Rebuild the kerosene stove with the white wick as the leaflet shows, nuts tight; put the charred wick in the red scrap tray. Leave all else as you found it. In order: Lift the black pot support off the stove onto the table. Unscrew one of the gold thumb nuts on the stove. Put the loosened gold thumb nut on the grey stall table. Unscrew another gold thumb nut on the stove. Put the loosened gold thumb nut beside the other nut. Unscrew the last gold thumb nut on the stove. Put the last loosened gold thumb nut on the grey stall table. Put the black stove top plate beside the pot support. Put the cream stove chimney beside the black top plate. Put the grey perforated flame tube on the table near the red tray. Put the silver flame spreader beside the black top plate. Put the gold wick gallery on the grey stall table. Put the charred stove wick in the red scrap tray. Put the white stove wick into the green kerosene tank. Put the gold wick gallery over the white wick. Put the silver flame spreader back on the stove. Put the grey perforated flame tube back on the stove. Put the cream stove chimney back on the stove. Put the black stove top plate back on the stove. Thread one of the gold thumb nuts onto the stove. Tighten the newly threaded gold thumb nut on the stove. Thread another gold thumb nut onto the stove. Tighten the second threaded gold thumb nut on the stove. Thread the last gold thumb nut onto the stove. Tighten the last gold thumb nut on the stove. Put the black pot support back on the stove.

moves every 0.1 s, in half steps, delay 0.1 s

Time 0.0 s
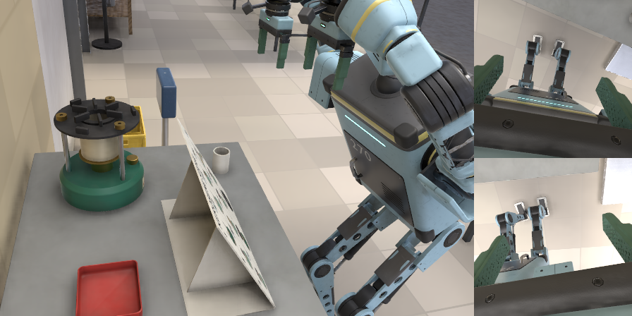C533 R531606549500600500460500592110e564567618 L553587474500600500460500591110e590570419

hold
R500496500 L500496500
R502486500e506486500 L502486500e504484502
R502472502e508470500 L502472502e508470502
R502460502500500502500e510458500 L502460502500500502500e508458504
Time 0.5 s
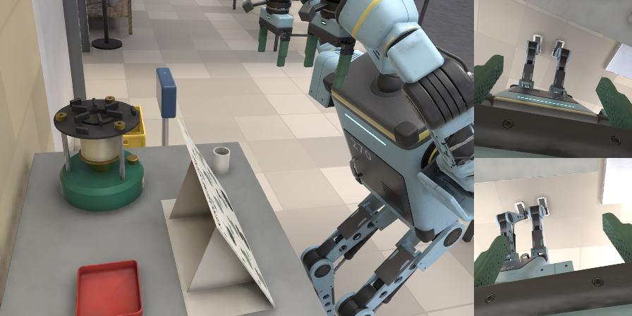C533 R532603549499600500460500592110e565565617 L553585475500600500460500591110e591569419

R502452500e512452497 L502452502e508456508
R500448500e512452495 L502448500e508454510
R500456500500500500500e508456498 L502454500e506458508
R502460500e508456502 L502458502498500502500e506460506
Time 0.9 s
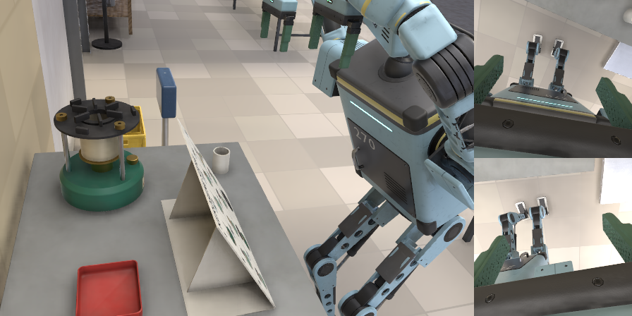C533 R532593550499600500461499592110e567555617 L554574475499600500460499591110e593559421

R502458500e510454502 L502460502e506458506
R502456502498500502500e510452500 L502458500e508458506
R502458500e510452500 L502456500e508458506
R502458500e510450498 L500458500e508458506
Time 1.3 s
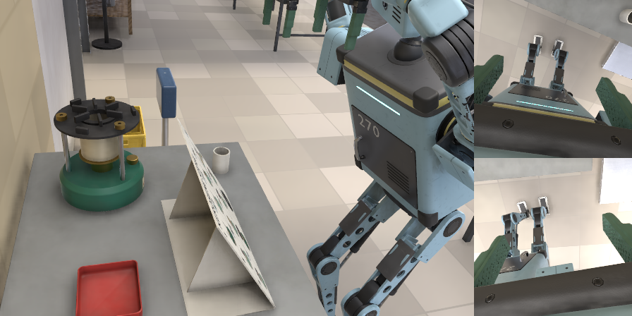C533 R533583550498600499460500592110e569545617 L554564475498600499460500591110e594550422

R500460500e510450498 L500460500e510458506
R500462502e510450498 L502462500e512458505
R500460502e512450497 L502458502e512458507
R500460500e510448496 L500460500e512460509
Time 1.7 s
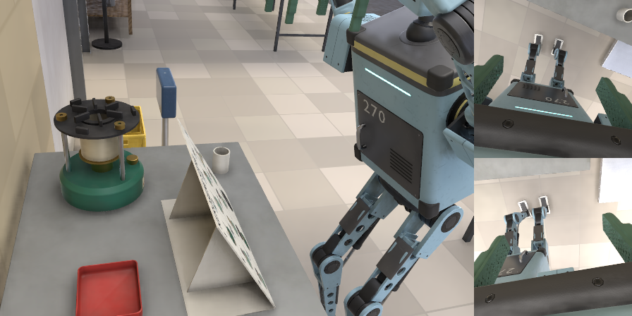C533 R533574550498600499460500592110e572534616 L555555475498600499460500591110e597540424

R498464498e510448494 L498464500e515462511
R496470498e510450494 L494470498e517464511
R496482498502500498500e506456492 L492484496500500498500e516470509
R494496496502500496500e496476490 L490498496502500496500e508486506
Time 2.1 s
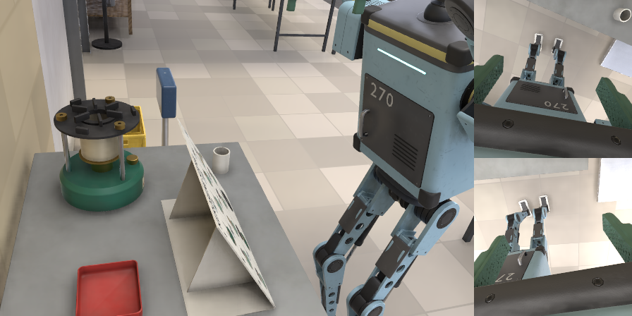C533 R532566550498600499460500592110e574523615 L554548475498600499459500591110e600532426

R494506498 L492506496
hold
L502494502
hold
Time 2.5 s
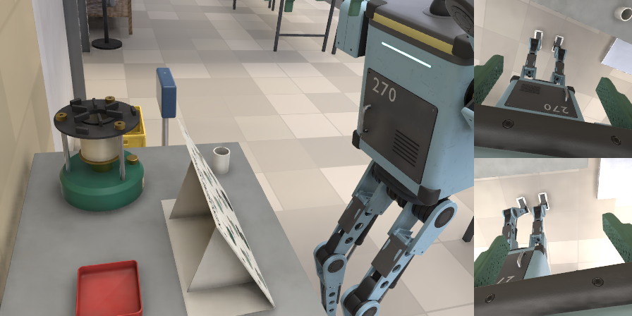C533 R531567549500600500460500592110e573520614 L552549474500600500459500591110e600531427

hold
B502502501
B509505502
R498498496 B519510504
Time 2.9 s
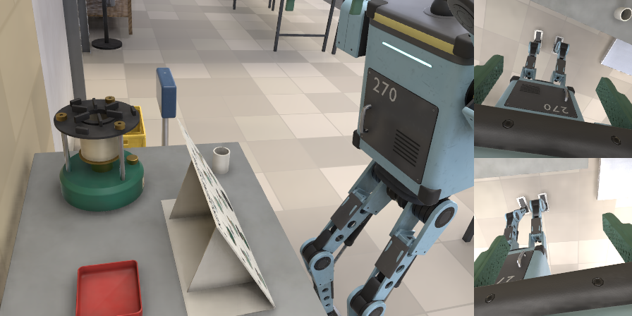C533 R531567549500600500460500592110e573520613 L553548474500600500459500591110e601530426

B528516506
B536521509
B543525510
B549529511
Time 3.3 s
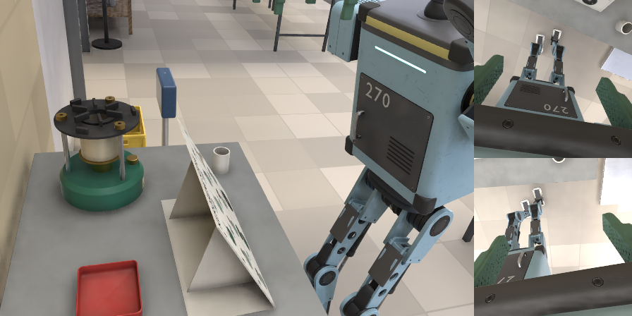C533 R521567534500600500458500591110e563520602 L544549460500600500457500590110e594530416

L500498498 B553531512
B555533513
B556533514
B556533513
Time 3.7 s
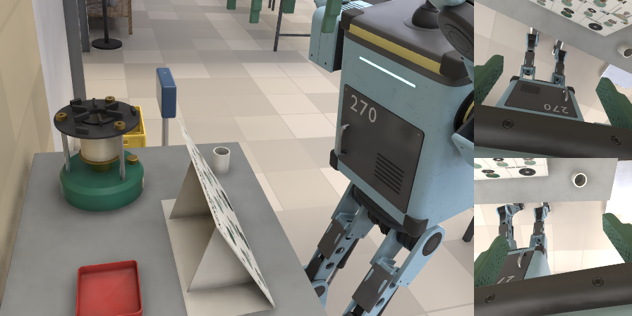C533 R504567507500600500455500589110e545520577 L530548434500600500454500589110e583530392

B554532513
B550530512
B546527511
B540523509
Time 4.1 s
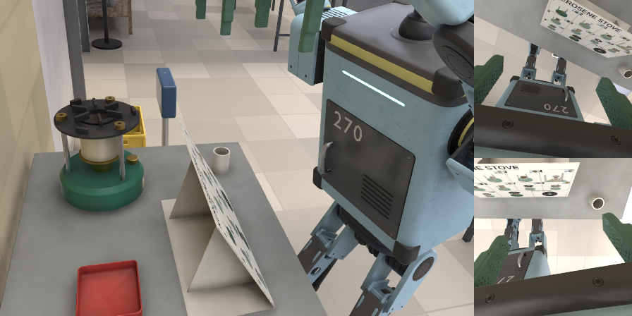C533 R489567480500600500451500587110e526520551 L518548407500600500450500587110e572530368

B533519508
B524514506
R504500506 B515509504
B506504501
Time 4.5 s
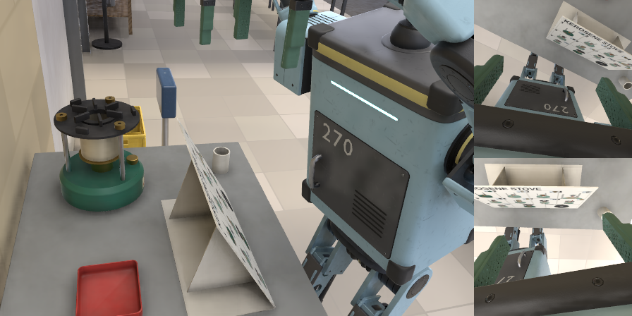C533 R480567464500600500450500586110e515520534 L511549392500600501449500586110e565530352

hold
hold
hold
hold
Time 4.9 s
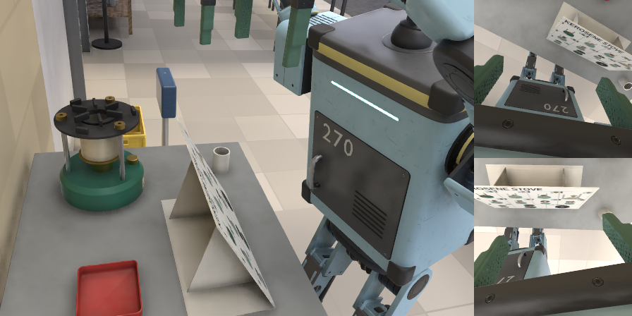C533 R481566464499600500449500586110e514520533 L511548393500600500449500586110e564530351

hold
hold
hold
E500501
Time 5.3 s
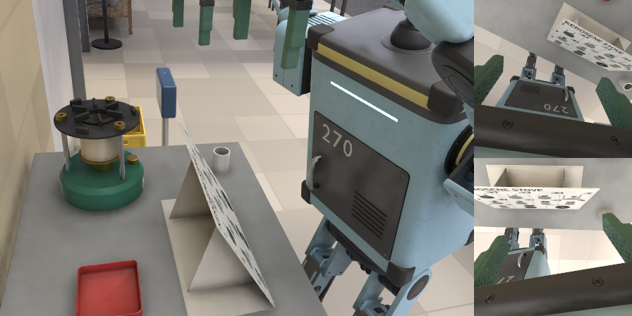C533 R481567464500600500449500586110e514520533 L511548392500600500449500586110e564530351

E500517
E500545
E501578
E501599
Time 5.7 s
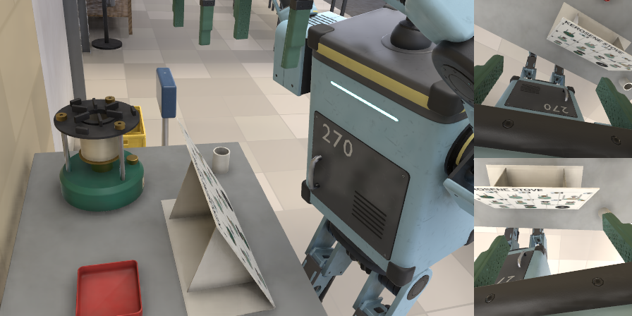C533 R481567464500600500449500586110e514520533 L511548392500600500449500586110e564530351

L500500500 E501603
E501585
E501553
hold
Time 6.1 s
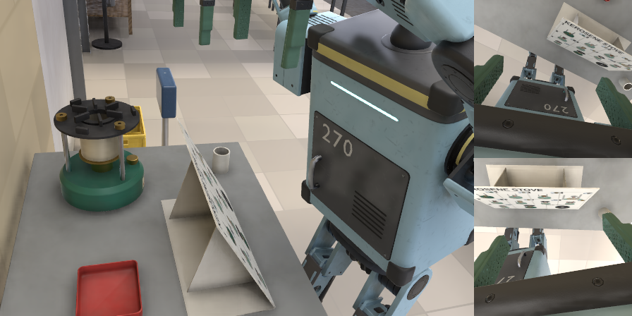C533 R481567464500600500449500586110e514520533 L511548392500600500449500586110e564530351

hold
hold
hold
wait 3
R498500504500502500500
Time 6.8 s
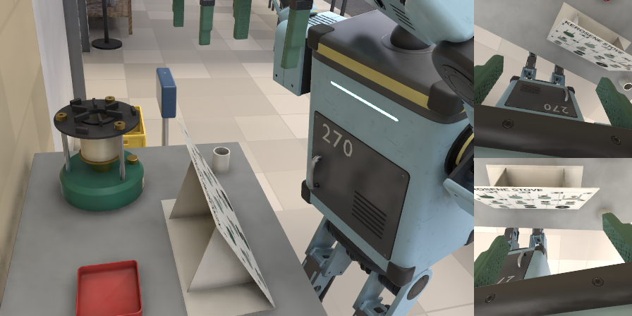C533 R481567464499600500449500586110e514520533 L511548392500600500449500586110e564530350

R491498513498504502500
R482494525498508504500
R477490536496512506500
R470488548494516505500
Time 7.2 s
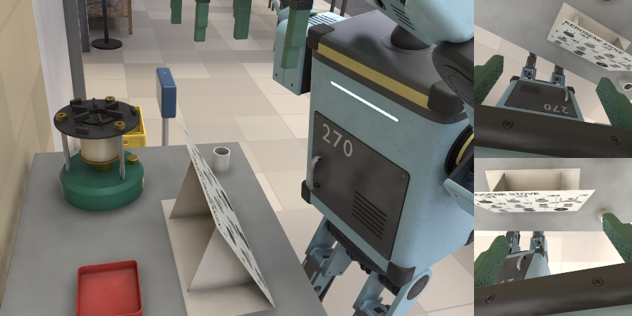C533 R478566467498600499453500589110e514521535 L511548392500600500449500586110e564530350

R465490561494518505500e515522541
R460494573494522505500e518526548
R459496583491526507500
R459502589490528505500
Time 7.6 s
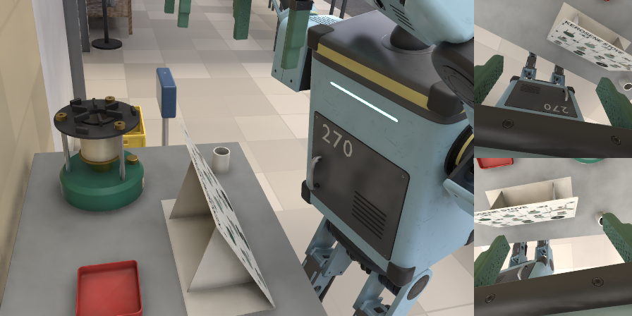C533 R470564482493600493468504595110e517526544 L511548392500600500449500586110e564530350

R458512595490528503500
R458522599490528501500
R460534595490528499500e508564551
R463546589492526497500e502570546
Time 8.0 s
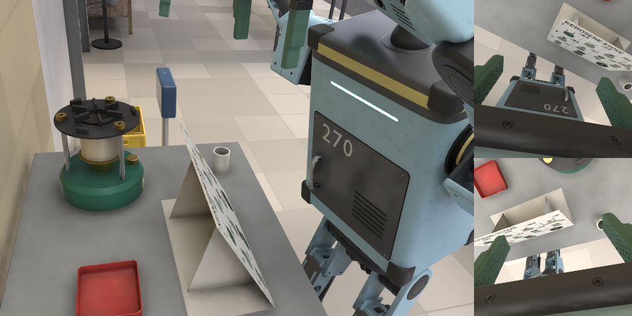C533 R461567503489598486489512599110e519539558 L511548392500600500449500586110e564530350

R463558581492524495500e493580542
R464568571493524493500e485584533
R463578555495520492500e478584522
R465580537497516490500e473584514
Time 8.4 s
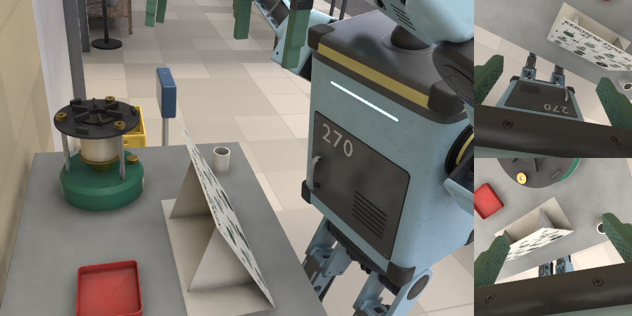C533 R453581520490598481507519598110e518556567 L511548392500600500449500586110e564530350

R466580519499512490500e464580503
R466578503501508490500e458574493
R467576489503506490500e451568482
R466570477505504492500e452560476
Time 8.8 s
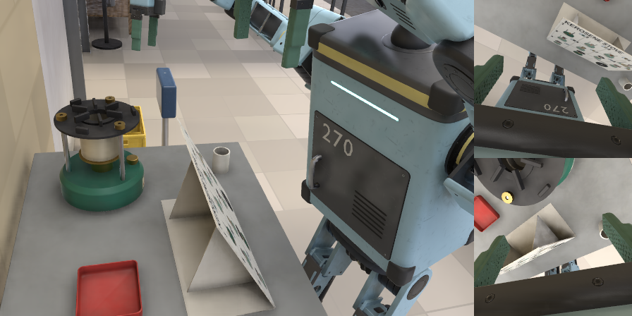C533 R445598523497598480517520597110e510574568 L511548392500600500449500586110e565530351

R467558467506500495500e450550470
R471550462508498495500e449542464
R471532458510496499500e453528462
R476534454512496497500e455524460
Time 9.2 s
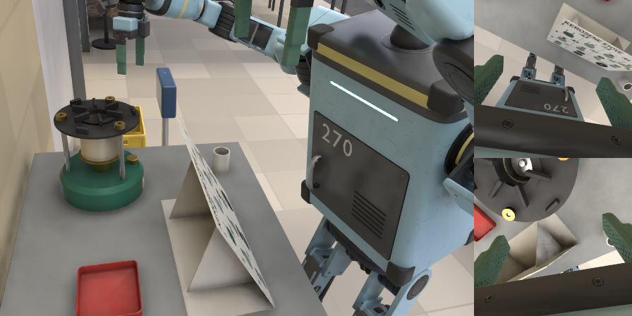C533 R438610516501599485518514597110e499585561 L511548392500600500449500586110e565530351

R475520456512496501500e459516461
R477514460512496501500e465510463
R483512464510496501500e471506468
R484506471508498503500e478502474
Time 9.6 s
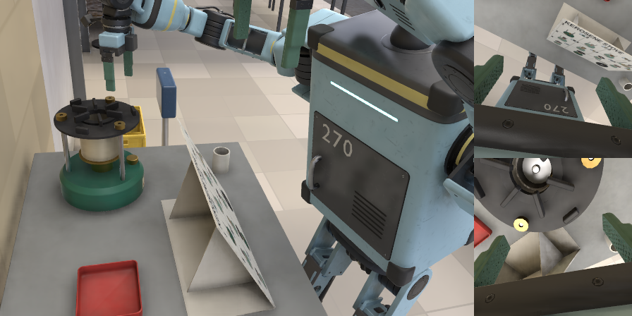C533 R433615506502600495515505599110e490589552 L511548392500600500449500586110e564530351

R488502477508498503500e482500478
R491500483506498502500e485498483
R495500490504498502500
R498498496
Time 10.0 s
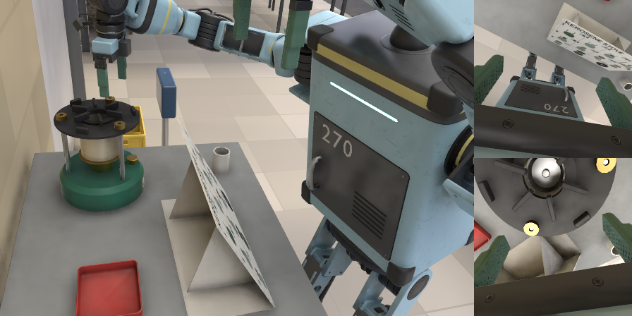C533 R430615502500600500513500599110e485590547 L511548392500600500449500586110e564530350

hold
hold
hold
R500516500500500500460
R500534500500500500460
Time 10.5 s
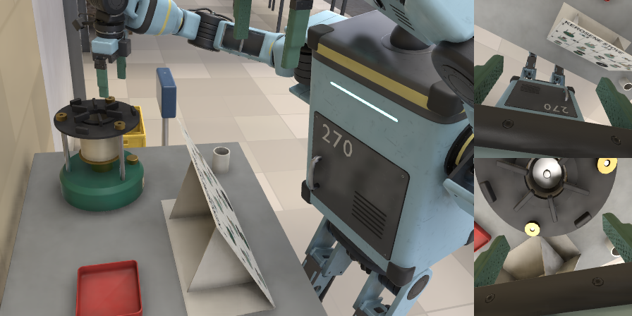C533 R430616502500600500513500599110e485589547 L511548392500600500449500586110e564530350

R502552500498500500460
R502562502498500500460
R502562502500500500460
R500556500500500500474
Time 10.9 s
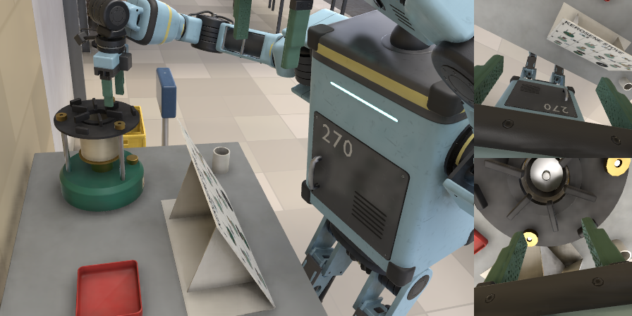C533 R430626502500600500513500599058e487592549 L511548392500600500449500586110e564530350

R500544500
R502530500
R500514500
hold
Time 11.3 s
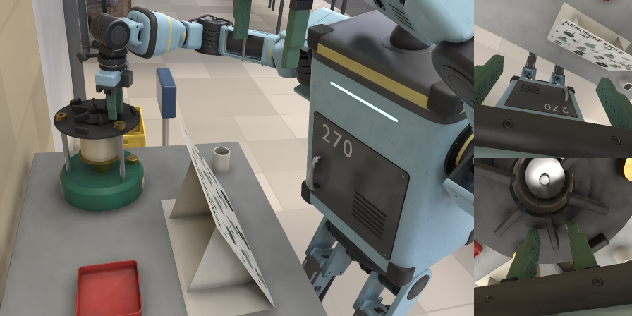C533 R430636502500600500513500599032e489594551 L511548392500600500449500586110e564530350

hold
R500500500500500500468
hold
hold
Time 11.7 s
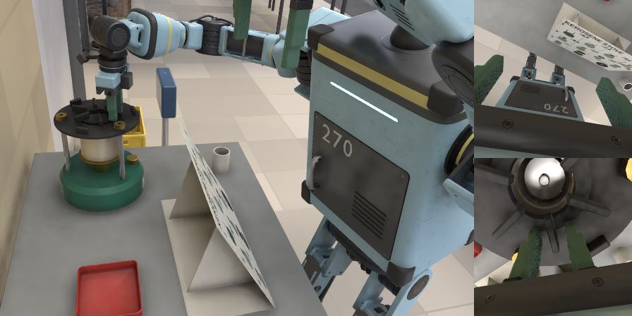C533 R430636502500600500513500599021e489594551 L511548392500600500449500586110e564530350

hold
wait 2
R500498500
R500488500
R500476500
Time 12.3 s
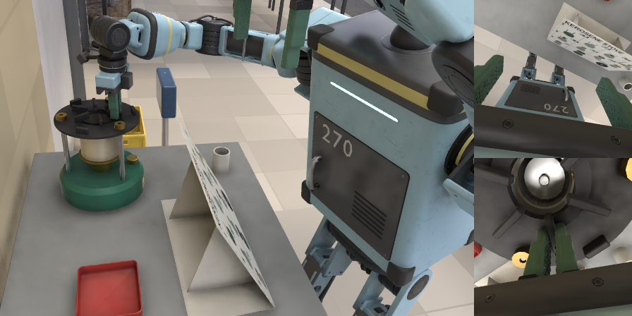C533 R430636502500600500513500599008e489594551 L511548392500600500449500586110e564530350

R500462500
R500456500
R500460500
R500472498
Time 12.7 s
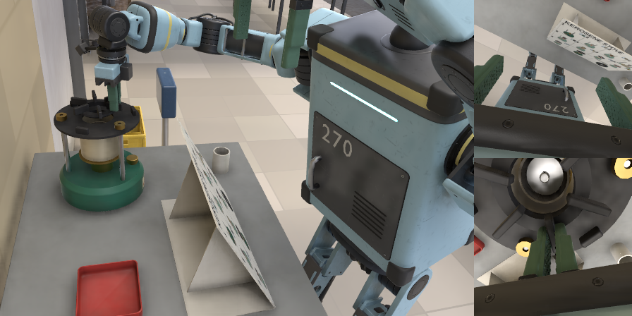C533 R430630502500600500513500599008e488593550 L511548392500600500449500586110e564530351

R500484498
hold
hold
R500498500500500502500
R502498502
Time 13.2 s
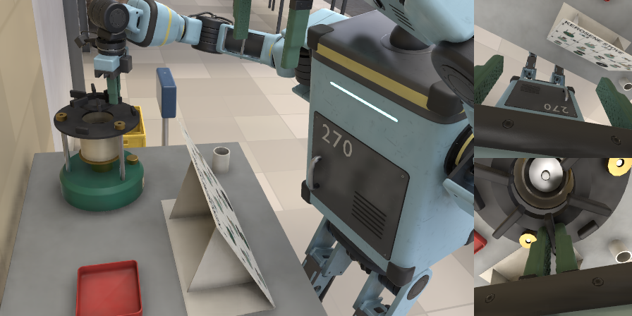C533 R430626502501600500513500599008e487592549 L511548392500600500449500586110e564530350

R513494513500504502500
R528488528500506502500
R548480550500508500500
R563476565500510500500
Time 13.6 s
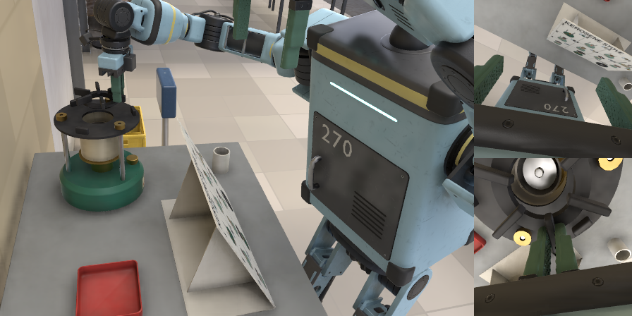C533 R433625505500600500515501599008e490591553 L511548392500600500449500586110e564530350

R570476574500514500500
R576476576500514500500
R576484576500512500500e602450558
R576496576500512500500
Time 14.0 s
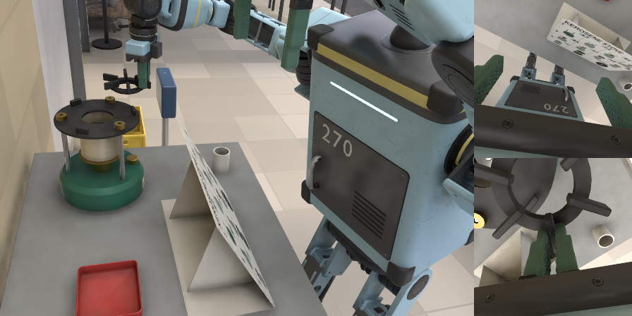C533 R449620520500600499524501597008e508581567 L511548392500600500449500586110e564530350

R572518576500514500500
R569540570500512500500 L500502500
R556564557500510502500
R543584544500508502500
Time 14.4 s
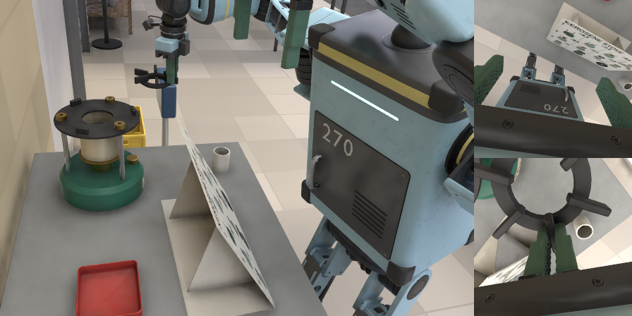C533 R465624536500600499533501594008e531571576 L511548392500600500449500586110e564530350

R528596528e522500502
R517602515500502500500e498510500
R507604507e480514498
R502604504e466516495
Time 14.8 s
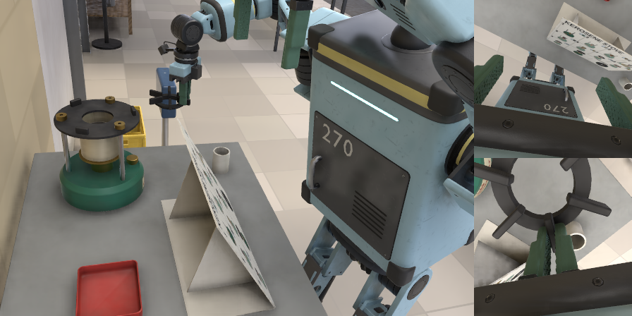C533 R471646543500600499537501593008e537570577 L511548392500600500449500586110e564530350

R502606500e458520493
R502606500e453524490
R500604500e453530490
R500602500
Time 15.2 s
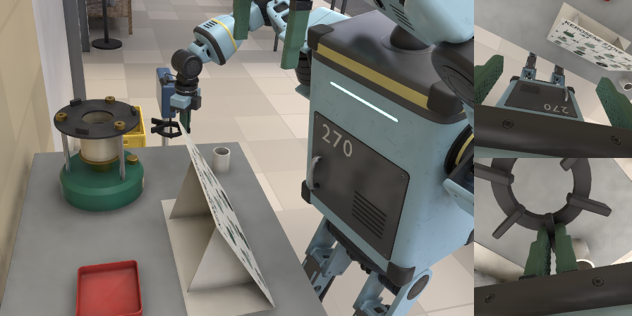C533 R472670544500600499537501593008e529574576 L511548392500600500449500586110e564530350

R500588500
R500568500
R500546498
R500528500
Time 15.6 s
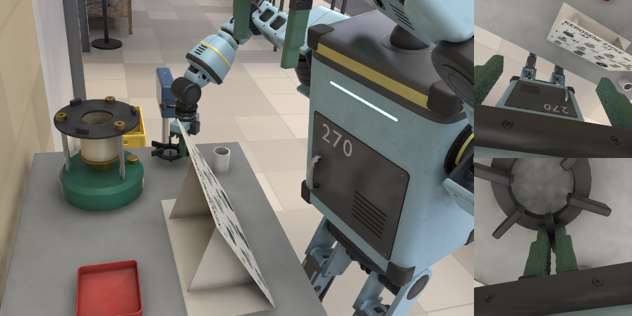C533 R472690544500600499537501593008e518581573 L511548392500600500449500586110e564530350

R500512500
hold
hold
hold
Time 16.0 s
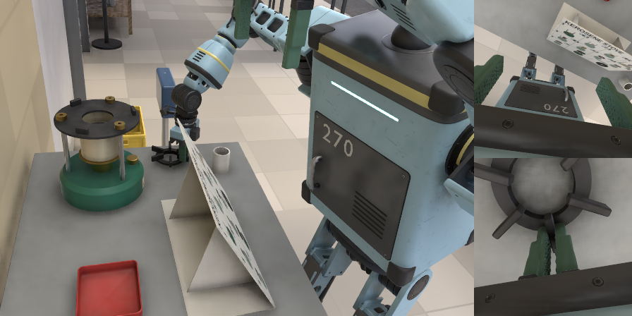C533 R471693544499600500537501593008e516582572 L511548392500600500449500586110e564530350

R500506500498500498525
hold
R500504500500500500500
hold
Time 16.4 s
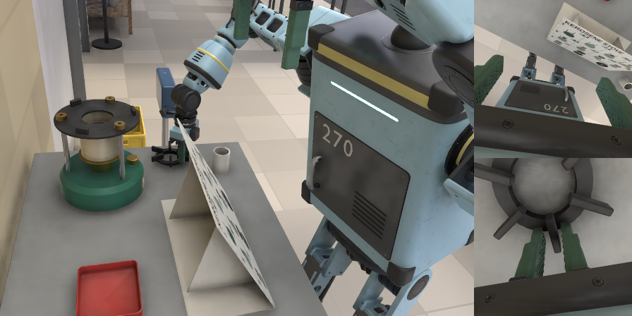C533 R471693543500600499537501593027e516582572 L511548392500600500449500586110e564530350

R502500500
R502484500
R500464498
R499444492500504500500
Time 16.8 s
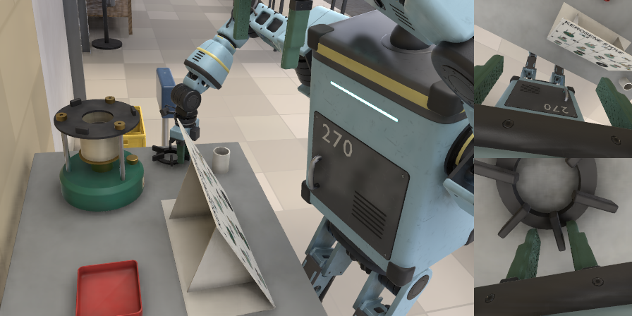C533 R472692544500600500537500593033e517582572 L511548392500600500449500586110e564530350

R501434484500510500510
R500434470500518500500
R498438456500526500500
R497434444500532498500e510502505
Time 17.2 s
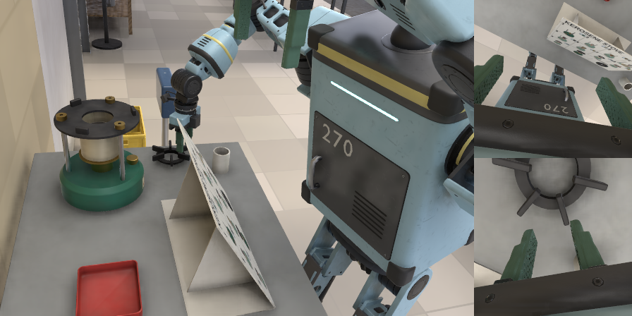C533 R472679540499600500544501590042e523577574 L511548392500600500449500586110e564530351

R497428438498534498500
R495424437498536500500
R493426437500536500500
R485426439500536500500
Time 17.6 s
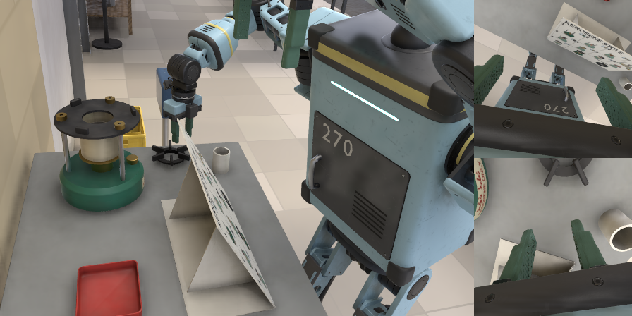C533 R471663527499600499566501575043e523577575 L511548392500600500449500586110e564530351

R475426440500536498500
R467428441500534498500
R460428445500534500500
R452428448500536500500
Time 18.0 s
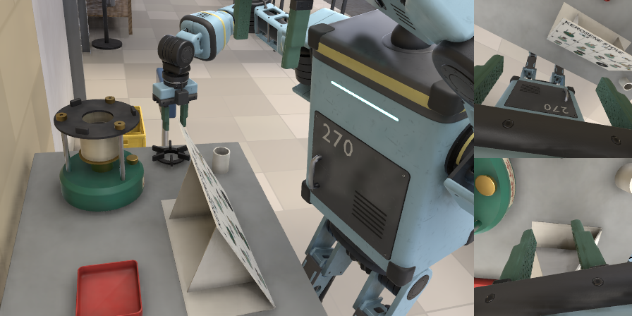C533 R466646513500600499584501555043e516580571 L511548392500600500449500586110e564530351

R446428449500534500500
R438430453500534500500
R435434455500532500500
R435436457500532500500
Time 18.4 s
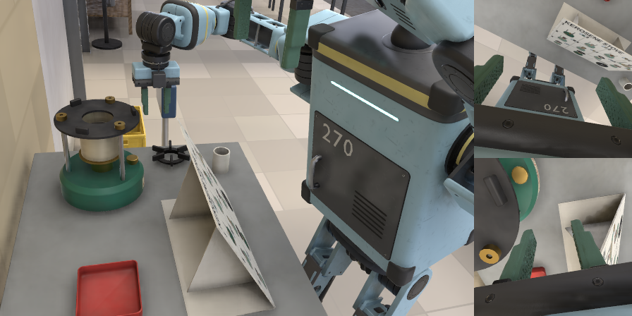C533 R454630502499600499595501531043e501585563 L511548392500600500449500586110e564530351

R435438457500530500500
R445454463500526500500e448496446
R454478470500522500500
R468512479500516502500
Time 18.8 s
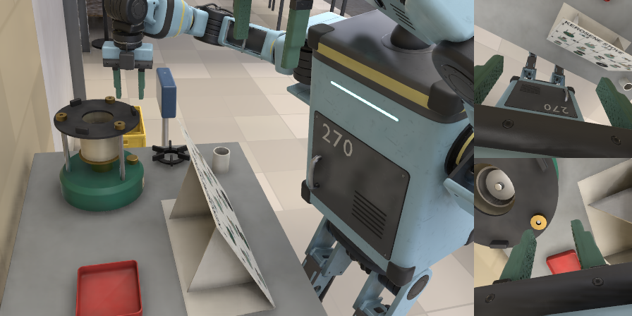C533 R441617493500600499600500508043e488586550 L511548392500600500449500586110e564530351

R479540486500510502500
R490548495
R498540498
R500522500
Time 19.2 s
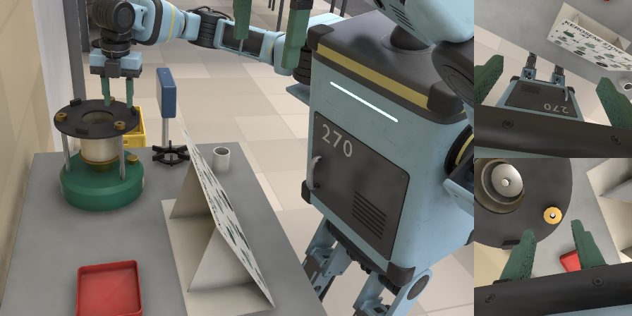C533 R436623490500600499600500500043e485588546 L511548392500600500449500586110e564530350

hold
hold
R500514500
R500530500
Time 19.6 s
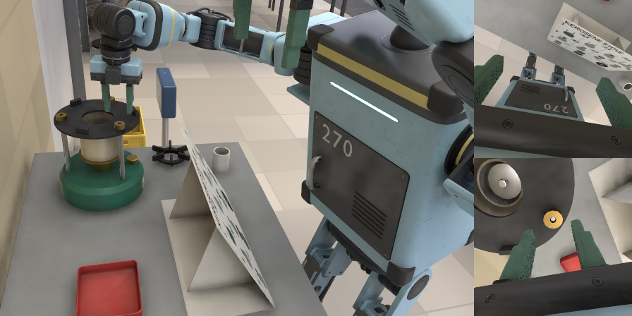C533 R436626490499600499600501500043e485588547 L511548392500600500449500586110e564530350

R500540500
R500542500
R500534500
R502524500
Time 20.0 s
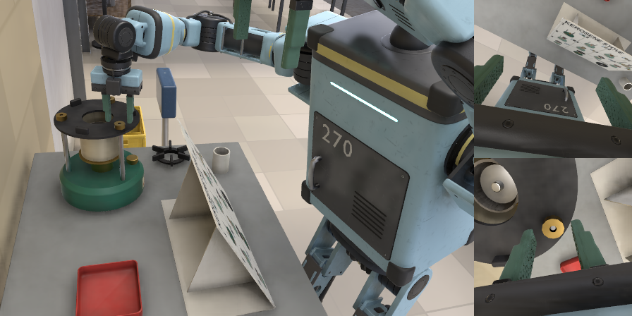C533 R435634490500600499600500500043e486590548 L511548392500600500449500586110e564530350

R502512500
R500504500
hold
R500500498500500500470
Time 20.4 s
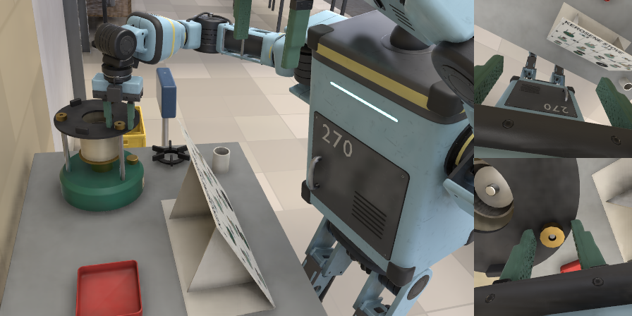C533 R436637490499600499600501500043e486591548 L511548392500600500449500586110e564530350

hold
hold
hold
R500500500500476500500
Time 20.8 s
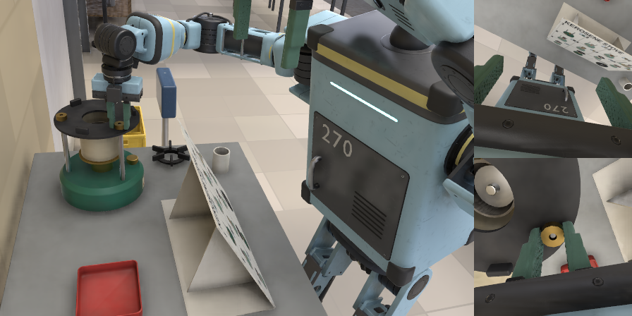C533 R435637490499600499600501500024e486591548 L511548392500600500449500586110e564530350

R500500500502432500500
R500500500502402500500
R500500500502394500500
R500500500500392500500e500494500
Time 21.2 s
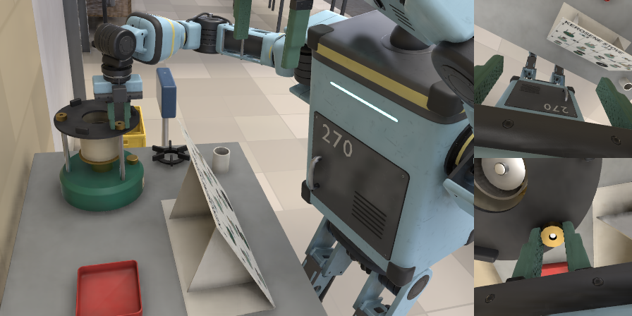C533 R435637490500600499591501542024e486591548 L511548392500600500449500586110e564530350

R500500500500394500500
R500500500500394500500
R500500500500392502500
R500500500500392502500
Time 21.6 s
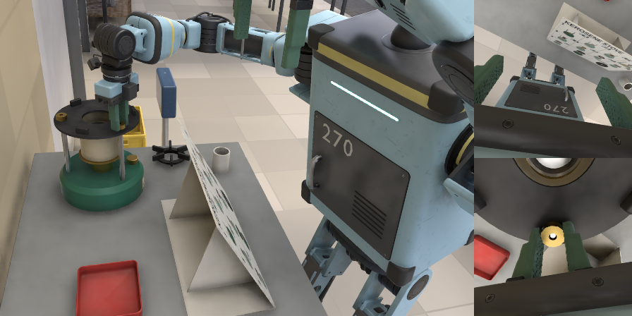C533 R436637490500600499531501595024e486591548 L511548392500600500449500586110e564530351

R500500500500392502500
R500500500500392502500e500494502
R500500500500392502500
R500500500500394502500
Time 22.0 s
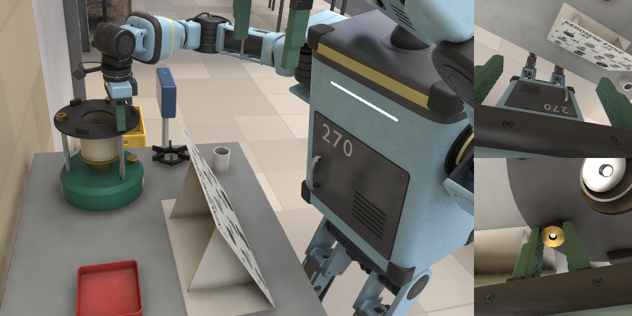C533 R436637490500600499451501587024e486591548 L511548392500600500449500586110e564530350

R500498500500394502500
R500498500500392502500
R500498500500392502500
R500498500500392502500
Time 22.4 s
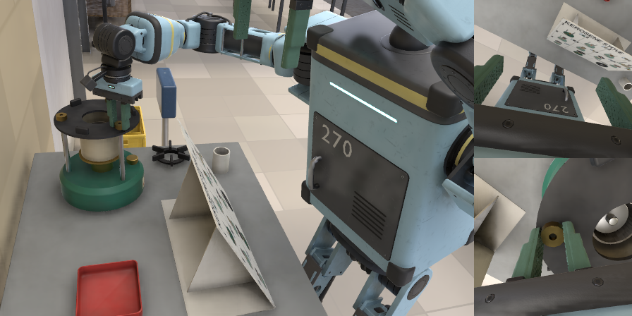C533 R435637490500600500403500525024e486591548 L511548392500600500449500586110e564530350

R500498500500392502500e502492502
R500498500500394502500
R500498500500394502500
R500498500498392502500
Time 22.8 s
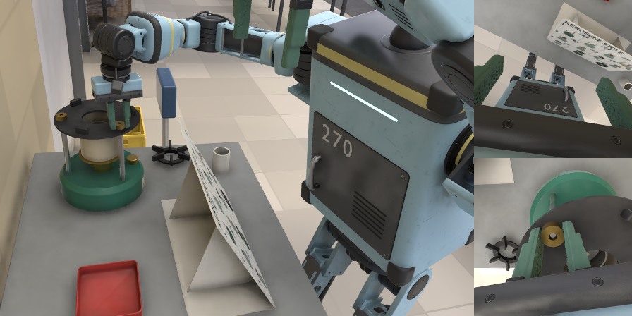C533 R435637490500600500416500446024e486590547 L511548392500600500449500586110e564530351

R500498500498392502500
R502498500500392502500
R502498500500392502500
R502498500498392500500
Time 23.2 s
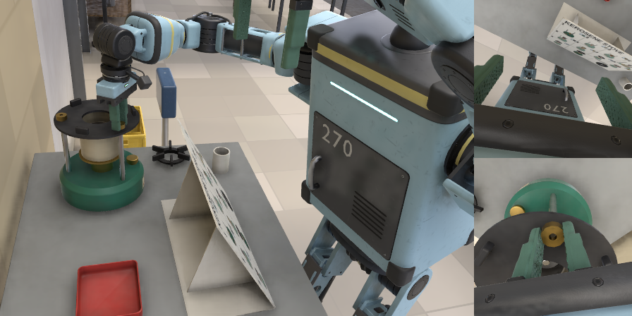C533 R435637490500600500482500402024e486591547 L511548392500600500449500586110e564530350

R502498500500394500500e502492502
R502498500500416500500
R502498500498454500500
R502498500498508500530
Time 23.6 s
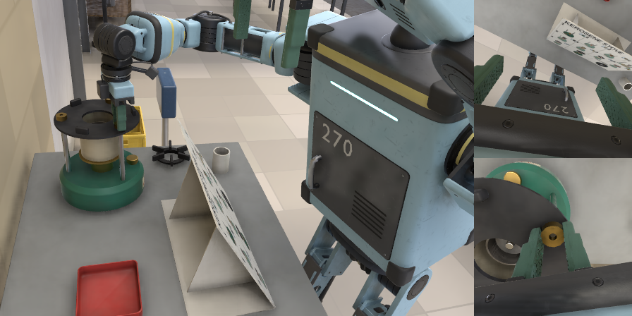C533 R435637490500600500554500416024e486590548 L511548392500600500449500586110e565530351

R502498500500564500500
R500500500500598500500
R500502500498610500500
R500502500498610500500
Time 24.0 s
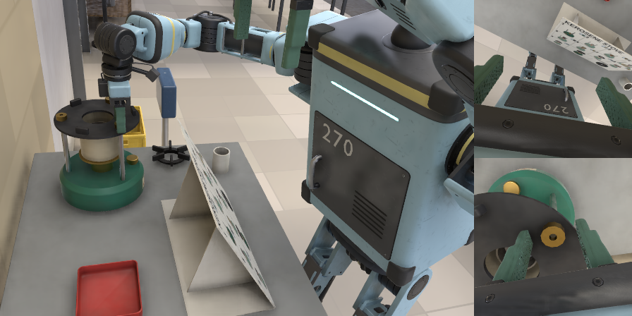C533 R436637490500600500520500402054e486590548 L511548392500600500449500586110e564530351

R500500500500610500500
R500500498500610498500e498496498
R500500500500610498500
R500498500500610500500
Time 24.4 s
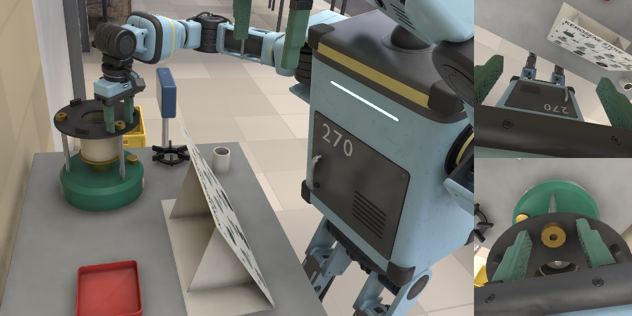C533 R436637490500600499441499420054e486590548 L511548392500600500449500586110e564530351

R500500500500610500500
R500500500500608500500
R500500500500610500500
R500500500500610500500e500496502
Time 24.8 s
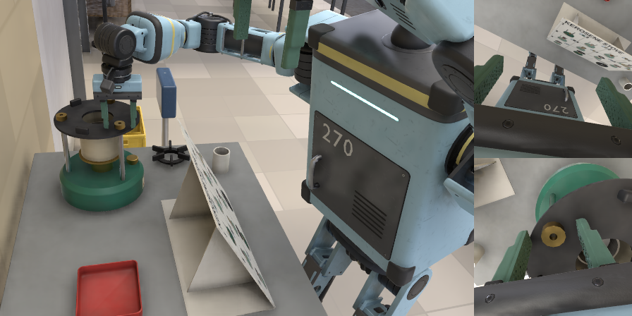C533 R436637490499600500401499490054e486591548 L511548392500600500449500586110e564530351

R500500500498610500500
R500500500498610500500
R500498500500610498500
R500500500500608498500
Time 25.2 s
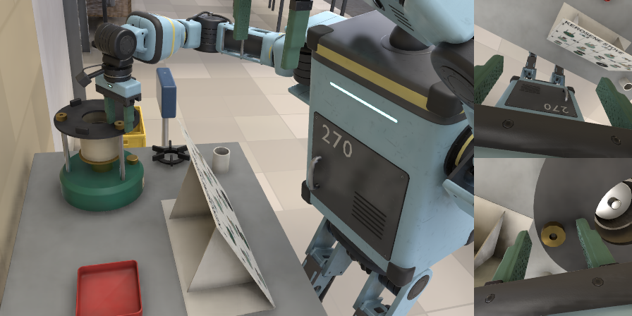C533 R436637490499600499426500567054e486591548 L511548392500600500449500586110e564530350

R500500500500610500500
R500500500500610500500e502494502
R500500500498608500500
R500500500498610500500
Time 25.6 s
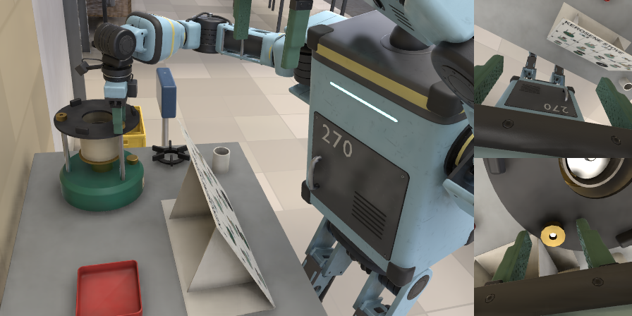C533 R436637490500600500500500600054e486591548 L511548392500600500449500586110e564530350

R500502500500610498500
R500500500500610500500
R500500500500608500500
R500500500500610500500
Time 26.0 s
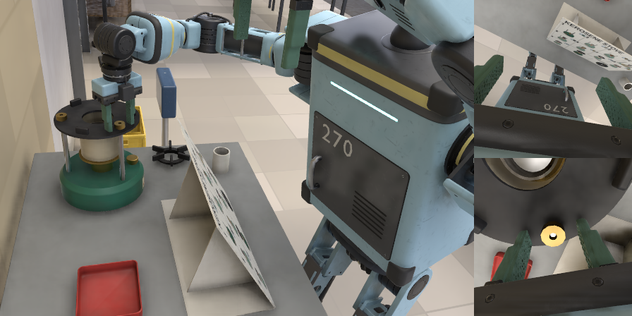C533 R436637490500600499574501567054e486591548 L511548392500600500449500586110e564530350

R500500500500610500500e500496500
R500500500500588500460
R500498500498550500460
R500502500500522500460
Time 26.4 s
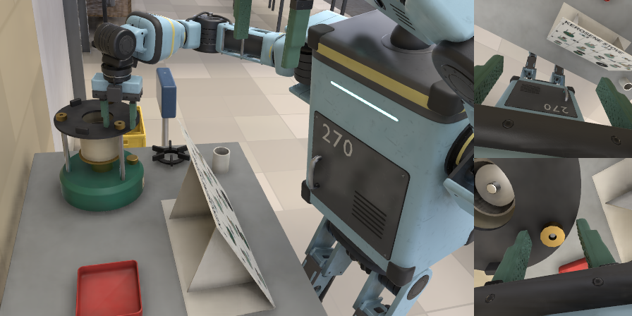C533 R435637490499600500600501496049e486591548 L511548392500600500449500586110e564530351

R500500500500506500473
hold
hold
hold
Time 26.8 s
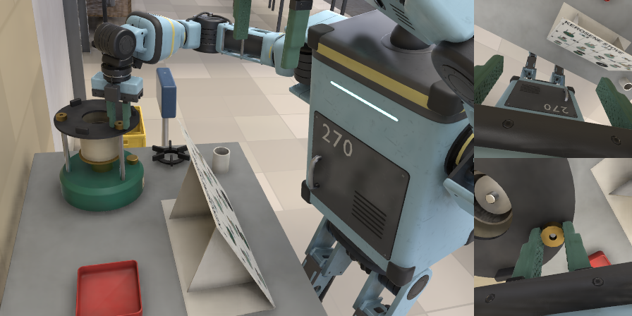C533 R435637490499600499599500487024e486591548 L511548392500600500449500586110e564530350

hold
R500500500500454500500
R500500500500408500500
R500500500500392500500
R500500500500390500500
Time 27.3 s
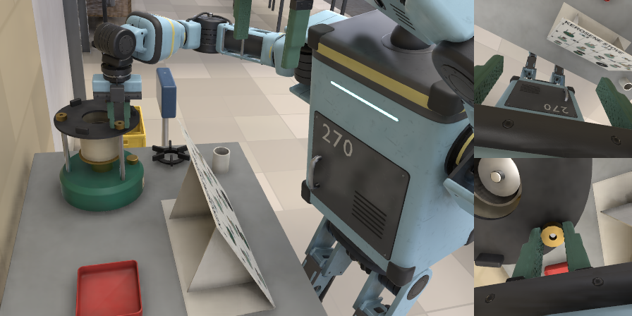C533 R435637490500600499595501531024e486591548 L511548392500600500449500586110e564530350

R500500500500390500500e500494500
R500500500500392500500
R500500500500392502500
R500500500500390502500
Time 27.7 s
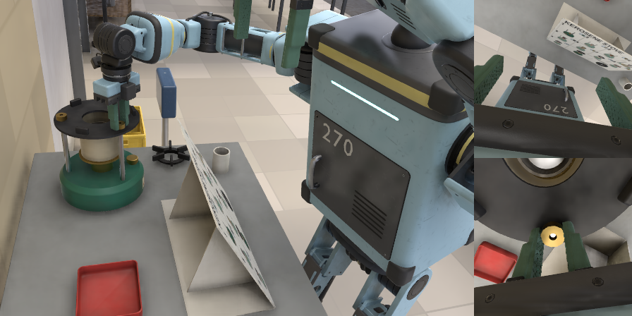C533 R435637490500600499541501591024e486591548 L511548392500600500449500586110e565530351

R500500500500390502500
R500500500500390502500
R500500500500390502500
R500500500500390502500e500494502
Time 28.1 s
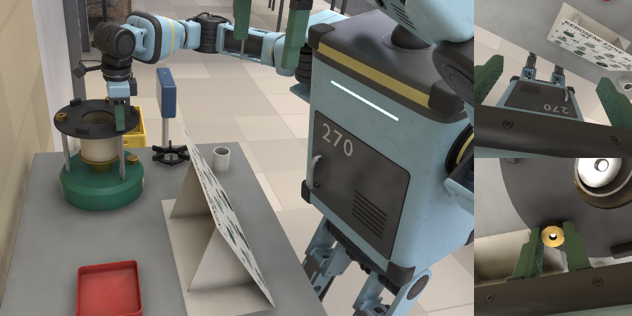C533 R435637490500600499460501592024e486591547 L511548392500600500449500586110e564530351

R500500500500390502500
R500500500500392502500
R500500500500390502500
R500500500500390502500
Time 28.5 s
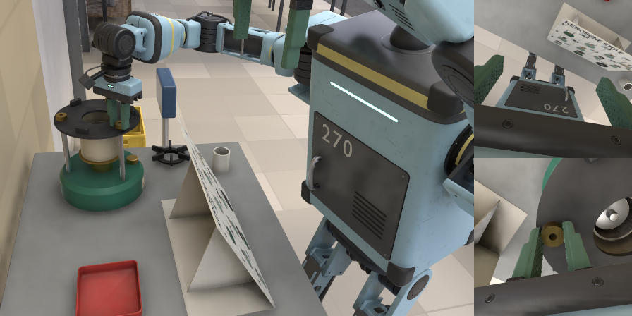C533 R435637490500600499405500532024e486591548 L511548392500600500449500586110e564530350

R500500500500390502500
R500500500500390502500e500494500
R500500500500390502500
R500500500500390502500
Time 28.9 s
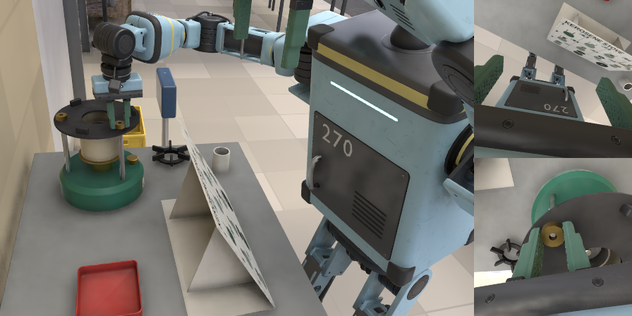C533 R435637490500600499413500451024e486590548 L511548392500600500449500586110e564530351

R500500500500392502500
R500500500500390502500
R500500500500390502500
R500500500500390502500
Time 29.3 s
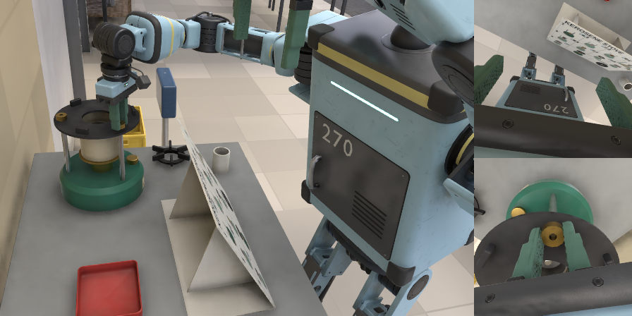C533 R435637490500600500478500402024e486591547 L511548392500600500449500586110e564530351

R500500500498390502500e502492504
R500500500498396502500
R500500500500430500500
R500500500500474500530
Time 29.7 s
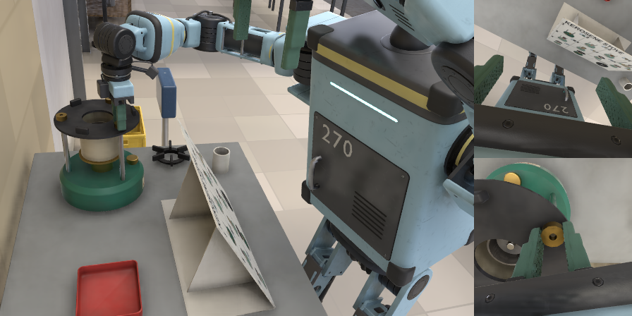C533 R435637490500600500553500415024e486590548 L511548392500600500449500586110e564530350

R500500500500534500500
R500500500500584500500
R500500500500606500500
R500500500500610500500
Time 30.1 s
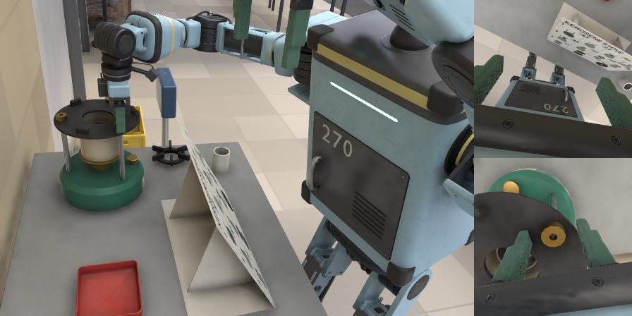C533 R435637490500600500520500402054e486590548 L511548392500600500449500586110e564530350

R500500500500610500500
R500500498498610500500e500496500
R500500500498608500500
R500498500500608500500
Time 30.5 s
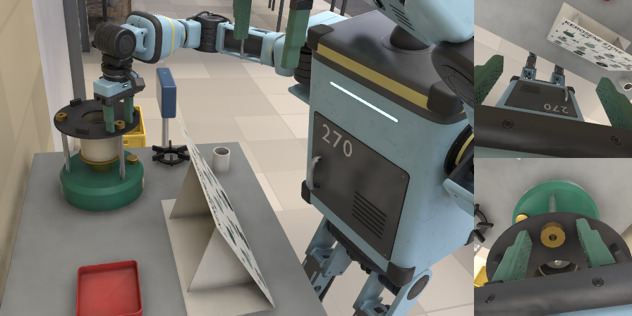C533 R435637490499600499440499420054e486590548 L511548392500600500449500586110e564530350

R502500500500610498500
R500500500500610498500
R500500500500610500500
R500502500500608500500e500494500
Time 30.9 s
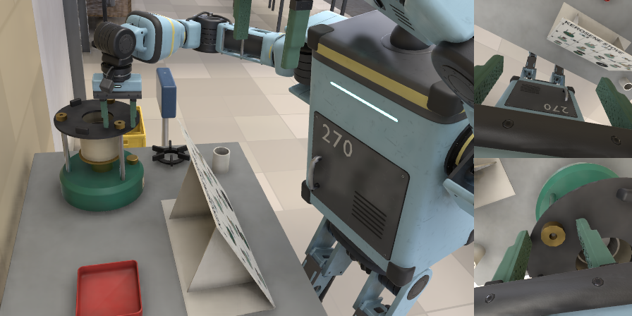C533 R435636490500600499400500490054e486591548 L511548392500600500449500586110e564530350

R500500500500608500500
R500498500500610500500
R500502500498610498500
R500500500498610500500
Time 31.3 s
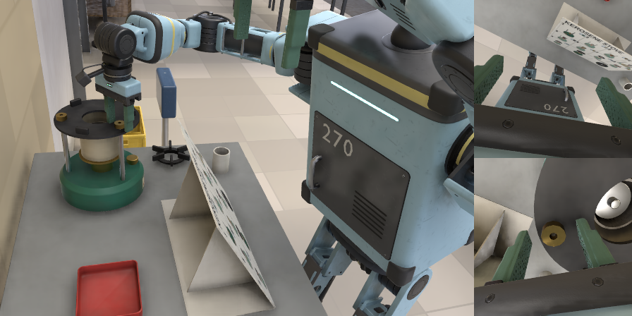C533 R436637490499600500426500567054e486590548 L511548392500600500449500586110e564530351

R500500500500610500500
R500500500500608498500
R500500500500610498500e500496500
R500500500500610500500
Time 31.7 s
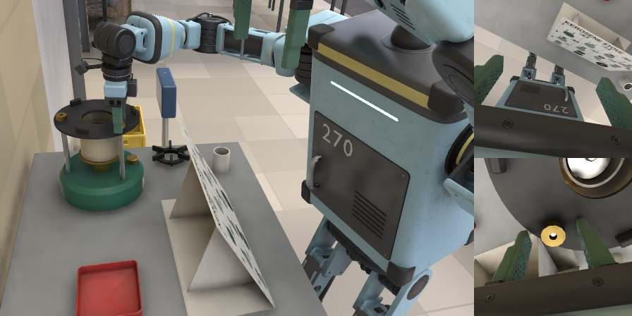C533 R436637490500600500500500600054e486591547 L511548392500600500449500586110e564530350

R500500500500610500500
R500500500500608500500
R500500500500608500500
R500500500498610500500
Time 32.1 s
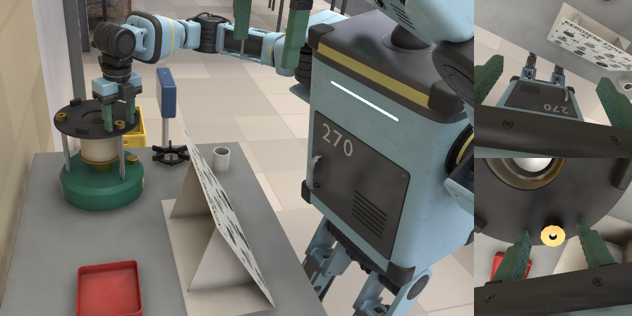C533 R436637490500600500574500567054e486591547 L511548392500600500449500586110e564530350

R500500500498610500500e502492504
R500500502500604500460
R500498500500570500460
R500500500500532500460
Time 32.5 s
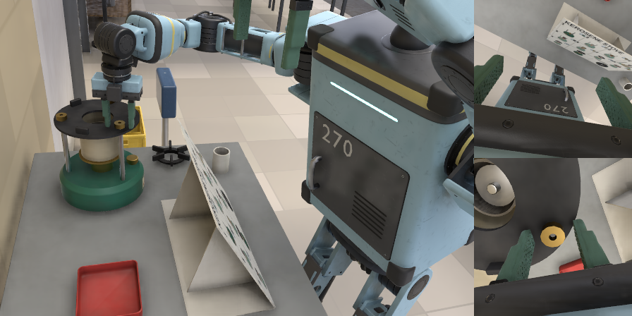C533 R436637490500600499600500495040e486590548 L511548392500600500449500586110e564530350

R500500500500512500500
hold
hold
R500500500500454500490
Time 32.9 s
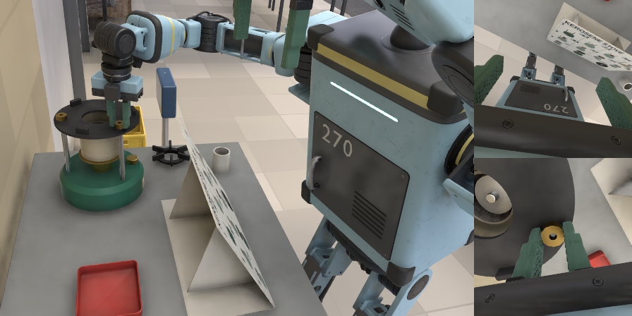C533 R435636490500600499599500486024e486590548 L511548392500600500449500586110e564530350

R500500500500408500490
R500500500500392500490
R500500500500390500500
R500500500500390502500
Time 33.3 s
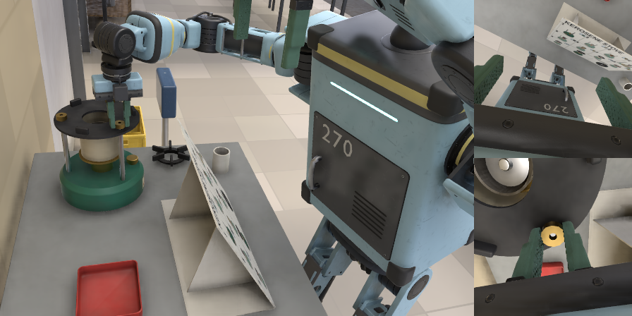C533 R435636490500600499587500550024e486591548 L511548392500600500449500586110e564530350

R500500500500390502500
R500500500500390502500
R500500500500390502500e500494500
R500500500500390502500
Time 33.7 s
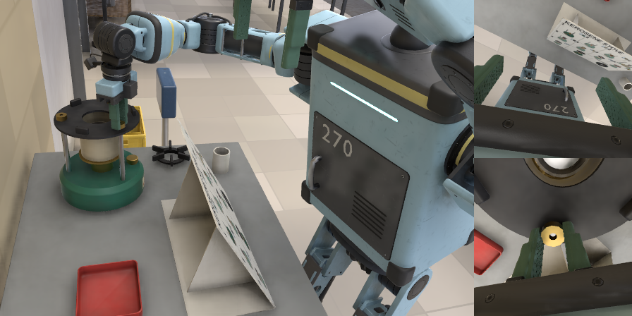C533 R435636490500600499521501598024e486591548 L511548392500600500449500586110e564530350

R500500500500390502500
R502500500500390502500
R502500500500390500500
R502500500500390500500
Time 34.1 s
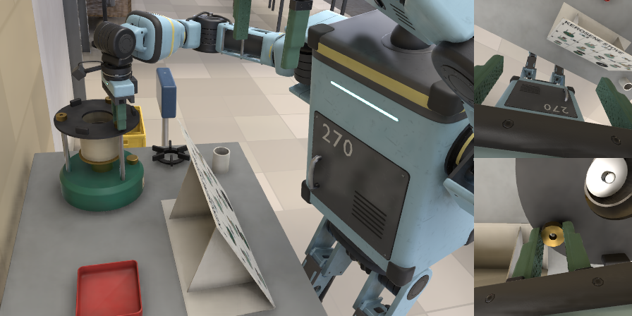C533 R435636490500600499442501581024e486591548 L511548392500600500449500586110e564530350

R500500500500392502500e500494502
R500500500500390502500
R500500500500390502500
R500500500500390502500
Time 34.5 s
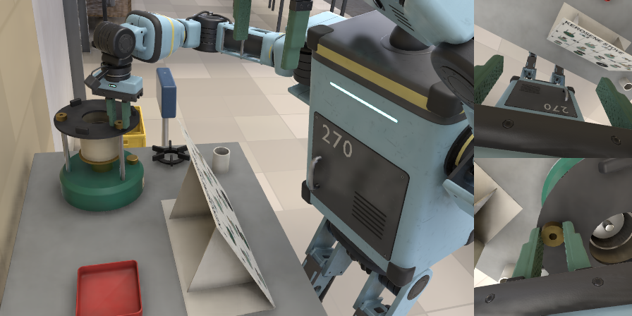C533 R435636490500600499401500511024e486590548 L511548392500600500449500586110e564531350

R500500500500390502500
R500500500500390502500
R500500500500390502500e502494502
R500500500500390502500
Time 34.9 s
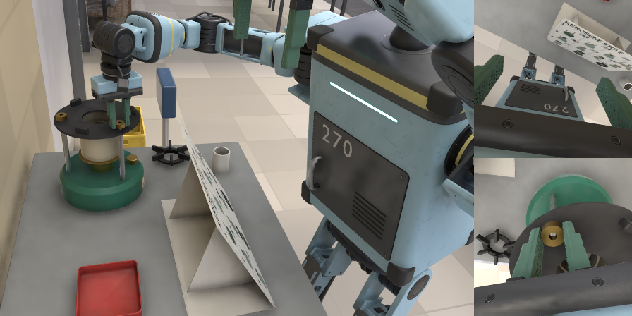C533 R436636490500600500425500434024e486591547 L511548392500600500449500586110e564530350

R500500500500390502500
R500500500500392502500
R500500500500392502500
R500500500498390502500
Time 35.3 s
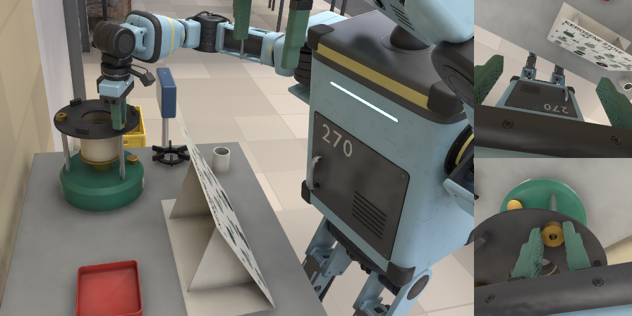C533 R436636490500600500498500400024e486590547 L511548392500600500449500586110e564530350

R500500500498396502500
R500500500500430500500
R500500500500474500530
R500500500500534500500e502492502
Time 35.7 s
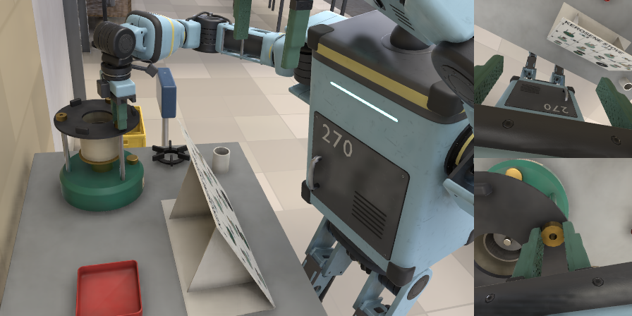C533 R436636490500600500557500418025e486591547 L511548392500600500449500586110e564530350

R500500500500584500500
R500500500500606500500
R500502500500610500500
R500500500500608500500
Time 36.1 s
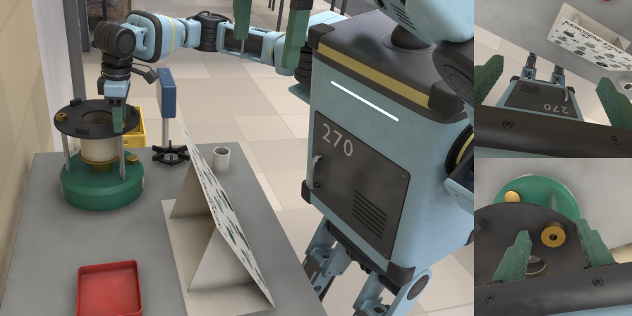C533 R436636490500600500499500400054e486590548 L511548392500600500449500586110e564530351

R500500500498610500500
R500500500498610500500
R500500500500610498500e500494500
R500500498500610498500
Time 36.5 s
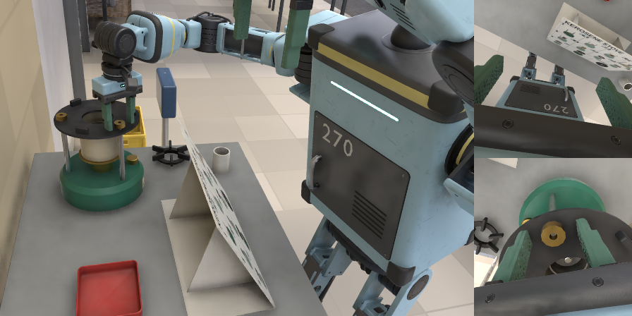C533 R436636490500600499425499434054e486591548 L511548392500600500449500586110e564530350

R500498498500610500500
R500502500500610500500
R500500502500610500500
R500500502500610498500
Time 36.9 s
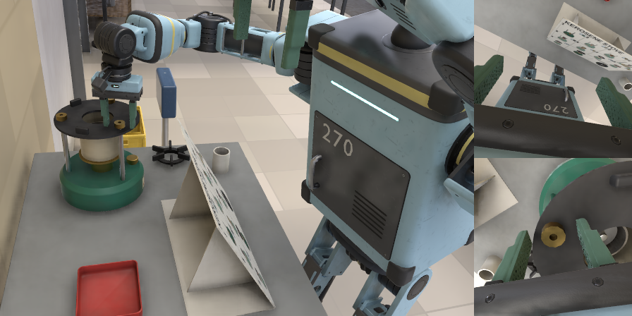C533 R435636490499600499401499511054e486590548 L511548392500600500449500586110e564530351

R500500500500608498500
R500500498500610500500e500496502
R500500500500610500500
R500500500500610500500
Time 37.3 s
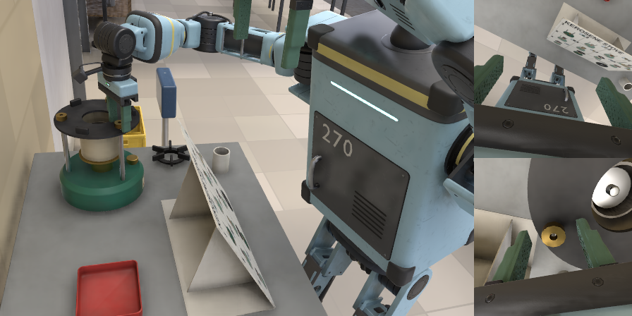C533 R436636490500600500442500581054e486590548 L511548392500600500449500586110e564530350

R500498500500610500500
R500500500498608500500
R500500500498608500500
R500500500500610498500e500496500
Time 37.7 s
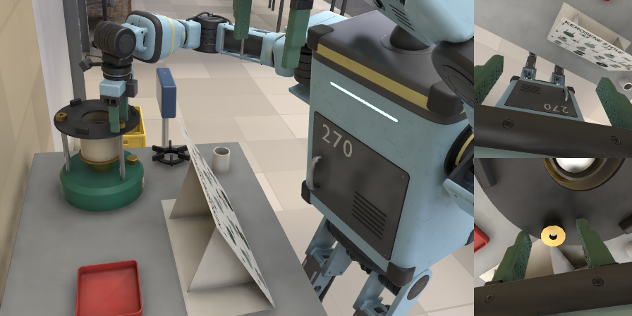C533 R435636490499600499521501598054e486591548 L511548392500600500449500586110e564530350

R500500500500610498500
R500500500500610500500
R500502500500610500500
R500500500500610500500
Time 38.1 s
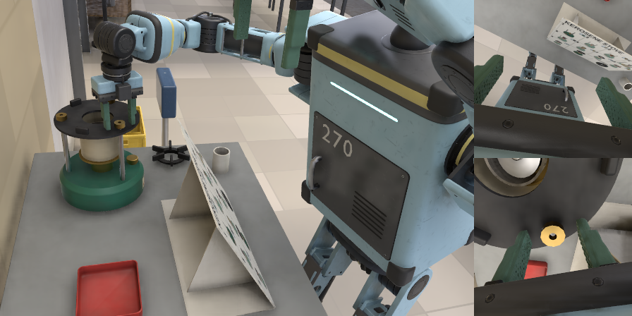C533 R435636490500600499587500550054e486591548 L511548392500600500449500586110e564530350

R500500500500602500460
R500500500500570500460
R500500500500534500460
R500500500500512500467
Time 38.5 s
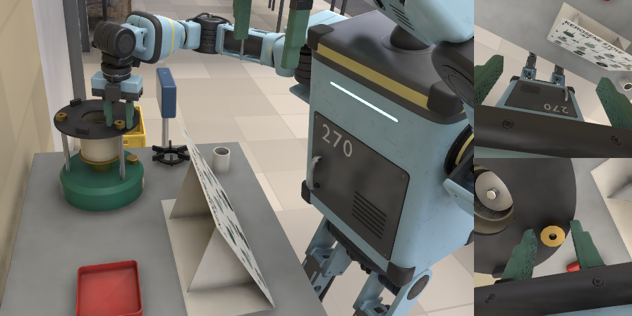C533 R436636490500600500599500489033e486591547 L511548392500600500449500586110e564530350

hold
hold
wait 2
R500500500500454500500e502492502
R500500500500408500500
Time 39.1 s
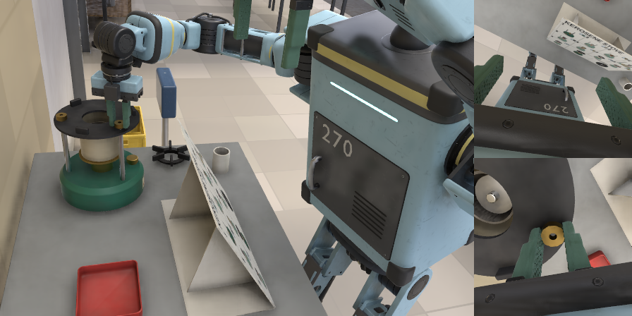C533 R435636490500600500600500491024e486591547 L511548392500600500449500586110e564530350

R500500500500392500500
R500500500500392500500
R500500500500392500500
R500500500500392500500
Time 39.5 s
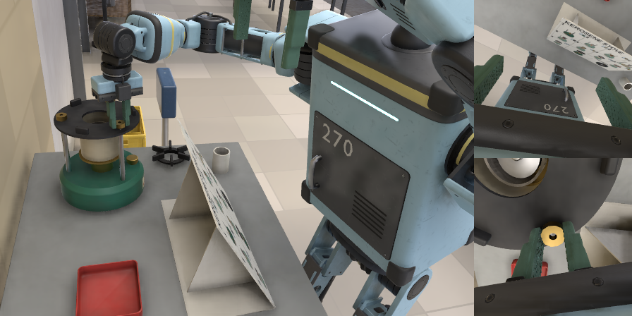C533 R435636490500600500575500566024e486591547 L511548392500600500449500586110e564530350

R500500500500390500500
R500500500500390502500e502494504
R500500500500392502500
R500500500500392500500
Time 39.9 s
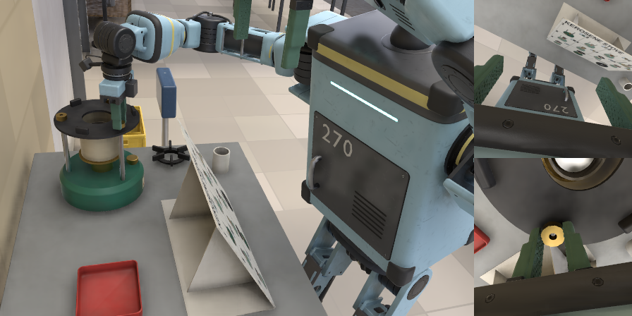C533 R435636490500600500501500600024e486591548 L511548392500600500449500586110e564530350

R500500500500392500500
R500500500500390500500
R500500500500390500500
R500500500500392502500e502494502
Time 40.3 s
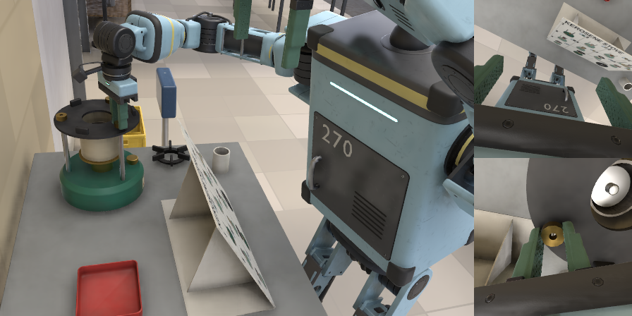C533 R435636490500600500427500568024e486591547 L511548392500600500449500586110e564530350

R500500500500392502500
R500500500500398500500
R500502500500434500500
R500498500500470500500
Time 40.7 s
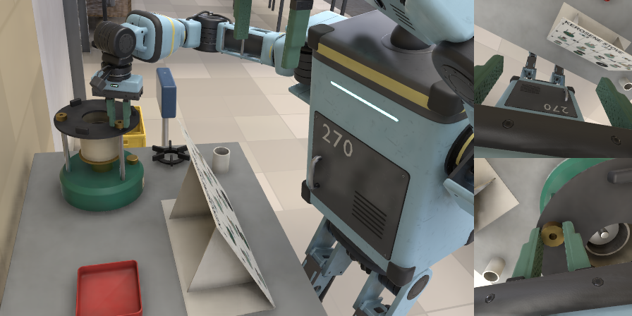C533 R436636490500600499400500499024e486590548 L511548392500600500449500586110e564530351

R500494500
R500492500500498500500
R500494500
hold
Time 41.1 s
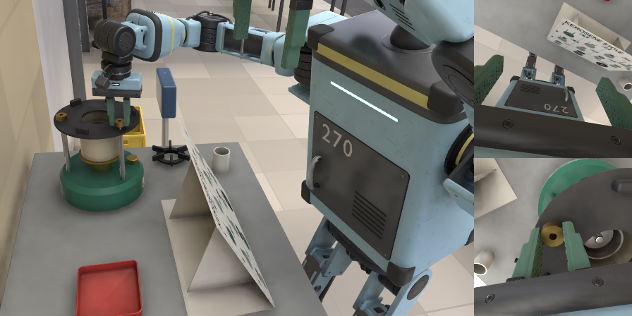C533 R436635490500600499400500491024e486590548 L511548392500600500449500586110e564530351

hold
hold
R500480500
R500456500
R502430502500504500500
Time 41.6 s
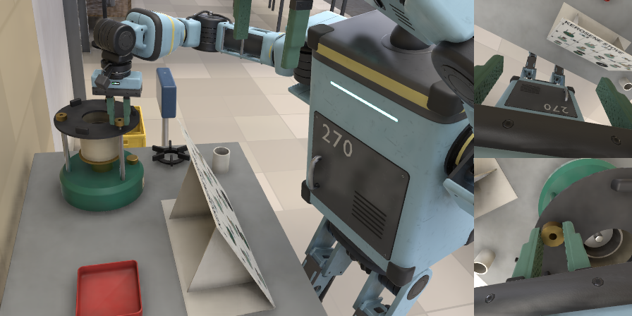C533 R436633490500600499400500491024e486590548 L511548392500600500449500586110e564530350

R506414504500510500500
R511416511500518500500
R517432517502530500500
R528466526500546498500
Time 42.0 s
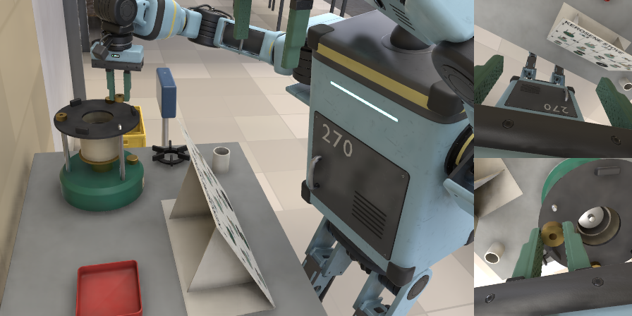C533 R437616491499600499400499499024e485586547 L511548392500600500449500586110e564530351

R537500535500562498500
R545538542500572498500
R546564546500580500500
R548578548500582500500
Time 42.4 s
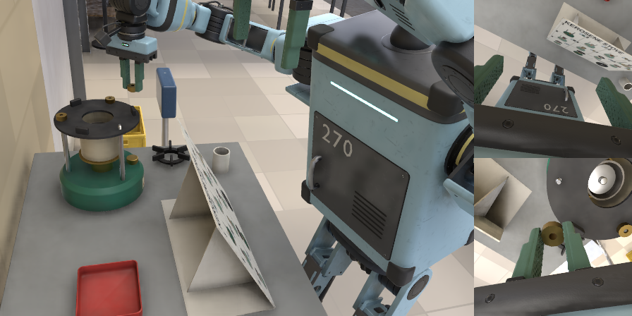C533 R445615498500600500409500542024e491585554 L511548392500600500449500586110e564530350

R550584548498582500500
R549586544498580500500
R545588542498576498500
R537590535500564498500e542492525
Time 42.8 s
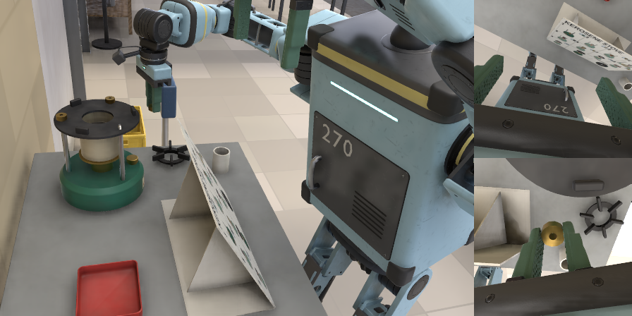C533 R455634509499600500451500587024e506583566 L511548392500600500449500586110e564530350

R530596528500550500500e529502516
R520600520500536500500
R515604515500524500500
R511608509500514500500
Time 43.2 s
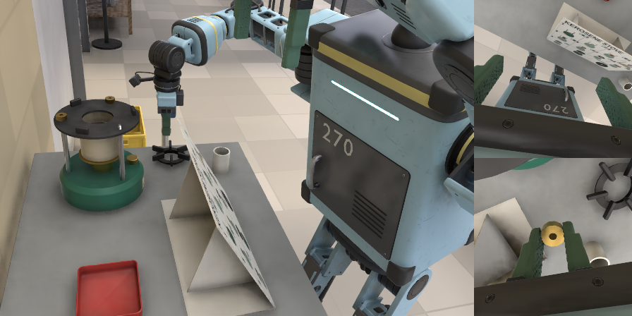C533 R462655515500600500489500599024e513583570 L511548392500600500449500586110e565530351

R504606502
R500606500
R500602500
R502586500
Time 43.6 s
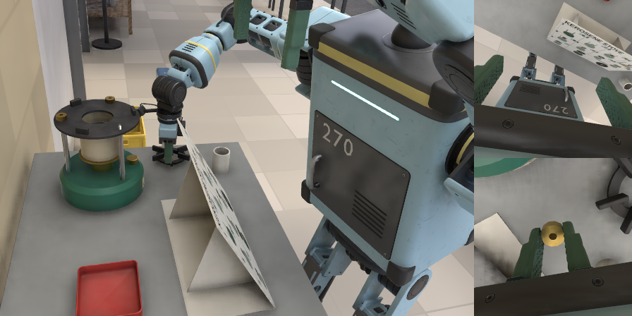C533 R463679516500600500496500600024e507587567 L511548392500600500449500586110e565530351

R502566500
R500546498
R500528498498502500500
R500512500
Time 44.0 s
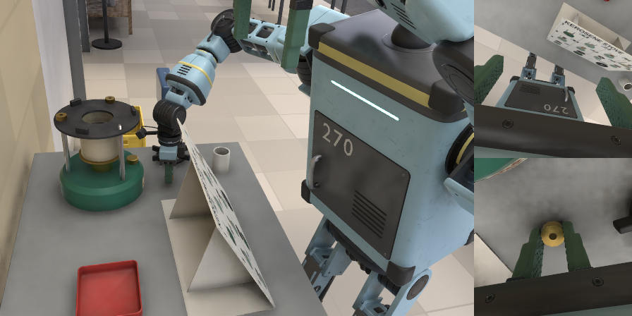C533 R463695516500600500495500600024e502592563 L511548392500600500449500586110e565530351

R500508502500500500500
hold
hold
R500504502
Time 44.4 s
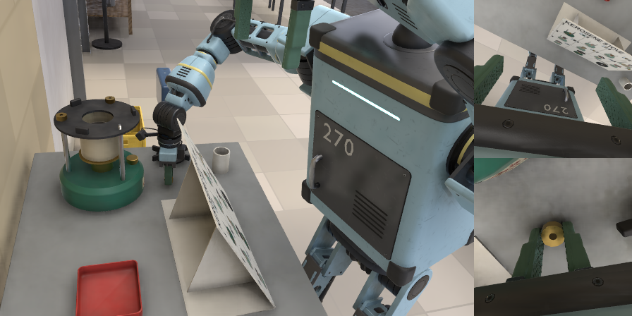C533 R463695516500600499496501600024e501593562 L511548392500600500449500586110e565530351

R500500502500500500518
hold
hold
hold
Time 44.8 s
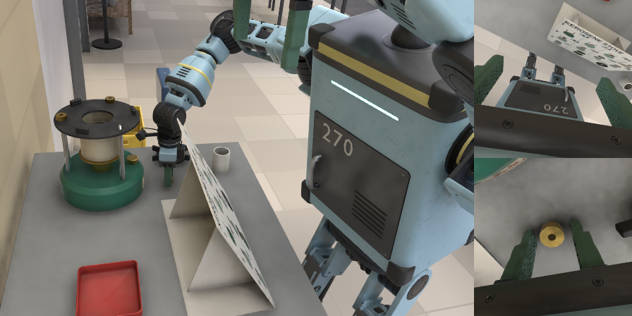C533 R463696516500600499496501600042e501592563 L511548392500600500449500586110e564530351

R502496498
R500480500
R498460500
R500434500
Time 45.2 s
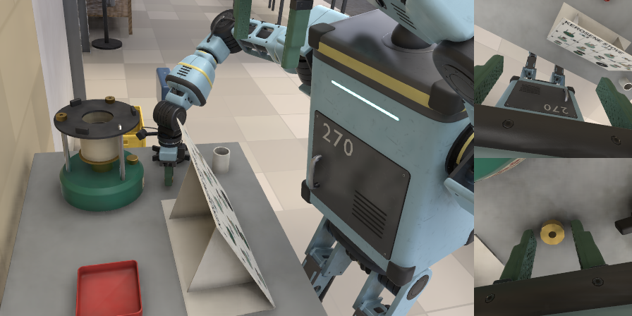C533 R463694516500600499496501600042e502592563 L511548392500600500449500586110e565530351

R500414500
R498402500
R496396500500504500500
R492396501500508500500
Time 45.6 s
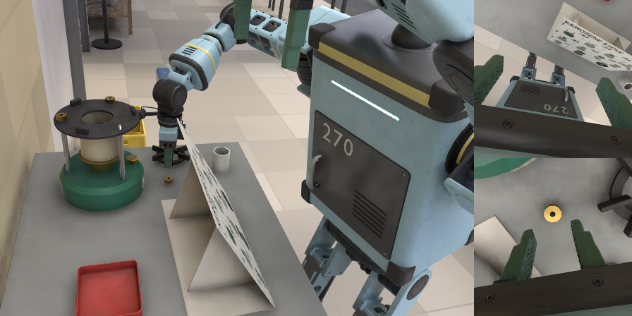C533 R463676516499600499496501600042e508585568 L511548392500600500449500586110e565530351

R488398503500510498500e525490514
R484398503500516498500
R478398504500524498500
R469400506500534500500
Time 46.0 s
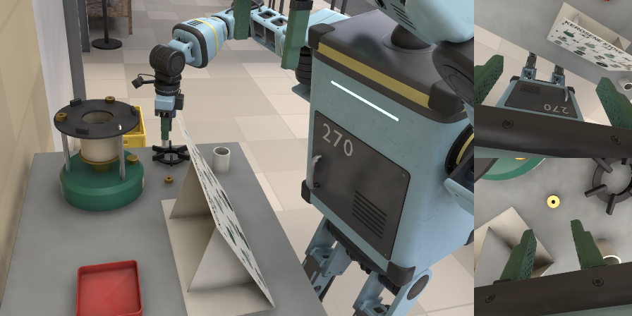C533 R461653517499600499505501600042e514582571 L511548392500600500449500586110e564530350

R459404509502544500500
R447414512502558498500
R435428511500570498500
R429448512500576500500
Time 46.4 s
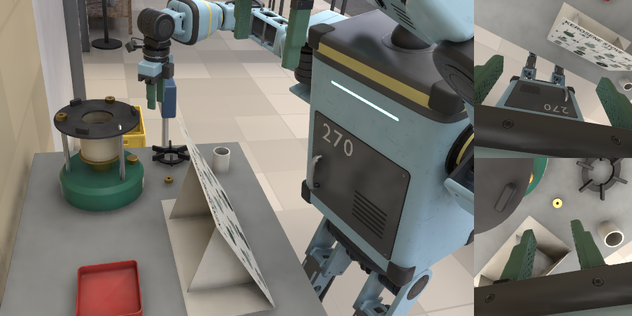C533 R452632519500600500538500593042e510582569 L511548392500600500449500586110e564530351

R427466514500580500500
R426484516500582500500
R426498516500580500500
R431510514502574500500
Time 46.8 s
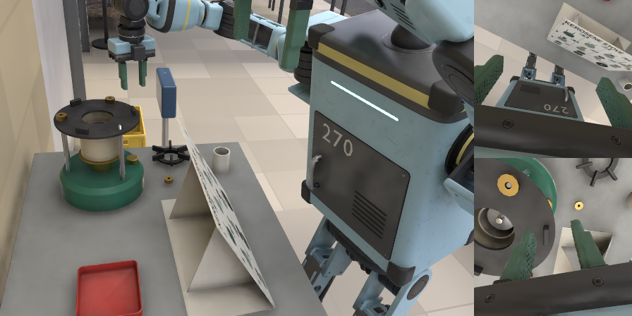C533 R436623522500600499584500554042e500584562 L511548392500600500449500586110e564530351

R439514513502568502500
R453514510502552502500
R467510507502534502500
R484506505500518502500
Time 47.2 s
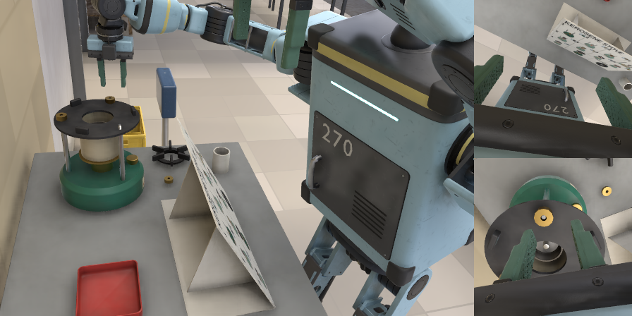C533 R423625525500600499600500507042e492587555 L511548392500600500449500586110e564530351

hold
hold
hold
R500516498
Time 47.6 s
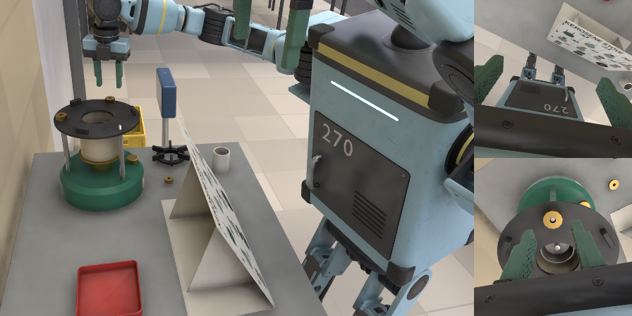C533 R421626525499600499600501499042e491587554 L511548392500600500449500586110e564530351

R500532498
R500542500
R500544500
R500536500
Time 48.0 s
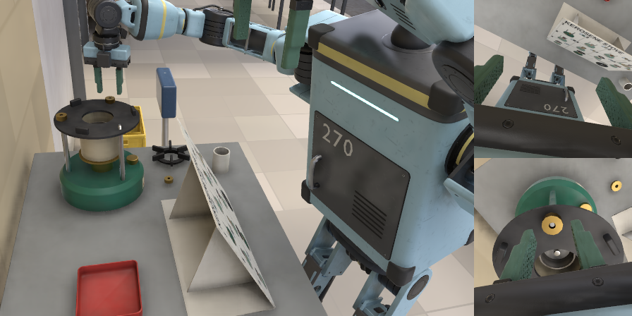C533 R421632525499600499600501499042e492588555 L511548392500600500449500586110e564530351

R500524500e500496502
R500512500
R500502500500500500500
hold
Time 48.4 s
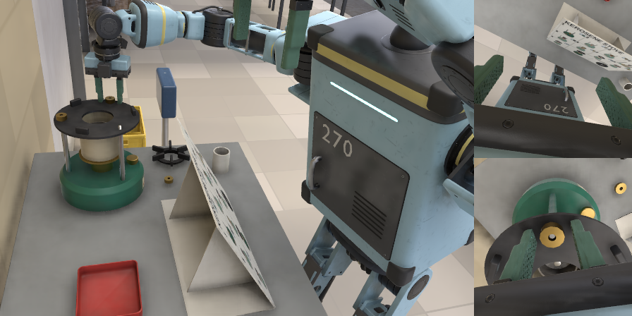C533 R421638525500600499600500499042e492588555 L511549392500600500448500586110e564530350

R500500500500498500470
hold
hold
hold
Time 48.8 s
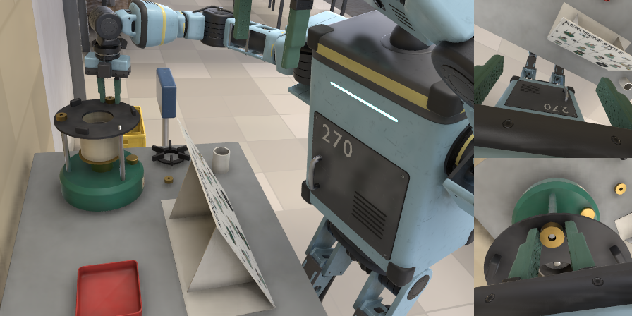C533 R421638525499600499600501500025e492588555 L511548392500600500449500586110e564530350

R502500500500494498500
R502500500500456498500
R502500500500414500500
R502500500500396500500
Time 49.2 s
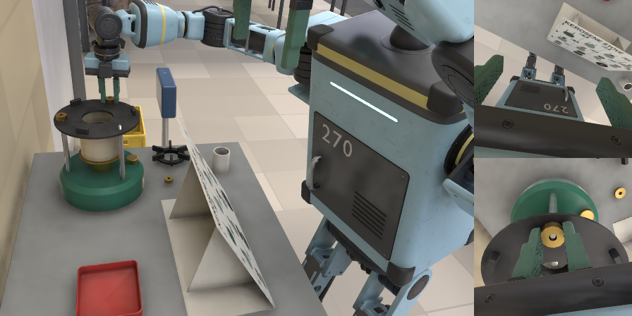C533 R421638525499600499599501514024e492588555 L511548392500600500449500586110e564530350

R502500500500394500500
R500500500502392500500
R500500500502392500500
R500500500500394500500
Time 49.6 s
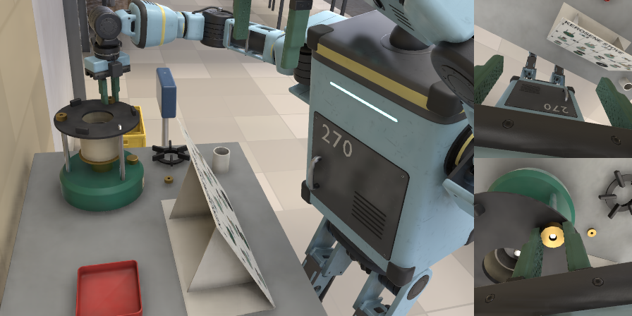C533 R421637525500600499559501581024e492589555 L511548392500600500449500586110e564530350

R502500500500394500500
R502500500500394500500
R500500500500394500500e500494500
R500500500500394500500
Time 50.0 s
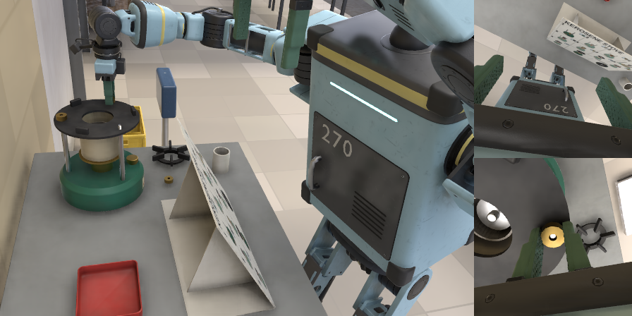C533 R421637525500600499482501598024e492589555 L511548392500600500449500586110e564530350

R500500500500394502500
R500500500500394502500
R500500500500394500500
R500500500500392500500
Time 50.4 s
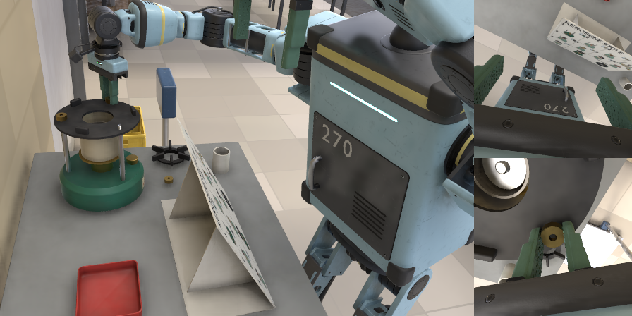C533 R421637525500600499416500555024e492588555 L511548392500600500449500586110e564530350

R500500498500394502500
R502500498500394502500
R502500500500394500500
R502500500500394500500
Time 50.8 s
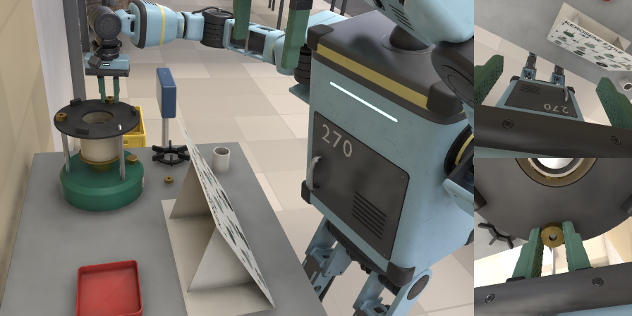C533 R421637525500600500403500477024e492589555 L511548392500600500449500586110e564530350

R502500498500394500500e504492502
R502500498500394500500
R502500498500394500500
R502500500500394500500
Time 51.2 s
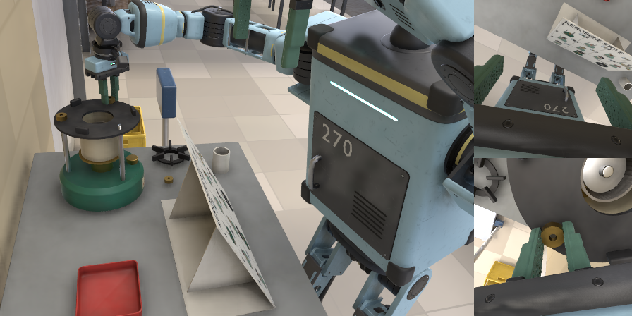C533 R421637525500600500449500414024e492588555 L511548392500600500449500586110e564530351

R502500500500400500500
R502500500500434500500
R502500500500478500530
R502500500500536500500
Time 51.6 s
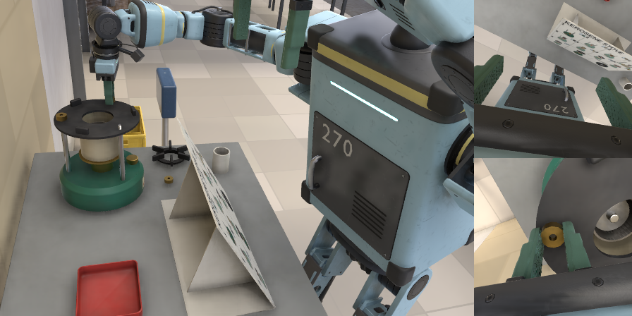C533 R421637525500600500515500401024e492588555 L511548392500600500449500586110e564530350

R500500500500586500500
R500500500500608500500
R500500500500610500500
R500500500500610500500
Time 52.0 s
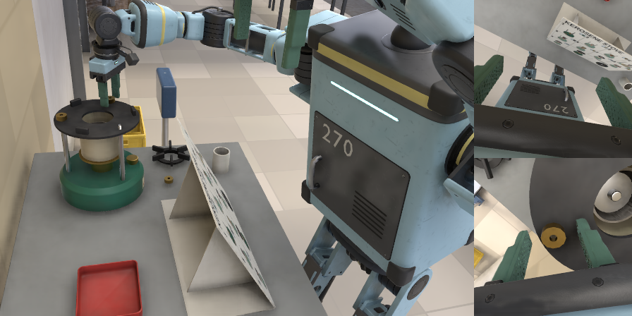C533 R421637525500600500465500406054e492589555 L511548392500600500449500586110e564530350

R500500500500610500500
R500500500500608500500e500494500
R500500500500608500500
R500498500500610500500
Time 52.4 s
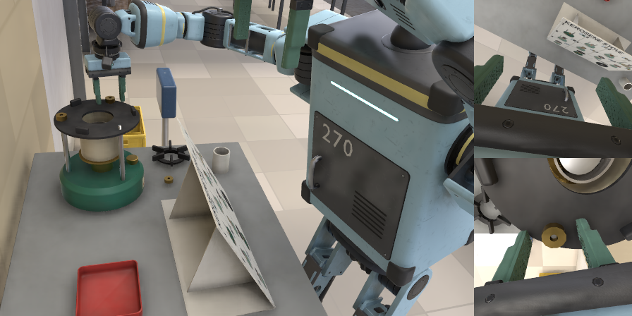C533 R421637525500600500407500463054e492588555 L511548392500600500449500586110e564530351

R500502500500610500500
R498500500500610500500
R500500500500610500500
R500500500500610500500
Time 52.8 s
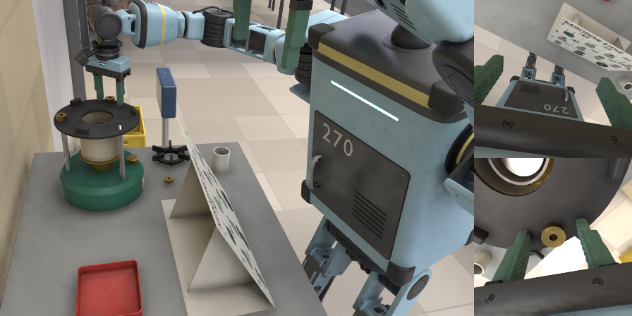C533 R421637525500600500411500545054e492589555 L511548392500600500449500586110e564530351

R500500500500608500500
R500500500500608500500
R500500500500610500500e498494500
R500500500500610500500
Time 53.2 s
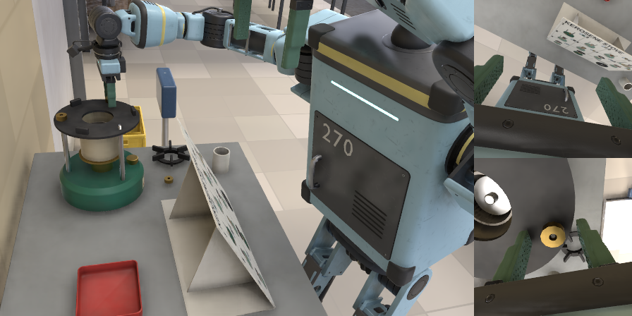C533 R421637525500600500473500596054e492589555 L511548392500600500449500586110e564530351

R500498500498610500500
R500500500498610500500
R500500500500610500500
R500500500500608500500
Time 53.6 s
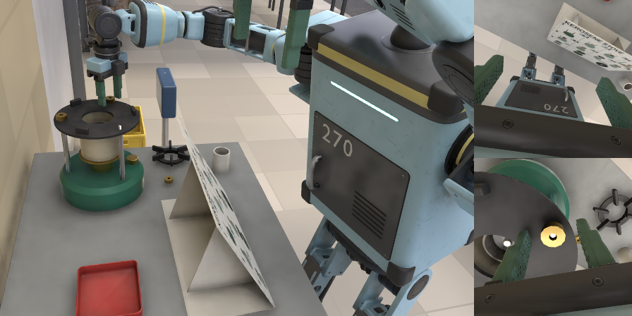C533 R421637525500600499554501584054e492589555 L511548392500600500449500586110e564530350

R500500500500608500500
R500500500500610500500
R500500500500610500500
R500500500500608500500e500494500
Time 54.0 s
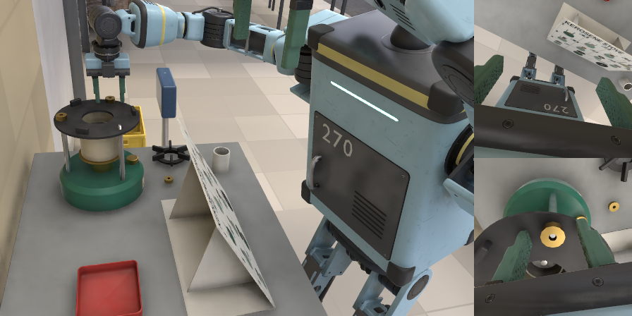C533 R421637525500600500599500517054e492589555 L511548392500600500449500586110e564530350

R500500500500602500460
R500500500500572500460
R502502500500534500460
R500500500500512500500
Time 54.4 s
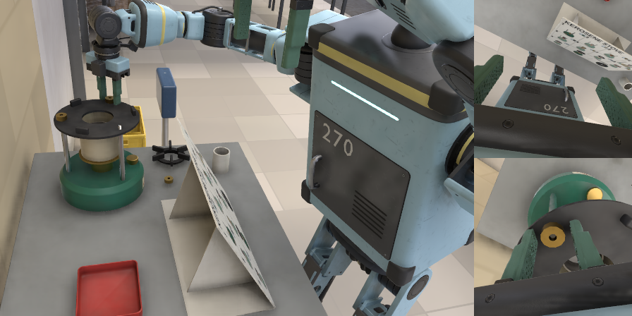C533 R421637525500600500586500448033e492588555 L511548392500600500449500586110e564530351

hold
hold
hold
R500498498500454500500
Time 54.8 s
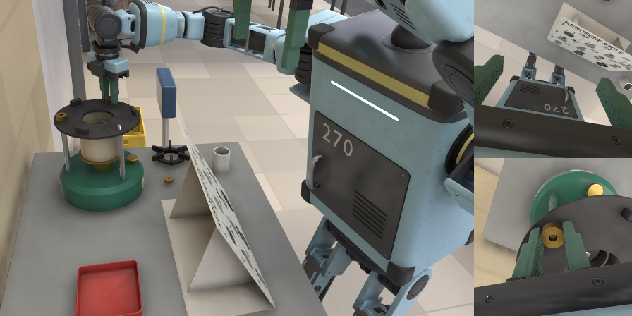C533 R421637525500600500583500444024e492588555 L511548392500600500449500586110e564530351

R500498498500406500500
R502498498500392500500
R502498500500390500500
R502498498500390500500
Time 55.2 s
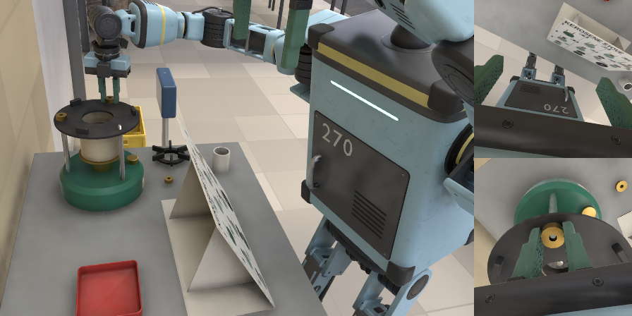C533 R421637525500600500600500506024e492589555 L511548392500600500449500586110e564530351

R502498498500390500500
R502498498500390500500
R502498498500390500500e498494500
R502498498500392500500
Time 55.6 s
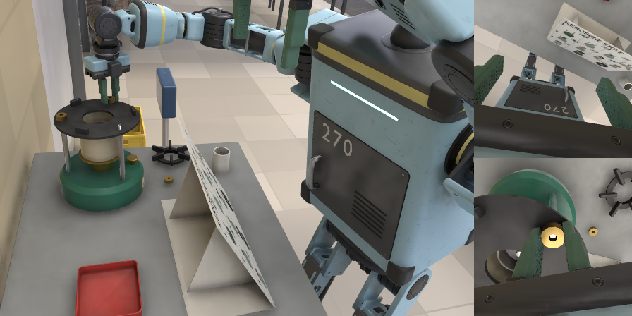C533 R421637525500600499562501578024e492589555 L511548392500600500449500586110e564530351

R502498500500390500500
R502498500500390500500
R502498500500392500500
R502498500500390500500
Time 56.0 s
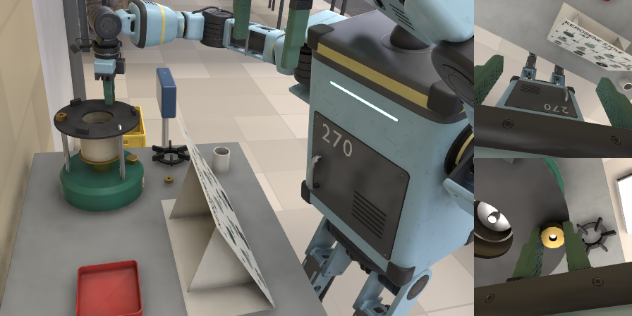C533 R421637525500600499484501599024e492589555 L511548392500600500449500586110e564530350

R502498500500390500500
R502498500500390500500
R502498500500390500500
R502498500500390500500e502492502
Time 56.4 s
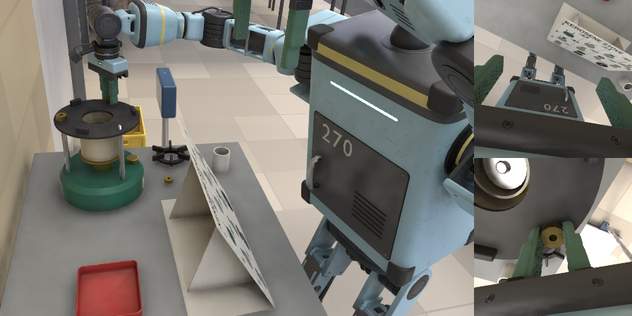C533 R421637525500600500416500554024e492589555 L511548392500600500449500586110e564530350

R502498500500392500500
R502498500500390500500
R502498500500390500500
R502498500500390500500
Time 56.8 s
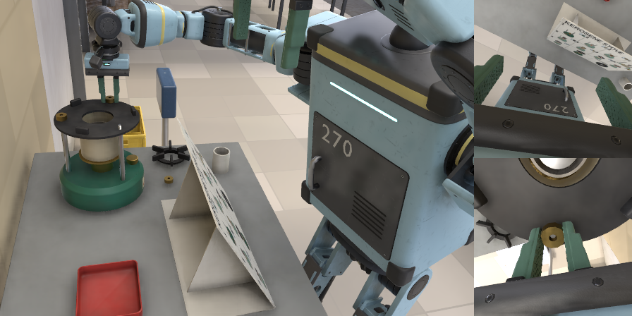C533 R421637525500600500404500474024e492588555 L511548392500600500449500586110e564530350

R500498500500390500500
R500498500500392500500
R500498500500392500500
R500498500500390500500
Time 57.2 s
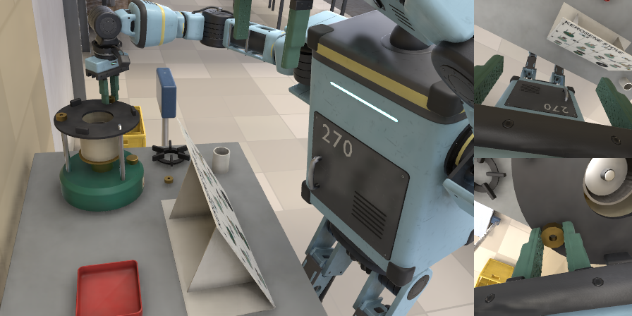C533 R421637525500600500455500411024e492589555 L511548392500600500449500586110e564530350

R500498500500396500500
R500498500500430500500
R500498500500474500530
R500498500500534500500
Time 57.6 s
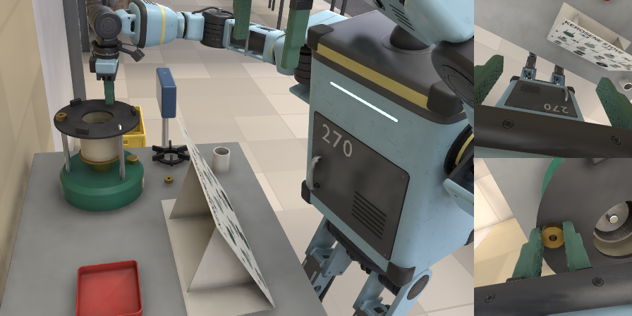C533 R421637525500600500515500401024e492589555 L511548392500600500449500586110e564530350

R500498500500584500500e504492502
R502502500500606500500
R500500500500610500500
R500502500500610500500
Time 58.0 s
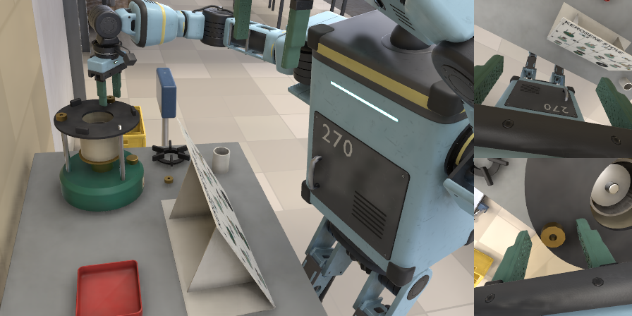C533 R421637525500600500455500411054e492588555 L511548392500600500449500586110e564530351

R500500500500610500500
R500500500500608500500
R500500500500608500500
R500500500500610500500
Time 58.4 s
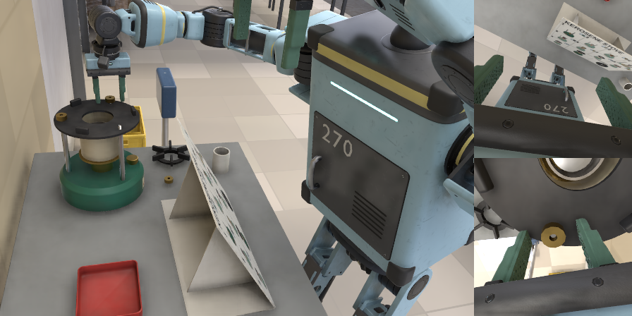C533 R421637525500600500404500473054e492588555 L511548392500600500449500586110e564530350

R500500500500610500500
R500500500500608500500
R500500500498608500500e498494500
R500500500498610500500
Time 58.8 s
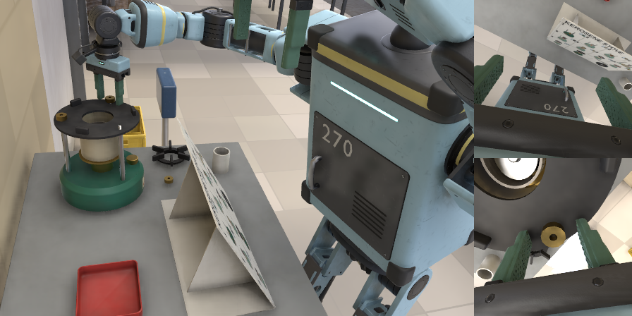C533 R421637525500600500416500554054e492589555 L511548392500600500449500586110e564530350

R500498500500610500500
R502500500500610498500
R500500500500610500500
R500500500500608500500
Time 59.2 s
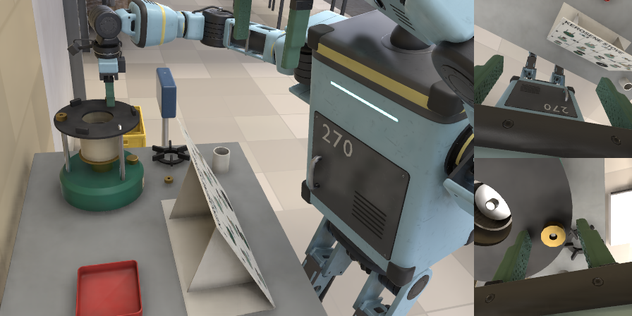C533 R421637525500600499484501599054e492588555 L511548392500600500449500586110e564530350

R500500500500608500500
R500500500500610500500
R500500500500610500500
R500500500500610500500e500494500
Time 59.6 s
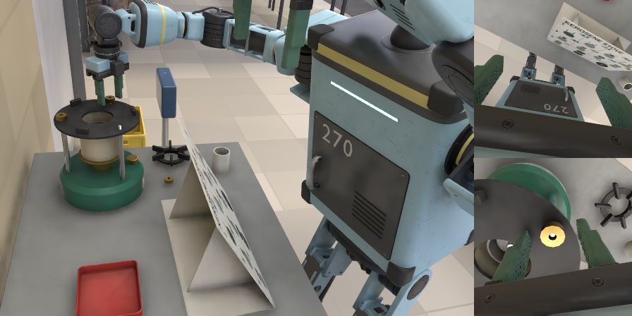C533 R421637525500600500562500579054e492589555 L511548392500600500449500586110e564530350

R500500500500610500500
R500500500500610500500
R500502500500610500500
R500500500500608500500
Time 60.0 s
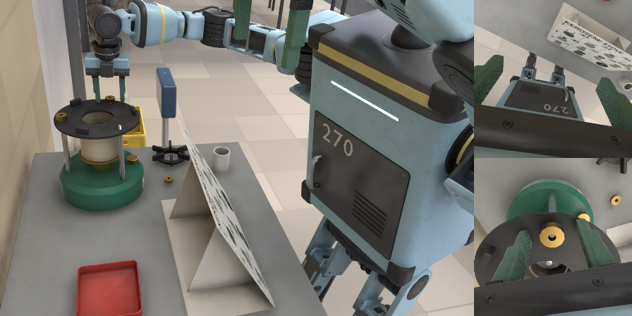C533 R421637525500600500600500506054e492588554 L511548392500600500449500586110e564530351

R500500500500602500460
R500500500500570500460
R500500500500534500460
R500500500500512500468
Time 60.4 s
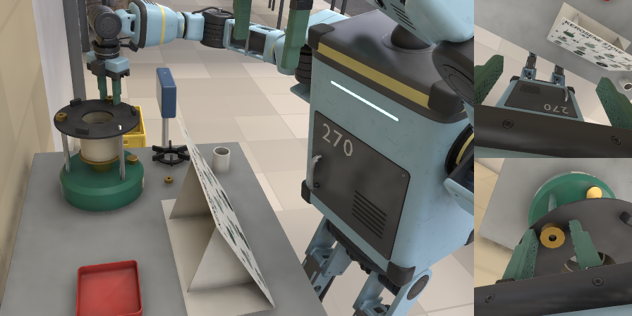C533 R421637525500600500584500446031e492589554 L511548392500600500449500586110e564530351

hold
hold
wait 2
R500500498500454500500
R500500498500406500500
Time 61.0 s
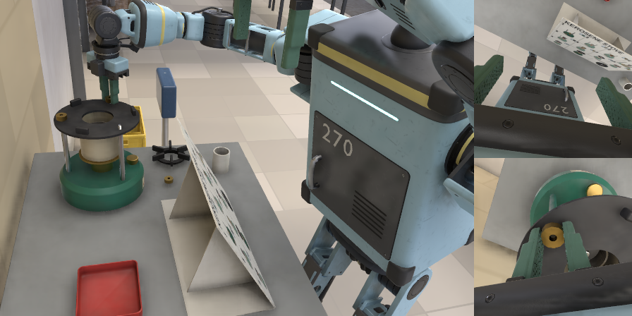C533 R421637525500600500585500448024e492589554 L511548392500600500449500586110e564530351

R500498498500392500500
R500498498500390500500e502492502
R502498498498390500500
R502498498498390500500
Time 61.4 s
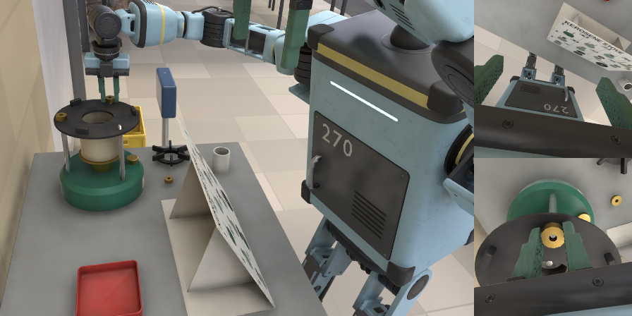C533 R421637525500600500596500527024e492588554 L511548392500600500449500586110e564530350

R502498498500390500500
R502498498500392500500
R502498498498390500500
R502498498500390500500
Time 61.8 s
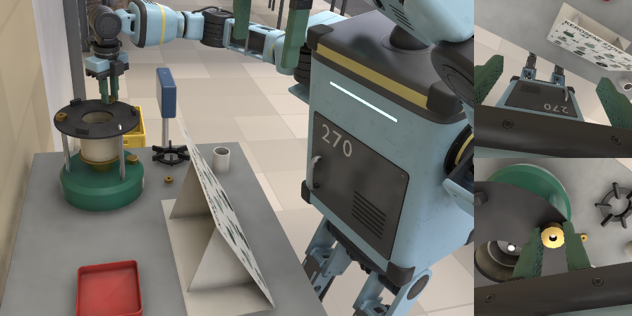C533 R421637525500600500545500589024e492588555 L511548392500600500449500586110e564530350

R502498498500390500500
R502498500498390500500
R502498500500392500500
R502498500500390500500
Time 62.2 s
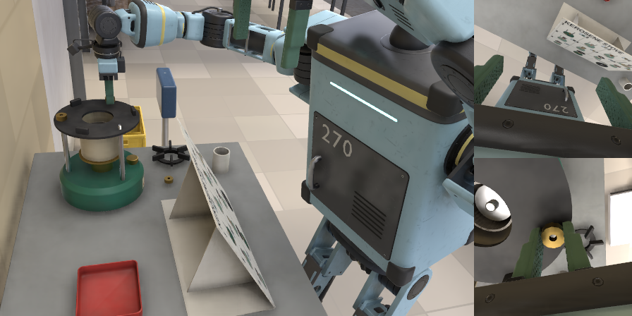C533 R421637525500600500463500593024e492589555 L511548392500600500449500586110e564530350

R502498500500390500500e500494500
R502498500500390500500
R502498500500392500500
R502498500500392500500
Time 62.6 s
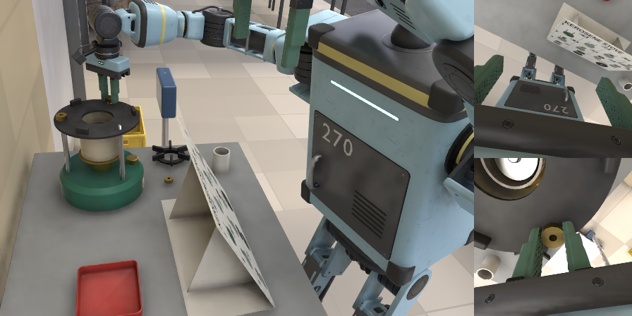C533 R421637525500600499406500535024e492588555 L511548392500600500449500586110e565530351

R502498500500390500500
R502498500500390500500
R502498500500390500500
R500498500500390500500
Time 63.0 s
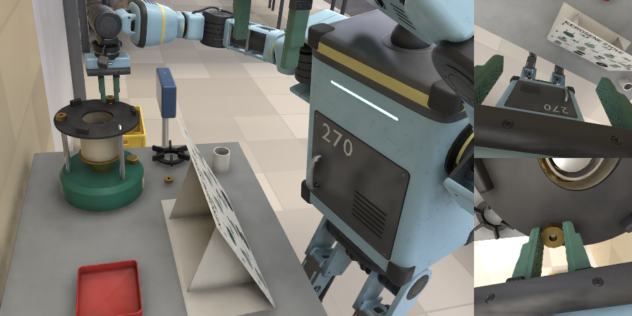C533 R421637525500600499411500454024e492589555 L511548392500600500449500586110e564530351

R500498500500392500500e500494500
R500498500500390500500
R500498500500390500500
R500498500500398500500
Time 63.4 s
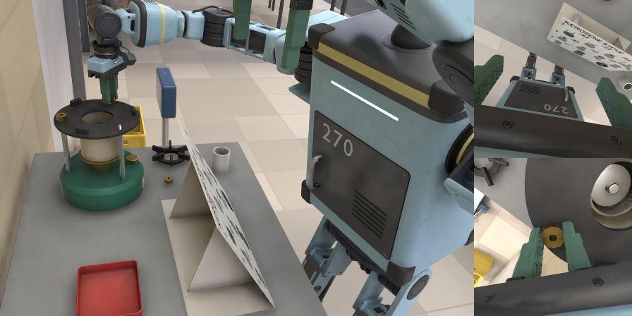C533 R421637525500600499475500403024e492588554 L511548392500600500449500586110e564530351

R500498500500430500500
R500498500500474500530
R500498500500534500500
R500498500500584500500
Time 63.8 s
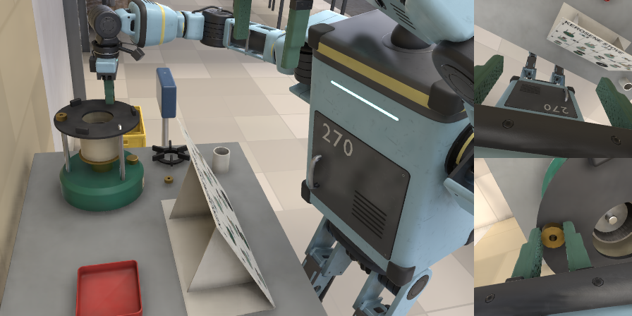C533 R421637525500600499512499401032e492588554 L511548392500600500449500586110e564530351

R500502500500606500500
R500502500500610500500
R500500500500610500500
R500500500500610500500e502494502
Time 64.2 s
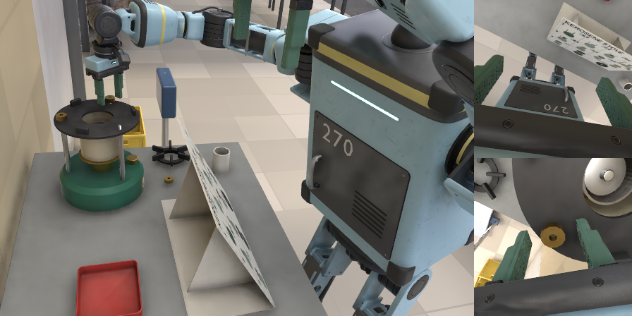C533 R421637525500600499438499422054e492589555 L511548392500600500449500586110e564530351

R500500500500610500500
R500498500500608500500
R500500500500608500500
R500500500500610498500
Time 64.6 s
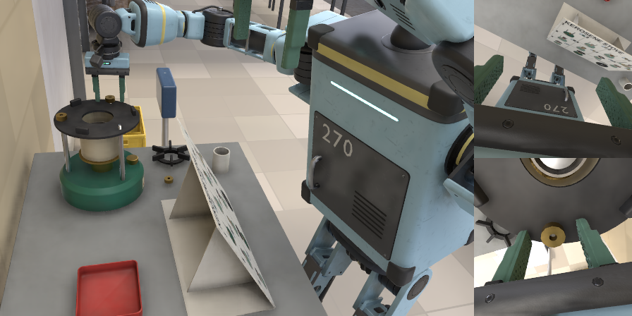C533 R421636525499600499400499494054e492588555 L511548392500600500449500586110e564530350

R500500500500610498500
R500500500500610500500
R500500500500610500500
R500500500500610500500
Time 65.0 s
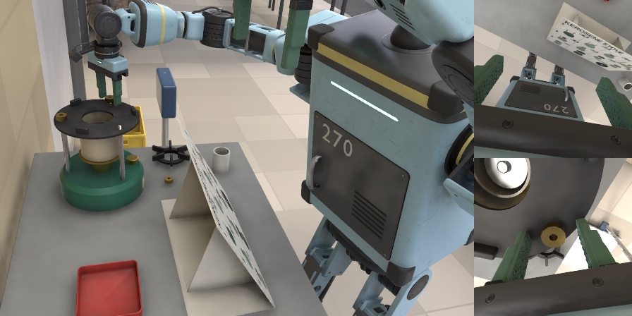C533 R421636525500600500429500570054e492589554 L511548392500600500449500586110e564530350

R500500500500610500500e502494502
R500500500500610500500
R500500500500608500500
R502500500500610500500
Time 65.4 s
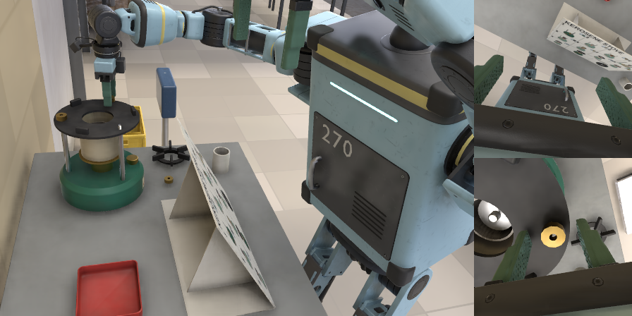C533 R421637525500600500504500600054e492588555 L511548392500600500449500586110e564530350

R502500500500610500500
R500500500500608500500
R500500500500608500500
R500500500500610500500
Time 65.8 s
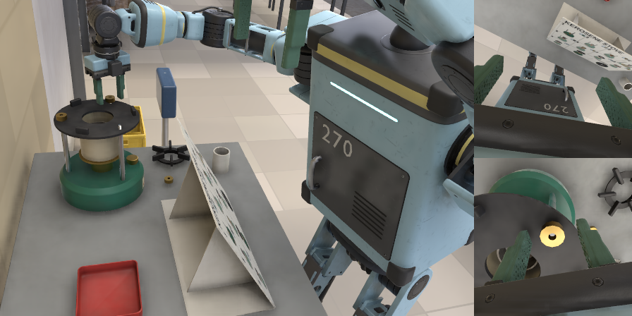C533 R421637525500600500577500564054e492589555 L511548392500600500449500586110e564530350

R500500500500610500500
R500500500500608500500e500494500
R498500500500608500500
R498498500500604502460
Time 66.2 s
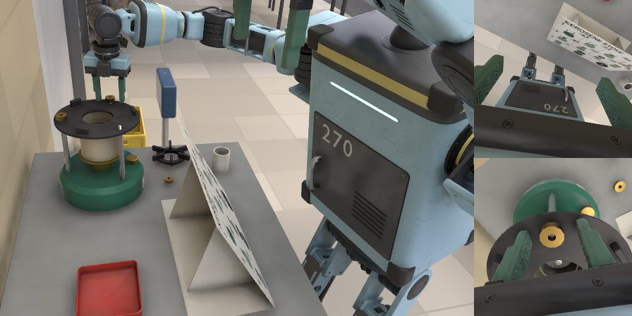C533 R421636525500600500599500486054e492589555 L511548392500600500449500586110e564530350

R502502500500570500460
R500500500500534500460
R500500500500512500471
hold
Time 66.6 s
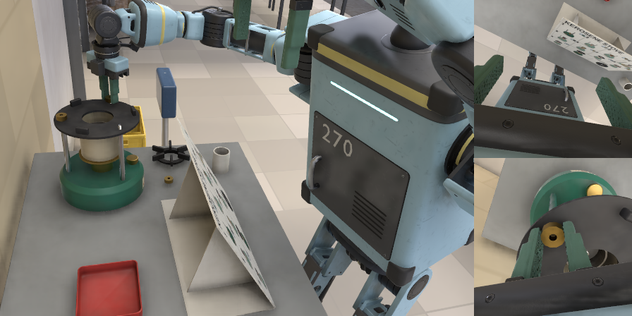C533 R421637525500600500583500444025e492589555 L511548392500600500449500586110e564530350

hold
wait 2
R500500500500454500500
R500500500500408500500
R500500500500392500500
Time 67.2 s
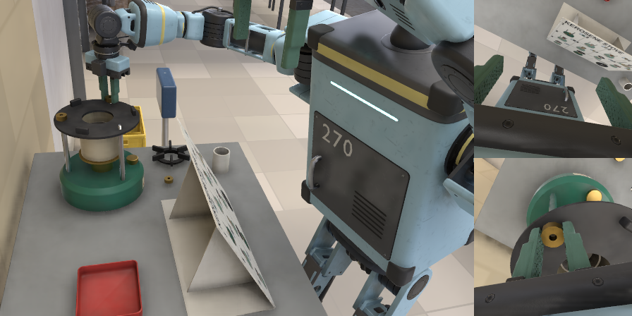C533 R421637525500600500594500466024e492589555 L511548392500600500449500586110e564530350

R502500500500390500500
R502500500500390500500
R502500500500392500500
R500500500500390500500e500494500
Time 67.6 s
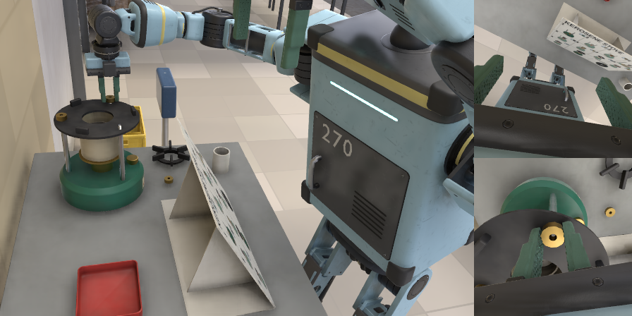C533 R421637525500600500589500546024e492589555 L511548392500600500449500586110e564530350

R500500500500390500500
R502500500500390500500
R502500500500390500500
R502500500500390500500
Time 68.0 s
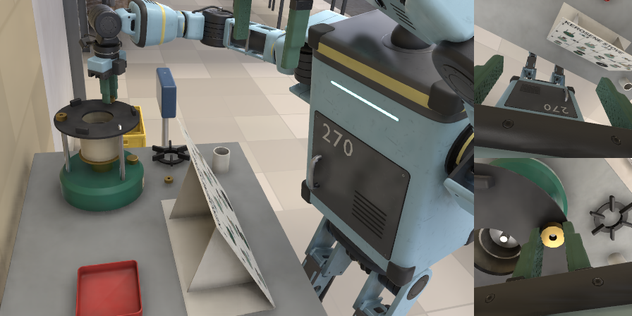C533 R421637525500600500525500597024e492588555 L511548392500600500449500586110e564530351

R502500500500392500500
R502500500500390500500
R502500500500390500500
R502500500500392500500
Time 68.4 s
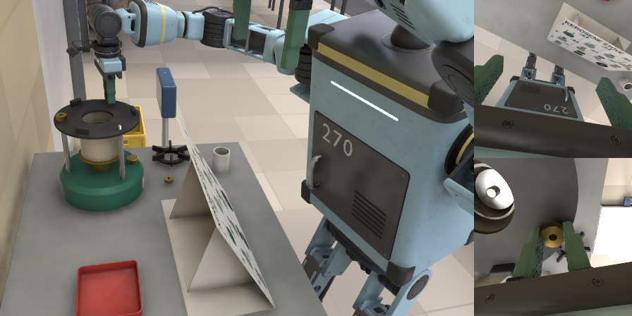C533 R421636525500600500445500583024e492589555 L511548392500600500449500586110e564530350

R502500500500390500500e502494502
R502500500500390500500
R500500500500398500500
R500500500500430500500
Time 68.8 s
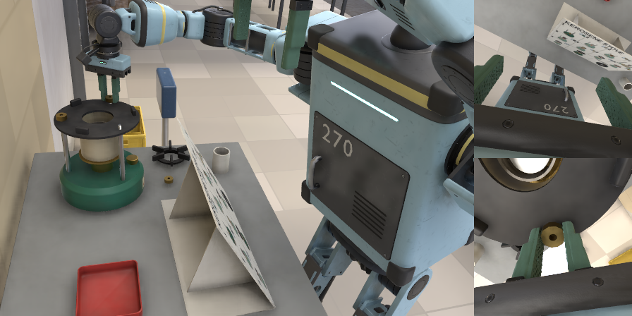C533 R421636525500600499401500516024e492588555 L511548392500600500449500586110e564530350

R500498500500466500500
R500494500
R500492500500498500500
R500492500
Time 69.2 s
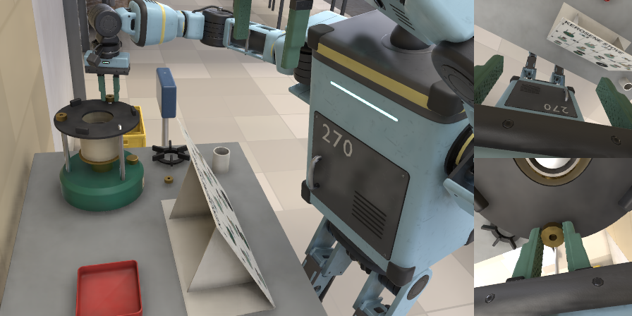C533 R421636525500600499400500491024e492588555 L511548392500600500449500586110e564530350

hold
hold
hold
R500482500
R502460500
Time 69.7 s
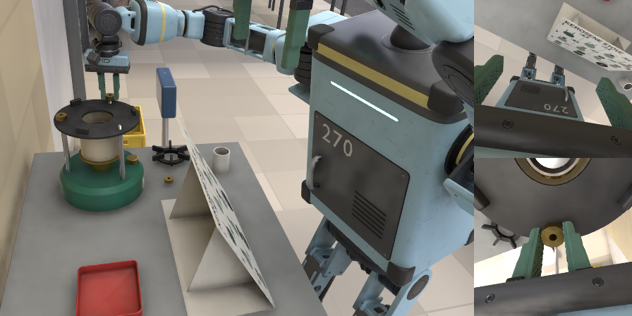C533 R421635525500600499400500491024e492588555 L511548392500600500449500586110e564530351

R506436498500506500500
R512426499500512500500
R524440498500522500500
R538466497500534500500
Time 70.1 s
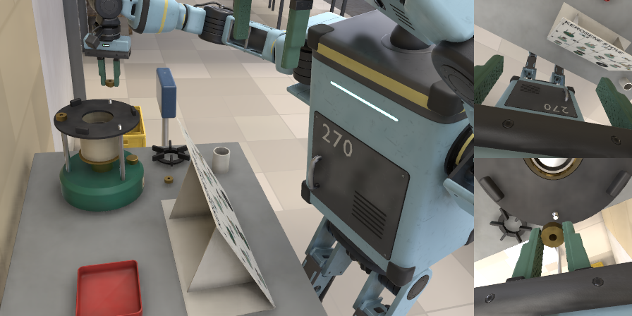C533 R423623525500600499400499496024e492586554 L511548392500600500449500586110e564530351

R554506498500550498500
R568540498500562498500
R575562496500566498500
R575570496498568500500
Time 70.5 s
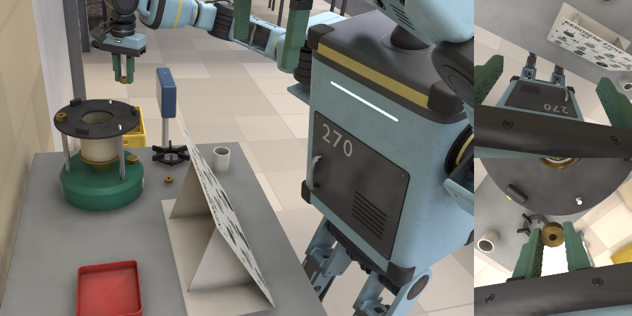C533 R434623524499600500405499531024e499585561 L511548392500600500449500586110e564530350

R575574494498568500500
R577576494498570498500e552490530
R577576496498570498500e552492528
R577574496498568500500
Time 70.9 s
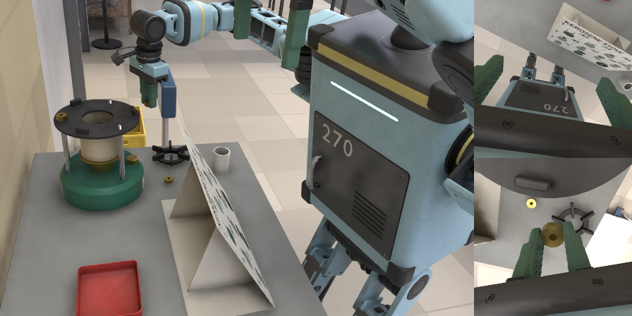C533 R450639523500600500434500575024e512582569 L511548392500600500449500586110e564530350

R577572496500568500500
R577574494500570498500
R575574494498570498500
R571574496498566500500
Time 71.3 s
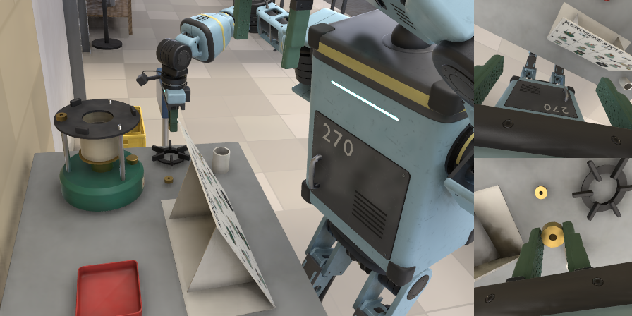C533 R467655522500600500481500598024e520579573 L511548392500600500449500586110e564530350

R558582497500554500500
R544592498500540500500e484516495
R524598498498522500500
R508596499498508500500
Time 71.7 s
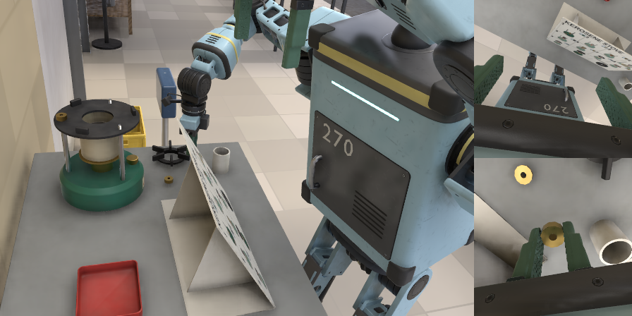C533 R480674521500600500522500598024e520580573 L511548392500600500449500586110e564530351

R504582500500502500500
R502564500
R500544500
R500526500
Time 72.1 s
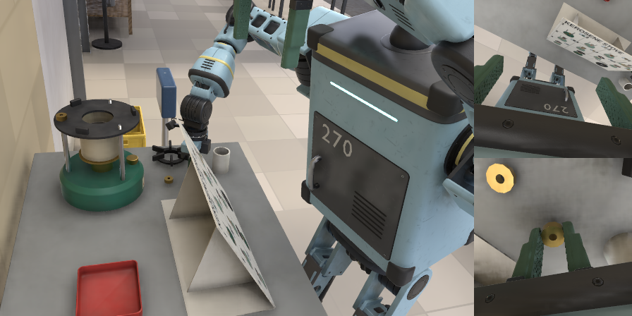C533 R481693521500600499525501597024e511586569 L511548392500600500449500586110e564530350

R500512500
hold
hold
R500502500500500500518
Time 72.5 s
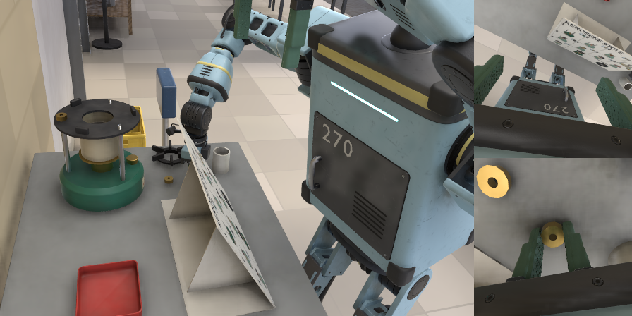C533 R481696521500600500525501597024e510587568 L511548392500600500449500586110e564530351

hold
hold
hold
R500490500
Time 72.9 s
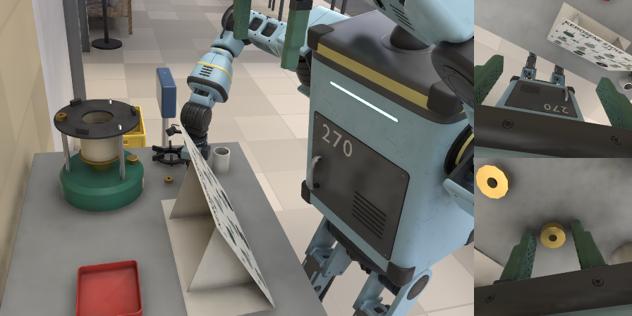C533 R481696521500600500525501597042e509587568 L511548392500600500449500586110e564530350

R500472502
R500448500
R500426500
R496412500500502500500
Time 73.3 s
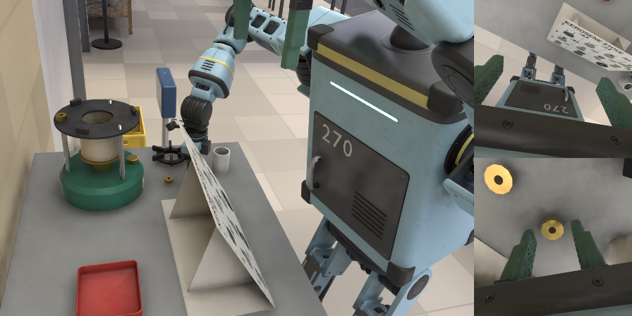C533 R481690521500600499525501597042e513584570 L511548392500600500449500586110e564530350

R494404498500504500500e549476520
R490400497500506498500e543484516
R486398497500510498500e537488513
R482400495500514500500
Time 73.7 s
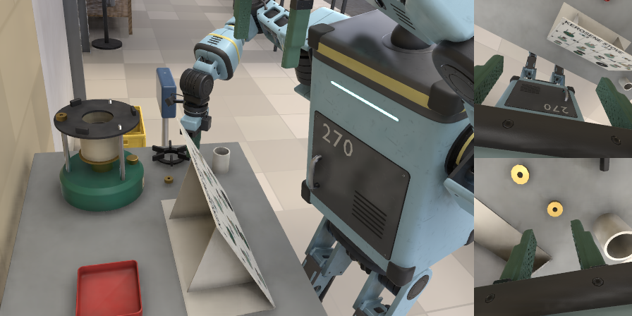C533 R480669521499600499528501596042e523579574 L511548392500600500449500586110e564530351

R475400492500518500500
R469404489500522498500
R459408487500528498500
R449412484500536500500
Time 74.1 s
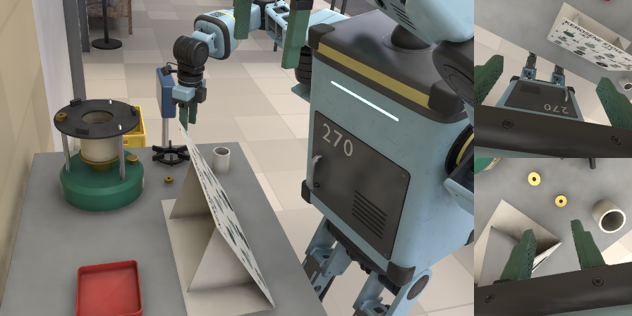C533 R475647519500600499540501592042e526577575 L511548392500600500449500586110e564530351

R439418481500542500500
R430428476500550498500
R420440473502558498500
R410454471502564500500
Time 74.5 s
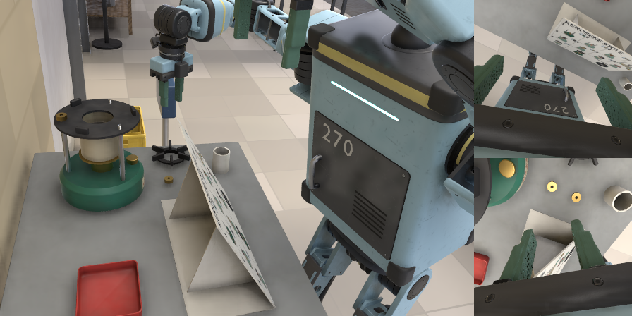C533 R463629516500600499567501575042e515580571 L511548392500600500449500586110e564530351

R406468468500566502500
R404482468500570500500
R400494468500572500500
R398504468502572502500e431512432
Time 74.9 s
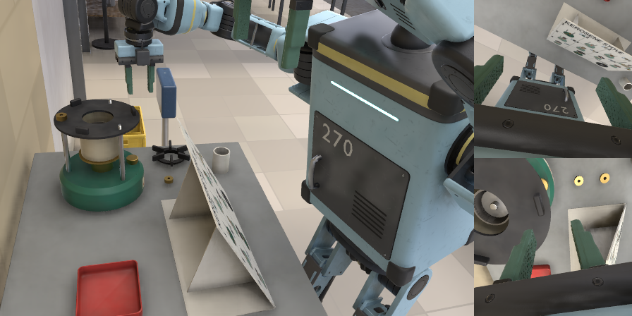C533 R443621509501600499594500533042e497585560 L511548392500600500449500586110e564530351

R400510468502570502500
R400514468502570502500
R400516470502572502500
R406516470500568502500
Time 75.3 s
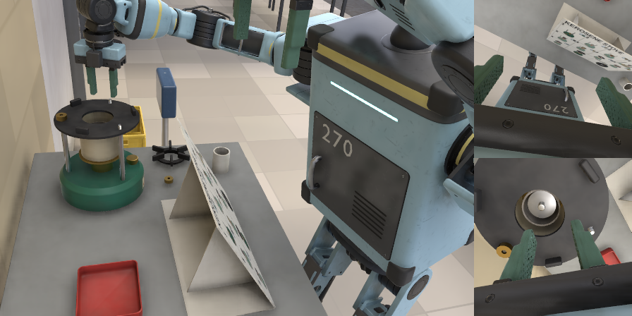C533 R421622502501600499598499479042e482588543 L511548392500600500449500586110e564530351

R414516473500562502500
R426512478502552502500
R445508484502538502500
R467506491502522504500
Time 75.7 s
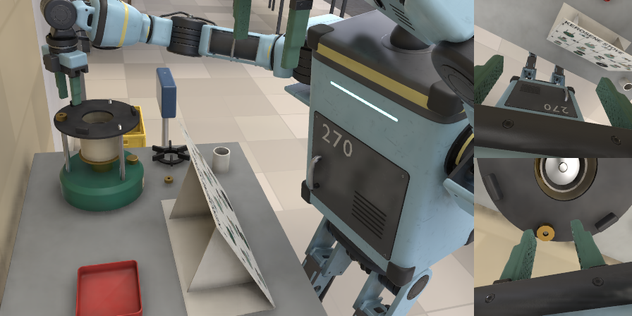C533 R402625496501600499578498437042e472587523 L511548392500600500449500586110e564530351

R484504499502510504500
R496500502502502502500
hold
hold
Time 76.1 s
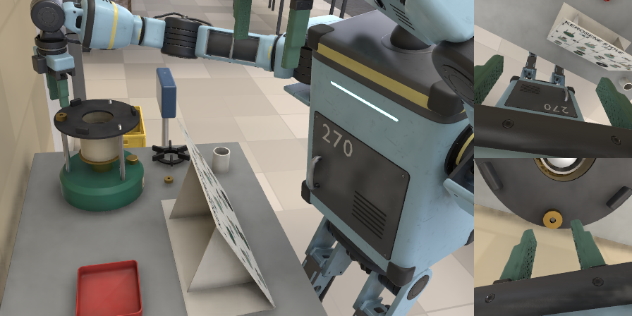C533 R398626495500600499570499429042e470586517 L511548392500600500449500586110e564530351

R498516500
R498530500
R500540500
R500544500
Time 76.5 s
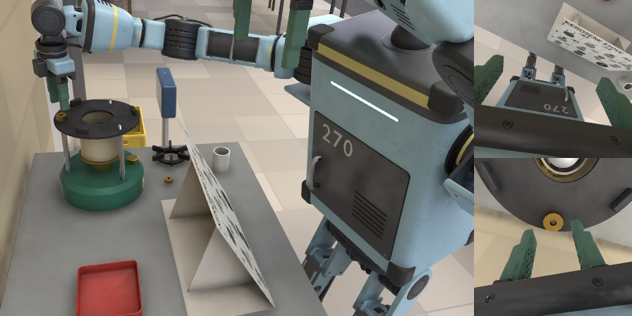C533 R398629495500600500571500429042e471588517 L511548392500600500449500586110e564530350

R500538500e502510504
R500524498
R500510500
hold
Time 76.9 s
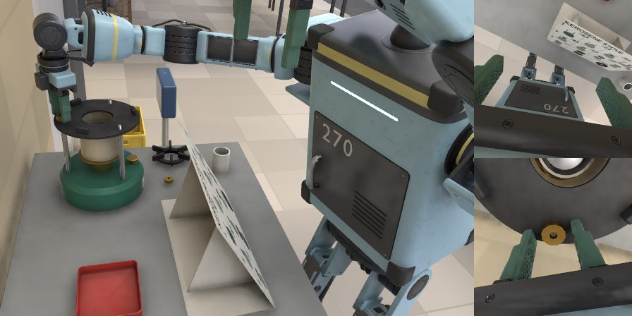C533 R398637495500600500571500429042e471590518 L511548392500600500449500586110e564530351

hold
R500500498500500500470
hold
hold
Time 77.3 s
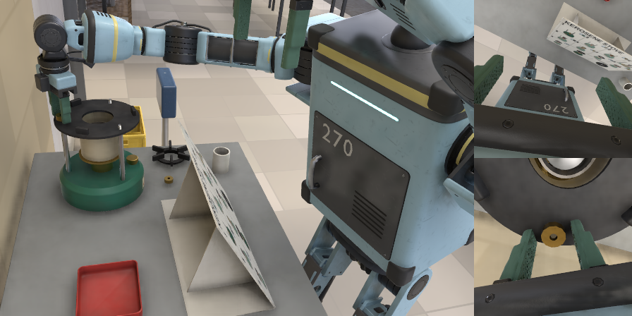C533 R398637495500600500571500429038e471591518 L511548392500600500449500586110e564530350

hold
R500500500500492500500
R500500500500456500500
R500500500500416500500
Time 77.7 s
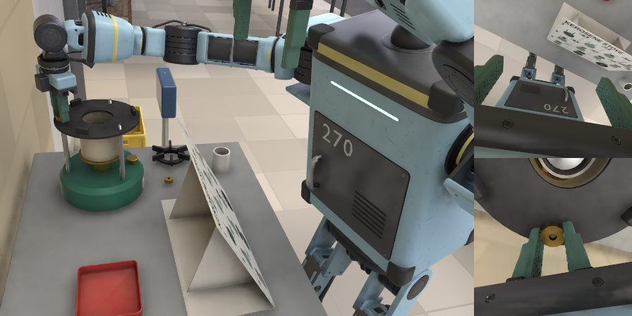C533 R398637495500600500572500431024e471591518 L511548392500600500449500586110e564530350

R500500500500400500500
R500500500500396500500
R500500500500396500500
R500500500500396500500e500492502
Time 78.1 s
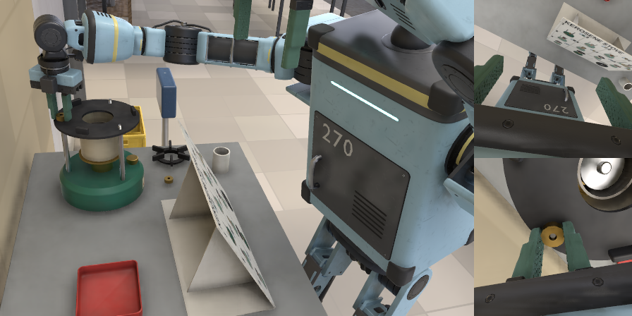C533 R398637495500600500600500494024e471591518 L511548392500600500449500586110e564530350

R500500500500398500500
R500500500500396500500
R500500500500396500500
R498500500500396500500
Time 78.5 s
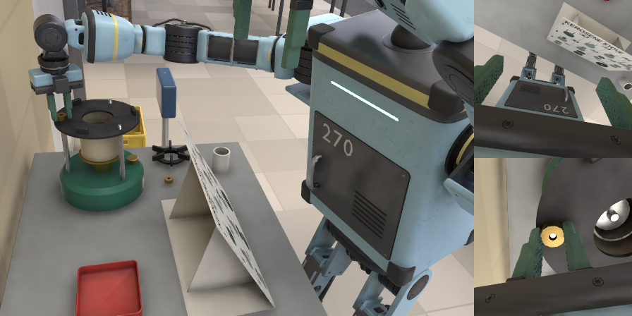C533 R398637495500600499575501567024e471590518 L511548392500600500449500586110e564530350

R498500500500396500500
R498500500500396500500
R498500500500394500500e502492502
R498500500500396500500
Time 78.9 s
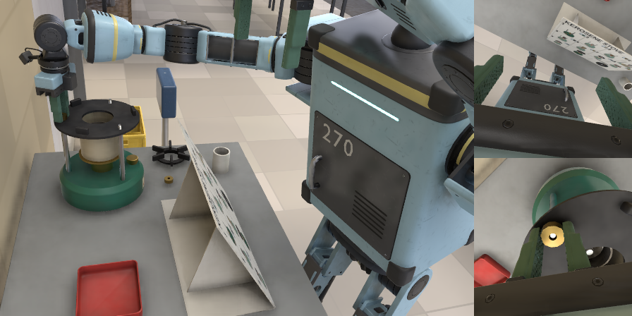C533 R398637495500600499505501600024e471590518 L511548392500600500449500586110e564530350

R498500500500396500500
R498500500500396500500
R498500500500396502500
R498500500500396502500
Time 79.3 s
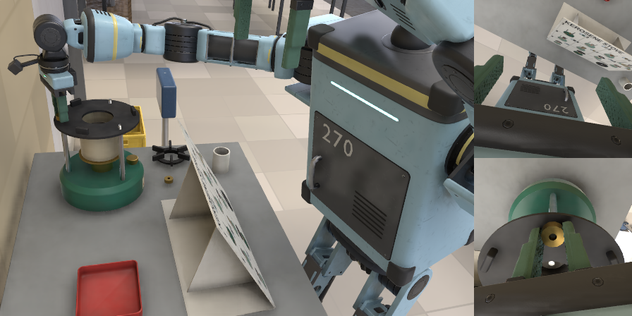C533 R398637495500600499432501574024e471589518 L511548392500600500449500586110e564530350

R498500500500398500500
R498500500500396500500e502492500
R500500500500396502500
R500500500500396502500
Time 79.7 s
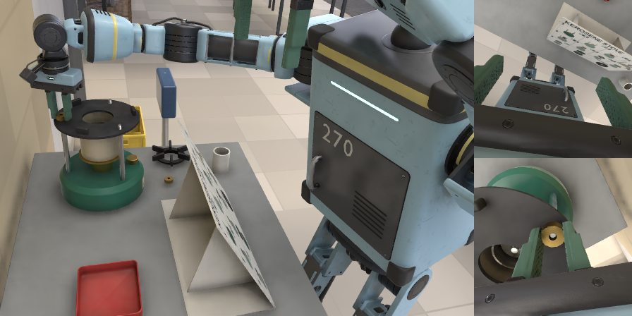C533 R398637495500600499400500503024e471589518 L511548392500600500449500586110e564530351

R500500500500396500500
R500500500500396500500
R500500500500396500500
R500500500500396500500
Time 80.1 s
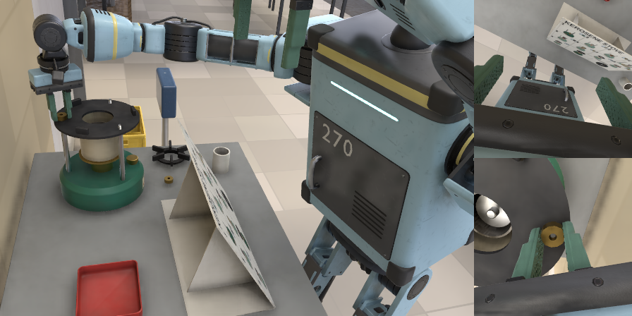C533 R398637495500600500427500431024e471588518 L511548392500600500449500586110e564530350

R500500500500396500500e500492504
R500500500500402500500
R500500500500436500500
R500500500500478500530
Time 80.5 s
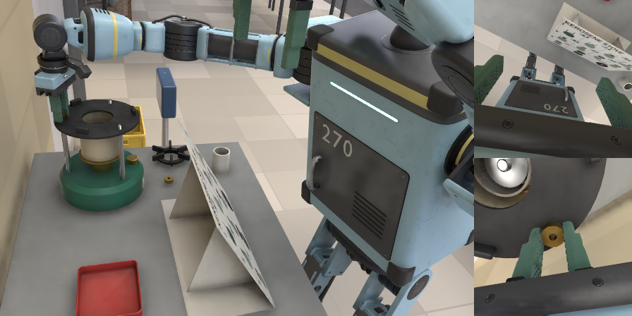C533 R398637495500600500496500400024e471588518 L511548392500600500449500586110e564530350

R500500500500536500500
R500500500500586500500
R500500500500608500500
R500500500500610500500
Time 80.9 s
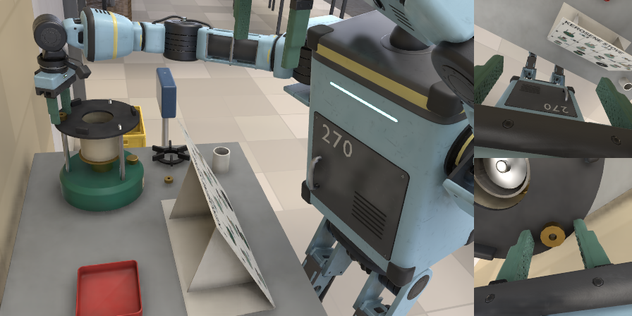C533 R398637495500600500475500403054e471588518 L511548392500600500449500586110e564530350

R500500500500610500500e502496500
R500500500500610500500
R500500500500610500500
R500502500500610500500
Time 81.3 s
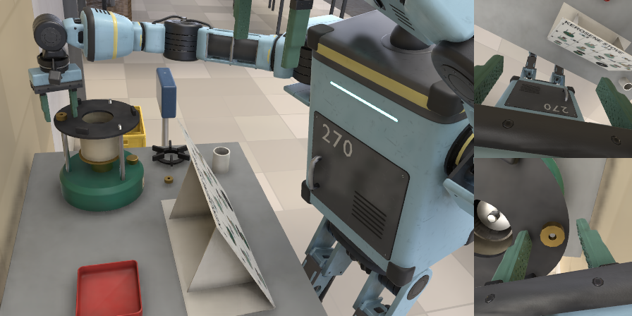C533 R398637495500600499411500454054e471588518 L511548392500600500449500586110e564530351

R500500500500608500500
R500500500500608500500
R500500500500610500500e500496500
R500500500500610500500
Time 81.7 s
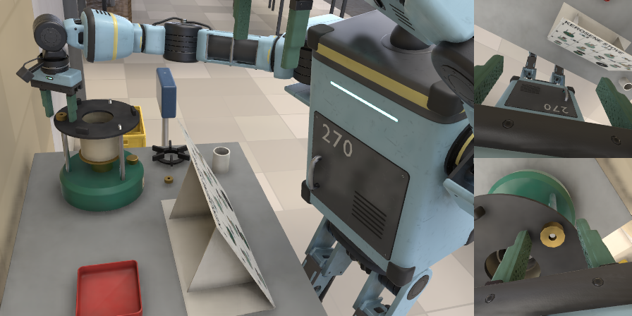C533 R398637495500600500406500534054e471589518 L511548392500600500449500586110e564530350

R500498500500610500500
R500500500500610500500
R500500500500610500500
R500500500500608500500
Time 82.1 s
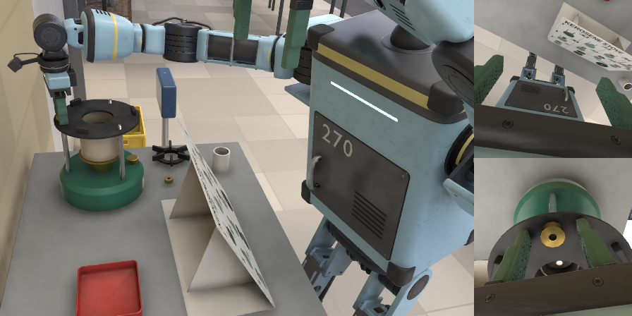C533 R398637495500600500463500593054e471589518 L511548392500600500449500586110e564530350

R500502500500608500500e500498500
R500502500500610500500
R500500500498610500500
R500500500498608500500
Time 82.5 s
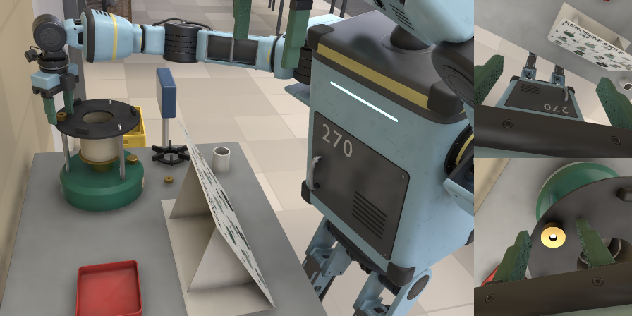C533 R398637495500600500544500590054e471589518 L511548392500600500449500586110e564530350

R500500500500610500500
R500500500502610500500e502498500
R500500498500608500500
R500498500500608500500
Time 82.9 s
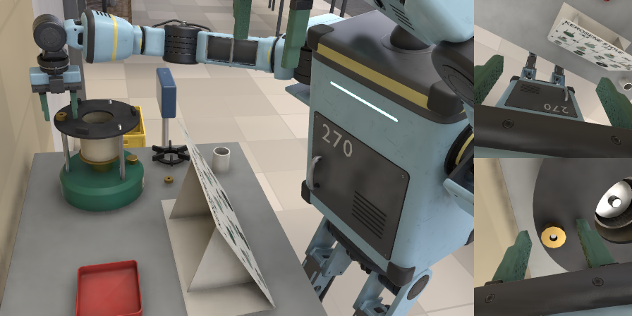C533 R398637495500600500596500527054e471590518 L511548392500600500449500586110e564530351

R500500500500610500500
R500500500500604502460
R500500500500570500460
R500500500500532500461
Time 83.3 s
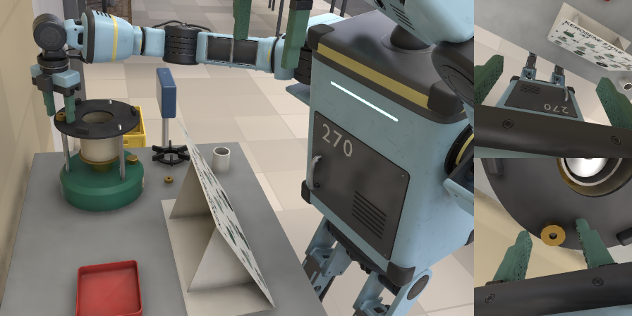C533 R398637495500600500586500448046e471591518 L511548392500600500449500586110e564530350

R500500500500512500500
hold
hold
hold
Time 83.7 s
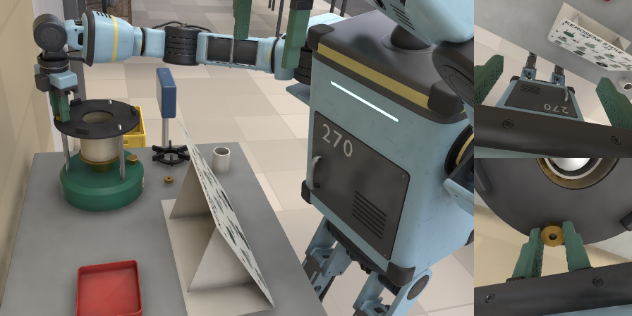C533 R398637495500600500577500436024e471591518 L511548392500600500449500586110e564530350

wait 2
R500500500500454500500e500492504
R500500500500408500500
R500500500500390500500
R500500502500390500500
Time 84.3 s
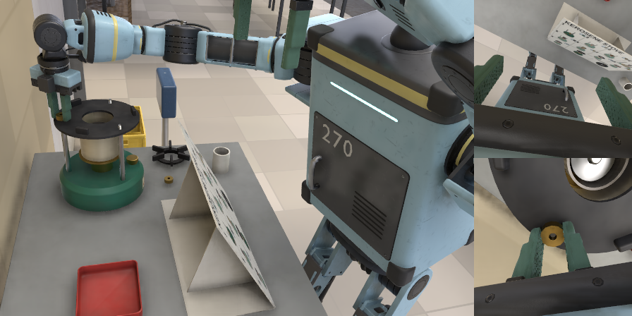C533 R398637495500600500597500476024e471590518 L511548392500600500449500586110e564530350

R500500502500392500500
R500500502500390500500
R500500502500390500500e500492500
R498500500500390500500
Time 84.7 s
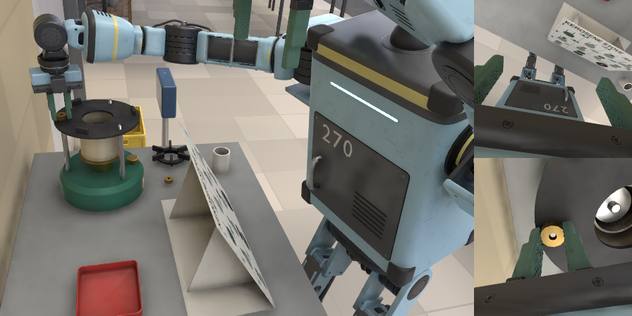C533 R398637495500600499583500556024e471590518 L511548392500600500449500586110e564530350

R498500500500390500500
R498500500500390500500
R498500500500392500500
R498500500500390500500
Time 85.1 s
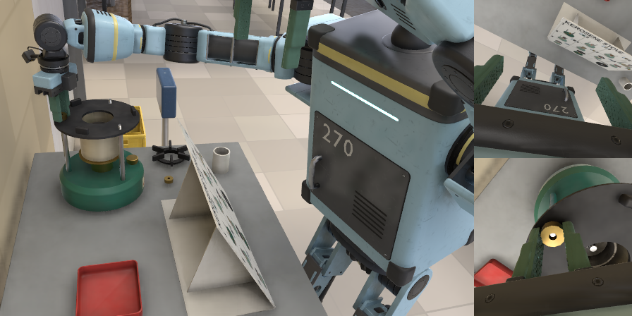C533 R398637495500600499514501599024e471590518 L511548392500600500449500586110e564530351

R498500500500390500500e500492502
R498500500500390500500
R498500500500392500500
R498500500500390500500
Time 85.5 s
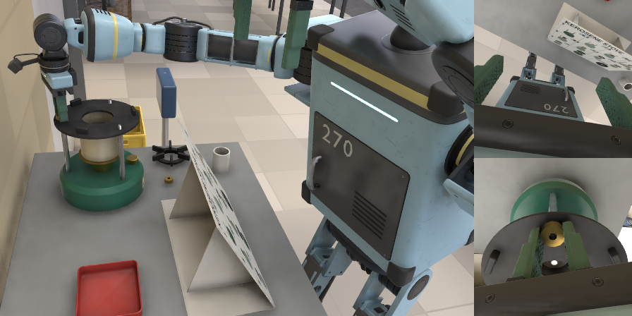C533 R398637495500600499436501577024e471589518 L511548392500600500449500586110e564530350

R498500500500390500500
R498500500500390500500
R498500500500392500500
R500500498500390500500e502492502
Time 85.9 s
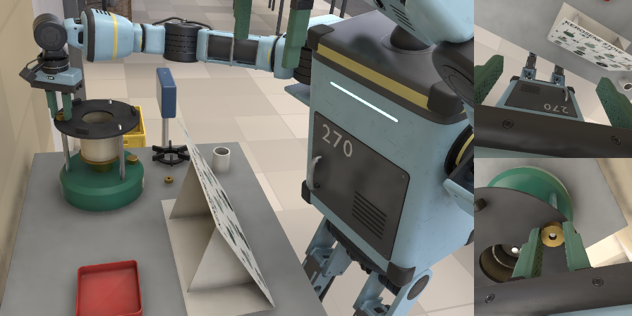C533 R398637495500600500400500505024e471589518 L511548392500600500449500586110e564530350

R500500498500390500500
R500500500500390500500
R500500500500390500500
R500500500500390500500
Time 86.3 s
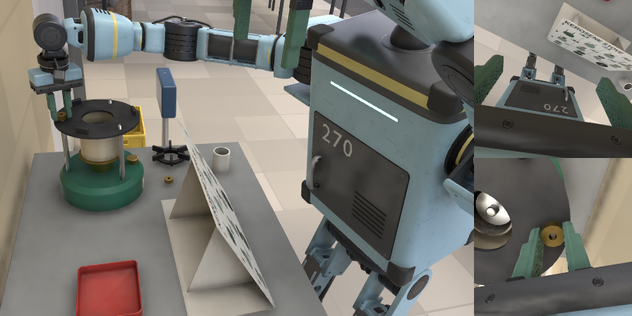C533 R398637495500600500430500429024e471588518 L511548392500600500449500586110e564530350

R500500500500390500500
R500500500500398500500
R500500500500430500500e500492502
R500500500500474500530
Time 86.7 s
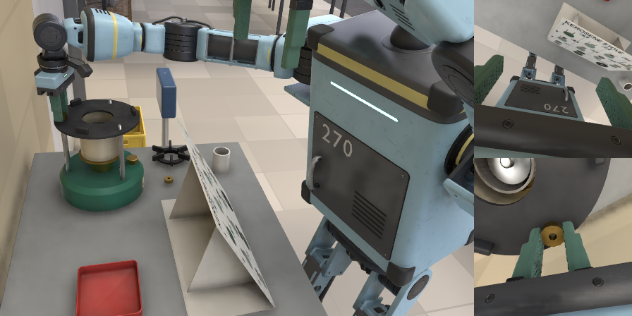C533 R398637495500600500500500400024e471588518 L511548392500600500449500586110e564530350

R500500500500534500500
R500500500500584500500
R500500500500606500500
R500500500500610500500
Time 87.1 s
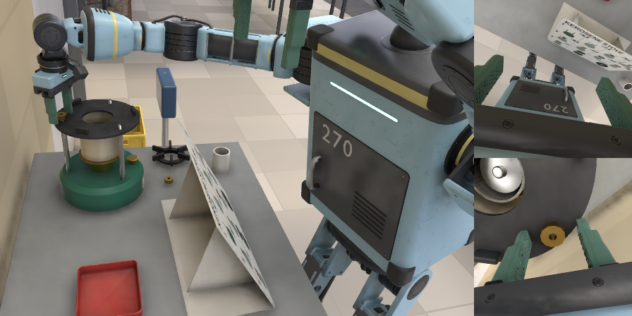C533 R398637495500600500465500406054e471588518 L511548392500600500449500586110e564530350

R500500500500610500500
R500500500500608500500e500498500
R500500500500610500500
R500498500500610500500
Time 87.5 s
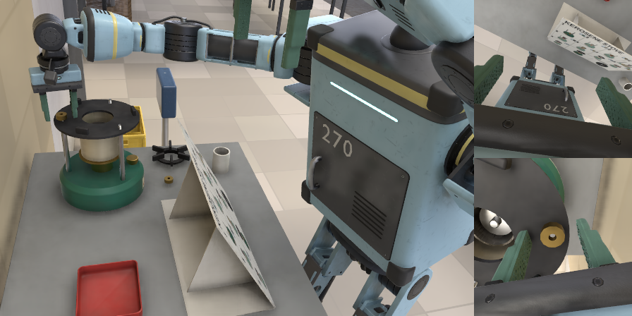C533 R398637495500600500407500463054e471588518 L511548392500600500449500586110e564530350

R500500500500610500500
R500500500500610500500
R500500500500608500500e500496500
R500500500500608500500
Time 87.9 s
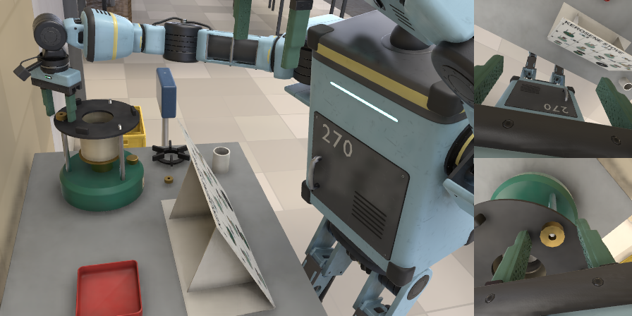C533 R398637495500600500410500544054e471589518 L511548392500600500449500586110e564530350

R500500500500610500500
R500502500500608500500
R500500500500610500500
R500500500500610500500
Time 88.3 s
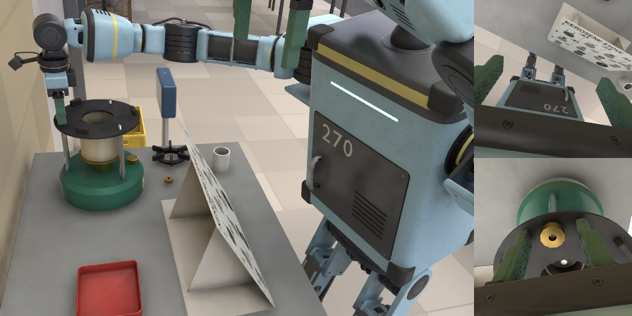C533 R398637495500600500473500596054e471589518 L511548392500600500449500586110e564530350

R500500498500610500500e502498500
R500500500500610500500
R500500500498610500500
R502502500500608500500
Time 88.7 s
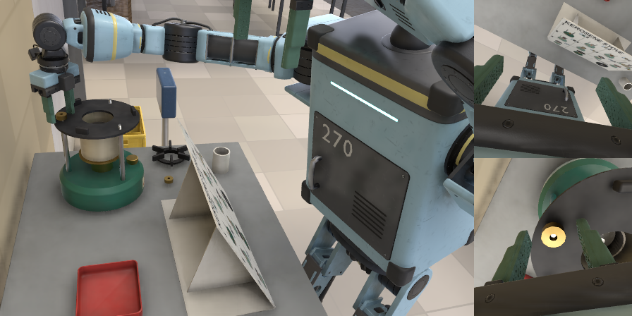C533 R398637495500600500554500584054e471589518 L511548392500600500449500586110e564530350

R500500500500608500500
R500498500500610500500e500496502
R500500500500610500500
R500500500500608502500
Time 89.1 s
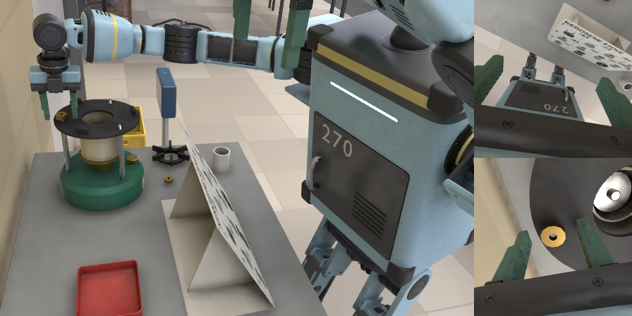C533 R398637495500600500599500517054e471590518 L511548392500600500449500586110e564530350

R500500500500610500500
R500500500500604500460
R500500498500570500460
R500500500500534500460
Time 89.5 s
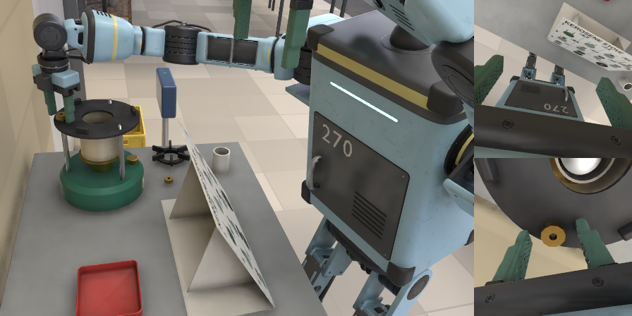C533 R398637495500600499582500443046e471591518 L511548392500600500449500586110e564530350

R500500500500512500468
hold
hold
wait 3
R500500500500454500500
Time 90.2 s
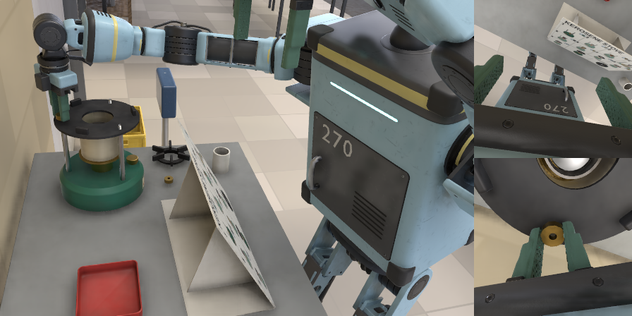C533 R398637495500600499577500436024e471591518 L511548392500600500449500586110e564530350

R500500500500408500500e502492502
R500500500500392500500
R500500502500390500500
R500500500500390500500
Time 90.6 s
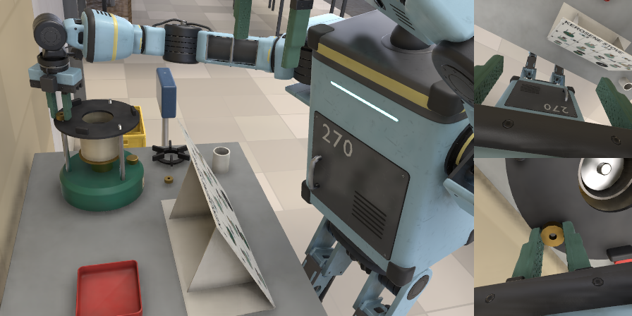C533 R398637495500600499600500496024e471590518 L511548392500600500449500586110e564530351

R500500500500390500500
R500500500500390500500
R498500500500392500500e502492500
R498500500500392500500
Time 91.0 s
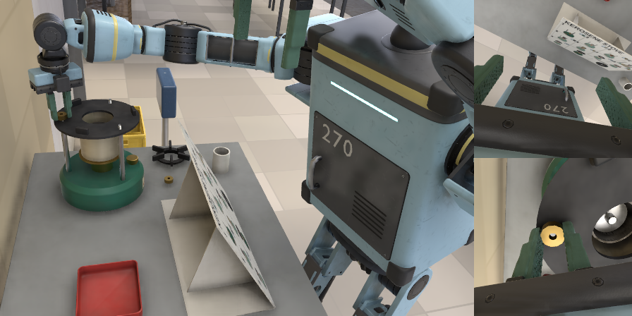C533 R398636495500600499570500572024e471590518 L511548392500600500449500586110e564530350

R498500500500390500500
R498500500500390500500
R498500500500390500500
R498500500500390500500
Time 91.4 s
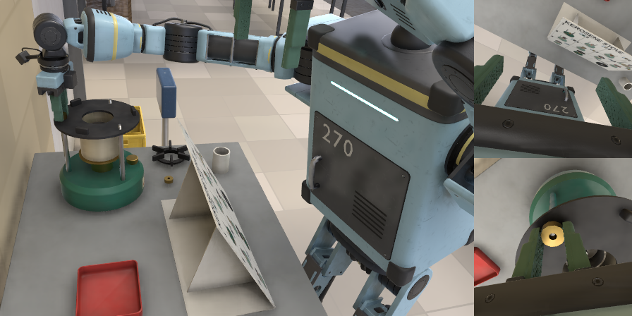C533 R398636495500600500494500600024e471589518 L511548392500600500449500586110e564530350

R498500500500390500500e502492502
R498500500500390500500
R498500500500390500500
R498500500500390500500
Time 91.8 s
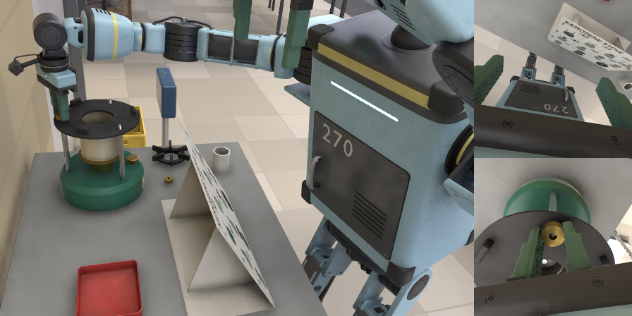C533 R398636495500600500422500562024e471588518 L511548392500600500449500586110e564530350

R498500500500392500500
R498500500500390500500
R500500500500390500500
R500500500500390500500e500492504
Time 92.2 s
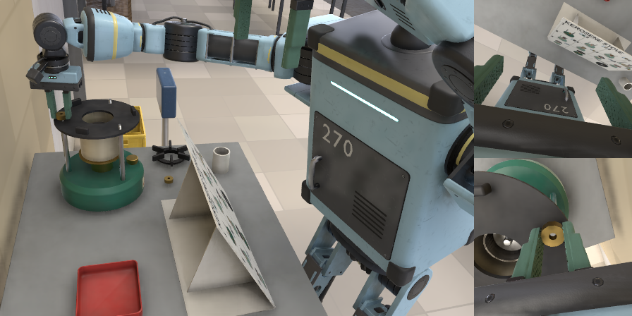C533 R398636495500600500401500483024e471589518 L511548392500600500449500586110e564530350

R500500500500390500500
R500500500500390500500
R500500500500390500500
R500500500500390500500
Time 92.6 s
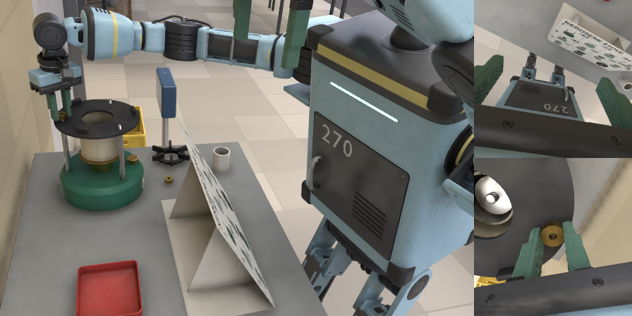C533 R398636495500600500446500416024e471588518 L511548392500600500449500586110e564530350

R500500500500398500500
R500500500500430500500
R500500500500472500530
R500500500500534500500e500494500
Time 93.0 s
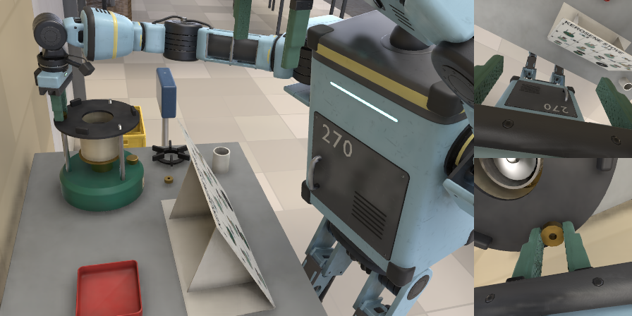C533 R398636495500600500505500400024e471588518 L511548392500600500449500586110e564530350

R500500500500586500500
R500500500500606500500
R500502500500608500500
R500500500500610500500
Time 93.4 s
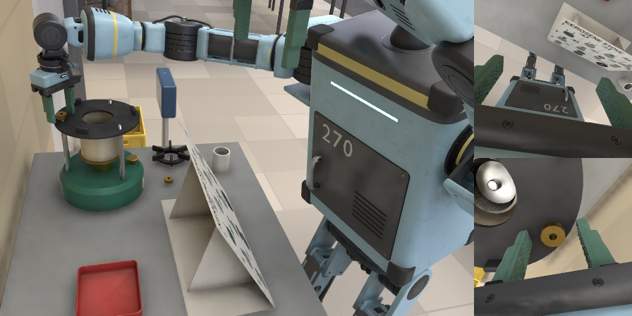C533 R398636495500600500446500416054e471588518 L511548392500600500449500586110e564530350

R500500500500610500500e500496500
R500500500500610500500
R500498500500610500500
R500500500500610500500
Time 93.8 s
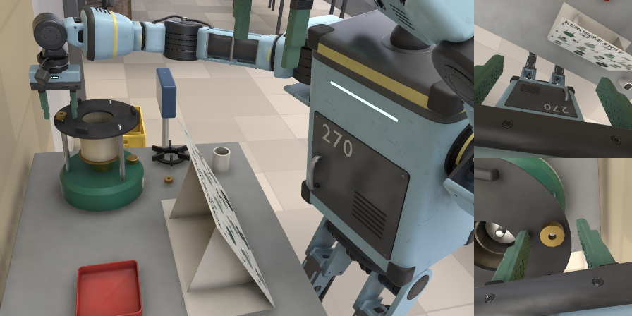C533 R398636495500600500401500484054e471588518 L511548392500600500449500586110e564530351

R500502500500610500500
R500500500500608500500
R500500500500608500500e500496500
R500500500500610500500
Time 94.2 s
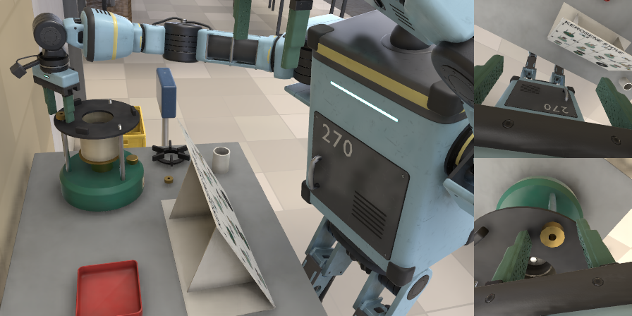C533 R398636495500600500422500562054e471589518 L511548392500600500449500586110e564530350

R500498500500610500500
R500500500498610500500
R500500500500608500500
R500500500500608500500
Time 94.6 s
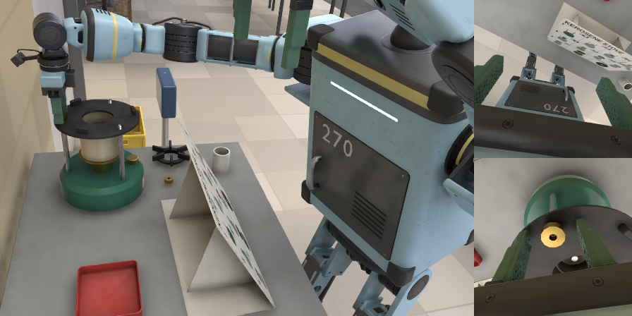C533 R398636495500600499493501600054e471589518 L511548392500600500449500586110e564530350

R500500498500610500500e502498502
R502502500500610500500
R500500500500610500500
R500500500500610500500
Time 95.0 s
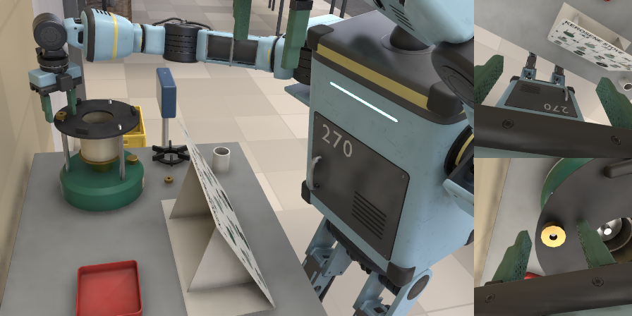C533 R398636495500600500570500572054e471589518 L511548392500600500449500586110e564530350

R500500500500608500500
R500500500500610500500e502498502
R500500500500610502500
R500500500500608502500
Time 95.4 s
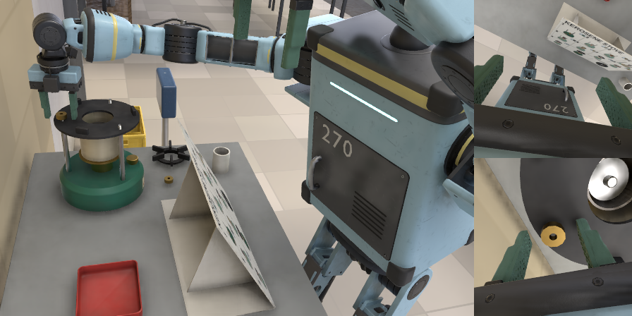C533 R398636495500600500600500496054e471590518 L511548392500600500449500586110e564530350

R500500500500602500460
R500500500500572500460
R500500500500534500460
R500500500500512500468
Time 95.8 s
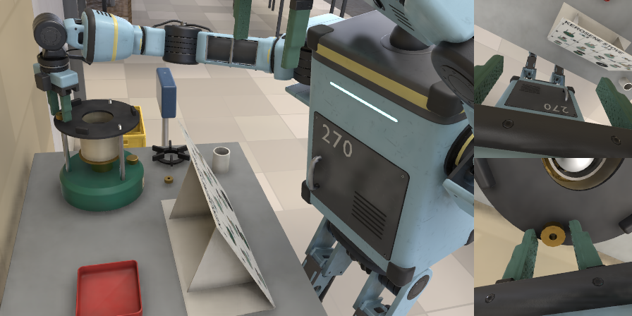C533 R398636495500600500579500438031e471591518 L511548392500600500449500586110e564530350

hold
hold
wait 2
R500500500500456500500
R500500500500414500500
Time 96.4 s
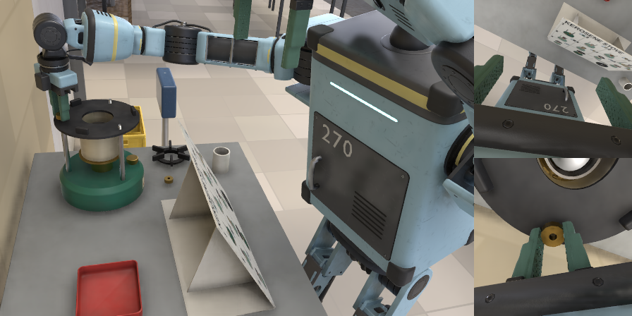C533 R398636495500600500577500436024e471591518 L511548392500600500449500586110e564530350

R500500500500400500500e500492500
R500500500500398500500
R500500500500398500500
R500500500500400500500
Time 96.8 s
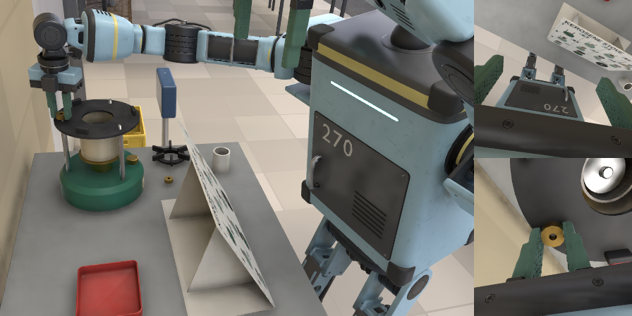C533 R398636495500600500600500502024e471590518 L511548392500600500449500586110e564530351

R500500500500398500500
R500500500500398500500
R500500500500398500500e500492500
R500500500500400500500
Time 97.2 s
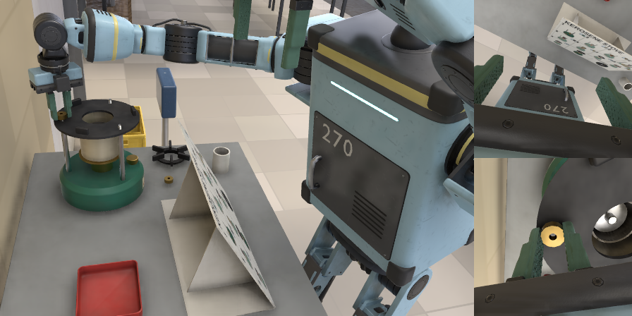C533 R398636495500600499570501571024e471590518 L511548392500600500449500586110e564530350

R500500500500398500500
R500500500500398500500
R498500500500398500500
R500500500500398500500
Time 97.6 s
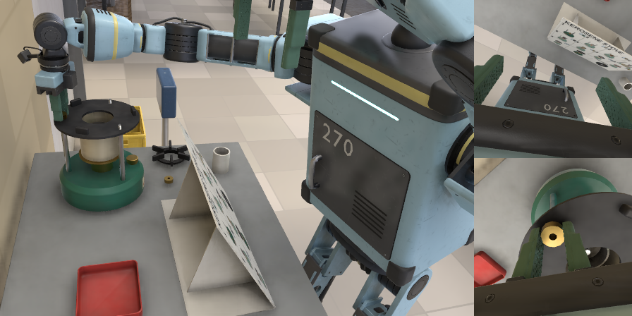C533 R398636495500600499501501600024e471589518 L511548392500600500449500586110e564530351

R500500500500400500500
R500500500500406500500e500492504
R500500500500438500500
R500498500500472500500
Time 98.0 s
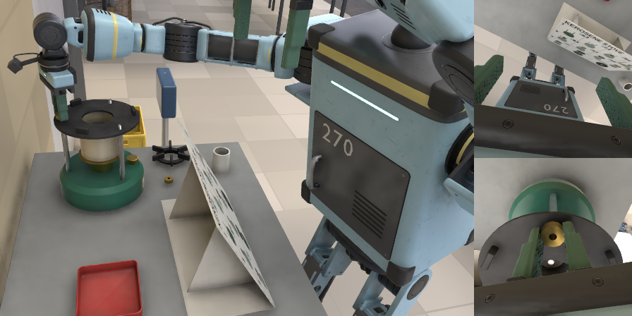C533 R398636495500600499432501574024e471588518 L511548392500600500449500586110e564530351

R498494500500492500500
R498492500
R500494500
hold
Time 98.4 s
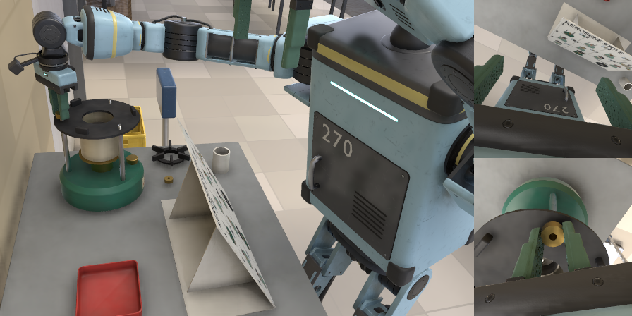C533 R398635495500600499424501564024e471588518 L511548392500600500449500586110e564530351

hold
hold
R500480500
R502456502
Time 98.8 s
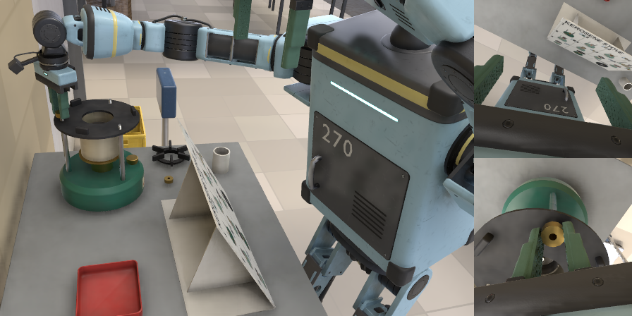C533 R398635495500600499424501565024e471588518 L511548392500600500449500586110e564530351

R507438513500498500500
R516434527500496500500
R528452552500496500500
R538480573500494500500
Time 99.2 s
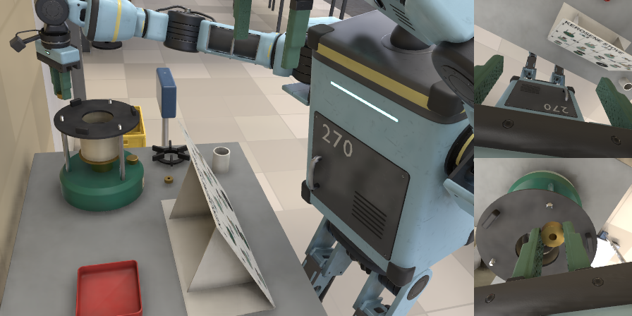C533 R400621499499600499422500563024e472583521 L511548392500600500449500586110e564530351

R545506586500492500500
R549518592500492498500
R551526594500492498500
R551528592500492500500
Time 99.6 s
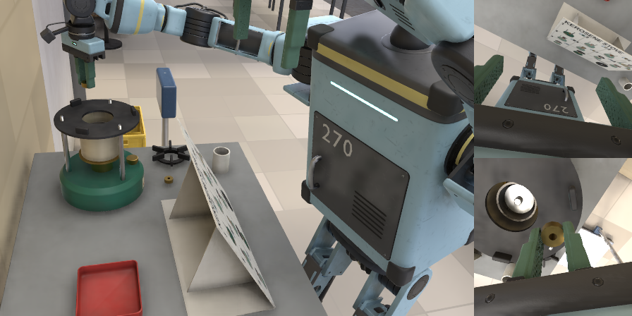C533 R410623518500600500419500559024e480585540 L511548392500600500449500586110e564530350

R549534590500492500500
R545544586500492498500
R542558578500492498500
R537572567500494500500
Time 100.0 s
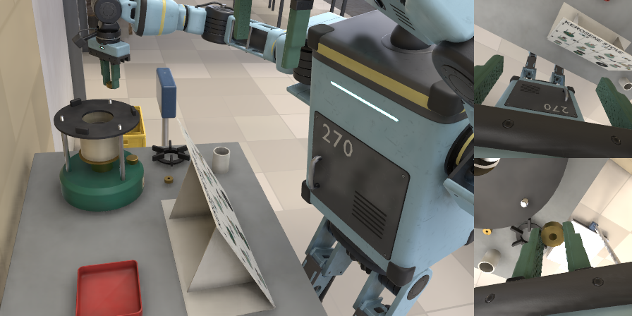C533 R421632538500600500415500553024e493586556 L511548392500600500449500586110e564530350

R530584555498496500500
R523594542
R514602527500498500500
R507606515
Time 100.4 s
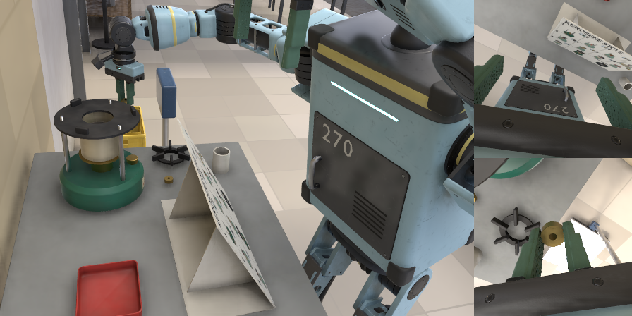C533 R427652549500600499414500551024e501587563 L511548392500600500449500586110e564530350

R504606506
R502608500
R502606500e478528478
R502604500e470528472
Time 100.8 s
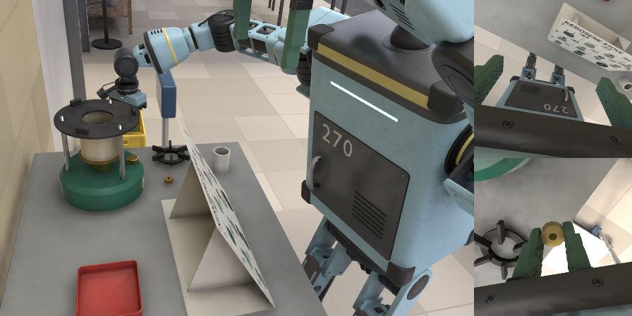C533 R427676550500600499414501551024e499591561 L511548392500600500449500586110e564530350

R500586500e476530474
R500568500e480530476
R502548500
R498526500
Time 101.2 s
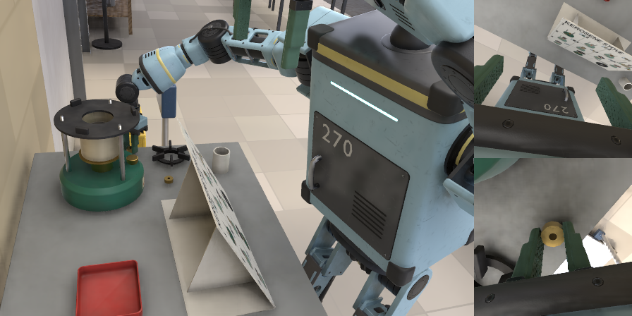C533 R427694550500600500414500551024e493598555 L511548392500600500449500586110e564530350

R502514500
hold
hold
hold
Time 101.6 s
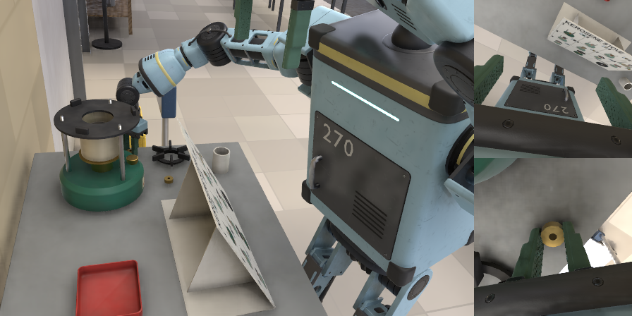C533 R427695550499600500414500551024e492600553 L511548392500600500449500586110e564530350

R500502500
R500500500500498500518
R500498500
hold
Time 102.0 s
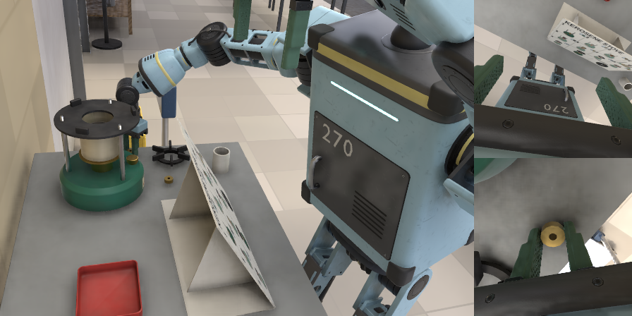C533 R427695550500600500413500550034e492599554 L511548392500600500449500586110e564530350

hold
R500496498
R500480500
R500456500
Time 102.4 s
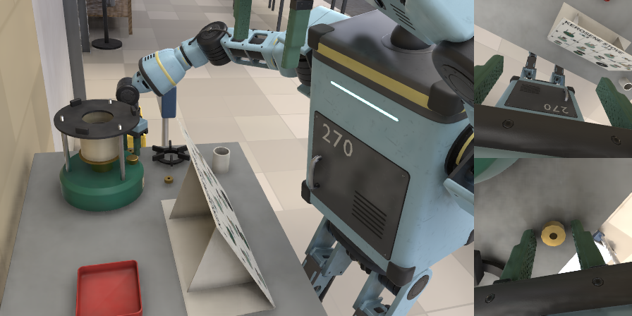C533 R427695550500600500413500550042e493599554 L511548392500600500449500586110e564530351

R500428500
R500408500
R502398498
R504392496
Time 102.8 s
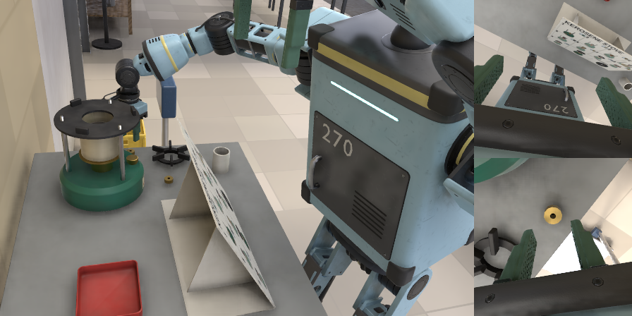C533 R428678550499600500413500550042e497593559 L511548392500600500449500586110e564530351

R513392489500496498500
R526398482500490498492
R540404471500486500500
R551416462500484500500
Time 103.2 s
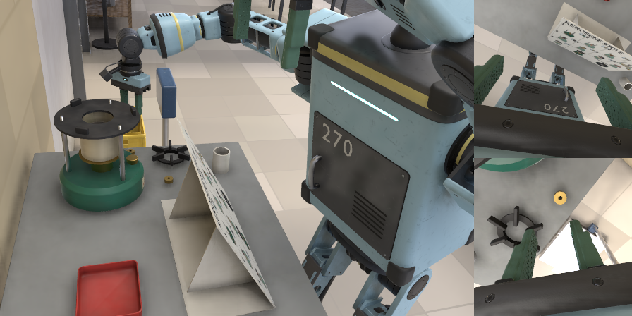C533 R432654547499600500411500546034e504586565 L511548392500600500449500586110e564530351

R560434455498480498500
R562454455498478498500
R549474464500482498500
R536486471500488498500e519500510
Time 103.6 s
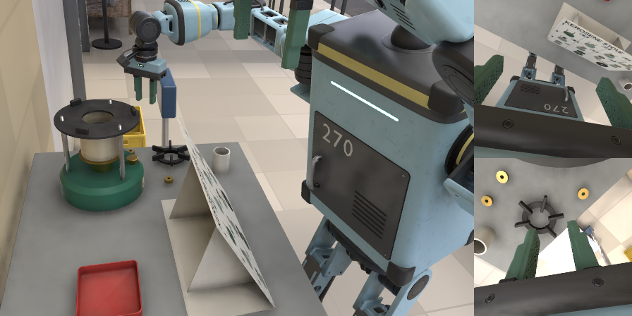C533 R444641538499600500405499532034e513582570 L511548392500600500449500586110e564530351

R536490471498488498500e515502507
R541486463498482500500e517498507
R546480452500472500500e512498505
R541474445500466500500
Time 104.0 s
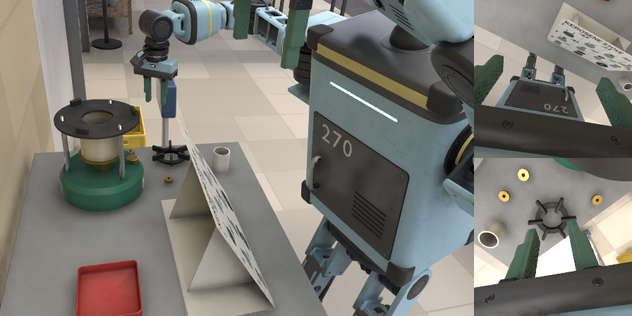C533 R453638531499600500402499520034e517581572 L511548392500600500449500586110e564530350

R518470445498464500500
R498470450500462498500
R471470458500462498500
R451470464500462498500
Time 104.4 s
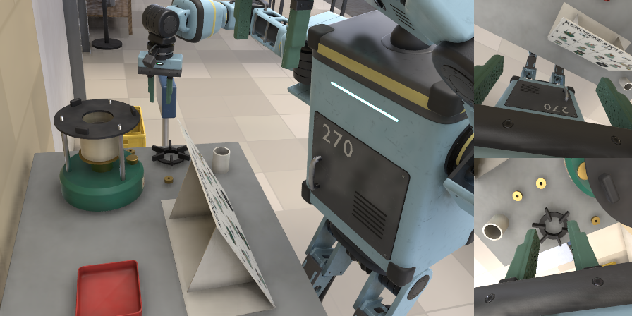C533 R456631519499600500400499492034e514582571 L511548392500600500449500586110e564530350

R440472471500464500500
R438474477500468500500
R449480484500476500500
R465486489500484502500
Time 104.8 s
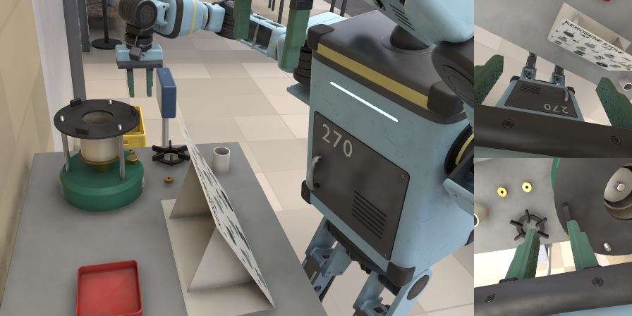C533 R443625513500600500406500466034e502584563 L511548392500600500449500586110e564530350

R482494495500492502500
hold
hold
hold
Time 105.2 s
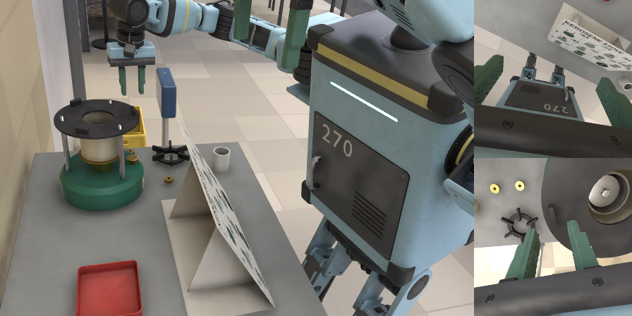C533 R440624512500600499408500461034e498585560 L511548392500600500449500586110e564530350

R500518500
R500536500
R500550502
R500554502
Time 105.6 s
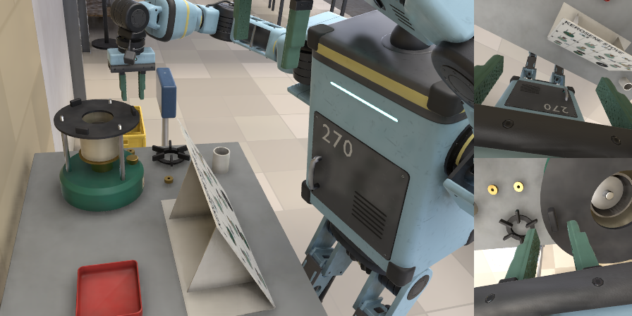C533 R440629512500600500408499462034e498585561 L511548392500600500449500586110e564530350

R500544500
R500530500
R500516500
hold
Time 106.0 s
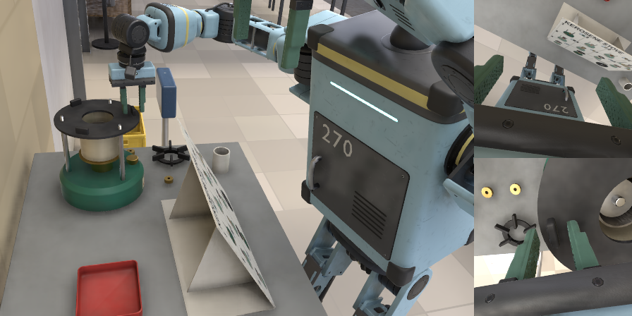C533 R440638512500600500408500462034e499586561 L511548392500600500449500586110e564530350

hold
R500500500500500500466
hold
hold
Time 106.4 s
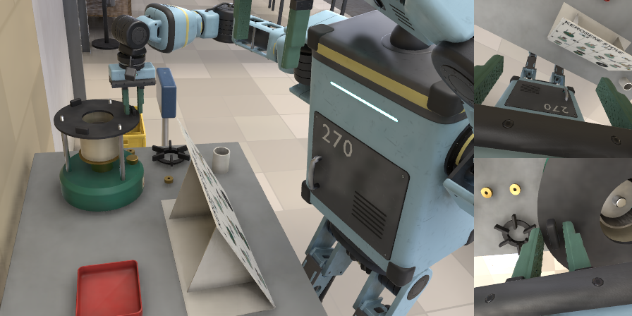C533 R440638512500600500408500462017e499586561 L511548392500600500449500586110e564530350

hold
R500498500
R500490500
R500478500
R498468500
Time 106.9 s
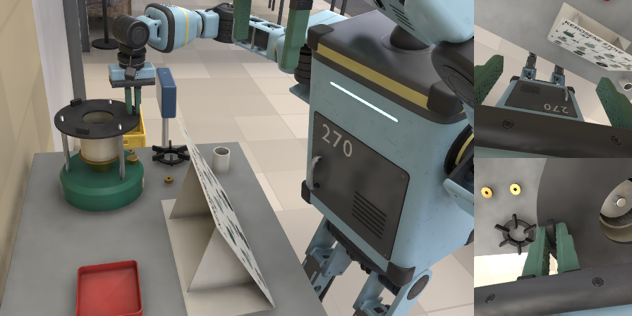C533 R440637512500600500408500462010e499586561 L511548392500600500449500586110e564530350

R500462498
R500466498
R500470498
R498482500
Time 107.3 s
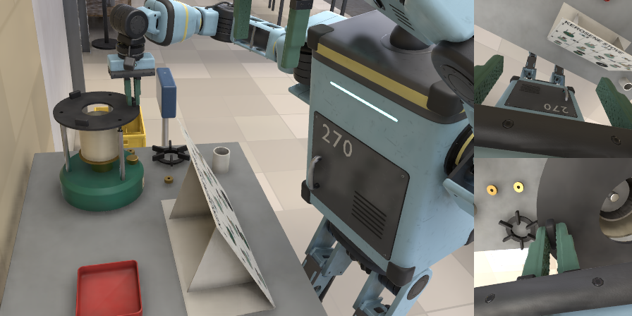C533 R440631512501600500408501462010e498586561 L511548392500600500449500586110e564530351

hold
R500498500
hold
R500494500498502504500
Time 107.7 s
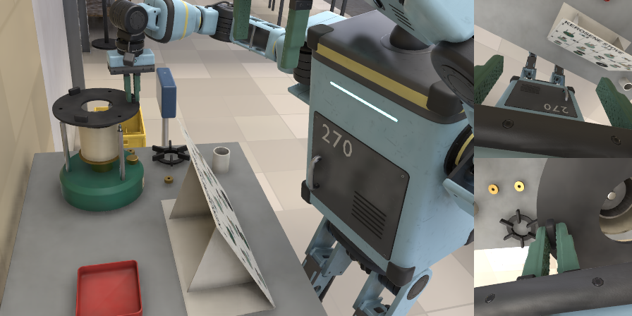C533 R440629512501600500408501462010e498586560 L511548392500600500449500586110e564530350

R504482504
R511470511498500504500
R528472530
R548482552
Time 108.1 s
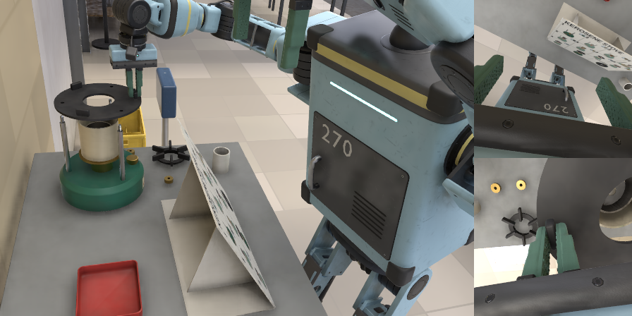C533 R441625514500600499408500462010e499585562 L511548392500600500449500586110e564530350

R563488567
R570488576e588486547
R572490578
R574492578
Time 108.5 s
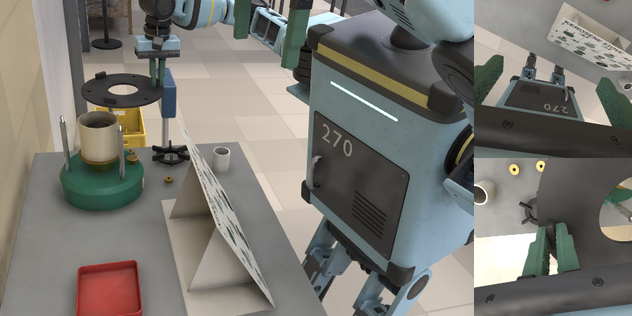C533 R456623530500600499408499462010e515581571 L511548392500600500449500586110e564530351

R574500578
R570510576500500502500e603494522
R566530572e597500514
R559550565e590500507
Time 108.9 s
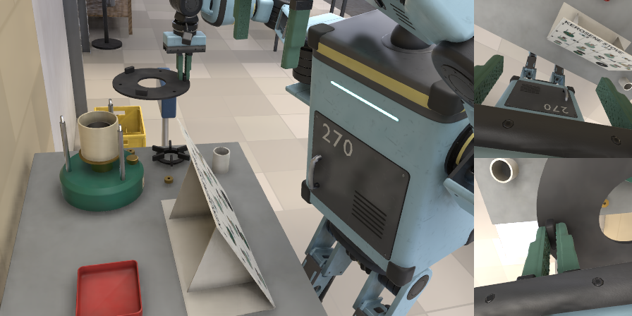C533 R471625547500600499408499462010e538579578 L511548392500600500449500586110e564530350

R548572552e570504502
R533586537e548508500
R520596522e522510500
R511600511e500512498
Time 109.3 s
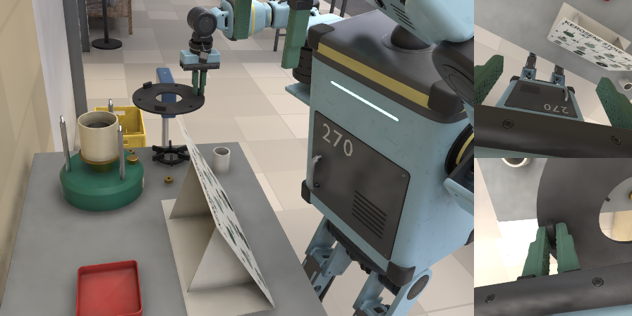C533 R481643557500600499407500462010e553579579 L511548392500600500449500586110e564530350

R504602504e486514499
R500604500e476518500
R498602498e468520499
R500600498e464520499
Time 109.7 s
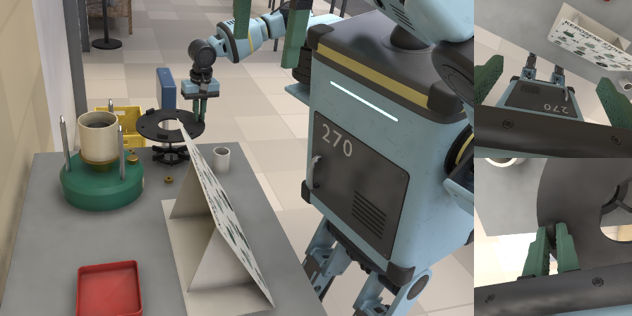C533 R482667558500600499407500462010e551582580 L511548392500600500449500586110e564530350

R500584498e466518497
R498566498e472514498
R500546500e478512496
R498526500e486508497
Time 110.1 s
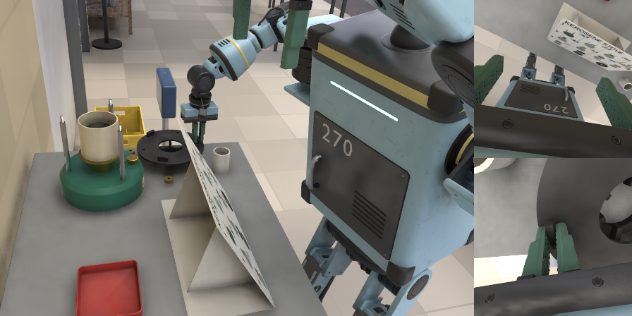C533 R482685558500600499407500462010e542586579 L511548392500600500449500586110e564530350

R500510500e498504500
Re502504500
hold
hold
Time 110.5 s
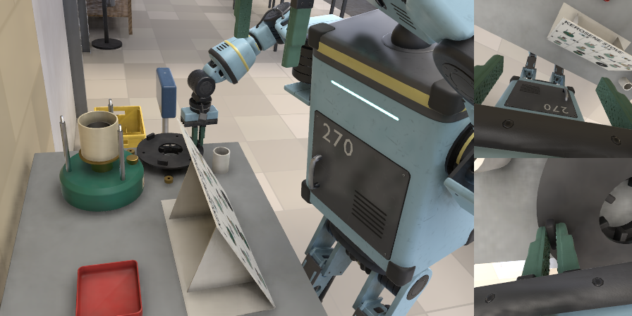C533 R482687558499600499407499462010e541587579 L511548392500600500449500586110e565530351

R500500500500500498524
hold
hold
hold
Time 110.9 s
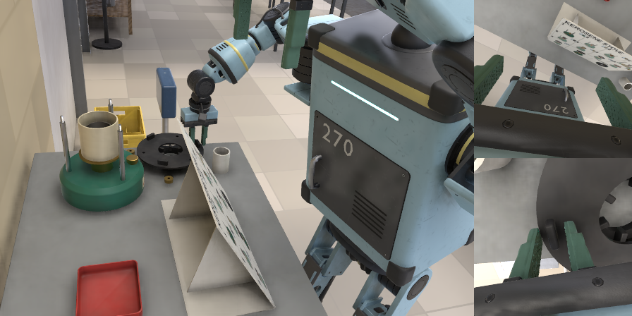C533 R482687558500600500407500462034e540587579 L511548392500600500449500586110e564530351

R500498500
R500482498
R500462498
R498436498e534490503
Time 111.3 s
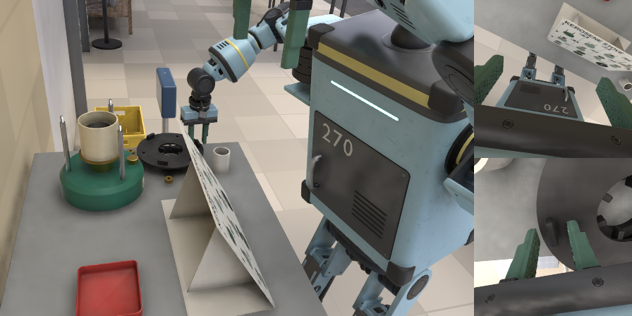C533 R482684558500600499407500462034e541586579 L511548392500600500449500586110e564530351

R496416498500502500500e540490503
R489406491500508500500e528488502
R481402484500514500500e512488501
R472406476500520500500e494492500
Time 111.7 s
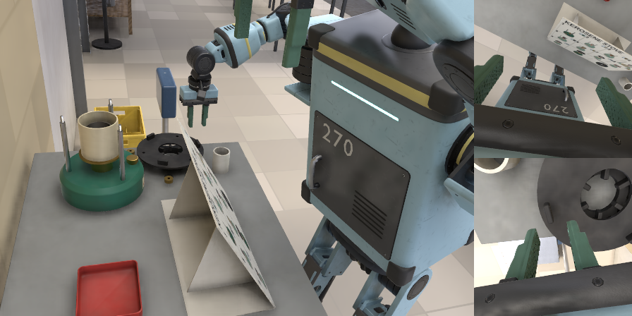C533 R480666556499600499406499466034e548584580 L511548392500600500449500586110e565530351

R461410467500528500540e474496498
R449420458500536498540e450500496
R440430449498542498540e432504493
R432444442498546500540e421504488
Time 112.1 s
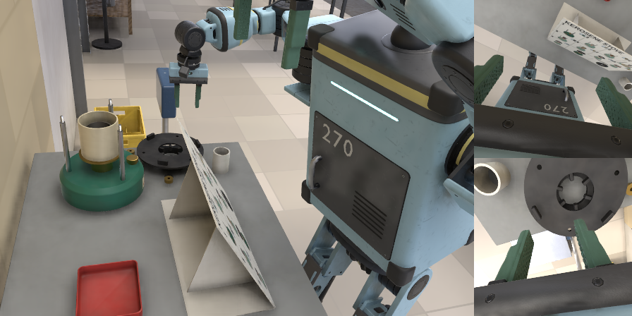C533 R471647549499600500401499488056e543583579 L511548392500600500449500586110e564530350

R429454438500550500540e411504481
R427462436500552500532
R425464436500552500500
R425464436500554500500
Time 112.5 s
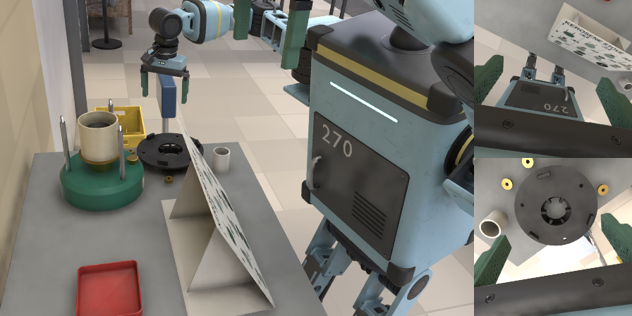C533 R455637535499600499404500526110e524584575 L511548392500600500449500586110e564530350

R425466436500554500500
R425466436500552500500
R425464436500552500500
R425464438500554500500
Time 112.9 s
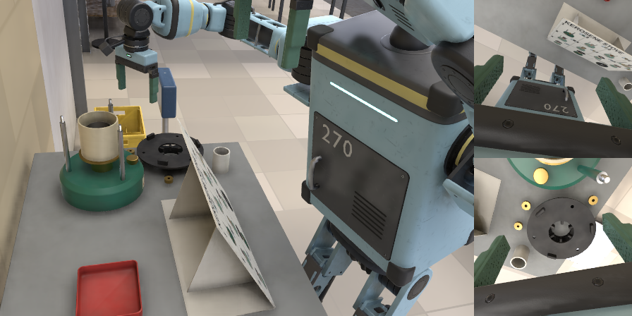C533 R439629521500600499422500562110e504584565 L511548392500600500449500586110e564530350

R427468438500552502500e425492432
R432480442500548502500e437488435
R442494449500542502500
R459528465500530500500
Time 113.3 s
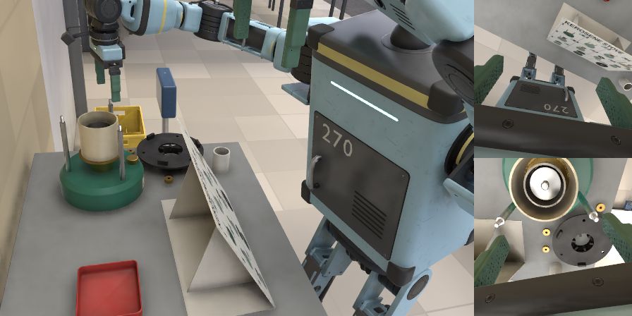C533 R423623508500600499451501587110e488583551 L511548392500600500449500586110e564530351

R474550478500518500500
R487552491500508502500
R496540498500502502500
R502520500
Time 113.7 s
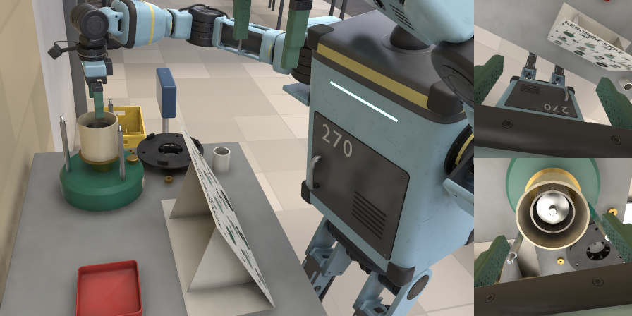C533 R418632503500600499462501593110e483585544 L511548392500600500449500586110e564530350

R500506500
hold
hold
R502518500
R502536500
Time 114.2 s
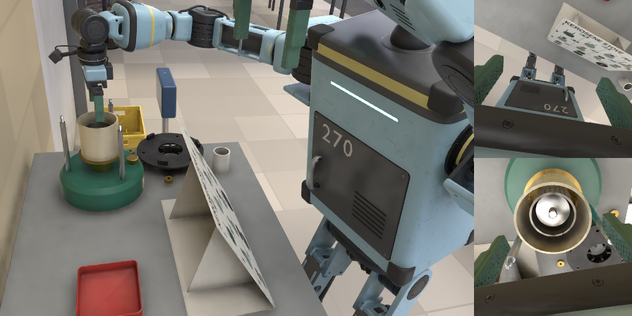C533 R418634503499600499462501592110e483586544 L511548392500600500449500586110e564530350

R500550502
R500554502500502500500
R502546500
R500530500
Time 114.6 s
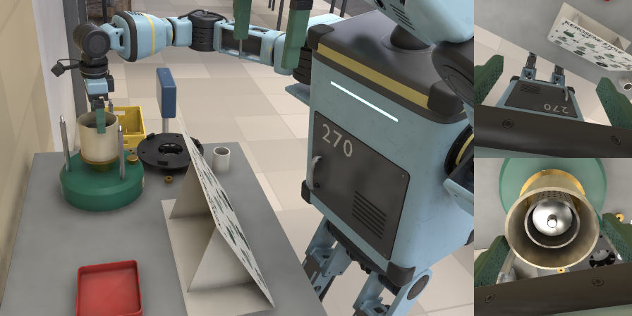C533 R418644503500600499462500593110e483589545 L511548392500600500449500586110e564530350

R500514500
hold
hold
R500500500500500500480
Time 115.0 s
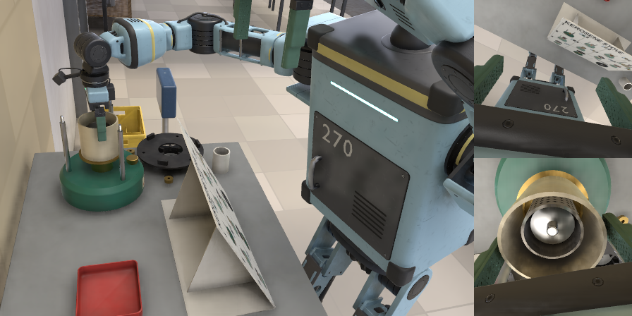C533 R418648503499600499463500593110e483590545 L511548392500600500449500586110e564530350

hold
hold
hold
R500498500
R500486500
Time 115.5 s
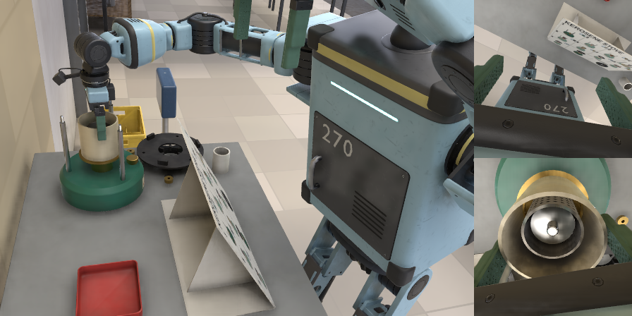C533 R418648503499600499463500593102e483590544 L511548392500600500449500586110e564530350

R500470500
R500450500
R500434500
R500426500e498476498
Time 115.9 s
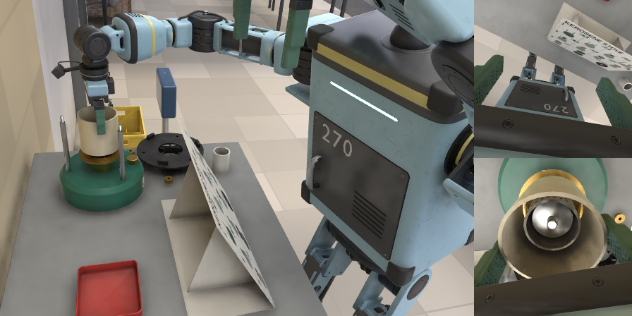C533 R418642503499600499463500593102e484589545 L511548392500600500449500586110e564530351

R500426500e496474496
R500444500
R500464498
R500480498
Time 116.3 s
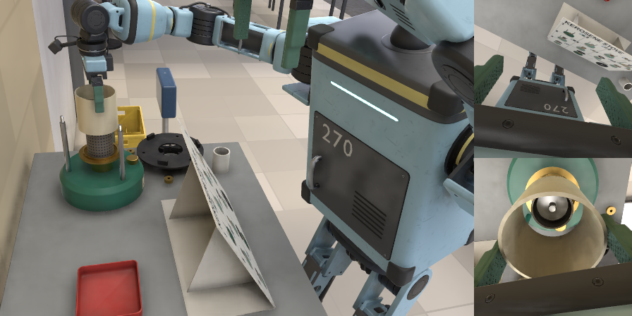C533 R418627504500600499463501593102e483584544 L511548392500600500449500586110e564530351

hold
hold
R500500500
R500496500
R500482500
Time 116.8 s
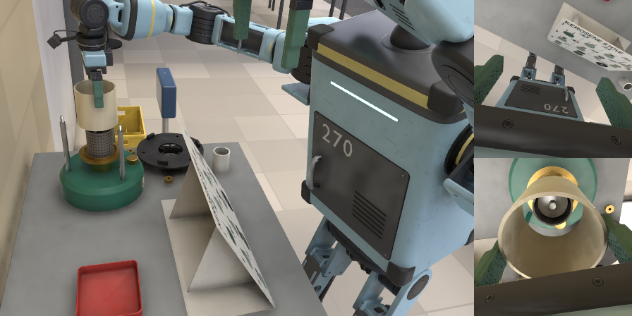C533 R418625503500600499463501593102e483583544 L511548392500600500449500586110e564530351

R502464500
R513450507
R529448514
R552470524
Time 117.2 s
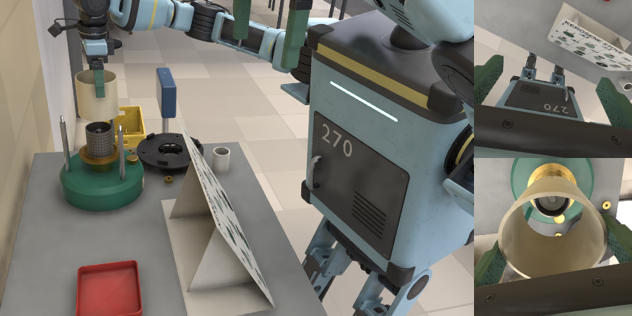C533 R420617504499600499463500593102e483582544 L511548392500600500449500586110e564530351

R570496534
R581520541
R585530541
R585536543
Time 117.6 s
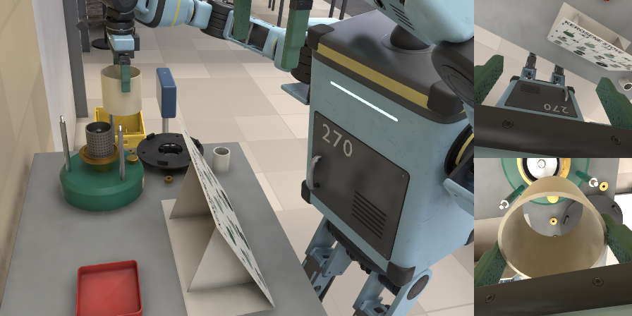C533 R436617512499600499463500593102e493583556 L511548392500600500449500586110e564530350

R582538547
R574542556
R561544567e584504547
R546546576e581506539
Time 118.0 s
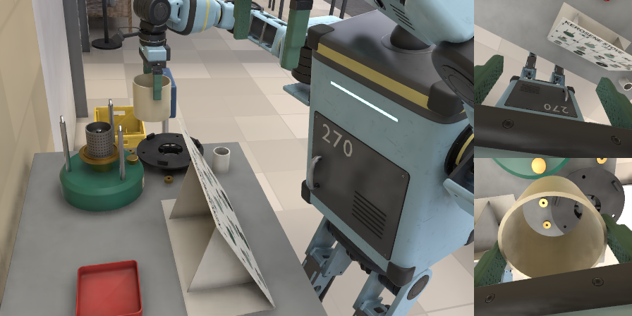C533 R453626523499600499463500593102e511583569 L511548392500600500449500586110e564530350

R532550581500498500500e568506528
R521556582
R514560577
R509576561
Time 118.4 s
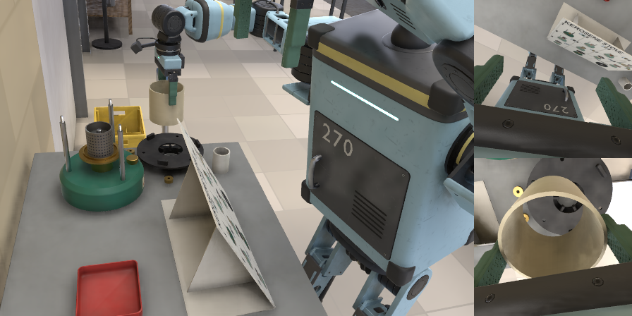C533 R459638541499600499462501592102e527584576 L511548392500600500449500586110e565530351

R507586543
R504592522
R501592508e488508497
R500578500
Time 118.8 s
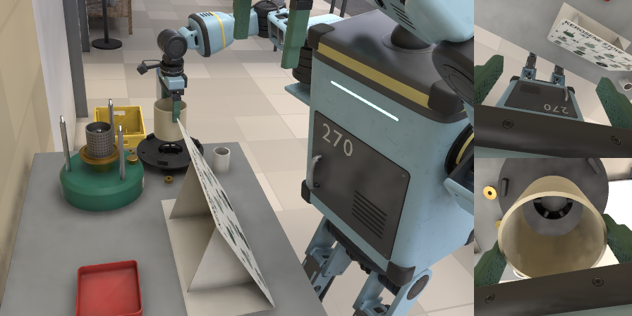C533 R460658549499600499462500592102e530584577 L511548392500600500449500586110e564530350

R500558500500500500500
R502540498
R502524500
R500510500
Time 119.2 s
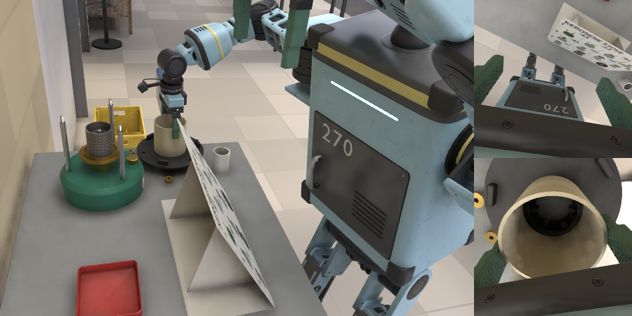C533 R460670549500600499462500592102e526585576 L511548392500600500449500586110e564530351

R500506500
hold
hold
R500506500500500500514
hold
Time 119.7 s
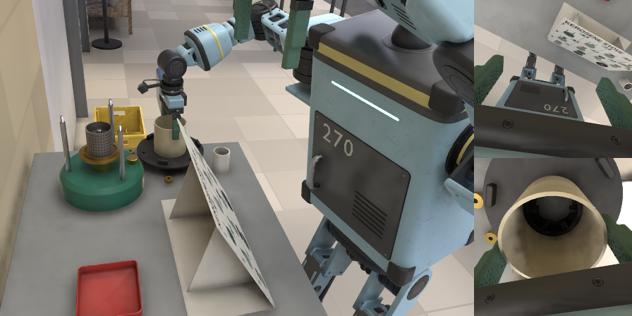C533 R460670549499600500462500592102e526585576 L511548392500600500449500586110e564530350

R500506500
hold
R500488500
R500470500
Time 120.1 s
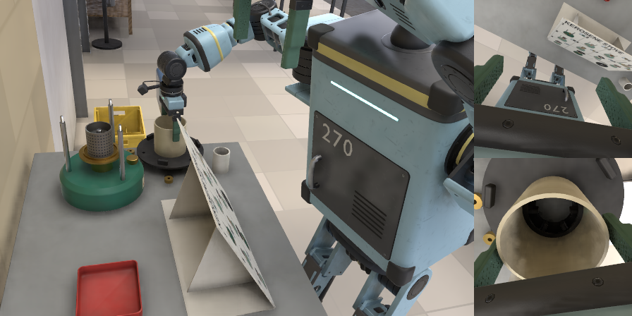C533 R460671549499600500462500592110e526585576 L511548392500600500449500586110e564530350

R500446500
R498422498e522500506
R493406491e514502503
R483402483e498502500
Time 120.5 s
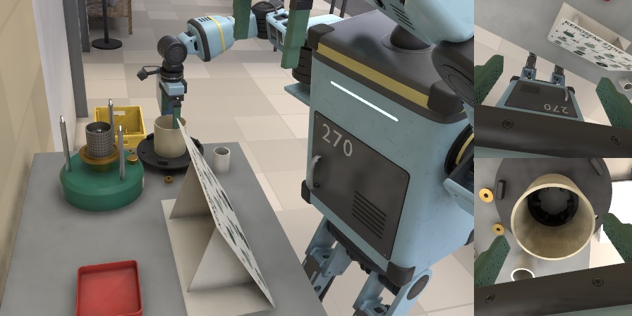C533 R460657548499600500462500592110e529584577 L511548392500600500449500586110e564530351

R471408468500500498476
R456420452
R443440439
R434456428
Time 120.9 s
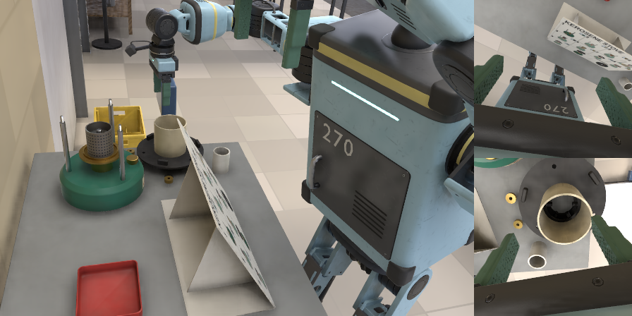C533 R453638540500600499462500592086e524584575 L511548392500600500449500586110e564530351

R430468424
R430474424
R430478424500502502500
R428480424
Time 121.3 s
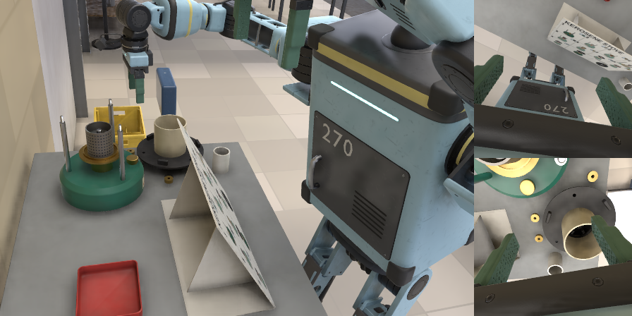C533 R437631524500600499462501592086e505584565 L511548392500600500449500586110e564530351

R430484424
R434494426e431494430
R447516442
R463544461
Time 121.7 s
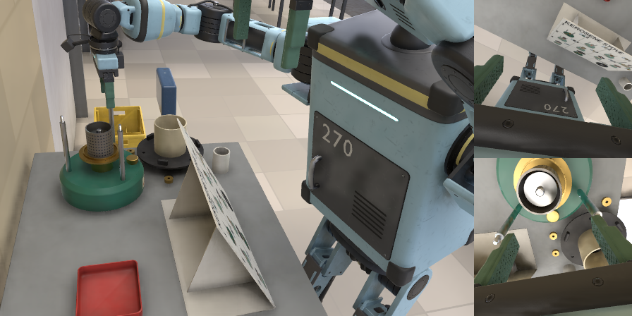C533 R422629508500600499463501593086e488584551 L511548392500600500449500586110e564530351

R480556478
R491550491
R498532498
R500514502
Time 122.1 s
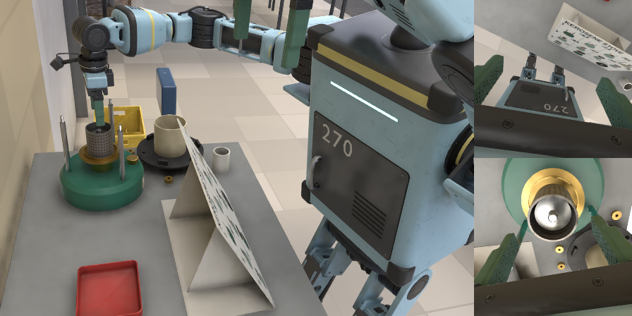C533 R418639503500600500463500593086e483586544 L511548392500600500449500586110e564530351

hold
hold
hold
R500516498
R500534498
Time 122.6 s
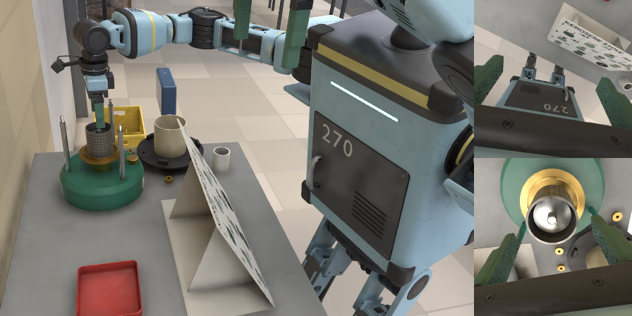C533 R418640503499600499463500593086e483587545 L511548392500600500449500586110e564530350

R500550500
R500554500
R500544500
R500528500
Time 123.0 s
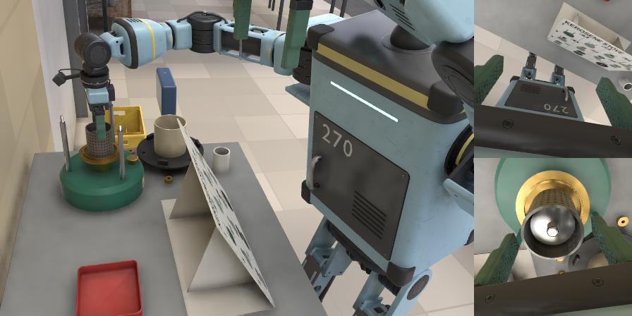C533 R418650503499600500463500593086e483590544 L511548392500600500449500586110e564530350

R502514500
hold
R500500500
R500500500500500500470
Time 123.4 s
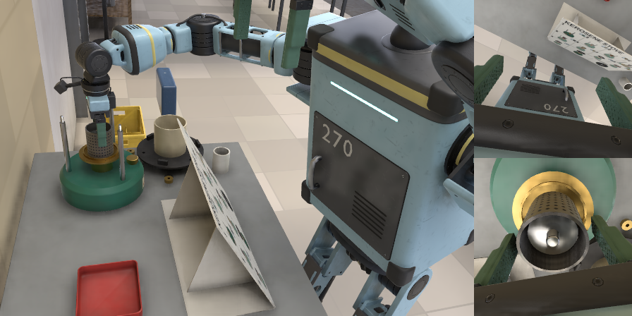C533 R418654503499600499463500593086e483591544 L511548392500600500449500586110e564530350

hold
hold
hold
R500498500
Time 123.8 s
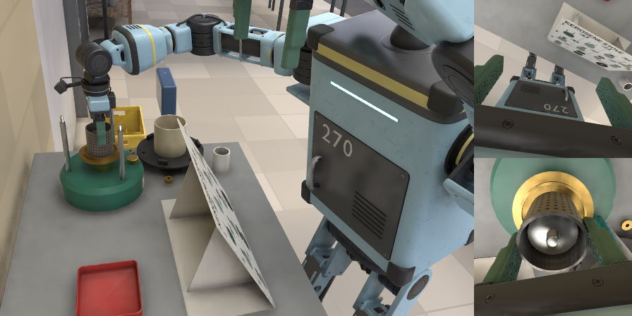C533 R418654503499600499463500593068e483591544 L511548392500600500449500586110e564530350

R498488500
R498474500
R500456500
R500442500
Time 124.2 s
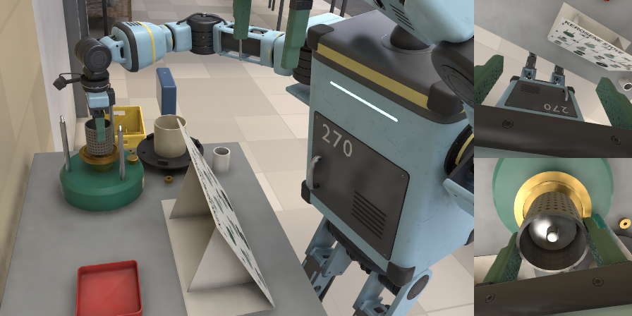C533 R418650503499600499463500593068e483590544 L511548392500600500449500586110e564530350

R500436500e500476500
R500436500
R500450500
R500470500
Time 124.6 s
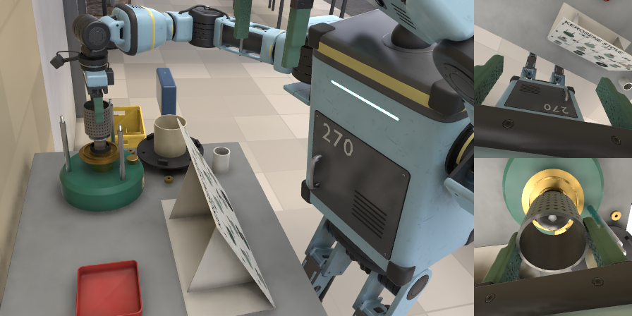C533 R418636503499600499463500593068e484586545 L511548392500600500449500586110e565530351

R500482500
hold
R500500500
hold
R500500496
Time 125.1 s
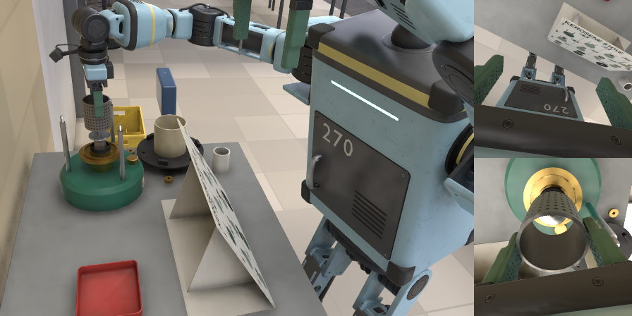C533 R418633503499600499463500593068e483585544 L511548392500600500449500586110e564530351

R497500482500504500500
R495502461500508500500
R493504437500514500500
R492504419500520500500
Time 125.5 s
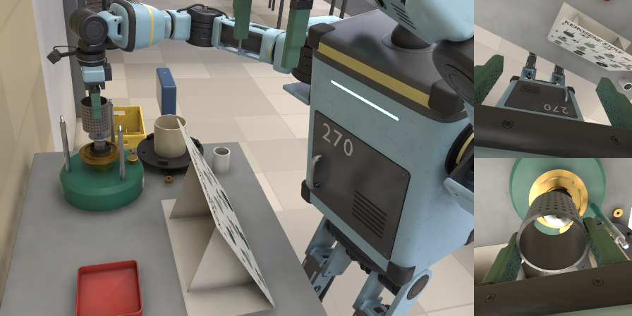C533 R418633499500600499465500594068e482585542 L511548392500600500449500586110e564530351

R498504405500522500500
R508504400500522500500e472498446
R526504404500524500500e479496456
R541504411498524500500
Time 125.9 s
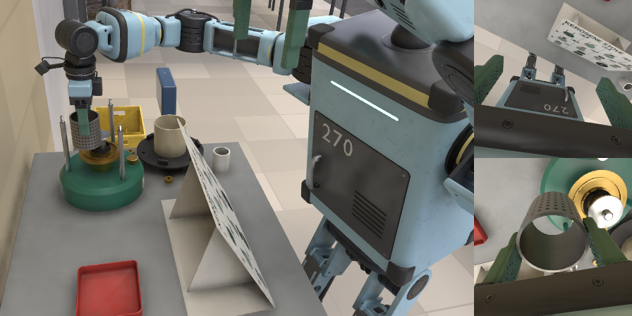C533 R417635479500600500481500598068e475585530 L511548392500600500449500586110e564530351

R548502428498518500500
R547504444500514500500
R537502463500512500500
R530502474500508500500
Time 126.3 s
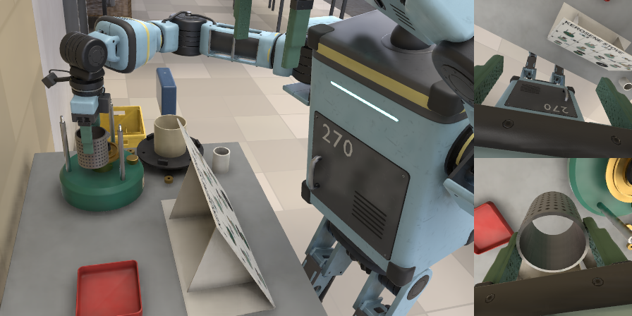C533 R427635463499600500496500600068e473586525 L511548392500600500449500586110e564530351

R534506473498508500500
R543514465498510498500
R552532458500512498500e497508488
R556554456500512500500e495514486
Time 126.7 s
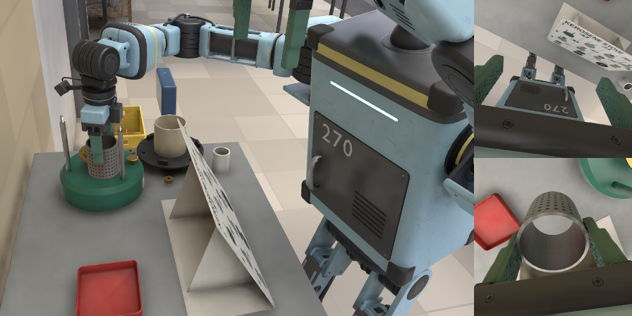C533 R435637456500600499503501600068e472587523 L511548392500600500449500586110e564530351

R545576466500508500500
R528592478500506498500
R513598489
R504600496
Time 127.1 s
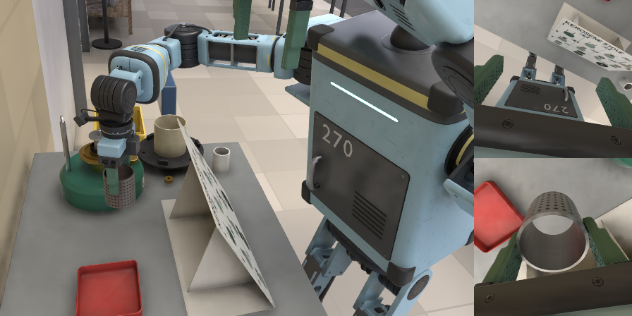C533 R444653448500600500510500599068e472593520 L511548392500600500449500586110e564530350

R502600500e503536490
R500594500e503532488
R500578500
R500560502
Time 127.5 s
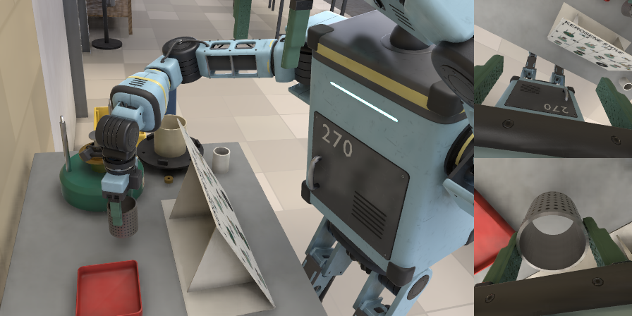C533 R445675448500600500511500599068e472601517 L511548392500600500449500586110e564530350

R500542500
R502528500
R500512500
hold
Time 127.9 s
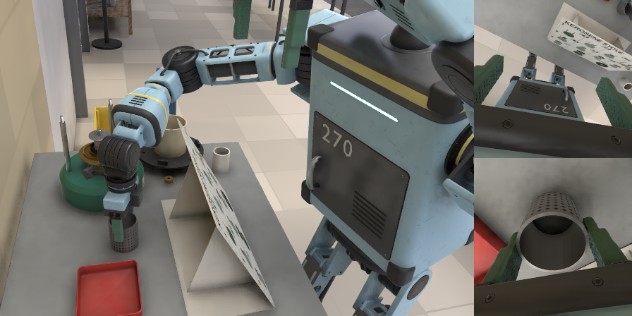C533 R445685448500600500511500599068e473606515 L511548392500600500449500586110e564530351

R500506502498500500500
hold
hold
R500508500500500500518
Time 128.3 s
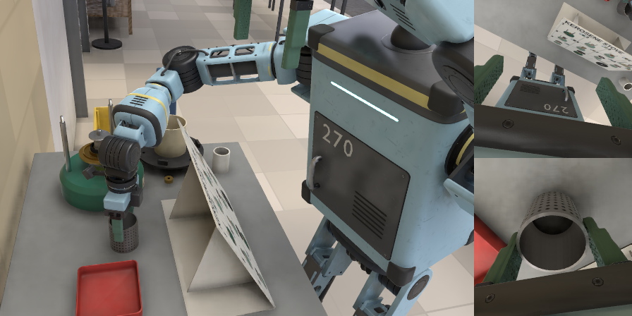C533 R445685448500600500511500599068e473606516 L511548392500600500449500586110e564530350

hold
hold
hold
R500494500
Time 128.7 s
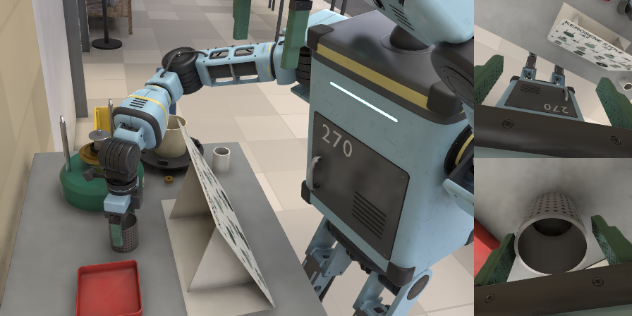C533 R445686448500600500511500599086e473607515 L511548392500600500449500586110e564530350

R500478500
R500458502
R496434504
R491418507500498500460
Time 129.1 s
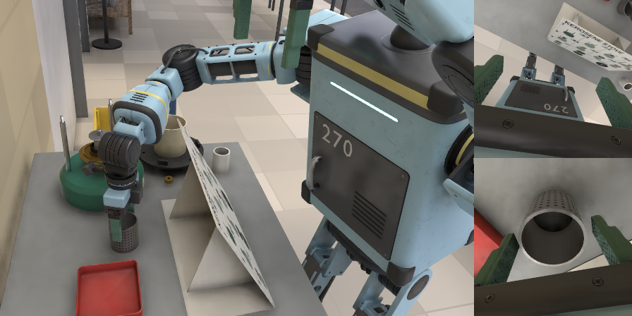C533 R445681448499600500511500599086e473605517 L511548392500600500449500586110e564530350

R472420522500494500460e498460520
R453438538500488498460e500464520
R434454553500484498467
R425464560500482500500
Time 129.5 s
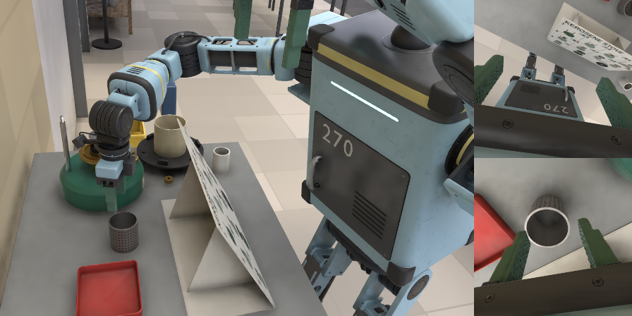C533 R439665453500600499506501600051e473597521 L511548392500600500449500586110e564530351

R424466568502482500500
R430464573500480500500
R443462582500478502500
R457460589502478502500
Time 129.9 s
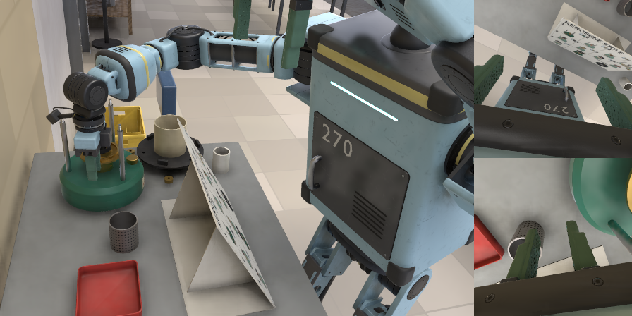C533 R423657468500600499491501600032e474594525 L511548392500600500449500586110e564530350

R474458594502478500500e518476546
R488458595500476500500e524476554
R501460592500478500500e530482557
R507464585500480500500
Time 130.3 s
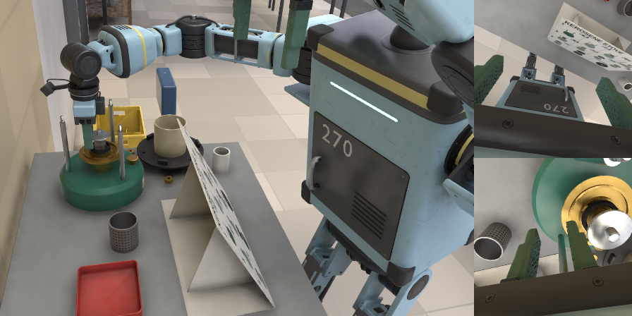C533 R417648488500600499474501597032e478589535 L511548392500600500449500586110e564530350

R509472565502486500500
R507484543502490500500
R500492520
R500498504
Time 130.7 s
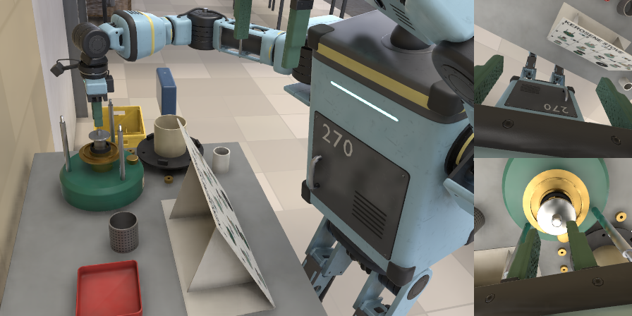C533 R418641503500600499463500593032e483587544 L511548392500600500449500586110e564530350

hold
hold
R500512500
R498528500
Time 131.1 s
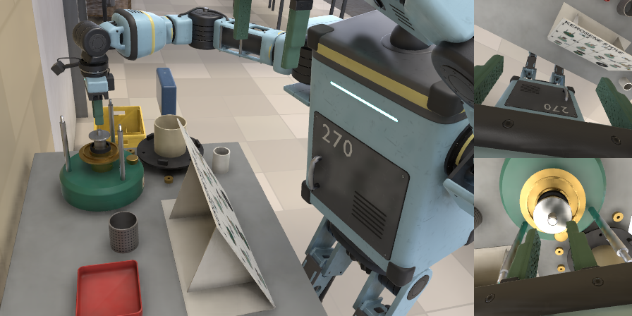C533 R418641503500600500462500593032e483587545 L511548392500600500449500586110e564530350

R498538500
R500540500
R500534500
R500524500
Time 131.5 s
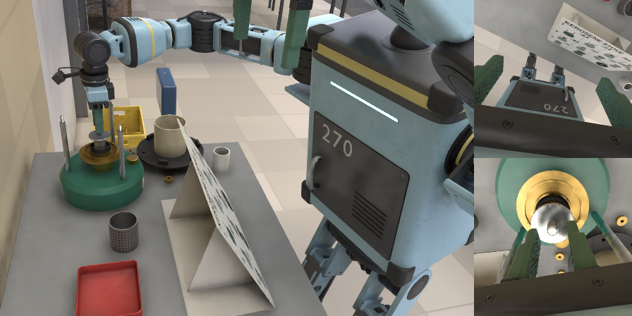C533 R418648503500600500462500593032e483589544 L511548392500600500449500586110e564530350

R500512500
hold
hold
R500500500500500500468
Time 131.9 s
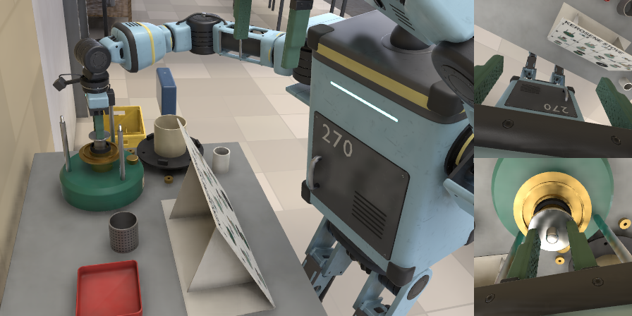C533 R418652503500600500463500593032e483590544 L511548392500600500449500586110e564530351

hold
hold
hold
R500498500
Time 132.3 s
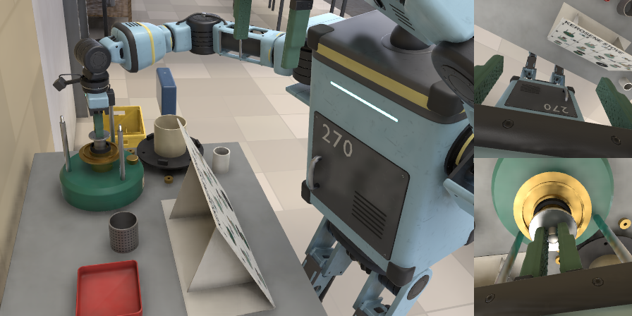C533 R418652503500600500463500593013e483590544 L511548392500600500449500586110e564530350

R500490500
R500478500
R500468500
R500462500
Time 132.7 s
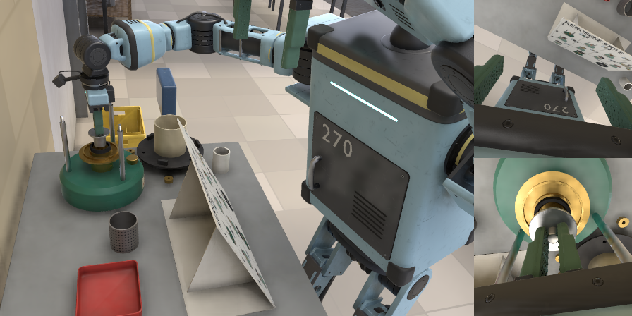C533 R418649503500600500462500593013e483589544 L511548392500600500449500586110e564530350

R500466500
R500476500
R500488500
hold
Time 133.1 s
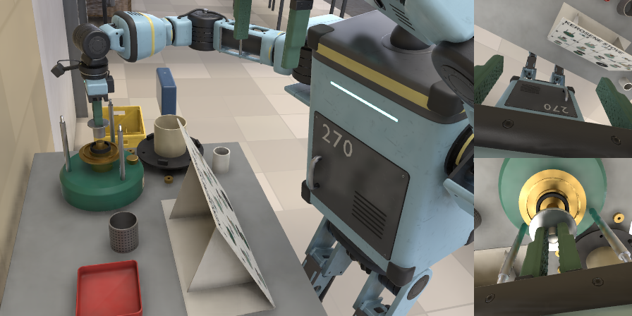C533 R418642503500600500463500593013e483588544 L511548392500600500449500586110e564530350

hold
R517502507
R537504515
R560508525
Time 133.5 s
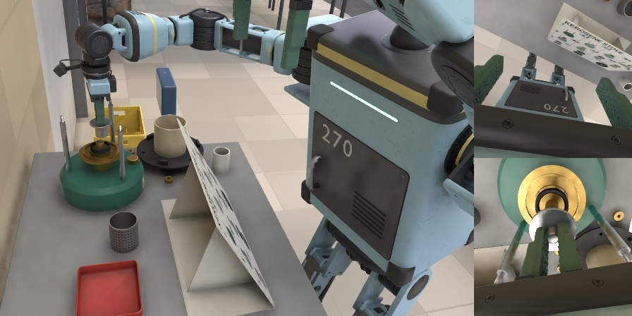C533 R421643504500600500463500593013e484588546 L511548392500600500449500586110e564530350

R578512532
R589514537
R593514540
R597514540
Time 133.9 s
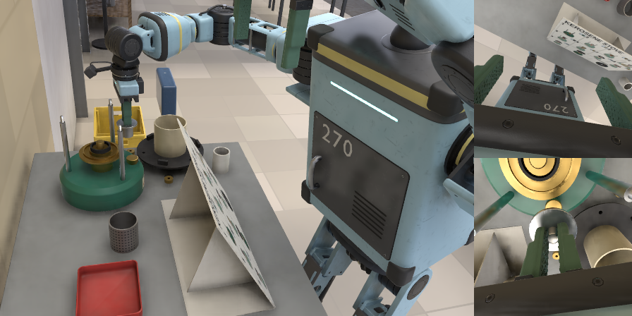C533 R438645512499600500463500593013e496587558 L511548392500600500449500586110e564530350

R597514540
R595514544e584488549
R593516546e591492545
R588516551e595490540
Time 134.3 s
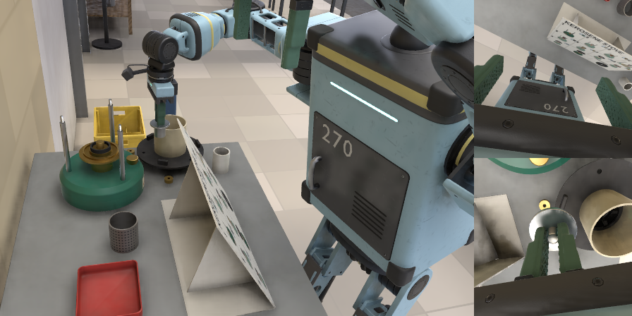C533 R459649521499600500463500593013e514584571 L511548392500600500449500586110e564530350

R586516559e598486532
R581518565e600484526
R575518568e601482518
R566518576e600482510
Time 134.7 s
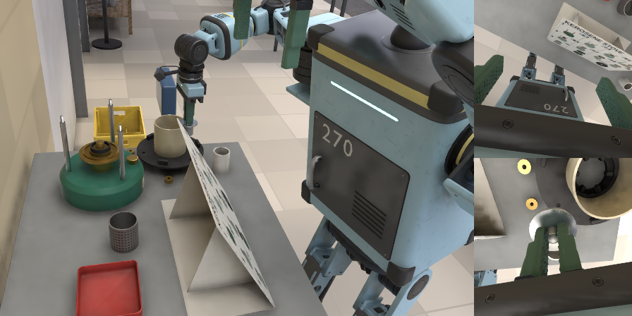C533 R477653534499600500463500593013e535581578 L511548392500600500449500586110e564530350

R562520581500498498500e594484504
R557520585e588486499
R555524585e579488494
R548540574e561494493
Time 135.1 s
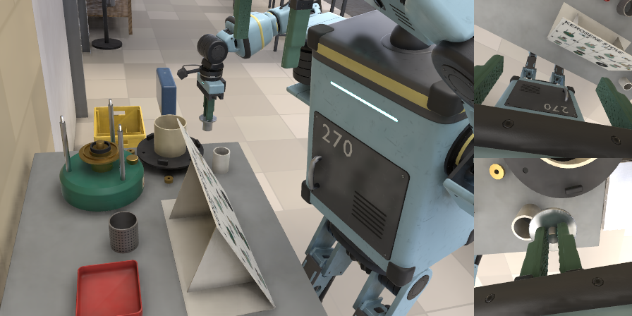C533 R491657552500600499462501592013e556578579 L511548392500600500449500586110e564530350

R539558561e537504495
R523578538e506518500
R511590519e481526507
R504586506e469528508
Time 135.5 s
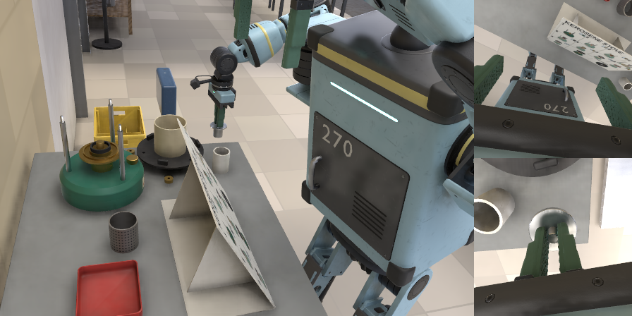C533 R498672563500600499462501592013e564579578 L511548392500600500449500586110e564530350

R500568500e471522506
R500548498e480518502
R500528500
R500512500
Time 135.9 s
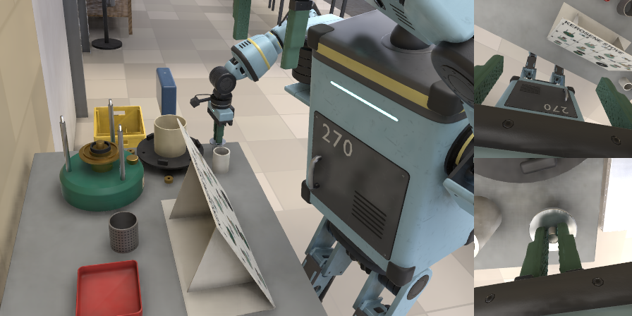C533 R498686564500600500462500592013e558584579 L511549392500600500449500586110e564530350

hold
hold
hold
R500500500500500500519
hold
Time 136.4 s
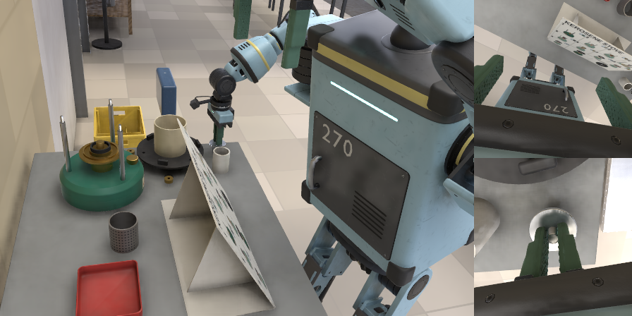C533 R498687564500600500462500592013e557585579 L511548392500600500449500586110e564530350

hold
hold
R500490500
R500472500
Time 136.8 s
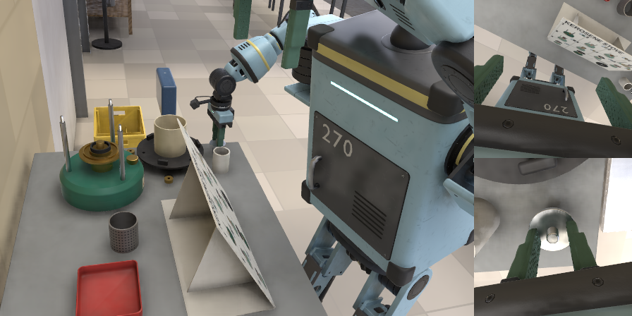C533 R498687564500600500462500592032e557585579 L511548392500600500449500586110e564530350

R498450498
R493426493e526476496
R479416484500500500540e516480497
R462416471500500500540e492484501
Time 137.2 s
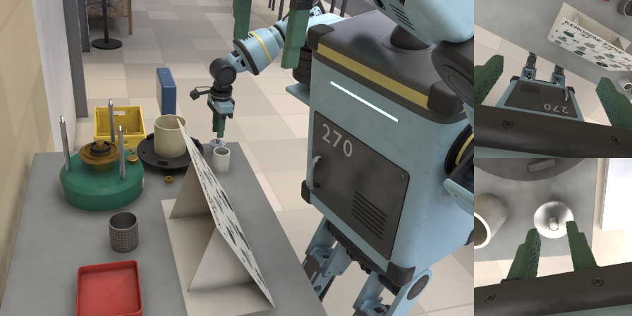C533 R497676563500600500462500592032e561581579 L511548392500600500449500586110e564530350

R445428457500500500540e464494503
R432442448500500500540e440502503
R424452444498500500540e424508502
R422454442498500500540e418510499
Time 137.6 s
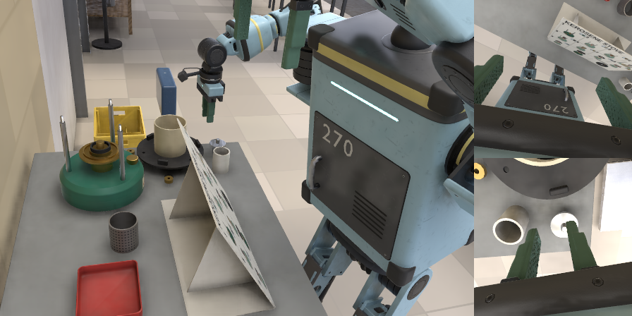C533 R487660555500600500462500592032e555579579 L511549392500600500449500586110e564531350

R424456442500500500540e414512495
R424456442500502500540e413512489
R422456444500502500539e411512483
R422456444500500500500
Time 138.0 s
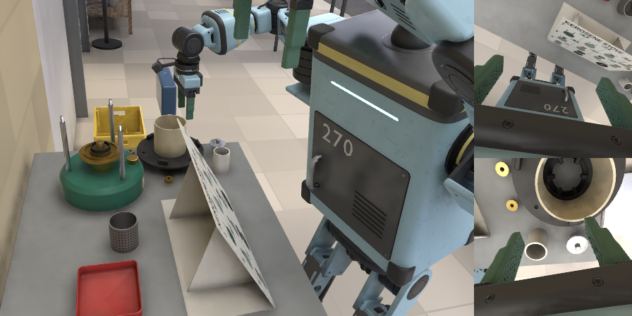C533 R470650542500600499462500593072e537581578 L511548392500600500449500586110e564530351

R424456444
R426456442
R424456442
R424456444
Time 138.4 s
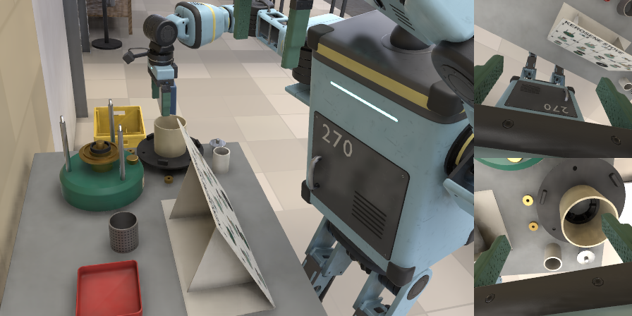C533 R453640530500600499462501593108e517583572 L511548392500600500449500586110e564530351

R424458442
R422462442
R420472441
R422490442e431498434
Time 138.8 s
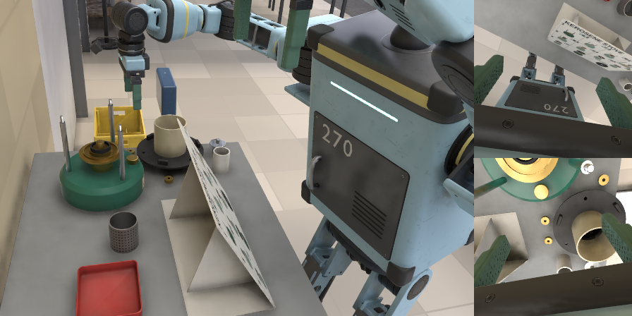C533 R436630517500600499462501593108e498585561 L511548392500600500449500586110e564530350

R432520446
R445552459
R464578475
R479588486
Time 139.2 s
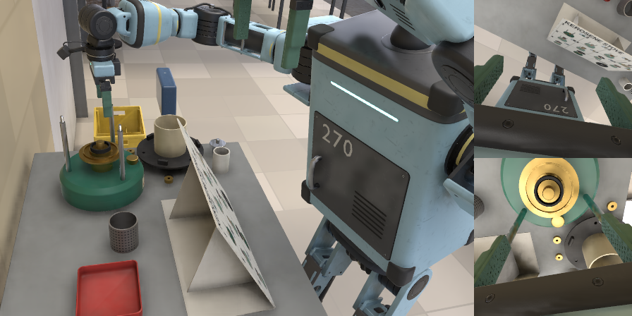C533 R421634505500600499462501593108e485586547 L511548392500600500449500586110e564530351

R492580495
R498556500
R500532500
R500514500
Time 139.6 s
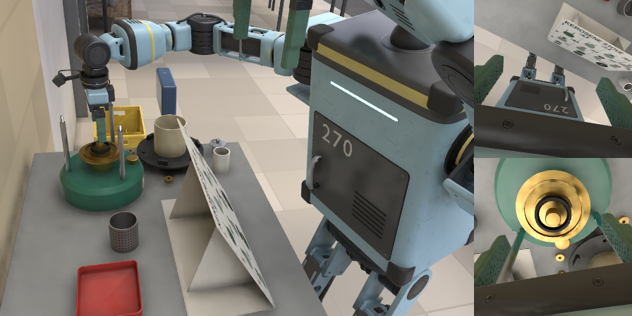C533 R418650503500600499462501593108e483591544 L511548392500600500449500586110e564530351

hold
hold
R502518502
R500536502
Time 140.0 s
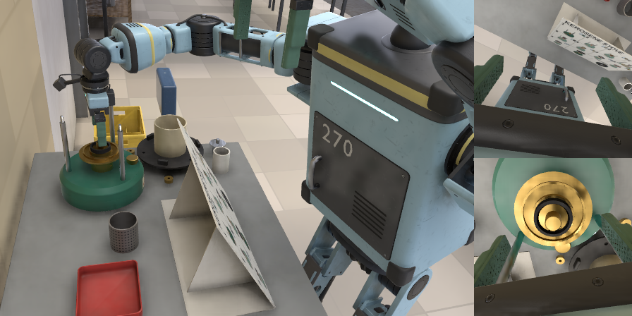C533 R418652503500600499462501593108e483591544 L511548392500600500449500586110e564530350

R500550500
R500554500
R500544502
R500530500
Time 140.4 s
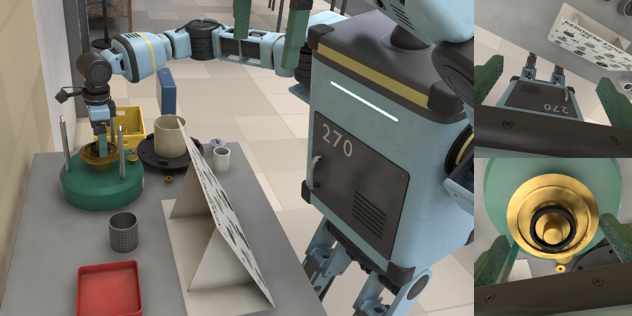C533 R418662503500600499462500593108e483594543 L511548392500600500449500586110e564530350

R500514500
hold
R500504500500500500473
hold
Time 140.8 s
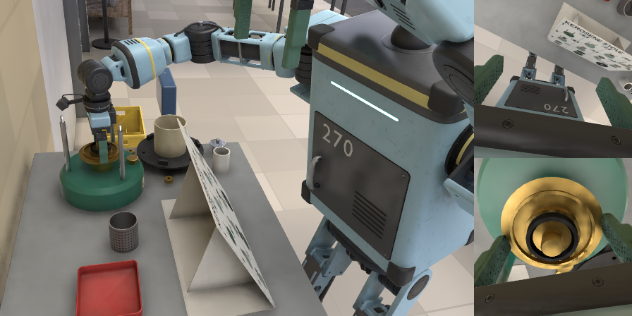C533 R418665503499600499462500593108e483595543 L511548392500600500449500586110e564530350

hold
hold
R500502502
R500490502
R500472500
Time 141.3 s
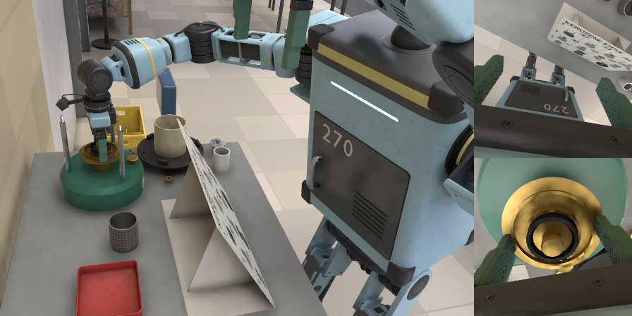C533 R418665503499600500462500593093e483595543 L511548392500600500449500586110e564530350

R500446498
R500430500e502472506
R500422500
R500422500
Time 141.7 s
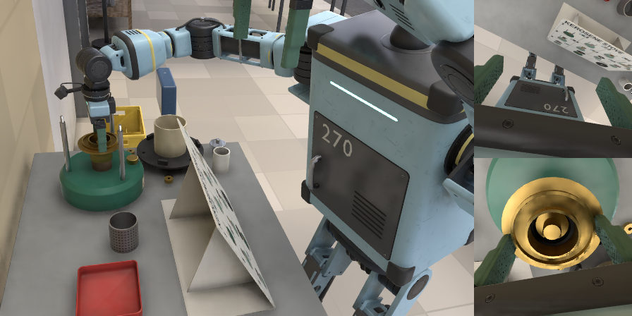C533 R418655504499600499462500593093e483592544 L511548392500600500449500586110e564530351

R500440500
R498458500
R500480500
R500492500
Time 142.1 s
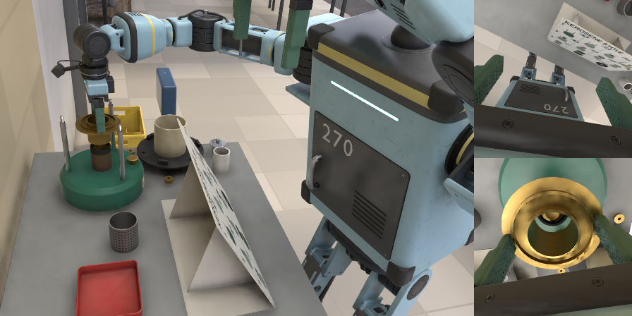C533 R418642503500600499462500593093e483588545 L511548392500600500449500586110e564530351

hold
hold
hold
Re498490500
Re498480500
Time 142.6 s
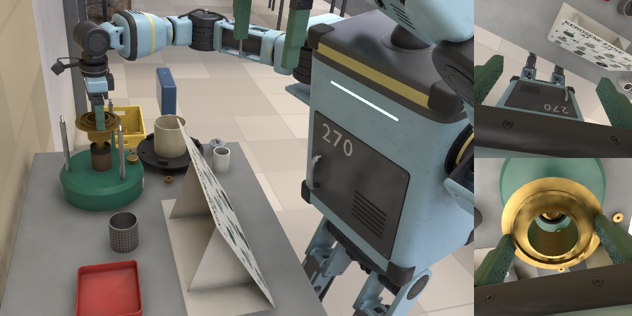C533 R418641503500600499462500593093e483588545 L511548392500600500449500586110e564530351

Re500478500
Re498478498
Re498480498
R500500500e498482498
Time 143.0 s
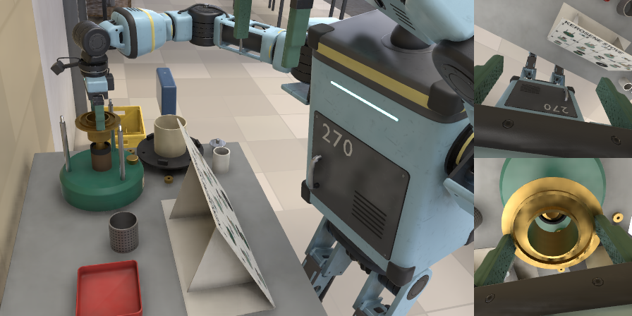C533 R418641503500600499462501593093e483584545 L511548392500600500449500586110e565530351

Re500478498
Re498478496
Re498478496
Re496478494
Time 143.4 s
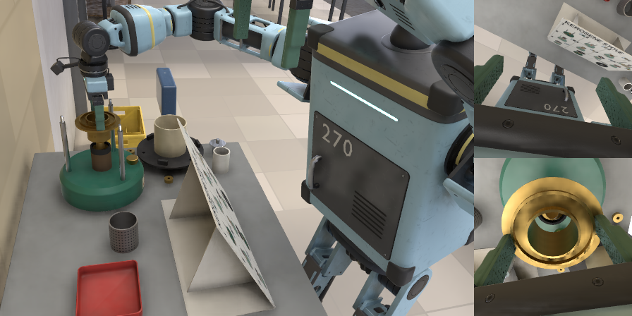C533 R418641503500600499462501593093e483579544 L511548392500600500449500586110e564530351

Re498476494
Re500472494
hold
Re498488496
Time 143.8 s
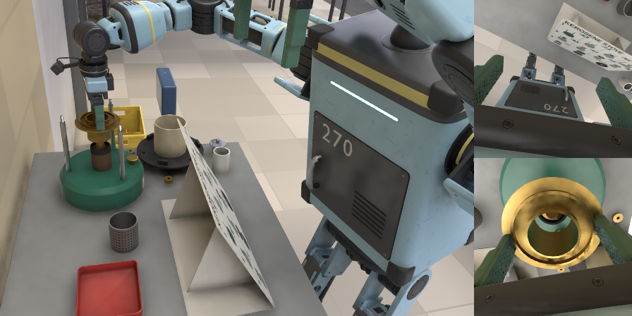C533 R418641503500600499462501593093e483574543 L511548392500600500449500586110e564530351

hold
R500498500
hold
hold
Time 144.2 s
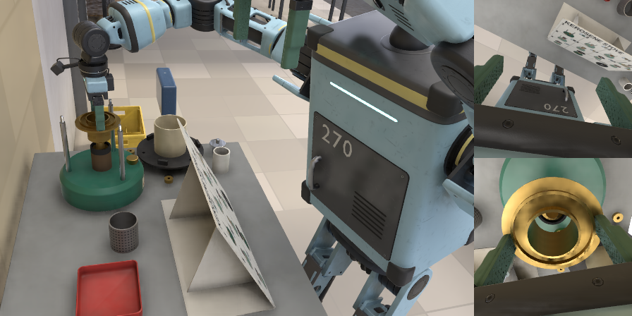C533 R418641503500600499462501593093e483572542 L511548392500600500449500586110e564530350

R500480500
R500458494e502500502
R500442478e496504496
R499442458
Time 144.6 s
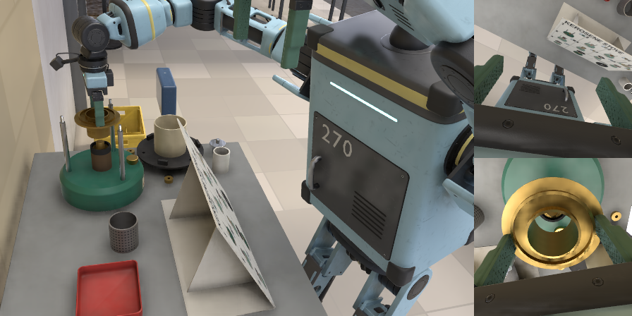C533 R418637503499600499462501593093e483572543 L511548392500600500449500586110e564530351

R498466430502500498500
R496486405
R497506393
R497514391
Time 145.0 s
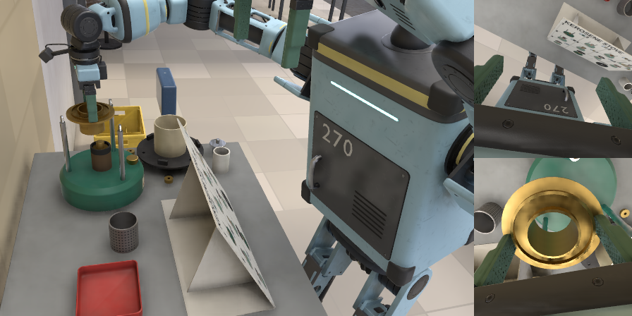C533 R417629489500600500462500593093e479570534 L511548392500600500449500586110e564530351

R497518391e470494421
R496524395e474498420
R498538400e478510420
R497552407e482522422
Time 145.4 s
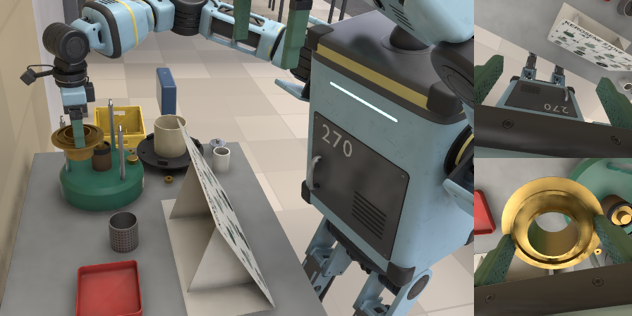C533 R417633465500600500462500593093e472569517 L511548392500600500449500586110e564530350

R498572426e485534433
R498590448e490544447
R498602472e493552463
R499606488e498554476
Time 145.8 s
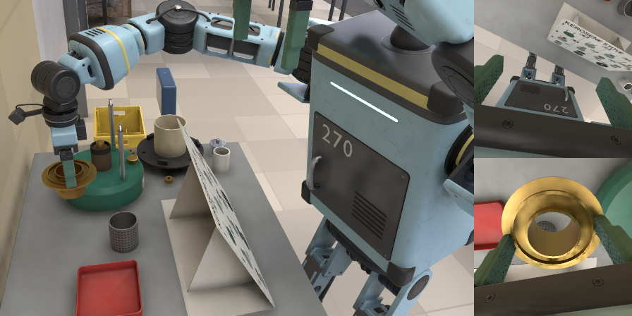C533 R416649448501600500462500593093e468577501 L511549392500600500449500586110e564530350

R502610498e498558480
R500604502e502556480
R500590502e504552480
R500568502e505542482
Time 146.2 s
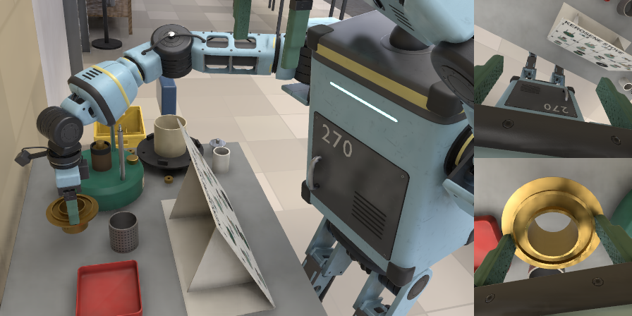C533 R416673446500600500462500593093e468590495 L511548392500600500449500586110e564530350

R502548502e505530486
R500530502e505518490
R500516500
hold
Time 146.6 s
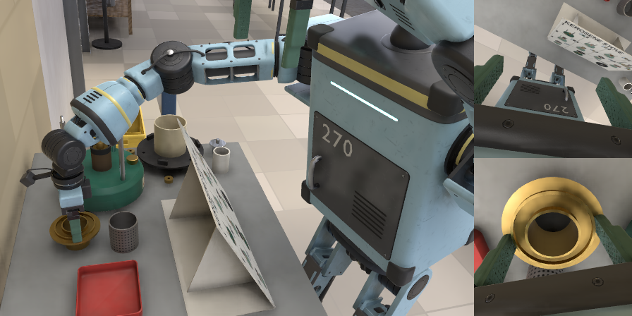C533 R416684446500600500462500593093e469597492 L511548392500600500449500586110e564530351

R502508502500498500500
hold
hold
R502508502500500500515
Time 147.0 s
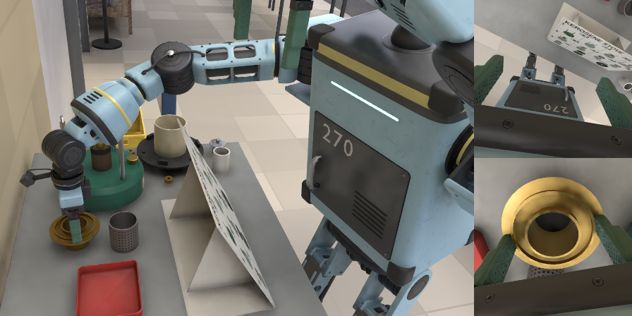C533 R416684446500600500462500592093e469597492 L511548392500600500449500586110e564530350

hold
hold
hold
R500506502
R500492502
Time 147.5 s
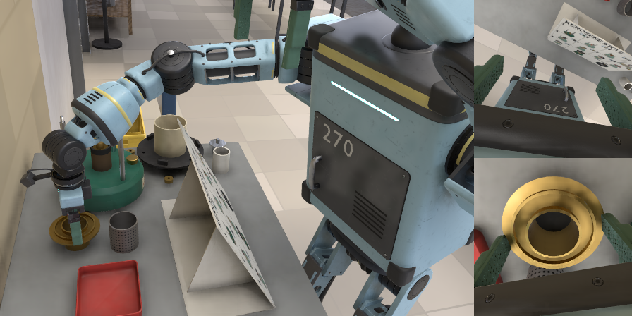C533 R416684446500600500462500592108e469597492 L511548392500600500449500586110e564530350

R500472502
R498440504
R500420506
R501412518e499444536
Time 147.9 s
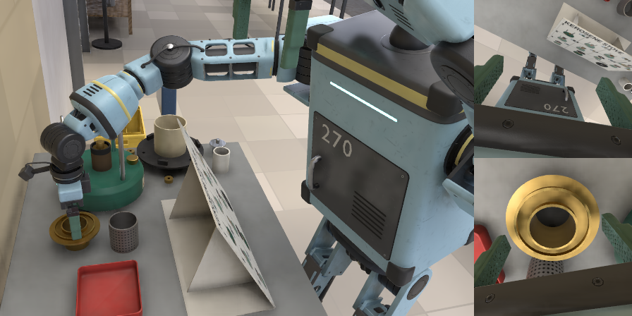C533 R416677446500600500462500592108e468592495 L511548392500600500449500586110e564530350

R501412532e500442544
R502418550
R503434566500500498464
R501452582
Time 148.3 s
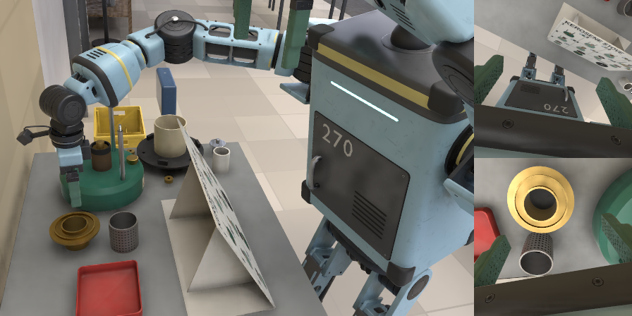C533 R416658453499600500462500592108e469581505 L511548392500600500449500586110e564530350

R503470593
R504488597e522490576
R504500597e524496570
R504508599e527504568
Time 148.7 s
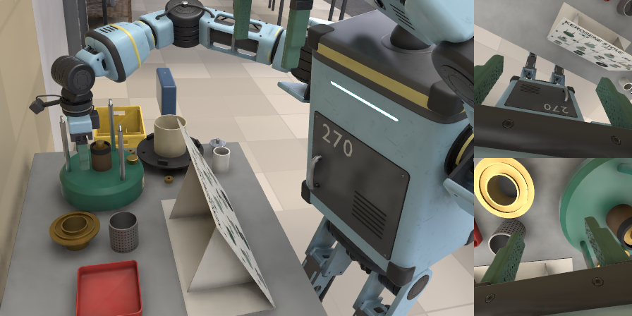C533 R417651473500600499462501592072e473577523 L511548392500600500449500586110e564530350

R502510598e529508563
R503512591
R502508580
R503510560
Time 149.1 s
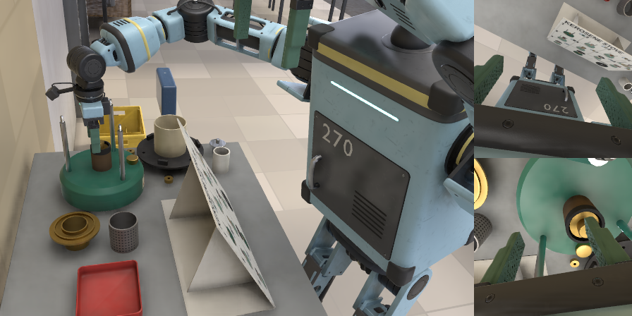C533 R418653494500600499462501592072e479578537 L511548392500600500449500586110e565530351

R501506538
R501502518
hold
hold
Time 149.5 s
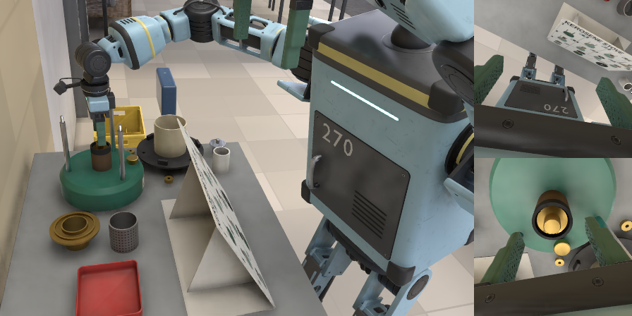C533 R418654504500600499462501592072e482580542 L511548392500600500449500586110e564530351

hold
R498516498
R498536496500502500500
R500550498
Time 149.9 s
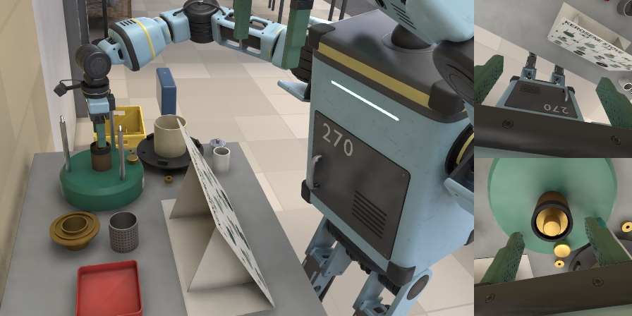C533 R418657503500600500462501592072e482580542 L511548392500600500449500586110e564530351

R498552500500500502500
R500544500
R500530500e493504491
R500514500
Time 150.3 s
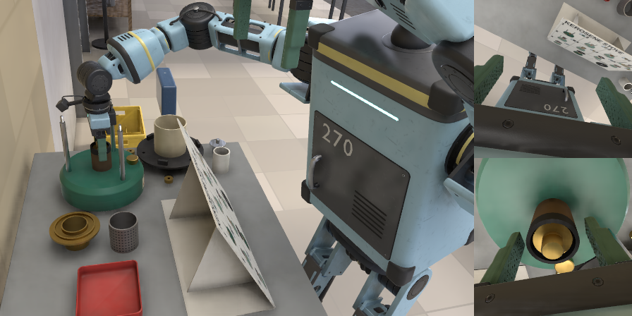C533 R418667503500600500462500593072e480584539 L511548392500600500449500586110e564530351

hold
hold
R500500500500500500469
hold
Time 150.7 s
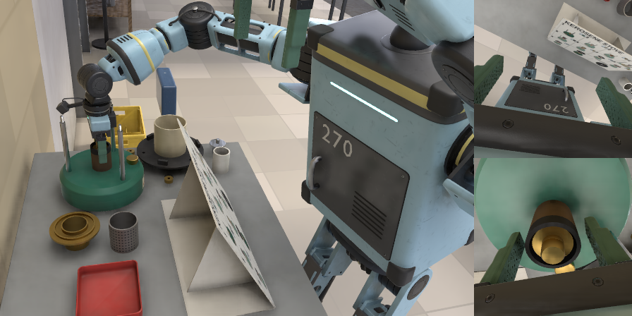C533 R418668503499600500462500593072e480583539 L511548392500600500449500586110e564530351

hold
hold
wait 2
R500498500
R500486500
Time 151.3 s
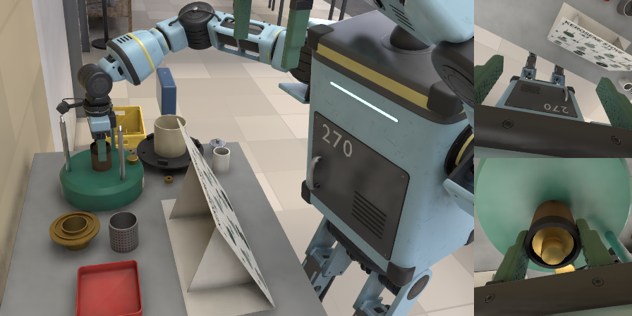C533 R418668503499600500462500593053e480584539 L511548392500600500449500586110e564530350

R500470500
R500452500
R500438500
R500426500
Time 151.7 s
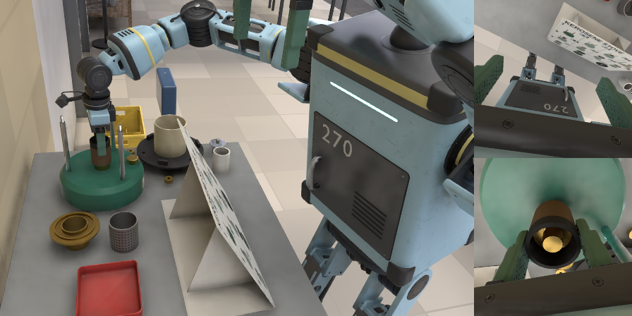C533 R418662503499600499462500593053e481582540 L511548392500600500449500586110e564530350

R500426500
R500442498
R500462498e502482500
R500482500
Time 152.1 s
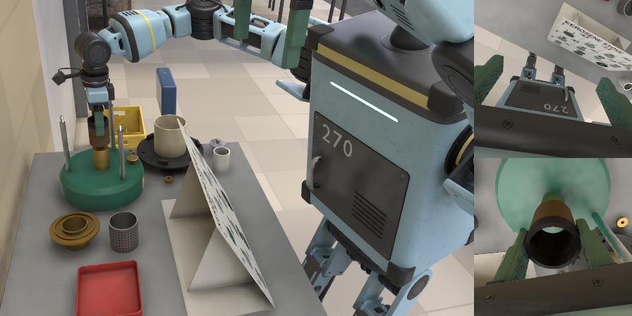C533 R418647503499600499462500593053e483578543 L511548392500600500449500586110e564530350

hold
hold
R505502482
R511500459
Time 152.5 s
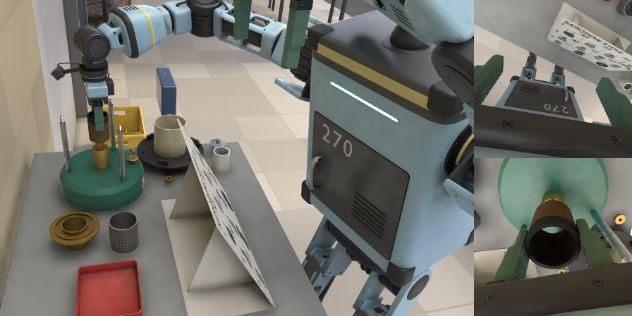C533 R418644503500600499462500593053e483576543 L511548392500600500449500586110e564530350

R520500431
R525502412
R530502400
R530502396e474484448
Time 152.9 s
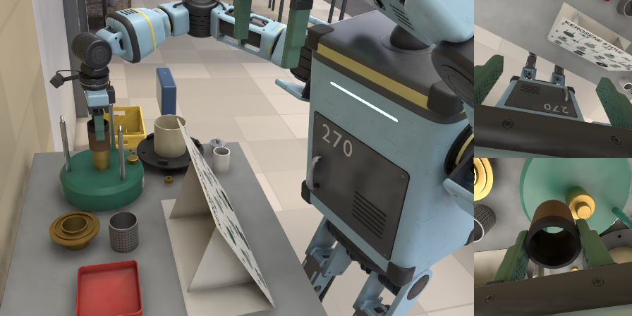C533 R422645489499600500462500593053e480576538 L511548392500600500449500586110e564530350

R530502396
R530500396
R532502396
R530502396e480490428
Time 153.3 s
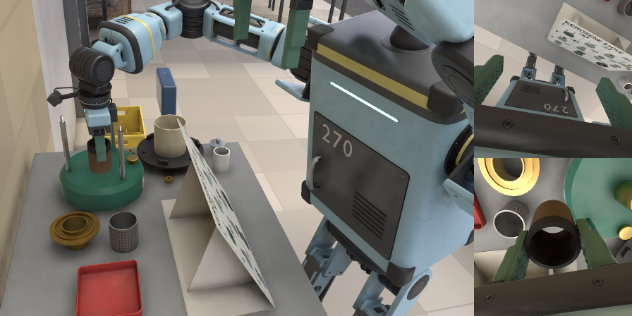C533 R429645466499600500462500593053e474573526 L511548392500600500449500586110e564530351

R530502396e482490424
R531500394e485494418
R530506396e487500417
R529500394e493498417
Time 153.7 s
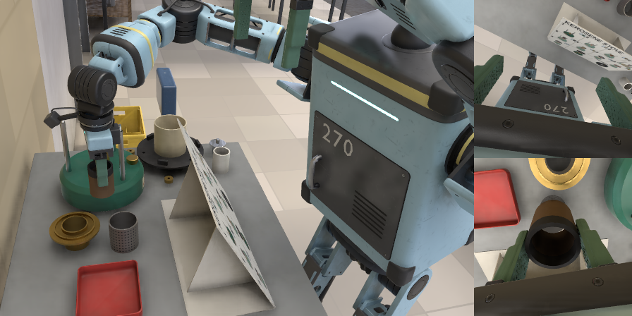C533 R435646443500600500462500593053e470572509 L511548392500600500449500586110e564530350

R530506396e495504411
R530512400e501510412
R528534408e505522414
R525556420e508534420
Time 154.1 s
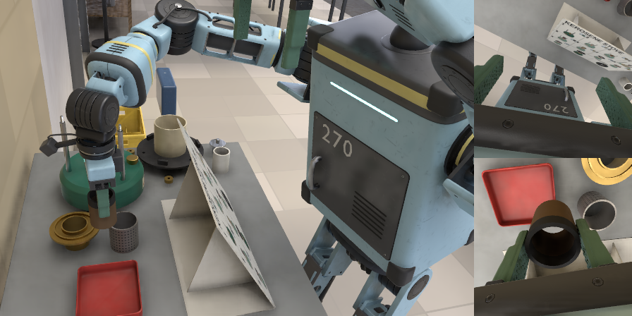C533 R442647420500600500462500593053e469573489 L511548392500600500449500586110e564530351

R518578445e507548438
R508582471e505548460
R503570488e502540478
R500546498
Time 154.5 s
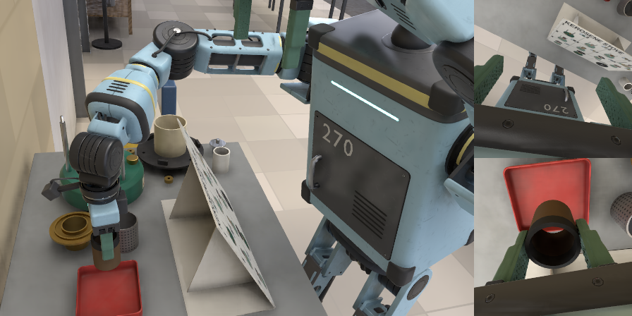C533 R446662407500600500462500593053e471582475 L511548392500600500449500586110e564530351

R500522500
hold
hold
hold
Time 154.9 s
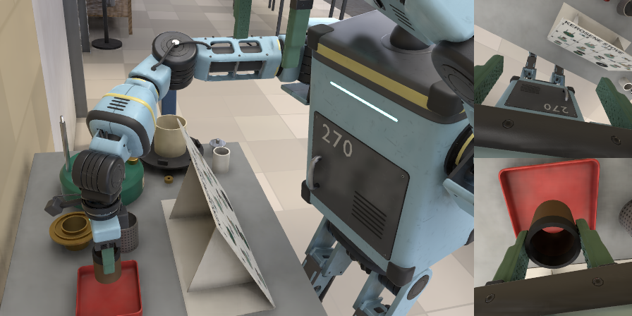C533 R446668406499600500462500593053e471585474 L511548392500600500449500586110e564530351

R500514502
R500532500
R500550500
R500558500
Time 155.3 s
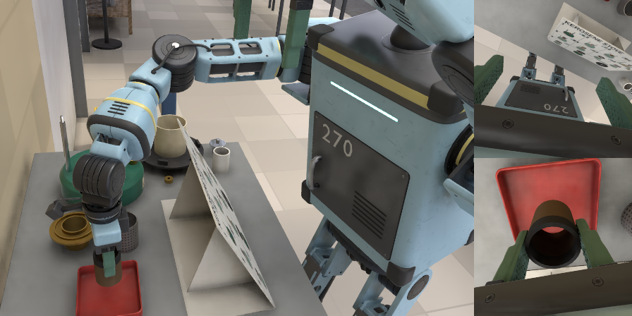C533 R446672407500600500462500593053e471588473 L511548392500600500449500586110e564530350

R500554500
R500544500
R500532500e505516490
R502524500e505510492
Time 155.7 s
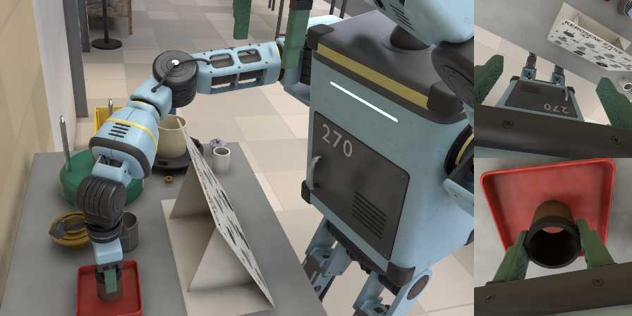C533 R446683407499600500462500593053e472595471 L511548392500600500449500586110e564530350

Re502506496
hold
hold
hold
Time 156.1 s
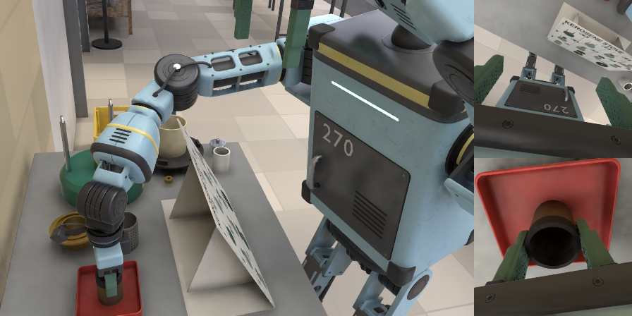C533 R446686407499600500462500593053e473596470 L511548392500600500449500586110e564530351

R500508500500500498519
hold
hold
hold
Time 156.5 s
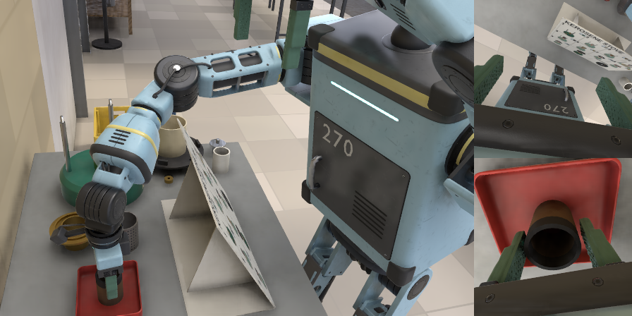C533 R446687407500600500462500593068e473597469 L511549392500600500449500586110e564530350

R500494500
R502480500
R500460500
R498432502
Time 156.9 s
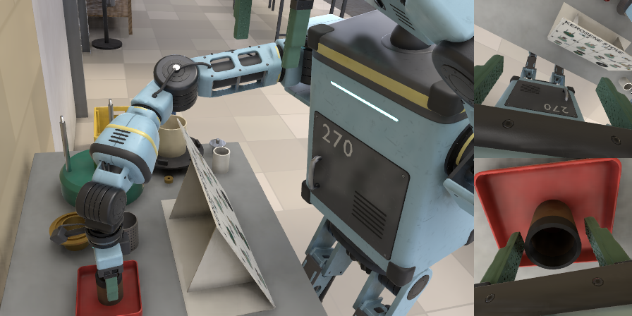C533 R446685407500600500462500593072e473596470 L511548392500600500449500586110e564530350

R499414508e488440527
R500406524500500500500e487432541
R502410546e487436561
R502422568e490444579
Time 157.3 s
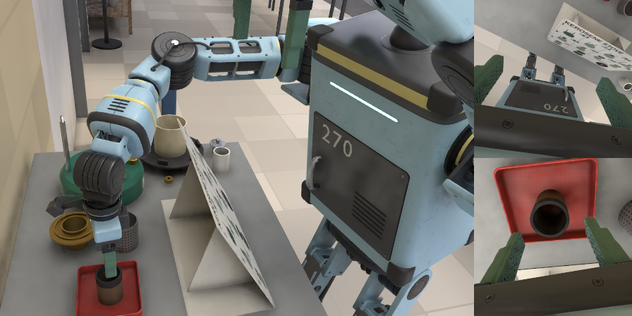C533 R446667409500600500462500593072e470584476 L511548392500600500449500586110e564530350

R503440587e495454592
R502452596e500464598
R502456598e506470601
R504460601e512476601
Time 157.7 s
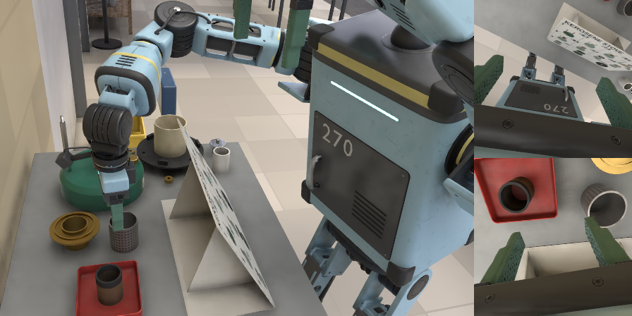C533 R447652426499600499462500593072e469573496 L511548392500600500449500586110e564530351

R504460601
R502458600
R502458600
R502460600
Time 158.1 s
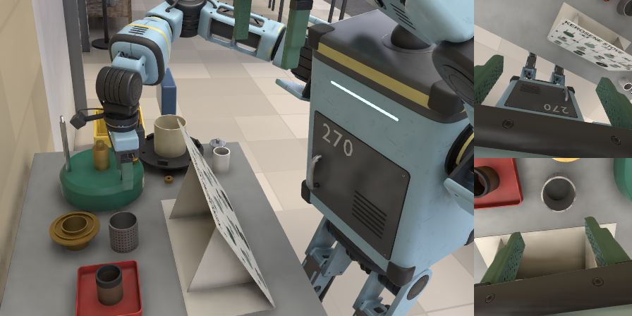C533 R447643448500600499462501593072e473569519 L511548392500600500449500586110e564530350

R502460600
R504458601e545502586
R504458599
R508462601
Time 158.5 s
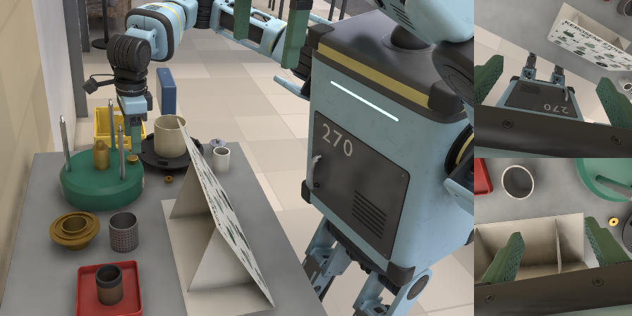C533 R448634470500600499462501593072e482569539 L511548392500600500449500586110e564530350

R510466601
R518476604
R524484604
R532496603
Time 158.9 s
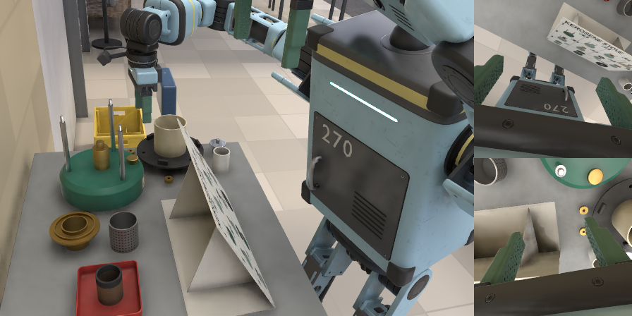C533 R451627493500600499462501592072e494577557 L511548392500600500449500586110e564530350

R540510598
R549524590
R556536583
R562550571e591554535
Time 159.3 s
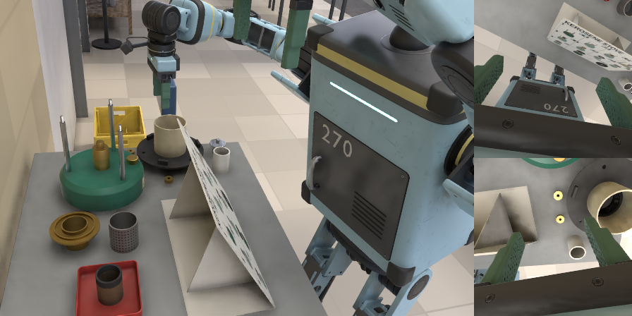C533 R460629514500600499462501593072e511591569 L511548392500600500449500586110e564530350

R567560560e596528530
R568566550e600510528
R569572542e595518518
R568570534e597522512
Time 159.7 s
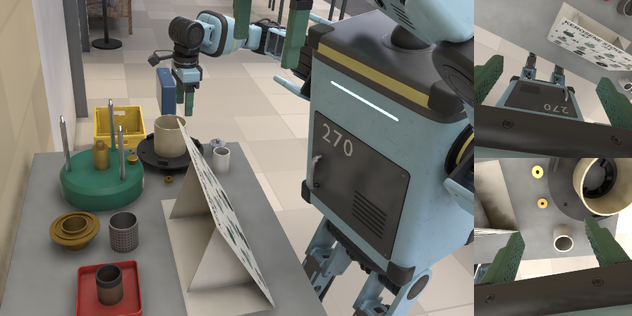C533 R475642528500600499462501593072e533599576 L511549392500600500449500586110e564531350

R570576528e594518506
R570578526e588514499
R568578526e589512495
R562572523e578490498
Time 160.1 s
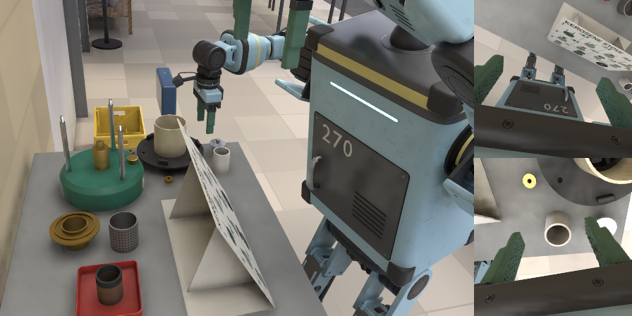C533 R490659534500600500462500593072e553603578 L511548392500600500449500586110e564530350

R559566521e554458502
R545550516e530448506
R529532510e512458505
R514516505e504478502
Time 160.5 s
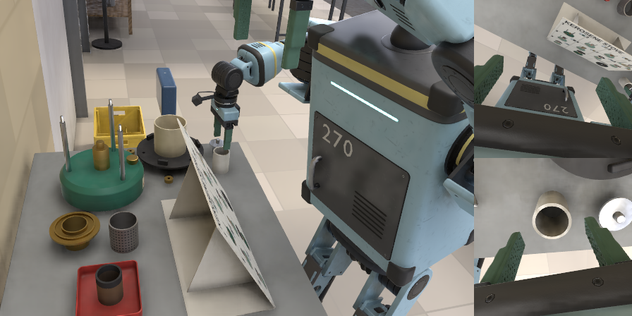C533 R502673539500600500462500593072e565597578 L511548392500600500449500586110e564530350

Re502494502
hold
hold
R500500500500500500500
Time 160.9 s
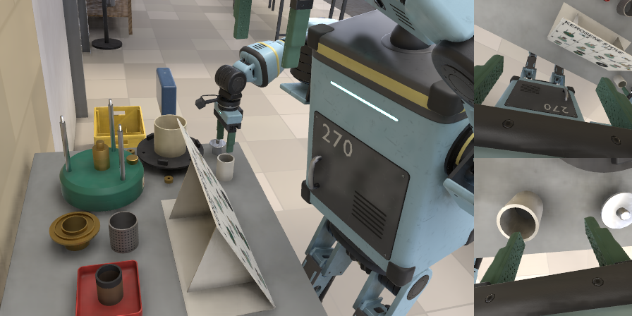C533 R504675540500600500462500593072e566594578 L511548392500600500449500586110e564530351

R500500498
R503502490502500496500
R503502482503500490500
R504502472505500484500
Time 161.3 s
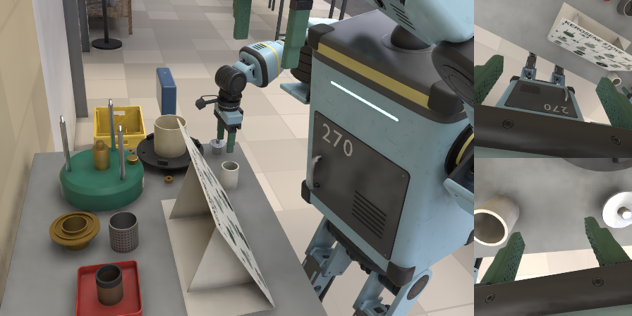C533 R504675539501600500462500593072e564594578 L511548392500600500449500586110e564530351

R507504464507500483500
R509504461507500483500
R509502463507500483500
R506500472505500484500e430488496
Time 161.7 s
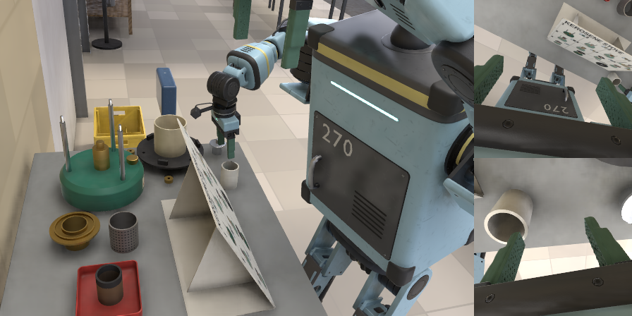C533 R505676532513599505462500593072e550594579 L511548392500600500449500586110e564530351

R506502480505500488500e444486495
R505502488e470496496
R500500496500500498500e492500499
Re498498500
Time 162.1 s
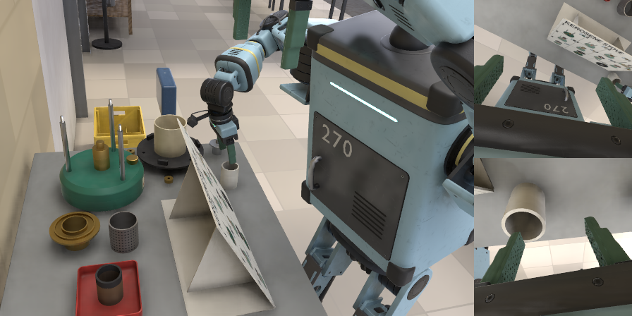C533 R507676527522597509462500593072e538593578 L511548392500600500449500586110e564530350

hold
hold
R507500483502500496500e470490496
R515500467505500490500e437482489
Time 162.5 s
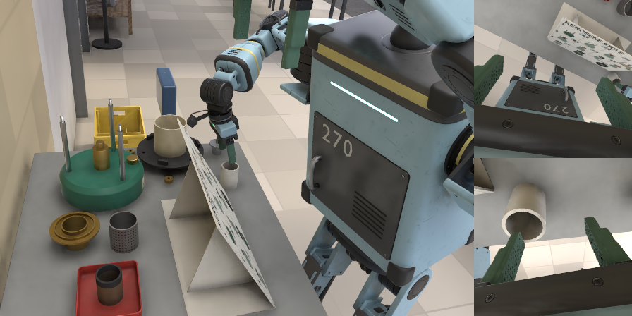C533 R506676527522597509462500593072e538592578 L511548392500600500449500586110e564530350

R513500463505500488500e429486484
R511500467503500490500e439488483
R508502481e465492489
R504500494500500498500e488498495
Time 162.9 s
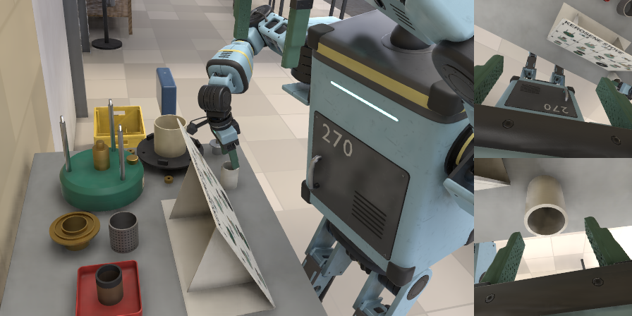C533 R509676520528595512462500593072e524589575 L511548392500600500449500586110e564530351

hold
hold
R500512500498500504500
R498520500495500510500
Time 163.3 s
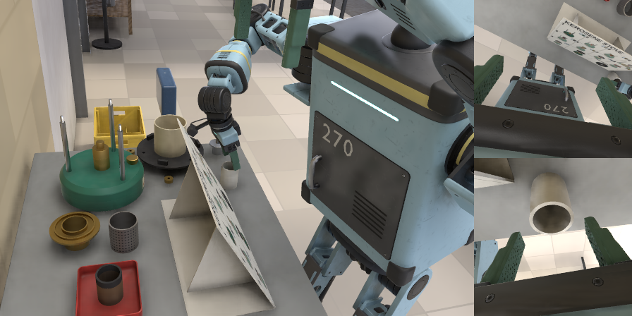C533 R510676519529595512462500593072e523589574 L511548392500600500449500586110e564530351

R498526500495500514500e504490502
R500528500493500515500e498484498
R500530500493500515500e498484500
R500530498493500515500e500488502
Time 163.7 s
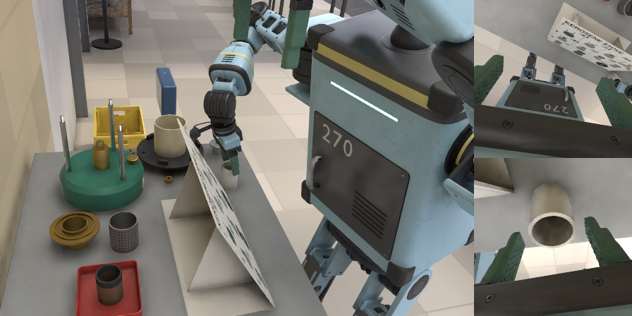C533 R509681519520598508462500593072e523587575 L511548392500600500449500586110e564530350

R500530498493500515500e494490498
R500530500493500517500e494490498
R498526500493500515500e490492495
R500522500495500512500
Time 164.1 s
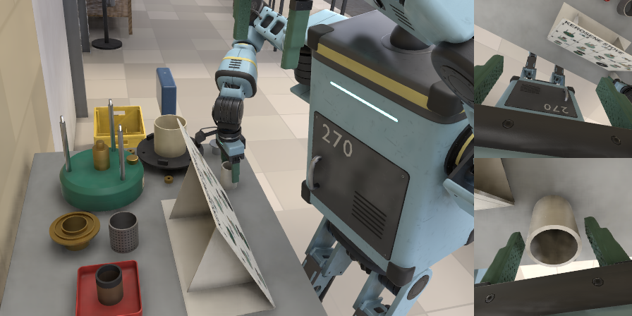C533 R509688519508600503462500593072e522585574 L511548392500600500449500586110e564530350

R498518500495500510500
R498512500497500508500
R500506500
hold
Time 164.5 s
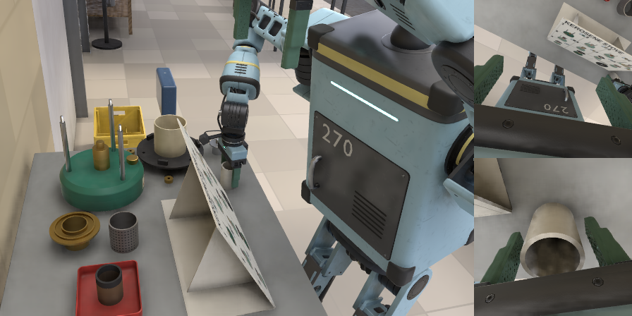C533 R509692519500600500462500593072e520584574 L511548392500600500449500586110e564530350

hold
R500500500498500500469
hold
hold
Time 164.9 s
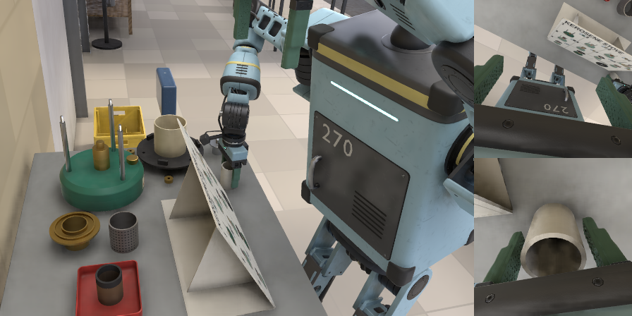C533 R509692519500600499462501593060e520584574 L511548392500600500449500586110e564530350

hold
R498498500
R492490503
R483482509
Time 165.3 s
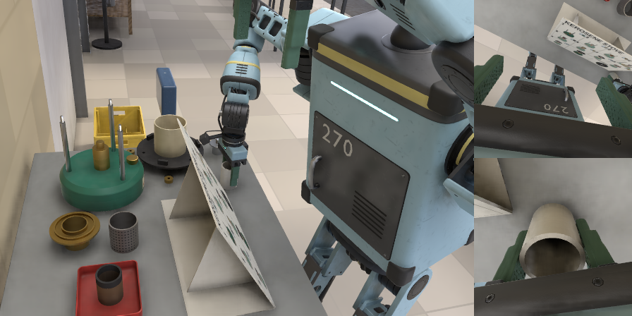C533 R509692519500600499462501593053e521584574 L511548392500600500449500586110e564530350

R473472516
R464464519
R458458523
R456456525502500502500
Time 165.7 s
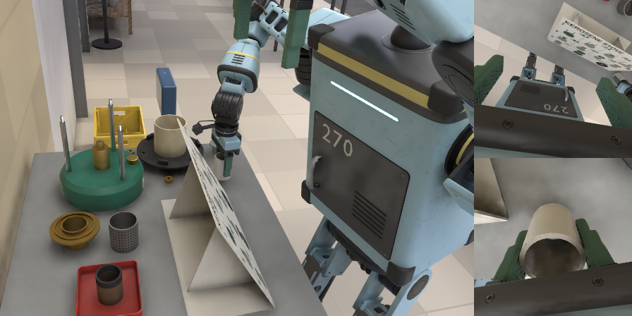C533 R502685522500600499462501593053e526581576 L511548392500600500449500586110e564530351

R464464519
R475476512
R488488505
R496496502
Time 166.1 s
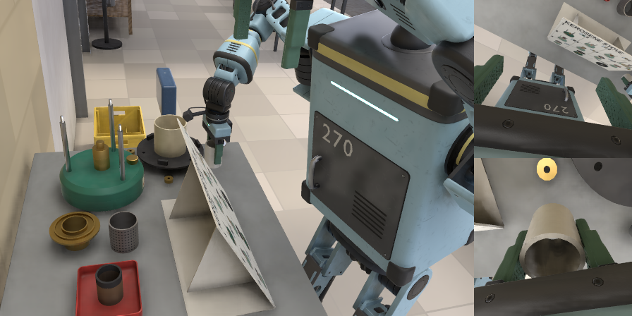C533 R495678526499600499462500593053e531578577 L511548392500600500449500586110e564530351

hold
hold
R482492497
R463480489
R441470481
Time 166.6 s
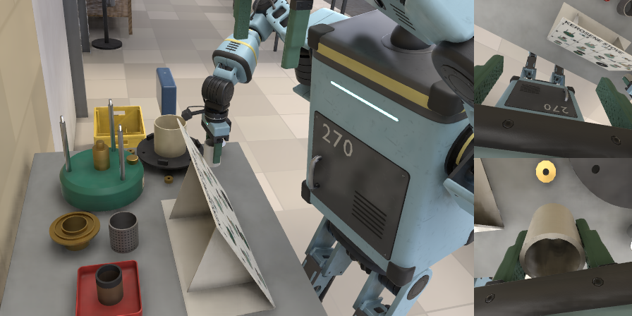C533 R494677526499600500462500593053e531578577 L511548392500600500449500586110e564530351

R426460478
R414454475
R408452472
R408450472
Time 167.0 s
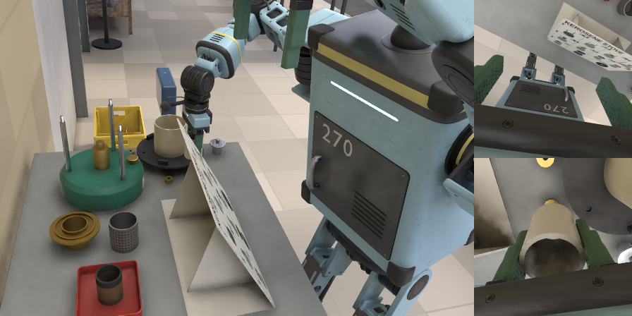C533 R478669521500600499462501593053e523580575 L511548392500600500449500586110e564530351

R408450472
R406452472
R408452474
R408450472502500500500
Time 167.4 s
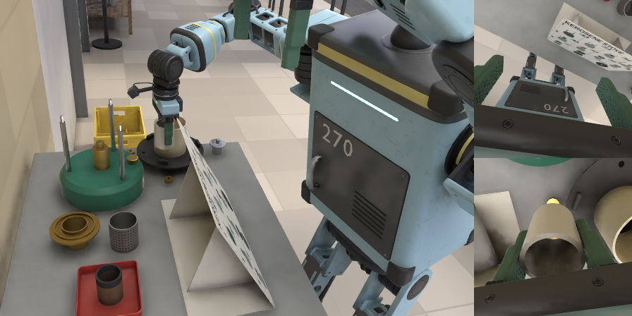C533 R458658515500600499462501593053e510584569 L511548392500600500449500586110e564530351

R408450472
R408452472
R408452472e438502445
R412454475
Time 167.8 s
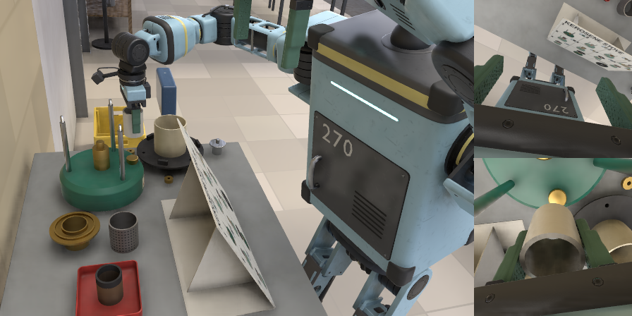C533 R438646509500600499462501593053e496588559 L511548392500600500449500586110e564530351

R422456478
R441468483
R461480489
R480490494
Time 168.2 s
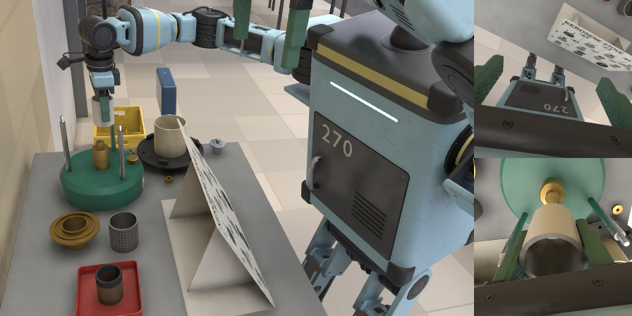C533 R421637504501600499462501593053e485587546 L511548392500600500449500586110e564530350

hold
hold
hold
hold
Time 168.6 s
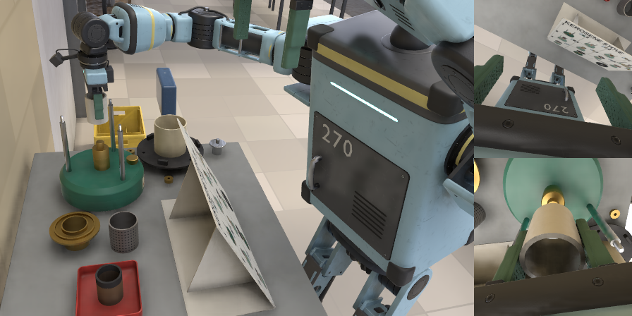C533 R418636503500600500462500592053e483587544 L511548392500600500449500586110e564530350

R500516500
R500534500
R500548500
R500556500
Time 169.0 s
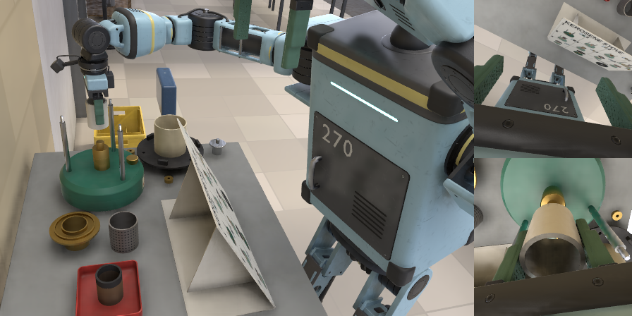C533 R418641503500600500462500593053e483588544 L511548392500600500449500586110e564530350

R500562502
R500560502
R500548500
R500536498
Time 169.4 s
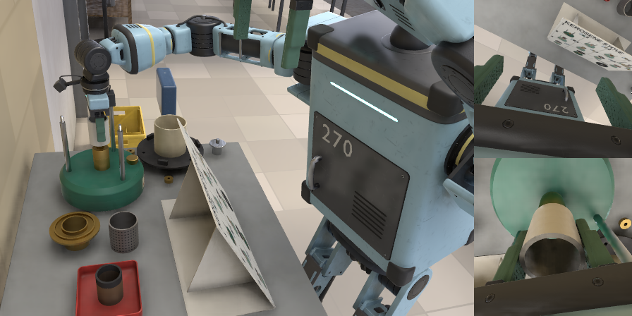C533 R418654504500600500462500593053e483592544 L511548392500600500449500586110e564530350

R500526498
R500520500
hold
R500502500
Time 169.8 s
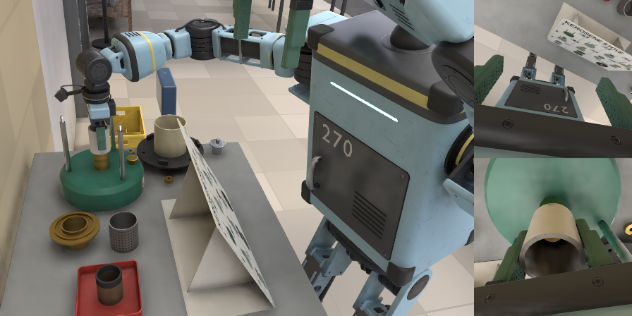C533 R418659503500600500462500593053e483594543 L511548392500600500449500586110e564530350

hold
hold
R500512500
R500526500e500500498
R500538500
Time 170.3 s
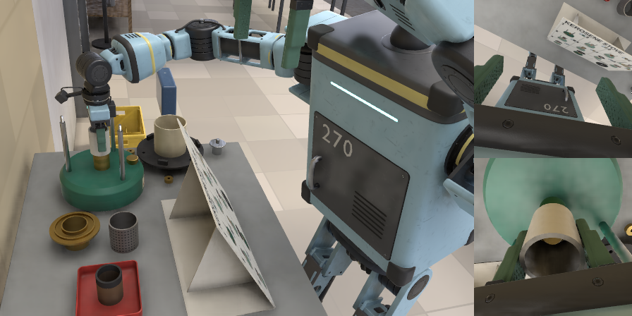C533 R418661503500600500462500593053e483594543 L511548392500600500449500586110e564530350

R500540500
R502544502
R500538500
R500530500
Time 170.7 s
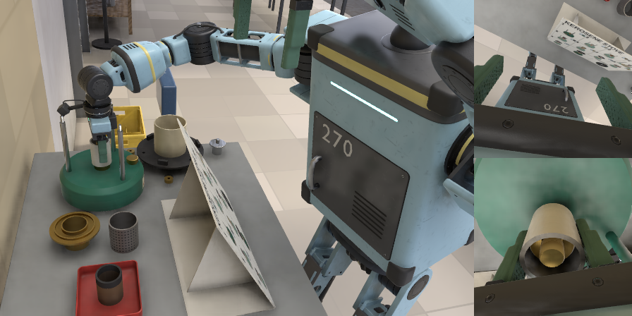C533 R418670503500600500462500593053e482596542 L511548392500600500449500586110e564530350

R500522500
hold
R500508500
hold
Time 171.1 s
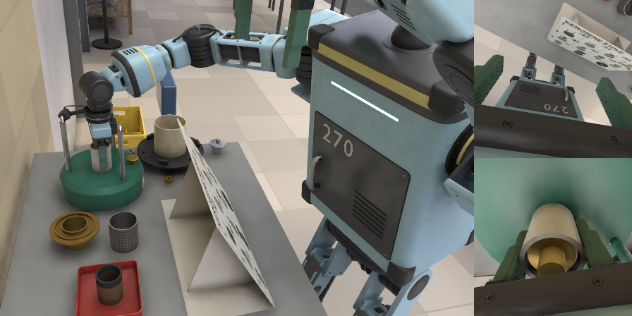C533 R418673503500600500462500593053e482598541 L511548392500600500449500586110e564530351

hold
R500508500500500500519
hold
hold
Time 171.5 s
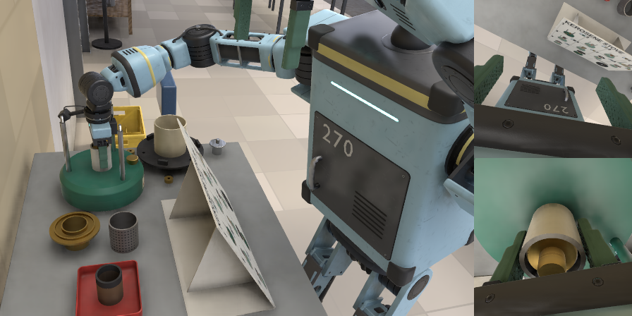C533 R418674503500600499462501592064e482598541 L511549392500600500449500586110e564530350

hold
R500494500
R500480500
R500462500
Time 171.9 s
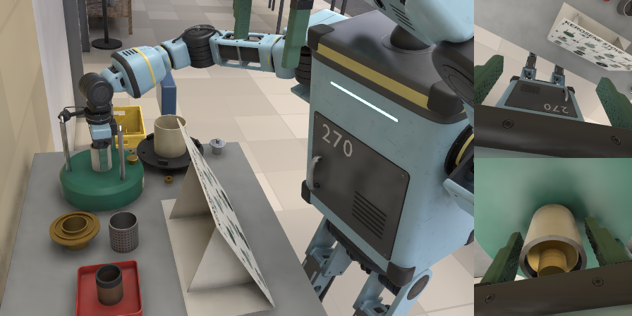C533 R418673503500600499462500592072e482598541 L511548392500600500449500586110e564530350

R500438500
R500418498
R499410490
R498418478500500500536
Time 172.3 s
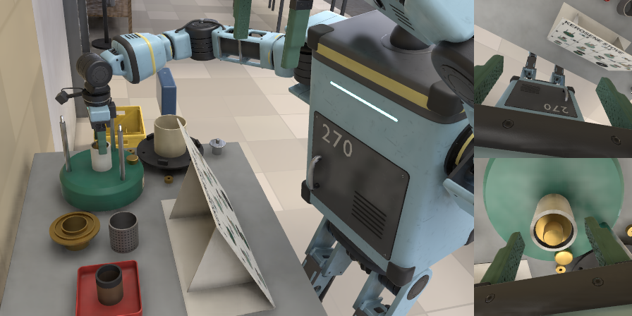C533 R418658503500600499462500593072e483594543 L511548392500600500449500586110e564530350

R498442454e484480479
R498470430
R497500413
R496520403
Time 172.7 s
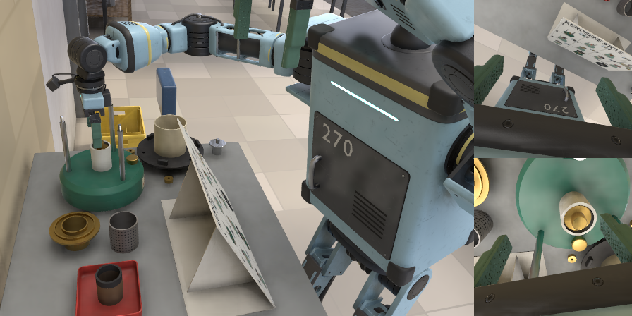C533 R418648491499600499462501593108e480590539 L511548392500600500449500586110e564530351

R496528401
R496528399
R496528399
R496530401e478512420
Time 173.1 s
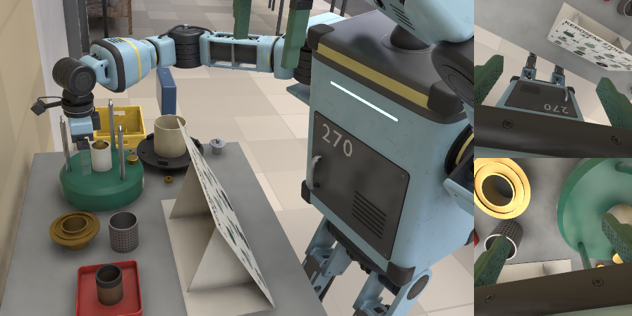C533 R417653469500600499462500592108e473594524 L511548392500600500449500586110e564530351

R497540407e483514418
R497548417
R499564438
R499572462
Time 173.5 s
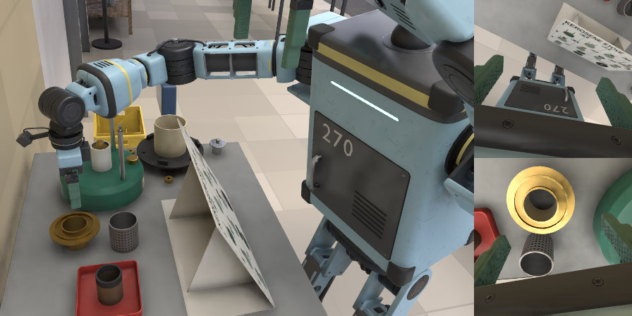C533 R416663450500600500462500593108e470597506 L511548392500600500449500586110e564530351

R499560484
R498540496
R500520500
hold
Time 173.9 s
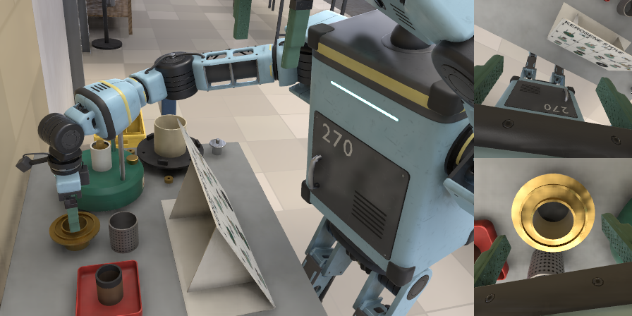C533 R416675446500600500462500593108e470604499 L511548392500600500449500586110e564530351

R500500500
hold
hold
Re496486498
Re494476496
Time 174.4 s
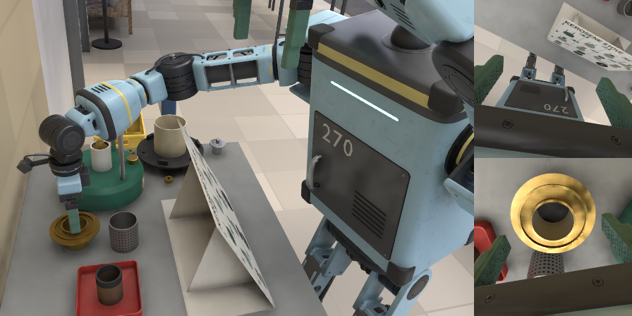C533 R416675446500600499462500593108e470604499 L511548392500600500449500586110e564530351

Re494474496
Re494476496
Re495478494
Re496478494
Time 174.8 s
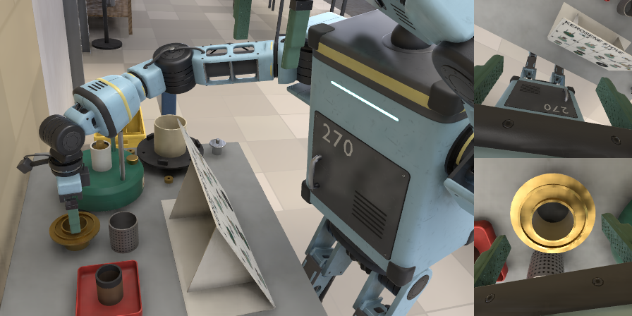C533 R416675446500600499462500593108e469599498 L511548392500600500449500586110e564530350

hold
hold
hold
hold
R500512500
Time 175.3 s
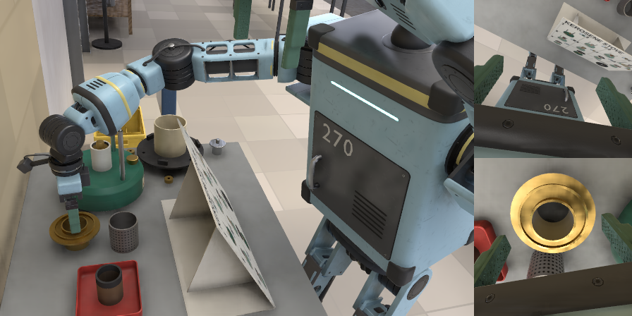C533 R416675446500600499462500593108e469596497 L511548392500600500449500586110e564530350

R500524500
R500534500
R500534500
R500530500
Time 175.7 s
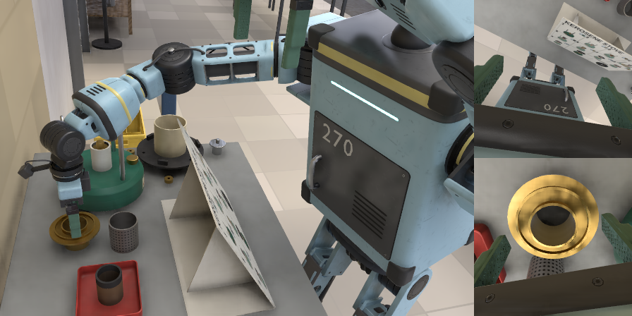C533 R416679446500600499462500592108e469599496 L511548392500600500449500586110e564530351

R500520500
R500510500
hold
R500502500500498500473
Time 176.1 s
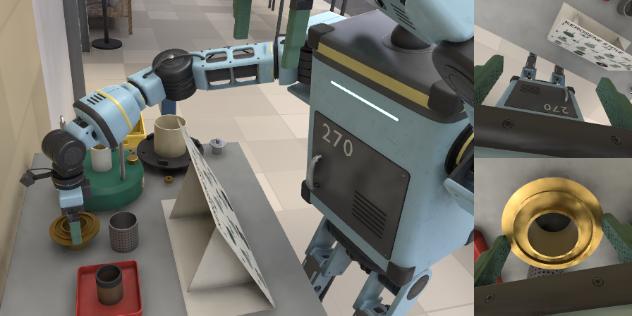C533 R416684446500600499462500593108e470602494 L511548392500600500449500586110e564530351

hold
R500502500
hold
hold
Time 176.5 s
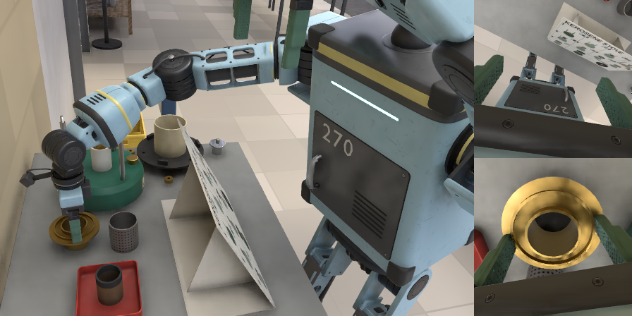C533 R416684446499600500461500592093e470602494 L511548392500600500449500586110e564530350

R500490502
R500478502
R498460500e493472509
R500452498
R500458500
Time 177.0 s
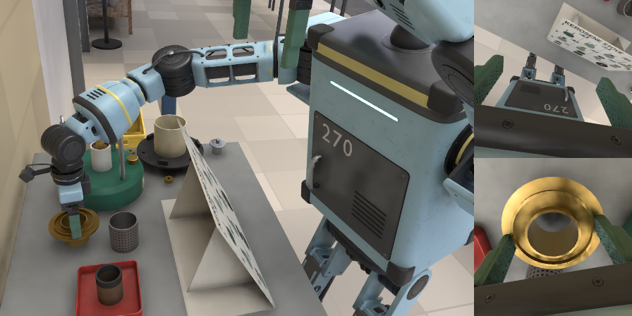C533 R416680446500600499461500592093e469599496 L511548392500600500449500586110e564530350

R500468500
R500482498
hold
hold
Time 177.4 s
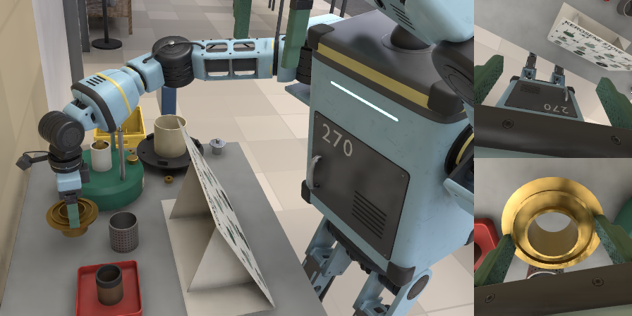C533 R416673446499600499461500592093e468595498 L511548392500600500449500586110e564530351

R500482500
R500460502
R499432508
R501418518502502498500
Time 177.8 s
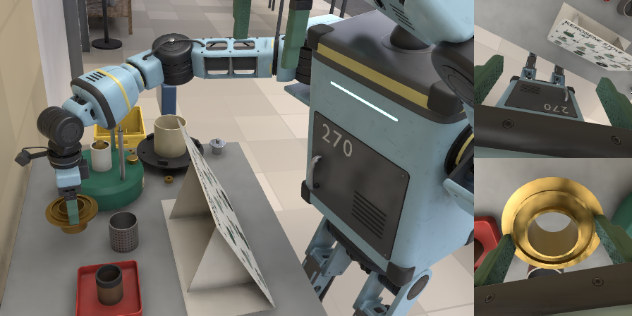C533 R416668446499600499461500592093e468593499 L511548392500600500449500586110e564530351

R501410532e501450538
R502412546e506450553
R503420564e511460563
R502430576
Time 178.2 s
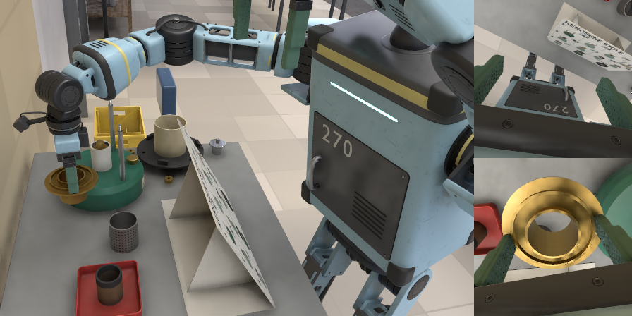C533 R416650453500600500462500592093e469583508 L511548392500600500449500586110e564530350

R503440587
R503448591
R503450591500500500500
R503450591
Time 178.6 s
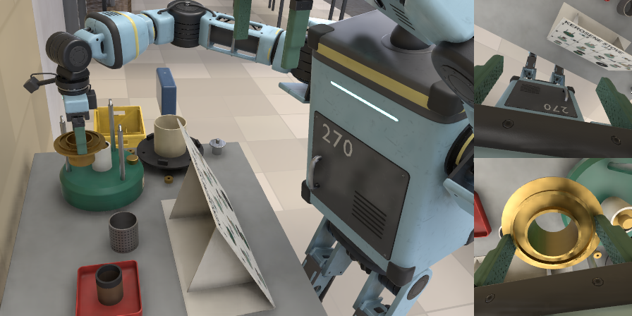C533 R417636472500600500462500592093e473578524 L511548392500600500449500586110e564530350

R505454593
R505464591e530490555
R504488581e526496546
R503518566
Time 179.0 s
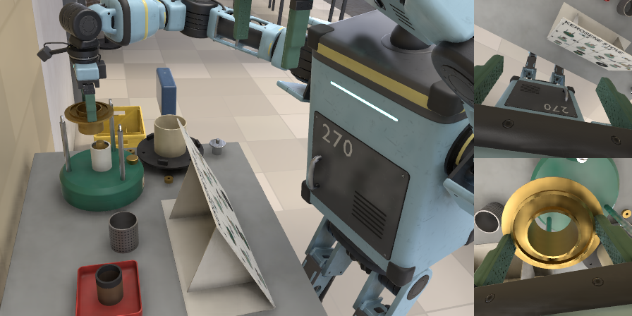C533 R418627492500600500462500592093e479576538 L511548392500600500449500586110e564530350

R500548546
R500566526
R501558510
R502540504
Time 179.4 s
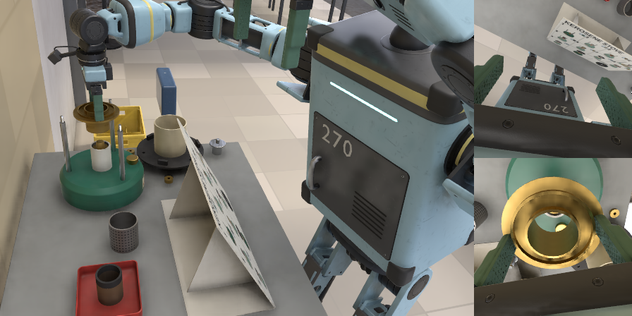C533 R418636503500600500462500592093e483579544 L511548392500600500449500586110e564530350

R500518500
R500506500
hold
hold
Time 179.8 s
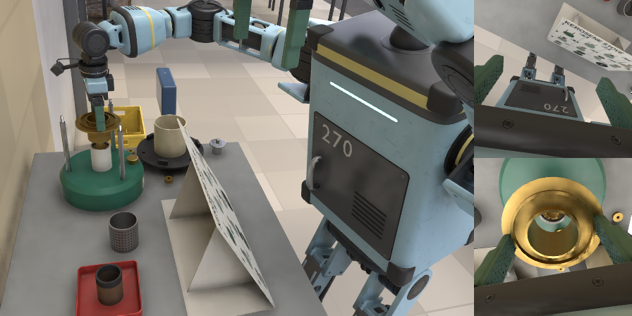C533 R418642503500600500462500592093e483581544 L511548392500600500449500586110e564530350

R500512500
R500524500
R500526500
R500522500
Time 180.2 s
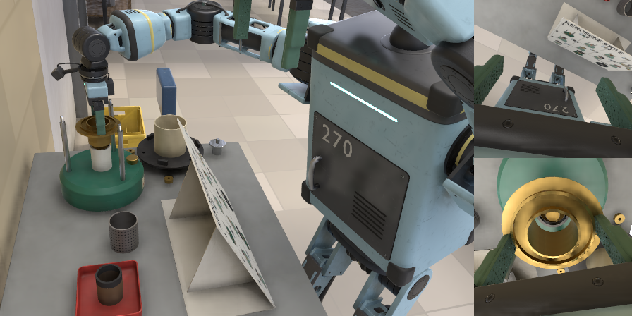C533 R418645503500600500462500592093e483582544 L511548392500600500449500586110e564530350

R502520500
R502516500
R500508500
hold
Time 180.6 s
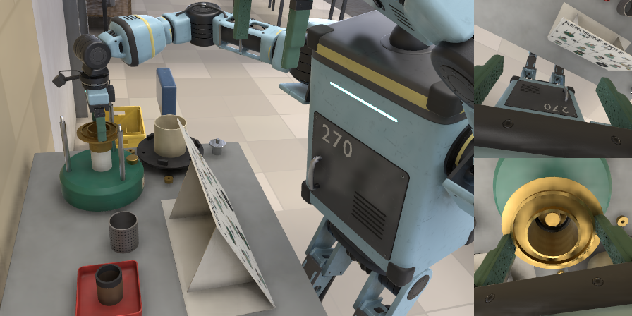C533 R418649503500600500462500593093e483583544 L511548392500600500449500586110e564530350

hold
R500512500
R500528500
R502540500
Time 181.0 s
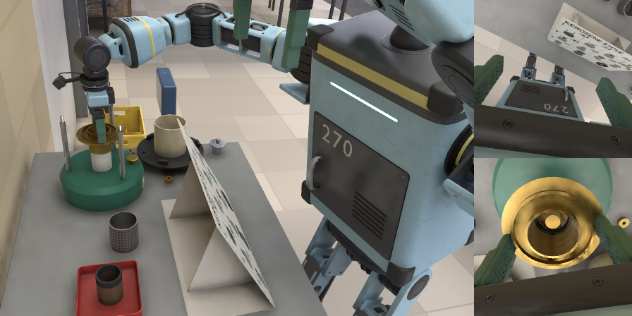C533 R418652503500600500462500593093e482584543 L511548392500600500449500586110e564530350

R500544500e496506494
R500544500e495506492
R500540500e496510494
R502534500e496510494
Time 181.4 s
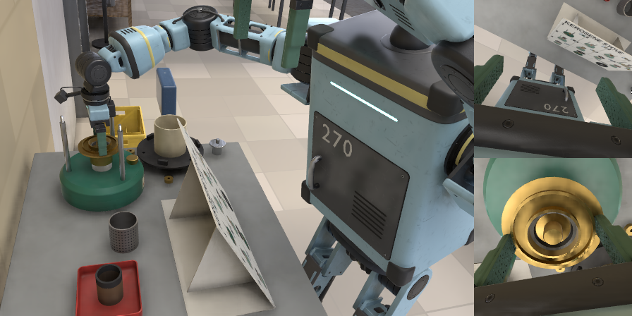C533 R418661503500600500462500593093e481586542 L511548392500600500449500586110e564530351

R500522500
R500510500
R502504500
hold
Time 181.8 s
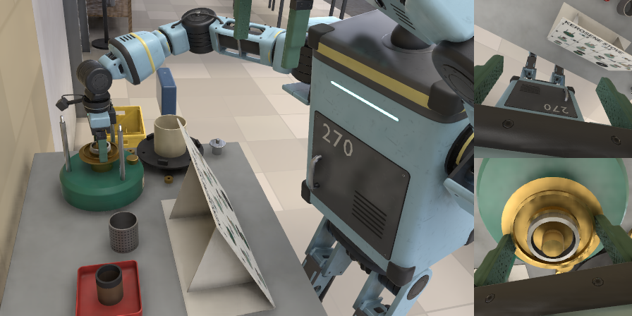C533 R418665503500600500462500593093e481587541 L511548392500600500449500586110e564530351

hold
R502504500500500500515
hold
hold
hold
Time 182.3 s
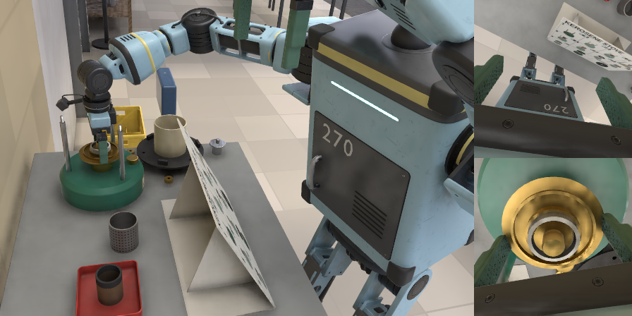C533 R418665503499600500462500593108e481587541 L511548392500600500449500586110e564530350

R500494500
R500476500
R500448500
R500424500
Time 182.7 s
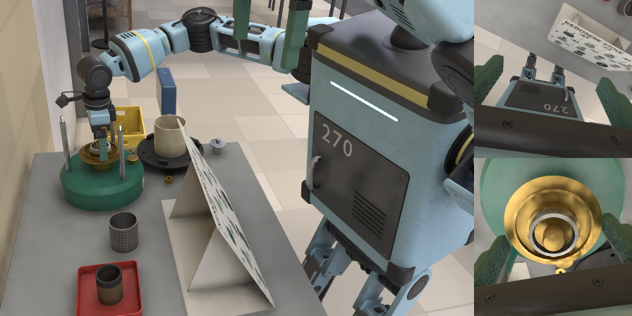C533 R418662503500600500462500593108e481587541 L511548392500600500449500586110e564530350

R502408502
R506400502
R516402505
R531406513e520474526
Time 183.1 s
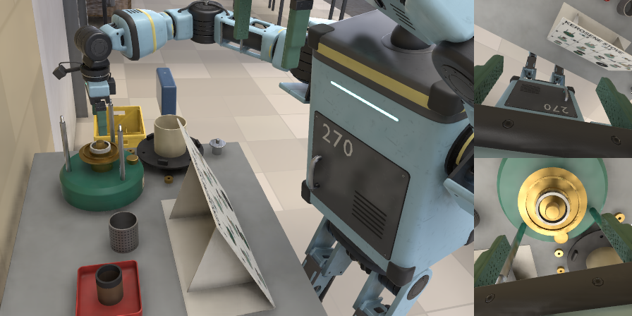C533 R419641503499600500462500592108e484582545 L511548392500600500449500586110e564530351

R550426522500500500460
R570454530500502500460
R581484535500500498460
R583508537500500498460
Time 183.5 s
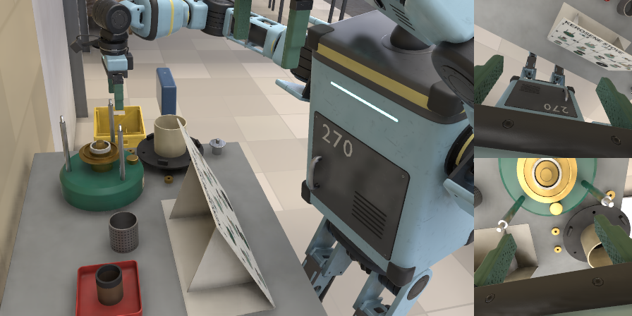C533 R432627509499600500462500593085e491580554 L511548392500600500449500586110e564530350

R572522532500500498460
R552524522500500498468
R539522515
R535520515
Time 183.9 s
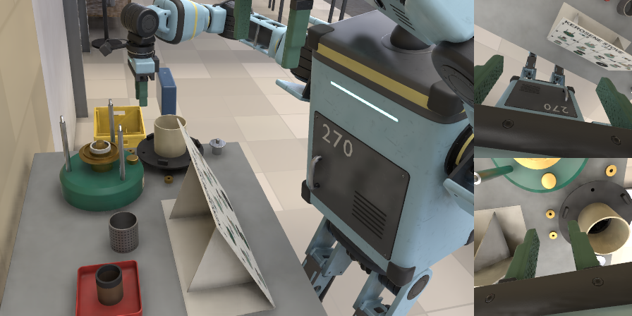C533 R446631515499600500462500593032e503584564 L511548392500600500449500586110e564530350

R544526522
R560536531
R571544538e571528536
R575550544e583534535
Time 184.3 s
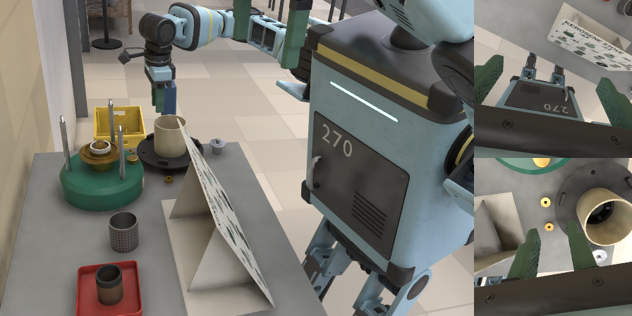C533 R457638520500600500462500593032e512588570 L511548392500600500449500586110e564530350

R572552548
R572554554
R568554556e595520520
R565556559e595518514
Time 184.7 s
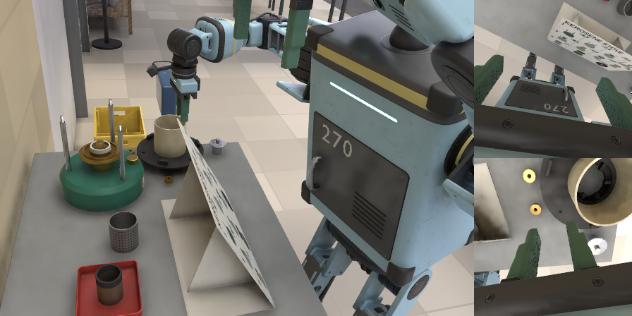C533 R473650531500600500462500593032e532594577 L511548392500600500449500586110e564530350

R559556561e590514507
R555558565e586508503
R553558568e580504498
R548560570e573500496
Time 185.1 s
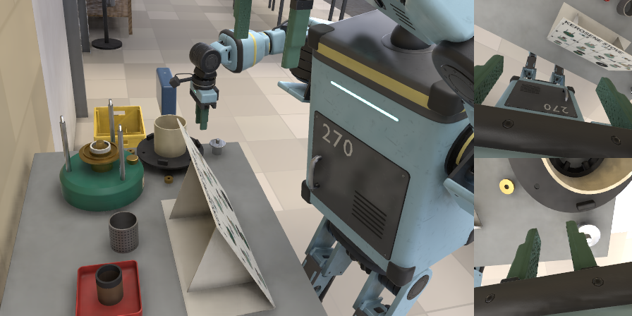C533 R486663545500600500462500593032e552597579 L511548392500600500449500586110e564530350

R545558568e563504493
R541554564e546486496
R534544553e524464500
R525530538e506460502
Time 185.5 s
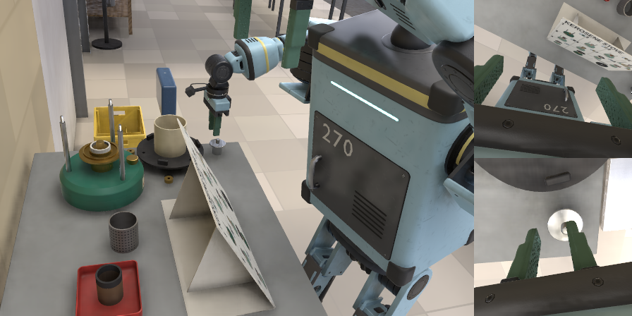C533 R496675560500600500462500593032e566596578 L511548392500600500449500586110e564530350

R514518521500500500500e500472502
R505506508e498488502
hold
hold
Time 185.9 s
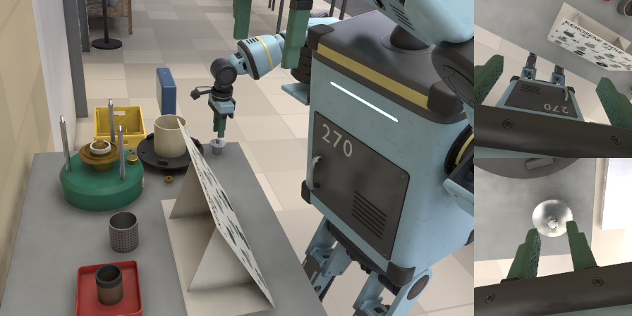C533 R498679564500600500462500593032e566590578 L511548392500600500449500586110e564530350

hold
R498510498
R498522498
R500528500
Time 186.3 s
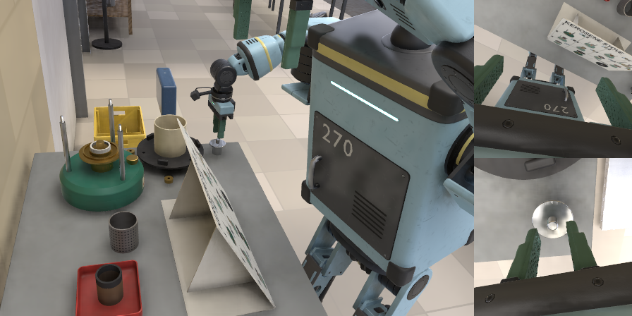C533 R498680564500600500462500593032e566590578 L511548392500600500449500586110e564530351

R500530502
R500526500
R500518498
R500508500e500510498
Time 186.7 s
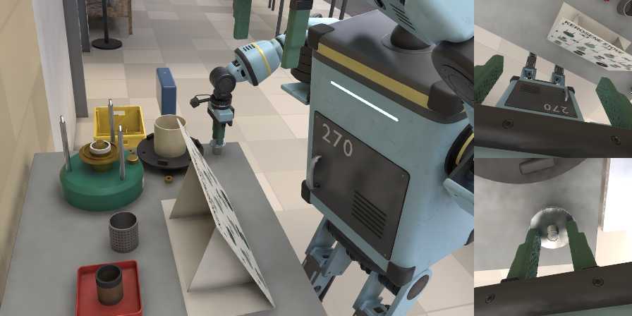C533 R498686564500600500462500593032e563592579 L511548392500600500449500586110e564530350

hold
hold
R500500500500498500468
hold
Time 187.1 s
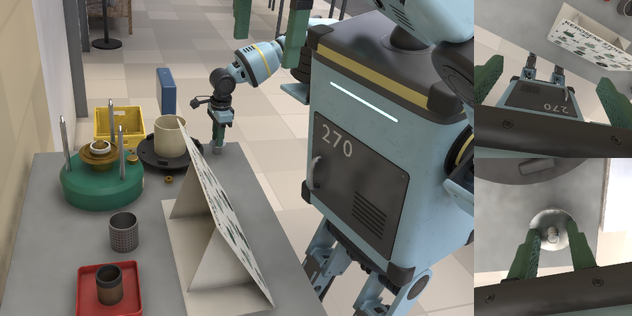C533 R498687564500600500462500593032e563593578 L511548392500600500449500586110e564530350

hold
hold
R500498500
R500488500
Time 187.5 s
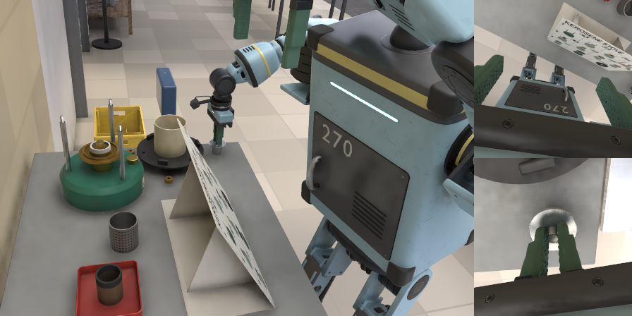C533 R498687564500600500462500592013e563593578 L511548392500600500449500586110e564530350

R500476500
R500464500
R500456498
R500462500e516490499
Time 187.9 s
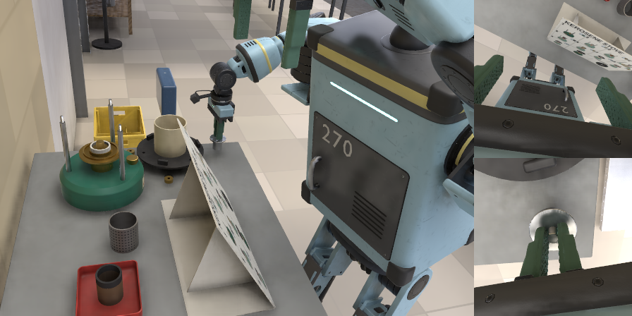C533 R498681564500600500462500592013e565591578 L511548392500600500449500586110e564530350

R500472500
R500484500
hold
hold
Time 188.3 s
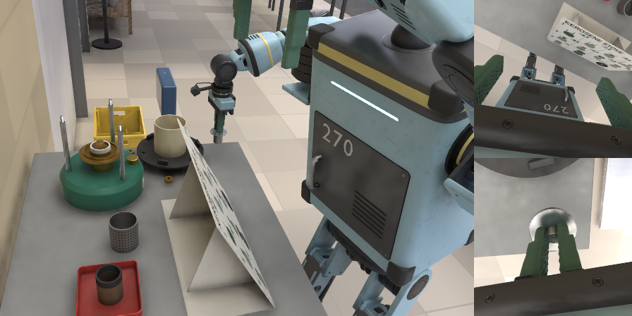C533 R498675564500600500462500592013e567589578 L511548392500600500449500586110e564530351

hold
R497494482
R493486461
R485474437
R479466418e463506505
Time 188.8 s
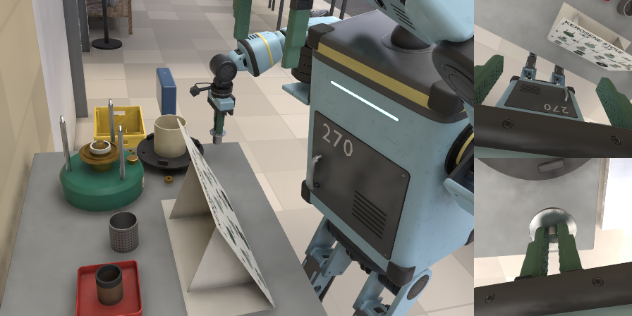C533 R498674560500600500462500592013e566588578 L511548392500600500449500586110e564530351

R469464409e447512506
R461462409498502500500e429510504
R453462410e414506501
R445462415e402506496
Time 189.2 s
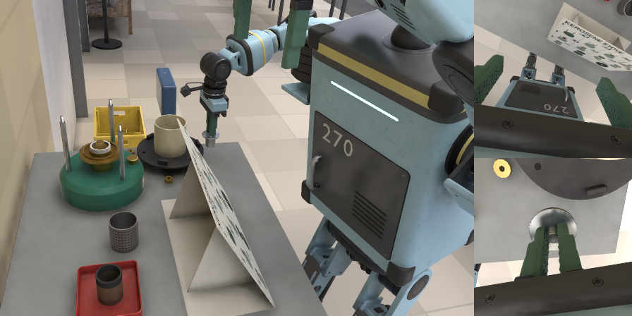C533 R491666541500600500462500593013e554590579 L511548392500600500449500586110e564530350

R434464422e395504489
R426464428e389498481
R419468437e392492473
R412468447e398488466
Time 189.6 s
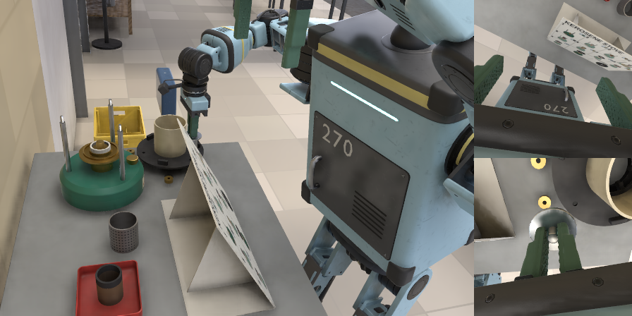C533 R477658523500600500462500593013e531590577 L511548392500600500449500586110e564530351

R407470454e405486460
R405472460
R400474468
R398476474
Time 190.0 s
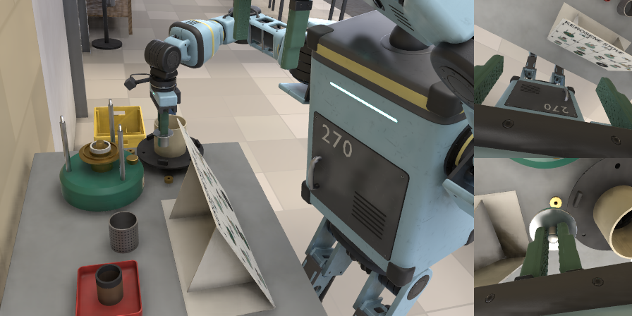C533 R457651513501600499462501593013e509587568 L511548392500600500449500586110e564530350

R398476476
R398476476e433480440
R403478478e439478439
R411480481
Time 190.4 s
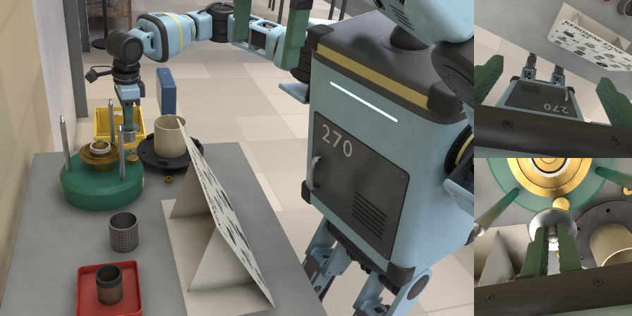C533 R434646507501600499462501593013e493584556 L511548392500600500449500586110e564530350

R435488485
R457488490
R478494498
hold
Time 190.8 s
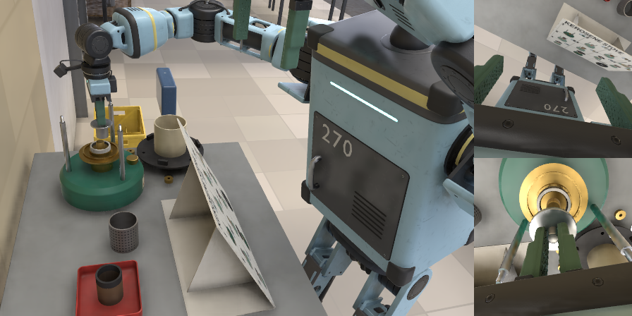C533 R419642503500600499462501593013e484581545 L511548392500600500449500586110e564530350

R500500500
hold
R500502500
R500512500
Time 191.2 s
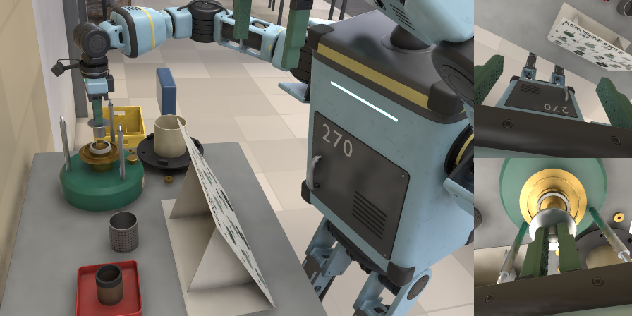C533 R418642503500600499462501593013e483581544 L511548392500600500449500586110e564530351

R500520500
R500522500
R500520500
R500518500
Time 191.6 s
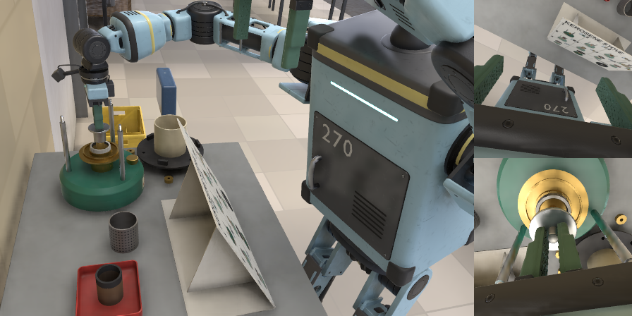C533 R418646503500600499462501593013e483582544 L511548392500600500449500586110e564530350

R500514500
R500508500
hold
hold
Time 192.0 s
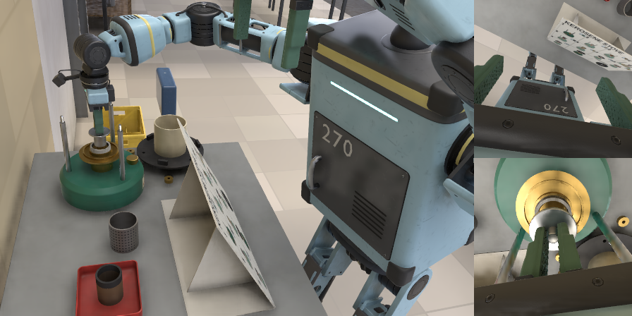C533 R418649503500600499462501593013e483583544 L511548392500600500449500586110e564530350

R500506500
R500512500
R500514500
R500512500
R500508500
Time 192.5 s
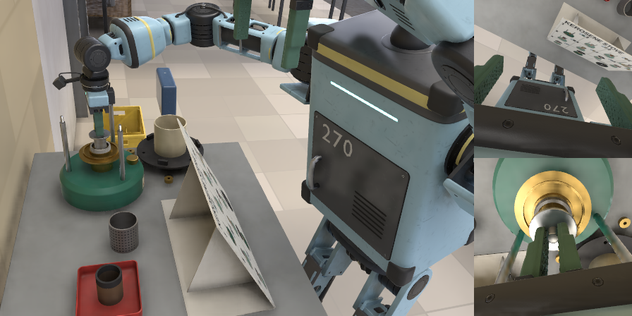C533 R418651503500600499462501593013e483584543 L511548392500600500449500586110e564530350

hold
hold
R500506500500500500519
hold
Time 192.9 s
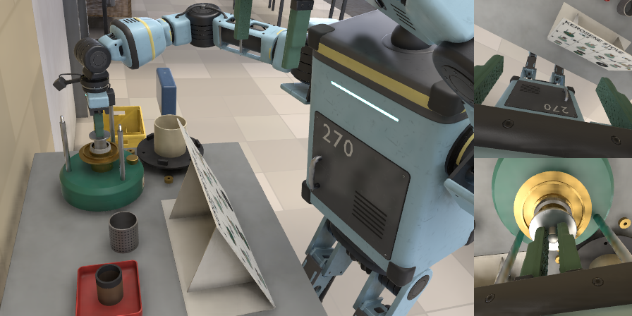C533 R418651503500600500462500593013e482584543 L511548392500600500449500586110e564530350

hold
hold
R500500500
R500484500
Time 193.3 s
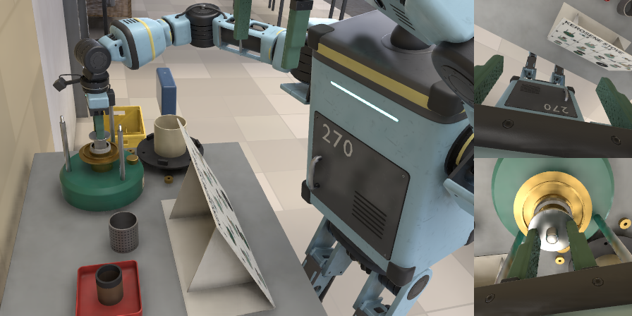C533 R418652503500600500462500593032e482584543 L511548392500600500449500586110e564530350

R500464500
R500440494
R499432486500502500540
R496448472500508500540e489478483
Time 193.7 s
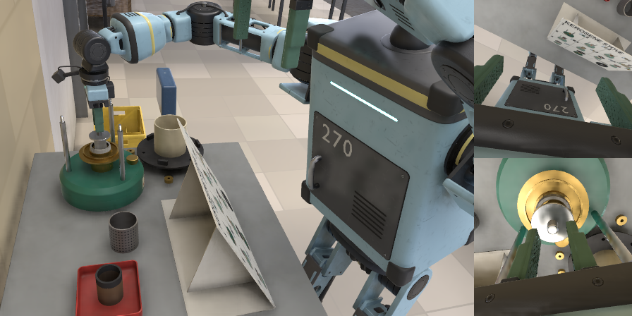C533 R418645503500600499462500593032e483582544 L511548392500600500449500586110e564530350

R494478455500512500540
R489512437500514500540
R490542423500516498540
R497556417500520500540
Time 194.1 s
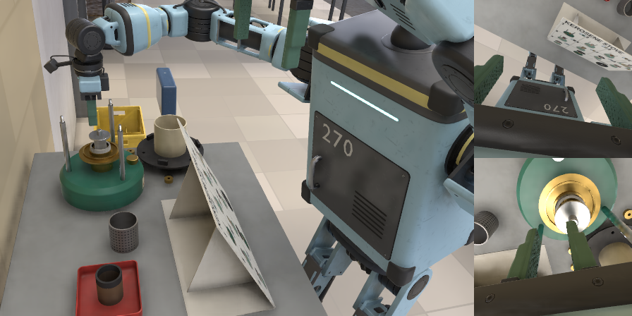C533 R417639493499600499470501595032e479580538 L511548392500600500449500586110e564530351

R505558418500520500540
R519558419500520500527e480514454
R532558422500520502500e485512463
R548558428500520502500e490516473
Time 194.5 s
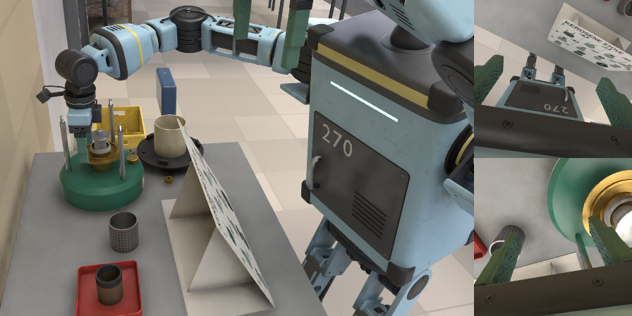C533 R418651475500600500485500599086e473583526 L511548392500600500449500586110e564530350

R557554434498518500500e494516479
R567552439498516500500
R569548441498516500500
R566546447500516500500
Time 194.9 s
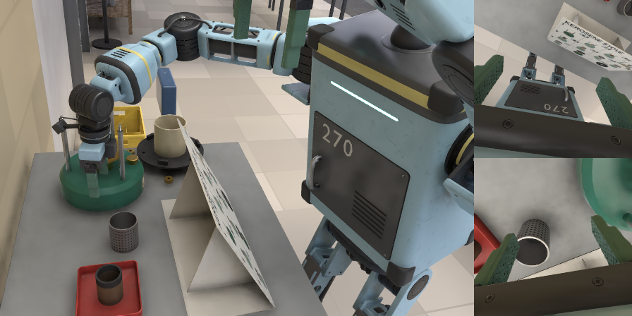C533 R430664460499600500499500600086e472587521 L511548392500600500449500586110e564530351

R562542453500514500500
R545530466500510500500
R530520476498506498500e495504484
R515510487498504498500
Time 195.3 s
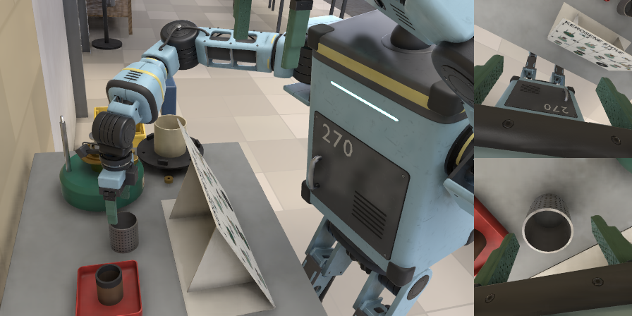C533 R443672450499600500509500600086e471591516 L511548392500600500449500586110e564530350

hold
hold
hold
R500514502
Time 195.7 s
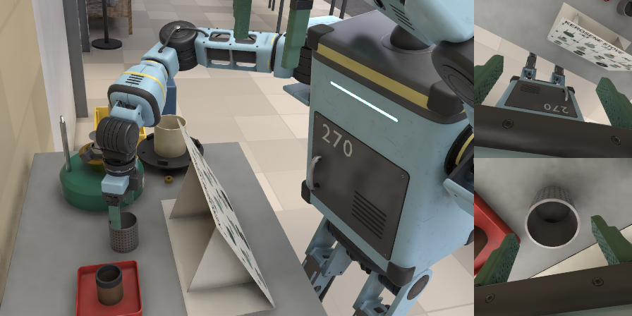C533 R445674448500600499511501599086e470590515 L511548392500600500449500586110e564530350

R500530500
R500540500
R500542500
R502536500
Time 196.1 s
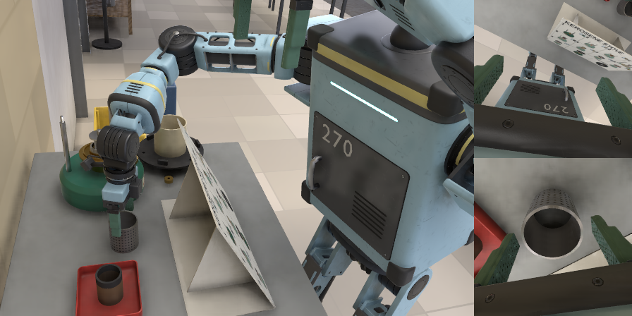C533 R444680448500600499511501599086e470593514 L511548392500600500449500586110e564530350

R500524498
R500512500
hold
hold
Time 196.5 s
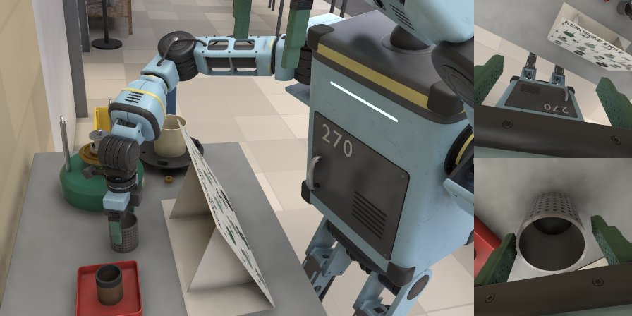C533 R445685448500600499511501599086e470596512 L511548392500600500449500586110e564530350

R500500500500500500471
hold
hold
hold
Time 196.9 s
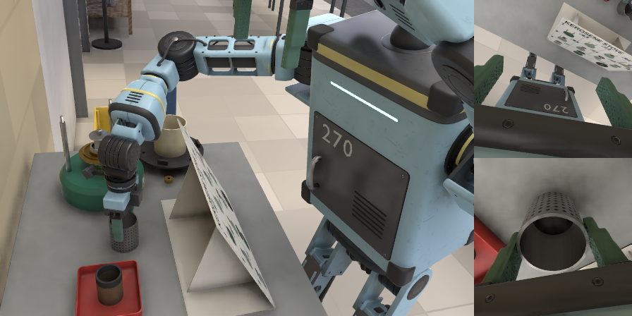C533 R445685448500600499511501599069e470596513 L511548392500600500449500586110e564530350

R500498500
R500488500
R500476500
R498462500
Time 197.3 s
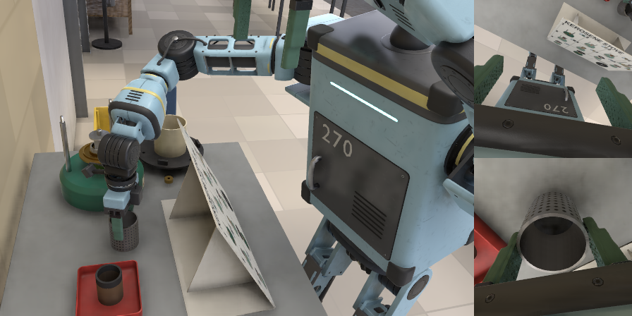C533 R445683448500600499511501599068e470596513 L511548392500600500449500586110e564530350

R500456500e499474508
R500460500
R500472500
R500486500
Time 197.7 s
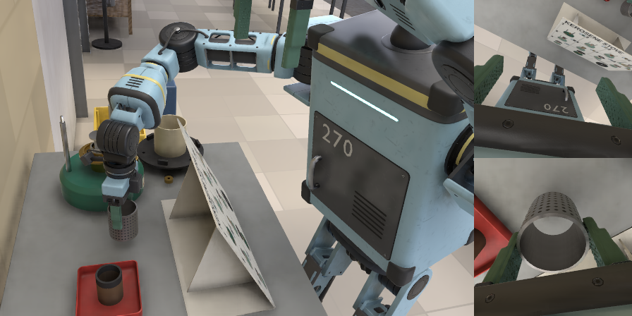C533 R445675448500600499511501599068e470591515 L511548392500600500449500586110e564530351

hold
hold
hold
R487488509500496500500
R472476520500494500500
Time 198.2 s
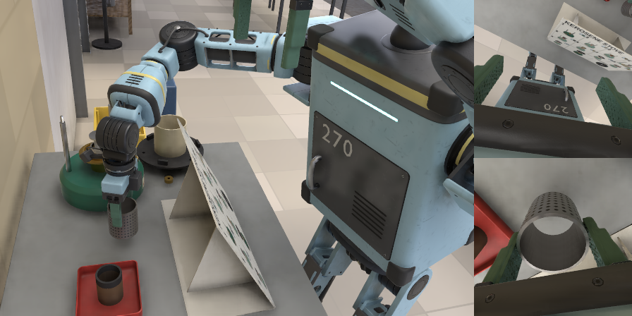C533 R445674448500600499511501599068e470591515 L511548392500600500449500586110e564530350

R457460535500492500500
R444450546500488500500
R436442551500484502500
R433440555502484502500e507474519
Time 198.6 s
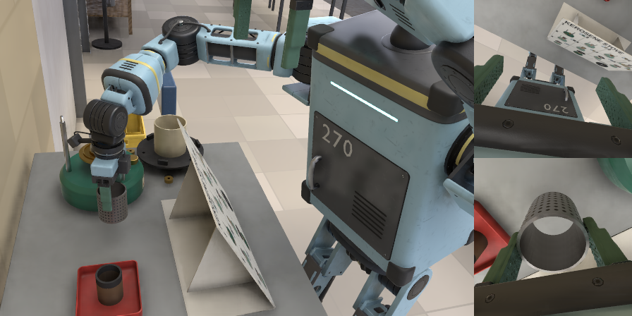C533 R436666455500600499504501600068e471588520 L511548392500600500449500586110e564530350

R437438557502484500500e505474516
R441436559500484500500e507478519
R453434564500482500500e508480523
R460426569500482500500
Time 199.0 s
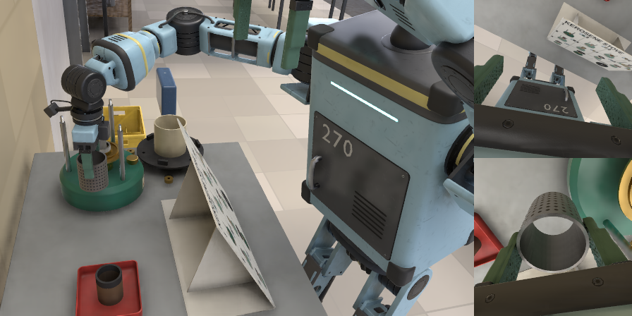C533 R422652468500600499491501600068e473583524 L511549392500600500449500586110e564531350

R476430574502482500500
R488428575502482500500
R498428576502482500500
R506432577500482500500
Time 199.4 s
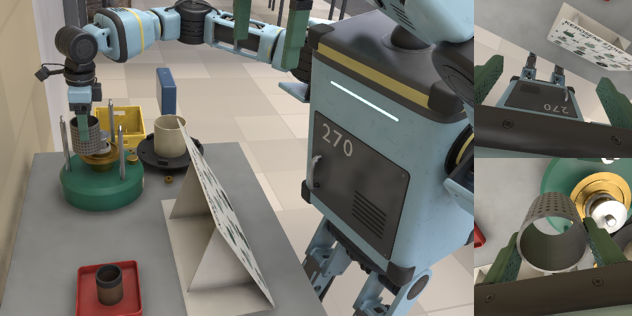C533 R416636484500600499477501597068e476578532 L511548392500600500449500586110e564530350

R508448569500484500500
R507470559500486500500
R507506543502490500500
R504536528502494500500
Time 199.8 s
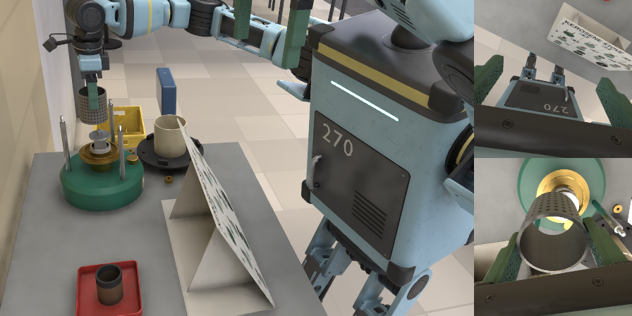C533 R418625499500600499465501594068e482577542 L511548392500600500449500586110e564530350

R501546514
R500536504e502504504
R502520500
hold
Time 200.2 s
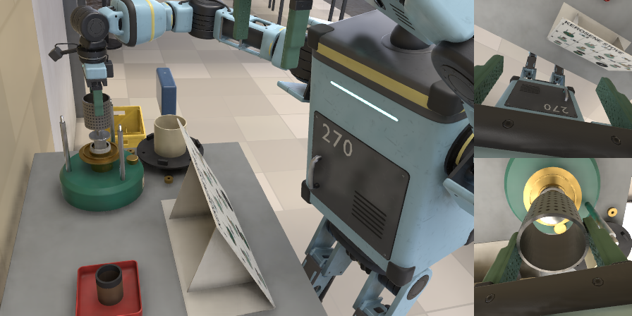C533 R418633503500600500462500593068e483579544 L511548392500600500449500586110e564530350

R500498500
hold
hold
hold
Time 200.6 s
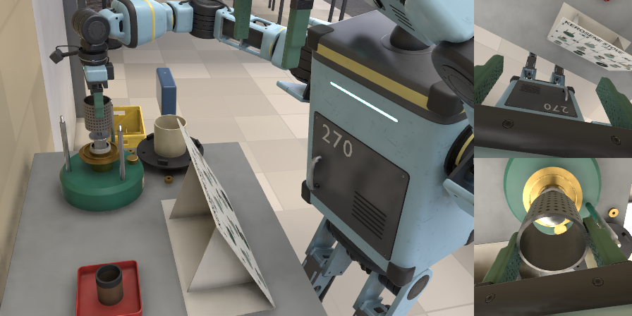C533 R418634503500600500462500593068e483579544 L511548392500600500449500586110e564530350

R500514500
R500532500
R500548500
R500558500
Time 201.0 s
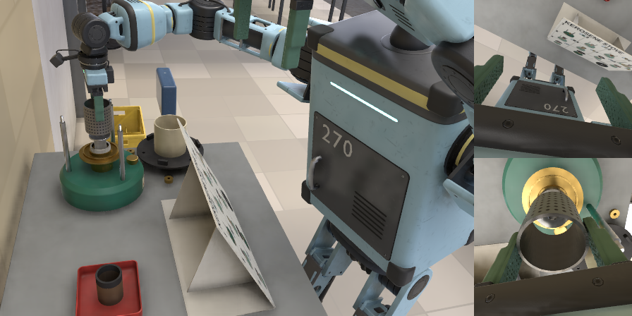C533 R418637503500600500462500593068e483580544 L511548392500600500449500586110e564530350

R500556498498498500500
R500546498
R500534500500500500500
R500524500
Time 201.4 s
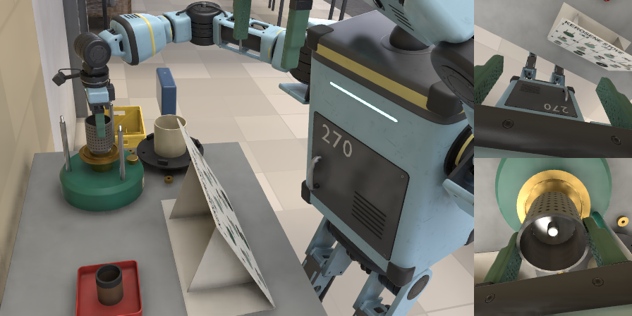C533 R418649503500600499462501592068e483583544 L511548392500600500449500586110e564530350

R502520500
R500516500
R500510500
hold
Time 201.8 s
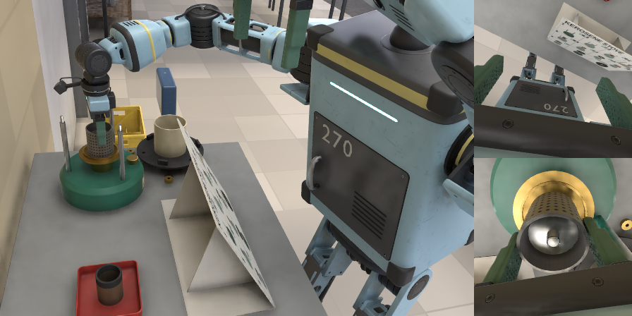C533 R418654503500600500462500592068e482585543 L511548392500600500449500586110e564530350

hold
R500506500500500500518
hold
hold
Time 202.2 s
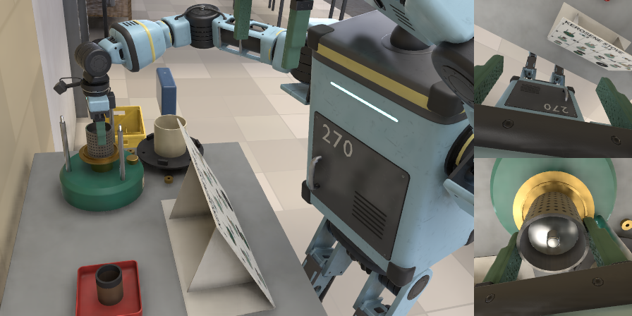C533 R418654503500600499462501592071e482585543 L511548392500600500449500586110e564530350

hold
R500494502
R500480500
R500460500e504482504
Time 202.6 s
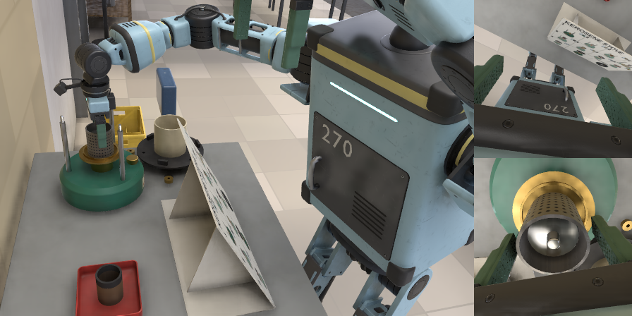C533 R418654503500600500462500592086e482585543 L511548392500600500449500586110e564530350

R500434500
R504414504
R515410515
R528420530500500500524
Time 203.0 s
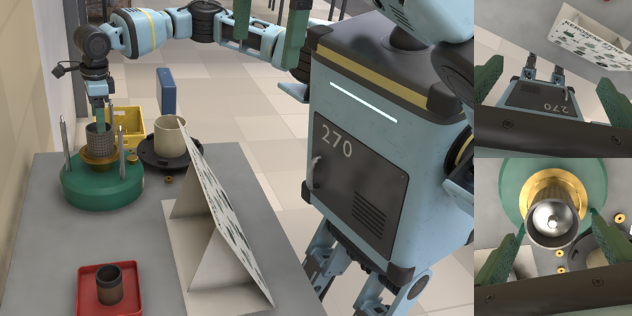C533 R419641503500600499462501592086e484581545 L511548392500600500449500586110e564530350

R542446550
R557476565
R564504571
R566522574
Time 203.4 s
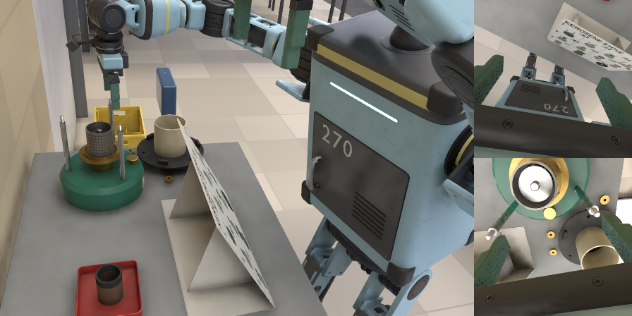C533 R428629513499600499462501592110e492581555 L511548392500600500449500586110e564530350

R568532574
R568534574
R568534574
R568536574e585532541
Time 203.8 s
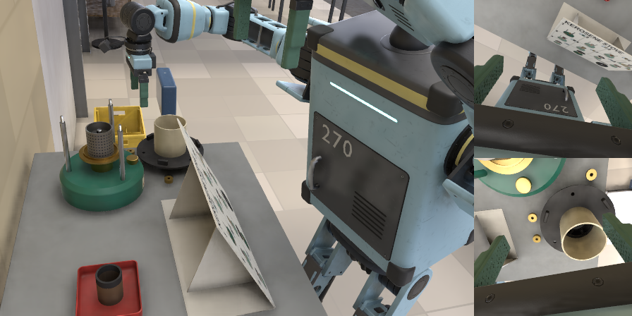C533 R443635530499600499462500592110e509587568 L511548392500600500449500586110e564530350

R563542569e578534530
R557554563e574526524
R542570548e559516517
R526574528e535508509
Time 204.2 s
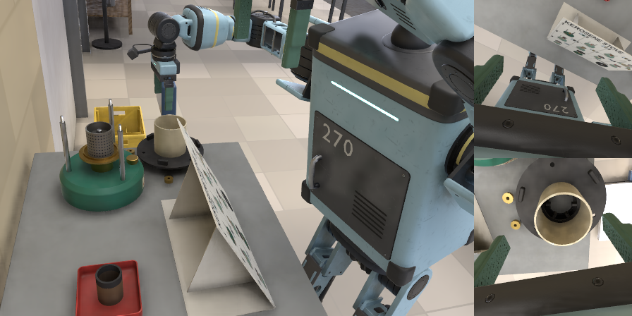C533 R457645545500600499462501592110e527593576 L511548392500600500449500586110e564530350

R513562513e516506503
R504542504
R500520502
hold
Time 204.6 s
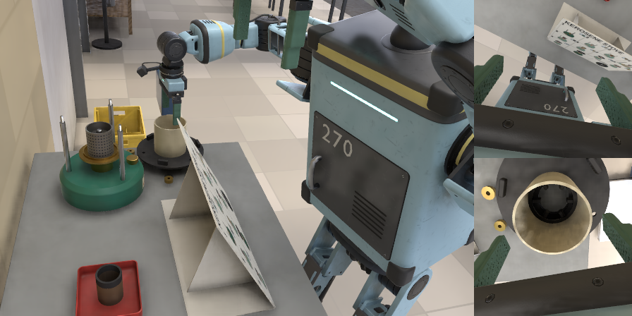C533 R460658549500600499462501592110e532595577 L511548392500600500449500586110e564530350

hold
hold
R500514498
R500530498
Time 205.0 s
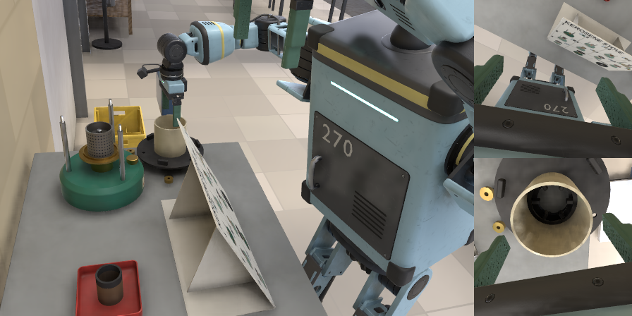C533 R460659549500600499462501592110e532595577 L511548392500600500449500586110e564530350

R500540500
R500544500
R498536498
R498524498
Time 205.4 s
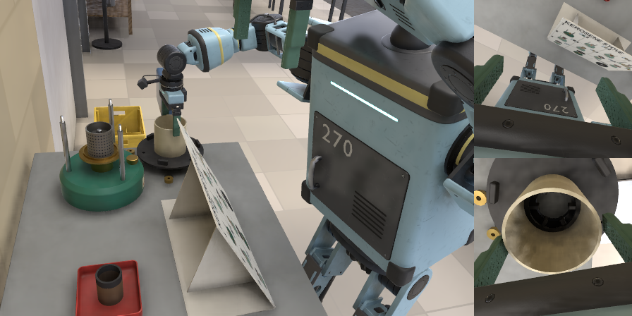C533 R460668549500600499462501592110e530594576 L511548392500600500449500586110e564530350

R500512500
hold
hold
R500500500500500500480
hold
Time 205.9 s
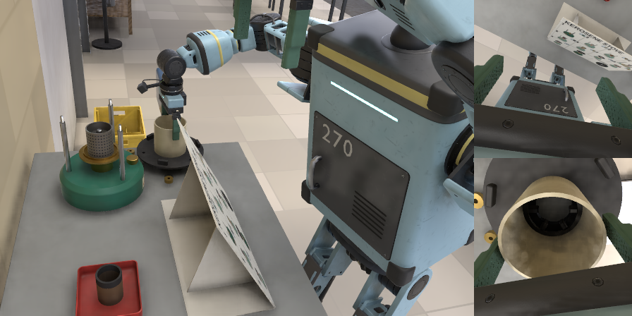C533 R460670549500600499462500592110e529594576 L511548392500600500449500586110e564530350

hold
hold
R500498500
R500488500e504506500
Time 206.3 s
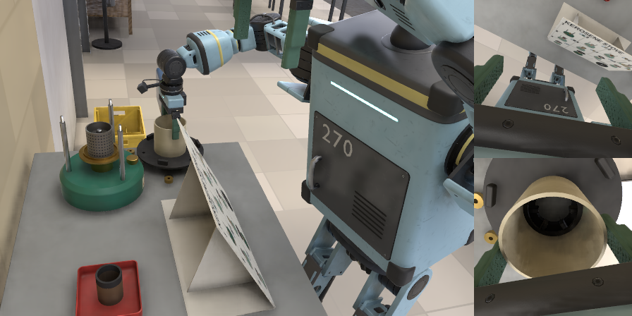C533 R460670549500600499462500592102e529594576 L511548392500600500449500586110e564530350

R500474498e506508500
R500462498
R500456500
R500460500
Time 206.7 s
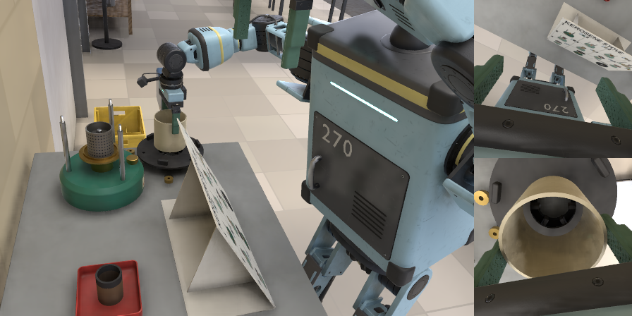C533 R460664549500600499462500592102e530595576 L511548392500600500449500586110e564530350

R500470500
R500484500
hold
hold
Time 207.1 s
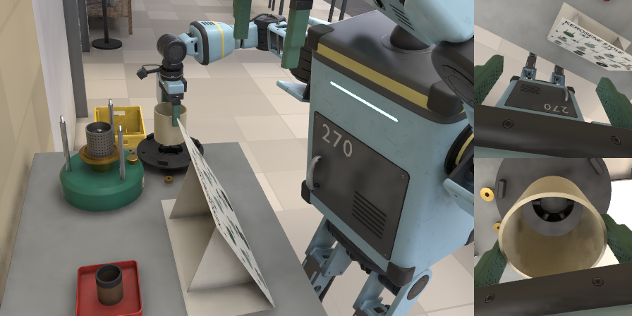C533 R460659549500600499462501592102e531594577 L511548392500600500449500586110e564530350

R500480500
R498458496
R497436484e498502500
R496420470e486500497
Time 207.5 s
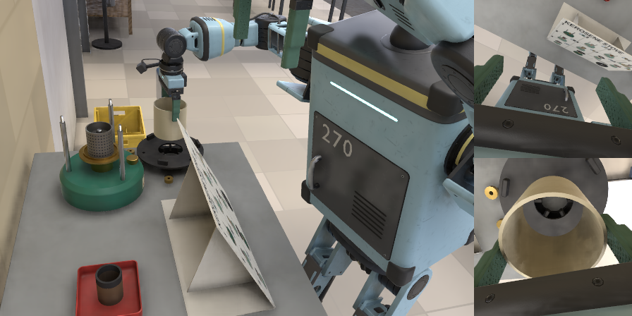C533 R460653548500600499462501592102e532594577 L511548392500600500449500586110e564530350

R492420449e467492491
R488428431e455486488
R483436418e439482481
R475440414
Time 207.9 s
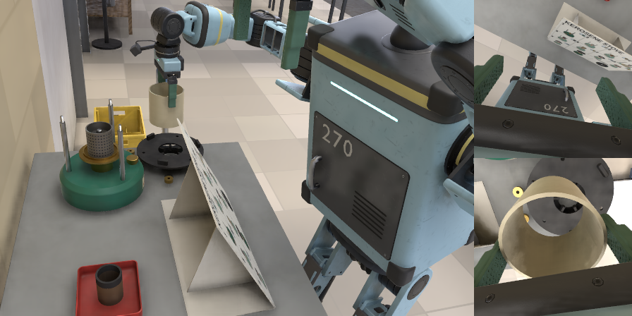C533 R458636536500600499462500592102e525593575 L511548392500600500449500586110e564530350

R460446421
R446450427
R431454436
R420456445
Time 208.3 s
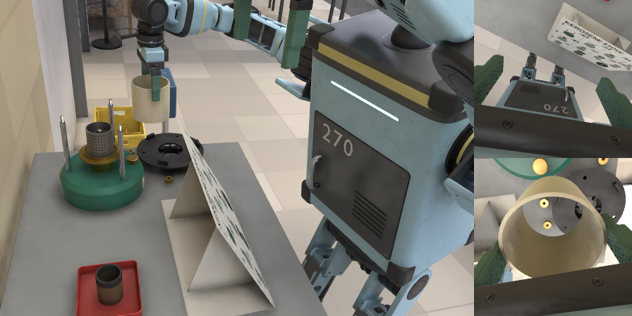C533 R448624519500600499462501592102e509586568 L511548392500600500449500586110e564530351

R414458453
R413462457
R417474461
R425490466e449472438
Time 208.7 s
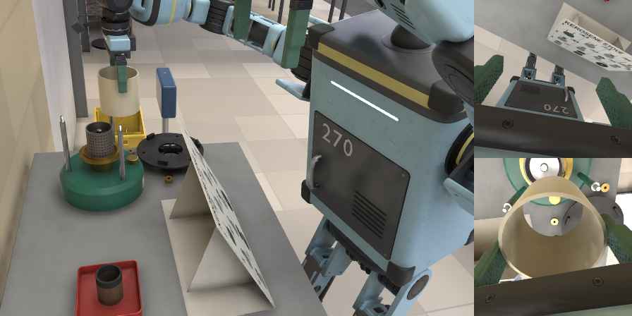C533 R429616508501600499462501592102e492578554 L511548392500600500449500586110e564530351

R444520475
R463544485
R482550495
R494540500
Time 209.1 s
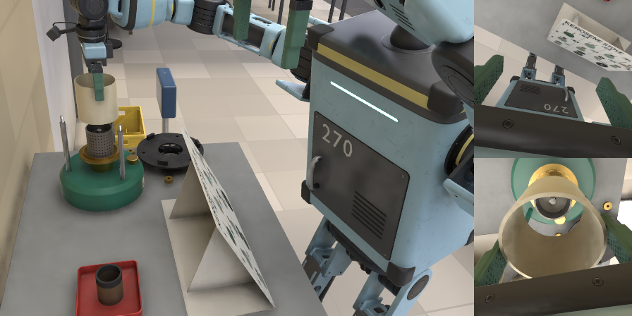C533 R418621503500600499462501592102e483576544 L511548392500600500449500586110e564530350

R500522502
hold
hold
R502514500
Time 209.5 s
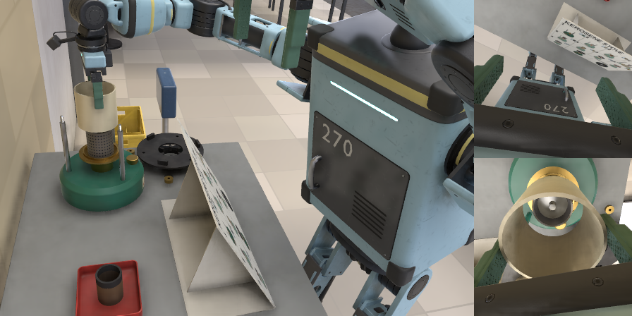C533 R418626503500600499462501592102e483578544 L511548392500600500449500586110e564530351

R502532498
R502548500
R500556500
R500560500
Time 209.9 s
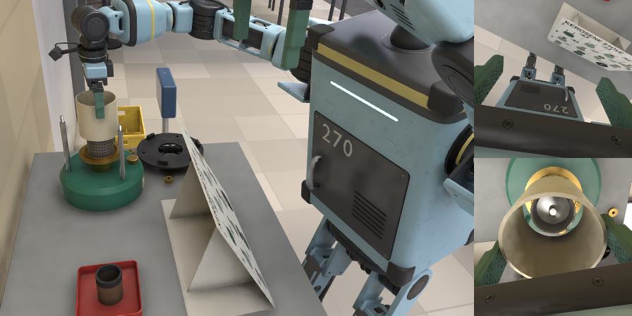C533 R418634503500600499462500592102e483580544 L511548392500600500449500586110e564530350

R502558500
R502546500
R500532500
R500522500
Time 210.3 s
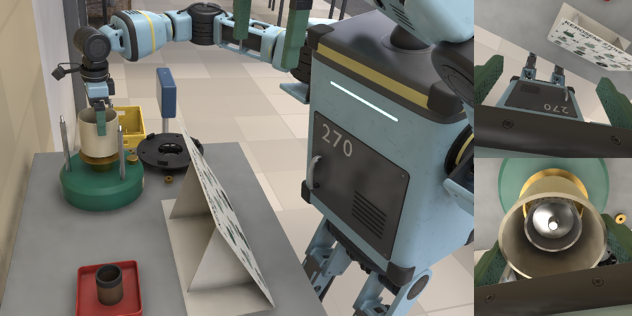C533 R418645503500600499462501592102e483583544 L511548392500600500449500586110e564530350

R500516500
R500510500
hold
hold
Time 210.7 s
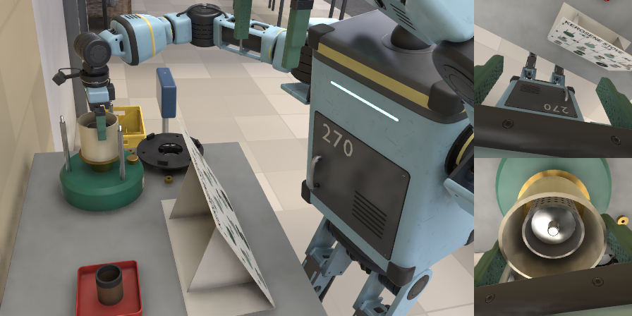C533 R418648503500600499462500592102e483584544 L511548392500600500449500586110e564530351

R500504500500500500514
hold
hold
hold
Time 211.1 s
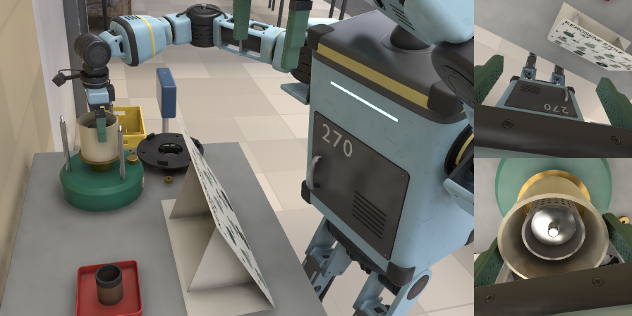C533 R418648503500600500462500592110e483584544 L511548392500600500449500586110e564530350

R502496500
R500482500e500488500
R500462500
R500436500
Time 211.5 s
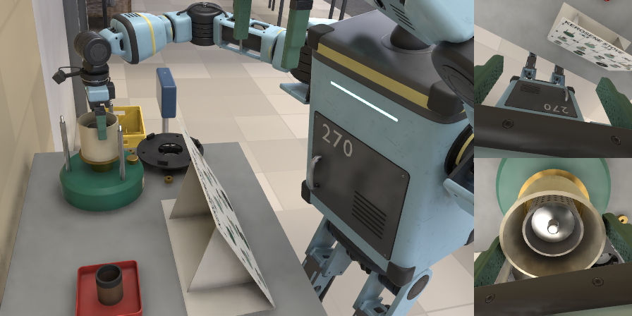C533 R418646503500600500462500592110e483583544 L511548392500600500449500586110e564530350

R504416504500498500500
R513412511500492500500
R522422520500484500460
R537450533502472498460
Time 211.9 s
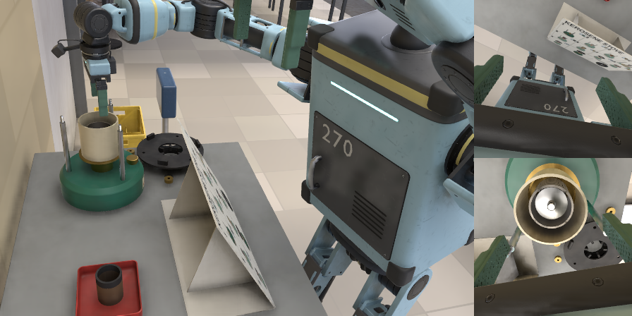C533 R420628505499600499458501591110e485579546 L511548392500600500449500586110e564530351

R552482546502462498460
R562516555500456500460
R567538560500452500460
R569548560500450498471
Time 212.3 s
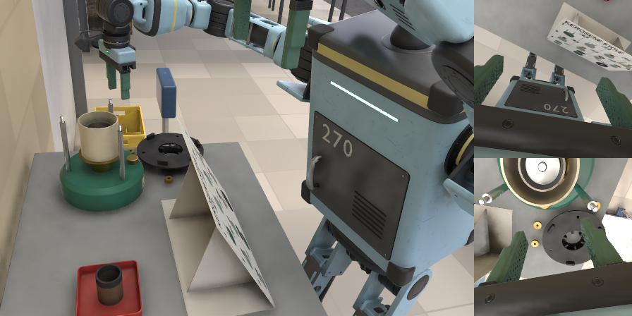C533 R432627515499600500433500574056e494581556 L511548392500600500449500586110e564530350

R569548560500452498500
R569550560500452500500
R569550560500450500500e581530547
R569550560500450498500
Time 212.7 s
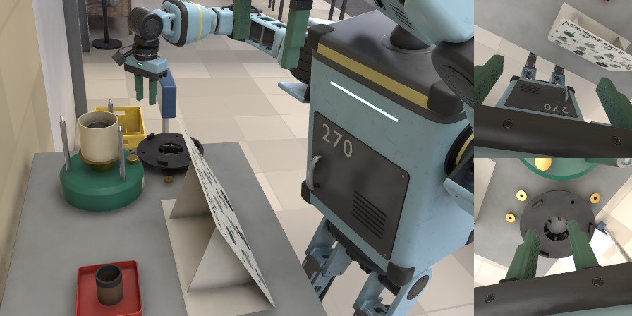C533 R448638528499600500410499544034e510586569 L511548392500600500449500586110e564530350

R568550558500452498500
R567550560500452500500
R568548558500452500500e590520523
R569548560500452500500
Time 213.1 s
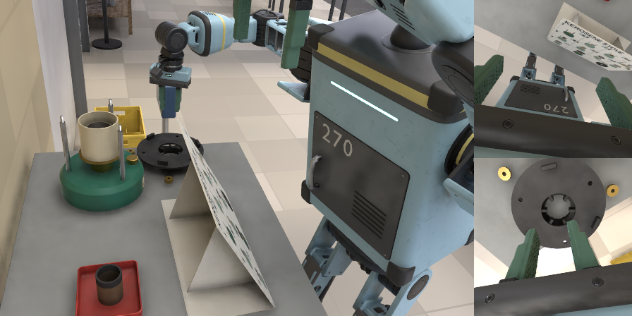C533 R463649541499600500400499508034e529591576 L511548392500600500449500586110e564530350

R567550560500450500500
R564558555500454498500e576506506
R556568549500460498500e564506503
R539574533500472500500e540504501
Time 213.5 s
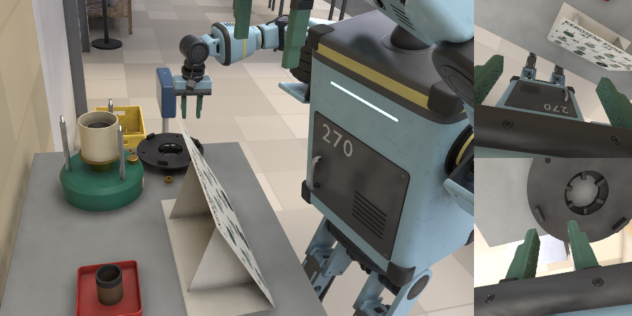C533 R477661554500600499404500473034e547594579 L511548392500600500449500586110e564530350

R522576520500482500500e514508499
R509564511e498508500
R502542502e494508500
R500518500
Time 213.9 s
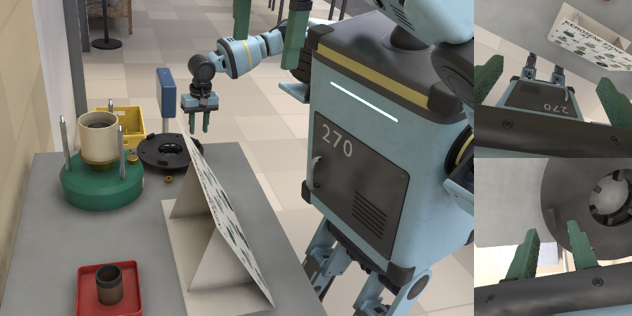C533 R482676558500600499408500462034e552596579 L511548392500600500449500586110e564531350

R502506500
hold
hold
R500512500
R500526500
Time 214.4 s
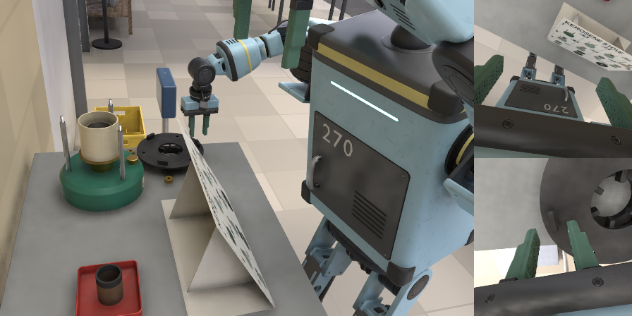C533 R482678558500600499407500462034e551596579 L511548392500600500449500586110e564530350

R498534500500498500500
R500536500
R500530500e490512497
R500522500
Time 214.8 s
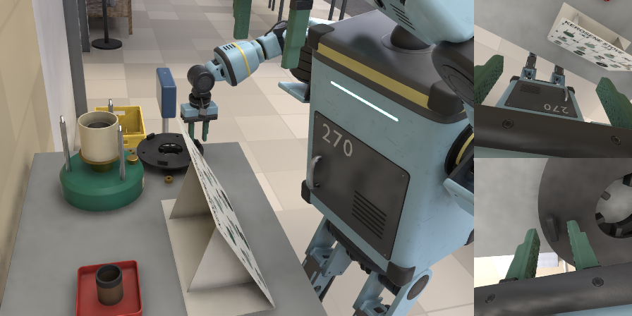C533 R482685558500600500408500461034e548597579 L511548392500600500449500586110e564530350

hold
R500502500
hold
R500500500500500502466
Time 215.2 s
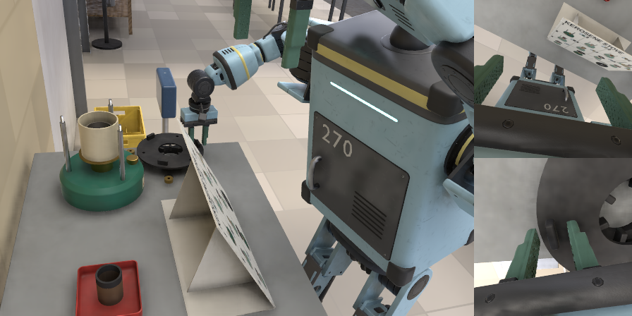C533 R482687558500600499408500461034e548598579 L511548392500600500449500586110e564530350

R500500500
R500500500500500500500
hold
R500500500
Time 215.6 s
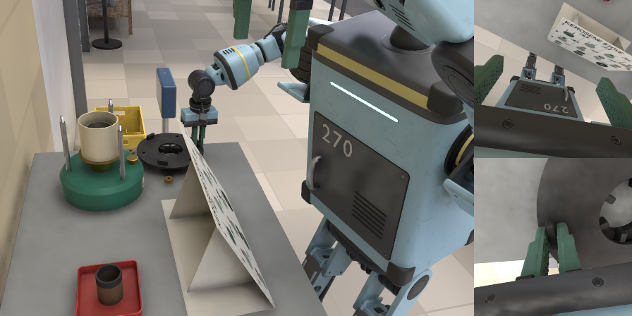C533 R482687558500600499408499461010e548598579 L511548392500600500449500586110e564530350

hold
R500494500
R500482500
R498468500
R498456498
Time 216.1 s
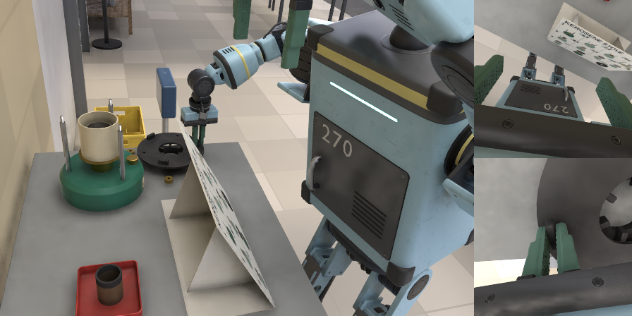C533 R482686558501600500408501461010e548597579 L511548392500600500449500586110e564530350

R500452498e522494502
R500462498e518502499
R498476500e512498501
Re506498500
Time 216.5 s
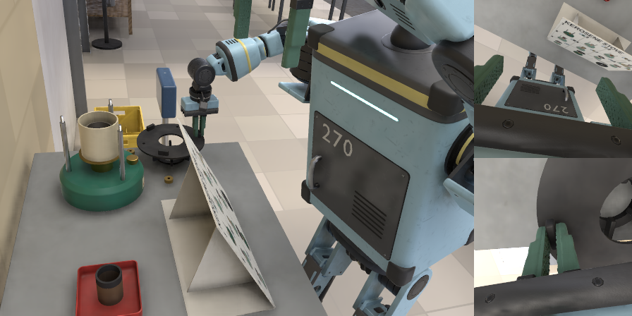C533 R482677558501600500408500461010e551596579 L511548392500600500449500586110e564530351

hold
R500498500
hold
R500486498
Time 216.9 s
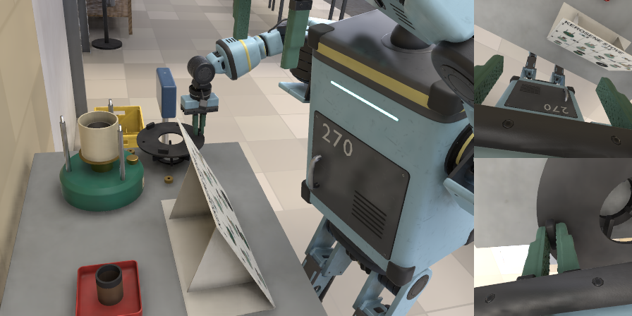C533 R482676558501600500408501461010e551596579 L511548392500600500449500586110e564530350

R500468498498500504500
R498444500e518494499
R498418500e520492500
R500402498e518488499
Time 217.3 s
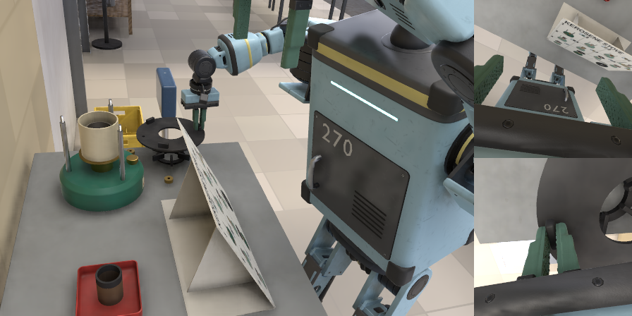C533 R482670558500600499408500461010e553594579 L511548392500600500449500586110e564530350

R500394500e512488499
R498392498e504488500
R495392494e496488502
R485394485
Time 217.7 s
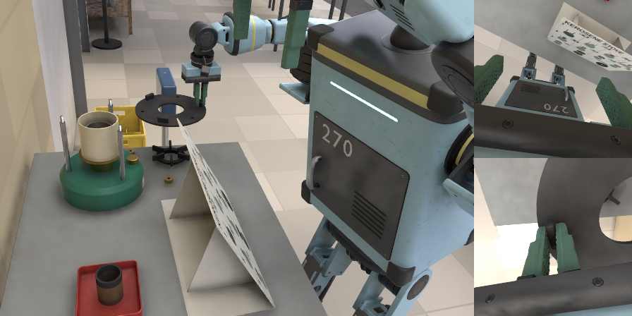C533 R482647558500600499408500461010e556591579 L511548392500600500449500586110e564530350

R474400474e460462501
R459414457e444444499
R445434439
R434456428
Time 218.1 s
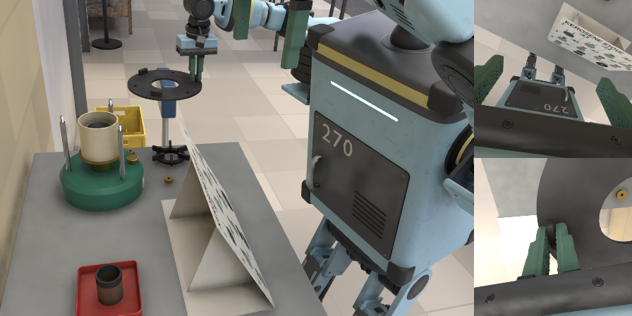C533 R477626552500600499408500461010e547583580 L511548392500600500449500586110e564530350

R428480424500502504500
R426496422
R426506420
R428512420
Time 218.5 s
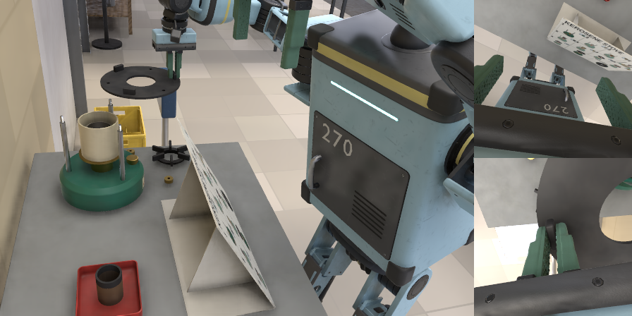C533 R461621536500600500407500463010e525581575 L511548392500600500449500586110e564530351

R428514422
R434514428
R441514437
R458518454
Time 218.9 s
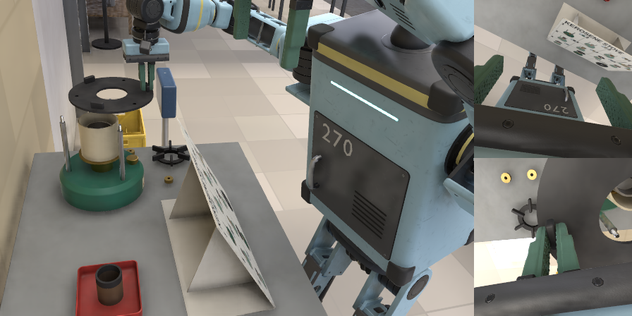C533 R446624519500600500407500462010e505583566 L511548392500600500449500586110e564530351

R478524476
R493522491
R498510500
R500500500
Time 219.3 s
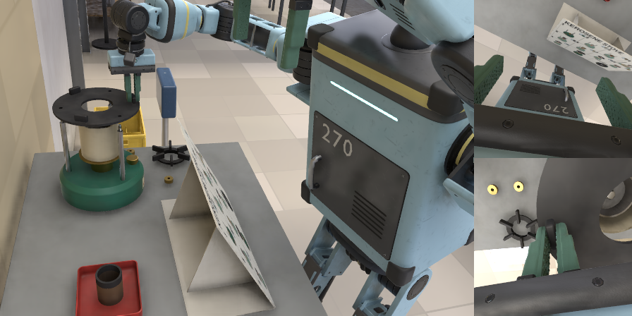C533 R440629512500600500407500462010e499585561 L511548392500600500449500586110e564530351

hold
hold
R500506500
R500514500
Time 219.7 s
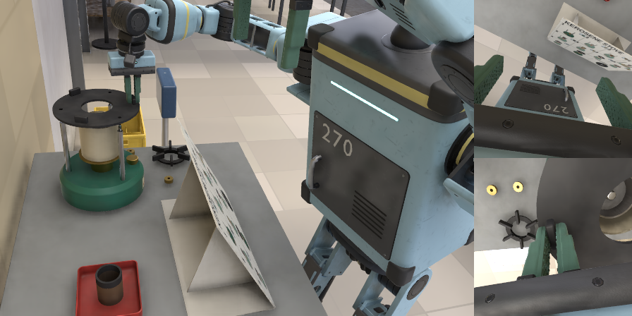C533 R440630512500600500407500462010e499585561 L511548392500600500449500586110e564530351

R500516500
R500514500
R500512500
R500510500
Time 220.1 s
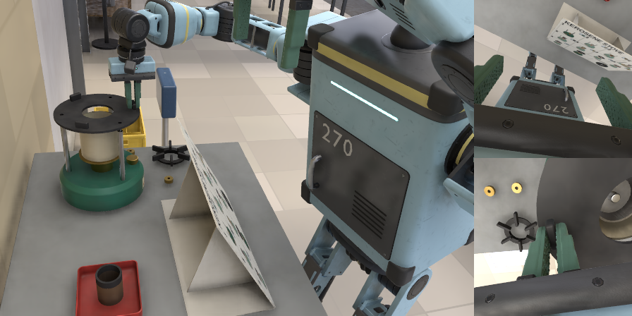C533 R440634512500600500407500462010e499585561 L511548392500600500449500586110e564530351

hold
R500500500
hold
hold
R500502500
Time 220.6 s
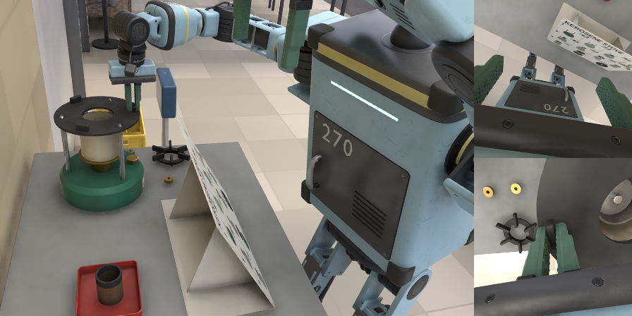C533 R440636512500600500407500462010e499586561 L511548392500600500449500586110e564530350

R500508500
R500510500
R500508500
hold
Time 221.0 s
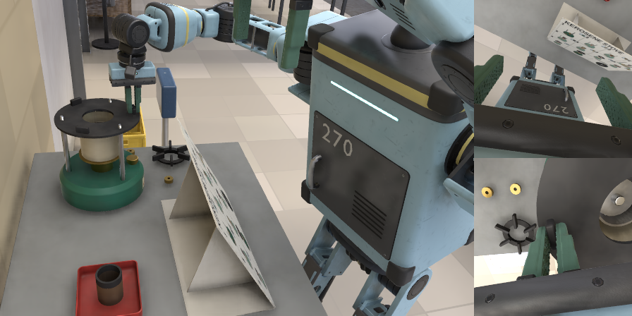C533 R440637512500600500407500462010e499586561 L511548392500600500449500586110e564530350

R500500500
hold
hold
R500502500500500498524
hold
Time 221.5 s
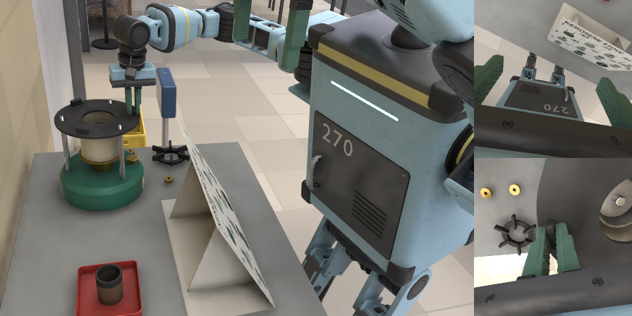C533 R440638512499600499407499462010e499586561 L511548392500600500449500586110e564530351

hold
hold
hold
hold
R500490500
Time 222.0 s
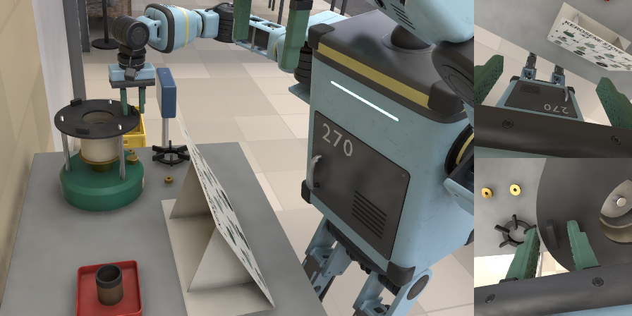C533 R440638512500600500407500462034e499586561 L511548392500600500449500586110e564530350

R500472500
R500450500
R504432502500498500500
R507434511500492500508
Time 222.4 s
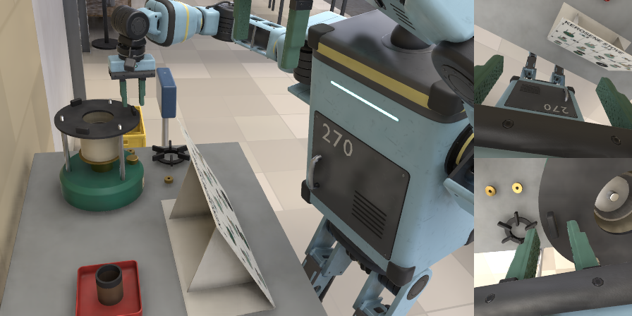C533 R440630513500600499407500462034e499585561 L511548392500600500449500586110e564530350

R514454519500486500500
R522484530500480500500
R529514542500474500500
R526536552500468500500
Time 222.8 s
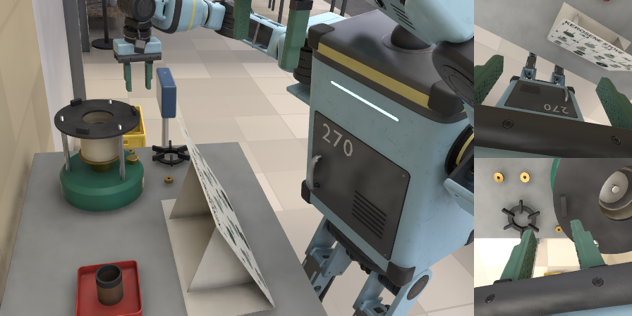C533 R444623518500600499413499451042e502584563 L511548392500600500449500586110e564530350

R513544561500464500500e544500530
R491546567500466500500
R464544571500468500500
R448544572502470500500
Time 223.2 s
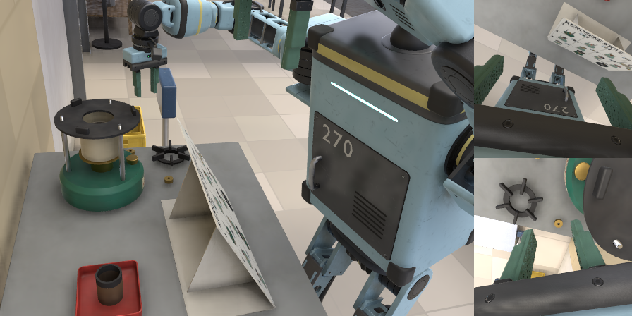C533 R444633532500600499428499430042e511583569 L511548392500600500449500586110e564531350

R440550569502470500500
R443560562500476500500
R450574548500480502500
R465588535502486502500
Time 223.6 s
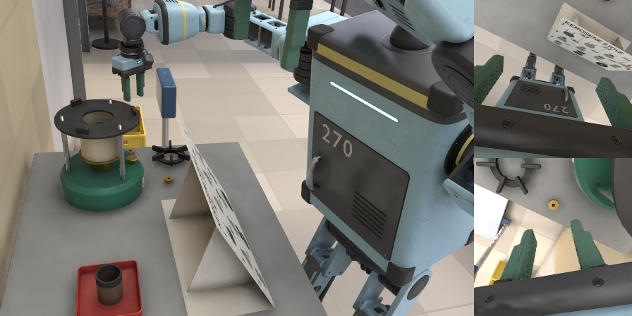C533 R432645546500600499444499417042e507584567 L511548392500600500449500586110e564530350

R478598522502492500500
R487602511500496500500
R496604504500498502500
R500602500
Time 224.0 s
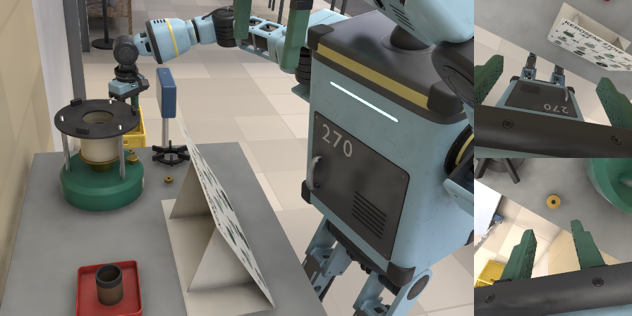C533 R427666550500600499449500414042e501588562 L511548392500600500449500586110e564530350

R500594498
R500578498
R500554500
R500532500
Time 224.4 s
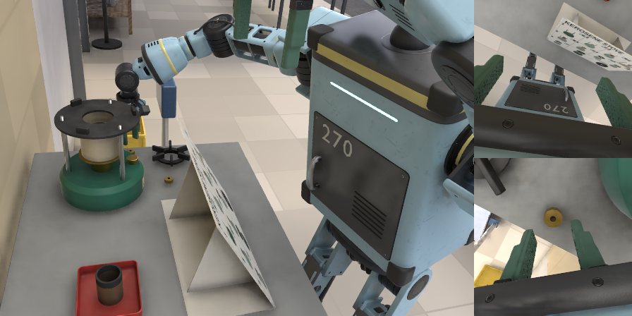C533 R427685550500600500449500414042e496594558 L511548392500600500449500586110e564530350

hold
hold
hold
R500510500e493496493
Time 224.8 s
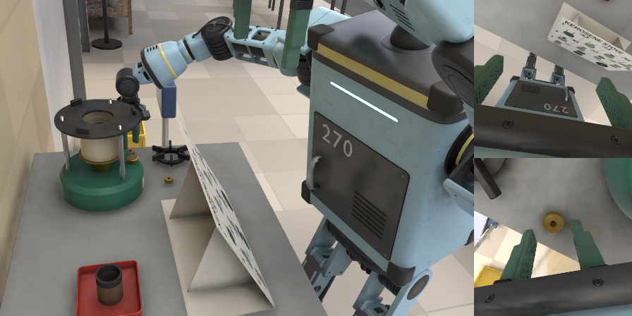C533 R427688550499600500449500414042e495596557 L511548392500600500449500586110e564530350

R502522500e491502491
R500528498
R502530500
R500524498
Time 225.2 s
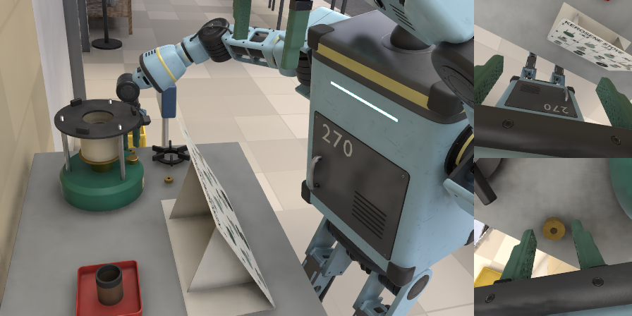C533 R428693550500600500449500414042e493597555 L511548392500600500449500586110e564530350

R500518500
hold
R500502500
R500500500500500500470
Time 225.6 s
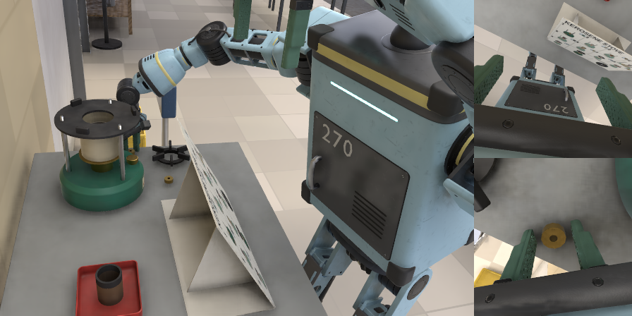C533 R428696550499600500449499414042e492599554 L511548392500600500449500586110e564530350

hold
hold
hold
R500498500
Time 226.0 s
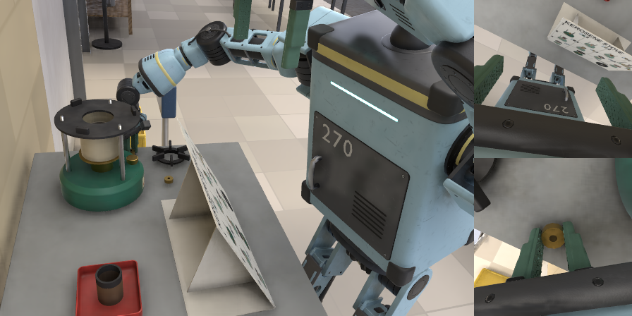C533 R428696550499600500449499414024e492599554 L511548392500600500449500586110e564530350

R500488500
R498474500
R498462500
R500458500
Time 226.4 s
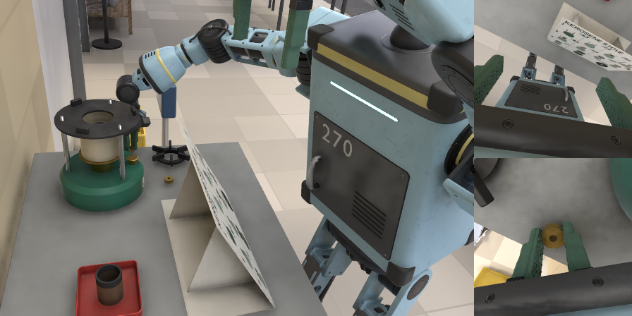C533 R427692550499600500449499414024e493598555 L511548392500600500449500586110e564530350

R500462500
R500470500
R500484500
hold
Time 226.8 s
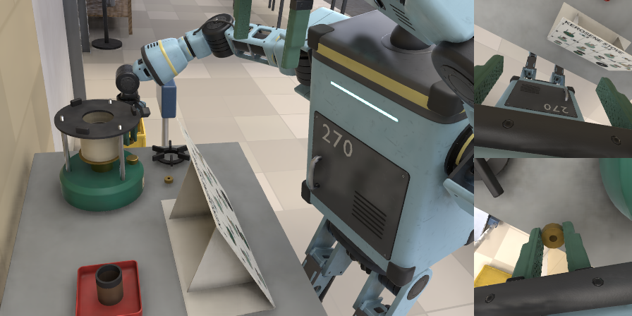C533 R427684550499600500449499414024e495594558 L511548392500600500449500586110e564530350

hold
R500482500
R500458500
R498432500
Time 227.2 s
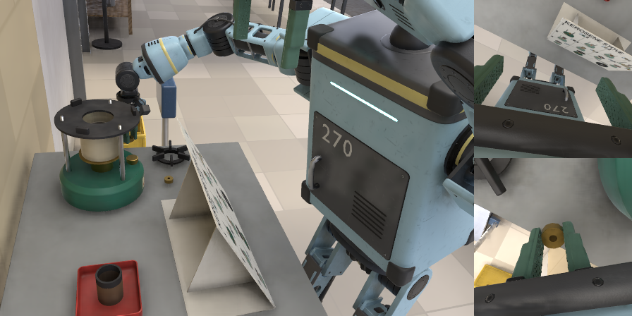C533 R427682550499600500449499414024e496594558 L511548392500600500449500586110e564530350

R498414498500498500500
R496400494
R497396492500498498500
R493396487500496498500
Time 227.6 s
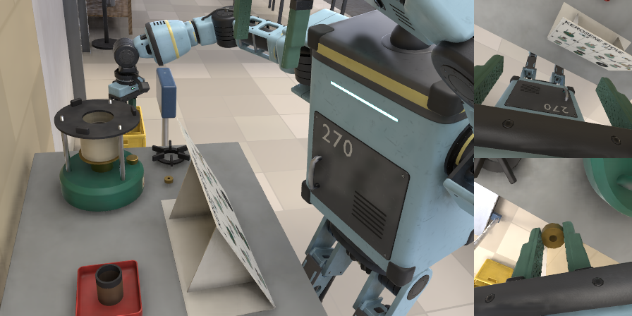C533 R427662549499600500450499413024e500589562 L511548392500600500449500586110e564530350

R489396481500494500500
R486400475500492500500
R481402466500488500500
R474410454500484498500
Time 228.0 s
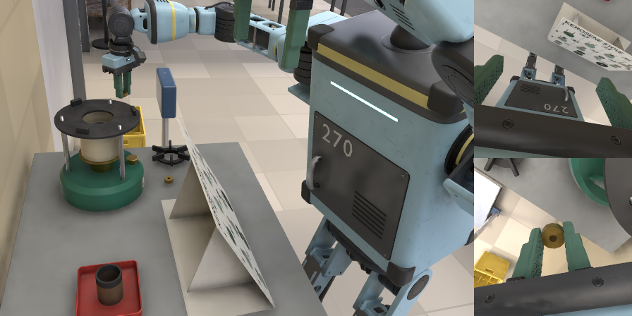C533 R425639545499600499455499411024e501586563 L511548392500600500449500586110e564530350

R468420443500482498500
R461434431500478500500e446486449
R456448420500474500500
R453464414502472500500
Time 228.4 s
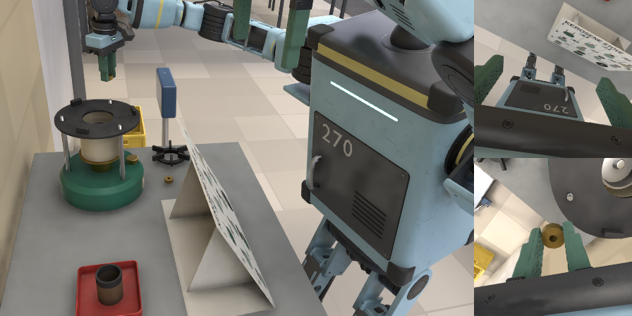C533 R417622531500600499469499405024e491584554 L511548392500600500449500586110e564530350

R451486410502470500500
R449500408500470502500
R451512410500470502500
R455520414500472502500
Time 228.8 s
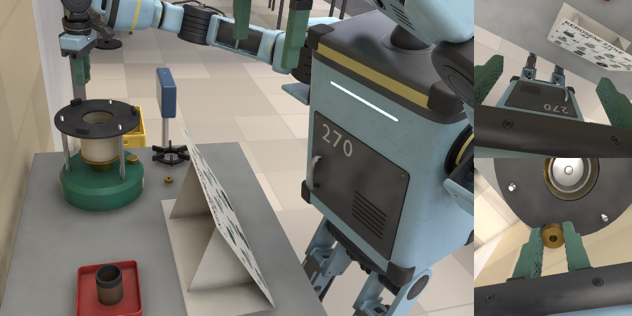C533 R406620511500600499492500400024e479583537 L511548392500600500449500586110e564530350

R458522422500476500500
R468518443500482500500
R479512462500488502500
R489504483500494502500
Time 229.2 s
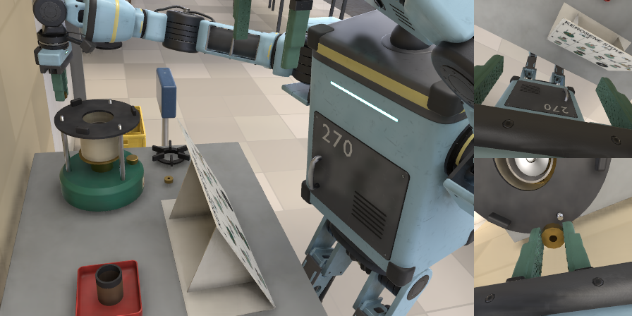C533 R398624496500600500508500400024e471583519 L511548392500600500449500586110e564530351

R498500496
hold
hold
R500514498
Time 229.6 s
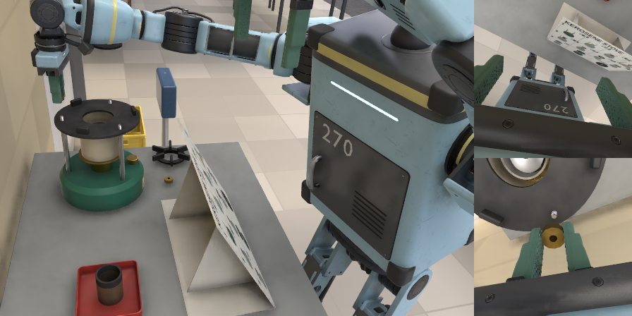C533 R398624495500600500510500400024e471583517 L511548392500600500449500586110e564530351

R502530498
R502538500
R500538500e502510506
R500532500
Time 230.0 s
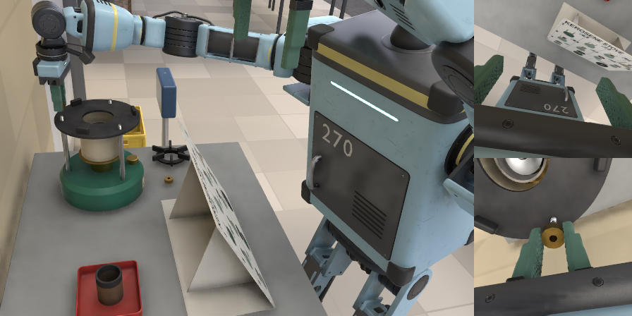C533 R398631495500600500510500400024e471585518 L511548392500600500449500586110e564530350

R500522500
R500518500
R500516500
R500510500
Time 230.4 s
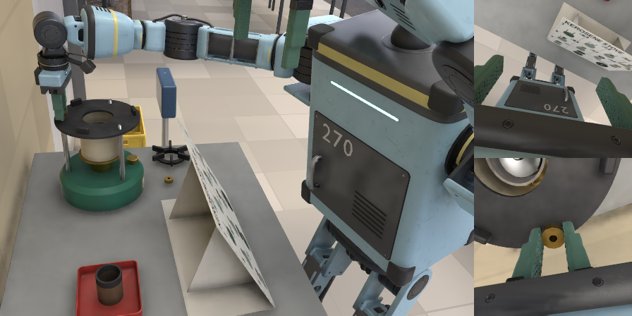C533 R398636495500600500510500400024e471587519 L511548392500600500449500586110e564530350

hold
hold
R498500500500544500500
R498502500500588500500
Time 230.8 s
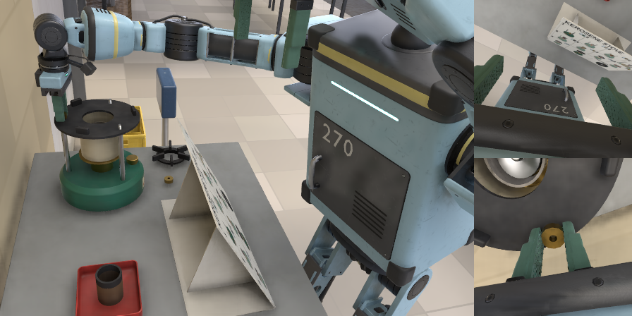C533 R398637495500600500506500400024e471588519 L511548392500600500449500586110e564530350

R498502500500604500500
R498502500500606500500
R498502500500606500500e500498502
R498502500500606500500
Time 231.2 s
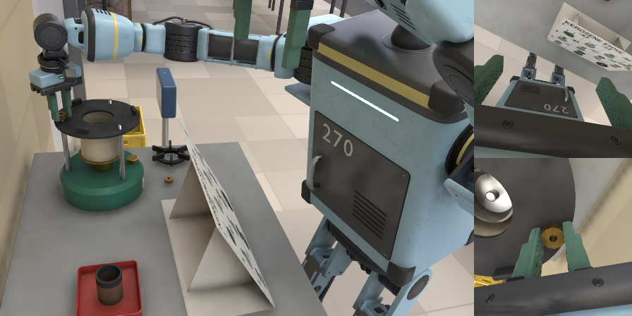C533 R398637495500600500434500425024e471589518 L511548392500600500449500586110e564530350

R498502500500606500500
R498502502500606500500
R498502502500606500500
R498502502500606500500
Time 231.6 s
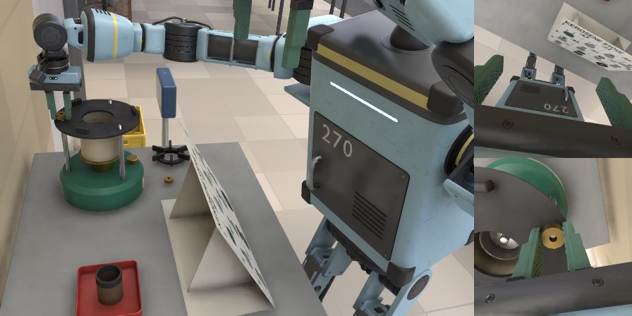C533 R398637494500600500400500496024e471589518 L511548392500600500449500586110e564530350

R500504502500606500500e502498500
R500504502500606500500
R500504502500606500500
R500504500500606500500
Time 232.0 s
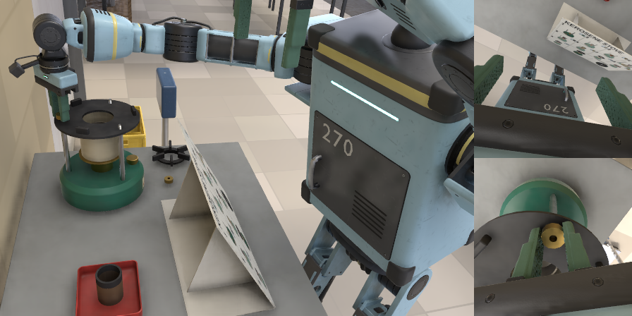C533 R398637495500600500428500569024e471589518 L511548392500600500449500586110e564530351

R500504500500606500500
R500504500500604500500
R500504500500604500500e500498504
R500504500500606500500
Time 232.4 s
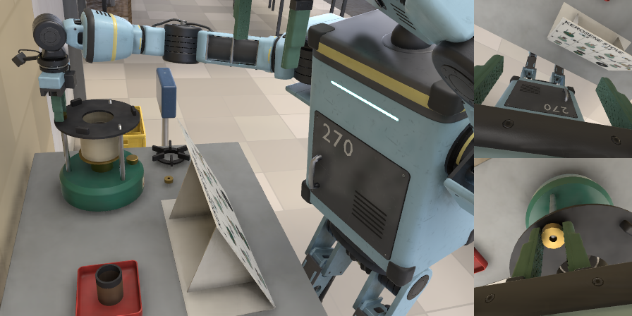C533 R398637495500600500500500600024e471590517 L511548392500600500449500586110e564530351

R500504500500606500500
R500504500500604500500
R500504500500606500500
R500504500500606500500
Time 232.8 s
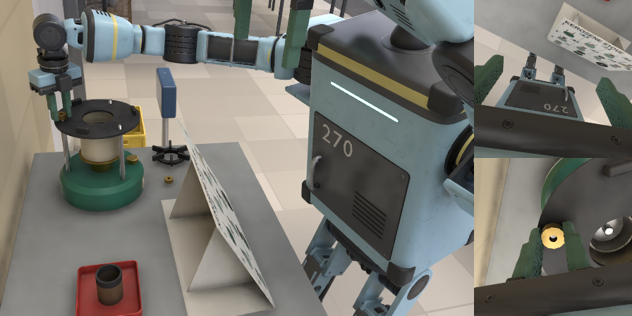C533 R398637495500600500572500570024e471590518 L511548392500600500449500586110e564530350

R500504500500606500500e502500502
R500504498500604500500
R500504498500604500500
R500504498500606500500
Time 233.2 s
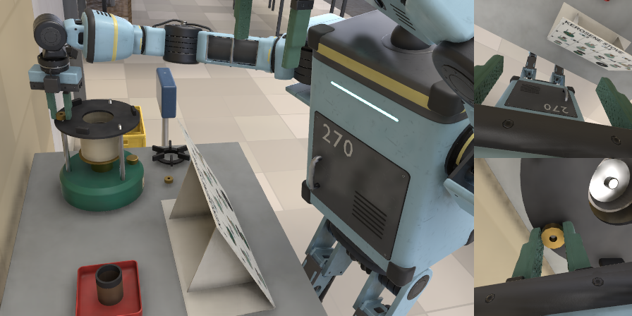C533 R398637495500600500600500497024e471590518 L511548392500600500449500586110e564530351

R500504498500606500500
R500504498500598500500e500500502
R498504500500564500500
R498504500500520500530
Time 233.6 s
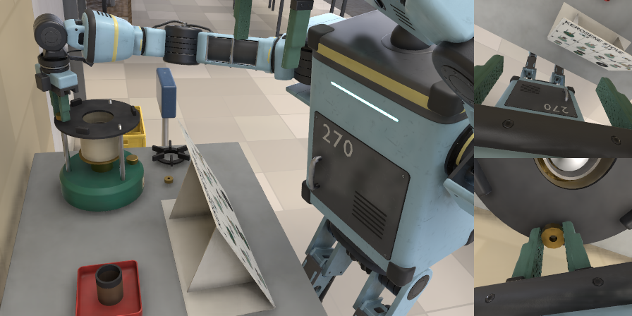C533 R398637495500600499571500430024e471591518 L511548392500600500449500586110e564530350

R498504500500462500500
R498504500500414500500
R500500498500394500500
R500498498500390500500
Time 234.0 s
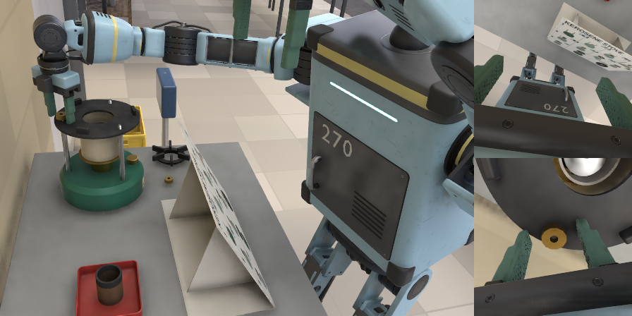C533 R398637495500600500592500461054e471591518 L511548392500600500449500586110e564530350

R500500500500390500500
R500500500500390500500e502492504
R500500500500390500500
R500500500500390500500
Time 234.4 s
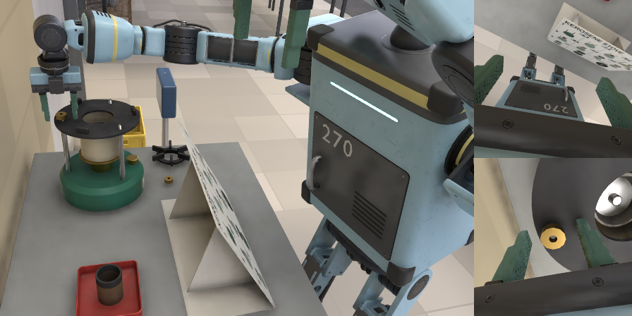C533 R398637495500600500591500542054e471590518 L511548392500600500449500586110e564530350

R500500500500392500500
R500500500500392500500
R500500500500390500500
R500502500500390500500e500492500
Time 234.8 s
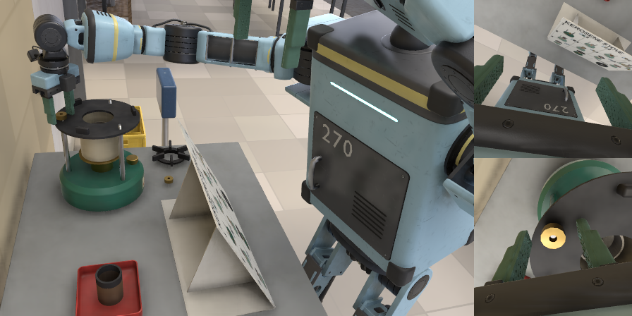C533 R398637495500600499530501595054e471590518 L511548392500600500449500586110e564530350

R500500500500390500500
R500498500500390500500
R500502500502390500500
R500502500500390500500
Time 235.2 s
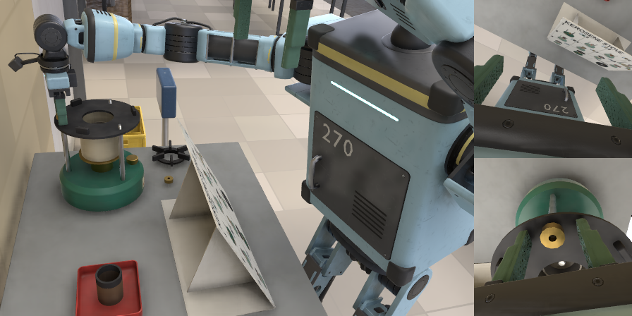C533 R398637495500600499449501586054e471589518 L511548392500600500449500586110e564530351

R500500500500392500500
R500500500500392500500
R500500500502390500500e500494500
R500502500502390500500
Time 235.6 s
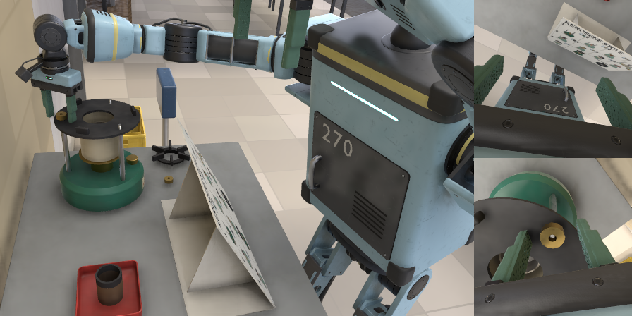C533 R398637495500600499402500520054e471589518 L511548392500600500449500586110e564530351

R500500500500390500500
R500500500500392500500
R500500500500390500500
R500500500500392500500e500494502
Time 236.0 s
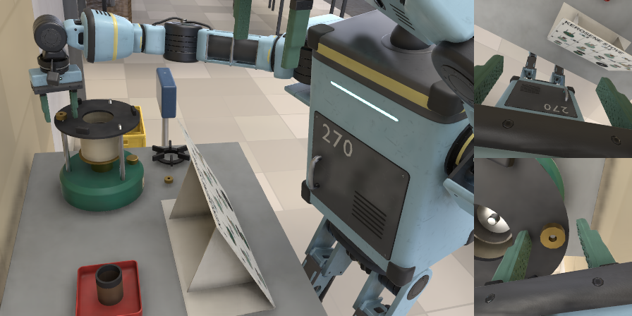C533 R398637495500600500420500441054e471589518 L511548392500600500449500586110e564530350

R500500500500390500500
R500498500500396500460
R500500500500430500460
R500500500500468500460
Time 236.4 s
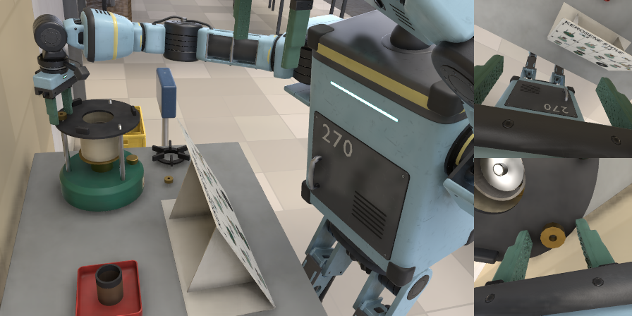C533 R398637495500600500485500401046e471588518 L511548392500600500449500586110e564530350

R500500500500488500468
hold
hold
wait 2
R500500500500546500500
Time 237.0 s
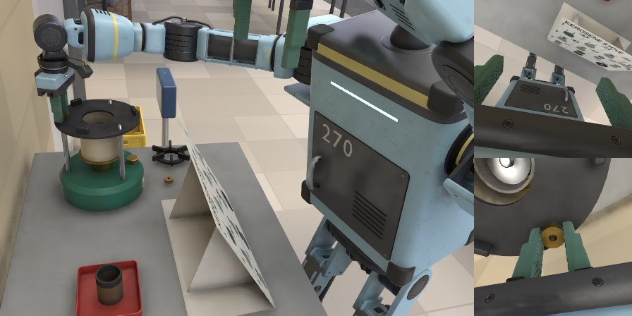C533 R398637495500600500494500400024e471588518 L511548392500600500449500586110e564530350

R500502500500592500500
R500502500500608500500e500498500
R500502500500610500500
R500502500500610500500
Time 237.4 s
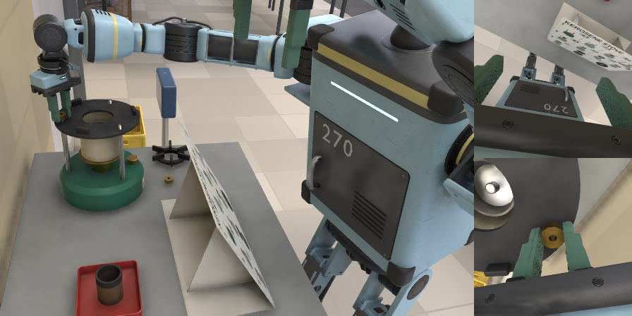C533 R398637495500600500442500418024e471588518 L511548392500600500449500586110e564530351

R500502500500610500500
R500502500500610500500
R500502500500610500500e500498500
R500502500500608500500
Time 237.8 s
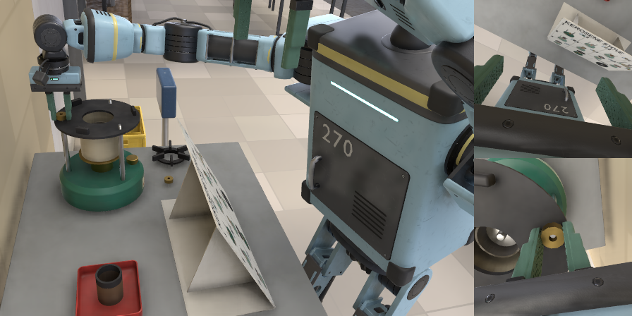C533 R398637495500600500401500489024e471589518 L511548392500600500449500586110e564530350

R500502500500610500500
R500502500500610500500
R500502500500610500500
R498502500500610500500e502498500
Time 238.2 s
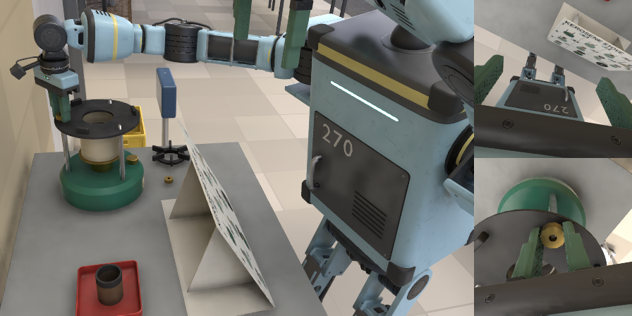C533 R398637495500600500425500566024e471589518 L511548392500600500449500586110e564530350

R498502500500610500500
R498502500500610500500
R498502500500610500500
R498502500500608500500
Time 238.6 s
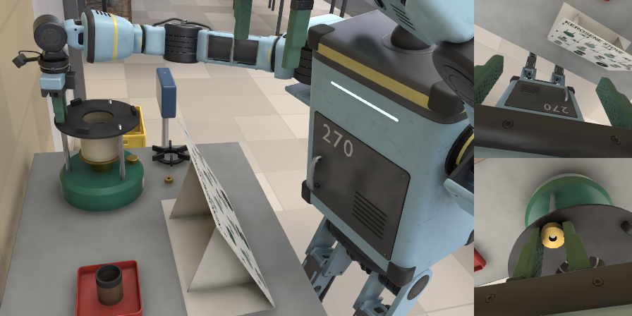C533 R398637495500600499499501600024e471590518 L511548392500600500449500586110e564530350

R498502500500608500500
R498502500500610500500e502498502
R500502500500610500500
R500502500500610500500
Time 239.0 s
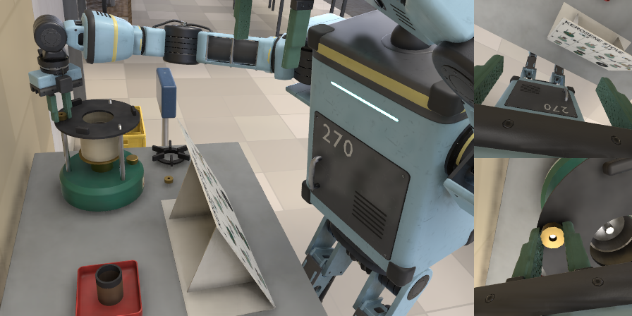C533 R398637495500600499573500568024e471590518 L511548392500600500449500586110e564530350

R500502500500610500500
R500502500500610500500
R500502500500608500500
R500502500500608500500e500498500
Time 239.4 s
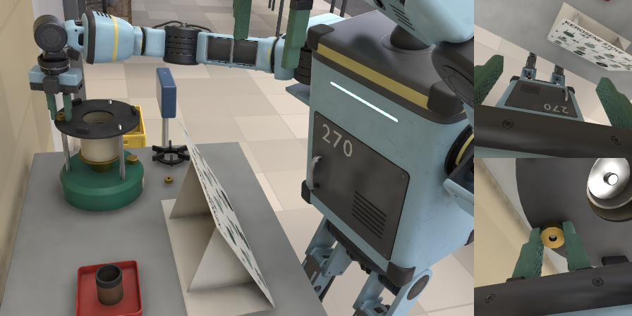C533 R398637495500600499600500491024e471591518 L511548392500600500449500586110e564530350

R500502500500604500500
R500502500500572500500
R500502500500526500530
R500502500500466500500
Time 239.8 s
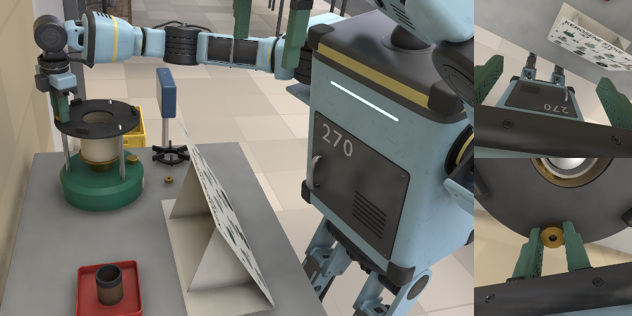C533 R398637495500600499570500428024e471591518 L511548392500600500449500586110e564530351

R500500500500414500500
R500498500500394500500
R500498500500390500500
R500500500500390500500e500492502
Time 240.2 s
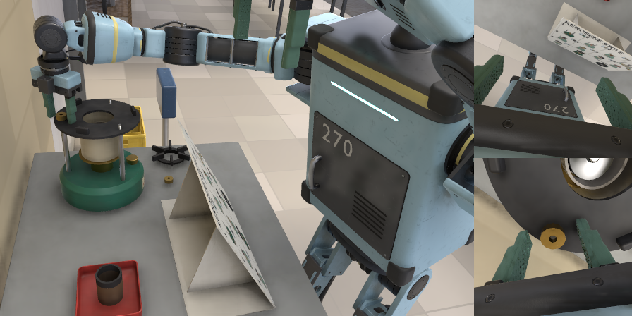C533 R398638495500600500596500471054e471591518 L511548392500600500449500586110e564530351

R500500500500390500500
R500500500500390500500
R500500500500392500500
R500500500500390500500
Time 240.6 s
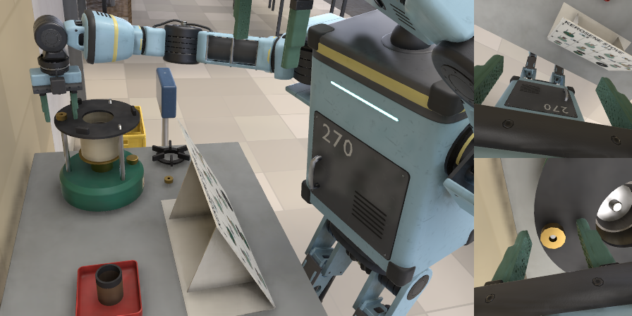C533 R398638495500600499586501551054e471590518 L511548392500600500449500586110e564530351

R500500500500390500500
R500500500500392500500e500492500
R500500500500390500500
R500500500500390500500
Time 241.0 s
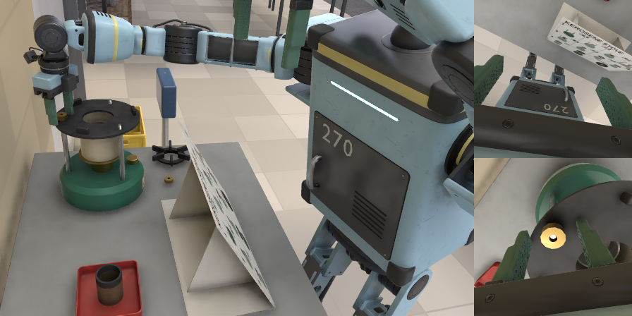C533 R398638495500600499519501598054e471590518 L511548392500600500449500586110e564530351

R500502500502390500500
R500500500502390500500
R500500500500392500500
R500500500500392500500e500494502
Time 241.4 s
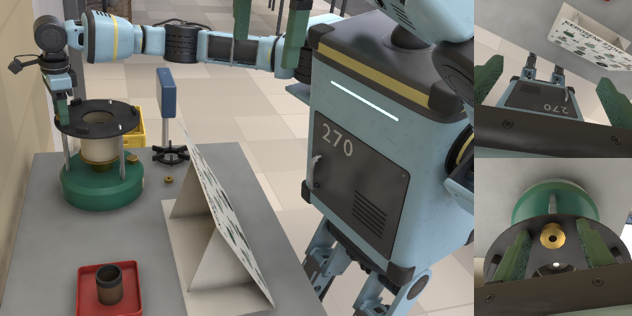C533 R398638495500600500440500580054e471590518 L511548392500600500449500586110e564530350

R500500500500390500500
R500500500500390500500
R500502500500390500500
R500500500500392500500
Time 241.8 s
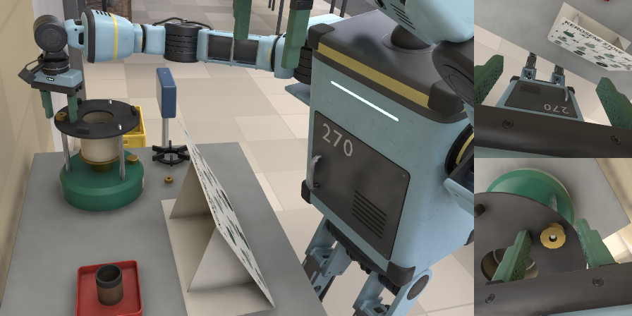C533 R398638495500600499400500509054e471589518 L511548392500600500449500586110e564530350

R500500500500390500500
R500500500500390500500e500492502
R500500500500392500500
R500498500500392500500
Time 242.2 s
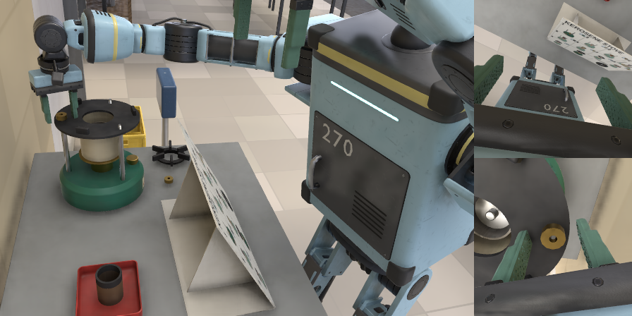C533 R398638495500600499427500432054e471589518 L511548392500600500449500586110e564530350

R500500500500398500460
R500502500500430500460
R500500500500466500460
R500500500500488500500
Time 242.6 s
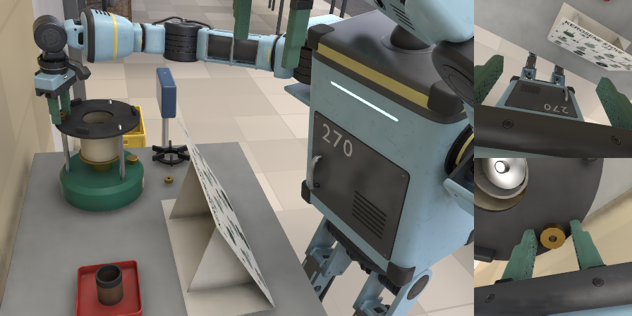C533 R398638495500600499488499401033e471589518 L511548392500600500449500586110e564530350

hold
hold
hold
hold
R500500500500546500500
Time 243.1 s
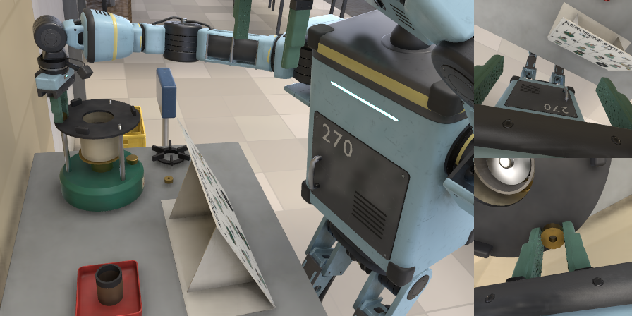C533 R398638495500600500493500400024e471589518 L511548392500600500449500586110e564530351

R500500500500592500500
R500500500500608500500e500496502
R500500500500610500500
R500500500500610500500
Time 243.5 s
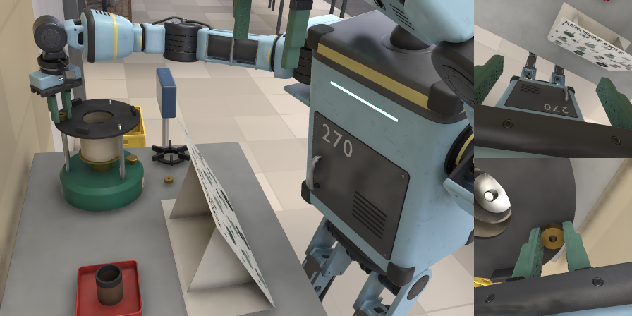C533 R398638495500600499434500425024e471588518 L511548392500600500449500586110e564530350

R500500500500608500500
R500500500500610500500
R500500500500610500500
R500500500500610500500e500496500
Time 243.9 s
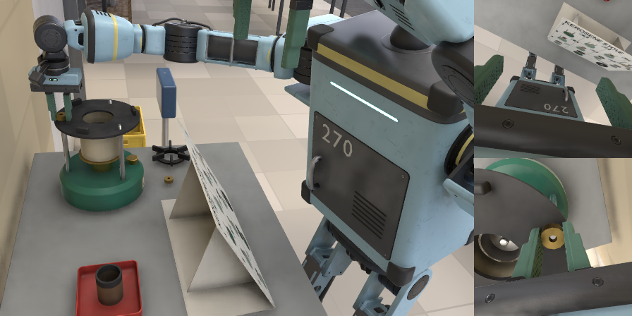C533 R398638495500600499400500499024e471589518 L511548392500600500449500586110e564530350

R500500500500610500500
R500500500500610500500
R500500500500610500500
R500500500500610500500
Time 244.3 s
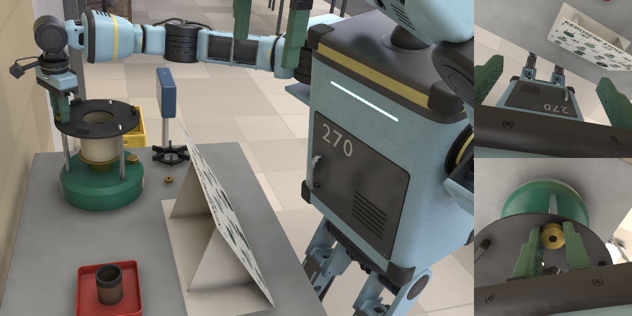C533 R398638495500600499432500573024e471589518 L511548392500600500449500586110e564530351

R500500500500610500500
R500500500500608500500e500496500
R500500500500608500500
R500500500500610500500
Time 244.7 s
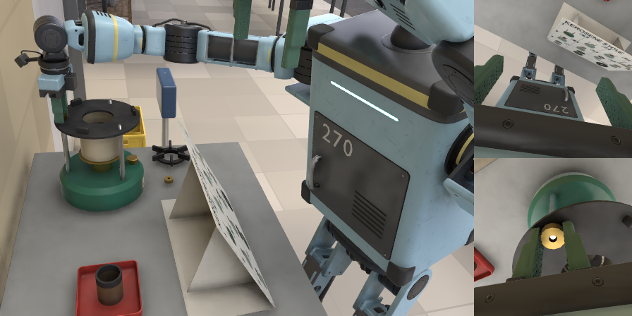C533 R398638495500600500509500600024e471590518 L511548392500600500449500586110e564530351

R500500500500610500500
R500500500500610500500
R500500500500610500500
R500500500500610500500e500498500
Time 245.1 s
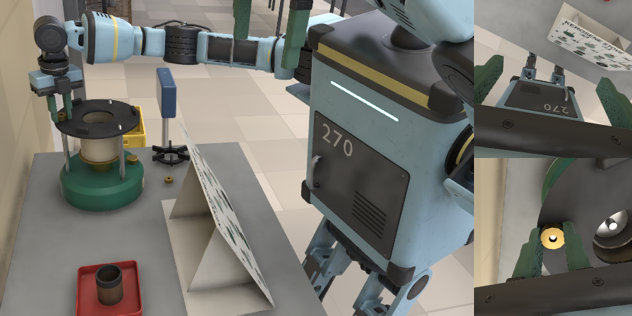C533 R398638495500600500580500561024e471591518 L511548392500600500449500586110e564530350

R500500500500610500500
R500500500500610500500
R500500500500610500500
R500500500500610500500
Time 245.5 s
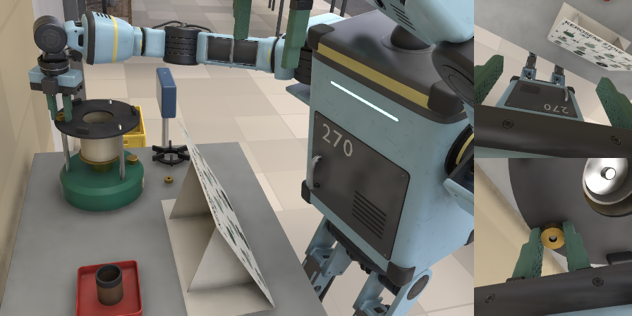C533 R398638495500600500598500481024e471591518 L511548392500600500449500586110e564530350

R500500500500602500500e500498502
R500500500500570500500
R500500500500528500530
R500500500500466500500
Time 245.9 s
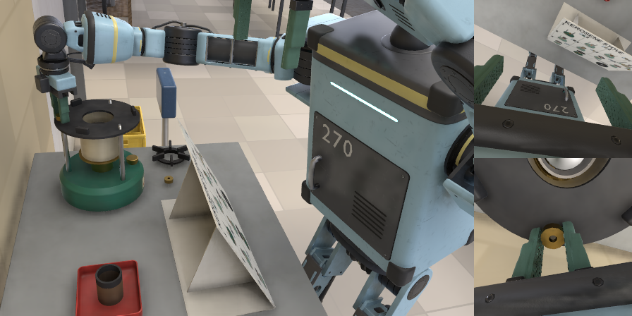C533 R398638495500600500569500427024e471591518 L511548392500600500449500586110e564530350

R500500500500414500500
R500500500500394500500
R500500500500390500500
R500500500500390500500
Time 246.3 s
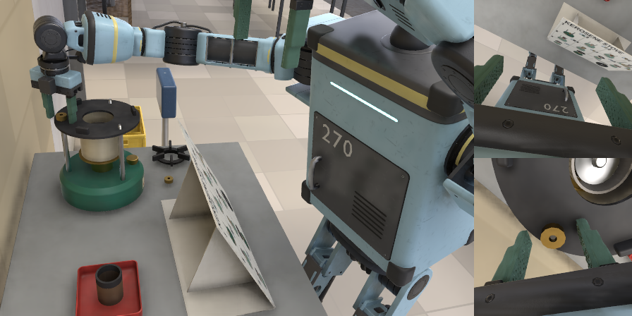C533 R398638495500600500598500481054e471591518 L511548392500600500449500586110e564530350

R500500500500392500500e500492502
R500500500500392500500
R500500500500390500500
R500502500500390500500
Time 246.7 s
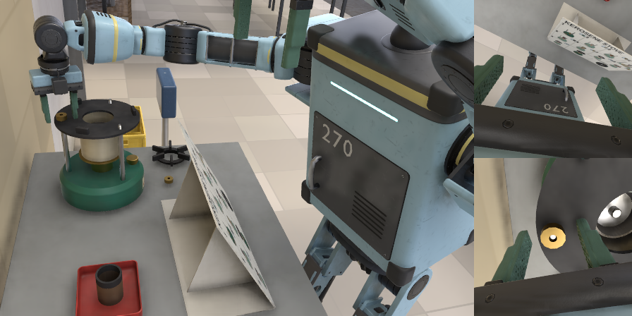C533 R398638495500600500580500560054e471590518 L511548392500600500449500586110e564530350

R500500500500390500500
R500500500500390500500
R500500500500392500500e500492500
R500500500500392500500
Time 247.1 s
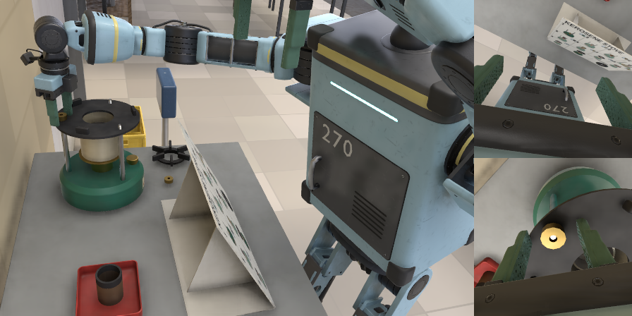C533 R398638495500600499509501600054e471591519 L511548392500600500449500586110e564530350

R500498500500392500500
R500502500502390500500
R498500500502390500500
R500500500500392500500
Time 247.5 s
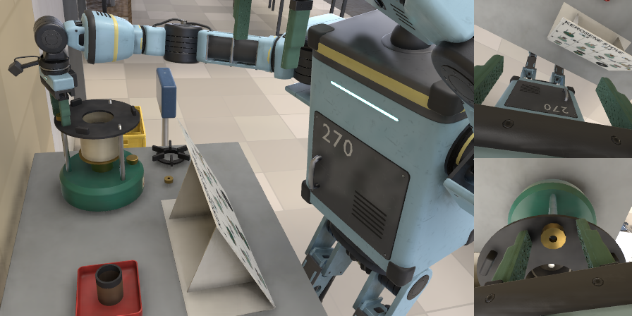C533 R398638495500600500432500573054e471590518 L511548392500600500449500586110e564530350

R500500500500390500500
R500500500500390500500e500492502
R500500500500390500500
R500498500500392500500
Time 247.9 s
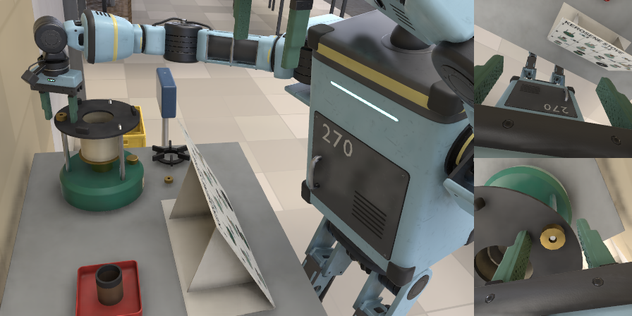C533 R398638495500600499400500499054e471589518 L511548392500600500449500586110e564530350

R500498500500390500500
R500500500500390500500
R500502500500392500500
R500500500500390500500e500494502
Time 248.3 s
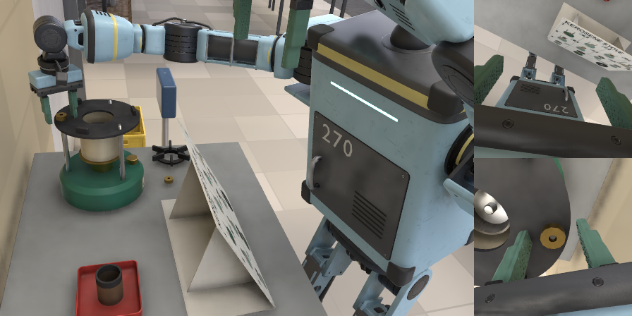C533 R398638495500600499434499425054e471589518 L511548392500600500449500586110e564530350

R500500500500398500460
R500500500500430500460
R500500500500466502460
R500500500500488502467
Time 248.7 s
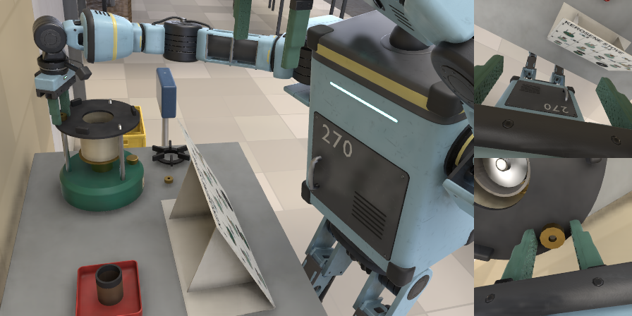C533 R398638495500600499491499400033e471588518 L511548392500600500449500586110e564530350

R500500500500498500500
R500500500
hold
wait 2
R500500500500544500500
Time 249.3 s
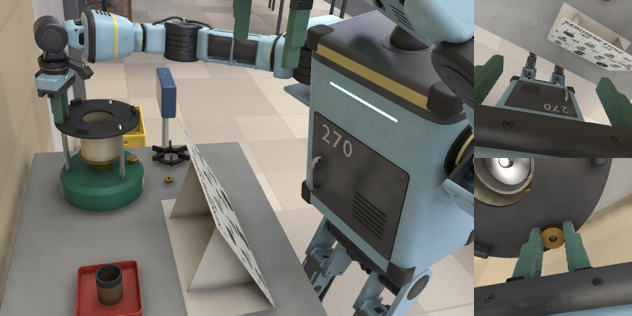C533 R398638495500600499494499400024e471589519 L511548392500600500449500586110e564530350

R500500500500588500500
R500500500500604500500
R500500500500604500500e500496496
R500500500500604500500
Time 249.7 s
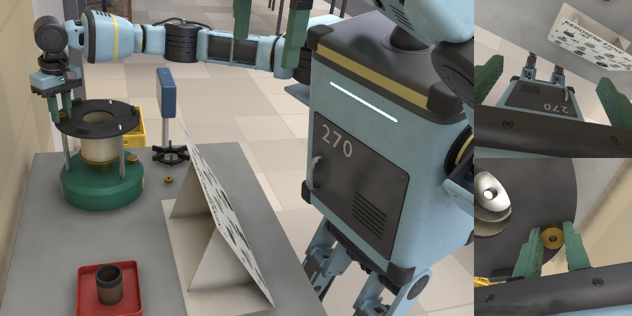C533 R398638495500600500436499423024e471589519 L511548392500600500449500586110e564530350

R500500500500604500500
R500500500500604500500
R500500500500606500500
R500500500500604500500e500498502
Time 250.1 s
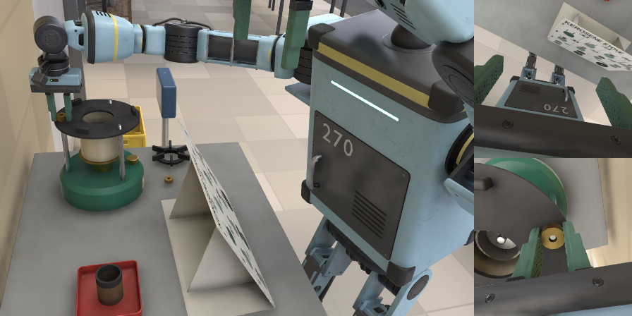C533 R398638495500600500400500492024e471589518 L511548392500600500449500586110e564530350

R500500500500604500500
R500500500500606500500
R500500500498604500500
R500500500500604500500
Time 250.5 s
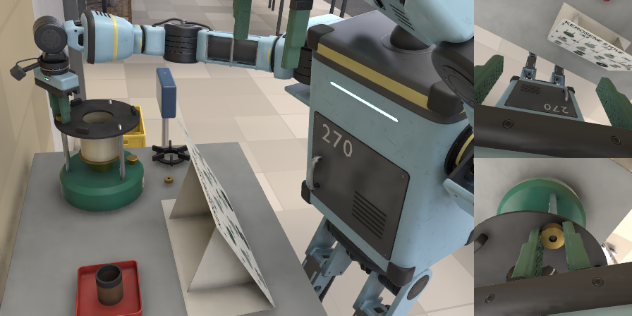C533 R398638495500600500425500566024e471590518 L511548392500600500449500586110e564530350

R500500500500606500500e500498500
R500500500500606500500
R500500500500602500500
R500500500500570500500
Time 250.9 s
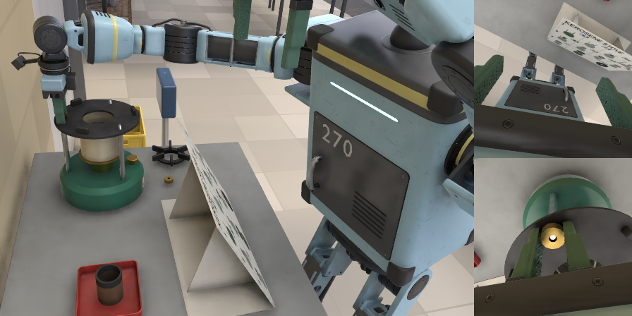C533 R398638495500600500492500600026e471590518 L511548392500600500449500586110e564530350

R500500500500532500490
R500500500500512500490
R498500500500506500490
hold
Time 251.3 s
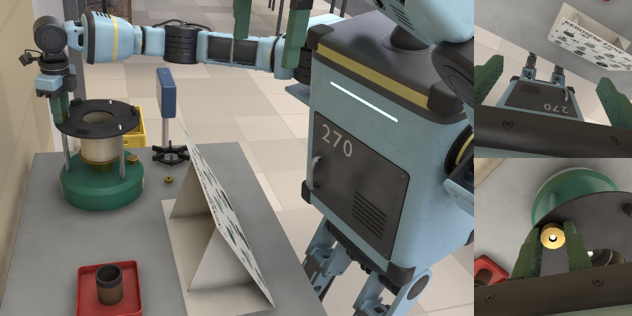C533 R398638495500600500515500599026e471590518 L511548392500600500449500586110e564530350

hold
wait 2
R500500500500500502516
hold
hold
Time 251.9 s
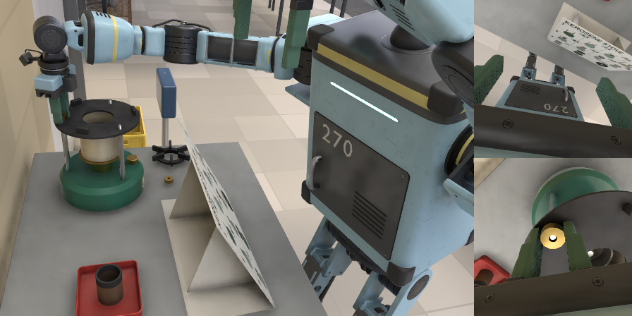C533 R398638495500600500516500599030e471590518 L511548392500600500449500586110e564530350

hold
R500490500
R500472500
R504448502500498500500
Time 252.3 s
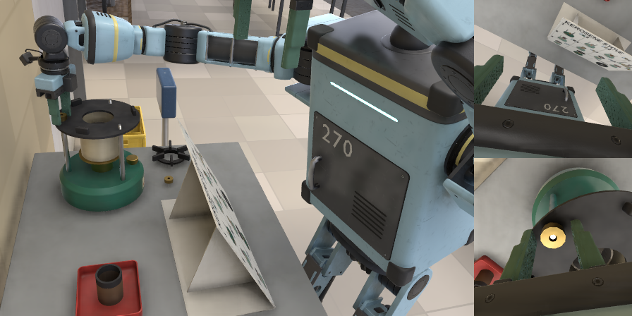C533 R398637495500600500516500599042e471590519 L511548392500600500449500586110e564530350

R514428505500494500500
R531428511500484500500
R557448519500472498500e525484568
R578474526500462498500
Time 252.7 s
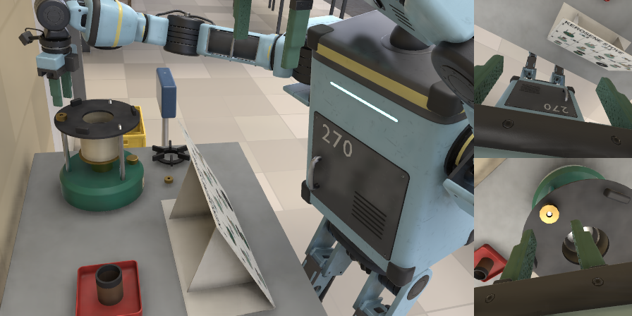C533 R401624496499600499510501600042e472585523 L511548392500600500449500586110e564530350

R594496532500452498500
R602508532500448498500
R604512532498448498500
R604512530498448498500
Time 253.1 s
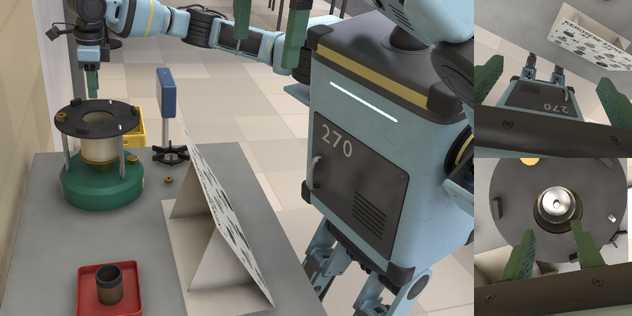C533 R421621502499600500476500597042e483586544 L511548392500600500449500586110e564530350

R604514530500448498500
R602516532500448498500
R602522532498448498500
R600530530498450498500
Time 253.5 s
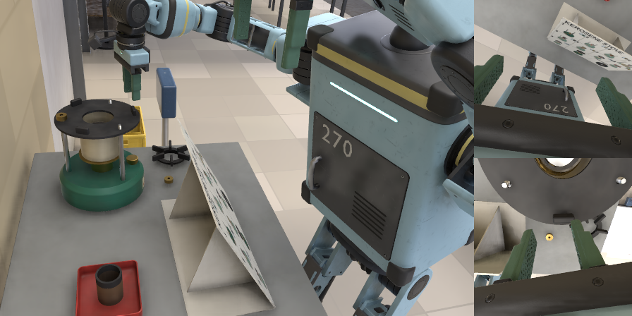C533 R443624509499600500441499580042e498585561 L511548392500600500449500586110e564530350

R596542530500452498500
R588554527500456498500e581486543
R578566524498460498500e572490532
R568576522498466498500
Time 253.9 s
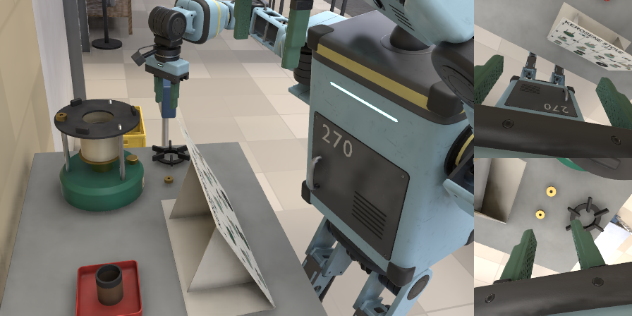C533 R464633516499600500416499554042e516581572 L511548392500600500449500586110e564530350

R559586519500470498500
R549594514500476500500
R535596511500482500500
R525600508500488500500e488504497
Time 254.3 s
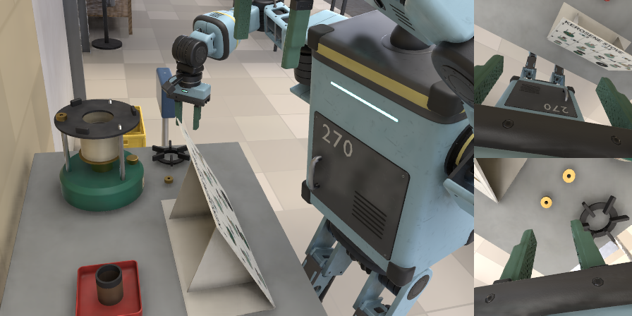C533 R477652520500600500406500533042e526578575 L511548392500600500449500586110e564530350

R518604505498492500500e476514494
R512600503498494500500e467518489
R506594502e459524485
R502578500
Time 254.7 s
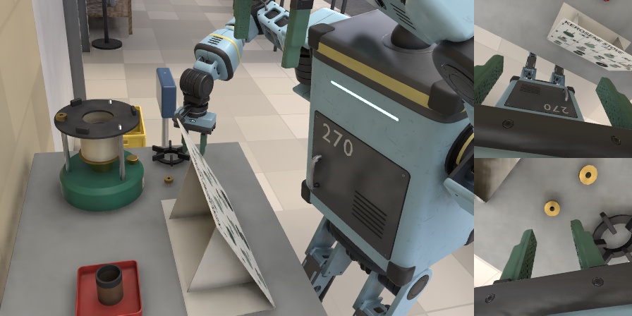C533 R481675521500600499403500526042e521581574 L511548392500600500449500586110e564530350

R500554500
R504532500
R500512500
hold
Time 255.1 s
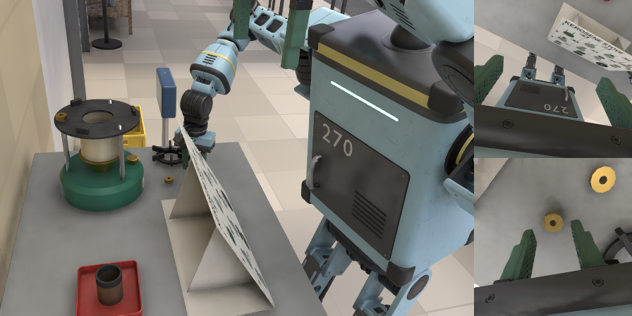C533 R481688521500600499403500526042e515584571 L511548392500600500449500586110e564530350

hold
R500510500
R500520500
R500528500
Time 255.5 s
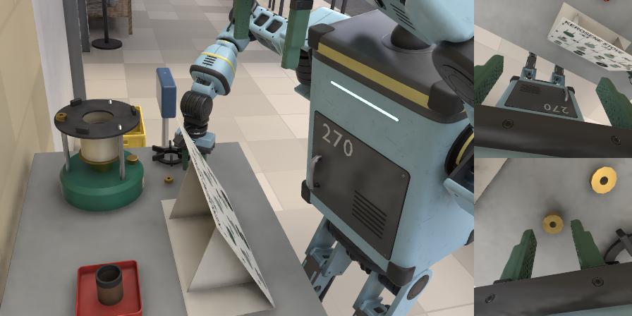C533 R481689521500600499403500526042e514585571 L511548392500600500449500586110e564530350

R500528500
R500524500
R500518502
hold
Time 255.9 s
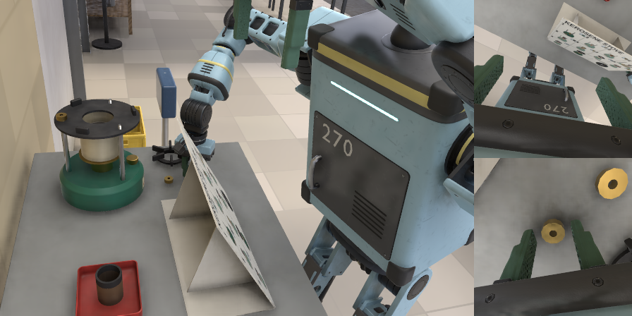C533 R481695521500600499403500526042e511587569 L511548392500600500449500586110e564530350

R500502500
hold
R500500500500500500470
hold
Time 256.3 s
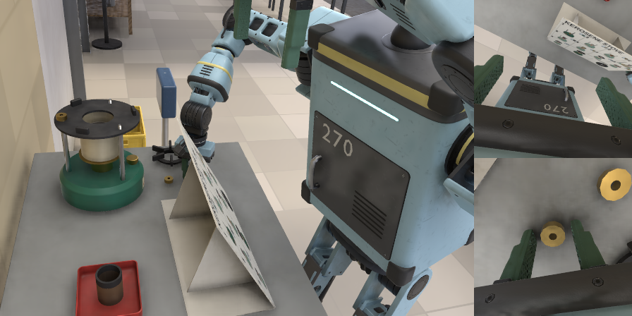C533 R481696521500600499403500526042e510587569 L511548392500600500449500586110e564530351

hold
hold
R500494500
R500482500
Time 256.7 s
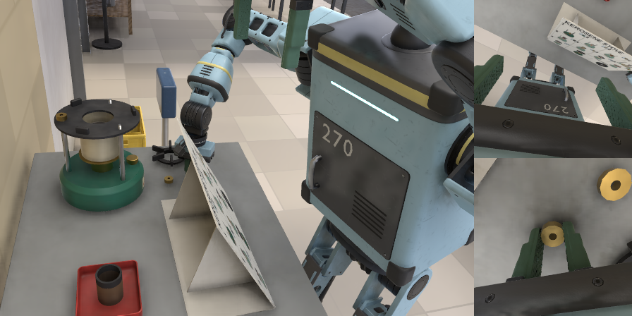C533 R481696521500600499403500526024e510587569 L511548392500600500449500586110e564530351

R500470500
R500458498
R500458500
R500466500
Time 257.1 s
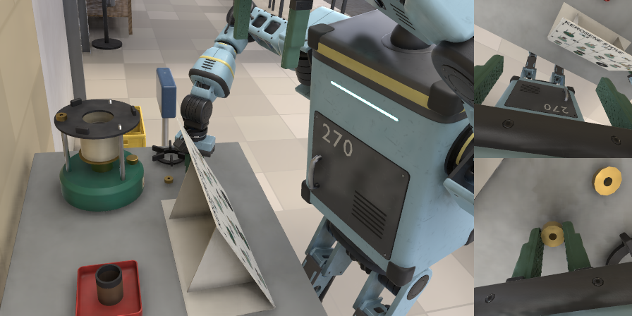C533 R481690521500600499403500526024e513585571 L511548392500600500449500586110e564530351

R500478500
hold
hold
hold
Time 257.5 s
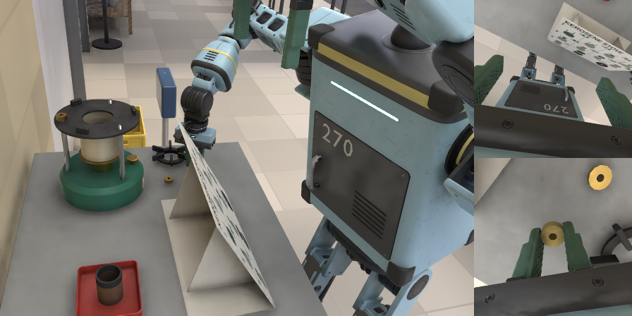C533 R481685521500600499403500526024e516583572 L511548392500600500449500586110e564530351

R498482500
R498460500
R498436500500498500500
R496418500500496500500e543488516
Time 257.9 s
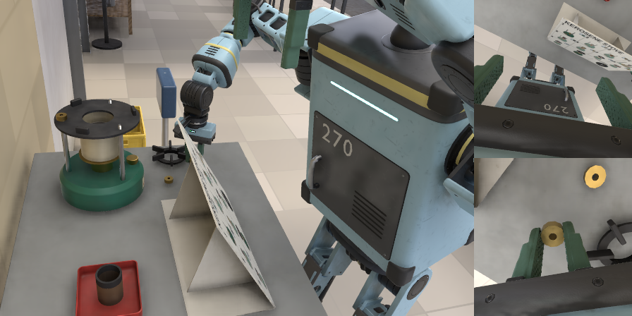C533 R481679521500600499403500526024e518582573 L511548392500600500449500586110e564530351

R490406501500490500500e541488513
R484402501500484500500e531488509
R474402502502476500500e518494505
R466406501502468500500
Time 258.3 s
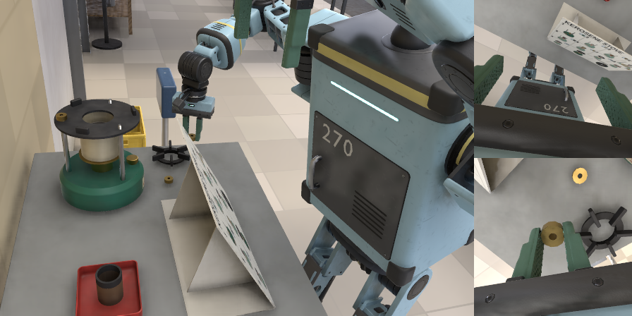C533 R478658522500600499401500516024e527578576 L511548392500600500449500586110e564530351

R452412502500456500500
R438422503500442498500
R425436504500432500500
R419450506500424500500
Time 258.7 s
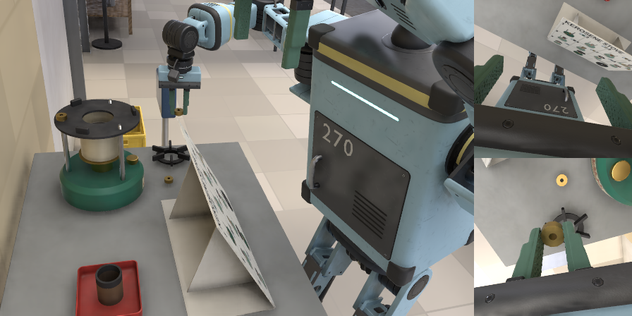C533 R467639522500600499402500479024e525579575 L511548392500600500449500586110e564530351

R417464505502420500500
R417474503500420502500
R417480505500422502500
R417480505502422502500
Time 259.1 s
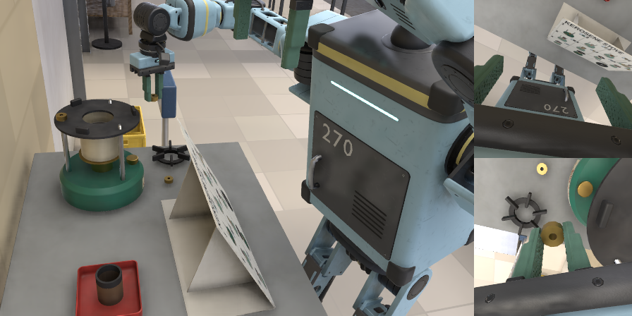C533 R449631523500600499431499427024e512582570 L511548392500600500449500586110e564530351

R417480505502420502500
R419480506500420502500
R423482504500426502500
R431484504502434502500
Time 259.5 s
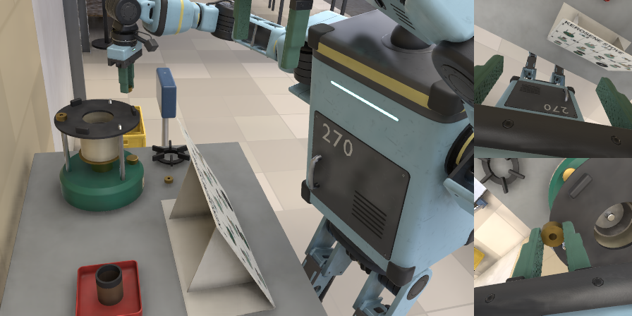C533 R431627524501600499485499401024e500585562 L511548392500600500449500586110e564530351

R448488504502450502500
R466492503502466502500e478496478
R482496503500482502500
hold
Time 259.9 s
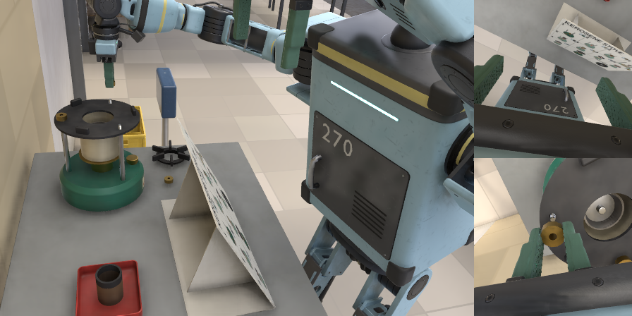C533 R421624525500600499518499402024e491586554 L511548392500600500449500586110e564530351

hold
hold
R500512500
R500526498
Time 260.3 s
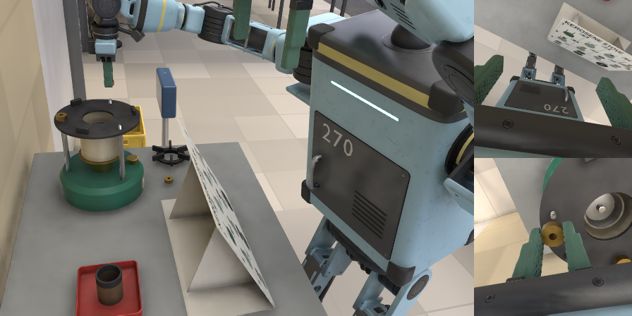C533 R421625525500600499519499402024e491586554 L511548392500600500449500586110e564530351

R500538498
R502540500
R500532500
R500524500
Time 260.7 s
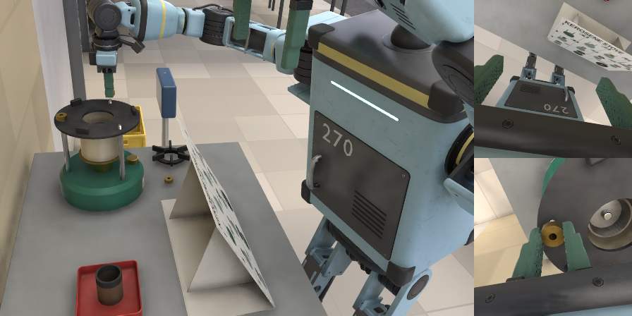C533 R421633525500600499519499402024e492587554 L511548392500600500449500586110e564530350

R500518500
R500516500
R500510500
hold
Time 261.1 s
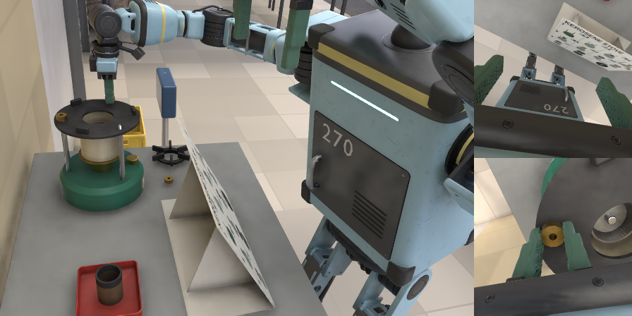C533 R421636525499600499519499402024e492588555 L511548392500600500449500586110e564530351

hold
R502504500500546500500
R502504500500590500500
R502504500500604498500
R500504500500606498500
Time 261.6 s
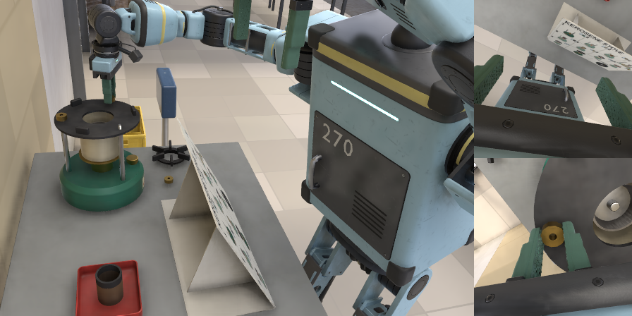C533 R421636525499600499486499401024e492588555 L511548392500600500449500586110e564530350

R500504500500608500500
R500504500500608500500
R500504500500606498500e500494500
R500502500500606500500
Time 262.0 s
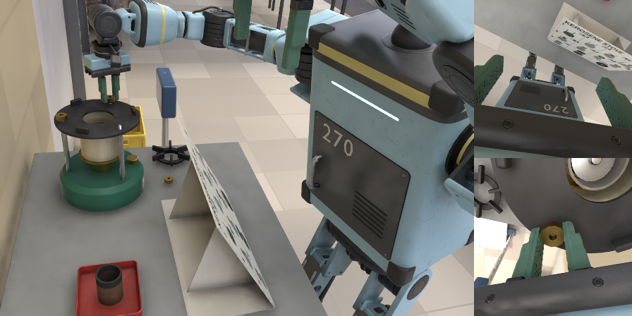C533 R421636525499600500419499442024e492589554 L511548392500600500449500586110e564530350

R500502500498608500500
R500502500498606500500
R500502500500608500500
R500502500500608500500
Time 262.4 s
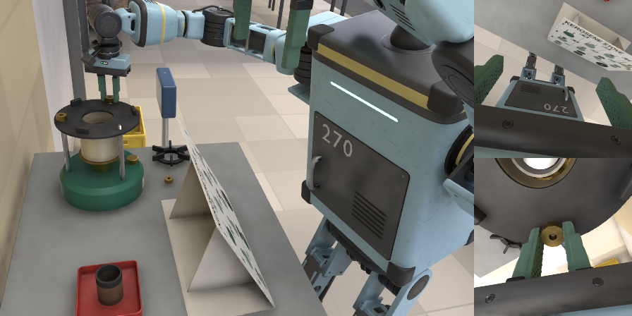C533 R421636525500600500402500518024e492588555 L511548392500600500449500586110e564530350

R500502500498604500500
R500502498498604500500
R500502498500606500500
R500502498500606500500
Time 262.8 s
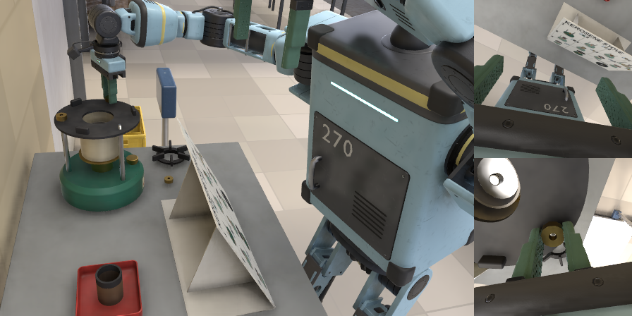C533 R421636525500600500445500583024e492588555 L511548392500600500449500586110e564530350

R500502498498606500500e502494502
R500502498498606500500
R500502498500606500500
R500504498500606500500
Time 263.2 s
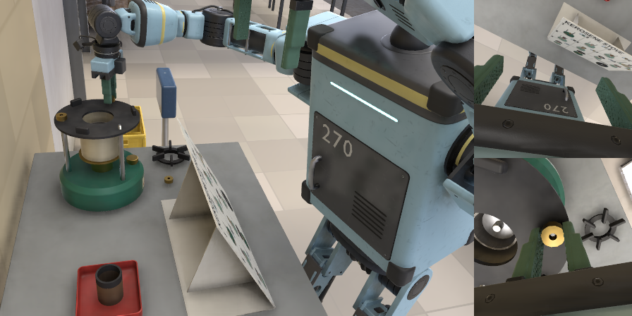C533 R421637525500600500523500597024e492588555 L511548392500600500449500586110e564530350

R500504498498606500500
R500504498500606500500
R500504498500606500500
R500504498500606500500
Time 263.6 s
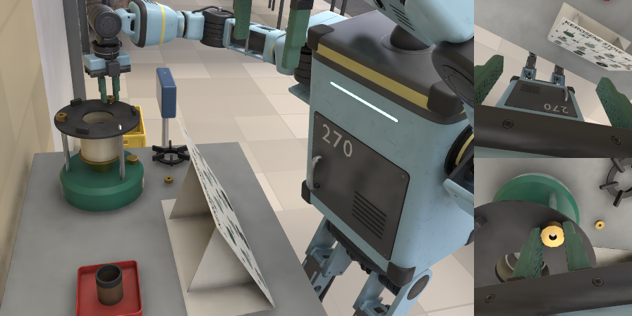C533 R421637525500600500586500551024e492588554 L511548392500600500449500586110e564530350

R500504498500606500500
R500504498500604500500
R500504498500606500500e504494502
R500504498500598500500
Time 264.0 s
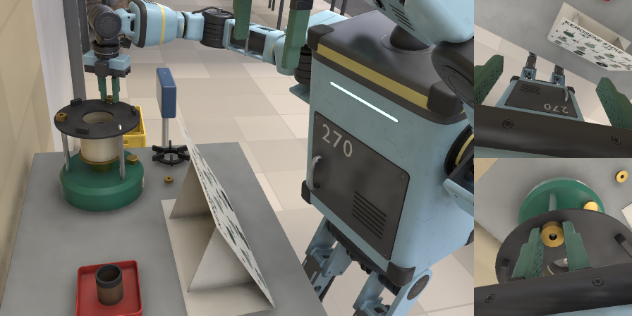C533 R421637525500600500596500474024e492589554 L511548392500600500449500586110e564530350

R500504498500564500500
R500504498500522500530
R500504498500462500500
R500502500500414500500
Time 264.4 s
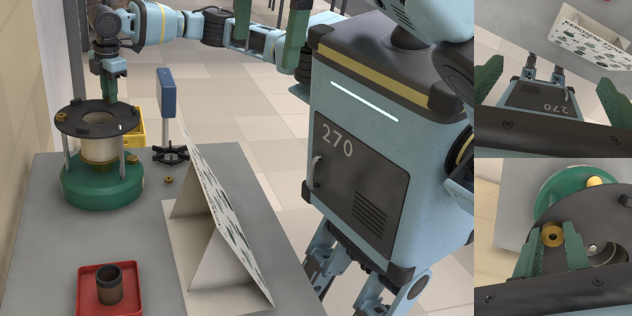C533 R421637525500600500573500432030e492588554 L511548392500600500449500586110e564530350

R500498502500394502500
R500498502500390500500
R500500500500390500500
R500502500500390500500
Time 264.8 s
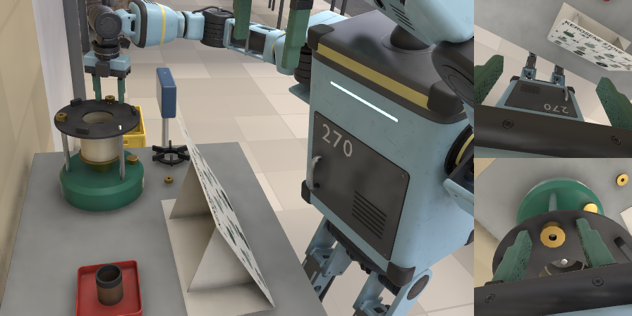C533 R421637525500600500600500498054e492589554 L511548392500600500449500586110e564530350

R500500500500392500500
R500500500500392500500
R500500500500390500500e500494500
R500500500500390500500
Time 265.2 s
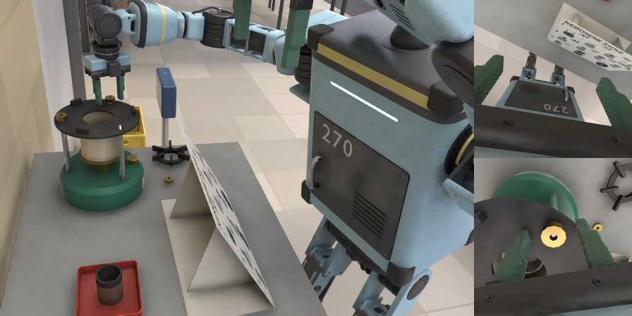C533 R421637525500600499569501573054e492589555 L511548392500600500449500586110e564530350

R500498500500390500500
R502502500500390500500
R500500500500390500500
R500500500500390500500
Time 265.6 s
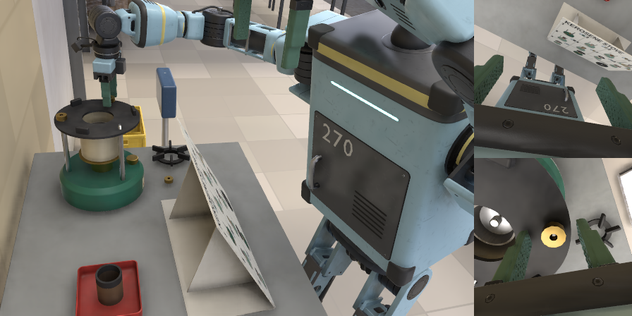C533 R421637525500600499492501600054e492588555 L511548392500600500449500586110e564530350

R500502500500390500500
R500500500502392500500
R500500500502392500500
R500500500500392500500e498494500
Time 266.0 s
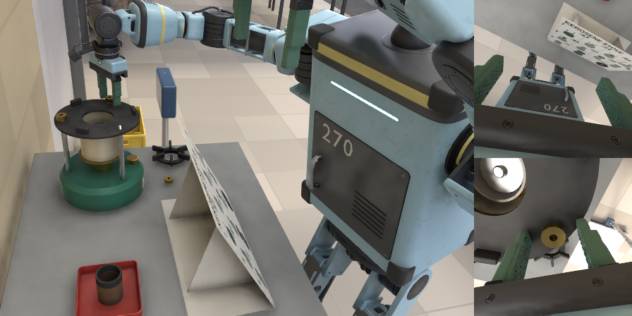C533 R421637525500600500420500560054e492589555 L511548392500600500449500586110e564530350

R500500500500392500500
R500500500500392500500
R500500500500390500500
R500500500500390500500
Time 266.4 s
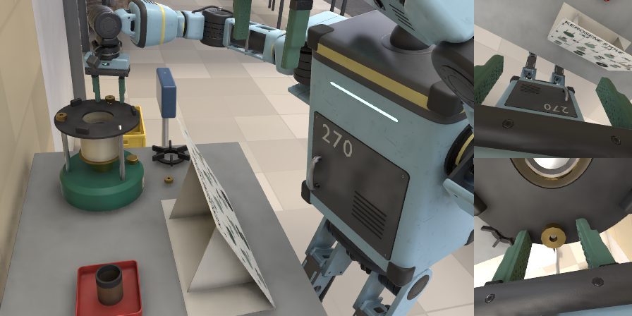C533 R421637525500600500402500482054e492588555 L511548392500600500449500586110e564530350

R500500500500390500500
R500500500500390500500
R500500500500392500500
R500500500500398500460
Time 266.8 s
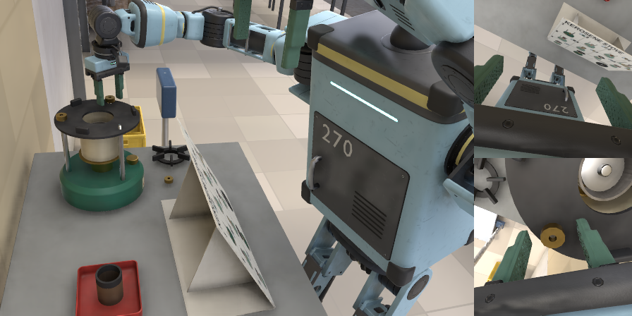C533 R421637525500600500448500415054e492589555 L511548392500600500449500586110e564530350

R500500500500430500460
R500500500500466500460
R500500500500488500473
hold
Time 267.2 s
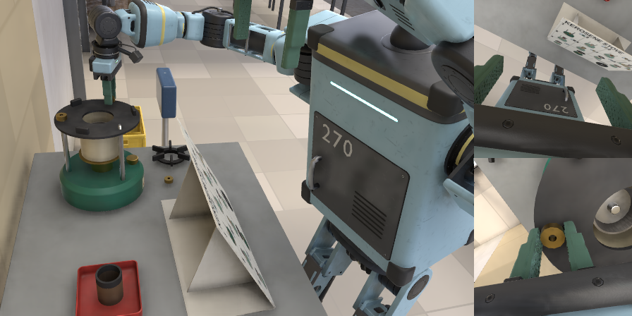C533 R421637525500600500499500400025e492589555 L511548392500600500449500586110e564530350

hold
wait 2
R500500500500546500500e504494502
R500500500500592500500
R500500500500608500500
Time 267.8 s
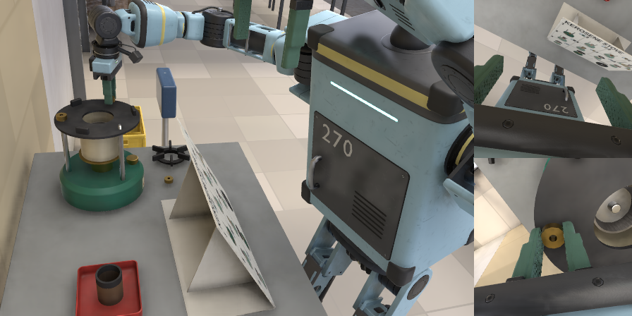C533 R421637525500600500487500401024e492588555 L511548392500600500449500586110e564530350

R500500500500610500500
R500500500500610500500
R500500500500610500500
R500500500500608500500
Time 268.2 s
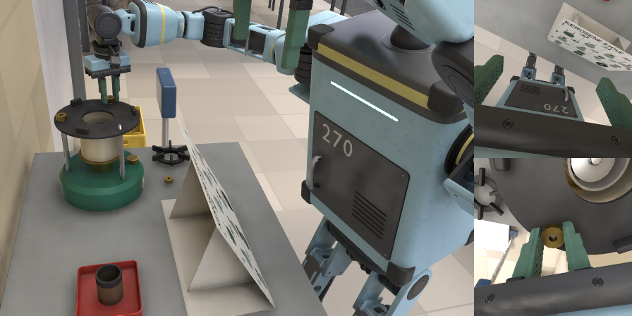C533 R421637525500600500418500443024e492588555 L511548392500600500449500586110e564530350

R500500500500608500500e500496500
R500500500500610500500
R500500500500610500500
R500500500500610500500
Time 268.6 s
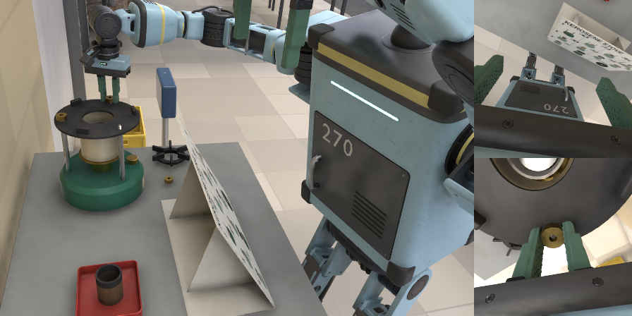C533 R421637525500600499403500522024e492588554 L511548392500600500449500586110e564530351

R502500500500610500500
R502500500500610500500
R502500500500610500500
R502502500500610500500e502496502
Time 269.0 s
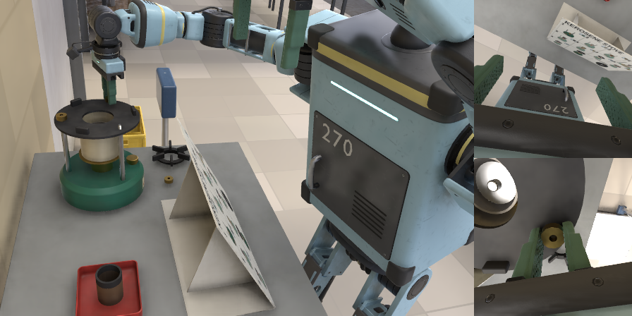C533 R421637525500600499452500588024e492589555 L511548392500600500449500586110e564530350

R502502500500610500500
R502502500500608500500
R502502498500610500500
R502502498500610500500
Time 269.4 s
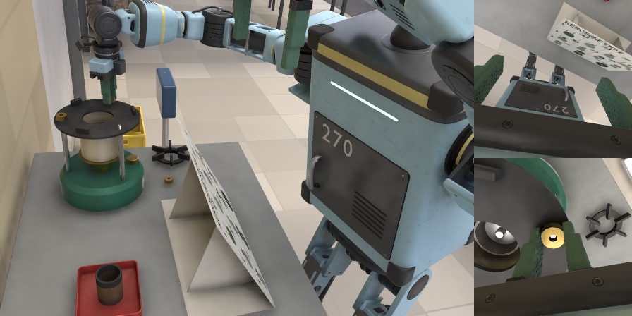C533 R421637525500600500532501595024e492588555 L511548392500600500449500586110e564530350

R502502498500610500500
R502502498500610500500
R502502498500608500500e498492500
R502502498500610500500
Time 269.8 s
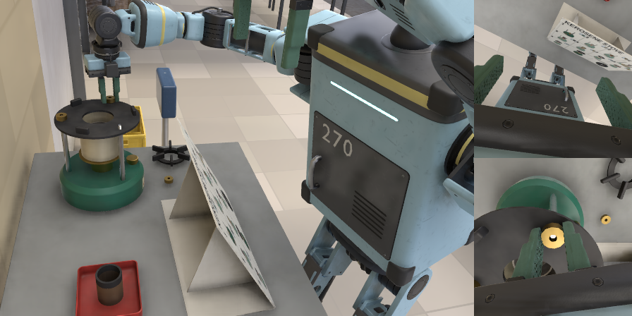C533 R421637525500600500592500539024e492589555 L511548392500600500449500586110e564530350

R500502498500610500500
R500502498500608500500
R500502498500604500500
R500502498500570500500
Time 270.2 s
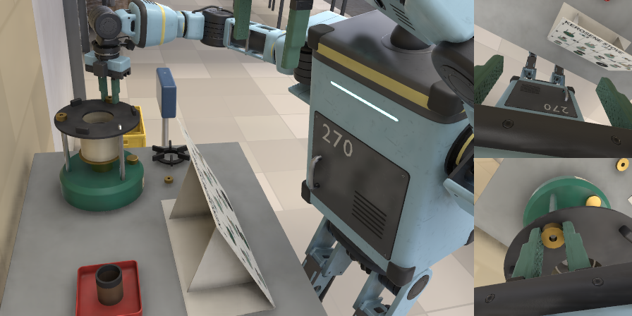C533 R421637525500600500591500458024e492588555 L511548392500600500449500586110e564530350

R500502498500526500530
R500502498500466500500
R500500498500414500500
R500498500500394500500
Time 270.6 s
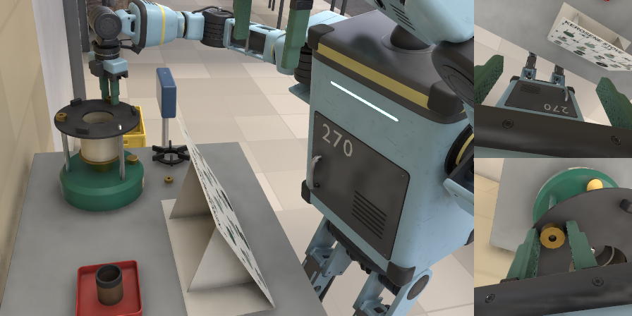C533 R421637525500600500581500441040e492588555 L511548392500600500449500586110e564530350

R500500502500390500500
R500500502500390500500
R500500500500390500500
R500500500500392500500
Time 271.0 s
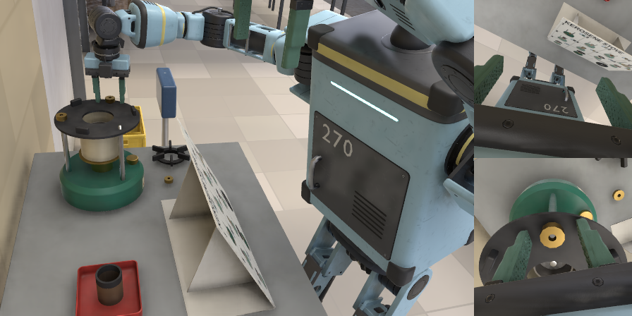C533 R421637525500600500598500519054e492589555 L511548392500600500449500586110e564530350

R500500500500392500500e500494500
R500500500500390500500
R500500500500390500500
R500504500500390498500
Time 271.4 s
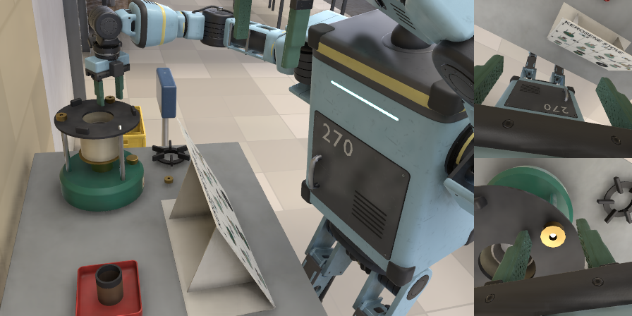C533 R421637525499600499552501586054e492588555 L511548392500600500449500586110e565530351

R498500500500390500500
R500498500500392500500
R500500500500390500500
R500500500500390500500
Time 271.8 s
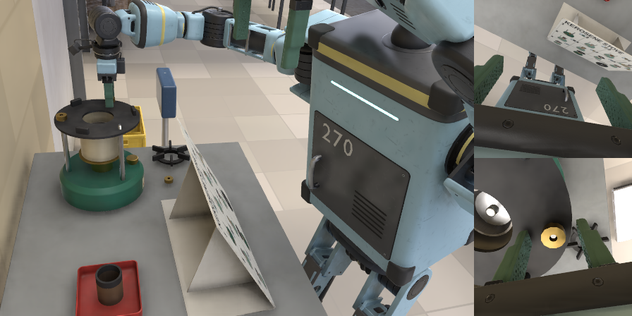C533 R421637525500600499471500596054e492589555 L511548392500600500449500586110e564530351

R500500500500392500500
R500500500500390500500e498494500
R500500500500390500500
R500500500500392502500
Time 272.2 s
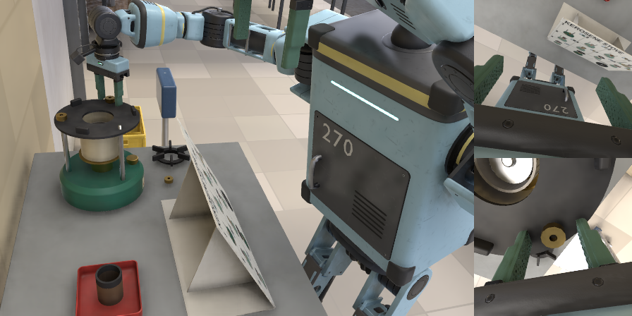C533 R421637525500600499410500543054e492588554 L511548392500600500449500586110e564530350

R500500500500392502500
R500500500500390500500
R500500500500390500500
R500500500500390500500
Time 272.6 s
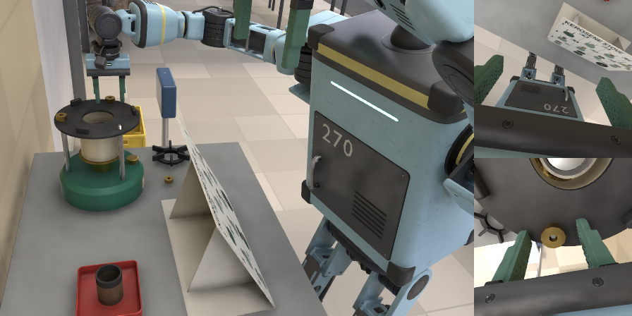C533 R421637525500600499408500462054e492588555 L511548392500600500449500586110e564530350

R500500500500390500500
R500500500500392500500
R500500500500398502460e502494502
R500500500500430502460
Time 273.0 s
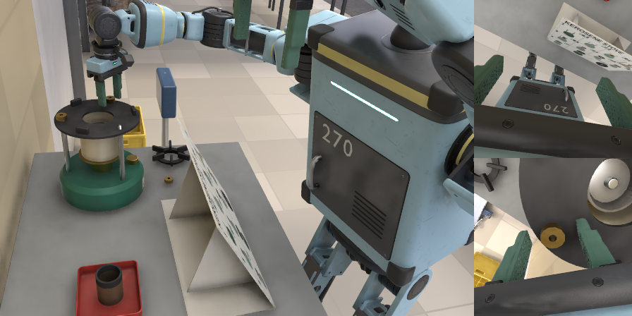C533 R421637525500600499467499406054e492589554 L511548392500600500449500586110e564530350

R500500500500466500460
R500502500500488500468
R500500500500498500500
hold
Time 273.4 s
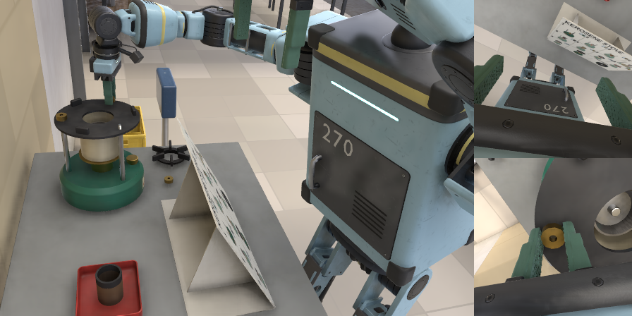C533 R421637525500600499501499400024e492588555 L511548392500600500449500586110e564530351

hold
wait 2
R500500500500546500500
R500500500500594500500
R500500500500610500500
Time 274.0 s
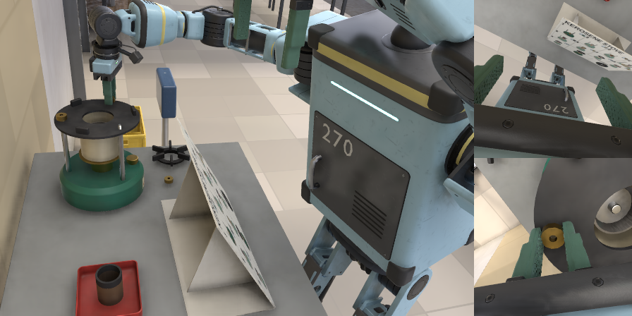C533 R421637525500600499487499401024e492588555 L511548392500600500449500586110e564530350

R500500500500608500500
R500500500500608500500
R500500500500610500500
R500500500500610500500e498492500
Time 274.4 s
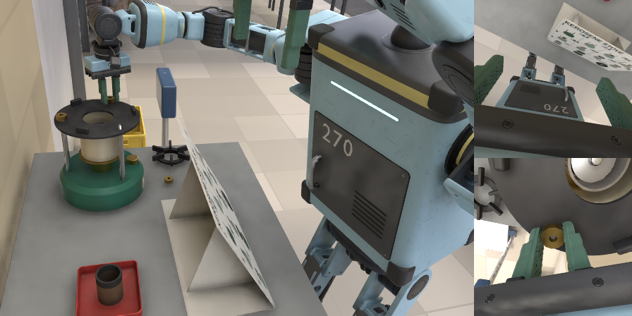C533 R421637525500600500418499443024e492589555 L511548392500600500449500586110e564530350

R500500500500610500500
R500500500500610500500
R500500500500610500500
R500500500500610500500
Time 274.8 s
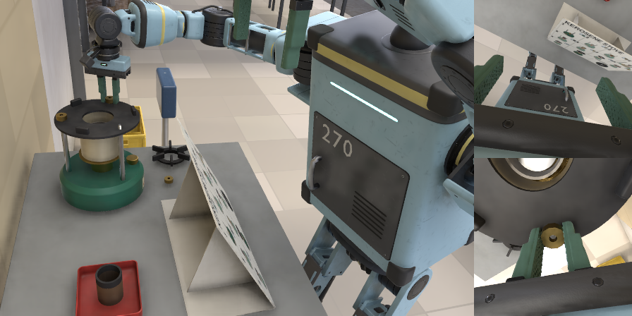C533 R421637525500600500403500523024e492588555 L511548392500600500449500586110e564530350

R502500500500608500500
R502500500500608500500
R502500500500610500500
R502500500500612500500
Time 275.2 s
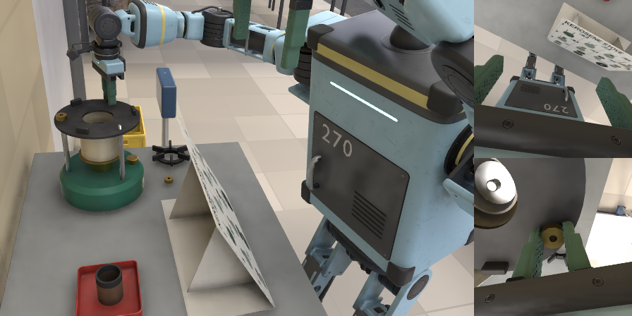C533 R421638525500600500451500587024e492588555 L511548392500600500449500586110e564530350

R502500500500610500500
R502500498500608500500
R502500498500608500500
R502500498500610500500e504494502
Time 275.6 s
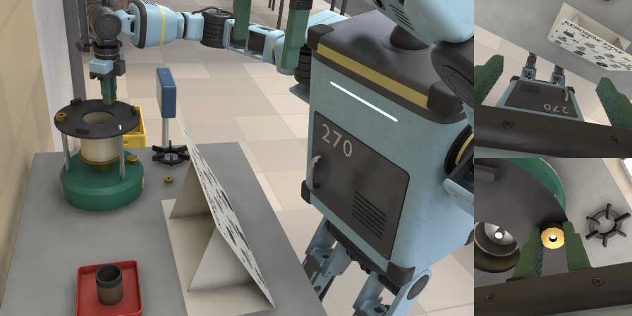C533 R421638525500600500532500595024e492589554 L511548392500600500449500586110e564530350

R502500498500610500500
R502500498500610500500
R502500498500610500500
R500500498500608500500
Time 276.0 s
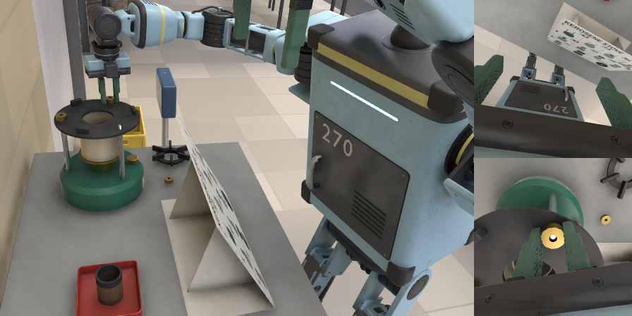C533 R421638525500600500592500539024e492588555 L511548392500600500449500586110e564530351

R500500498500608500500
R500500498500608500500
R500500498500604500500
R500500498500572500500
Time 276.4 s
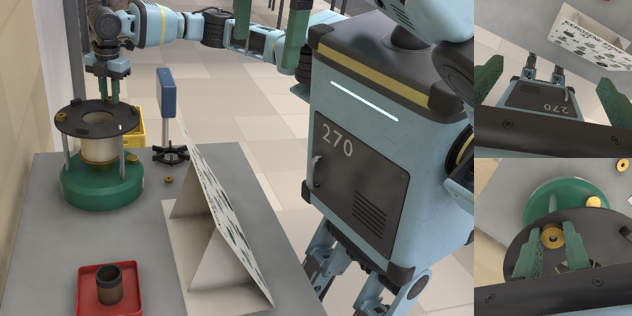C533 R421638525500600500591500458024e492589554 L511548392500600500449500586110e564530350

R500500498500526500530
R500500498500466500500
R500500500500416500500e498492500
R500500500500394500500
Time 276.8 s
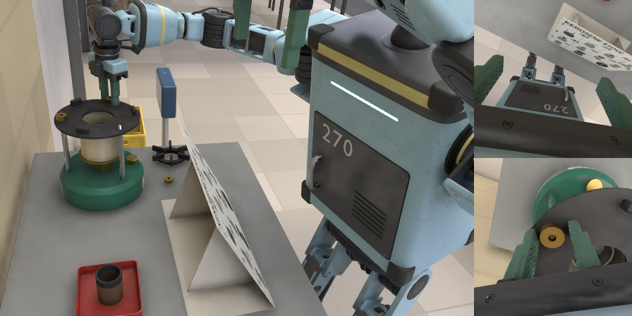C533 R421638525500600500581500441044e492589554 L511548392500600500449500586110e564530350

R500500500500390502500
R500500502500390500500
R500500502500392500500
R500500500500392500500
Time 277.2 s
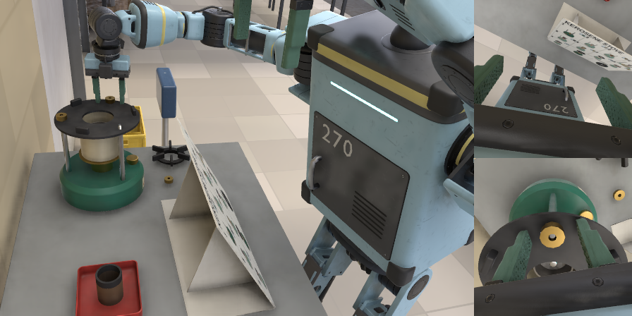C533 R421638525500600500598500519054e492588555 L511548392500600500449500586110e564530350

R500500500500390500500
R500500500500390500500
R500500500500390500500
R500500500500392500500
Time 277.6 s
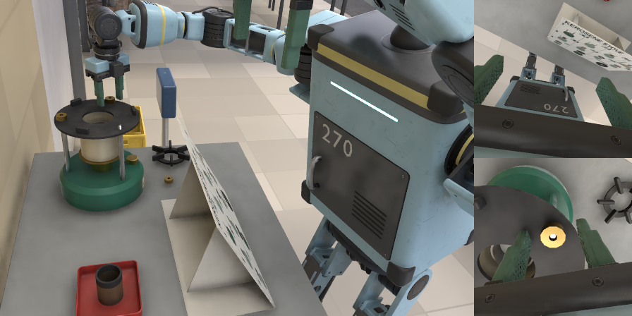C533 R421638525500600499551501586054e492589555 L511548392500600500449500586110e564530350

R500500500500390500500e500494500
R500500500500390500500
R500498500500390500500
R500502500502390500500
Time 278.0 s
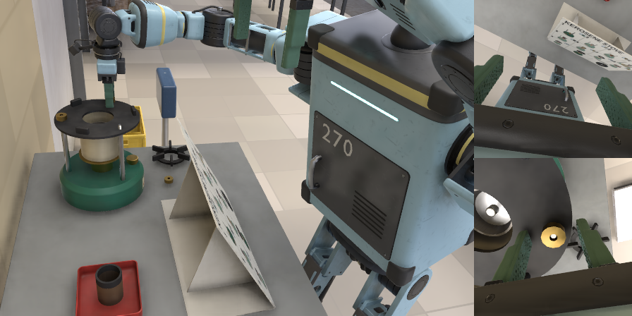C533 R421637525500600499471501596054e492588555 L511548392500600500449500586110e564530351

R500502500500392500500
R500500500500392500500
R500498500500392500500
R500500500500390500500
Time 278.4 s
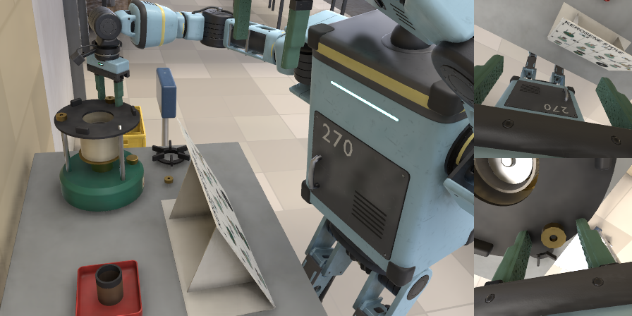C533 R421638525500600499410500543054e492589555 L511548392500600500449500586110e564530350

R500502500500390500500
R500500500500390500500e498494500
R500500500500390502500
R500498500500390502500
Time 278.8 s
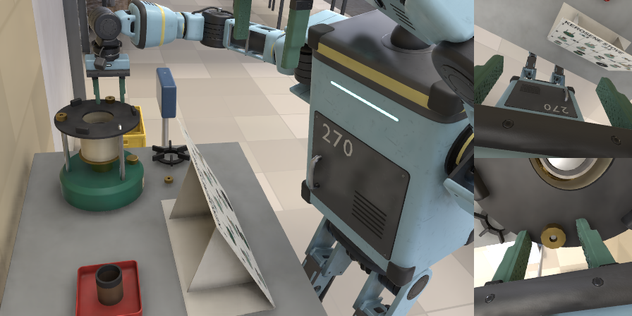C533 R421638525500600500408500462054e492588554 L511548392500600500449500586110e564530350

R500500500500392500500
R500500500500390500500
R500500500500398500460
R500500500500430500460
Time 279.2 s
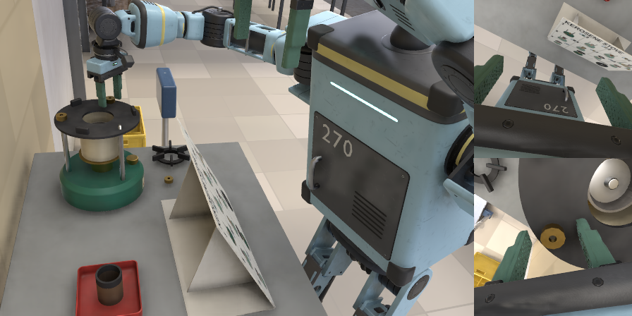C533 R421638525500600499467499406054e492588555 L511548392500600500449500586110e564530350

R500500500500466500460
R500500500500488500500
hold
hold
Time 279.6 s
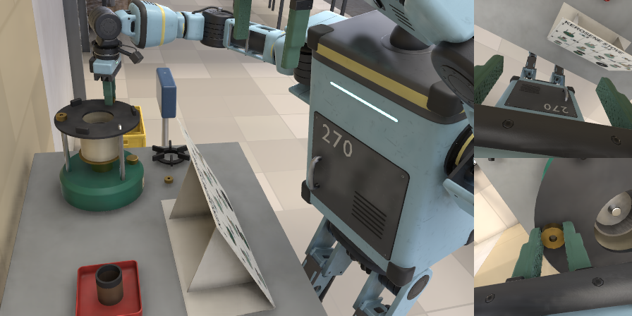C533 R421638525500600500501500400024e492589555 L511548392500600500449500586110e564530350

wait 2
R500500500500544500500
R500500500500588500500
R500500500500602500500
R500500500500604500500e500494500
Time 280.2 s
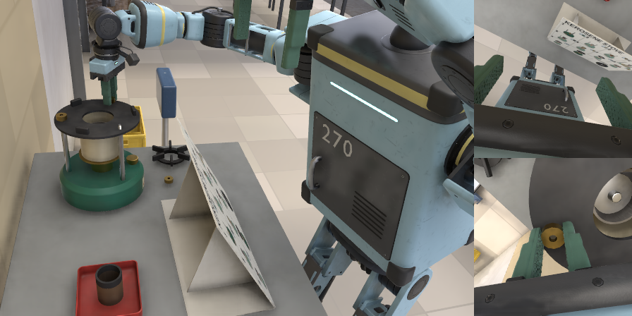C533 R421638525500600499468499405024e492589555 L511548392500600500449500586110e564530350

R500500500500604500500
R500500500500604500500
R500500500500604500500
R500500500500604500500
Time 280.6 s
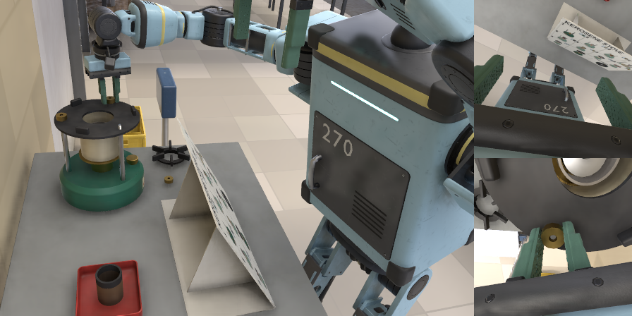C533 R421638525500600499410500456024e492588555 L511548392500600500449500586110e564530351

R500500500500604500500
R500500500500606500500
R500500500500606500500
R500500500500604500500
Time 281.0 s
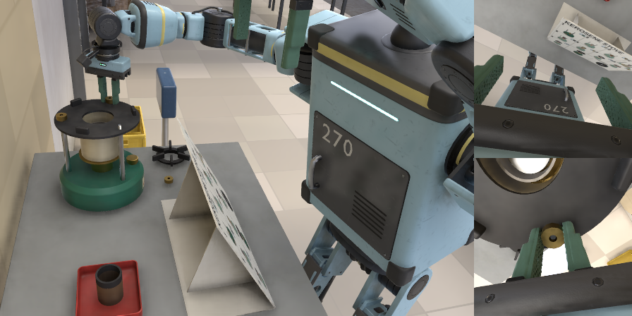C533 R421638525500600500406500533024e492589555 L511548392500600500449500586110e564530350

R502500500500604500500e502494502
R502500500500604500500
R502500500500606500500
R502500500500602500500
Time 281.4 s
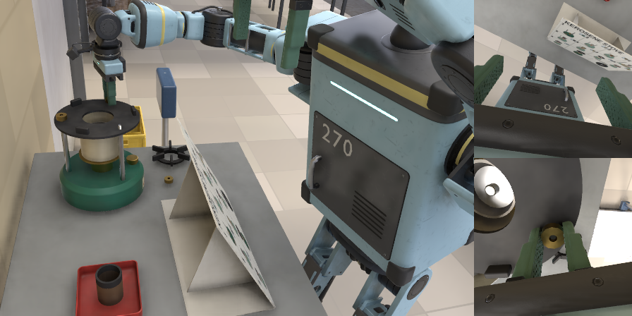C533 R421638525500600500457500590024e492588555 L511548392500600500449500586110e564530350

R500500498500570500500
R500500498500532500490
R500500500498512500490
R500500500498504500490
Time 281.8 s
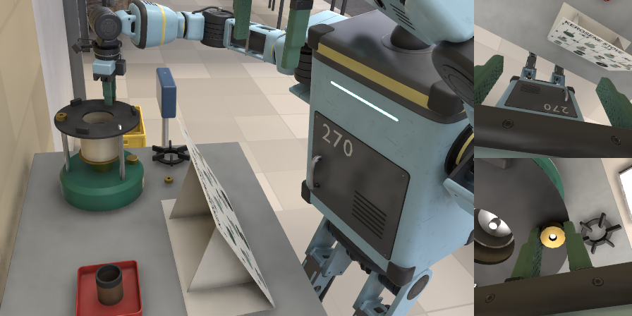C533 R421638525500600500505500600026e492589555 L511548392500600500449500586110e564530351

hold
R500500500500502500500
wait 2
R500500500500502500516
hold
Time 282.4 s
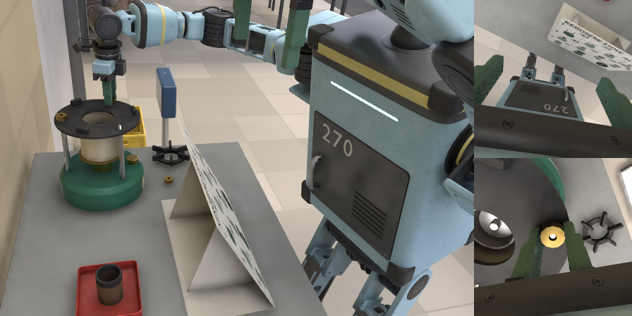C533 R421638525500600500507500600026e492588555 L511548392500600500449500586110e564530350

hold
hold
R498490500
R498472500
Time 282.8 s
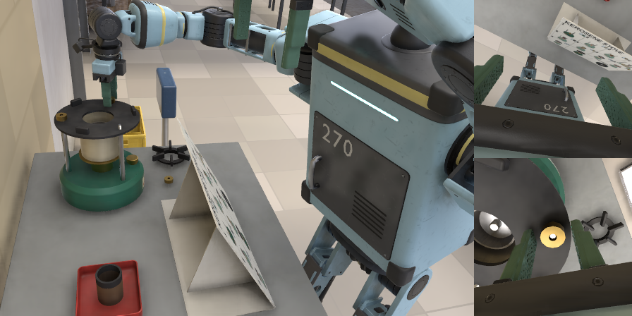C533 R421638525500600500507500600042e492588555 L511548392500600500449500586110e564530350

R502446498500498500500
R510422497500494500500
R523422494500486500500
R539442491500476500500
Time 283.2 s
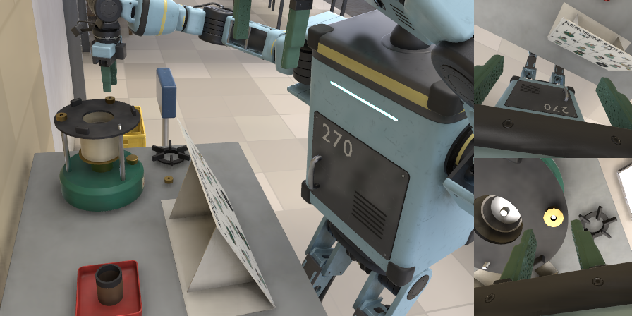C533 R423624524500600499504501600042e492587554 L511548392500600500449500586110e564530351

R557476489500464500500
R576514484500452500500
R586542483500446498500
R588554481500444498500
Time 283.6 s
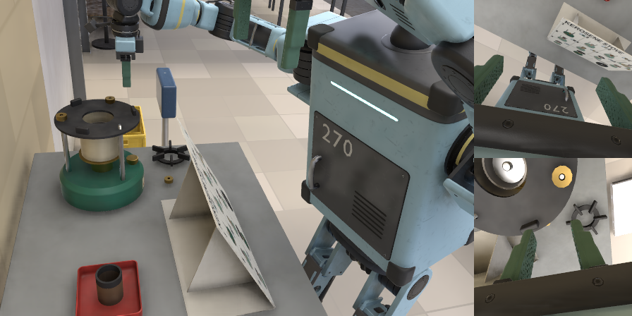C533 R436622521499600500474500597042e498585561 L511548392500600500449500586110e564530350

R588562481500442498500
R588566481498440498500
R582570483498434500500e550494528
R576576484498428500500
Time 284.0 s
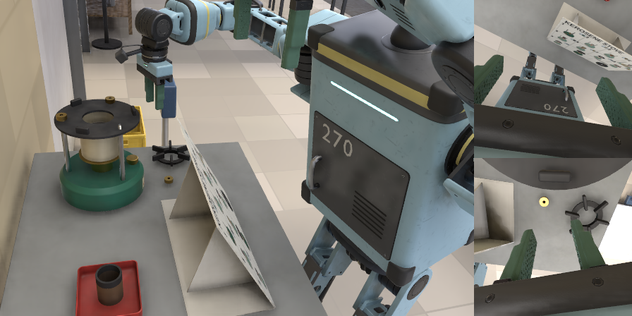C533 R455636517500600500434500575042e510582569 L511548392500600500449500586110e564530350

R563582485498424500500
R551588490500420498500
R535590493500418500500
R518588497500418500500
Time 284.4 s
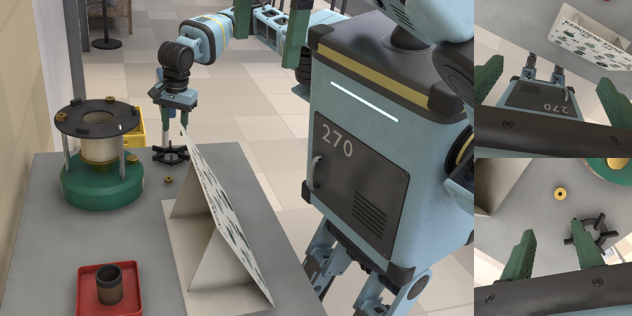C533 R468654515500600500403500525042e516581572 L511548392500600500449500586110e564530350

R504588500500416500500
R490590503500416500500
R482586505500420500500
R477580506500424502500
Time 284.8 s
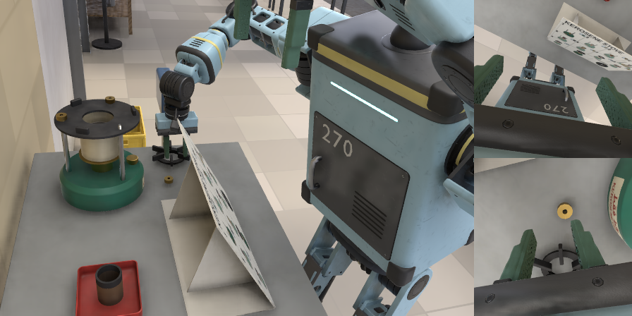C533 R468674515500600500407500463042e511584569 L511548392500600500449500586110e564530350

R479566506498438502500
R484548505500456500500
R490528503500474500500
R496510502500488502500
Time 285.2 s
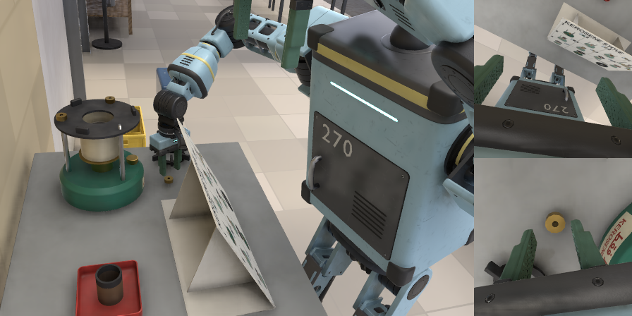C533 R464687516500600500430500428042e505589565 L511548392500600500449500586110e564530350

R500500500
hold
hold
R498510500
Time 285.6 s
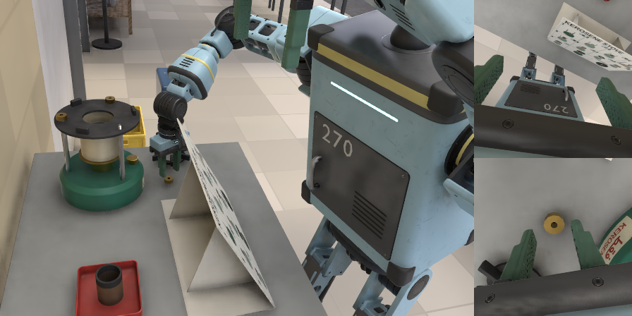C533 R463688516499600500432499426042e504589565 L511548392500600500449500586110e564530350

R498522500
R498528500
R500528500
R500524500
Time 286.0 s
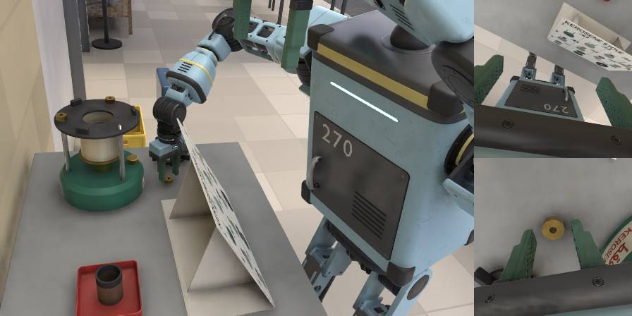C533 R463693516499600500432499426042e503591564 L511548392500600500449500586110e564530350

R500518500
R500510500
hold
hold
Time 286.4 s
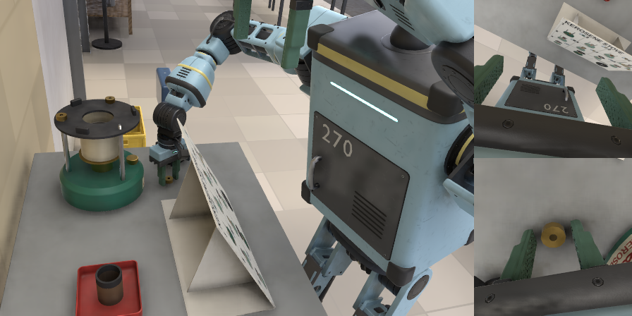C533 R463696516499600500432499426042e501593563 L511548392500600500449500586110e564530350

R500500500500500500470
hold
hold
hold
R500498500
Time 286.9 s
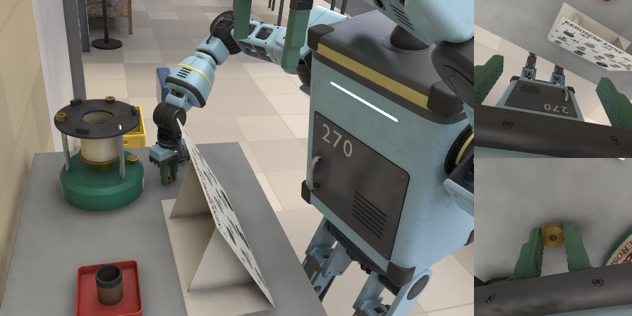C533 R463696516499600500432499426024e501593563 L511548392500600500449500586110e564530350

R500488500
R498474500
R500462500
R500458500
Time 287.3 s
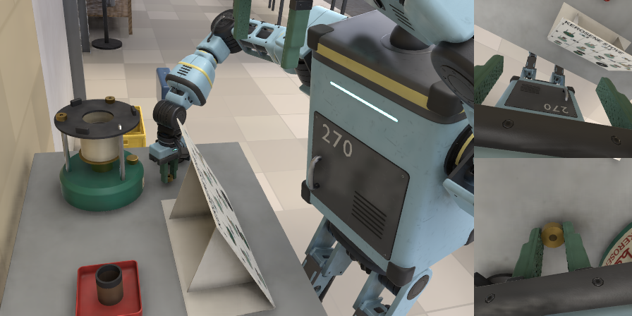C533 R463693516499600500432499426024e502592563 L511548392500600500449500586110e564530350

R500462500
R500472500
R500486500
hold
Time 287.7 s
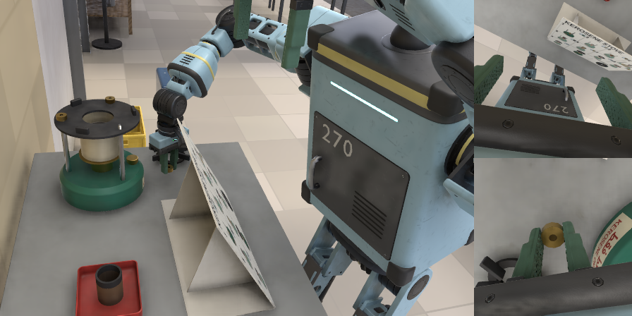C533 R463685516499600500432499426024e505589565 L511548392500600500449500586110e564530350

hold
R500480500
R500456500
R498430500
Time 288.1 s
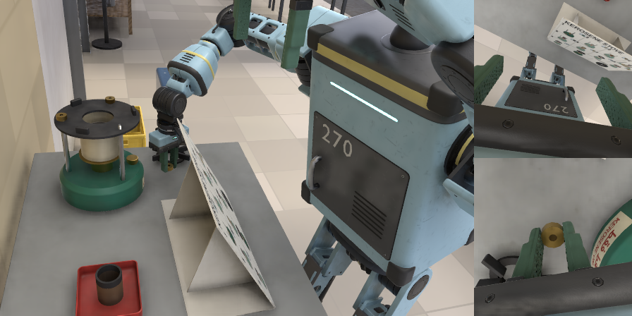C533 R463683516499600500432499426024e506588566 L511548392500600500449500586110e564530350

R496412498500498500500e527484518
R494400496500492498500
R491394491500488498500
R487396487500480498500
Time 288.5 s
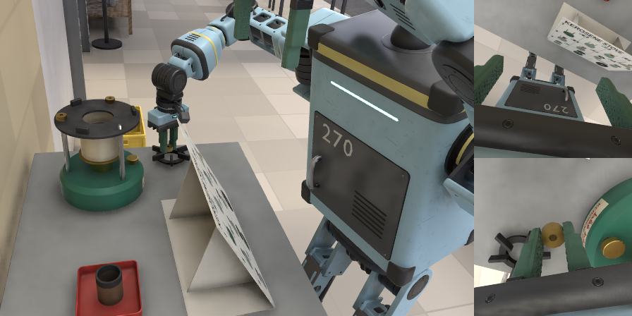C533 R462664515499600499434499425024e511584569 L511548392500600500449500586110e564530351

R479398482500472500500
R472400474500462500500
R465406467500450500500
R455420458502436500500
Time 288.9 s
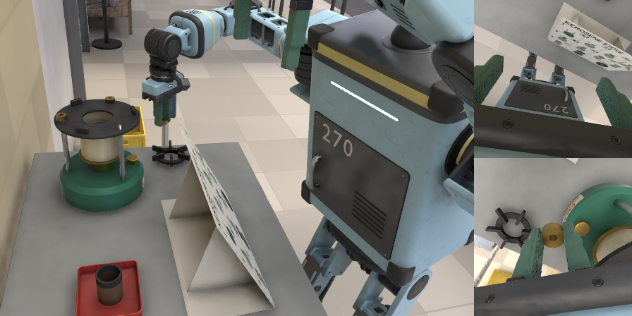C533 R458642511500600499452499412024e510583569 L511548392500600500449500586110e564530350

R448434450502426500500
R442452445500420500500
R442470445500418500500
R446486449500422502500
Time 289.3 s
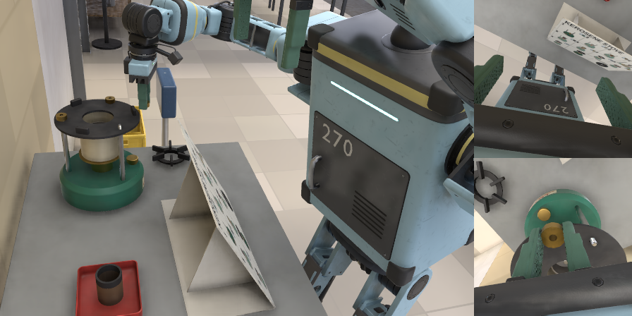C533 R447626501500600499504499400024e496586559 L511548392500600500449500586110e564530351

R452496454500430502500e456502452
R463498465500446502500
R476498476500464502500
R489500489500482500500
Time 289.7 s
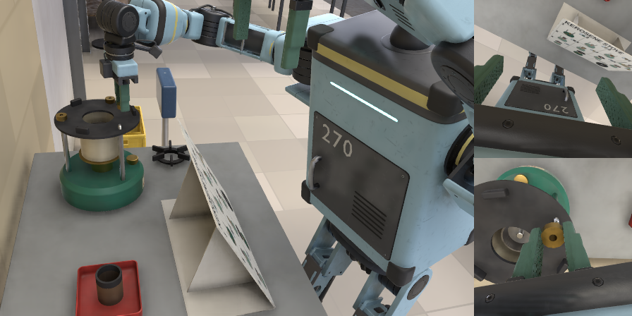C533 R437624491500600500553500415024e486587548 L511548392500600500449500586110e564530350

R496500498500494500500
hold
hold
R500514500
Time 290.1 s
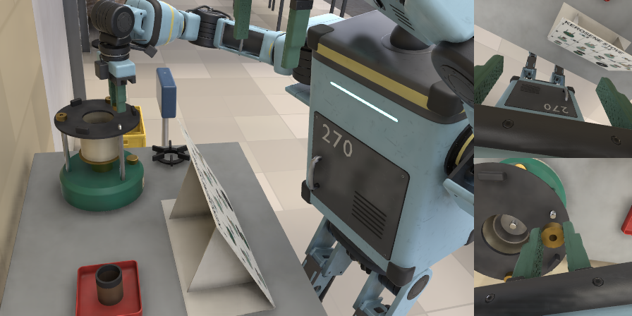C533 R435624490500600500560500420024e485587546 L511548392500600500449500586110e564530350

R500528500
R502536500
R502538500
R500532502
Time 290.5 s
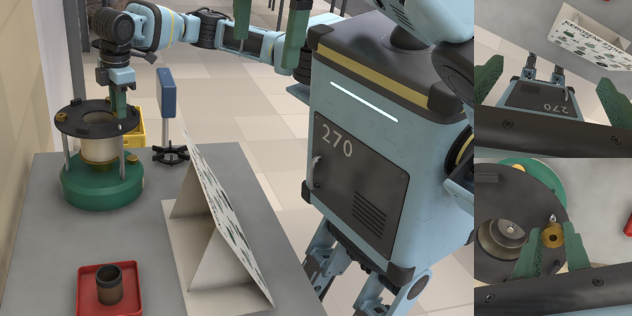C533 R435629490500600500560500420024e485588547 L511548392500600500449500586110e564530350

R500522502
R500518500
R500516498
R500510500
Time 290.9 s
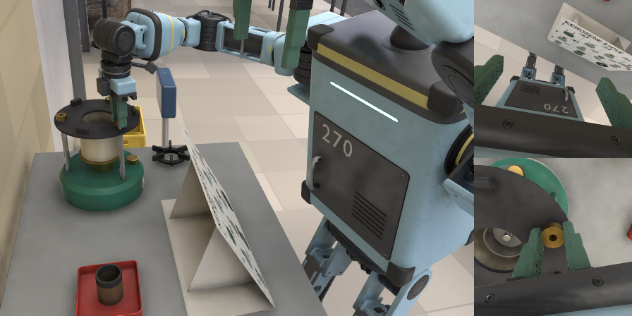C533 R435635490500600500560500420024e486590547 L511548392500600500449500586110e564530350

hold
hold
R498500500500544502500
R498500500500590500500
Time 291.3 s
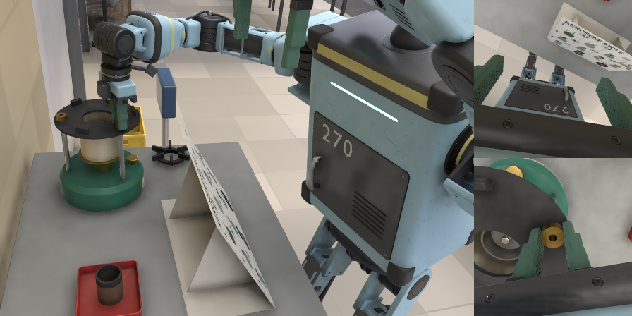C533 R436637490500600500560500420024e486590548 L511548392500600500449500586110e564530350

R498500500500604500500
R500500500500604502500e502494502
R500502500500606500500
R500502500500606500500
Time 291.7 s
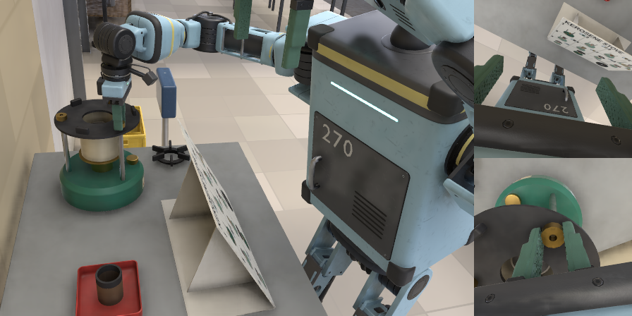C533 R436637490500600500492500400024e486590548 L511548392500600500449500586110e564530350

R500502500500606500500
R500502500500606500500
R500504500500604500500
R500504500500604500500
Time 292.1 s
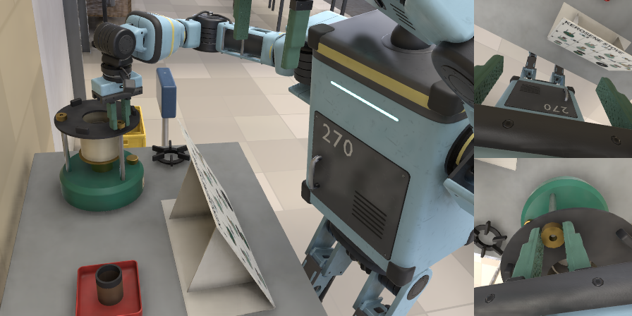C533 R436637490500600500422500438024e486590548 L511548392500600500449500586110e564530350

R500504500500606500500e500496500
R500504500500606500500
R500504500500606500500
R500504500498604500500
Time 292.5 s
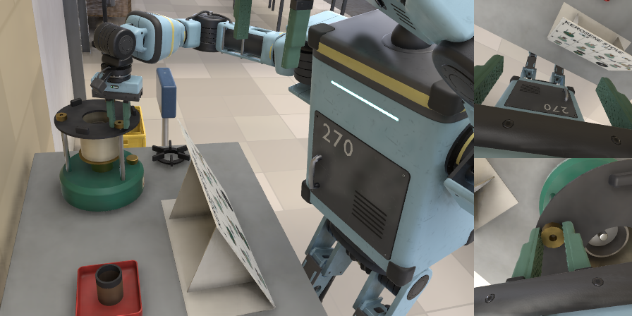C533 R435637490500600500401500513024e486590547 L511548392500600500449500586110e564530351

R500504500498604500500
R502504500500606500500
R502504500500606500500e500496502
R502504500498606500500
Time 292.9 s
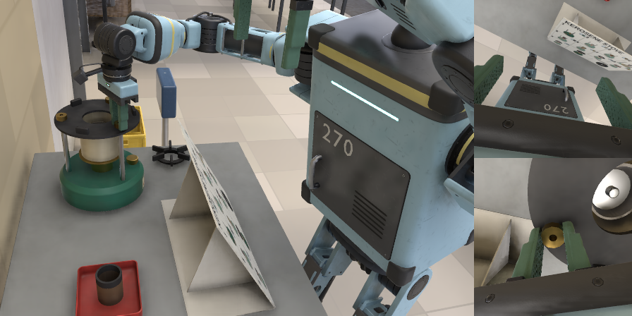C533 R435637490499600500440500580024e486591547 L511548392500600500449500586110e564530350

R502504500498606500500
R500504500498604500500
R500504498498604500500
R500504498498606500500
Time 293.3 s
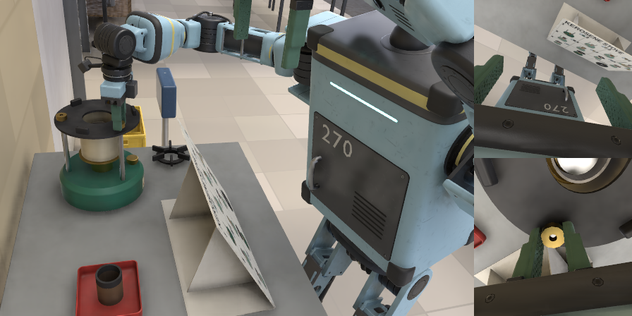C533 R435637490499600500516500599024e486591548 L511548392500600500449500586110e564530350

R500504498498606500500e502496502
R500504498498606500500
R500504498498604500500
R500504498498604500500
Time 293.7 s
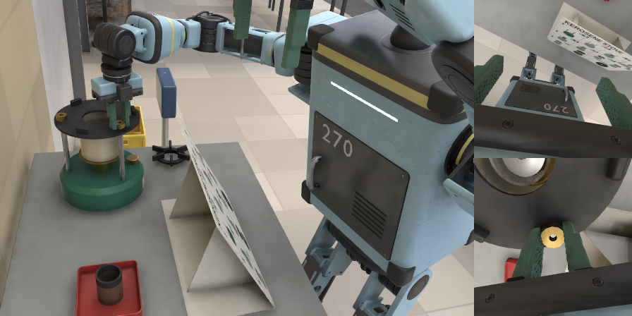C533 R435637490500600500583500556024e486590547 L511548392500600500449500586110e564530351

R500504498498606500500
R500504498498600500500
R500504498498566500500
R500504498498522500530
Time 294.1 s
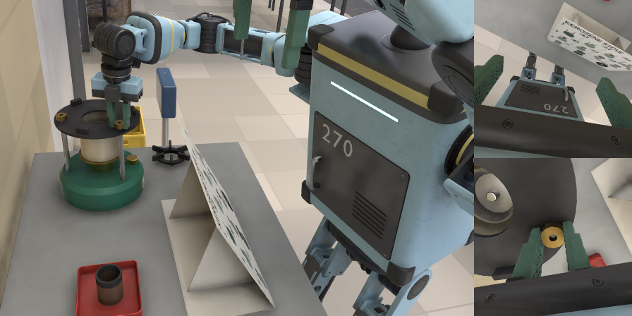C533 R435637490500600500598500482024e486591547 L511548392500600500449500586110e564530350

R500504498498462500500
R500502500498414500500e502494502
R500498500500394502500
R500498500500390502500
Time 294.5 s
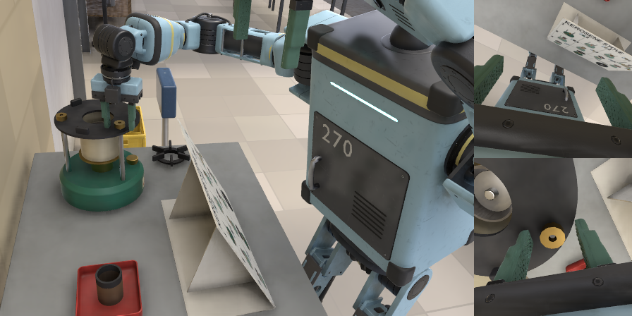C533 R435638490500600500600500503054e486591547 L511548392500600500449500586110e564530350

R500502500500388500500
R498502500500390500500
R500500500500390500500
R500500500500392500500e500496500
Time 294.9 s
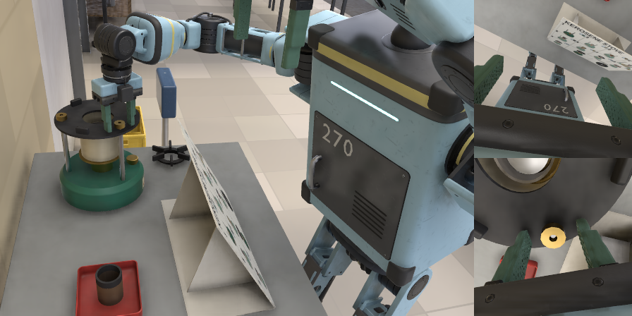C533 R435637490500600499565501576054e486591548 L511548392500600500449500586110e564530350

R500500500500392500500
R500500500500390500500
R500502500500390500500
R500500500500392500500
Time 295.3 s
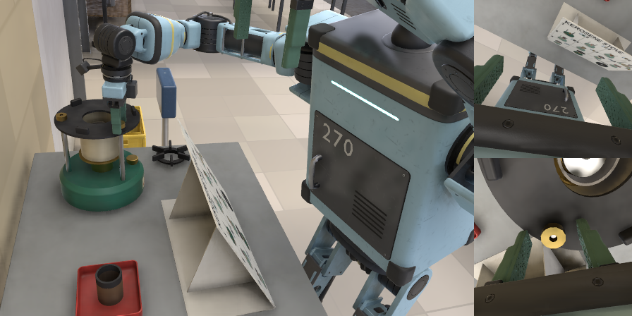C533 R436637490500600499487501599054e486591548 L511548392500600500449500586110e564530351

R500500500500390502500e500494502
R500500500500390502500
R500500502502390500500
R500498500502390500500
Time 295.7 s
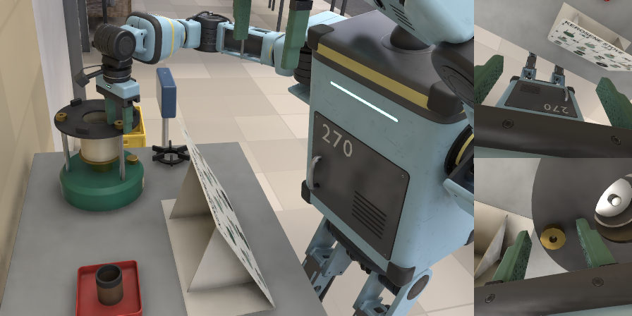C533 R435638490500600499418500557054e486590548 L511549392500600500448500586110e564530350

R500500500500390500500
R500502500500392500500
R500500500500392500500e502494502
R500500500500390500500
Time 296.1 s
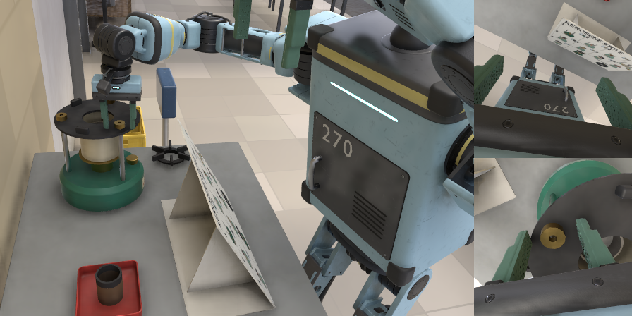C533 R435637490500600500403500477054e486591548 L511548392500600500449500586110e564530350

R500500500500390502500
R500502500500390500500
R500500500500392500500
R500500500500390500500
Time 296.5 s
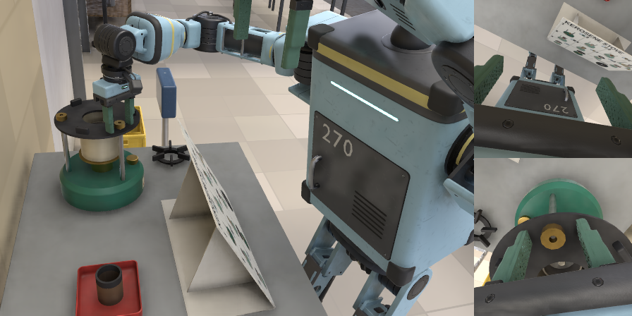C533 R435637490500600500451500413054e486590548 L511548392500600500449500586110e564530350

R500500500500390502500
R500500500500398500460e502494502
R500500500500430500460
R500500500500466500460
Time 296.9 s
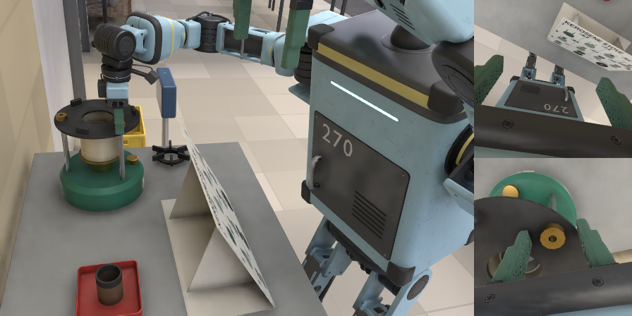C533 R436638490500600500531500405049e486590548 L511548392500600500449500586110e564530351

R500502500500488500473
hold
hold
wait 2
R500500500500546500500
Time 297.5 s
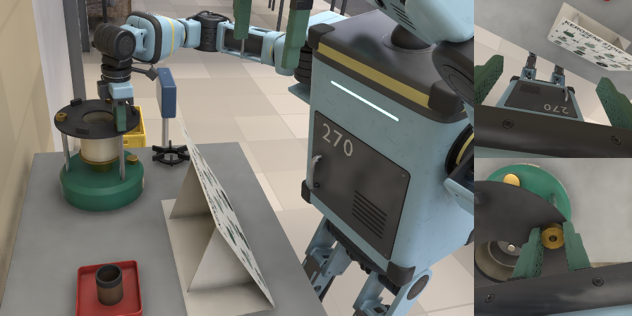C533 R435637490500600500545500411024e486590548 L511548392500600500449500586110e564530351

R500500500500592500500
R500500500500608500500
R500500500500610500500
R500500500500610500500
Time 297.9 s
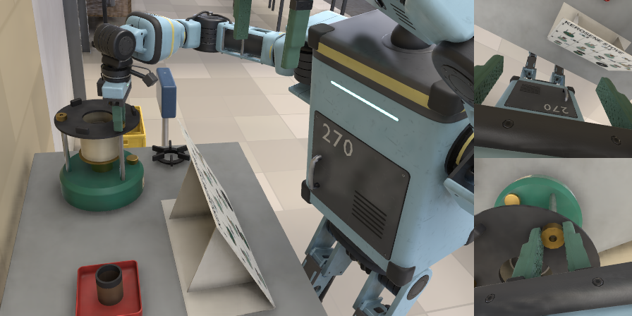C533 R435637490500600500492500400024e486590548 L511548392500600500449500586110e564530350

R500500500500610500500e500494502
R500500500500610500500
R500500500498610500500
R500500500498610500500
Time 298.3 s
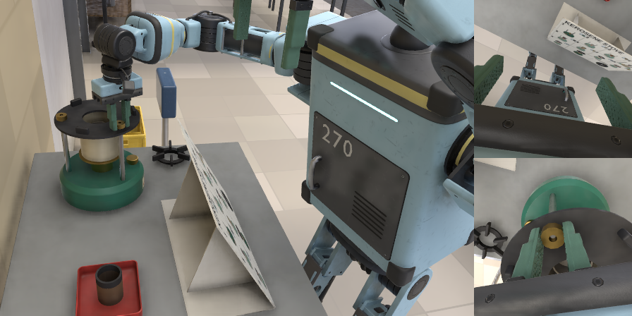C533 R435637490500600500420500439024e486590548 L511549392500600500448500586110e564531350

R500500500500610500500
R500500500500610500500
R500500500498610500500
R500500500500610500500e500494500
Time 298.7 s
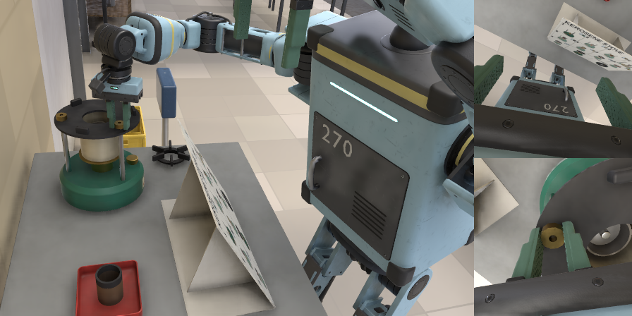C533 R435637490500600500402500518024e486591548 L511548392500600500449500586110e564530350

R500502500500610500500
R500502500498610500500
R500502500498608500500
R500502500500610500500
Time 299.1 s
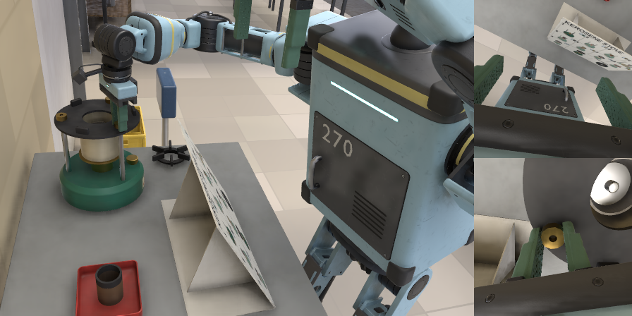C533 R435637490500600500448500585024e486590548 L511548392500600500449500586110e564530351

R500502500498610500500
R500502500498610500500
R500502500498610500500e500496500
R500502500498608500500
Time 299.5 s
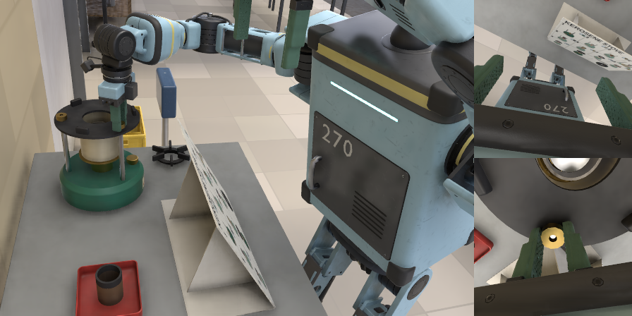C533 R435638490500600500529500596024e486591548 L511548392500600500449500586110e564530350

R500502500498608500500
R500502500498610500500
R500502500498610500500
R500502500498610500500e500496500
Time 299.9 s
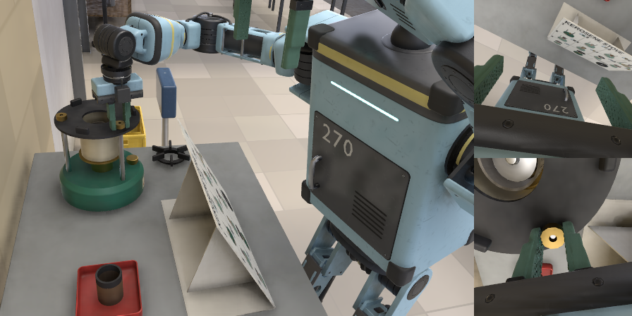C533 R435638490500600500590500544024e486591547 L511548392500600500449500586110e564530350

R500502500498604500500
R500502500498570500500
R500502500500526500530
R500502500500466500500
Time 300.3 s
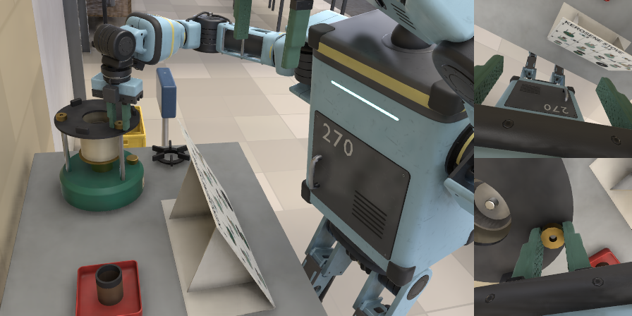C533 R435638490500600500597500474024e486591548 L511548392500600500449500586110e564530351

R500500500500416500500
R500498500498394500500
R500498500500390500500
R500500500500390502500
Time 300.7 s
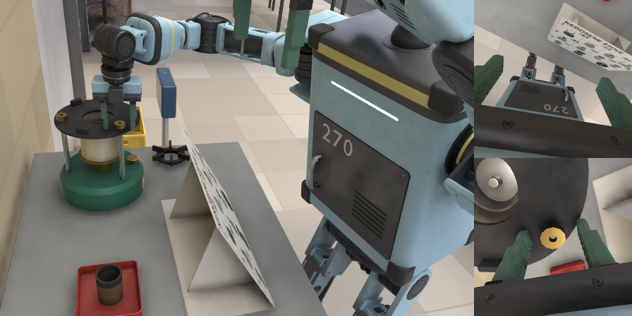C533 R436638490500600499597500523054e486591548 L511548392500600500449500586110e564530350

R500500500500390500500e500494502
R500500500500390500500
R500500500500390500500
R500500500500390500500
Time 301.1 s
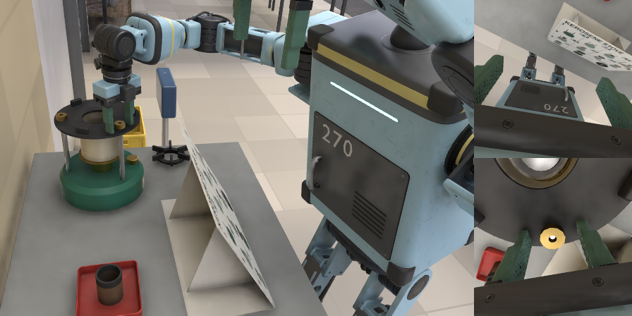C533 R436638490500600500548500588054e486591548 L511549392500600500448500586110e564531350

R500500500500390500500
R500500498500392500500
R500500500500392500500e500494500
R500500500500390500500
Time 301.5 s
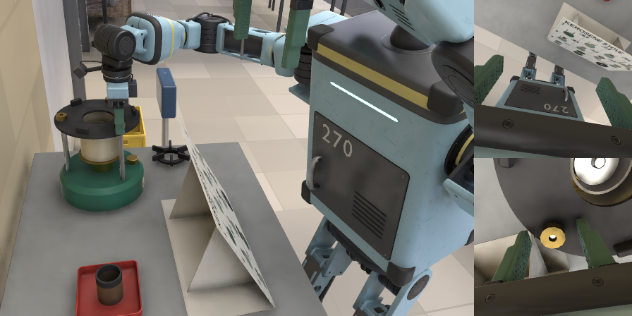C533 R436638490500600499467501594054e486591548 L511548392500600500449500586110e564530350

R498500500500390502500
R500502500500390502500
R500500500500392500500
R500500500502392500500
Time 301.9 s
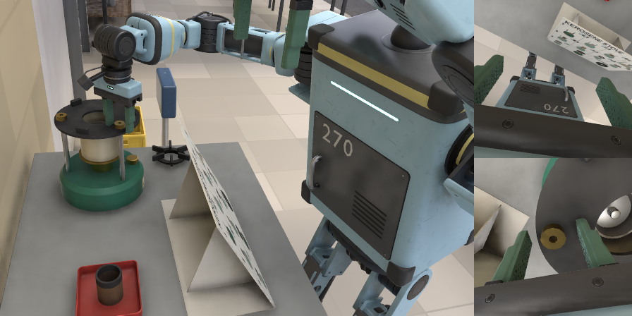C533 R435638490500600499408500538054e486591548 L511548392500600500449500586110e564530350

R500500500500390500500
R500500500500390500500e502494502
R500500500500390502500
R500500500500392502500
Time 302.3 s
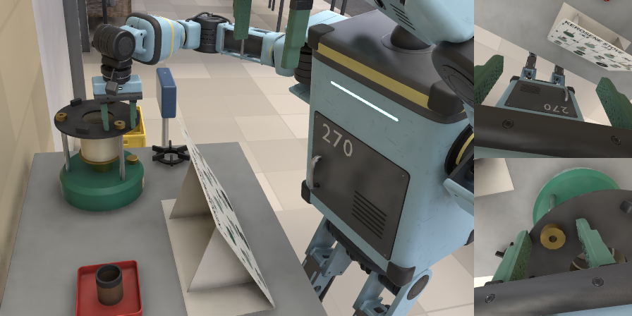C533 R435638490500600499410500457054e486590548 L511548392500600500449500586110e564530351

R500502502500390500500
R500500500500390500500
R500500500500390500500
R500500500500392500500e500494502
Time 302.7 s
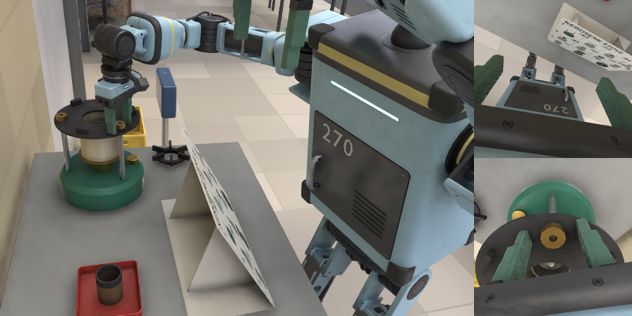C533 R435638490500600499471499404054e486591548 L511548392500600500449500586110e564530350

R500500500500398502460
R500498500500430502460
R500498500500466500460
R500500500500488500470
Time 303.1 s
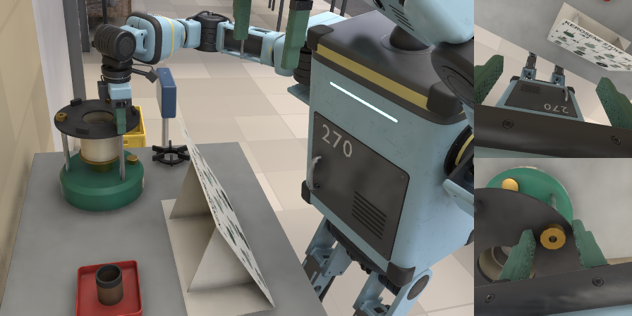C533 R435638490500600499540499408037e486590548 L511548392500600500449500586110e564530350

hold
R500502500500500500500
hold
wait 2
R500502500500546500500
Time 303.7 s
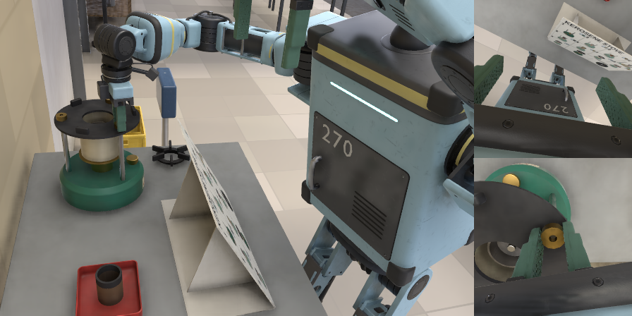C533 R435638490500600499545499411024e486590548 L511548392500600500449500586110e564530350

R500502500500592500500
R500502500500608500500
R500502500500610500500
R500502500500610498500
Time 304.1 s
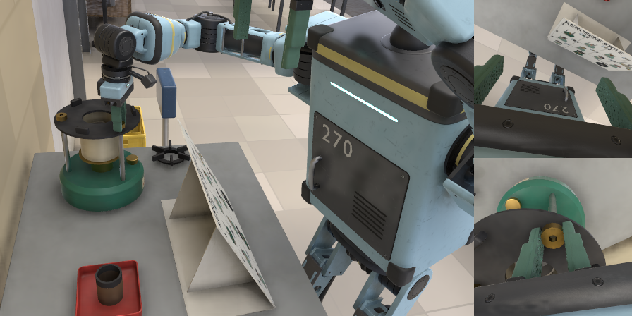C533 R435638490499600499482499402024e486590548 L511548392500600500449500586110e564530350

R500502500500610498500e500494500
R500502500500610500500
R500502500500610500500
R500502500498610500500
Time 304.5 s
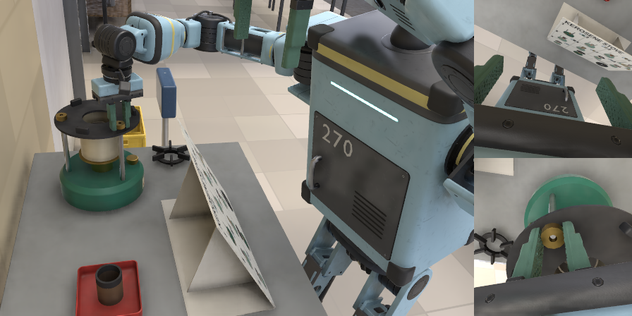C533 R435638490499600500414499448024e486590548 L511548392500600500449500586110e564530351

R500502500498608500500
R500502500498608500500
R500502500498610500500
R500502500498610500500e500496500
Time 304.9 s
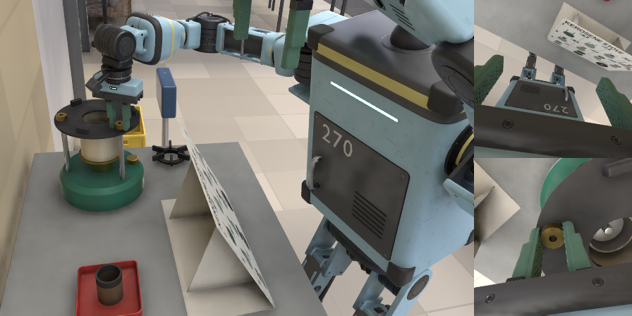C533 R435638490499600500404499528024e486591548 L511548392500600500449500586110e564530350

R500502500498610500500
R500502500498610500500
R500502500498610500500
R500502500498610500500
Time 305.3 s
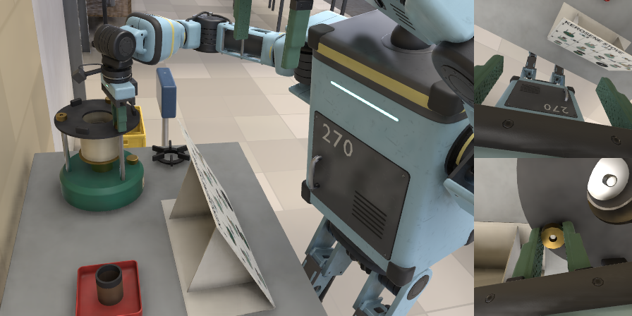C533 R435638490500600500457500590024e486591548 L511548392500600500449500586110e564530351

R500502500498610500500
R500502500498610500500e502496502
R500502500498610500500
R500502500498610500500
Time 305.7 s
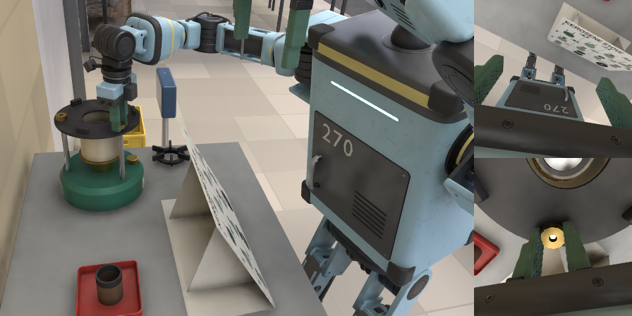C533 R435638490500600500538500592024e486591547 L511548392500600500449500586110e564530351

R500502500498610500500
R500502500498610500500
R500502500498608500500
R500502500498610500500e502494504
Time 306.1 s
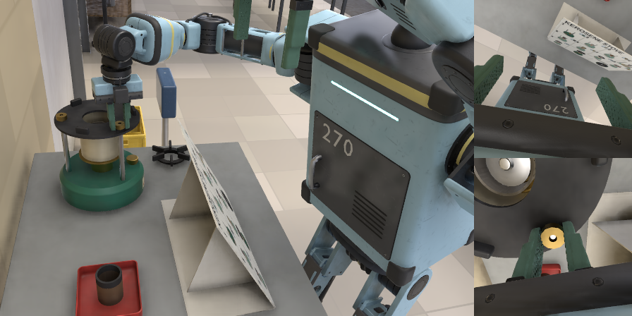C533 R435638490500600500594500534024e486591547 L511548392500600500449500586110e564530350

R500502500500604500500
R500502500500570500500
R500502500500526500530
R500502500500466500500
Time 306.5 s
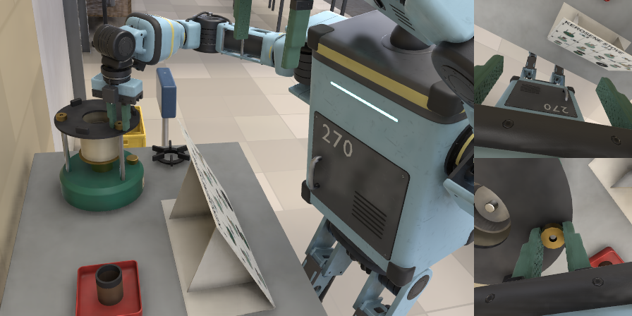C533 R435638490500600500596500472025e486591548 L511548392500600500449500586110e564530350

R500500500500416502500
R500498500500394502500
R500500500500390500500
R500500498500390500500
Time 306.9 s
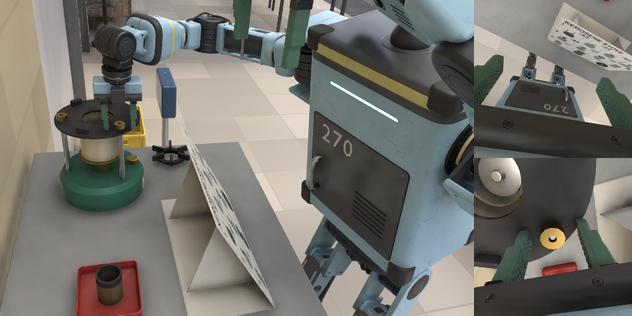C533 R436638490499600500594501533054e486591548 L511548392500600500449500586110e564530350

R500500500500390500500e500494500
R500500500500390500500
R500500500500390500500
R500502500500390500500
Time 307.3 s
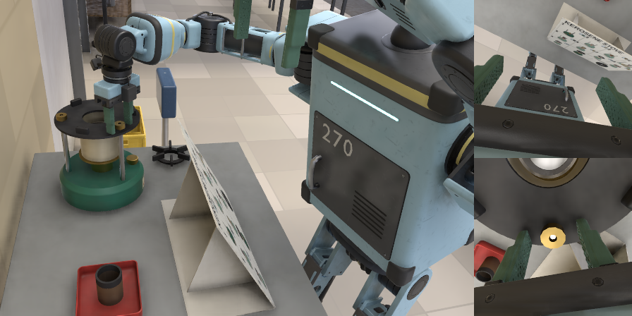C533 R436638490500600499538501592054e486590548 L511548392500600500449500586110e564530351

R500500500500392500500
R500500500500392500500
R500500500500390500500
R500500500500390500500e498494498
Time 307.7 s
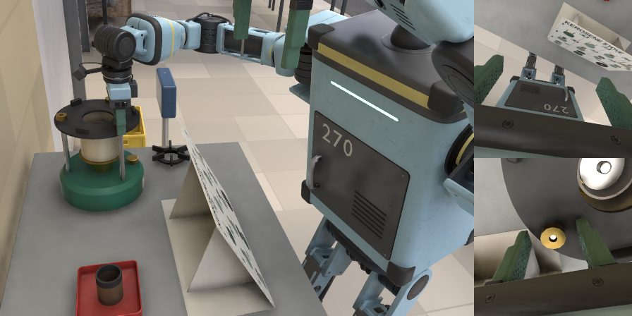C533 R436638490500600499457501590054e486591548 L511548392500600500449500586110e564530351

R500500500500392502500
R498498500500392502500
R500500500502390500500
R500500500502390500500
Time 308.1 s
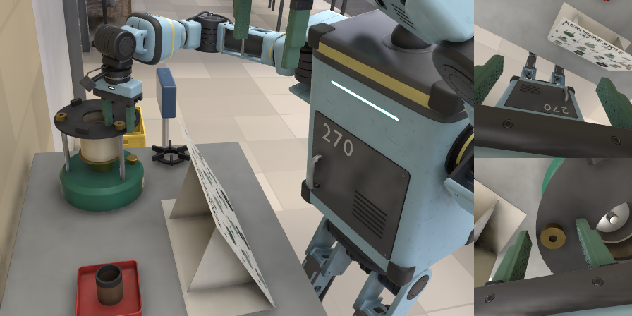C533 R435638490500600499404500529054e486590548 L511548392500600500449500586110e564530351

R500502500500390500500
R500502500500390500500e500494502
R500500500500392502500
R500498500500390502500
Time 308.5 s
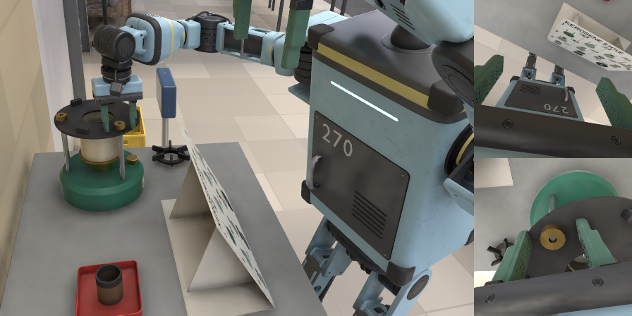C533 R435638490500600500414500448054e486590548 L511548392500600500449500586110e564530350

R500498500500390500500
R500502500500390500500
R500502500500390500500
R500500500500392500500
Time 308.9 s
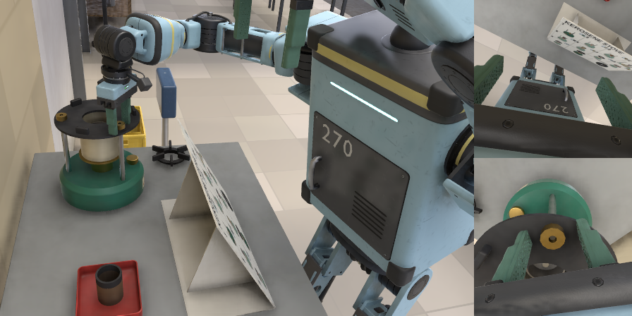C533 R435638490500600499481499402054e486590548 L511548392500600500449500586110e564530350

R500498500500398500460
R500500500500430500460e500492500
R500500500500466500463
R500500500500488502500
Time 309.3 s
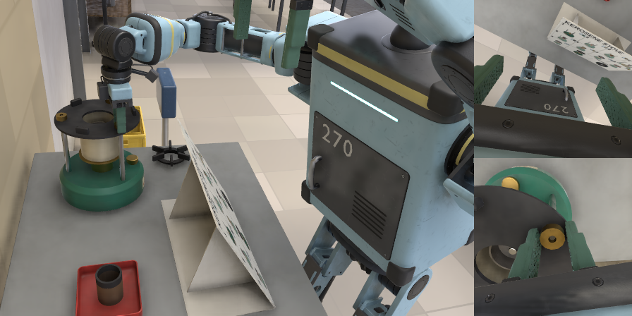C533 R435638490500600500543500410025e486590548 L511548392500600500449500586110e564530350

R500500500
R500500500500500500500
hold
R500500500500508500500
R500500500500544500500
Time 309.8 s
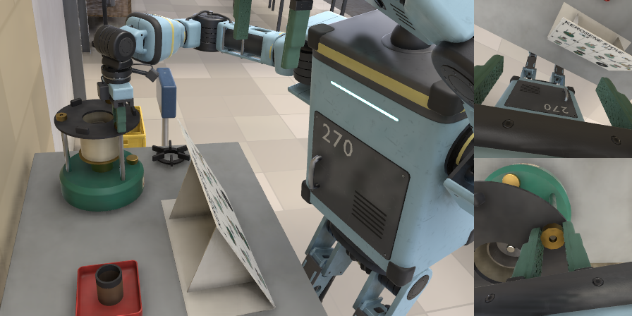C533 R435638490500600500545500411024e486590548 L511548392500600500449500586110e564530350

R500500500500584500500
R500500500500600500500
R500500500500604500500
R500500500500604500500
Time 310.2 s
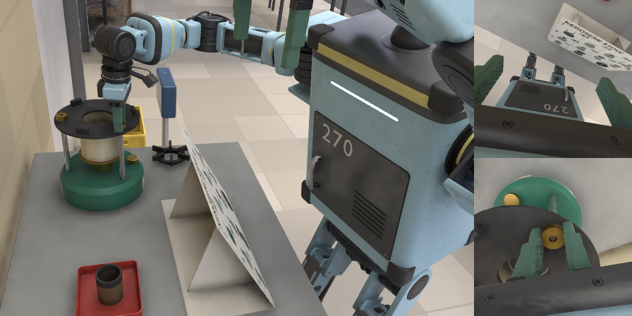C533 R435638490500600500494500400024e486590548 L511548392500600500449500586110e564530350

R500500500500604500500
R500500500500604500500e500496500
R500500500498604500500
R500500500498604500500
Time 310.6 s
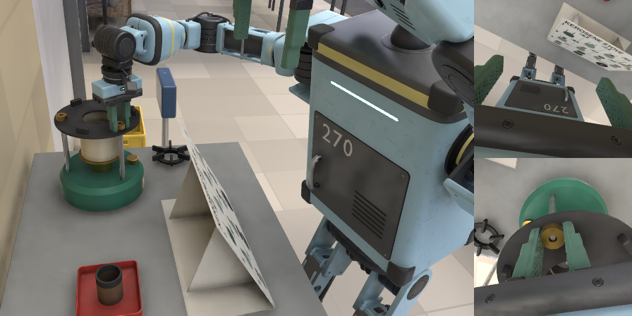C533 R435638490500600500425500434024e486590548 L511548392500600500449500586110e564530351

R500500500498606500500
R500500500498604500500
R500500500500604500500
R500500500500606500500e500496500
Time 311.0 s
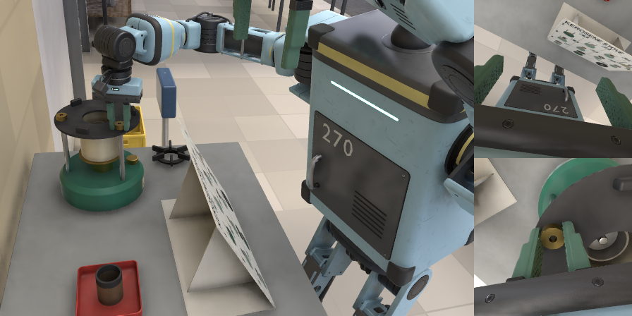C533 R435638490500600500400500508024e486591548 L511548392500600500449500586110e564530350

R500500500498606500500
R500500500498606500500
R500500500500600498500
R500500500500568498500
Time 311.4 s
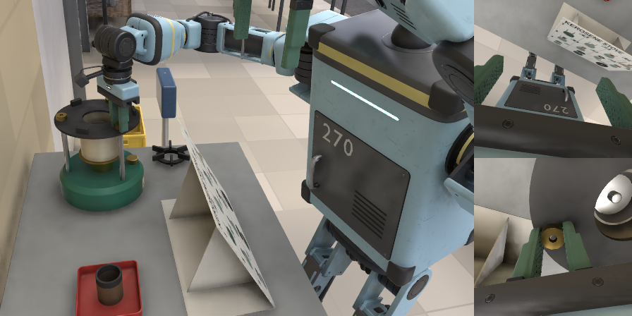C533 R435638490499600499435500576025e486591548 L511548392500600500449500586110e564530351

R500500500500534500490
R500500500500514500490
R500500500500504500490
hold
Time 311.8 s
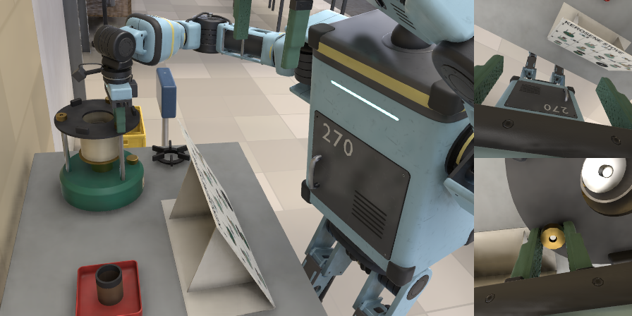C533 R435638490500600500462500592026e486591548 L511548392500600500449500586110e564530351

hold
hold
hold
R500500500500502500516
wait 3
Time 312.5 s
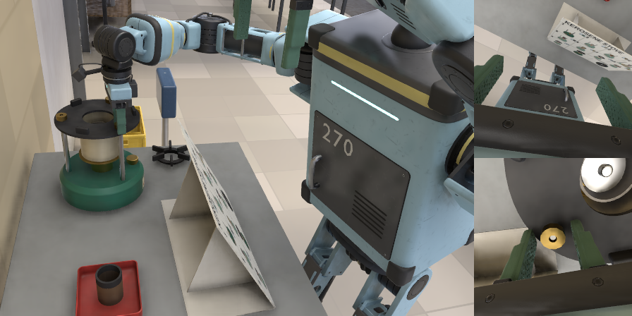C533 R435638490500600500463500593042e486591547 L511548392500600500449500586110e564530351

R500490500
R500472500
R504452502
R510436505500502500500
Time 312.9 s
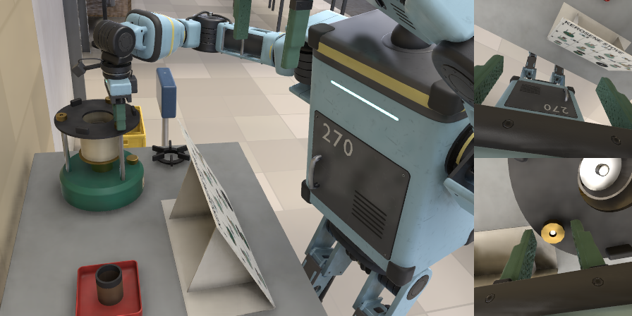C533 R436634490500600500463500593042e486590547 L511548392500600500449500586110e564530351

R519444514500506500490
R534472523500512500500
R549508534500516500500
R561538541500518500500
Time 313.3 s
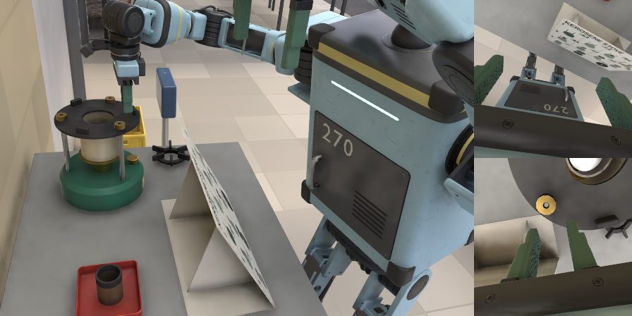C533 R441625494499600499469500595032e488588551 L511548392500600500449500586110e564530351

R569556546500520498500
R570562548500522498500
R566564549500524500500
R562566553498524500500e571480546
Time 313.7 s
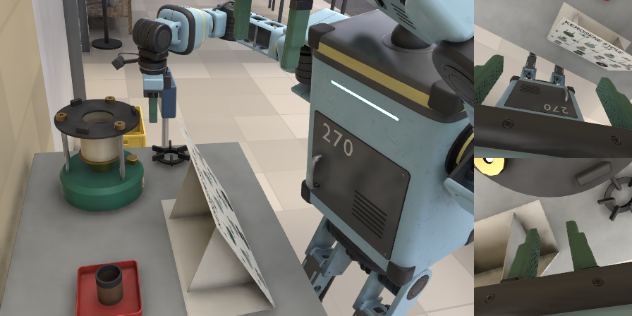C533 R456638504499600500485500599032e502585563 L511548392500600500449500586110e564530351

R555568559498524498500
R545570562500524498500
R539574565500526500500
R531574569500526500500
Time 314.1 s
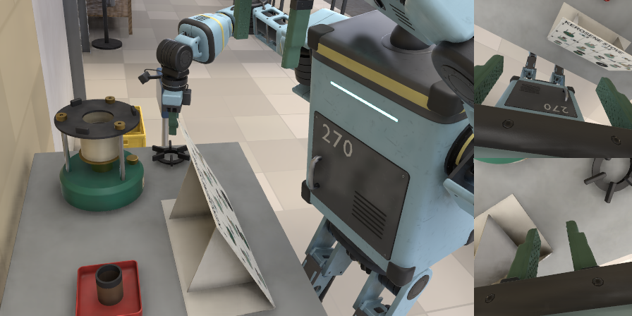C533 R467653517500600500503500600032e516580572 L511548392500600500449500586110e564530350

R520574572500526500500
R510574573500528500500e521496508
R504572571500526500500
R503568566500524500500
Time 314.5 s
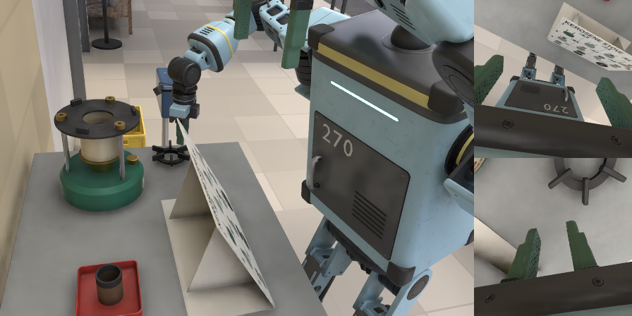C533 R471670533500600499524501597032e523577574 L511548392500600500449500586110e564530350

R503558556500520500500
R503538540500514500500
R502522524500508500500
hold
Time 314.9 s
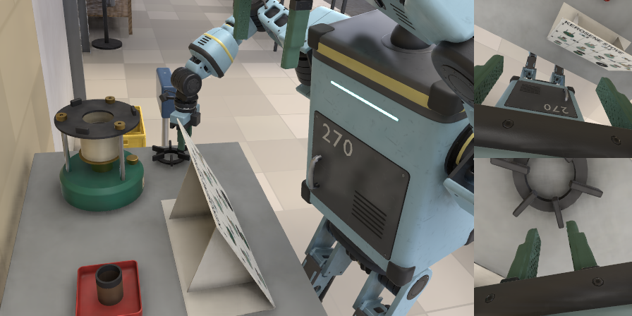C533 R472681544500600499537501593032e523578574 L511548392500600500449500586110e564530350

hold
hold
R498500500
R498502500
R500514502500498500500
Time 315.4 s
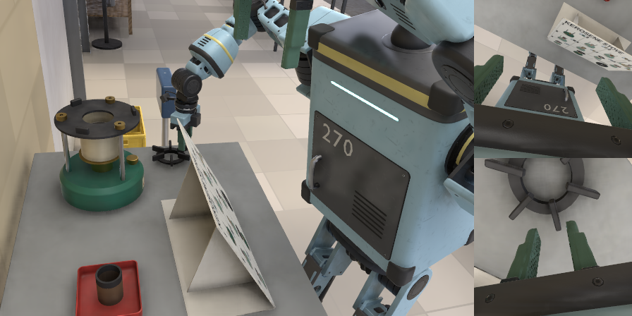C533 R472681544500600499537501593032e523578574 L511548392500600500449500586110e564530350

R502528506500496500500
R500540506500496500500
R500544504
R500536502
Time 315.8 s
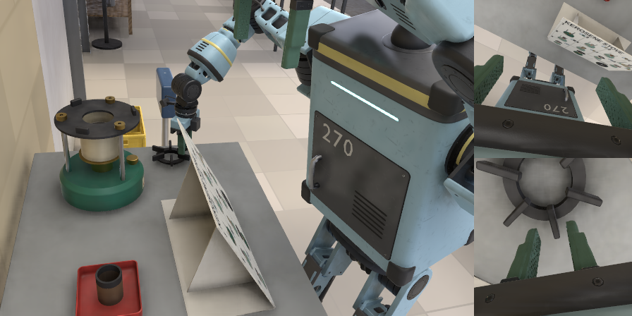C533 R472687545500600499535501594032e520579573 L511548392500600500449500586110e564530350

R502524500
R500512500
hold
hold
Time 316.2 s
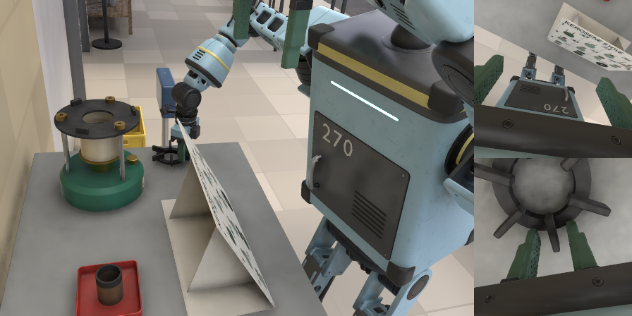C533 R472693545500600499535501594032e517582572 L511548392500600500449500586110e564530351

R502500500500498500468
hold
R500500500
hold
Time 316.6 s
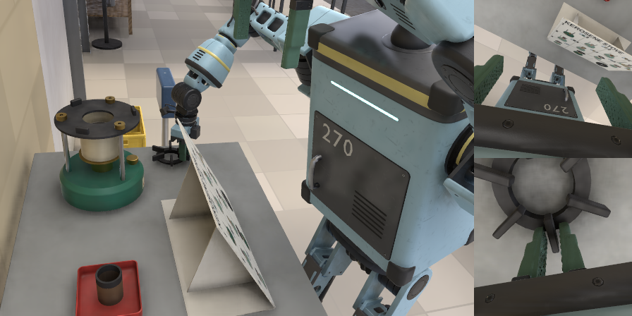C533 R472693545500600499534501594009e517582572 L511548392500600500449500586110e564530351

R500498500
R500488500
R498476500
R498462500
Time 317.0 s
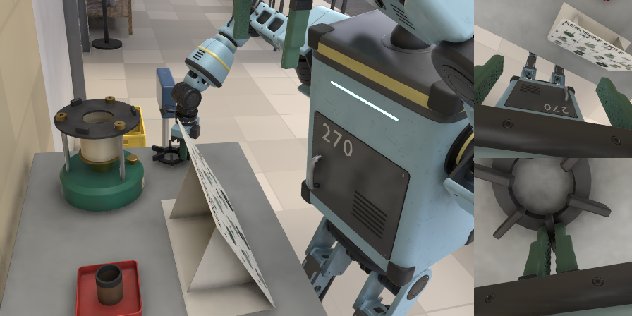C533 R472692545500600499534501594008e517581572 L511548392500600500449500586110e564530350

R500452500e529488510
R500458500
R500470498
R498484500
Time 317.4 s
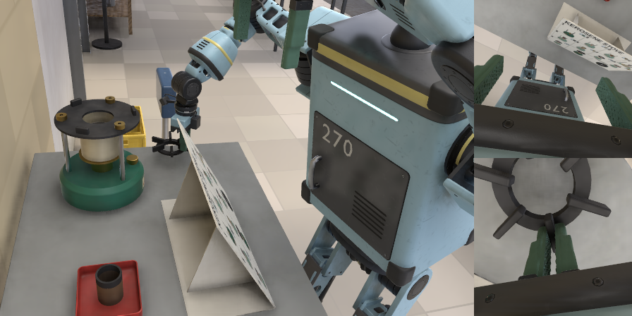C533 R472684545500600499535501594008e523578574 L511548392500600500449500586110e564530350

hold
R500498500
hold
R500494500502502502500
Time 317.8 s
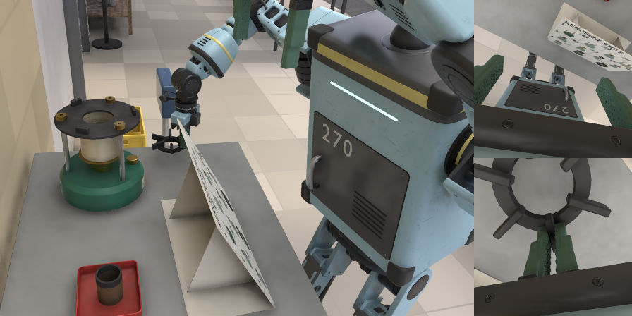C533 R472682545500600499534501594008e523578574 L511548392500600500449500586110e564530350

R500478500
R500458500
R498432500
R498410500
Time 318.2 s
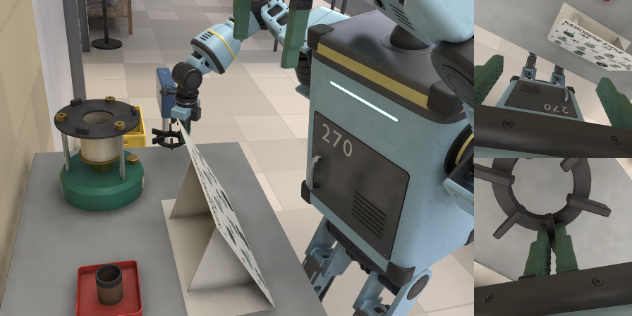C533 R472675545500600500535500594008e526576575 L511548392500600500449500586110e564530350

R500398500e547482510
R500394500e546486508
R496394496e534486505
R491396491500498500500e520490502
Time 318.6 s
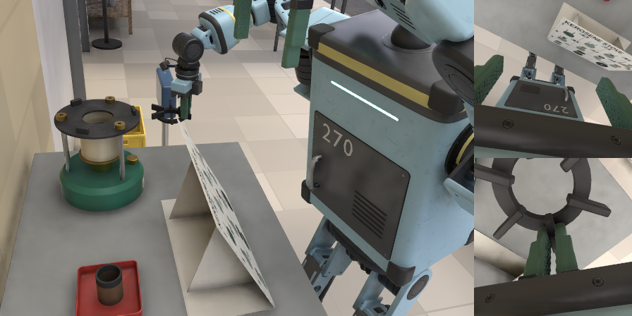C533 R472653545500600500535500594008e536572577 L511548392500600500449500586110e564530351

R480396480500496500500e502496500
R470404470500496500500e474504496
R454418454500494502500e445514490
R441436441500490502500e421524484
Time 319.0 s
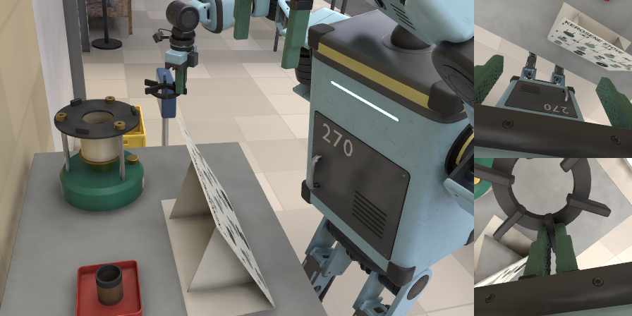C533 R467631540500600499533501594008e536571577 L511548392500600500449500586110e564530351

R433460430500490500500
R428476424500490500500
R426492422502488502500
R426500422502488502500
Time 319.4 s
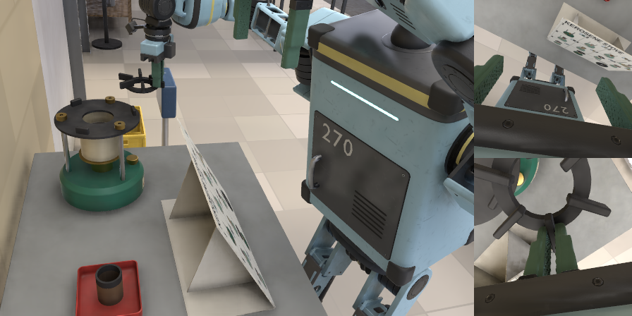C533 R452623525500600499525500597008e516577571 L511548392500600500449500586110e564530351

R426502422500490502500
R428504424500490502500
R437506433500490502500
R450510446500492502500
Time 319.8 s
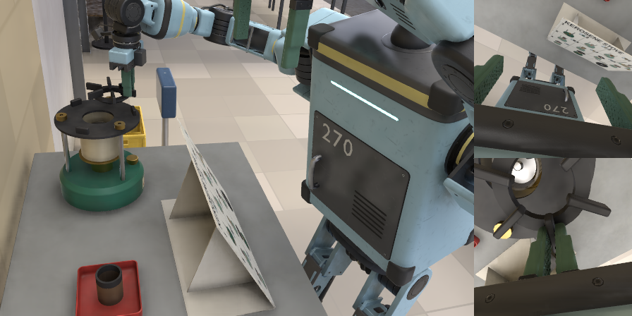C533 R436624508501600500517500599008e495588557 L511548392500600500449500586110e564530351

R469518467
R487526487500498502500
R496518498500498502500
R500504500
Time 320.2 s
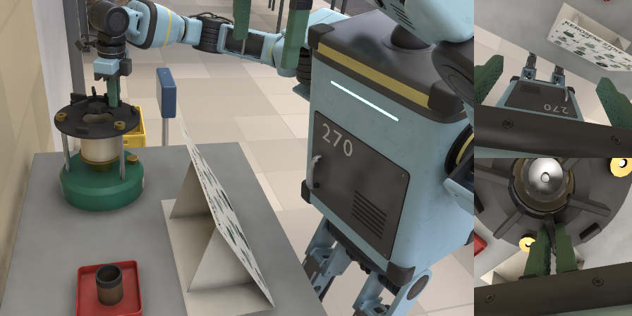C533 R430628502500600500514500599008e488592549 L511548392500600500449500586110e564530351

hold
hold
R502512500
R502526502
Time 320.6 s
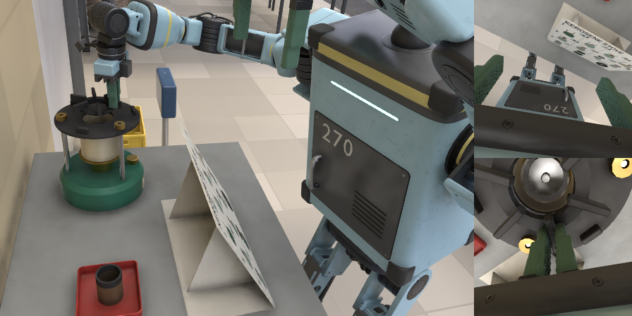C533 R430629501500600499514501599008e488592550 L511548392500600500449500586110e564530351

R502530502
R502524500
R500518500
R500516500
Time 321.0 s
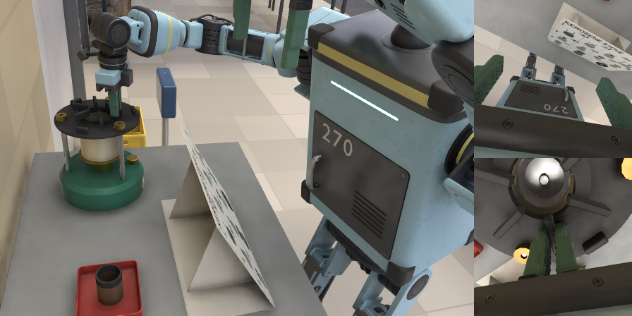C533 R431635502500600499514501599008e489593551 L511548392500600500449500586110e564530350

R500508500
R500504500
hold
hold
R500506500500500500525
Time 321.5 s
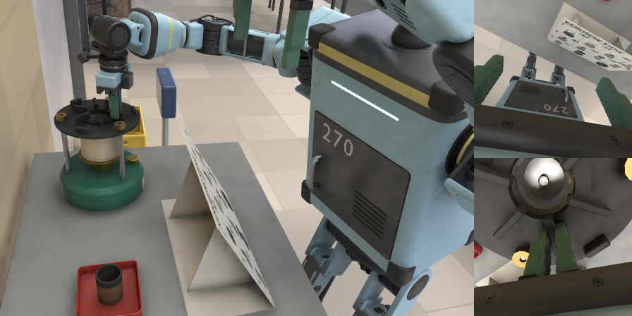C533 R430636502500600500514500599008e489594551 L511548392500600500449500586110e564530350

hold
hold
hold
hold
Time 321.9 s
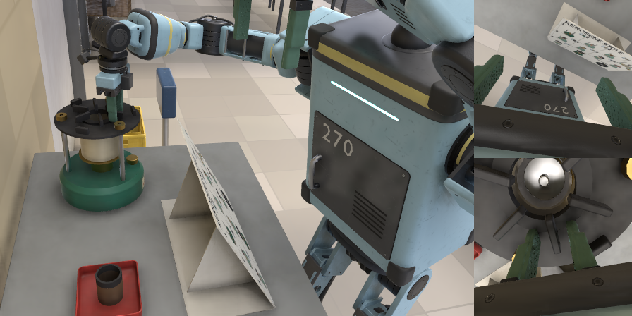C533 R430637502500600500514500599032e489594551 L511548392500600500449500586110e564530350

hold
R500490502
R500472502
R504444498e498484500
R512420497e494476498
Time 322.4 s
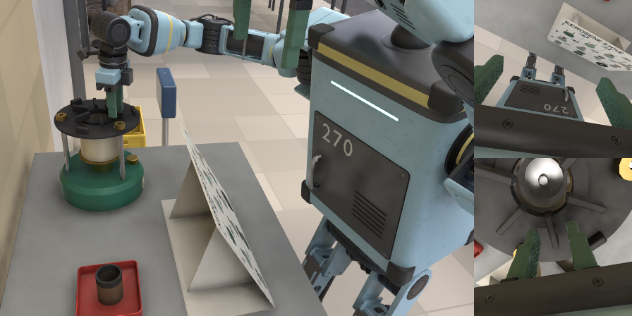C533 R431633502500600500514500599033e489593551 L511548392500600500449500586110e564530350

R532414499500500500537
R558422497
R583440497
R599462496
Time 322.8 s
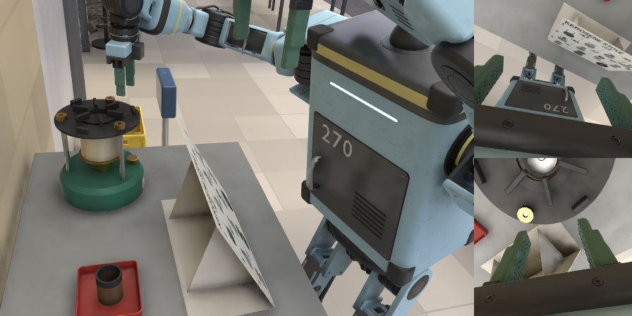C533 R440615501499600499514501599064e490588552 L511548392500600500449500586110e564530350

R603476496
R599480496
R583484495
R559490495
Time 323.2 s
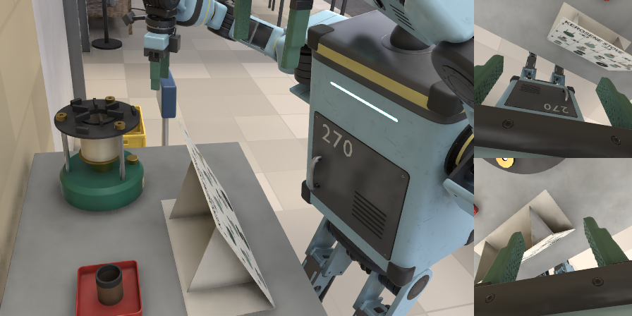C533 R462609500499600500514500599070e498584561 L511548392500600500449500586110e564530350

R534496497
R514498499
hold
hold
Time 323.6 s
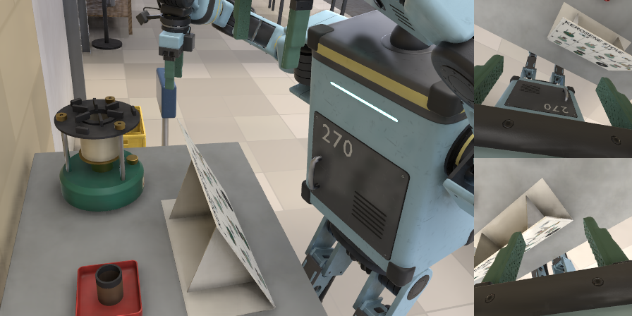C533 R468608500499600500514500599070e501583563 L511548392500600500449500586110e564530350

hold
hold
hold
hold
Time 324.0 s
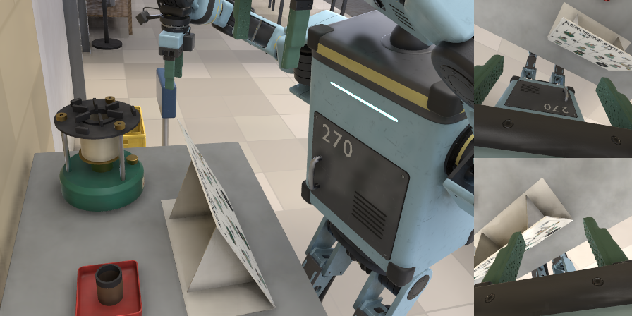C533 R468608500499600500514501599070e501583563 L511548392500600500449500586110e564530350

hold
hold
hold
hold
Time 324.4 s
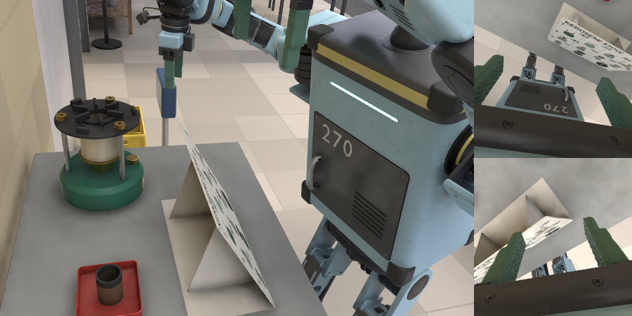C533 R468608500500600500514501599070e501583563 L511548392500600500449500586110e564530350

done
